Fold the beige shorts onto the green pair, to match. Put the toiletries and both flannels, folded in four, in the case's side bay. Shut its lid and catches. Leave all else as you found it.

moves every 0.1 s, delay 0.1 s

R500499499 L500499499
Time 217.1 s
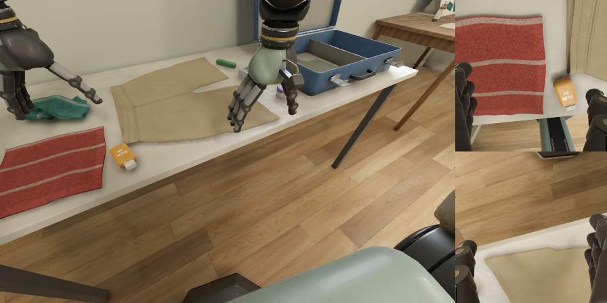C547 R522563337500600500404500471126t500425645i523574647m500574647r477574647e586486297 L402558343499600500596500530126t500576645i523426647m500426647r477426647e408492268 E483547

E509499
E533496
E567491
E600486
E623483
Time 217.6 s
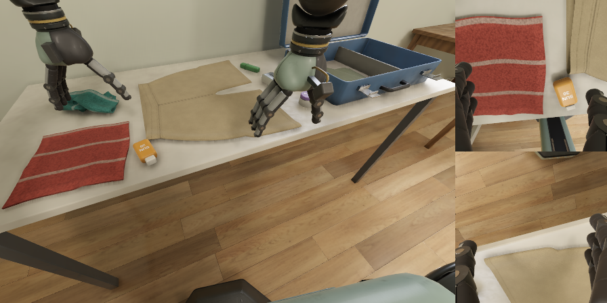C546 R540563332500600500401500488126t500425645i523574647m500574647r477574647e596486281 L422559358500600500599500513126t500576645i523426647m500426647r477426647e416492283 E493546

E632482
E627483
E604486
E571491
hold
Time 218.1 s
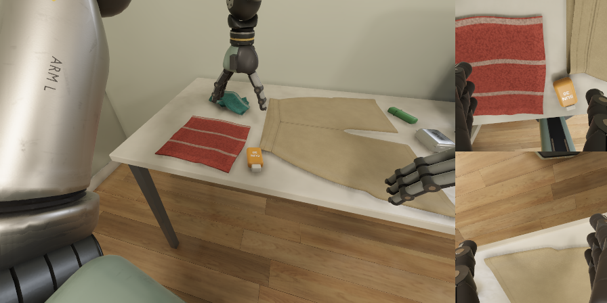C541 R593565287500600500414500550126t500425645i523574647m500574647r477574647e607488212 L515561378500600500587500450126t500576645i523426647m500426647r477426647e465494322 E530541

hold
hold
hold
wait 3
E492499
E473497
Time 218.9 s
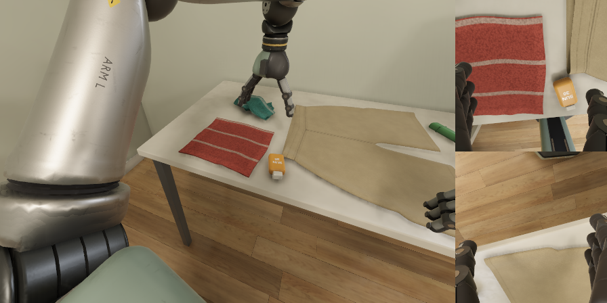C540 R597565278500600500418500558126t500425645i523574647m500574647r477574647e605488203 L528561376500600500582500443126t500576645i523426647m500426647r477426647e473494325 E535540

E444495
E412492
E383489
E361487
E347485
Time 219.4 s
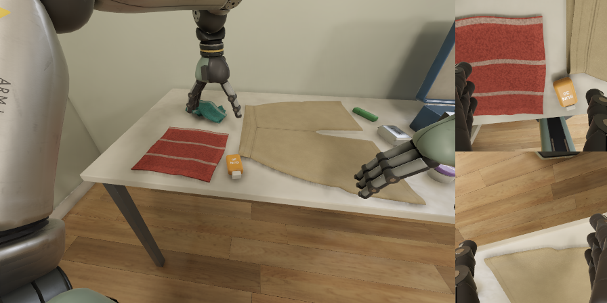C539 R577566306500600500404500529126t500425645i523574647m500574647r477574647e608489237 L480561377500600500596500472126t500576645i523426647m500426647r477426647e444495311 E516538

E342485
E346485
E359487
E380489
E409492
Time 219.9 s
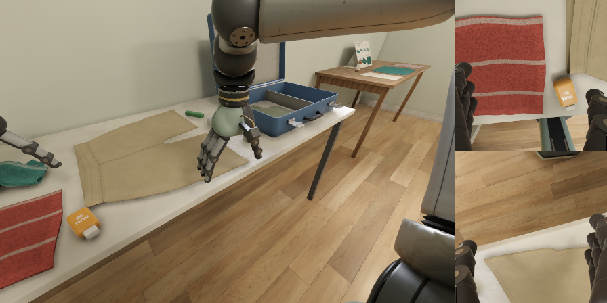C534 R495567337500600500414500449126t500425645i523574647m500574647r477574647e567491314 L378563314500600500586500552126t500576645i523426647m500426647r477426647e402497243 E469534

E442495
L501500499
hold
hold
hold
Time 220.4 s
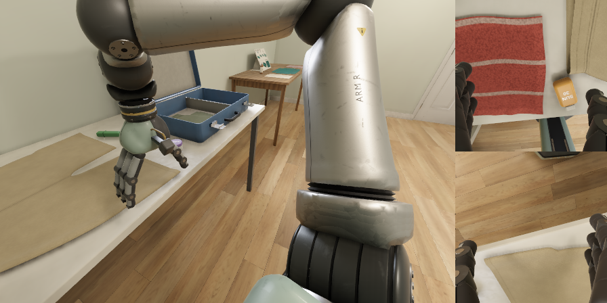C532 R461568330500600500435500424126t500425645i523574647m500574647r477574647e536491331 L357564270500600500564500577126t500576645i523426647m500426647r477426647e403497211 E450532

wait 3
R501498499 L501498499
R501495499e498496500 L501495499e500497502
R501491499e498491501 L501490499e499492502
R501487499e498487501 L501486499e499488502
R500483499e498483501 L501483499e499484502
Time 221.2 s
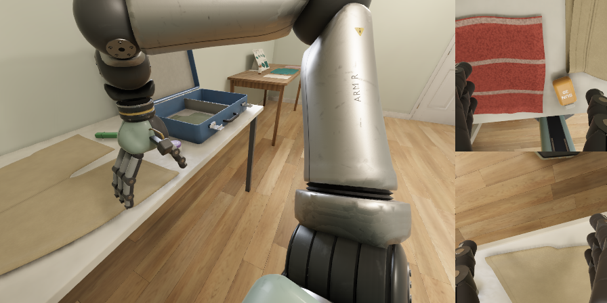C532 R460568330500600500435500424126t500425645i523574647m500574647r477574647e536490331 L357563269500600500564500577126t500576645i523426647m500426647r477426647e403496210 E450532

R500479499e498480500 L501480499e500481503
R501476499e498478499 L500476499e501479504
R501473499e498477498 L501473499e503479506
R501474500e498478499 L501474499e502479505
R501477500e498479500 L501478499e500480503
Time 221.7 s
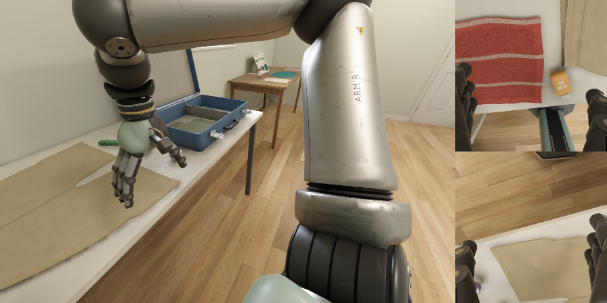C532 R460567330500600500435500424126t500425645i523574647m500574647r477574647e536491330 L357562269500600500564500577126t500576645i523426647m500426647r477426647e404497211 E450532

R500477499e498479500 L501478499e500480503
R500480499e497480500 L501480499e500481503
R500480499e498480500 L501479499e500481503
R501478499e498480500 L501478499e500481504
R501479499e498480501 L501479499e500482503
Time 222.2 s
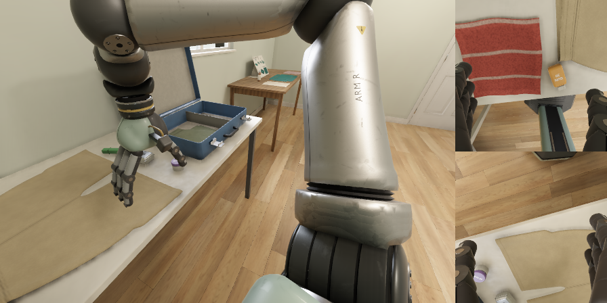C532 R460566330500600500435500424126t500425645i523574647m500574647r477574647e536490330 L357562269500600500564500577126t500576645i523426647m500426647r477426647e404495211 E450532

R501481499e498481501 L501481499e499482502
R501480499e498480500 L501480499e500482503
R500479499e498480500 L501479499e500482504
R500479499e497480501 L501480499e499482503
R501480499e497480501 L501480499e499481502
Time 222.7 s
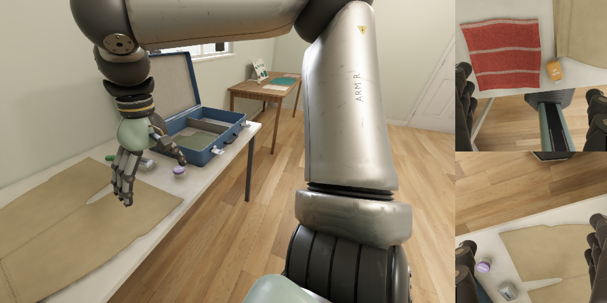C532 R460566330500600500435500424126t500425645i523574647m500574647r477574647e536491330 L357562269500600500564500577126t500576645i523426647m500426647r477426647e404496211 E450532

R501479499e498480500 L501479499e500481503
R501479499e498480500 L501479499e500481503
R501479499e498480500 L501479499e500481503
R501479499e498480501 L501480499e499481503
R500479499e497479501 L501479499e499481503
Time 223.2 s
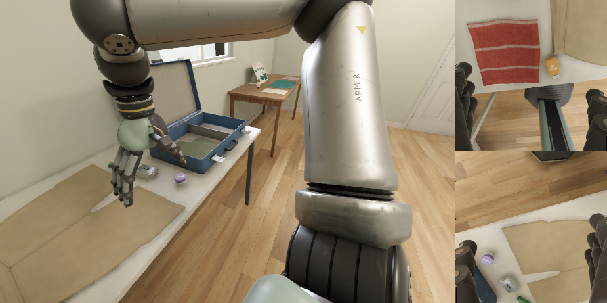C532 R460566330500600500435500424126t500425645i523574647m500574647r477574647e536491330 L357562269500600500564500577126t500576645i523426647m500426647r477426647e404497211 E450532

R500479499e497479501 L501479499e499481503
R501478499e498479500 L501478499e500480503
R501478499e498479500 L501479499e500480503
R501478499e498479500 L501478499e500480504
R501479499e498479501 L501478499e500481503
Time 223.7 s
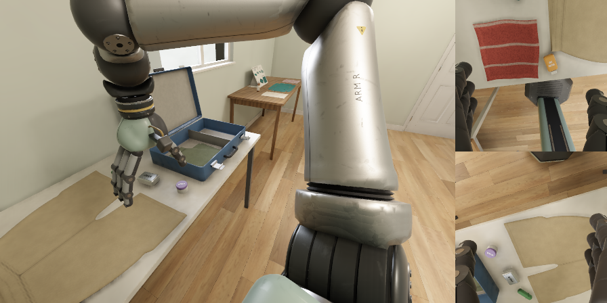C532 R460566330500600500435500424126t500425645i523574647m500574647r477574647e536490330 L357562269500600500564500577126t500576645i523426647m500426647r477426647e404495211 E450532

R501478499e498479500 L501478499e500480503
R501479499e498479500 L501479498e499481503
R501480499e497480501 L501480498e499481502
R501482499e497481502 L501483499e497482501
R501485499e497483503 L501486499e497484500
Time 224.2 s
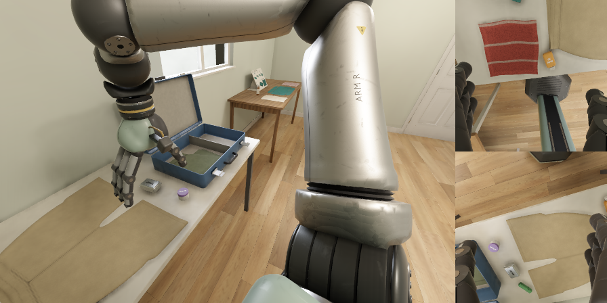C532 R460567330500600500435500424126t500425645i523574647m500574647r477574647e536491330 L357562269500600500564500577126t500576645i523426647m500426647r477426647e404497210 E450532

R501491499e497489502 L501491499e498490502
R501495499 L501495498e499497503
hold
hold
hold
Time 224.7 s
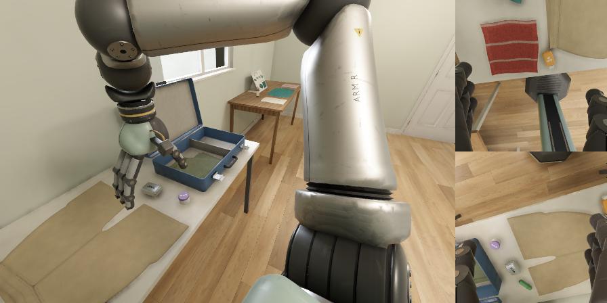C532 R460568330500600500435500424126t500425645i523574647m500574647r477574647e536491331 L357564269500600500564500577126t500576645i523426647m500426647r477426647e403497209 E450532

hold
L501499499 B503496501
B508489504
B513480507
B518472510
B523465512
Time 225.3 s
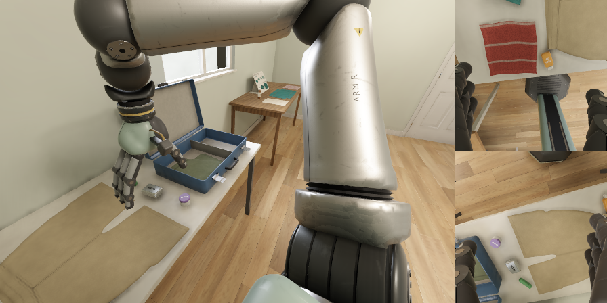C532 R460568330500600501435500424126t500425645i523574647m500574647r477574647e536491333 L356564270500600500564500577126t500576645i523426647m500426647r477426647e403498212 E450532

B528459514
B532454516
B534450517
B536447518
B538444519
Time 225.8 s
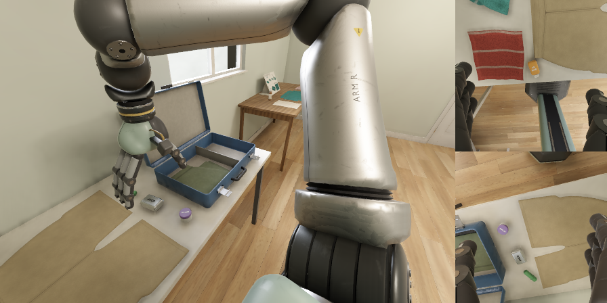C532 R460568330500600500435500424126t500425645i523574647m500574647r477574647e536491331 L356564269500600500564500577126t500576645i523426647m500426647r477426647e403497210 E450532

B538445520
B539444520
B537446519
B535448518
B532453516
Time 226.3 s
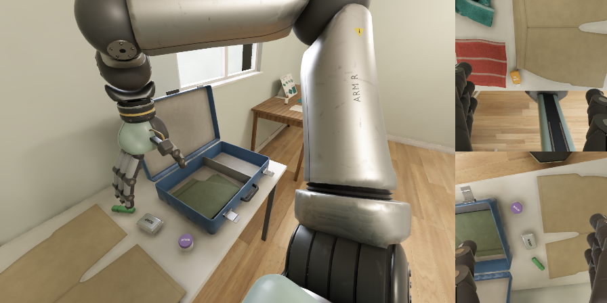C532 R460568330500600500435500424126t500425645i523574647m500574647r477574647e536491331 L357564269499600500564500577126t500576645i523426647m500426647r477426647e403497210 E450532

B529457515
B525463513
B520470510
B515478508
B509486505
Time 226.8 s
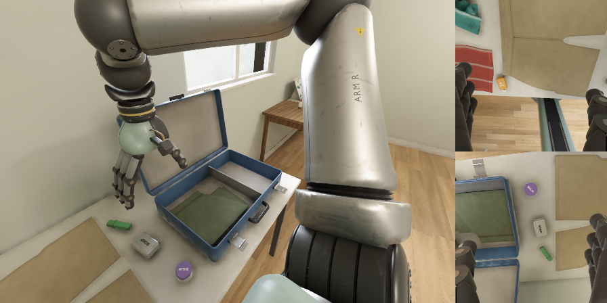C533 R460568329500600500435500424126t500425645i523574647m500574647r477574647e536491330 L357564269499600499564501577126t500576645i523426647m500426647r477426647e403497209 E450532

B504494502
hold
hold
hold
hold
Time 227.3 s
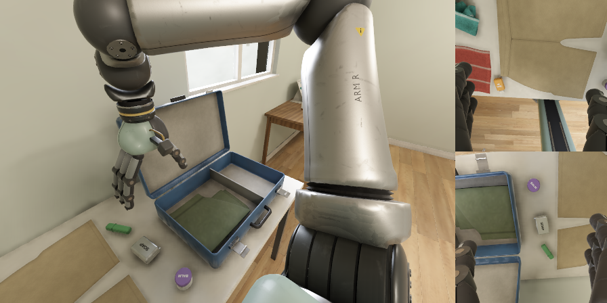C532 R461568330500600500436500424126t500425645i523574647m500574647r477574647e536491331 L357564269499600500564500577126t500576645i523426647m500426647r477426647e403497210 E450532

hold
hold
hold
hold
hold
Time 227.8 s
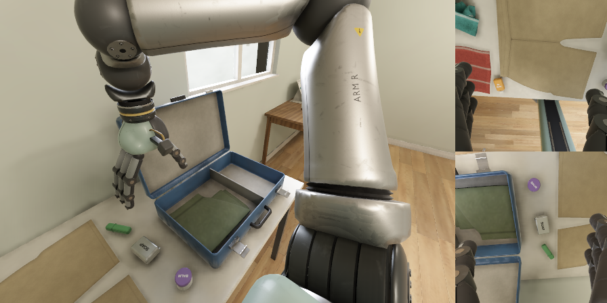C532 R460568330500600500435500424126t500425645i523574647m500574647r477574647e536491330 L357564269500600500564501577126t500576645i523426647m500426647r477426647e403497209 E450532

E501500
E511514
E530539
E549565
E557576
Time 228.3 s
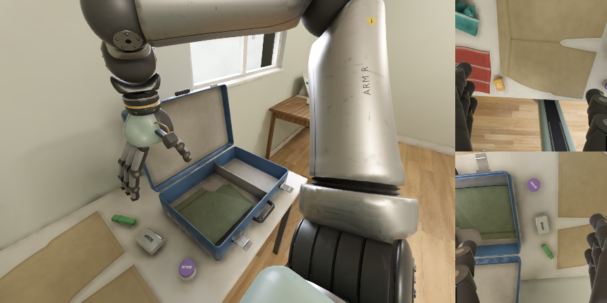C536 R465567332500600500432500426126t500425645i523574647m500574647r477574647e541490329 L358563276500600500567500574126t500576645i523426647m500426647r477426647e402496214 E452535

E547563
hold
hold
hold
hold
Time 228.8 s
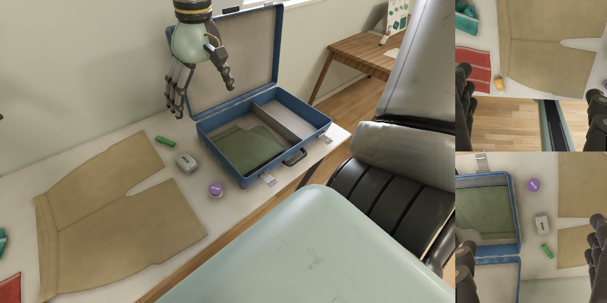C552 R488561340500600500418500443126t500425645i523574647m500574647r477574647e561484321 L372557308500600500581500558126t500576645i523426647m500426647r477426647e401490238 E465552

hold
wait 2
B502502500
B509508500
B519516499
B529523499
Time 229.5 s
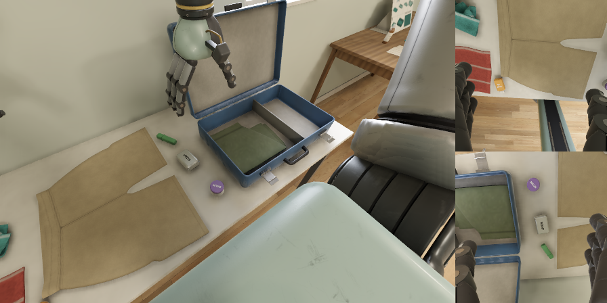C552 R488561340499600500418500443126t500425645i523574647m500574647r477574647e560484321 L372556308499600500582501558126t500576645i523426647m500426647r477426647e400490239 E465552

B537530499
B544536500
B548539499
B547539499
B548540499
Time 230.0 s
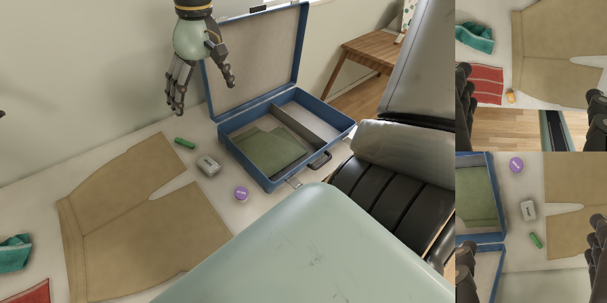C552 R488561340500600500418500443126t500425645i523574647m500574647r477574647e559484322 L372558308500600500582500558126t500576645i523426647m500426647r477426647e398490240 E465552

B545537499
B539532499
B534527499
B525520499
B515513500
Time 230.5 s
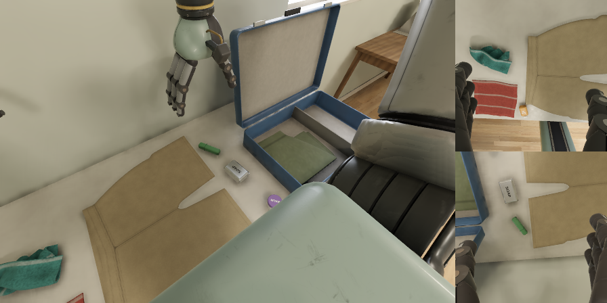C552 R488561339500600500418500443126t500425645i523574647m500574647r477574647e562484321 L372557308500600500582500558126t500576645i523426647m500426647r477426647e401490239 E465552

B505505500
hold
hold
hold
hold
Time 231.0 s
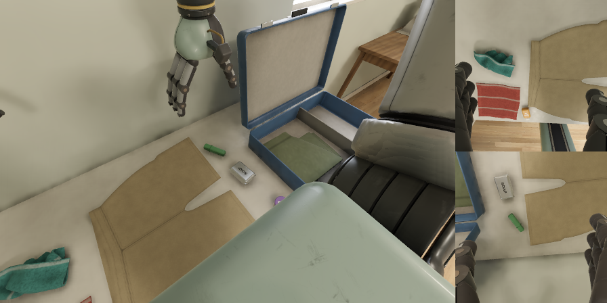C552 R488561340500600500418500443126t500425645i523574647m500574647r477574647e561484321 L372556308499600500582501558126t500576645i523426647m500426647r477426647e400490239 E465552

hold
hold
hold
hold
hold
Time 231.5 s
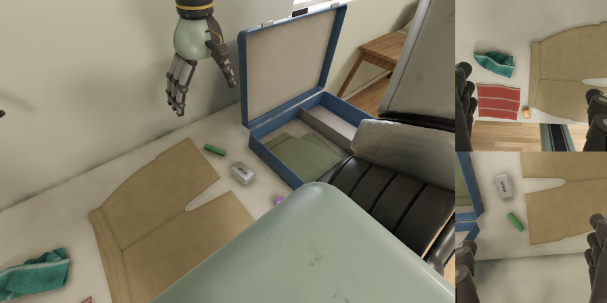C552 R488561340500600500418500443126t500425645i523574647m500574647r477574647e562484321 L372557308500600500582500558126t500576645i523426647m500426647r477426647e401490239 E465552

R497507504t500502500i500498500m500498500r500498500 L502507500t500498500i500502500m500502500r500502500
R492516510t500505500i500495500m500495500r500495500 L503517501t500494500i500506500m500506500r500506500e495502498
R487526516t500508500i500492500m500492500r500492500 L504528501t500491500i500509500m500509500r500509500e492504495
R484532518t500510500i500490500m500490500r500490500 L506533501t500490500i500510500m500510500r500510500e486509495
R484535519t500510500i500490500m500490500r500490500 L506537501t500490500i500510500m500510500r500510500e483515498
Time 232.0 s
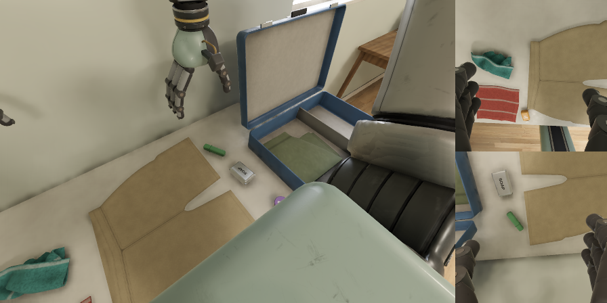C552 R485568344500600500418500443121t500430645i523568647m500568647r477568647e558487325 L373564309499600500582501558120t500570645i523432647m500432647r477432647e399491237 E465552

R484535520t500508500i500489500m500489500r500489500 L507537501t500492500i500510500m500510500r500510500
R484535520t500507499i500489499m500489499r500489499e478521521 L507536501t500493500i500511500m500511500r500511500
R484535521t500506499i500489499m500489499r500489499e478525523 L507535501t500494500i500511500m500511500r500511500
R485536521t500506500i500490500m500490500r500490500 L507537501t500494500i500511500m500511500r500511500
R484535521t500507499i500489500m500489500r500489500e477526519 L507537502t500493499i500511500m500511500r500511500
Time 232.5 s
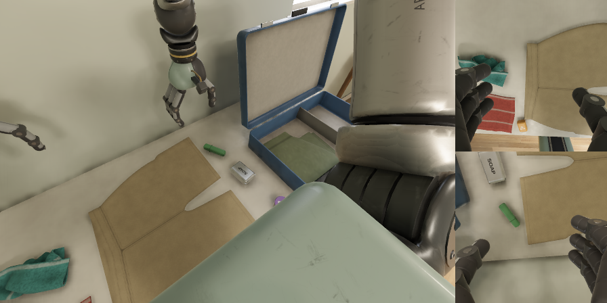C552 R476587356500600499418500443092t500442645i523552646m500552646r477552646e546497336 L377584310499600500582501558093t500558646i523448647m500448647r477448647e390499236 E465552

R484534520t500509499i500489500m500489500r500489500e477528518 L507536501t500492499i500511500m500511500r500511500e486524508
R484535520t500510500i500488500m500488500r500488500e476527515 L507536501t500491500i500512500m500512500r500512500e485527508
R484534520t500510500i500495500m500495500r500495500e476529513 L506536501t500490500i500505500m500505500r500505500
R484535520501499500500t500510500i500495500m500495500r500495500e476532513 L507537501t500490500i500505500m500505500r500505500
R485535520t500510500i500496500m500496500r500496500 L507536501t500490500i500503500m500503500r500503500e492524510
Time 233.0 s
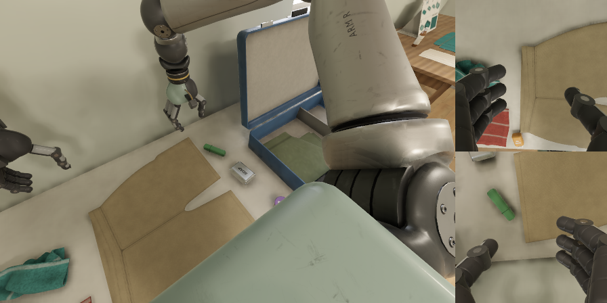C552 R467607368500600499418500443067t500452645i523537646m500537646r477537646e534511344 L380605312499600500582501558067t500548645i523464647m500464647r477464647e383511239 E465552

R485535520t500510500e474531508 L507536502t500490500e491530510
R484534520t500503500e475535506 L506536501t500497499i500503499m500503499r500503499e491532510
R484534520t500511498i500493499m500493499r500493499 L506536501t500490498i500507499m500507499r500507499
R484534520t500502500i500499500m500499500r500499500e472537501 L507536501t500498500i500501500m500501500r500501500
R484535520t500504500i500499500m500499500r500499500 L508537501t500497500i500501500m500501500r500501500
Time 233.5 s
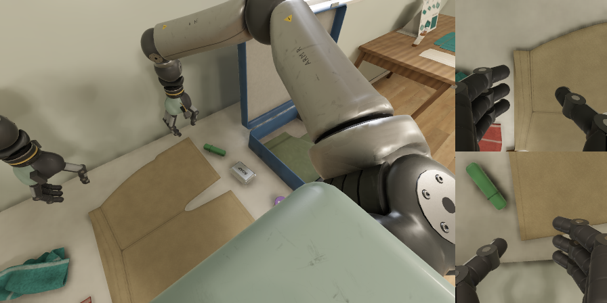C552 R457628381501600500418500442048t500465644i523530646m500530646r477530646e517532348 L384627313500600500582501557048t500535644i523469646m500469646r477469646e379527245 E465552

R485535521t500499501i500503501m500503501r500503501 L507536502i500497500m500497500r500497500
R485534520i500502500m500502500r500502500e463542489 L507536501i500498500m500498500r500498500
R488527515i500502500m500502500r500502500 L505528501
R492519510 L504519500
R496507505 L503509499
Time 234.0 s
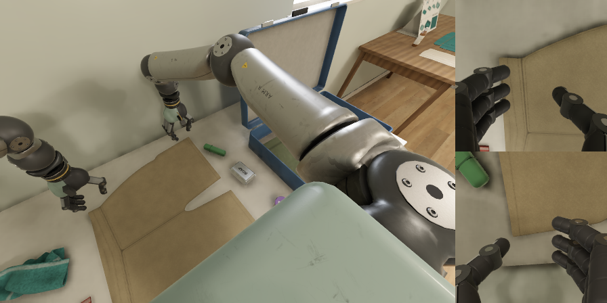C553 R449646391501600499418500443050t500465645i523533647m500533647r477533647e501551342 L387645314500600500582501557049t500534645i523467646m500467646r477467646e380537250 E465552

R500501500
hold
hold
hold
hold
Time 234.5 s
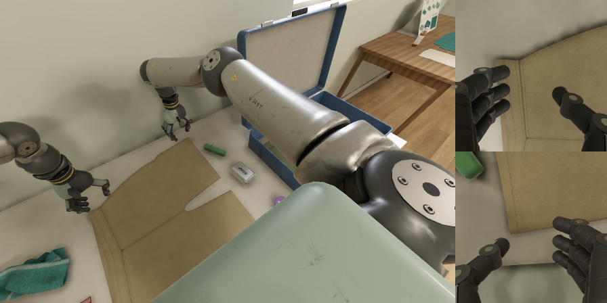C552 R447647392500600500418500442050t500465645i523533647m500533647r477533647e500552342 L387647314499600500582501557049t500534645i523467646m500467646r477467646e379538250 E465552

R503499498
R503498497 L501498499
R503498497
hold
hold
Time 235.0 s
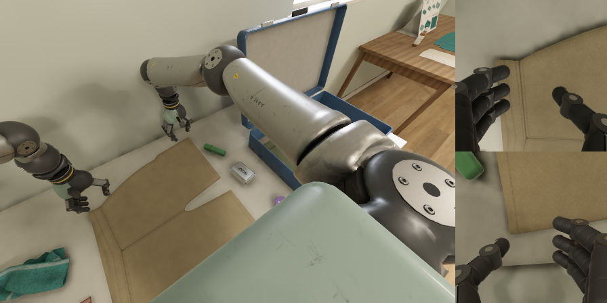C552 R448647392500600500418500443050t500465645i523533647m500533647r477533647e501551342 L387647314499600500582500557049t500534645i523467646m500467646r477467646e379537250 E465552

hold
E507498
E529492
E561483
E591474
E606469
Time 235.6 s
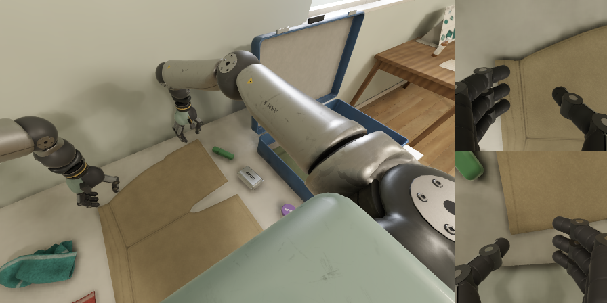C551 R465647396500600500413500451050t500465645i523533647m500533647r477533647e512552341 L396647325499600500587500549049t500534645i523467646m500467646r477467646e382538262 E471550

E603470
E581477
hold
hold
hold
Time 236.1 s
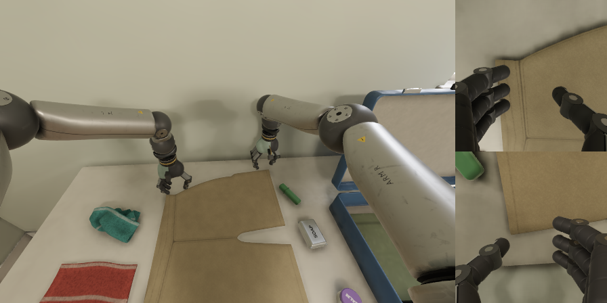C543 R547650392500600500400500498050t500465645i523533647m500533647r477533647e563554321 L453650362500600500600500501049t500534645i523467646m500467646r477467646e410541313 E499542

hold
hold
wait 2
R499502497 L498502498
R497505497 L496505498e498509501
R495510497 L494509497e496515501
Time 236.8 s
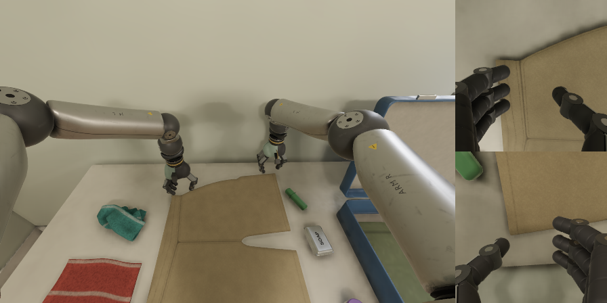C543 R548651391500600500400500500050t500465645i523533647m500533647r477533647e563555320 L454651362500600500600500500049t500534645i523467646m500467646r477467646e410542314 E500542

R494513497 L493513497e497515501
R495514497 L494514498
R497514498 L496514498
R499514498 L498514498
R500513497 L500515498
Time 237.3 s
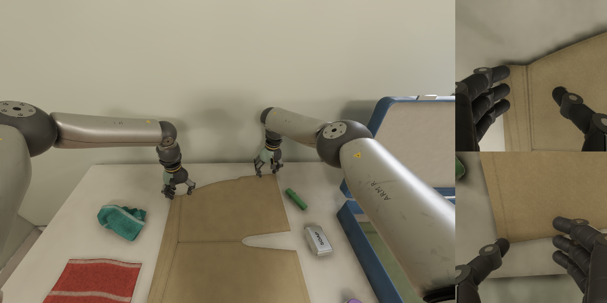C543 R546659391500600500400500500050t500465645i523533647m500533647r477533647e560560320 L451659362500600500600500500049t500534645i523467646m500467646r477467646e409547314 E500542

R500511497 L500512499
R501508497 L500507499
L500504498
hold
hold
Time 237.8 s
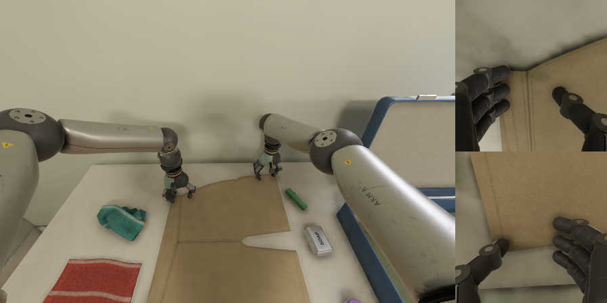C543 R546663391500600500400500500050t500465645i523533647m500533647r477533647e557565320 L451664361500600500600500500049t500534645i523467646m500467646r477467646e410551315 E500542

hold
hold
hold
R501499496
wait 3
R501499497
R501500497 L501501499
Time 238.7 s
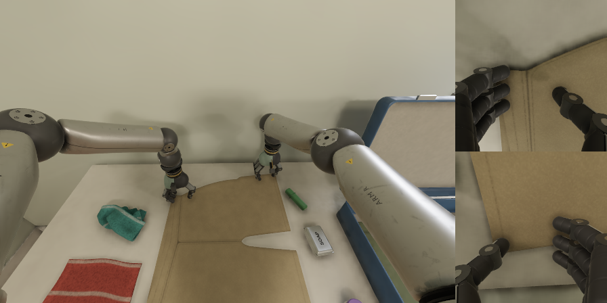C543 R546664391500600500400500500050t500465645i523533647m500533647r477533647e558565320 L451664362500600500600500500049t500534645i523467646m500467646r477467646e410551315 E500542

R501501497
R500502497 L500501499
hold
L500500499
hold
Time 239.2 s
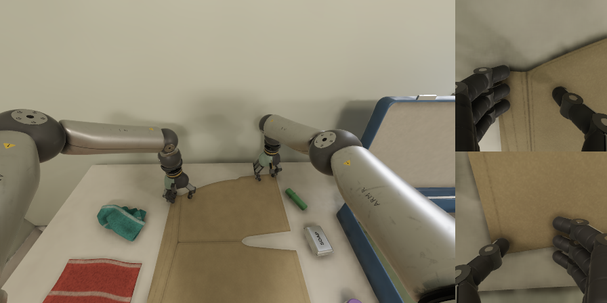C543 R546664391500600500400500500050t500465645i523533647m500533647r477533647e557566320 L451665362500600500600500500049t500534645i523467646m500467646r477467646e410551315 E500542

hold
R501500497 L501500499
R501501497 L500501499
R501501497 L500502499
R501501497
hold
R500499496
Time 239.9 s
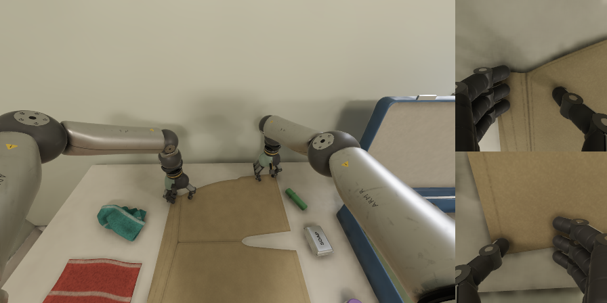C543 R546666391500600500400500500050t500465645i523533647m500533647r477533647e556567319 L451665362500600500600500500049t500534645i523467646m500467646r477467646e410552315 E500542

hold
hold
R501500497 L500501498
R501501497
L500502499
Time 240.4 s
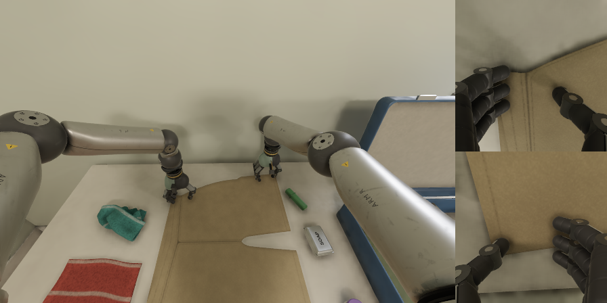C543 R546666391500600500400500500050t500465645i523533647m500533647r477533647e556567319 L451666362500600500600500500049t500534645i523467646m500467646r477467646e410552315 E500542

R501501497
hold
hold
L500500499
hold
hold
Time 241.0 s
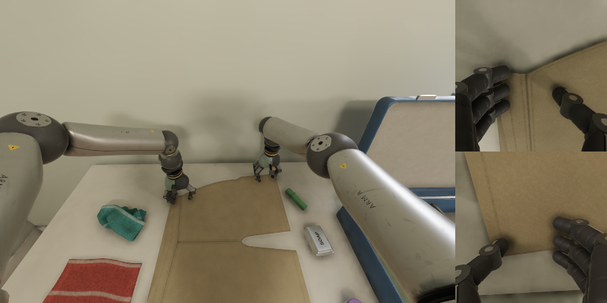C543 R546666391500600500400500500050t500465645i523533646m500533646r477533647e556568319 L451666362499600500600501500049t500534645i523467646m500468646r477468646e410553315 E500542

hold
R500500497 L501501499
R500501497 Lm500499500
L500502499m500499501r500499501
R501502497 Lm500499501
L500502499
Ri500501501m500500501
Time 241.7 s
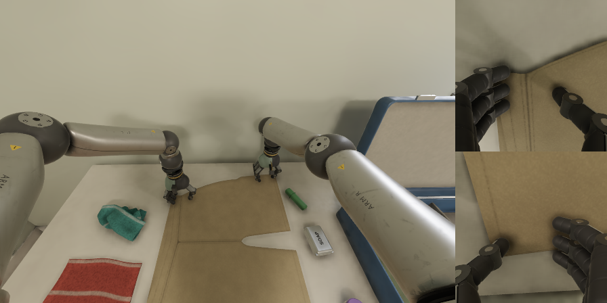C542 R546667392500600500400500500050t500465645i523533646m500533646r477533647e555568320 L451667362499600500600501500049t500534645i523467646m500467647r477467647e411553316 E500542

hold
L500503499500500499500
Rt500502500i500499500m500499500r500498500 Lt500499500i500501500m500501500r500501500
R500502497t500505500i500495500m500495500r500495500 L501502499t500495500i500505500m500505500r500505500
R499502497 L502502499
R498502496t500505500i500495500m500495500r500495500 L504502499i500505500r500505500
R499502496t500506500i500495500m500495500r500495500 L504502498t500495500i500505500m500505500r500505500
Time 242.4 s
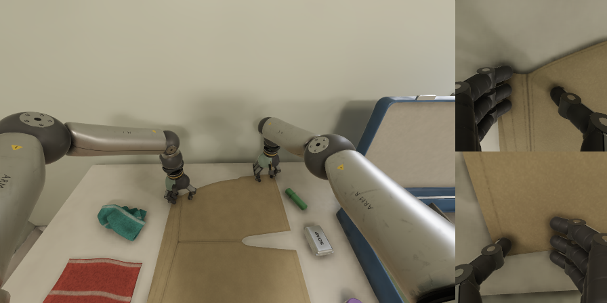C542 R545667392500600500400500500042t500469645i523529646m500529647r477528647e555568320 L452667362499600500600501500042t500531645i523472646m500471646r477471647e412553316 E500542

R499502497t500506500i500495500m500495500r500495500 L504502498t500495500i500505500r500505500
R499501497t500506500i500495500m500495500r500495500 L504502499t500495500i500504500m500505500r500505500
R499501497t500506500i500495500m500495500r500495500 L504502499t500495500i500504500m500504500r500505500
R499501497t500506500i500495500m500495500r500495500 L504502499t500495500i500504500m500504500r500505500
R499501497t500506500i500495500m500495500r500495500 L504502498t500495500i500504500m500504500r500505500
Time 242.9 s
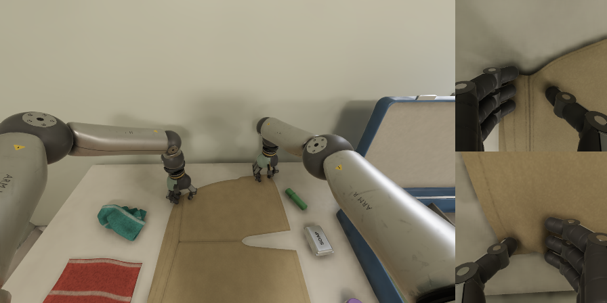C542 R544667392500600500400500500029t500476645i523523646m500523646r477521647e554569320 L453667362499600500600501500031t500525645i523478646m500476646r477476646e412553316 E500542

R499501497t500506499i500495500m500495500r500495500 L504502498t500495500i500504500m500504500
R498501497t500506499i500495500m500495500r500495500 L504501499t500495500i500504500m500504500r500504500
R498501497t500506500i500495500m500495500r500495500 L504501499t500495500i500504500r500504500
R499501497t500505500i500495500m500495500r500495500 Lt500495500i500504500m500504500r500504500
R499501497t500505500i500495500m500495500r500495500 L504501498t500495500i500504500r500504500
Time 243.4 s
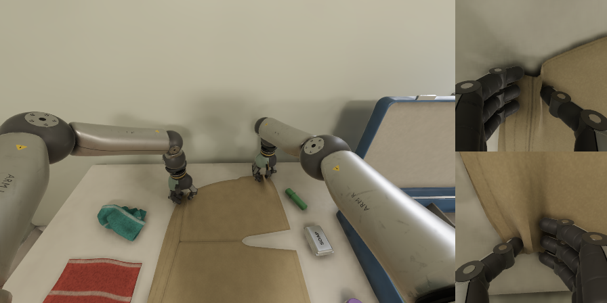C543 R543667392500600500400500500018t500482645i523518646m500518646r477515647e553569319 L454667362499600500600501500022t500520645i523483646m500480646r477480646e413553316 E500542

R499501497t500506500i500495500m500495500r500495500 L504501499t500495500i500504501m500504501r500504501
R499501496i500495500m500495500r500495500 L504501499t500495500i500504501r500504501
R499501496t500506500i500495500m500495500r500495500 L504501499t500494500i500505500m500504500r500505500
R499501497t500506500i500495500m500495500r500495500 Lt500494500i500506500m500505500r500506500
Rt500506500i500495500m500495500r500495500 L503502499t500494500i500506500m500505500r500506500
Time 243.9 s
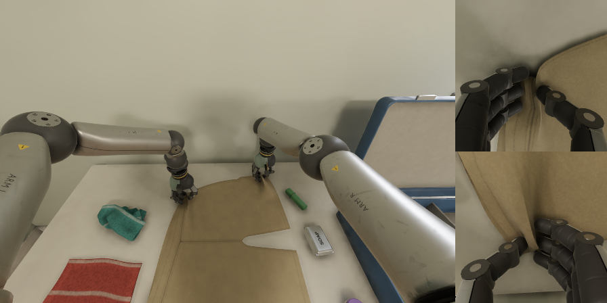C542 R541666391500600500400500500007t500488646i523512647m500512647r477508647e552569319 L456666362499600500600501500013t500514646i523489647m500484647r477484647e414553316 E500542

Ri500494500m500494500r500495500 Lt500493500i500506500m500505500r500506500
Rt500501499i500494500m500493500r500494500 Lt500493499i500507499m500506499r500506499
Ri500493499m500498499 Lt500497498i500507499m500506499r500507499
Ri500493499 Lt500498498m500506499r500507499
Rt500504499i500497499m500496499 Lm500505500
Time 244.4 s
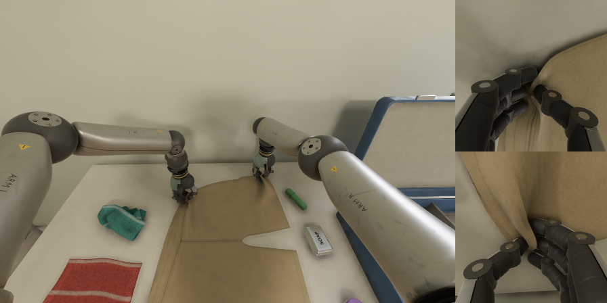C542 R541666392500600500400500500004t500488646i523506648m500510647r477500647e551569319 L456666362500600500600500500005t500512646i523499647m500489646r477491647e414553317 E500542

Rt500514494i500493497m500490497r500495497 Lm500505500r500506500
Rt500523488i500489494m500485494r500490494 Lm500505500r500506500
Rt500529483i500485492m500482492r500487493 Lt500497499m500499500r500506499
Rr500491495 Lt500494498i500501500m500502499r500503499
Rt500526484i500488494 Lt500484493i500506497m500507497r500507496
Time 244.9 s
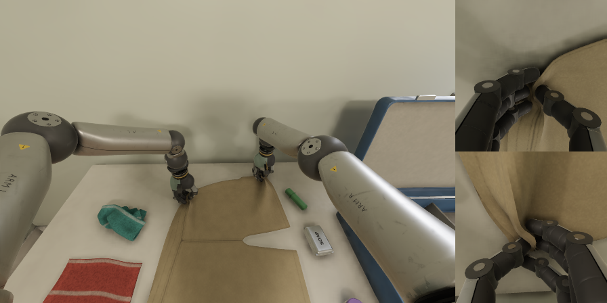C542 R541666392500600500400500500001t500492645i523503646m500511648r477490641e551569319 L456666362500600500600500500005t500513646i523500646m500490647r477495647e414553317 E500542

Rr500499499 Lt500475487i500511494m500513495r500512494
Lt500472484i500513493m500515494r500514493
R501502496500499500500 Li500509495
Li500504498m500516493r500509495
hold
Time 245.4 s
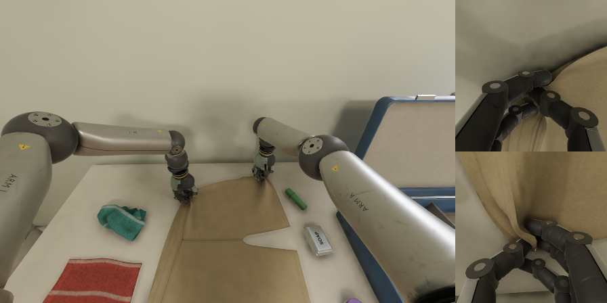C542 R541666392500600500400500499001t500493645i523502645m500511648r477488640e552569319 L457666362500600500600500500001t500508644i523512640m500489647r477502644e414553317 E500542

R501502497500500500500 Lm500517493
hold
R501501497
R501497496 L499498498
R501490495 L499495497
R502482494 L499490497
R502474493 L500485496
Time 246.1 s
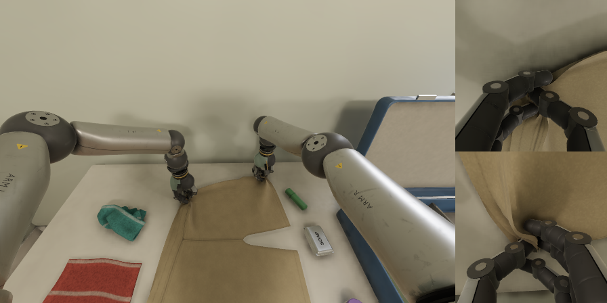C543 R541665391500600500400500499000t500496643i523501645m500513649r477488640e554566319 L456666361500600500600500500000t500506643i523513640m500488647r477504643e413553316 E500542

R502472491t500521487 L500483495t500481488r500504498
R501472490 L500483495m500521491
R501474490 L500485496
R501475490 L500486495t500488492
R501476490 L500487495t500489493m500523490
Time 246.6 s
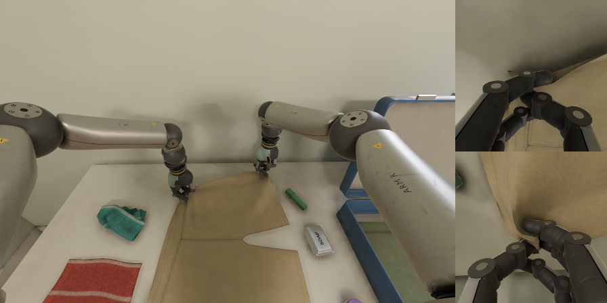C543 R541651387500600501400500499000t500497643i523501645m500514649r477488640e565554320 L456658360500600500600500500000t500496638i523513640m500485649r477509640e410548315 E500542

R501474489 L500487495
R501475487 L500488494
R501476485 L500488493r500501500
R500477485 L500489493
R501477484m500477490e511483495 L500489493m500524490
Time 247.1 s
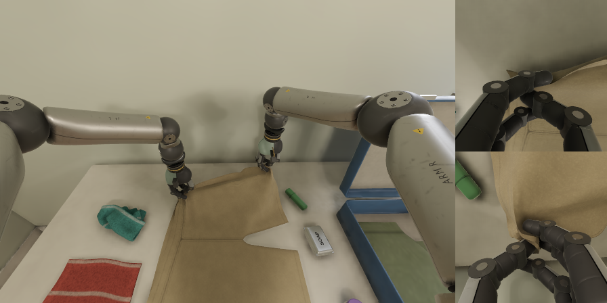C543 R541637381500600500400500499000t500497643i523500645m500514649r477488640e576542318 L456651357500600500600500500000t500496638i523513640m500484649r477510640e407543313 E500542

R501477483e511482494 L500489493t500488493
R500478482e509482494 L500489492
R500479482e508481493 L500489492
R501480482e508483493 L500489492r500501500
R500482481 L500490491t500488492m500525489
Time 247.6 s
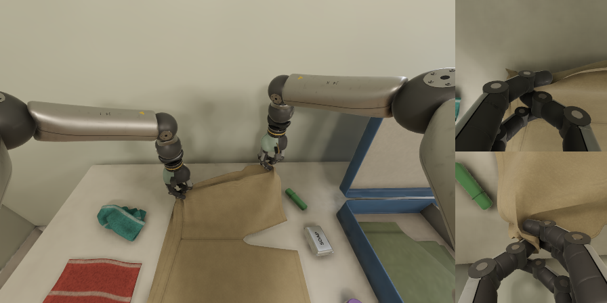C543 R541626373500600501400500499000t500497643i523500645m500514649r477488640e582533314 L456646354500600500600500500000t500496639i523513640m500484650r477510640e405540311 E500542

R500482480 L500490491
R500482479e509486492 L500490491t500487492m500526489r500501500
R500483478e508482490 L500490490
R500484477e507484491 L500490489
R500484477e509488491 L500490490m500527489r500501500
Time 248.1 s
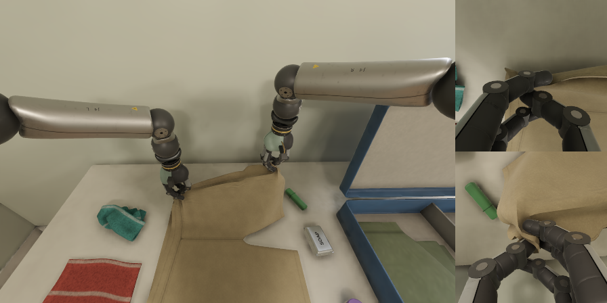C543 R541616361500600501400500499000t500497643i523500645m500514649r477488640e590523308 L456640349500600500600500500000t500496639i523513640m500483650r477511640e402536309 E500542

R500485476e508487490 L500490490t500487491
R500487476e506484489 L500491489r500501500
R499489479e505487491 L500493491t500486491
R500492484 L500494493m500528488
R500495491 Lt500485490
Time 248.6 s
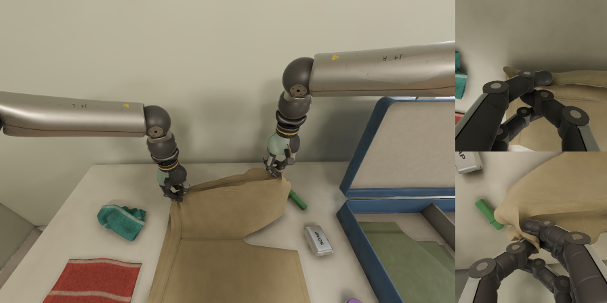C542 R541610350500600501400500499000t500497643i523500645m500514649r477488640e594517303 L456636344500600501600500500000t500497640i523513640m500483650r477512640e400534307 E500542

L500499498
Lt500485490m500529488
hold
R500499498500500500500
Lt500485489
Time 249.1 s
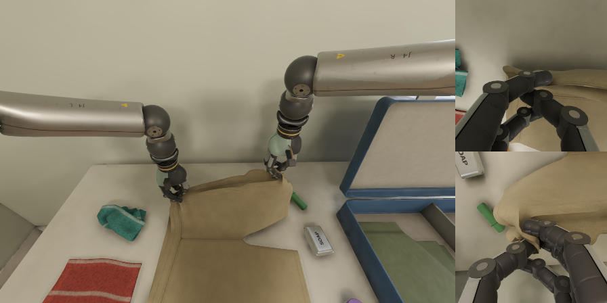C543 R541609348500600500400500499000t500497643i523500645m500514649r477488640e595516302 L456635343500600500600500500000t500495641i523513640m500483651r477512640e399534307 E500542

hold
hold
hold
Lt500484489
hold
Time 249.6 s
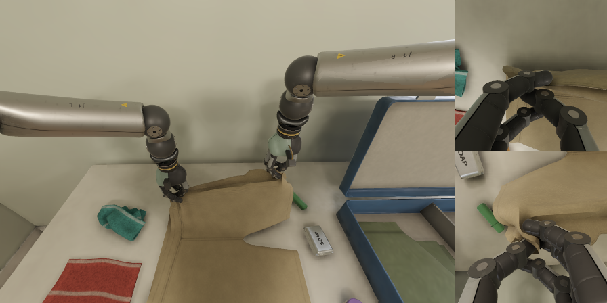C543 R541609348500600500400500499000t500497643i523500645m500514649r477488640e595516302 L456635343500600500600500500000t500496641i523513640m500483651r477512640e399534307 E500542

hold
hold
B495500500
R501499499 B484500500
B470500500
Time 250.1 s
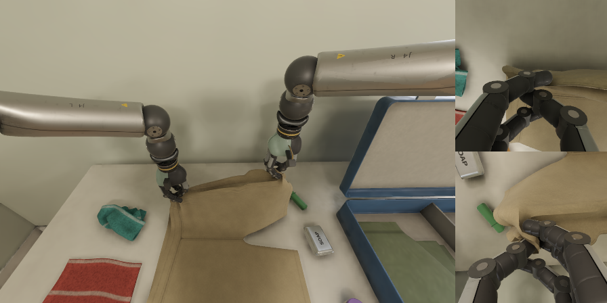C543 R541609348500600500400500499000t500497643i523500645m500514649r477488640e595516301 L456636343500600500600500500000t500495641i523513640m500483651r477512640e399534306 E500542

B458500501
B448499501
B441499500
B438499500
B438500501
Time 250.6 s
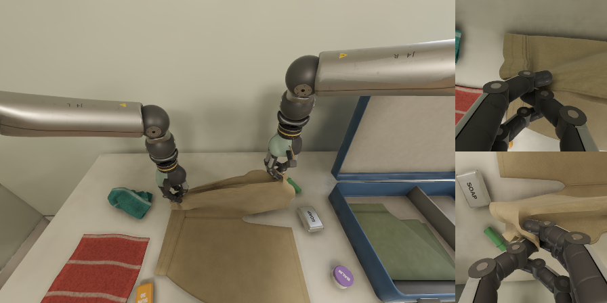C542 R541609348500600501400500499000t500497643i523500645m500514649r477488640e595516299 L456635343500600501600500500000t500496641i523513640m500483651r477512640e399534304 E500542

B441500501
B448500500
B455499500
B467499500
B480500500
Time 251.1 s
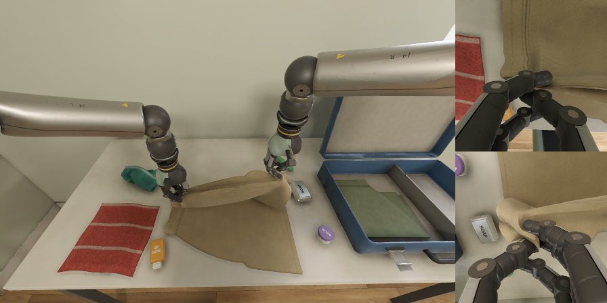C542 R541609349500600501400500499000t500497643i523500645m500514649r477488640e595516302 L456635344500600501600500500000t500495641i523513640m500483651r477512640e400534307 E500542

hold
hold
hold
hold
hold
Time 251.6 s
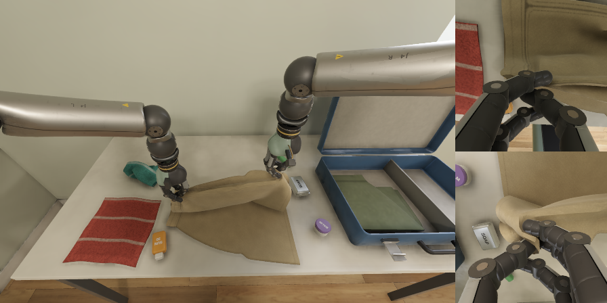C543 R541609348500600500400500499000t500497643i523500645m500514649r477488640e595516301 L456636343500600500600500500000t500496641i523513640m500483651r477512640e400534306 E500542

hold
hold
hold
hold
hold
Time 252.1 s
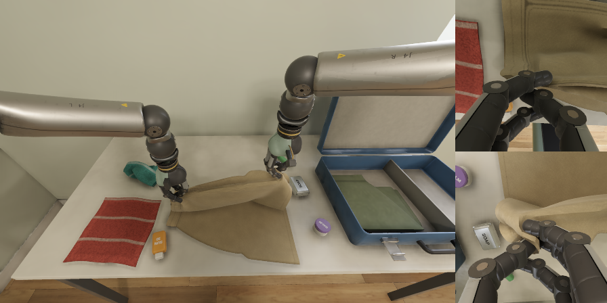C542 R541609349500600500400500499000t500497643i523500644m500514649r477488640e595516302 L456635344500600500600500500000t500496641i523513640m500483651r477512640e399534307 E500542

hold
hold
hold
hold
E500507
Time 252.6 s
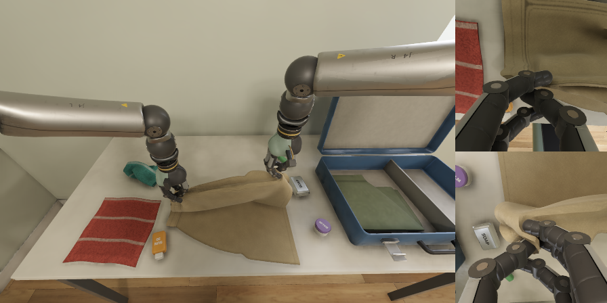C542 R541609348500600500400500499000t500497643i523500644m500514649r477488640e595516302 L456635343500600500600500500000t500496641i523513640m500483651r477512640e399534307 E500542

E500527
E500547
E500553
E500539
hold
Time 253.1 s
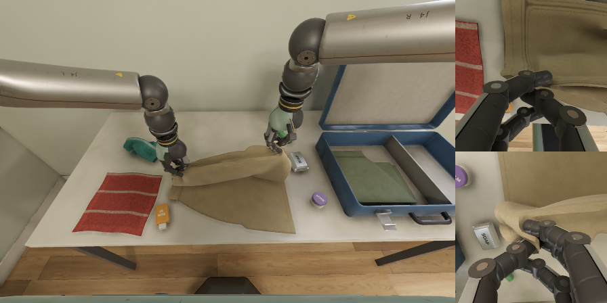C551 R541606350500600500400500499000t500497643i523500644m500514649r477488640e595513304 L456632345500600500600500500000t500496641i523513640m500483651r477512640e399531309 E500551

hold
hold
hold
hold
hold
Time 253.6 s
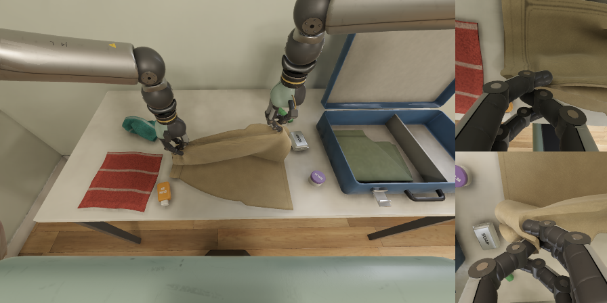C555 R541605351500600500400500499000t500497643i523500644m500514649r477488640e595512305 L456631346500600500600500500000t500495641i523513640m500483651r477512640e399530310 E500555

hold
hold
hold
hold
hold
hold
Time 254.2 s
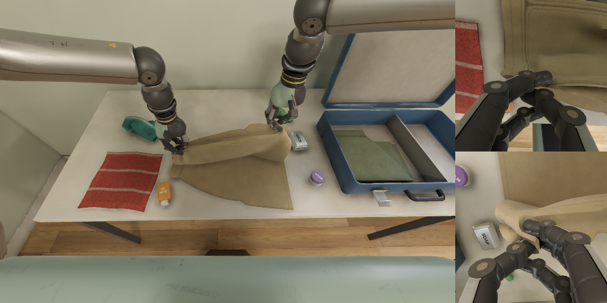C555 R541605351500600500400500499000t500497643i523500644m500514649r477488640e595512305 L456631346500600500600500500000t500496641i523513640m500483651r477512640e399530310 E500555

hold
R500499499 L500499499
R500499500 L500499500 B499500500
R500499502 L500499502 B497500500
R500499503 L500499504 B495500500
R501499504 L500499505 B493500500
R501499507 L500499506 B492500500
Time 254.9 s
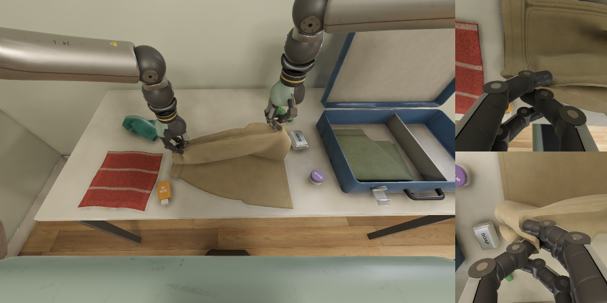C555 R541605353500600500400500499000t500497643i523500644m500514649r477488640e594512305 L456631348500600500600500500000t500496641i523513640m500483651r477512640e400530310 E500555

R500499509 L500499508 B490500500
R500499510 L500500510 B489500500
R500499511 L499500512 B488500500
R500498512 L499499513 B487500501
R500499514 L500499513 B485500501
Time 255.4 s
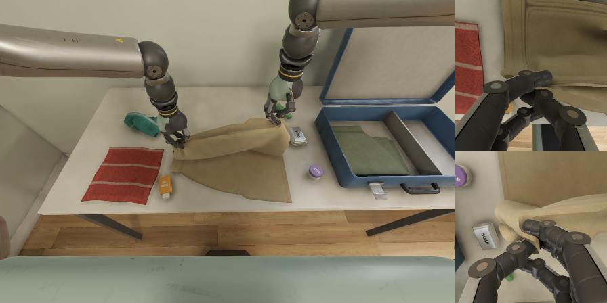C555 R541605359500600500400500499000t500497643i523500644m500514649r477488640e591513308 L456631354500600500600500500000t500495641i523513640m500483651r477512640e402530312 E500555

R501499514 L500499513 B484500500
R501499514 L500499515 B484500500
R500499514 L500499515 B484500500
R500499516 L500499516 B484499500
R500499516 L499499516 B484499500
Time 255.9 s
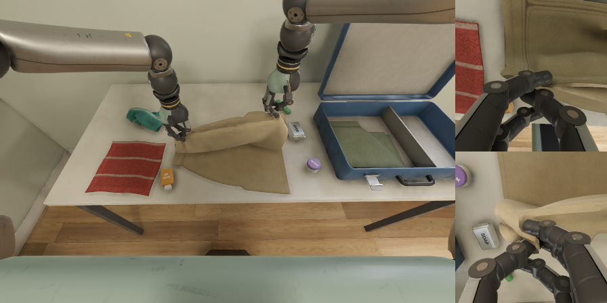C555 R541605368500600500400500500000t500497643i523500644m500514649r477488640e585514310 L456631363500600500600500500000t500496641i523513640m500483651r477512640e408531314 E500555

R500499514 L500499514 B485500501
R501499513 L500499513 B485500500
R500499513 L499499513 B485500500
R500499512 L499500512 B486500500
R500499511 L500500511 B488500501
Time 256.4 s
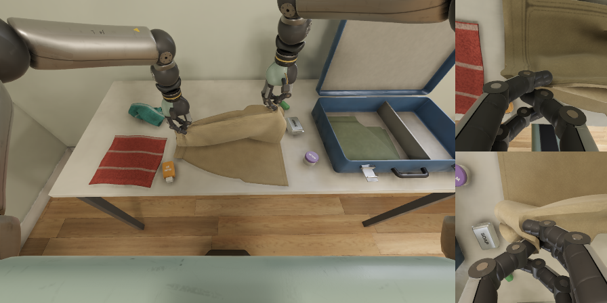C555 R541605376500600500400500499000t500497643i523500644m500514649r477488640e578516313 L456631371500600500600500500000t500495641i523513640m500483651r477512640e413532317 E500555

R500499510 L500499510 B489500500
R501499508 L500499509 B491500500
R501499507 L500499507 B492500500
R500499505 L500499505 B494500500
R500499503 L500499503 B495500500
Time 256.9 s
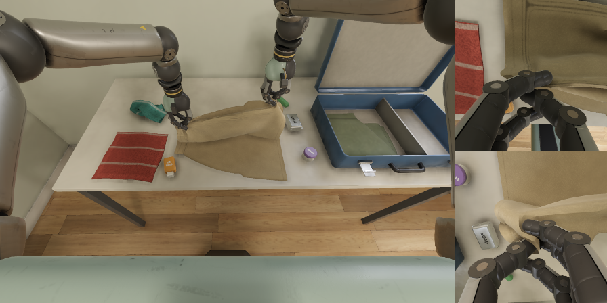C555 R541605381500600500400500499000t500497643i523500644m500514649r477488640e573518315 L456631376500600500600500500000t500496641i523513640m500483651r477512640e417533318 E500555

L500499501
B499500500
hold
hold
hold
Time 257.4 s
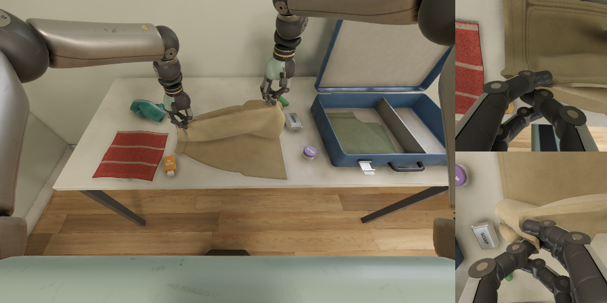C555 R541605382500600500400500499000t500497643i523500644m500514649r477488640e573518315 L456631377500600500600500500000t500495641i523513640m500483651r477512640e418533318 E500555

R500499498
hold
hold
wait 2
R502501493503500500500 L500500498503500500500
R502504487506500500500 L500501497506500500500
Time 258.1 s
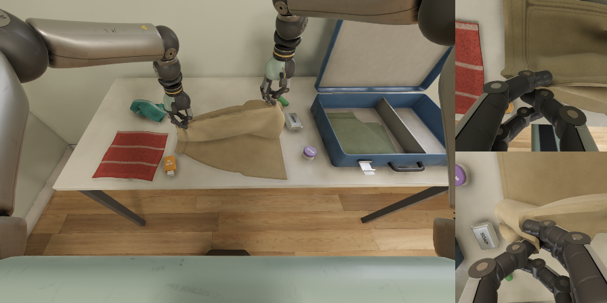C555 R541605382500600501400500500000t500497643i523500644m500514649r477488640e575518314 L456631377500600501600500500000t500496641i523513640m500483651r477512640e417533318 E500555

R502506480509500500500 L499501496509500500500
R502508476512500500500 L500501495512500500500
R502509475513500500500 L499502495513500500500
R501511475513500500500 L499504495513500500500
R501512476513500500500 L499505495513500500500
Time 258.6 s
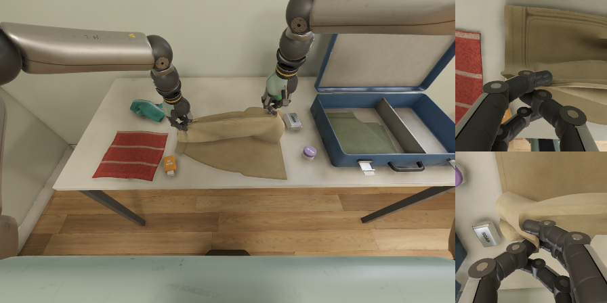C555 R541610372500598521400500500000t500497643i523500644m500514649r477488640e594518308 L456633376500598520600500500000t500495641i523513640m500483651r477512640e406533314 E500555

R501513477513500501500 L499505495513500500500
R501514477513500501500 L499505495513500500500
R502515476513501500500e511505496 L499506494514500500500
R501515477512500500500 L499506494514499500500
R501515478512500499500 L498506494513499500500
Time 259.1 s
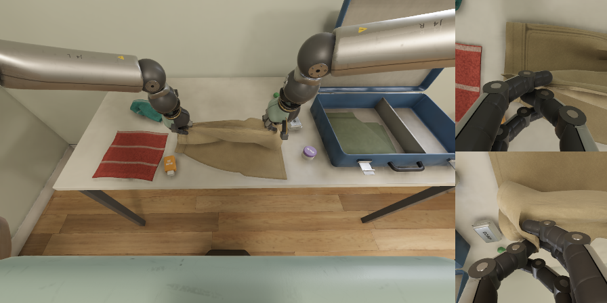C555 R542618360500590544400500500000t500497643i523500644m500514649r477488640e603521304 L456636374500590544600500500000t500496641i523513640m500483651r477512640e398536311 E500555

R502517479512500499500 L498507494512500500500
R502518479512500500500 L499507494512500500500
R502519479512500500500e497522509 L499508494512500500500
R502520479512500499500e494530513 L499509493512500500500e492519497
R501521479512500499500 L498510493513500500500e489523495
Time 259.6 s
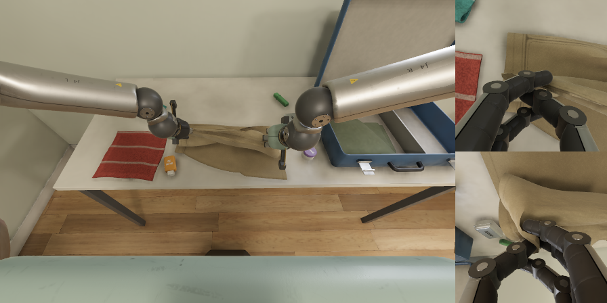C555 R542626351500579562400499500000t500498643i523500645m500514649r477488640e603527307 L456639372500579562600500500000t500495641i523513640m500483651r477512640e395540309 E500555

R501521481512500499500i500490495 L498510493512500501500e491523496
R501517484509500499500 L498508494509500501500e493519497
R501512489506500499500e472515515 L498505496507500500500e494512497
R499512489505500499500e457506517 L498504497506500500500e495510497
R498513488504500499500e429495520 L499503498505500500500e496508498
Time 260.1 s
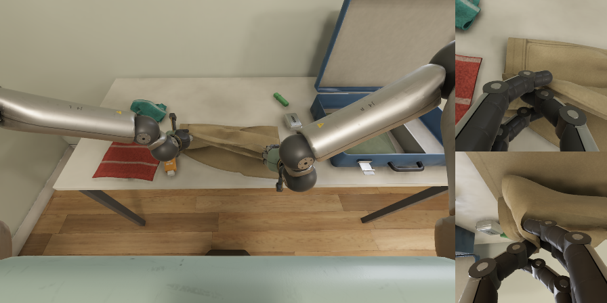C555 R542636342500565576400499500000t500498642i523501645m500515649r477488640e587540318 L456644369501565576600500500000t500496641i523513640m500483651r477512640e390551307 E500555

R501509492504500499500e410488516 L498504498505500500500e498508498
R502503498504500499500e431493507 L498506497505500500500e500507500
R502500499 L498505497506500500500e502504501
R503501498501501499500 L500502498
R504500498 L502499500502500501500
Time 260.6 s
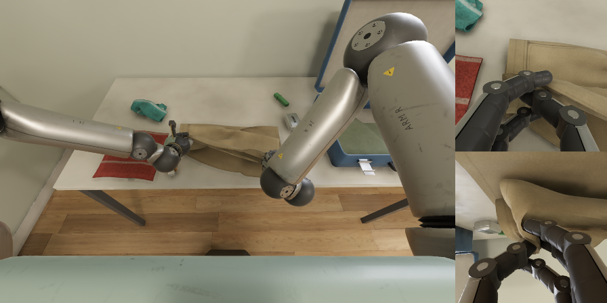C555 R543639341499561579400499499000t500498642i523501645m500515649r477488640e561537322 L456647367501558581600499500000t500495641i523513640m500483651r477512640e390553307 E500555

hold
L499500501
hold
hold
hold
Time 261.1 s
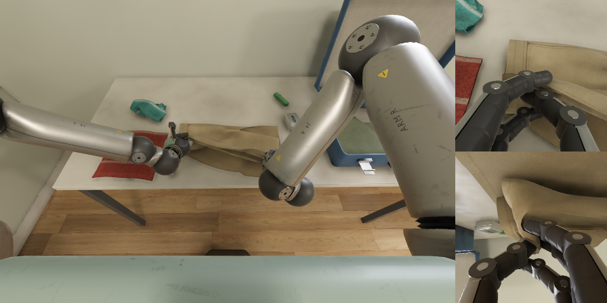C555 R542639340499560580400499500000t500498642i523501645m500515649r477488640e559538322 L456646367500557582600500500000t500496641i523513640m500483651r477512640e390553307 E500555

R502494502 L500496503
R502486506 L500493506
R502478511 L500489509
R502474515501501499500e551471487 L500487512
R500472518e562483484 L500486513
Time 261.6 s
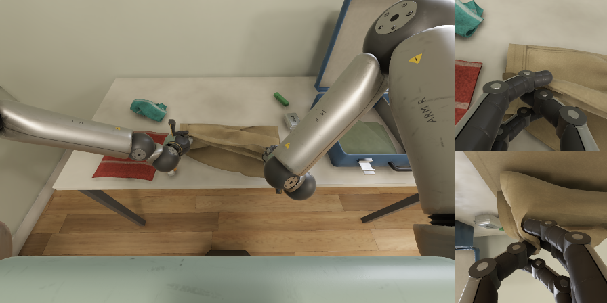C555 R543632345500560580400500500000t500498642i523501645m500515649r477488640e573527318 L456643370501557582600500499000t500496641i523513640m500483651r477512640e389552306 E500555

R501472520e560493482 L500487513
R501472521501500500500e555499481 L500487514
R500474521e547506482 L500488514
R500476523501500499500e542511483 L499488513
R501476524e532507485 L499489513
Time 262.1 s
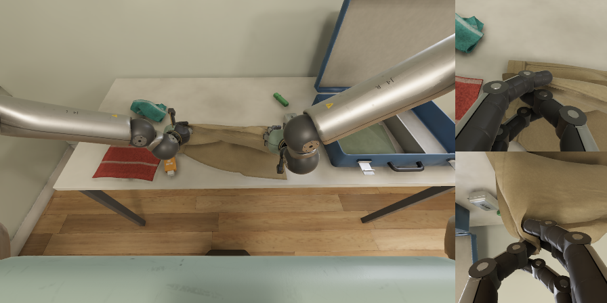C555 R542619356500559581400500500000t500498642i523501645m500515649r477488640e599527310 L456637377500557582600500500000t500495641i523513640m500483651r477512640e388551306 E500555

R502478524 L500489514
R501480525501500500500 L500490514
R501482526 L499490514
R501482528501500500500 L499490514
R501483528 L500491514
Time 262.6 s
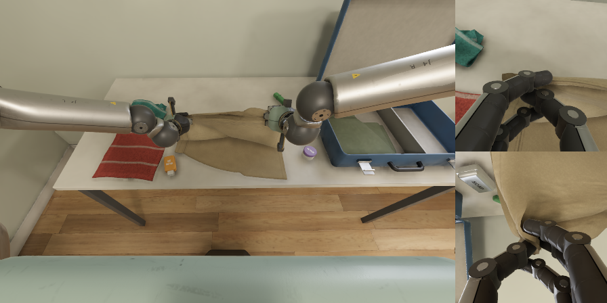C555 R543610368501558581400500500000t500498642i523501645m500515649r477488640e605526306 L455632383500557582600500500000t500496641i523513640m500483651r477512640e389549306 E500555

R501484528e500495498 L500492515
R502484529 L500492515
R501484530 L500492514
R501485531 L500492514
R501487531 L500493514
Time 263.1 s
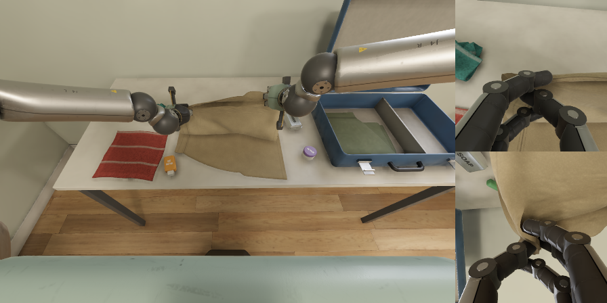C555 R543602386501558582400500500000t500498642i523501645m500515649r477488640e605524305 L456628392500557582600500500000t500495641i523513640m500483651r477512640e391547308 E500555

R501487532e492499505 L500493514
R501487533e490499506 L499493514
R502489534e489501507 L499494514
R502490533 L500494514
R502492528 L500495512
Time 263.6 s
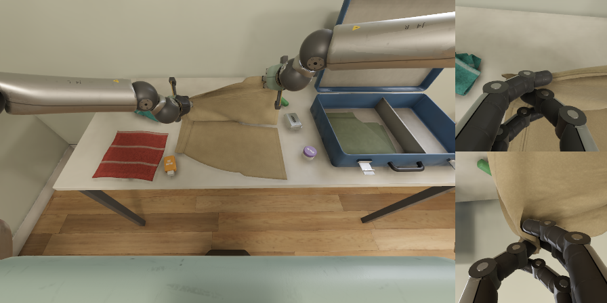C555 R543597403501558581400500500000t500498642i523500645m500515649r477488640e600524308 L456625401500557582600500500000t500496641i523513640m500483651r477512640e394546309 E500555

R501494520 L500497508
R501496510 L499498503
hold
hold
hold
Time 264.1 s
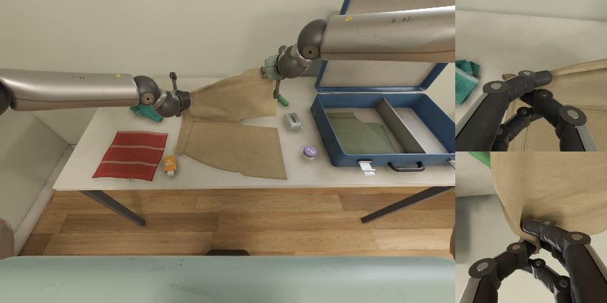C555 R543596410500558582400500500000t500498642i523500645m500515649r477488640e598525309 L455624404500557582600500500000t500495641i523513640m500483651r477512640e395546310 E500555

L500499499
hold
hold
R501498499
hold
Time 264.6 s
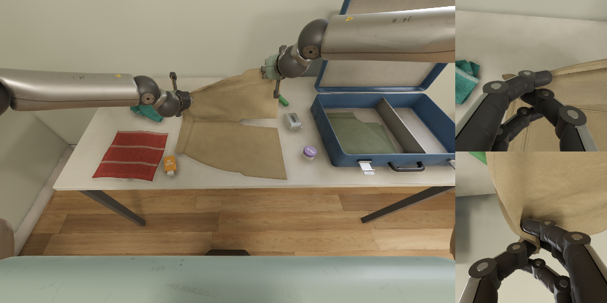C555 R543596410500558582400500500000t500498642i523500645m500515649r477488640e599525309 L455624404500557582600500500000t500496641i523513640m500483651r477512640e395546310 E500555

hold
hold
hold
hold
hold
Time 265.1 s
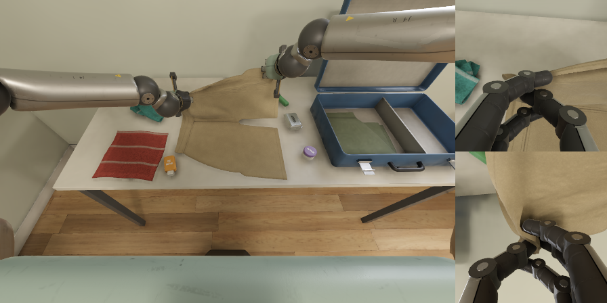C555 R543596411500558582400500500000t500498642i523500645m500515649r477488640e599525309 L456624404500557582600500499000t500495641i523513640m500483651r477512640e395546310 E500555

hold
hold
hold
hold
hold
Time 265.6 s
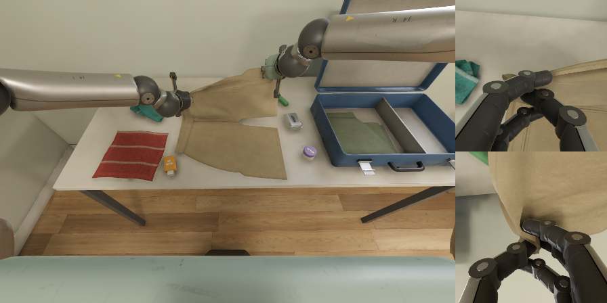C555 R543596411500558582400500500000t500498642i523500645m500515649r477488640e599525309 L456624404500557582600500499000t500496641i523513640m500483651r477512640e395546310 E500555

hold
hold
hold
hold
hold
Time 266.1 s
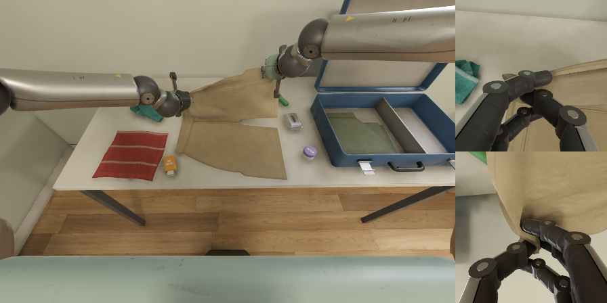C555 R543596411500558582400500500000t500498642i523500645m500515649r477488640e599525309 L455624404500557582600500499000t500495641i523513640m500483651r477512640e395546310 E500555

hold
hold
hold
hold
hold
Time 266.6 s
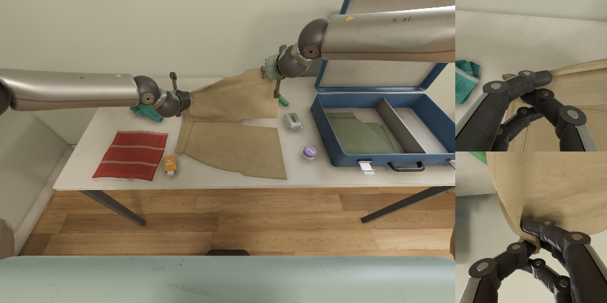C555 R543596411500558582400500500000t500498642i523500645m500515649r477488640e599525309 L455624404500557582600500499000t500496641i523513640m500483651r477512640e395546310 E500555

hold
hold
hold
hold
hold
hold
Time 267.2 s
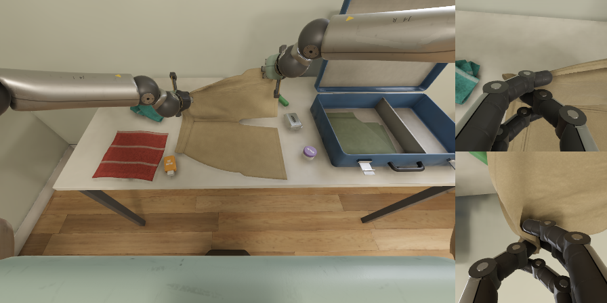C555 R543596411500558582400500500000t500498642i523500645m500515649r477488640e599525309 L455624404500557582600500500000t500495641i523513640m500483651r477512640e395546310 E500555

hold
hold
hold
hold
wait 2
R501503497 L500501497
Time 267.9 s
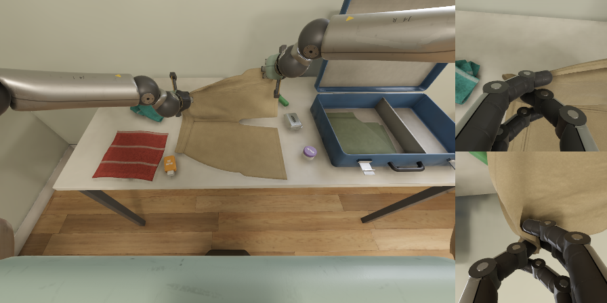C555 R543596411500558582400500500000t500498642i523500645m500515649r477488640e599525309 L456624404500557582600500499000t500496641i523513640m500483651r477512640e395546310 E500555

R501508494 L500502495
R501513491 L499504493
R500516489 L499506492
R500518487 L500507491
R500517487e500506502 L500506491
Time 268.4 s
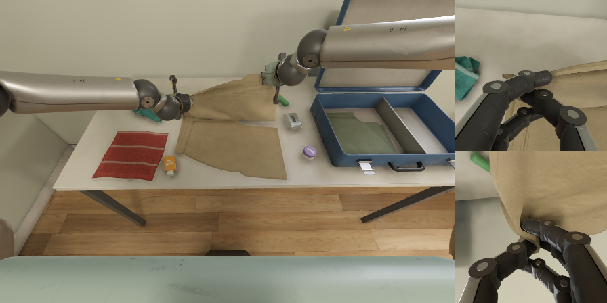C555 R543601408500558582400500500000t500498642i523500645m500515649r477488640e600528309 L455626402500557582600500500000t500496641i523513640m500483651r477512640e394547309 E500555

R500516486 L500506492
R500515485 L500506492
R501515485 L500506491
R500515485 L500506491
R500515485 L500505491
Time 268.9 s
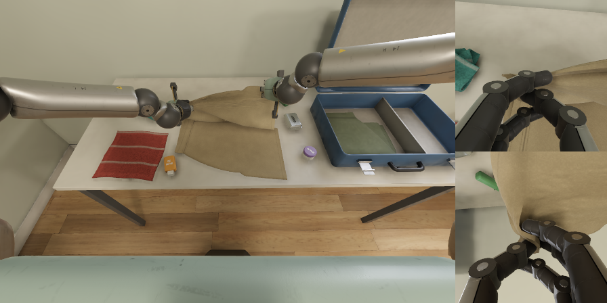C555 R543612400500558582400500500000t500498642i523500645m500515649r477488640e602532309 L455631397500557582600500500000t500496641i523513640m500483651r477512640e393549309 E500555

R500515484 L500505492
R500514483 L500506492
R500513483e506517501 L500506491
R500513482 L500505491
R501512482 L500505492
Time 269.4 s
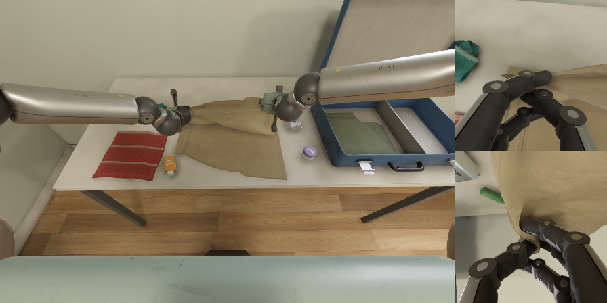C555 R543620392501558582400500501000t500498642i523500644m500515649r477488640e605538309 L455634393500557582600500500000t500496641i523513640m500483651r477512640e392551308 E500555

R501512482 L500506491
R500512481 L500506491
R500511480 L500505492
R500511480 L499505492
R500508484e499504503 L499503493
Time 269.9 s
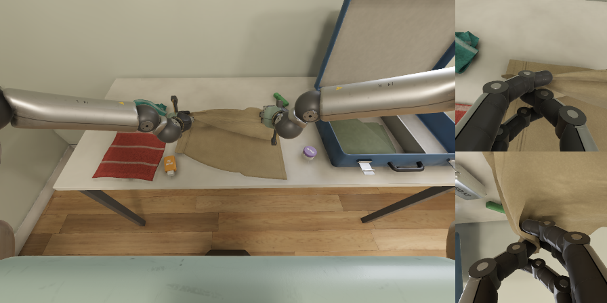C555 R543627382500558582400500500000t500498642i523500644m500515649r477488640e608542308 L456638389500557582600500499000t500496641i523513640m500483651r477512640e392552308 E500555

R500505488 L500502495
R500502493
hold
hold
hold
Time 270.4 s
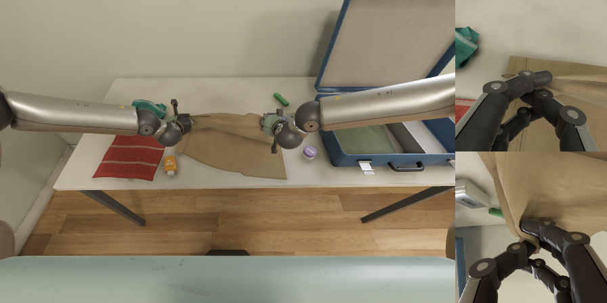C555 R543630378500558582400500500000t500498642i523500644m500515649r477488640e608543308 L455639388500557582600500500000t500496641i523513640m500483651r477512640e392553308 E500555

hold
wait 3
R500501495 L500500497
R500505491e503509499 L499502495501499500500
R501509486501501499500e505518497 L499504493
R501510483e504516498 L500505492501500500500
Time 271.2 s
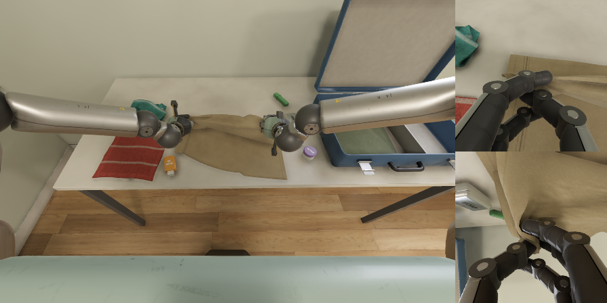C555 R543632375501557582400500501000t500498642i523500645m500515649r477488640e609547307 L455640386500557582600500500000t500495641i523513640m500483651r477512640e392553308 E500555

R501511482502500500500 L499505491502500500500
R500511482 L499506491
R500512481502500500500 L499506491502500500500
R500512482 L499506491
R501512481501499499500 L499506491502500500500
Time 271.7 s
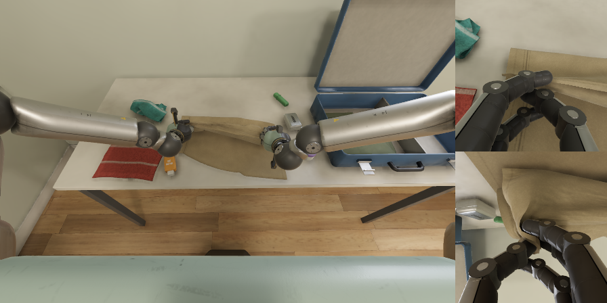C555 R543638367501555584400500501000t500498642i523500645m500515649r477488640e610549307 L455644382500555584600500500000t500496641i523513640m500483651r477512640e391554308 E500555

R501512481502499499500 L499506491
R501511482502500500500 L499506491
R501510483 L498506492501500500500
R501509486 L498505493502500500500
R501506489501500499500e485498508 L499503495
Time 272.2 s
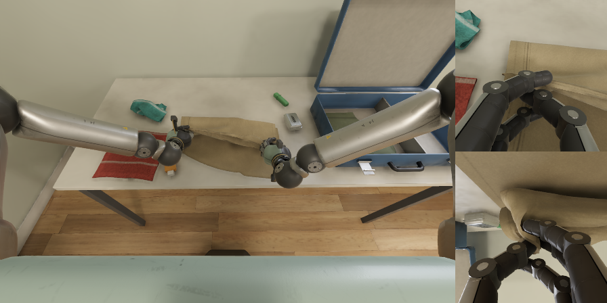C555 R543645357501553585400500501000t500498642i523501645m500515649r477488640e601547312 L455648378501553585600500499000t500495641i523513640m500483651r477512640e393554309 E500555

R500507489500500499500e474496513 L499503496
R500507489500500500500e460493518 L499503496
R500504490501500500500e460498516 L498504495501499500500
R501506488e478511509 L498505493
R503510484501501499500 L499507491502500501500
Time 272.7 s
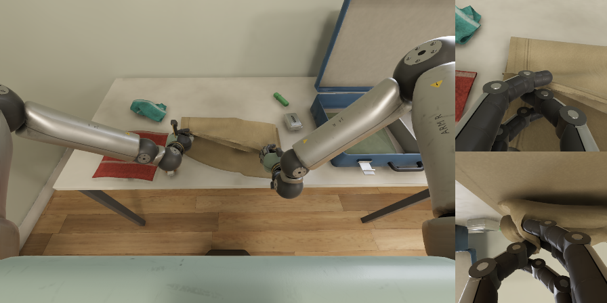C555 R543648352500552585400500500000t500498642i523501645m500515649r477488640e584545319 L455650375500552585600499500000t500496641i523513640m500483651r477512640e396555310 E500555

R505512481502501500500 L500507490
R505512481 L500506491
R502508486 L498505494501499500500e503506502
R499504491 L499504495e500508500
R499501495 Lt500487490
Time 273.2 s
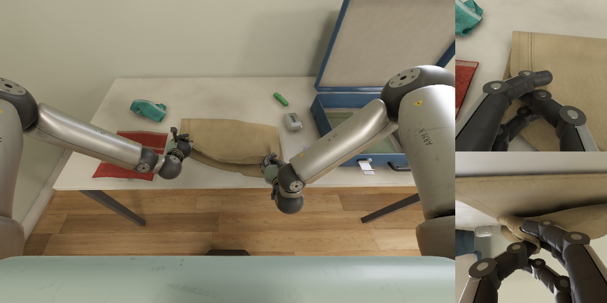C555 R544653345501551586400500501000t500498642i523499644m500515649r477488640e587555319 L454654372499550586600500500000t500494640i523513640m500486650r477512640e398555312 E500555

Lt500486490
hold
hold
hold
hold
R499500500
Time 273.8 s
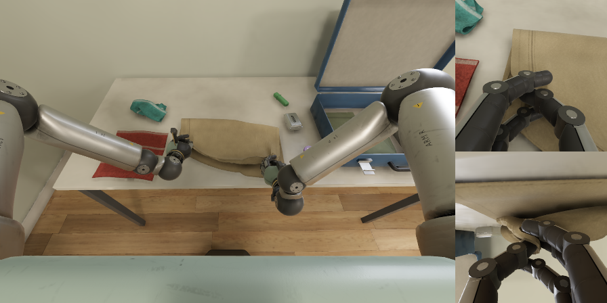C555 R544653344501551586400500501000t500498642i523499644m500515649r477488640e588556318 L454654372499550586600500500000t500495641i523513640m500486650r477512640e398556312 E500555

R499500501
hold
hold
hold
hold
hold
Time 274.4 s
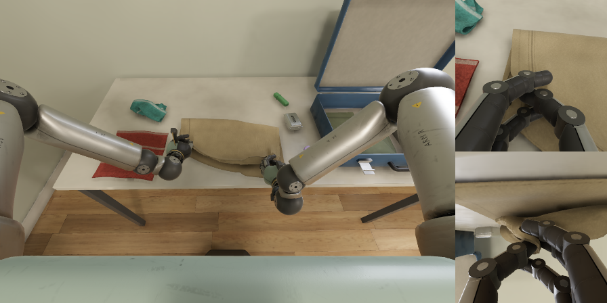C555 R543654345501551586400500501000t500498642i523499644m500515649r477488640e587556318 L454654372499550586600500500000t500495641i523513640m500486650r477512640e398556312 E500555

hold
hold
hold
hold
hold
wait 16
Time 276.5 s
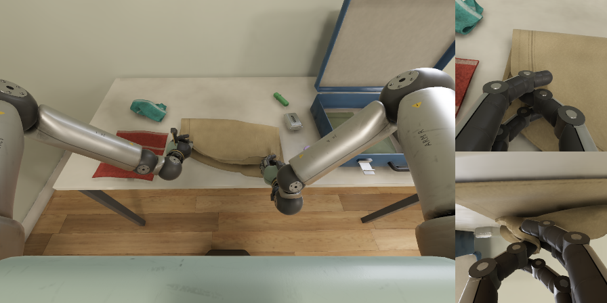C555 R543654345501551586400500501000t500498642i523499644m500515649r477488640e587556318 L454654372499550586600500500000t500494640i523513640m500485650r477512640e398556312 E500555

hold
hold
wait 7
R501499497 L500499497
R501499495499500500500 L500500495499500500500
R501500494498500500500 L500500493498501500500
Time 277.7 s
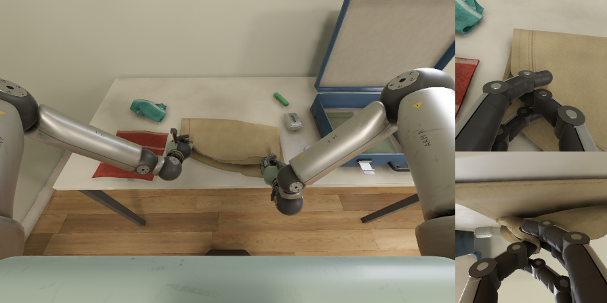C555 R544654344501551586400500501000t500498642i523499644m500515649r477488640e588556318 L454654371499551586600500500000t500494640i523513640m500485651r477512640e398556312 E500555

R501501493497500500500 L499500491497500500500
R501501492497500500500 L499500490497500500500
R500500492497500500500 L499501490497500500500
R500501493 L500500492498500500500
R501500495498500500500 L500500494498500500500
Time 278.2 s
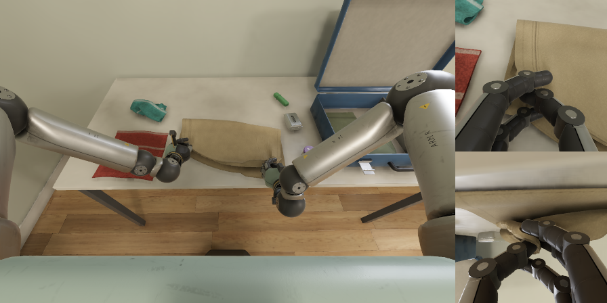C555 R544655341501555583400500501000t500498642i523499644m500515649r477488640e591557317 L454655367500555583600500500000t500495640i523513640m500485650r477512640e394557309 E500555

hold
hold
hold
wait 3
Rt500515490i500496497m500480492r500504502 Lt500491494i500496502m500521492r500496502
R500499498t500495499i500513502m500497497r500522507 L500499498t500508500i500483505m500502497r500483505
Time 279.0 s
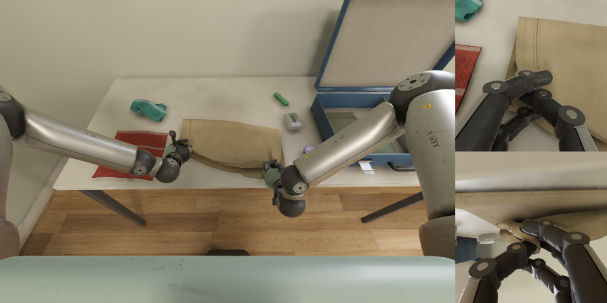C555 R544655340501556583400500501000t500498642i523499644m500515649r477488640e591556317 L454655366500556583600500500000t500494640i523512640m500485651r477512640e393557309 E500555

Rt500472503i500528503m500514498r500542508 Lt500532505i500463507m500488497r500463507
Rt500465503i500532502m500522498r500544505 Lt500540506i500460505m500481497r500460505
Rt500467502i500526501m500523499r500533501 Lt500537504m500483498
Ri500517499 Lt500526500i500480500m500484499r500481500
Rm500506499r500507499 Lt500512497i500488500m500491499r500488499
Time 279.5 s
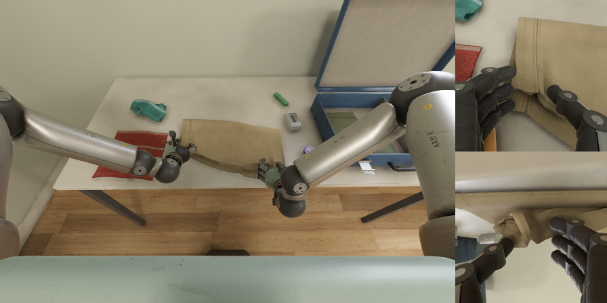C555 R544655340501556583400500501055t500464645i523534647m500536647r477536647e592556317 L454655366500556583600500500049t500535647i523470647m500468647r477469647e393557309 E500555

Rt500496500i500504500 Lt500505498
Li500496500
hold
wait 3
R500499498 L500499498
hold
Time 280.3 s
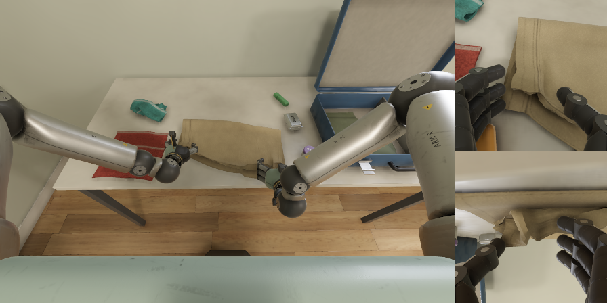C555 R544655340501556583400500501060t500460645i523538647m500538646r477538646e592556317 L454655366500556583600500500060t500540645i523462647m500462647r477462646e393557309 E500555

R500499498
L500499498
R500499498
hold
R499499498 L500498499
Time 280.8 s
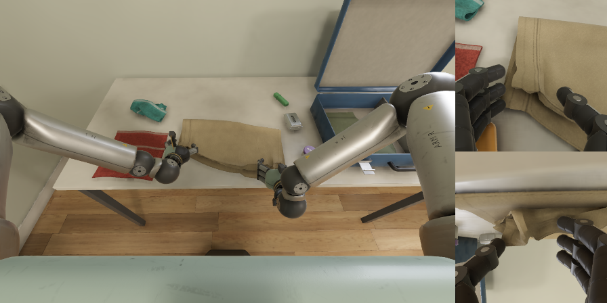C555 R544654340501556583400500501060t500460645i523538647m500538646r477538646e592557317 L454655365500556583600500500060t500540645i523462647m500462647r477462646e393557309 E500555

L500498498
R500498498
hold
R500499498
hold
hold
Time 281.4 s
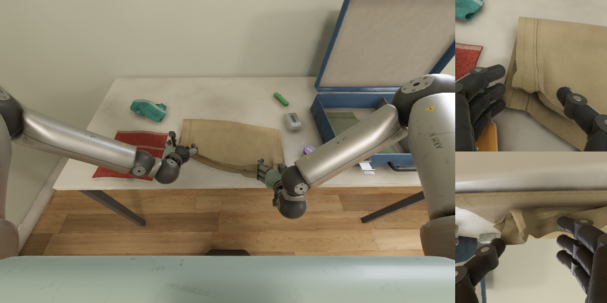C555 R544654339501556583400500501060t500460645i523538647m500538646r477538646e593557316 L454654365500556583600500500060t500540645i523462647m500462647r477462646e393556309 E500555

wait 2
Re499508499
hold
Re499514498
hold
Re499516497
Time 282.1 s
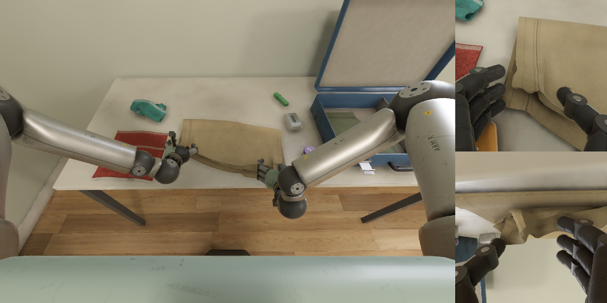C555 R544654339501557582400500501060t500460645i523538647m500538646r477538646e594562316 L454654365500556583600500500060t500540645i523462647m500462647r477462646e393556309 E500555

Re500519495
R499498496499500500500 L501498496499500500500
R499494491496500500500e515514488 L501494491496500500500
R499491487494500500500e525516482 L501491488493500500500
R500489488493500500500e525512481 L501488489492500500500
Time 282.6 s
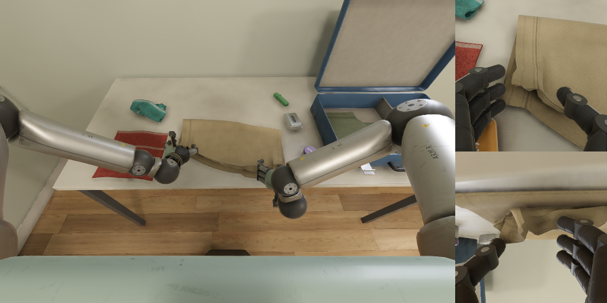C555 R544653337501560580400500501060t500460645i523538647m500538646r477538646e601572309 L454653363500560580600500500060t500540645i523462647m500462647r477462646e387559304 E500555

R495487490492499501500e502488502 L500487491492500500500
R497487492491499501500e470450526 L499487492491500500500e490509488
R503482496489501499500e477427523 L498484493488500500500e497501499
R507479499485502498500e508435499 L496481494485500500500e505489506
R507476498483501499500e528452483 L498476494483500501500
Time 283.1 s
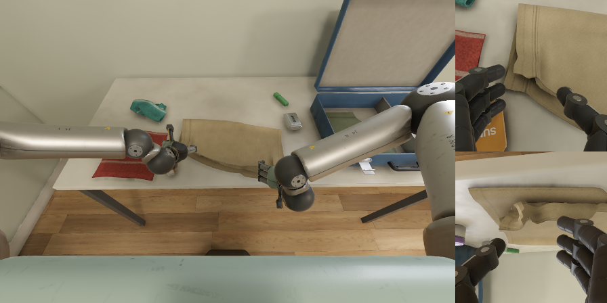C555 R544647334501571570400500500060t500460645i523538647m500538646r477538646e598556314 L454647358501571570600499500060t500540645i523462647m500462647r477462646e382563299 E500555

R508475498482500501500e534465477 L498475494482500501500
R510475499482500501500e531470475 L497474497483500501500e506473508
R510475500482500500500 L494474498482500501500
R509477500485500500500 L494477499485500501500
R507483500489500500500 L496484499489500500500e506482504
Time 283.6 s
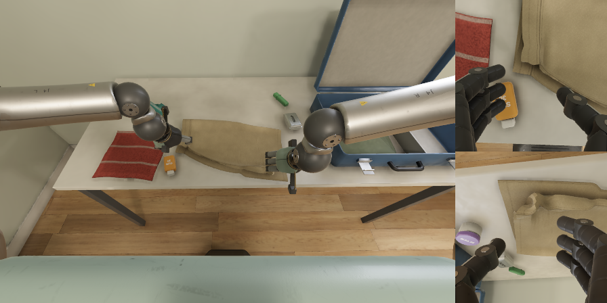C555 R548635333501590544400501501060t500460645i523538647m500538646r477538646e612536304 L451634356500590544600500500060t500540645i523462647m500462647r477462646e384550303 E500555

R505490500494500500500 L498491500494500500500e505486503
L500495500e503494502
hold
hold
hold
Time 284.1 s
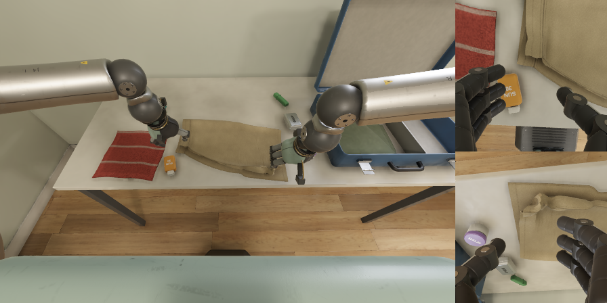C555 R551630333501594534400501501060t500460645i523538647m500538646r477538646e615533300 L450630356500594535600500500060t500540645i523462647m500462647r477462646e386544303 E500555

hold
R498501506498500500500t500503500i500497500m500497500r500497500
R497504514496500500500t500505500i500495500m500495500r500495500
R495507522494500500500t500505500i500495500
R493510527492500500500t500505500i500495500m500495500r500495500
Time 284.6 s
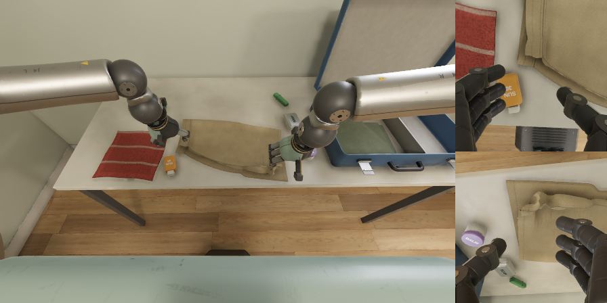C555 R550632337501595530400501501055t500463645i523535647m500535646r477535647e613534302 L450630356500594535600500500060t500540645i523462647m500462647r477462646e386545304 E500555

R493513527491500500500t500504499i500498499m500498500r500498500
R494514526491500500500t500510498i500495499m500495499r500495499e479505516
R495515522491500500500t500501500i500499500m500500501r500499500
R495516519492500500500t500505500i500497500m500497500r500497500
R497518516492500501500t500497501i500501501m500500501r500500501
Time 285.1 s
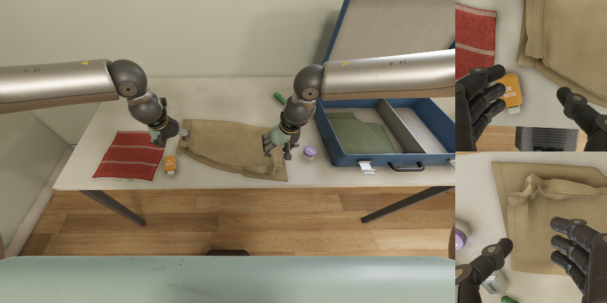C555 R546639351501599513400501501044t500470644i523530646m500531647r477531646e602538310 L450630356500594535600500500060t500540645i523462647m500462647r477462646e386544303 E500555

R498519514492500501500i500501500
R499520510493500500500m500501500r500501500
R500521507495500500500
R500523505
R501524503
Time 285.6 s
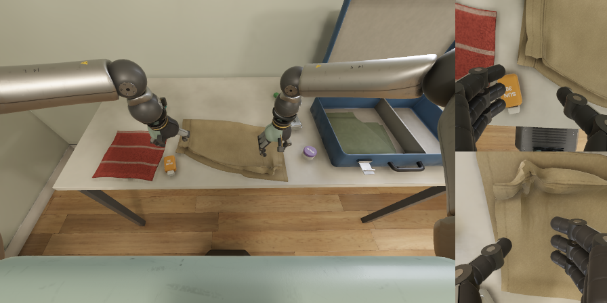C555 R545649357500600500400500500046t500468645i523531646m500531647r477531647e595544315 L450630356500594535600500500060t500540645i523462647m500462647r477462646e386544303 E500555

R501521501500500500500
R501515500
R500508500
hold
hold
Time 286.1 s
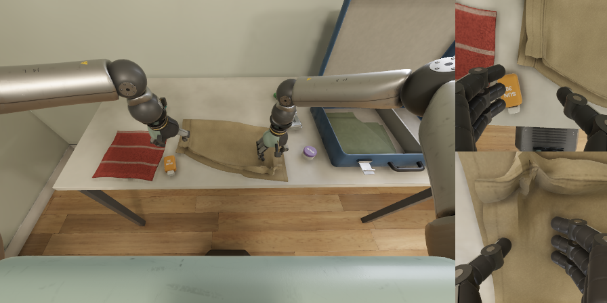C555 R546659358500600499400500501046t500467645i523531646m500531647r477531647e593550316 L450630356500594535600500500060t500540645i523462647m500462647r477462646e386544303 E500555

R500499498
R500499498
R500499496
R500499493e499497500
R501499490
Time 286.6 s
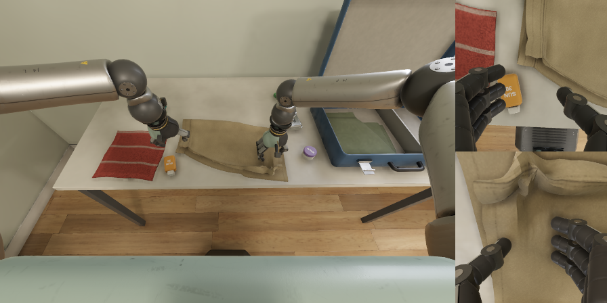C555 R545659358500600500400500500046t500467645i523531646m500531647r477531647e593550316 L450630356500594535600500500060t500540645i523462647m500462647r477462646e386544303 E500555

R500499487
R501500486
R500499485
R500499485
R500499486
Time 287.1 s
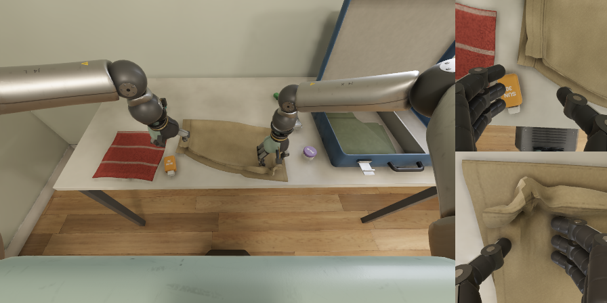C555 R545660351500600500400500500046t500467645i523531646m500531647r477531647e597549314 L450630356500594535600500500060t500540645i523462647m500462647r477462646e386545303 E500555

R500500486
R500500486
R500499485
R501499486
R501500486
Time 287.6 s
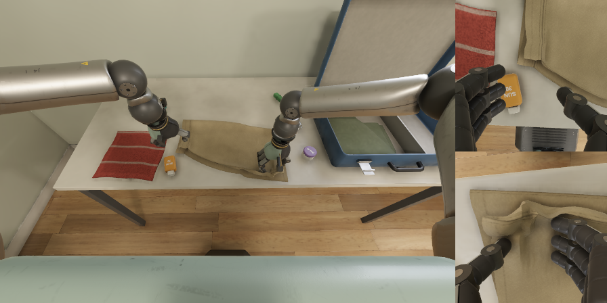C555 R545660344500600500400500501046t500467645i523531646m500531647r477531647e600550313 L450630356500594535600500500060t500540645i523462647m500462647r477462646e386545303 E500555

R500500486
R500499488
R500499492
R500500495
hold
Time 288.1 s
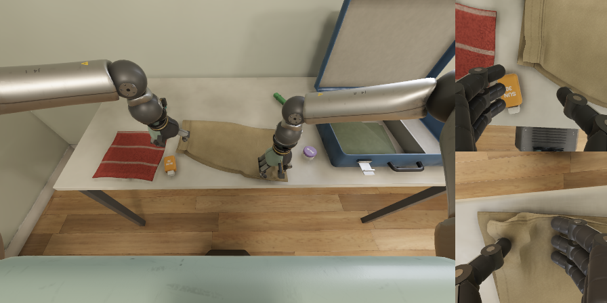C555 R545660338500600500400500501046t500467645i523531646m500531647r477531647e602550312 L450630356500594535600500500060t500540645i523462647m500462647r477462646e386545303 E500555

hold
R500499499
Rt500498500i500502500m500501500r500502500
R500501498t500495500i500505500m500505500r500505500
R501502497t500491500i500508500m500508500r500508500
R502502496i500507500m500508500r500507500
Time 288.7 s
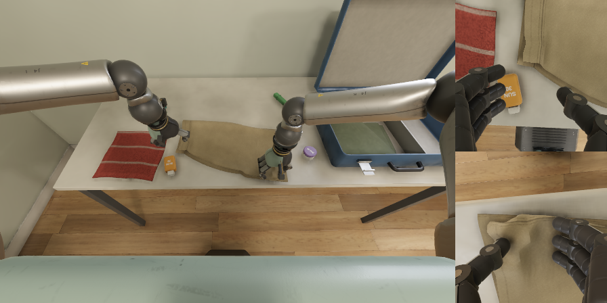C555 R546661338500600500400500501054t500464645i523535646m500535647r477535647e602550312 L450630356500594535600500500060t500540645i523462647m500462647r477462646e386545303 E500555

R502501497i500505500m500505500r500505500
R503501497
R503500497
R504499497e500498499
R504499497e499497500
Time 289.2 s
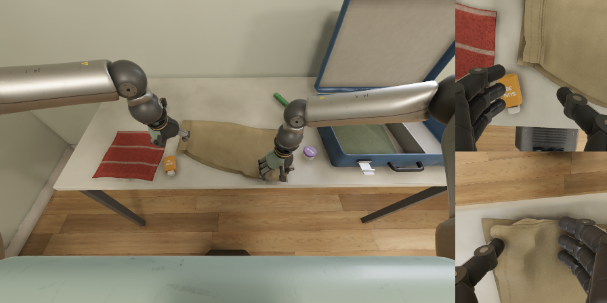C555 R547661336500600500400500500063t500459645i523540646m500540647r477540647e603550311 L450630356500594535600500500060t500540645i523462647m500462647r477462646e386544303 E500555

R503499498
hold
hold
hold
L500499499
R500498499t500502500i500498500m500498500r500498500 L500499500499500500500t500498500i500502500m500502500r500502500
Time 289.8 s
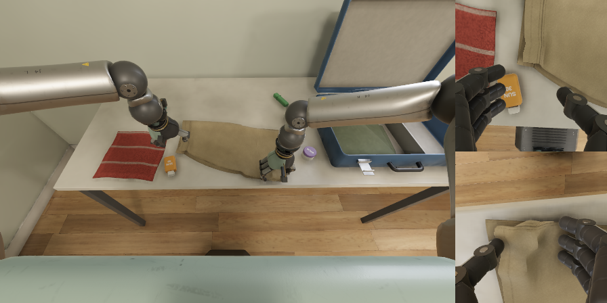C555 R548662336500600500400500500063t500459645i523540646m500540647r477540647e604550311 L450631356500594535600500500060t500540645i523462647m500462647r477462646e386545303 E500555

R500494499t500501500i500499500m500499500r500499500 L500497505496500500500t500497500m500501500r500501500e506494504
R500488499t500509499i500495500m500495500r500495500 L500495512493500500500t500493500i500503500m500503500r500503500e512489508
R501480499t500518497i500491499m500491499r500491499 L500494519490500500500t500499500i500501500m500501500r500501500e519486512
R500474500t500521496i500489499m500489499r500489499 L501493523487500500500e526485516
R499472500t500497501i500501500m500501500r500501500 L501495523488500500500e530486517
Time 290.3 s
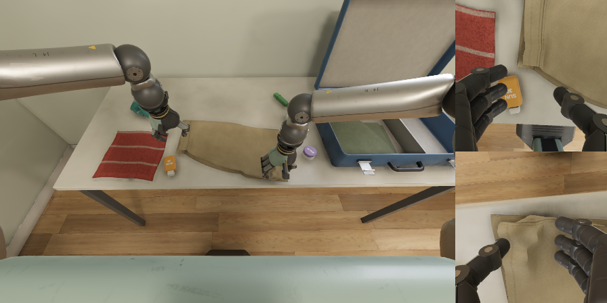C555 R548653336500600500400500500042t500472643i523532646m500532646r477532646e605545310 L450628363500598520600500500055t500536645i523464647m500464647r477464646e394538308 E500555

R497470501t500490502i500504501 L502497521490500500500e531487516
R495473501 L503498516494500500500e525491512
R495485500 L502498508e515496507
R498495499m500501500
L500500498500500500500
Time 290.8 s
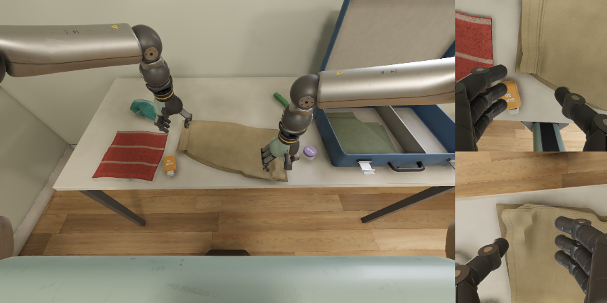C555 R546643337500600500400500500055t500463645i523536647m500536647r477536646e605539309 L451627370500600510600500500056t500537645i523464647m500464647r477464646e403534313 E500555

L500499498
hold
L500499499 B502503500
B509510500
L499500500 B519520500
B528530500
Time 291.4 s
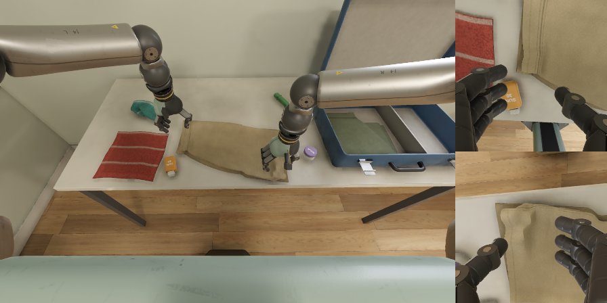C555 R545643338500600500400500500055t500463645i523536647m500536647r477536646e602540312 L451627371499600510600501500056t500537645i523464647m500464647r477464646e400534316 E500555

B535539500
B539543501
B541544501
B539542500
B534537500
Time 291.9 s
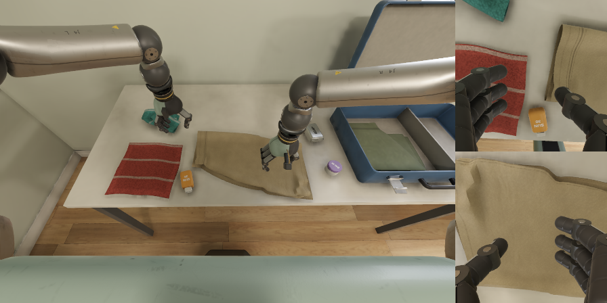C555 R546643337500600499400500500055t500463645i523536647m500536647r477536646e604539310 L452628370500600509600500500056t500537645i523464647m500464647r477464646e402534314 E500555

B527530500
B519521500
B509511500
hold
hold
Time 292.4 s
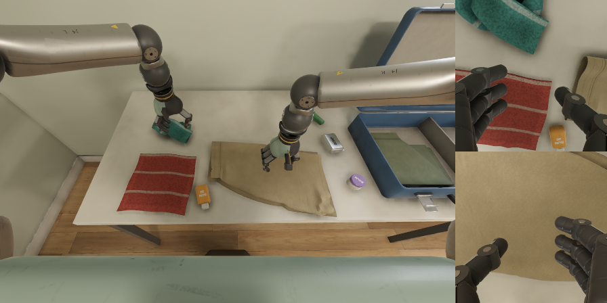C556 R547643336501600499400501500055t500463645i523536647m500536647r477536646e607539307 L452628369500600509600500500056t500537645i523464647m500464647r477464646e404534311 E500555

hold
hold
hold
hold
hold
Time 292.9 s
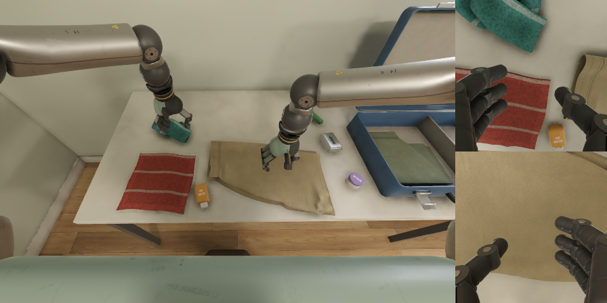C555 R546643337500600500400500501055t500463645i523536647m500536647r477536646e605539309 L451628370500600509600500500056t500537645i523464647m500464647r477464646e403534313 E500555

hold
hold
R493499499 L506500500499500500500
R483499499 L512502502498500500500
R473499499501500500500 L519504504497500500500
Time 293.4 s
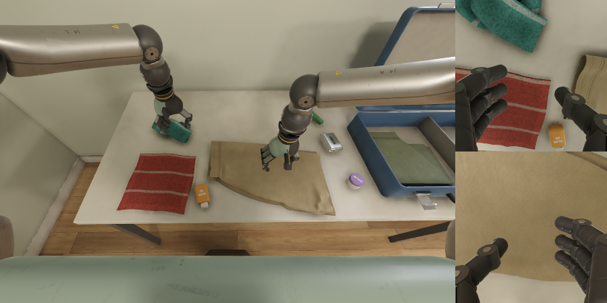C555 R544643337500600500400500500055t500463645i523536647m500536647r477536646e602540311 L453628371500600508600500500056t500537645i523464647m500464647r477464646e406534314 E500555

R467498499 L524506504496500500500
R465498498502500500500 L526506503496500500500
R464499498 L528507503496501500500
R464499498e470499512 L528509502496501500500
R465499498501500501500 L527510501496500500500e534505508
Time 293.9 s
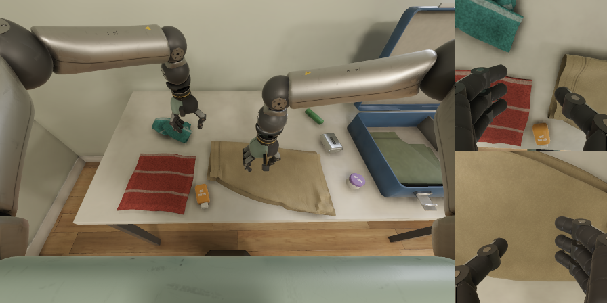C555 R526643337501600502400501501055t500463645i523536647m500536647r477536646e587540318 L467632373500600501600500500056t500537645i523464647m500464647r477464646e422538320 E500555

R465499499502500501500 L526510500497500500500e536503507
R465499499502500500500 L527510500498500500500e532505505
R464501499502500500500 L528513498498500500500
R465504499 L527515498
R465505500502500500500 L527516498499500500500
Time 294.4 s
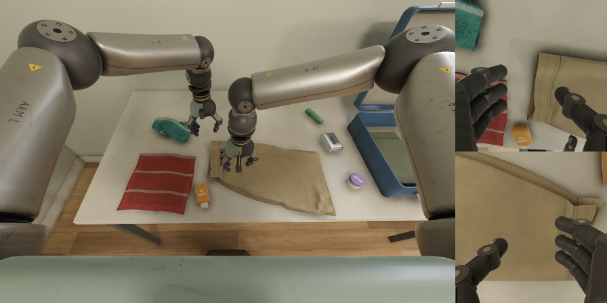C555 R506643337500600505400500501055t500463645i523536647m500536647r477536646e569542322 L482638373500600495600500500056t500537645i523464647m500464647r477464646e439541323 E500555

R467505501 L525517497499500500500
R473505500 L521514497499500500500
R481504499501500501500 L515510497
R490502499 L508504498
hold
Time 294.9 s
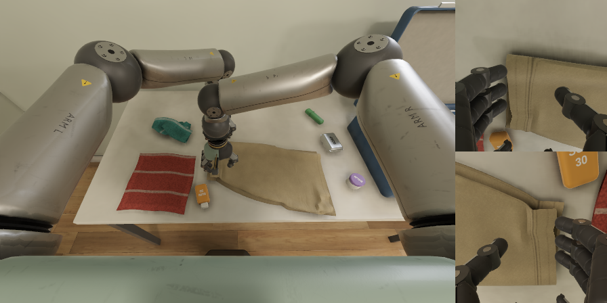C555 R493646337500600506400500501055t500463645i523536647m500536647r477536646e558545323 L492646373499600493600501500056t500537645i523464647m500464647r477464646e450547323 E500555

R500499499
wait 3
L500499498
hold
L499499498
hold
hold
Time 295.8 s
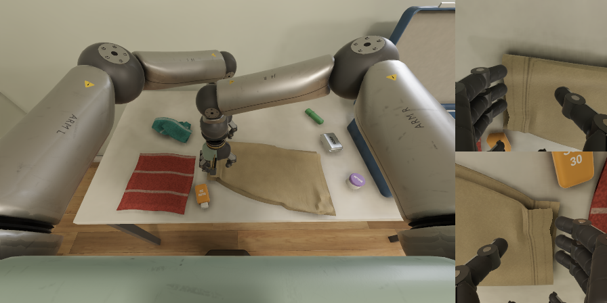C555 R492646337500600507400500501055t500463645i523536647m500536647r477536646e557545323 L493646373499600493600500500056t500537645i523464647m500464647r477464646e450547323 E500555

L500499498
R501501499 L500501498
R502503499 L499503498
R503506500 L499506497
R503509500499500500500 L498509497501500500500
R503511500 L498511496
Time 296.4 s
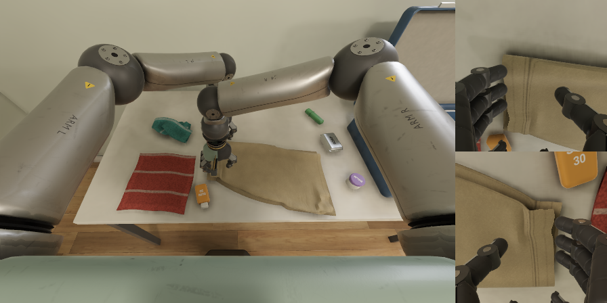C555 R493648338500600506400500501055t500463645i523536647m500536647r477536646e558547323 L493648372499600493600501500056t500537645i523464647m500464647r477464646e449549323 E500555

R503512500499500500500 L498512497502500499500
R503512499499500500500e498505500 L499512497
R502512499499500500500 L499511497501500500500
R501511499499500500500 L500511498
R501512499 L500512498501500500500
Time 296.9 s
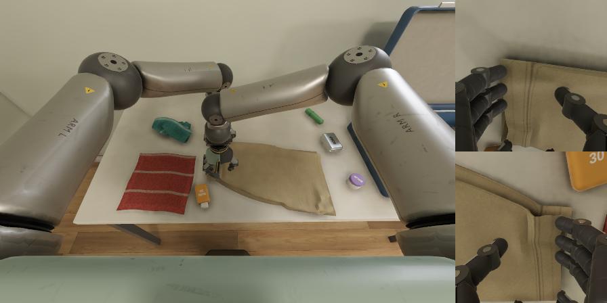C555 R494654338500600504400500501055t500463645i523536647m500536647r477536646e558549323 L492654371500600496600500500056t500537645i523464647m500464647r477464646e447552323 E500555

R501512499 L500512498
R500511499 L499511499
R500510499 L500510499
R500508499 L500508498
R500505499 L500504498
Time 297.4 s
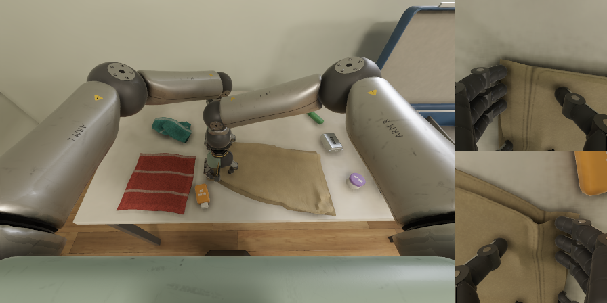C555 R494661338500600503400500501055t500463645i523536647m500536647r477536646e557554323 L492661371500600496600500500056t500537645i523464647m500464647r477464646e448556323 E500555

hold
Ri500501500 L500502499i500499500
hold
hold
R502502499t500504500i500497501m500497501r500497501 Lt500497500i500503500m500503500r500503500
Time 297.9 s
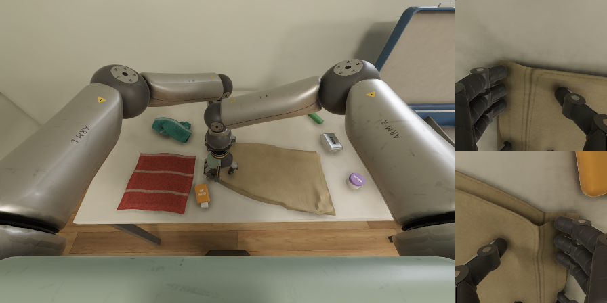C555 R494662339499600504400499501055t500463645i523535646m500535646r477536646e557554323 L492662372500600497600500500055t500537645i523464646m500464647r477464646e449557323 E500555

Rt500505500i500495501m500495501r500495501 L501502498t500495500i500505500m500505500r500505500
R503502499t500505500i500495500m500495500r500495500 L502502498
R504503499t500505500i500495500m500495500r500494500 L503501498t500495500i500505500m500505500r500505500
R505503499t500505500i500495500m500495500r500494500 Lt500495500i500504500m500505500r500505500e503508499
R505502498t500506500i500495500m500495500 L502502499t500495500i500504500m500505500r500505500
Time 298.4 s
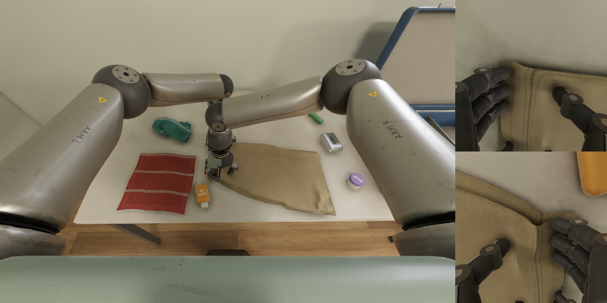C555 R494662339499600504400499501047t500466645i523532647m500532646r477532647e558554323 L493662372500600497600500500048t500534645i523468646m500468647r477468646e450557323 E500555

R505503498t500506500i500495500m500495500r500494500 L502502499t500495500i500504500m500505500r500505500
R504503499t500506500i500495500m500495500r500494500 L502501498t500495500i500504501m500505500r500505500
R504502499t500506500i500495500m500495500r500494500 L502501498t500495500i500504501m500505500r500505500
R505502499t500506499i500495500m500495500r500494499 L502502499t500495500i500504500m500505500r500505500
R505503499t500506499i500495500m500495500r500494499 L502502499t500495500i500505500m500505500r500505500
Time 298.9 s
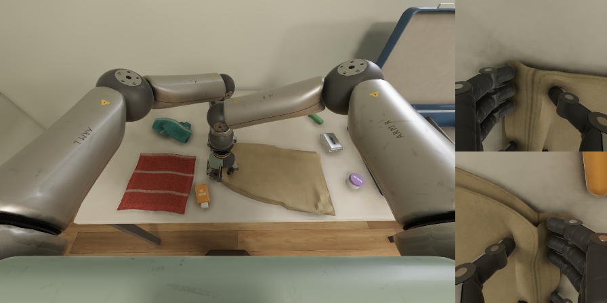C555 R496662339499600504400499500034t500473645i523525646m500525646r477524647e559554323 L494662372500600497600500500037t500529645i523474647m500475647r477474647e451559323 E500555

R504503499t500506499i500495500m500496500r500494499 L502501498t500495500i500505500m500505500r500505500
R504502499t500505500i500496500m500496500r500495500 L502502498t500495500m500505500r500505500
R504502499t500505500i500496500m500496500r500495500 L502502498t500495500i500505500m500505500r500505500
R504502499t500505500i500496500r500496500 L502501498t500495500i500505500m500505500r500505500
R504502499t500505500i500496501m500496501r500495500 L502502498t500495500m500506500r500505500e505509499
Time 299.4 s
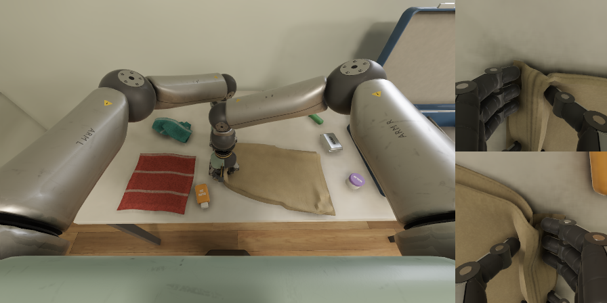C555 R497662339499600504400499501023t500479645i523519646m500519646r477519647e560554323 L495662372500600497600500500026t500524645i523480646m500480647r477480647e452559323 E500555

R504502499t500506500i500496501r500495500 L502502499t500494500i500505500m500506500r500505500
R504502498t500506500i500496500m500496500r500495500 L502502499i500505500m500506500r500506500
R505503498t500506500i500494500m500495500r500494500 L502502498t500494499i500505500m500506499r500506499
Rt500507500i500494500m500494500r500494500 Lt500494499i500505500m500507499r500506499
Rt500507499r500494499 L501502498t500499499i500505500m500507499r500506499
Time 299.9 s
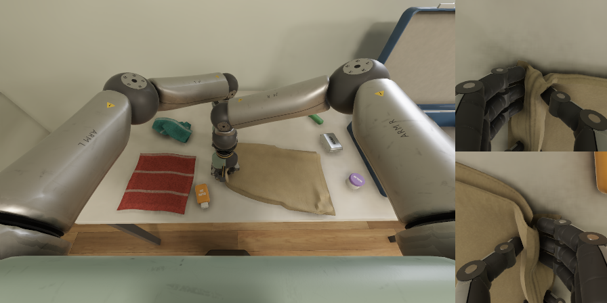C555 R498662339499600504400499501015t500483646i523515647m500516647r477514647e561554323 L497662372500600497600500500017t500520645i523485647m500486647r477485647e453560323 E500555

Rt500502499i500494500m500494500r500493499 Li500505500r500506500
Ri500494499m500493499r500493499 Li500506500m500506500
Ri500493499r500493499 Li500506500m500507500r500506500
Ri500494499m500493499r500493499 Lt500499500i500506499m500507499r500507499
Ri500494500r500493499 Lt500499500i500507499m500508499r500507499
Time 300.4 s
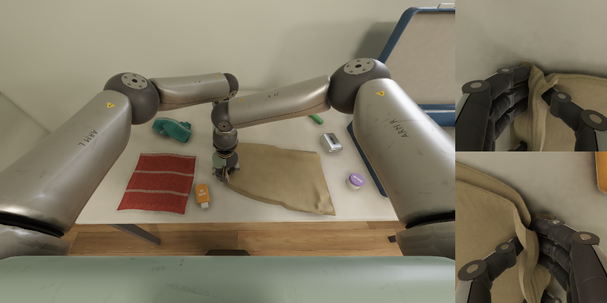C555 R498662339499600504400499501010t500483646i523508647m500511647r477509648e561554323 L497662372500600497600500500012t500521645i523491647m500491648r477491648e453560323 E500555

Ri500494500m500499500r500493499 Lt500499500i500507499m500503499r500507499
Ri500494500r500493499 Lr500507499
Rt500506498i500497499m500497499r500496498 Li500502499m500504498r500502499
R503504498t500513495i500495497m500493497r500493496 Lt500491497i500504498m500507497r500505497
Rt500519492i500492495m500490496r500490495 Lt500485495i500507497m500510496r500507496
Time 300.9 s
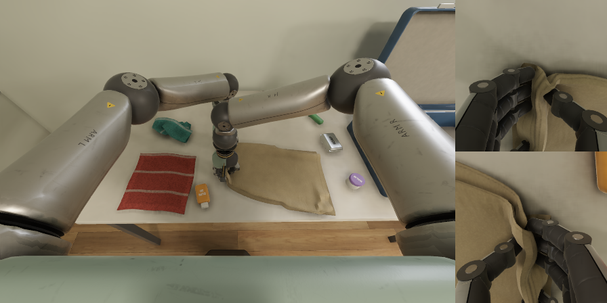C555 R498661339499600504400499500009t500482646i523505647m500509647r477506648e561554323 L497662372500600497600500500012t500523646i523495647m500494648r477495647e453560323 E500555

Rt500519491i500491495m500490496r500489495 Lt500482493i500509496m500512495r500509496
R502502498t500518492 L500501499
R502498498i500493497 L500496499
R502492498r500491496 L500490499
R503482498 L501481500
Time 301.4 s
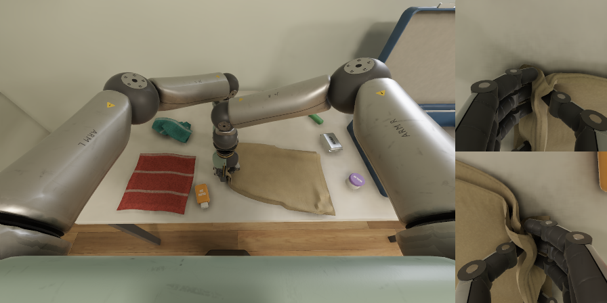C555 R499661338500600504400500500006t500485645i523501645m500509647r477503646e562553323 L497661371500600496600500499007t500519644i523499646m500495647r477498646e452559322 E500555

R503475498501500500500 L503474500499500500500
R503472497 L504470499
R504472497501500500500e506481499 L505471499499499500500
R504472498501500500500i500496498e506479498 L505471499499499500500
R505473499e507481497 L506472499e509482497
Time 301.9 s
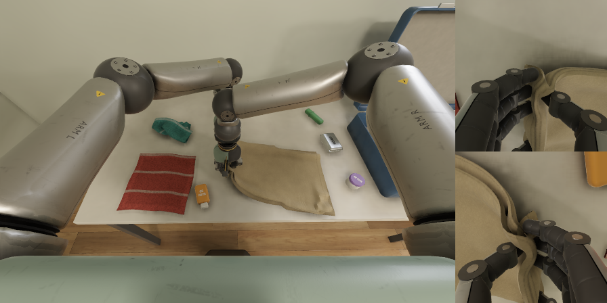C555 R501648338500600506400500500006t500486645i523500645m500509647r477503646e566544322 L499649371500600495600500500007t500519644i523499645m500495647r477499646e453552322 E500555

R507474497e510486497 L507472498499500500500e511481498
R508472497501500500500e511484497 L508470498e513480496
R510474496e509478495 L510472497499500500500e514481496
R511474496e508473493 L510473497e513483496
R511474496501500499500e510476493 L511472496e514484495
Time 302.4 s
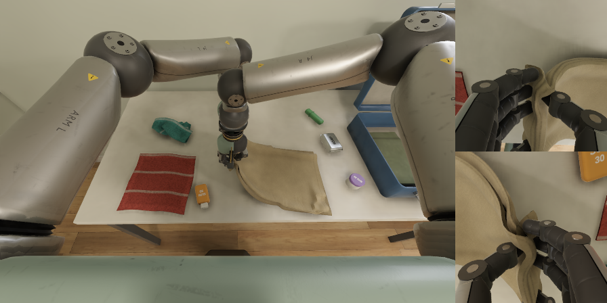C555 R505635337500600507400500500006t500486645i523500645m500509647r477503646e571535320 L503635370500600493600500499007t500519644i523499645m500495647r477499646e456541321 E500555

R512475495e513482493 L511473496499500500500e516483494
R513475495e516485493 L512474496e517485493
R514475495501500500500e515481490 L513474496e517486493
R512480495e510477489 L511479496499499500500e515487493
R509485496e507482491 L508483496
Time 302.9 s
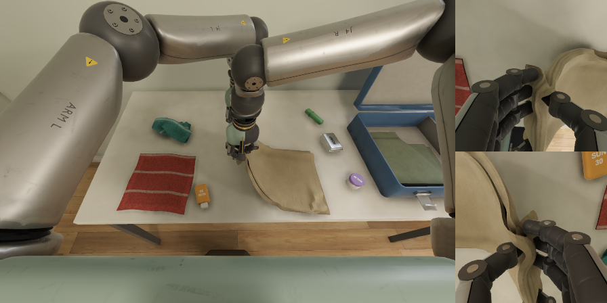C555 R513620335500600509400500500006t500486645i523500645m500509647r477503646e579520314 L511621368500600492600500499007t500519644i523499645m500495647r477499646e464530317 E500555

R504492497 L503490497
hold
hold
hold
hold
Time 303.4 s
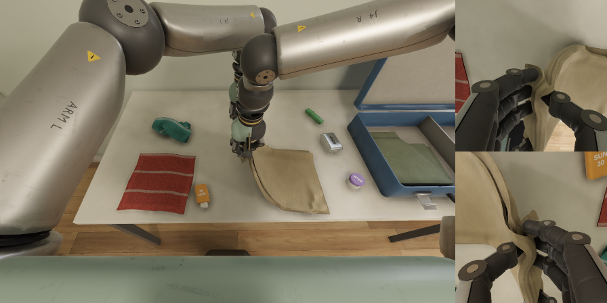C555 R515617335500600509400500500006t500486645i523500645m500509647r477503646e580518313 L512617368500600491600500500007t500519644i523499645m500495647r477499646e465529317 E500555

hold
hold
R500494498 L500494499
R501488498 L501488499
R503482498 L502482498
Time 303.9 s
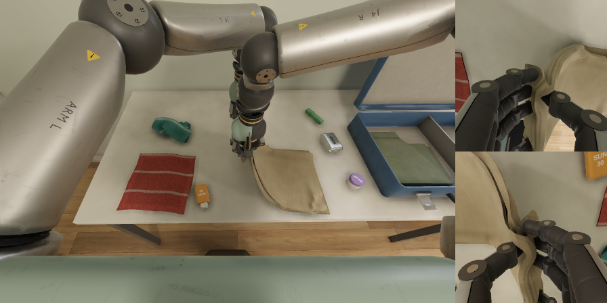C555 R515615334500600509400500500006t500486645i523500645m500509647r477503646e581517312 L513615368500600491600500500007t500519644i523499645m500495647r477499646e466528316 E500555

R504478497 L503478497
R504476496 L504475496e509485492
R504477497 L504475497e510485491
R503476498e503481489 L503476497
R503476497e501476486 L503476497
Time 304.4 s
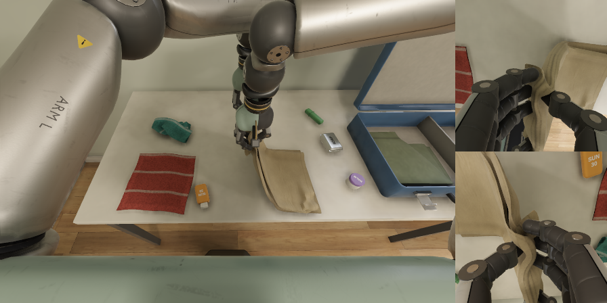C555 R517603334500600509400500500006t500486645i523500645m500509647r477503646e584509308 L515603367500600491600500500007t500519644i523499645m500495647r477499646e469520313 E500555

R503476497e502480487 L503476497e511487490
R504477497 L503477497
R503481497 L502481497
R502486498 L501486498
R500493499 L500492499
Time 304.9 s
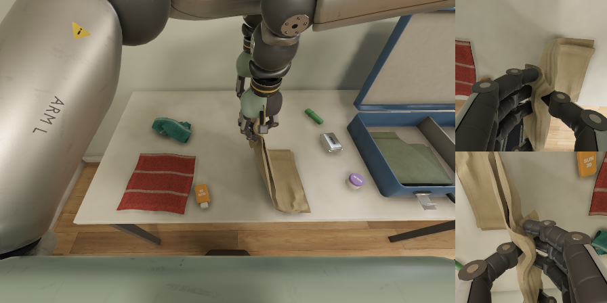C555 R520593333500600509400500500006t500486645i523500645m500509647r477503646e586502302 L517593366500600491600500500007t500519644i523499645m500495647r477499646e473514308 E500555

hold
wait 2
L498499498
hold
R499498498
R499496498 L498497498
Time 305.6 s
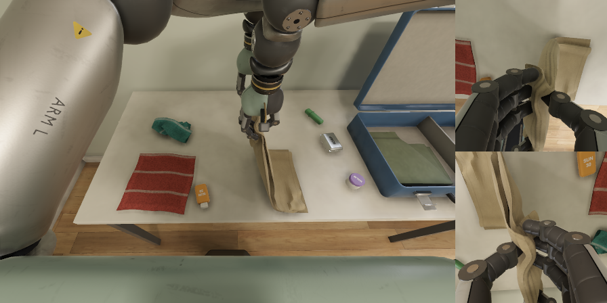C555 R520593333500600509400500500006t500486645i523500645m500509647r477503646e586502302 L518592366500600491600500500007t500519644i523499645m500495647r477499646e473514308 E500555

R499492498e499493500 L498493498e502496500
R499487498e499487501 L498487498e502490501
R499481498e499482501 L498481499e503485501
R499476498e499480501 L499477498e504482500
R499472498e499477499 L499472498e505479498
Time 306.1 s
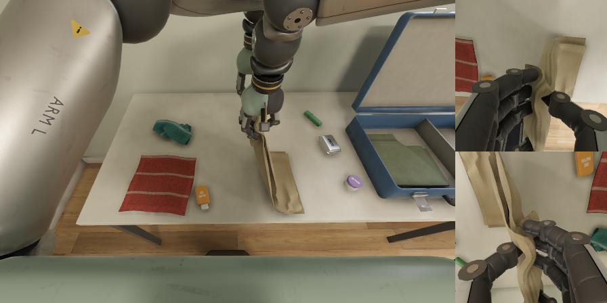C555 R520592333500600509400500500006t500486645i523500645m500509647r477503646e586501302 L517592366500600491600500500007t500519644i523499645m500495647r477499646e473514308 E500555

R499475498e499479500 L498475498e504481499
R498478499e499480501 L498478499e503482500
R498479499e499481502 L498479499e503483500
R499478499e499480501 L498478499e503482500
R499478498e499480501 L499478498e503482500
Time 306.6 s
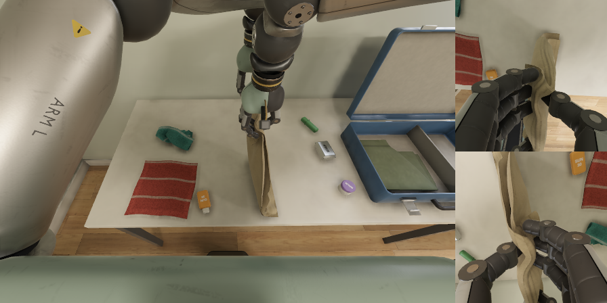C555 R520591333500600509400500500006t500486645i523500645m500509647r477503646e586501301 L517591366500600491600500500007t500519644i523499645m500495647r477499646e474513307 E500555

R499479498e499480501 L499479498e502483501
R499479498e499481501 L499480498e502483501
R499479498e499481501 L498479498e503483500
R499479498e499481501 L498479498e503484500
R499479498e499481501 L499479498e503484501
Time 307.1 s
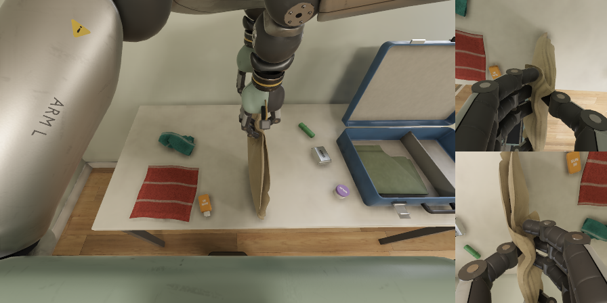C555 R520591333500600509400500500006t500486645i523500645m500509647r477503646e586501301 L517591366500600491600500500007t500519644i523499645m500495647r477499646e474513307 E500555

R498479498e499481502 L498480498e503483501
R498478498e499480501 L498479498e502482500
R499479498e499481501 L498480498e502483500
R499480498e499482501 L498480498e503484501
R499483498e499483503 L498483498e502485502
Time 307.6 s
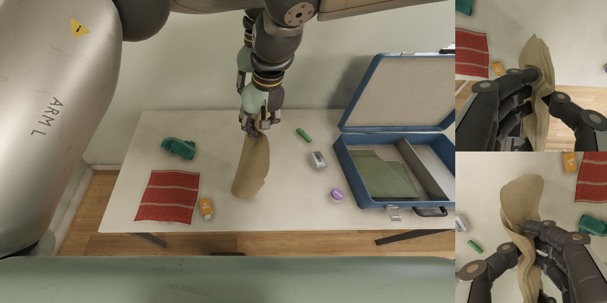C555 R520591333500600509400500500006t500486645i523500645m500509647r477503646e586500301 L518591366500600491600500500007t500519644i523499645m500495647r477499646e474512307 E500555

R499488498e498486503 L499488498e501489503
hold
hold
hold
hold
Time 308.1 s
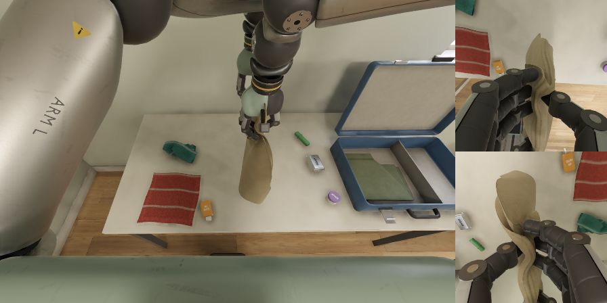C555 R520593333500600509400500500006t500486645i523500645m500509647r477503646e586502302 L518593366500600491600500500007t500519644i523499645m500495647r477499646e473514308 E500555

L498498498
hold
hold
hold
hold
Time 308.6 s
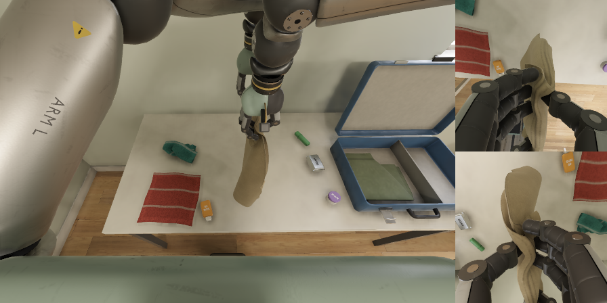C555 R520593333500600509400500500006t500486645i523500645m500509647r477503646e586502302 L518592366500600491600500500007t500519644i523499645m500495647r477499646e473514308 E500555

hold
hold
hold
hold
hold
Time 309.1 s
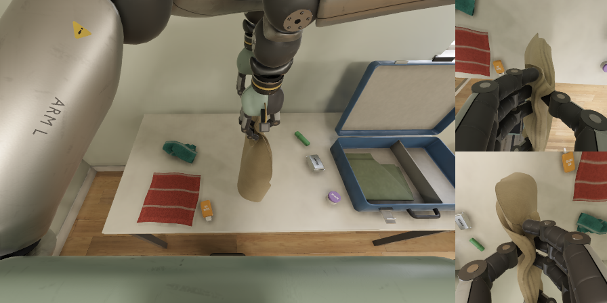C555 R520593333500600509400500500006t500486645i523500645m500509647r477503646e586502302 L518592366500600491600500500007t500519644i523499645m500495647r477499646e473514308 E500555

hold
hold
hold
R500491498500498500500 L496492498500498500500
R502482499500494500500e502487489 L494483498500494500500
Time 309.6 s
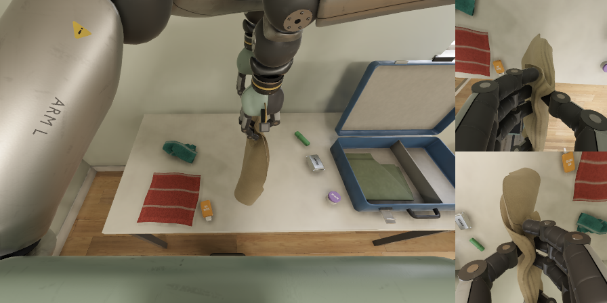C555 R520592333500600509400500500006t500486645i523500645m500509647r477503646e587501301 L518592366500600491600500500007t500519644i523499645m500495647r477499646e473514307 E500555

R505474499500490500500e502479482 L492474497501490500500e497486494
R506470498500488500500e504481482 L490470496501487500500e494482492
R506473499500487500500e505488486 L488474496500486500500e493484494
R505481500500486500500 L488482496500486499500
R504490502500486499500 L488489497500486500500
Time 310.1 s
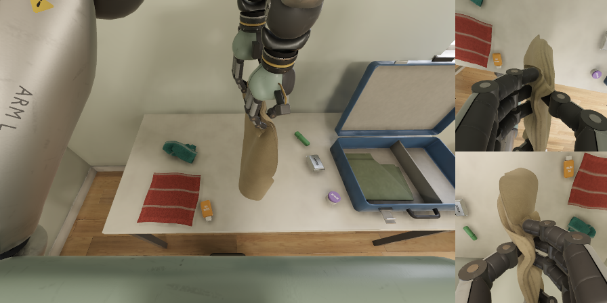C555 R523580333498600508402499479006t500486645i523500645m500509647r477503646e590493293 L514580366502600492598500521006t500519644i523499645m500495647r477499646e469505305 E500555

R503495503500486499500 L487494498499486500500e487495500
R502497502500487500500 L487497496499486500500
R502496502501487500500 L487497494500486500500
R502497501501486500500 L487497493501485500500
R502497502500486500500 L487498492500486500500e481495501
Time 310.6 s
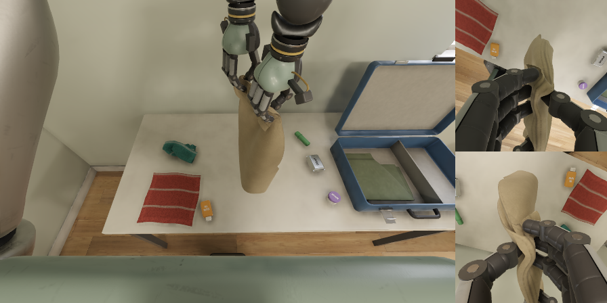C555 R525578335496600508411500454005t500486645i523500645m500509647r477503646e592493291 L508578364504600492589500545006t500519644i523499645m500495647r477499646e458502305 E500555

R501498503500487500500 L486498493500486500500
R500498504500487500500 L486498494500486500500
R500499505500486499500 L486499494500486500500
R499499505501487499500 L487500495500487500500e484497500
R497499506501487500500 L486499495500486500500e484496498
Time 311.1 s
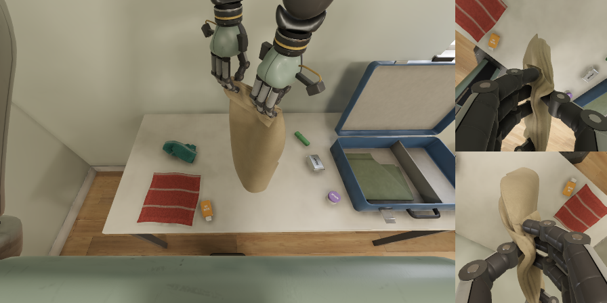C555 R526577338494600506426500433005t500486645i523500645m500509647r477502646e591493291 L501577361506600494574500567006t500519644i523499645m500495647r477499646e447499306 E500555

R496498506500486500500 L485498494500486500500
R495498507500486500500 L485499494500486500500
R495499508500487500500 L484500495499486500500
R495499509500487500500 L485500495499486500500e485500499
R495499510501486500500 L487499495500486500500e486496496
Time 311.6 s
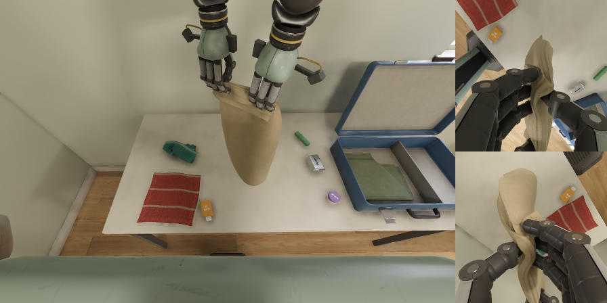C555 R524577343492600504446499416005t500486645i523500645m500509647r477502646e587492293 L494577359507600495554500584006t500519644i523499645m500495647r477499646e437499305 E500555

R495499509501486500500 L489498494500486500500e487498497
R496499508500487500500 L490498493500486500500
R496498508500487500500 L491499493500487500500
R496498509501486500500 L491499494500487500500
R496499509501486500500 L492499494500486500500e491499498
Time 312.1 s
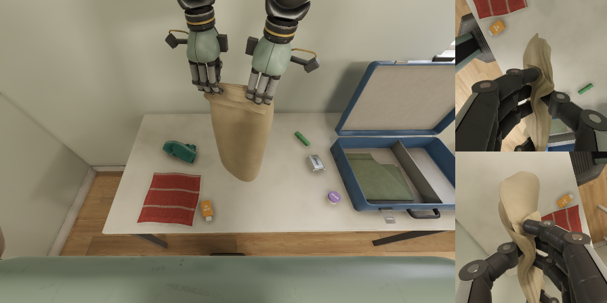C555 R522577348491600502467499406005t500487645i523500645m500509647r477502646e583492295 L489577357508600497533500594006t500519644i523500645m500495647r477499646e430498304 E500555

R495499509501487500500 L493499493500486500500e493495495
R496499509500487500500 L493499492500486500500e493497496
R496498508500487500500 L494499492500487500500
R497498507501489500500 L496499494500489500500
R498499505501492500500 L497499496500492500500
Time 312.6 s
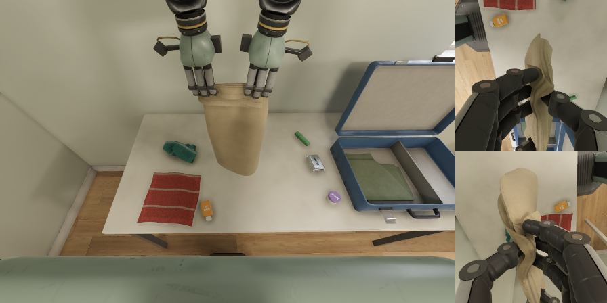C555 R519577354491600500494500400005t500487645i523500645m500509647r477502646e576492297 L485577354509600500506500600006t500519644i523500645m500495647r477499646e423497302 E500555

hold
L500499497
hold
hold
hold
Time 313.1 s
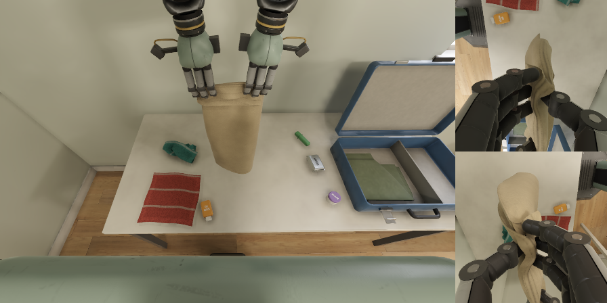C555 R519577355491600500499500400005t500487645i523500645m500509647r477502646e575492297 L485577353509600500501500600006t500519644i523500645m500495647r477499646e423497302 E500555

L499499499
hold
hold
hold
hold
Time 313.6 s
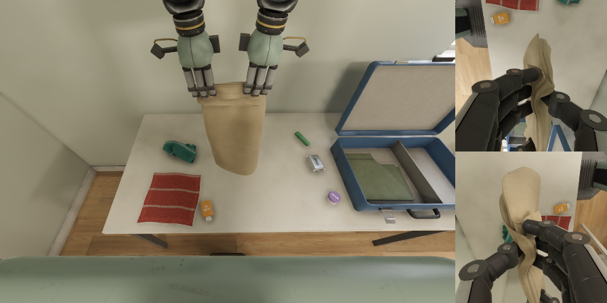C555 R519577355491600500499500400005t500487645i523500645m500509647r477502646e575492297 L485577354509600500501500600006t500519644i523500645m500495647r477499646e423497302 E500555

hold
hold
hold
hold
hold
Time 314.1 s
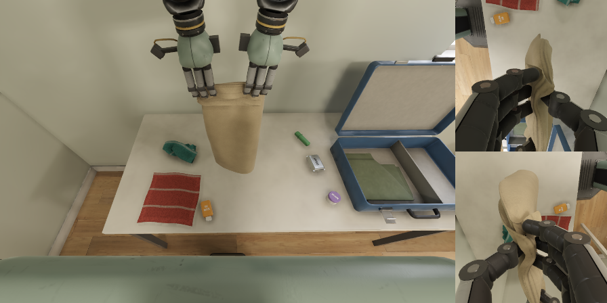C555 R519577355491600500499500400005t500487645i523500645m500509647r477502646e575492297 L485577354509600500501500600006t500519644i523500645m500495647r477499646e423497302 E500555

hold
hold
hold
hold
hold
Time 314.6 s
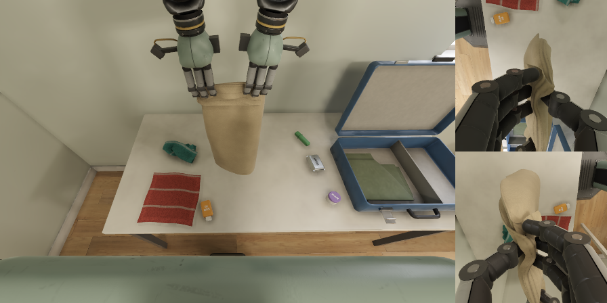C555 R519577355491600500499500400005t500487645i523500645m500509647r477502646e575492297 L485577354509600500501500600006t500519644i523500645m500495647r477499646e423497302 E500555

hold
hold
hold
hold
hold
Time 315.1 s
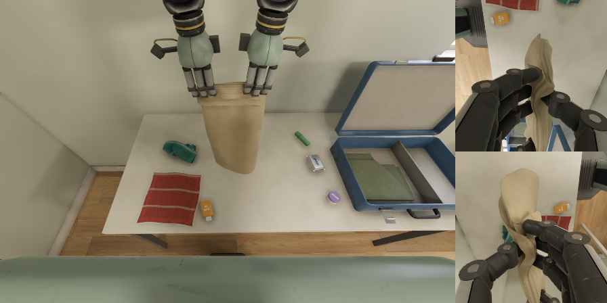C555 R519577355491600500499500400005t500487645i523500645m500509647r477502646e575492297 L485577354509600500501500600006t500519644i523500645m500495647r477499646e423497302 E500555

hold
hold
hold
hold
hold
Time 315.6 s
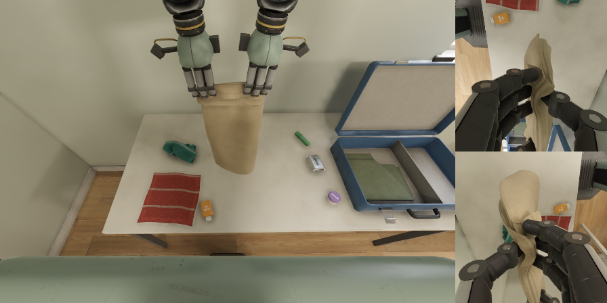C555 R519577355491600500499500400005t500487645i523500645m500509647r477502646e575492297 L485577354509600500501500600006t500519644i523500645m500495647r477499646e423497302 E500555

hold
hold
hold
hold
hold
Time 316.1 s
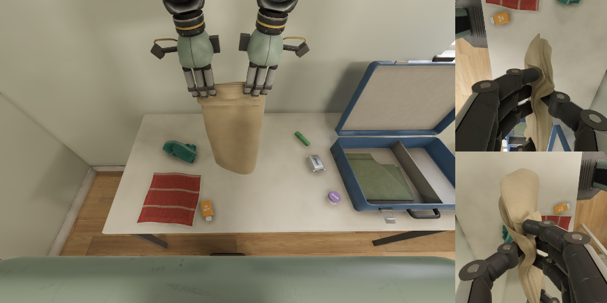C555 R519577355491600500499500400005t500487645i523500645m500509647r477502646e575492297 L485577354509600500501500600006t500519644i523500645m500495647r477499646e423497302 E500555

hold
hold
hold
hold
hold
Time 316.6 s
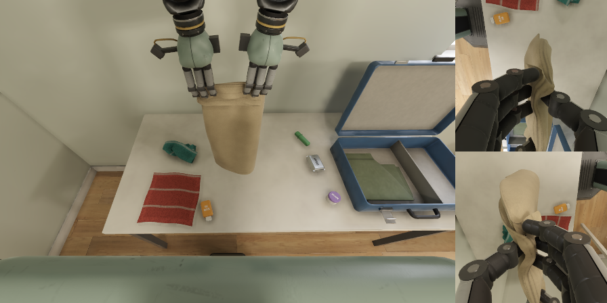C555 R519577355491600500499500400005t500487645i523500645m500509647r477502646e575492297 L485577354509600500501500600006t500519644i523500645m500495647r477499646e423497302 E500555

hold
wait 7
R502499499500500501500 L502497498500499502500
R504499499500500503500 L504495498500500504500
R508499498500500506500 L508493498500500506500
R511500498500500508500 L511492498500500507500e533489497
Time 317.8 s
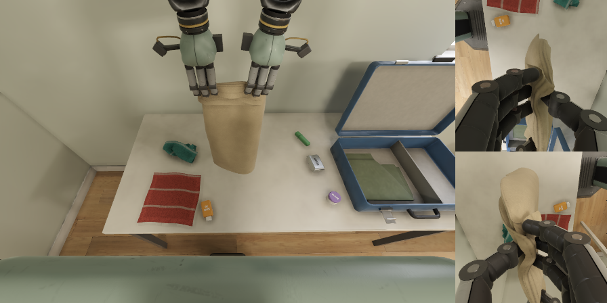C555 R520577356487599500499500400005t500487645i523500644m500509647r477502646e581493297 L487576353504600500501500600006t500519644i523500645m500495647r477499646e429495302 E500555

R512500498500500508500 L512491498500500508500e537488494
R511500498500500508500 L512491498501500508500e539490493
R510500498501500508500 L510491498501500508500e539492492
R509500498501500508500 L508491498500500508500e540494491
R508500498500500508500 L508491498500500508500e541496491
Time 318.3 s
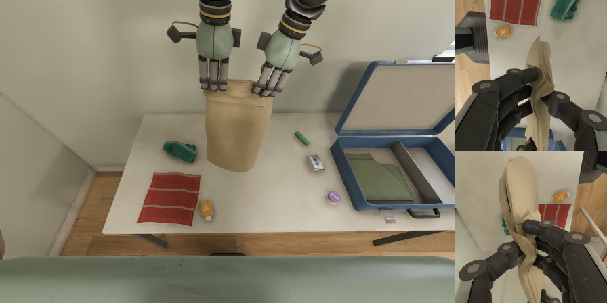C555 R525578355472596501499500400005t500487645i523500644m500510647r477502646e594498295 L492571353489599500501500600006t500519644i523500645m500495647r477499646e448489297 E500555

R508500498500500507500 L508492498500500507500e540498490
R507500499500500506500 L507493499500499506500e533501492
R505500499500500504500 L504494498501499504500
R502500498500500502500 L500497498501500502500
R499499498 L497499498
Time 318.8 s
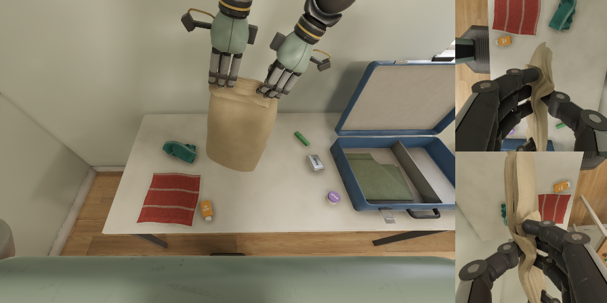C555 R528579355462593500499500400005t500487645i523499644m500510647r477502646e601502293 L496569353479598500501500600006t500519644i523500645m500495647r477499646e461489293 E500555

hold
hold
hold
hold
hold
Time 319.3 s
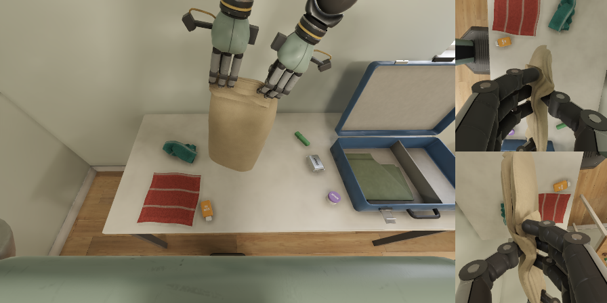C555 R528579355462593500499500400005t500487645i523499644m500510647r477502646e602502293 L496569353480598501501500600006t500519644i523500645m500495647r477499646e462489293 E500555

hold
hold
hold
hold
hold
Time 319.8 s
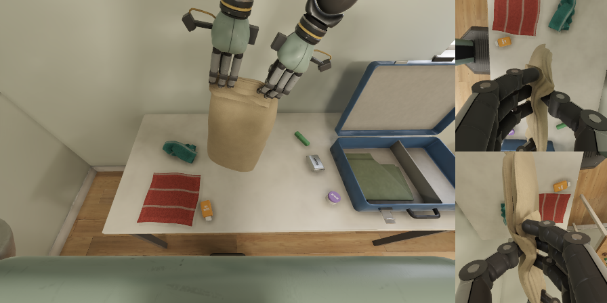C555 R528578355462593500499500400005t500487645i523499644m500510647r477502646e602502293 L496569353479598501501500600006t500519644i523500645m500495647r477499646e462489293 E500555

hold
hold
hold
hold
hold
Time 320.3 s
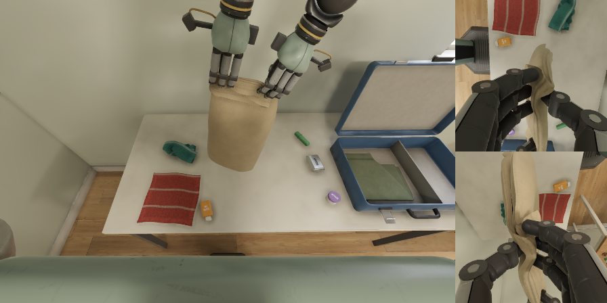C555 R528579355462593500499500400005t500487645i523499644m500510647r477502646e602502293 L496569353479598501501500600006t500519644i523500645m500495647r477499646e462489293 E500555

hold
hold
hold
hold
hold
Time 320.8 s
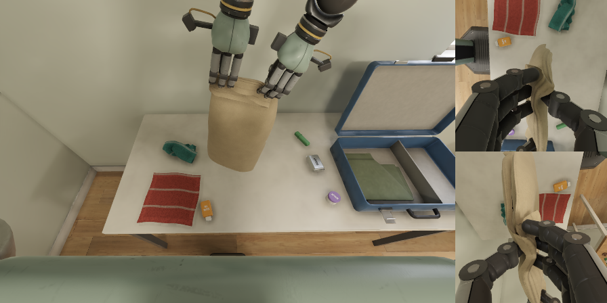C555 R528578355462593500499500400005t500487645i523499644m500510647r477502646e602502293 L496569353479598501501500600006t500519644i523500645m500495647r477499646e462489293 E500555

hold
hold
hold
B500499500
B500495500
B500490500
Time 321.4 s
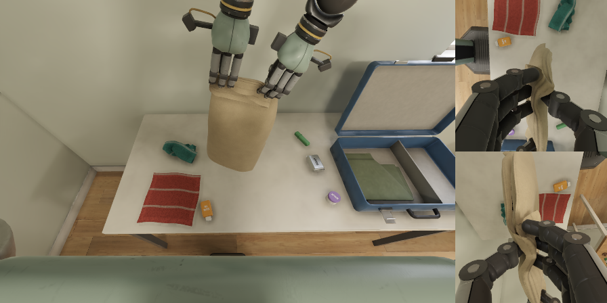C555 R528578355462593500499500400005t500487645i523499644m500510647r477502646e602502293 L496569353480598501501500600006t500519644i523500645m500495647r477499646e462489293 E500555

B500484500
B501480500
B501475501
B501470500
L499499499 B500466500
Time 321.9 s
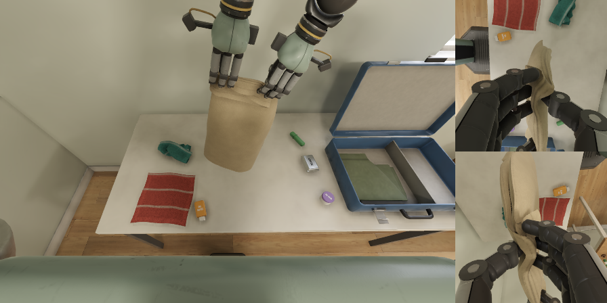C555 R529578355463593500499500400005t500487645i523499644m500510647r477502646e605502293 L496569353480598501501500600006t500519644i523500645m500495647r477499646e464489293 E500555

B500463500
B500459501
B501455501
B501452500
B501449500
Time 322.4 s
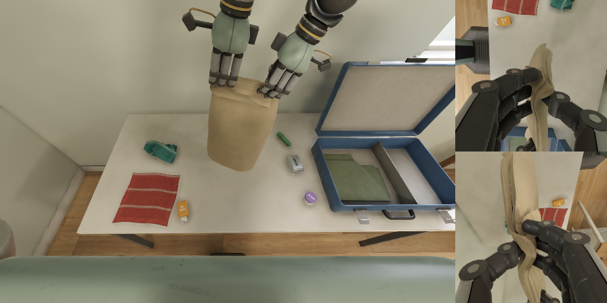C555 R529578355463593500499500400005t500487645i523499644m500510647r477502646e605502293 L496569353480598501501500600006t500519644i523500645m500495647r477499646e465489293 E500555

B501446501
B501443501
B501441500
R500499498 B501438500
B501437500
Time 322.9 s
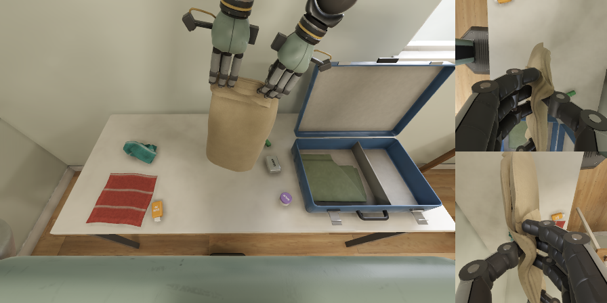C555 R529578355462593500499500400005t500487645i523499644m500510647r477502646e606502293 L496569353480598500501500600006t500519644i523500645m500495647r477499646e466489293 E500555

B501437501
B501436501
B501434501
B501435500
B501434500
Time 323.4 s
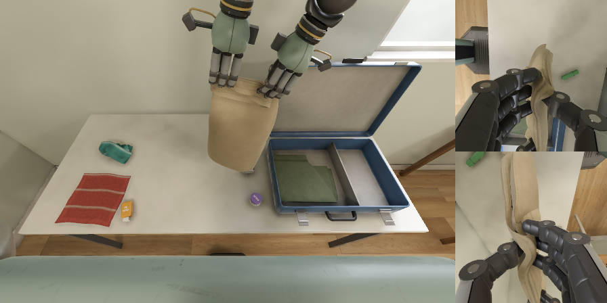C555 R528579355462593500499500400005t500487645i523499644m500510647r477502646e602502293 L496569353479598501501500600006t500519644i523500645m500495647r477499646e462489293 E500555

B501435501
B501438501
B501439500
B501439500
B501442501
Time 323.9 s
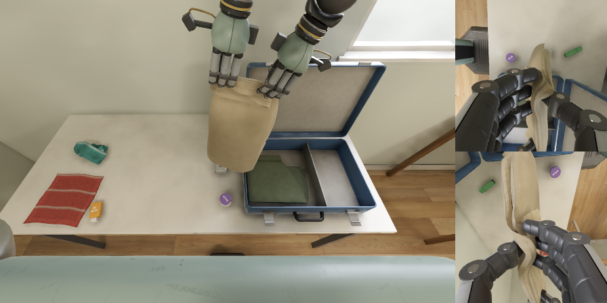C555 R528579355462593500499500400005t500487645i523499644m500510647r477502646e605502293 L496569353479598501501500600006t500519644i523500645m500495647r477499646e465489293 E500555

B501445501
B501447500
B501449500
B501453501
B501456501
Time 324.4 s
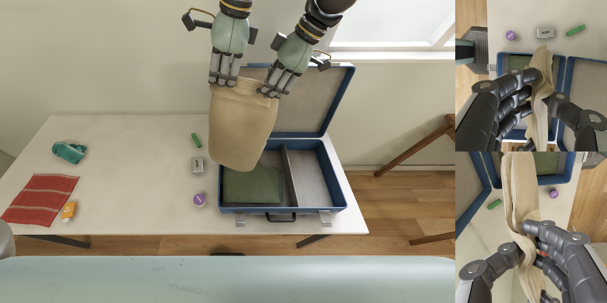C555 R528579355462593500500500400005t500487645i523499644m500510647r477502646e604502293 L496569353479598501501500600006t500519644i523500645m500495647r477499646e463489293 E500555

B501460500
B500465500
B500469500
B500473500
B501478500
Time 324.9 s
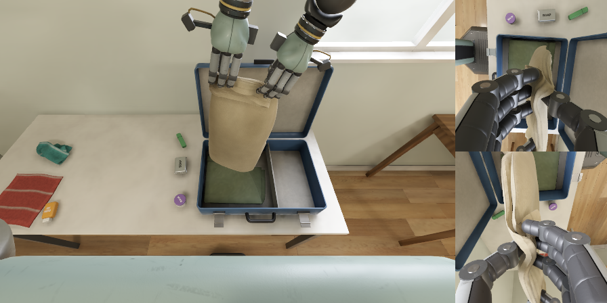C555 R528579355462593500499500400005t500487645i523499644m500510647r477502646e603502293 L495569353479598501501500600006t500519644i523500645m500495647r477499646e462489293 E500555

B501482500
B500487500
B500491501
hold
hold
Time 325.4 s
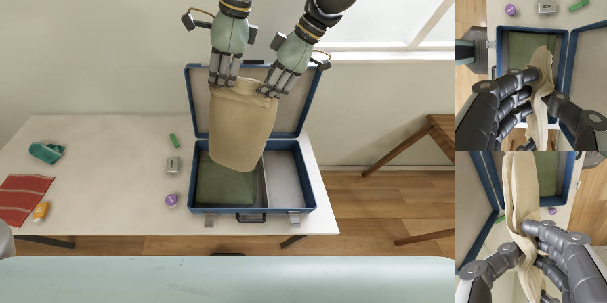C555 R528579355462593500499500400005t500487645i523499644m500510647r477502646e601502293 L495569353479598500501500600006t500519644i523500645m500495647r477499646e461489293 E500555

hold
L498499498
L500499498500500500500
hold
hold
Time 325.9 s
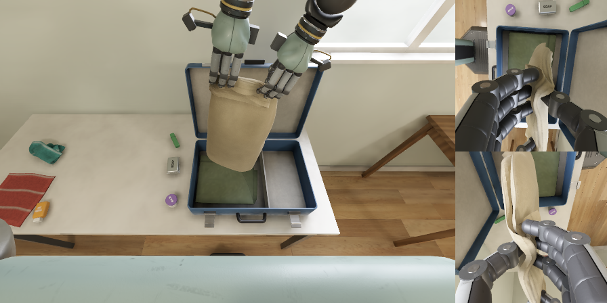C555 R528579355462593500499500400005t500487645i523499644m500510647r477502646e602502293 L496569353479598500501500600006t500519644i523500645m500495647r477499646e463489293 E500555

R499499498
hold
hold
hold
hold
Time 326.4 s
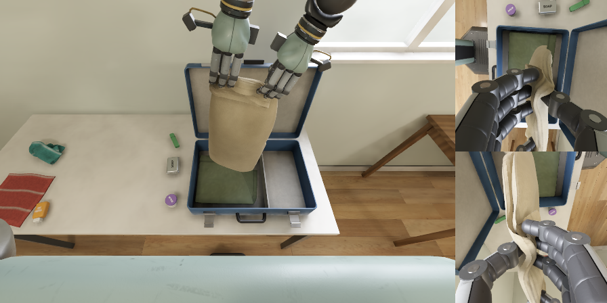C555 R528579355463593500499500400005t500487645i523499644m500510647r477502646e602502293 L496569353479598500501500600006t500519644i523500645m500495647r477499646e462489293 E500555

hold
hold
R499500505 L498500505
R499502512 L498502512
R499505519 L497505519
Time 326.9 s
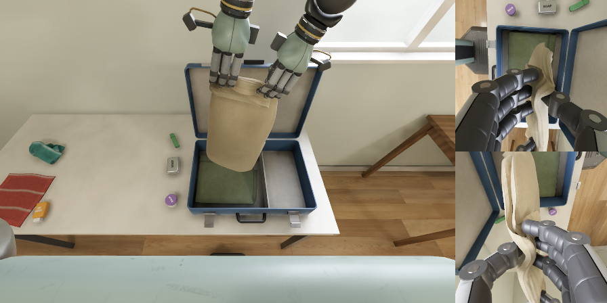C555 R528579357463593500499500400005t500487645i523499644m500510647r477502646e600502295 L496569355479598500501500600006t500519644i523500645m500495647r477499646e464490294 E500555

R499507524 L497507524
R498509524 L498506518
R499510519 L498502507
R499505509
hold
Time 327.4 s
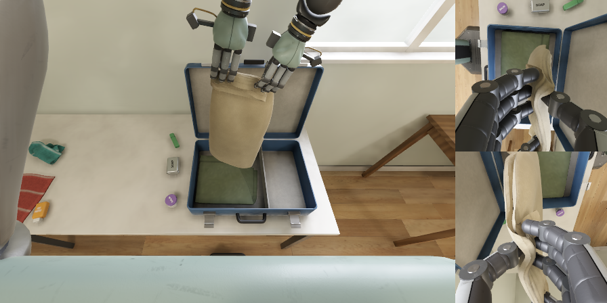C556 R528584368462593500500499400005t500487645i523499644m500510647r477503646e593505300 L496572364480598500501500600006t500519644i523500645m500495647r477499646e470495295 E500555

hold
hold
hold
L497499499500500500500
hold
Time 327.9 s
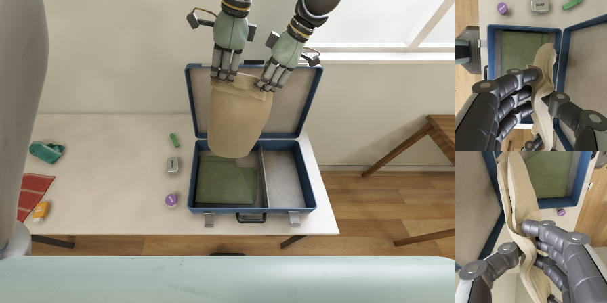C555 R528583369462593500500500400005t500487645i523499644m500510647r477503646e593505301 L496572364479598500501500600006t500519644i523500645m500495647r477499646e470496297 E500555

hold
R500499498
hold
hold
hold
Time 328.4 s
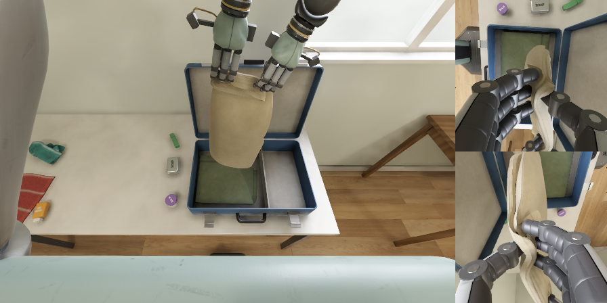C555 R528583369462593500500500400005t500487645i523499644m500510647r477503646e593505301 L496572364479598500502500600006t500519644i523500645m500495647r477499646e470495296 E500555

hold
hold
hold
hold
hold
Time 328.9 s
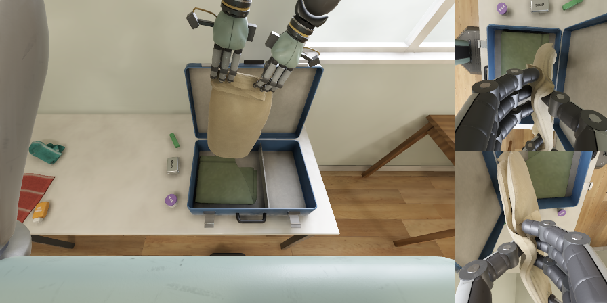C555 R528583369462593500500500400005t500487645i523499644m500510647r477503646e593505301 L496572364479598500502500600006t500519644i523500645m500495647r477499646e470495296 E500555

hold
hold
hold
hold
hold
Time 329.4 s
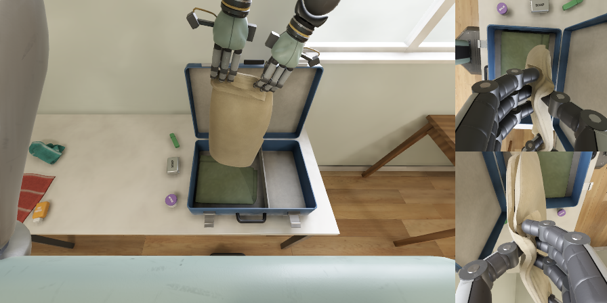C555 R528583369462593500500500400005t500487645i523499644m500510647r477503646e593505301 L496572364479598500501500600006t500519644i523500645m500495647r477499646e470495296 E500555

hold
hold
hold
hold
hold
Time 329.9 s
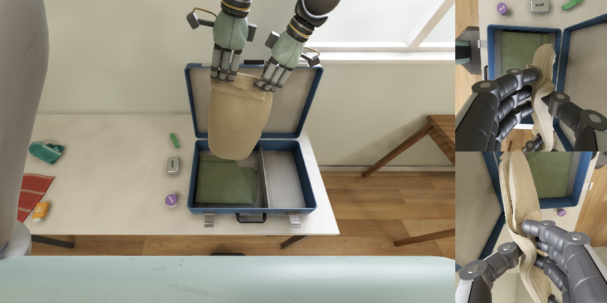C555 R528583369462593500500500400005t500487645i523499644m500510647r477503646e593505301 L496572364479598500502500600006t500519644i523500645m500495647r477499646e470495296 E500555

hold
hold
hold
hold
hold
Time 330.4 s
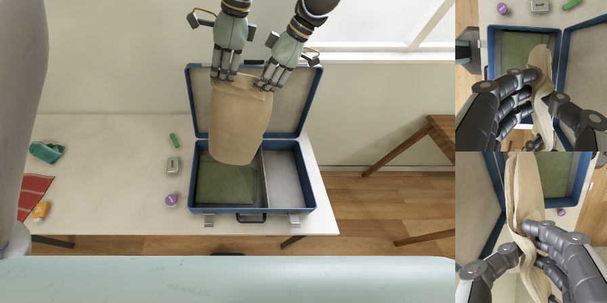C555 R528583369462593500500500400005t500487645i523499644m500510647r477503646e593505301 L496572364479598500502500600006t500519644i523500645m500495647r477499646e470495296 E500555

hold
hold
hold
hold
hold
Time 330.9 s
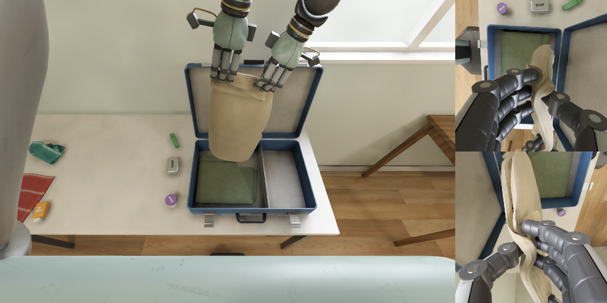C555 R528583369462593500500500400005t500487645i523499644m500510647r477503646e593505301 L496572364479598500502500600006t500519644i523500645m500495647r477499646e470495296 E500555

hold
hold
hold
hold
hold
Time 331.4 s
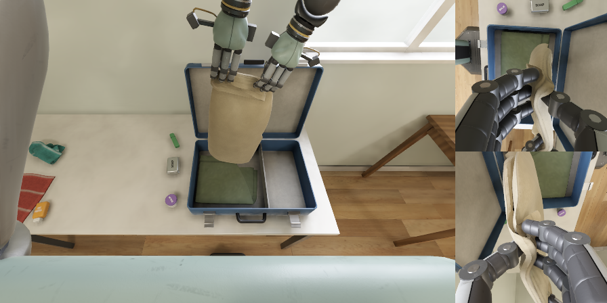C555 R528583369462593500500500400005t500487645i523499644m500510647r477503646e593505301 L496572364479598500502500600006t500519644i523500645m500495647r477499646e470495296 E500555

hold
hold
hold
hold
hold
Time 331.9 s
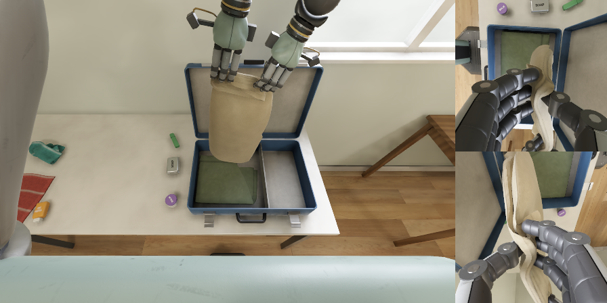C555 R528583369462593500500500400005t500487645i523499644m500510647r477503646e593505301 L496572364479598500502500600006t500519644i523500645m500495647r477499646e470495296 E500555

hold
hold
hold
hold
hold
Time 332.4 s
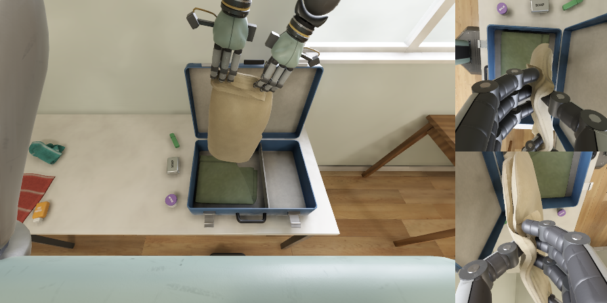C555 R528583369462593500500500400005t500487645i523499644m500510647r477503646e593505301 L496572364479598500502500600006t500519644i523500645m500495647r477499646e470495296 E500555

hold
hold
hold
hold
hold
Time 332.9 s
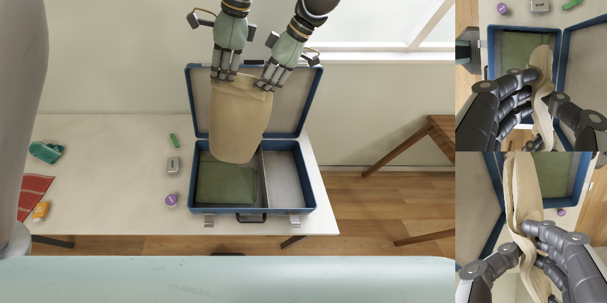C555 R528583369462593500500500400005t500487645i523499644m500510647r477503646e593505301 L496572364479598500502500600006t500519644i523500645m500495647r477499646e470495296 E500555

hold
hold
L497499498
R501503498 L497503499
R500508498500501499500 L497508500
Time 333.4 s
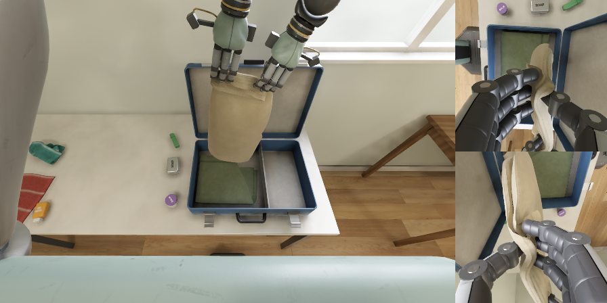C555 R528584369462593500500500400005t500487645i523499644m500510647r477503646e593505301 L496572364479598500501500600006t500519644i523500645m500495647r477499646e470496296 E500555

R500514498 L497514501500500499500
R499518498500501499500 L495518502
R498519498 L494520501
R498518498500501499500 L494519500501500499500
R499517497500501498500 L494519499
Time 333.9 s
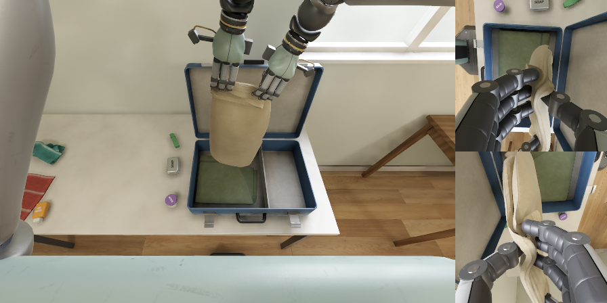C555 R527593369464593500499500400005t500487645i523499644m500510647r477503646e594510303 L495583366480598500502500600006t500519644i523500645m500495647r477499646e465499301 E500555

R498516496 L494519499500499499500
R497516496 L493518498500499499500
R497516497501501499500 L493518498
R498515496501501498500 L493518498501500498500
R497515495 L493517498
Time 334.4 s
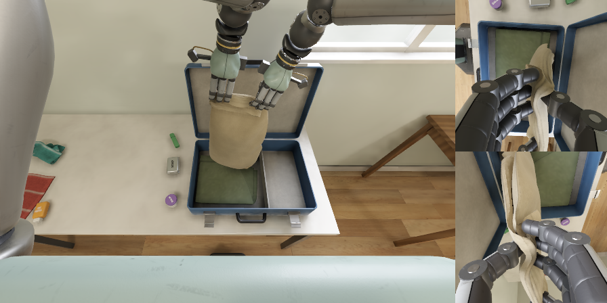C555 R526601369466594501498501400005t500487645i523499644m500510647r477503646e594513305 L493592366482598500502500600006t500519644i523500645m500495647r477499646e461502305 E500555

R495514494500500498500e496510507 L491516495500499498500
R495513492500500497500e494510508 L490516493500499497500
R494512490500501496500 L490515490500500497500
R492512488500501496500 L488516488500500497500
R492512486500500497500 L488515486500499497500
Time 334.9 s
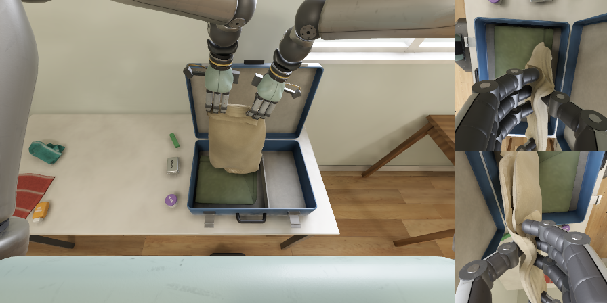C555 R523610365471596501498500400005t500487645i523499644m500510647r477503646e591517308 L489603363487599500502500600006t500519644i523500645m500495647r477499646e449505309 E500555

R492511486500500497500 L488514485500499497500
R493509488 L490511487
R495506490500501498500 L492508490500500498500
L495503494
L497500496
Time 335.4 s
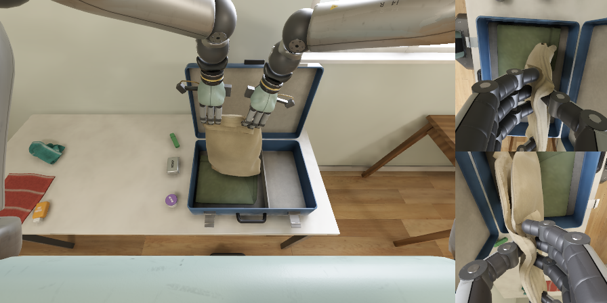C555 R520614360474597501497500400005t500487645i523499644m500510647r477503646e590518310 L486608358491600500502500600006t500519644i523500645m500495647r477499646e440507311 E500555

hold
R501499498
hold
hold
hold
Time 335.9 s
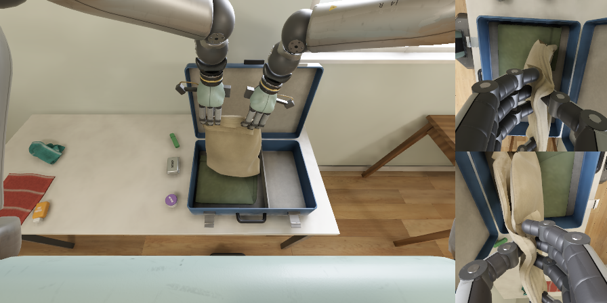C555 R520615360474597501497500400005t500487645i523499644m500510647r477503646e590518310 L486608358491600500502500600006t500519644i523500645m500495647r477499646e440507311 E500555

hold
hold
hold
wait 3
R498501496500500499500 L495502496
R496504493 L493506493500499499500
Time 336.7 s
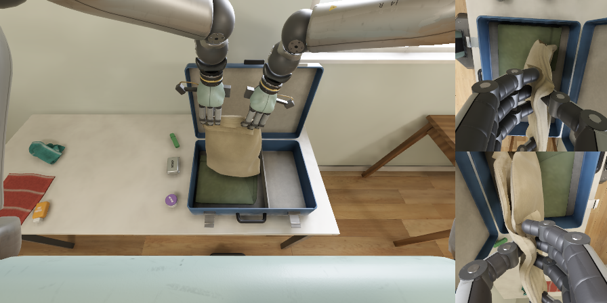C555 R520615360474597501497500400005t500487645i523499644m500510647r477503646e589518310 L486608358491600500502500600006t500519644i523500645m500495647r477499646e439507311 E500555

R493507489500500498500 L490509489500499498500
R491509487500500497500 L488512487500500498500
R490510485500500497500 L487513485501500497500
R490510485500500497500 L487514484500499497500
R491510485500500497500 L488514485500499497500e483505500
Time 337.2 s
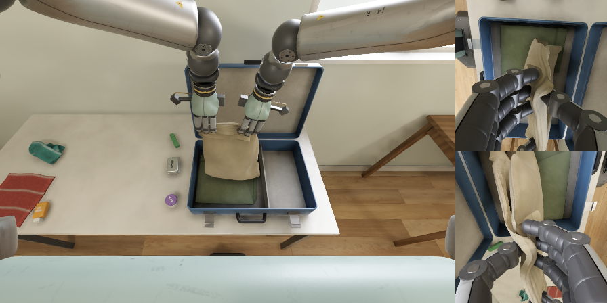C555 R516619355478597501498500400005t500487645i523499644m500510647r477503646e587519311 L482614353495600501502500600006t500519644i523500645m500495647r477499646e431509311 E500555

R492510485500501497500 L489514485500500498500
R493511484500501497500 L491513485500500498500
R494511485 L491514485500499497500
R494511485500500498500 L491514484500499497500
R494511484500500497500 L491514483500500498500e482514502
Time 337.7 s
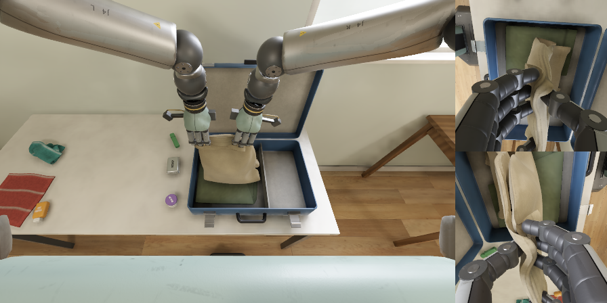C555 R511626348483598501497500400005t500487645i523499644m500510647r477503646e582521314 L477623346501600500502500600006t500519644i523500645m500495647r477499646e420512311 E500555

R494511483500500497500 L492514483500500498500e480519503
R495511484500500498500 L492514484500500498500e482517502
R495511484500500498500 L493514484500499498500
R496511484500500498500e489504504 L494514484
R497512483e491504503 L494514483500500499500
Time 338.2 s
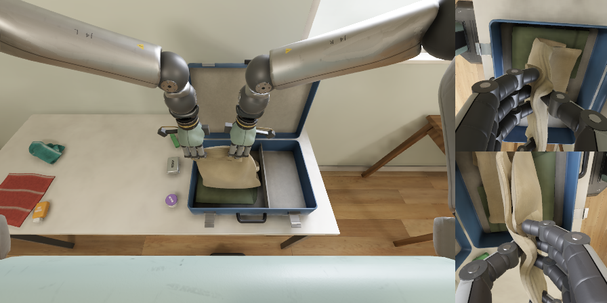C555 R508632341487599500498500400005t500487645i523499644m500510647r477503646e578523316 L474630339504600500502500600006t500519644i523500645m500495647r477499646e413519312 E500555

R497512482500500499500 L495514482500500499500
R497512483500500498500 L495513483500500498500
R497512483 L495514483
R497512483501500498500 L495514482500499499500
R498512482 L496514483500499499500e491515501
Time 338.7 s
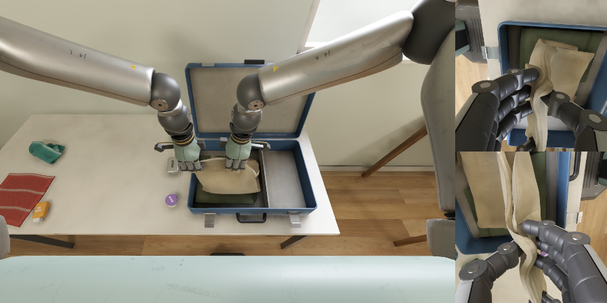C555 R506639333490599500498500400005t500487645i523499644m500510647r477503646e574526318 L472638331507600500502500600006t500519644i523500645m500495647r477499646e408524312 E500555

R499510485500501499500 L497511485500500499500e490517501
R500507489 L498508488e491515501
R501503493
hold
L500499498
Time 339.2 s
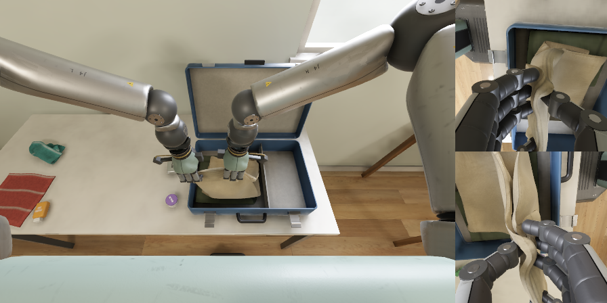C555 R505644327491600500497500400005t500487645i523499644m500510647r477503646e571529319 L471644325508600500502500600006t500519644i523500645m500495647r477499646e405530312 E500555

hold
hold
hold
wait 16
R501501495 L499501495
R501503490 L499503490
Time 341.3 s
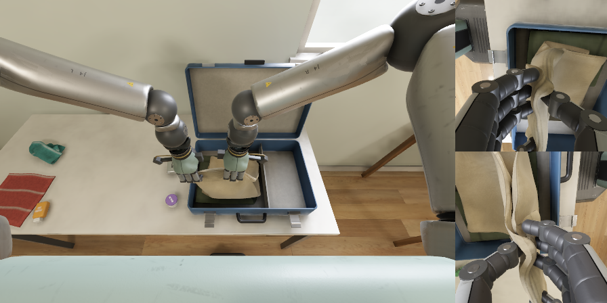C555 R505645326491600500497500400005t500487645i523499644m500510647r477503646e571530319 L470644324508600500502500600006t500519644i523500645m500495647r477499646e404531312 E500555

R501505485 L499506485
R500507481 L499507481
R500507480 L498507480
R500506480 L498507479e494513500
R501505479 L499506479e493518500
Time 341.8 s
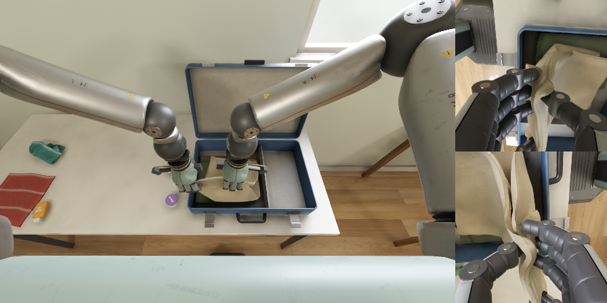C555 R504649318491600500497500400005t500487645i523499644m500510647r477503646e569533320 L470648316508600500502499600006t500519644i523500645m500495647r477499646e403535313 E500555

R501505479 L499505479
R501504479 L499504478
R501504478 L499504478
R501503478e494502501 L500503478
R501502479 L500503479
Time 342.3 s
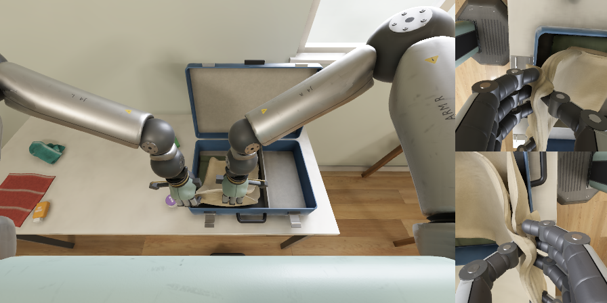C555 R504652307491600501497500400005t500487645i523499644m500510647r477503646e567535321 L470651305508600500502500600006t500519644i523500645m500495647r477499646e402540313 E500555

R501501482 L500502483
R501501486 L500501486
L500500492
L500499496
R501498498
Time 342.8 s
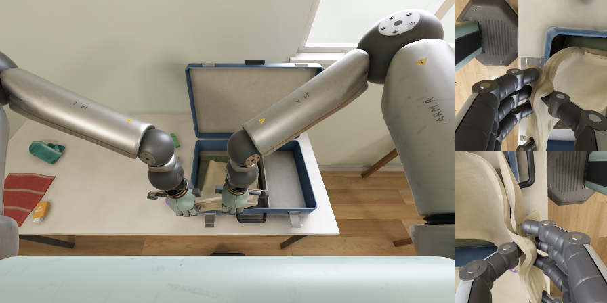C555 R504652302491600501497500400005t500487645i523499644m500510647r477503646e565536322 L469652300508600500502499600006t500519644i523500645m500495647r477499646e403541314 E500555

hold
hold
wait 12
R502500503 L500500503
R502501509 L500501508
R503503514 L501503514
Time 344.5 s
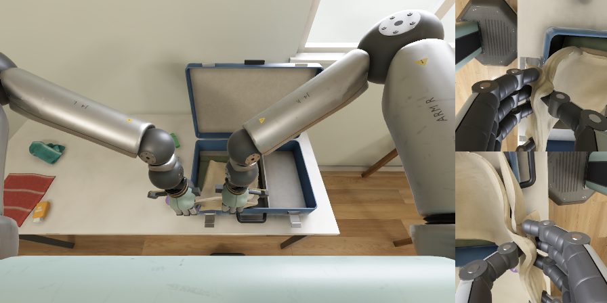C555 R504653304491600501497500400005t500487645i523499644m500510647r477503646e566536322 L469652302508600500502500600006t500519644i523500645m500495647r477499646e403542314 E500555

R503505518 L501505518
R503506520 L501506519
R503507519 L501506519
R503507519 L501507519
R503507518 L501508518e503503502
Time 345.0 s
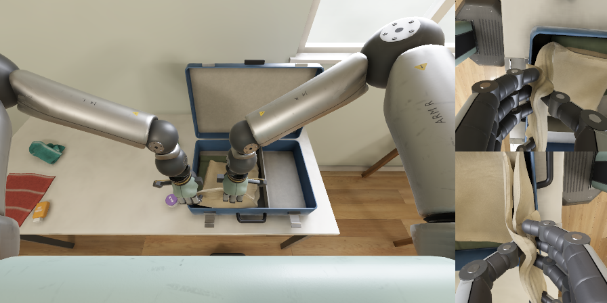C555 R504657315491600500497500400005t500487645i523499644m500510647r477503646e568539322 L470656313508600500502500600006t500519644i523500645m500495647r477499646e403544314 E500555

R503508518 L500509518e503503502
R502510518 L500509518e503505502
R502511518 L500511517e505507503
R502511517e504517501 L500512516e504507503
R502512517e504519501 L500513516e500514501
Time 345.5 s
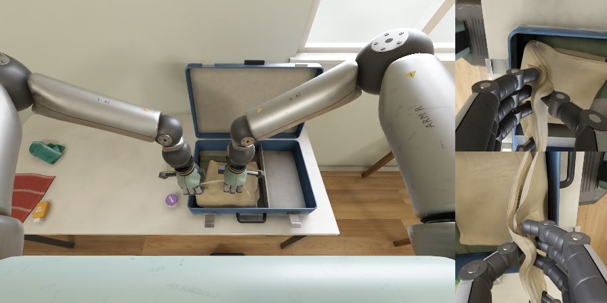C555 R505663325491600500497500400005t500487645i523499644m500510647r477503646e569544322 L470662323508600500502500600006t500519644i523500645m500495647r477499646e405547315 E500555

R503513516e501514501 L500513516e498521501
R503511517e497511500 L499511517
R502511517e500514501 L499511517e506510503
R502511517e502520501 L499510517
R504510518e499516501 L500510518
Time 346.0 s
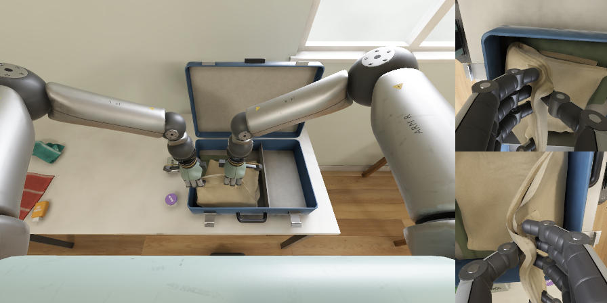C555 R505669335491600500497500400005t500487645i523499644m500510647r477503646e569552322 L471668333509600500502500600006t500519644i523500645m500495647r477499646e407553316 E500555

R504511517e495512501 L500512517
R503509518e494510501 L500509518
R502510518e494510500 L499510517
R502510518 L498511517
R503510518501500499500 L499510518
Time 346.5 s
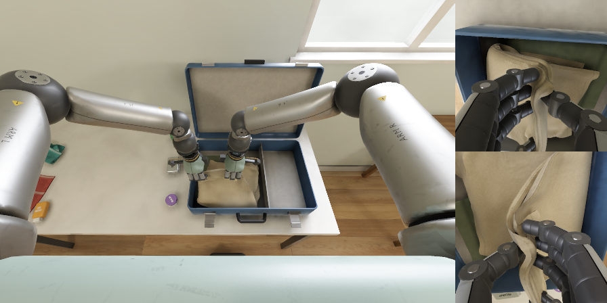C555 R505674344491600500497500400005t500487645i523499644m500510647r477503646e567556322 L471674342509600500502500600006t500519644i523500645m500495647r477499646e411556317 E500555

R503511518 L499511517
R503511518 L499511516
R503511517 L499512517
R503511517 L499512517
R503512517 L499512516
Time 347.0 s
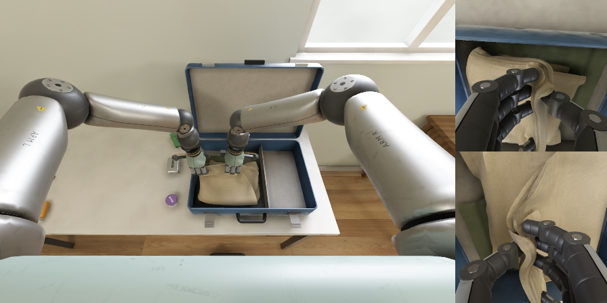C555 R505682355492600500497500400005t500487645i523499644m500510647r477503646e560563322 L471681352509600500502500600006t500519644i523500645m500495647r477499646e418562319 E500555

R503512517 L498512516
R503511516e489519497 L499512516
R503509513e492518496 L499509513
R504507509 L499506508
R503502505 L498503503
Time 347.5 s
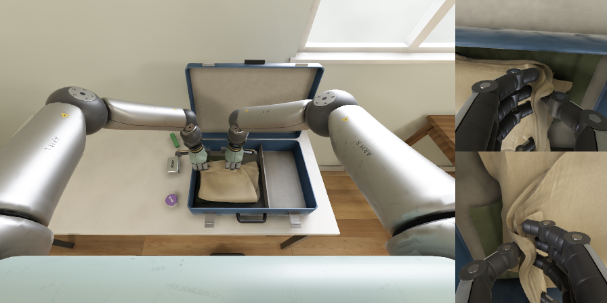C555 R506687362492600500497500400005t500487645i523499644m500510647r477503646e556569321 L471687360509600500502500600006t500519644i523500645m500495647r477499646e423566320 E500555

hold
L498499499
hold
hold
R503499500500500500500
R503500500 L498500499
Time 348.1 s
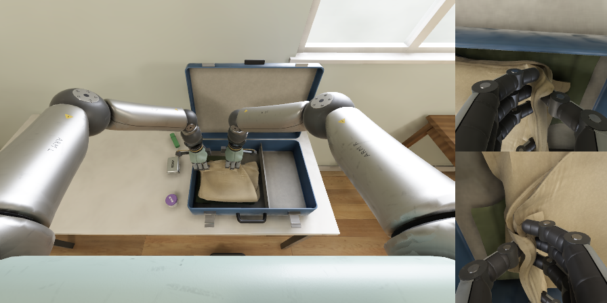C555 R506688363492600500498500400005t500487645i523499644m500510647r477503646e555570321 L471687361509600500502500600006t500519644i523500645m500495647r477499646e424567320 E500555

R503503500 L498503500
R504507501 L499507501
R504509502 L500509501
R504509502 L499509501
R504505501 L499506500
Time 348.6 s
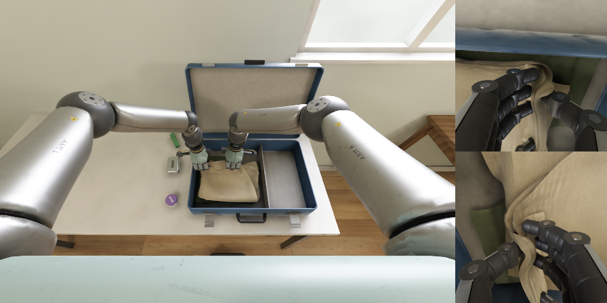C555 R506691364491600500498500400005t500487645i523499644m500510647r477503646e553573320 L472690362509600500502500600006t500519644i523500645m500495647r477499646e426570320 E500555

hold
hold
hold
Rt500512494i500500499m500492496r500496497 Lt500488495i500501499m500508496r500502498
Rt500500498i500512502m500503499r500509500 Lt500498498i500489501m500495499r500489500
R503499500t500486500i500523503m500516500r500523501 Lt500509501i500481502m500482500r500481501
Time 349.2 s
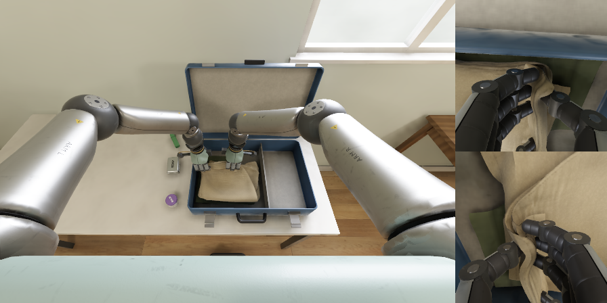C555 R506692364491600500498500400006t500487644i523500644m500510647r477504646e552574319 L472692362509600500502500600007t500519644i523499645m500494647r477498646e427571320 E500555

Rt500481500i500528502m500520499r500519500 Lt500514501i500477501m500477499r500477501
Rt500480501i500523501m500518500r500520500 Lt500515501i500480500m500477499r500480500
Rt500489501i500513500m500510500 Lt500509500i500485500m500488499r500486500
R500499498t500496500i500505500m500503500r500507500 Lt500504500m500495500
Li500496500
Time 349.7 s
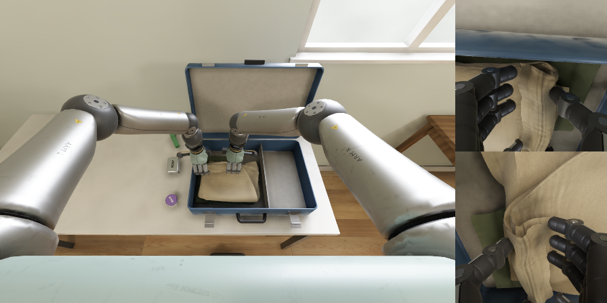C555 R507692364492600500497500400045t500468645i523530647m500531647r477529647e553574319 L471692362508600500502500600046t500532645i523472646m500469646r477472646e427571320 E500555

hold
Lt500499500
hold
L500500500
R501499499
hold
R500500499
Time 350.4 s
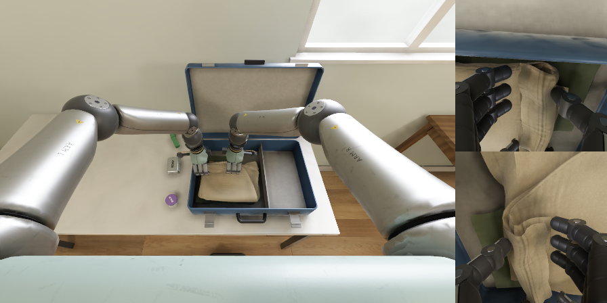C555 R507692365492600500497500400045t500468645i523530647m500531647r477530647e553574319 L471692362508600500502500600046t500532645i523469646m500469646r477470646e427571320 E500555

hold
hold
R501499499
hold
R501499499 L501500499
hold
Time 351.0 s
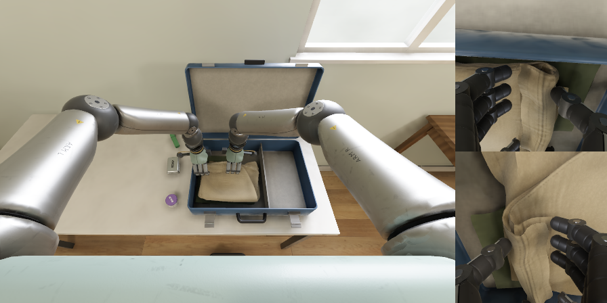C555 R507693365492600500498500400045t500468645i523530647m500531647r477530647e552575319 L471692362508600500502500600046t500532645i523469646m500469646r477470646e427571320 E500555

L500499499
hold
hold
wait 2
L501499499
R502499499 L502499499
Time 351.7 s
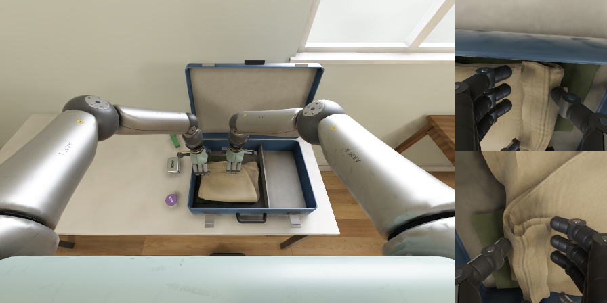C555 R507693365492600500498500400045t500468645i523530647m500531647r477530647e552575319 L471692363508600500502500600046t500532645i523469646m500469646r477470646e427571320 E500555

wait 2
R501499498
hold
R500498498
R499494497500500499500 L501494499500500501500
R499490496500500498500 L501490499500500502500
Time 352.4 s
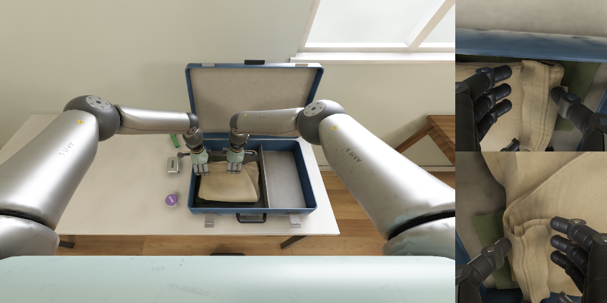C555 R507693365492600500497500400045t500468645i523530647m500531647r477530647e553574319 L472692363508600500502500600046t500532645i523469646m500469646r477470646e427571320 E500555

R498489495500500497500 L501489499500500503500
R499491494500500497500 L501491498500500503500
R499493493500500498500 L501493497
R500495493 L501496496500500501500
R500497491500500499500 L500497493
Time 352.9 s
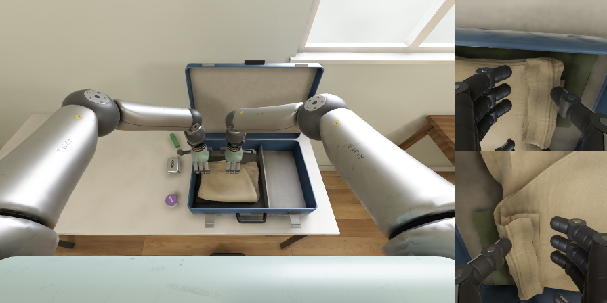C555 R506688362496600500497500400045t500468645i523530647m500531647r477530647e552571320 L472688362504600500502500600046t500532645i523469646m500469646r477470646e428568320 E500555

R501498490 L501497490
R500498492 L500498492
hold
hold
hold
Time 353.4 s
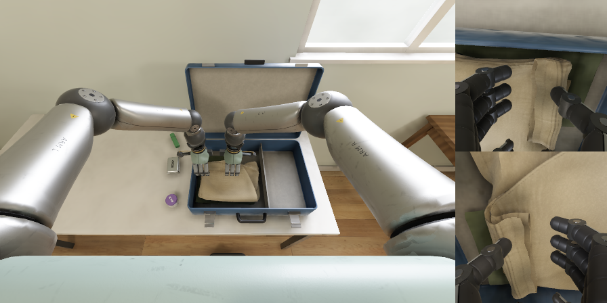C555 R506688359497600500497500400045t500468645i523530647m500531647r477530647e553570321 L472687360504600500502500600046t500532645i523469646m500469646r477470646e427567320 E500555

hold
R501501497t500501500i500498500m500498500r500498500 L500500497t500499500i500501500m500501500r500501500
R501502496t500505500i500494500m500495500r500495500 L500502496t500495500i500505500m500505500r500505500
R501504496t500508500i500491500m500491500r500492500 L500504496t500492500i500508500m500508500r500508500
R501505497t500511500i500489500m500489500r500489500 L500505497t500489500i500511500m500511500r500511500
R500506498t500510500i500494500m500495500r500495500 L500506498t500497500i500500501m500501500r500500501
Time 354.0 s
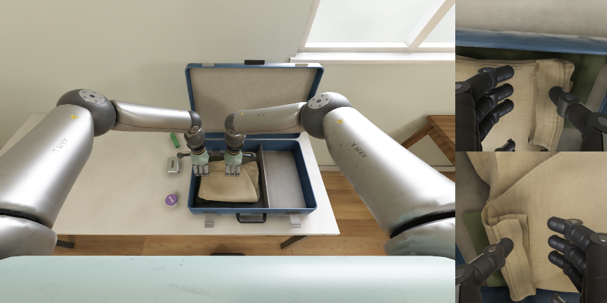C555 R506689358497600500497500400034t500473645i523524647m500525647r477525647e553571320 L472689359504600500502500600035t500527645i523475646m500474646r477475646e427569320 E500555

R500506499t500505500i500494500m500495500r500495500 L501507498t500495499i500502500m500502500r500502500
R500507499t500501500i500499500m500499500r500499500 L501507498t500499500i500501500m500501500r500501500
R501507499t500503499i500496499m500496499r500497499 L500507499t500496500i500506500m500505500r500506500
R501506498t500501500i500499500m500499500r500499500 L500506499t500496500
R501507499t500502500i500498500m500499500 L501507498i500504500m500505500
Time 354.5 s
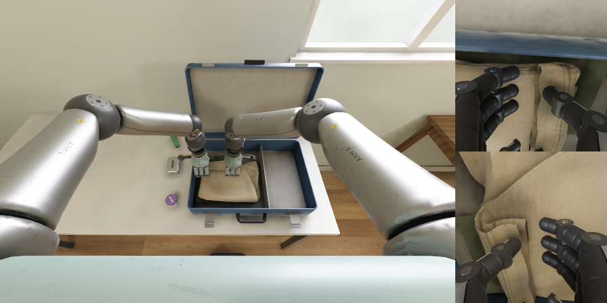C555 R506694358497600500497500400021t500480644i523517647m500518646r477519646e552574319 L472693359504600500502500600025t500522645i523480647m500479646r477480647e428572320 E500555

R501507499t500506498i500496499m500497499r500497499 L501507499t500494499i500503499r500503499
R501507498t500500501i500500499m500499500r500499500 L500507499t500500501i500501500m500501500r500501500
R500507498t500501500i500499500 L500507499t500498500i500502500m500501500r500502500
R500507498t500498501i500502501r500500501 L500507499t500501500i500500501r500500501
R500506498 L500506499i500499500r500499500
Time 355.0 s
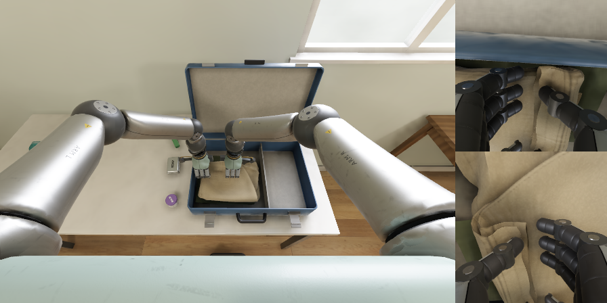C555 R506698358497600500497500400018t500482644i523516646m500517646r477518646e550578318 L472698359504600500502500600018t500518645i523483647m500483646r477484647e430575319 E500555

R500504499 L500504498t500501500i500499500r500499500e503509498
R500503499t500499501 Le502507499
Lt500500501
R501501498
Rt500498501i500501500
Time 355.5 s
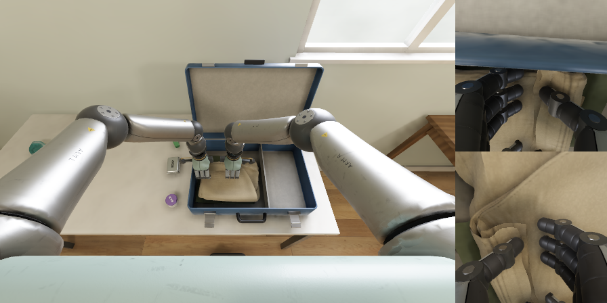C555 R506699359497600501497501400017t500482644i523516647m500517646r477518647e549579318 L472699359504600500502500600018t500519645i523483647m500483646r477483647e430577319 E500555

R500501498
L500500499
R500503498t500497501 L500501499
R500504498 L500503499
R500505498 L500504499
R500507498t500497502 L500504499
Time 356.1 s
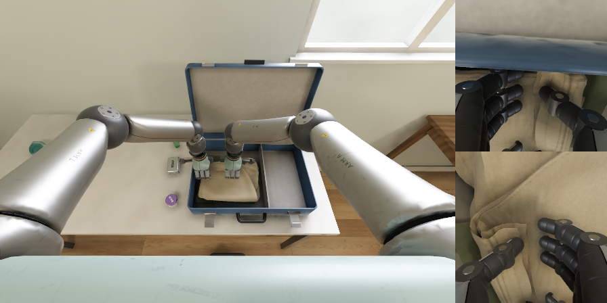C555 R506700359497600501497501400017t500482644i523517647m500517646r477517647e549579318 L472700359504600500502500600018t500519645i523482647m500483646r477483647e431578319 E500555

Li500501500
Rt500496502
Rt500495503r500499500 Lt500500499m500499500
Rt500494503 Li500502499
Rt500492503i500502500m500502501r500501500 L500502500500500501500t500502499i500501499m500498500r500498500
R500505498t500487502i500506499m500505500r500505499 L500501501t500506500i500497500m500494501r500494500
R500504499t500482502i500510500m500508500r500510499 Lt500511500i500492500m500489501r500489500
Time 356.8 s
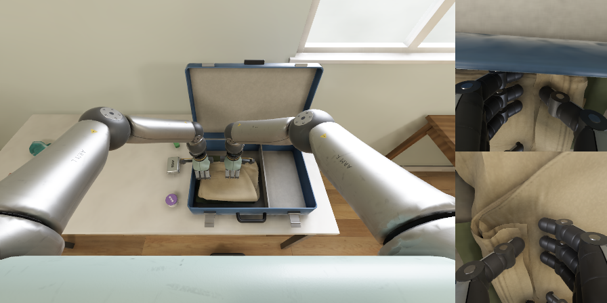C555 R506700360497600501497501400017t500483644i523518646m500518647r477518647e548580318 L472701359503600500501500600019t500519644i523482646m500483646r477483646e431578319 E500555

R501504500t500476502i500515500m500512500r500513500 L500500502t500515500i500487500m500485500r500485500
R501503501t500472501i500518500m500516500r500512501 L500500502t500519500i500486500m500482500r500481500
R501502502t500469499i500520499m500519499r500512500 L500500502t500521500i500488500m500480499r500479500
R502502502t500468498i500521499m500520499r500514500e496508496 L500500502t500522499i500489500m500479498r500479499
R502503502t500469496i500521498m500520498r500517499e496510495 L500500502t500522498i500488500m500480498r500479498
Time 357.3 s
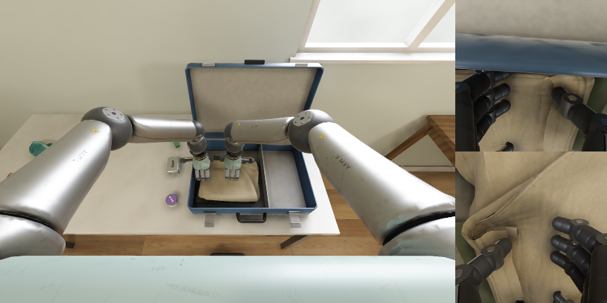C555 R506700361497600501498501400058t500461644i523538646m500537646r477533646e548580318 L472700361503600500501500600060t500539644i523466647m500462646r477463646e433578319 E500555

R502502502t500472496i500519498m500520498r500519499e495509496 L500500502t500521498i500488500m500481498r500480498
R502501501t500477496i500518498m500519498r500520499 L501499502t500520498i500488500m500483498r500481498
R502501501t500482496i500517498m500517498r500521498 L500499502t500518498i500488500m500488499r500483498
R501500501t500487497i500514498m500514498r500518497 L500499502t500516498i500489500m500493500r500486498
R501499500t500494499i500508499m500508499r500513498 L500499502t500510499m500502502r500498501
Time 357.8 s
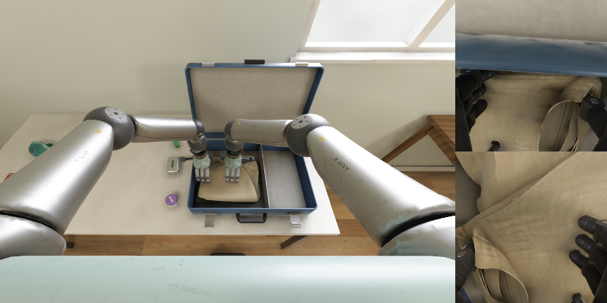C555 R506700362497600500497500400119t500427640i523565643m500564644r477559645e546582316 L472700362503600500502500600111t500566642i523449647m500437644r477435644e433578318 E500555

R501499501t500501501i500502501m500495502r500507499 L501499502t500504500m500507503r500509503
R501499502t500510504i500496502m500492503r500499501 L501500502t500499501r500512503
R501500502t500522506i500488504m500488504r500489503 L500500502t500487503i500501500r500507502
R501499502t500527505i500484504m500488503r500484503 L500499502t500479504i500505500m500505501r500506502
R501499502t500527503i500484503m500488502r500484502 L500499502t500475503i500508500m500508501r500508502
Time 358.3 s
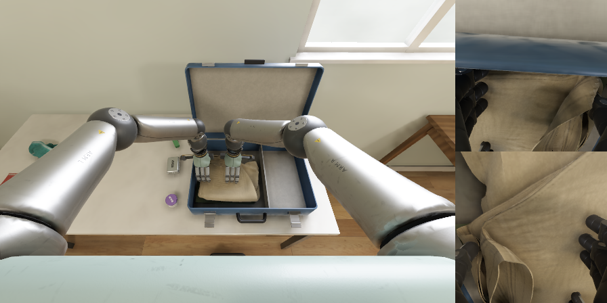C555 R506700364497600500497500400112t500432642i523566645m500562646r477565645e545583316 L472700364503600500501500600109t500569642i523444647m500442647r477440646e435579319 E500555

R501500503t500520501i500488502e493508495 L500500503t500477502i500509501m500509501r500509502
R501500502t500512501r500494501e493509495 L500500502
R501500502 L500500502t500492500i500503500
R501501502t500503500 L500500502t500499500m500501500r500503500
R501501502t500499499i500496500 L500500502t500502499i500499499m500501499
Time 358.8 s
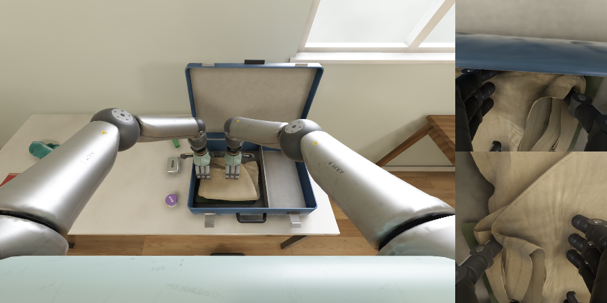C555 R506700366497600500498500400076t500458646i523554647m500552647r477550647e542585315 L472700366503600500502500600076t500543646i523454647m500450648r477446648e437579319 E500555

R501500503t500497499r500498500 L501500502t500503499i500500499r500502499
R501500503t500496499m500498499 L501500502r500502499
R502500503t500496500 L500500503i500501500m500502500
R502500502t500496500i500497500m500499500r500499500 L500500503r500503500
R501500503 L500500502t500502500r500502500
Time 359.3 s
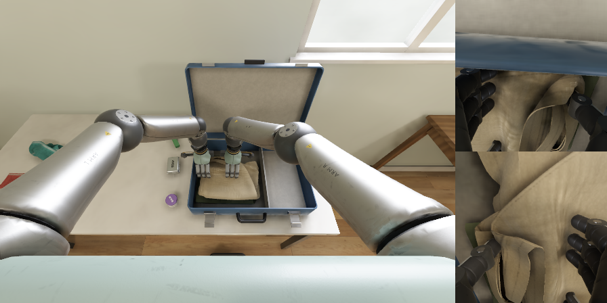C555 R506700367497600499497499400078t500455645i523554647m500551647r477550647e540586314 L472700368503600500502500600077t500546645i523454646m500451647r477448647e439580319 E500555

R501500503t500497500 L500499502m500501500
Ri500497500
Rt500497500m500499500r500500499 Lt500502500
hold
L501500499
R501499499m500499500
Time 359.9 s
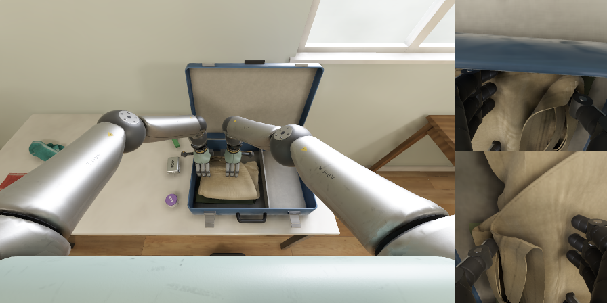C555 R506700368497600499498499400083t500452645i523554647m500552647r477551647e538586313 L472700368503600500501500600078t500547645i523454647m500451647r477448646e439580318 E500555

hold
hold
Ri500498500
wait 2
R502500498 L500500498
R502500497 L500500497
R501500495 L500499495
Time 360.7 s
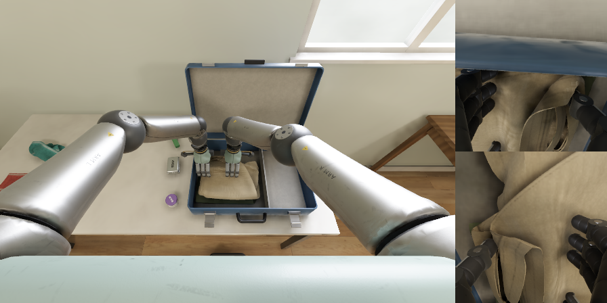C555 R506700368497600500498500400083t500451645i523553646m500552647r477551646e539586313 L472700368503600500501500600078t500548645i523454647m500452647r477449646e439580318 E500555

R501500493 L500499494
R501499492 L500500493
R501499492m500501500 L500500493
R501500492 L500499493
R501500492 L500500492
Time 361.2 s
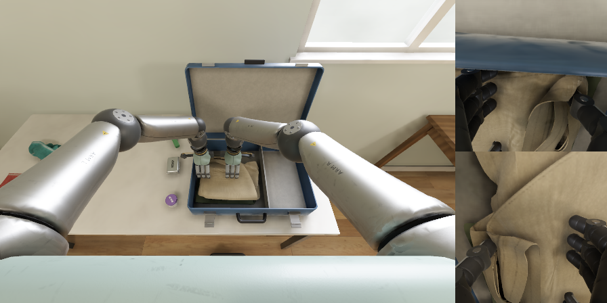C555 R506700366497600500498500400083t500450645i523551646m500550647r477550646e543585315 L472700365503600500502500600079t500549645i523454647m500452647r477450647e436579318 E500555

R501500493 L500500494
R501500494 L500500495
hold
hold
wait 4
R501492497 L500491499
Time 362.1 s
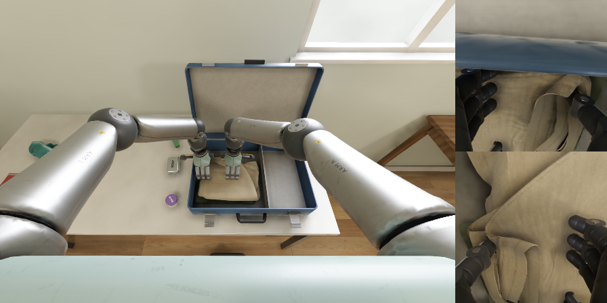C555 R506700364497600500497500400083t500449645i523550647m500550647r477550646e545584315 L472700364503600500501500600079t500549645i523454647m500452647r477451647e435579318 E500555

R501483497 L500482499
R501473498 L500471500
R500465498t500497500r500502501 L500464498t500502500i500496500m500499500r500501500
R501461496t500493500i500504500m500504500r500505501 L499458497t500506500i500493500m500495500r500497500
R501462493i500505500m500505500r500505500 L498459494t500509500i500490500m500492500r500494500
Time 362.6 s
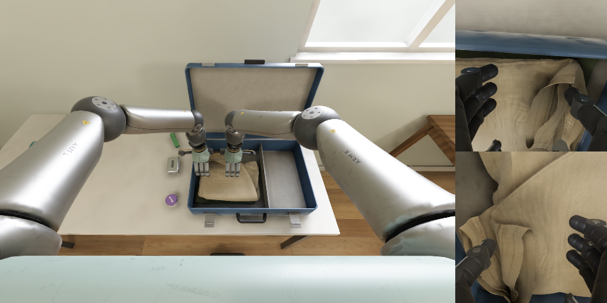C555 R506687364497600501497501400085t500449645i523551647m500551647r477552647e554574320 L472687363503600500502500600080t500549645i523453647m500452647r477450647e427568320 E500555

R500467492 L497461492
R500476491500502500500 L495468490
R499486491500508500500 L492474490
R499493493501514500500 L489479489
R497496493501516500500 L486481489
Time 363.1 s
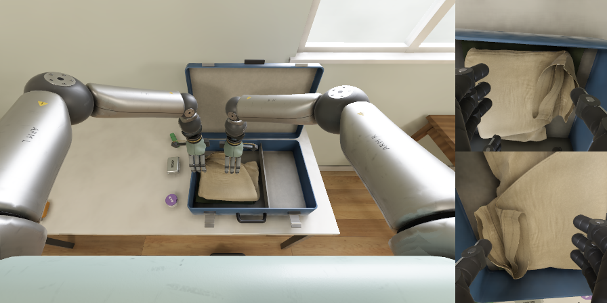C555 R506674360497600501489501401095t500443645i523556647m500556647r477556646e561567321 L468669359503600500501499600095t500557645i523444647m500444647r477445647e416556319 E500555

R496496493501516500500 L483482488500500501500
R496497493502517500500 L480483487
R495498494502517500500 L479486486
R494498494501516500500 L477487486499500501500
R493497494501516500500 L476488487
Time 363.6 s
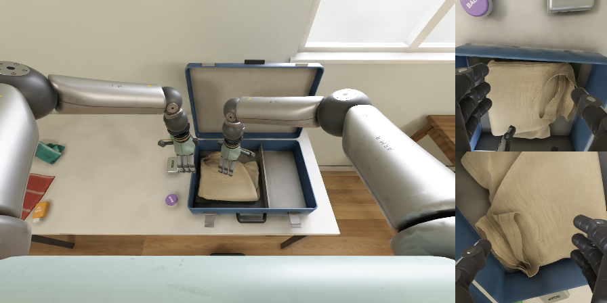C555 R504673357498600505462504408095t500443645i523556647m500556647r477556646e562569321 L459662354502600501501499600095t500557645i523444647m500444647r477444647e406551316 E500555

R493498494502516500500e495502499 L476489488500500501500
R493499494502516500500e494502499 L477490488
R494499495502516500500 L478490489500500501500
R495499495501516500500 L480492491
R495499496501516501500 L482493493500500501500
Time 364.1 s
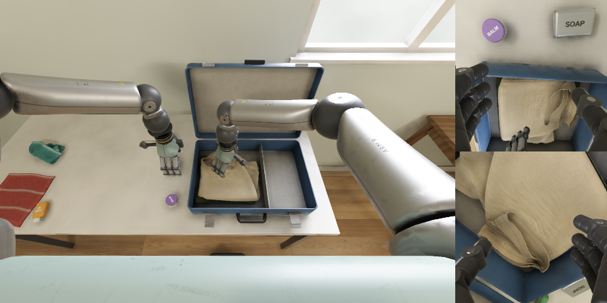C555 R500673355500600508436506424095t500443645i523556647m500556647r477556646e560571321 L446656347501600500502500600096t500557645i523444647m500444647r477444647e395547309 E500555

R495500496502516502500 L483493493
R497502496502516502500 L484494493
R497503496502517502500 L485494494
R496503497502516502500 L486494495
R496505496502516502500 L485494494
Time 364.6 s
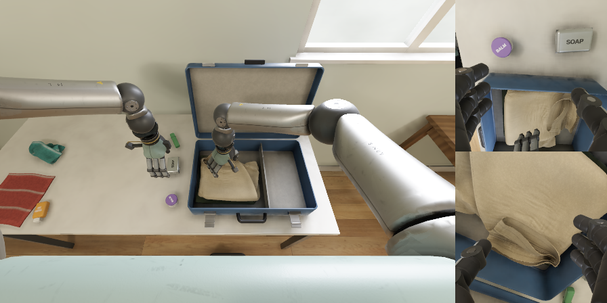C555 R497674354500599511415506447095t500443645i523556647m500556647r477556646e559575320 L437653344500600501501499600096t500557645i523444647m500444647r477444647e387545304 E500555

R496506497502516502500 L486495494
R496507497502516502500 L487495495
R496508497502516503500 L487495496
R496509497502516503500 L488496496
R496509497502516502500 L489497497
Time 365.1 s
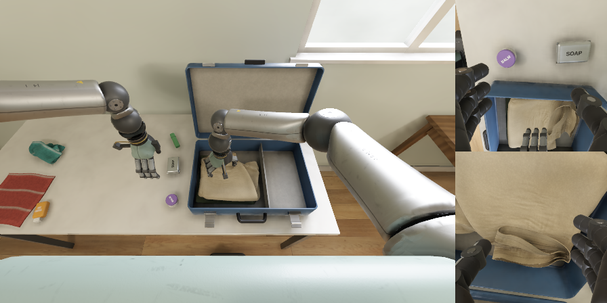C555 R494678353500599515402503479095t500443645i523556647m500556647r477556646e558582318 L428651342500600500501500600096t500557645i523444647m500444647r477444647e380544297 E500555

R496509498502515502500 L489497497
R497508497502513502500 L490498498
R499505498501509501500 L494499498
R500503499 L497499499
R501500500501501500500
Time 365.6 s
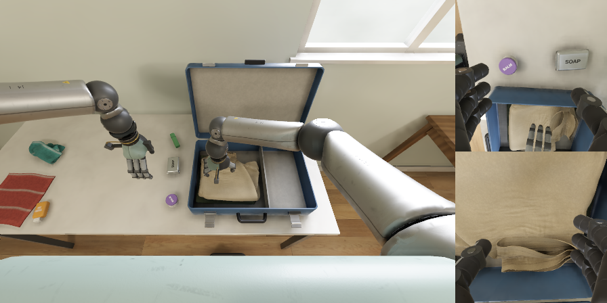C555 R492683352501599517400501502095t500443645i523556647m500556647r477556646e556586316 L423650342500600500502500600096t500557645i523444647m500444647r477444647e377544294 E500555

hold
hold
hold
hold
R501502497499500500500t500504500i500497500m500498500r500496500
R501506495t500506500i500493500m500494500r500495500
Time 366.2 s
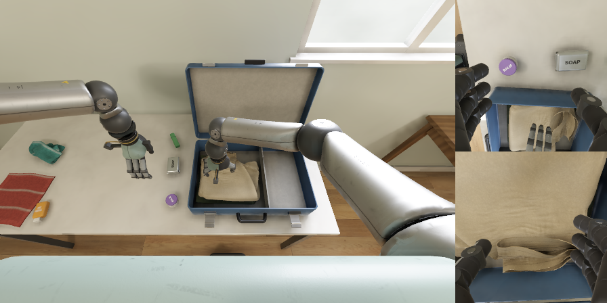C555 R492683352501598518400501502095t500443645i523556647m500556647r477556646e555586316 L423650342500600500502500600096t500557645i523444647m500444647r477444647e377544294 E500555

R501510494499500501500i500490500m500491500r500494500
R501513494498500501500t500503500i500495500m500496500r500494500e494504498
R501514495498500500500i500496500m500496500r500494500
R500514497498500500500m500497500
R501514498498500500500t500502500i500498500
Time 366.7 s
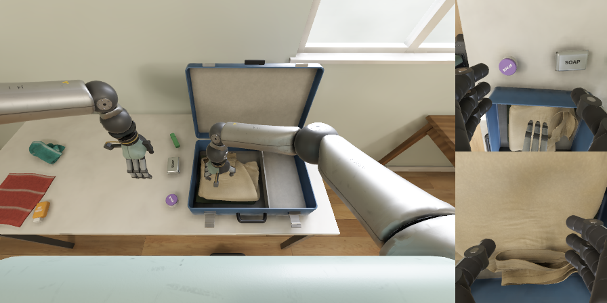C555 R492689350501599515400500502083t500448645i523548647m500549647r477548646e554588315 L423650342500600500502500600096t500557645i523444647m500444647r477444647e377544294 E500555

R502514499498500500500t500504500m500498500
R501514501498500500500t500501500m500500499
R501512503t500505500i500497500m500498500r500497500
R502507506t500501500i500499500m500499500r500499500
R501502507t500502500
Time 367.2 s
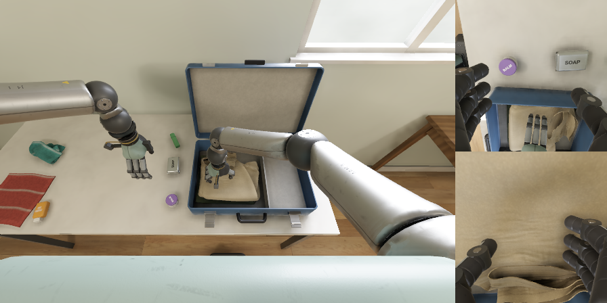C555 R492697351501599511400501503078t500450645i523546647m500546646r477545646e549591313 L423650342500600500502500600096t500557645i523444647m500444647r477444647e377544294 E500555

R501499510501500501500t500501499r500501500
R502498513502500500500
R502498514502500500500t500501500
R501499515
R501499517502500500500
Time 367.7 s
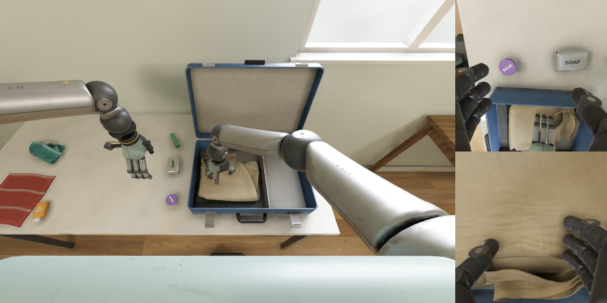C555 R492698358501599513400500502075t500452645i523545647m500545647r477545646e545591312 L423650342500600500502500600096t500557645i523444647m500444647r477444647e377544294 E500555

R502499517
R502498516502500500500
R502498516
R501499515503500500500
R502499514505500500500
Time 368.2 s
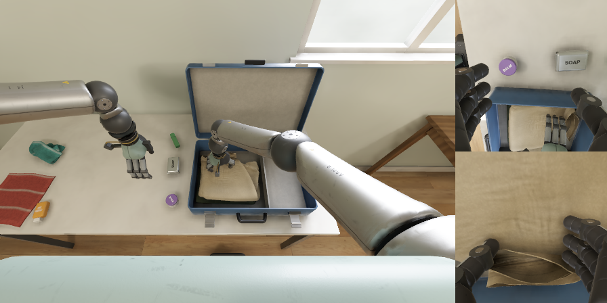C555 R492698368501599516400501503075t500453645i523545647m500545647r477545646e537590311 L423650342500600500502500600096t500557645i523444647m500444647r477444647e377544294 E500555

R502499513506500500500
R502498513506500500500
R502498512506500500500
R502498512505500500500
R501498509504500500500
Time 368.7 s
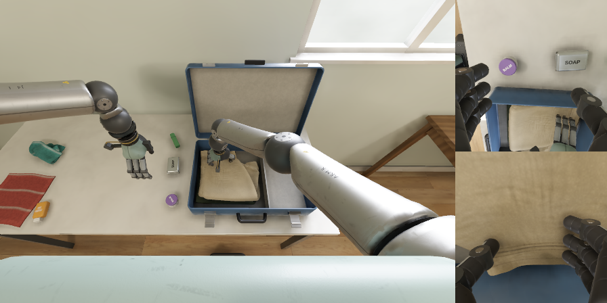C555 R493698377501597526400501502075t500453645i523545647m500545647r477545646e534590310 L423650342500600500502500600096t500557645i523444647m500444647r477444647e377544294 E500555

R501498506504500500500
R502499502
hold
hold
hold
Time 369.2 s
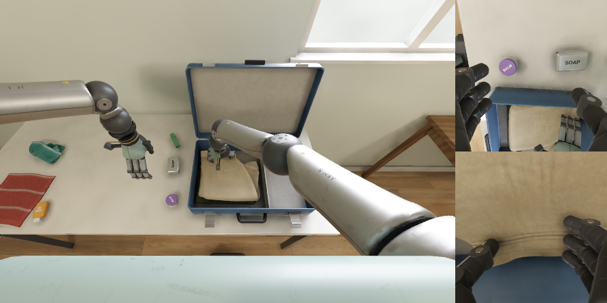C555 R493698380501596529400501502075t500453645i523545647m500545647r477545646e534591309 L423650342500600500502500600096t500557645i523444647m500444647r477444647e378544294 E500555

hold
hold
R502498497
hold
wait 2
R502487497499500500500 L501494499
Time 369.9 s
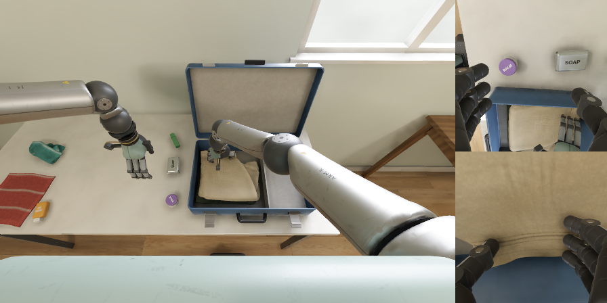C555 R493697380501596529400501502075t500453645i523545647m500545647r477545646e534591309 L423650342500600500502500600096t500557645i523444647m500444647r477444647e378544294 E500555

R502475497498500500500 L501489499
R503464496497500501500 L501484498
R504458493496500501500e519475516 L499480497
R508454490496500500500 L492476495
R512454485496500500500 L483474492
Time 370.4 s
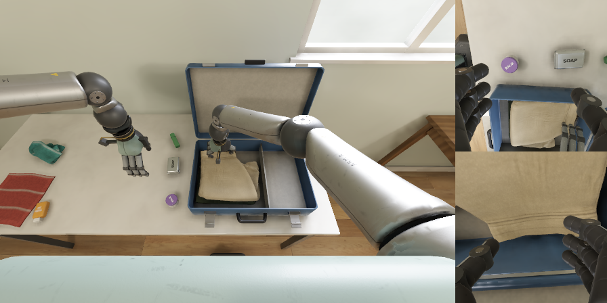C555 R494678377501597524400500502075t500453645i523545647m500545647r477545646e547579317 L421641341500600500501500600096t500557645i523444647m500444647r477444647e375540291 E500555

R518457480496500500500 L475474488e486490479
R523458476496500500500 L471474486e485492476
R526460475495500500500e535477505 L472476485e485495474
R529462475495500500500e533467505 L474477485
R530465476496500500500e529459504 L481480487
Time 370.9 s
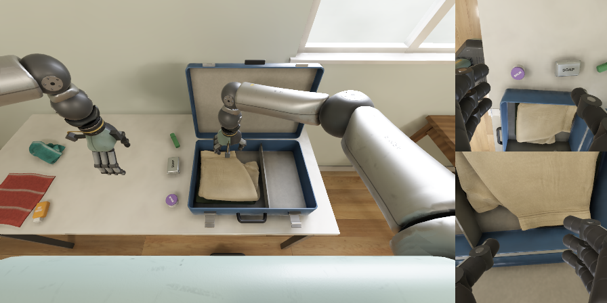C555 R506656365500598518400500502075t500453645i523545647m500545647r477545646e568565321 L406628334500600501502499600096t500557645i523444647m500444647r477444647e366537276 E500555

R530468477496501500500e527456501 L487484488
R529470478496501500500e525455497 L493486489e499501495
R529471478497500500500e525461494 L496487490e497498493
R530472478497500500500e529471491 L497488490
R532472478497500500500e528470488 L497488490e498495493
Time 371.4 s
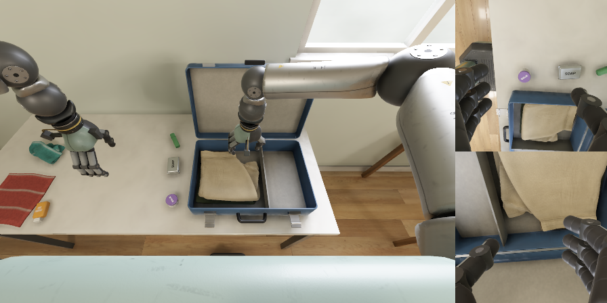C555 R520642354500599513400500502075t500453645i523545647m500545647r477545646e581547320 L401622329500600500501500600096t500557645i523444647m500444647r477444647e363537270 E500555

R533472479e526465486 L498487490e500491494
R533473479498500500500e527467483 L498488490e500489493
R534474478497500500500e530477481 L498489490e501490494
R536474478e533484478 L498489491e500490494
R537475479498500500500e532481475 L499490491e500490494
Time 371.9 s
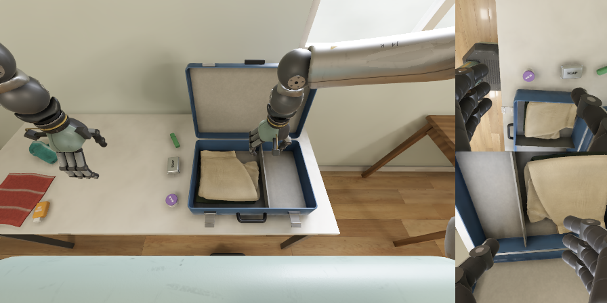C555 R537627343500600510400500502075t500453645i523545647m500545647r477545646e598530311 L399616325500600501501499600096t500557645i523444647m500444647r477444647e361533264 E500555

R539476479498500500500e530478472 L499490491e501491494
R539476479498500500500e530484470 L499491491e501491495
R540477478497500500500e532492468 L499491491e501492495
R541479478e529491465 L499492492e501492495
R543480479498500499500e527490462 L499493492e501492495
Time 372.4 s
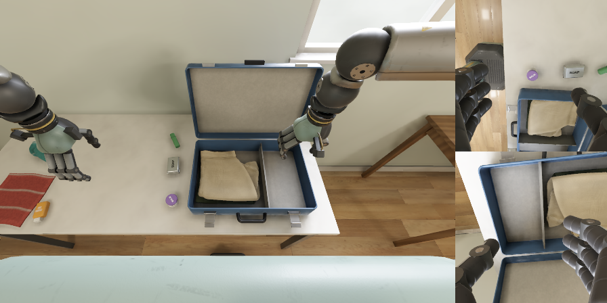C555 R560613330500600506400500502075t500453645i523545647m500545647r477545646e621521290 L398611320500600500501500600096t500557645i523444647m500444647r477444647e360529259 E500555

R544481479498500499500e527497462 L500494494
R541483480
R525490487
L500499499
R500499500499500499500
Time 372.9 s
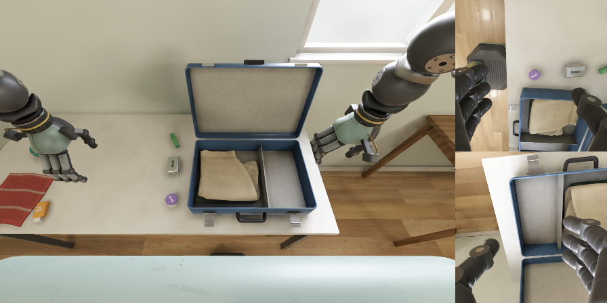C555 R576607323500600505400500502075t500453645i523545647m500545647r477545646e631522275 L397609319500600500501500600096t500557645i523444647m500444647r477444647e360528258 E500555

L499500500
hold
hold
hold
L502498497
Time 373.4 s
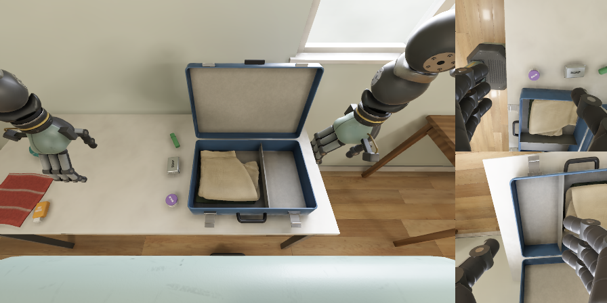C555 R576607322501600504400501502075t500453645i523545647m500545647r477545646e631521275 L398609319500600500501500600096t500557645i523444647m500444647r477444647e360528258 E500555

hold
hold
hold
R500501499 L501501499
R500505498e499505501 L501505498e501502502
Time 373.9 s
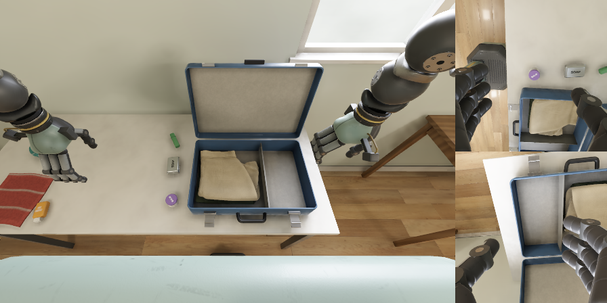C555 R576607323501600504400501502075t500453645i523545647m500545647r477545646e631521275 L398609319500600500501500600096t500557645i523444647m500444647r477444647e360528257 E500555

R501511498e499511501 L500510498e501509502
R501516499e499517501 L500516498e501515502
R500521499e499520502 L500521499e501519503
R500524499e499522502 L500524499e501520503
R500523499e499521502 L501522499e501520502
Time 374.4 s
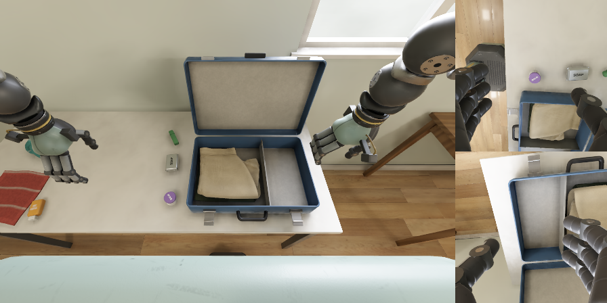C555 R576608323501600504400501502075t500453645i523545647m500545647r477545646e631522276 L398611319500600500501500600096t500557645i523444647m500444647r477444647e360528258 E500555

R500521499e499521501 L501520499e501520502
R501520498e500521501 L500520498e501521502
R501519498e500520501 L500519498e501519502
R500518499e499519501 L501518499e501517502
R500519499e499520501 L501519499e501519502
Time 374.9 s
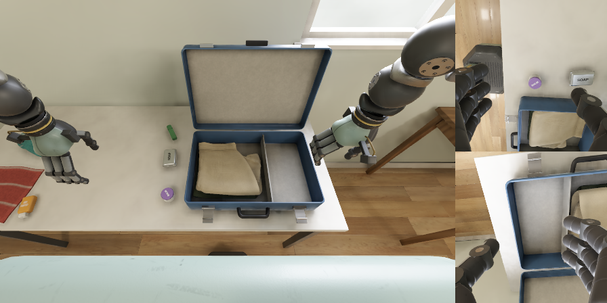C555 R576609323501600504400500502075t500453645i523545647m500545647r477545646e631522276 L398611319500600500501500600096t500557645i523444647m500444647r477444647e360528258 E500555

R501520499e499521501 L500520499e501520502
R501520499e499521501 L500520499e501520502
R500519499e499520501 L500518499e501519502
R500520499e499520501 L500520498e501519502
R500521499e499521501 L501520498e501520502
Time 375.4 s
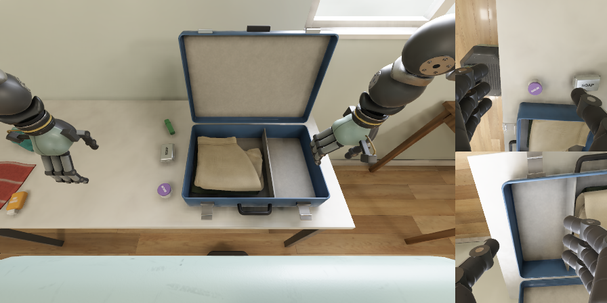C555 R576608323501600504400500502075t500453645i523545647m500545647r477545646e631521276 L398611319500600500501500600096t500557645i523444647m500444647r477444647e360527258 E500555

R500521499e499522501 L501520499e501521502
R500521499e500522501 L500521499e501521502
R501520499e500521501 L500520499e501520502
R501516498e500519500 L500516499e501518501
R500509498e499513499 L500509499e501513501
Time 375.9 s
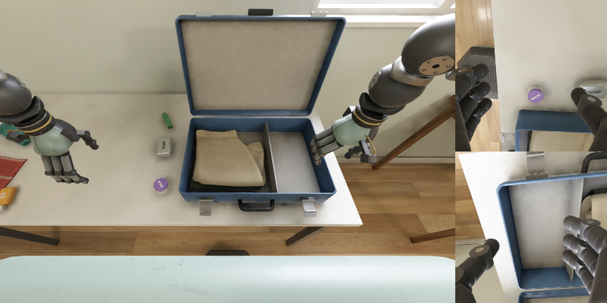C555 R576608323501600504400501502075t500453645i523545647m500545647r477545646e631522275 L398610319500600500501500600096t500557645i523444647m500444647r477444647e360528258 E500555

R500503499 L500503498
hold
hold
hold
hold
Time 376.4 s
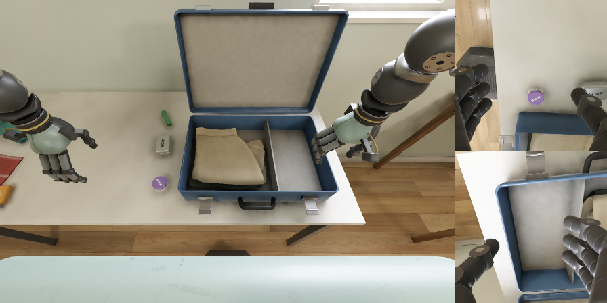C555 R576607323501600504400501502075t500453645i523545647m500545647r477545646e631521275 L398609319500600500501500600096t500557645i523444647m500444647r477444647e360527258 E500555

B501499499
B508494491
L501499499 B519484478
B531475464
B537469455
B539468454
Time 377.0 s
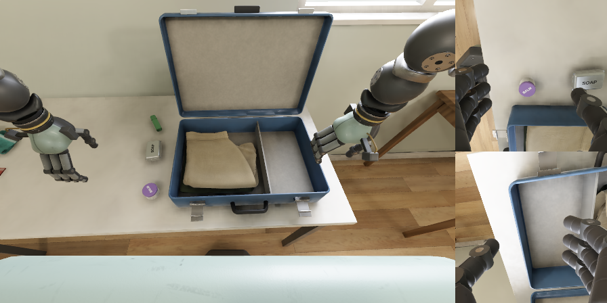C555 R577606324501600504400501502075t500453645i523545647m500545647r477545646e636522277 L399609320501600501501499600096t500557645i523444647m500444647r477444647e365527265 E500555

B534471460
B523481472
B510491486
hold
hold
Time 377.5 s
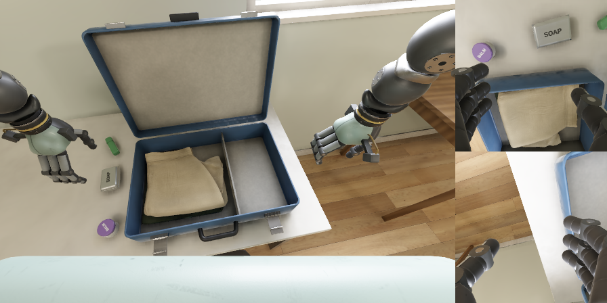C556 R575607321500600503400500502075t500453645i523545647m500545647r477545646e629521272 L397609317499600500501500600096t500557645i523444647m500444647r477444647e357528255 E500555

hold
hold
hold
hold
hold
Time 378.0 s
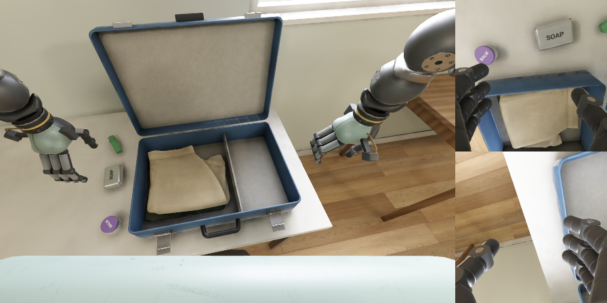C555 R576607323501600503400501502075t500453645i523545647m500545647r477545646e631521275 L398610319500600500501500600096t500557645i523444647m500444647r477444647e360527258 E500555

hold
hold
R507501497500499500500 L497507503500498500500t500501500i500499500m500499500r500499500
R515503494 L495515507500495500500t500505500i500496500m500496500r500495500
R523505490499498500500 L491523510500492500500t500508500i500492500m500492500r500492500
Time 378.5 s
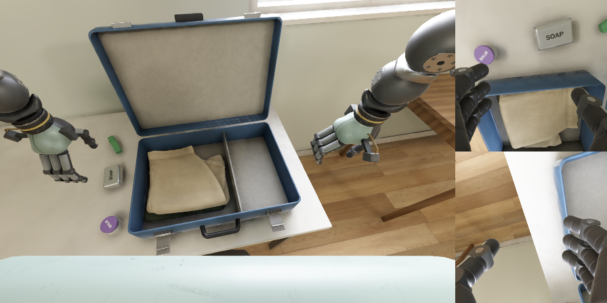C555 R578607322501600504400500501075t500453645i523545647m500545647r477545646e633523273 L397612320500600500499500600096t500558645i523444647m500444647r477444647e361528259 E500555

R528506486499497500500 L488529513500490500500t500510500i500490500m500490500r500490500
R531506485499496500500e514512475 L487533514500490500500t500511500i500490500m500489500r500490500e501513515
R531506485499496500500e511504474 L487533514501490501500t500508500i500493500r500493500e501519514
R531505486499497500500e509502474 L486534514501489501500i500496500r500496500e502519513
R526505488499498499500e506502480 L487531513500490500500e502517513
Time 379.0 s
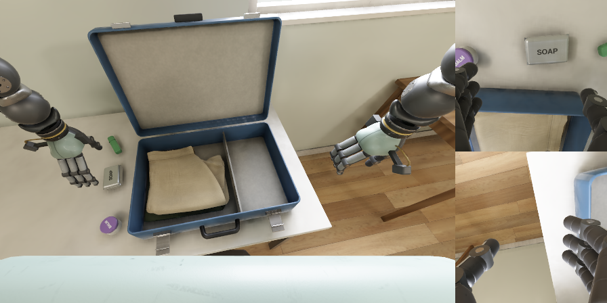C555 R593611315500600502400500495075t500453645i523545647m500545647r477545646e640529258 L390629328500600500481500598123t500571645i523430647m500430647r477430647e361536266 E500555

R515503493499498499500e502500491 L493519508500494500500
L498505502
hold
L500499498
hold
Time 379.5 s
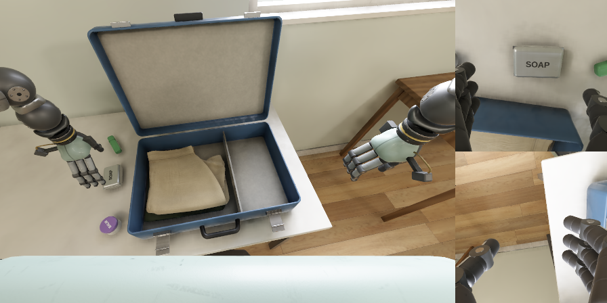C555 R598612313500600501400500493075t500453645i523545647m500545647r477545646e641529255 L388635331500600500474500596125t500572645i523429647m500429647r477429647e361538268 E500555

hold
R499500500 L500499500
R499501500 L499500501
hold
hold
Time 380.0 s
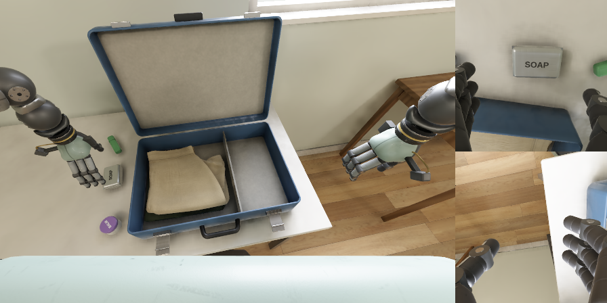C555 R598612313500600501400500493075t500453645i523545647m500545647r477545646e641529256 L387635331500600500474500596125t500572645i523429647m500429647r477429647e361538268 E500555

R500499499
hold
L500501499t500497500i500503500m500502500r500503500
L499505500500499500500t500498500i500501500m500501500r500501500
L498511501t500493502i500503501m500503501r500503501e500508504
L498517501501498500500t500499500i500501500m500501500r500501500e500512504
L497521501501498500500t500498501e500512504
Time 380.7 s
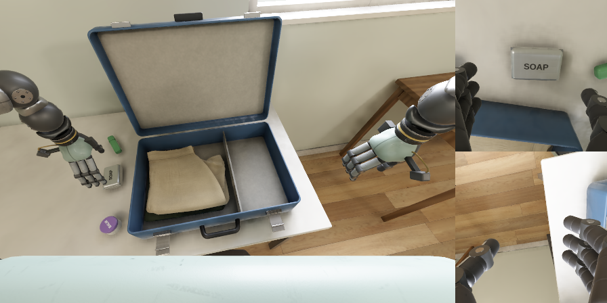C555 R598612313500600501400500493075t500453645i523545647m500545647r477545646e641529256 L387638332500600500473500596121t500569645i523431647m500431647r477431647e361540269 E500555

L497522501501498500500t500493502i500504501m500503501r500504501e500514504
L498523501t500501499i500500499m500500499r500500499e501513506
L499523500500499500500t500499500i500501500m500501500r500501500e502514507
L501522499t500504498i500498499m500498499r500498499e500514505
L501522499t500502499i500499500m500500499r500499500e501514505
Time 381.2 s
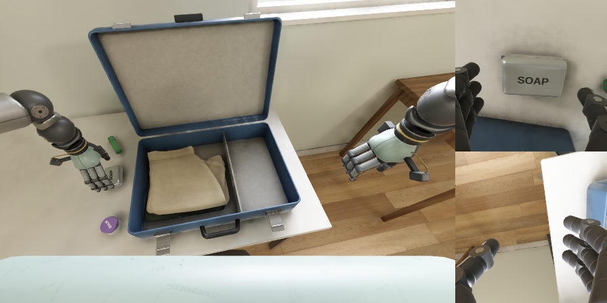C555 R598612313500600501400500493075t500453645i523545647m500545647r477545646e641529256 L386652333500600500470500595116t500567646i523434647m500433647r477434647e361549272 E500555

L500520499e501508506
L500516499
L500510499
hold
hold
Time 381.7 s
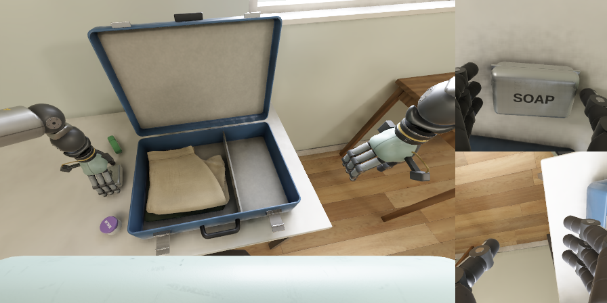C555 R598612313500600501400500493075t500453645i523545647m500545647r477545646e641529256 L386661333500600500470500595117t500568645i523433647m500433646r477433647e362551274 E500555

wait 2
Lt500499500m500502501
Lt500495500i500504500m500505501r500504500
Lt500492500i500507500m500509500r500507500
Lt500490500i500510500m500511500r500510500
Lt500492500i500511500m500511500r500510500
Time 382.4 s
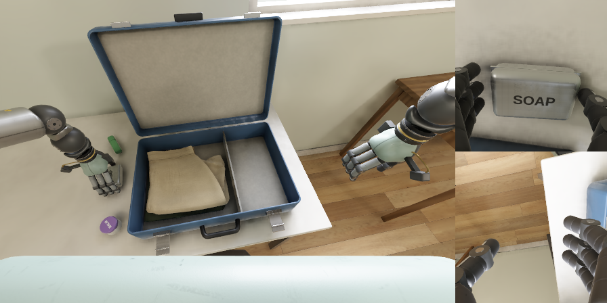C555 R598612313500600501400500493075t500453645i523545647m500545647r477545646e641529256 L386661333500600500470500595105t500563645i523438647m500440647r477438647e362551274 E500555

Lt500494500i500511500m500510500r500511500
Lt500507500i500511500m500511500r500511500
Li500511500m500499500r500511500
Lt500499500i500499500m500499500r500498500
Lt500490501m500501500r500497500
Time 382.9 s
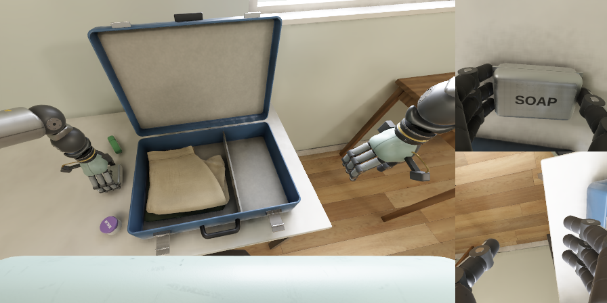C555 R598612313500600501400500493075t500453645i523545647m500545647r477545646e641529256 L386661333500600500470500595097t500565645i523453647m500450647r477453647e362551274 E500555

Lt500483501i500496500m500505500r500499500
Lt500489501i500503500r500503500
Lt500488500i500510500m500510500r500509500
Li500511500m500511500r500510500
hold
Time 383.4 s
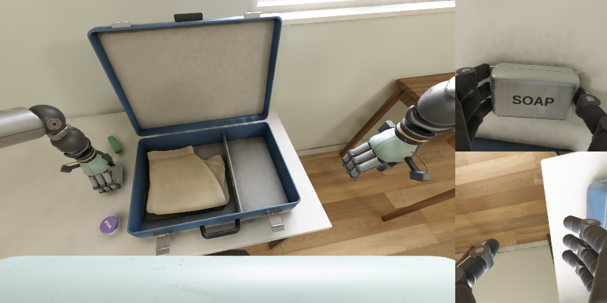C555 R598612313500600501400500493075t500453645i523545647m500545647r477545646e641529256 L386661333500600500470500595091t500558645i523449647m500450647r477449647e362551274 E500555

Li500508500m500509500r500508500
L501490499
L501479499
L502466498501502500500
L504456496500503500500
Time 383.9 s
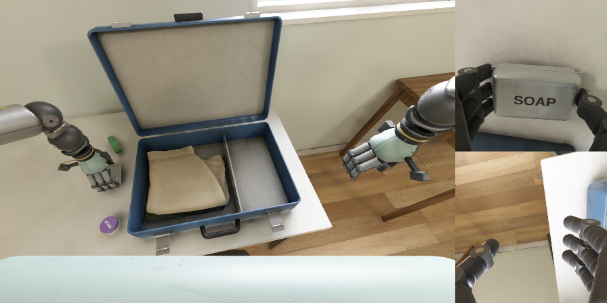C555 R598612313500600500400500493075t500453645i523545647m500545647r477545646e641529256 L386655332500600500470500595091t500559645i523451647m500451647r477451647e361549271 E500555

L507454495500505500500
L512458493500507500500
L522460491499509500500
L532461490499511500500e503483505
L539465488500511500500e506479509
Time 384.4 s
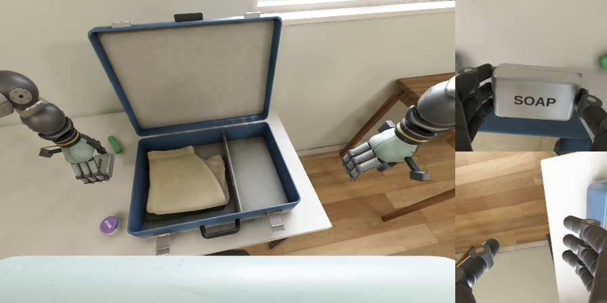C555 R598612313500600501400500493075t500453645i523545647m500545647r477545646e641529256 L392634330500600501481499598091t500559645i523451647m500451647r477451647e360545267 E500555

L544470487500511500500e508475512
L545481487499512499500e511477517
L543490488499513499500e512484520
L541496489500514500500e513488522
L541499489500515500500e516489525
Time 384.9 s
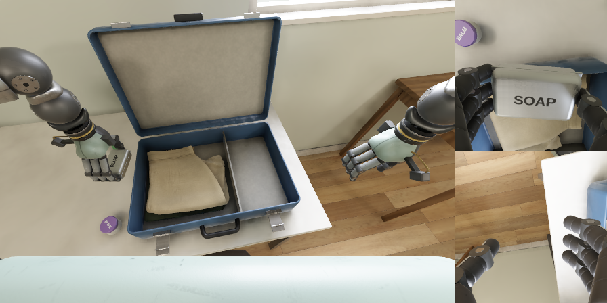C555 R598612313500600501400500493075t500453645i523545647m500545647r477545646e641529256 L416621323500600500506500600091t500559645i523451647m500451647r477451647e365533276 E500555

L542499489500516499500e518490526
L545499489500516499500e522489529
L545499490500516499500e526488531
L545499490500516499500e529489531
L546498490500516499500e533490532
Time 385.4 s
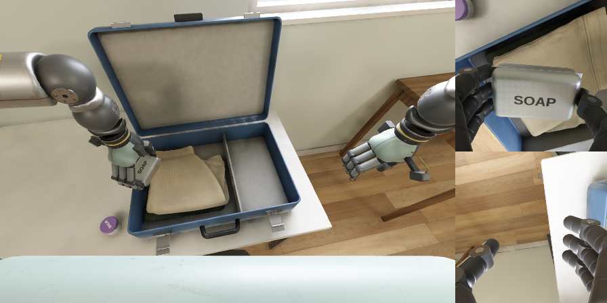C555 R598612313500600501400500493075t500453645i523545647m500545647r477545646e641529256 L440622318500600501535500594091t500559645i523451647m500451647r477451647e378527292 E500555

L547499489500516500500e537491533
L547499490500516499500e541493531
L547499490500516499500e542492528
L547499491500516499500t500486501i500507500m500508500r500507500
L546499492500516500500
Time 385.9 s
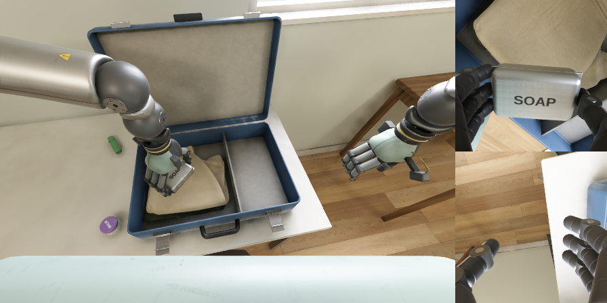C555 R598612313500600501400500493075t500453645i523545647m500545647r477545646e641529256 L466621313500600501562500579091t500559645i523451647m500451647r477451647e401522308 E500555

L546499493500516500500
L546499493500516499500
L545499494500515499500
L544499495500515499500e545498510
L545501495500514499500e547498507
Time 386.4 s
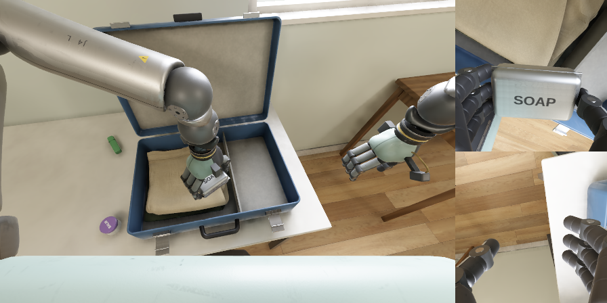C555 R598612313500600501400500493075t500453645i523545647m500545647r477545646e640529256 L489621310499600500580500559090t500559645i523451647m500451647r477451647e422521316 E500555

L546503496500514499500
L545505496500514499500
L544506497501514499500
L545507497501514500500
L546508498500514500500
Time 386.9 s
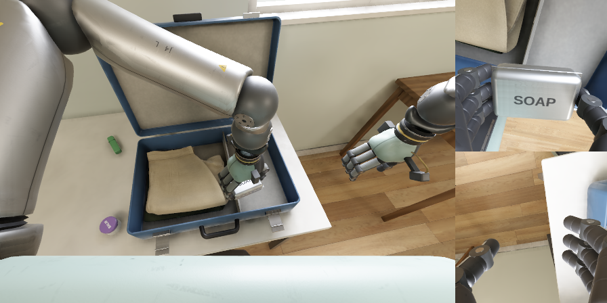C555 R597612313500600501400500493075t500453645i523545647m500545647r477545646e640529256 L514624308500600500593500536090t500559645i523451647m500451647r477451647e447522319 E500555

L539507498500512499500
L528505499501509499500e525509497
L514502499
L503499499500501499500
hold
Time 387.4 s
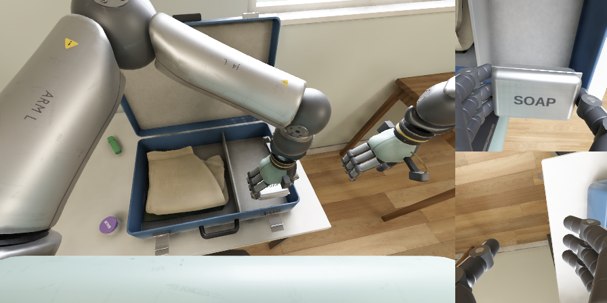C555 R597613313500600501400500493075t500453645i523545647m500545647r477545646e639529256 L532628308499600501598501517090t500559645i523451647m500451647r477451647e465526316 E500555

L498499499
hold
hold
hold
L498499499
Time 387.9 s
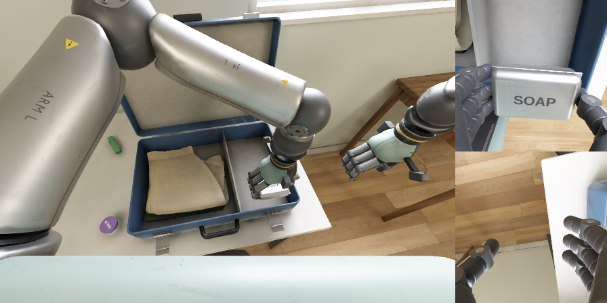C555 R597613313500600501400500493075t500453645i523545647m500545647r477545646e640529256 L532628308500600500598500517090t500559645i523451647m500451647r477451647e465527317 E500555

hold
hold
hold
L499503498
L499508498
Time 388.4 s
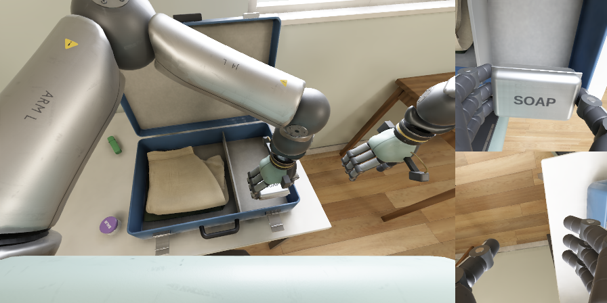C555 R597613313500600501400500493075t500453645i523545647m500545647r477545646e640529256 L532629308500600500598500517090t500559645i523451647m500451647r477451647e465527317 E500555

L498514498
L498518499
L498520499
L499520498
L499519498
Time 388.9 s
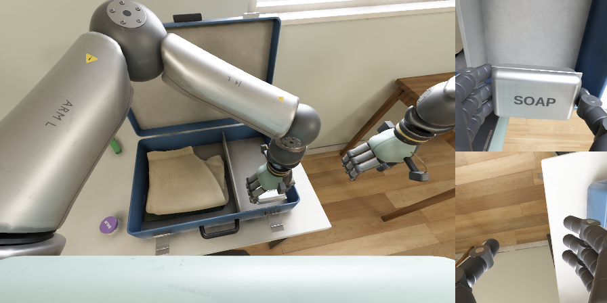C555 R597613313500600501400500493075t500453645i523545647m500545647r477545646e640529256 L531638307500600500598500517090t500559645i523451647m500451647r477451647e466532318 E500555

L499520498
L498520499
L498520499
L499519499
L499519499
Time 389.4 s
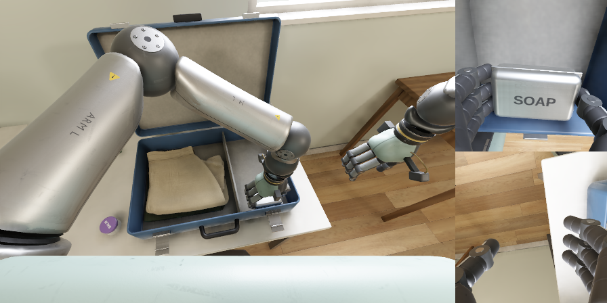C555 R597613313500600501400500493075t500453645i523545647m500545647r477545646e640529256 L531649307500600500599500517090t500559645i523451647m500451647r477451647e468539318 E500555

L499520498
L499519499
L499515499
L499510499
L499505499
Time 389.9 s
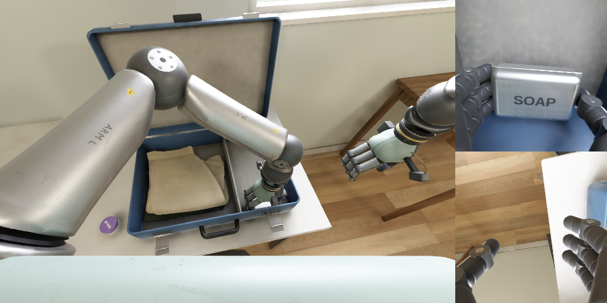C555 R597613313500600501400500493075t500453645i523545647m500545647r477545646e640529256 L531660307500600500599500517090t500559645i523451647m500451647r477451647e470547318 E500555

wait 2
Lt500493501i500503500m500504500r500503500
Lt500499500i500500501m500500501r500500501
L499500499t500501500i500499500m500499500r500499500
hold
Lt500501500i500499500m500499500r500499500
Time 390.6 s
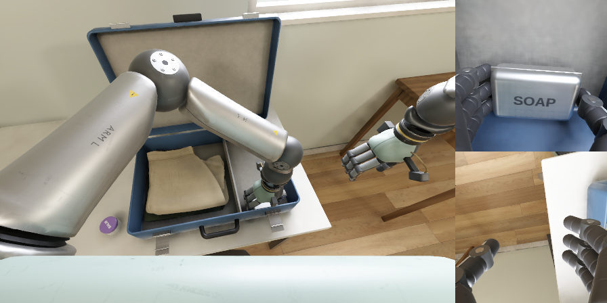C555 R597613313500600501400500493075t500453645i523545647m500545647r477545646e640529256 L531660307500600500599500517093t500560645i523449647m500449647r477449647e471548318 E500555

Lt500501500m500499500
Lt500505500i500495500m500495500r500495500
Li500493500m500492500r500493500
Lt500501500
Lt500497501m500496500
hold
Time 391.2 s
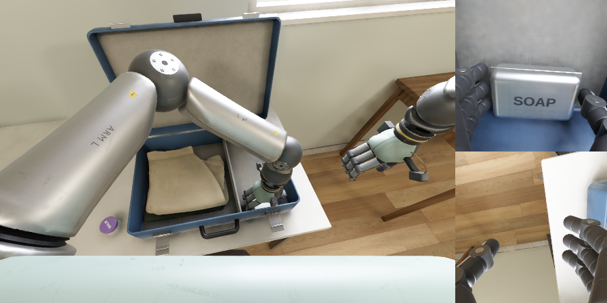C555 R597613313500600501400500493075t500453645i523545647m500545647r477545646e640529256 L531660307500600500599500517104t500563645i523442647m500441647r477442647e470548318 E500555

hold
Lt500499500
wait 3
L499486499
L499472499
L499460500
L499452500
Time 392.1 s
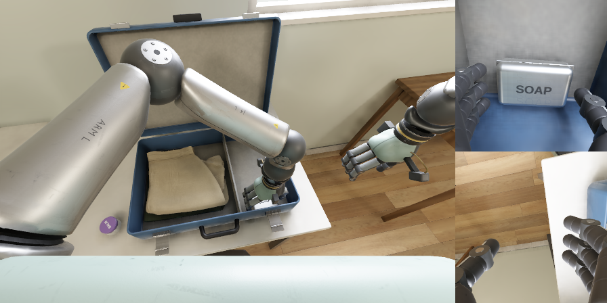C555 R597613313500600501400500493075t500453645i523545647m500545647r477545646e640529256 L531652307500600500599500517102t500561645i523442647m500441647r477442647e469544319 E500555

L498451501500499500500e493467496
L494457501500497500500
L480460501500494500500
L464463501500491500500
L452472500500490500500
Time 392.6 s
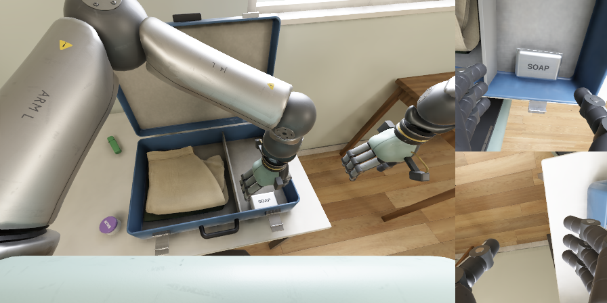C555 R597612313500600501400500493075t500453645i523545647m500545647r477545646e639529256 L523626308501600501597499526102t500561645i523442647m500441647r477442647e455525318 E500555

L449481498499489501500
L451490496499486501500
L455497494500484501500
L457500493500484500500
L457500494499483500500e459500494
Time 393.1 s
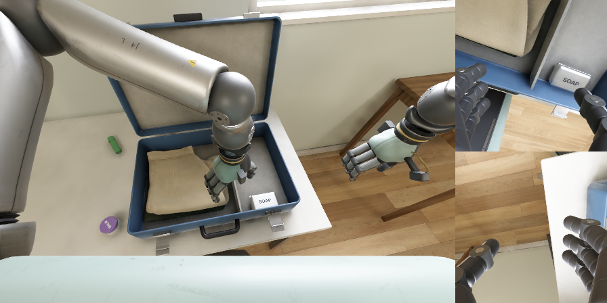C555 R597612313500600501400500493075t500453645i523545647m500545647r477545646e640529256 L498621306501600501587499550102t500561645i523442647m500441647r477442647e431523319 E500555

L455500494499483501500
L456499493500484501500
L455499493500483500500
L455500493500483500500e456499482
L455500493500483501500e459491478
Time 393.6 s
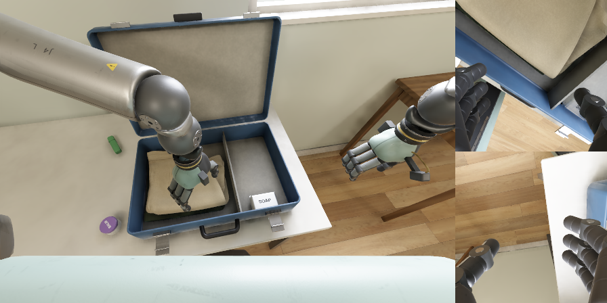C555 R598612313500600501400500493075t500453645i523545647m500545647r477545646e640529256 L474621303501600501566499575102t500561645i523442647m500441647r477442647e406523311 E500555

L459500493500485501500e460501479
L474500494499490500500e466534491
L488500497499495500500e478556503
L494500500e491538503
Le499512501
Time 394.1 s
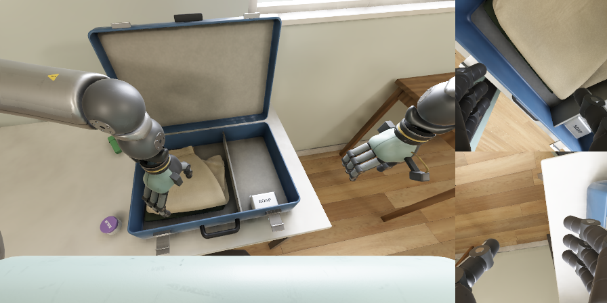C555 R598612313500600501400500493075t500453645i523545647m500545647r477545646e641529256 L462622301501600500552500585102t500561645i523442647m500441647r477442647e392535307 E500555

hold
hold
R499499498
hold
hold
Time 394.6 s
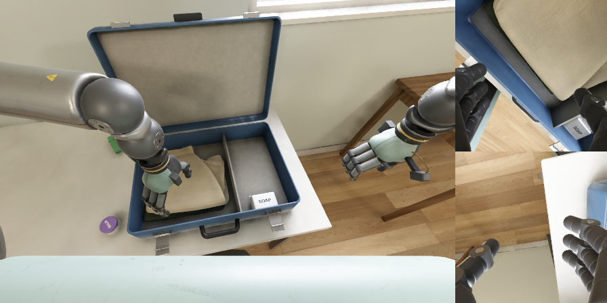C555 R598612313500600501400500493075t500453645i523545647m500545647r477545646e640529256 L462621302500600500553500585102t500561645i523442647m500441647r477442647e391537307 E500555

hold
hold
L492500508501498500500t500498500m500501500e492496494
L484500519501496499500t500495500i500504500m500504500r500504500e483491485
L475501529500493498500e475487477
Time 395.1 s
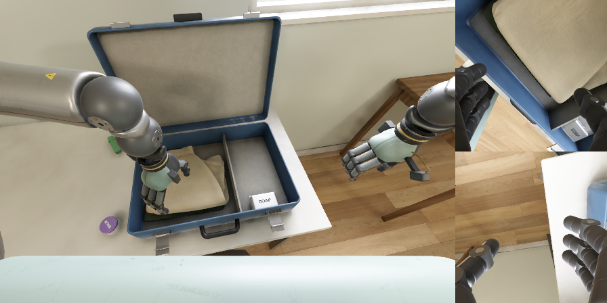C555 R598612313500600501400500493075t500453645i523545647m500545647r477545646e640529256 L460622304500600501551499586101t500560645i523442647m500441647r477442647e390537306 E500555

L467502534500491497500t500496500i500504500m500504500e475485472
L464503531501490497500t500497500i500504500m500504500r500504500e475486471
L463503524501490497500i500504500m500504500r500504500e477495472
L463503513501490497500t500498500m500504500
L464504502500489498500t500497500
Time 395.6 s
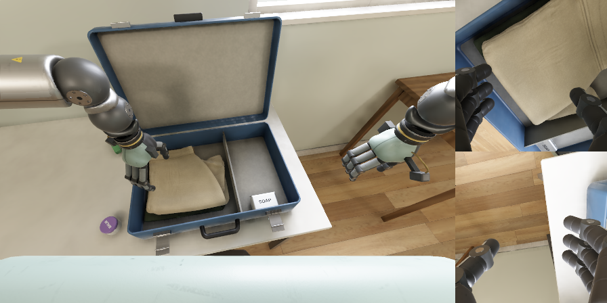C555 R598612313500600500400500493075t500453645i523545647m500545647r477545646e641529256 L442623320506600501535497594090t500556645i523448647m500448647r477448647e376530291 E500555

L459505494500488498500t500499500m500501500r500500499
L454505490500488498500t500496500i500502500m500502500r500502500
L450506486499488498500t500498500i500501500m500501500r500501500
L449506484499487498500t500497500i500501500m500502500r500502500
L454508483499487498500t500499500m500499500r500499500
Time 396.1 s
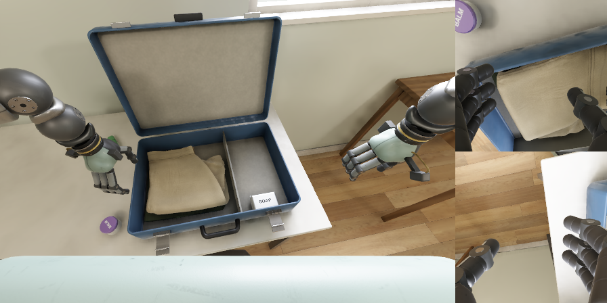C555 R598612313500600501400500493075t500453645i523545647m500545647r477545646e641529256 L416627315511599502511497599085t500553645i523450647m500450647r477450647e358543263 E500555

L459509482499487498500m500499500r500499500
L468510482499488499500m500499500r500499500
L477512482499490499500
L485517479499492500500
L491521474500495500500
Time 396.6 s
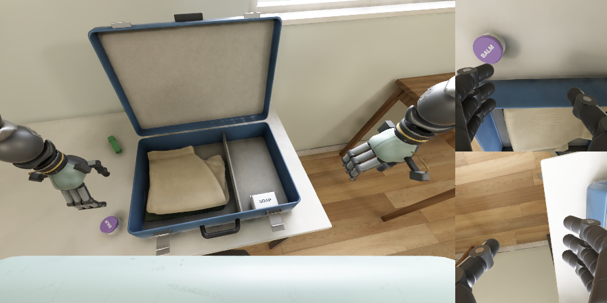C555 R598612313500600501400500493075t500453645i523545647m500545647r477545646e641529256 L401633307514599502491499600085t500552645i523450647m500450647r477449647e354552245 E500555

L496526466500496500500e499509468
L499528462500496500500e501504466
L501525466500496501500e502501474
L502518477
L502509487500499500500
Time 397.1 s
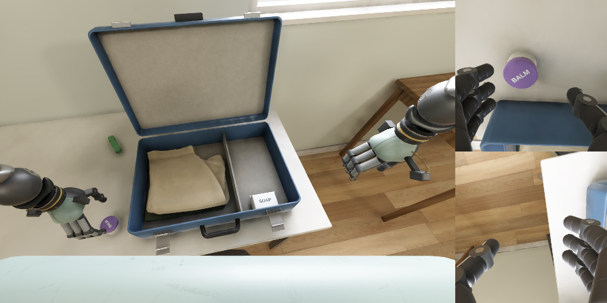C555 R598612314500600501400500493075t500453645i523545647m500545647r477545646e641529257 L399647290513599503484499599085t500552645i523450647m500450647r477449647e355556227 E500555

hold
hold
hold
hold
hold
L501504499499500501500t500496500i500503500m500503500r500503500
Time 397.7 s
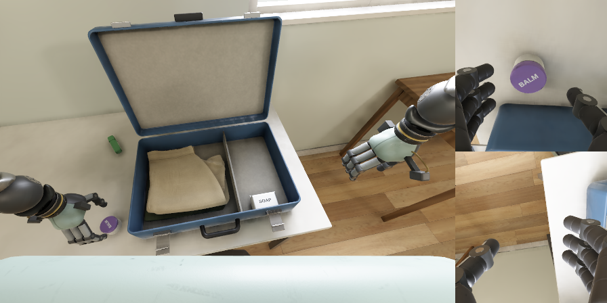C555 R598612314500600501400500493075t500453645i523545647m500545647r477545646e641529257 L399648288513599503483499599085t500552645i523450647m500450647r477449647e355556225 E500555

L501508499499500503500t500495500i500504500m500505500r500505500
L502513499499500505500i500504500
L503516497499500505500i500501500m500501500r500501500
L504517497499500506500t500502500i500501500m500501500r500501500
L503516497500500506500t500499500i500501500r500501500
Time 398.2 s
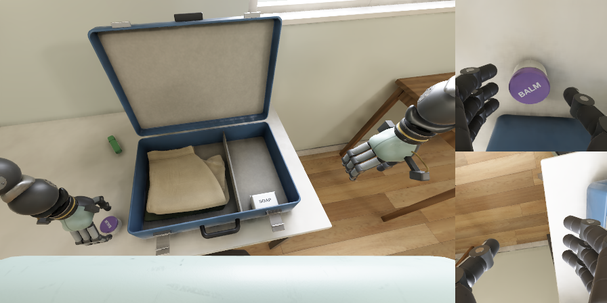C555 R598612314500600501400500493075t500453645i523545647m500545647r477545646e641529257 L400655288505600501483500599077t500548645i523453647m500454647r477453647e354555235 E500555

L503513498500500505500t500498500i500502500m500502500r500503500
L502509498499500503500t500499500i500501500m500501500r500501500
L501504499500500502500t500498500i500501500m500501500r500501500
L500501499t500499500r500499500
hold
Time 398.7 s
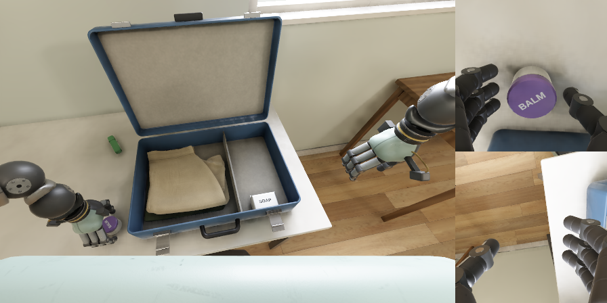C555 R598612313500600501400500493075t500453645i523545647m500545647r477545646e641529256 L401660287500600501483499599075t500547645i523454647m500455647r477455647e354555241 E500555

hold
Lt500498500i500503500m500503500r500504500
Lt500494500i500507500m500507500r500507500
Lt500491500i500510500m500510500r500511500
Lt500489500i500511500m500511500r500511500
Lt500489500i500511500m500512500r500512500
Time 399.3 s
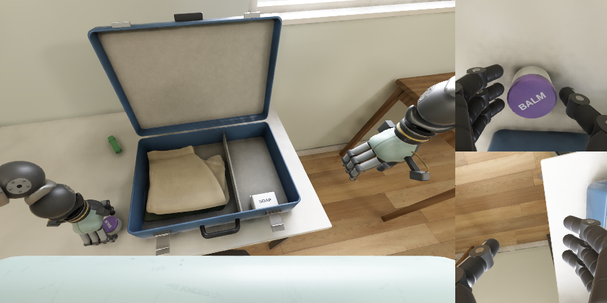C555 R598612313500600501400500493075t500453645i523545647m500545647r477545646e641529256 L401660287500600501483499599062t500541645i523462647m500462647r477462647e354555241 E500555

Lt500488500i500512500m500512500r500512500
Lt500488500i500512500m500512500r500512500
Lt500501500i500512500m500500499r500511500
Lt500496499i500499500m500504499r500499500
Lt500491498i500498499m500506498r500499499
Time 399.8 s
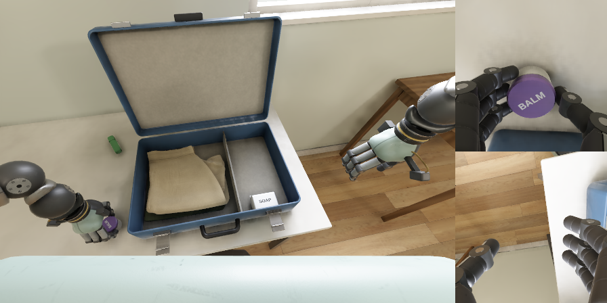C555 R598612313500600501400500493075t500453645i523545647m500545647r477545646e641529257 L401660287500600501483499599049t500535646i523478647m500469647r477476647e354555241 E500555

hold
Lt500490498i500500499m500507499r500501499
Lm500509499r500503499
Lt500490498i500502500m500510498r500504499
hold
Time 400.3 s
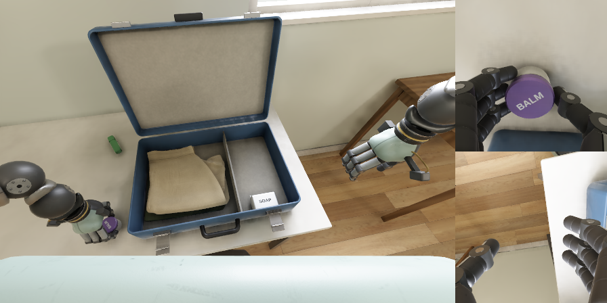C555 R598612313500600501400500493075t500453645i523545647m500545647r477545646e641529257 L401660287499600501483499599046t500532645i523477646m500468647r477474646e354555241 E500555

Lt500489498i500503500m500512498r500506499
hold
L500494501
L498484505
L497476514
L496474524
L495477535
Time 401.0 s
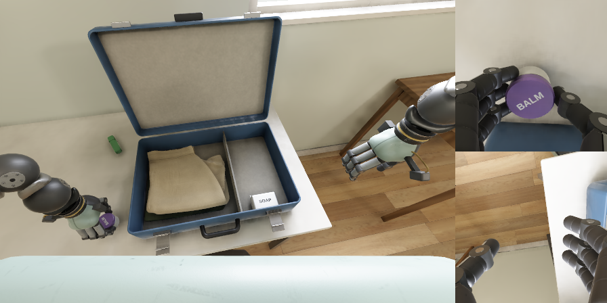C555 R598612314500600501400500493075t500453645i523545647m500545647r477545646e641529257 L400652292500600501483499599046t500532645i523477646m500468647r477475646e354554243 E500555

L494483544
L494485549
Re500500501 L495486548e508489538
L498482544e509487536
L501474541e510487533
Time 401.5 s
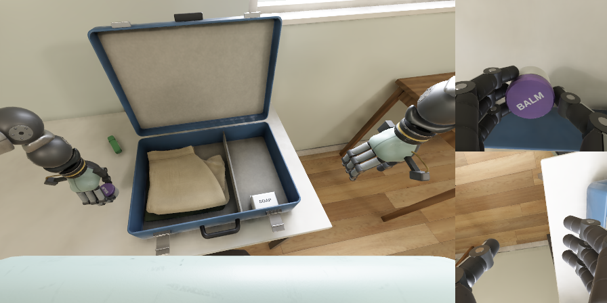C555 R598612313500600500400500493075t500453645i523545647m500545647r477545646e641529256 L397643316500600500483500599046t500532645i523477646m500468647r477475646e358550261 E500555

L508468537e512483533
L516464535e516475535
L523469528e518469532
L528479518e518472527
L532488509e516483524
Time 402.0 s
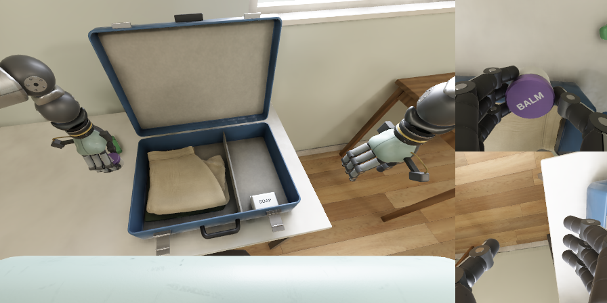C555 R598612313500600500400500493075t500453645i523545647m500545647r477545646e641529256 L405627335499600501483499599046t500532645i523477646m500468647r477475646e366536278 E500555

L538493506e518484525
L544496505500500499500e524482529
L549496506e527485531
L552497505e530490532
L554498505
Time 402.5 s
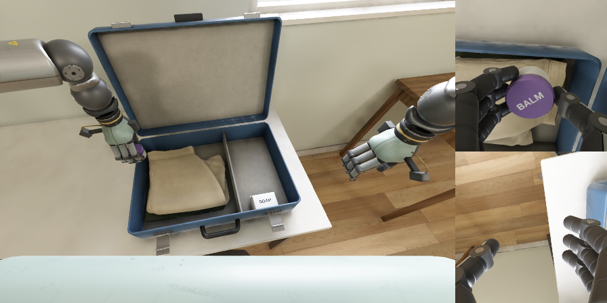C555 R598612313500600501400500493075t500453645i523545647m500545647r477545646e641529256 L428624339499600501483499599046t500532645i523477646m500468647r477475646e379529293 E500555

L554498505
L553498504
L550499502
L548499500e536496523
L548500496e538497521
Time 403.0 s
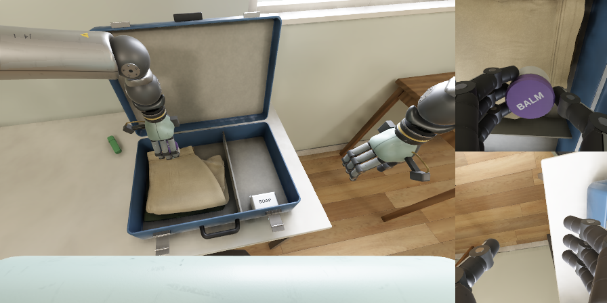C555 R598612313500600501400500493075t500453645i523545647m500545647r477545646e641529256 L457624341499600500483499599046t500532645i523477646m500468647r477475646e399527309 E500555

L549500491e538499519
L550501487
L550501484
L548502482
L548503481
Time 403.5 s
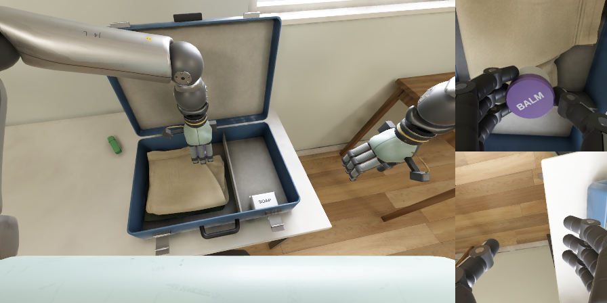C555 R598612313500600501400500493075t500453645i523545647m500545647r477545646e640529256 L484625335499600501483499599046t500532645i523477646m500468647r477475646e420528318 E500555

L545504482
L542504485e540503506
L538509487e538507505
L534516491e536511504
L527521494
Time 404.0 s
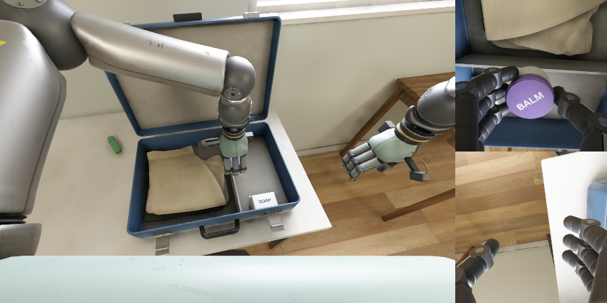C555 R597612313500600501400500493075t500453645i523545647m500545647r477545646e640529256 L507629328499600501483499599046t500532645i523477646m500468647r477475646e442531322 E500555

L517523497
L509518498
L503508498
hold
hold
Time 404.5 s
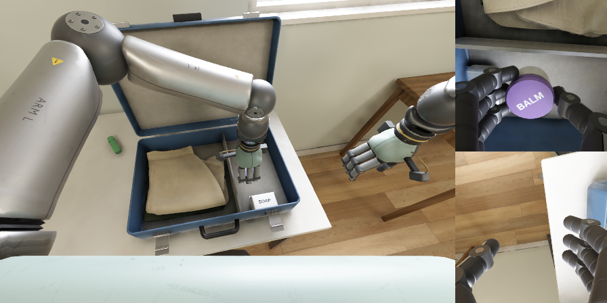C555 R597612313500600501400500493075t500453645i523545647m500545647r477545646e640529256 L515638327499600501483499599046t500532645i523477646m500468647r477475646e448537322 E500555

L499499499
L499501500
L498505500
L498511500
L498515501
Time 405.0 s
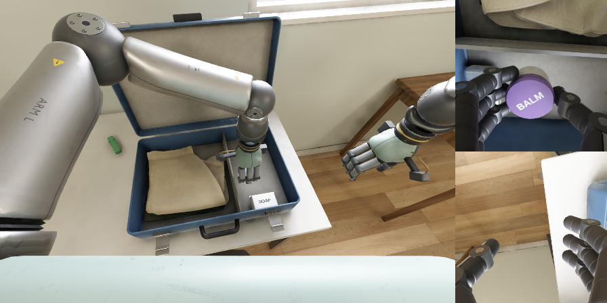C555 R597612313500600501400500493075t500453645i523545647m500545647r477545646e640529256 L514639327499600501483499599046t500532645i523477646m500468647r477475646e448538322 E500555

L498517501
L499518501
L499519500
L498518499
L499518499
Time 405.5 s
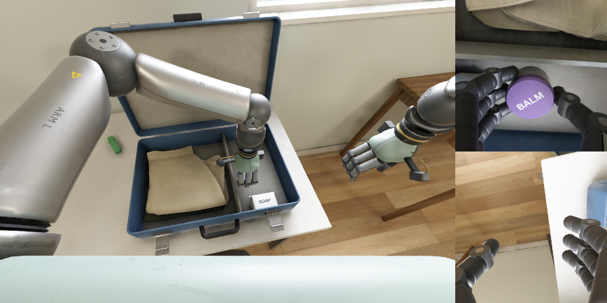C555 R597612313500600501400500493075t500453645i523545647m500545647r477545646e640529256 L514649328499600501483499599046t500532645i523477646m500468647r477475646e449544323 E500555

L499518499
L499516499
L499512500
L499507499
L499502499
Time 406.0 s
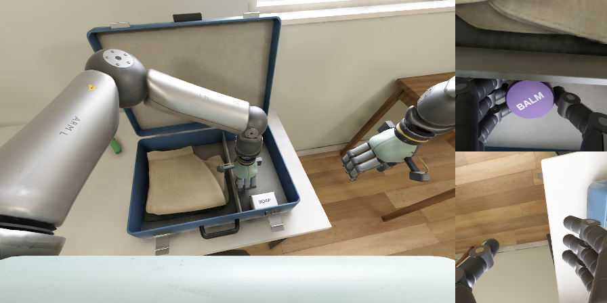C555 R597612313500600501400500493075t500453645i523545647m500545647r477545646e640529256 L514658328499600501483499599046t500532645i523478646m500468647r477475646e451550323 E500555

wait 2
Lt500494499m500506499r500502500
Lt500501500i500500501m500501500r500501500
L498501499500500500500i500499500m500499500r500499500
Lt500501500
Li500498500m500499500r500498500
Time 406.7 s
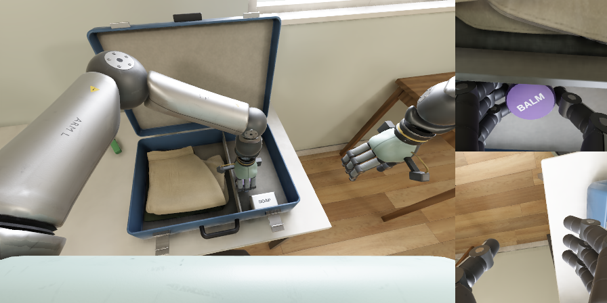C555 R597612313500600501400500493075t500453645i523545647m500545647r477545646e640529256 L514659328500600500483499599049t500533645i523477646m500467647r477475647e450551323 E500555

Lt500501500i500498500m500499500
Lt500505500i500494500m500495500r500494500
Lt500510500i500487500m500492500r500489500
Li500486500m500492500r500488500
Lt500505500i500489500m500496500
hold
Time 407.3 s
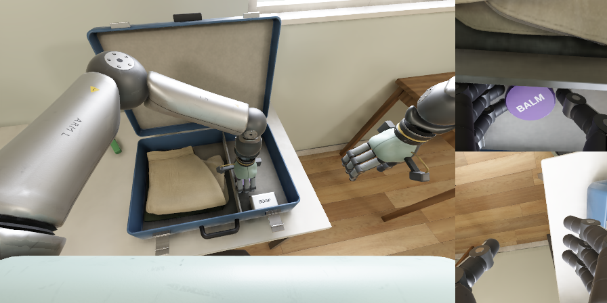C555 R597612313500600501400500493075t500453645i523545647m500545647r477545646e640529256 L514659328500600501483499599065t500541645i523464647m500459647r477463647e450551323 E500555

Lm500501500
hold
hold
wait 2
L500488499
L500475499
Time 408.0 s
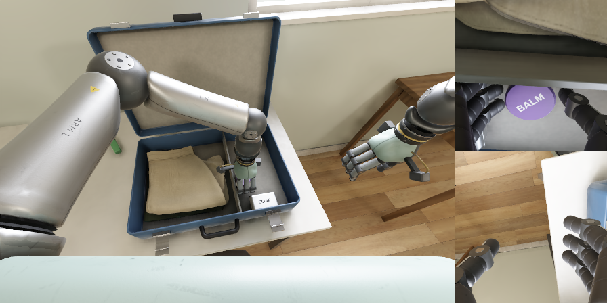C555 R597612313500600501400500493075t500453645i523545647m500545647r477545646e640529256 L514657328500600501483499599065t500542645i523461646m500459647r477461647e450549323 E500555

L500463499e496475499
L498456499500501500500e494470498
L489452501500504500500e486468497
L479452504500507500500e475468496
L468458506499509500500e467470494
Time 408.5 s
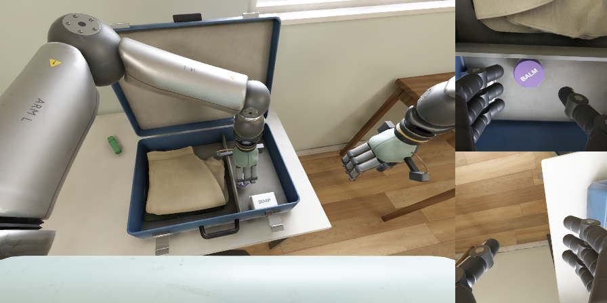C555 R597613313500600501400500493075t500453645i523545647m500545647r477545646e640529256 L511637329500600501487499599065t500542645i523461646m500459647r477461647e446537323 E500555

L460467507499509500500
L458481507500509500500
L459493506500510500500
L457498505500511500500
L454498504500511500500
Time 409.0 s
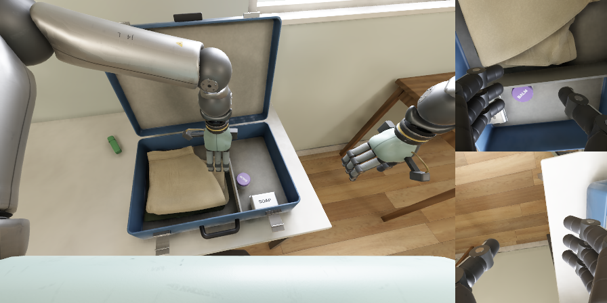C555 R597612313500600501400500493075t500453645i523545647m500545647r477545646e640529256 L488625333500600501507499600065t500542645i523461646m500459647r477461647e421526318 E500555

L451498504500510501500
L449498504500510501500e461495484
L448499503500511500500e461496481
L447499503500511500500e460498479
L446499504500511500500e462500477
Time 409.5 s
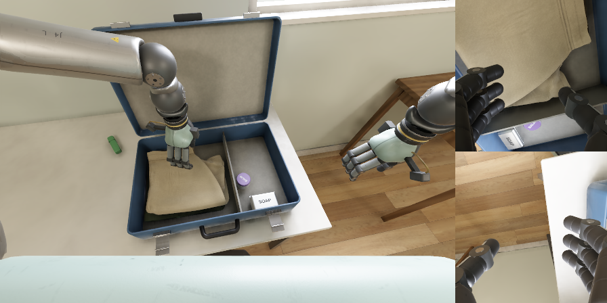C555 R598612313500600501400500493075t500453645i523545647m500545647r477545646e641529256 L464624335500600500526500597065t500542645i523461646m500459647r477461647e403524310 E500555

L445498505500511500500
L446499504500510501500
L446499505501510501500
L446499506501511500500
L447499507500511500500e478502477
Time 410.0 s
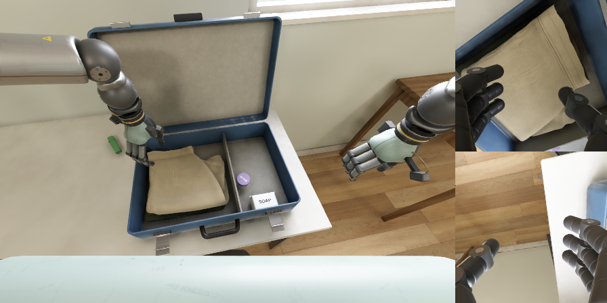C555 R598612313500600501400500493075t500453645i523545647m500545647r477545646e641529256 L435624338500600501544499590065t500542645i523461646m500459647r477461647e383526296 E500555

L449499508500511501500
L451499510500511501500
L452502511500511501500
L452504513501510500500
L450507515501510500500
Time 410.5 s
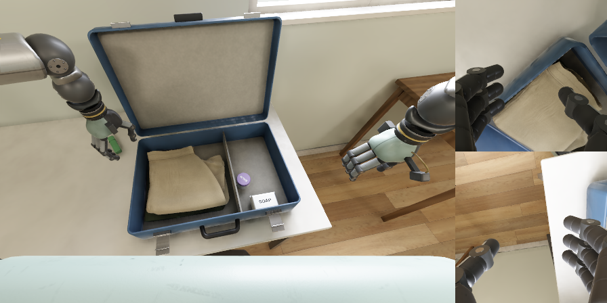C555 R598612313500600501400500493075t500453645i523545647m500545647r477545646e641529256 L405625345500600500563500578065t500542645i523461646m500459647r477461647e371529284 E500555

L450510517500510501500
L454514519500510501500
L461515523501510501500e505512512
L466517526501509501500e509518519
L474519528501507501500e515517525
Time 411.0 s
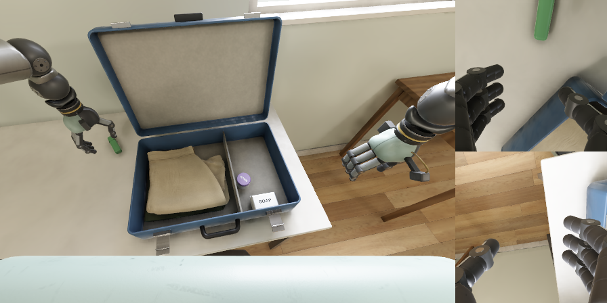C555 R598612313500600501400500493075t500453645i523545647m500545647r477545646e641529256 L382632357500600500576500565065t500542645i523461646m500459647r477461647e373535288 E500555

L478524531500505501500e521523531
L482526533501503500500
L487525528501502500500
L492518521501502501500e525522524
L497509510e515517514
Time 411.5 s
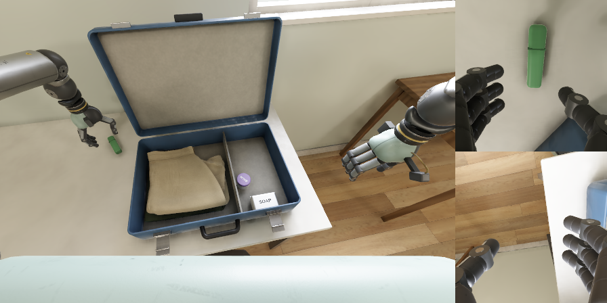C555 R598612313500600500400500493075t500453645i523545647m500545647r477545646e641529255 L372645373500600500580500560065t500542645i523461646m500459647r477461647e385547303 E500555

L500502502e506508505
hold
L500499498500500500500
hold
hold
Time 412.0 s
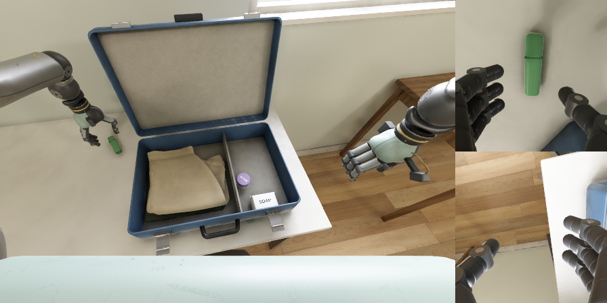C555 R598612313500600501400500493075t500453645i523545647m500545647r477545646e641529256 L372646374500600500580500560065t500542645i523461646m500459647r477461647e386549304 E500555

hold
hold
hold
L501499499
hold
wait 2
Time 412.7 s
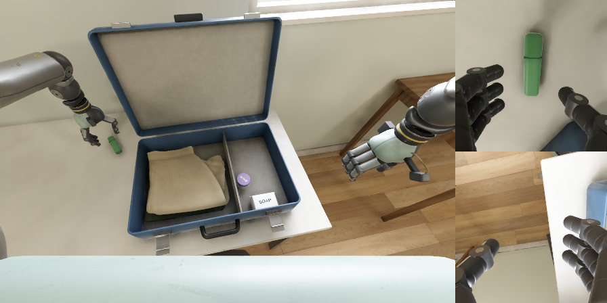C555 R598612313500600501400500493075t500453645i523545647m500545647r477545646e641529256 L373646374500600500580500560065t500542645i523461646m500459647r477461647e386549304 E500555

L500504499t500497500i500503500m500503500r500504500
L499510499t500495500i500505500m500507500r500505500
L499516500500499500500m500505500r500505500
L499521501t500495500i500505500m500505500r500505500
L499523500500499500500t500495500i500505500m500505500r500505500
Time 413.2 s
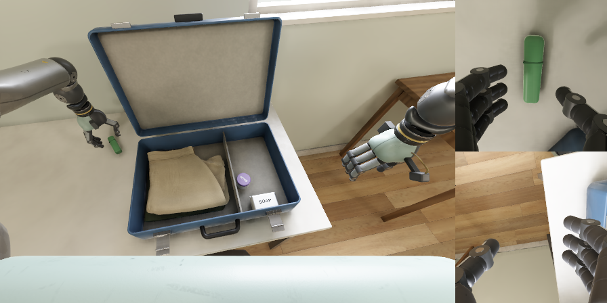C555 R598612313500600501400500493075t500453645i523545647m500545647r477545646e641529256 L372653375500600500580500561055t500538645i523465646m500465647r477466647e389554306 E500555

L499522499t500495500
L500518499t500496499i500501500m500502499r500502500
L500512498t500498500i500501500m500502500r500501500
L500505498t500497500i500501500m500502500r500502500
Lt500499500m500501500r500501500
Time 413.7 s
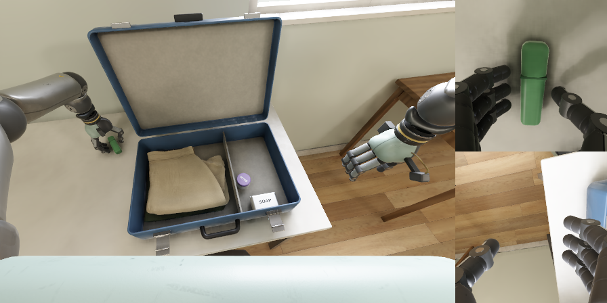C555 R598612313500600501400500493075t500453645i523545647m500545647r477545646e641529256 L372662375500600500579500561047t500533645i523468647m500469647r477469647e392559308 E500555

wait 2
Lt500496500i500503500m500504500r500504500
Lt500493500i500507500m500508500r500507500
Lt500490500i500510500m500511500r500510500
Lt500488500i500511500m500511500r500511500
Lt500488500i500512500m500512500r500512500
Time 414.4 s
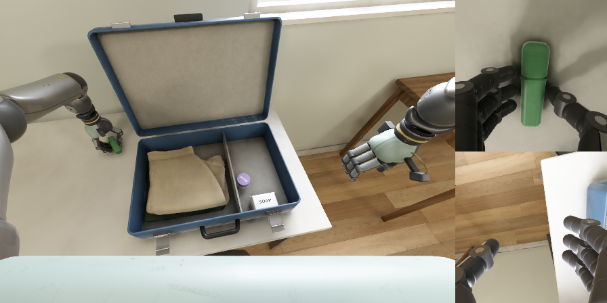C555 R598612313500600501400500493075t500453645i523545647m500545647r477545646e641529256 L372662375500600500579500561030t500525645i523476647m500478647r477477647e392560308 E500555

Lt500494500i500512500m500502500r500508500
Lt500496498i500500499m500502498r500501499
Lt500491496i500501498m500504498r500502498
Lt500487494i500502497m500506497r500503497
Lt500489496i500504498m500506498r500505498
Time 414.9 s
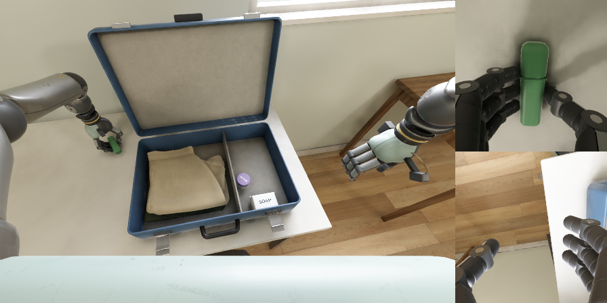C555 R598612313500600501400500493075t500453645i523545647m500545647r477545646e641529256 L372662375500600500579500561024t500522645i523480647m500480647r477481647e392560308 E500555

Lt500488496i500506498m500508498r500507498
Li500507498
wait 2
L501489497
L502477494
L504466490
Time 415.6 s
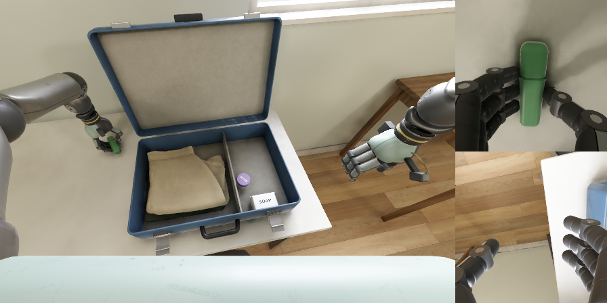C555 R598612313500600500400500493075t500453645i523545647m500545647r477545646e641529256 L372660374500600500579500561023t500521645i523480646m500481647r477481647e390558307 E500555

L506461485500499500500
L509461478500497500500
L514465472500495499500
L519468466500493499500
L523472462500493500500
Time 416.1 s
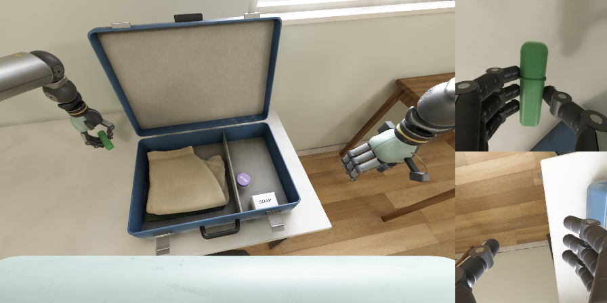C555 R598612313500600501400500493075t500453645i523545647m500545647r477545646e641529256 L377640363500600501576499565023t500521645i523480646m500481647r477481647e373543291 E500555

L527474461499494500500e481488471
L529479464499494500500e488486478
L531484472499492499500e493490486
L532489479499491499500e498494495
L536492486499491499500e504491504
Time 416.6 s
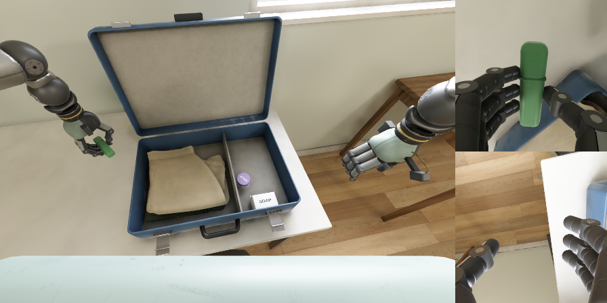C555 R598612313500600501400500493075t500453645i523545647m500545647r477545646e641529256 L392628346500600501566499575023t500521645i523480646m500481647r477481647e366538279 E500555

L540493489499490500500e509488511
L545493492499490500500e512489516
L549494494500490499500e515492520
L552496496500489499500e519492524
L553496497500489499500e525486527
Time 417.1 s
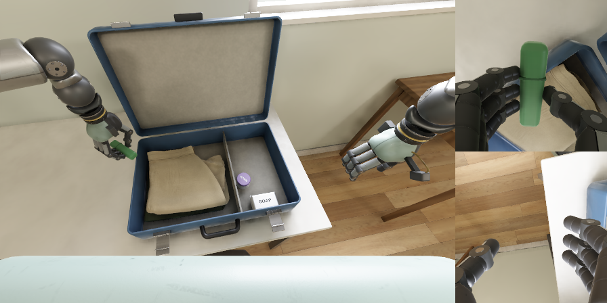C555 R598612313500600501400500493075t500453645i523545647m500545647r477545646e641529256 L416625341500600501551499586023t500521645i523480646m500481647r477481647e373532288 E500555

L550497497499490500500e528486528
L549498498500490500500e529491528
L548500499500490499500
L548500499500491499500
L547500499500492499500
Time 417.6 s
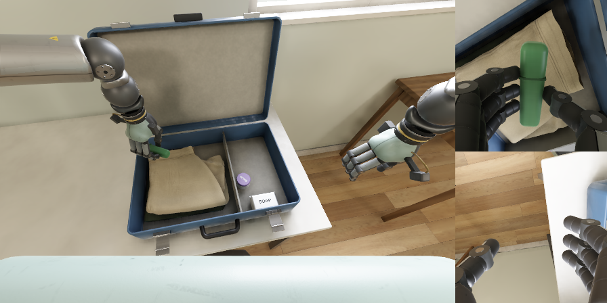C555 R598612313500600501400500493075t500453645i523545647m500545647r477545646e641529256 L440624341499600501535500594023t500521645i523480646m500481647r477481647e385528299 E500555

L548500500500492499500
L548500500500492500500e539500524
L548501501500491500500e541499522
L548501501500491499500e542499519
L548501501500492499500e545495516
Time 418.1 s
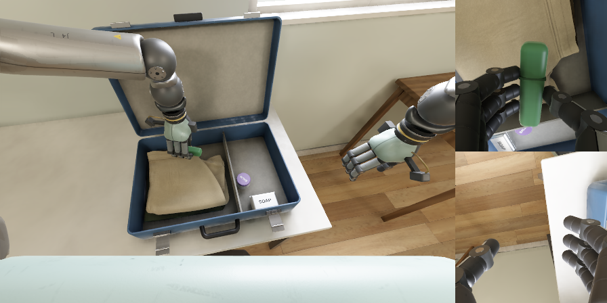C555 R598612313500600501400500493075t500453645i523545647m500545647r477545646e640529256 L470625341499600500518500598023t500521645i523480646m500481647r477481647e409528314 E500555

L547501502500492500500e546495514
L546502502501492500500e544501512
L545503502501492499500e542506510
L543503501500492499500
L543504501500491499500
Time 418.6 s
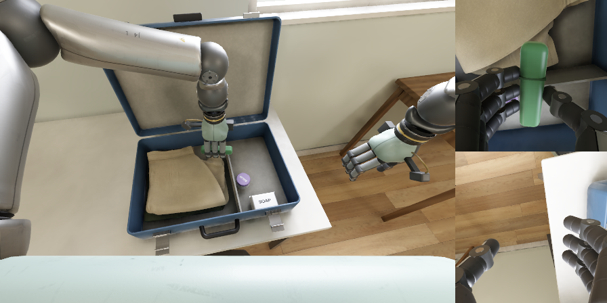C555 R597612313500600501400500493075t500453645i523545647m500545647r477545646e640529256 L493627342499600501504499600023t500521645i523480646m500481647r477481647e428527319 E500555

L541505501500492500500
L540506501500493500500
L539510501501494500500
L536521501501494499500
L532529501501495499500
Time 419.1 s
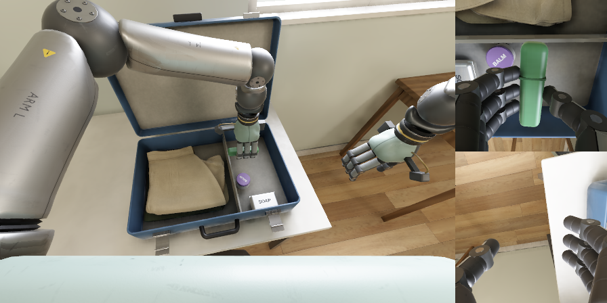C555 R597612313500600501400500493075t500453645i523545647m500545647r477545646e640529256 L518632344499600500488500599023t500521645i523480646m500481647r477481647e455536321 E500555

L524526501500497500500
L518520500500498500500
L508510499
L502502499
hold
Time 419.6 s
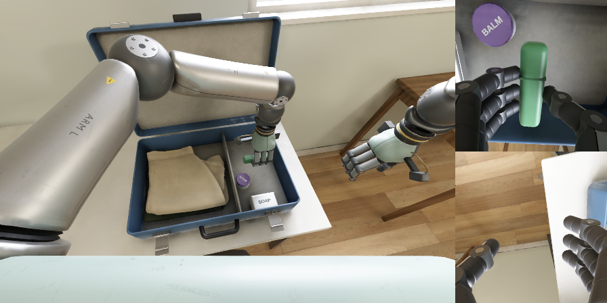C555 R597612313500600501400500493075t500453645i523545647m500545647r477545646e640529256 L528643344499600500484500599023t500521645i523480646m500481647r477481647e464543320 E500555

L498499499
hold
hold
hold
L498499499
hold
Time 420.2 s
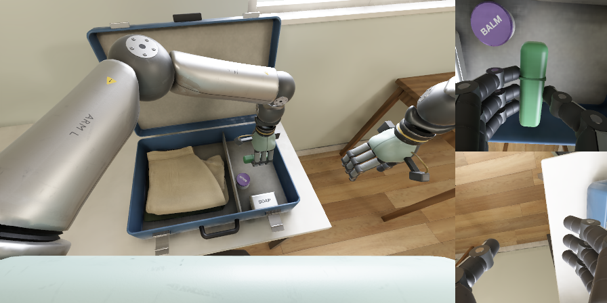C555 R597612313500600501400500493075t500453645i523545647m500545647r477545646e640529256 L528643344499600500484500599023t500521645i523480646m500481647r477481647e464543320 E500555

L498499499
hold
hold
L499503498
L499508497
L500514496
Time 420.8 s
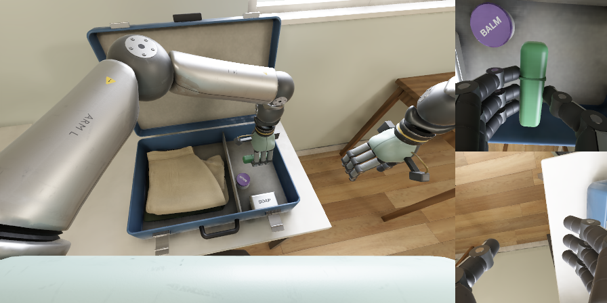C555 R597612313500600501400500493075t500453645i523545647m500545647r477545646e640529256 L528644344499600500484500599023t500521645i523480646m500481647r477481647e464544320 E500555

L500517497
L499519497
L498519497
L499519498e507509499
L499519499e507511498
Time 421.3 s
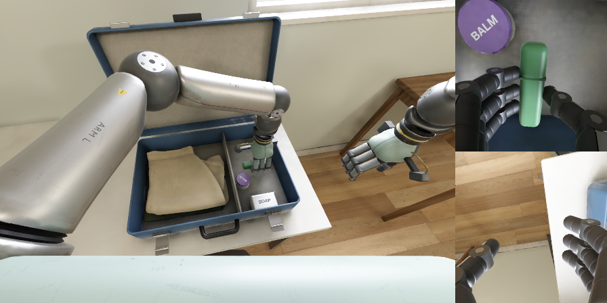C555 R597612313500600501400500493075t500453645i523545647m500545647r477545646e640529256 L528653343499600500484500599023t500521645i523480646m500481647r477481647e465550320 E500555

L499514499e505511499
L499510499
L499505499
hold
hold
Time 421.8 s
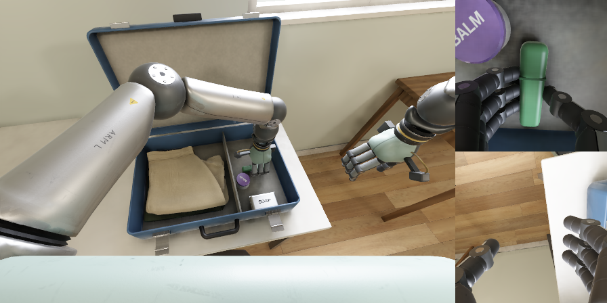C555 R597612313500600501400500493075t500453645i523545647m500545647r477545646e640529256 L528660343500600500484500599023t500521645i523480646m500481647r477481647e467554319 E500555

Lt500492497i500504499m500507498r500505498
Lt500497499i500501499m500502499r500502499
Lt500501500i500499500m500499500r500499500
hold
Li500499500m500499500r500499500
Lt500501500i500499500m500499500r500499500
Lt500503500i500497500m500497500r500497500
Lt500506500i500494500m500493500r500493500
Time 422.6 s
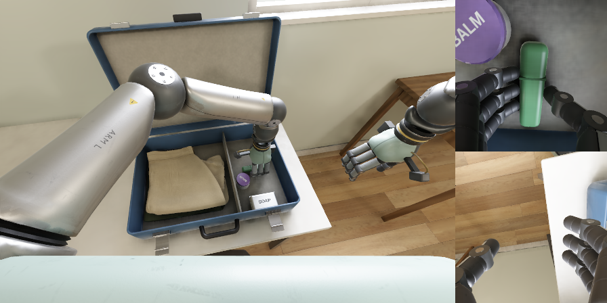C555 R597612313500600501400500493075t500453645i523545647m500545647r477545646e640529256 L528660343500600500484500599028t500524645i523478646m500478647r477479647e467554319 E500555

Li500495500m500494500r500494500
Lt500503500i500497500
Lm500499500
hold
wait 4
R498500503t500503500i500496500m500497500r500496500 L499488500
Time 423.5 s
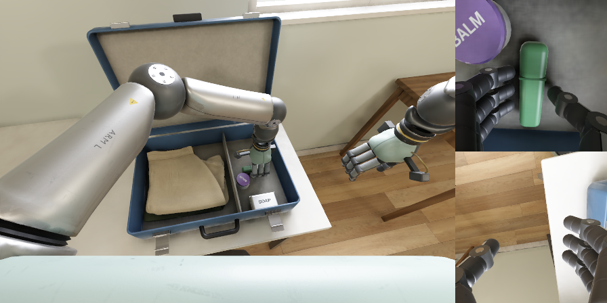C555 R597612313500600501400500493075t500453645i523545647m500545647r477545646e640529256 L528660343500600500484500599038t500529645i523473646m500473647r477473647e467554319 E500555

R496501508t500506500i500493500m500493500r500493500 L499477500
R493501514t500510500i500490500m500490500r500490500e493494517 L498467500
R491502518500499500500t500511500i500489500m500489500r500489500 L498462499
R490504520500494500500t500511500i500489500m500488500r500489500 L496461500
R490504520500488500500t500510500i500495500m500495500r500495500 L493464500
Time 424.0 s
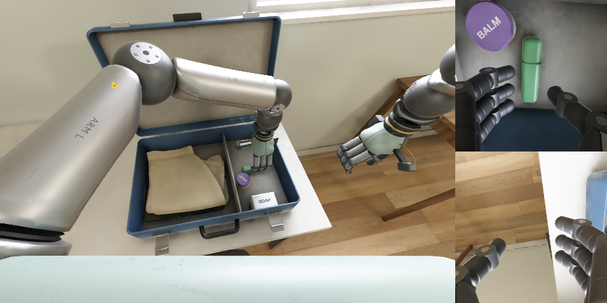C555 R594614321500600500401500489052t500463645i523533647m500533647r477533646e636524265 L528643344500600501484499599038t500529645i523473646m500473647r477473647e463543320 E500555

R488504520500485500500t500505500i500495500m500495500r500495500 L488467499
R487504520501483501500i500499500m500499500r500499500 L483468500
R486505519501483501500t500506498i500495499m500495499r500496499e488500523 L480472500
R485504518500484500500t500501500i500499500m500499500r500500501e488501523 L478477499e481477499
R484504516500484500500t500505499i500498500m500497500r500498500e486498523 L477482499e482475497
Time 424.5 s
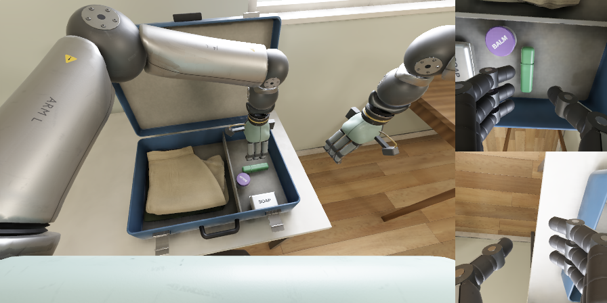C555 R588617333500600500408500460039t500471645i523527646m500528646r477528646e629522277 L519628344500600501484499599038t500529645i523473646m500473647r477473647e453531320 E500555

R482503514500484500500t500500501i500501500m500501500r500500501e485495521 L475487499e481483498
R478503512501484500500r500499500e484497521 L472491499e476491499
R474503511501483500500t500499500m500501500e485503522 L468493499e472494499
R470502510500484500500e484503522 L466494499
R466502508500484500500 L464494499
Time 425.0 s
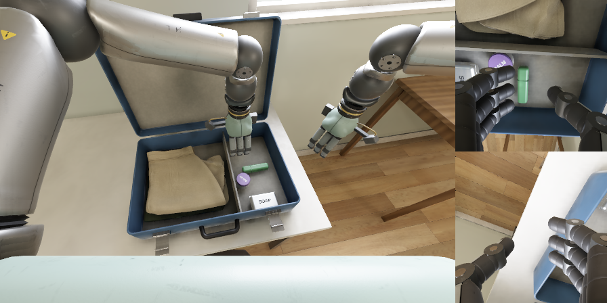C555 R576619340500600500425500434040t500471645i523528646m500528646r477528647e621521288 L504623344500600501484499599038t500529645i523473646m500473647r477473647e439525319 E500555

R463501506500483500500 L464495499
R462501505500483501500 L466496499
R462501504501484501500 L471497499
R463501503501484500500 L476498500500501500500
R464501502500484500500e472494519 L480499501500504500500
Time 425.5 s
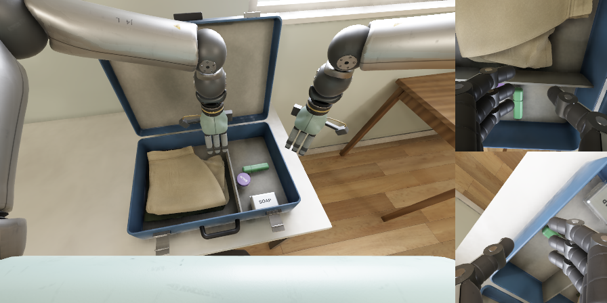C555 R558620343500600500447500415040t500471645i523528646m500528646r477528647e611519298 L489621344500600500484500599038t500529645i523473646m500473647r477473647e426523317 E500555

R463501502500484501500 L482499502500507500500
R463501501500484500500 L484499502500509500500
R462501500500484500500 L486500501500509500500
R461500499500484501500 L488499501500508500500
R461500499501484501500 L491499502501508500500
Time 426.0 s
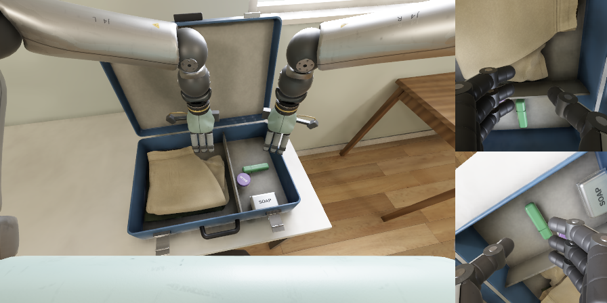C555 R536621344500600499478499402040t500471645i523528646m500528646r477528647e593518309 L480621345500600500499500600038t500529645i523473646m500473647r477473647e418522315 E500555

R468500498501487500500e472497510 L494499502501507500500
R477500497500491500500 L496499501500505500500
R488499498500495500500
hold
hold
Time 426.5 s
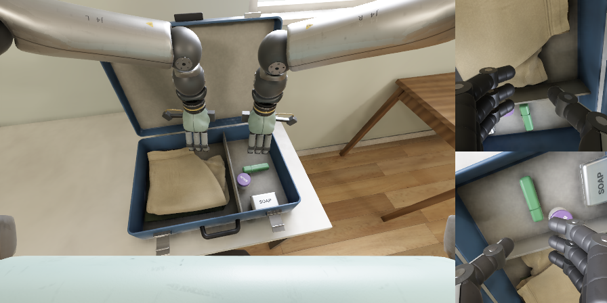C555 R525621344500600500493500400040t500471645i523528646m500528646r477528647e584516312 L478621346500600500507500600038t500529645i523473646m500473647r477473647e417522314 E500555

hold
hold
hold
B500501500
B499504500
B498508501
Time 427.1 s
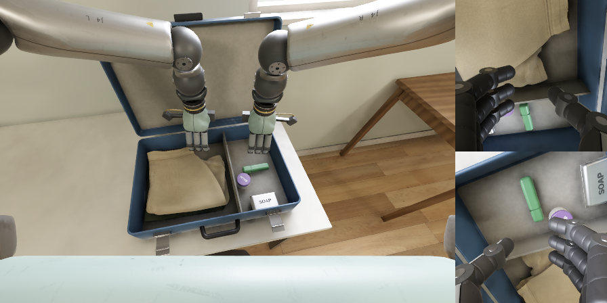C555 R525621344500600500493500400040t500471645i523528646m500528646r477528647e584516312 L478621346500600500507500600038t500529645i523473646m500473647r477473647e417522315 E500555

B497512501
R498499499500500500500 B497517501
R498499499 B496521502
B494525502
B493529503
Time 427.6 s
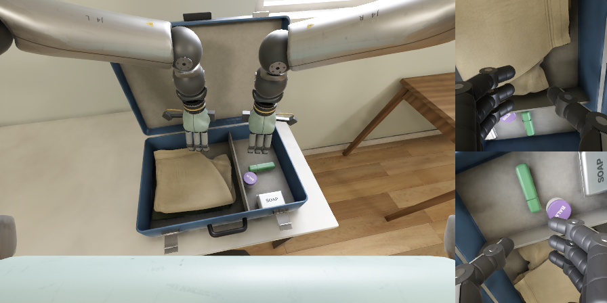C555 R525621344500600500493500400040t500471645i523528646m500528646r477528647e583517312 L478621346500600500507500600038t500529645i523473646m500473647r477473647e416522314 E500555

B492533503
B492536503
B491540503
B490544504
B489547505
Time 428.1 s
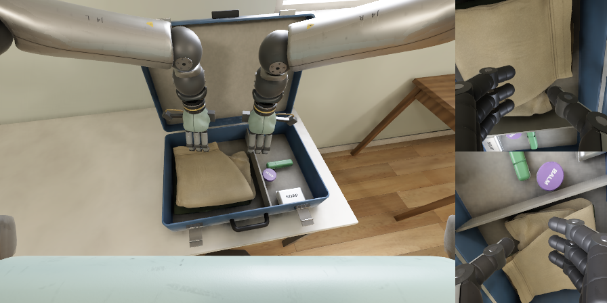C555 R525621344500600500493500400040t500471645i523528646m500528646r477528647e581517311 L477621346500600500507500600038t500529645i523473646m500473647r477473647e413522314 E500555

B489549505
B488553505
B487555505
B486559505
B486561505
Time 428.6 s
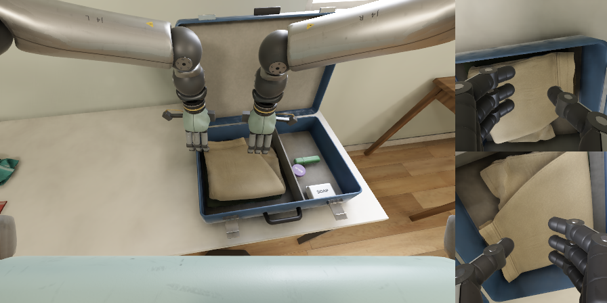C555 R525621344500600500493500400040t500471645i523528646m500528646r477528647e580517311 L478621346500600500507500600038t500529645i523473646m500473647r477473647e412522313 E500555

B486563506
B485566506
B484568506
B484569506
B484571506
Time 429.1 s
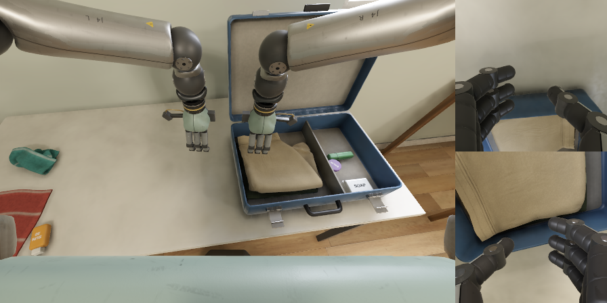C555 R525621344500600500493500400040t500471645i523528646m500528646r477528647e580517311 L478621346500600500507500600038t500529645i523473646m500473647r477473647e412522313 E500555

B483571506
B483572507
B483572507
B483573507
B483573506
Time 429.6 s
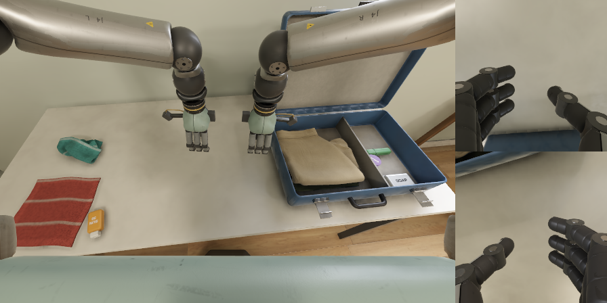C555 R525621344500600500493500400040t500471645i523528646m500528646r477528647e580517311 L478621346500600500507500600038t500529645i523473646m500473647r477473647e412522313 E500555

B484573506
B483573507
B483572507
B483572507
B484570506
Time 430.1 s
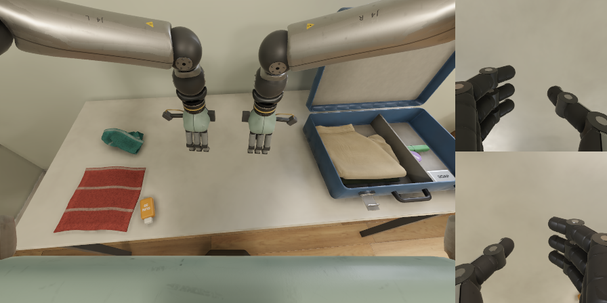C555 R525621344500600500493500400040t500471645i523528646m500528646r477528647e584517312 L478621346500600500507500600038t500529645i523473646m500473647r477473647e417522314 E500555

B484568506
B485566506
B485565506
B486563505
B486562505
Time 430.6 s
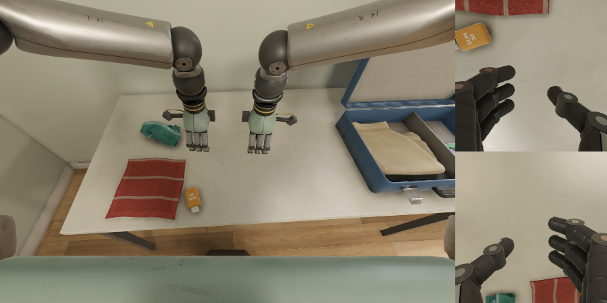C555 R525621344500600500493500400040t500471645i523528646m500528646r477528647e584517312 L478621346500600500507500600038t500529645i523473646m500473647r477473647e417522315 E500555

B487558505
B487556506
B488552505
B488550504
B489547504
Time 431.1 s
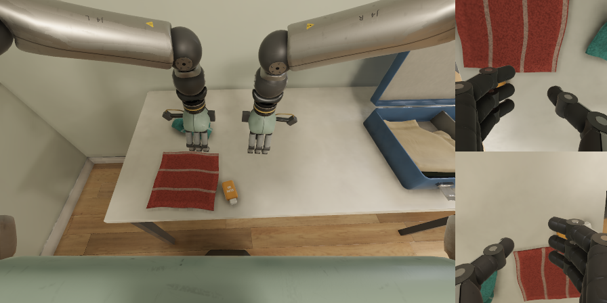C555 R526621344500600500493500400040t500471645i523528646m500528646r477528647e584517312 L478621346500600500507500600038t500529645i523473646m500473647r477473647e417522315 E500555

B490543504
B491539504
B492536503
B493532503
B493529503
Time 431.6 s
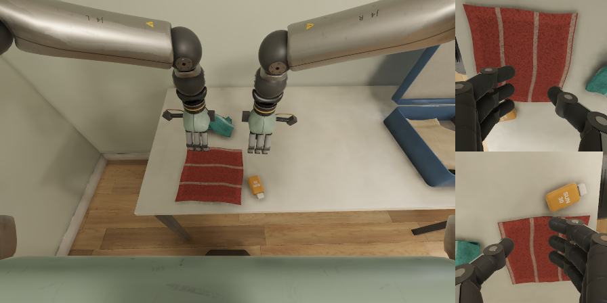C555 R526621344500600500493500400040t500471645i523528646m500528646r477528647e585517312 L478621346500600500507500600038t500529645i523473646m500473647r477473647e417522315 E500555

B494524502
B496520501
B497516501
B497512501
B498508501
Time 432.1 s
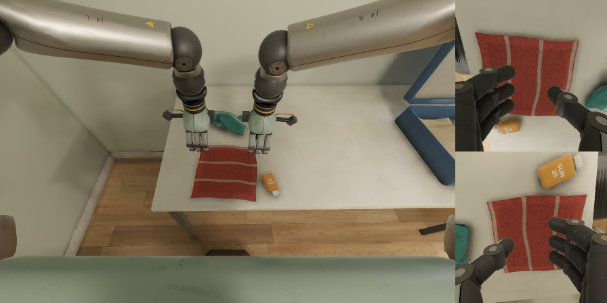C555 R525621344500600500493500400040t500471645i523528646m500528646r477528647e584517312 L478621346500600500507500600038t500529645i523473646m500473647r477473647e417522314 E500555

hold
hold
hold
R500507498t500499500i500501500m500501500r500501500 L503506499t500502500i500498500m500498500r500498500
R497515496 L503515498
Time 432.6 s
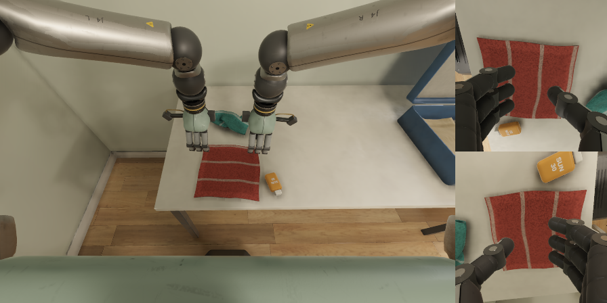C555 R525621344500600500493500400040t500471645i523528646m500528646r477528647e584517312 L478621346500600500507500600038t500529645i523473646m500473647r477473647e417522315 E500555

R495524495500501500500 L503525497500501500500
R494530495 L504531497500502500500
R495533495500501500500 L505533497
R496534495500501500500 L505534497500501500500
R497534495501502500500 L505534498500501500500
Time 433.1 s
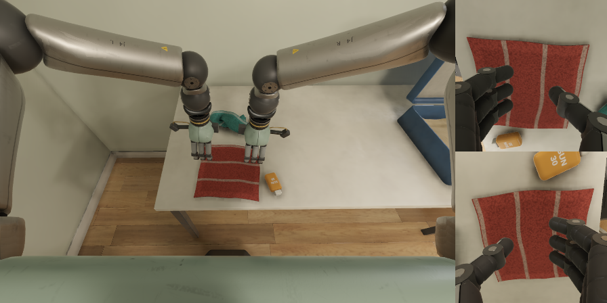C555 R523637342500600499491499400041t500470645i523529646m500529647r477529647e580528317 L480637346500600500509500600042t500530645i523471647m500471647r477471647e421533319 E500555

R497534496e490521508 L504534497500502500500
R497534496 L503534497
R497532497 L502532498
R498527498 L501527498e507515503
R499518499 L501518498
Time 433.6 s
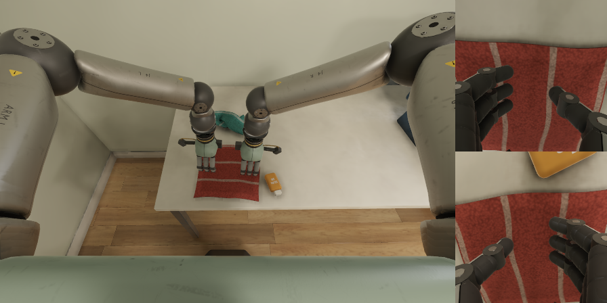C555 R521655341500600500490500401041t500470645i523529646m500529647r477529647e576539320 L482655345500600499511501599042t500530645i523471647m500471647r477471647e425544322 E500555

R500508499 L501508498
R500501498
hold
hold
hold
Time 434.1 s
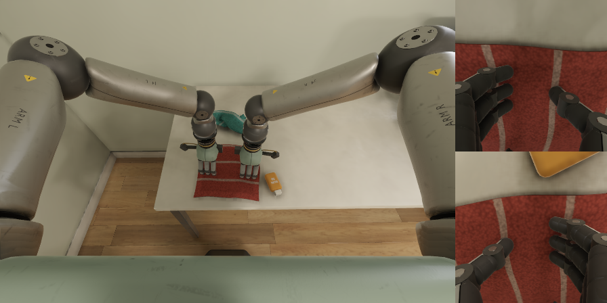C555 R521658341500600500490500401041t500470645i523529646m500529647r477529647e576541321 L482658345500600500511500599042t500530645i523471647m500471647r477471647e426544322 E500555

hold
L500500499
R499499499
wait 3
R500501499 L500500499
R500502499 L500502499
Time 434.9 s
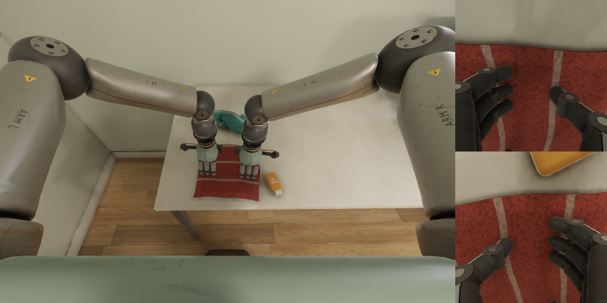C555 R521658341500600500490500401041t500470645i523529646m500529647r477529647e576541321 L482659345500600500511500599042t500530645i523471647m500471647r477471647e426544322 E500555

R500504499 L500504499
R500505500 L500505499
R500505499 L500505499
R500505499 L500505500
R500505499 L499504499
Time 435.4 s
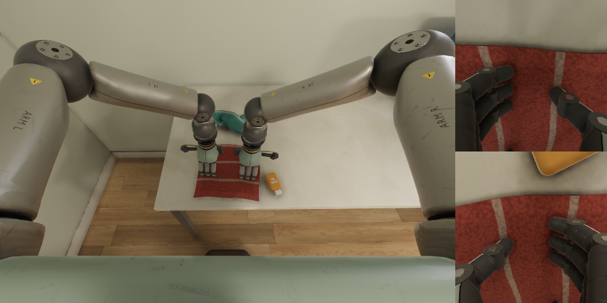C555 R521661341500600500490500401041t500470645i523529646m500529647r477529647e575543321 L482661345500600500511500599042t500530645i523471647m500471647r477471647e427547322 E500555

R500503499 L499503499
hold
Rt500499500
Ri500500501
Lt500501500
Rt500501501i500499501m500499501r500498500 Lt500498500i500501500m500502500r500502500
Rt500504500i500496500m500496500r500495500 Lt500495500i500505500m500506500r500505500
Rt500505500i500495500m500495500
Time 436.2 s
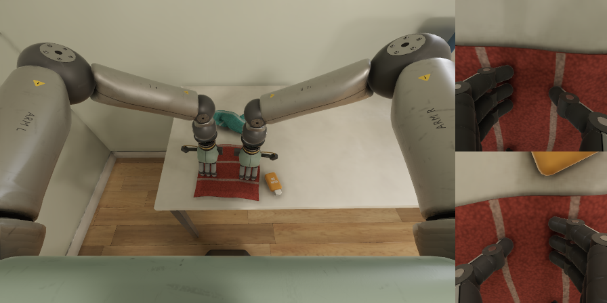C555 R521662341500600500490500401041t500470645i523528647m500528647r477528647e575543322 L482662345500600500511500599041t500530645i523471646m500471647r477472647e427547322 E500555

Rt500505500i500495500m500495500r500495500 Lt500495500i500505500m500505500r500505500
R501502499t500505500i500495500m500495500r500495500 Lt500495500i500505500m500505500r500505500
Rt500505500i500495500m500495500r500495500 Lt500495500i500505500m500505500r500505500
Rt500505500i500495500m500495500r500495500 Lt500495500m500505500r500505500
Rt500505500i500496500m500495500r500495500 Lt500495500i500505500m500505500r500505500
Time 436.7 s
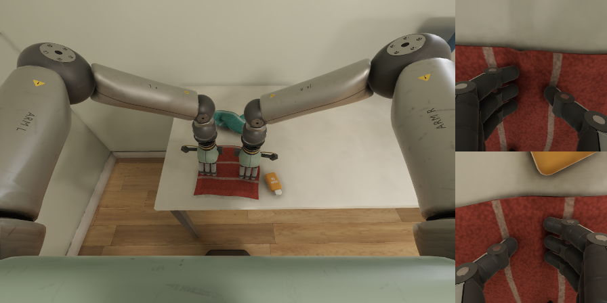C555 R521662341500600500490500401028t500476645i523522646m500522646r477521647e575543322 L482662345500600500511500599027t500523645i523479646m500479647r477479647e427547323 E500555

Rt500505500i500496500m500496500r500495500 Lt500495500m500505500r500505500
Rt500505500i500496500m500496500r500495500 Lt500495500i500504500m500505500r500505500
Rt500505500i500496500m500496500r500495500 Lt500495500i500504500m500505500r500505500
Rt500505500i500496500m500496500r500495500 Lt500495500i500504500m500505500r500505500
Rt500505500i500496501m500496500r500495500 Lt500495500i500504500m500505500r500505500
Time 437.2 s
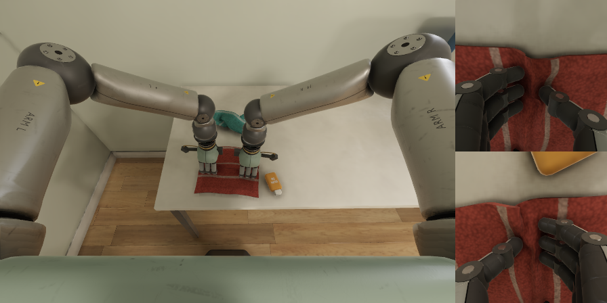C555 R521662341500600500490500401016t500482645i523516646m500516646r477514646e575543322 L482662345500600500511500599014t500517645i523484646m500485646r477485647e427547322 E500555

Rt500505500m500496500r500495500 Lt500495500i500504500m500505500r500505500
Rt500505500i500496500m500496500r500495500 Lt500495500i500504500m500505500r500506500
Rt500506500i500495500m500495500r500495500 Lt500494500i500504500m500505500r500506500
Rt500506500i500495500m500495500r500495500 Lt500498499i500505500m500506499r500507499
Rt500506499i500496500m500495500r500494500 Lt500499499i500505500m500506500r500507499
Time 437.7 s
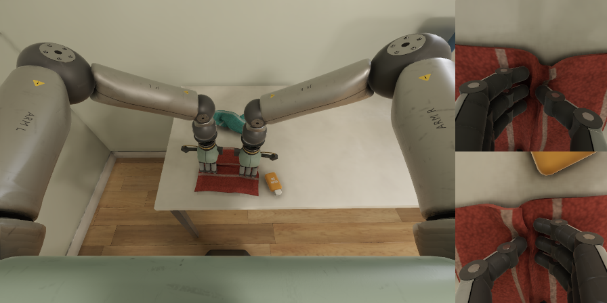C555 R521662341500600500490500401007t500487646i523510646m500512647r477509647e575543322 L482662346500600500511500599005t500513646i523489647m500491647r477490648e427547323 E500555

Rt500501499i500495500m500494499r500494499 Li500505500m500506499r500507499
Ri500495500m500496499r500493499 Li500505500m500506500r500506500
Ri500495500m500498499r500493499 Li500505500m500507499r500506499
Ri500494500 Li500506500
Ri500494500 Lt500496498i500502499m500503498r500503498
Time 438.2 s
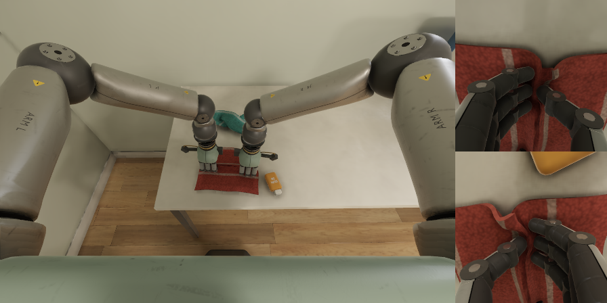C555 R521662341500600500490500401007t500486646i523506647m500510647r477505648e575543322 L483662345500600500511500599003t500516646i523495647m500495648r477496648e427547323 E500555

Rt500506498i500498499m500497499r500497498 Lt500491497i500503498m500505498r500505498
Rt500510496i500497497m500495498r500495497 Lt500487495i500504497m500507497r500506497
Rt500514495i500495497m500493498r500493497 Lt500486495r500506498
Rt500513495 Li500504498m500508497
Rr500493497 Lr500505498
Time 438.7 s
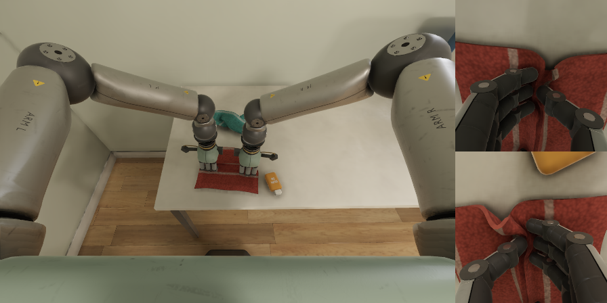C555 R521662341500600500490500401005t500487645i523503646m500509647r477503647e575543322 L483662346500600500511500599002t500515645i523499645m500495647r477499646e427547322 E500555

Rt500512495
hold
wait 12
R501496499 L499496498
R501490499 L499490498
R501481500m500493497e502485498 L499481499
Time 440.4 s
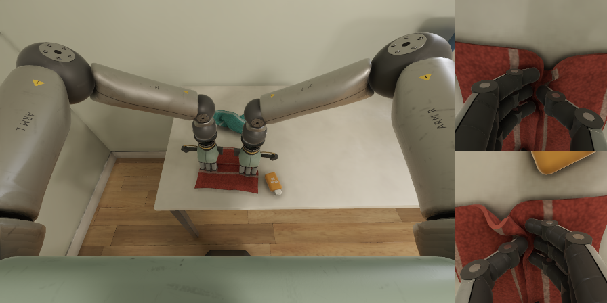C555 R521661341500600500490500401005t500487645i523502646m500510647r477502647e575542321 L483661345500600500511500599002t500514645i523500645m500494648r477501645e426546322 E500555

R501475499 L499475499501500500500
R501472499502501500500 L499472499502500500500
R501473499504501500500 L499473499504500500500
R501473502505500500500 L500473501505500500500
R501474504506500500500 L500474503506500501500
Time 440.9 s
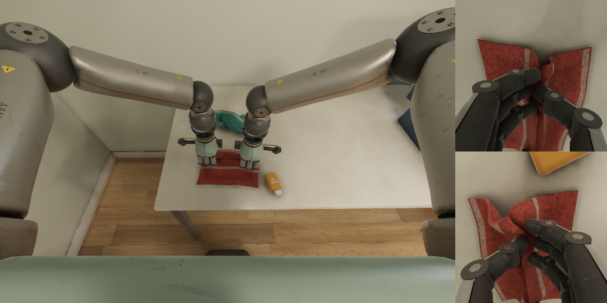C555 R521648341500600504489504401005t500487645i523502646m500510647r477502647e579532319 L483647345501600504511496599002t500513645i523501644m500494648r477502645e422537320 E500555

R501474506506500500500 L500474506507500501500
R501474506506500499500 L500474507507500500500
R501474508507500499500e499482495 L500474508506499500500
R501475509507500500500e501482494 L500476509506500500500
R501480508505501500500 L500480508505500500500
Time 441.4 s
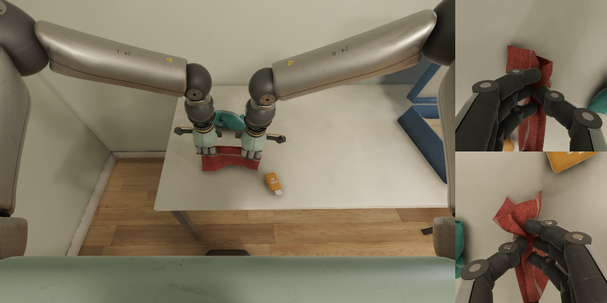C555 R521634346500599517490517402005t500487645i523502646m500509647r477502647e581522315 L483634349500599516510484598002t500513645i523501644m500494648r477502645e420528318 E500555

R501486506503501500500 L500486506504500500500
R501493503502500500500 L500493503
R501497500
hold
hold
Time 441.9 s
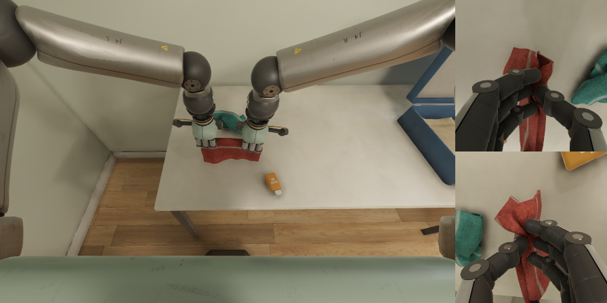C555 R521629348500598521489521403005t500487645i523502646m500509647r477502646e581520314 L483629352500598521511479597002t500513645i523501644m500494648r477503645e420526317 E500555

hold
hold
hold
hold
hold
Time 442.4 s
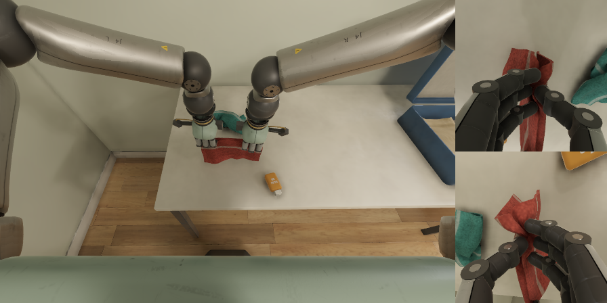C555 R521629348500598521489521403005t500487645i523502646m500509647r477502646e581520314 L483629352500598521511479597002t500513645i523501644m500494648r477503645e420526317 E500555

hold
hold
hold
hold
hold
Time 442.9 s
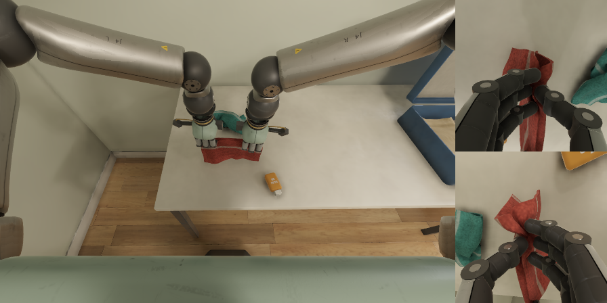C555 R521629348500598521489521403005t500487645i523502646m500509647r477502646e581520314 L483629352500598521511479597002t500513645i523501644m500494648r477503645e420526317 E500555

hold
hold
L499499499
hold
hold
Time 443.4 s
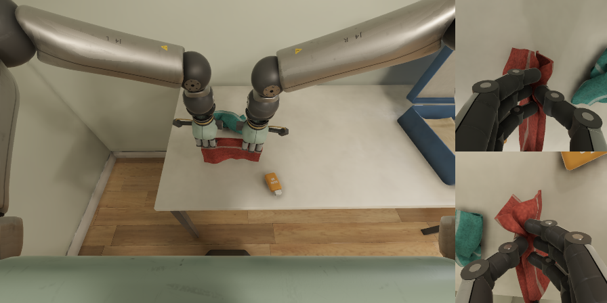C555 R521629348500598521489521403005t500487645i523502646m500509647r477502646e581520314 L483629352500598521511479597002t500513645i523501644m500494648r477503645e420526317 E500555

hold
hold
R500500507501500500500 L499500506501500501500
R501500515502500500500 L499500515502500501500e507500502
R501500523504500500500 L500501523504500500500e507501502
R501501527505500500500 L500501527505500500500
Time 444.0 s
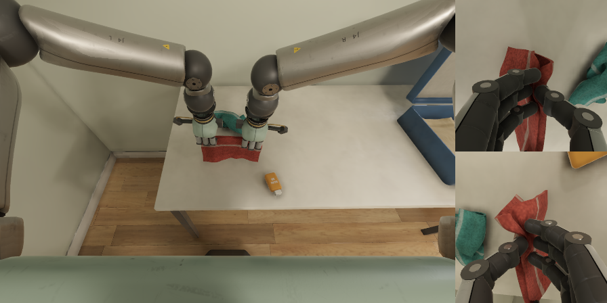C555 R521629353500597523490523403005t500487645i523502646m500509647r477502646e580521315 L483629357500597523511477597002t500513645i523501644m500494648r477503645e422526317 E500555

R501501525506500500500 L499501525505500500500
R501500521506500500500 L499501521506499500500
R501501514506501500500 L499501514506499500500
R501503507506501499500 L499502508506500500500
R500510503505500499500 L499509503506500500500
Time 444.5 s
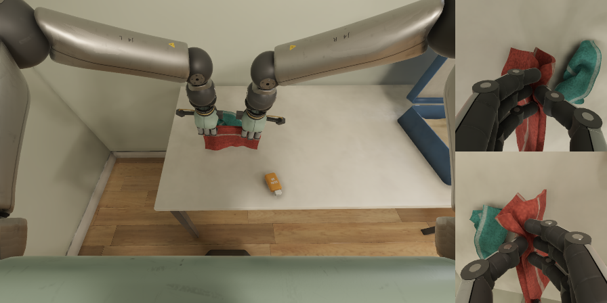C555 R522630364500595532489532406004t500487645i523502646m500509647r477501646e579523316 L483629368500595532511468594002t500513645i523501644m500494648r477503645e423527318 E500555

R499517499505500500500 L500517499505500500500
R500518495506500501500 L500519495506501499500
R501516491507499502500 L500516491507501498500
R501513485508499503500 L500513484507501498500
R501512479508499503500e513518501 L499512479507501498500e496507501
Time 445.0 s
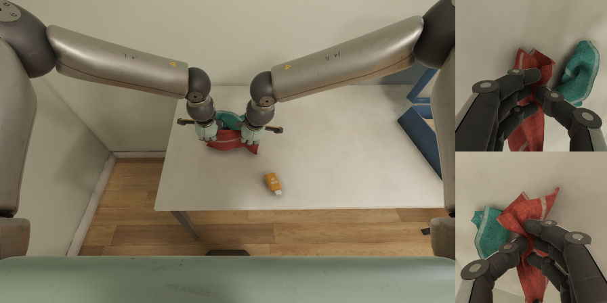C555 R522638362498591542489542410004t500487645i523502646m500509646r477501646e581529317 L483638366502591542511458590002t500513645i523501644m500493648r477503645e421533319 E500555

R500510475508499502500e511520502 L499511476507501498500
R501510475508499502500e505515502 L500510476507501497500
R500511476508498503500e502513502 L499511476507501497500
R500512478507498503500e506520502 L499511477507501498500
R500511479506499502500e509526501 L499511480506501498500
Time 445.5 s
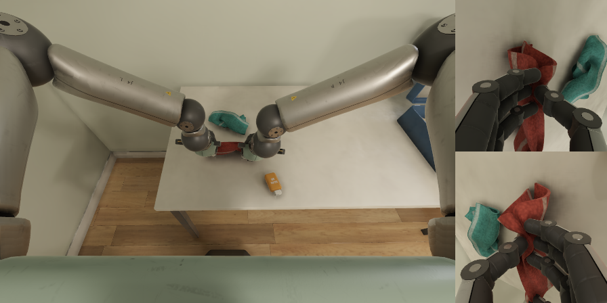C555 R522644351493583555490555417004t500487645i523502646m500509646r477500646e585538318 L483644355507584554511446583002t500513645i523501644m500493648r477503645e420537320 E500555

R501511479506499502500e508527501 L500512480506502498500e493521501
R501512479507498502500e509528500 L500512480506502498500e489529500
R500512480507498502500e510530498 L499511479506501498500e492527500
R500510479507499502500e506528498 L499510479506501498500e493526499
R500508479506499502500 L499509479506501498500e492526498
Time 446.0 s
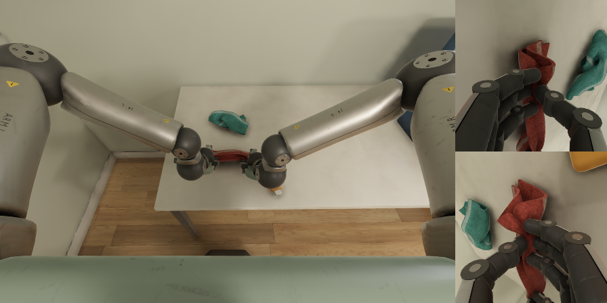C555 R522651340488575565490564424004t500487645i523501646m500509646r477500646e589553318 L483651344512577563511436576002t500513645i523501644m500494648r477503644e416550320 E500555

R500508478504499501500 L500508479504501499500e496524498
R500507478503500500500 L500507478503501500500e504520500
R499506477503500500500 L500507478503500500500
R499505477503500500500e512556485 L500506478
R499504481e521559477 L500503481502500500500
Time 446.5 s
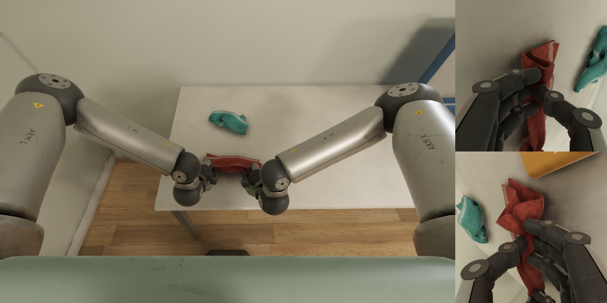C555 R522655329486570570490569428004t500487646i523501646m500509646r477500646e590572315 L483655333514572567511431572002t500513645i523501644m500494648r477503644e417563319 E500555

R501502486502501500500e522546476 L501502486
R500500492e512524486 L501501492
R499499496501500500500e502507496 L500499497501499500500
Re498499502
R499498499
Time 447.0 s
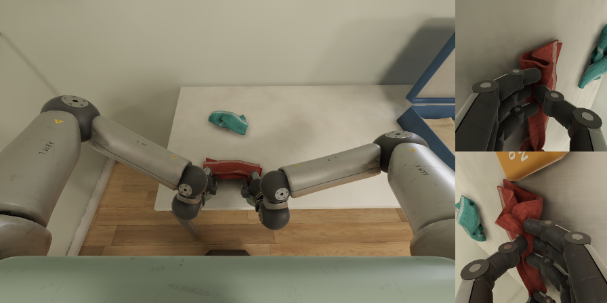C555 R522657325486569571489570430004t500487646i523501646m500509646r477500646e596586307 L483656329514571569511430570002t500513645i523501644m500494648r477503644e418571319 E500555

hold
hold
hold
Rt500510495i500500499m500496499r500499499 Lt500491496i500498501m500507497r500498501
R499498498t500500498i500510501m500504500r500510501 L500498498t500500498i500488502m500497498r500487502
R499497498t500490499i500519501m500513500r500515500 Lt500511500i500484502m500487499r500478503
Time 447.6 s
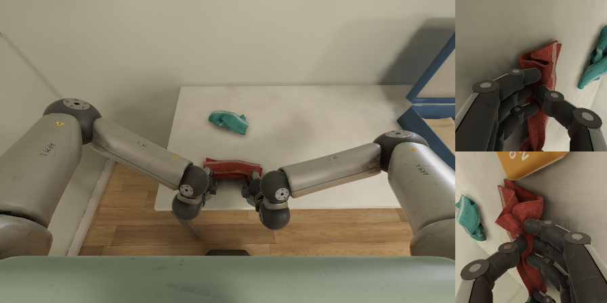C555 R522656325486569571489570430004t500487646i523501645m500509646r477500646e596585307 L483656329514571569510430570002t500513645i523501644m500493648r477503644e418572318 E500555

R500497497t500486500i500516501m500515500r500519500e506500497 L500498497t500515500i500480502m500483499r500475502
R500497497t500485500i500516500m500513500r500518500e506497498 L501497497i500482501m500484500r500480501e504501501
Rt500491500i500510500m500507500e504498499 L501497497r500489500e505500501
R499497498t500496500 Lm500496500e505497502
Re503499499 L500498497e506495503
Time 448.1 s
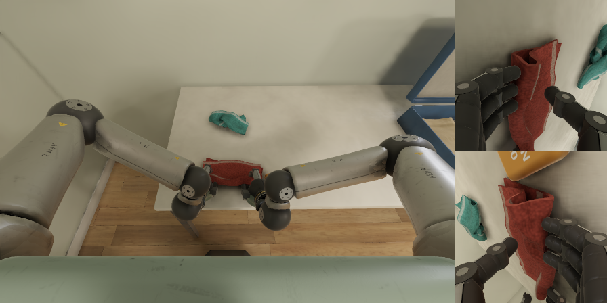C555 R522656325486569571489570430035t500473645i523524646m500525646r477524646e600587305 L483655329514571569510430570034t500526645i523476647m500475647r477475647e420572319 E500555

R499497498 Le508493504
L500498498
R499498498 L500498498e505495502
hold
hold
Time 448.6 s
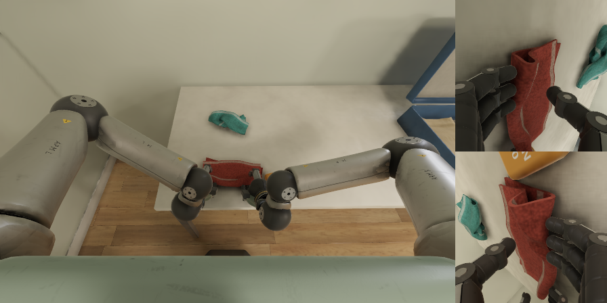C555 R522655324486569571489570430035t500473645i523525646m500526646r477525646e601587304 L482655328514571569510430570035t500527645i523475647m500475647r477475647e422570320 E500555

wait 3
R499499498
hold
R499498498
hold
hold
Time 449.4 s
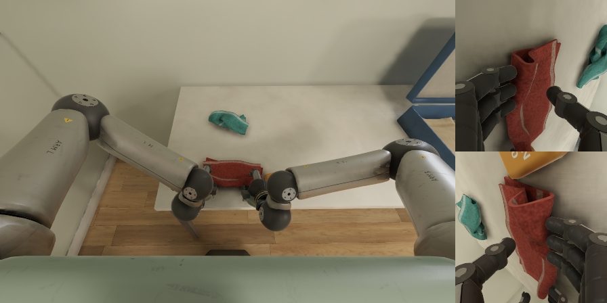C555 R522655324486569571489570430035t500473645i523525646m500526646r477525646e602588303 L483655328514571569510430570035t500527645i523475647m500475647r477475647e423570320 E500555

hold
hold
hold
Re502491504
Re504484506
Re504482506
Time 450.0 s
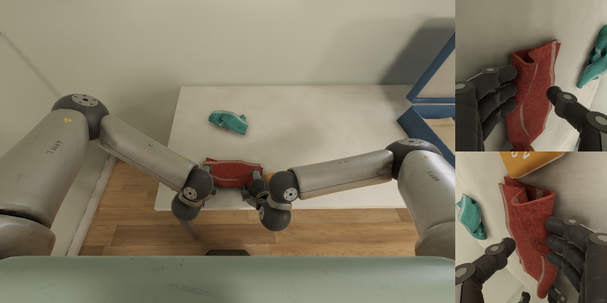C555 R522655324486569571489570430035t500473645i523525646m500526646r477525646e603585304 L482655328514571569510430570035t500527645i523475647m500475647r477475647e423570320 E500555

Re503482506
Re502482506
Re502483506
R499499499e501484506
Re500485505
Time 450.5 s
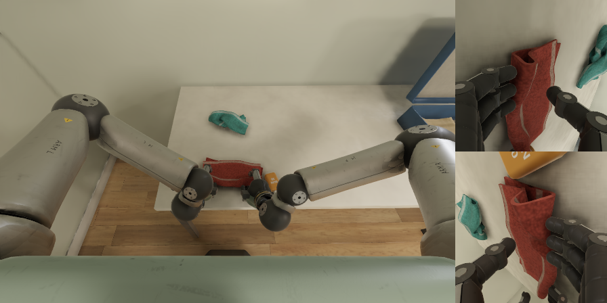C555 R521655324486569571489570430035t500473645i523525646m500526646r477525646e604577306 L482655328514571569510430570035t500527645i523475647m500475647r477475647e423570320 E500555

Re499486505
R500499499e497488505
Re497489505
Re497490505
Re496491505
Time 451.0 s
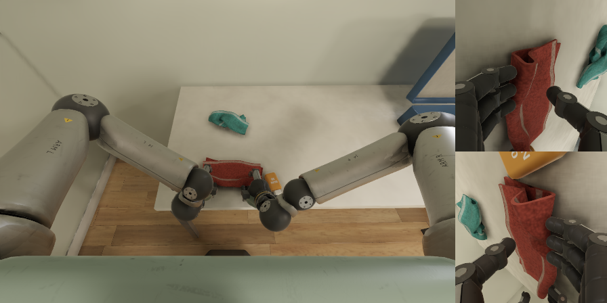C555 R521655324486569571489570430035t500473645i523525646m500526646r477525646e603571309 L482655328514571569510430570035t500527645i523475647m500475647r477475647e423570320 E500555

Re496494504
Re495495504
Re492496504
hold
Re498500500
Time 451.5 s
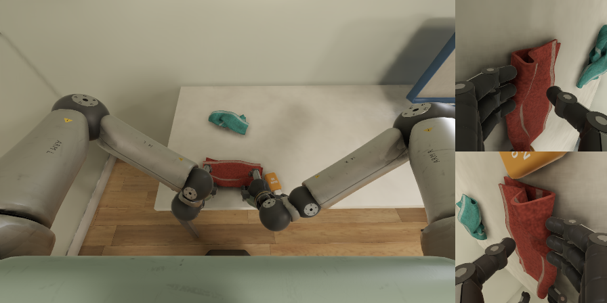C555 R521655324486569571489570429035t500473645i523525646m500526646r477525646e600569311 L482655328514571569510430570035t500527645i523475647m500475647r477475647e423570320 E500555

hold
hold
hold
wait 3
Re509505493
hold
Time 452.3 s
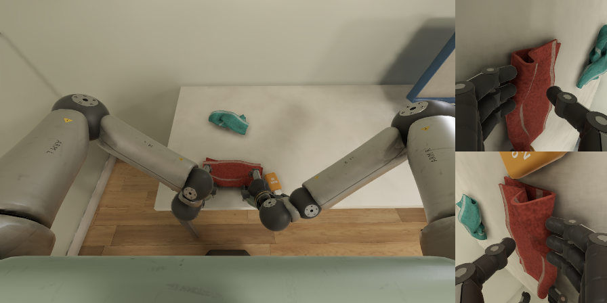C555 R521655324486569571489570430035t500473645i523525646m500526646r477525646e600569311 L482655328514571569510430570035t500527645i523475647m500475647r477475647e423570320 E500555

Re511508491
hold
Re508511492
hold
Re505513493
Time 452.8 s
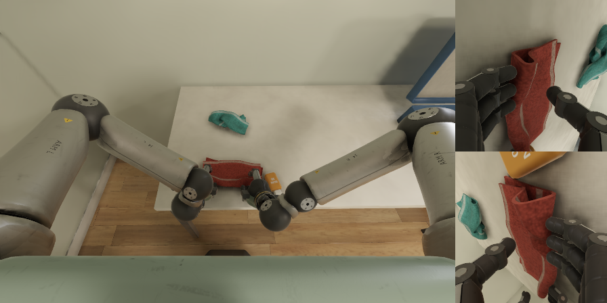C555 R521655324486569571489570430035t500473645i523525646m500526646r477525646e603572308 L482655328514571569510430570035t500527645i523475647m500475647r477475647e423570320 E500555

hold
Re502513494
hold
R499499499e500515494
Re498518494
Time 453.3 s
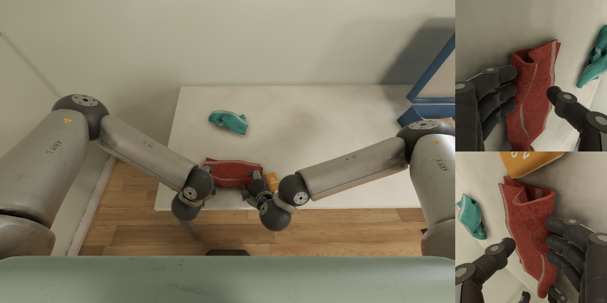C555 R521655324486569571489570430035t500473645i523525646m500526646r477525646e604577306 L482655328514571569510430570035t500527645i523475647m500475647r477475647e423570320 E500555

Re496517495
Re495515496
Re495517495
R499497499t500497500i500504500m500504500r500504500 L500495498500501500500t500503500i500497500m500497500r500497500e500491502
R498490500t500493500i500507500m500507500r500507500 L500488499499502499500i500496500m500496500e496477502
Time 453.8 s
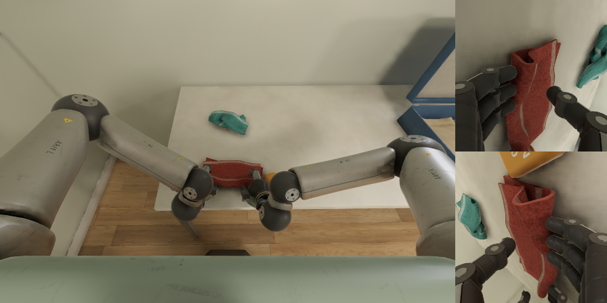C555 R521655324486569571489570430035t500473645i523525646m500526646r477525646e602586303 L482655328514571569510430570035t500527645i523475647m500475647r477475647e423570320 E500555

R501484501499500500500t500490500i500510500m500510500r500510500e521529464 L499482500497502498500r500497500e483467501
R502480501496498503500t500488500i500511500m500511500r500511500e518517470 L498480500494502498500e467461495
R501477503494497505500t500488500i500512500m500511500r500512500e515511477 L497479501491503497500e458460489
R505478504491495507500m500508500e525485487 L496480502489503495500e452465482
R509479504489494509500i500505500e535463492 L496480504487503494500
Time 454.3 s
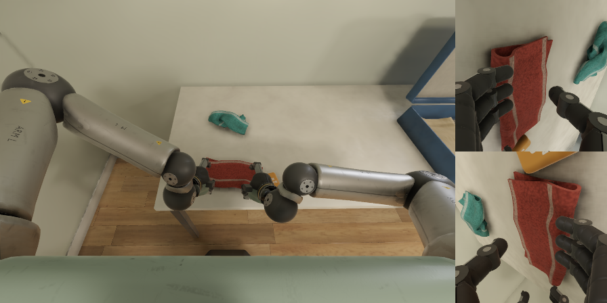C555 R522647325480574565488564424063t500459645i523540647m500540647r477540646e615596287 L481646329519577560511437577042t500530645i523471647m500471647r477471647e406550317 E500555

R511480504489494510500e537462485 L496482505486504495500
R513483503488494510500 L494484505486504496500
R512487503489495508500 L494486505487504497500
R511491504489498506500 L493487505488506499500
R510494504489505501500 L493488507491508504500
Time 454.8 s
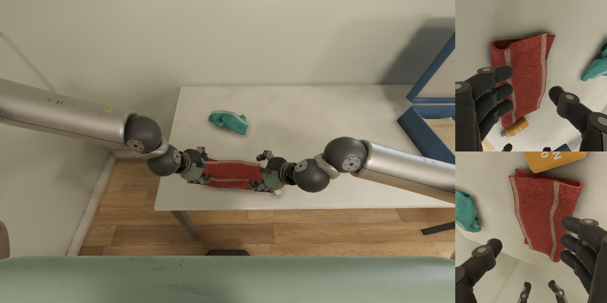C555 R528638327463581546488544411069t500456645i523543647m500542646r477543646e629580279 L479638332529588538513457589042t500530645i523471647m500471647r477471647e389541306 E500555

R510495504490510496500 L494489507494510508500
R510495505491512493500e482487533 L494489508495512510500
R511496505491512493500e481481532 L494489508495512511500
R511496505491513493500e483477530 L494489507495512511500
R511497505491513493500e481475528 L494490506495512510500
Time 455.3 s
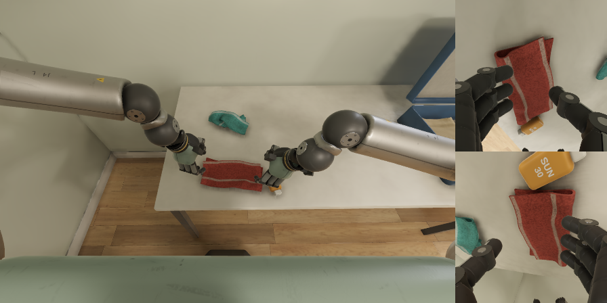C555 R535636329477590536473529408069t500456645i523543647m500542646r477543646e622572293 L475632336520595522537472589042t500530645i523471647m500471647r477471647e396532308 E500555

R509497505491512493500e480468527 L494491507496512510500
R508497504490512493500e480464525 L494492507496512511500
R507497503490513493500e478466523 L495493505496512511500
R506498502491513493500e478470520 L496494503496512510500
R504499501493513496500e484476514 L496495501496513507500
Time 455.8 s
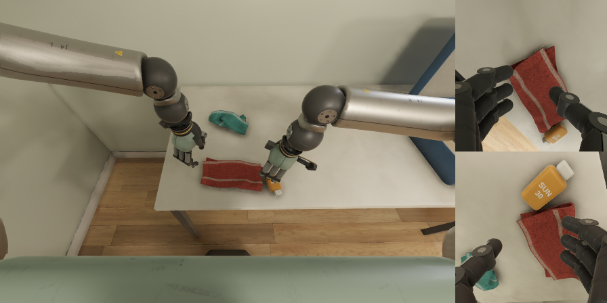C555 R540635331494597523456518412069t500456645i523543647m500542646r477543646e614557303 L472628339506599512558487580042t500530645i523471647m500471647r477471647e404526311 E500555

R503500500494515498500e489482508 L495496499497514504500e506499502
R503501498495516500500e493486505 L495497499498516502500e501496499
R502502498497516501500e497487502 L495497499499517501500
R502504498497516502500e497488501 L496496499499516500500
R502505497497516502500e497490501 L496497499498516500500
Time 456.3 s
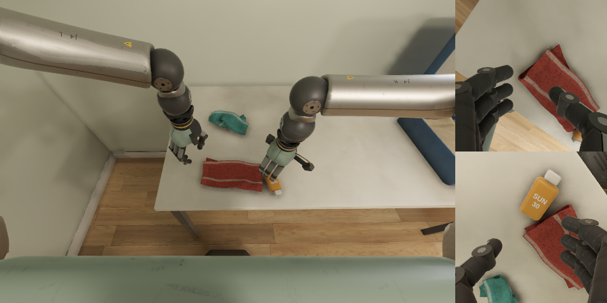C555 R542636331502599513431511429069t500456645i523543647m500542646r477543646e608545308 L469626339500600506581496559042t500530645i523471647m500471647r477471647e407521311 E500555

R502505497497516501500e497491502 L496497500499516501500
R501507496496516501500e495492503 L496498499499516501500
R501508496496516502500e495492502 L496497499498516501500
R501509495497516502500e497495501 L496498499498516501500
R501509494497516501500e497501502 L497498499499517500500
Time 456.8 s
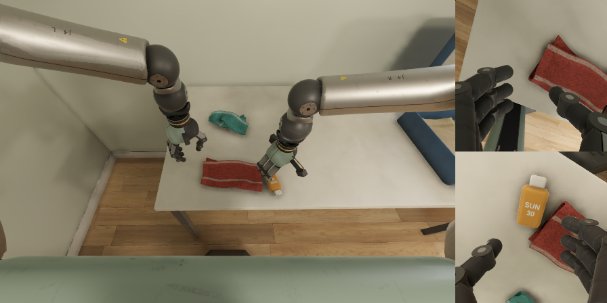C555 R543640330502600506414505450069t500456645i523543647m500542646r477543646e606542308 L467626339500600503594499535042t500530645i523471647m500471647r477471647e407520310 E500555

R501509494497516501500e500506501 L498498499498516500500
R501508494497513501500 L498499499499513500500
R501506496498509501500 L498500499499509501500
R500503497499505501500
L500499499500501500500
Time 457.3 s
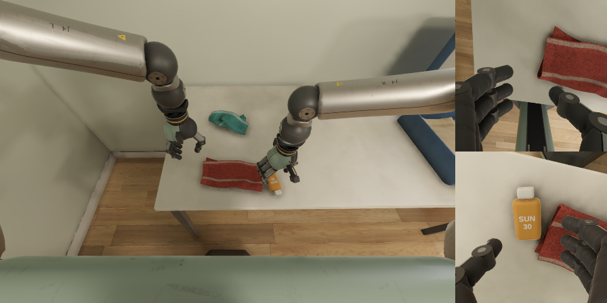C555 R544645328501600500404501473069t500456645i523543647m500542646r477543646e607544309 L466625339500600500600500509042t500530645i523471647m500471647r477471647e407519310 E500555

hold
hold
hold
hold
R500499500
R501500500
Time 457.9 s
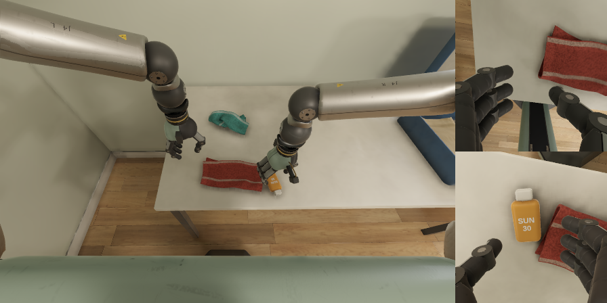C555 R543645328500600500403500475069t500456645i523543647m500542646r477543646e607544308 L466625339500600500600500508042t500530645i523471647m500471647r477471647e407519310 E500555

hold
hold
hold
R503498499 L507502498500502500500t500503500i500497500m500497500r500497500
R508498499 L516505498500503500500t500504500i500496500m500496500r500496500
R513498499 L526509497500504500500t500504500
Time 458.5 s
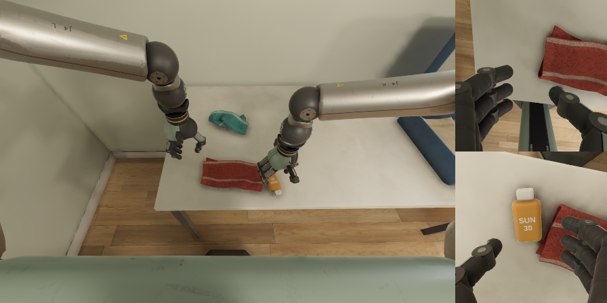C555 R545645328500600500403500475069t500456645i523543647m500542646r477543646e609544307 L469626339500600500600500507044t500531645i523470647m500470647r477470647e411519311 E500555

R515497499 L533512497500505500500
R515497499 L534515497500506500500
R513498499 L533516497501506500500
R510498499 L530517497501506500500
R508498499 L529519497500506499500
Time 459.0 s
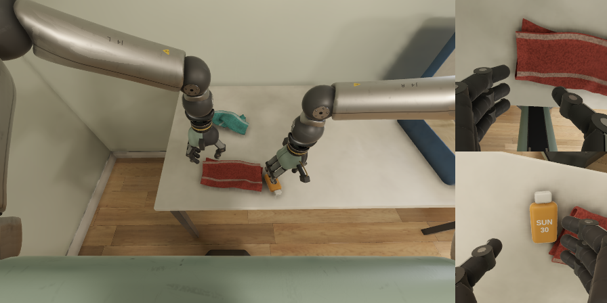C555 R552644328500600500403500475069t500456645i523543647m500542646r477543646e614544303 L485634338499600500600501497049t500534645i523467647m500467647r477467647e426525318 E500555

R507498499500500503500 L527521498500504499500e530514508
R507499499501500506500 L526523498500503500500
R506499499501500507500 L525525498500503500500
R505499499500500507500 L523525498501503499500
R502499499500500506500 L517522498501502499500
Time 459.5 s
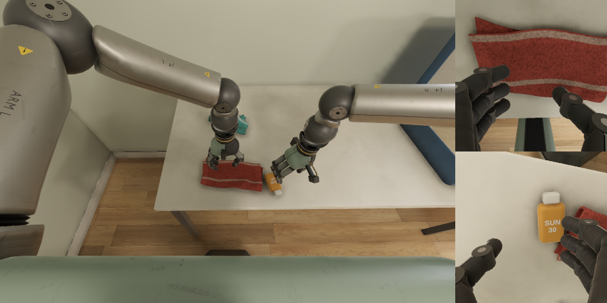C555 R555644328491600501404492474069t500456645i523543647m500542646r477543646e622545295 L500647338499600500599501489049t500534645i523467647m500467647r477467647e442534322 E500555

R500499499500500504500 L510516498
R499499499 L504508499
hold
hold
hold
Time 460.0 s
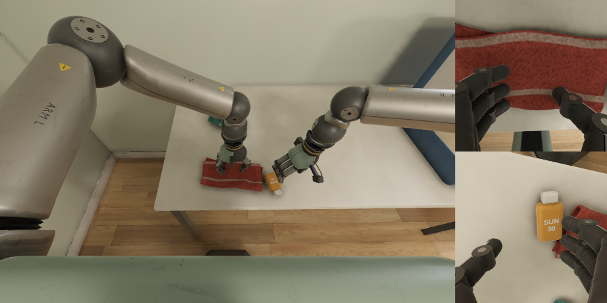C555 R556644328486599501404487474069t500456645i523543647m500542646r477543646e624546293 L504653338500600500599500488049t500534645i523467647m500467647r477467647e445538322 E500555

L499502499500501500500
L498505499
L498507498500500500500
L497509498
L497511498
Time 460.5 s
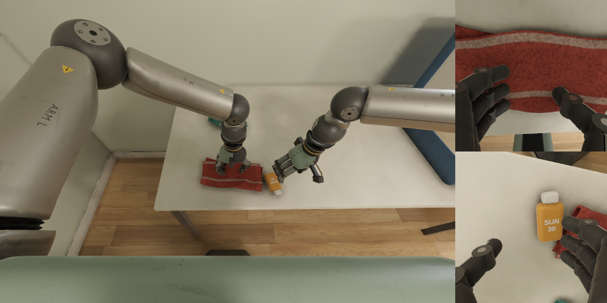C555 R556644328486599501404487474069t500456645i523543647m500542646r477543646e624546293 L504655337500600500599500487049t500534645i523467647m500467647r477467647e446540323 E500555

L498511498
L498511498
L499510499
L499508499
L499506499
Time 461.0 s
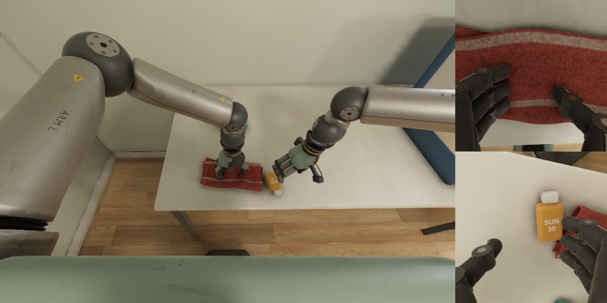C555 R556644328486599501404487474069t500456645i523543647m500542646r477543646e624546293 L504661337500600500599500487050t500534645i523467647m500467647r477467647e446544323 E500555

hold
Lr500499500
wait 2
Lt500497500i500503500m500504500r500504500
Lt500495500i500505500m500505500r500505500
Lm500505500
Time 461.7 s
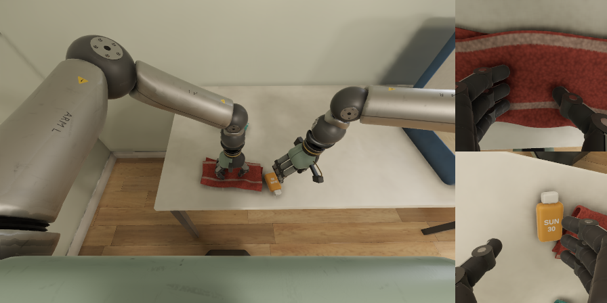C555 R556644328486599501404487474069t500456645i523543647m500542646r477543646e624546293 L504662338499600500599501487049t500534645i523467647m500467647r477468647e447545323 E500555

Lt500495500i500505500m500505500r500505500
Lt500495500i500505500m500505500r500505500
Lt500495500i500505500m500505500r500505500
Lt500495500i500505500m500505500r500505500
Lt500495500i500505500m500505500r500505500
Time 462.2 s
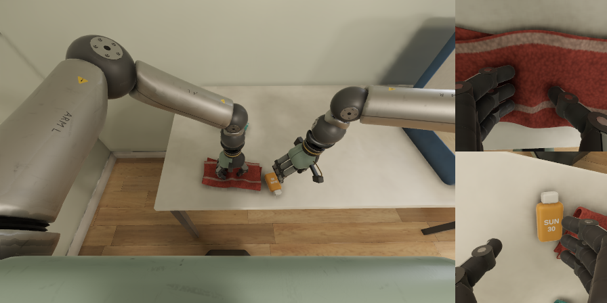C555 R556644328486599501404487474069t500456645i523543647m500542646r477543646e624546293 L504662338499600500599501487036t500528645i523474646m500474647r477474647e447545323 E500555

Lt500495500i500505500m500505500r500505500
Lt500495500i500505500m500505500r500505500
Lt500495500i500505500m500505500r500505500
Lt500495500i500505500m500505500r500505500
Lt500495500i500505500m500505500r500505500
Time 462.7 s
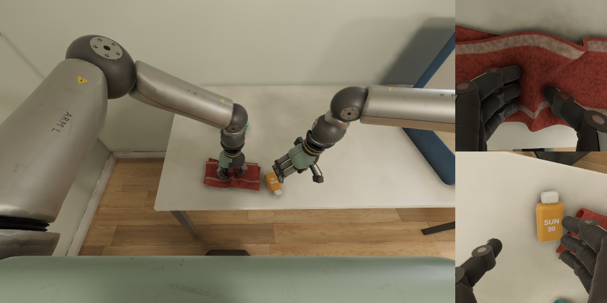C555 R556644328486599501404487474069t500456645i523543647m500542646r477543646e624546293 L504662338500600500599501487025t500523645i523480646m500481647r477481646e447545323 E500555

Lt500494500i500505500m500505500r500505500
Lt500494500i500504500m500505500r500505500
Lt500494500i500504500m500505500r500505500
Lt500494499i500504500m500505500r500505500
Lt500499499i500505500m500506500r500505500
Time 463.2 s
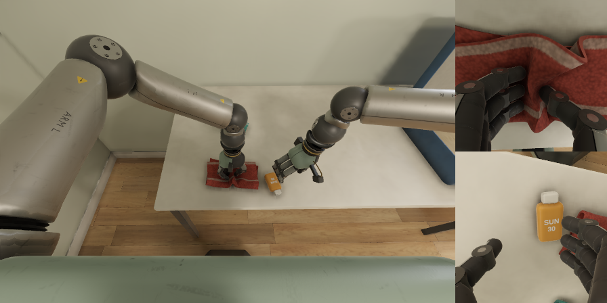C555 R556644328486599501404487474069t500456645i523543647m500542646r477543646e624546293 L504662338500600500599500487014t500518646i523486646m500486647r477486647e446545323 E500555

Li500505500m500506499r500505500
Li500505500m500507499r500506500
Lt500499500i500505500m500507499r500506499
Lt500499500i500505500r500507499
Lt500499500i500506500m500507499r500507499
Li500506500m500502499
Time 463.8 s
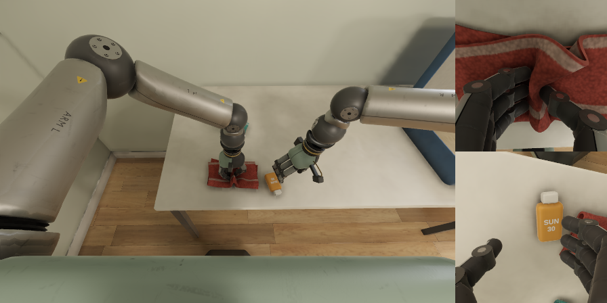C555 R556644328486599501404487474069t500456645i523543647m500542646r477543646e625546293 L503662338500600500599501487011t500519645i523492647m500491648r477493647e447544323 E500555

Li500507499r500506499
Li500502499m500503499r500502499
Lt500493498i500503498m500506498r500503498
Lt500489496i500505497m500508497r500505497
Lt500487495i500506497m500509497r500506497
Lm500508497r500505498
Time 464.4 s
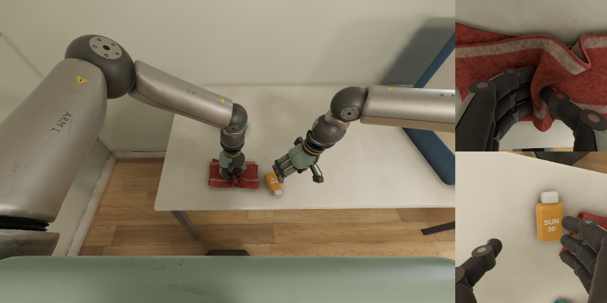C555 R556644328486599501404487474069t500456645i523543647m500542646r477543646e625546293 L504662338500600500599500487008t500518645i523496646m500492647r477497646e446545323 E500555

hold
hold
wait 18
L499496498
L499489498
L499481499
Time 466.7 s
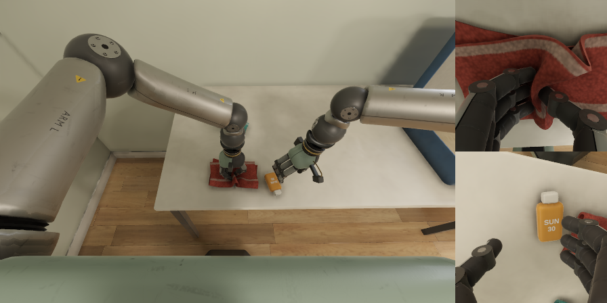C555 R556644328486599501404487474069t500456645i523543647m500542646r477543646e624546293 L503660337500600500599500487007t500517644i523496646m500492647r477499645e446543323 E500555

L499473500
L499470499
L500470499
L499470499
L497470500
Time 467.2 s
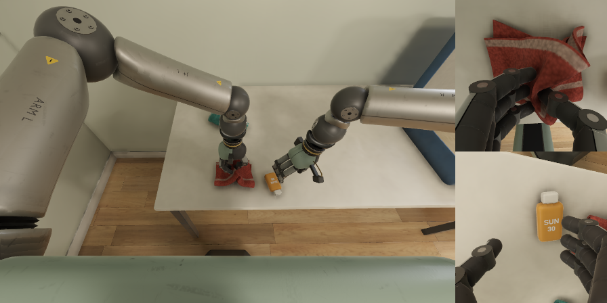C555 R556644328486599501404487474069t500456645i523543647m500542646r477543646e625546293 L504645337500600500599500487007t500517644i523496646m500492647r477499645e443533322 E500555

L496471500
L496471500
L496470500
L495473500
L496477501e496485495
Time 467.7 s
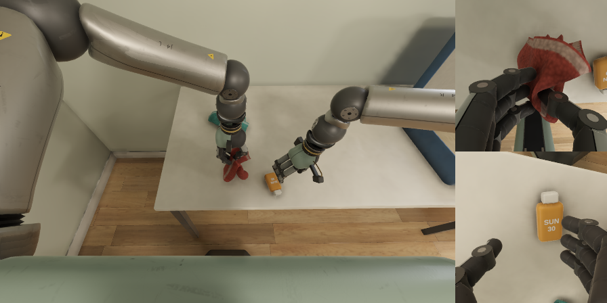C555 R556644328486599501404487474069t500456645i523543647m500542646r477543646e625546293 L502629338500600500599500487007t500517644i523497646m500492647r477499645e438523319 E500555

L496484500e498488496
L497491499
hold
hold
hold
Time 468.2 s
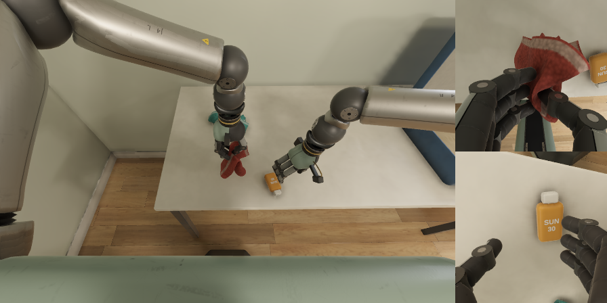C555 R556644328486599501404487474069t500456645i523543647m500542646r477543646e625546293 L501625338500600500599500487007t500517644i523496646m500492647r477499645e437520318 E500555

hold
hold
hold
hold
hold
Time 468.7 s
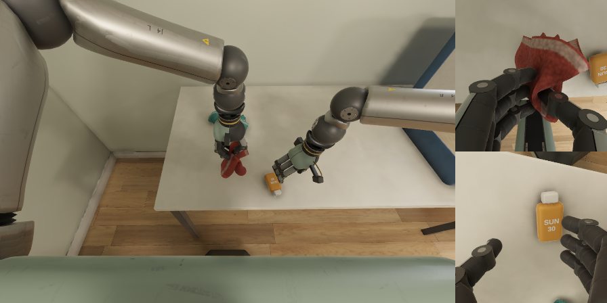C555 R556644328486599501404487474069t500456645i523543647m500542646r477543646e625546293 L501625338500600500599500487007t500517644i523496646m500492647r477499645e437520318 E500555

hold
hold
hold
R497500499t500502500i500499500m500499500r500499500 L496498500500496500500
R494500499500501499500t500505500i500497500m500497500r500497500 L493497501500492500500
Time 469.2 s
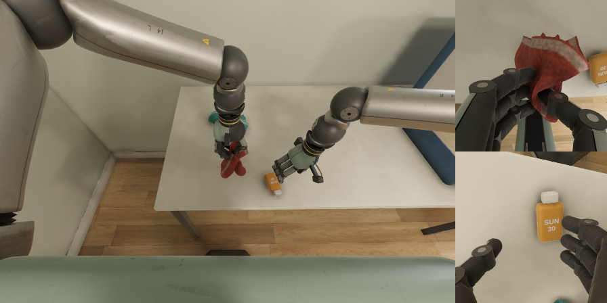C555 R556644328486599501404487474069t500456645i523543647m500542646r477543646e624546293 L500625338499600500599501490007t500517644i523497646m500492647r477499645e437520318 E500555

R492500499500501498500t500501500i500499500m500499500r500499500 L490496502500488500500
R490500498500500497500i500499500m500499500r500499500 L488495504500485500500
R489501498500501497500 L487494505500483500500
R490502499500501498500 L487494504500483500500
R491502499500501498500 L488495504500483500500
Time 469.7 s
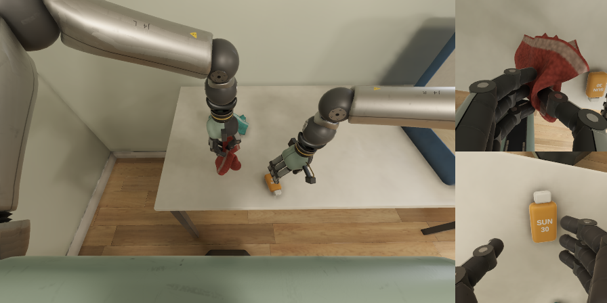C555 R552645327490600501403491476066t500458645i523541647m500541646r477541646e620546297 L495623340500600500599500514007t500516644i523497646m500492647r477500645e433520317 E500555

R492502498500501498500e487497511 L490496504500483500500
R492503498500501497500e486498512 L490496504500483500500
R493503499 L490495504500483500500
R494503499500500498500 L490496504500483500500
R495503499500501497500 L491496504501483500500
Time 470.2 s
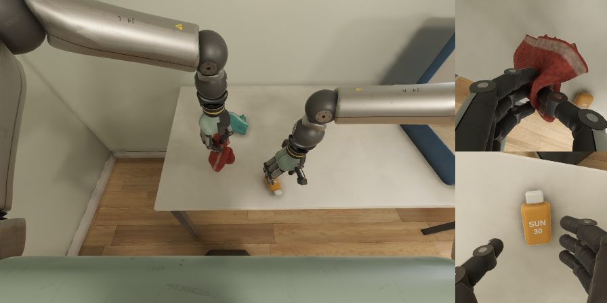C555 R548647327494600501403495477066t500458645i523541647m500541646r477541646e615546302 L490621343500600500589500545007t500516644i523497646m500492647r477500645e427521317 E500555

R496504499 L493497503500483501500
R496504499500500499500 L493497503500483501500t500491497
R497505499 L493497503500483500500
R498505499500500499500 L493497504500483500500
R497506499 L494497504500483500500
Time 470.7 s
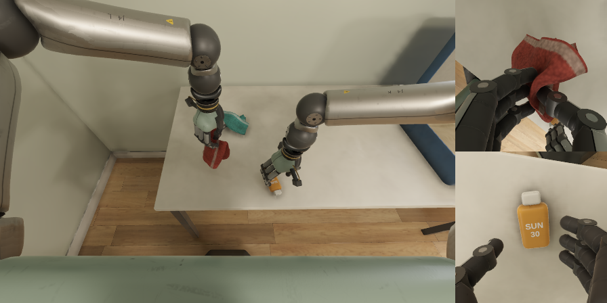C555 R547650327497600500402497478066t500458645i523541647m500541646r477541646e611547306 L486619346500600500570500571006t500515644i523498646m500492647r477500645e423523317 E500555

R497506499 L494497504500483500500i500504499m500509497
R498507499 L493498504500483500500e498499499
R498508499500500499500 L494498503500483500500e500494498
R498508498 L495497503501483500500r500502499e501493498
R498508499 L495497503501483500500e501497499
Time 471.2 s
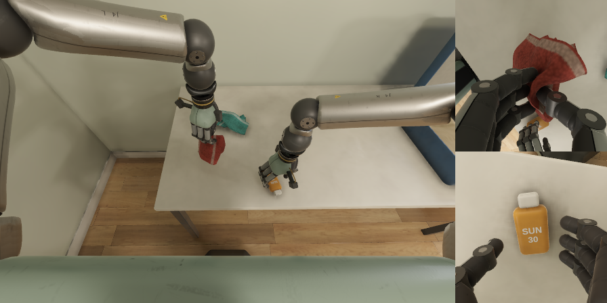C555 R545654327499600500402499478066t500458645i523541647m500541646r477541646e608550308 L483618348500600500541500591006t500515644i523498646m500492648r477500645e422522316 E500555

R499509499 L495498503500483500500
R499510499500500499500 L496498504500483500500
R499510499 L497498504500483500500
R499510499501500499500 L496499503500483500500
R499508499 L497499502500487500500
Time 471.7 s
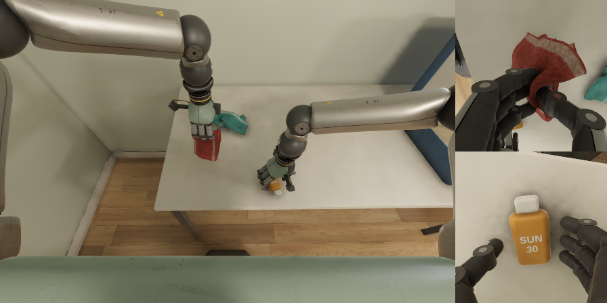C555 R545660327500600500402500478066t500458645i523541647m500541646r477541646e607553309 L482618351500600500512500599005t500515644i523499646m500492648r477501644e421522316 E500555

R499505499 L499499501500491500500t500491497
L499499500500495500500
hold
Li500504498
Lm500510496r500502500
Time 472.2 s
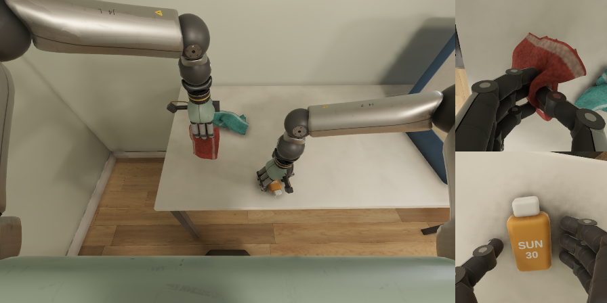C555 R545662327500600500402500478066t500458645i523541647m500541646r477541646e606554309 L481618352500600500501500600005t500514644i523499646m500492648r477501644e420523316 E500555

hold
hold
Lt500491496
Lr500502499
hold
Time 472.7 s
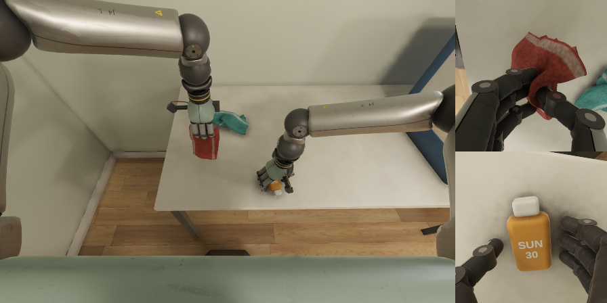C555 R545662327500600501402500478066t500458645i523541647m500541646r477541646e606554309 L481618352500600500501500600005t500514644i523499646m500492648r477501645e420523316 E500555

hold
hold
hold
hold
hold
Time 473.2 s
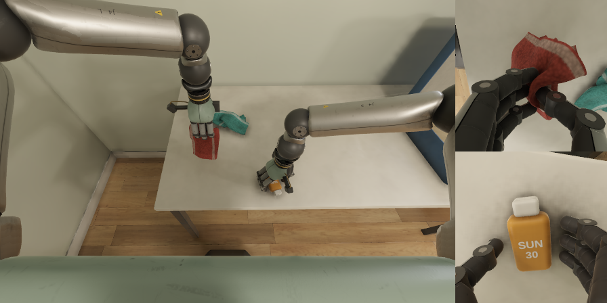C555 R545662327500600501402500478066t500458645i523541647m500541646r477541646e606554309 L481618352500600500501500600005t500514644i523499646m500492648r477502645e420523316 E500555

hold
hold
hold
hold
Rt500503500i500497500m500497500r500497500
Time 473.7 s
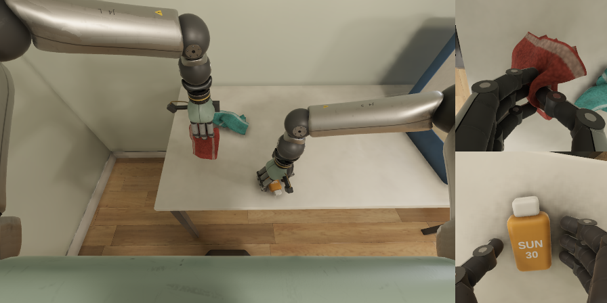C555 R545662327500600500402500478066t500458645i523541647m500541646r477541646e606554309 L481618352500600500501500600005t500514644i523499646m500492648r477502645e420523316 E500555

Rt500507500i500493500m500493500r500493500
Rt500510500i500490500m500490500r500490500
Rt500512500i500489500m500489500r500489500
Rt500512500i500488500m500488500r500488500
Rt500512500i500488500m500488500r500488500
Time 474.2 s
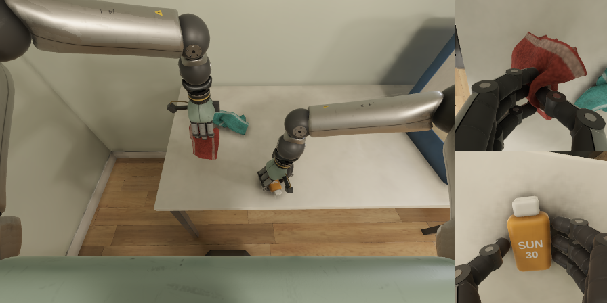C555 R545662327500600500402500478046t500467645i523531647m500531647r477531646e606554309 L481618352500600500501500600005t500514644i523499646m500492648r477502645e420523316 E500555

Rt500501500i500496500m500499500r500500501
Rt500505498i500500499m500499499r500500499 L500499499
Rt500510497i500499499m500498499r500498499
R500500499t500513496i500497498m500495498r500495498
Ri500495499
Ri500494499m500493499r500493499
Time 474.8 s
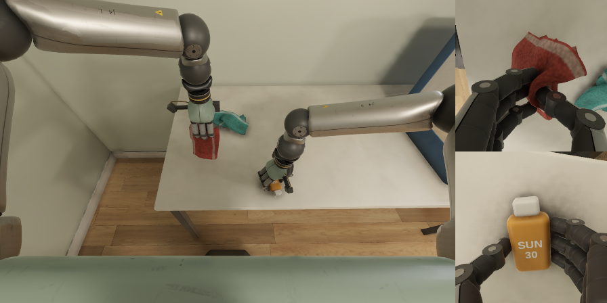C555 R545662327500600501402500478042t500470645i523529647m500529647r477529647e606554309 L481618352500600500501500600005t500514644i523499646m500492648r477502645e420523316 E500555

Rm500493499
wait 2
R499490500500499500500 L498496499e502495499
R498479501500497500500 L497493499e502490497
R497468502500496500500 L496490498e501489496
R496463502500494500500 L494489498e499489495
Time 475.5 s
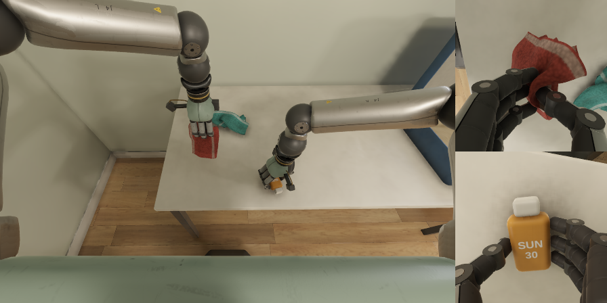C555 R545654328500600500403500475041t500470645i523528647m500529647r477529647e607550309 L480615352500600500501500600005t500514644i523499646m500492648r477502645e420520315 E500555

R495466503500492500500 L493488499
R495474504500490499500 L493490499
R495478505500487499500e492483503 L494491499
R495480505500484500500 L495491499
R495482504499484500500 L495491499
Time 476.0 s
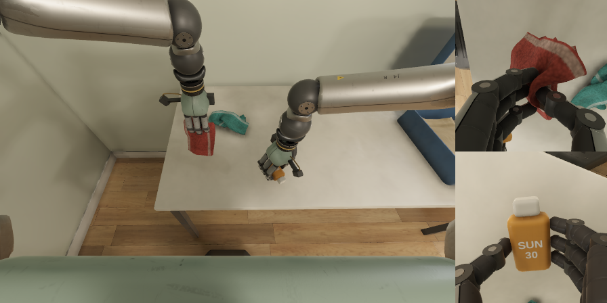C555 R542640331500600501411501454041t500470645i523528647m500529647r477529647e606540309 L477610352500600500501500600005t500514644i523499646m500492648r477502645e418516312 E500555

R495483503499484500500e491484502 L495492498
R494483504500484500500e491477501 L494492499
R493484504501483500500e490480501 L494491499
R493485505500483500500 L494492499
R493486505500484500500 L495492499
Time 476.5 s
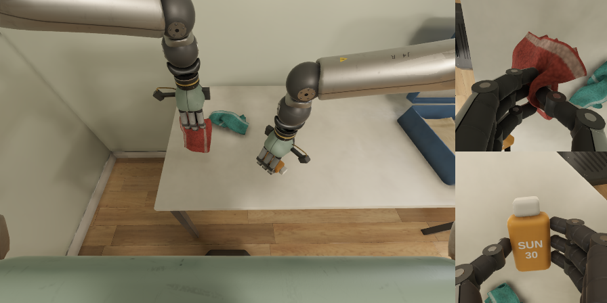C555 R540632333500600500428500431041t500470645i523528647m500529647r477529647e602532309 L475606352500600500501500600005t500514644i523499646m500492648r477502645e416514311 E500555

R493487505500484500500 L495493499e500493497
R493487505500483500500 L496493498e501491496
R493488505500484500500 L496493498e502491496
R493490505500484500500 L495493499e501493496
R492490505500483500500 L495494499e500495497
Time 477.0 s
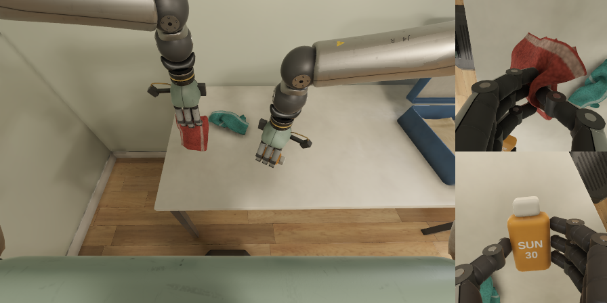C555 R536625337500600500455500411041t500470645i523528647m500529647r477529647e598526310 L472603352500600500501500600005t500514644i523499646m500492648r477502645e415509308 E500555

R492492505500484500500 L495495499
R492493506501484500500 L495495499
R492494506500484500500 L496496499
R491495506500484500500 L496496499
R491496505500484500500 L496497499
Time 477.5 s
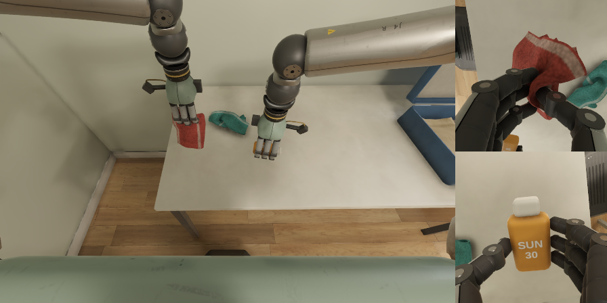C555 R532622340500600500482500402041t500470645i523528647m500529647r477529647e594523311 L470601352500600500501500600005t500514644i523499646m500492648r477502645e414508307 E500555

R493497504500487500500 L497497499
R495499503501491500500 L498498498
hold
R499499499500499500500
hold
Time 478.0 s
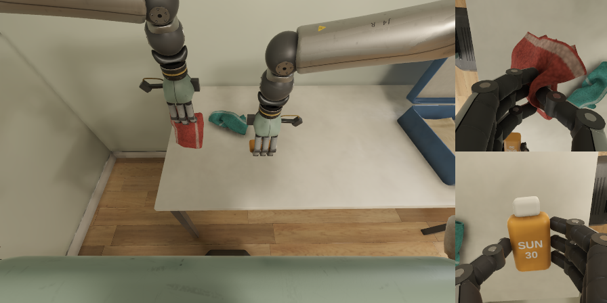C555 R529622342500600500499500400041t500470645i523528647m500529647r477529647e590522312 L469600352500600500501500600005t500514644i523499646m500492648r477502645e413508306 E500555

R500499499
hold
hold
hold
L501499499
hold
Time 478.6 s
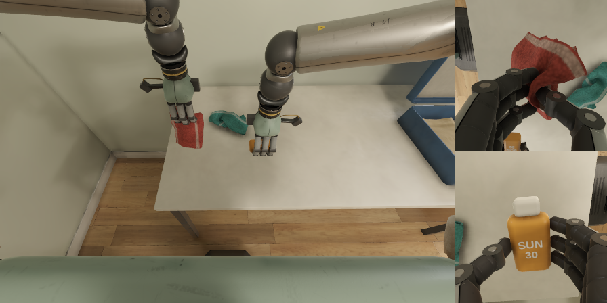C555 R529622342500600500499500400041t500470645i523528647m500529647r477529647e590522312 L469600352500600500501500600005t500514644i523499646m500492648r477502645e413508306 E500555

hold
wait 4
B500499500
B500496500
B500491500
B501487500
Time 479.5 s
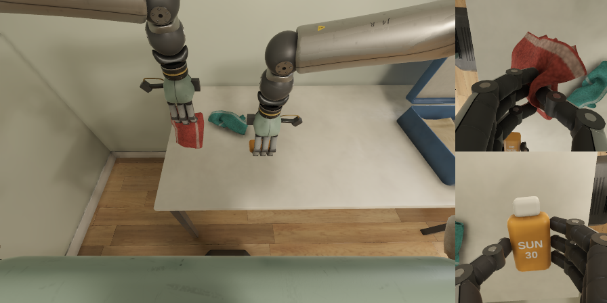C555 R529621342501600500499500400041t500470645i523528647m500529647r477529647e591522312 L469600352500600500501500600005t500514644i523499646m500492648r477502645e414508306 E500555

B501483500
B501479500
B501476500
B502472500
B502468500
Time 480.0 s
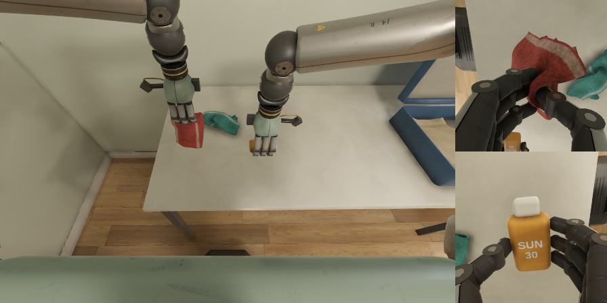C555 R529621342501600500499500400041t500470645i523528647m500529647r477529647e590522312 L469600352500600500501500600005t500514644i523499646m500492648r477502645e413508306 E500555

B502464500
B501462499
B502457499
B502454500
B502452500
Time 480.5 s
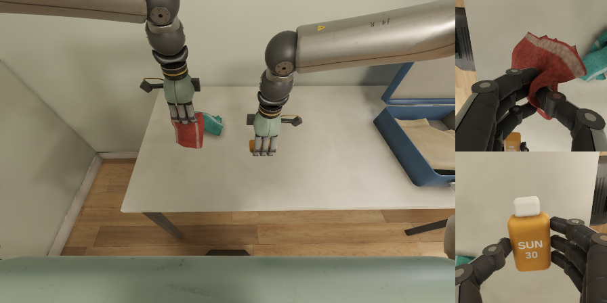C555 R529621342500600500499500400041t500470645i523528647m500529647r477529647e590522312 L469600352500600500501500600005t500514644i523499646m500492648r477502645e413508306 E500555

B502449500
B503446500
B503443500
Rt500510499r500493498 B503439499
B503438499
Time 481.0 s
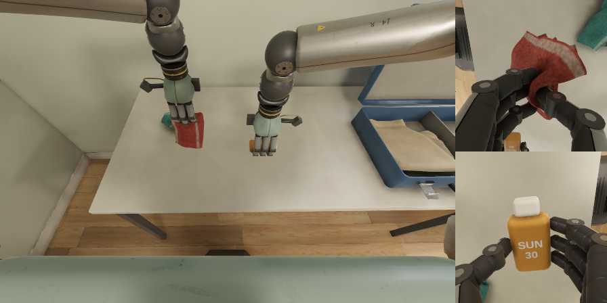C555 R529621342501600500499500400041t500470645i523528647m500529647r477529647e587522312 L469600352500600500501500600005t500514644i523499646m500492648r477502645e410508306 E500555

B503436499
B503434500
Rt500512497 B504432500
B504431500
B504429500
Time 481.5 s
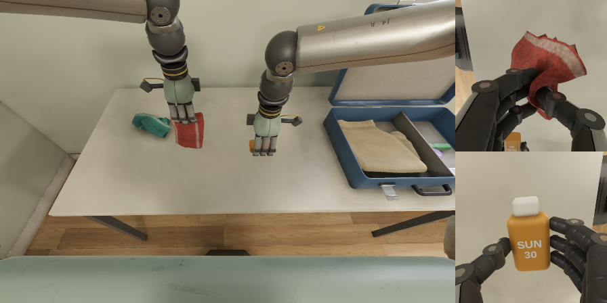C555 R529621342500600500499500400042t500469645i523528647m500528647r477529646e586522312 L469600352500600500501500600005t500514644i523499646m500492648r477502645e409508306 E500555

B503428500
B503426499
B503426499
B504425500
B504424500
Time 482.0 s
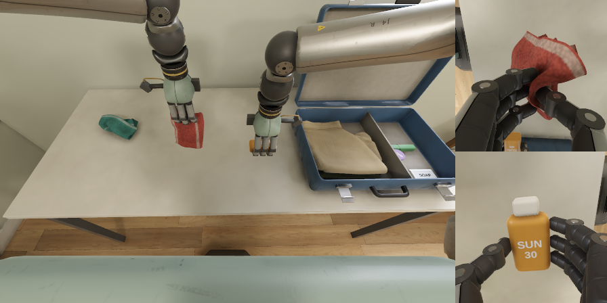C555 R529622342500600500499500400041t500469645i523528647m500528647r477529646e586522312 L469600352500600500501500600005t500514644i523499646m500492648r477502645e409508306 E500555

B504425500
B504425499
B504425499
B503425500
B503425500
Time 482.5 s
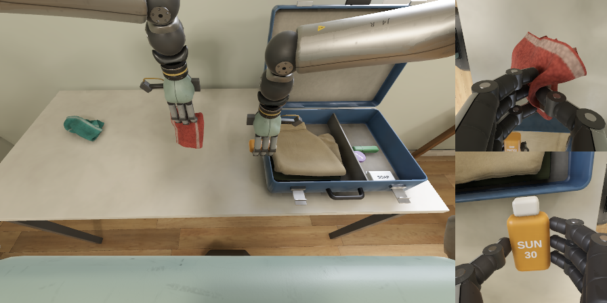C555 R529622342500600500499500400041t500469645i523528647m500528647r477529646e590522312 L469600352500600500501500600005t500514644i523499646m500492648r477502645e413508306 E500555

B504426500
B504427499
B503429499
B503431500
B504433500
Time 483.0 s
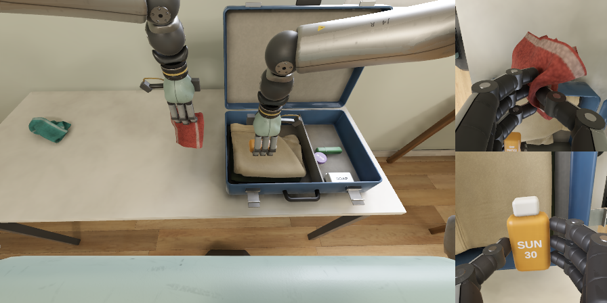C555 R529622342500600500499500400041t500469645i523528647m500528647r477529646e589522312 L469600352500600500501500600005t500514644i523499646m500492648r477502645e413508306 E500555

B504434500
B503436500
B503438500
B503442499
B502444499
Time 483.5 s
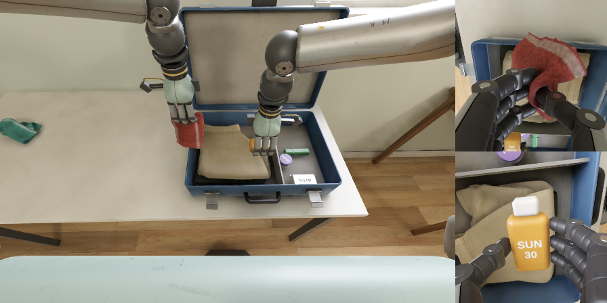C555 R528622342500600500499500400041t500469645i523528647m500528647r477529646e586522312 L469600352500600500501500600005t500514644i523499646m500492648r477502645e409508306 E500555

B502445500
B503449500
B503453500
B502455499
B502458500
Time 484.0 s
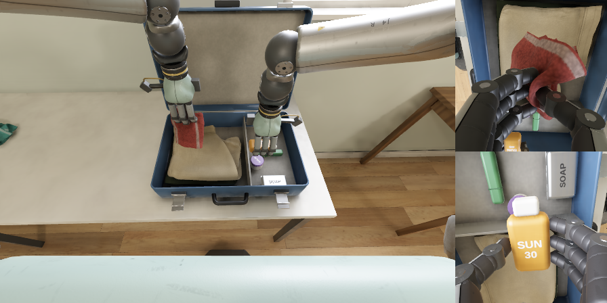C555 R529622342500600500499500400041t500469645i523528647m500528647r477529646e590522312 L469600352500600500501500600005t500514644i523499646m500492648r477502645e413508306 E500555

B502462500
B502465500
B501469500
B501473500
B501477500
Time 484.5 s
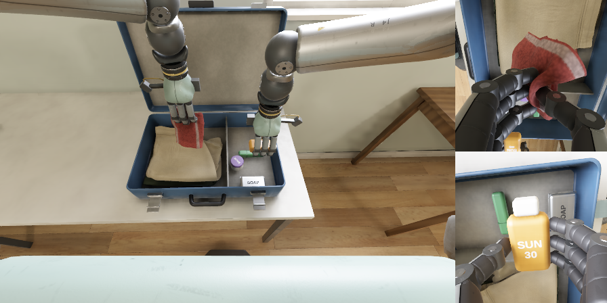C555 R529622342500600500499500400041t500469645i523528647m500528647r477529646e588522312 L469600352500600500501500600005t500514644i523499646m500492648r477502645e411508306 E500555

B501480500
B501484500
B501488500
B500492500
B500496500
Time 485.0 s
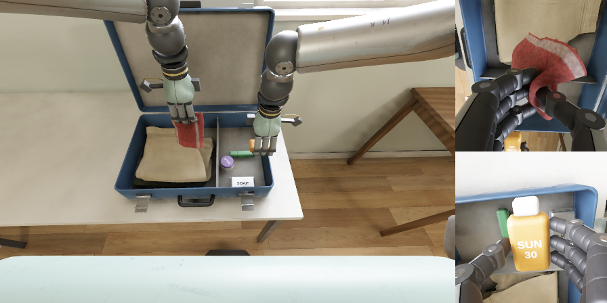C555 R529622342500600500499500400041t500469645i523528647m500528647r477529646e589522312 L469600352500600500501500600005t500514644i523499646m500492648r477502645e412508306 E500555

hold
hold
hold
hold
hold
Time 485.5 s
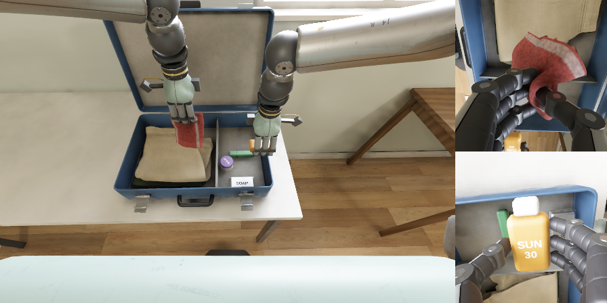C555 R529622342500600500499500400041t500469645i523528647m500528647r477529646e590522312 L469600352500600500501500600005t500514644i523499646m500492648r477502645e413508306 E500555

hold
hold
hold
hold
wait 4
R496503500
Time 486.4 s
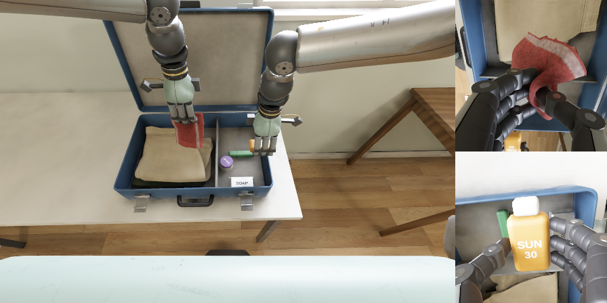C555 R529622342500600500499500400041t500469645i523528647m500528647r477529646e590522312 L469600352500600500501500600005t500514644i523499646m500492648r477502645e413508306 E500555

R491509502
R486515504
R484519505500499500500
R485521504
R487522503
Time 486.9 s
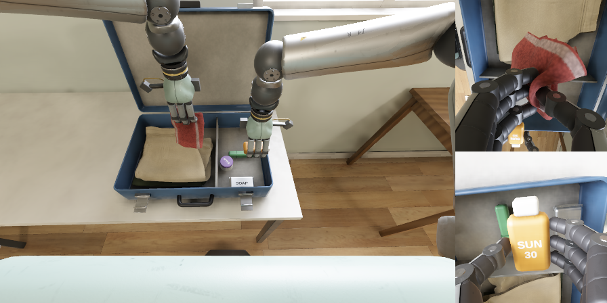C555 R523628344500600500500500400041t500469645i523528647m500528647r477529646e584527316 L469600352500600500501500600005t500514644i523499646m500492648r477502645e413508306 E500555

R491522501
R495523500501499501500
R498524499
R499525499
R499525499500500500500
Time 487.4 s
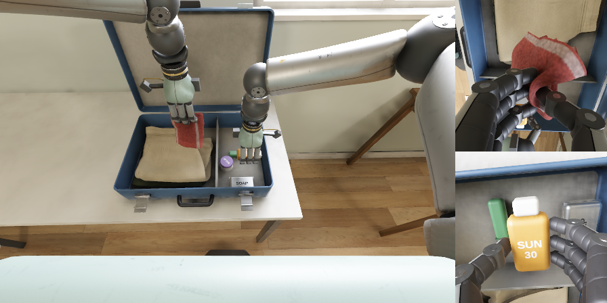C555 R519642346500600500501500400041t500469645i523528647m500528647r477529646e578537320 L469600352500600500501500600005t500514644i523499646m500492648r477502645e413508306 E500555

R499526499e492515504
R500526499
R500524498
R501520498
R501513499
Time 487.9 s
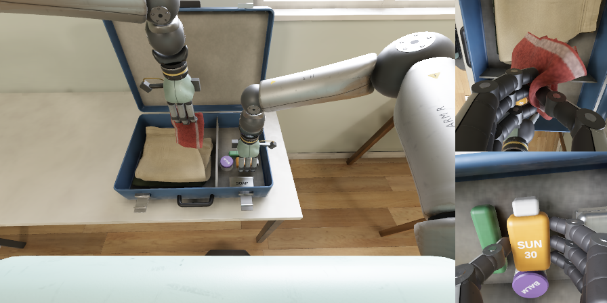C555 R519656346500600500501500400041t500469645i523528647m500528647r477529646e576544321 L469600352500600500501500600005t500514644i523499646m500492648r477502645e413508306 E500555

R500507499
hold
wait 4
R501499499
hold
hold
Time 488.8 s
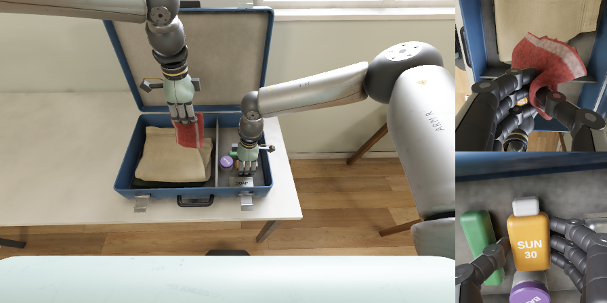C555 R519660346500600500501500400041t500469645i523528647m500528647r477529646e575547321 L469600352500600500501500600005t500514644i523499646m500492648r477502645e413508306 E500555

hold
Rt500506498i500497499m500497499r500497499
Rt500501500i500499500m500499500r500499500
Rt500499500i500501500m500501500r500501500
Ri500501500
Rt500499500i500501500m500501500r500501500
Rt500499500i500502500m500502500r500502500
Rt500495500i500505500m500505500r500505500
Ri500505500m500505500
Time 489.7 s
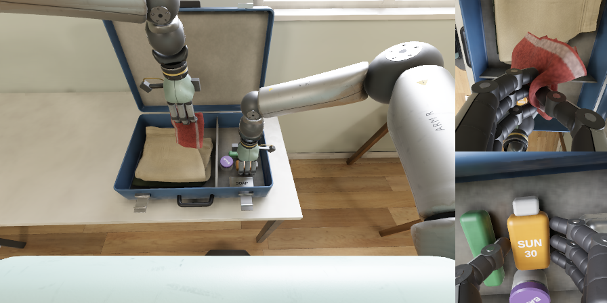C555 R519660346500600500501500400047t500466645i523531647m500531647r477532647e575547321 L469600352500600500501500600005t500514644i523499646m500492648r477502645e413508306 E500555

hold
Rt500499500
hold
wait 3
R501489499
R501478499
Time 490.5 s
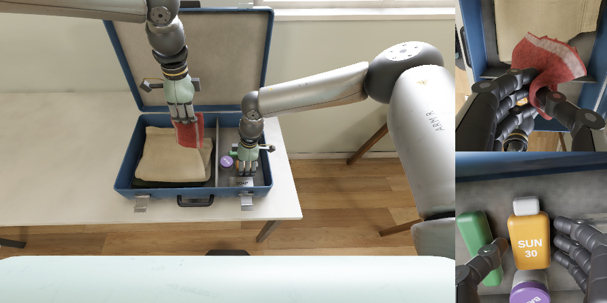C555 R519659345500600500501500400054t500463645i523534647m500535647r477535646e576546321 L469600352500600500501500600005t500514644i523499646m500492648r477502645e413508306 E500555

R500466499
R501458498
R503451499e508468493
R506452500
R509457500
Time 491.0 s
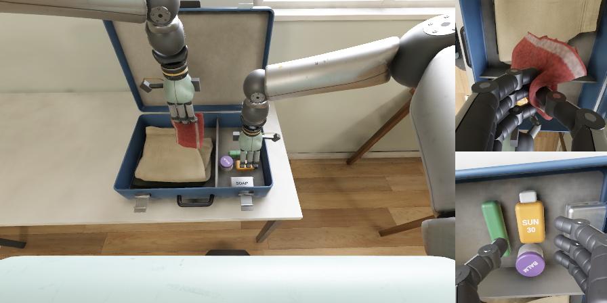C555 R520641345500600500501500400054t500463645i523534647m500535647r477535646e579535319 L469600352500600500501500600005t500514644i523499646m500492648r477502645e413508306 E500555

R513466499
R521475499499501500500
R530480499
R539484498500501500500
R547485498e533491481
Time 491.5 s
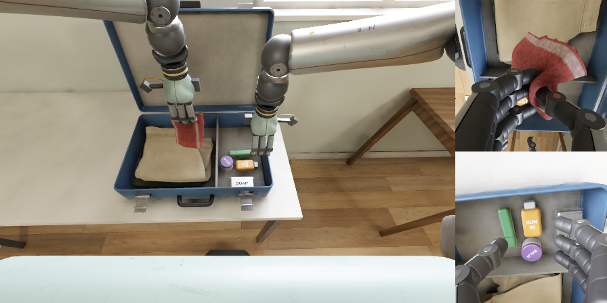C555 R531623345500600500500500400054t500463645i523534647m500535647r477535646e594524311 L469600352500600500501500600005t500514644i523499646m500492648r477502645e413508306 E500555

R552488497500501499500
R553490496500502499500
R550494496
R548497496500502500500
R547498495500503500500e526503478
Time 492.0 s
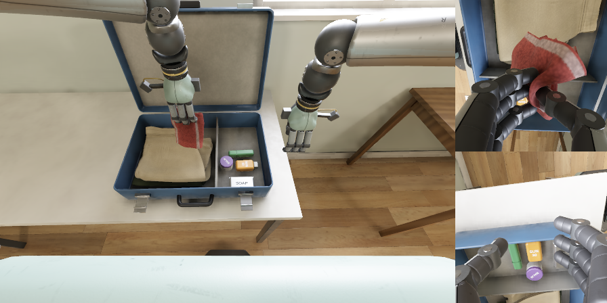C555 R556618344500600500498500400054t500463645i523534647m500535647r477535646e610522300 L469600352500600500501500600005t500514644i523499646m500492648r477502645e413508307 E500555

R543499494500503499500
R534499494500503499500
R524499495
R512499497500501500500
hold
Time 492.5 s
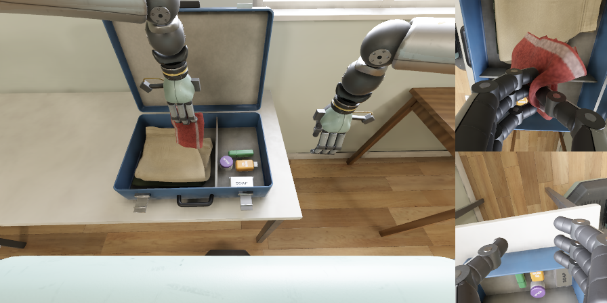C555 R577618342500600500493500400054t500463645i523534647m500535647r477535646e623524288 L469600352500600500501500600005t500514644i523499646m500492648r477502645e413508307 E500555

hold
R498499499500500499500
R499499499 L500499499
L506499501501500500500
L514500503502500500500
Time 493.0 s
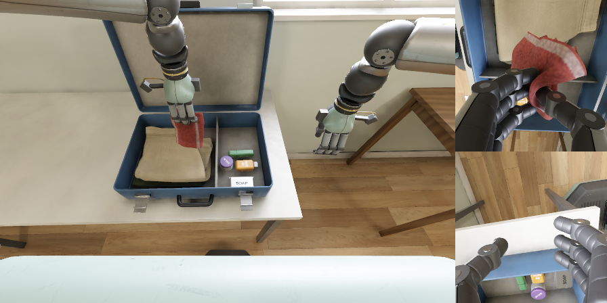C555 R577618342500600500492500400054t500463645i523534647m500535647r477535646e623524289 L469600352500600500501500600005t500514644i523499646m500492648r477502645e414508307 E500555

L523500507504500500500
L529500510505499500500
L530501512505499500500
L529503513504500500500
L527503513505500500500
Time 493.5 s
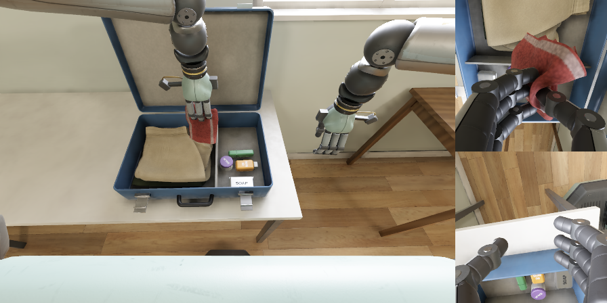C555 R577618342500600500492500400054t500463645i523534647m500535647r477535646e623524289 L482601357500600506500494600005t500514644i523499645m500492648r477502645e423509310 E500555

L525503514505499499500
L523504514505499499500
L522504515505500500500
L521505515506500500500
L520506516507500500500
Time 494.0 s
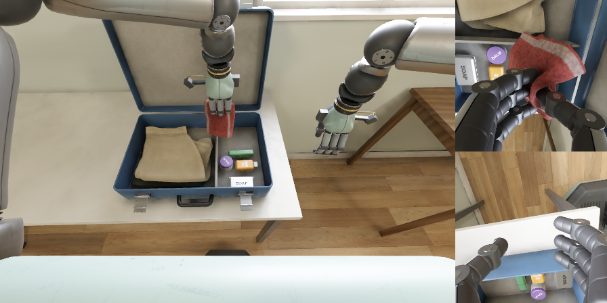C555 R577618342500600500492500400054t500463645i523534647m500535647r477535646e623524288 L497603366499599515500485599005t500515644i523499645m500492648r477502645e439513314 E500555

L519509518508500500500e523507503
L519511520509500500500
L517515520509500500500
L516517521509500499500
L513519521509500499500
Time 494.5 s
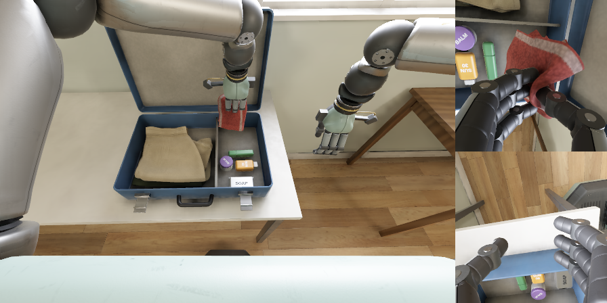C555 R577618342500600500492500400054t500463645i523534647m500535647r477535646e622524289 L508610378499596530500470596005t500515644i523499645m500492648r477502644e451518316 E500555

L509520518509500500500
L504522516509500500500
L500522514508500500500
L498525512507500500500
L499527510507500499500
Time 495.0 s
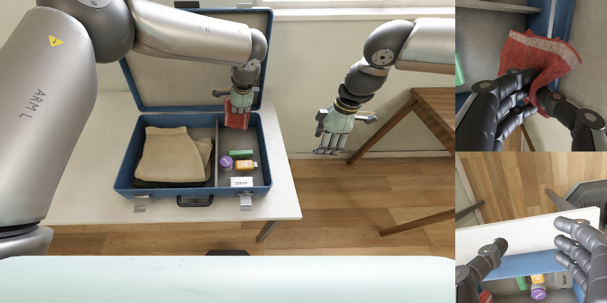C555 R577618342500600500492500400054t500463645i523534647m500535647r477535646e622524289 L511622388499590544500456590005t500515644i523499645m500492648r477502644e456528319 E500555

L499523507506500499500e500524506
L499517505504500500500e499521504
L498508502
L499502499501500500500
hold
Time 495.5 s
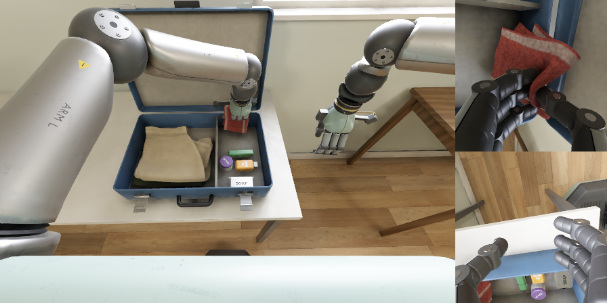C555 R577618341500600500492500400054t500463645i523534647m500535647r477535646e622524288 L511632392499587550500450587005t500515644i523499645m500492648r477502644e456535320 E500555

hold
hold
hold
L498498499
hold
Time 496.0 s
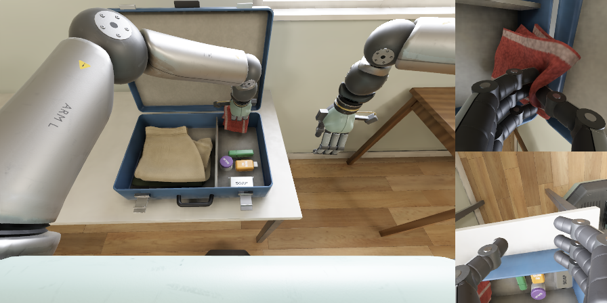C555 R577618342500600500492500400054t500463645i523534647m500535647r477535646e622524288 L511632392500587550500450587005t500515644i523499645m500492648r477502644e456535321 E500555

hold
hold
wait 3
L500502499501500500500
L502506498
L503510498502500500500e502515502
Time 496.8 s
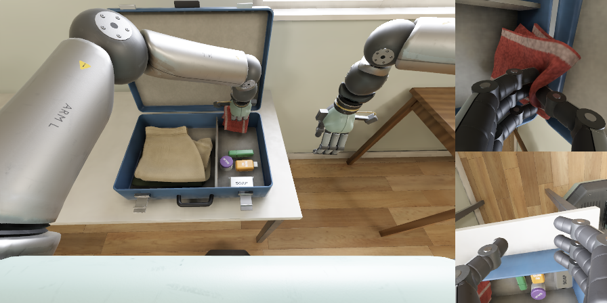C555 R577618342500600500492500400054t500463645i523534647m500535647r477535646e622524288 L512633392499586551500449586005t500515644i523499645m500492648r477502644e456536321 E500555

L503513497503500500500e501519503
L502514496503500500500
L501512494503500500500
L500511491504500500500
L500511489504500500500
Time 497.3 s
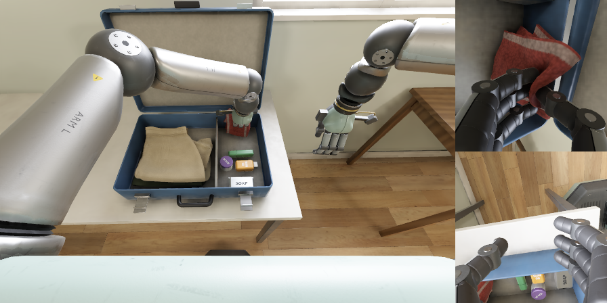C555 R577618342500600500492500400054t500463645i523534647m500535647r477535646e622524288 L514640390499583555500445583005t500515644i523499645m500492648r477503644e456543321 E500555

L500510487504500499500
L500510486503500499500
L499510486503500500500
L499510486504500500500
L500510486504500500500
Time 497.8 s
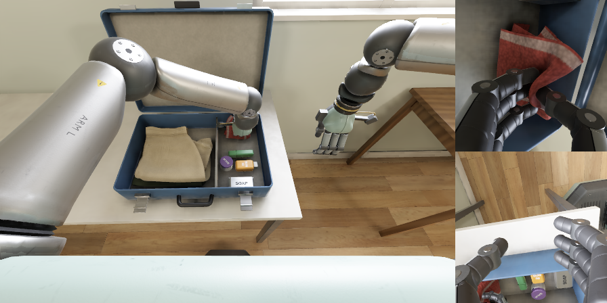C555 R577618342500600500492500400054t500463645i523534647m500535647r477535646e622524289 L514646383500579561500439579005t500515644i523499645m500492648r477503644e456546322 E500555

L499508486504499500500
L499508485504500500500
L499508486504500500500i500503499
L499506488503500500500
L499503491502500500500e500508501
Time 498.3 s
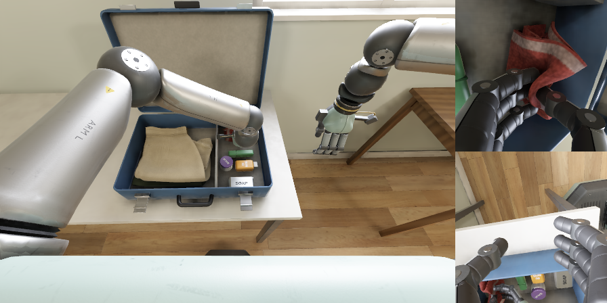C555 R577618342500600500492500400054t500463645i523534647m500535647r477535646e622524289 L514651377500575566500434575005t500515644i523500645m500492648r477503644e457549322 E500555

Le499506501
L499500498501500500500
hold
hold
hold
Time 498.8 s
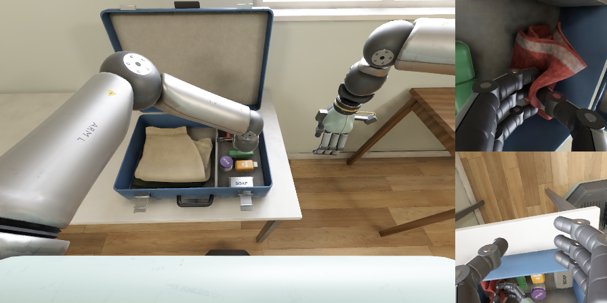C555 R577618342500600500492500400054t500463645i523534647m500535647r477535646e622524289 L514652376500574567500433574005t500515644i523500645m500492648r477503644e457550322 E500555

L499499497
L499499494
L500498491501500500500
L501498488502500500500
L501498487502500500500
L500499487
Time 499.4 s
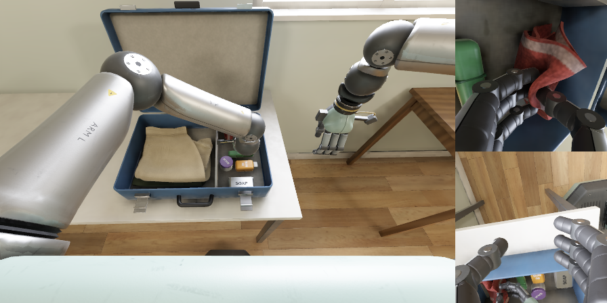C555 R577618342500600500492500400054t500463645i523534647m500535647r477535646e622524289 L514651372500573568500432573005t500515644i523500645m500492648r477503644e457550322 E500555

L500499490501500500500
L500499493
L500499496501500500500
hold
hold
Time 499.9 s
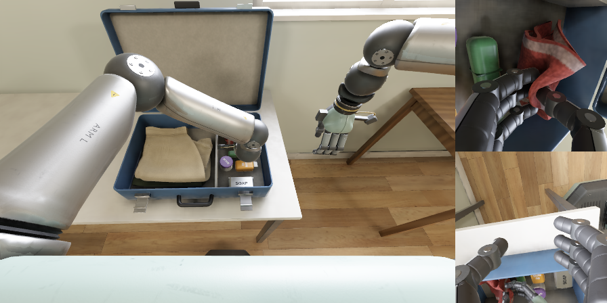C555 R577618342500600500492500400054t500463645i523534647m500535647r477535646e622524289 L515651368500572569500431572005t500515644i523500645m500492648r477503644e458551322 E500555

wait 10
L499498498
L499497498t500496498i500496500m500503498r500493501
Lt500505500i500484501m500491499r500483502
L499497499t500512501i500478501m500486499r500479502
L499497498t500513501i500479501m500483499r500477502
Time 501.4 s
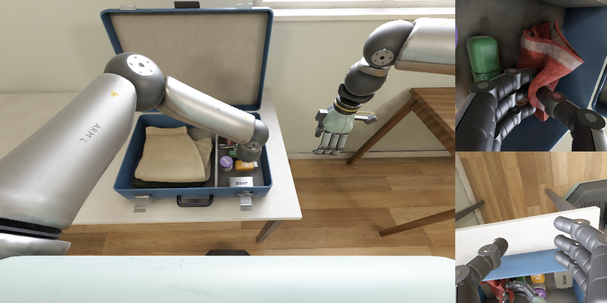C555 R577618342500600500492500400054t500463645i523534647m500535647r477535646e622524289 L515651368499572569500431572010t500516644i523491646m500488647r477494645e458551322 E500555

hold
L499498498t500505500m500494500
L499497499i500498500
L499497499r500499500
L499498498
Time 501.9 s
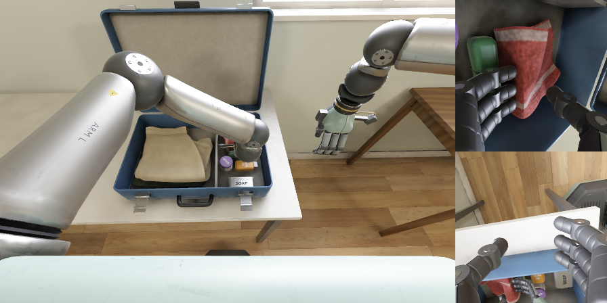C555 R577618342500600500492500400054t500463645i523534647m500535647r477535646e622524289 L515650368499572570500430572035t500527645i523474647m500475647r477475647e458550322 E500555

hold
hold
hold
L500495492
L499489486498500500500
L498480485494500500500
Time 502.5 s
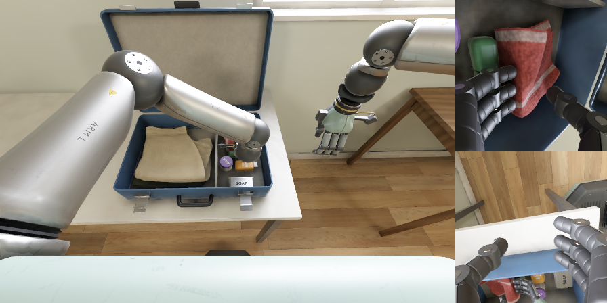C555 R577618342500600500492500400054t500463645i523534647m500535647r477535646e622524289 L515648365500572569500431572035t500527645i523474647m500475647r477475647e458549322 E500555

L496473486491499500500
L493468489488499500500
L490467492487500500500
L486470494488500499500e474477499
L482474495489500499500
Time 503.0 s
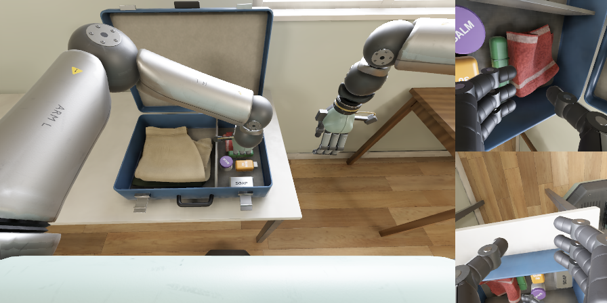C555 R577618342500600500492500400054t500463645i523534647m500535647r477535646e622524289 L512635360499583556500444583035t500527645i523474647m500475647r477475647e449539322 E500555

L477477495490500500500
L472478495490500500500
L469480496490500500500
L466483497490500500500e469483492
L465485496490500500500e472479490
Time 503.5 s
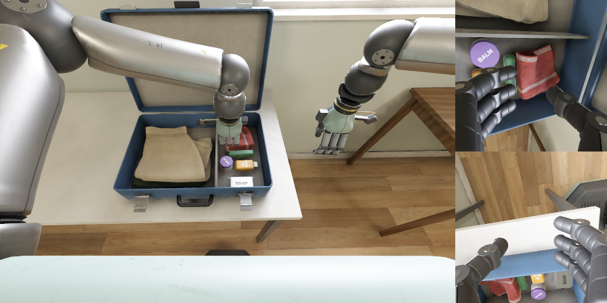C555 R577618342500600500492500400054t500463645i523534647m500535647r477535646e623524289 L498622357500593537499463593035t500527645i523474647m500475647r477475647e429527319 E500555

L466486496490500500500e472485490
L467488496491500500500
L467490497492500500500
L467490497493500500500e476493490
L466492496493500500500e480486488
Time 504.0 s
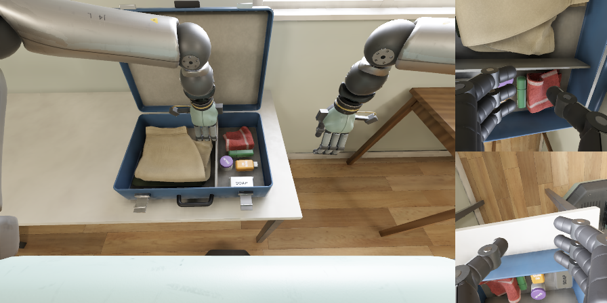C555 R577618342500600500492500400054t500463645i523534647m500535647r477535646e623524288 L480616355500598521499479598035t500527645i523474647m500475647r477475647e414521314 E500555

L466493496494500500500e481489488
L467494496494500500500e481496490
L473496496495500500500
L480497498496500500500
L489499499
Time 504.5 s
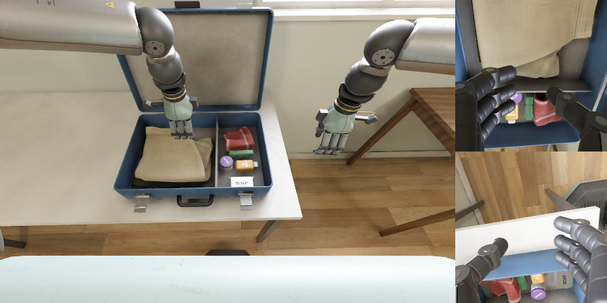C555 R577618342500600500492500400054t500463645i523534647m500535647r477535646e623524289 L465613353500599511499489599035t500527645i523474647m500475647r477475647e405518309 E500555

L496499499
hold
hold
hold
hold
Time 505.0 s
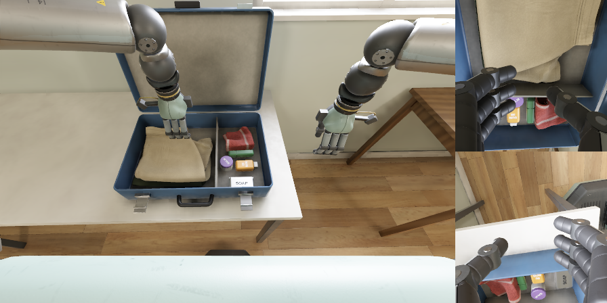C555 R577618342500600500492500400054t500463645i523534647m500535647r477535646e623524289 L462613353500600509499491600035t500527645i523474647m500475647r477475647e403519308 E500555

hold
L500500499
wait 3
L508499502t500496500i500504500m500503500r500504500
L518500505t500493500i500507500m500507500r500508500
L528502509501500500500t500490500i500510500m500510500r500510500
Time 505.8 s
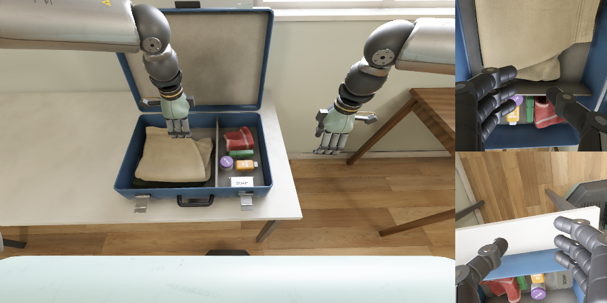C555 R577618342500600500492500400054t500463645i523534647m500535647r477535646e623524289 L466613355500600509499491600030t500525645i523477647m500477647r477478647e407519310 E500555

L535504513502500500500t500495500i500505500m500505500r500506500
L536507514t500495500i500505500m500505500r500505500
L534509514502500500500t500498500i500501500m500501500r500502500
L531511514t500495498i500503499m500503499r500503499
L528512514502500500500t500498500i500502500m500502500r500501500
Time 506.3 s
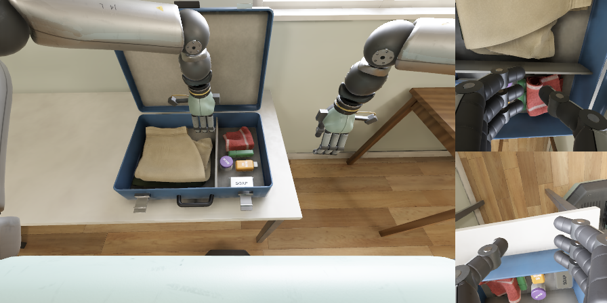C555 R577618342500600500492500400054t500463645i523534647m500535647r477535646e623524288 L484617363500599511499489599016t500518645i523484647m500484646r477485647e425523317 E500555

L525513513t500497499r500502499e531511508
L523514514502500500500t500495498i500503499m500503499r500503499e530510506
L520516515t500501500i500501500m500499500r500501500
L518516515t500498500i500502500m500501500r500501500
L516519515501500499500t500502502i500499501m500500501r500499501
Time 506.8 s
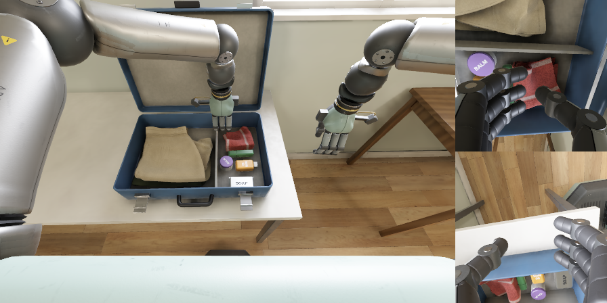C555 R577618342500600500492500400054t500463645i523534647m500535647r477535646e622524288 L497626371499599513499487599011t500515644i523487646m500486646r477487646e441529321 E500555

L514523515t500501501i500501500
L512528516i500499500r500499500
L510529515501500500500
L507524512
L504517508
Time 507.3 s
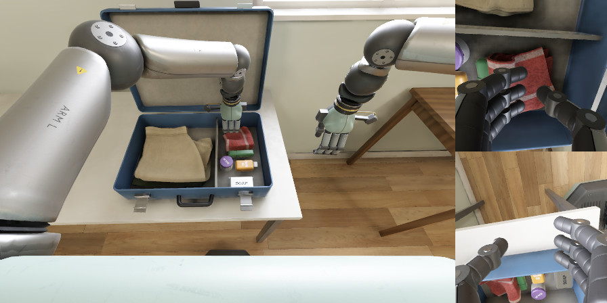C555 R577618342500600500492500400054t500463645i523534647m500535647r477535646e622524288 L504640380499599513499487599012t500515645i523486647m500486647r477486646e454541322 E500555

L501509504
hold
hold
hold
hold
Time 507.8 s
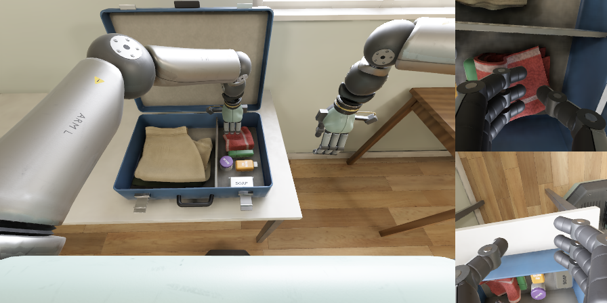C555 R577618342500600500492500400054t500463645i523534647m500535647r477535646e622524288 L504643382500599514499486599012t500516645i523486647m500486647r477486646e456544322 E500555

hold
L499503498
L499508498
L499514498
L499517499
L499518499
L499519498
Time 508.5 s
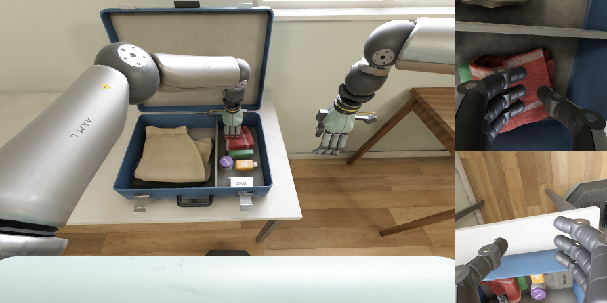C555 R577618342500600500492500400054t500463645i523534647m500535647r477535646e622524288 L505650382500599514499486599012t500516645i523486647m500486647r477486646e457549322 E500555

L499519499
L499518499
L499513499
L498510498e503515499
L498506499m500499500
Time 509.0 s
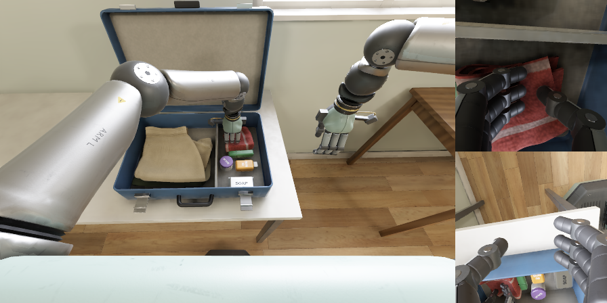C555 R577618342500600500492500400054t500463645i523534647m500535647r477535646e622524288 L505658382500599514499486599011t500516645i523486646m500487647r477487646e459554321 E500555

Lr500499501
hold
Lm500497501
Lr500498501
L498504501t500500501i500499501
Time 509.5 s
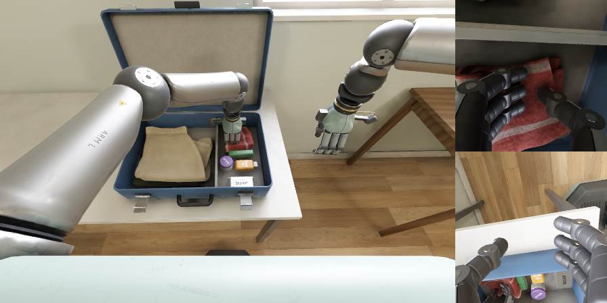C555 R577618342500600500492500400054t500463645i523534647m500535647r477535646e622524289 L505659382500599513499487599011t500516645i523487646m500487646r477487646e459556322 E500555

L498504502r500497502
L498505504i500499501m500497502
L498505506
L498505507t500501500
L498505507
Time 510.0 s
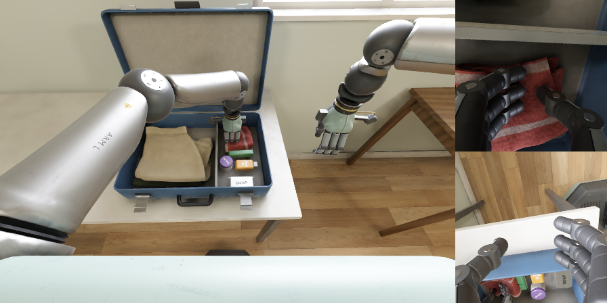C555 R577618342500600500492500400054t500463645i523534647m500535647r477535646e622524289 L505659385500599513499487599012t500515645i523485647m500486647r477485647e462558321 E500555

L498505507t500502500
L498506506i500500499
L498505505r500500501
L498505504
hold
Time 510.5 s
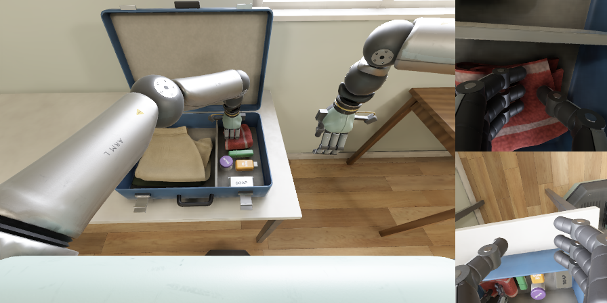C555 R577618342500600500492500400054t500463645i523534647m500535647r477535646e622524289 L505659388500599513499487599012t500516645i523485646m500486647r477485647e466560320 E500555

Lr500500501
Lr500500499
Li500501501m500499501r500500499
L498504499
L498496499r500500501
L498486498
L498472497
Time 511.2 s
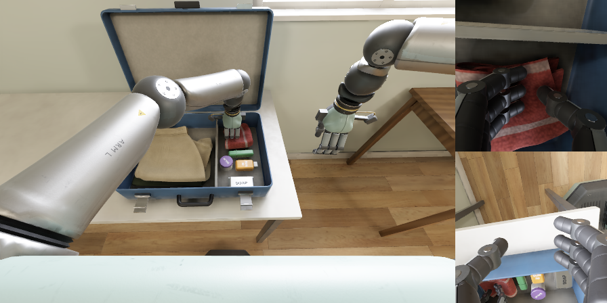C555 R577618342500600500492500400054t500463645i523534647m500535647r477535646e622524289 L505658388500599513499487599012t500516645i523486647m500486647r477486646e466559320 E500555

L498461494t500499500m500499500
L495456489m500501499
L492456484
L489459482
L486464481
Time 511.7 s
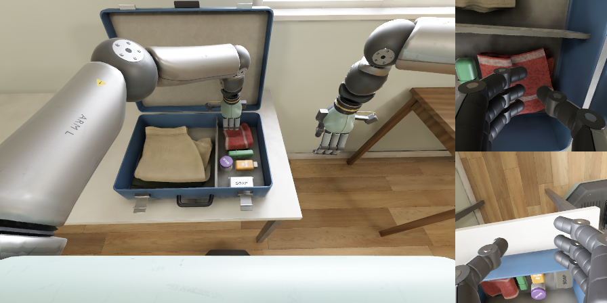C555 R577618342500600500492500400054t500463645i523534647m500535647r477535646e622524288 L503638384500599514499486599012t500516645i523486647m500486647r477486647e455543322 E500555

L483471481499500500500
L480476479498500500500
L475481478497500500500e472482496
L470483478497500500500
L465484477497500500500
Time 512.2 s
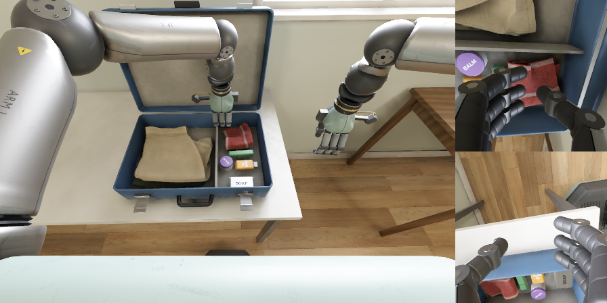C555 R577618342500600500492500400054t500463645i523534647m500535647r477535646e622524288 L492622372500599512499488599012t500515645i523486647m500486647r477486647e434529320 E500555

L462486477496500500500
L460488477496500500500e465484488
L460490478497500500500e466482485
L459491479497500500500
L461493480497500500500
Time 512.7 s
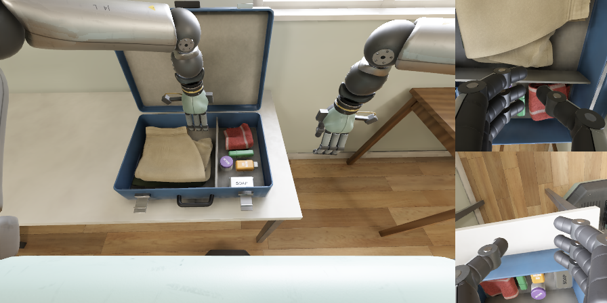C555 R577618342500600500492500400054t500463645i523534647m500535647r477535646e623524288 L473616362500600507499493600012t500515645i523486647m500486647r477486647e417522315 E500555

L462494481497500500500
L461494483497500500500
L460495483497500500500
L461496484
L468497488498500500500e481498486
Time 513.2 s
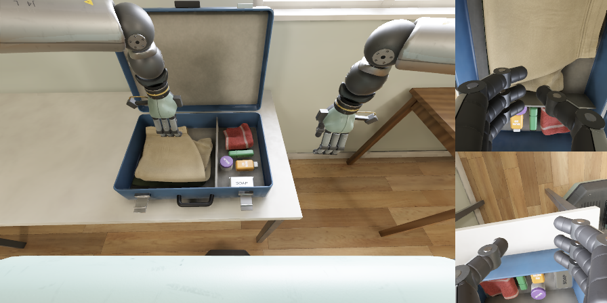C555 R577618342500600500492500400054t500463645i523534647m500535647r477535646e623524288 L450613351500600502499498600012t500515645i523486647m500486647r477486647e394521303 E500555

L477498491
L489499495
hold
hold
L500499499
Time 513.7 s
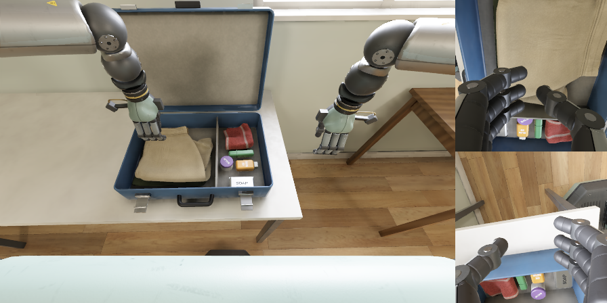C555 R577618342500600500492500400054t500463645i523534647m500535647r477535646e623524289 L442613348500600500499500600012t500515645i523486647m500486647r477486647e390520300 E500555

hold
B500502500
B500507500
B501512500
L498500499500500500500 B502516500
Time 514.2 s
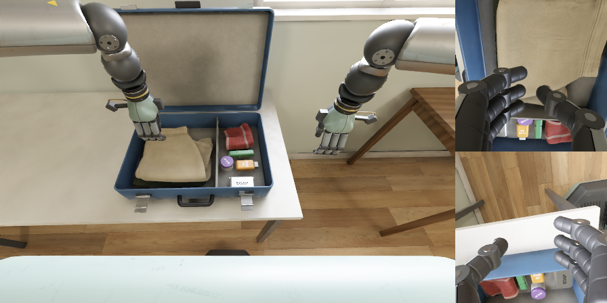C555 R577618342500600500492500400054t500463645i523534647m500535647r477535646e622524289 L442613348500600500499500600012t500515645i523486647m500486647r477486647e389520300 E500555

B502520501
B502525501
B502529500
B502534500
B503538501
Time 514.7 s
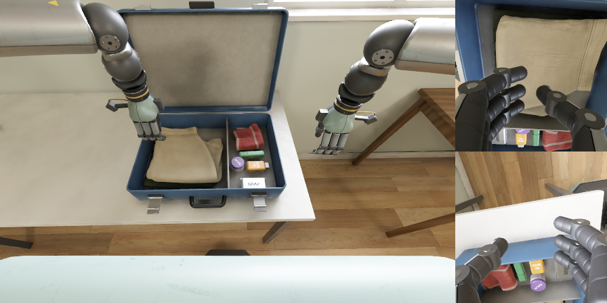C555 R577618342500600500492500400054t500463645i523534647m500535647r477535646e622524289 L442613348500600500499500600012t500515645i523486647m500486647r477486647e390520300 E500555

B504542501
B504545500
B504548501
B504552501
B504555501
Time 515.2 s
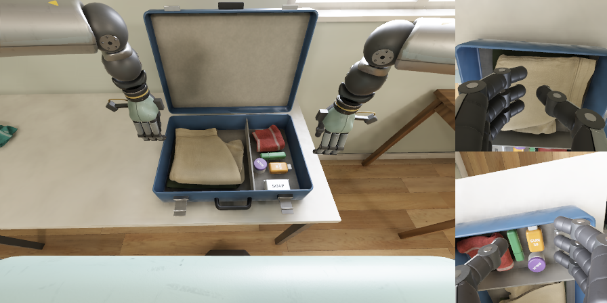C555 R577618342500600500492500400054t500463645i523534647m500535647r477535646e619524289 L442613348500600500499500600012t500515645i523486647m500486647r477486647e387520300 E500555

B504558501
B505561501
B505565501
B505567501
B505567501
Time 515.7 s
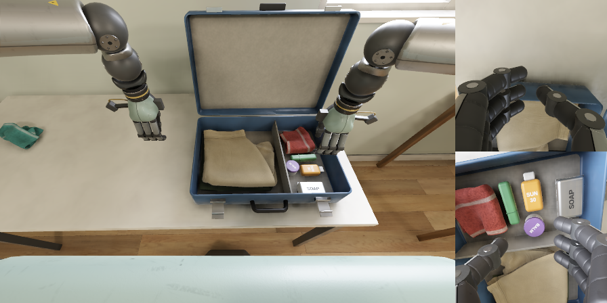C555 R577618342500600500492500400054t500463645i523534647m500535647r477535646e619524289 L442613348500600500499500600012t500515645i523486647m500486647r477486647e386520300 E500555

B506570501
B506572501
L498500499 B506572501
B506574501
B506574501
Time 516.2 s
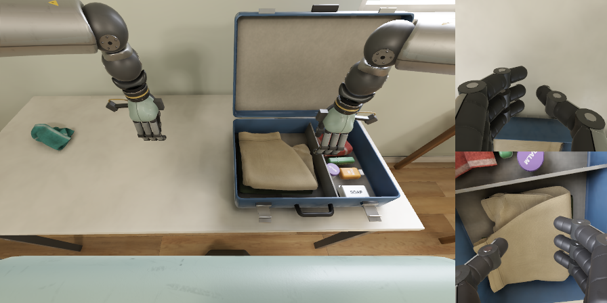C555 R577618342500600500492500400054t500463645i523534647m500535647r477535646e619524289 L442613348500600500499500600012t500515645i523486647m500486647r477486647e386520300 E500555

B505575502
B505575501
B506575501
B506573501
B506574502
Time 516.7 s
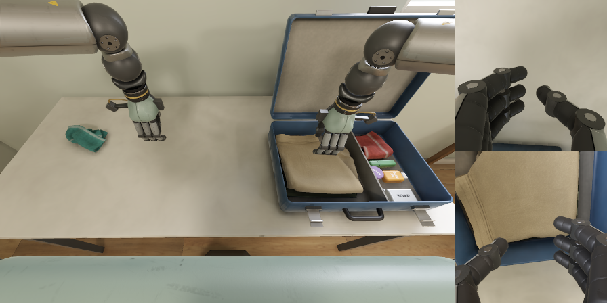C555 R578618342500600500492500400054t500463645i523534647m500535647r477535646e623524289 L442613348500600500499500600012t500515645i523486647m500486647r477486647e390520300 E500555

B506571501
B506570501
B505568501
B505567501
B505564501
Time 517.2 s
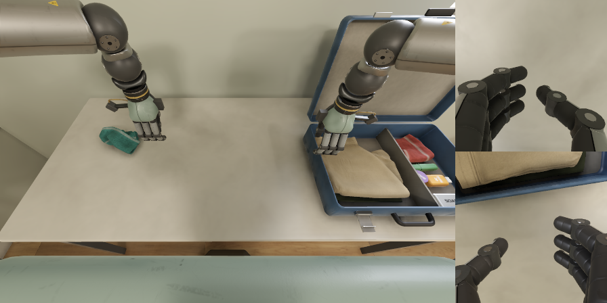C555 R577618342500600500492500400054t500463645i523534647m500535647r477535646e623524288 L442613348500600500499500600012t500515645i523486647m500486647r477486647e390520300 E500555

B505562501
B505560501
B504556501
B504553501
B504550501
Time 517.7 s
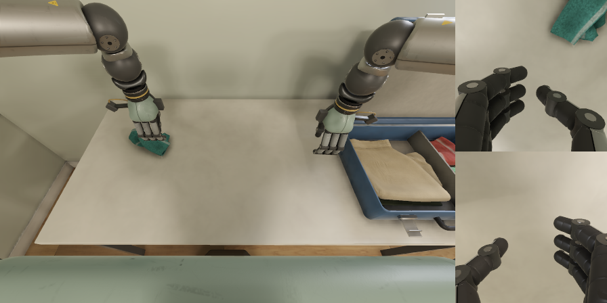C555 R578618342500600500492500400054t500463645i523534647m500535647r477535646e621524289 L442613348500600500499500600012t500515645i523486647m500486647r477486647e388520300 E500555

B504547501
B503543500
B503539500
B503535501
B503531501
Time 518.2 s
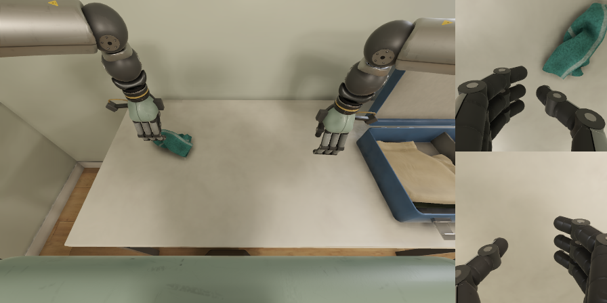C555 R578618342500600500492500400054t500463645i523534647m500535647r477535646e622524289 L442613348500600500499500600012t500515645i523486647m500486647r477486647e389520300 E500555

B502527500
B501522500
B501517500
B501513500
B501508500
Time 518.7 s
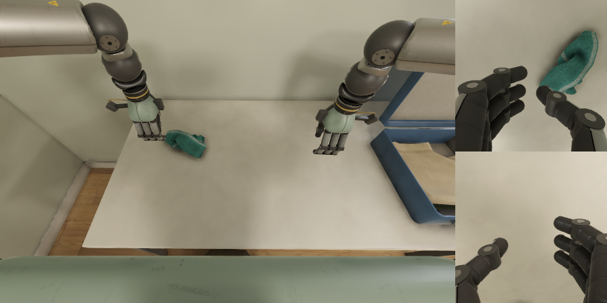C555 R578618342500600500492500400054t500463645i523534647m500535647r477535646e624524289 L442613348500600500499500600012t500515645i523486647m500486647r477486647e391520300 E500555

hold
hold
hold
hold
hold
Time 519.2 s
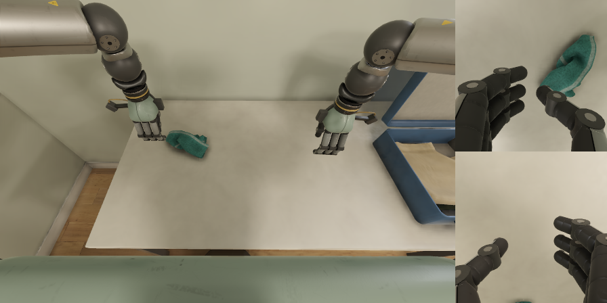C555 R577618342500600500492500400054t500463645i523534647m500535647r477535646e623524289 L442613348500600500499500600012t500515645i523486647m500486647r477486647e390520300 E500555

hold
B502502500
B509510498
B520522496
B528532494
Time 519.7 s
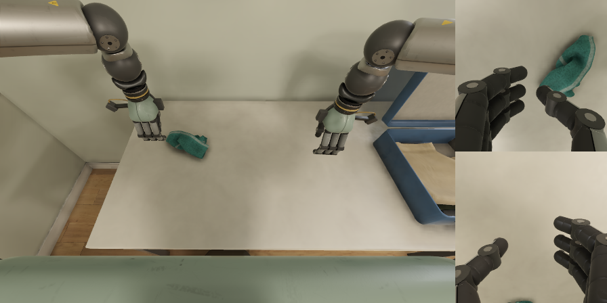C555 R577618342500600500492500400054t500463645i523534647m500535647r477535646e620524292 L442612349499600501499499600012t500515645i523486647m500486647r477486647e387520303 E500555

B530534494
B526529495
B516518498
hold
hold
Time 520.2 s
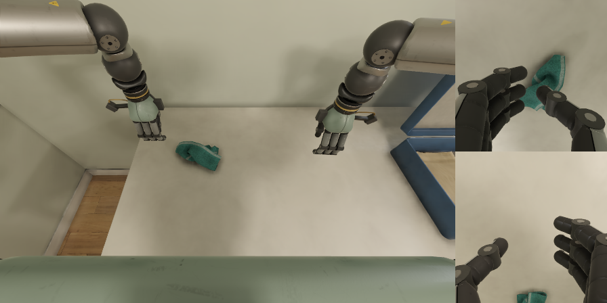C556 R578618340501600499492499400054t500463645i523534647m500535647r477535646e626524285 L443614347501600499499501600012t500515645i523486647m500486647r477486647e393520297 E500555

hold
hold
hold
hold
hold
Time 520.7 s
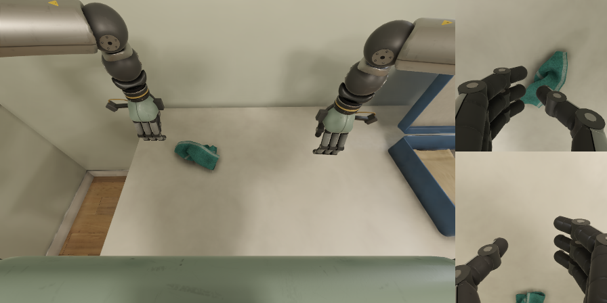C555 R577618342500600500492500400054t500463645i523534647m500535647r477535646e622524289 L442613348500600500499500600012t500515645i523486647m500486647r477486647e390520300 E500555

hold
hold
hold
R491502502500501500500t500504499i500497500m500497500r500497500 L500502502t500503500i500497499m500497500r500498499
R480504505500502500500t500502499i500499500m500499500r500499500 L499506506t500506500i500494499m500494500r500494499
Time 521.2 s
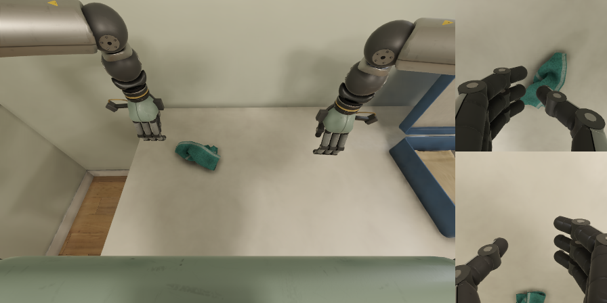C555 R577618342500600500492500400054t500463645i523534647m500535647r477535646e622524290 L442613348500600500499500600012t500515645i523486647m500486647r477486647e390520301 E500555

R469506507500503501500t500506499i500497500m500497500r500497500 L499509509500501499500t500510500i500490500m500491500r500491500
R462508508500504501500t500503500i500497500m500497500 L500511510t500511500i500489500m500489500r500489500
R459509509500505501500i500498500m500498500 L500511510500500499500t500512500i500488500m500488500r500488500
R458509509500505502500t500506499i500496499m500496499r500496499e470503526 L501511511500500498500
R459509509500505502500t500501500i500499500m500499500r500499500e470503524 L501511511m500495500r500495500
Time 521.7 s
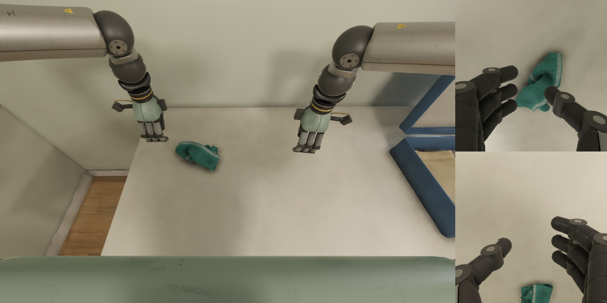C555 R559622347499600500485500401046t500468645i523531647m500531647r477532647e610525302 L443618354502600500500500600038t500528645i523473646m500473647r477473647e393524303 E500555

R459509509500505501500t500499500r500499500 L501511510501501499500
R459509509500505501500 L501511511501501499500
R459509509500505502500 L501511512
R459509509500504502500 L501511511500501499500
R460509509500504502500 L501511511
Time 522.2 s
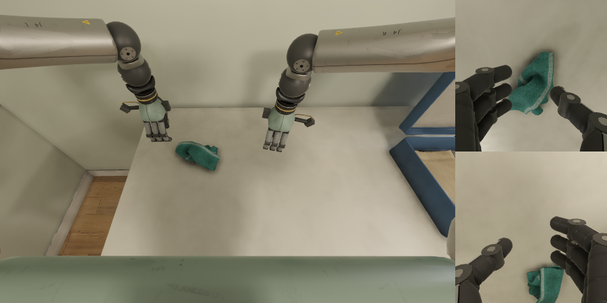C555 R537628352496600499476498403045t500468645i523530647m500531647r477531646e593530313 L443625360504600500501500600045t500532645i523469646m500470647r477470646e397528307 E500555

R459509509501505501500 L501512511501500498500
R460508509501505501500e464507513 L501511511501500498500
R460509509500505502500 L501511510
R460509510500505502500 L501510510500501499500
R460509509500504501500 L502511511
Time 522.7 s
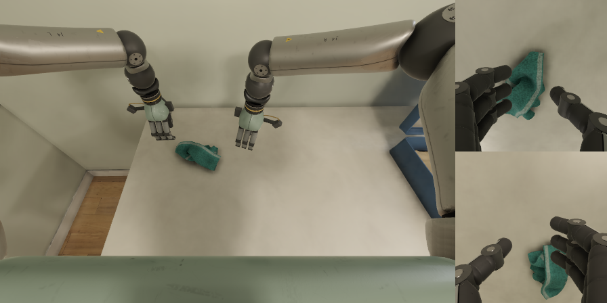C555 R517632357494600499468498405045t500468645i523530647m500531647r477530646e578533319 L444631366506600500502500600045t500532645i523469646m500469647r477470646e399531310 E500555

R460508509500504501500 L502511512
R460509509501505502500 L501511511501500499500
R462508509501505502500 L501510510
R469506506500504501500 L502508508500501499500
R478504504 L502505505500501499500
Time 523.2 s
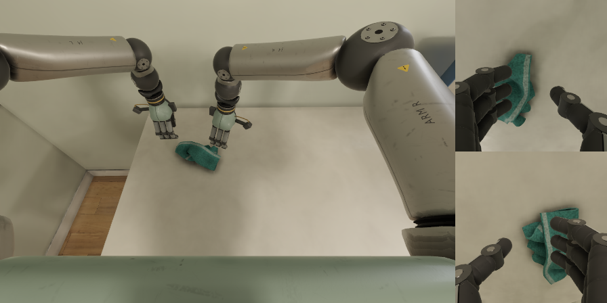C555 R495638363492600500460496408045t500468645i523530647m500531647r477530646e557541322 L444637373508600500503500600045t500532645i523469646m500469647r477470646e404536313 E500555

R490502502501501501500 L501502502
hold
hold
R502499499500500500500
hold
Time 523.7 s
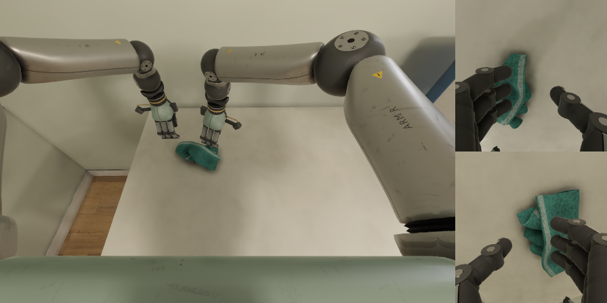C555 R488639365491600500458496409045t500468645i523530647m500531647r477530646e550543322 L445639375509600500504500600045t500532645i523469646m500469647r477470646e405538314 E500555

hold
R496500496501500501500t500498500i500502500m500502500r500502500 L502501495500500499500t500502500i500499500m500499500r500498500
R491501493502499502500t500495500i500505500m500505500r500505500 L505503491500499498500t500505500i500495500m500495500r500495500
R487504490503498504500 L507506487500499496500t500505500r500495500
R484506489504498505500 L508509485500498494500
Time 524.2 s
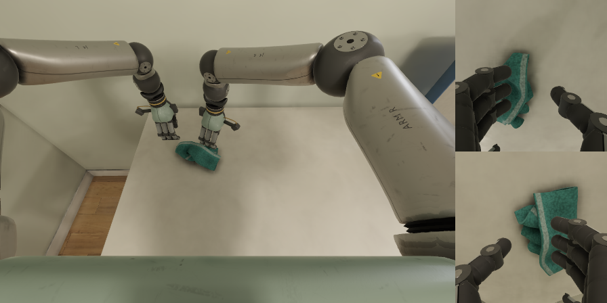C555 R485640363489599502459497409050t500466645i523533647m500533647r477533646e551544322 L446640373511599500503500600049t500534645i523467646m500467647r477467646e402539313 E500555

R485508490504498505500 L507511486500498494500
R487510492504498505500 L507512490500498495500
R491512494503498504500 L506514493500499496500
R495513496e497507501 L505515497
R496516497501500501500 L504518498500500499500
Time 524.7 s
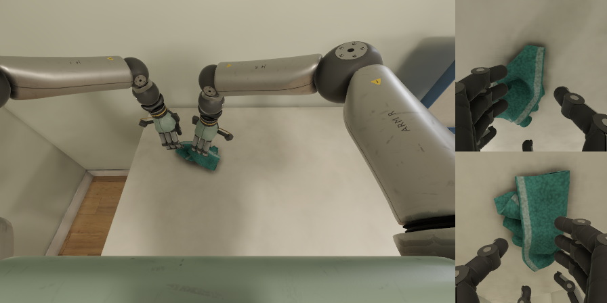C555 R478645360482598507462500407054t500464645i523535647m500535647r477535646e553547323 L449647368520598500500500600054t500537645i523465646m500465647r477465646e397543311 E500555

R497518497 L504519498
R498517498 L503517498
R500511499 L502511499
R501506498
L501500498
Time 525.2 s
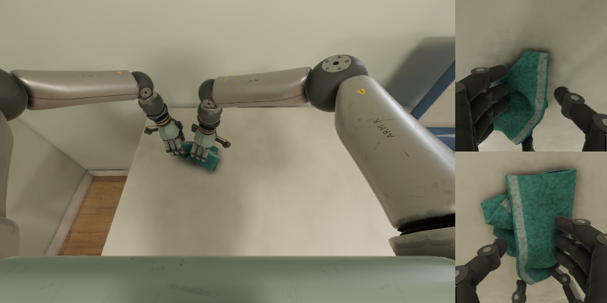C555 R476654359481598508462500407054t500463645i523535647m500535647r477535646e551553322 L451656367521598500500500600054t500537645i523465646m500465647r477465646e399549312 E500555

hold
L501499499
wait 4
Rt500501501i500498500m500498500r500499501 Lt500498500i500501500m500502500r500502500
Rt500505501i500495500m500495500r500495501 Lt500495500i500505500m500505500r500505500
Rt500505500i500495500m500495500r500495500
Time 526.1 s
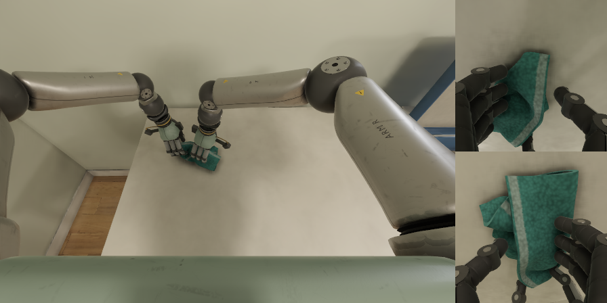C555 R476654359481598508462500407054t500463645i523535647m500535647r477535646e550553322 L451657367521598500500500600054t500536645i523465646m500465647r477465646e399549312 E500555

Rt500505500i500495500m500495500r500494500 Lt500495500i500505500m500505500r500505500
Rt500506500i500495500m500495500r500494500 Lt500495500i500505500m500505500r500505500
Ri500494500m500495500r500495500 Lt500495500i500505500m500505500r500505500
Rt500505500i500494500m500494500r500494500 Lt500495500i500505500m500505500r500505500
Rt500505500i500494500m500494500r500494500 Lt500495500i500505500m500505500r500505500
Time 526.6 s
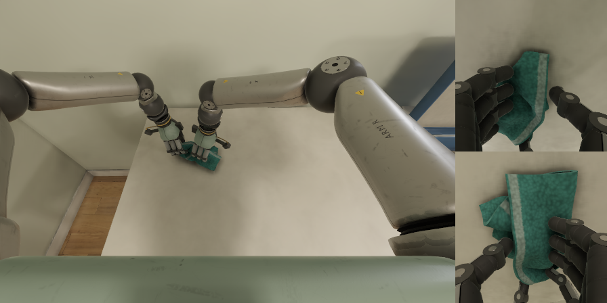C555 R476654359481598508462500407038t500471645i523526647m500527647r477527647e550553322 L451657367521598500500500600039t500529645i523473646m500473647r477473646e399549312 E500555

Rt500505500i500494500m500494500r500494500 Lt500495500i500505500m500505500r500505500
Rt500505500i500494500m500494500r500494500 Lt500495500i500505500m500505500r500505500
Rt500505500i500494500m500494500r500494500 Lt500495500i500505500m500505500r500505500
Rt500505500i500494500m500494500r500494500 Lt500495500i500505500m500505500r500505500
Rt500505500i500494500m500494500r500494500 Lt500495500i500505500m500505500r500505500
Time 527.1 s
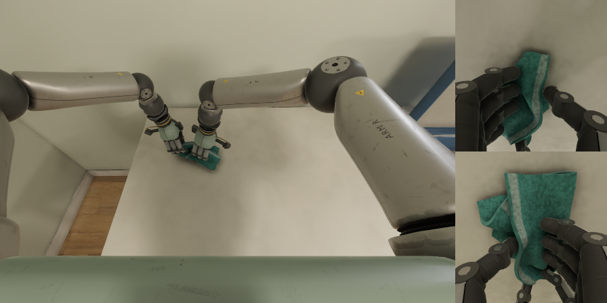C555 R476654359481598508462500407023t500478645i523518647m500518647r477518647e550553322 L451657367521598500500500600025t500523645i523480646m500480647r477480647e399549312 E500555

Rt500505500i500494500m500494500r500494500 Lt500495500i500505500m500505500r500505500
Rt500505500i500494500m500494500r500494500 Lt500495500i500505500m500505500r500505500
Rt500505500i500494500m500494500r500494500 Lt500495500i500505500m500505500r500505500
Rt500505500i500494500m500494500r500494500 Lt500495500i500505500m500505500r500505500
Rt500505500i500494500m500494500r500493500 Lt500495500i500505500m500506500r500505500
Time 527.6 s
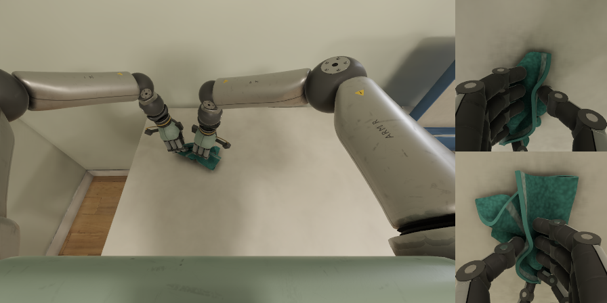C555 R476654359481598508462500407010t500484645i523510647m500511647r477511647e550553322 L451657367521598500500500600013t500516645i523486647m500486647r477486647e399549312 E500555

Rt500506499i500494499m500494499r500493499 Lt500495500i500505500m500506500r500505500
Ri500494499m500493499r500493499 Lt500495500i500505500m500506500r500505500
Rt500506499m500493499r500494499 Lt500494500i500505500m500507499r500505500
Rt500504498i500499499m500496498r500497498 Lt500494499i500505500m500508499r500505500
Rt500510496i500497499m500494497r500495498 Lt500497499i500505500m500506499r500506500
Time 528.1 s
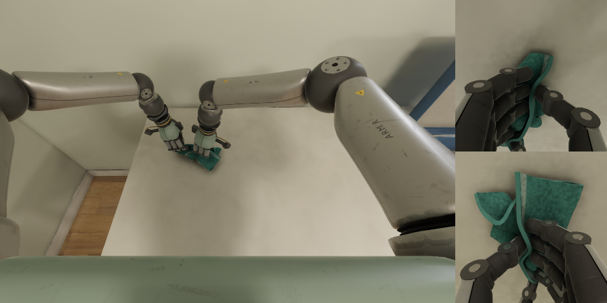C555 R476654359481598508462500407003t500486646i523502646m500507648r477504648e550553322 L451657367521598500500500600003t500512646i523493647m500491648r477493647e399549312 E500555

Rt500514494i500496498m500492496r500493497 Li500505500m500504498r500506500
Rt500514494i500495498m500491496r500493497 Lt500492497i500502499m500507497r500502499
Lt500487495i500503498m500509496r500503497
Lt500484493i500504497m500511495r500505496
Lr500505497
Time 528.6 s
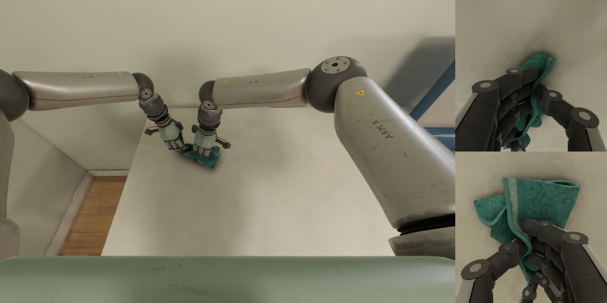C555 R476654359481598508462500407002t500487646i523498644m500507648r477502646e550553322 L451657367521598500500500600002t500511646i523499646m500491649r477497646e399549312 E500555

hold
hold
hold
hold
hold
hold
Li500501500
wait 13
L501498499
Le504498502
hold
hold
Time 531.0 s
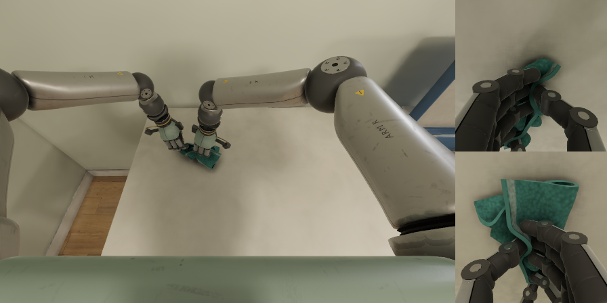C555 R476654359481598508462500407002t500487646i523497644m500507648r477502646e550553322 L451656367521598500500500600002t500510646i523500645m500491648r477498646e399548312 E500555

L501499499
L501498499
R502494499 L501494498
R502488498 L501487497
R502482497 L501480495
R503478496 L501475493
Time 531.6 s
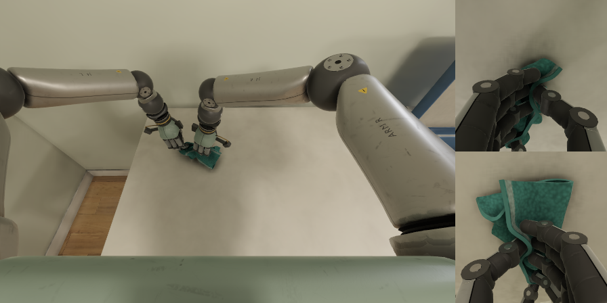C555 R477651359481598508462500407002t500487646i523497644m500507648r477502646e552550322 L451653367521598500500500600002t500510646i523501645m500491648r477498646e398546311 E500555

R503474496500498500500 L501472492
R503475495500496500500 L501473492500501500500
R504475495500494500500 L502473491500503500500
R506476495500493500500 L502473491499503500500
R506476494500493500500 L503473490499503500500
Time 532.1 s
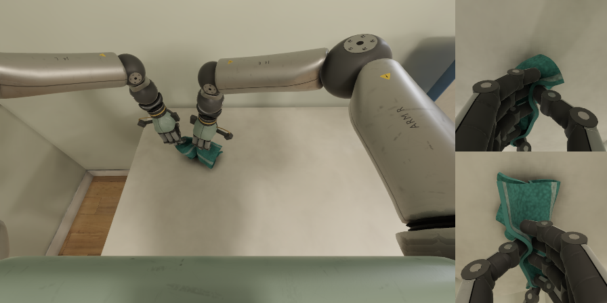C555 R478638357480598507469501405002t500487646i523497644m500507648r477502646e556542322 L451639363521598500503499600002t500510646i523501645m500490648r477498646e394538308 E500555

R506476494500493500500e506482498 L504474490500503500500e500484496
R505480495500494500500 L503479491500502500500
R504486496499496500500 L502485493500501500500
R503493498 L502492496500501500500
hold
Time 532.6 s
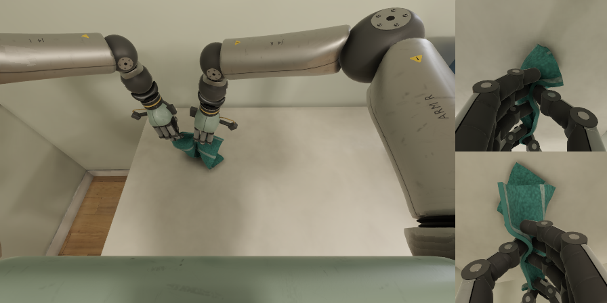C555 R480628355480598504479500402002t500488645i523497644m500508648r477502646e559535322 L452628359521598499507499600002t500510646i523501645m500490648r477498646e392532305 E500555

hold
hold
hold
hold
hold
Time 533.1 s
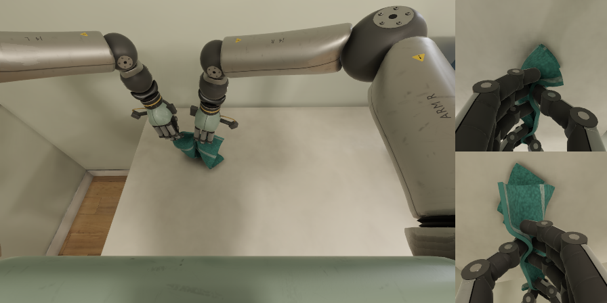C555 R480628355480598504479500402002t500488645i523497644m500508648r477502646e559535321 L452628359521598499507500600002t500510646i523501645m500490648r477498646e392532305 E500555

R503492499500498500500 L502492498500500501500
R505484499500496499500 L503484497500499502500
R508477499500495498500 L505476495500498503500
R510471499500494497500 L507470494500497503500
R512469499500493496500 L508468494500497503500
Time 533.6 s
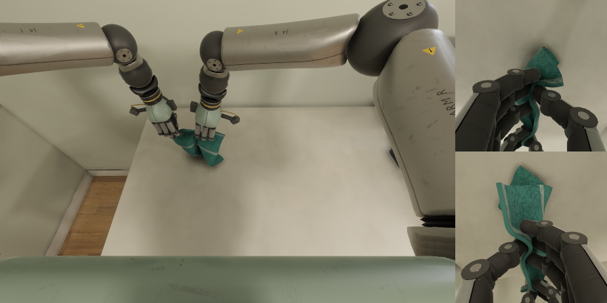C555 R482621355482598503485500401002t500488645i523497644m500508648r477502646e560529320 L454620357518598499505500600002t500510646i523501645m500490648r477498646e393527304 E500555

R513470499500493496500 L508470495500498504500
R514470499500495496500 L510470496500499504500
R517470499499497497500 L511470496500499503500
R518471498499497497500 L512471495500499503500e514479499
R519472498500497497500e503479491 L513471494500499503500e519472498
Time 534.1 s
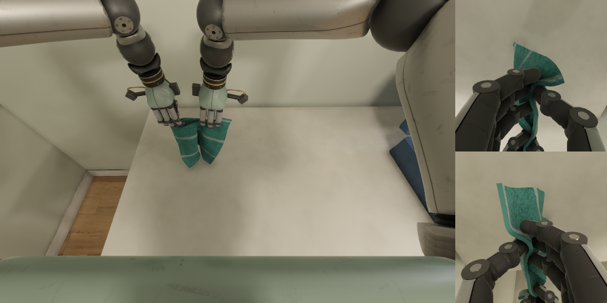C555 R488606355487599501494500400002t500488645i523497644m500508648r477502647e561520317 L458606356513599500502500600002t500510646i523501645m500490649r477498646e397520304 E500555

R521473498500498497500e503473487 L513472495500499503500e521474498
R521474497500498497500e503474487 L513474496500499503500e521477498
R519479497500498497500 L511479496499499503500e520479498
R515486498500499497500 L507485497e515486499
R510493499 L503493499t500487494
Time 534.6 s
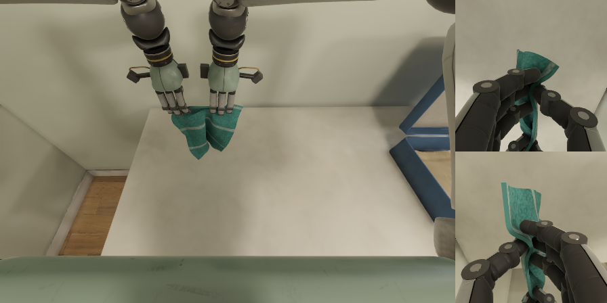C555 R497591354492600500500500400002t500488645i523497644m500508648r477503647e564507311 L466591354508600500500500600001t500509646i523501645m500491648r477498646e408505302 E500555

hold
L498500499
hold
R503500499
L499499499
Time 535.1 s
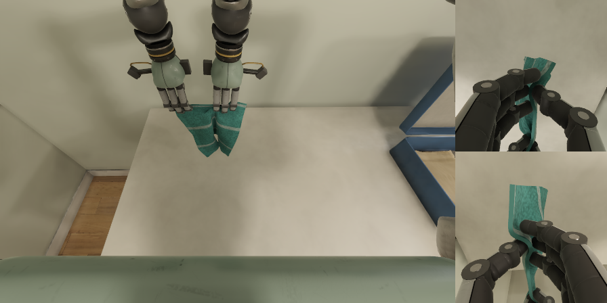C555 R499590354493600500500500400002t500488645i523497644m500508648r477503647e564506310 L467590354508600500500500600001t500509646i523501645m500491648r477498646e408505302 E500555

hold
hold
hold
hold
hold
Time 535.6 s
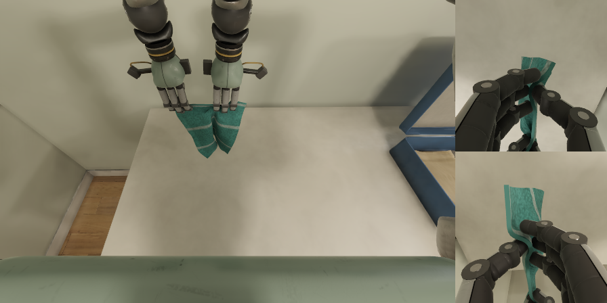C555 R499590354493600500500500400002t500488645i523497644m500508648r477503647e564506310 L467590354508600500500500600001t500509646i523501645m500491648r477498646e408505302 E500555

hold
hold
hold
hold
hold
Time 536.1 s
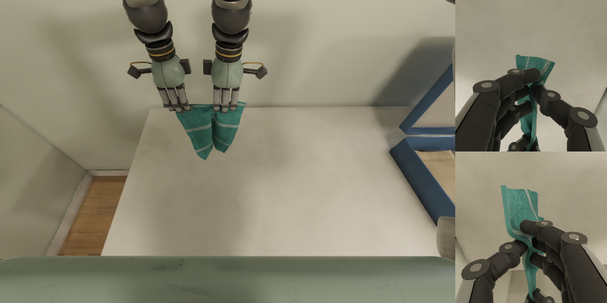C555 R499590354493600500500500400002t500488645i523497644m500508648r477503647e564506310 L467590354508600500500500600001t500509646i523501645m500491648r477498646e408505302 E500555

hold
hold
hold
hold
hold
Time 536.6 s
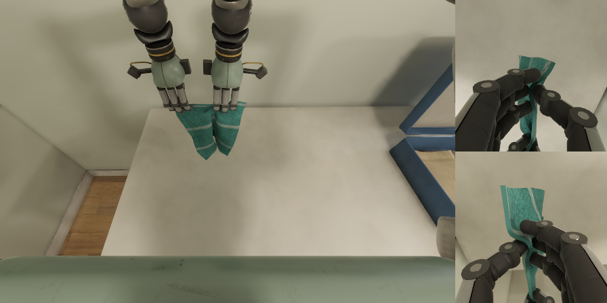C555 R498590354493600500500500400002t500488645i523497644m500508648r477503647e564506310 L467590354508600500500500600001t500509646i523501645m500491648r477498646e408505302 E500555

hold
hold
hold
hold
hold
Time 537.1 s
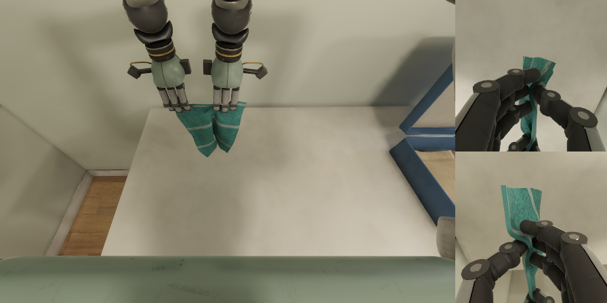C555 R498590354493600500500500400002t500488645i523497644m500508648r477503647e564506310 L467590354508600500500500600001t500509646i523501645m500491648r477498646e408505302 E500555

hold
hold
hold
hold
hold
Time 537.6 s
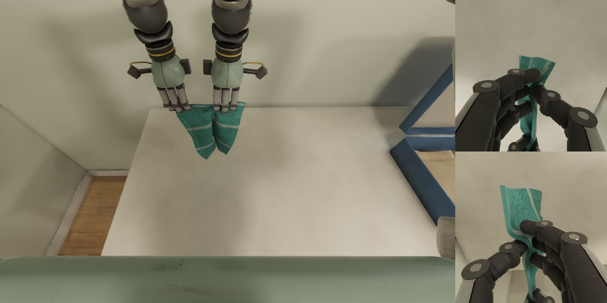C555 R498590354493600500500500400002t500488645i523497644m500508648r477503647e564506310 L467590354508600500500500600001t500509646i523501645m500491648r477498646e408505302 E500555

hold
hold
hold
hold
hold
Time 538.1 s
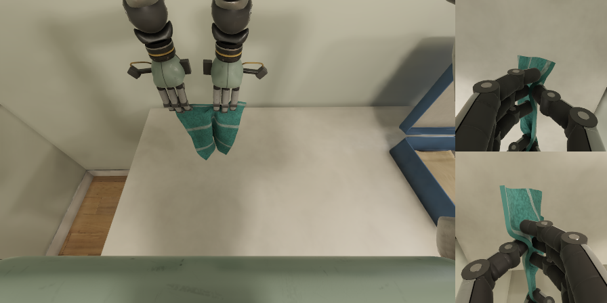C555 R498590354493600500500500400002t500488645i523497644m500508648r477503647e564506310 L467590354508600500500500600001t500509646i523501645m500491648r477498646e408505302 E500555

hold
hold
hold
hold
hold
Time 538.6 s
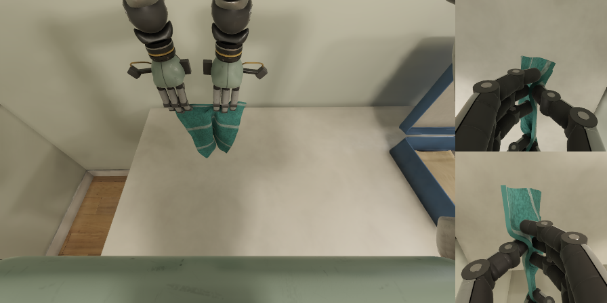C555 R498590354493600500500500400002t500488645i523497644m500508648r477503647e564506310 L467590354508600500500500600001t500509646i523501645m500491648r477498646e408505302 E500555

hold
hold
hold
hold
hold
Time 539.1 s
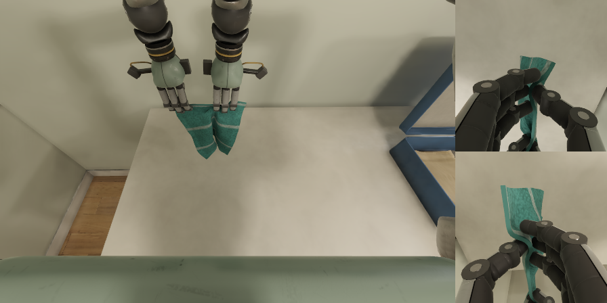C555 R498590354493600500500500400002t500488645i523497644m500508648r477503647e564506310 L467590354508600500500500600001t500509646i523501645m500491648r477498646e408505302 E500555

hold
hold
hold
R508501508501501500500 L504501507502500501500
R514502517502501500500 L511502516503500501500
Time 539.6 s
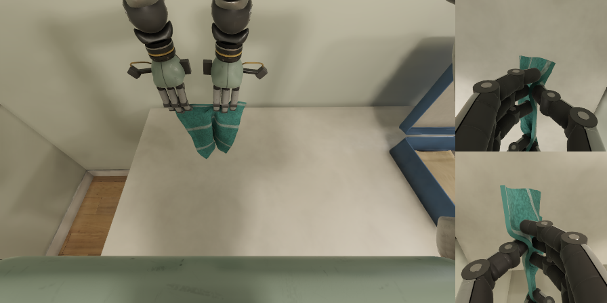C555 R499590354493600500500500400002t500488645i523497644m500508648r477503647e564506310 L467590354508600500500500600001t500509646i523501645m500491648r477498646e410505303 E500555

R519505525504500500500 L517504525503499500500
R521507531505500500500 L520506531504499500500
R520510530505501500500 L520510530505500500500
R517512526505501499500 L516512526506500500500
R512514522506500499500 L512513522506500500500
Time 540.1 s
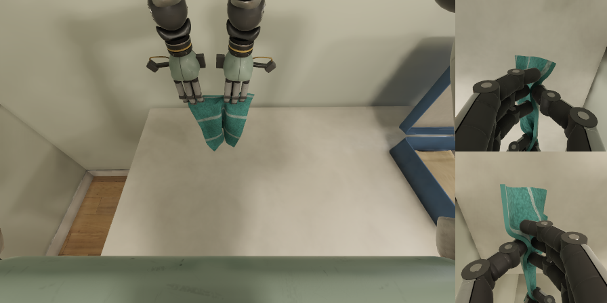C555 R507594368493599507500507400002t500488645i523497644m500508648r477502647e566509312 L476593368507600507500493600001t500509646i523501645m500491648r477498646e421508309 E500555

R508516518506500500500 L508515518506500500500
R505521514506500500500 L503521514506500500500
R503526511507501500500 L501526511507500500500
R501529506507501500500 L500529506507500499500e495514506
R501530499506500500500 L499530499506500499500
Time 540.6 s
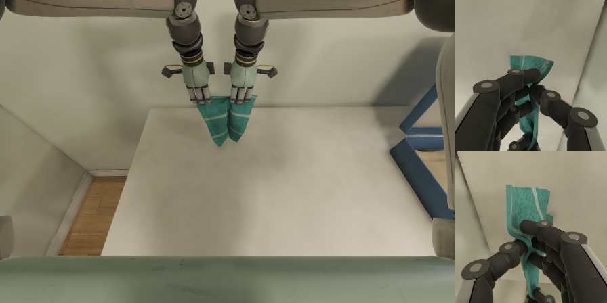C555 R510603377493598516500516401002t500488645i523497644m500508648r477502646e568514314 L479603377507598517500483599001t500509646i523501645m500491648r477498646e424513313 E500555

R501527489505500501500 L499526489505500499500
R501524480505500502500 L499524480505500499500
R501521473504500501500e514506500 L499521473504500499500m500512496
R501521468504500501500e512505499 L499521468504500499500
R500521466504500501500 L499520466504500499500
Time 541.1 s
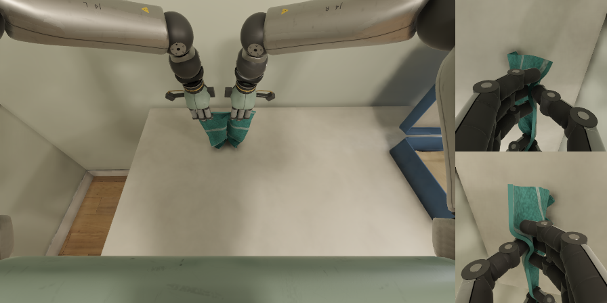C555 R510618369491596526500526403002t500488645i523497644m500507648r477502646e576520315 L479618369509596526500474597001t500509646i523501645m500491648r477498646e415519313 E500555

R501521464503500502500 L499521464503500499500
R501521467503500502500 L500521467503501498500
R501522470503500501500 L500522470503501498500e493509501
R500522471503500501500 L499522471503500499500
R500521471503500502500 L499522472503500499500
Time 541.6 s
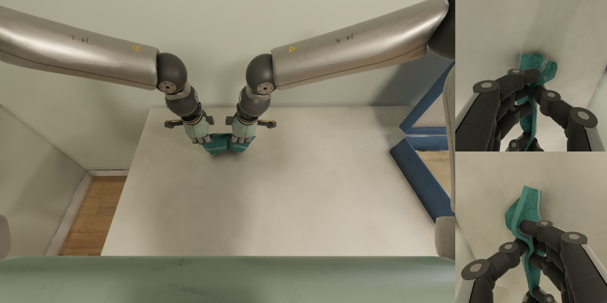C555 R510629353489594532500532405002t500488645i523497644m500507648r477502646e580525316 L479629353511594532500468595001t500509646i523501645m500491648r477498646e410524313 E500555

R501522471502500502500 L499522472502501498500
R501522472502500502500 L500521472502501498500
R501521473503500502500e497512504 L500520472503500498500
R501521472503499501500 L499521471
R500519472503499501500 L499520472502500499500
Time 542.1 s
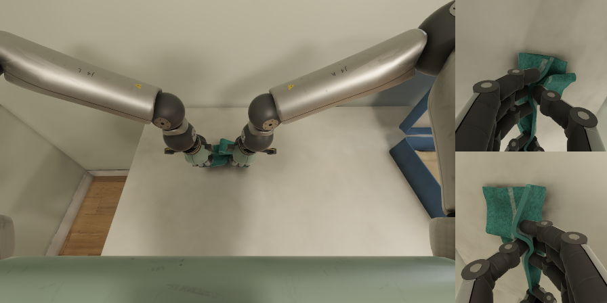C555 R510640340486592536500536407002t500488645i523497644m500507648r477502646e580530318 L479640340514592536500463593001t500509646i523501645m500491648r477498646e409530314 E500555

R500520471502500502500 L499520471503501499500e498524504
R501520471502500501500 L500520471e495531503
R501519470502500501500 L500519471502500499500e499528503
R500518470502500501500 L499518471502500499500e502526503
R500517471 L499518470502500499500e499533500
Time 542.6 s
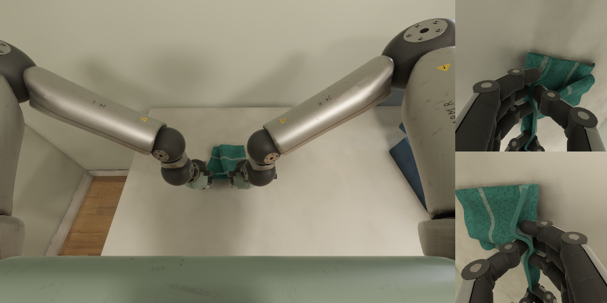C555 R511652324484590540500541409002t500488645i523497644m500507648r477502646e574542321 L479652324516590540500459591001t500509646i523501645m500491648r477498646e409546317 E500555

R501514476501500501500 L500514476e498529501
R500509482 L500509483501500500500
R500505490501500500500 L500505491
hold
L500499499
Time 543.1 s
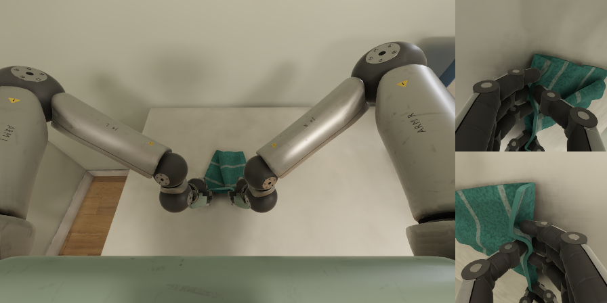C555 R510658315483589542500542409002t500488645i523497644m500507648r477502646e569547323 L479657315517589542500458591001t500509646i523501645m500491648r477498646e410555318 E500555

hold
Rt500512495i500501500r500495498
R501499498t500506497i500507502m500497498r500502500 L500499498t500494496i500494501m500505497r500497500
R501498497t500494499i500517502m500509499r500514500 L500498497t500508499i500484502m500493498r500485501
R501498497t500486500i500520502m500514499r500517500 L500498496t500517499i500475502m500486498r500481500
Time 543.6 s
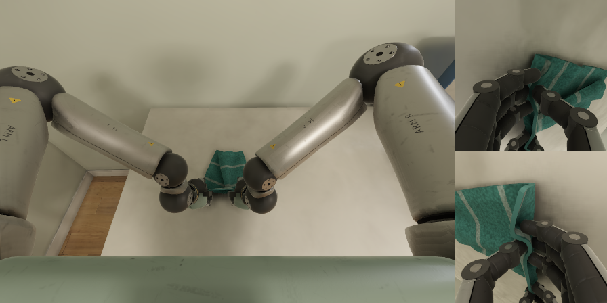C555 R510657315483589542500542409002t500488645i523498644m500508648r477502646e569547323 L479657315517589542500458591001t500510646i523500645m500491648r477497646e410554318 E500555

R500498497t500484500i500522501m500517499r500517499 Lt500518500i500480501m500484499r500482500
R500498496r500515500 L501498497i500486500r500487500
Rt500494500m500507500r500509500 L501498496t500506500i500494500m500494500
R500498497i500504500 L501498496r500497500
R500498497
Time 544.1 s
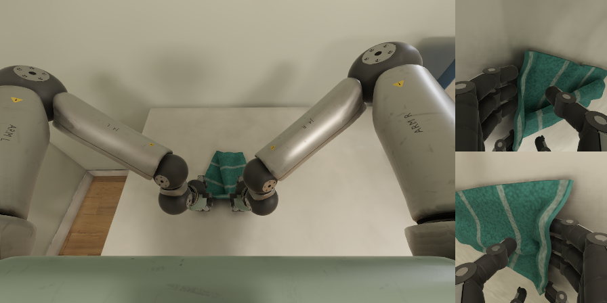C555 R511657314483589542500542409035t500473645i523524646m500525646r477525646e568547323 L479657314517589542500458591035t500527645i523475646m500475646r477475646e412554318 E500555

R500499496 L500499497
R500499496 L500498496
hold
hold
hold
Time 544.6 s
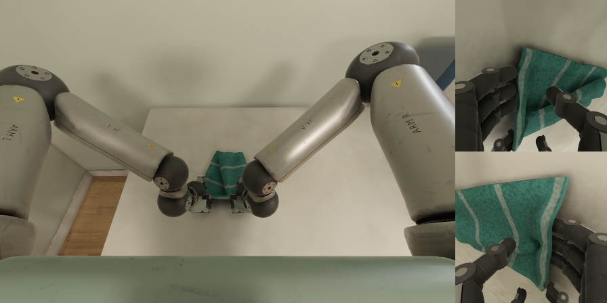C555 R511657312483589542500543409035t500473645i523525646m500526646r477526646e567547323 L479656313517589542500458591035t500527645i523475647m500474646r477475646e412554319 E500555

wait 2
R501493492498500501500 L499494492498501499500
R503486486496499501500 L498486486496501499500
R503475489493499501500 L498475488493500499500
R502467495489500501500 L499467495489500498500
R501465504486500502500e541465486 L500465504487501498500e470464482
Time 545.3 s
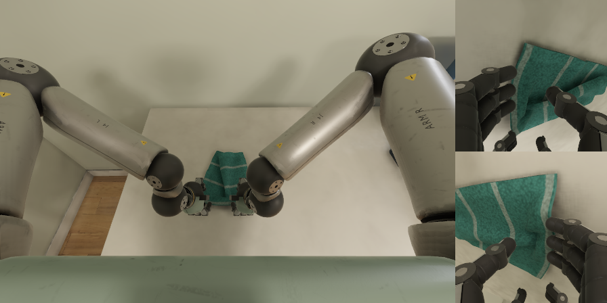C555 R512649308481592534500535406035t500473645i523525646m500526646r477526646e575538321 L478649308519592534500465594035t500527645i523475647m500474646r477475646e406545316 E500555

R501468510486499501500 L500467510486501499500
R504475513489500499500 L499474513489500501500
R509482514492500498500 L496482514492500503500
R516486517494500497500 L491487517494500503500
R522488520495500496500 L487488519494500503500
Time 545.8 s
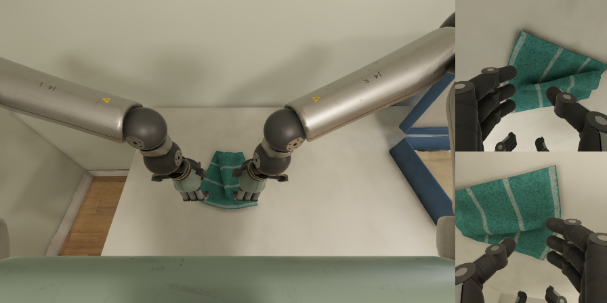C555 R514636313482597516500516401035t500473645i523525646m500526646r477526646e588528315 L477636313518597516500484599035t500527645i523475647m500474646r477475646e399534311 E500555

R528490522494501496500 L483490521494499504500
R534492525494501496500 L480491524495499504500
R539494527495500497500 L478494527495500503500
R542495528495500497500e521496486 L475495529494500503500
R537497524495500497500 L478497524495500503500
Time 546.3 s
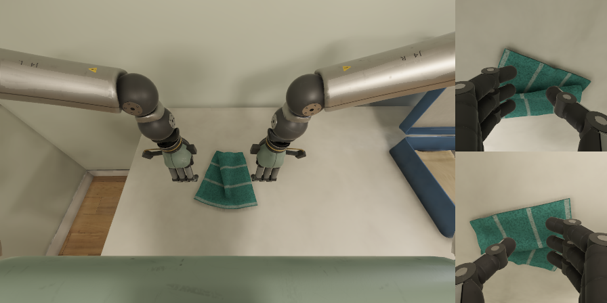C555 R532631328488599504500504400035t500473645i523525646m500526646r477526646e604524306 L466631328512599504500496600035t500527645i523475647m500474646r477475646e392530305 E500555

R527499518497500497500 L483498517497500503500
R515500508 L490500508
R505499502 L497499502
L500499499
hold
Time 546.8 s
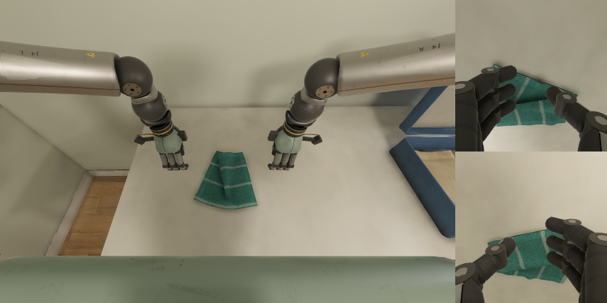C555 R542631334491600500500500400035t500473645i523525646m500526646r477526646e606524304 L459630334509600500501500600035t500527645i523475647m500474646r477475646e392530305 E500555

hold
hold
R499500499 L500500499
L500500499
L500500499
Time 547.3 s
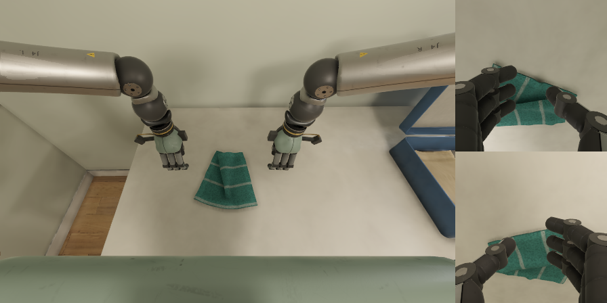C555 R542631334491600500500500400035t500473645i523525646m500526646r477526646e606524304 L460630334508600500500500600035t500527645i523475647m500474646r477475646e392530305 E500555

hold
hold
R494502506 L505502504e509498505
R488505514500500499500 L510504510500500501500
R483509521500500498500 L515508516500500502500
R480512525500500498500 L518513519500500502500
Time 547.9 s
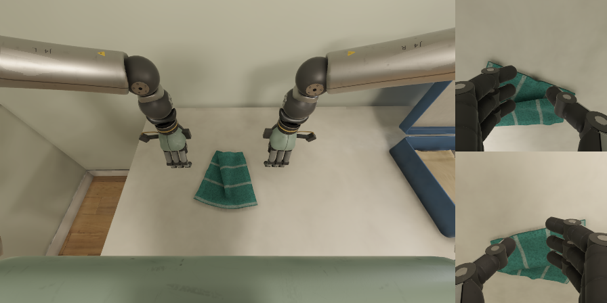C555 R538632339492600500500500400035t500473645i523525646m500526646r477526646e603524307 L462631338507600500500500600035t500527645i523475647m500474646r477475646e395529308 E500555

R479516525500500498500 L518516518500500502500
R480518522500500497500 L518518516501500502500
R482519518e467512516 L516519513501500502500
R484520514501500498500 L514520510500500503500
R487521511501500498500 L512522508
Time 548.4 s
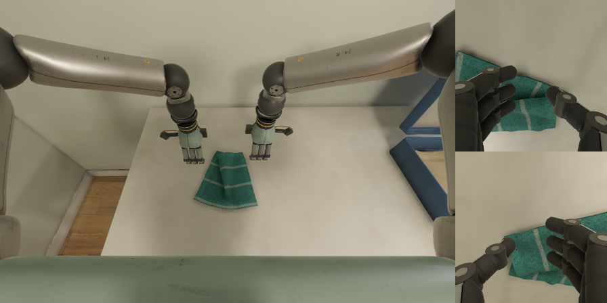C555 R527643351497600499500499400035t500473645i523525646m500526646r477526646e582532318 L473643347502600499500501600035t500527645i523475647m500474646r477475646e413536317 E500555

R489523508501500498500 L511523506501500502500
R490525505501500498500 L509525504
R492526502 L508526502501500501500
R495523500 L506523500
R497518499 L504517500
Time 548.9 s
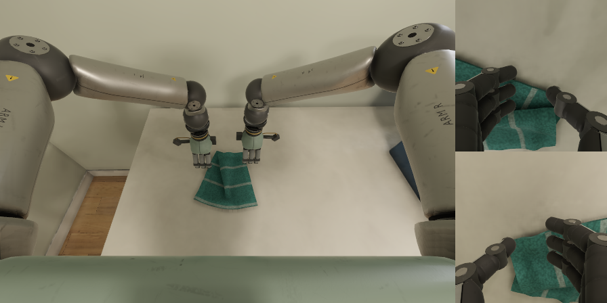C555 R522657354500600500500500400035t500473645i523525646m500526646r477526646e573542321 L477657350500600500500500600035t500527645i523475647m500474646r477475646e422545321 E500555

R499509500 L501509499
hold
hold
hold
hold
R500499499
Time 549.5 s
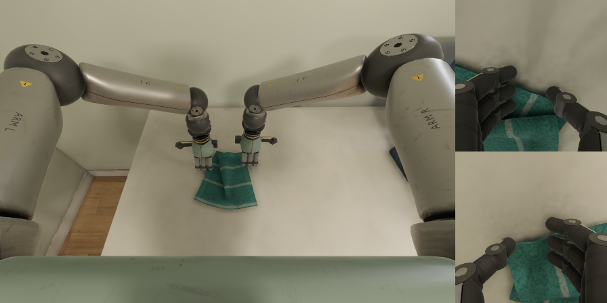C555 R522660355500600500500500400035t500473645i523525646m500526646r477526646e572544322 L478659350500600500500500600035t500527645i523475647m500474646r477475646e422547321 E500555

R500500499
R500501499 L500501499
R500502499 L500503499
R500504499 L500505499
R500505498 L500505499
R500506498 L500505499
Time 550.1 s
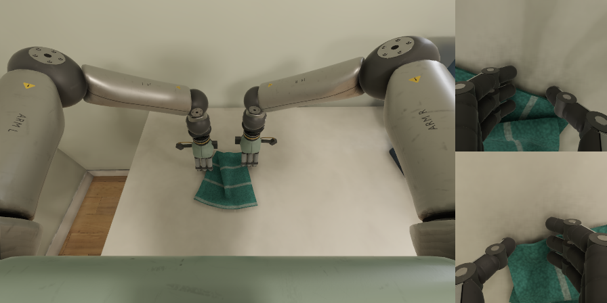C555 R522662355500600500500500400035t500473645i523525646m500526646r477526646e572545322 L478662350500600500500500600035t500527645i523475647m500474646r477475646e423549321 E500555

R500505499 L500504499
R500503499 L500503499
R500502499 L500502499
Rr500500501
hold
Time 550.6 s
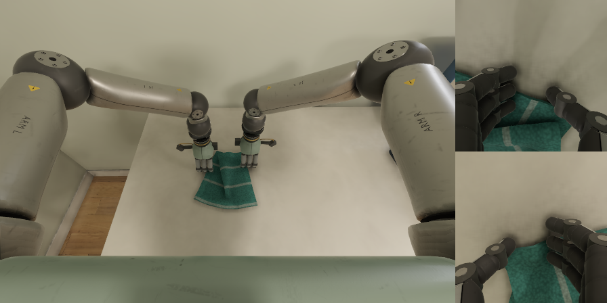C555 R522663355500600500500500400035t500473645i523525646m500525646r477525646e571546322 L478663350500600500500500600035t500527645i523475647m500474646r477475646e423550322 E500555

Rm500500501
Lr500500501
R502501499
R503502498 L498500498
R505502498 L496500497m500500501
R508501497 L494501496
R509501496e508505499 L492501496r500498501
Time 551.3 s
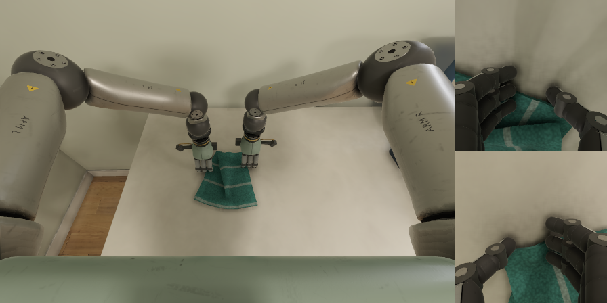C555 R522663355499600500500500400034t500473645i523525646m500525647r477525646e572546322 L477663350500600500501500600035t500527645i523475647m500474646r477476647e422550321 E500555

R509502495m500501500r500502501e510506499 L492500495
R509501496e509505499 L492500495
R509501496m500502500r500503501 L493501496m500500499
R509502495r500503501 L493501495r500497500
R509502495 L493501494
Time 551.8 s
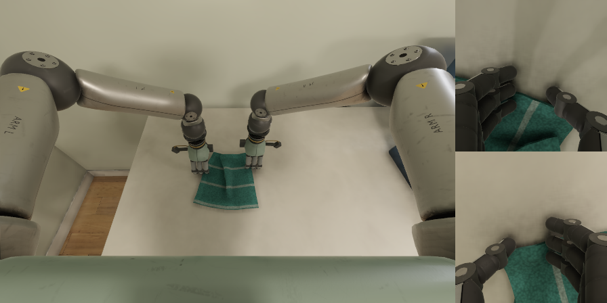C555 R527664353499600500500500400035t500473645i523525646m500525647r477524646e578548321 L473664348501600500500500600035t500527645i523475647m500474647r477476647e418550320 E500555

R509501495 L493500495
R509501495r500504501 L493500495r500496501
R508502494 L494500495
R508501494 L494500495
R508501495 L494500495
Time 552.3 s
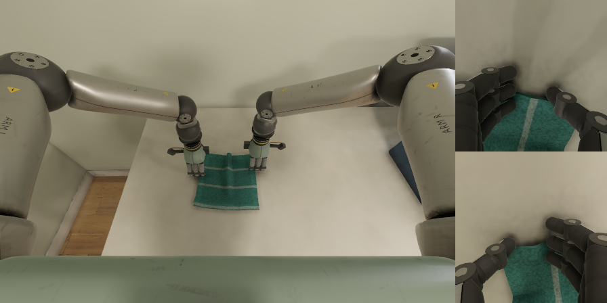C555 R530664351499600500500500400036t500473645i523525646m500526647r477525646e581547320 L470664346500600500500500600035t500527645i523475647m500474646r477475646e415549319 E500555

R507502496r500504501 L496500496
R505501496 L498500497
hold
hold
Rm500500501
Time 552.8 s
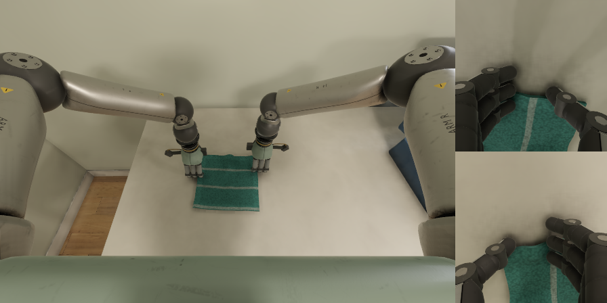C555 R532664350499600500500500400036t500473645i523525646m500526647r477525646e584547319 L468664344500600500500500600035t500527645i523475647m500474646r477475646e413549319 E500555

Lr500497502
R501498498t500498499i500503500m500503500r500507501 L500496499t500503500i500497500m500498500r500494501
R500491498t500498500 L501489498r500494501e502491500
R498485495t500498500r500506501 L503484497r500494501
R495483491500501500500m500501500r500501500 L505484494r500500499
R491486486500502500500r500497499 L508487491500501500500r500502499
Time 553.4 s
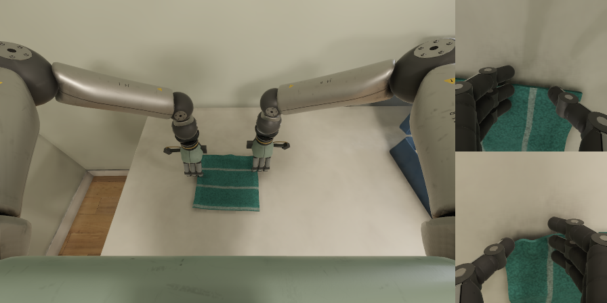C555 R531658348500600500500500400040t500471645i523528646m500529647r477532647e585543319 L469658343500600501500499600039t500529645i523472647m500473646r477469647e413544318 E500555

R487492480500502500500 L511492488500502500500r500503499
R485497474500502500500m500499500 L513496486500502500500
R483498471500502500500e492499502 L515498484500502500500
R484499473500502500500r500499500 L515499485500502500500
R486501476500502500500 L513501486500502500500
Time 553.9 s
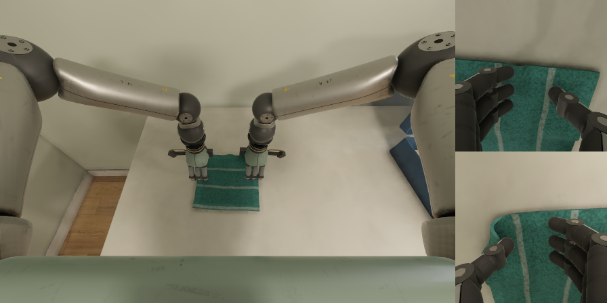C555 R523655335500600500496500400039t500471645i523528646m500528647r477529646e582542319 L476655336500600501504499600040t500530645i523472647m500472646r477471647e416543319 E500555

R490505483 L510505489500502500500
R494511489499501500500 L506511492
R497511494 L503511496
R499505498500500500500
hold
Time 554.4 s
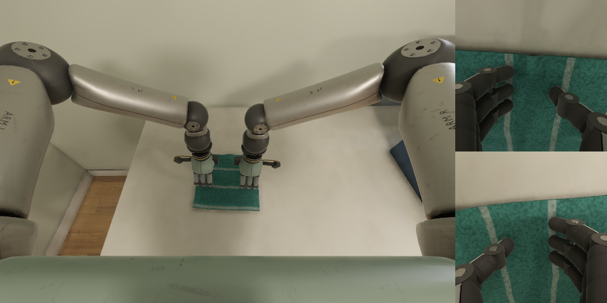C555 R520659330500600500494500400039t500471645i523528646m500528647r477528646e580545320 L479659333500600500506500600040t500530645i523472647m500472646r477471647e419546320 E500555

hold
hold
L500500499
R500502499 L500502499
R500505499 L500505499
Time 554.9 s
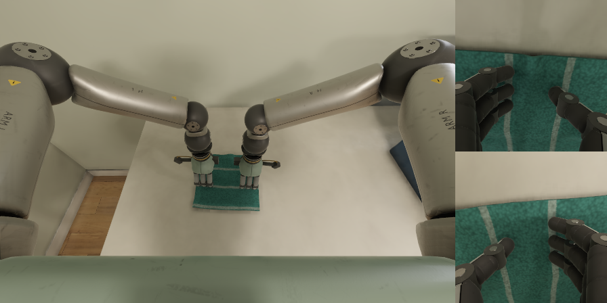C555 R520659330500600500494500400039t500471645i523528646m500528647r477528646e580545320 L479659333500600500506499600040t500530645i523472647m500472646r477471647e419546320 E500555

R500507499 L500507499
R500507499 L500508499
R500505499 L500506499
R500503499
hold
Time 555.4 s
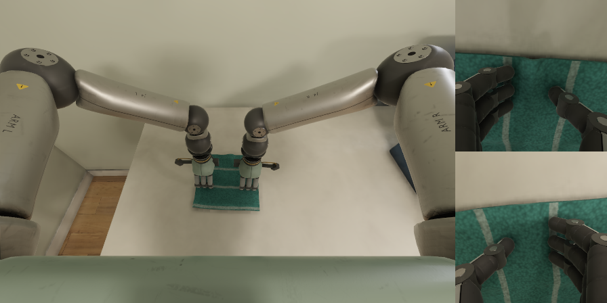C555 R520662330500600500494500400039t500471645i523528646m500528647r477528646e579547321 L479662333500600500506500600039t500530645i523472646m500473646r477472646e420548321 E500555

Rt500499500m500501500
hold
Rt500503500i500497500m500497500r500497500 Lt500497500i500503500m500503500r500503500
Rt500504500i500496500m500496500r500495500 Lt500495500i500504500m500504500r500505500
hold
Rt500504500i500496500m500496500r500496500 Lt500495500i500504500m500504500r500504500
Rt500504500i500496500m500496500r500496500 Lt500495500i500504500m500504500r500504500
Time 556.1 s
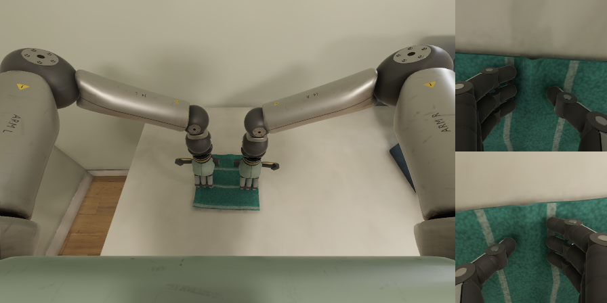C555 R520662331500600500494500400033t500474645i523525646m500525646r477524646e579547321 L479662333500600500506500600033t500526645i523475646m500476646r477476646e420549321 E500555

Rt500504500i500496500r500496500 Lt500495500i500504500m500504500r500504500
Rt500504500i500496500m500496500r500496500 Lt500495500i500504500m500504500r500504500
Rt500504500i500496500r500496500 Lt500495500m500504500r500504500
Rt500504501i500496501m500497501r500496501 Lt500495500i500503500m500504500r500504500
Rt500504501i500496501m500497501r500496501 Lt500495500i500503500m500504500r500504500
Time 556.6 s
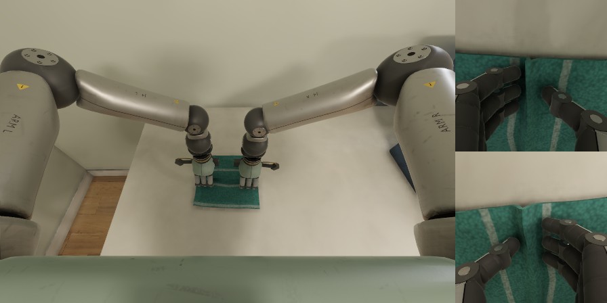C555 R520662331500600500494500400024t500478645i523520646m500520646r477519646e579547321 L479662333500600500506500600021t500520645i523480646m500481646r477481646e420548321 E500555

Rt500504500i500496500m500496500r500496500 Lt500495500i500503501m500504501r500504501
Rt500505500i500495500m500495500r500495500 Lt500495500i500503501m500504501r500504501
Rt500505500i500495500r500495500 Lt500495500i500503501m500504500r500504500
Rt500505500i500495500m500496500r500495500 Lt500495500i500504500m500506500r500505500
Rt500505500i500495500m500496500r500495500 Lt500495500i500505500m500506500r500505500
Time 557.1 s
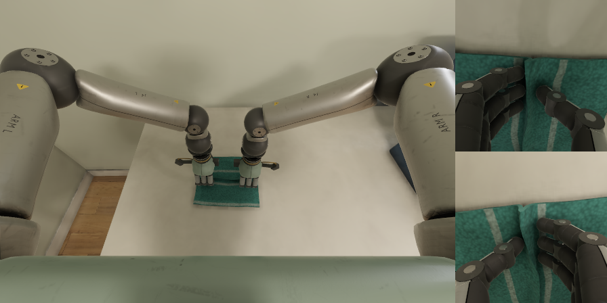C555 R520662331500600500494500400014t500483645i523515647m500515646r477514647e579547321 L479662333500600500506500600011t500515645i523484646m500486647r477485647e420548321 E500555

Rt500505500i500495500m500496500r500495500 Lt500495500i500505500m500506500r500505500
Rt500505500i500495500m500496500r500495500 Lt500494500m500507500r500505500
Rt500505500i500495500m500496500r500495500 Lt500499499i500505500m500503499r500506500
Rt500501500i500495500m500495500r500495500 Li500505500r500506500
Ri500494500m500494500r500495500 Li500505500r500506499
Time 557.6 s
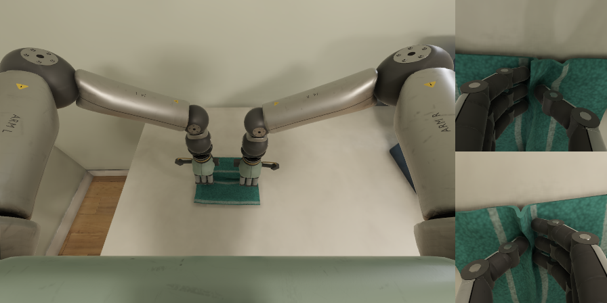C555 R520662331500600500494500400006t500488645i523509647m500512647r477507647e579547321 L479662333500600501506499600006t500513646i523490647m500489648r477491647e420548321 E500555

Rt500500499i500494499m500494499r500494499 Li500505500r500507499
Ri500493499m500498499 Li500505500
Rt500506498i500497498m500496498r500498499 Li500505500
Rt500511497i500496498m500495498r500497498 Li500506500
Rt500513495i500495497m500493497r500495497 Lt500494498i500502499m500502500
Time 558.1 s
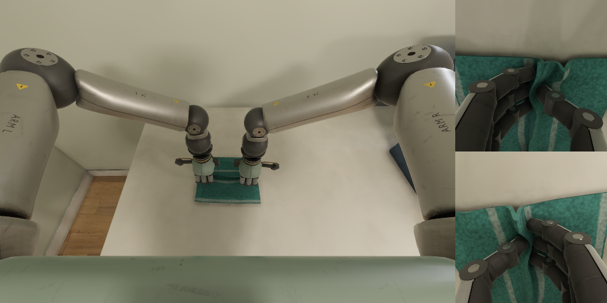C555 R520662331500600500494500400005t500487645i523504647m500510647r477503647e579547321 L479662333500600500506499600006t500514646i523496647m500491647r477496647e420548321 E500555

Lt500490496i500503498m500505499r500505498
Lt500487495i500504497m500506498r500507497
hold
Lt500488495
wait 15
R501497499 L499496499e502495500
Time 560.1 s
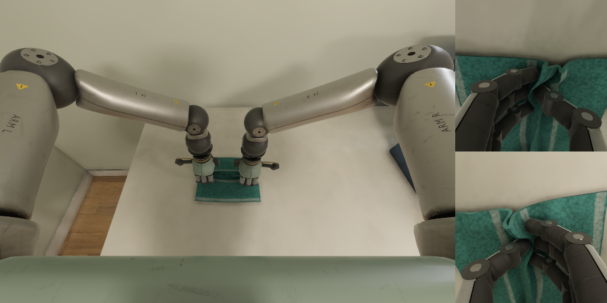C555 R520662331500600500494500400004t500489644i523502646m500511647r477502646e579547321 L479662333501600501506499600004t500512645i523499645m500491647r477499647e420548321 E500555

R501490499e500492500 L499489499
R501481499 L499481499
R500473499 L499473499
R500473498502500500500 L499473499502500500500
R500472500504500500500 L500472501504500500500
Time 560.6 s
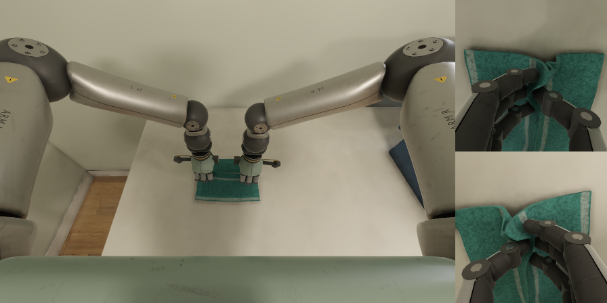C555 R520656330500600500494500400003t500490644i523501645m500510647r477502646e580543320 L479656332500600500506500600003t500511645i523500645m500491647r477500646e419543320 E500555

R501473504506500500500 L500473503505500501500
R501473507506500500500 L500474506506500501500
R501474509506500499500 L500474509507500500500
R500475511506500499500 L500475511506499500500
R500475513507501500500e502481494 L500475514506500500500
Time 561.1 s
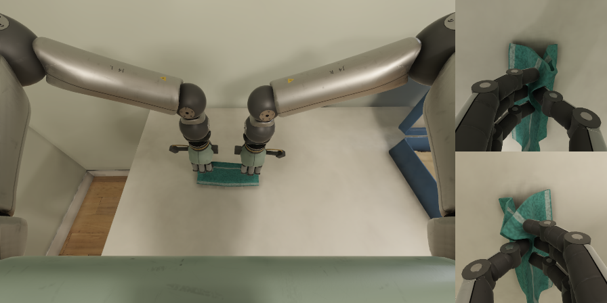C555 R520640334500599511495511401003t500490644i523500645m500510647r477502646e583532317 L479640337500599512506488599003t500511645i523500645m500491647r477500646e416532318 E500555

R501476515507501500500 L500476515506500500500
R501481513505500500500 L500481512505500500500
R500486510504500500500 L500486510504500500500
R501494504 L500493505
R500497501
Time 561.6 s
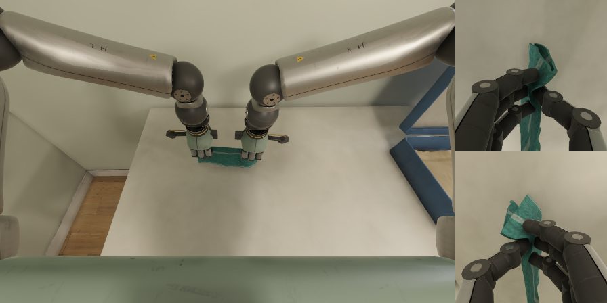C555 R520630341500598520494520402003t500490644i523500645m500510647r477502646e584525315 L479630343500598520506480598003t500511645i523500645m500491647r477500646e415527316 E500555

hold
hold
hold
hold
L500499499
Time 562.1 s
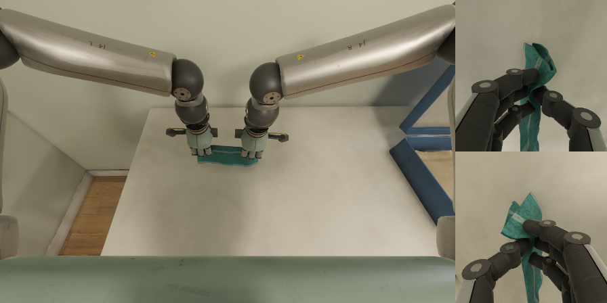C555 R520629341500598521494521402003t500490644i523500645m500510647r477502646e584525315 L479629344500598521506479598003t500511645i523500645m500491647r477500646e415526316 E500555

hold
hold
hold
hold
hold
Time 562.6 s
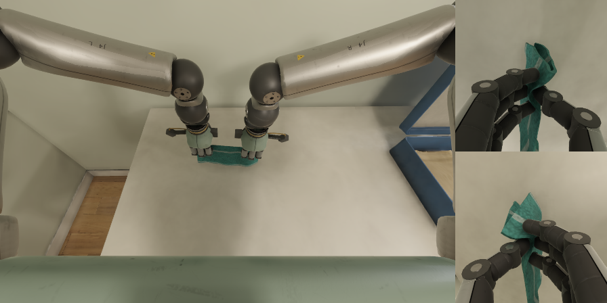C555 R520629341500598521494521402003t500490644i523500645m500510647r477502646e584525315 L480629344500598521506479598003t500511645i523500645m500491647r477500646e415526316 E500555

hold
hold
hold
hold
hold
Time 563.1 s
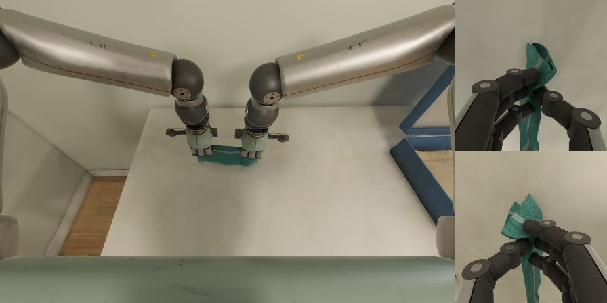C555 R520629341500598521494521402003t500490644i523500645m500510647r477502646e584525315 L480629344500598521506479598003t500511645i523500645m500491647r477500646e415526316 E500555

hold
hold
hold
hold
R501500507 L499499507501500500500
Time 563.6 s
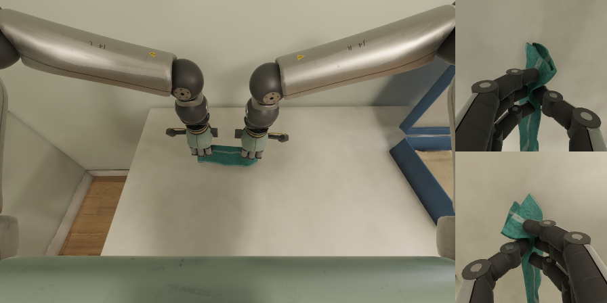C555 R520629341500598521494521402003t500490644i523500645m500510647r477502646e584525315 L480629344500598521506479598003t500511645i523500645m500491647r477500646e415526316 E500555

R501500516501500500500 L499499516502500500500
R500500525502500500500 L500500525502500500500
R500500531503500500500 L500500531502500500500e507502503
R501500532503500500500 L499500532503500500500e508501503
R501499530503500500500 L499499531503500500500
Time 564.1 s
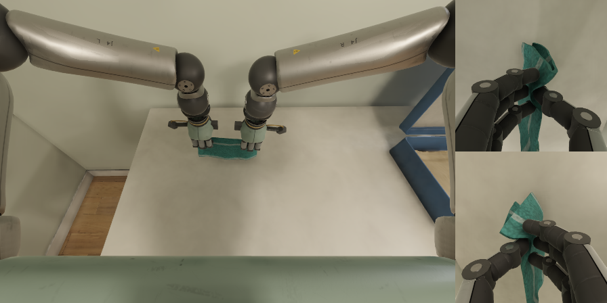C555 R520629354500597524494524403003t500490644i523500645m500510647r477502646e582526316 L480629356500597523506477597003t500511645i523500645m500491647r477500646e418527317 E500555

R500499527503500501500 L499499528503500500500
R500499525503500501500 L500499525504500499500
R501500523503500500500 L500500523
R501500521503500500500 L499500521503500500500
R500500519503500500500 L499500519503500500500
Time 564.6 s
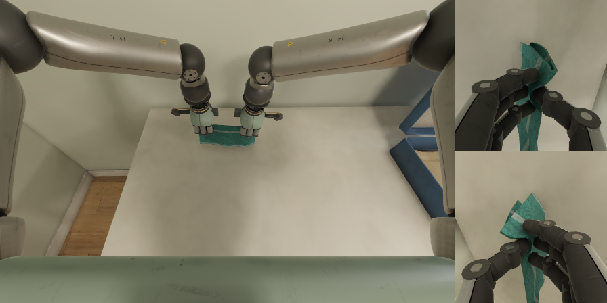C555 R520630368499596528494528404003t500490644i523500645m500510647r477502646e579529317 L480629371501596528506472596003t500511645i523500645m500491647r477500646e421529318 E500555

R501500516503500500500 L500500516503500499500
R501500514503500500500e495501501 L499500514503500499500
R500500512504500501500 L499500512504500500500
R500500510504500501500 L499501510504500500500
R501504507503500501500 L500504508503500499500
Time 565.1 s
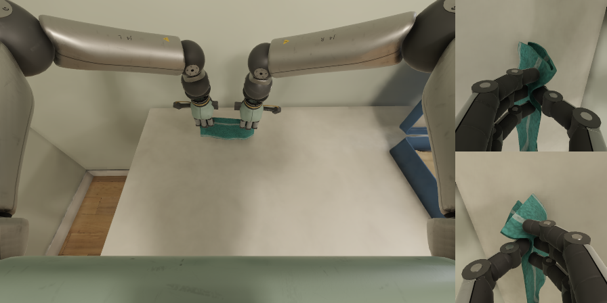C555 R520630377498594533494533406003t500490644i523500645m500510647r477502646e578529318 L480630380502594533506467594003t500511645i523500645m500491647r477500646e422531319 E500555

R501512505504499501500 L499512504504500498500
R501519501506499502500 L499519501505500498500e495511501
R500519493507499503500 L499519493506501498500
R501516485507499503500 L499516485507501498500
R501513478508499503500 L500513478508501497500
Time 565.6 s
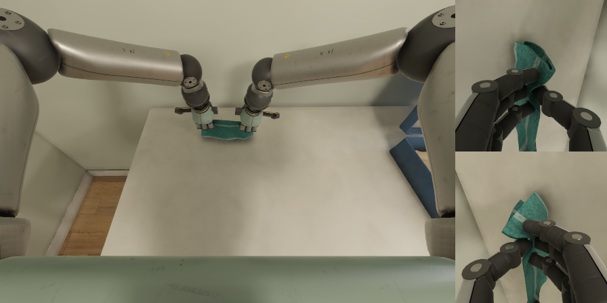C555 R520637378495591540495540409003t500490645i523500645m500510647r477502646e580534318 L479637381505592540506460591003t500511645i523500645m500491647r477500646e420535319 E500555

R501512474508499502500 L500511474508501497500
R501512472508499503500 L499512473507501497500
R501512474507499503500e510508498 L499512474507502497500
R501513476506498503500e508510499 L499512476507502497500
R500512477506498503500e514518497 L499513477506502497500
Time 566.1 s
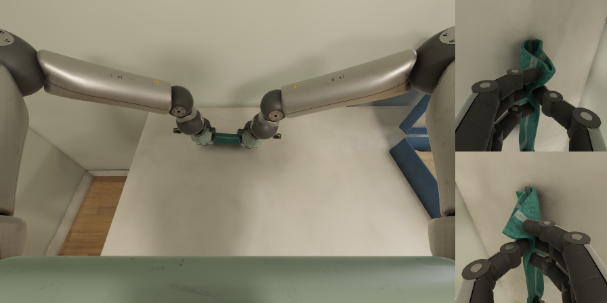C555 R520645365489584554494553416003t500490644i523500645m500510646r477502646e588540317 L480645368511584553506446584003t500511645i523500645m500491647r477500646e410541317 E500555

R501512478506498503500e519526495 L500513478505502497500e487517497
R501512478507498503500e519525494 L500512478506502497500e484524494
R501512477507498503500e519525493 L499511478506502497500e483524494
R501511476506498503500e521527490 L498511477506502497500e481525491
R501509476505498503500e521525489 L499508477505502497500e481523489
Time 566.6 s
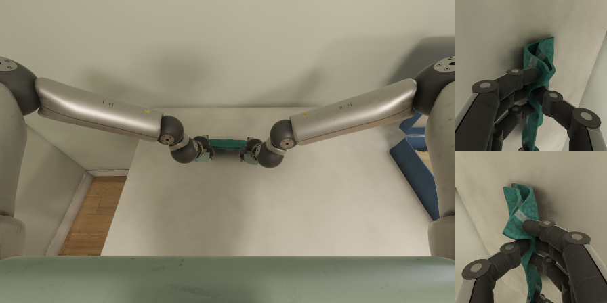C555 R520652354482576563495563422003t500490644i523500645m500510646r477502646e598553314 L479651357518577561506437578003t500511645i523500645m500491647r477500646e402552314 E500555

R501508476504499502500e519524489 L499507476503501498500e485520492
R501506476503499502500e517523488 L499506476503501498500e487517490
R501505477503499502500e515519488 L500506477503501498500e486519490
R501504480e511514491 L500505480502501499500e488517491
R501502486502499501500e507508494 L499502486502501499500e491510492
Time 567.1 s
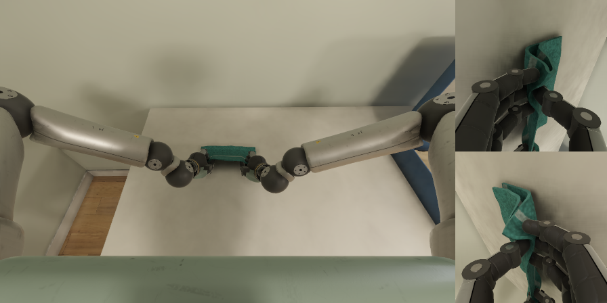C555 R520656342478571567494567426003t500490644i523500645m500510646r477502646e606564308 L479656345522573565506433574003t500511645i523500645m500491647r477500646e394562309 E500555

R501500493 L499500493e495504496
Le498502498
hold
R500499499500500500500
hold
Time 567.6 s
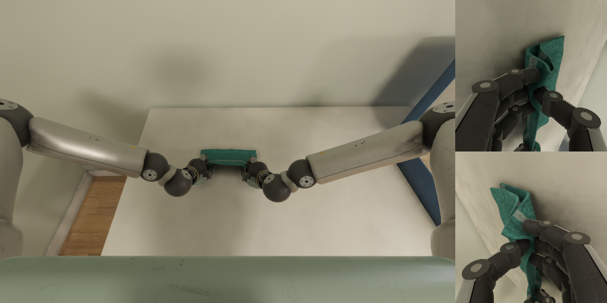C555 R521656340477570567494568427002t500490644i523500645m500510646r477502646e607565308 L479656342523572566506432573003t500511645i523500645m500491647r477500646e393564308 E500555

hold
Rm500493498r500496498e502503498 L499498499
Rt500504498i500506501m500498499r500503500e505507495 Lt500496497i500495501m500501499r500497500
R501498498t500492500i500517502m500508500r500514501 L500497499t500507500i500483502m500491500r500485501
R501497498t500484500i500523502m500515500r500515500e505506494 Lt500515500i500477502m500485500r500476501
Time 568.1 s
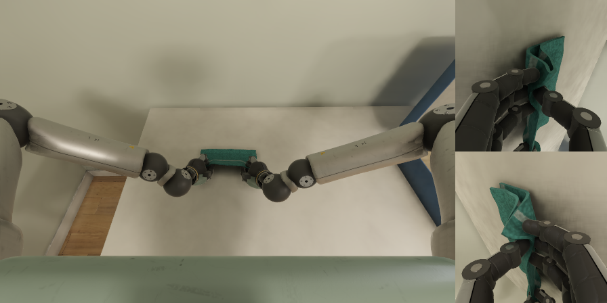C555 R521656340478571567494568427003t500490644i523501645m500510647r477503646e608566307 L479656342523572565506432573003t500511645i523499645m500491647r477499646e393563308 E500555

Rt500483500i500521501m500515500r500520500e504504496 L500497499t500516501i500480501m500484500r500479500
R499498498m500510500r500514500 Li500487500m500490500r500486500
Rt500494500i500506500r500508500 L500498499t500506500
R499498499
R500498499 L500498499
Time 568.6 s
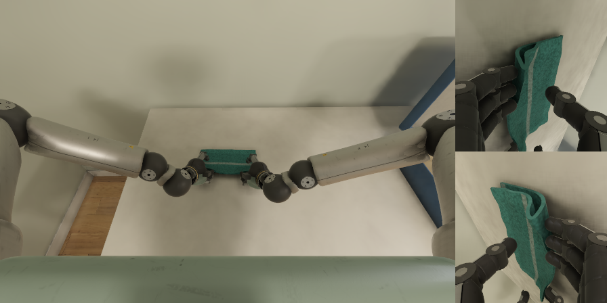C555 R521656339478570567494568427035t500473645i523525646m500525647r477525646e610568305 L479655342523572566506432573035t500527645i523475646m500475647r477475647e393563308 E500555

R500498498 L501498498
hold
hold
L500499499
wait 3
R500493493498500500500 L500493493498500500500
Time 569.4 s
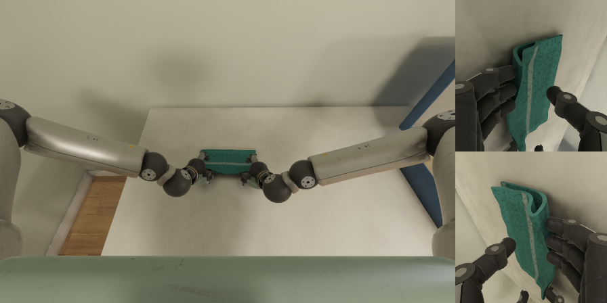C555 R520655339477570567494568427035t500473645i523525646m500526647r477525646e610568305 L479655342523572566506432573035t500527645i523474646m500474647r477474647e393563308 E500555

R499486487496499501500e508500495 L500486487495501499500
R500480489492498503500e507491496 L500480489492502498500
R500477495488498503500e503484501 L500478496488502497500
R502477501486499502500 L499478501485501497500
R502478503484499502500 L499479503484501498500
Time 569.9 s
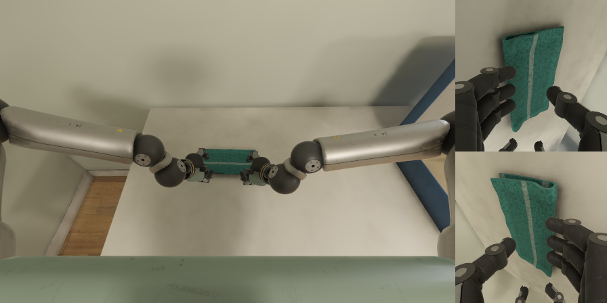C555 R520645335473579554494555417035t500473645i523525646m500526647r477525646e613562304 L479645338528581552505445584035t500527645i523474646m500474647r477474647e389555307 E500555

R501481504484498502500 L499481503484502498500
R500484504485496500500 L500482502485502498500
R500487504489493496500 L497483501488500500500
R500489504493490492500 L494484501491499503500
R501491505495489490500 L490485499493499504500
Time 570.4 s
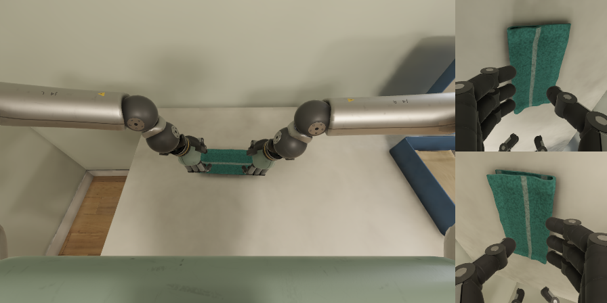C555 R521638337472590533502535406035t500473645i523525646m500526647r477525646e612553305 L478637339529590531506466594036t500527645i523474646m500474646r477474647e388547306 E500555

R502492507495488489500 L487485500493498504500
R503493507495488489500 L483486500493498504500
R503493507495488490500e479479511 L481487500493499504500
R503493507495488490500e476477511 L479488500493499504500
R503494507495488489500e476483511 L479489500493499504500
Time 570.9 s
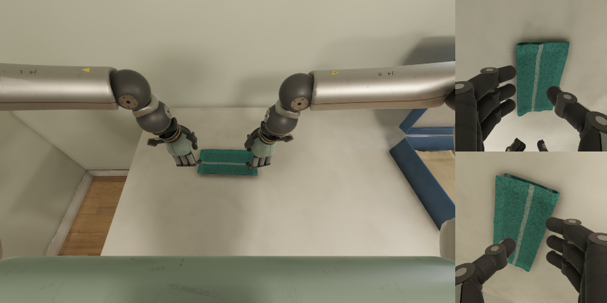C555 R523634341486597518532521408035t500473645i523525646m500526647r477525646e600541312 L468629339520596518505480598036t500527645i523474646m500474646r477474647e387538303 E500555

R502496506495489489500 L480490499493499504500
R502497506495488489500e473485510 L481490500493498504500
R501499505496487492500e476483507 L484491500495498504500
R500499505498486495500e483487504 L486492499496499504500
R501499503499484497500 L486492499497500503500
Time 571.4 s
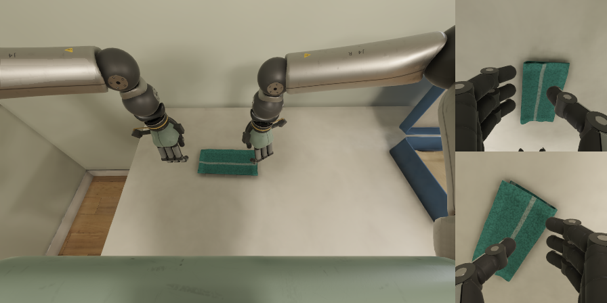C555 R524633344499600508555507417035t500473645i523525646m500526647r477525646e588534316 L458625339513599508503491600036t500527645i523474646m500474646r477474647e386534301 E500555

R501499503499483499500 L487493499498500503500
R500499503498484500500 L488493499499499503500
R500499503498484499500 L487493499499499503500e500490497
R500500503499484499500 L487493499499499503500e502486497
R499499503499484500500 L488493499499499503500e501488497
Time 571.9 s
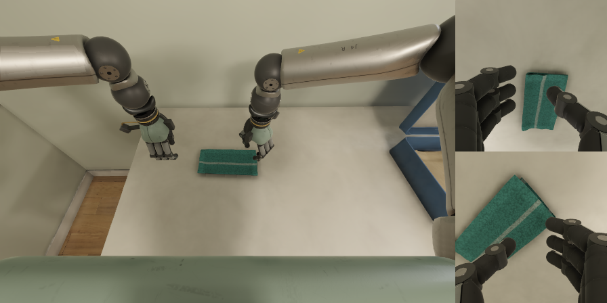C555 R524633347499600505578504438035t500473645i523525646m500526647r477525646e586532317 L451621339508600505502494600036t500527645i523474646m500474646r477474647e384530299 E500555

R499499502499483500500 L488494499498499502500e501493498
R500499502499483499500 L488495499498499502500e500495498
R499500502499484499500 L489495499499500503500e502494499
R498500502499484500500 L489496499499500503500e504493500
R498499502499484500500e494502502 L490496499498499503500e503492500
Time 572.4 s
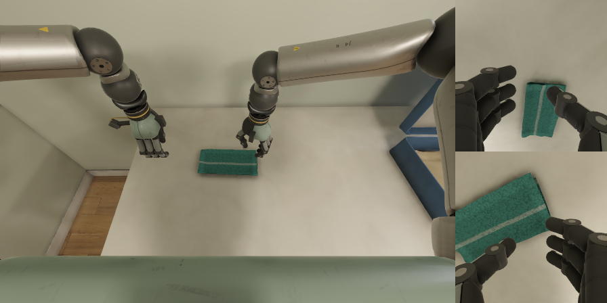C555 R523633348499600502593502462035t500473645i523525646m500526647r477525646e584531317 L444619339504600503502497600036t500527645i523474646m500474646r477474647e384527297 E500555

R498499501498484499500 L491496499498499503500e504493501
R498499500499487499500 L492497500e503494500
R498499500500491500500 L494499499499500501500
R499499499500495500500 L497499499500500501500
hold
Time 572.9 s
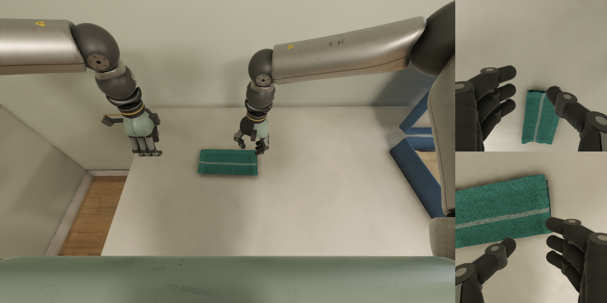C555 R522633349500600500599500486035t500473645i523525646m500526647r477525646e581530318 L440618339500600500500500600035t500527645i523474646m500474646r477474647e385523296 E500555

hold
hold
L501499498
hold
R501499498
hold
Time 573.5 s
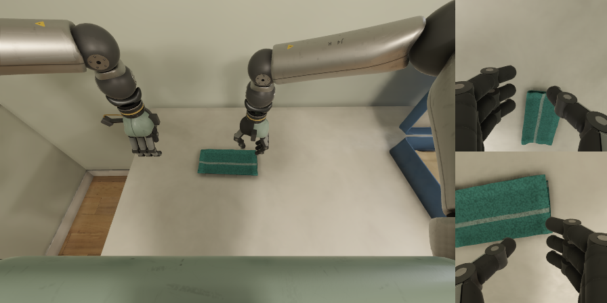C555 R522633349500600500599500486035t500473645i523525646m500526647r477525646e581530318 L440618339500600500500500600035t500527645i523474646m500474646r477474647e384523296 E500555

hold
R494502500500499500500t500498500i500502500m500502500r500502500
R486506502500498500500t500496500i500505500m500504500r500505500
R479512504500497500500t500496500
R474516504500497500500
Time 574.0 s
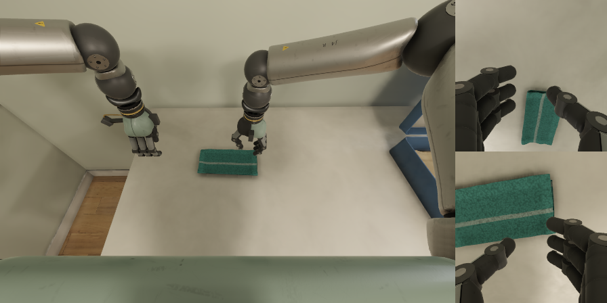C555 R518635350500600500599500488040t500471645i523528647m500528647r477528646e575532320 L440618339500600501500499600035t500527645i523474646m500474646r477474647e384523296 E500555

R475518504500497500500
R477520503500496500500
R481521503501496500500
R484523502501496501500
R488524501
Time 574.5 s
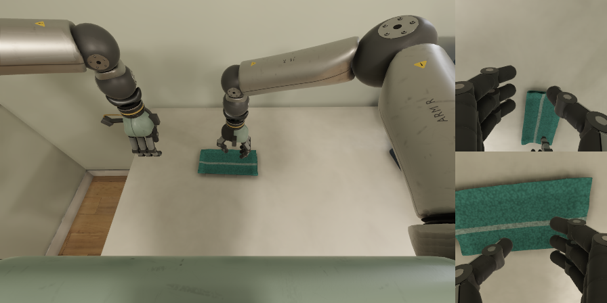C555 R505646352501600500600499495043t500469645i523530647m500530647r477530646e562541322 L440618339500600500500500600035t500527645i523474646m500474646r477474647e385523296 E500555

R490525501
R493522500
R496516500
R499509499 L501499499
R502502499500500500500
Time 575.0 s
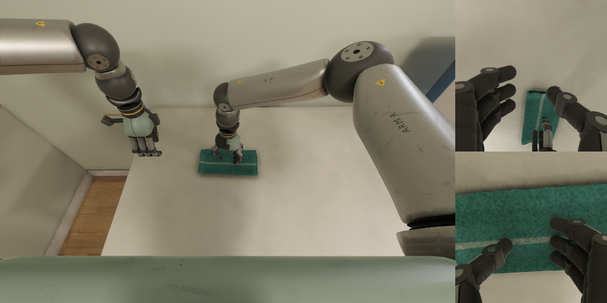C555 R501657353500600500600500496043t500469645i523530647m500530647r477530646e557547323 L440618339500600500500500600035t500527645i523474646m500474646r477474647e385523296 E500555

R502499499
hold
hold
R501501499
R502502499
R502504499
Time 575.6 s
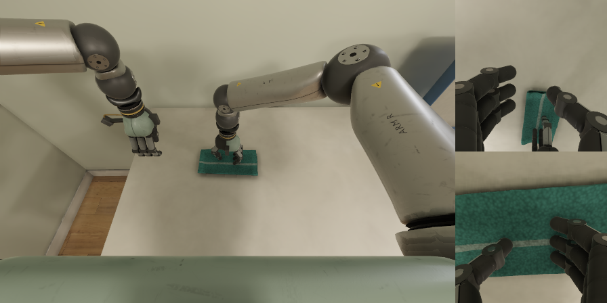C555 R501659353500600500600500496043t500469645i523530647m500530647r477530646e557548323 L440618339500600500500500600035t500527645i523474646m500474646r477474647e385523296 E500555

R502506499
R502508498
R502507498
R502505498
R502505498
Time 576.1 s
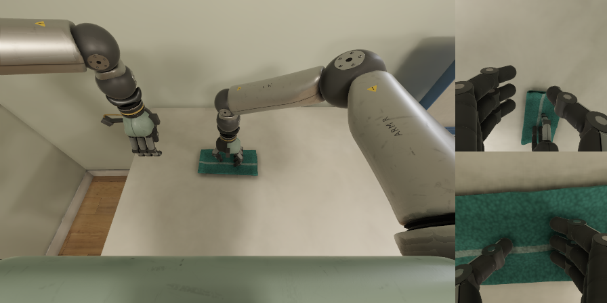C555 R501662353500600500600500496043t500469645i523530646m500529646r477530646e557550323 L440618339500600500500500600035t500527645i523474646m500474646r477474647e385523296 E500555

hold
hold
Rt500501501i500499501m500499501r500499501
Rt500504500i500496500m500496500r500496500
Rt500505500
Rt500505500i500495500m500495500r500495500
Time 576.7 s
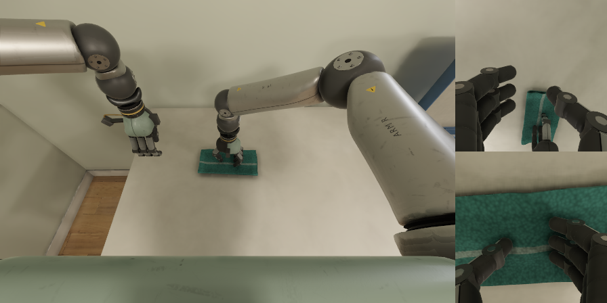C555 R502662354500600500600500496040t500470645i523528646m500527646r477527646e557551323 L440618339500600501500499600035t500527645i523474646m500474646r477474647e385523297 E500555

Rt500505500m500496500
Rt500505500i500496500m500496500r500496500
Rt500505500i500496500m500496500r500496500
Rt500505500i500496500m500496500
Rt500505500i500496501m500496501r500496501
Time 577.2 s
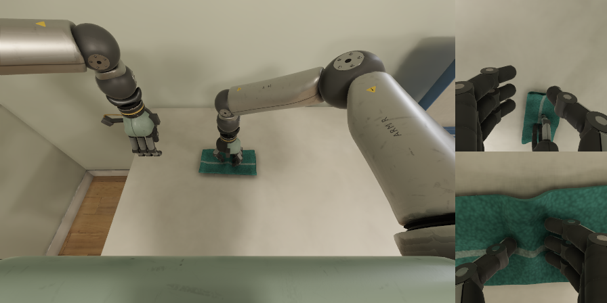C555 R502662354500600500600500496031t500474645i523523646m500523646r477523646e557551323 L440618339500600501500499600035t500527645i523474646m500474646r477474647e385523296 E500555

Rt500505500i500496501m500496501r500496501
Rt500505500i500496500m500496500r500496500
Rt500505500i500495500m500494500r500495500
Rt500505500i500495500m500494500r500495500
Rt500505500i500495500r500495500
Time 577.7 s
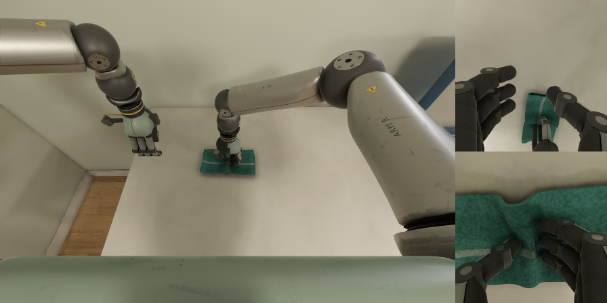C555 R502662354500600500600500496020t500480645i523518647m500517647r477518646e557551323 L440618339500600501500499600035t500527645i523474646m500474646r477474647e385523296 E500555

Rt500505500i500495500m500494500r500495500
Rt500505500i500495500m500494500r500495500
Rt500506500i500495500m500494500r500495500
Rt500501500i500495500m500494500r500495500
Ri500495500m500494499r500495500
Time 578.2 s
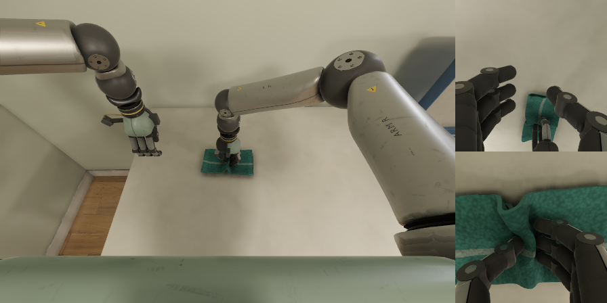C555 R502662354500600500600500496012t500483646i523512647m500513647r477512647e557551324 L440618339500600501500499600035t500527645i523474646m500474646r477474647e385523297 E500555

Ri500495500m500498499r500495500
Ri500495500r500494500
Ri500495500r500494500
Ri500494500r500494500
Ri500494499r500498499
Ri500493499
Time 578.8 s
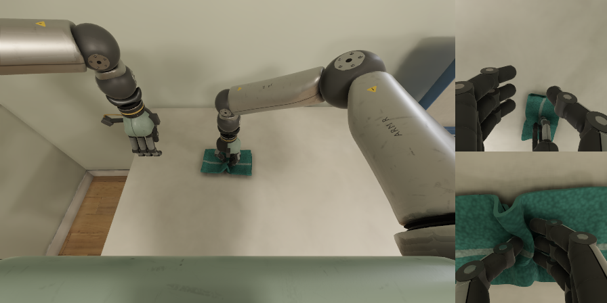C555 R502662354500600500600500496012t500481646i523507648m500511647r477507648e557551324 L440618339500600501500499600035t500527645i523474646m500474646r477474647e385523297 E500555

Rt500505498i500497498m500498499r500496498
Rt500510497i500495498m500496499r500493498
Rt500514495i500494497m500494498r500491497
Rt500514494i500493497m500493498r500491497
hold
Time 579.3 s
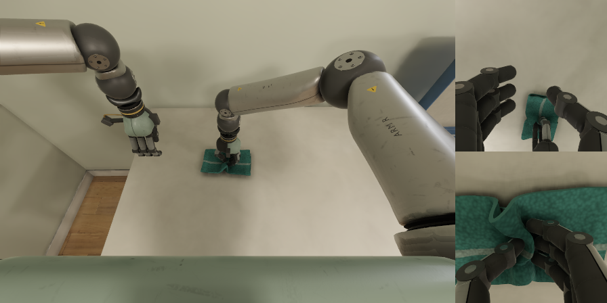C555 R502662354500600500600500496009t500484645i523503646m500511646r477504646e557551323 L440618339500600501500499600035t500527645i523474646m500474646r477474647e385523296 E500555

hold
Rt500512495
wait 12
R501497498
R501489498
R501479499
R501470499
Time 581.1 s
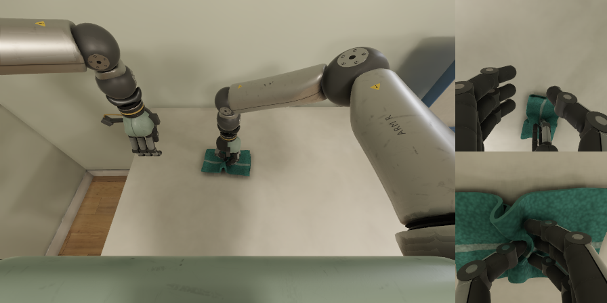C555 R502659353500600500600500496007t500486644i523502645m500510646r477501645e558549323 L440618339500600500500500600035t500527645i523474646m500474646r477474647e385523296 E500555

R501466499
R501466498
R502467498500501500500
R503468498500502500500r500498499
R504468496
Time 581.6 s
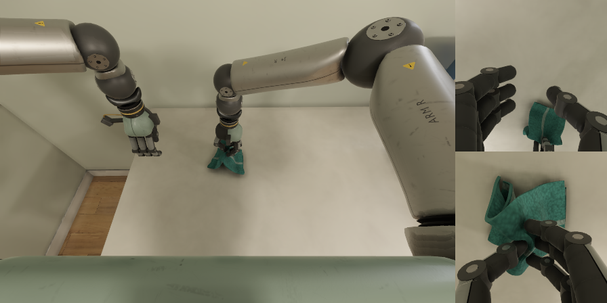C555 R502640353500600500600500495006t500486644i523502645m500510647r477499645e562536322 L440618339500600500500500600035t500527645i523474646m500474646r477474647e385523296 E500555

R504468496500501500500
R503474496
R502482497499501500500
R502490498
hold
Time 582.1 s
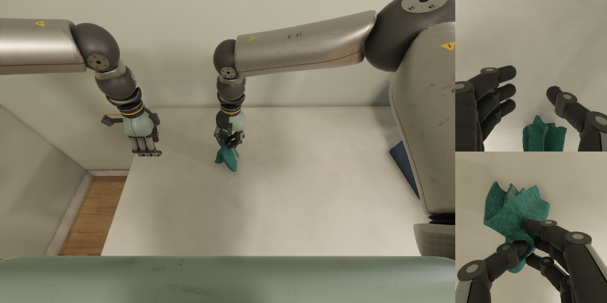C555 R503628351500600500600500493006t500487644i523502645m500510647r477499644e565529320 L440618339500600500500500600035t500527645i523474646m500474646r477474647e385523296 E500555

hold
hold
hold
hold
hold
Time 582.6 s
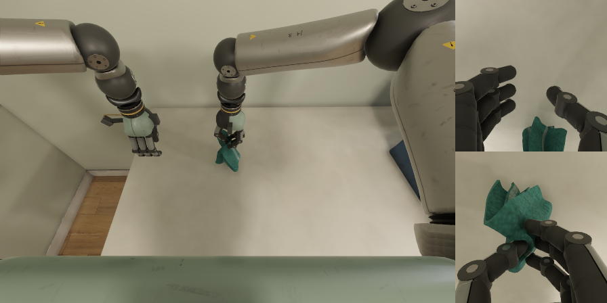C555 R503628351500600500600500493006t500487644i523502645m500510647r477499644e565529320 L440618339500600500500500600035t500527645i523474646m500474646r477474647e385523296 E500555

hold
hold
hold
hold
hold
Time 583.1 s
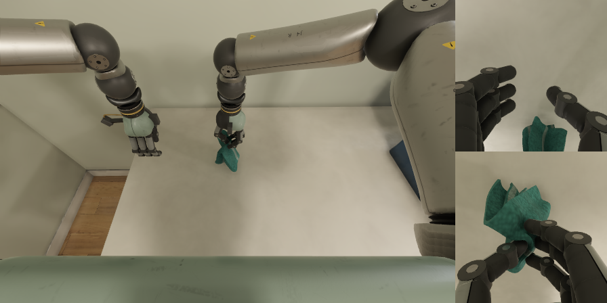C555 R503628351500600500600500493006t500487644i523502645m500510647r477499644e565529320 L440618339500600500500500600035t500527645i523474646m500474646r477474647e385523296 E500555

hold
hold
hold
hold
hold
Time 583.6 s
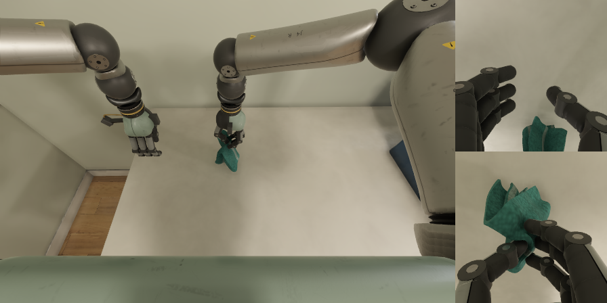C555 R503628351500600500600500493006t500487644i523502645m500510647r477499644e565529320 L440618339500600500500500600035t500527645i523474646m500474646r477474647e385523296 E500555

hold
hold
hold
R503495499501504500500
R505491498501508500500
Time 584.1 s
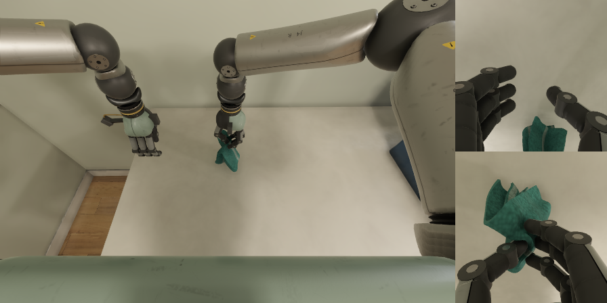C555 R504627351500600500600500491006t500487644i523502645m500510647r477499644e565529320 L440618339500600500500500600035t500527645i523474646m500474646r477474647e385523296 E500555

R508486498500512500500
R509482498500515500500
R510481498500516500500t500510496e507486495
R510483497500516500500e505482494
R510484497499516500500t500510496m500493497e506487495
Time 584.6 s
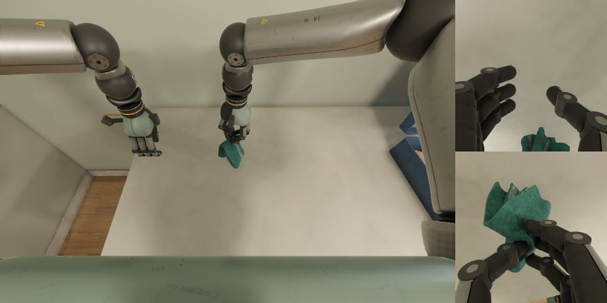C555 R508619351500600500594500465006t500487644i523501645m500510647r477499644e570523318 L440618339500600500500500600035t500527645i523474646m500474646r477474647e385523296 E500555

R510484498499516500500e507489495
R511486498500516500500i500496498e506487494
R511487498500517500500e507489494
R510489498500516500500
R511489498500516500500
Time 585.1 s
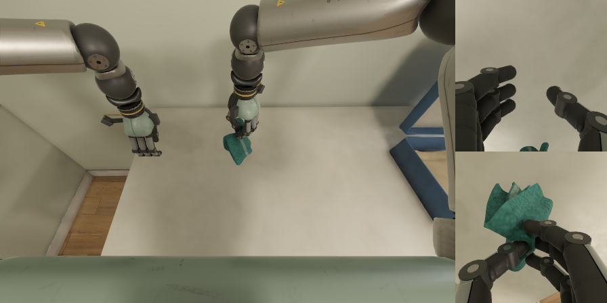C555 R513612350500600500580500440005t500488644i523501645m500510646r477499644e573518315 L440618339500600500500500600035t500527645i523474646m500474646r477474647e385523296 E500555

R511489498500517500500e507493496
R511489498500517500500e505488494
R511489498500516500500m500493498e505491495
R511490498500516500500e507497497
R511490498500516500500e508498497
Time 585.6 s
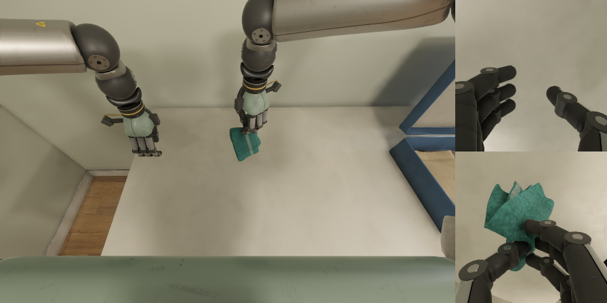C555 R519607350500600500555500417005t500488644i523500645m500510646r477499644e579513312 L440618339500600500500500600035t500527645i523474646m500474646r477474647e385523296 E500555

R511491498500516500500e506494495
R511492498500516500500e504491494
R512492498500517500500e505493495
R512493498500517500500r500498499
R511494499500516500500
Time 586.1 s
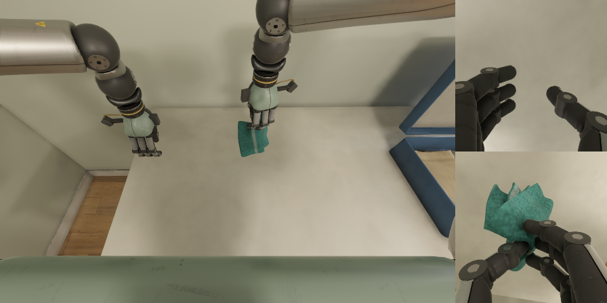C555 R524603349500600500527500404004t500488644i523500645m500510646r477499644e584510309 L440618339500600500500500600035t500527645i523474646m500474646r477474647e385523296 E500555

R511494499500516500500
R512495498500516500500e505497496
R509497498500513500500e502494495
R507497498500509500500i500497499e500494496
R504498499500505500500t500509496
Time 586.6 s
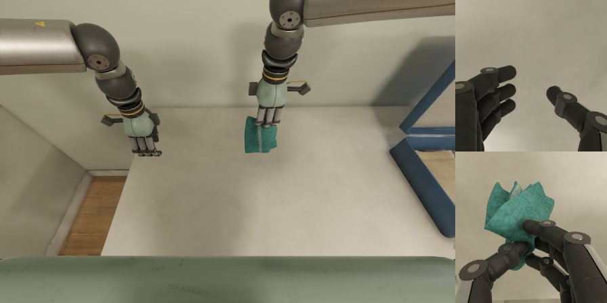C555 R529601349500600500503500400004t500488644i523500645m500510646r477498644e587509307 L440618339500600500500500600035t500527645i523474646m500474646r477474647e384523296 E500555

hold
hold
hold
hold
hold
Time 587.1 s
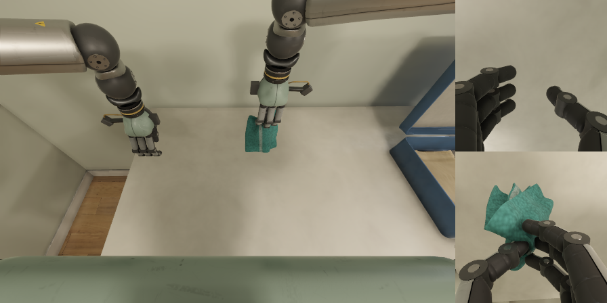C555 R530600349500600500500500400004t500488644i523500645m500510646r477498644e587508306 L440618339500600500500500600035t500527645i523474646m500474646r477474647e384523296 E500555

hold
B500499500
B500495500
B499490500
B498485500
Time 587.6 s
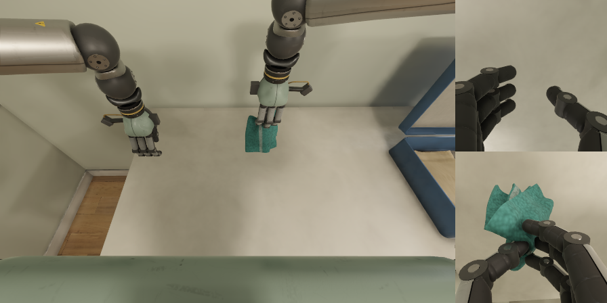C555 R530600349500600500500500400004t500488644i523500645m500510646r477498644e587508306 L440618339500600500500500600035t500527645i523474646m500474646r477474647e385523296 E500555

B498480500
B497475500
B496471500
B496468500
B496463500
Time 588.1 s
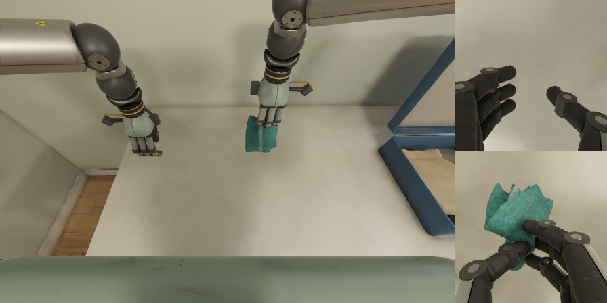C555 R530600349500600500500500400004t500488644i523500645m500510646r477498644e588508306 L440618339500600500500500600035t500527645i523474646m500474646r477474647e385523296 E500555

B496460500
B495455499
B494452499
B494448500
B494445500
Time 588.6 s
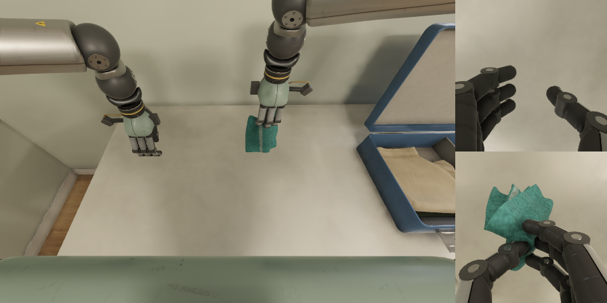C555 R530600349500600500500500400004t500488644i523500645m500510646r477498644e588508306 L440618339500600500500500600035t500527645i523474646m500474646r477474647e385523296 E500555

B493442499
B493440499
B493436500
B492433500
B492432499
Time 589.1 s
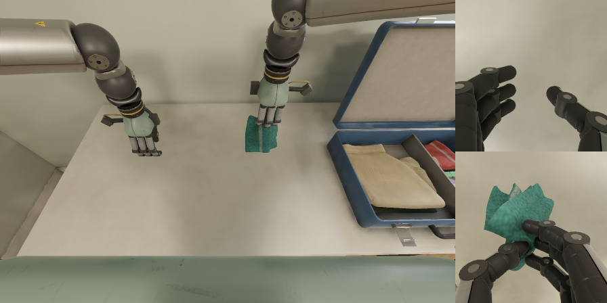C555 R530600349500600500500500400004t500488644i523500645m500510646r477498644e587508306 L440618339500600500500500600035t500527645i523474646m500474646r477474647e385523296 E500555

B492430499
B492430500
B491427500
B491427500
B491426499
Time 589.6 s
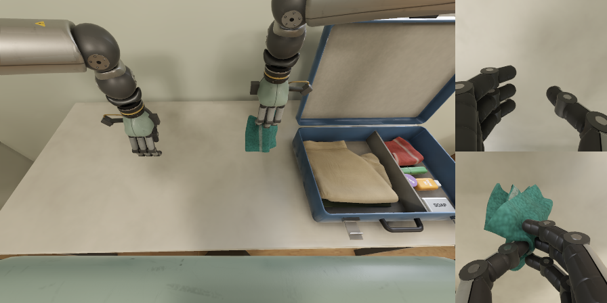C555 R530600349500600500500500400004t500488644i523500645m500510646r477498644e587508306 L440618339500600500500500600035t500527645i523474646m500474646r477474647e385523296 E500555

B492425499
B492425499
B491426500
B491427500
B492428499
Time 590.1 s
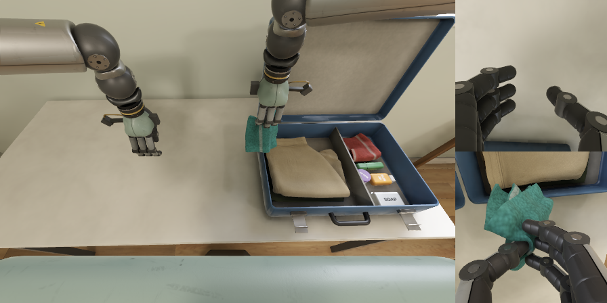C555 R529601349500600500500500400004t500488644i523500645m500510646r477498644e587508306 L440618339500600500500500600035t500527645i523474646m500474646r477474647e384523296 E500555

B492430499
B492431500
B492432500
B493435499
B493437499
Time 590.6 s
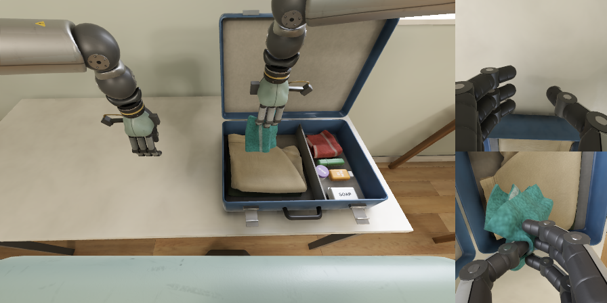C555 R529600349500600500500500400004t500488644i523500645m500510646r477498644e587508306 L440618339500600500500500600035t500527645i523474646m500474646r477474647e384523296 E500555

B493440500
B493442500
B493445500
B494449499
B494452499
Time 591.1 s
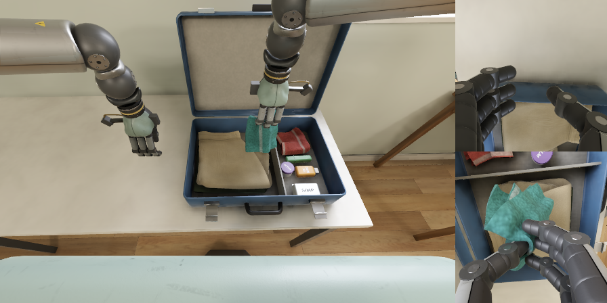C555 R529600349500600500500500400004t500488644i523500645m500510646r477498644e587508306 L440618339500600500500500600036t500527645i523474646m500474646r477474647e384523296 E500555

B495455500
B496459500
B496463500
B496468500
B496472500
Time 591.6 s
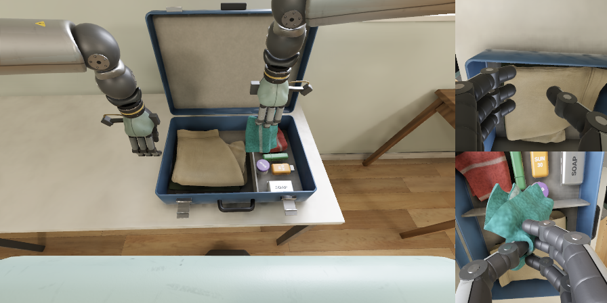C555 R529601349500600500500500400004t500488644i523500645m500510646r477498644e586508306 L439618339500600500500500600035t500527645i523474646m500474646r477474647e384523296 E500555

B497477500
B498482500
B499486500
B499490500
hold
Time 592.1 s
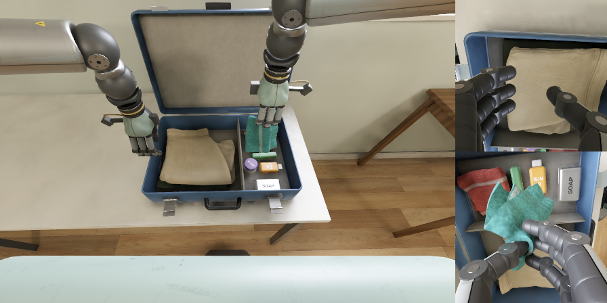C555 R529600349500600500500500400004t500488644i523500645m500510646r477498644e587508306 L440618339500600500500500600035t500527645i523474646m500474646r477474647e384523296 E500555

hold
hold
hold
hold
hold
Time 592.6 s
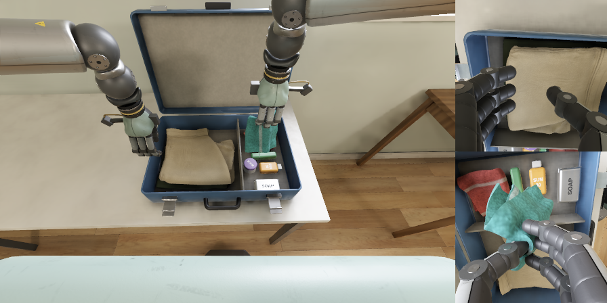C555 R530600349500600500500500400004t500488644i523500645m500510646r477498644e587508306 L440618339500600500500500600035t500527645i523474646m500474646r477474647e385523296 E500555

hold
hold
hold
hold
hold
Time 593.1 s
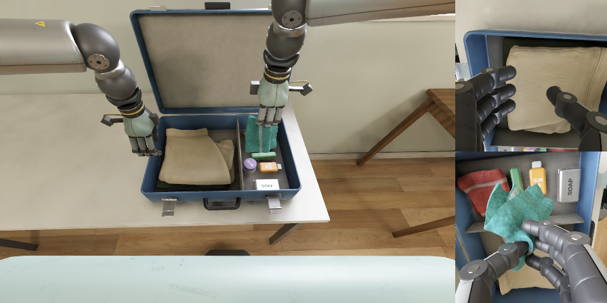C555 R529600349500600500500500400004t500488644i523500645m500510646r477498644e587508306 L440618339500600500500500600035t500527645i523474646m500474646r477474647e384523296 E500555

hold
hold
hold
hold
hold
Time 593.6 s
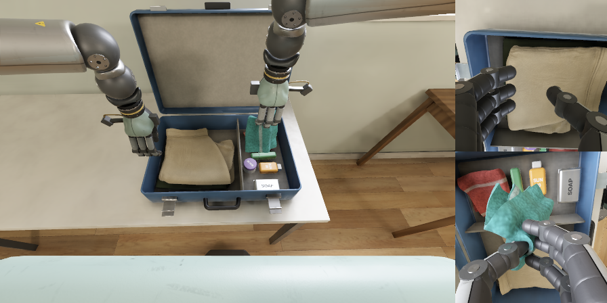C555 R529600349500600500500500400004t500488644i523500645m500510646r477498644e587508306 L440618339500600500500500600035t500527645i523474646m500474646r477474647e384523296 E500555

hold
hold
hold
hold
hold
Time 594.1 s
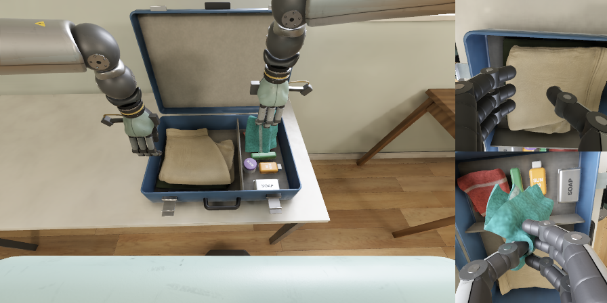C555 R529600349500600500500500400004t500488644i523500645m500510647r477498644e587508306 L440618339500600500500500600035t500527645i523474646m500474646r477474647e384523296 E500555

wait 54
R503502503502500500500
R505506508504500500500
R508511513506500500500
R510513517507500500500
R510514519508500500500
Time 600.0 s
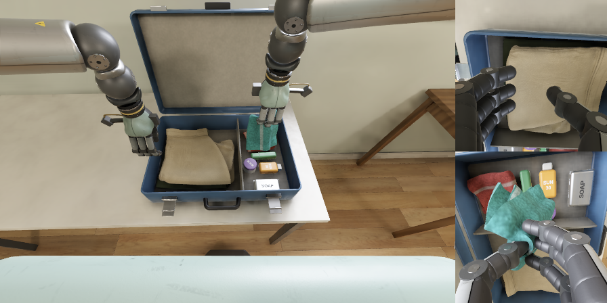C555 R532604354500600506500506400004t500488644i523500645m500510647r477498644e588509307 L440618339500600500500500600035t500527645i523474646m500474646r477474647e385523296 E500555

R510514519508500500500
R508513519508500500500i500497499
R507512520509500500500
R506513521509499500500t500510496
R505513520509499500500
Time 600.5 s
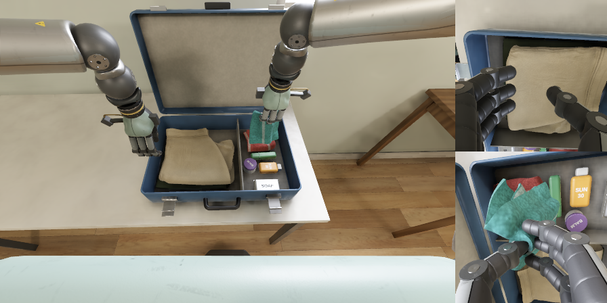C555 R536613367500597522501522403004t500488644i523500645m500510646r477498644e591515309 L440618339500600500500500600035t500527645i523474646m500474646r477474647e384523296 E500555

R504512520510500501500
R504512521512500501500m500492498r500498500e501509504
R504511521512500500500e500509504
R503511521512500500500m500492497e502516506
R502511522512500500500t500511495i500496498e505523507
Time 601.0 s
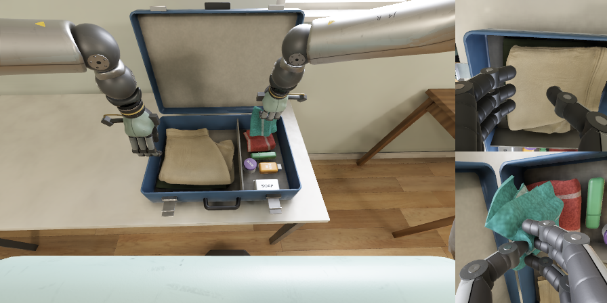C555 R538620380500591541501541409004t500488644i523500645m500509647r477497644e592521311 L440618339500600500500500600036t500527645i523474646m500474646r477474647e384523296 E500555

R502510521511500500500r500498499
R502509517510500500500
R500505512507500501500i500496499
R500502505504500501500
hold
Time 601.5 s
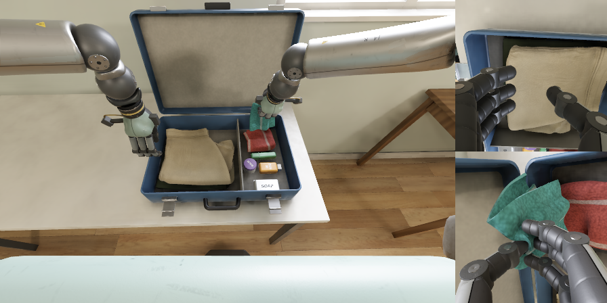C555 R538624388499584554501554416004t500488644i523499645m500509646r477497644e593528312 L440618339500600500500500600035t500527645i523474646m500474646r477474647e384523296 E500555

hold
R501499499
hold
hold
R500499499
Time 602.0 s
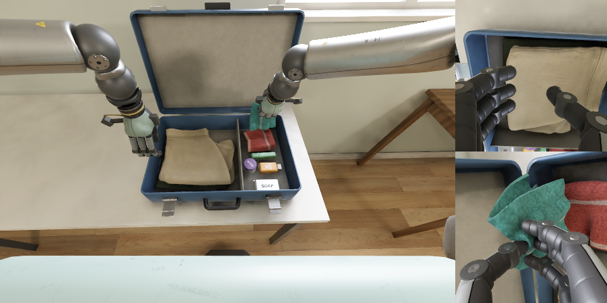C555 R539624388499584554501554416004t500488644i523499645m500509646r477497644e594528312 L440618339500600500500500600035t500527645i523474646m500474646r477474647e384523296 E500555

hold
hold
hold
hold
hold
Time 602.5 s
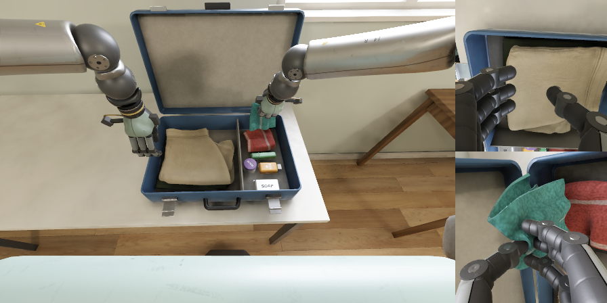C555 R538624388499584554501554416004t500488644i523499645m500509646r477497644e593528312 L440618339500600500500500600035t500527645i523474646m500474646r477474647e384523296 E500555

R499503498501500500500
R498507498502500500500
R498512498503500500500
R498514498504500500500
R498515496504500500500
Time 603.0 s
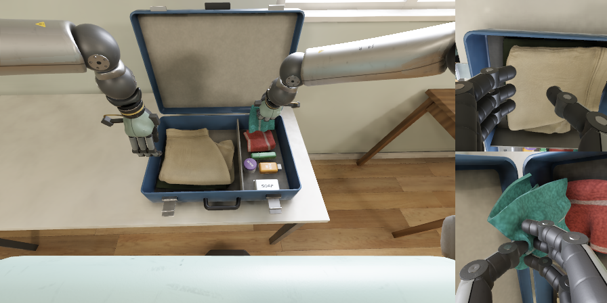C555 R538628388499582557501557418004t500488644i523499645m500509646r477497644e593530313 L440618339500600500500500600035t500527645i523474646m500474646r477474647e384523296 E500555

R498514494504500500500e501515503
R499513492504500500500e506519501
R500513489504500500500e506518501
R500512487504500500500
R500511485504500501500
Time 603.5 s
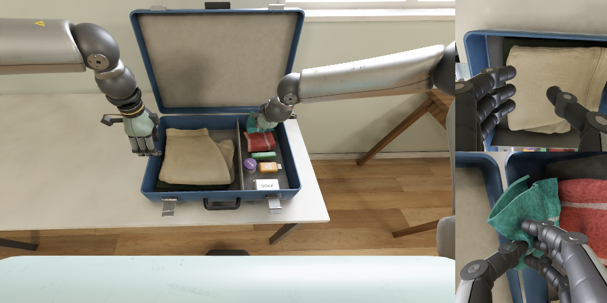C555 R537635385499578563501563422004t500488644i523499645m500509646r477497644e595537314 L440618339500600501500499600035t500527645i523474646m500474646r477474647e384523296 E500555

R500510484504500500500
R500509484504500500500
R500509485504500500500e505513499
R501509485504500500500e509520499
R501508485504500500500e507516498
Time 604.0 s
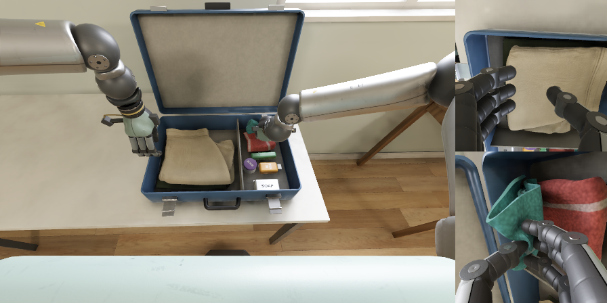C555 R537641377499573568501568427004t500488645i523499645m500509646r477496644e597543314 L440618339500600500500500600035t500527645i523474646m500474646r477474647e385523296 E500555

R501508484504500500500e504512500
R501507483504500500500e503509499
R500507483504500500500e501508500
R500505486503500501500
R500503490502500500500
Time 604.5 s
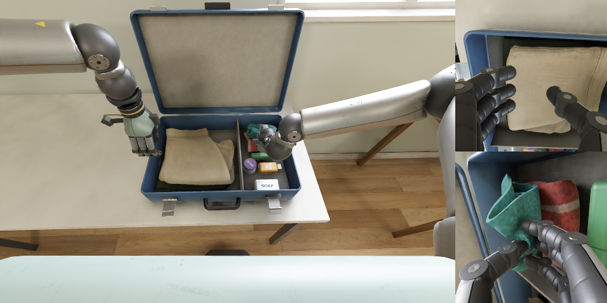C555 R537646369499568573501573432004t500487645i523499645m500509646r477496644e600549313 L440618339500600500500500600036t500527645i523474646m500474646r477474647e384523296 E500555

R501500494502500500500
hold
R500499499
hold
hold
hold
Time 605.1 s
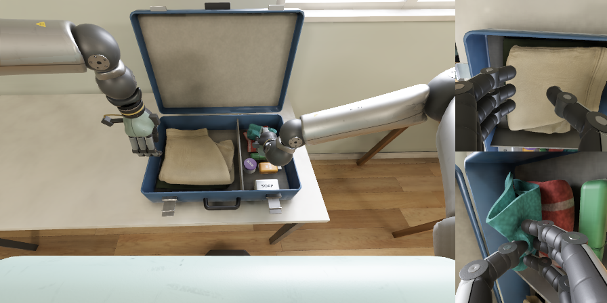C555 R537646367499567574501574433004t500487645i523499645m500509646r477496644e601550313 L440618339500600500500500600035t500527645i523474646m500474646r477474647e384523296 E500555

R500500498
R499501497
R499501495
R498501494
R498502494
R498503494
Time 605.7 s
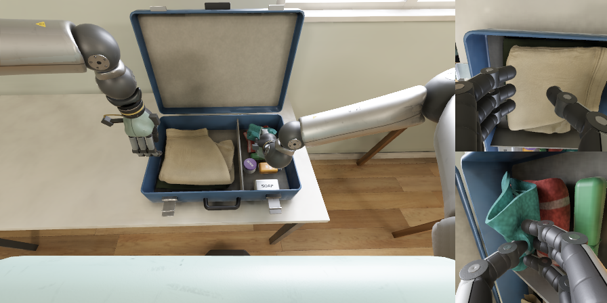C555 R536647365499567574501574433004t500487645i523499645m500509646r477496644e600551313 L440618339500600500500500600035t500527645i523474646m500474646r477474647e384523296 E500555

R499502495
R500501496
hold
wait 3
Rt500509495i500499499m500495498r500502500
R500498499t500500498i500510501m500504500r500513502
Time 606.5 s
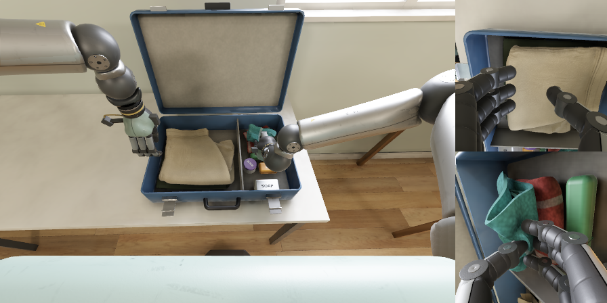C555 R535648364499567574501574433004t500487645i523499645m500509646r477496644e600552313 L440618339500600500500500600035t500527645i523474646m500474646r477474647e384523296 E500555

Rt500489500i500519501m500513501r500523503
Rt500485501i500523502m500516501r500526503
Rt500485501i500521501m500514500r500518501
Rt500492501i500512500m500507500r500511500
hold
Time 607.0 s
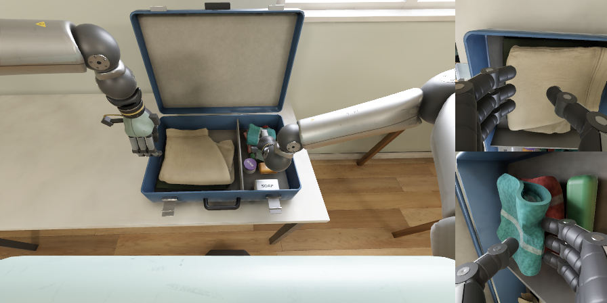C555 R535648364499567574501575433034t500474645i523524647m500525647r477523647e600552313 L440618339500600500500500600035t500527645i523474646m500474646r477474647e384523296 E500555

Rt500499500
hold
R500498499
R500497499
R500497499
R500497499
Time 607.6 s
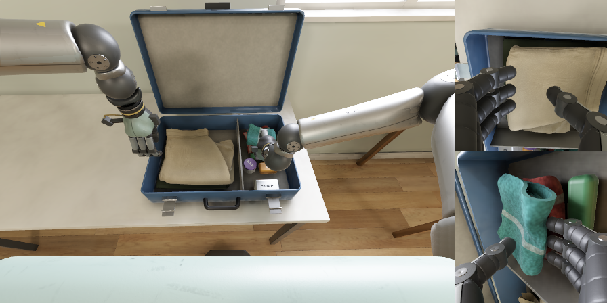C555 R535648364499567575501575433035t500473645i523526646m500526647r477526647e600552313 L440618339500600500500500600035t500527645i523474646m500474646r477474647e384523296 E500555

hold
R501498499
R501498499
R500498499
hold
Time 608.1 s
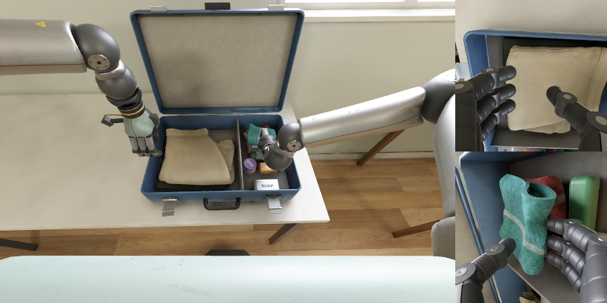C555 R535647364499567575501575433035t500473645i523526646m500526647r477526647e600552313 L440618339500600500500500600035t500527645i523474646m500474646r477474647e384523296 E500555

hold
hold
R500497495499500500500
R500495490
R500492486499500500500
R501489484498500500500e500495500
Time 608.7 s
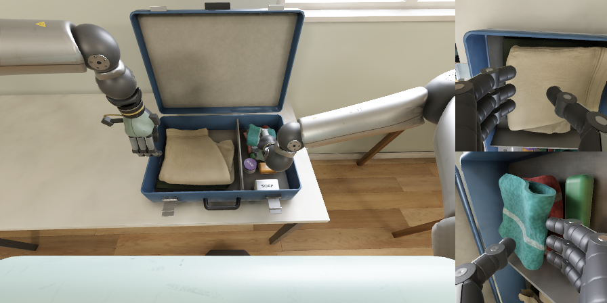C555 R535645361499568574501574432035t500473645i523526646m500526647r477526647e601552312 L440618339500600500500500600035t500527645i523474646m500474646r477474647e384523296 E500555

R501487484497500500500
R500486487496500500500
R500485488495501500500
R500483490495501500500
R500481491494500499500
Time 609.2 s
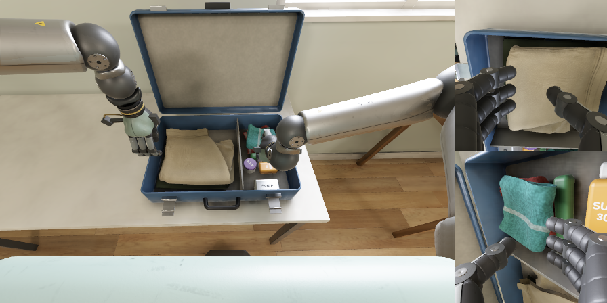C555 R535637354499573568500568427035t500473645i523526646m500526647r477526647e601547312 L440618339500600500500500600035t500527645i523474646m500474646r477474647e384523296 E500555

R500480492494500499500
R500479493494500500500
R500479494494500500500
R500482496495500500500
R500486498497500500500
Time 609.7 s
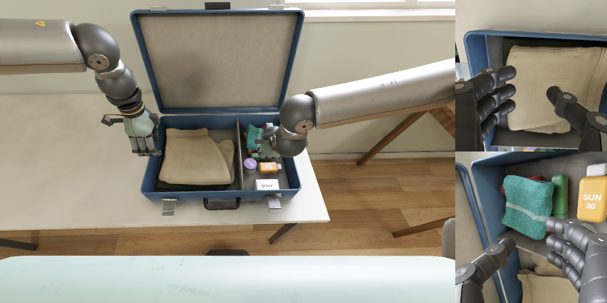C555 R535628351499580560501560420035t500473645i523526646m500526647r477526647e602540311 L440618339500600500500500600035t500527645i523474646m500474646r477474647e384523296 E500555

R500492499
hold
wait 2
E500492
E500468
E500438
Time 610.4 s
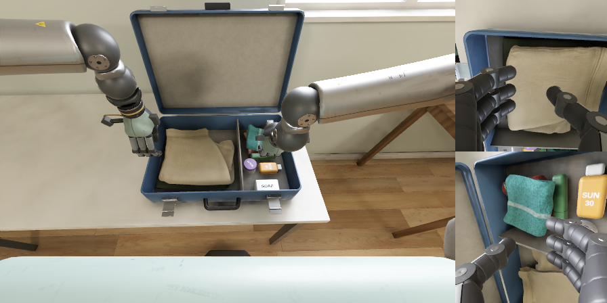C554 R535626350499581559501559419035t500473645i523526646m500526647r477526647e602537310 L440618339500600500500500600035t500527645i523474646m500474646r477474647e384524296 E500554

E500416
E500414
E500435
hold
hold
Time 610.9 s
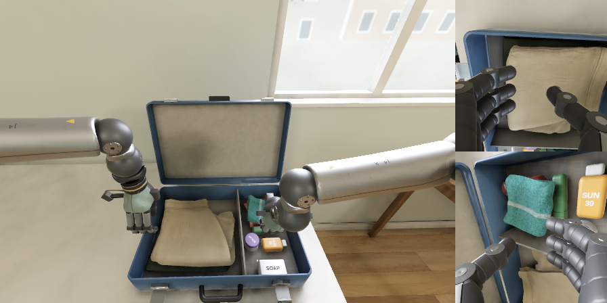C534 R535633347499581559501559419035t500473645i523526646m500526647r477526647e602544307 L440625335500600500500500600035t500527645i523474646m500474646r477474647e384531292 E500533

hold
hold
hold
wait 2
R501497499 L500497499
R501493499e499492500 L500493499e501494502
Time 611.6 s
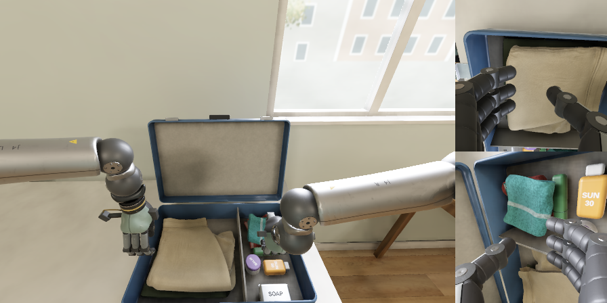C530 R535634346499581559501559419035t500473645i523526646m500526647r477526647e602546307 L440626335500600500500500600035t500527645i523474646m500474646r477474647e384532292 E500530

R500488498e499486500 L501487499e502488502
R500482498e499483500 L501482499e502484502
R500478498e500481500 L500478498e501481501
R500472499e501477499 L500473498e501477500
R500475499e501478499 L501475499e502478501
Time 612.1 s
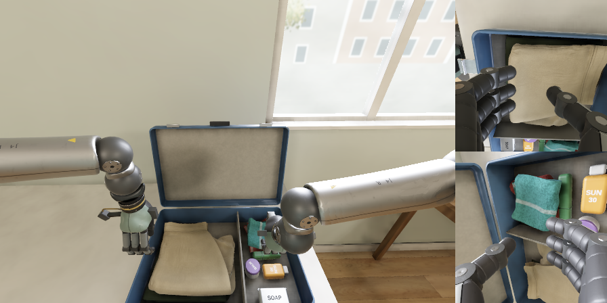C530 R535632346499581559501559419035t500473645i523526646m500526647r477526647e602544306 L440625335500600501500499600035t500527645i523474646m500474646r477474647e384531291 E500530

R501480499e500482500 L501480499e502481502
R501481499e500482501 L501481499e502482502
R500479499e500481500 L500479499e501481502
R500479499e500481500 L500479499e501480502
R500479498e500480500 L500478499e502479502
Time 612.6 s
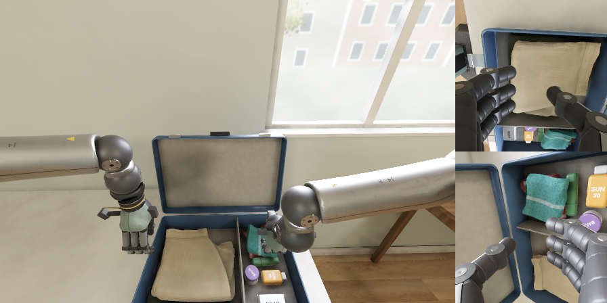C530 R536632346499581559501559419035t500473645i523526646m500526647r477526647e602545306 L440625335500600500500500600035t500527645i523474646m500474646r477474647e384532291 E500530

R500480498e500481500 L501480498e502480502
R500480499e500482500 L501480498e502481502
R500479499e500482500 L500480499e501481502
R501478499e500480500 L500478500e501479502
R501478499e500479500 L500478499e502479502
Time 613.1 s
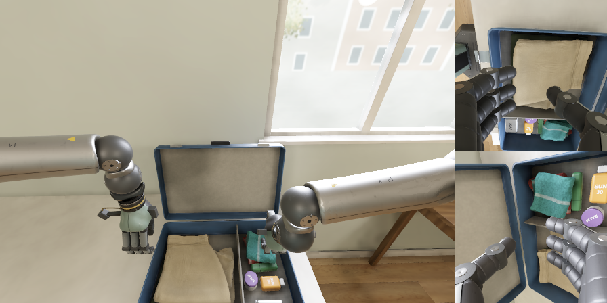C530 R536632346499581559501559419035t500473645i523526646m500526647r477526647e602544306 L440625335500600500500500600035t500527645i523474646m500474646r477474647e384531292 E500530

R500479499e500481500 L501479498e502480502
R500480498e500482500 L501480498e502481502
R500480498e500482500 L501480499e502481502
R500483499e500484501 L500482499e501482502
R500488499e500487501 L500487499e501485503
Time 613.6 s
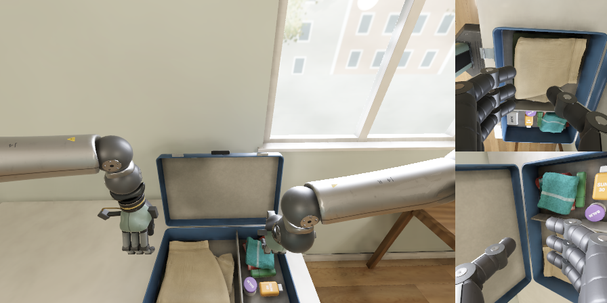C530 R535632346499581559501559419035t500473645i523526646m500526647r477526647e602545306 L440625335500600501500499600035t500527645i523474646m500474646r477474647e384532292 E500530

R501493499 Le502492503
hold
L500498499
hold
L501498498
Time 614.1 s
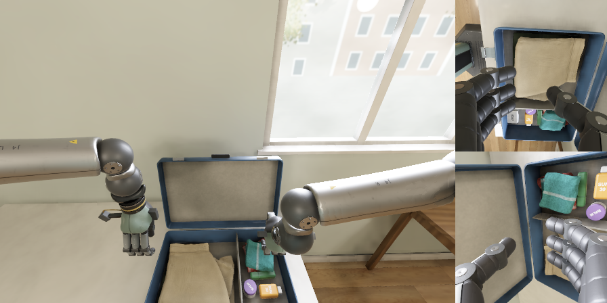C530 R536634346499581559501559419035t500473645i523526646m500526647r477526647e602545306 L440626335500600500500500600035t500527645i523474646m500474646r477474647e384532292 E500530

R500499498
B501500505
B502500517
B504499533
B506499547
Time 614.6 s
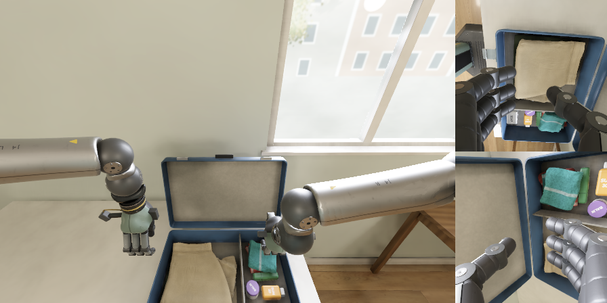C530 R535634347499581559501559419035t500473645i523526646m500526647r477526647e601545307 L440626335500600501500499600035t500527645i523474646m500474646r477474647e384532292 E500530

B508498558
B508498566
B509498570
B509499569
B508499564
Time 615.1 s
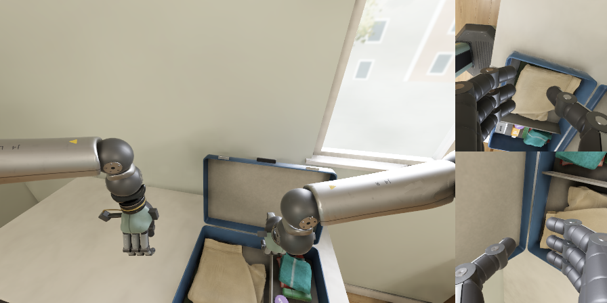C530 R536634346499581559501559419035t500473645i523526646m500526647r477526647e604545303 L440626335500600500500500600035t500527645i523474646m500474646r477474647e386532294 E500530

B507499557
B506499547
B504499533
B502500516
hold
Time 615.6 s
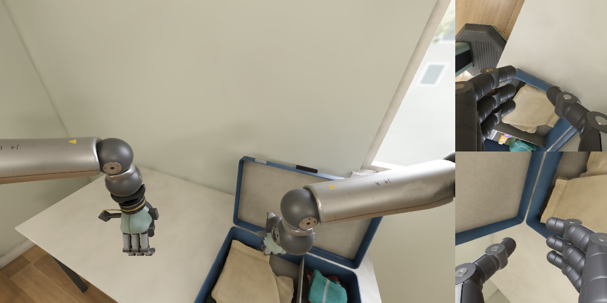C530 R536634346500581559501559419035t500473645i523526646m500526647r477526647e602545306 L440626335500600500500500600035t500527645i523474646m500474646r477474647e385532291 E500530

hold
hold
hold
hold
hold
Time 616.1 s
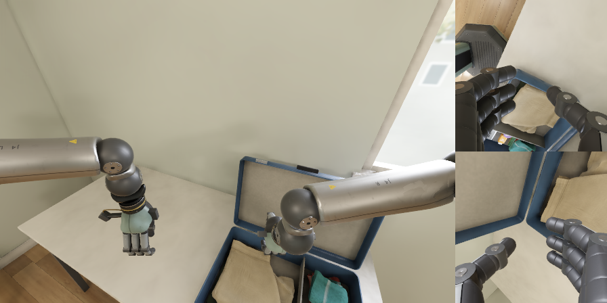C530 R536634346499581559501559419035t500473645i523526646m500526647r477526647e602545306 L440626335500600500500500600035t500527645i523474646m500474646r477474647e384532292 E500530

E489506
E465521
E435539
E415552
E415551
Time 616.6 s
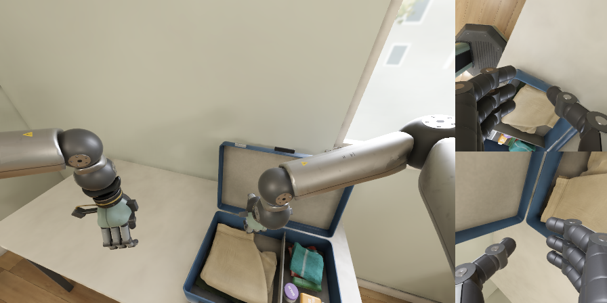C538 R509631352487581557518559421035t500473645i523526646m500526647r477526647e583542327 L418624320500600500479500598035t500527645i523474646m500474646r477474647e373529266 E488537

E437538
hold
hold
hold
hold
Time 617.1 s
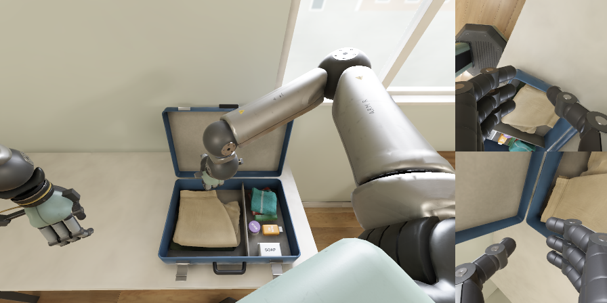C545 R482629352474581553535559427035t500473645i523526646m500526647r477526647e559539344 L400621301500600500458500591035t500527645i523474646m500474646r477474647e368526239 E475545

hold
hold
R504489503498502500500t500499500i500501500m500501500r500501500
R507477509496504499500t500496500i500504500m500504500r500504500e513480495
R509466517493505499500t500493500i500507500m500507500r500507500e518468490
R511459522491507499500e523472489
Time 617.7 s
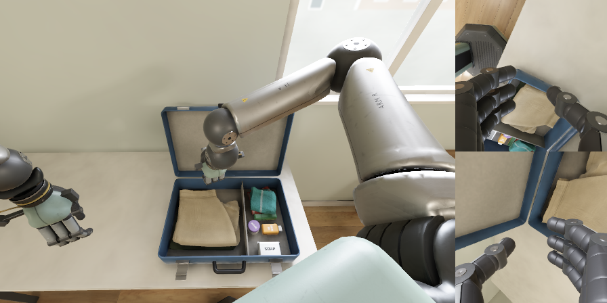C545 R485620356478584549532554422041t500470645i523529646m500529647r477529647e564531342 L400621301500600500458500591035t500527645i523474646m500474646r477474647e369526239 E475545

R513457526490508499500e521473487
R513461528490508498500e514472487
R512465530491508498500e507480491
R511470530491508499500t500499500e501484493
R512475533490508499500e495483493
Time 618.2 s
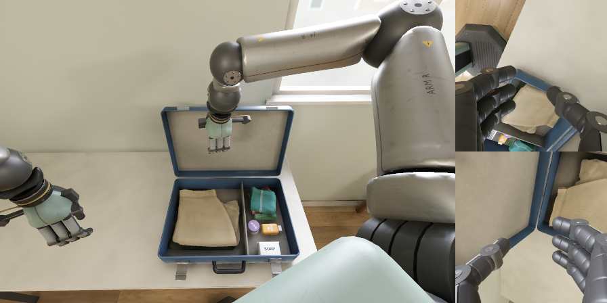C545 R491600372486592536520538410049t500466645i523533646m500533647r477533647e571519336 L400621301500600500458500591035t500527645i523474646m500474646r477474647e368526239 E475545

R511479534490507498500
R511484535492507498500
R512488536493506499500
R512490539493506499500
R511491541494506499500
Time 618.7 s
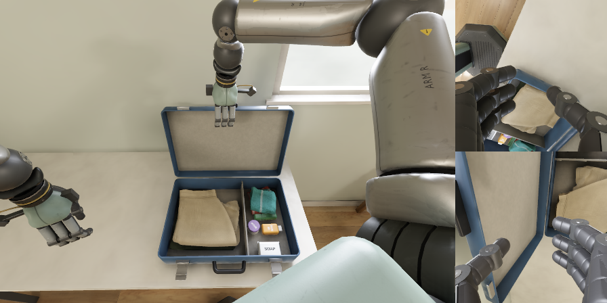C545 R497592389491597522510523403049t500466645i523533646m500533647r477533647e567516335 L400621301500600500458500591035t500527645i523474646m500474646r477474647e368526239 E475545

R511494544493506498500e454500503
R510495544494506499500e442500502
R508495538496505499500e442508501
R505496526498503499500e451514501
R503496513
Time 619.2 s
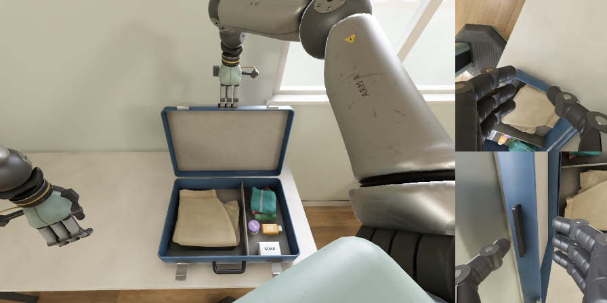C546 R502590413495599510501510401049t500466645i523533646m500533647r477533647e539518336 L400621301500600500458500591035t500527645i523474646m500474646r477474647e369526238 E475545

R502497503
hold
hold
hold
hold
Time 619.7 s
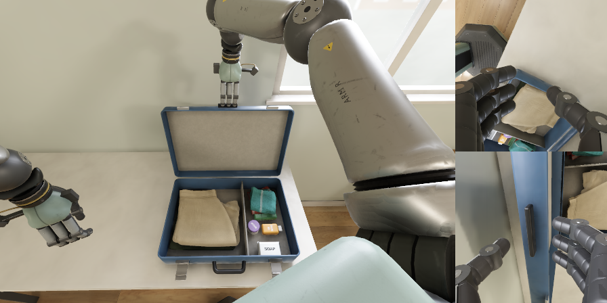C545 R502589414495599511500511401049t500466645i523533646m500533647r477533647e537519336 L400621301500600501458499591035t500527645i523474646m500474646r477474647e368526239 E475545

R501501498
R501501497
hold
hold
hold
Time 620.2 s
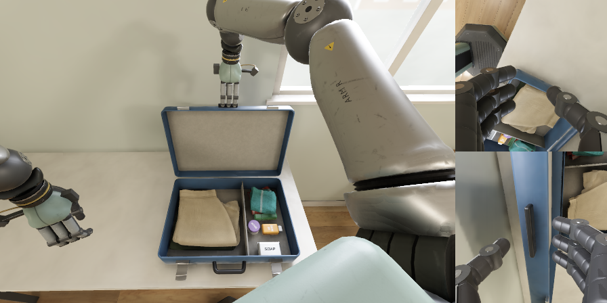C546 R502590414495599511500511401049t500466645i523533646m500533647r477533647e537518336 L400621301500600500458500591035t500527645i523474646m500474646r477474647e368526239 E475545

hold
R501503497t500503500i500497500m500496500r500497500
R501506496t500501500i500499500m500499500r500499500
R502509495t500506499i500498500m500497499r500497500
R502511495t500502500i500498500m500497500
R502512495t500502500i500499500m500498500r500499500
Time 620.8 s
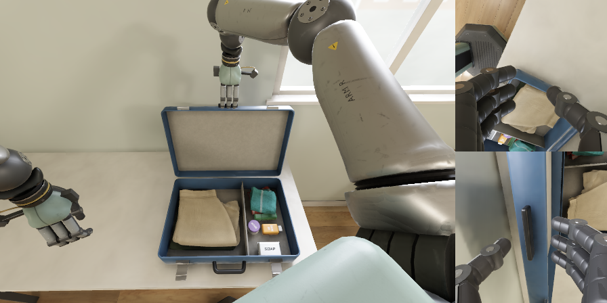C546 R502592413495599511500511401046t500467645i523531646m500531647r477531647e540519337 L400621301500600500458500591035t500527645i523474646m500474646r477474647e369526239 E475545

R501511495t500506499i500496500m500496500r500496500
R501509495t500501500i500498500m500499500r500498500
R501506496t500504500i500498500m500498500r500498500
R501503497t500499501m500501500
hold
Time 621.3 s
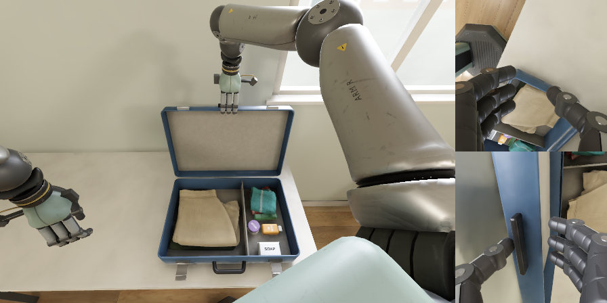C546 R502598412495599511500511401038t500472644i523528646m500527647r477528647e543520338 L400621301500600500458500591035t500527645i523474646m500474646r477474647e368526239 E475545

Rm500501500
Rt500499500
hold
hold
R502498498
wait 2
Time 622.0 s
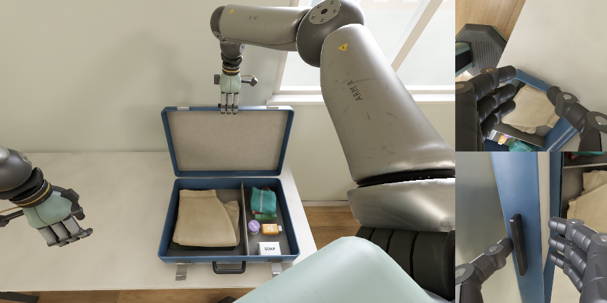C546 R502598412495599511500511401040t500471645i523528646m500528647r477528647e544520338 L400621301500600500458500591035t500527645i523474646m500474646r477474647e368526239 E475545

hold
R501498494
R501497489
R501495483
R501494478
R502494476
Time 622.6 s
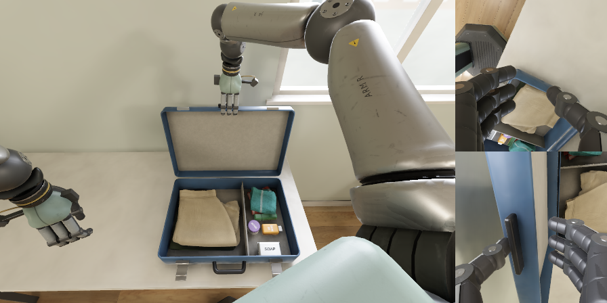C546 R502597407495599511500511401041t500469645i523528646m500528647r477528647e550517337 L400621301500600500458500591035t500527645i523474646m500474646r477474647e369526238 E475545

R501494476
R501494477t500502499
R501496477499501501500t500503499
R501496478
R501497478
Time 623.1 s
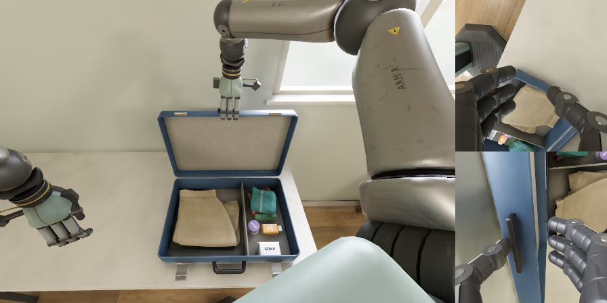C546 R502594395495599511499511401041t500469645i523528646m500528647r477528647e560514335 L400621301500600500458500591035t500527645i523474646m500474646r477474647e368526239 E475545

R500497477t500503500
R500497477
R500497481
R501499486
hold
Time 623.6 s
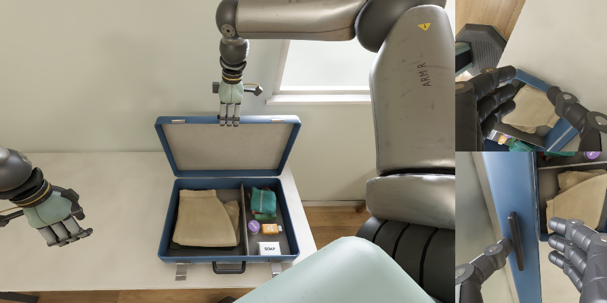C545 R502594385495599511500511401040t500471645i523528646m500528647r477528647e566513334 L400621301500600500458500591035t500527645i523474646m500474646r477474647e368526239 E475545

hold
hold
R501499498
Ri500499500m500498500r500498500
R500500498i500496500m500495500r500495500
R499501497501500500500t500501500
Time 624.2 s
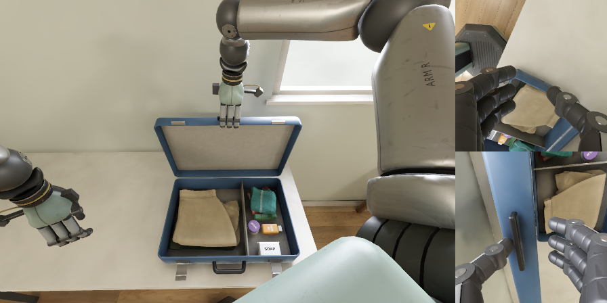C546 R502594384495599510500510401039t500471645i523528646m500528647r477527647e566513334 L400621301500600500458500591035t500527645i523474646m500474646r477474647e368526239 E475545

R499502496t500501500i500496500m500495500r500495500
R499502495502500500500t500501500i500496500m500495500r500495500
R500501495502500500500t500501500i500496500m500495500r500495500
R501500494502500500500t500501500i500496500m500495500r500495500
R501500494502500500500i500496500m500495500r500495500
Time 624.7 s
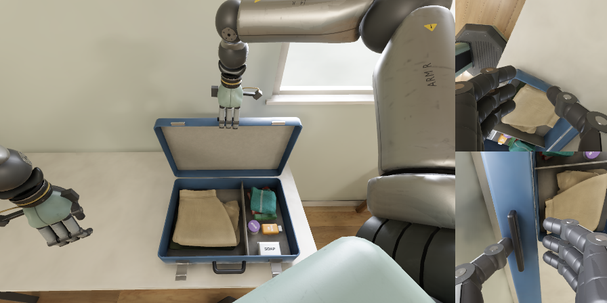C546 R501595383495599513500513401031t500471645i523521646m500520647r477519647e567513334 L400621301500600500458500591035t500527645i523474646m500474646r477474647e368526239 E475545

R500500493502500500500i500496500m500495500r500495500
R500500493502500500500i500496500m500495500r500495500
R501500493502500500500i500496500m500495500r500495500
R501499493502500500500i500496500m500495500r500495500
R501499493502500500500i500496500m500495500r500495500
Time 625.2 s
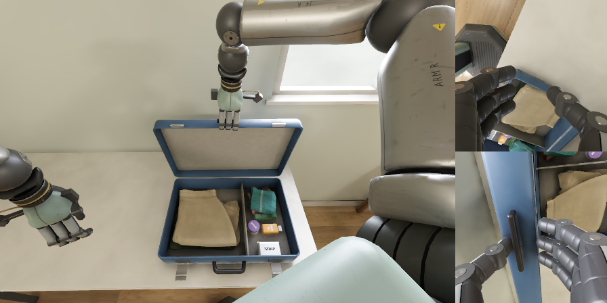C546 R501595380495598517500517401024t500471645i523516646m500513647r477512647e570513333 L400621301500600500458500591035t500527645i523474646m500474646r477474647e368526239 E475545

R500500493502500500500i500496500m500495500r500495500e500497498
R500500493502499500500t500501500i500496500m500495500r500495500
R501499493i500496500m500495500r500495500
R501499495501500500500i500496500m500499500
Ri500496500
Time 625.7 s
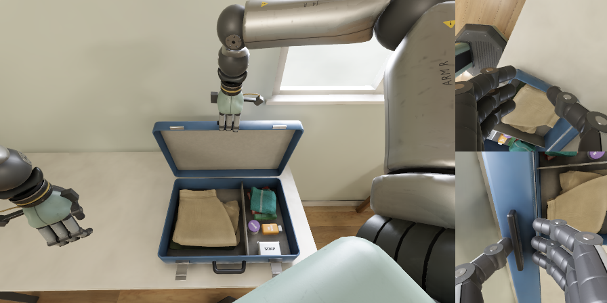C545 R501595377495598520500520402018t500470645i523510646m500506647r477505647e571512332 L400621301500600500458500591035t500527645i523474646m500474646r477474647e368526239 E475545

Ri500495500
Ri500495500
Rt500507498i500498499m500496499r500497499
Rt500513496i500495497m500493497r500494497
Rt500518494i500493496m500491496r500492496
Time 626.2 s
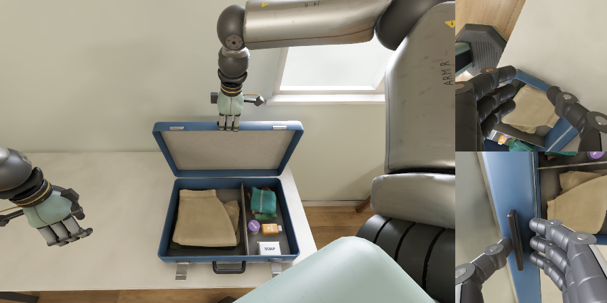C545 R501595377495598520500521402016t500472645i523508647m500505647r477503646e571512332 L400621301500600500458500591035t500527645i523474646m500474646r477474647e368526239 E475545

Rt500516495i500491495
R500499499i500487494m500495498r500496498
Ri500484493r500496499
hold
hold
R500500495502500500500t500510497i500489496m500499500r500497499
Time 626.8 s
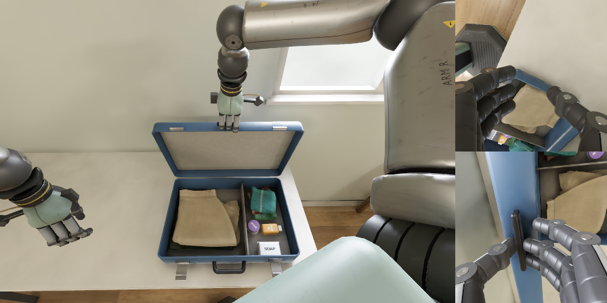C545 R501595377495598520500520402004t500476644i523511647m500498643r477498644e571512332 L400621301500600500458500591035t500527645i523474646m500474646r477474647e368526239 E475545

R500501490503500499500t500509497i500490496m500500501r500498499
R500502484504500498500t500508498i500490497
R500503481505500497500t500507499i500489496r500499500
R500503479505501497500t500506499i500488495
R500503479505501498500m500501500e493491496
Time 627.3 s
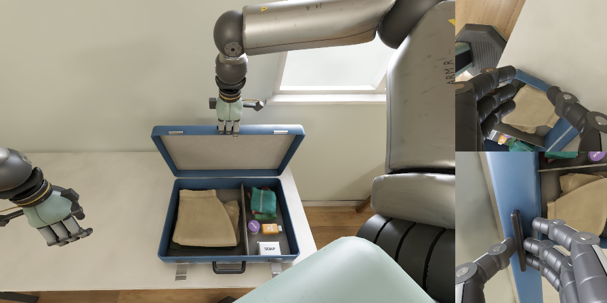C546 R501596372498597525500525403005t500475645i523511648m500498645r477498644e571511332 L400621301500600500458500591035t500527645i523474646m500474646r477474647e368526239 E475545

R500504480505500499500t500506498e494486493
R500504480505499500500t500506498i500498500m500499500r500496498e496490495
R500505480506500500500r500495498
R500505481505500501500t500505499
R500504484504500501500m500497499
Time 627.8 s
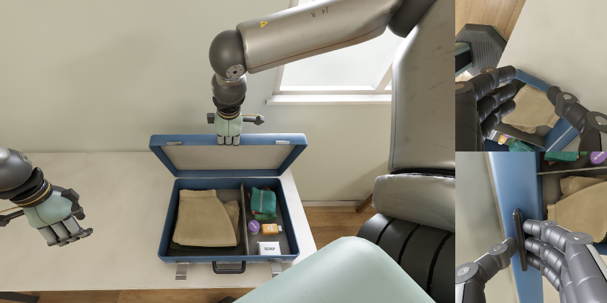C545 R501600361500593536500536407005t500477644i523502645m500499645r477499645e569507329 L400621301500600500458500591035t500527645i523474646m500474646r477474647e368526239 E475545

R500502489503500500500
R500501493r500494497
Ri500499500
hold
hold
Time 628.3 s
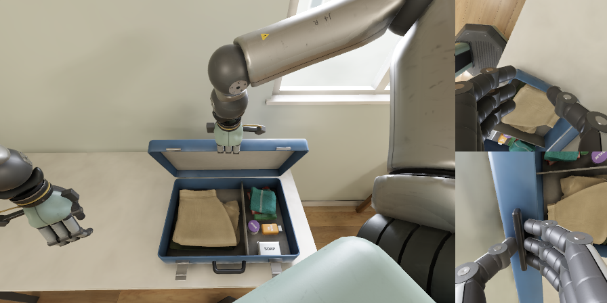C545 R501601357500592539500539408005t500476645i523501645m500499645r477498645e568506329 L400621301500600500458500591035t500527645i523474646m500474646r477474647e368526239 E475545

R499499500
R497499501 B499501498
R496499503500499500500 B497503495
R494499505500498500500 B495504492
R492499506500498500500 B494505490
R490499507500498500500 B493506489
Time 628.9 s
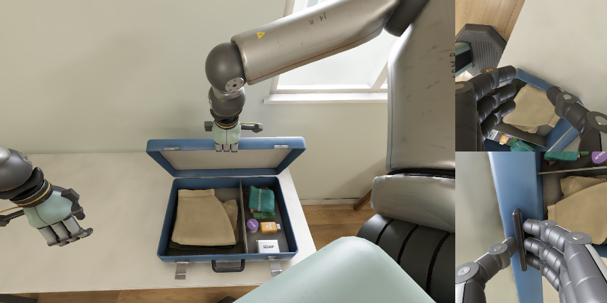C545 R499601359499592539502539408005t500476645i523501645m500499645r477498645e567507330 L400621301500600500458500591035t500527645i523474646m500474646r477474647e368526239 E475545

R489499509501497501500 B491508487
R488499510501497501500 B490508485
R486499511500497500500 B490509483
R485499512500497500500r500493497 B489509482
R484499513500496500500e487501502 B489510481
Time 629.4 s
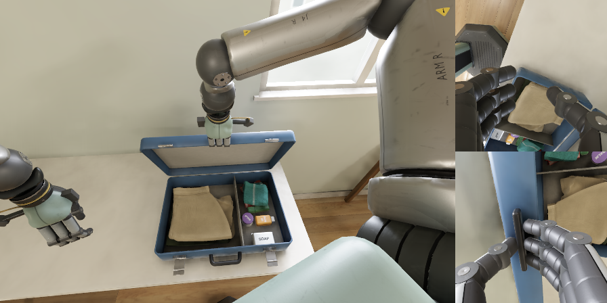C545 R492601366496592539507539408005t500476645i523501645m500499645r477498645e562508332 L400621301500600500458499591035t500527645i523474646m500474646r477474647e368526239 E475545

R484500512500496500500e486501502 B488510481
R484500512501496500500e486502503 B488511480
R484500512501496501500e486503503 B488511480
R485500511500497501500 B489510481
R485500511500497500500 B489509482
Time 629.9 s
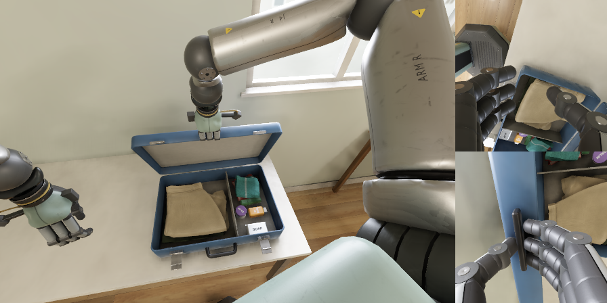C545 R484601372493592539514540409005t500476645i523501645m500499645r477498645e556508334 L400621302500600501458499591035t500527645i523474646m500474646r477474647e368526239 E475545

R486500511500497500500 B489509483
R488500509500497500500 B490509484
R489500508500497500500 B491508485
R491500507500498500500 B492506487
R493500506500498500500 B494505490
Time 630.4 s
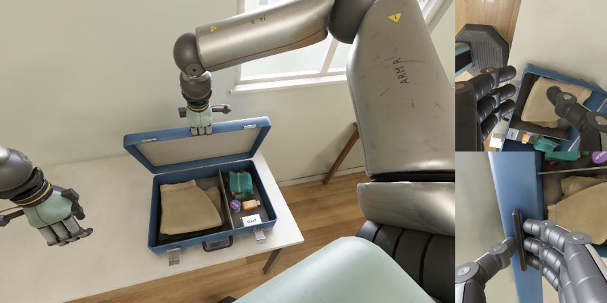C545 R477600378492592538519539410005t500476645i523501645m500499645r477498645e550510334 L400621302500600500458500591035t500527645i523474646m500474646r477474647e369526239 E475545

R496500504 B495504492
R497500503 B496503494
R499500502500500501500 B498502496
hold
hold
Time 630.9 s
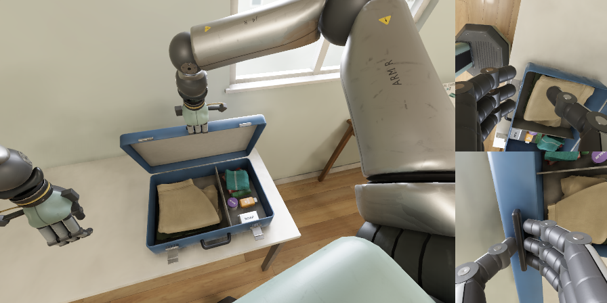C545 R474600380490592538521539411005t500476645i523501645m500499645r477498645e548511334 L400621302500600501458499591036t500527645i523474646m500474646r477474647e369526239 E475545

R502500500500500500500
R501499501 B499500499
R499500502 B498501498
R498500503500500500500 B496502496
R496500504500499500500 B495503494
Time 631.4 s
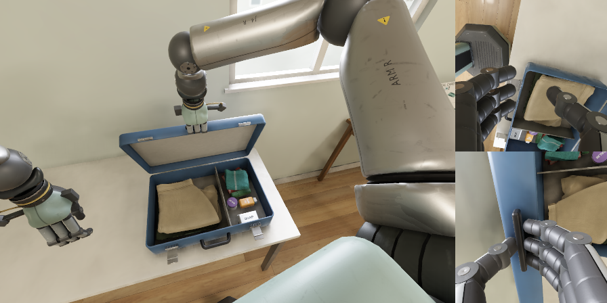C545 R473600380490592538522539411005t500476645i523501645m500499645r477498645e547511334 L400621301500600500458500591035t500527645i523474646m500474647r477474647e369526239 E475545

R494500505500499500500 B493503493
R492500506500499500500 B492504492
R490500507500498501500 B490505490
R489500508500498501500 B489505489
R488500509500498500500 B488505488
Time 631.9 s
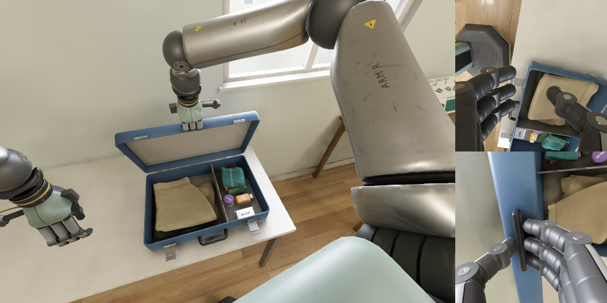C546 R468600384488592538525539411005t500476645i523501645m500498645r477498645e543512335 L400621301500600500458500591035t500527645i523474646m500474646r477474647e368526239 E475545

R486500509500498500500 B487506487
R486500510500498500500 B487507486
R485500510500497500500 B486507486
R484500510500497500500 B486507485
R483500510500497501500 B485507485
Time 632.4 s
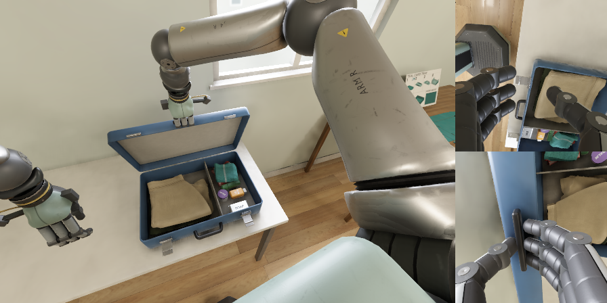C545 R458600390487592536530539413005t500476645i523501645m500499645r477498645e534515334 L400621301500600500458500591035t500527645i523474646m500474646r477474647e369526239 E475545

R483500510501497501500 B485507485
R484500509501497500500 B486506485
R484500509500498500500 B486506485
R485500509500498500500 B486507486
R487500508500498500500 B487507487
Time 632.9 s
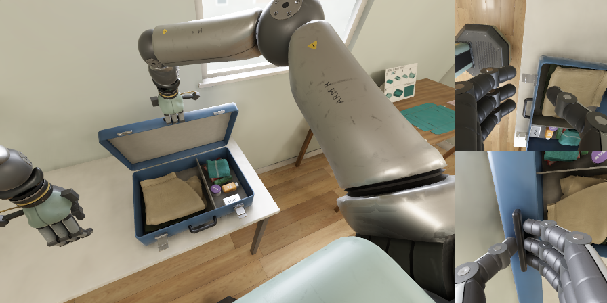C545 R449600395485592536534539415005t500476645i523501645m500499645r477498645e525518334 L400621301500600500458500591035t500527645i523474646m500474646r477474647e369526239 E475545

R487500507500498501500 B489506488
R488500507500498501500 B490505489
R490500506 B491504490
R492500505500499500500 B491503492
R494500504500499500500 B493503493
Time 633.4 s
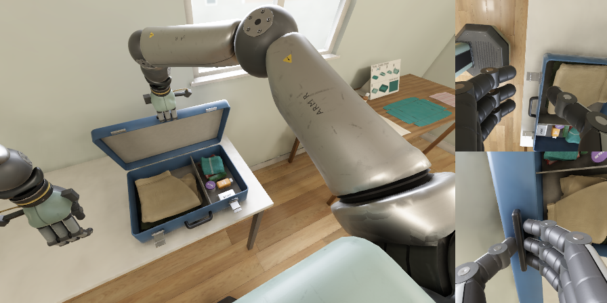C545 R441600399483592535538539416005t500476645i523501645m500498645r477498645e515523331 L400621301500600500458500591035t500527645i523474646m500474646r477474647e369526239 E475545

R496500502500499500500 B495503494
R498500502 B497502496
hold
hold
hold
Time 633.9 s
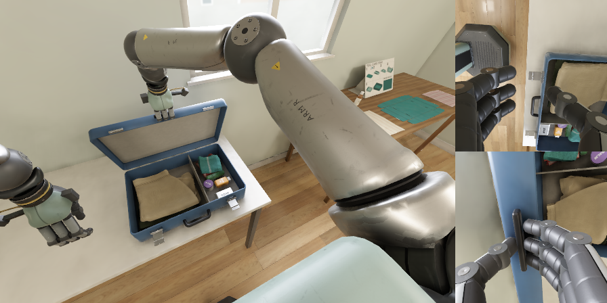C545 R440600400483592535539539417005t500476645i523501645m500499645r477498645e513524330 L401621302500600501458499591035t500527645i523474646m500474646r477474647e369526239 E475545

R502499499500500500500 E509503
E531511
E557521
E572526
R503500499 E565524
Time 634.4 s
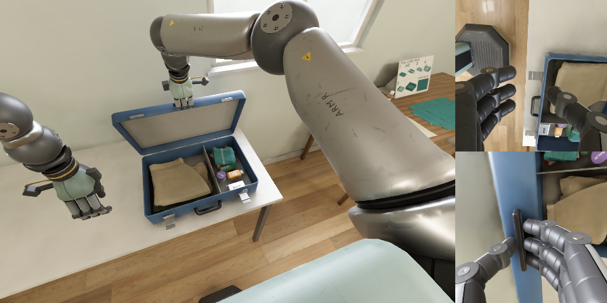C549 R472599409490592537523539411005t500476645i523501645m500499645r477498645e531523326 L416620319500600500476500597035t500527645i523474646m500474646r477474647e373525264 E486549

hold
hold
hold
hold
hold
hold
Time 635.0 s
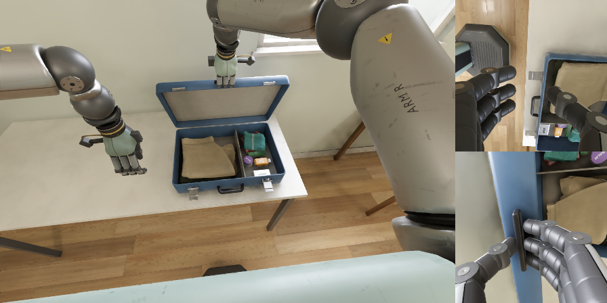C552 R498598412495592539510539408005t500476645i523501645m500499645r477498645e544522322 L429619331500600501490500599035t500527645i523474646m500474646r477474647e379524283 E494552

hold
R503503494502501500500t500507498i500499500m500496498r500492495
R503506487504501500500t500513496i500497499m500494497r500489494
R504509480506500501500t500514496i500496499m500493497r500489494
R504511476507500501500i500496498r500489494
R504513474508501501500t500514496
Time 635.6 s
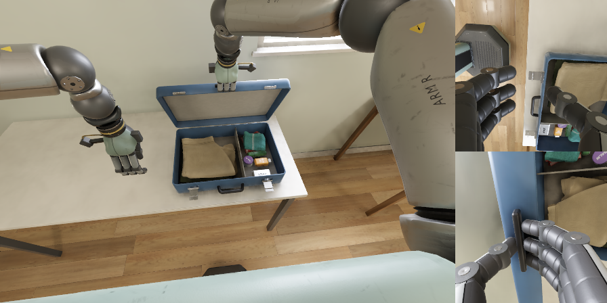C552 R499601406495589545510545411003t500477645i523499644m500498645r477497645e552519322 L429619331500600501490500599035t500527645i523474646m500474646r477474647e379524283 E494552

R504514474508501501500
R504515474508501501500i500498499r500488493
R503515475508500502500
R503515476507500502500
R503516475507500501500
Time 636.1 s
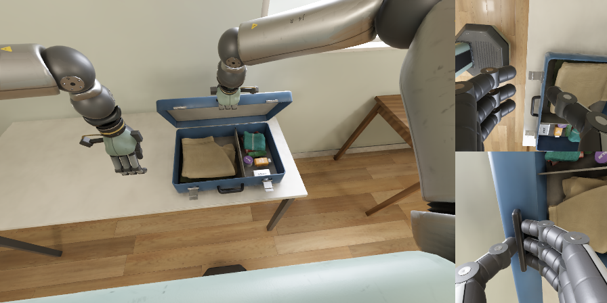C552 R500609392494580559508560420003t500477645i523498644m500498645r477497645e565518321 L429619331500600500490500599035t500527645i523474646m500474646r477474647e379524283 E494552

R503517476508501501500
R503517477508501501500e497505502
R502518477507500501500
R502518478507500501500
R502519478508500501500
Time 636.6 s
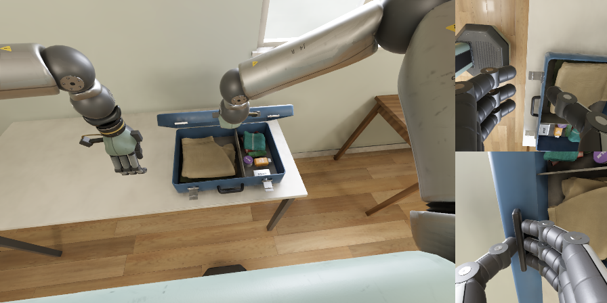C552 R501619380493571570508571430003t500477645i523499644m500498645r477497645e564521323 L429618331500600500490500599035t500527645i523474646m500474646r477474647e379524283 E494552

R502519479508500501500e493521508
R502520480507501502500e496527509
R502519481507501502500e492527508
R501516484506500501500i500499499m500492495r500487492
R500511489504500500500
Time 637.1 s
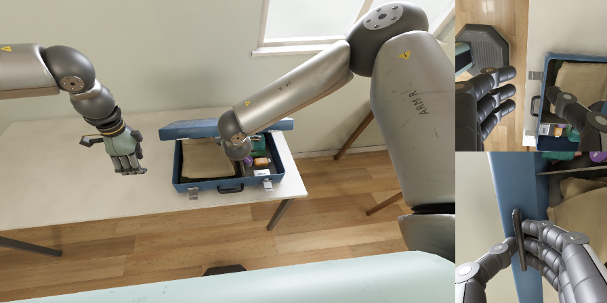C553 R502630371492560579506580440003t500477645i523499644m500498645r477498645e559532326 L429618331500600500490500599035t500527645i523474646m500474646r477474647e378524283 E494552

R500506493502500500500
hold
hold
hold
R499498498e506508502
Re518519503
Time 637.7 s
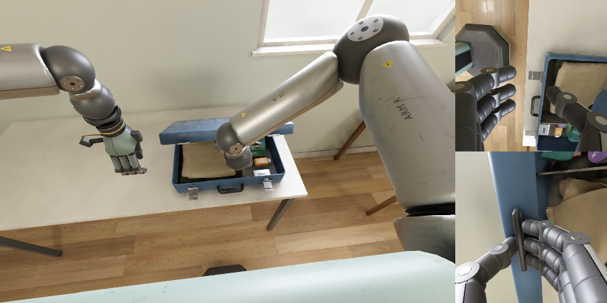C553 R502632369492559580506581442003t500477645i523499644m500498645r477497645e558535327 L429618331500600500490500599035t500527645i523474646m500474646r477474647e378524283 E494552

Re525528503
Re524530502
Re523532500
Re522533499
Re521534498
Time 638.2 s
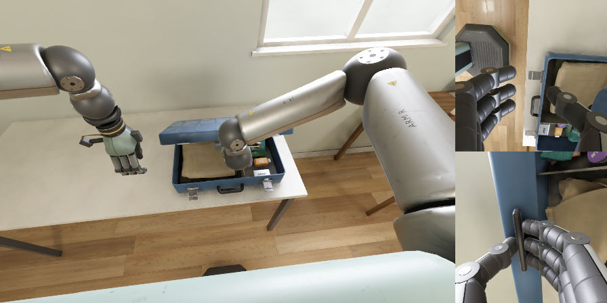C553 R502632369492559580506581441003t500477645i523499644m500498645r477498645e568549328 L429618331500600500490500599035t500527645i523474646m500474646r477474647e378524282 E494552

Rt500513496i500499500m500492496r500486491e518533496
R500501496502500501500
R500505493503500501500
R501511489504500501500
R501515487505501501500
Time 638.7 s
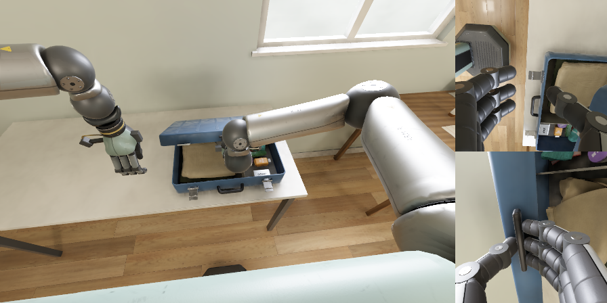C553 R502633368491557582506582443003t500477645i523499644m500498645r477498645e574562326 L429618331500600500490500599035t500527645i523474646m500474646r477474647e378524282 E494552

R502517486506501501500
R502518486506500501500
R502518487506500501500
R502518486506500501500
R501518487506500501500e496511497
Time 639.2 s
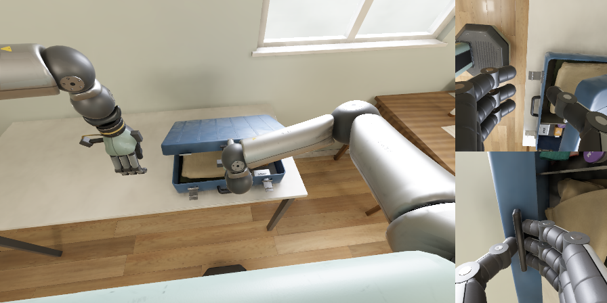C552 R503643363491548587505588452003t500477645i523499644m500498645r477498645e572574325 L429619331500600501490499599035t500527645i523474646m500474646r477474647e379524283 E494552

R501518488506500501500e491506499
R502518489506500501500e484505500
R501519489506500501500e480506500
R501518490506500502500e480508499
R501519490506500502500e480509498
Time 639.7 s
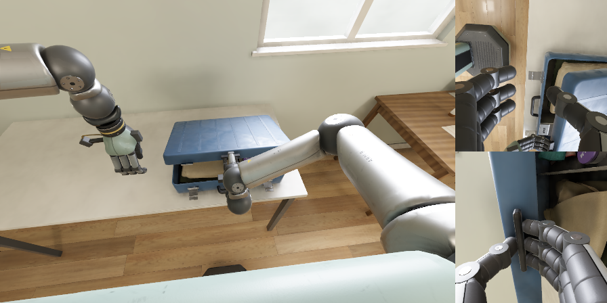C552 R504655357491536593504593464003t500477645i523499644m500498645r477498645e565582323 L429618331500600501490500599035t500527645i523474646m500474646r477474647e379524283 E494552

R501520490506500501500e480513496
R501519491506500501500e480515494
R501520491506500501500
R500521492506500501500
R500521492506500501500
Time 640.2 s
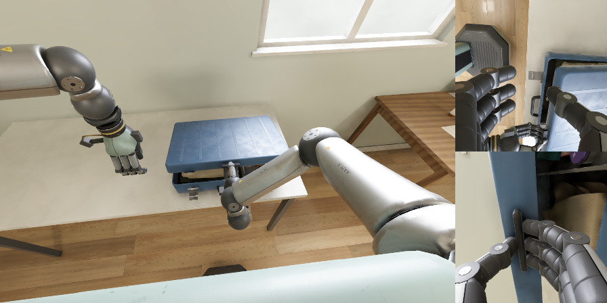C553 R504666353490525596503597475003t500477645i523499645m500498645r477498645e555592319 L429619331500600500490500599035t500527645i523474646m500474646r477474647e379524283 E494552

R500520493506500502500
R500520494506500502500
R500521494505500501500
R500521495505500501500
R500520495506500501500
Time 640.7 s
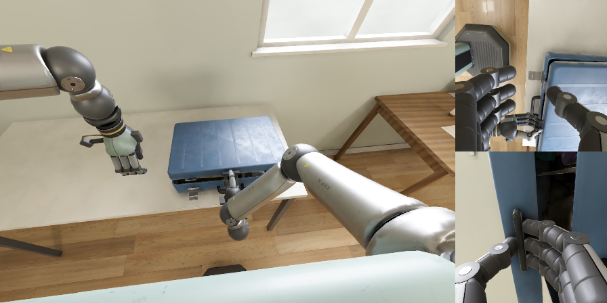C553 R504678352490514599502599486003t500477645i523499645m500498645r477498645e545601313 L429619331500600500490500599035t500527645i523474646m500474646r477474647e379524283 E494552

R499517496505500501500
R499512497503499501500
R499506497
Rt500512496m500491495r500485491
hold
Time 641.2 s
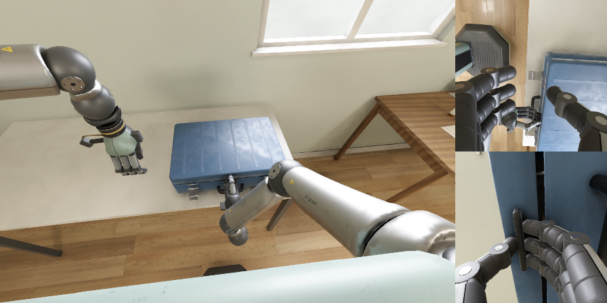C552 R504685351490507599501600493003t500477645i523499645m500498645r477498645e540606308 L429619331500600500490500599035t500527645i523474646m500474646r477474647e378524283 E494552

hold
Rt500507498i500499500m500495497r500491495
Rt500501500i500499500m500499500r500499500
Rt500499500i500501500m500501500r500501500
hold
Rt500499499i500501499m500501499r500500499
R501499499t500498500i500501500r500500499
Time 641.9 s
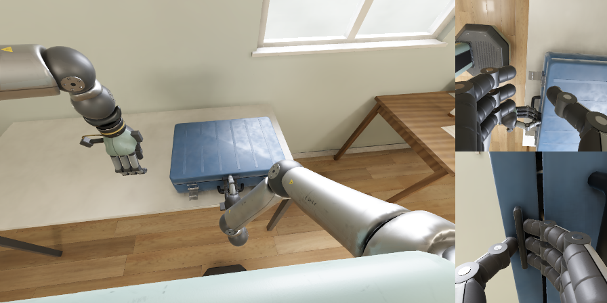C552 R504685351489507599501600493007t500476645i523501645m500501646r477500646e540605308 L429619331500600500490500599035t500527645i523474646m500474646r477474647e379524283 E494552

Rt500495500i500505500m500504499r500503499
Rt500492500i500513500m500512500r500511499
Rt500492500i500521500m500520500r500516499
Rt500495500i500520500m500518499r500522499
Rt500498500i500514502m500514501r500516501
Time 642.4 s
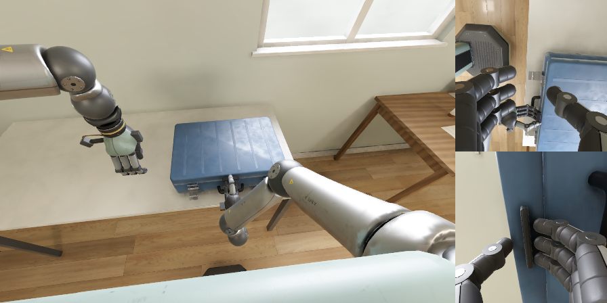C552 R504685351489507599501600493028t500469645i523516645m500515645r477513645e540605308 L429619332500600500490500599035t500527645i523474646m500474646r477474647e379524283 E494552

Rt500501500i500505502m500506502r500508502
Rt500502500i500500502r500501502
Rt500503500
Rt500503500i500498500m500499500
Rt500503500r500499500
Rt500503500
Rt500504500
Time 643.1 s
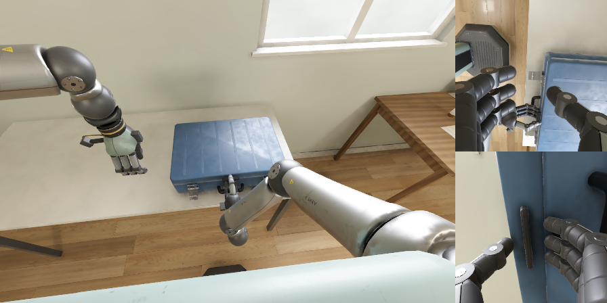C552 R504685351489507599501600493034t500471645i523523647m500523647r477523647e540605308 L429619332500600500490500599035t500527645i523474646m500474646r477474647e379524283 E494552

hold
Rt500503500
R501500498
hold
hold
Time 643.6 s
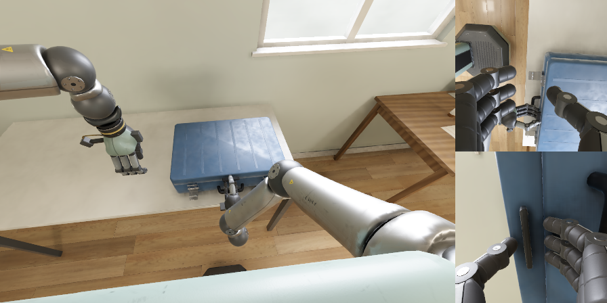C552 R504685351489507599501600493031t500475645i523523647m500523647r477523647e540606308 L429619332500600500490500599035t500527645i523474646m500474646r477474647e379524283 E494552

R502499499
R502500499
hold
hold
R501499498
hold
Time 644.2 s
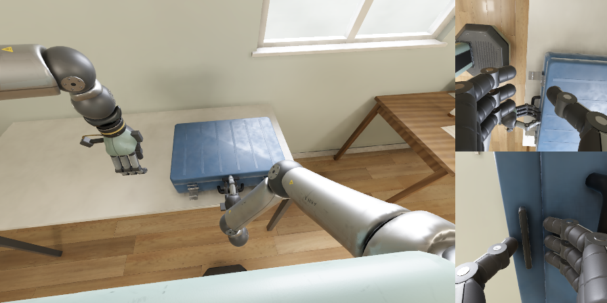C552 R505686351489507599501600493031t500475645i523523647m500523647r477523647e540606308 L429619332500600500490500599035t500527645i523474646m500474646r477474647e379524283 E494552

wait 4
R502499499
hold
hold
hold
R502497493499500500500
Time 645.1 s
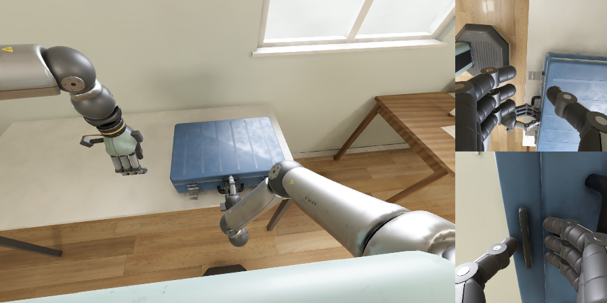C552 R505686350489507599501600493031t500475645i523523647m500523647r477523647e540606308 L429619332500600500490500599035t500527645i523474646m500474646r477474647e379524283 E494552

R502496487
R503496485498501500500
R502496485
R502497491499500500500
hold
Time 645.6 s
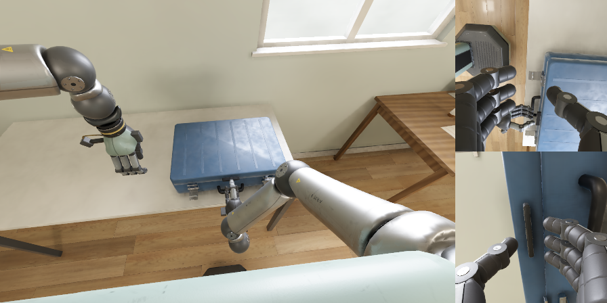C552 R505684344490511599501599489031t500475645i523523647m500523647r477523647e545607308 L429619332500600500490500599035t500527645i523474646m500474646r477474647e379524283 E494552

hold
hold
R500492499497499500500t500504500i500496500m500496500r500496500
R500485499493498500500t500505500i500494500m500494500r500494500
R500478500488498500500t500505500m500494500
R499473500485497499500t500505500i500494500m500494500r500494500
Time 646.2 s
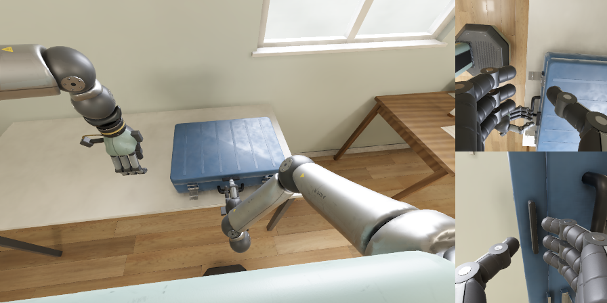C552 R505680344488518598501598482024t500478645i523519647m500520647r477519647e551600314 L429619332500600500490500599035t500527645i523474646m500474646r477474647e379524283 E494552

R498472500484496499500t500505500i500494500m500494500r500494500
R497475500484496500500t500505500i500494500m500494500r500494500
R495481501484497500500t500505500i500494500m500494500r500494500
R494485502483497500500t500505500i500494500m500494500r500494500
R494488506483497500500t500505500i500494500m500494500r500494500e461423515
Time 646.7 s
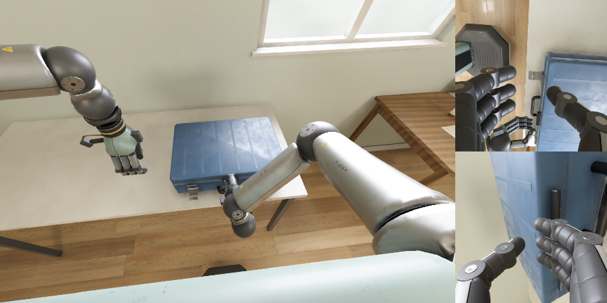C552 R502668344482547586504588452009t500485645i523511647m500511647r477511647e553576325 L429619332500600500490500599035t500527645i523474646m500474646r477474647e378524283 E494552

R496490512484499500500t500505500i500494500m500494500r500494500e463419507
R496491517483499499500t500505500e489429503
R494491519482498500500t500505500e512446502
R493492521482497501500t500503499i500497499m500497499r500498499e523463501
R493494523483497500500t500509496i500495498m500494497r500495498e529480501
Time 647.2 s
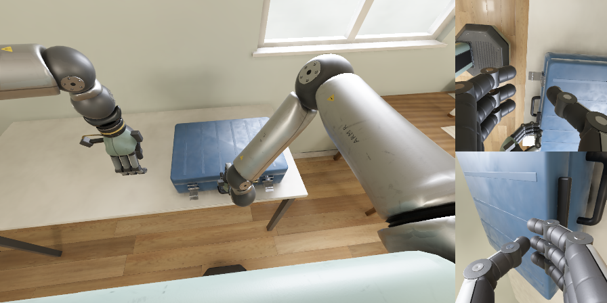C552 R500664352480572567506569428000t500491645i523505647m500506648r477505647e550544328 L429619332500600500490500599035t500527645i523474646m500474646r477474647e379524283 E494552

R493496523483498500500t500510495i500494497m500493497r500494497e531493501
R494500520482498500500t500503498i500499499m500496498r500499499e525502501
R495508518482499499500t500502499e519513501
R496514518483500499500r500502501e511523502
R498515513487500499500t500502499m500497499e505526502
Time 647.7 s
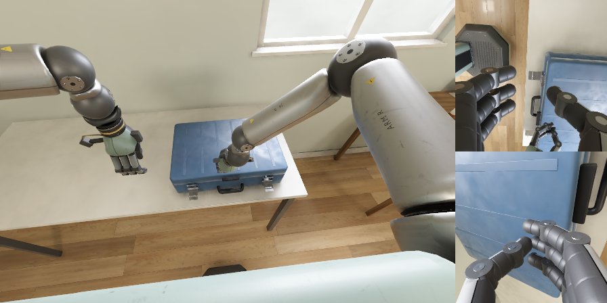C552 R495664362478588542509545411000t500492644i523501645m500506647r477501645e561544328 L429619331500600501490499599036t500527645i523474646m500474646r477474647e379524283 E494552

R499512509491500499500e502523501
R500507504495500500500t500502499
hold
R501499498500500500500
Rt500502499
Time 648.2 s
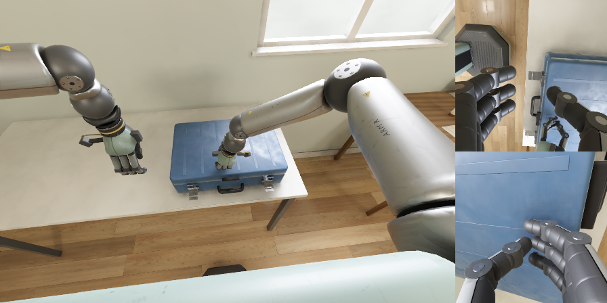C553 R494669367479594528510531405000t500492644i523502645m500506647r477503646e562552328 L429618331500600500490500599035t500527645i523474646m500474646r477474647e379524282 E494552

hold
hold
Lt500496501i500501501m500501501r500501501
Lt500480502i500505503m500505503r500500504
Lt500460499i500505508m500505508r500511507
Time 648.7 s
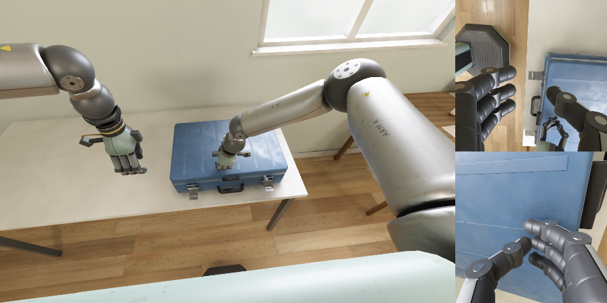C553 R494670367479594529510531405000t500492644i523502645m500506647r477503646e562552328 L429618331500600500490500599031t500523646i523475648m500475648r477474648e379524282 E494552

Lt500444489i500513507m500513507r500515507
Lt500448483i500513505m500513505r500516504
Lt500464483i500510502m500510501
Li500506500m500511500
Lt500488491i500504499m500509499r500504499
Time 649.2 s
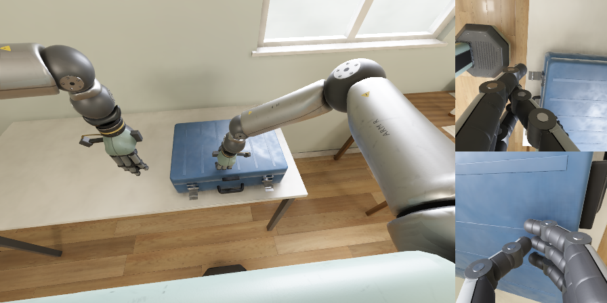C552 R494670367479594529510531405000t500492644i523502645m500506647r477503646e562552328 L429618331500600500490500599000t500479643i523487656m500469657r477490655e379524283 E494552

Lt500494494i500509491m500522491r500505492
Rm500496498 Lt500508499i500506476m500525475r500505477
Lt500516501i500499460m500522458r500498460
Rt500503499 Lt500521501i500492466m500514457r500492465
Rt500502499 Lt500522505i500491480m500517465
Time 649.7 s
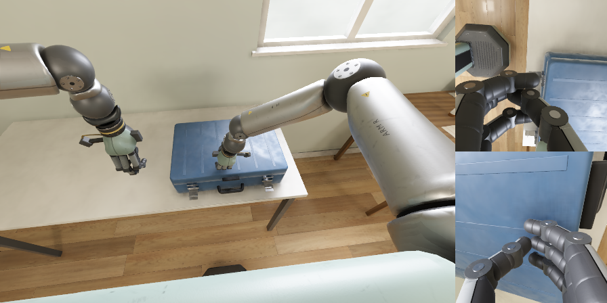C553 R494670367479594529510531405000t500492644i523502645m500506647r477503646e562552328 L429618331500600500490500599000t500484639i523497624m500472640r477498624e379524283 E494552

Lt500511501m500507482
Lt500506501i500496497m500499496r500496497
Rm500497499 Li500498496m500499497r500498497
Lt500506500i500503501m500501502r500503501
Lt500506500i500503501m500501502r500503501
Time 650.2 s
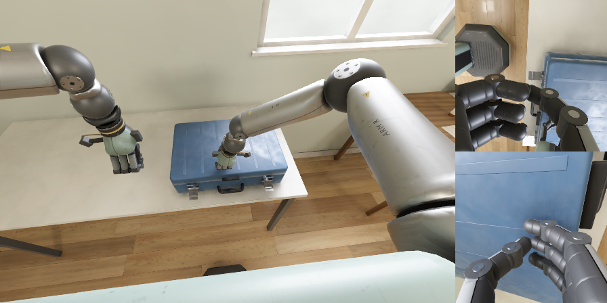C553 R494670367479594529510531405000t500492644i523502645m500506647r477503646e562552328 L429618331500600500490500599000t500502644i523489609m500486610r477489610e379524283 E494552

Lt500506500m500502502
Lt500505500i500503501m500502502r500503501
Lt500513505
Lt500512505i500503501m500503501r500503501
Lt500512504i500503501m500503501r500503501
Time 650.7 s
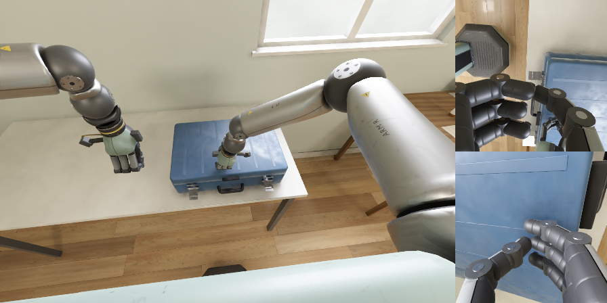C553 R494670367479594529510531405000t500492644i523502645m500506647r477503646e562552328 L429618331500600500490500599006t500512646i523494612m500489614r477494612e379524283 E494552

Lt500513504
Lt500513503i500503501m500503501r500503501
Rt500503499m500496498 Lt500513503i500503501r500503501
Lt500514502m500503501
Lt500514501i500503501m500503501r500503501
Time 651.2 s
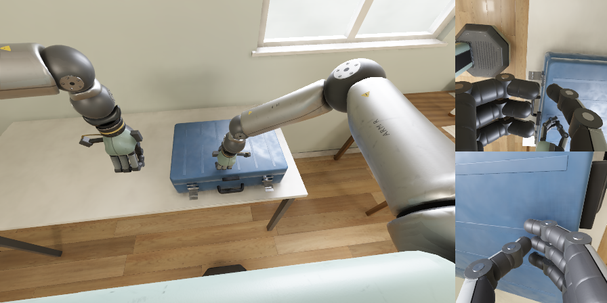C553 R494670367479594529510531405000t500492644i523502645m500506647r477503646e562552328 L429618331500600500490500599021t500532651i523498614m500493616r477498614e379524283 E494552

Rt500502499m500497499 Lt500514501
Lt500514500i500503501m500503501r500503501
Lt500514499i500503501m500503501r500503501
L502498498t500514498
Lt500514498i500503500m500503501r500503500
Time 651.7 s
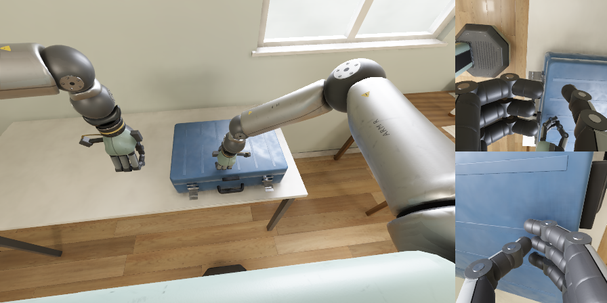C553 R494670367479594529510531405000t500492644i523502645m500507647r477503646e562552328 L429618331500600500490500599037t500551651i523502615m500497617r477502615e379524282 E494552

Lt500513497i500503500m500503501r500503500
Lt500513497
Lt500513496i500503500m500503501r500503500
L502501498t500513496i500503500r500503500
Rm500496498 L505506496503500500500t500512495m500503501
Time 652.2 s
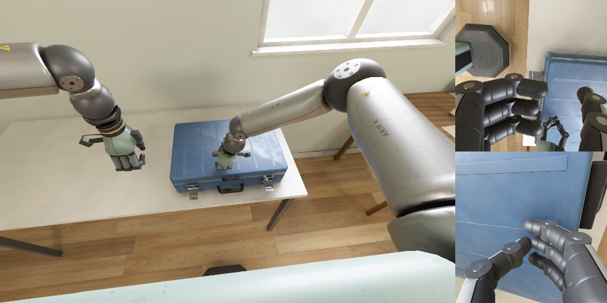C552 R494670367479594529510531405000t500492644i523502645m500507647r477503646e562552328 L429618331500600500490500599051t500570647i523506616m500501619r477506615e379524283 E494552

R501500499e503507500 L509514494506500500500t500511495i500502501m500503500r500502501e499503501
Re505510500 L514523492509500499500t500509496m500503500e496513502
R501500499t500503499m500496499 L518530490512501499500t500508495i500501501m500503500r500501501e494520503
R501501499t500502499e503509500 L519534490513501499500t500507496i500500502m500503500r500500502e495523505
R501501499e504511499 L518533491513500498500t500507495m500503500e499522507
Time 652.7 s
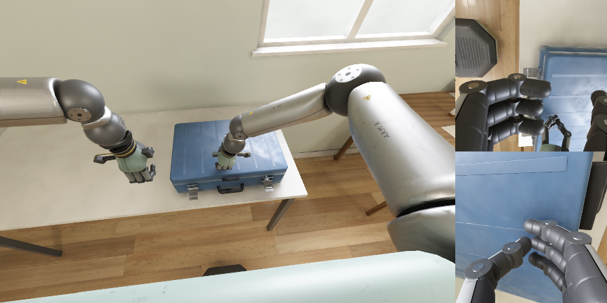C552 R494670367479594529510531405000t500492644i523502645m500506647r477503646e564555328 L437632328501598518491482598060t500582641i523508617m500505619r477508617e377531284 E494552

R502501499e505511499 L518534491514500498500t500509494i500500502m500502501r500500502
R501500499e503509499 L518534491514501499500t500509494i500500502r500500502
R501502499 L517535491513501499500t500508495i500500502m500500502e502536509
R501501500 L516535493513501498500i500500502r500499502e497545503
R501501499 L516535494514501498500t500503498i500499502m500500502r500499502e497547499
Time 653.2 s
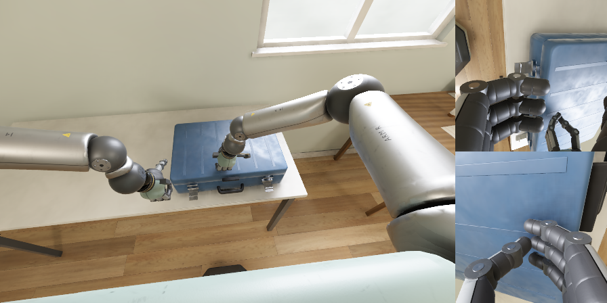C553 R494671367479594528510531405000t500492644i523502645m500506647r477503646e566559328 L446651325505591541491459591070t500594634i523507620m500506621r477507620e377549288 E494552

R500500499 L515534495514501499500t500502499i500499502m500500502r500499502e495549494
L512530495512501499500t500502499i500499502r500499502e492546485
R501501498 L509523496510501499500t500503498m500499502r500499502e489537480
R501500499 L508520497509502499500t500503497i500499502m500499502e491529481
R501501499 L508520497508502499500m500499502r500500502e499525489
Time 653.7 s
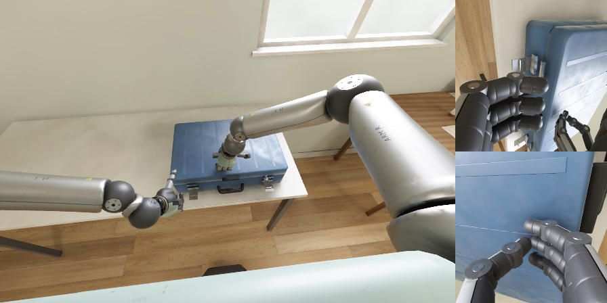C552 R494672367479594529510531405000t500492644i523502645m500506647r477503646e566559328 L453667323508581558492442581074t500598631i523506623m500506624r477506623e374571282 E494552

R501501499 L507519499508502500500i500499502m500499502r500500502e506523498
R501501499 L507518500509502500500m500499502e513523506
R501501500 L507519500509502499500t500499501i500500502m500499502r500499502e518526509
R501501499 L509522499510502499500t500498502i500500502m500499502r500499502e524533509
R501501499 L510527499511502499500i500499502m500499502r500499502e528544502
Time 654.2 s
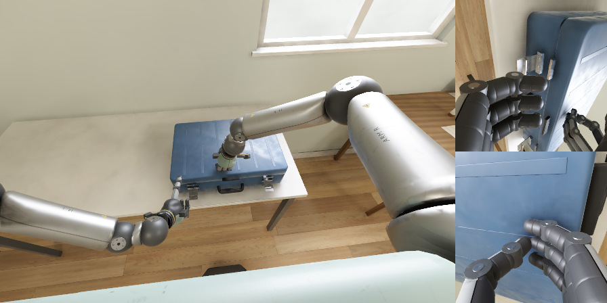C552 R494673367479594529510531405000t500492644i523501645m500506647r477503646e566560328 L456678323510572569493431572076t500598631i523505626m500504627r477505626e381585284 E494552

R501502499m500497499 L510528498512502499500t500500501i500499502m500499502r500499502e526547493
Ri500501501 L509523498511501499500t500502499i500499502m500499502r500499502e520541487
R501502499 L507516499508501499500i500499502m500499502r500499502e513529487
L504508500i500499502m500499502r500499502e505514493
Rt500502499m500498499 L501501501502500500500t500501499i500499502m500499502r500499502
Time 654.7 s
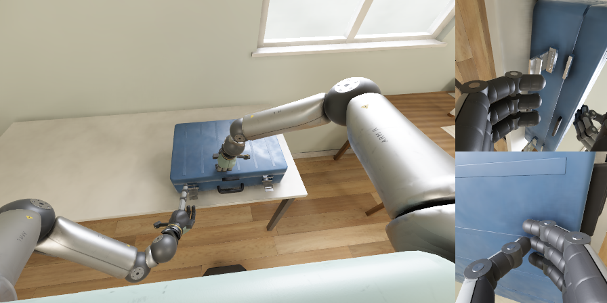C552 R494674367479593529510531406000t500491644i523500645m500505647r477503646e566560328 L460689323513561578494422562078t500599630i523504628m500503630r477504628e390602280 E494552

Lt500501499i500499502m500499502r500499502
Li500499502m500499502r500499502
L501500499t500501499i500499502m500499502r500499502
L502502500i500499502m500499502r500499502e499502496
R501502499t500502499 L502503501t500500501i500499502m500499502r500499502e500505493
Rm500499499 L501505501501499501500i500499502m500499502r500499502e501507493
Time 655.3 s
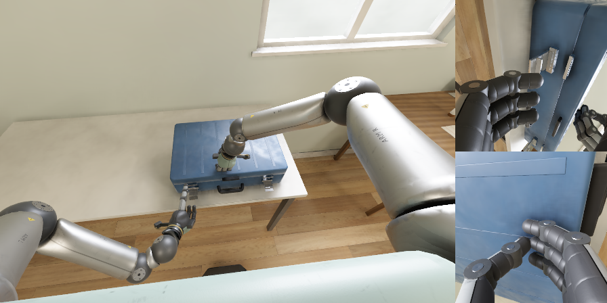C552 R494674367479594529510531405000t500491644i523500645m500505647r477503646e566560328 L460690323513560579494421561082t500600629i523502632m500501634r477502632e390604277 E494552

L501507501t500499501i500499502m500499502r500499502e503509493
Rm500499500 L501508501501499501500i500499502m500499502r500498502e504510493
R501502499 L501507502502499501500t500500501i500499502m500499502r500498502e504509493
R502503499t500501499 L502507501502499501500t500501500i500498502m500498502r500498502e505509493
L502507501501499501500t500501500i500498502m500498502e505509493
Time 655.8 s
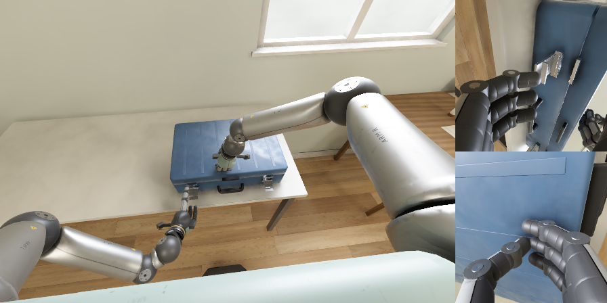C552 R494674367479593529510531406000t500491644i523499644m500505646r477503646e566561328 L460694325510558581494419559082t500599630i523500635m500499637r477500635e392610273 E494552

L502508502501499501500i500498502m500498502r500499502e504509493
L501508502501499501500r500499502e504509493
R502503500 L501508502501499501500i500499502m500498502r500499502e505509493
L501507502501499501500i500499502r500499502e505509493
R502504500 L502507502501499501500t500501499i500499502m500498502r500498502e506509493
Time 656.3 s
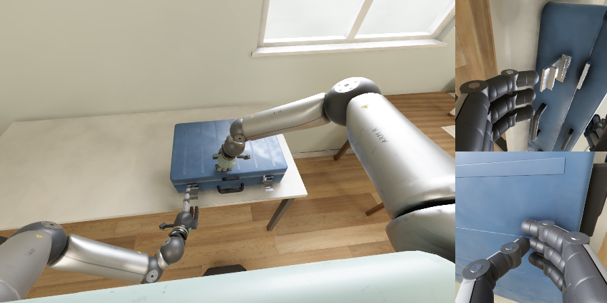C552 R494674367479593529510531406000t500490644i523499644m500505646r477503646e566561329 L461698326507557582494418557085t500599630i523498638m500497639r477498638e395615270 E494552

L501507501501499501500i500498502r500498502e505508493
Rm500501500 L501506501501499501500i500498502m500498502r500498502e504507493
L501503501t500500501i500498502r500498502e503505494
Li500498502m500498502
Lt500499501i500498502r500498502
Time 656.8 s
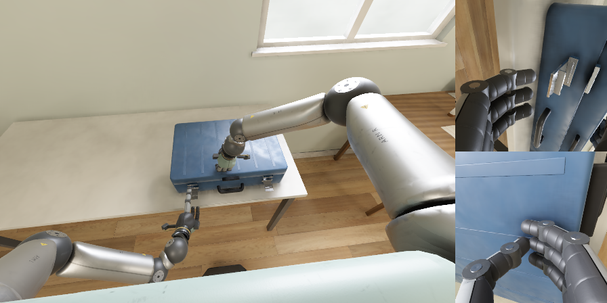C552 R494674367479593529510531406000t500490644i523499644m500505646r477503646e566561329 L461701327505556583494417556088t500599630i523495641m500494642r477495641e396618266 E494552

Lt500499501i500498502m500498502
Lt500500501i500498502r500498502
Lt500501499i500498502m500498502r500498502
Rt500501499 Lt500501499i500498502
L500500500t500500501i500498502m500498501r500498502
Lt500500501i500498502m500498501r500498502
Li500498501m500498501r500498502
Lr500498501
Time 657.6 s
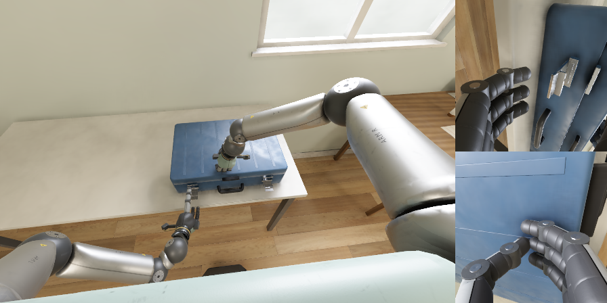C552 R494674367479593529510531406000t500490644i523498644m500505646r477503646e566561329 L461702327506556583494417556091t500599630i523490646m500490645r477491645e396618266 E494552

Lm500499501
hold
L501498501501499501500
L501497504503498502500
L502496507504496503500
L501496509505495503500t500501499
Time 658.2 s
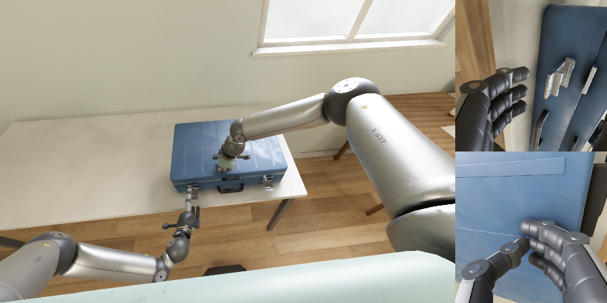C552 R494674367479593529510531406000t500490644i523498644m500505645r477503646e566561329 L461701329503553585495416553093t500599630i523489646m500488647r477489646e398619267 E494552

L501496511505495503500
L500497512505496503500e513509498
L500498513503498502500e507507494
L499499512501499501500
L499497509
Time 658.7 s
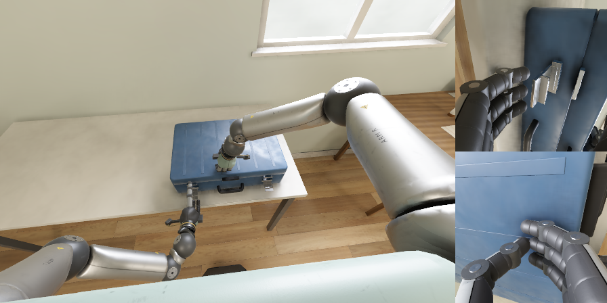C552 R494674367479593529510531406000t500490644i523498644m500505645r477503646e565561329 L460699336495547588495412547094t500600629i523489646m500488647r477489646e404623265 E494552

Rm500500501 L500494503
L501490499
L501487498
L500486499r500501501
L500486500
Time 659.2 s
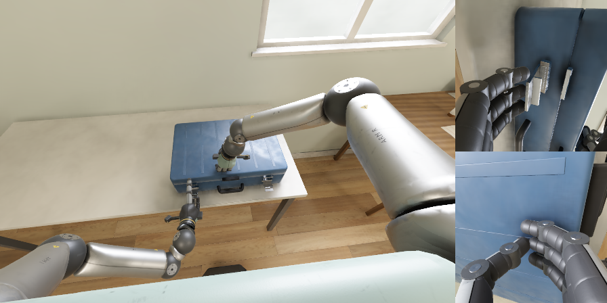C552 R494674367479593529510531406000t500490644i523498644m500504646r477503646e565561329 L460694336495547588495412547094t500600629i523489646m500488647r477488647e402621266 E494552

L500486501
L501487502m500502499r500502499
L500488503
L500488505m500503499r500501499
L500489507r500500499
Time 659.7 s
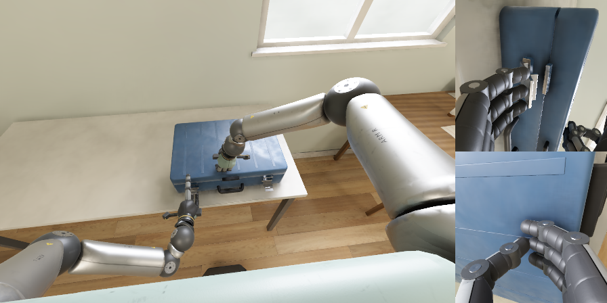C552 R494674367479593529510531406000t500490644i523498644m500504646r477503646e566561329 L460688338495547588495412547093t500600629i523489646m500489646r477489647e399619268 E494552

L500489507r500499499
L500492506m500501500r500499500
L500494505m500500501
L500497503m500499501
Lm500499501
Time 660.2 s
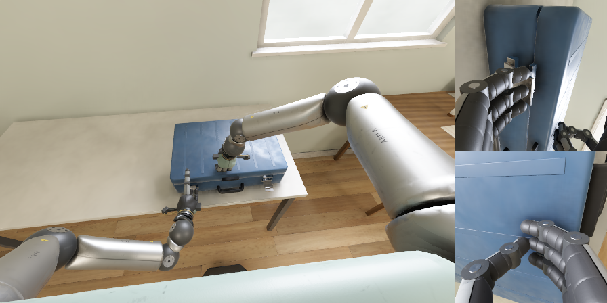C552 R494674367479593529510531406000t500490644i523498644m500504646r477503646e566561329 L460684341495547588495412547093t500600629i523489646m500489647r477488646e398617269 E494552

Lm500499500
Rm500501501 Lm500499499
Lm500498499
L501499500m500500499
L501498501
L500497502m500501500
L500496503
L500497504m500503500
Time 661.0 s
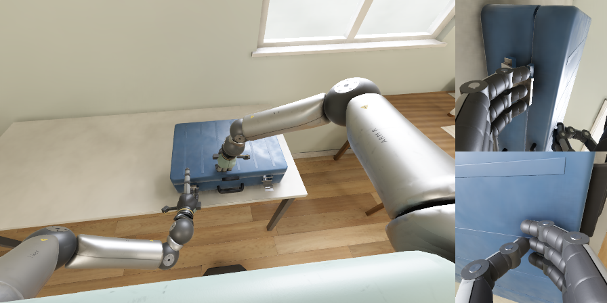C552 R494674367479593529510531406000t500490644i523498644m500504646r477503646e566561329 L460683342495547588495412547095t500600629i523489646m500488646r477488646e398617269 E494552

L500497505m500503500
L500497505
L500498504m500501500
L500498505m500501500
L500498506m500501500
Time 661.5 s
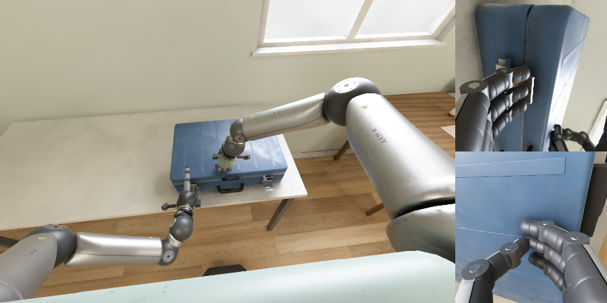C552 R494674368479593529510531406000t500490644i523498644m500504646r477503646e565561329 L460682344495547588495412547094t500600629i523489646m500488647r477488646e397616270 E494552

Lm500501500
L500498505
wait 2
R502505500
R502506499 Lm500501500
R502508500
R502509500
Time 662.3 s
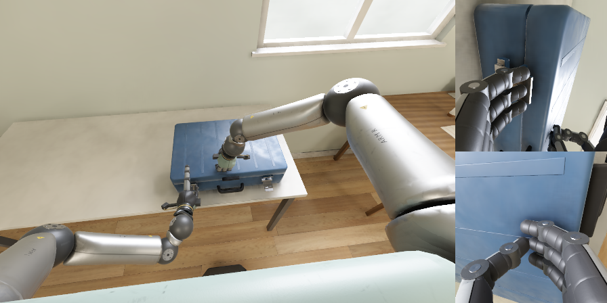C552 R494674368479593529510532406000t500490644i523497643m500504645r477503646e565561329 L460682344495548588495412548096t500600629i523489646m500487646r477488646e397616271 E494552

R502509500 Lr500501500
L500499505r500502500
R502509501t500502499m500503502 L500499507m500501500
Rt500501499 L500499508r500503500
Rm500504502 L500498508
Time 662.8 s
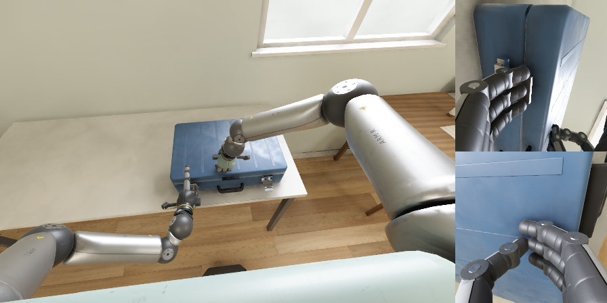C552 R494675368479593529510532406000t500489644i523496643m500503644r477503646e565562330 L460682345495548588496412547096t500600629i523489646m500487646r477488647e397616272 E494552

L500498508r500502500
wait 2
Rm500505503
hold
Rt500501499m500506503
hold
R502508498 L501498505
L501497504e502499504
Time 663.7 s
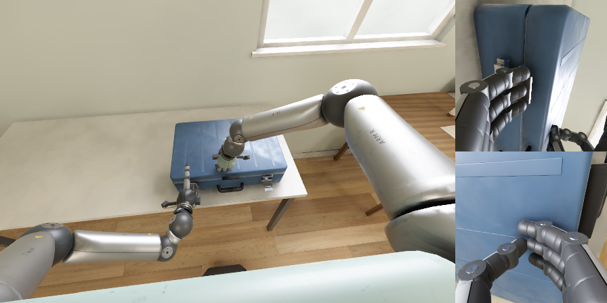C552 R494675368479593530509532406000t500487643i523495642m500502644r477503646e565562329 L459682346495548588496412548096t500600629i523489646m500486647r477488647e396615271 E494552

R503509497 L501496502e502499504
R503509496 L501496501
R503509495 L501496501
R503509494
R503509493m500508503 Lm500501500
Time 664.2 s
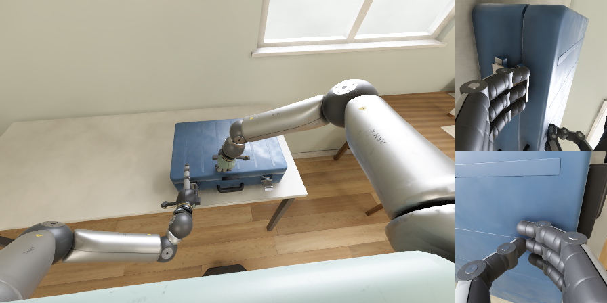C552 R494675367479593530509532406000t500487643i523494641m500500643r477502646e565562329 L460681345495548588496412547097t500600629i523489646m500486647r477486648e396615271 E494552

R503509492t500501500m500508504 L501498503
R503508491m500509504 L500497505
R503508491 L500497506
R503508492 L500498508
R503508493 L500498509
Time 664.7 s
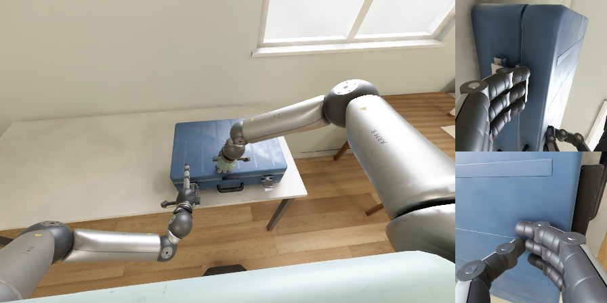C552 R494675366479593530510533406000t500486644i523493641m500500643r477502645e566562329 L460681346495548588496412548097t500600629i523489646m500485647r477486648e396614272 E494552

hold
Rt500501499
Rm500510504
Lr500503499
Li500499501
R502509496 Lm500501500
R502510496
R502512496
R502513496
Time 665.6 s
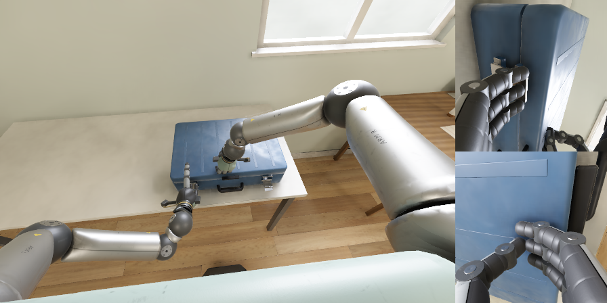C552 R494675366479593530509532406000t500486643i523492641m500500642r477501645e566562329 L459680346495548587496412548098t500600629i523488647m500484647r477485647e396614273 E494552

R503514496
hold
R503514496t500510497i500508505m500506504r500498500 L500498509
R503514495t500518492i500504503m500501502r500495498 L500498510
Rt500522490i500502502m500498501r500493497 L500498511
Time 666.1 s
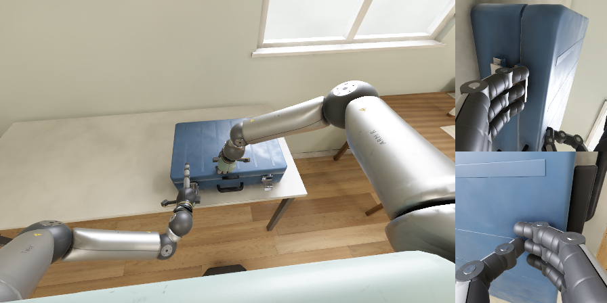C552 R494676366479593531509533406000t500486643i523491640m500499641r477500645e566562330 L459680347495548587496412548098t500600629i523488647m500484647r477485648e396614273 E494552

R503514494t500522491 L500498511
Rt500522491m500497501
hold
Rt500522491m500496500
Rt500522490m500495500
hold
Rt500522490
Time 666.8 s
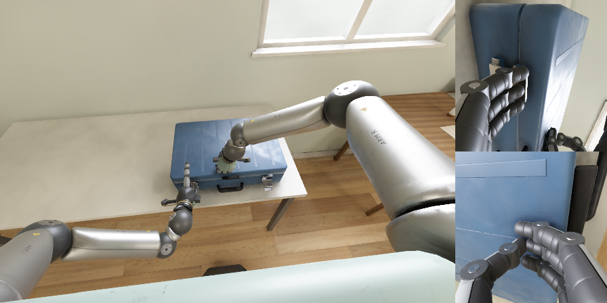C552 R494675366479593531509534406000t500489644i523492641m500500643r477493642e566562330 L459680347495549587496413548098t500600629i523488647m500484647r477485647e396614273 E494552

R502515495 L500498511
Rt500523490m500494499
R502514495 Li500501499r500502500
hold
R502514496 L500498512m500501500
Li500502499
Li500503499
L500499510
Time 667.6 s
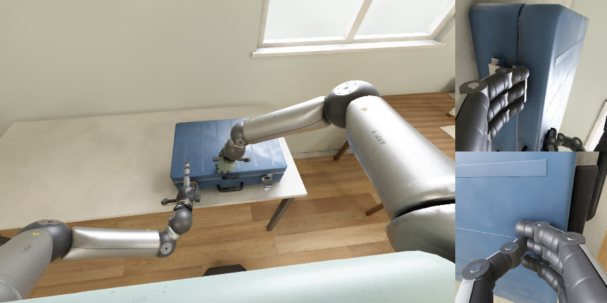C552 R494675367479593531509534406000t500489644i523493642m500500643r477493642e566562330 L459680348495549587496413548099t500600629i523489646m500483647r477484647e395614274 E494552

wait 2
R502513495 L500499509
R502511496 L500499508
R502509498 L500499506
R502506499 L501499503
R502504500t500522489 L501500501
R502502500 L501500499i500498501
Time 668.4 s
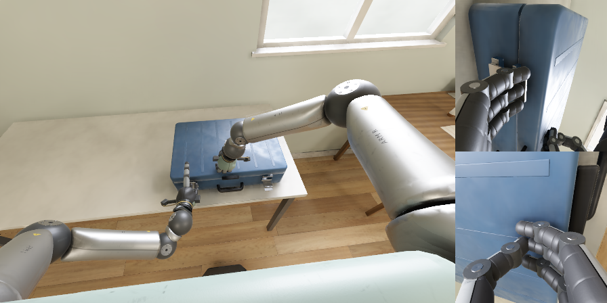C552 R494675366479593530509532406000t500491644i523493642m500502644r477493642e566562329 L459680347495548588496412548099t500600629i523490646m500484647r477485647e396614272 E494552

R502500499 L501499496i500497501
R502499498 L502499494
R502498498m500489496e496495501 L502499492i500499500
R502497498e496495501 L502498492i500501500
R501497498t500518490e500498500 L501498493
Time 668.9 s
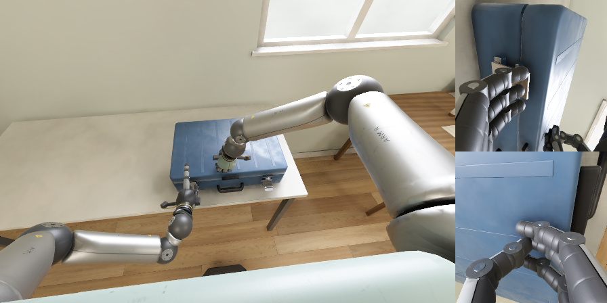C552 R495673365479594529510531405000t500494644i523493642m500506646r477493642e566559328 L460679343495547588495412547098t500600629i523488647m500485647r477487647e396615270 E494552

Re499500500
R501499499t500512493i500503501m500489496r500503501
Rt500505497i500506503m500493498r500506503
Rt500499500i500509504m500497500r500509504
R499499500t500499499
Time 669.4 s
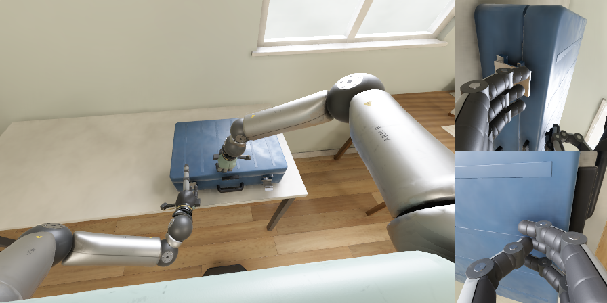C552 R495672365479594529510531405000t500493644i523498644m500507647r477498644e566558328 L460679343495547588495412547098t500600629i523489647m500485647r477487647e396615270 E494552

R496497502
R492494505501500499500t500501499m500498499
R488492508
R485493510501501499500m500498499
R484496511501501499500
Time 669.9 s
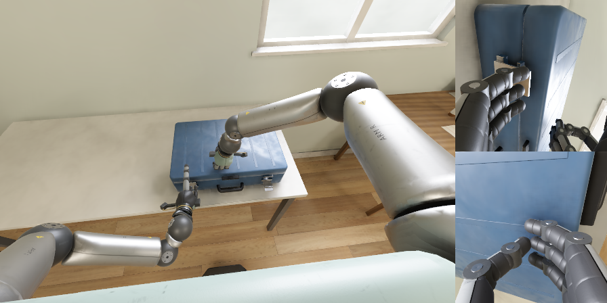C552 R490670369481593530509532406000t500491644i523502646m500506647r477502646e561558329 L460679343495547588495412547098t500600629i523489647m500485647r477487647e396615270 E494552

R483498511
R481499513
R480499513
R479499513
R480500513t500503499
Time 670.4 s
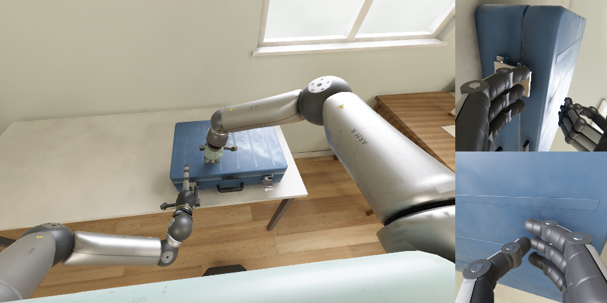C552 R479670377481594530509532406000t500491644i523502646m500506647r477502646e549561328 L460679343495547588495412547098t500600629i523489647m500485647r477487647e397615270 E494552

R482500512m500497499
R485500510
R490500507
R494502504
R498507501
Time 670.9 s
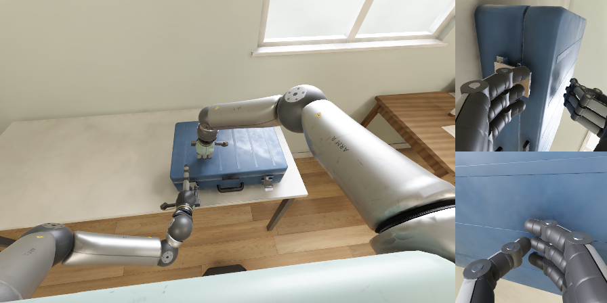C552 R472670382481594530509532406000t500491644i523502646m500506647r477502646e539564326 L460679343495547588495412547098t500600629i523489647m500485647r477487647e397615270 E494552

R501512499
R502513499
R502510498
R502510499
Rt500503499m500500501
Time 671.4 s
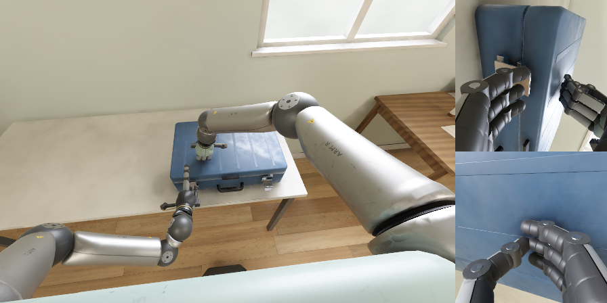C552 R471674383481593531509533406000t500490645i523498643m500503645r477502646e537567326 L460679343495547588495412547098t500600629i523489647m500485647r477487647e396615271 E494552

Rt500503499
Rm500501502
Rt500503499
R502509500m500502502 L501500502
R502510500t500502499 L500500503
R502511500 L500500505
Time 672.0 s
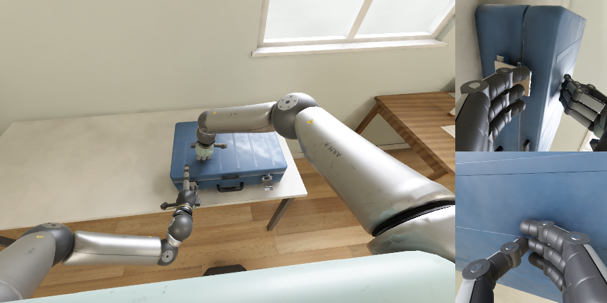C552 R471674383481593531509533406000t500490645i523498643m500503644r477502646e537567326 L460679344495547588495412547098t500600629i523489647m500485647r477487647e396615272 E494552

R502512499m500503502 L500500506
R502512499 L500500506
R502512499t500502498 L500501506
R502512498 L500500507
R503513497m500505503 L499499508
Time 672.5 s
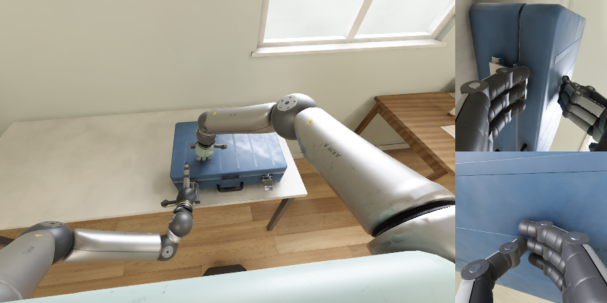C552 R471674383482593531509533406000t500488645i523496642m500502643r477502646e537568326 L460679347495547588495412547098t500600629i523489647m500485647r477487647e396615272 E494552

R503513496t500502499 L499499510
R503512495 L499499511
R503512495m500507504 L499499512
R502512494t500506498i500507504m500506503r500500501 L499498512
Rt500515494i500504503m500501502r500496499 L499498511
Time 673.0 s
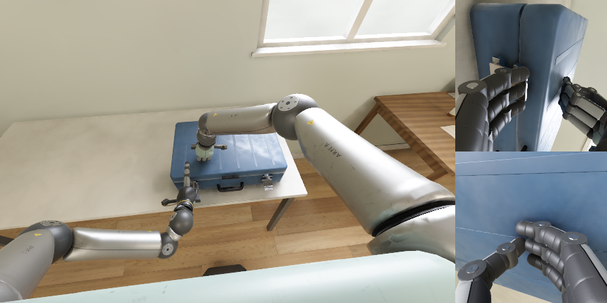C552 R471675383481593532509534406000t500486644i523493641m500499642r477501645e538568327 L460680348494548587495412548098t500600629i523489645m500485647r477487647e396614273 E494552

R502511493t500523490i500501502m500497500r500493497 Li500500501
Rt500524489i500501501 Lr500501500
Rm500496499
Rt500523489
hold
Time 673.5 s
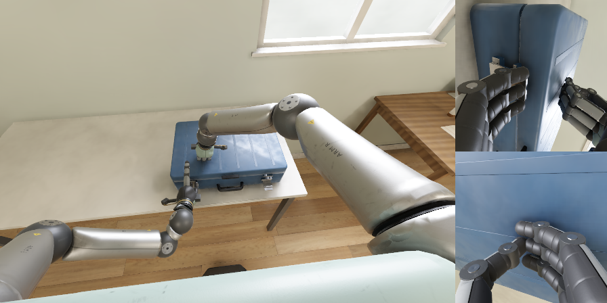C552 R471675383481593532509534407000t500488644i523493641m500500643r477494642e538568327 L459680348494548587495412548098t500600629i523488645m500485647r477486647e396614273 E494552

Rm500495499
R502512493
R502513493
R502513492t500523490m500494499 L499498510
hold
R502514491t500524489
R502515491 L499498511
hold
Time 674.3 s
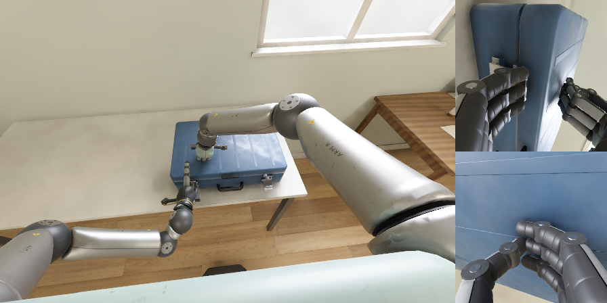C552 R471675383481592533509535407000t500488645i523494641m500499643r477494642e538568327 L459680348494548587495413548098t500600629i523488645m500485647r477486647e396614273 E494552

hold
hold
R502514492 L499498510
R502512493 L500498508
R502509495 L500499506
R502506496 L500499504
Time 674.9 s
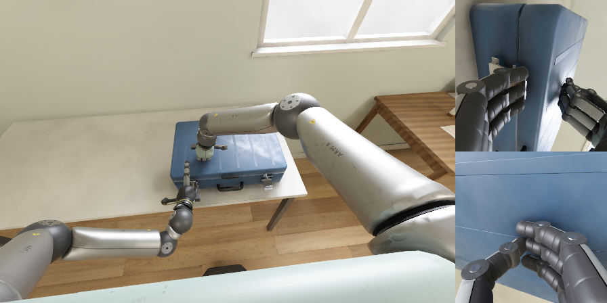C552 R471674382481593532509535407000t500489645i523494641m500500644r477494642e539568326 L459679348494548587495412548098t500600629i523488645m500485647r477486647e396614273 E494552

R502503497 L500499502
R502500498 L501499500
R502499498 L501498499
R501499498 L501498498
Rm500489496 L501499498
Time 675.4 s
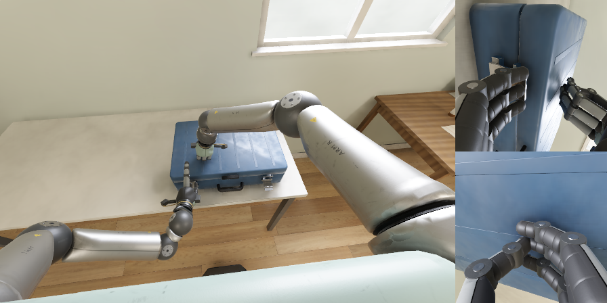C552 R471673382481593531509533406000t500493644i523494641m500504645r477494642e539567325 L460679346494547588495412547098t500600629i523488646m500485647r477487647e396614271 E494552

hold
R502500498
R502500498
Rt500513493i500503502m500491497r500503501
Rt500506497i500506504m500495499r500506503
Rt500500499i500508504m500499500r500508504
Rt500500499 L501500498
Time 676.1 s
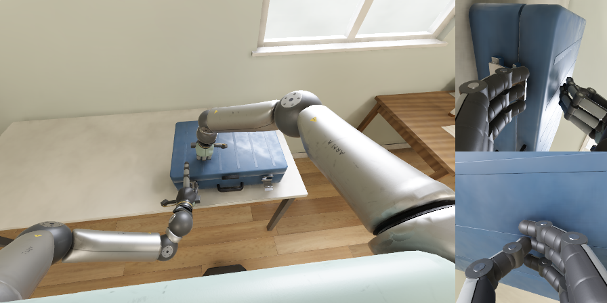C552 R471673382481593530509532406000t500491645i523499645m500505646r477498645e539566325 L460679346495547588495412547098t500600629i523488646m500485647r477487647e396615271 E494552

hold
hold
hold
R502494498 L502497493
R503487498 L503495487
R506480499501500500500 L503493485499500500500
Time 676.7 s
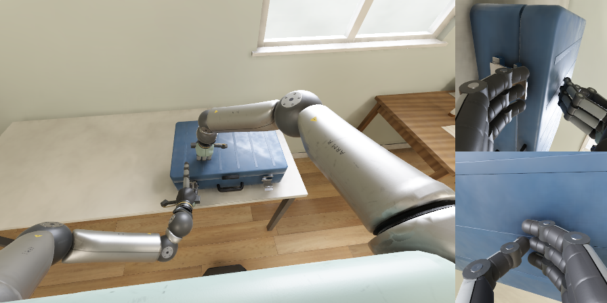C553 R472672381481593530509532406000t500490645i523501645m500505646r477502646e540564326 L460679344495547588495412547098t500600629i523488646m500485647r477487647e396615270 E494552

R508479497 L502491486498501499500
R512480496502500500500 L502490490497502498500
R516483495503500501500 L502489494496503498500e486487504
R521486492503500501500 L503487496495503498500
R525488490503500500500 L503487497494503498500
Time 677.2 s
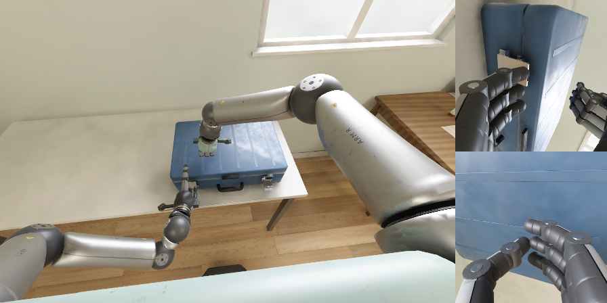C552 R478662380481592534509536407000t500490644i523502646m500505646r477502646e551556328 L461674339499552585495415552098t500600629i523488646m500485647r477487647e391610270 E494552

R528490488503500500500 L503487497494503497500
R530492486502500501500t500503499 L502486498495503497500
R527495487502500501500 L502488498496503498500
R521498490 L502491499497502499500
R512500495m500498500 L502495499498501499500
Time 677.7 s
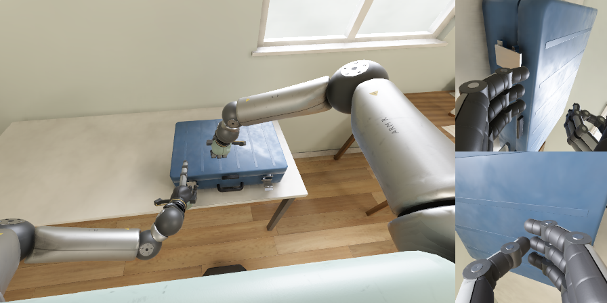C552 R491658374480590538509540409000t500490644i523502646m500505646r477502646e567552328 L461667338505560580494420560098t500600629i523488646m500485647r477487647e382603269 E494552

hold
R500499499
Rt500503499
hold
hold
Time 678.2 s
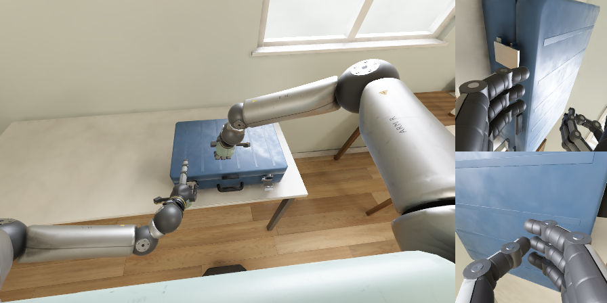C552 R493658373480590538509540409000t500491645i523502646m500505647r477502646e568552328 L462667338506561579494421561098t500600629i523488646m500485647r477487647e382603269 E494552

Rt500489500i500506500m500506500r500505500
Rt500484503
Rt500481504i500507501r500506500
Rt500481503i500506501r500507501
Rt500480502
Rt500480501
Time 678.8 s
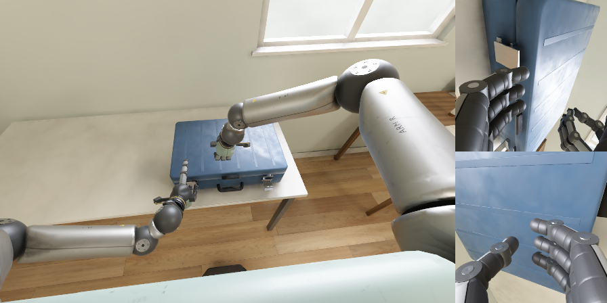C552 R493658373480590538509540409020t500473648i523509646m500511647r477508646e568552328 L462667338506561579494421561098t500600629i523488646m500485647r477487647e382603269 E494552

Rt500480500 L501499498
Rt500480498
Rt500480497
Rt500480496
Rt500481495
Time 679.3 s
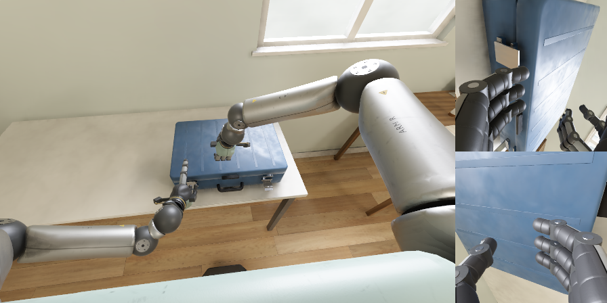C552 R493658373480590538509540409048t500446648i523511647m500511647r477511647e568552328 L462667338506561579494421561098t500600629i523488646m500485647r477487647e382603269 E494552

Rt500484495
Rt500488496 Lt500489509i500503500m500503501r500504499
Rt500491497 Lt500489508
Rt500493498 Lt500490507i500503500m500503500r500504499
Rt500494498 Lt500490506m500505499
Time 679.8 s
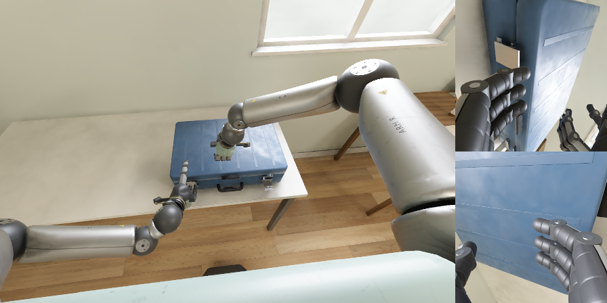C552 R493658373480590538509540409070t500424642i523511647m500511647r477511647e568552328 L462667338506561579494421561088t500592635i523491646m500487648r477490647e382603269 E494552

Rt500494498 Lt500489506m500505499
Rt500494498 Lt500489506r500501500
Rt500495498 Lt500488506
Rt500495498 Lt500488505
Rt500495498 Lt500488505
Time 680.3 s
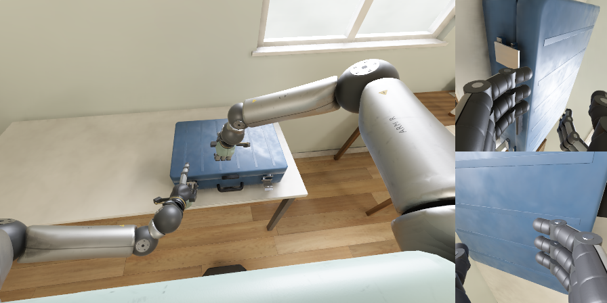C552 R493658373480590538509540409078t500416639i523511647m500511647r477511647e568552328 L462667338506561579494421561070t500580643i523492646m500492647r477492646e382603269 E494552

Rt500495498 Lt500488504
Rt500494497 Lt500488504
Rt500493496 Lt500488503
Rt500493495 Lt500487503
R502499498t500493494 Lt500487502
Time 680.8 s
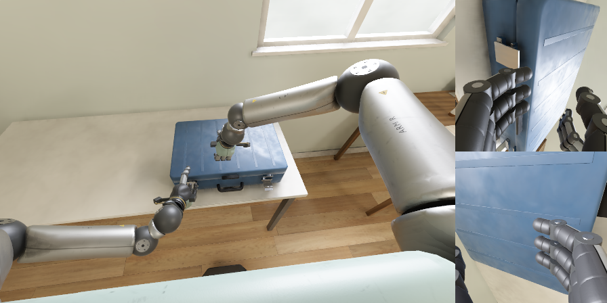C552 R493658373480590538509540409087t500407635i523511647m500511647r477511647e568552328 L462667338506561579494421561052t500561649i523492646m500492647r477492646e382603269 E494552

R508499493501500500500t500495496 L501497499499500500500t500487502
R516499488502500500500t500496497 L501495500498500500500t500487501
R525500481503500500500e522496497 L503492501497500500500t500487501
R531500476503500500500t500501500e526494496 L506490502496501499500t500487500
R533499475503500500500t500501501 L507490502496501499500t500487500
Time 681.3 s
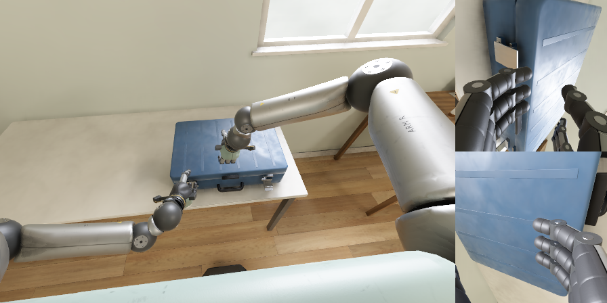C552 R501658367480589541509543410093t500400630i523511647m500511647r477511647e578550326 L462665339507564577493423564034t500543651i523492646m500492647r477492646e380600268 E494552

R532499476503500500500e536506491 L507491503496500499500t500487499
R530500477504500500500t500499500e537511489 L509492504495500499500t500487499
R529500478504500500500e533507489 L509493505495501499500t500488498
R529500479503500500500t500501500e532507486 L510493505496501499500t500488498e506511496
R527500480503501500500e535513482 L510495505496501499500t500488497e511515497
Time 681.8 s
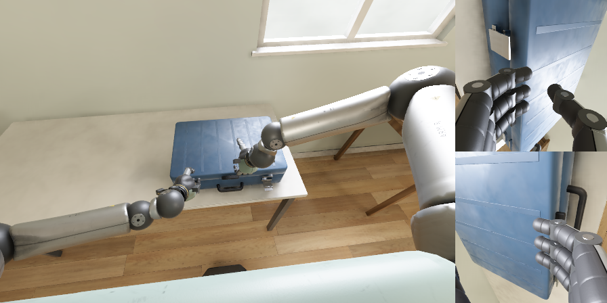C552 R517658355480586547509549413093t500401630i523511647m500511647r477511647e596553320 L466661342508570571493429570016t500526650i523492646m500492647r477492646e380603266 E494552

R526500481503501500500t500499500e533512481 L510495506495501499500t500488497e516520496
R525500482503500500500t500499500e533512479 L511496506495501499500t500490497e521524497
R523499483504500500500t500500501e532513477 L512497507496501500500t500492497e524524499
R523500484504500500500e530511476 L512498508496500500500e528523501
R522500486504500500500t500501501e529511473 L513498508495500499500e530522503
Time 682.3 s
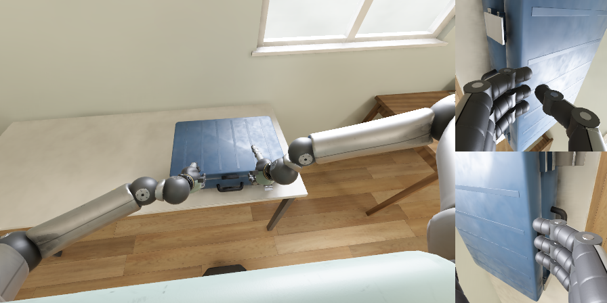C552 R531658345480583553508555417092t500402631i523511647m500511647r477511647e615559308 L472658346510575565492435576002t500512646i523492646m500492647r477492646e391614264 E494552

R520502487504500500500e529514470 L513499508495501499500e531519505
R519508486506500501500e529518466 L515500509495501499500e532517508
R519515486508499502500e528524462 L517500510495501499500e533514511
R520523487508499502500e521529463 L519501511496501499500e533511513
R521530487508499501500t500500499e513532469 L520501513496500499500e533507515
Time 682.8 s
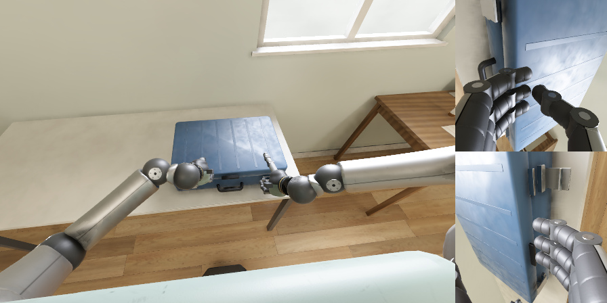C552 R541663339479577561508563423092t500402631i523511647m500511647r477511647e629571289 L480658352513580558492442581000t500510645i523492646m500492647r477492646e407623269 E494552

R519535489509499501500t500499499e504533478 L522501514495500499500
R516537490509499502500e497533485 L523501514495501499500
R513537491509499502500e493533489 L524502515496501499500
R509534492509499502500e489532493 L524502515496500499500
R505529494508500501500 L524503515495500498500
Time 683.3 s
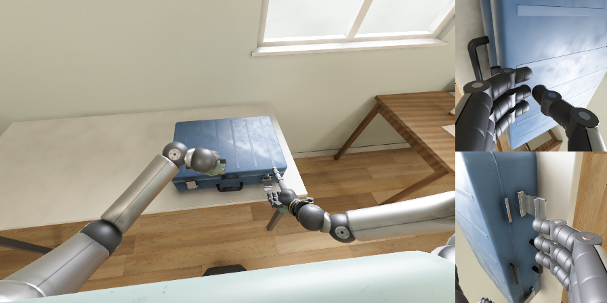C552 R551682335476566571507574433093t500401630i523511647m500511647r477511647e627588281 L493660360515585551492450586000t500510645i523492646m500492647r477492646e424623278 E494552

R502523496507501501500 L524503514495500498500
R499519498506501500500 L524504514496500499500
R498516499505501499500 L525506514496500500500
R498515501504502499500 L526507515495500499500
R498514502503502499500 L526508515495500499500
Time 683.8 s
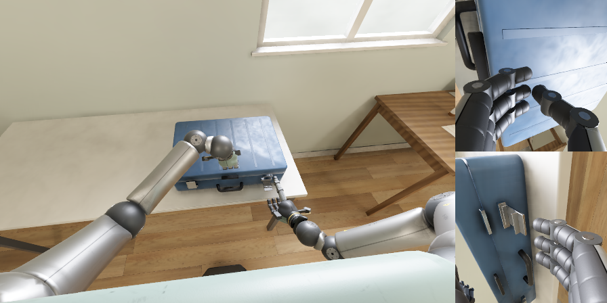C552 R552693334476558578506581441093t500401630i523511647m500511647r477511647e621598281 L505663368516589544491457590000t500510645i523492646m500492647r477492646e435619286 E494552

R497512504503502499500 L526510515495500500500
R496511504504502499500 L526510515495500499500
R496508505503502499500 L522508512496500499500
R496504503502502499500 L516506508
R497501501 L508503503499500499500
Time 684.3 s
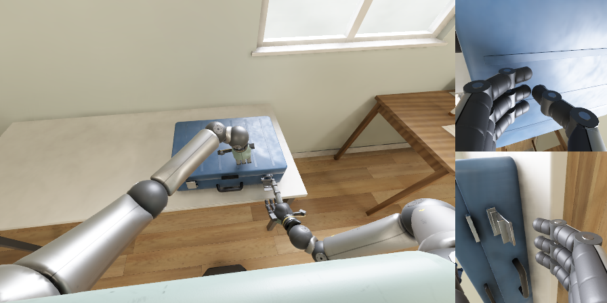C552 R551700337480553582505584446093t500401630i523511647m500511647r477511647e613607281 L521669376517592534490467594000t500510645i523492646m500492647r477492646e452607296 E494552

R499500499 L501500500
hold
hold
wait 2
R499499499 L498499498
R498499499
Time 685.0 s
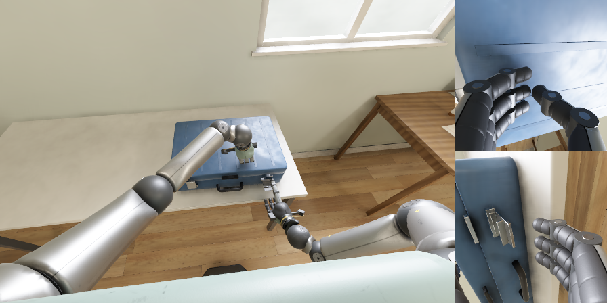C552 R550700337481553583505585447093t500401630i523511647m500511647r477511647e613607281 L522669377518593534490468594000t500510645i523492646m500492647r477492646e453607297 E494552

L498499499
hold
hold
hold
R498498502501500500500 L499500498
R498497505503501499500 L499502498
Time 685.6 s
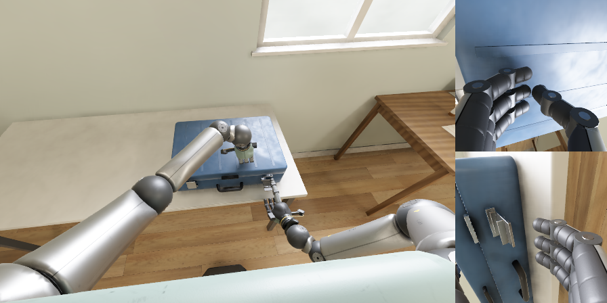C552 R550700337481553583505585447093t500401630i523511647m500511647r477511647e613607281 L522669377518593534490468594000t500510645i523492646m500492647r477492646e453606297 E494552

R497495508504503498500 L498504499
R496495509504504498500 L498505499
R497496511504503499500e490505506 L499506499
R497497512503502499500 L499506498
R498498514 L499507499
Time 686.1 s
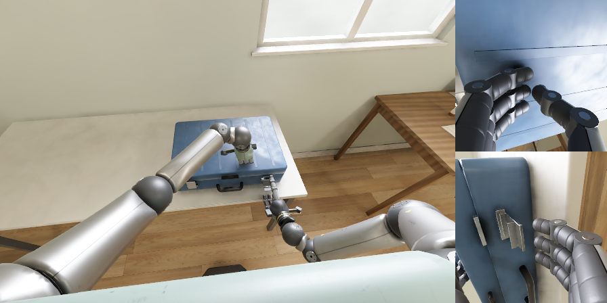C552 R549699342486548587505588452093t500401630i523511647m500511647r477511647e609610282 L522672377518593534490468594000t500510645i523494645m500492647r477492646e453607297 E494552

R498498513 L499508499i500497502
R498495507 L498508499500500500500i500495502
R499492501 L498509500m500497502
R500488499 Lm500495502
R500485499m500499499 L497508500i500494503
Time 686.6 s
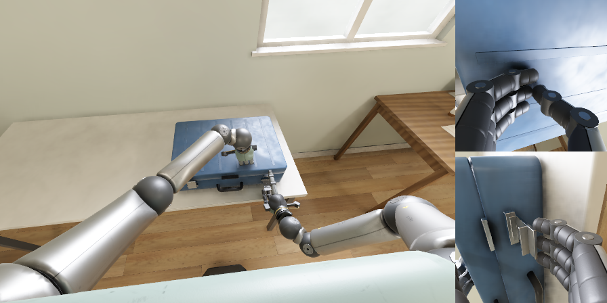C552 R549696347487547587505588453093t500401630i523512647m500512647r477511647e609608285 L522673378517592534490467594000t500510645i523499642m500495645r477492646e453607298 E494552

R499485500 L497509499m500493503
R499486500m500498499
R499486501m500498499
R499487503 L497509500
R499488505m500498500
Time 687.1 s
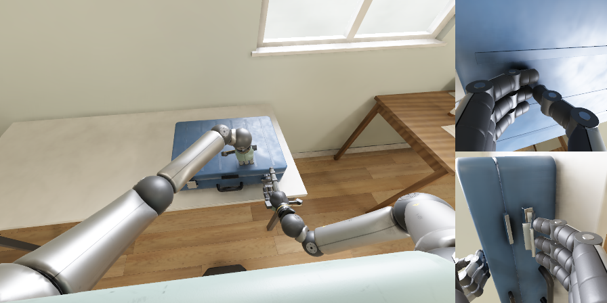C552 R549688348487547587505588453093t500401630i523512647m500511646r477511647e613605285 L522673378517592534490467594000t500510645i523499641m500495644r477492646e453607298 E494552

R499488506 L497510499
R499488508
R498489509m500499501
R498492508 L497510500
R499495506e500496505
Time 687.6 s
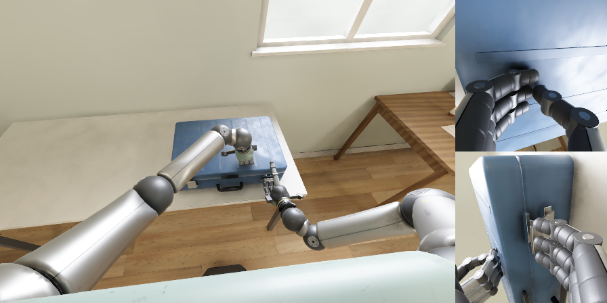C552 R548682352487547587505588453092t500401630i523512647m500511647r477511647e615601287 L522673378517592534490467594000t500510645i523499641m500495644r477492646e453606298 E494552

Rm500500499e499497504
R499499502m500502499
Rm500504499
Rm500503499
Ri500499500m500500499
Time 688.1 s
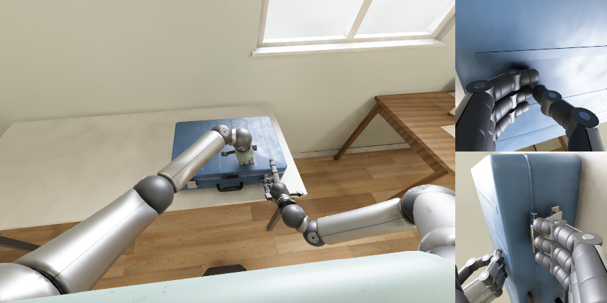C552 R548682353487547587505588453095t500401630i523512647m500513647r477511647e615600288 L522673378517592534490467594000t500510645i523499641m500495644r477492646e454606298 E494552

Rm500498500
hold
R499500501i500498500
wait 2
Ri500499499
Ri500500499
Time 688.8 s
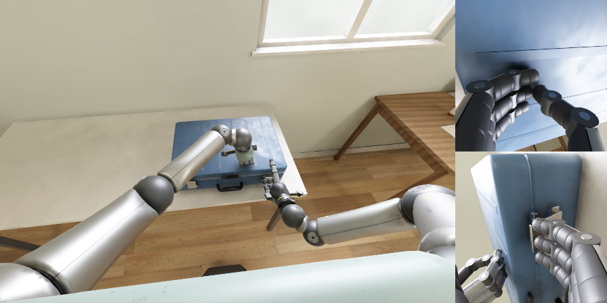C552 R548682353487547587505588453093t500401630i523511647m500512646r477511647e615600288 L522673378517592534490467594000t500510645i523499641m500495644r477492646e454606298 E494552

R499500501i500501499
R499499502 L497511499
R499498503
R499497504i500501501
R499497504i500501502 L496512498
R499498504i500500502
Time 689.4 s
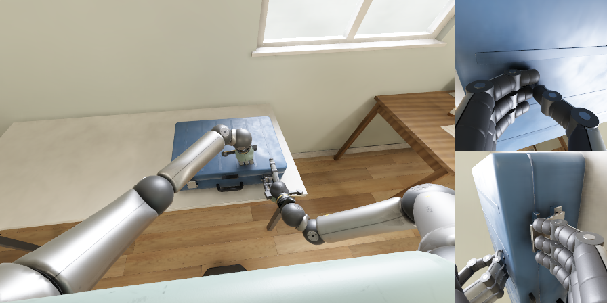C552 R548681354487547587505588453093t500401630i523512646m500512646r477511647e615600288 L522673378517592534490467594000t500510645i523500641m500495644r477492646e454607298 E494552

R499499504i500499500 L496512497
R499498504i500498499
R499498506i500497498 L497512496
R499498507i500495497 L497512496
R499498508i500493497 L497512495
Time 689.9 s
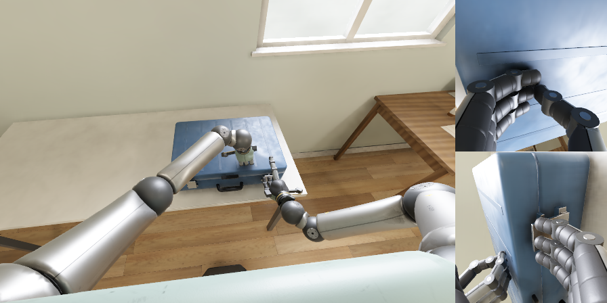C552 R548680355487548587505588453093t500401630i523514647m500512646r477511647e615599289 L522674378517592535490466594000t500511646i523501640m500497643r477493646e453607298 E494552

R499498509i500491497m500499501 L497512494t500497499i500494503m500494503r500498501
R499498509 L497512493t500495498r500497502
R499497510i500493499m500499502 L497512493t500492497r500496502
R498497511i500494500m500499502 Lt500489495i500494503r500495502
Ri500494501 Lt500489495r500493502
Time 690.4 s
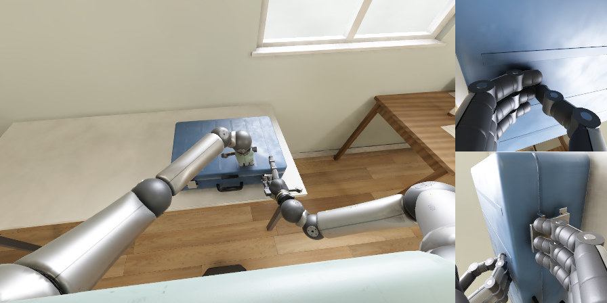C552 R548680356487548587505587452093t500401630i523512647m500511647r477511647e615599289 L522674377518592536490466593000t500512646i523502640m500498643r477494646e452608297 E494552

Lt500489495
hold
Ri500496500 Lm500495503r500498501
Lr500497502
L497511495
R498498507 L497509496t500491496m500496502r500496502
R499498505 L497507497r500494502
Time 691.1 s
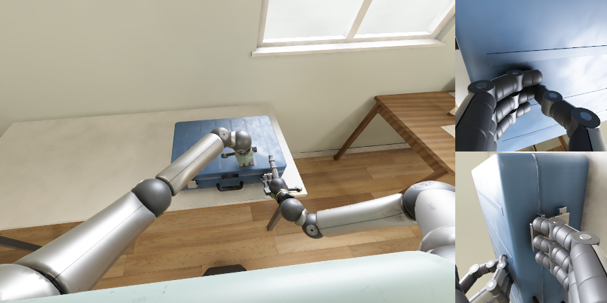C552 R548680357488548587505588452092t500401630i523512648m500510648r477511647e615599289 L522674377518592535490466593000t500511645i523502639m500498643r477494646e452608297 E494552

R499499504i500497500 L497504498r500493502
R499499502 L498501499
R499499501 L498499499
R499499500 L499497499i500495503r500501500
R499499499501500500500 L499496499i500494503
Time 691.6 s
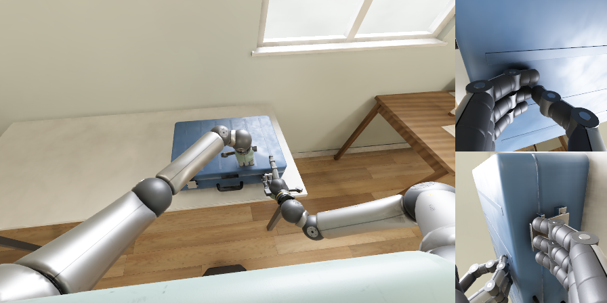C552 R548680356488548587505588452092t500401630i523511648m500510648r477511647e615599288 L522673376517592534490467594000t500508644i523499641m500494644r477490647e452608296 E494552

R499499499 L499496500i500494503m500500501r500504499
Li500494503m500500501r500501500
Lm500500501
Li500497502
L499500498i500498501
Li500499501
L499500499i500500501e499491508
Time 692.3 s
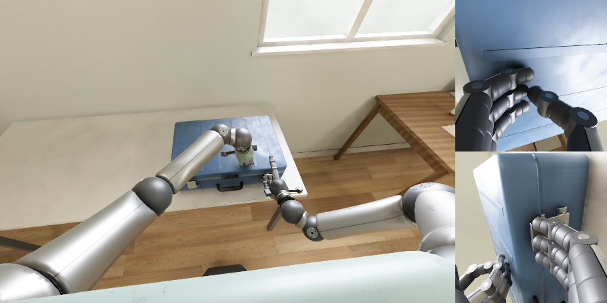C552 R548680355488547587505588453091t500401630i523511649m500510648r477511647e615599287 L522672376517592534490467594000t500505642i523494644m500490647r477492647e452607296 E494552

Li500501501e497483514
Le497480515
L499499499i500499501e498480514
Li500497502e499480513
Li500495502e501479512
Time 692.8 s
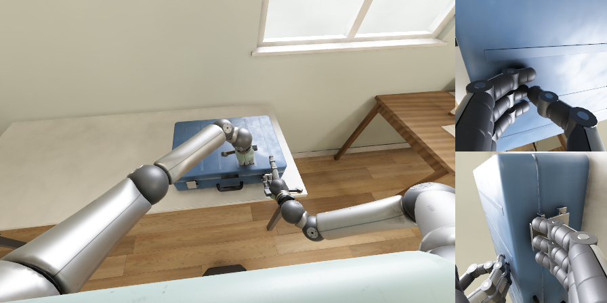C552 R548680355488547587505588453091t500401630i523510649m500510648r477511647e615599287 L522672376517592534490467594000t500505642i523496645m500490647r477492647e450598303 E494552

R499499499 Li500493503e501479511
Le503479511
L499499499e503480510
Le504481508
R499499498i500498500 L499498499i500493503e504481507
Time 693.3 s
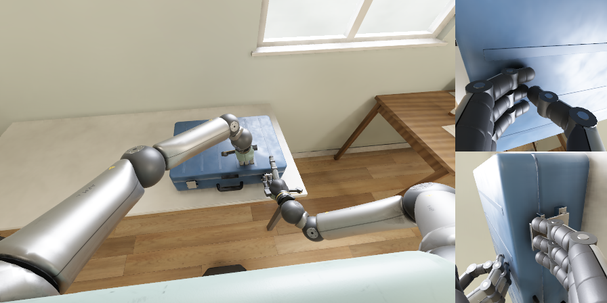C552 R548680355488547587505588453091t500401630i523510649m500510648r477511647e615599287 L522672376517593534490467594000t500504642i523495645m500490647r477492647e450589308 E494552

R500497493 L497493498e499487505
R500495487 L495486497e493491504
R501492481499500500500 L492477496501500500500i500498501
R501489478498499500500 L489473494i500502499
R502486480496499500500 L486473492502500500500i500503499
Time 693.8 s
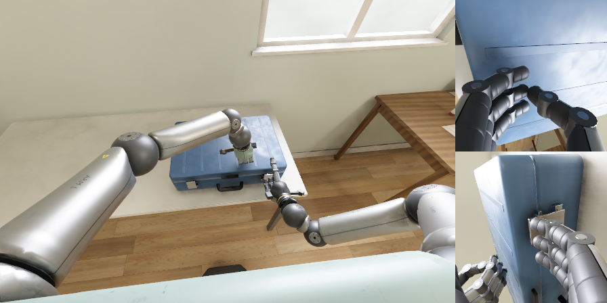C553 R548678349487548587504588452091t500401630i523508649m500510648r477511647e618598284 L520665375517592534490467594000t500504642i523488648m500490647r477492647e444581311 E494552

R502484483494498501500 L484475490503500500500i500503499
R503483486493498501500 L482477488503500500500
R504483487493498500500e518474496 L481479487503501500500
R505481489493498500500 L478480484503501500500
R504481491493498501500 L477483483502500500500
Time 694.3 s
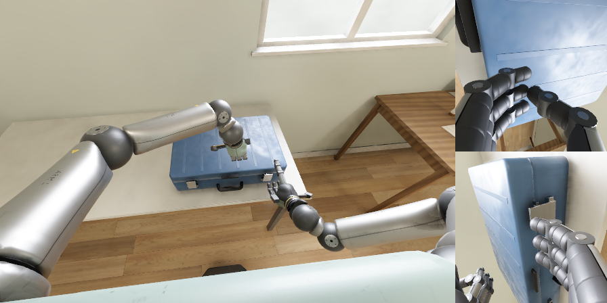C552 R550670342484557581505582443091t500401630i523508649m500510648r477511647e625589282 L512654370517591539491462592000t500504642i523491647m500490647r477492647e432578312 E494552

R503483494494498501500 L480487485502500500500
R502488496496499500500 L486491488
R501494498 L493496494
L497499498
hold
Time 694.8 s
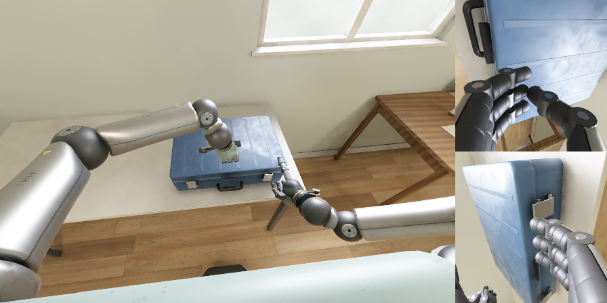C552 R552663339482564575506577436091t500401630i523508649m500510648r477511647e633579278 L503648364517589542491459591000t500504642i523491647m500490647r477492647e421577311 E494552

hold
hold
hold
R498499497
R498499496
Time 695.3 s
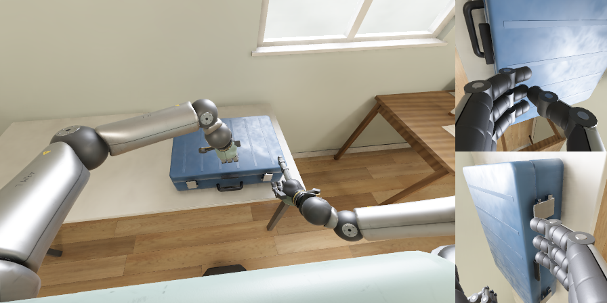C552 R552663339482564575506577436091t500401630i523508649m500510648r477511647e632579278 L503648364517589541491460591000t500504642i523491647m500490647r477492647e421577311 E494552

hold
hold
R500496497499499500500t500504503i500506500m500507500r500507500 L492498494501500500500t500497500i500501496m500503496r500500497
R502493496498499500500t500527514i500534498m500535499r500530500 L483496489t500499504i500501475m500502475r500500476
R503490495497499501500t500546515i500533499m500535499r500530501 L473495482502500500500t500500504i500498465m500500465r500497465
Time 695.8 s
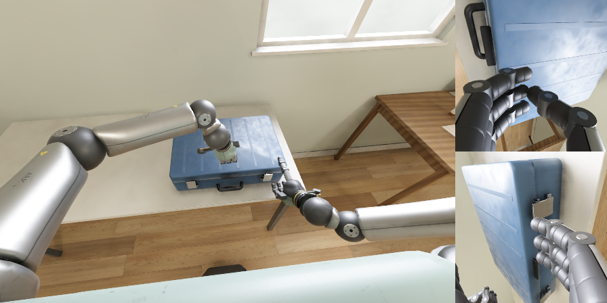C553 R552662338481565574507576435095t500407634i523517649m500519648r477520647e633577276 L500647362517589542491459591000t500504643i523495640m500490642r477495640e417577309 E494552

R504488495496499501500t500539511i500534498m500528499r500531499 L467494478502500500500i500496472m500503466r500496472
R505487494496499501500t500521503i500524498m500521498r500523498 L464494476502500501500t500497501i500494484m500497482r500494484
R505488494496499501500t500504500i500519499m500517499r500518499 L464493477502500501500t500496500i500496495m500496494r500496494
R505488494495499501500t500495499i500515499m500516499r500515499 L465494476502500500500t500496499i500497497
R505487495495499501500t500491500i500513500m500513500r500513500 L465494477503500500500t500499500r500499498
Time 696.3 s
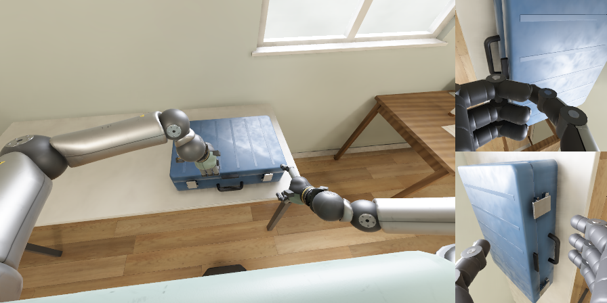C552 R555657336479570569506571430097t500441645i523555647m500555647r477555647e638570271 L483645351516588545491455589000t500501645i523490610m500490609r477490610e402577304 E494552

R505487494496499501500t500489500i500512500m500512500r500511500 L464494477t500499500
R505487494496499500500t500491501i500509500r500511500 L464493476502500500500i500500499
R505487494496498500500t500492501i500508500m500508500 L464493476502500500500
R505488494495498501500i500505500m500506500r500505500 L464494477502500501500e467491471
R505488495495499501500t500496500i500503500 L464494477502500501500
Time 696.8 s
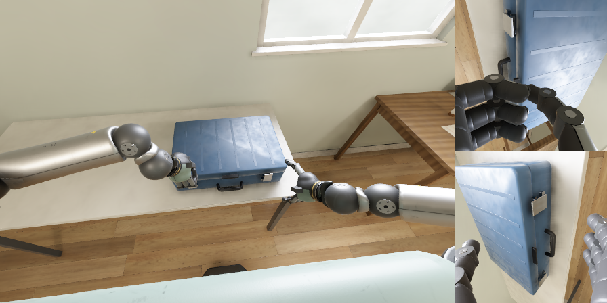C552 R559650333476575561508564424126t500427646i523573647m500573647r477573647e642561262 L462641338516585550492451587000t500500645i523489608m500489609r477489608e379574287 E494552

R506488495496499501500m500501500 L465494477502500500500
R505488495496499501500 L465494477502500500500
R505488494496499501500t500499499 L467494478503500500500
R504490495496499500500 L472495481
R504493496497499500500 L479496486
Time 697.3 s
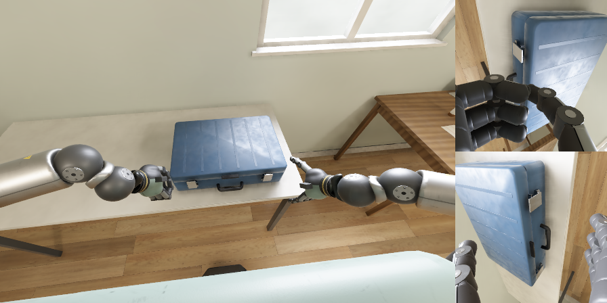C552 R562644330474579555508558419126t500425645i523574647m500574647r477574647e644557257 L445638327516583553492447585000t500500645i523489608m500489609r477489608e363570264 E494552

L490498493
hold
hold
hold
L500499499501500500500
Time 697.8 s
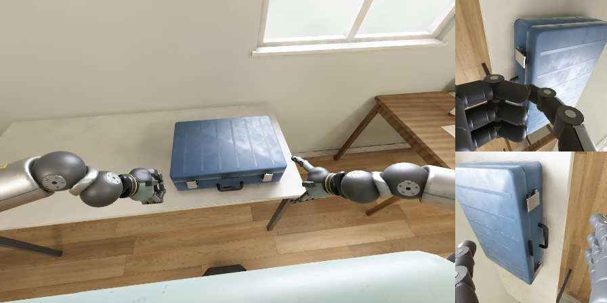C552 R562644330473580554508557418126t500424645i523574647m500574647r477574647e644556256 L442638325516583553492448585000t500500645i523489608m500489609r477489608e361568260 E494552

L499499498
Lt500504501i500499504m500499503r500499504
R500499499 Lt500522506i500491521m500490520r500490521
Lt500544508i500467537m500466537r500466537
Lt500558503i500450533m500450533r500450533
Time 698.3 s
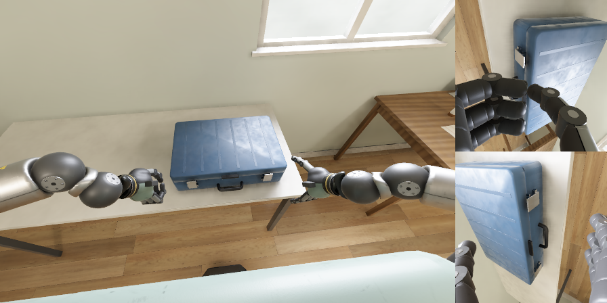C552 R562643330473580554508557419126t500424645i523574647m500574647r477574647e644556256 L442638325516583554492447584020t500517651i523479630m500479630r477479630e361568260 E494552

Lt500554497i500448517m500448517r500448517
Lt500541492
Lt500524492
Li500495499m500495499r500495499
hold
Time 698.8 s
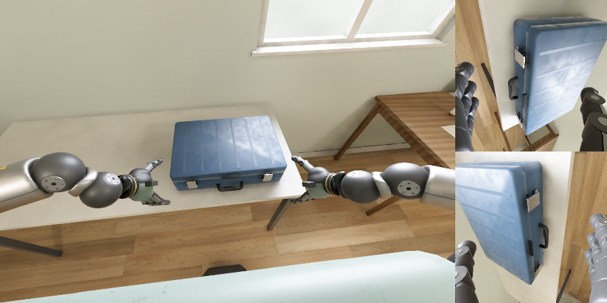C552 R562643330473580554508557419126t500424645i523574647m500574647r477574647e644556256 L442638325516583554492447584126t500573646i523427647m500427647r477427647e361568260 E494552

E508497
E532490
E564481
Lt500501500 E593473
E606469
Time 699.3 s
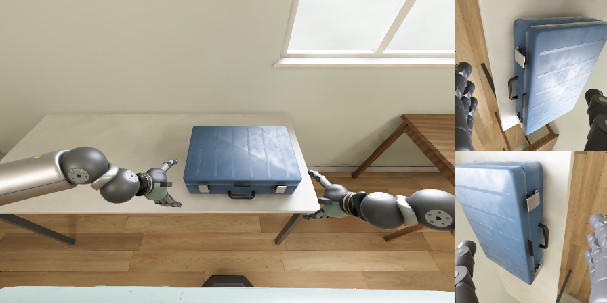C549 R582645313486580558490557419126t500424645i523574647m500574647r477574647e646557224 L464639335527583549510447584126t500575645i523426647m500426647r477426647e370570289 E507548

E598471
E573479
hold
hold
hold
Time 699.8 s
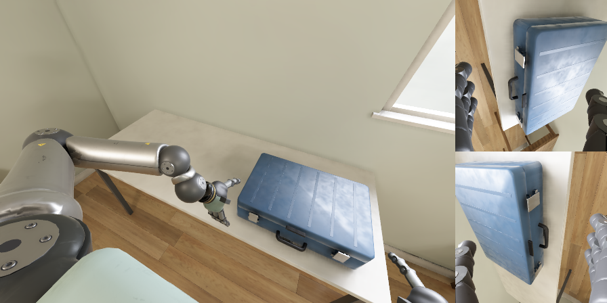C543 R606647277508580559462557428126t500424645i523574647m500574647r477574647e633560171 L503641340543583536540447575126t500576645i523426647m500426647r477426647e400572331 E528542

R499499499
hold
hold
hold
hold
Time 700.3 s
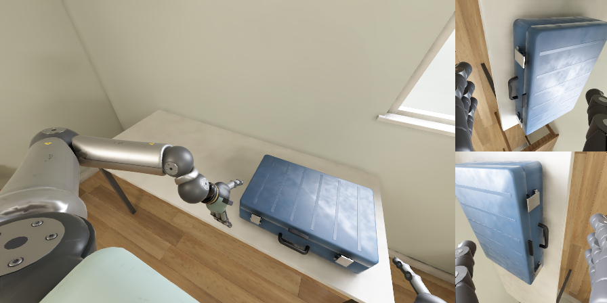C542 R606647276508580559461557428126t500424645i523574647m500574647r477574647e633560170 L504641340543583536540447575126t500576645i523426647m500426647r477426647e400572331 E528542

hold
hold
hold
hold
hold
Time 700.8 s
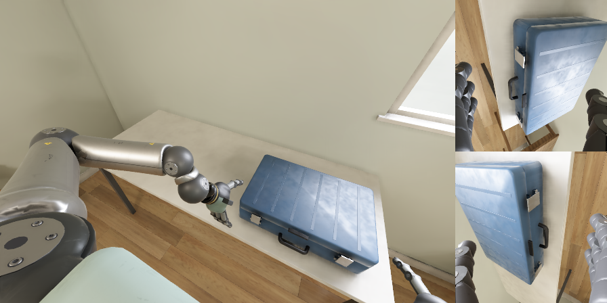C542 R606647276508580559461557428126t500424645i523574647m500574647r477574647e633560170 L504641340543583536540447575126t500576645i523426647m500426647r477426647e400572331 E528542

done
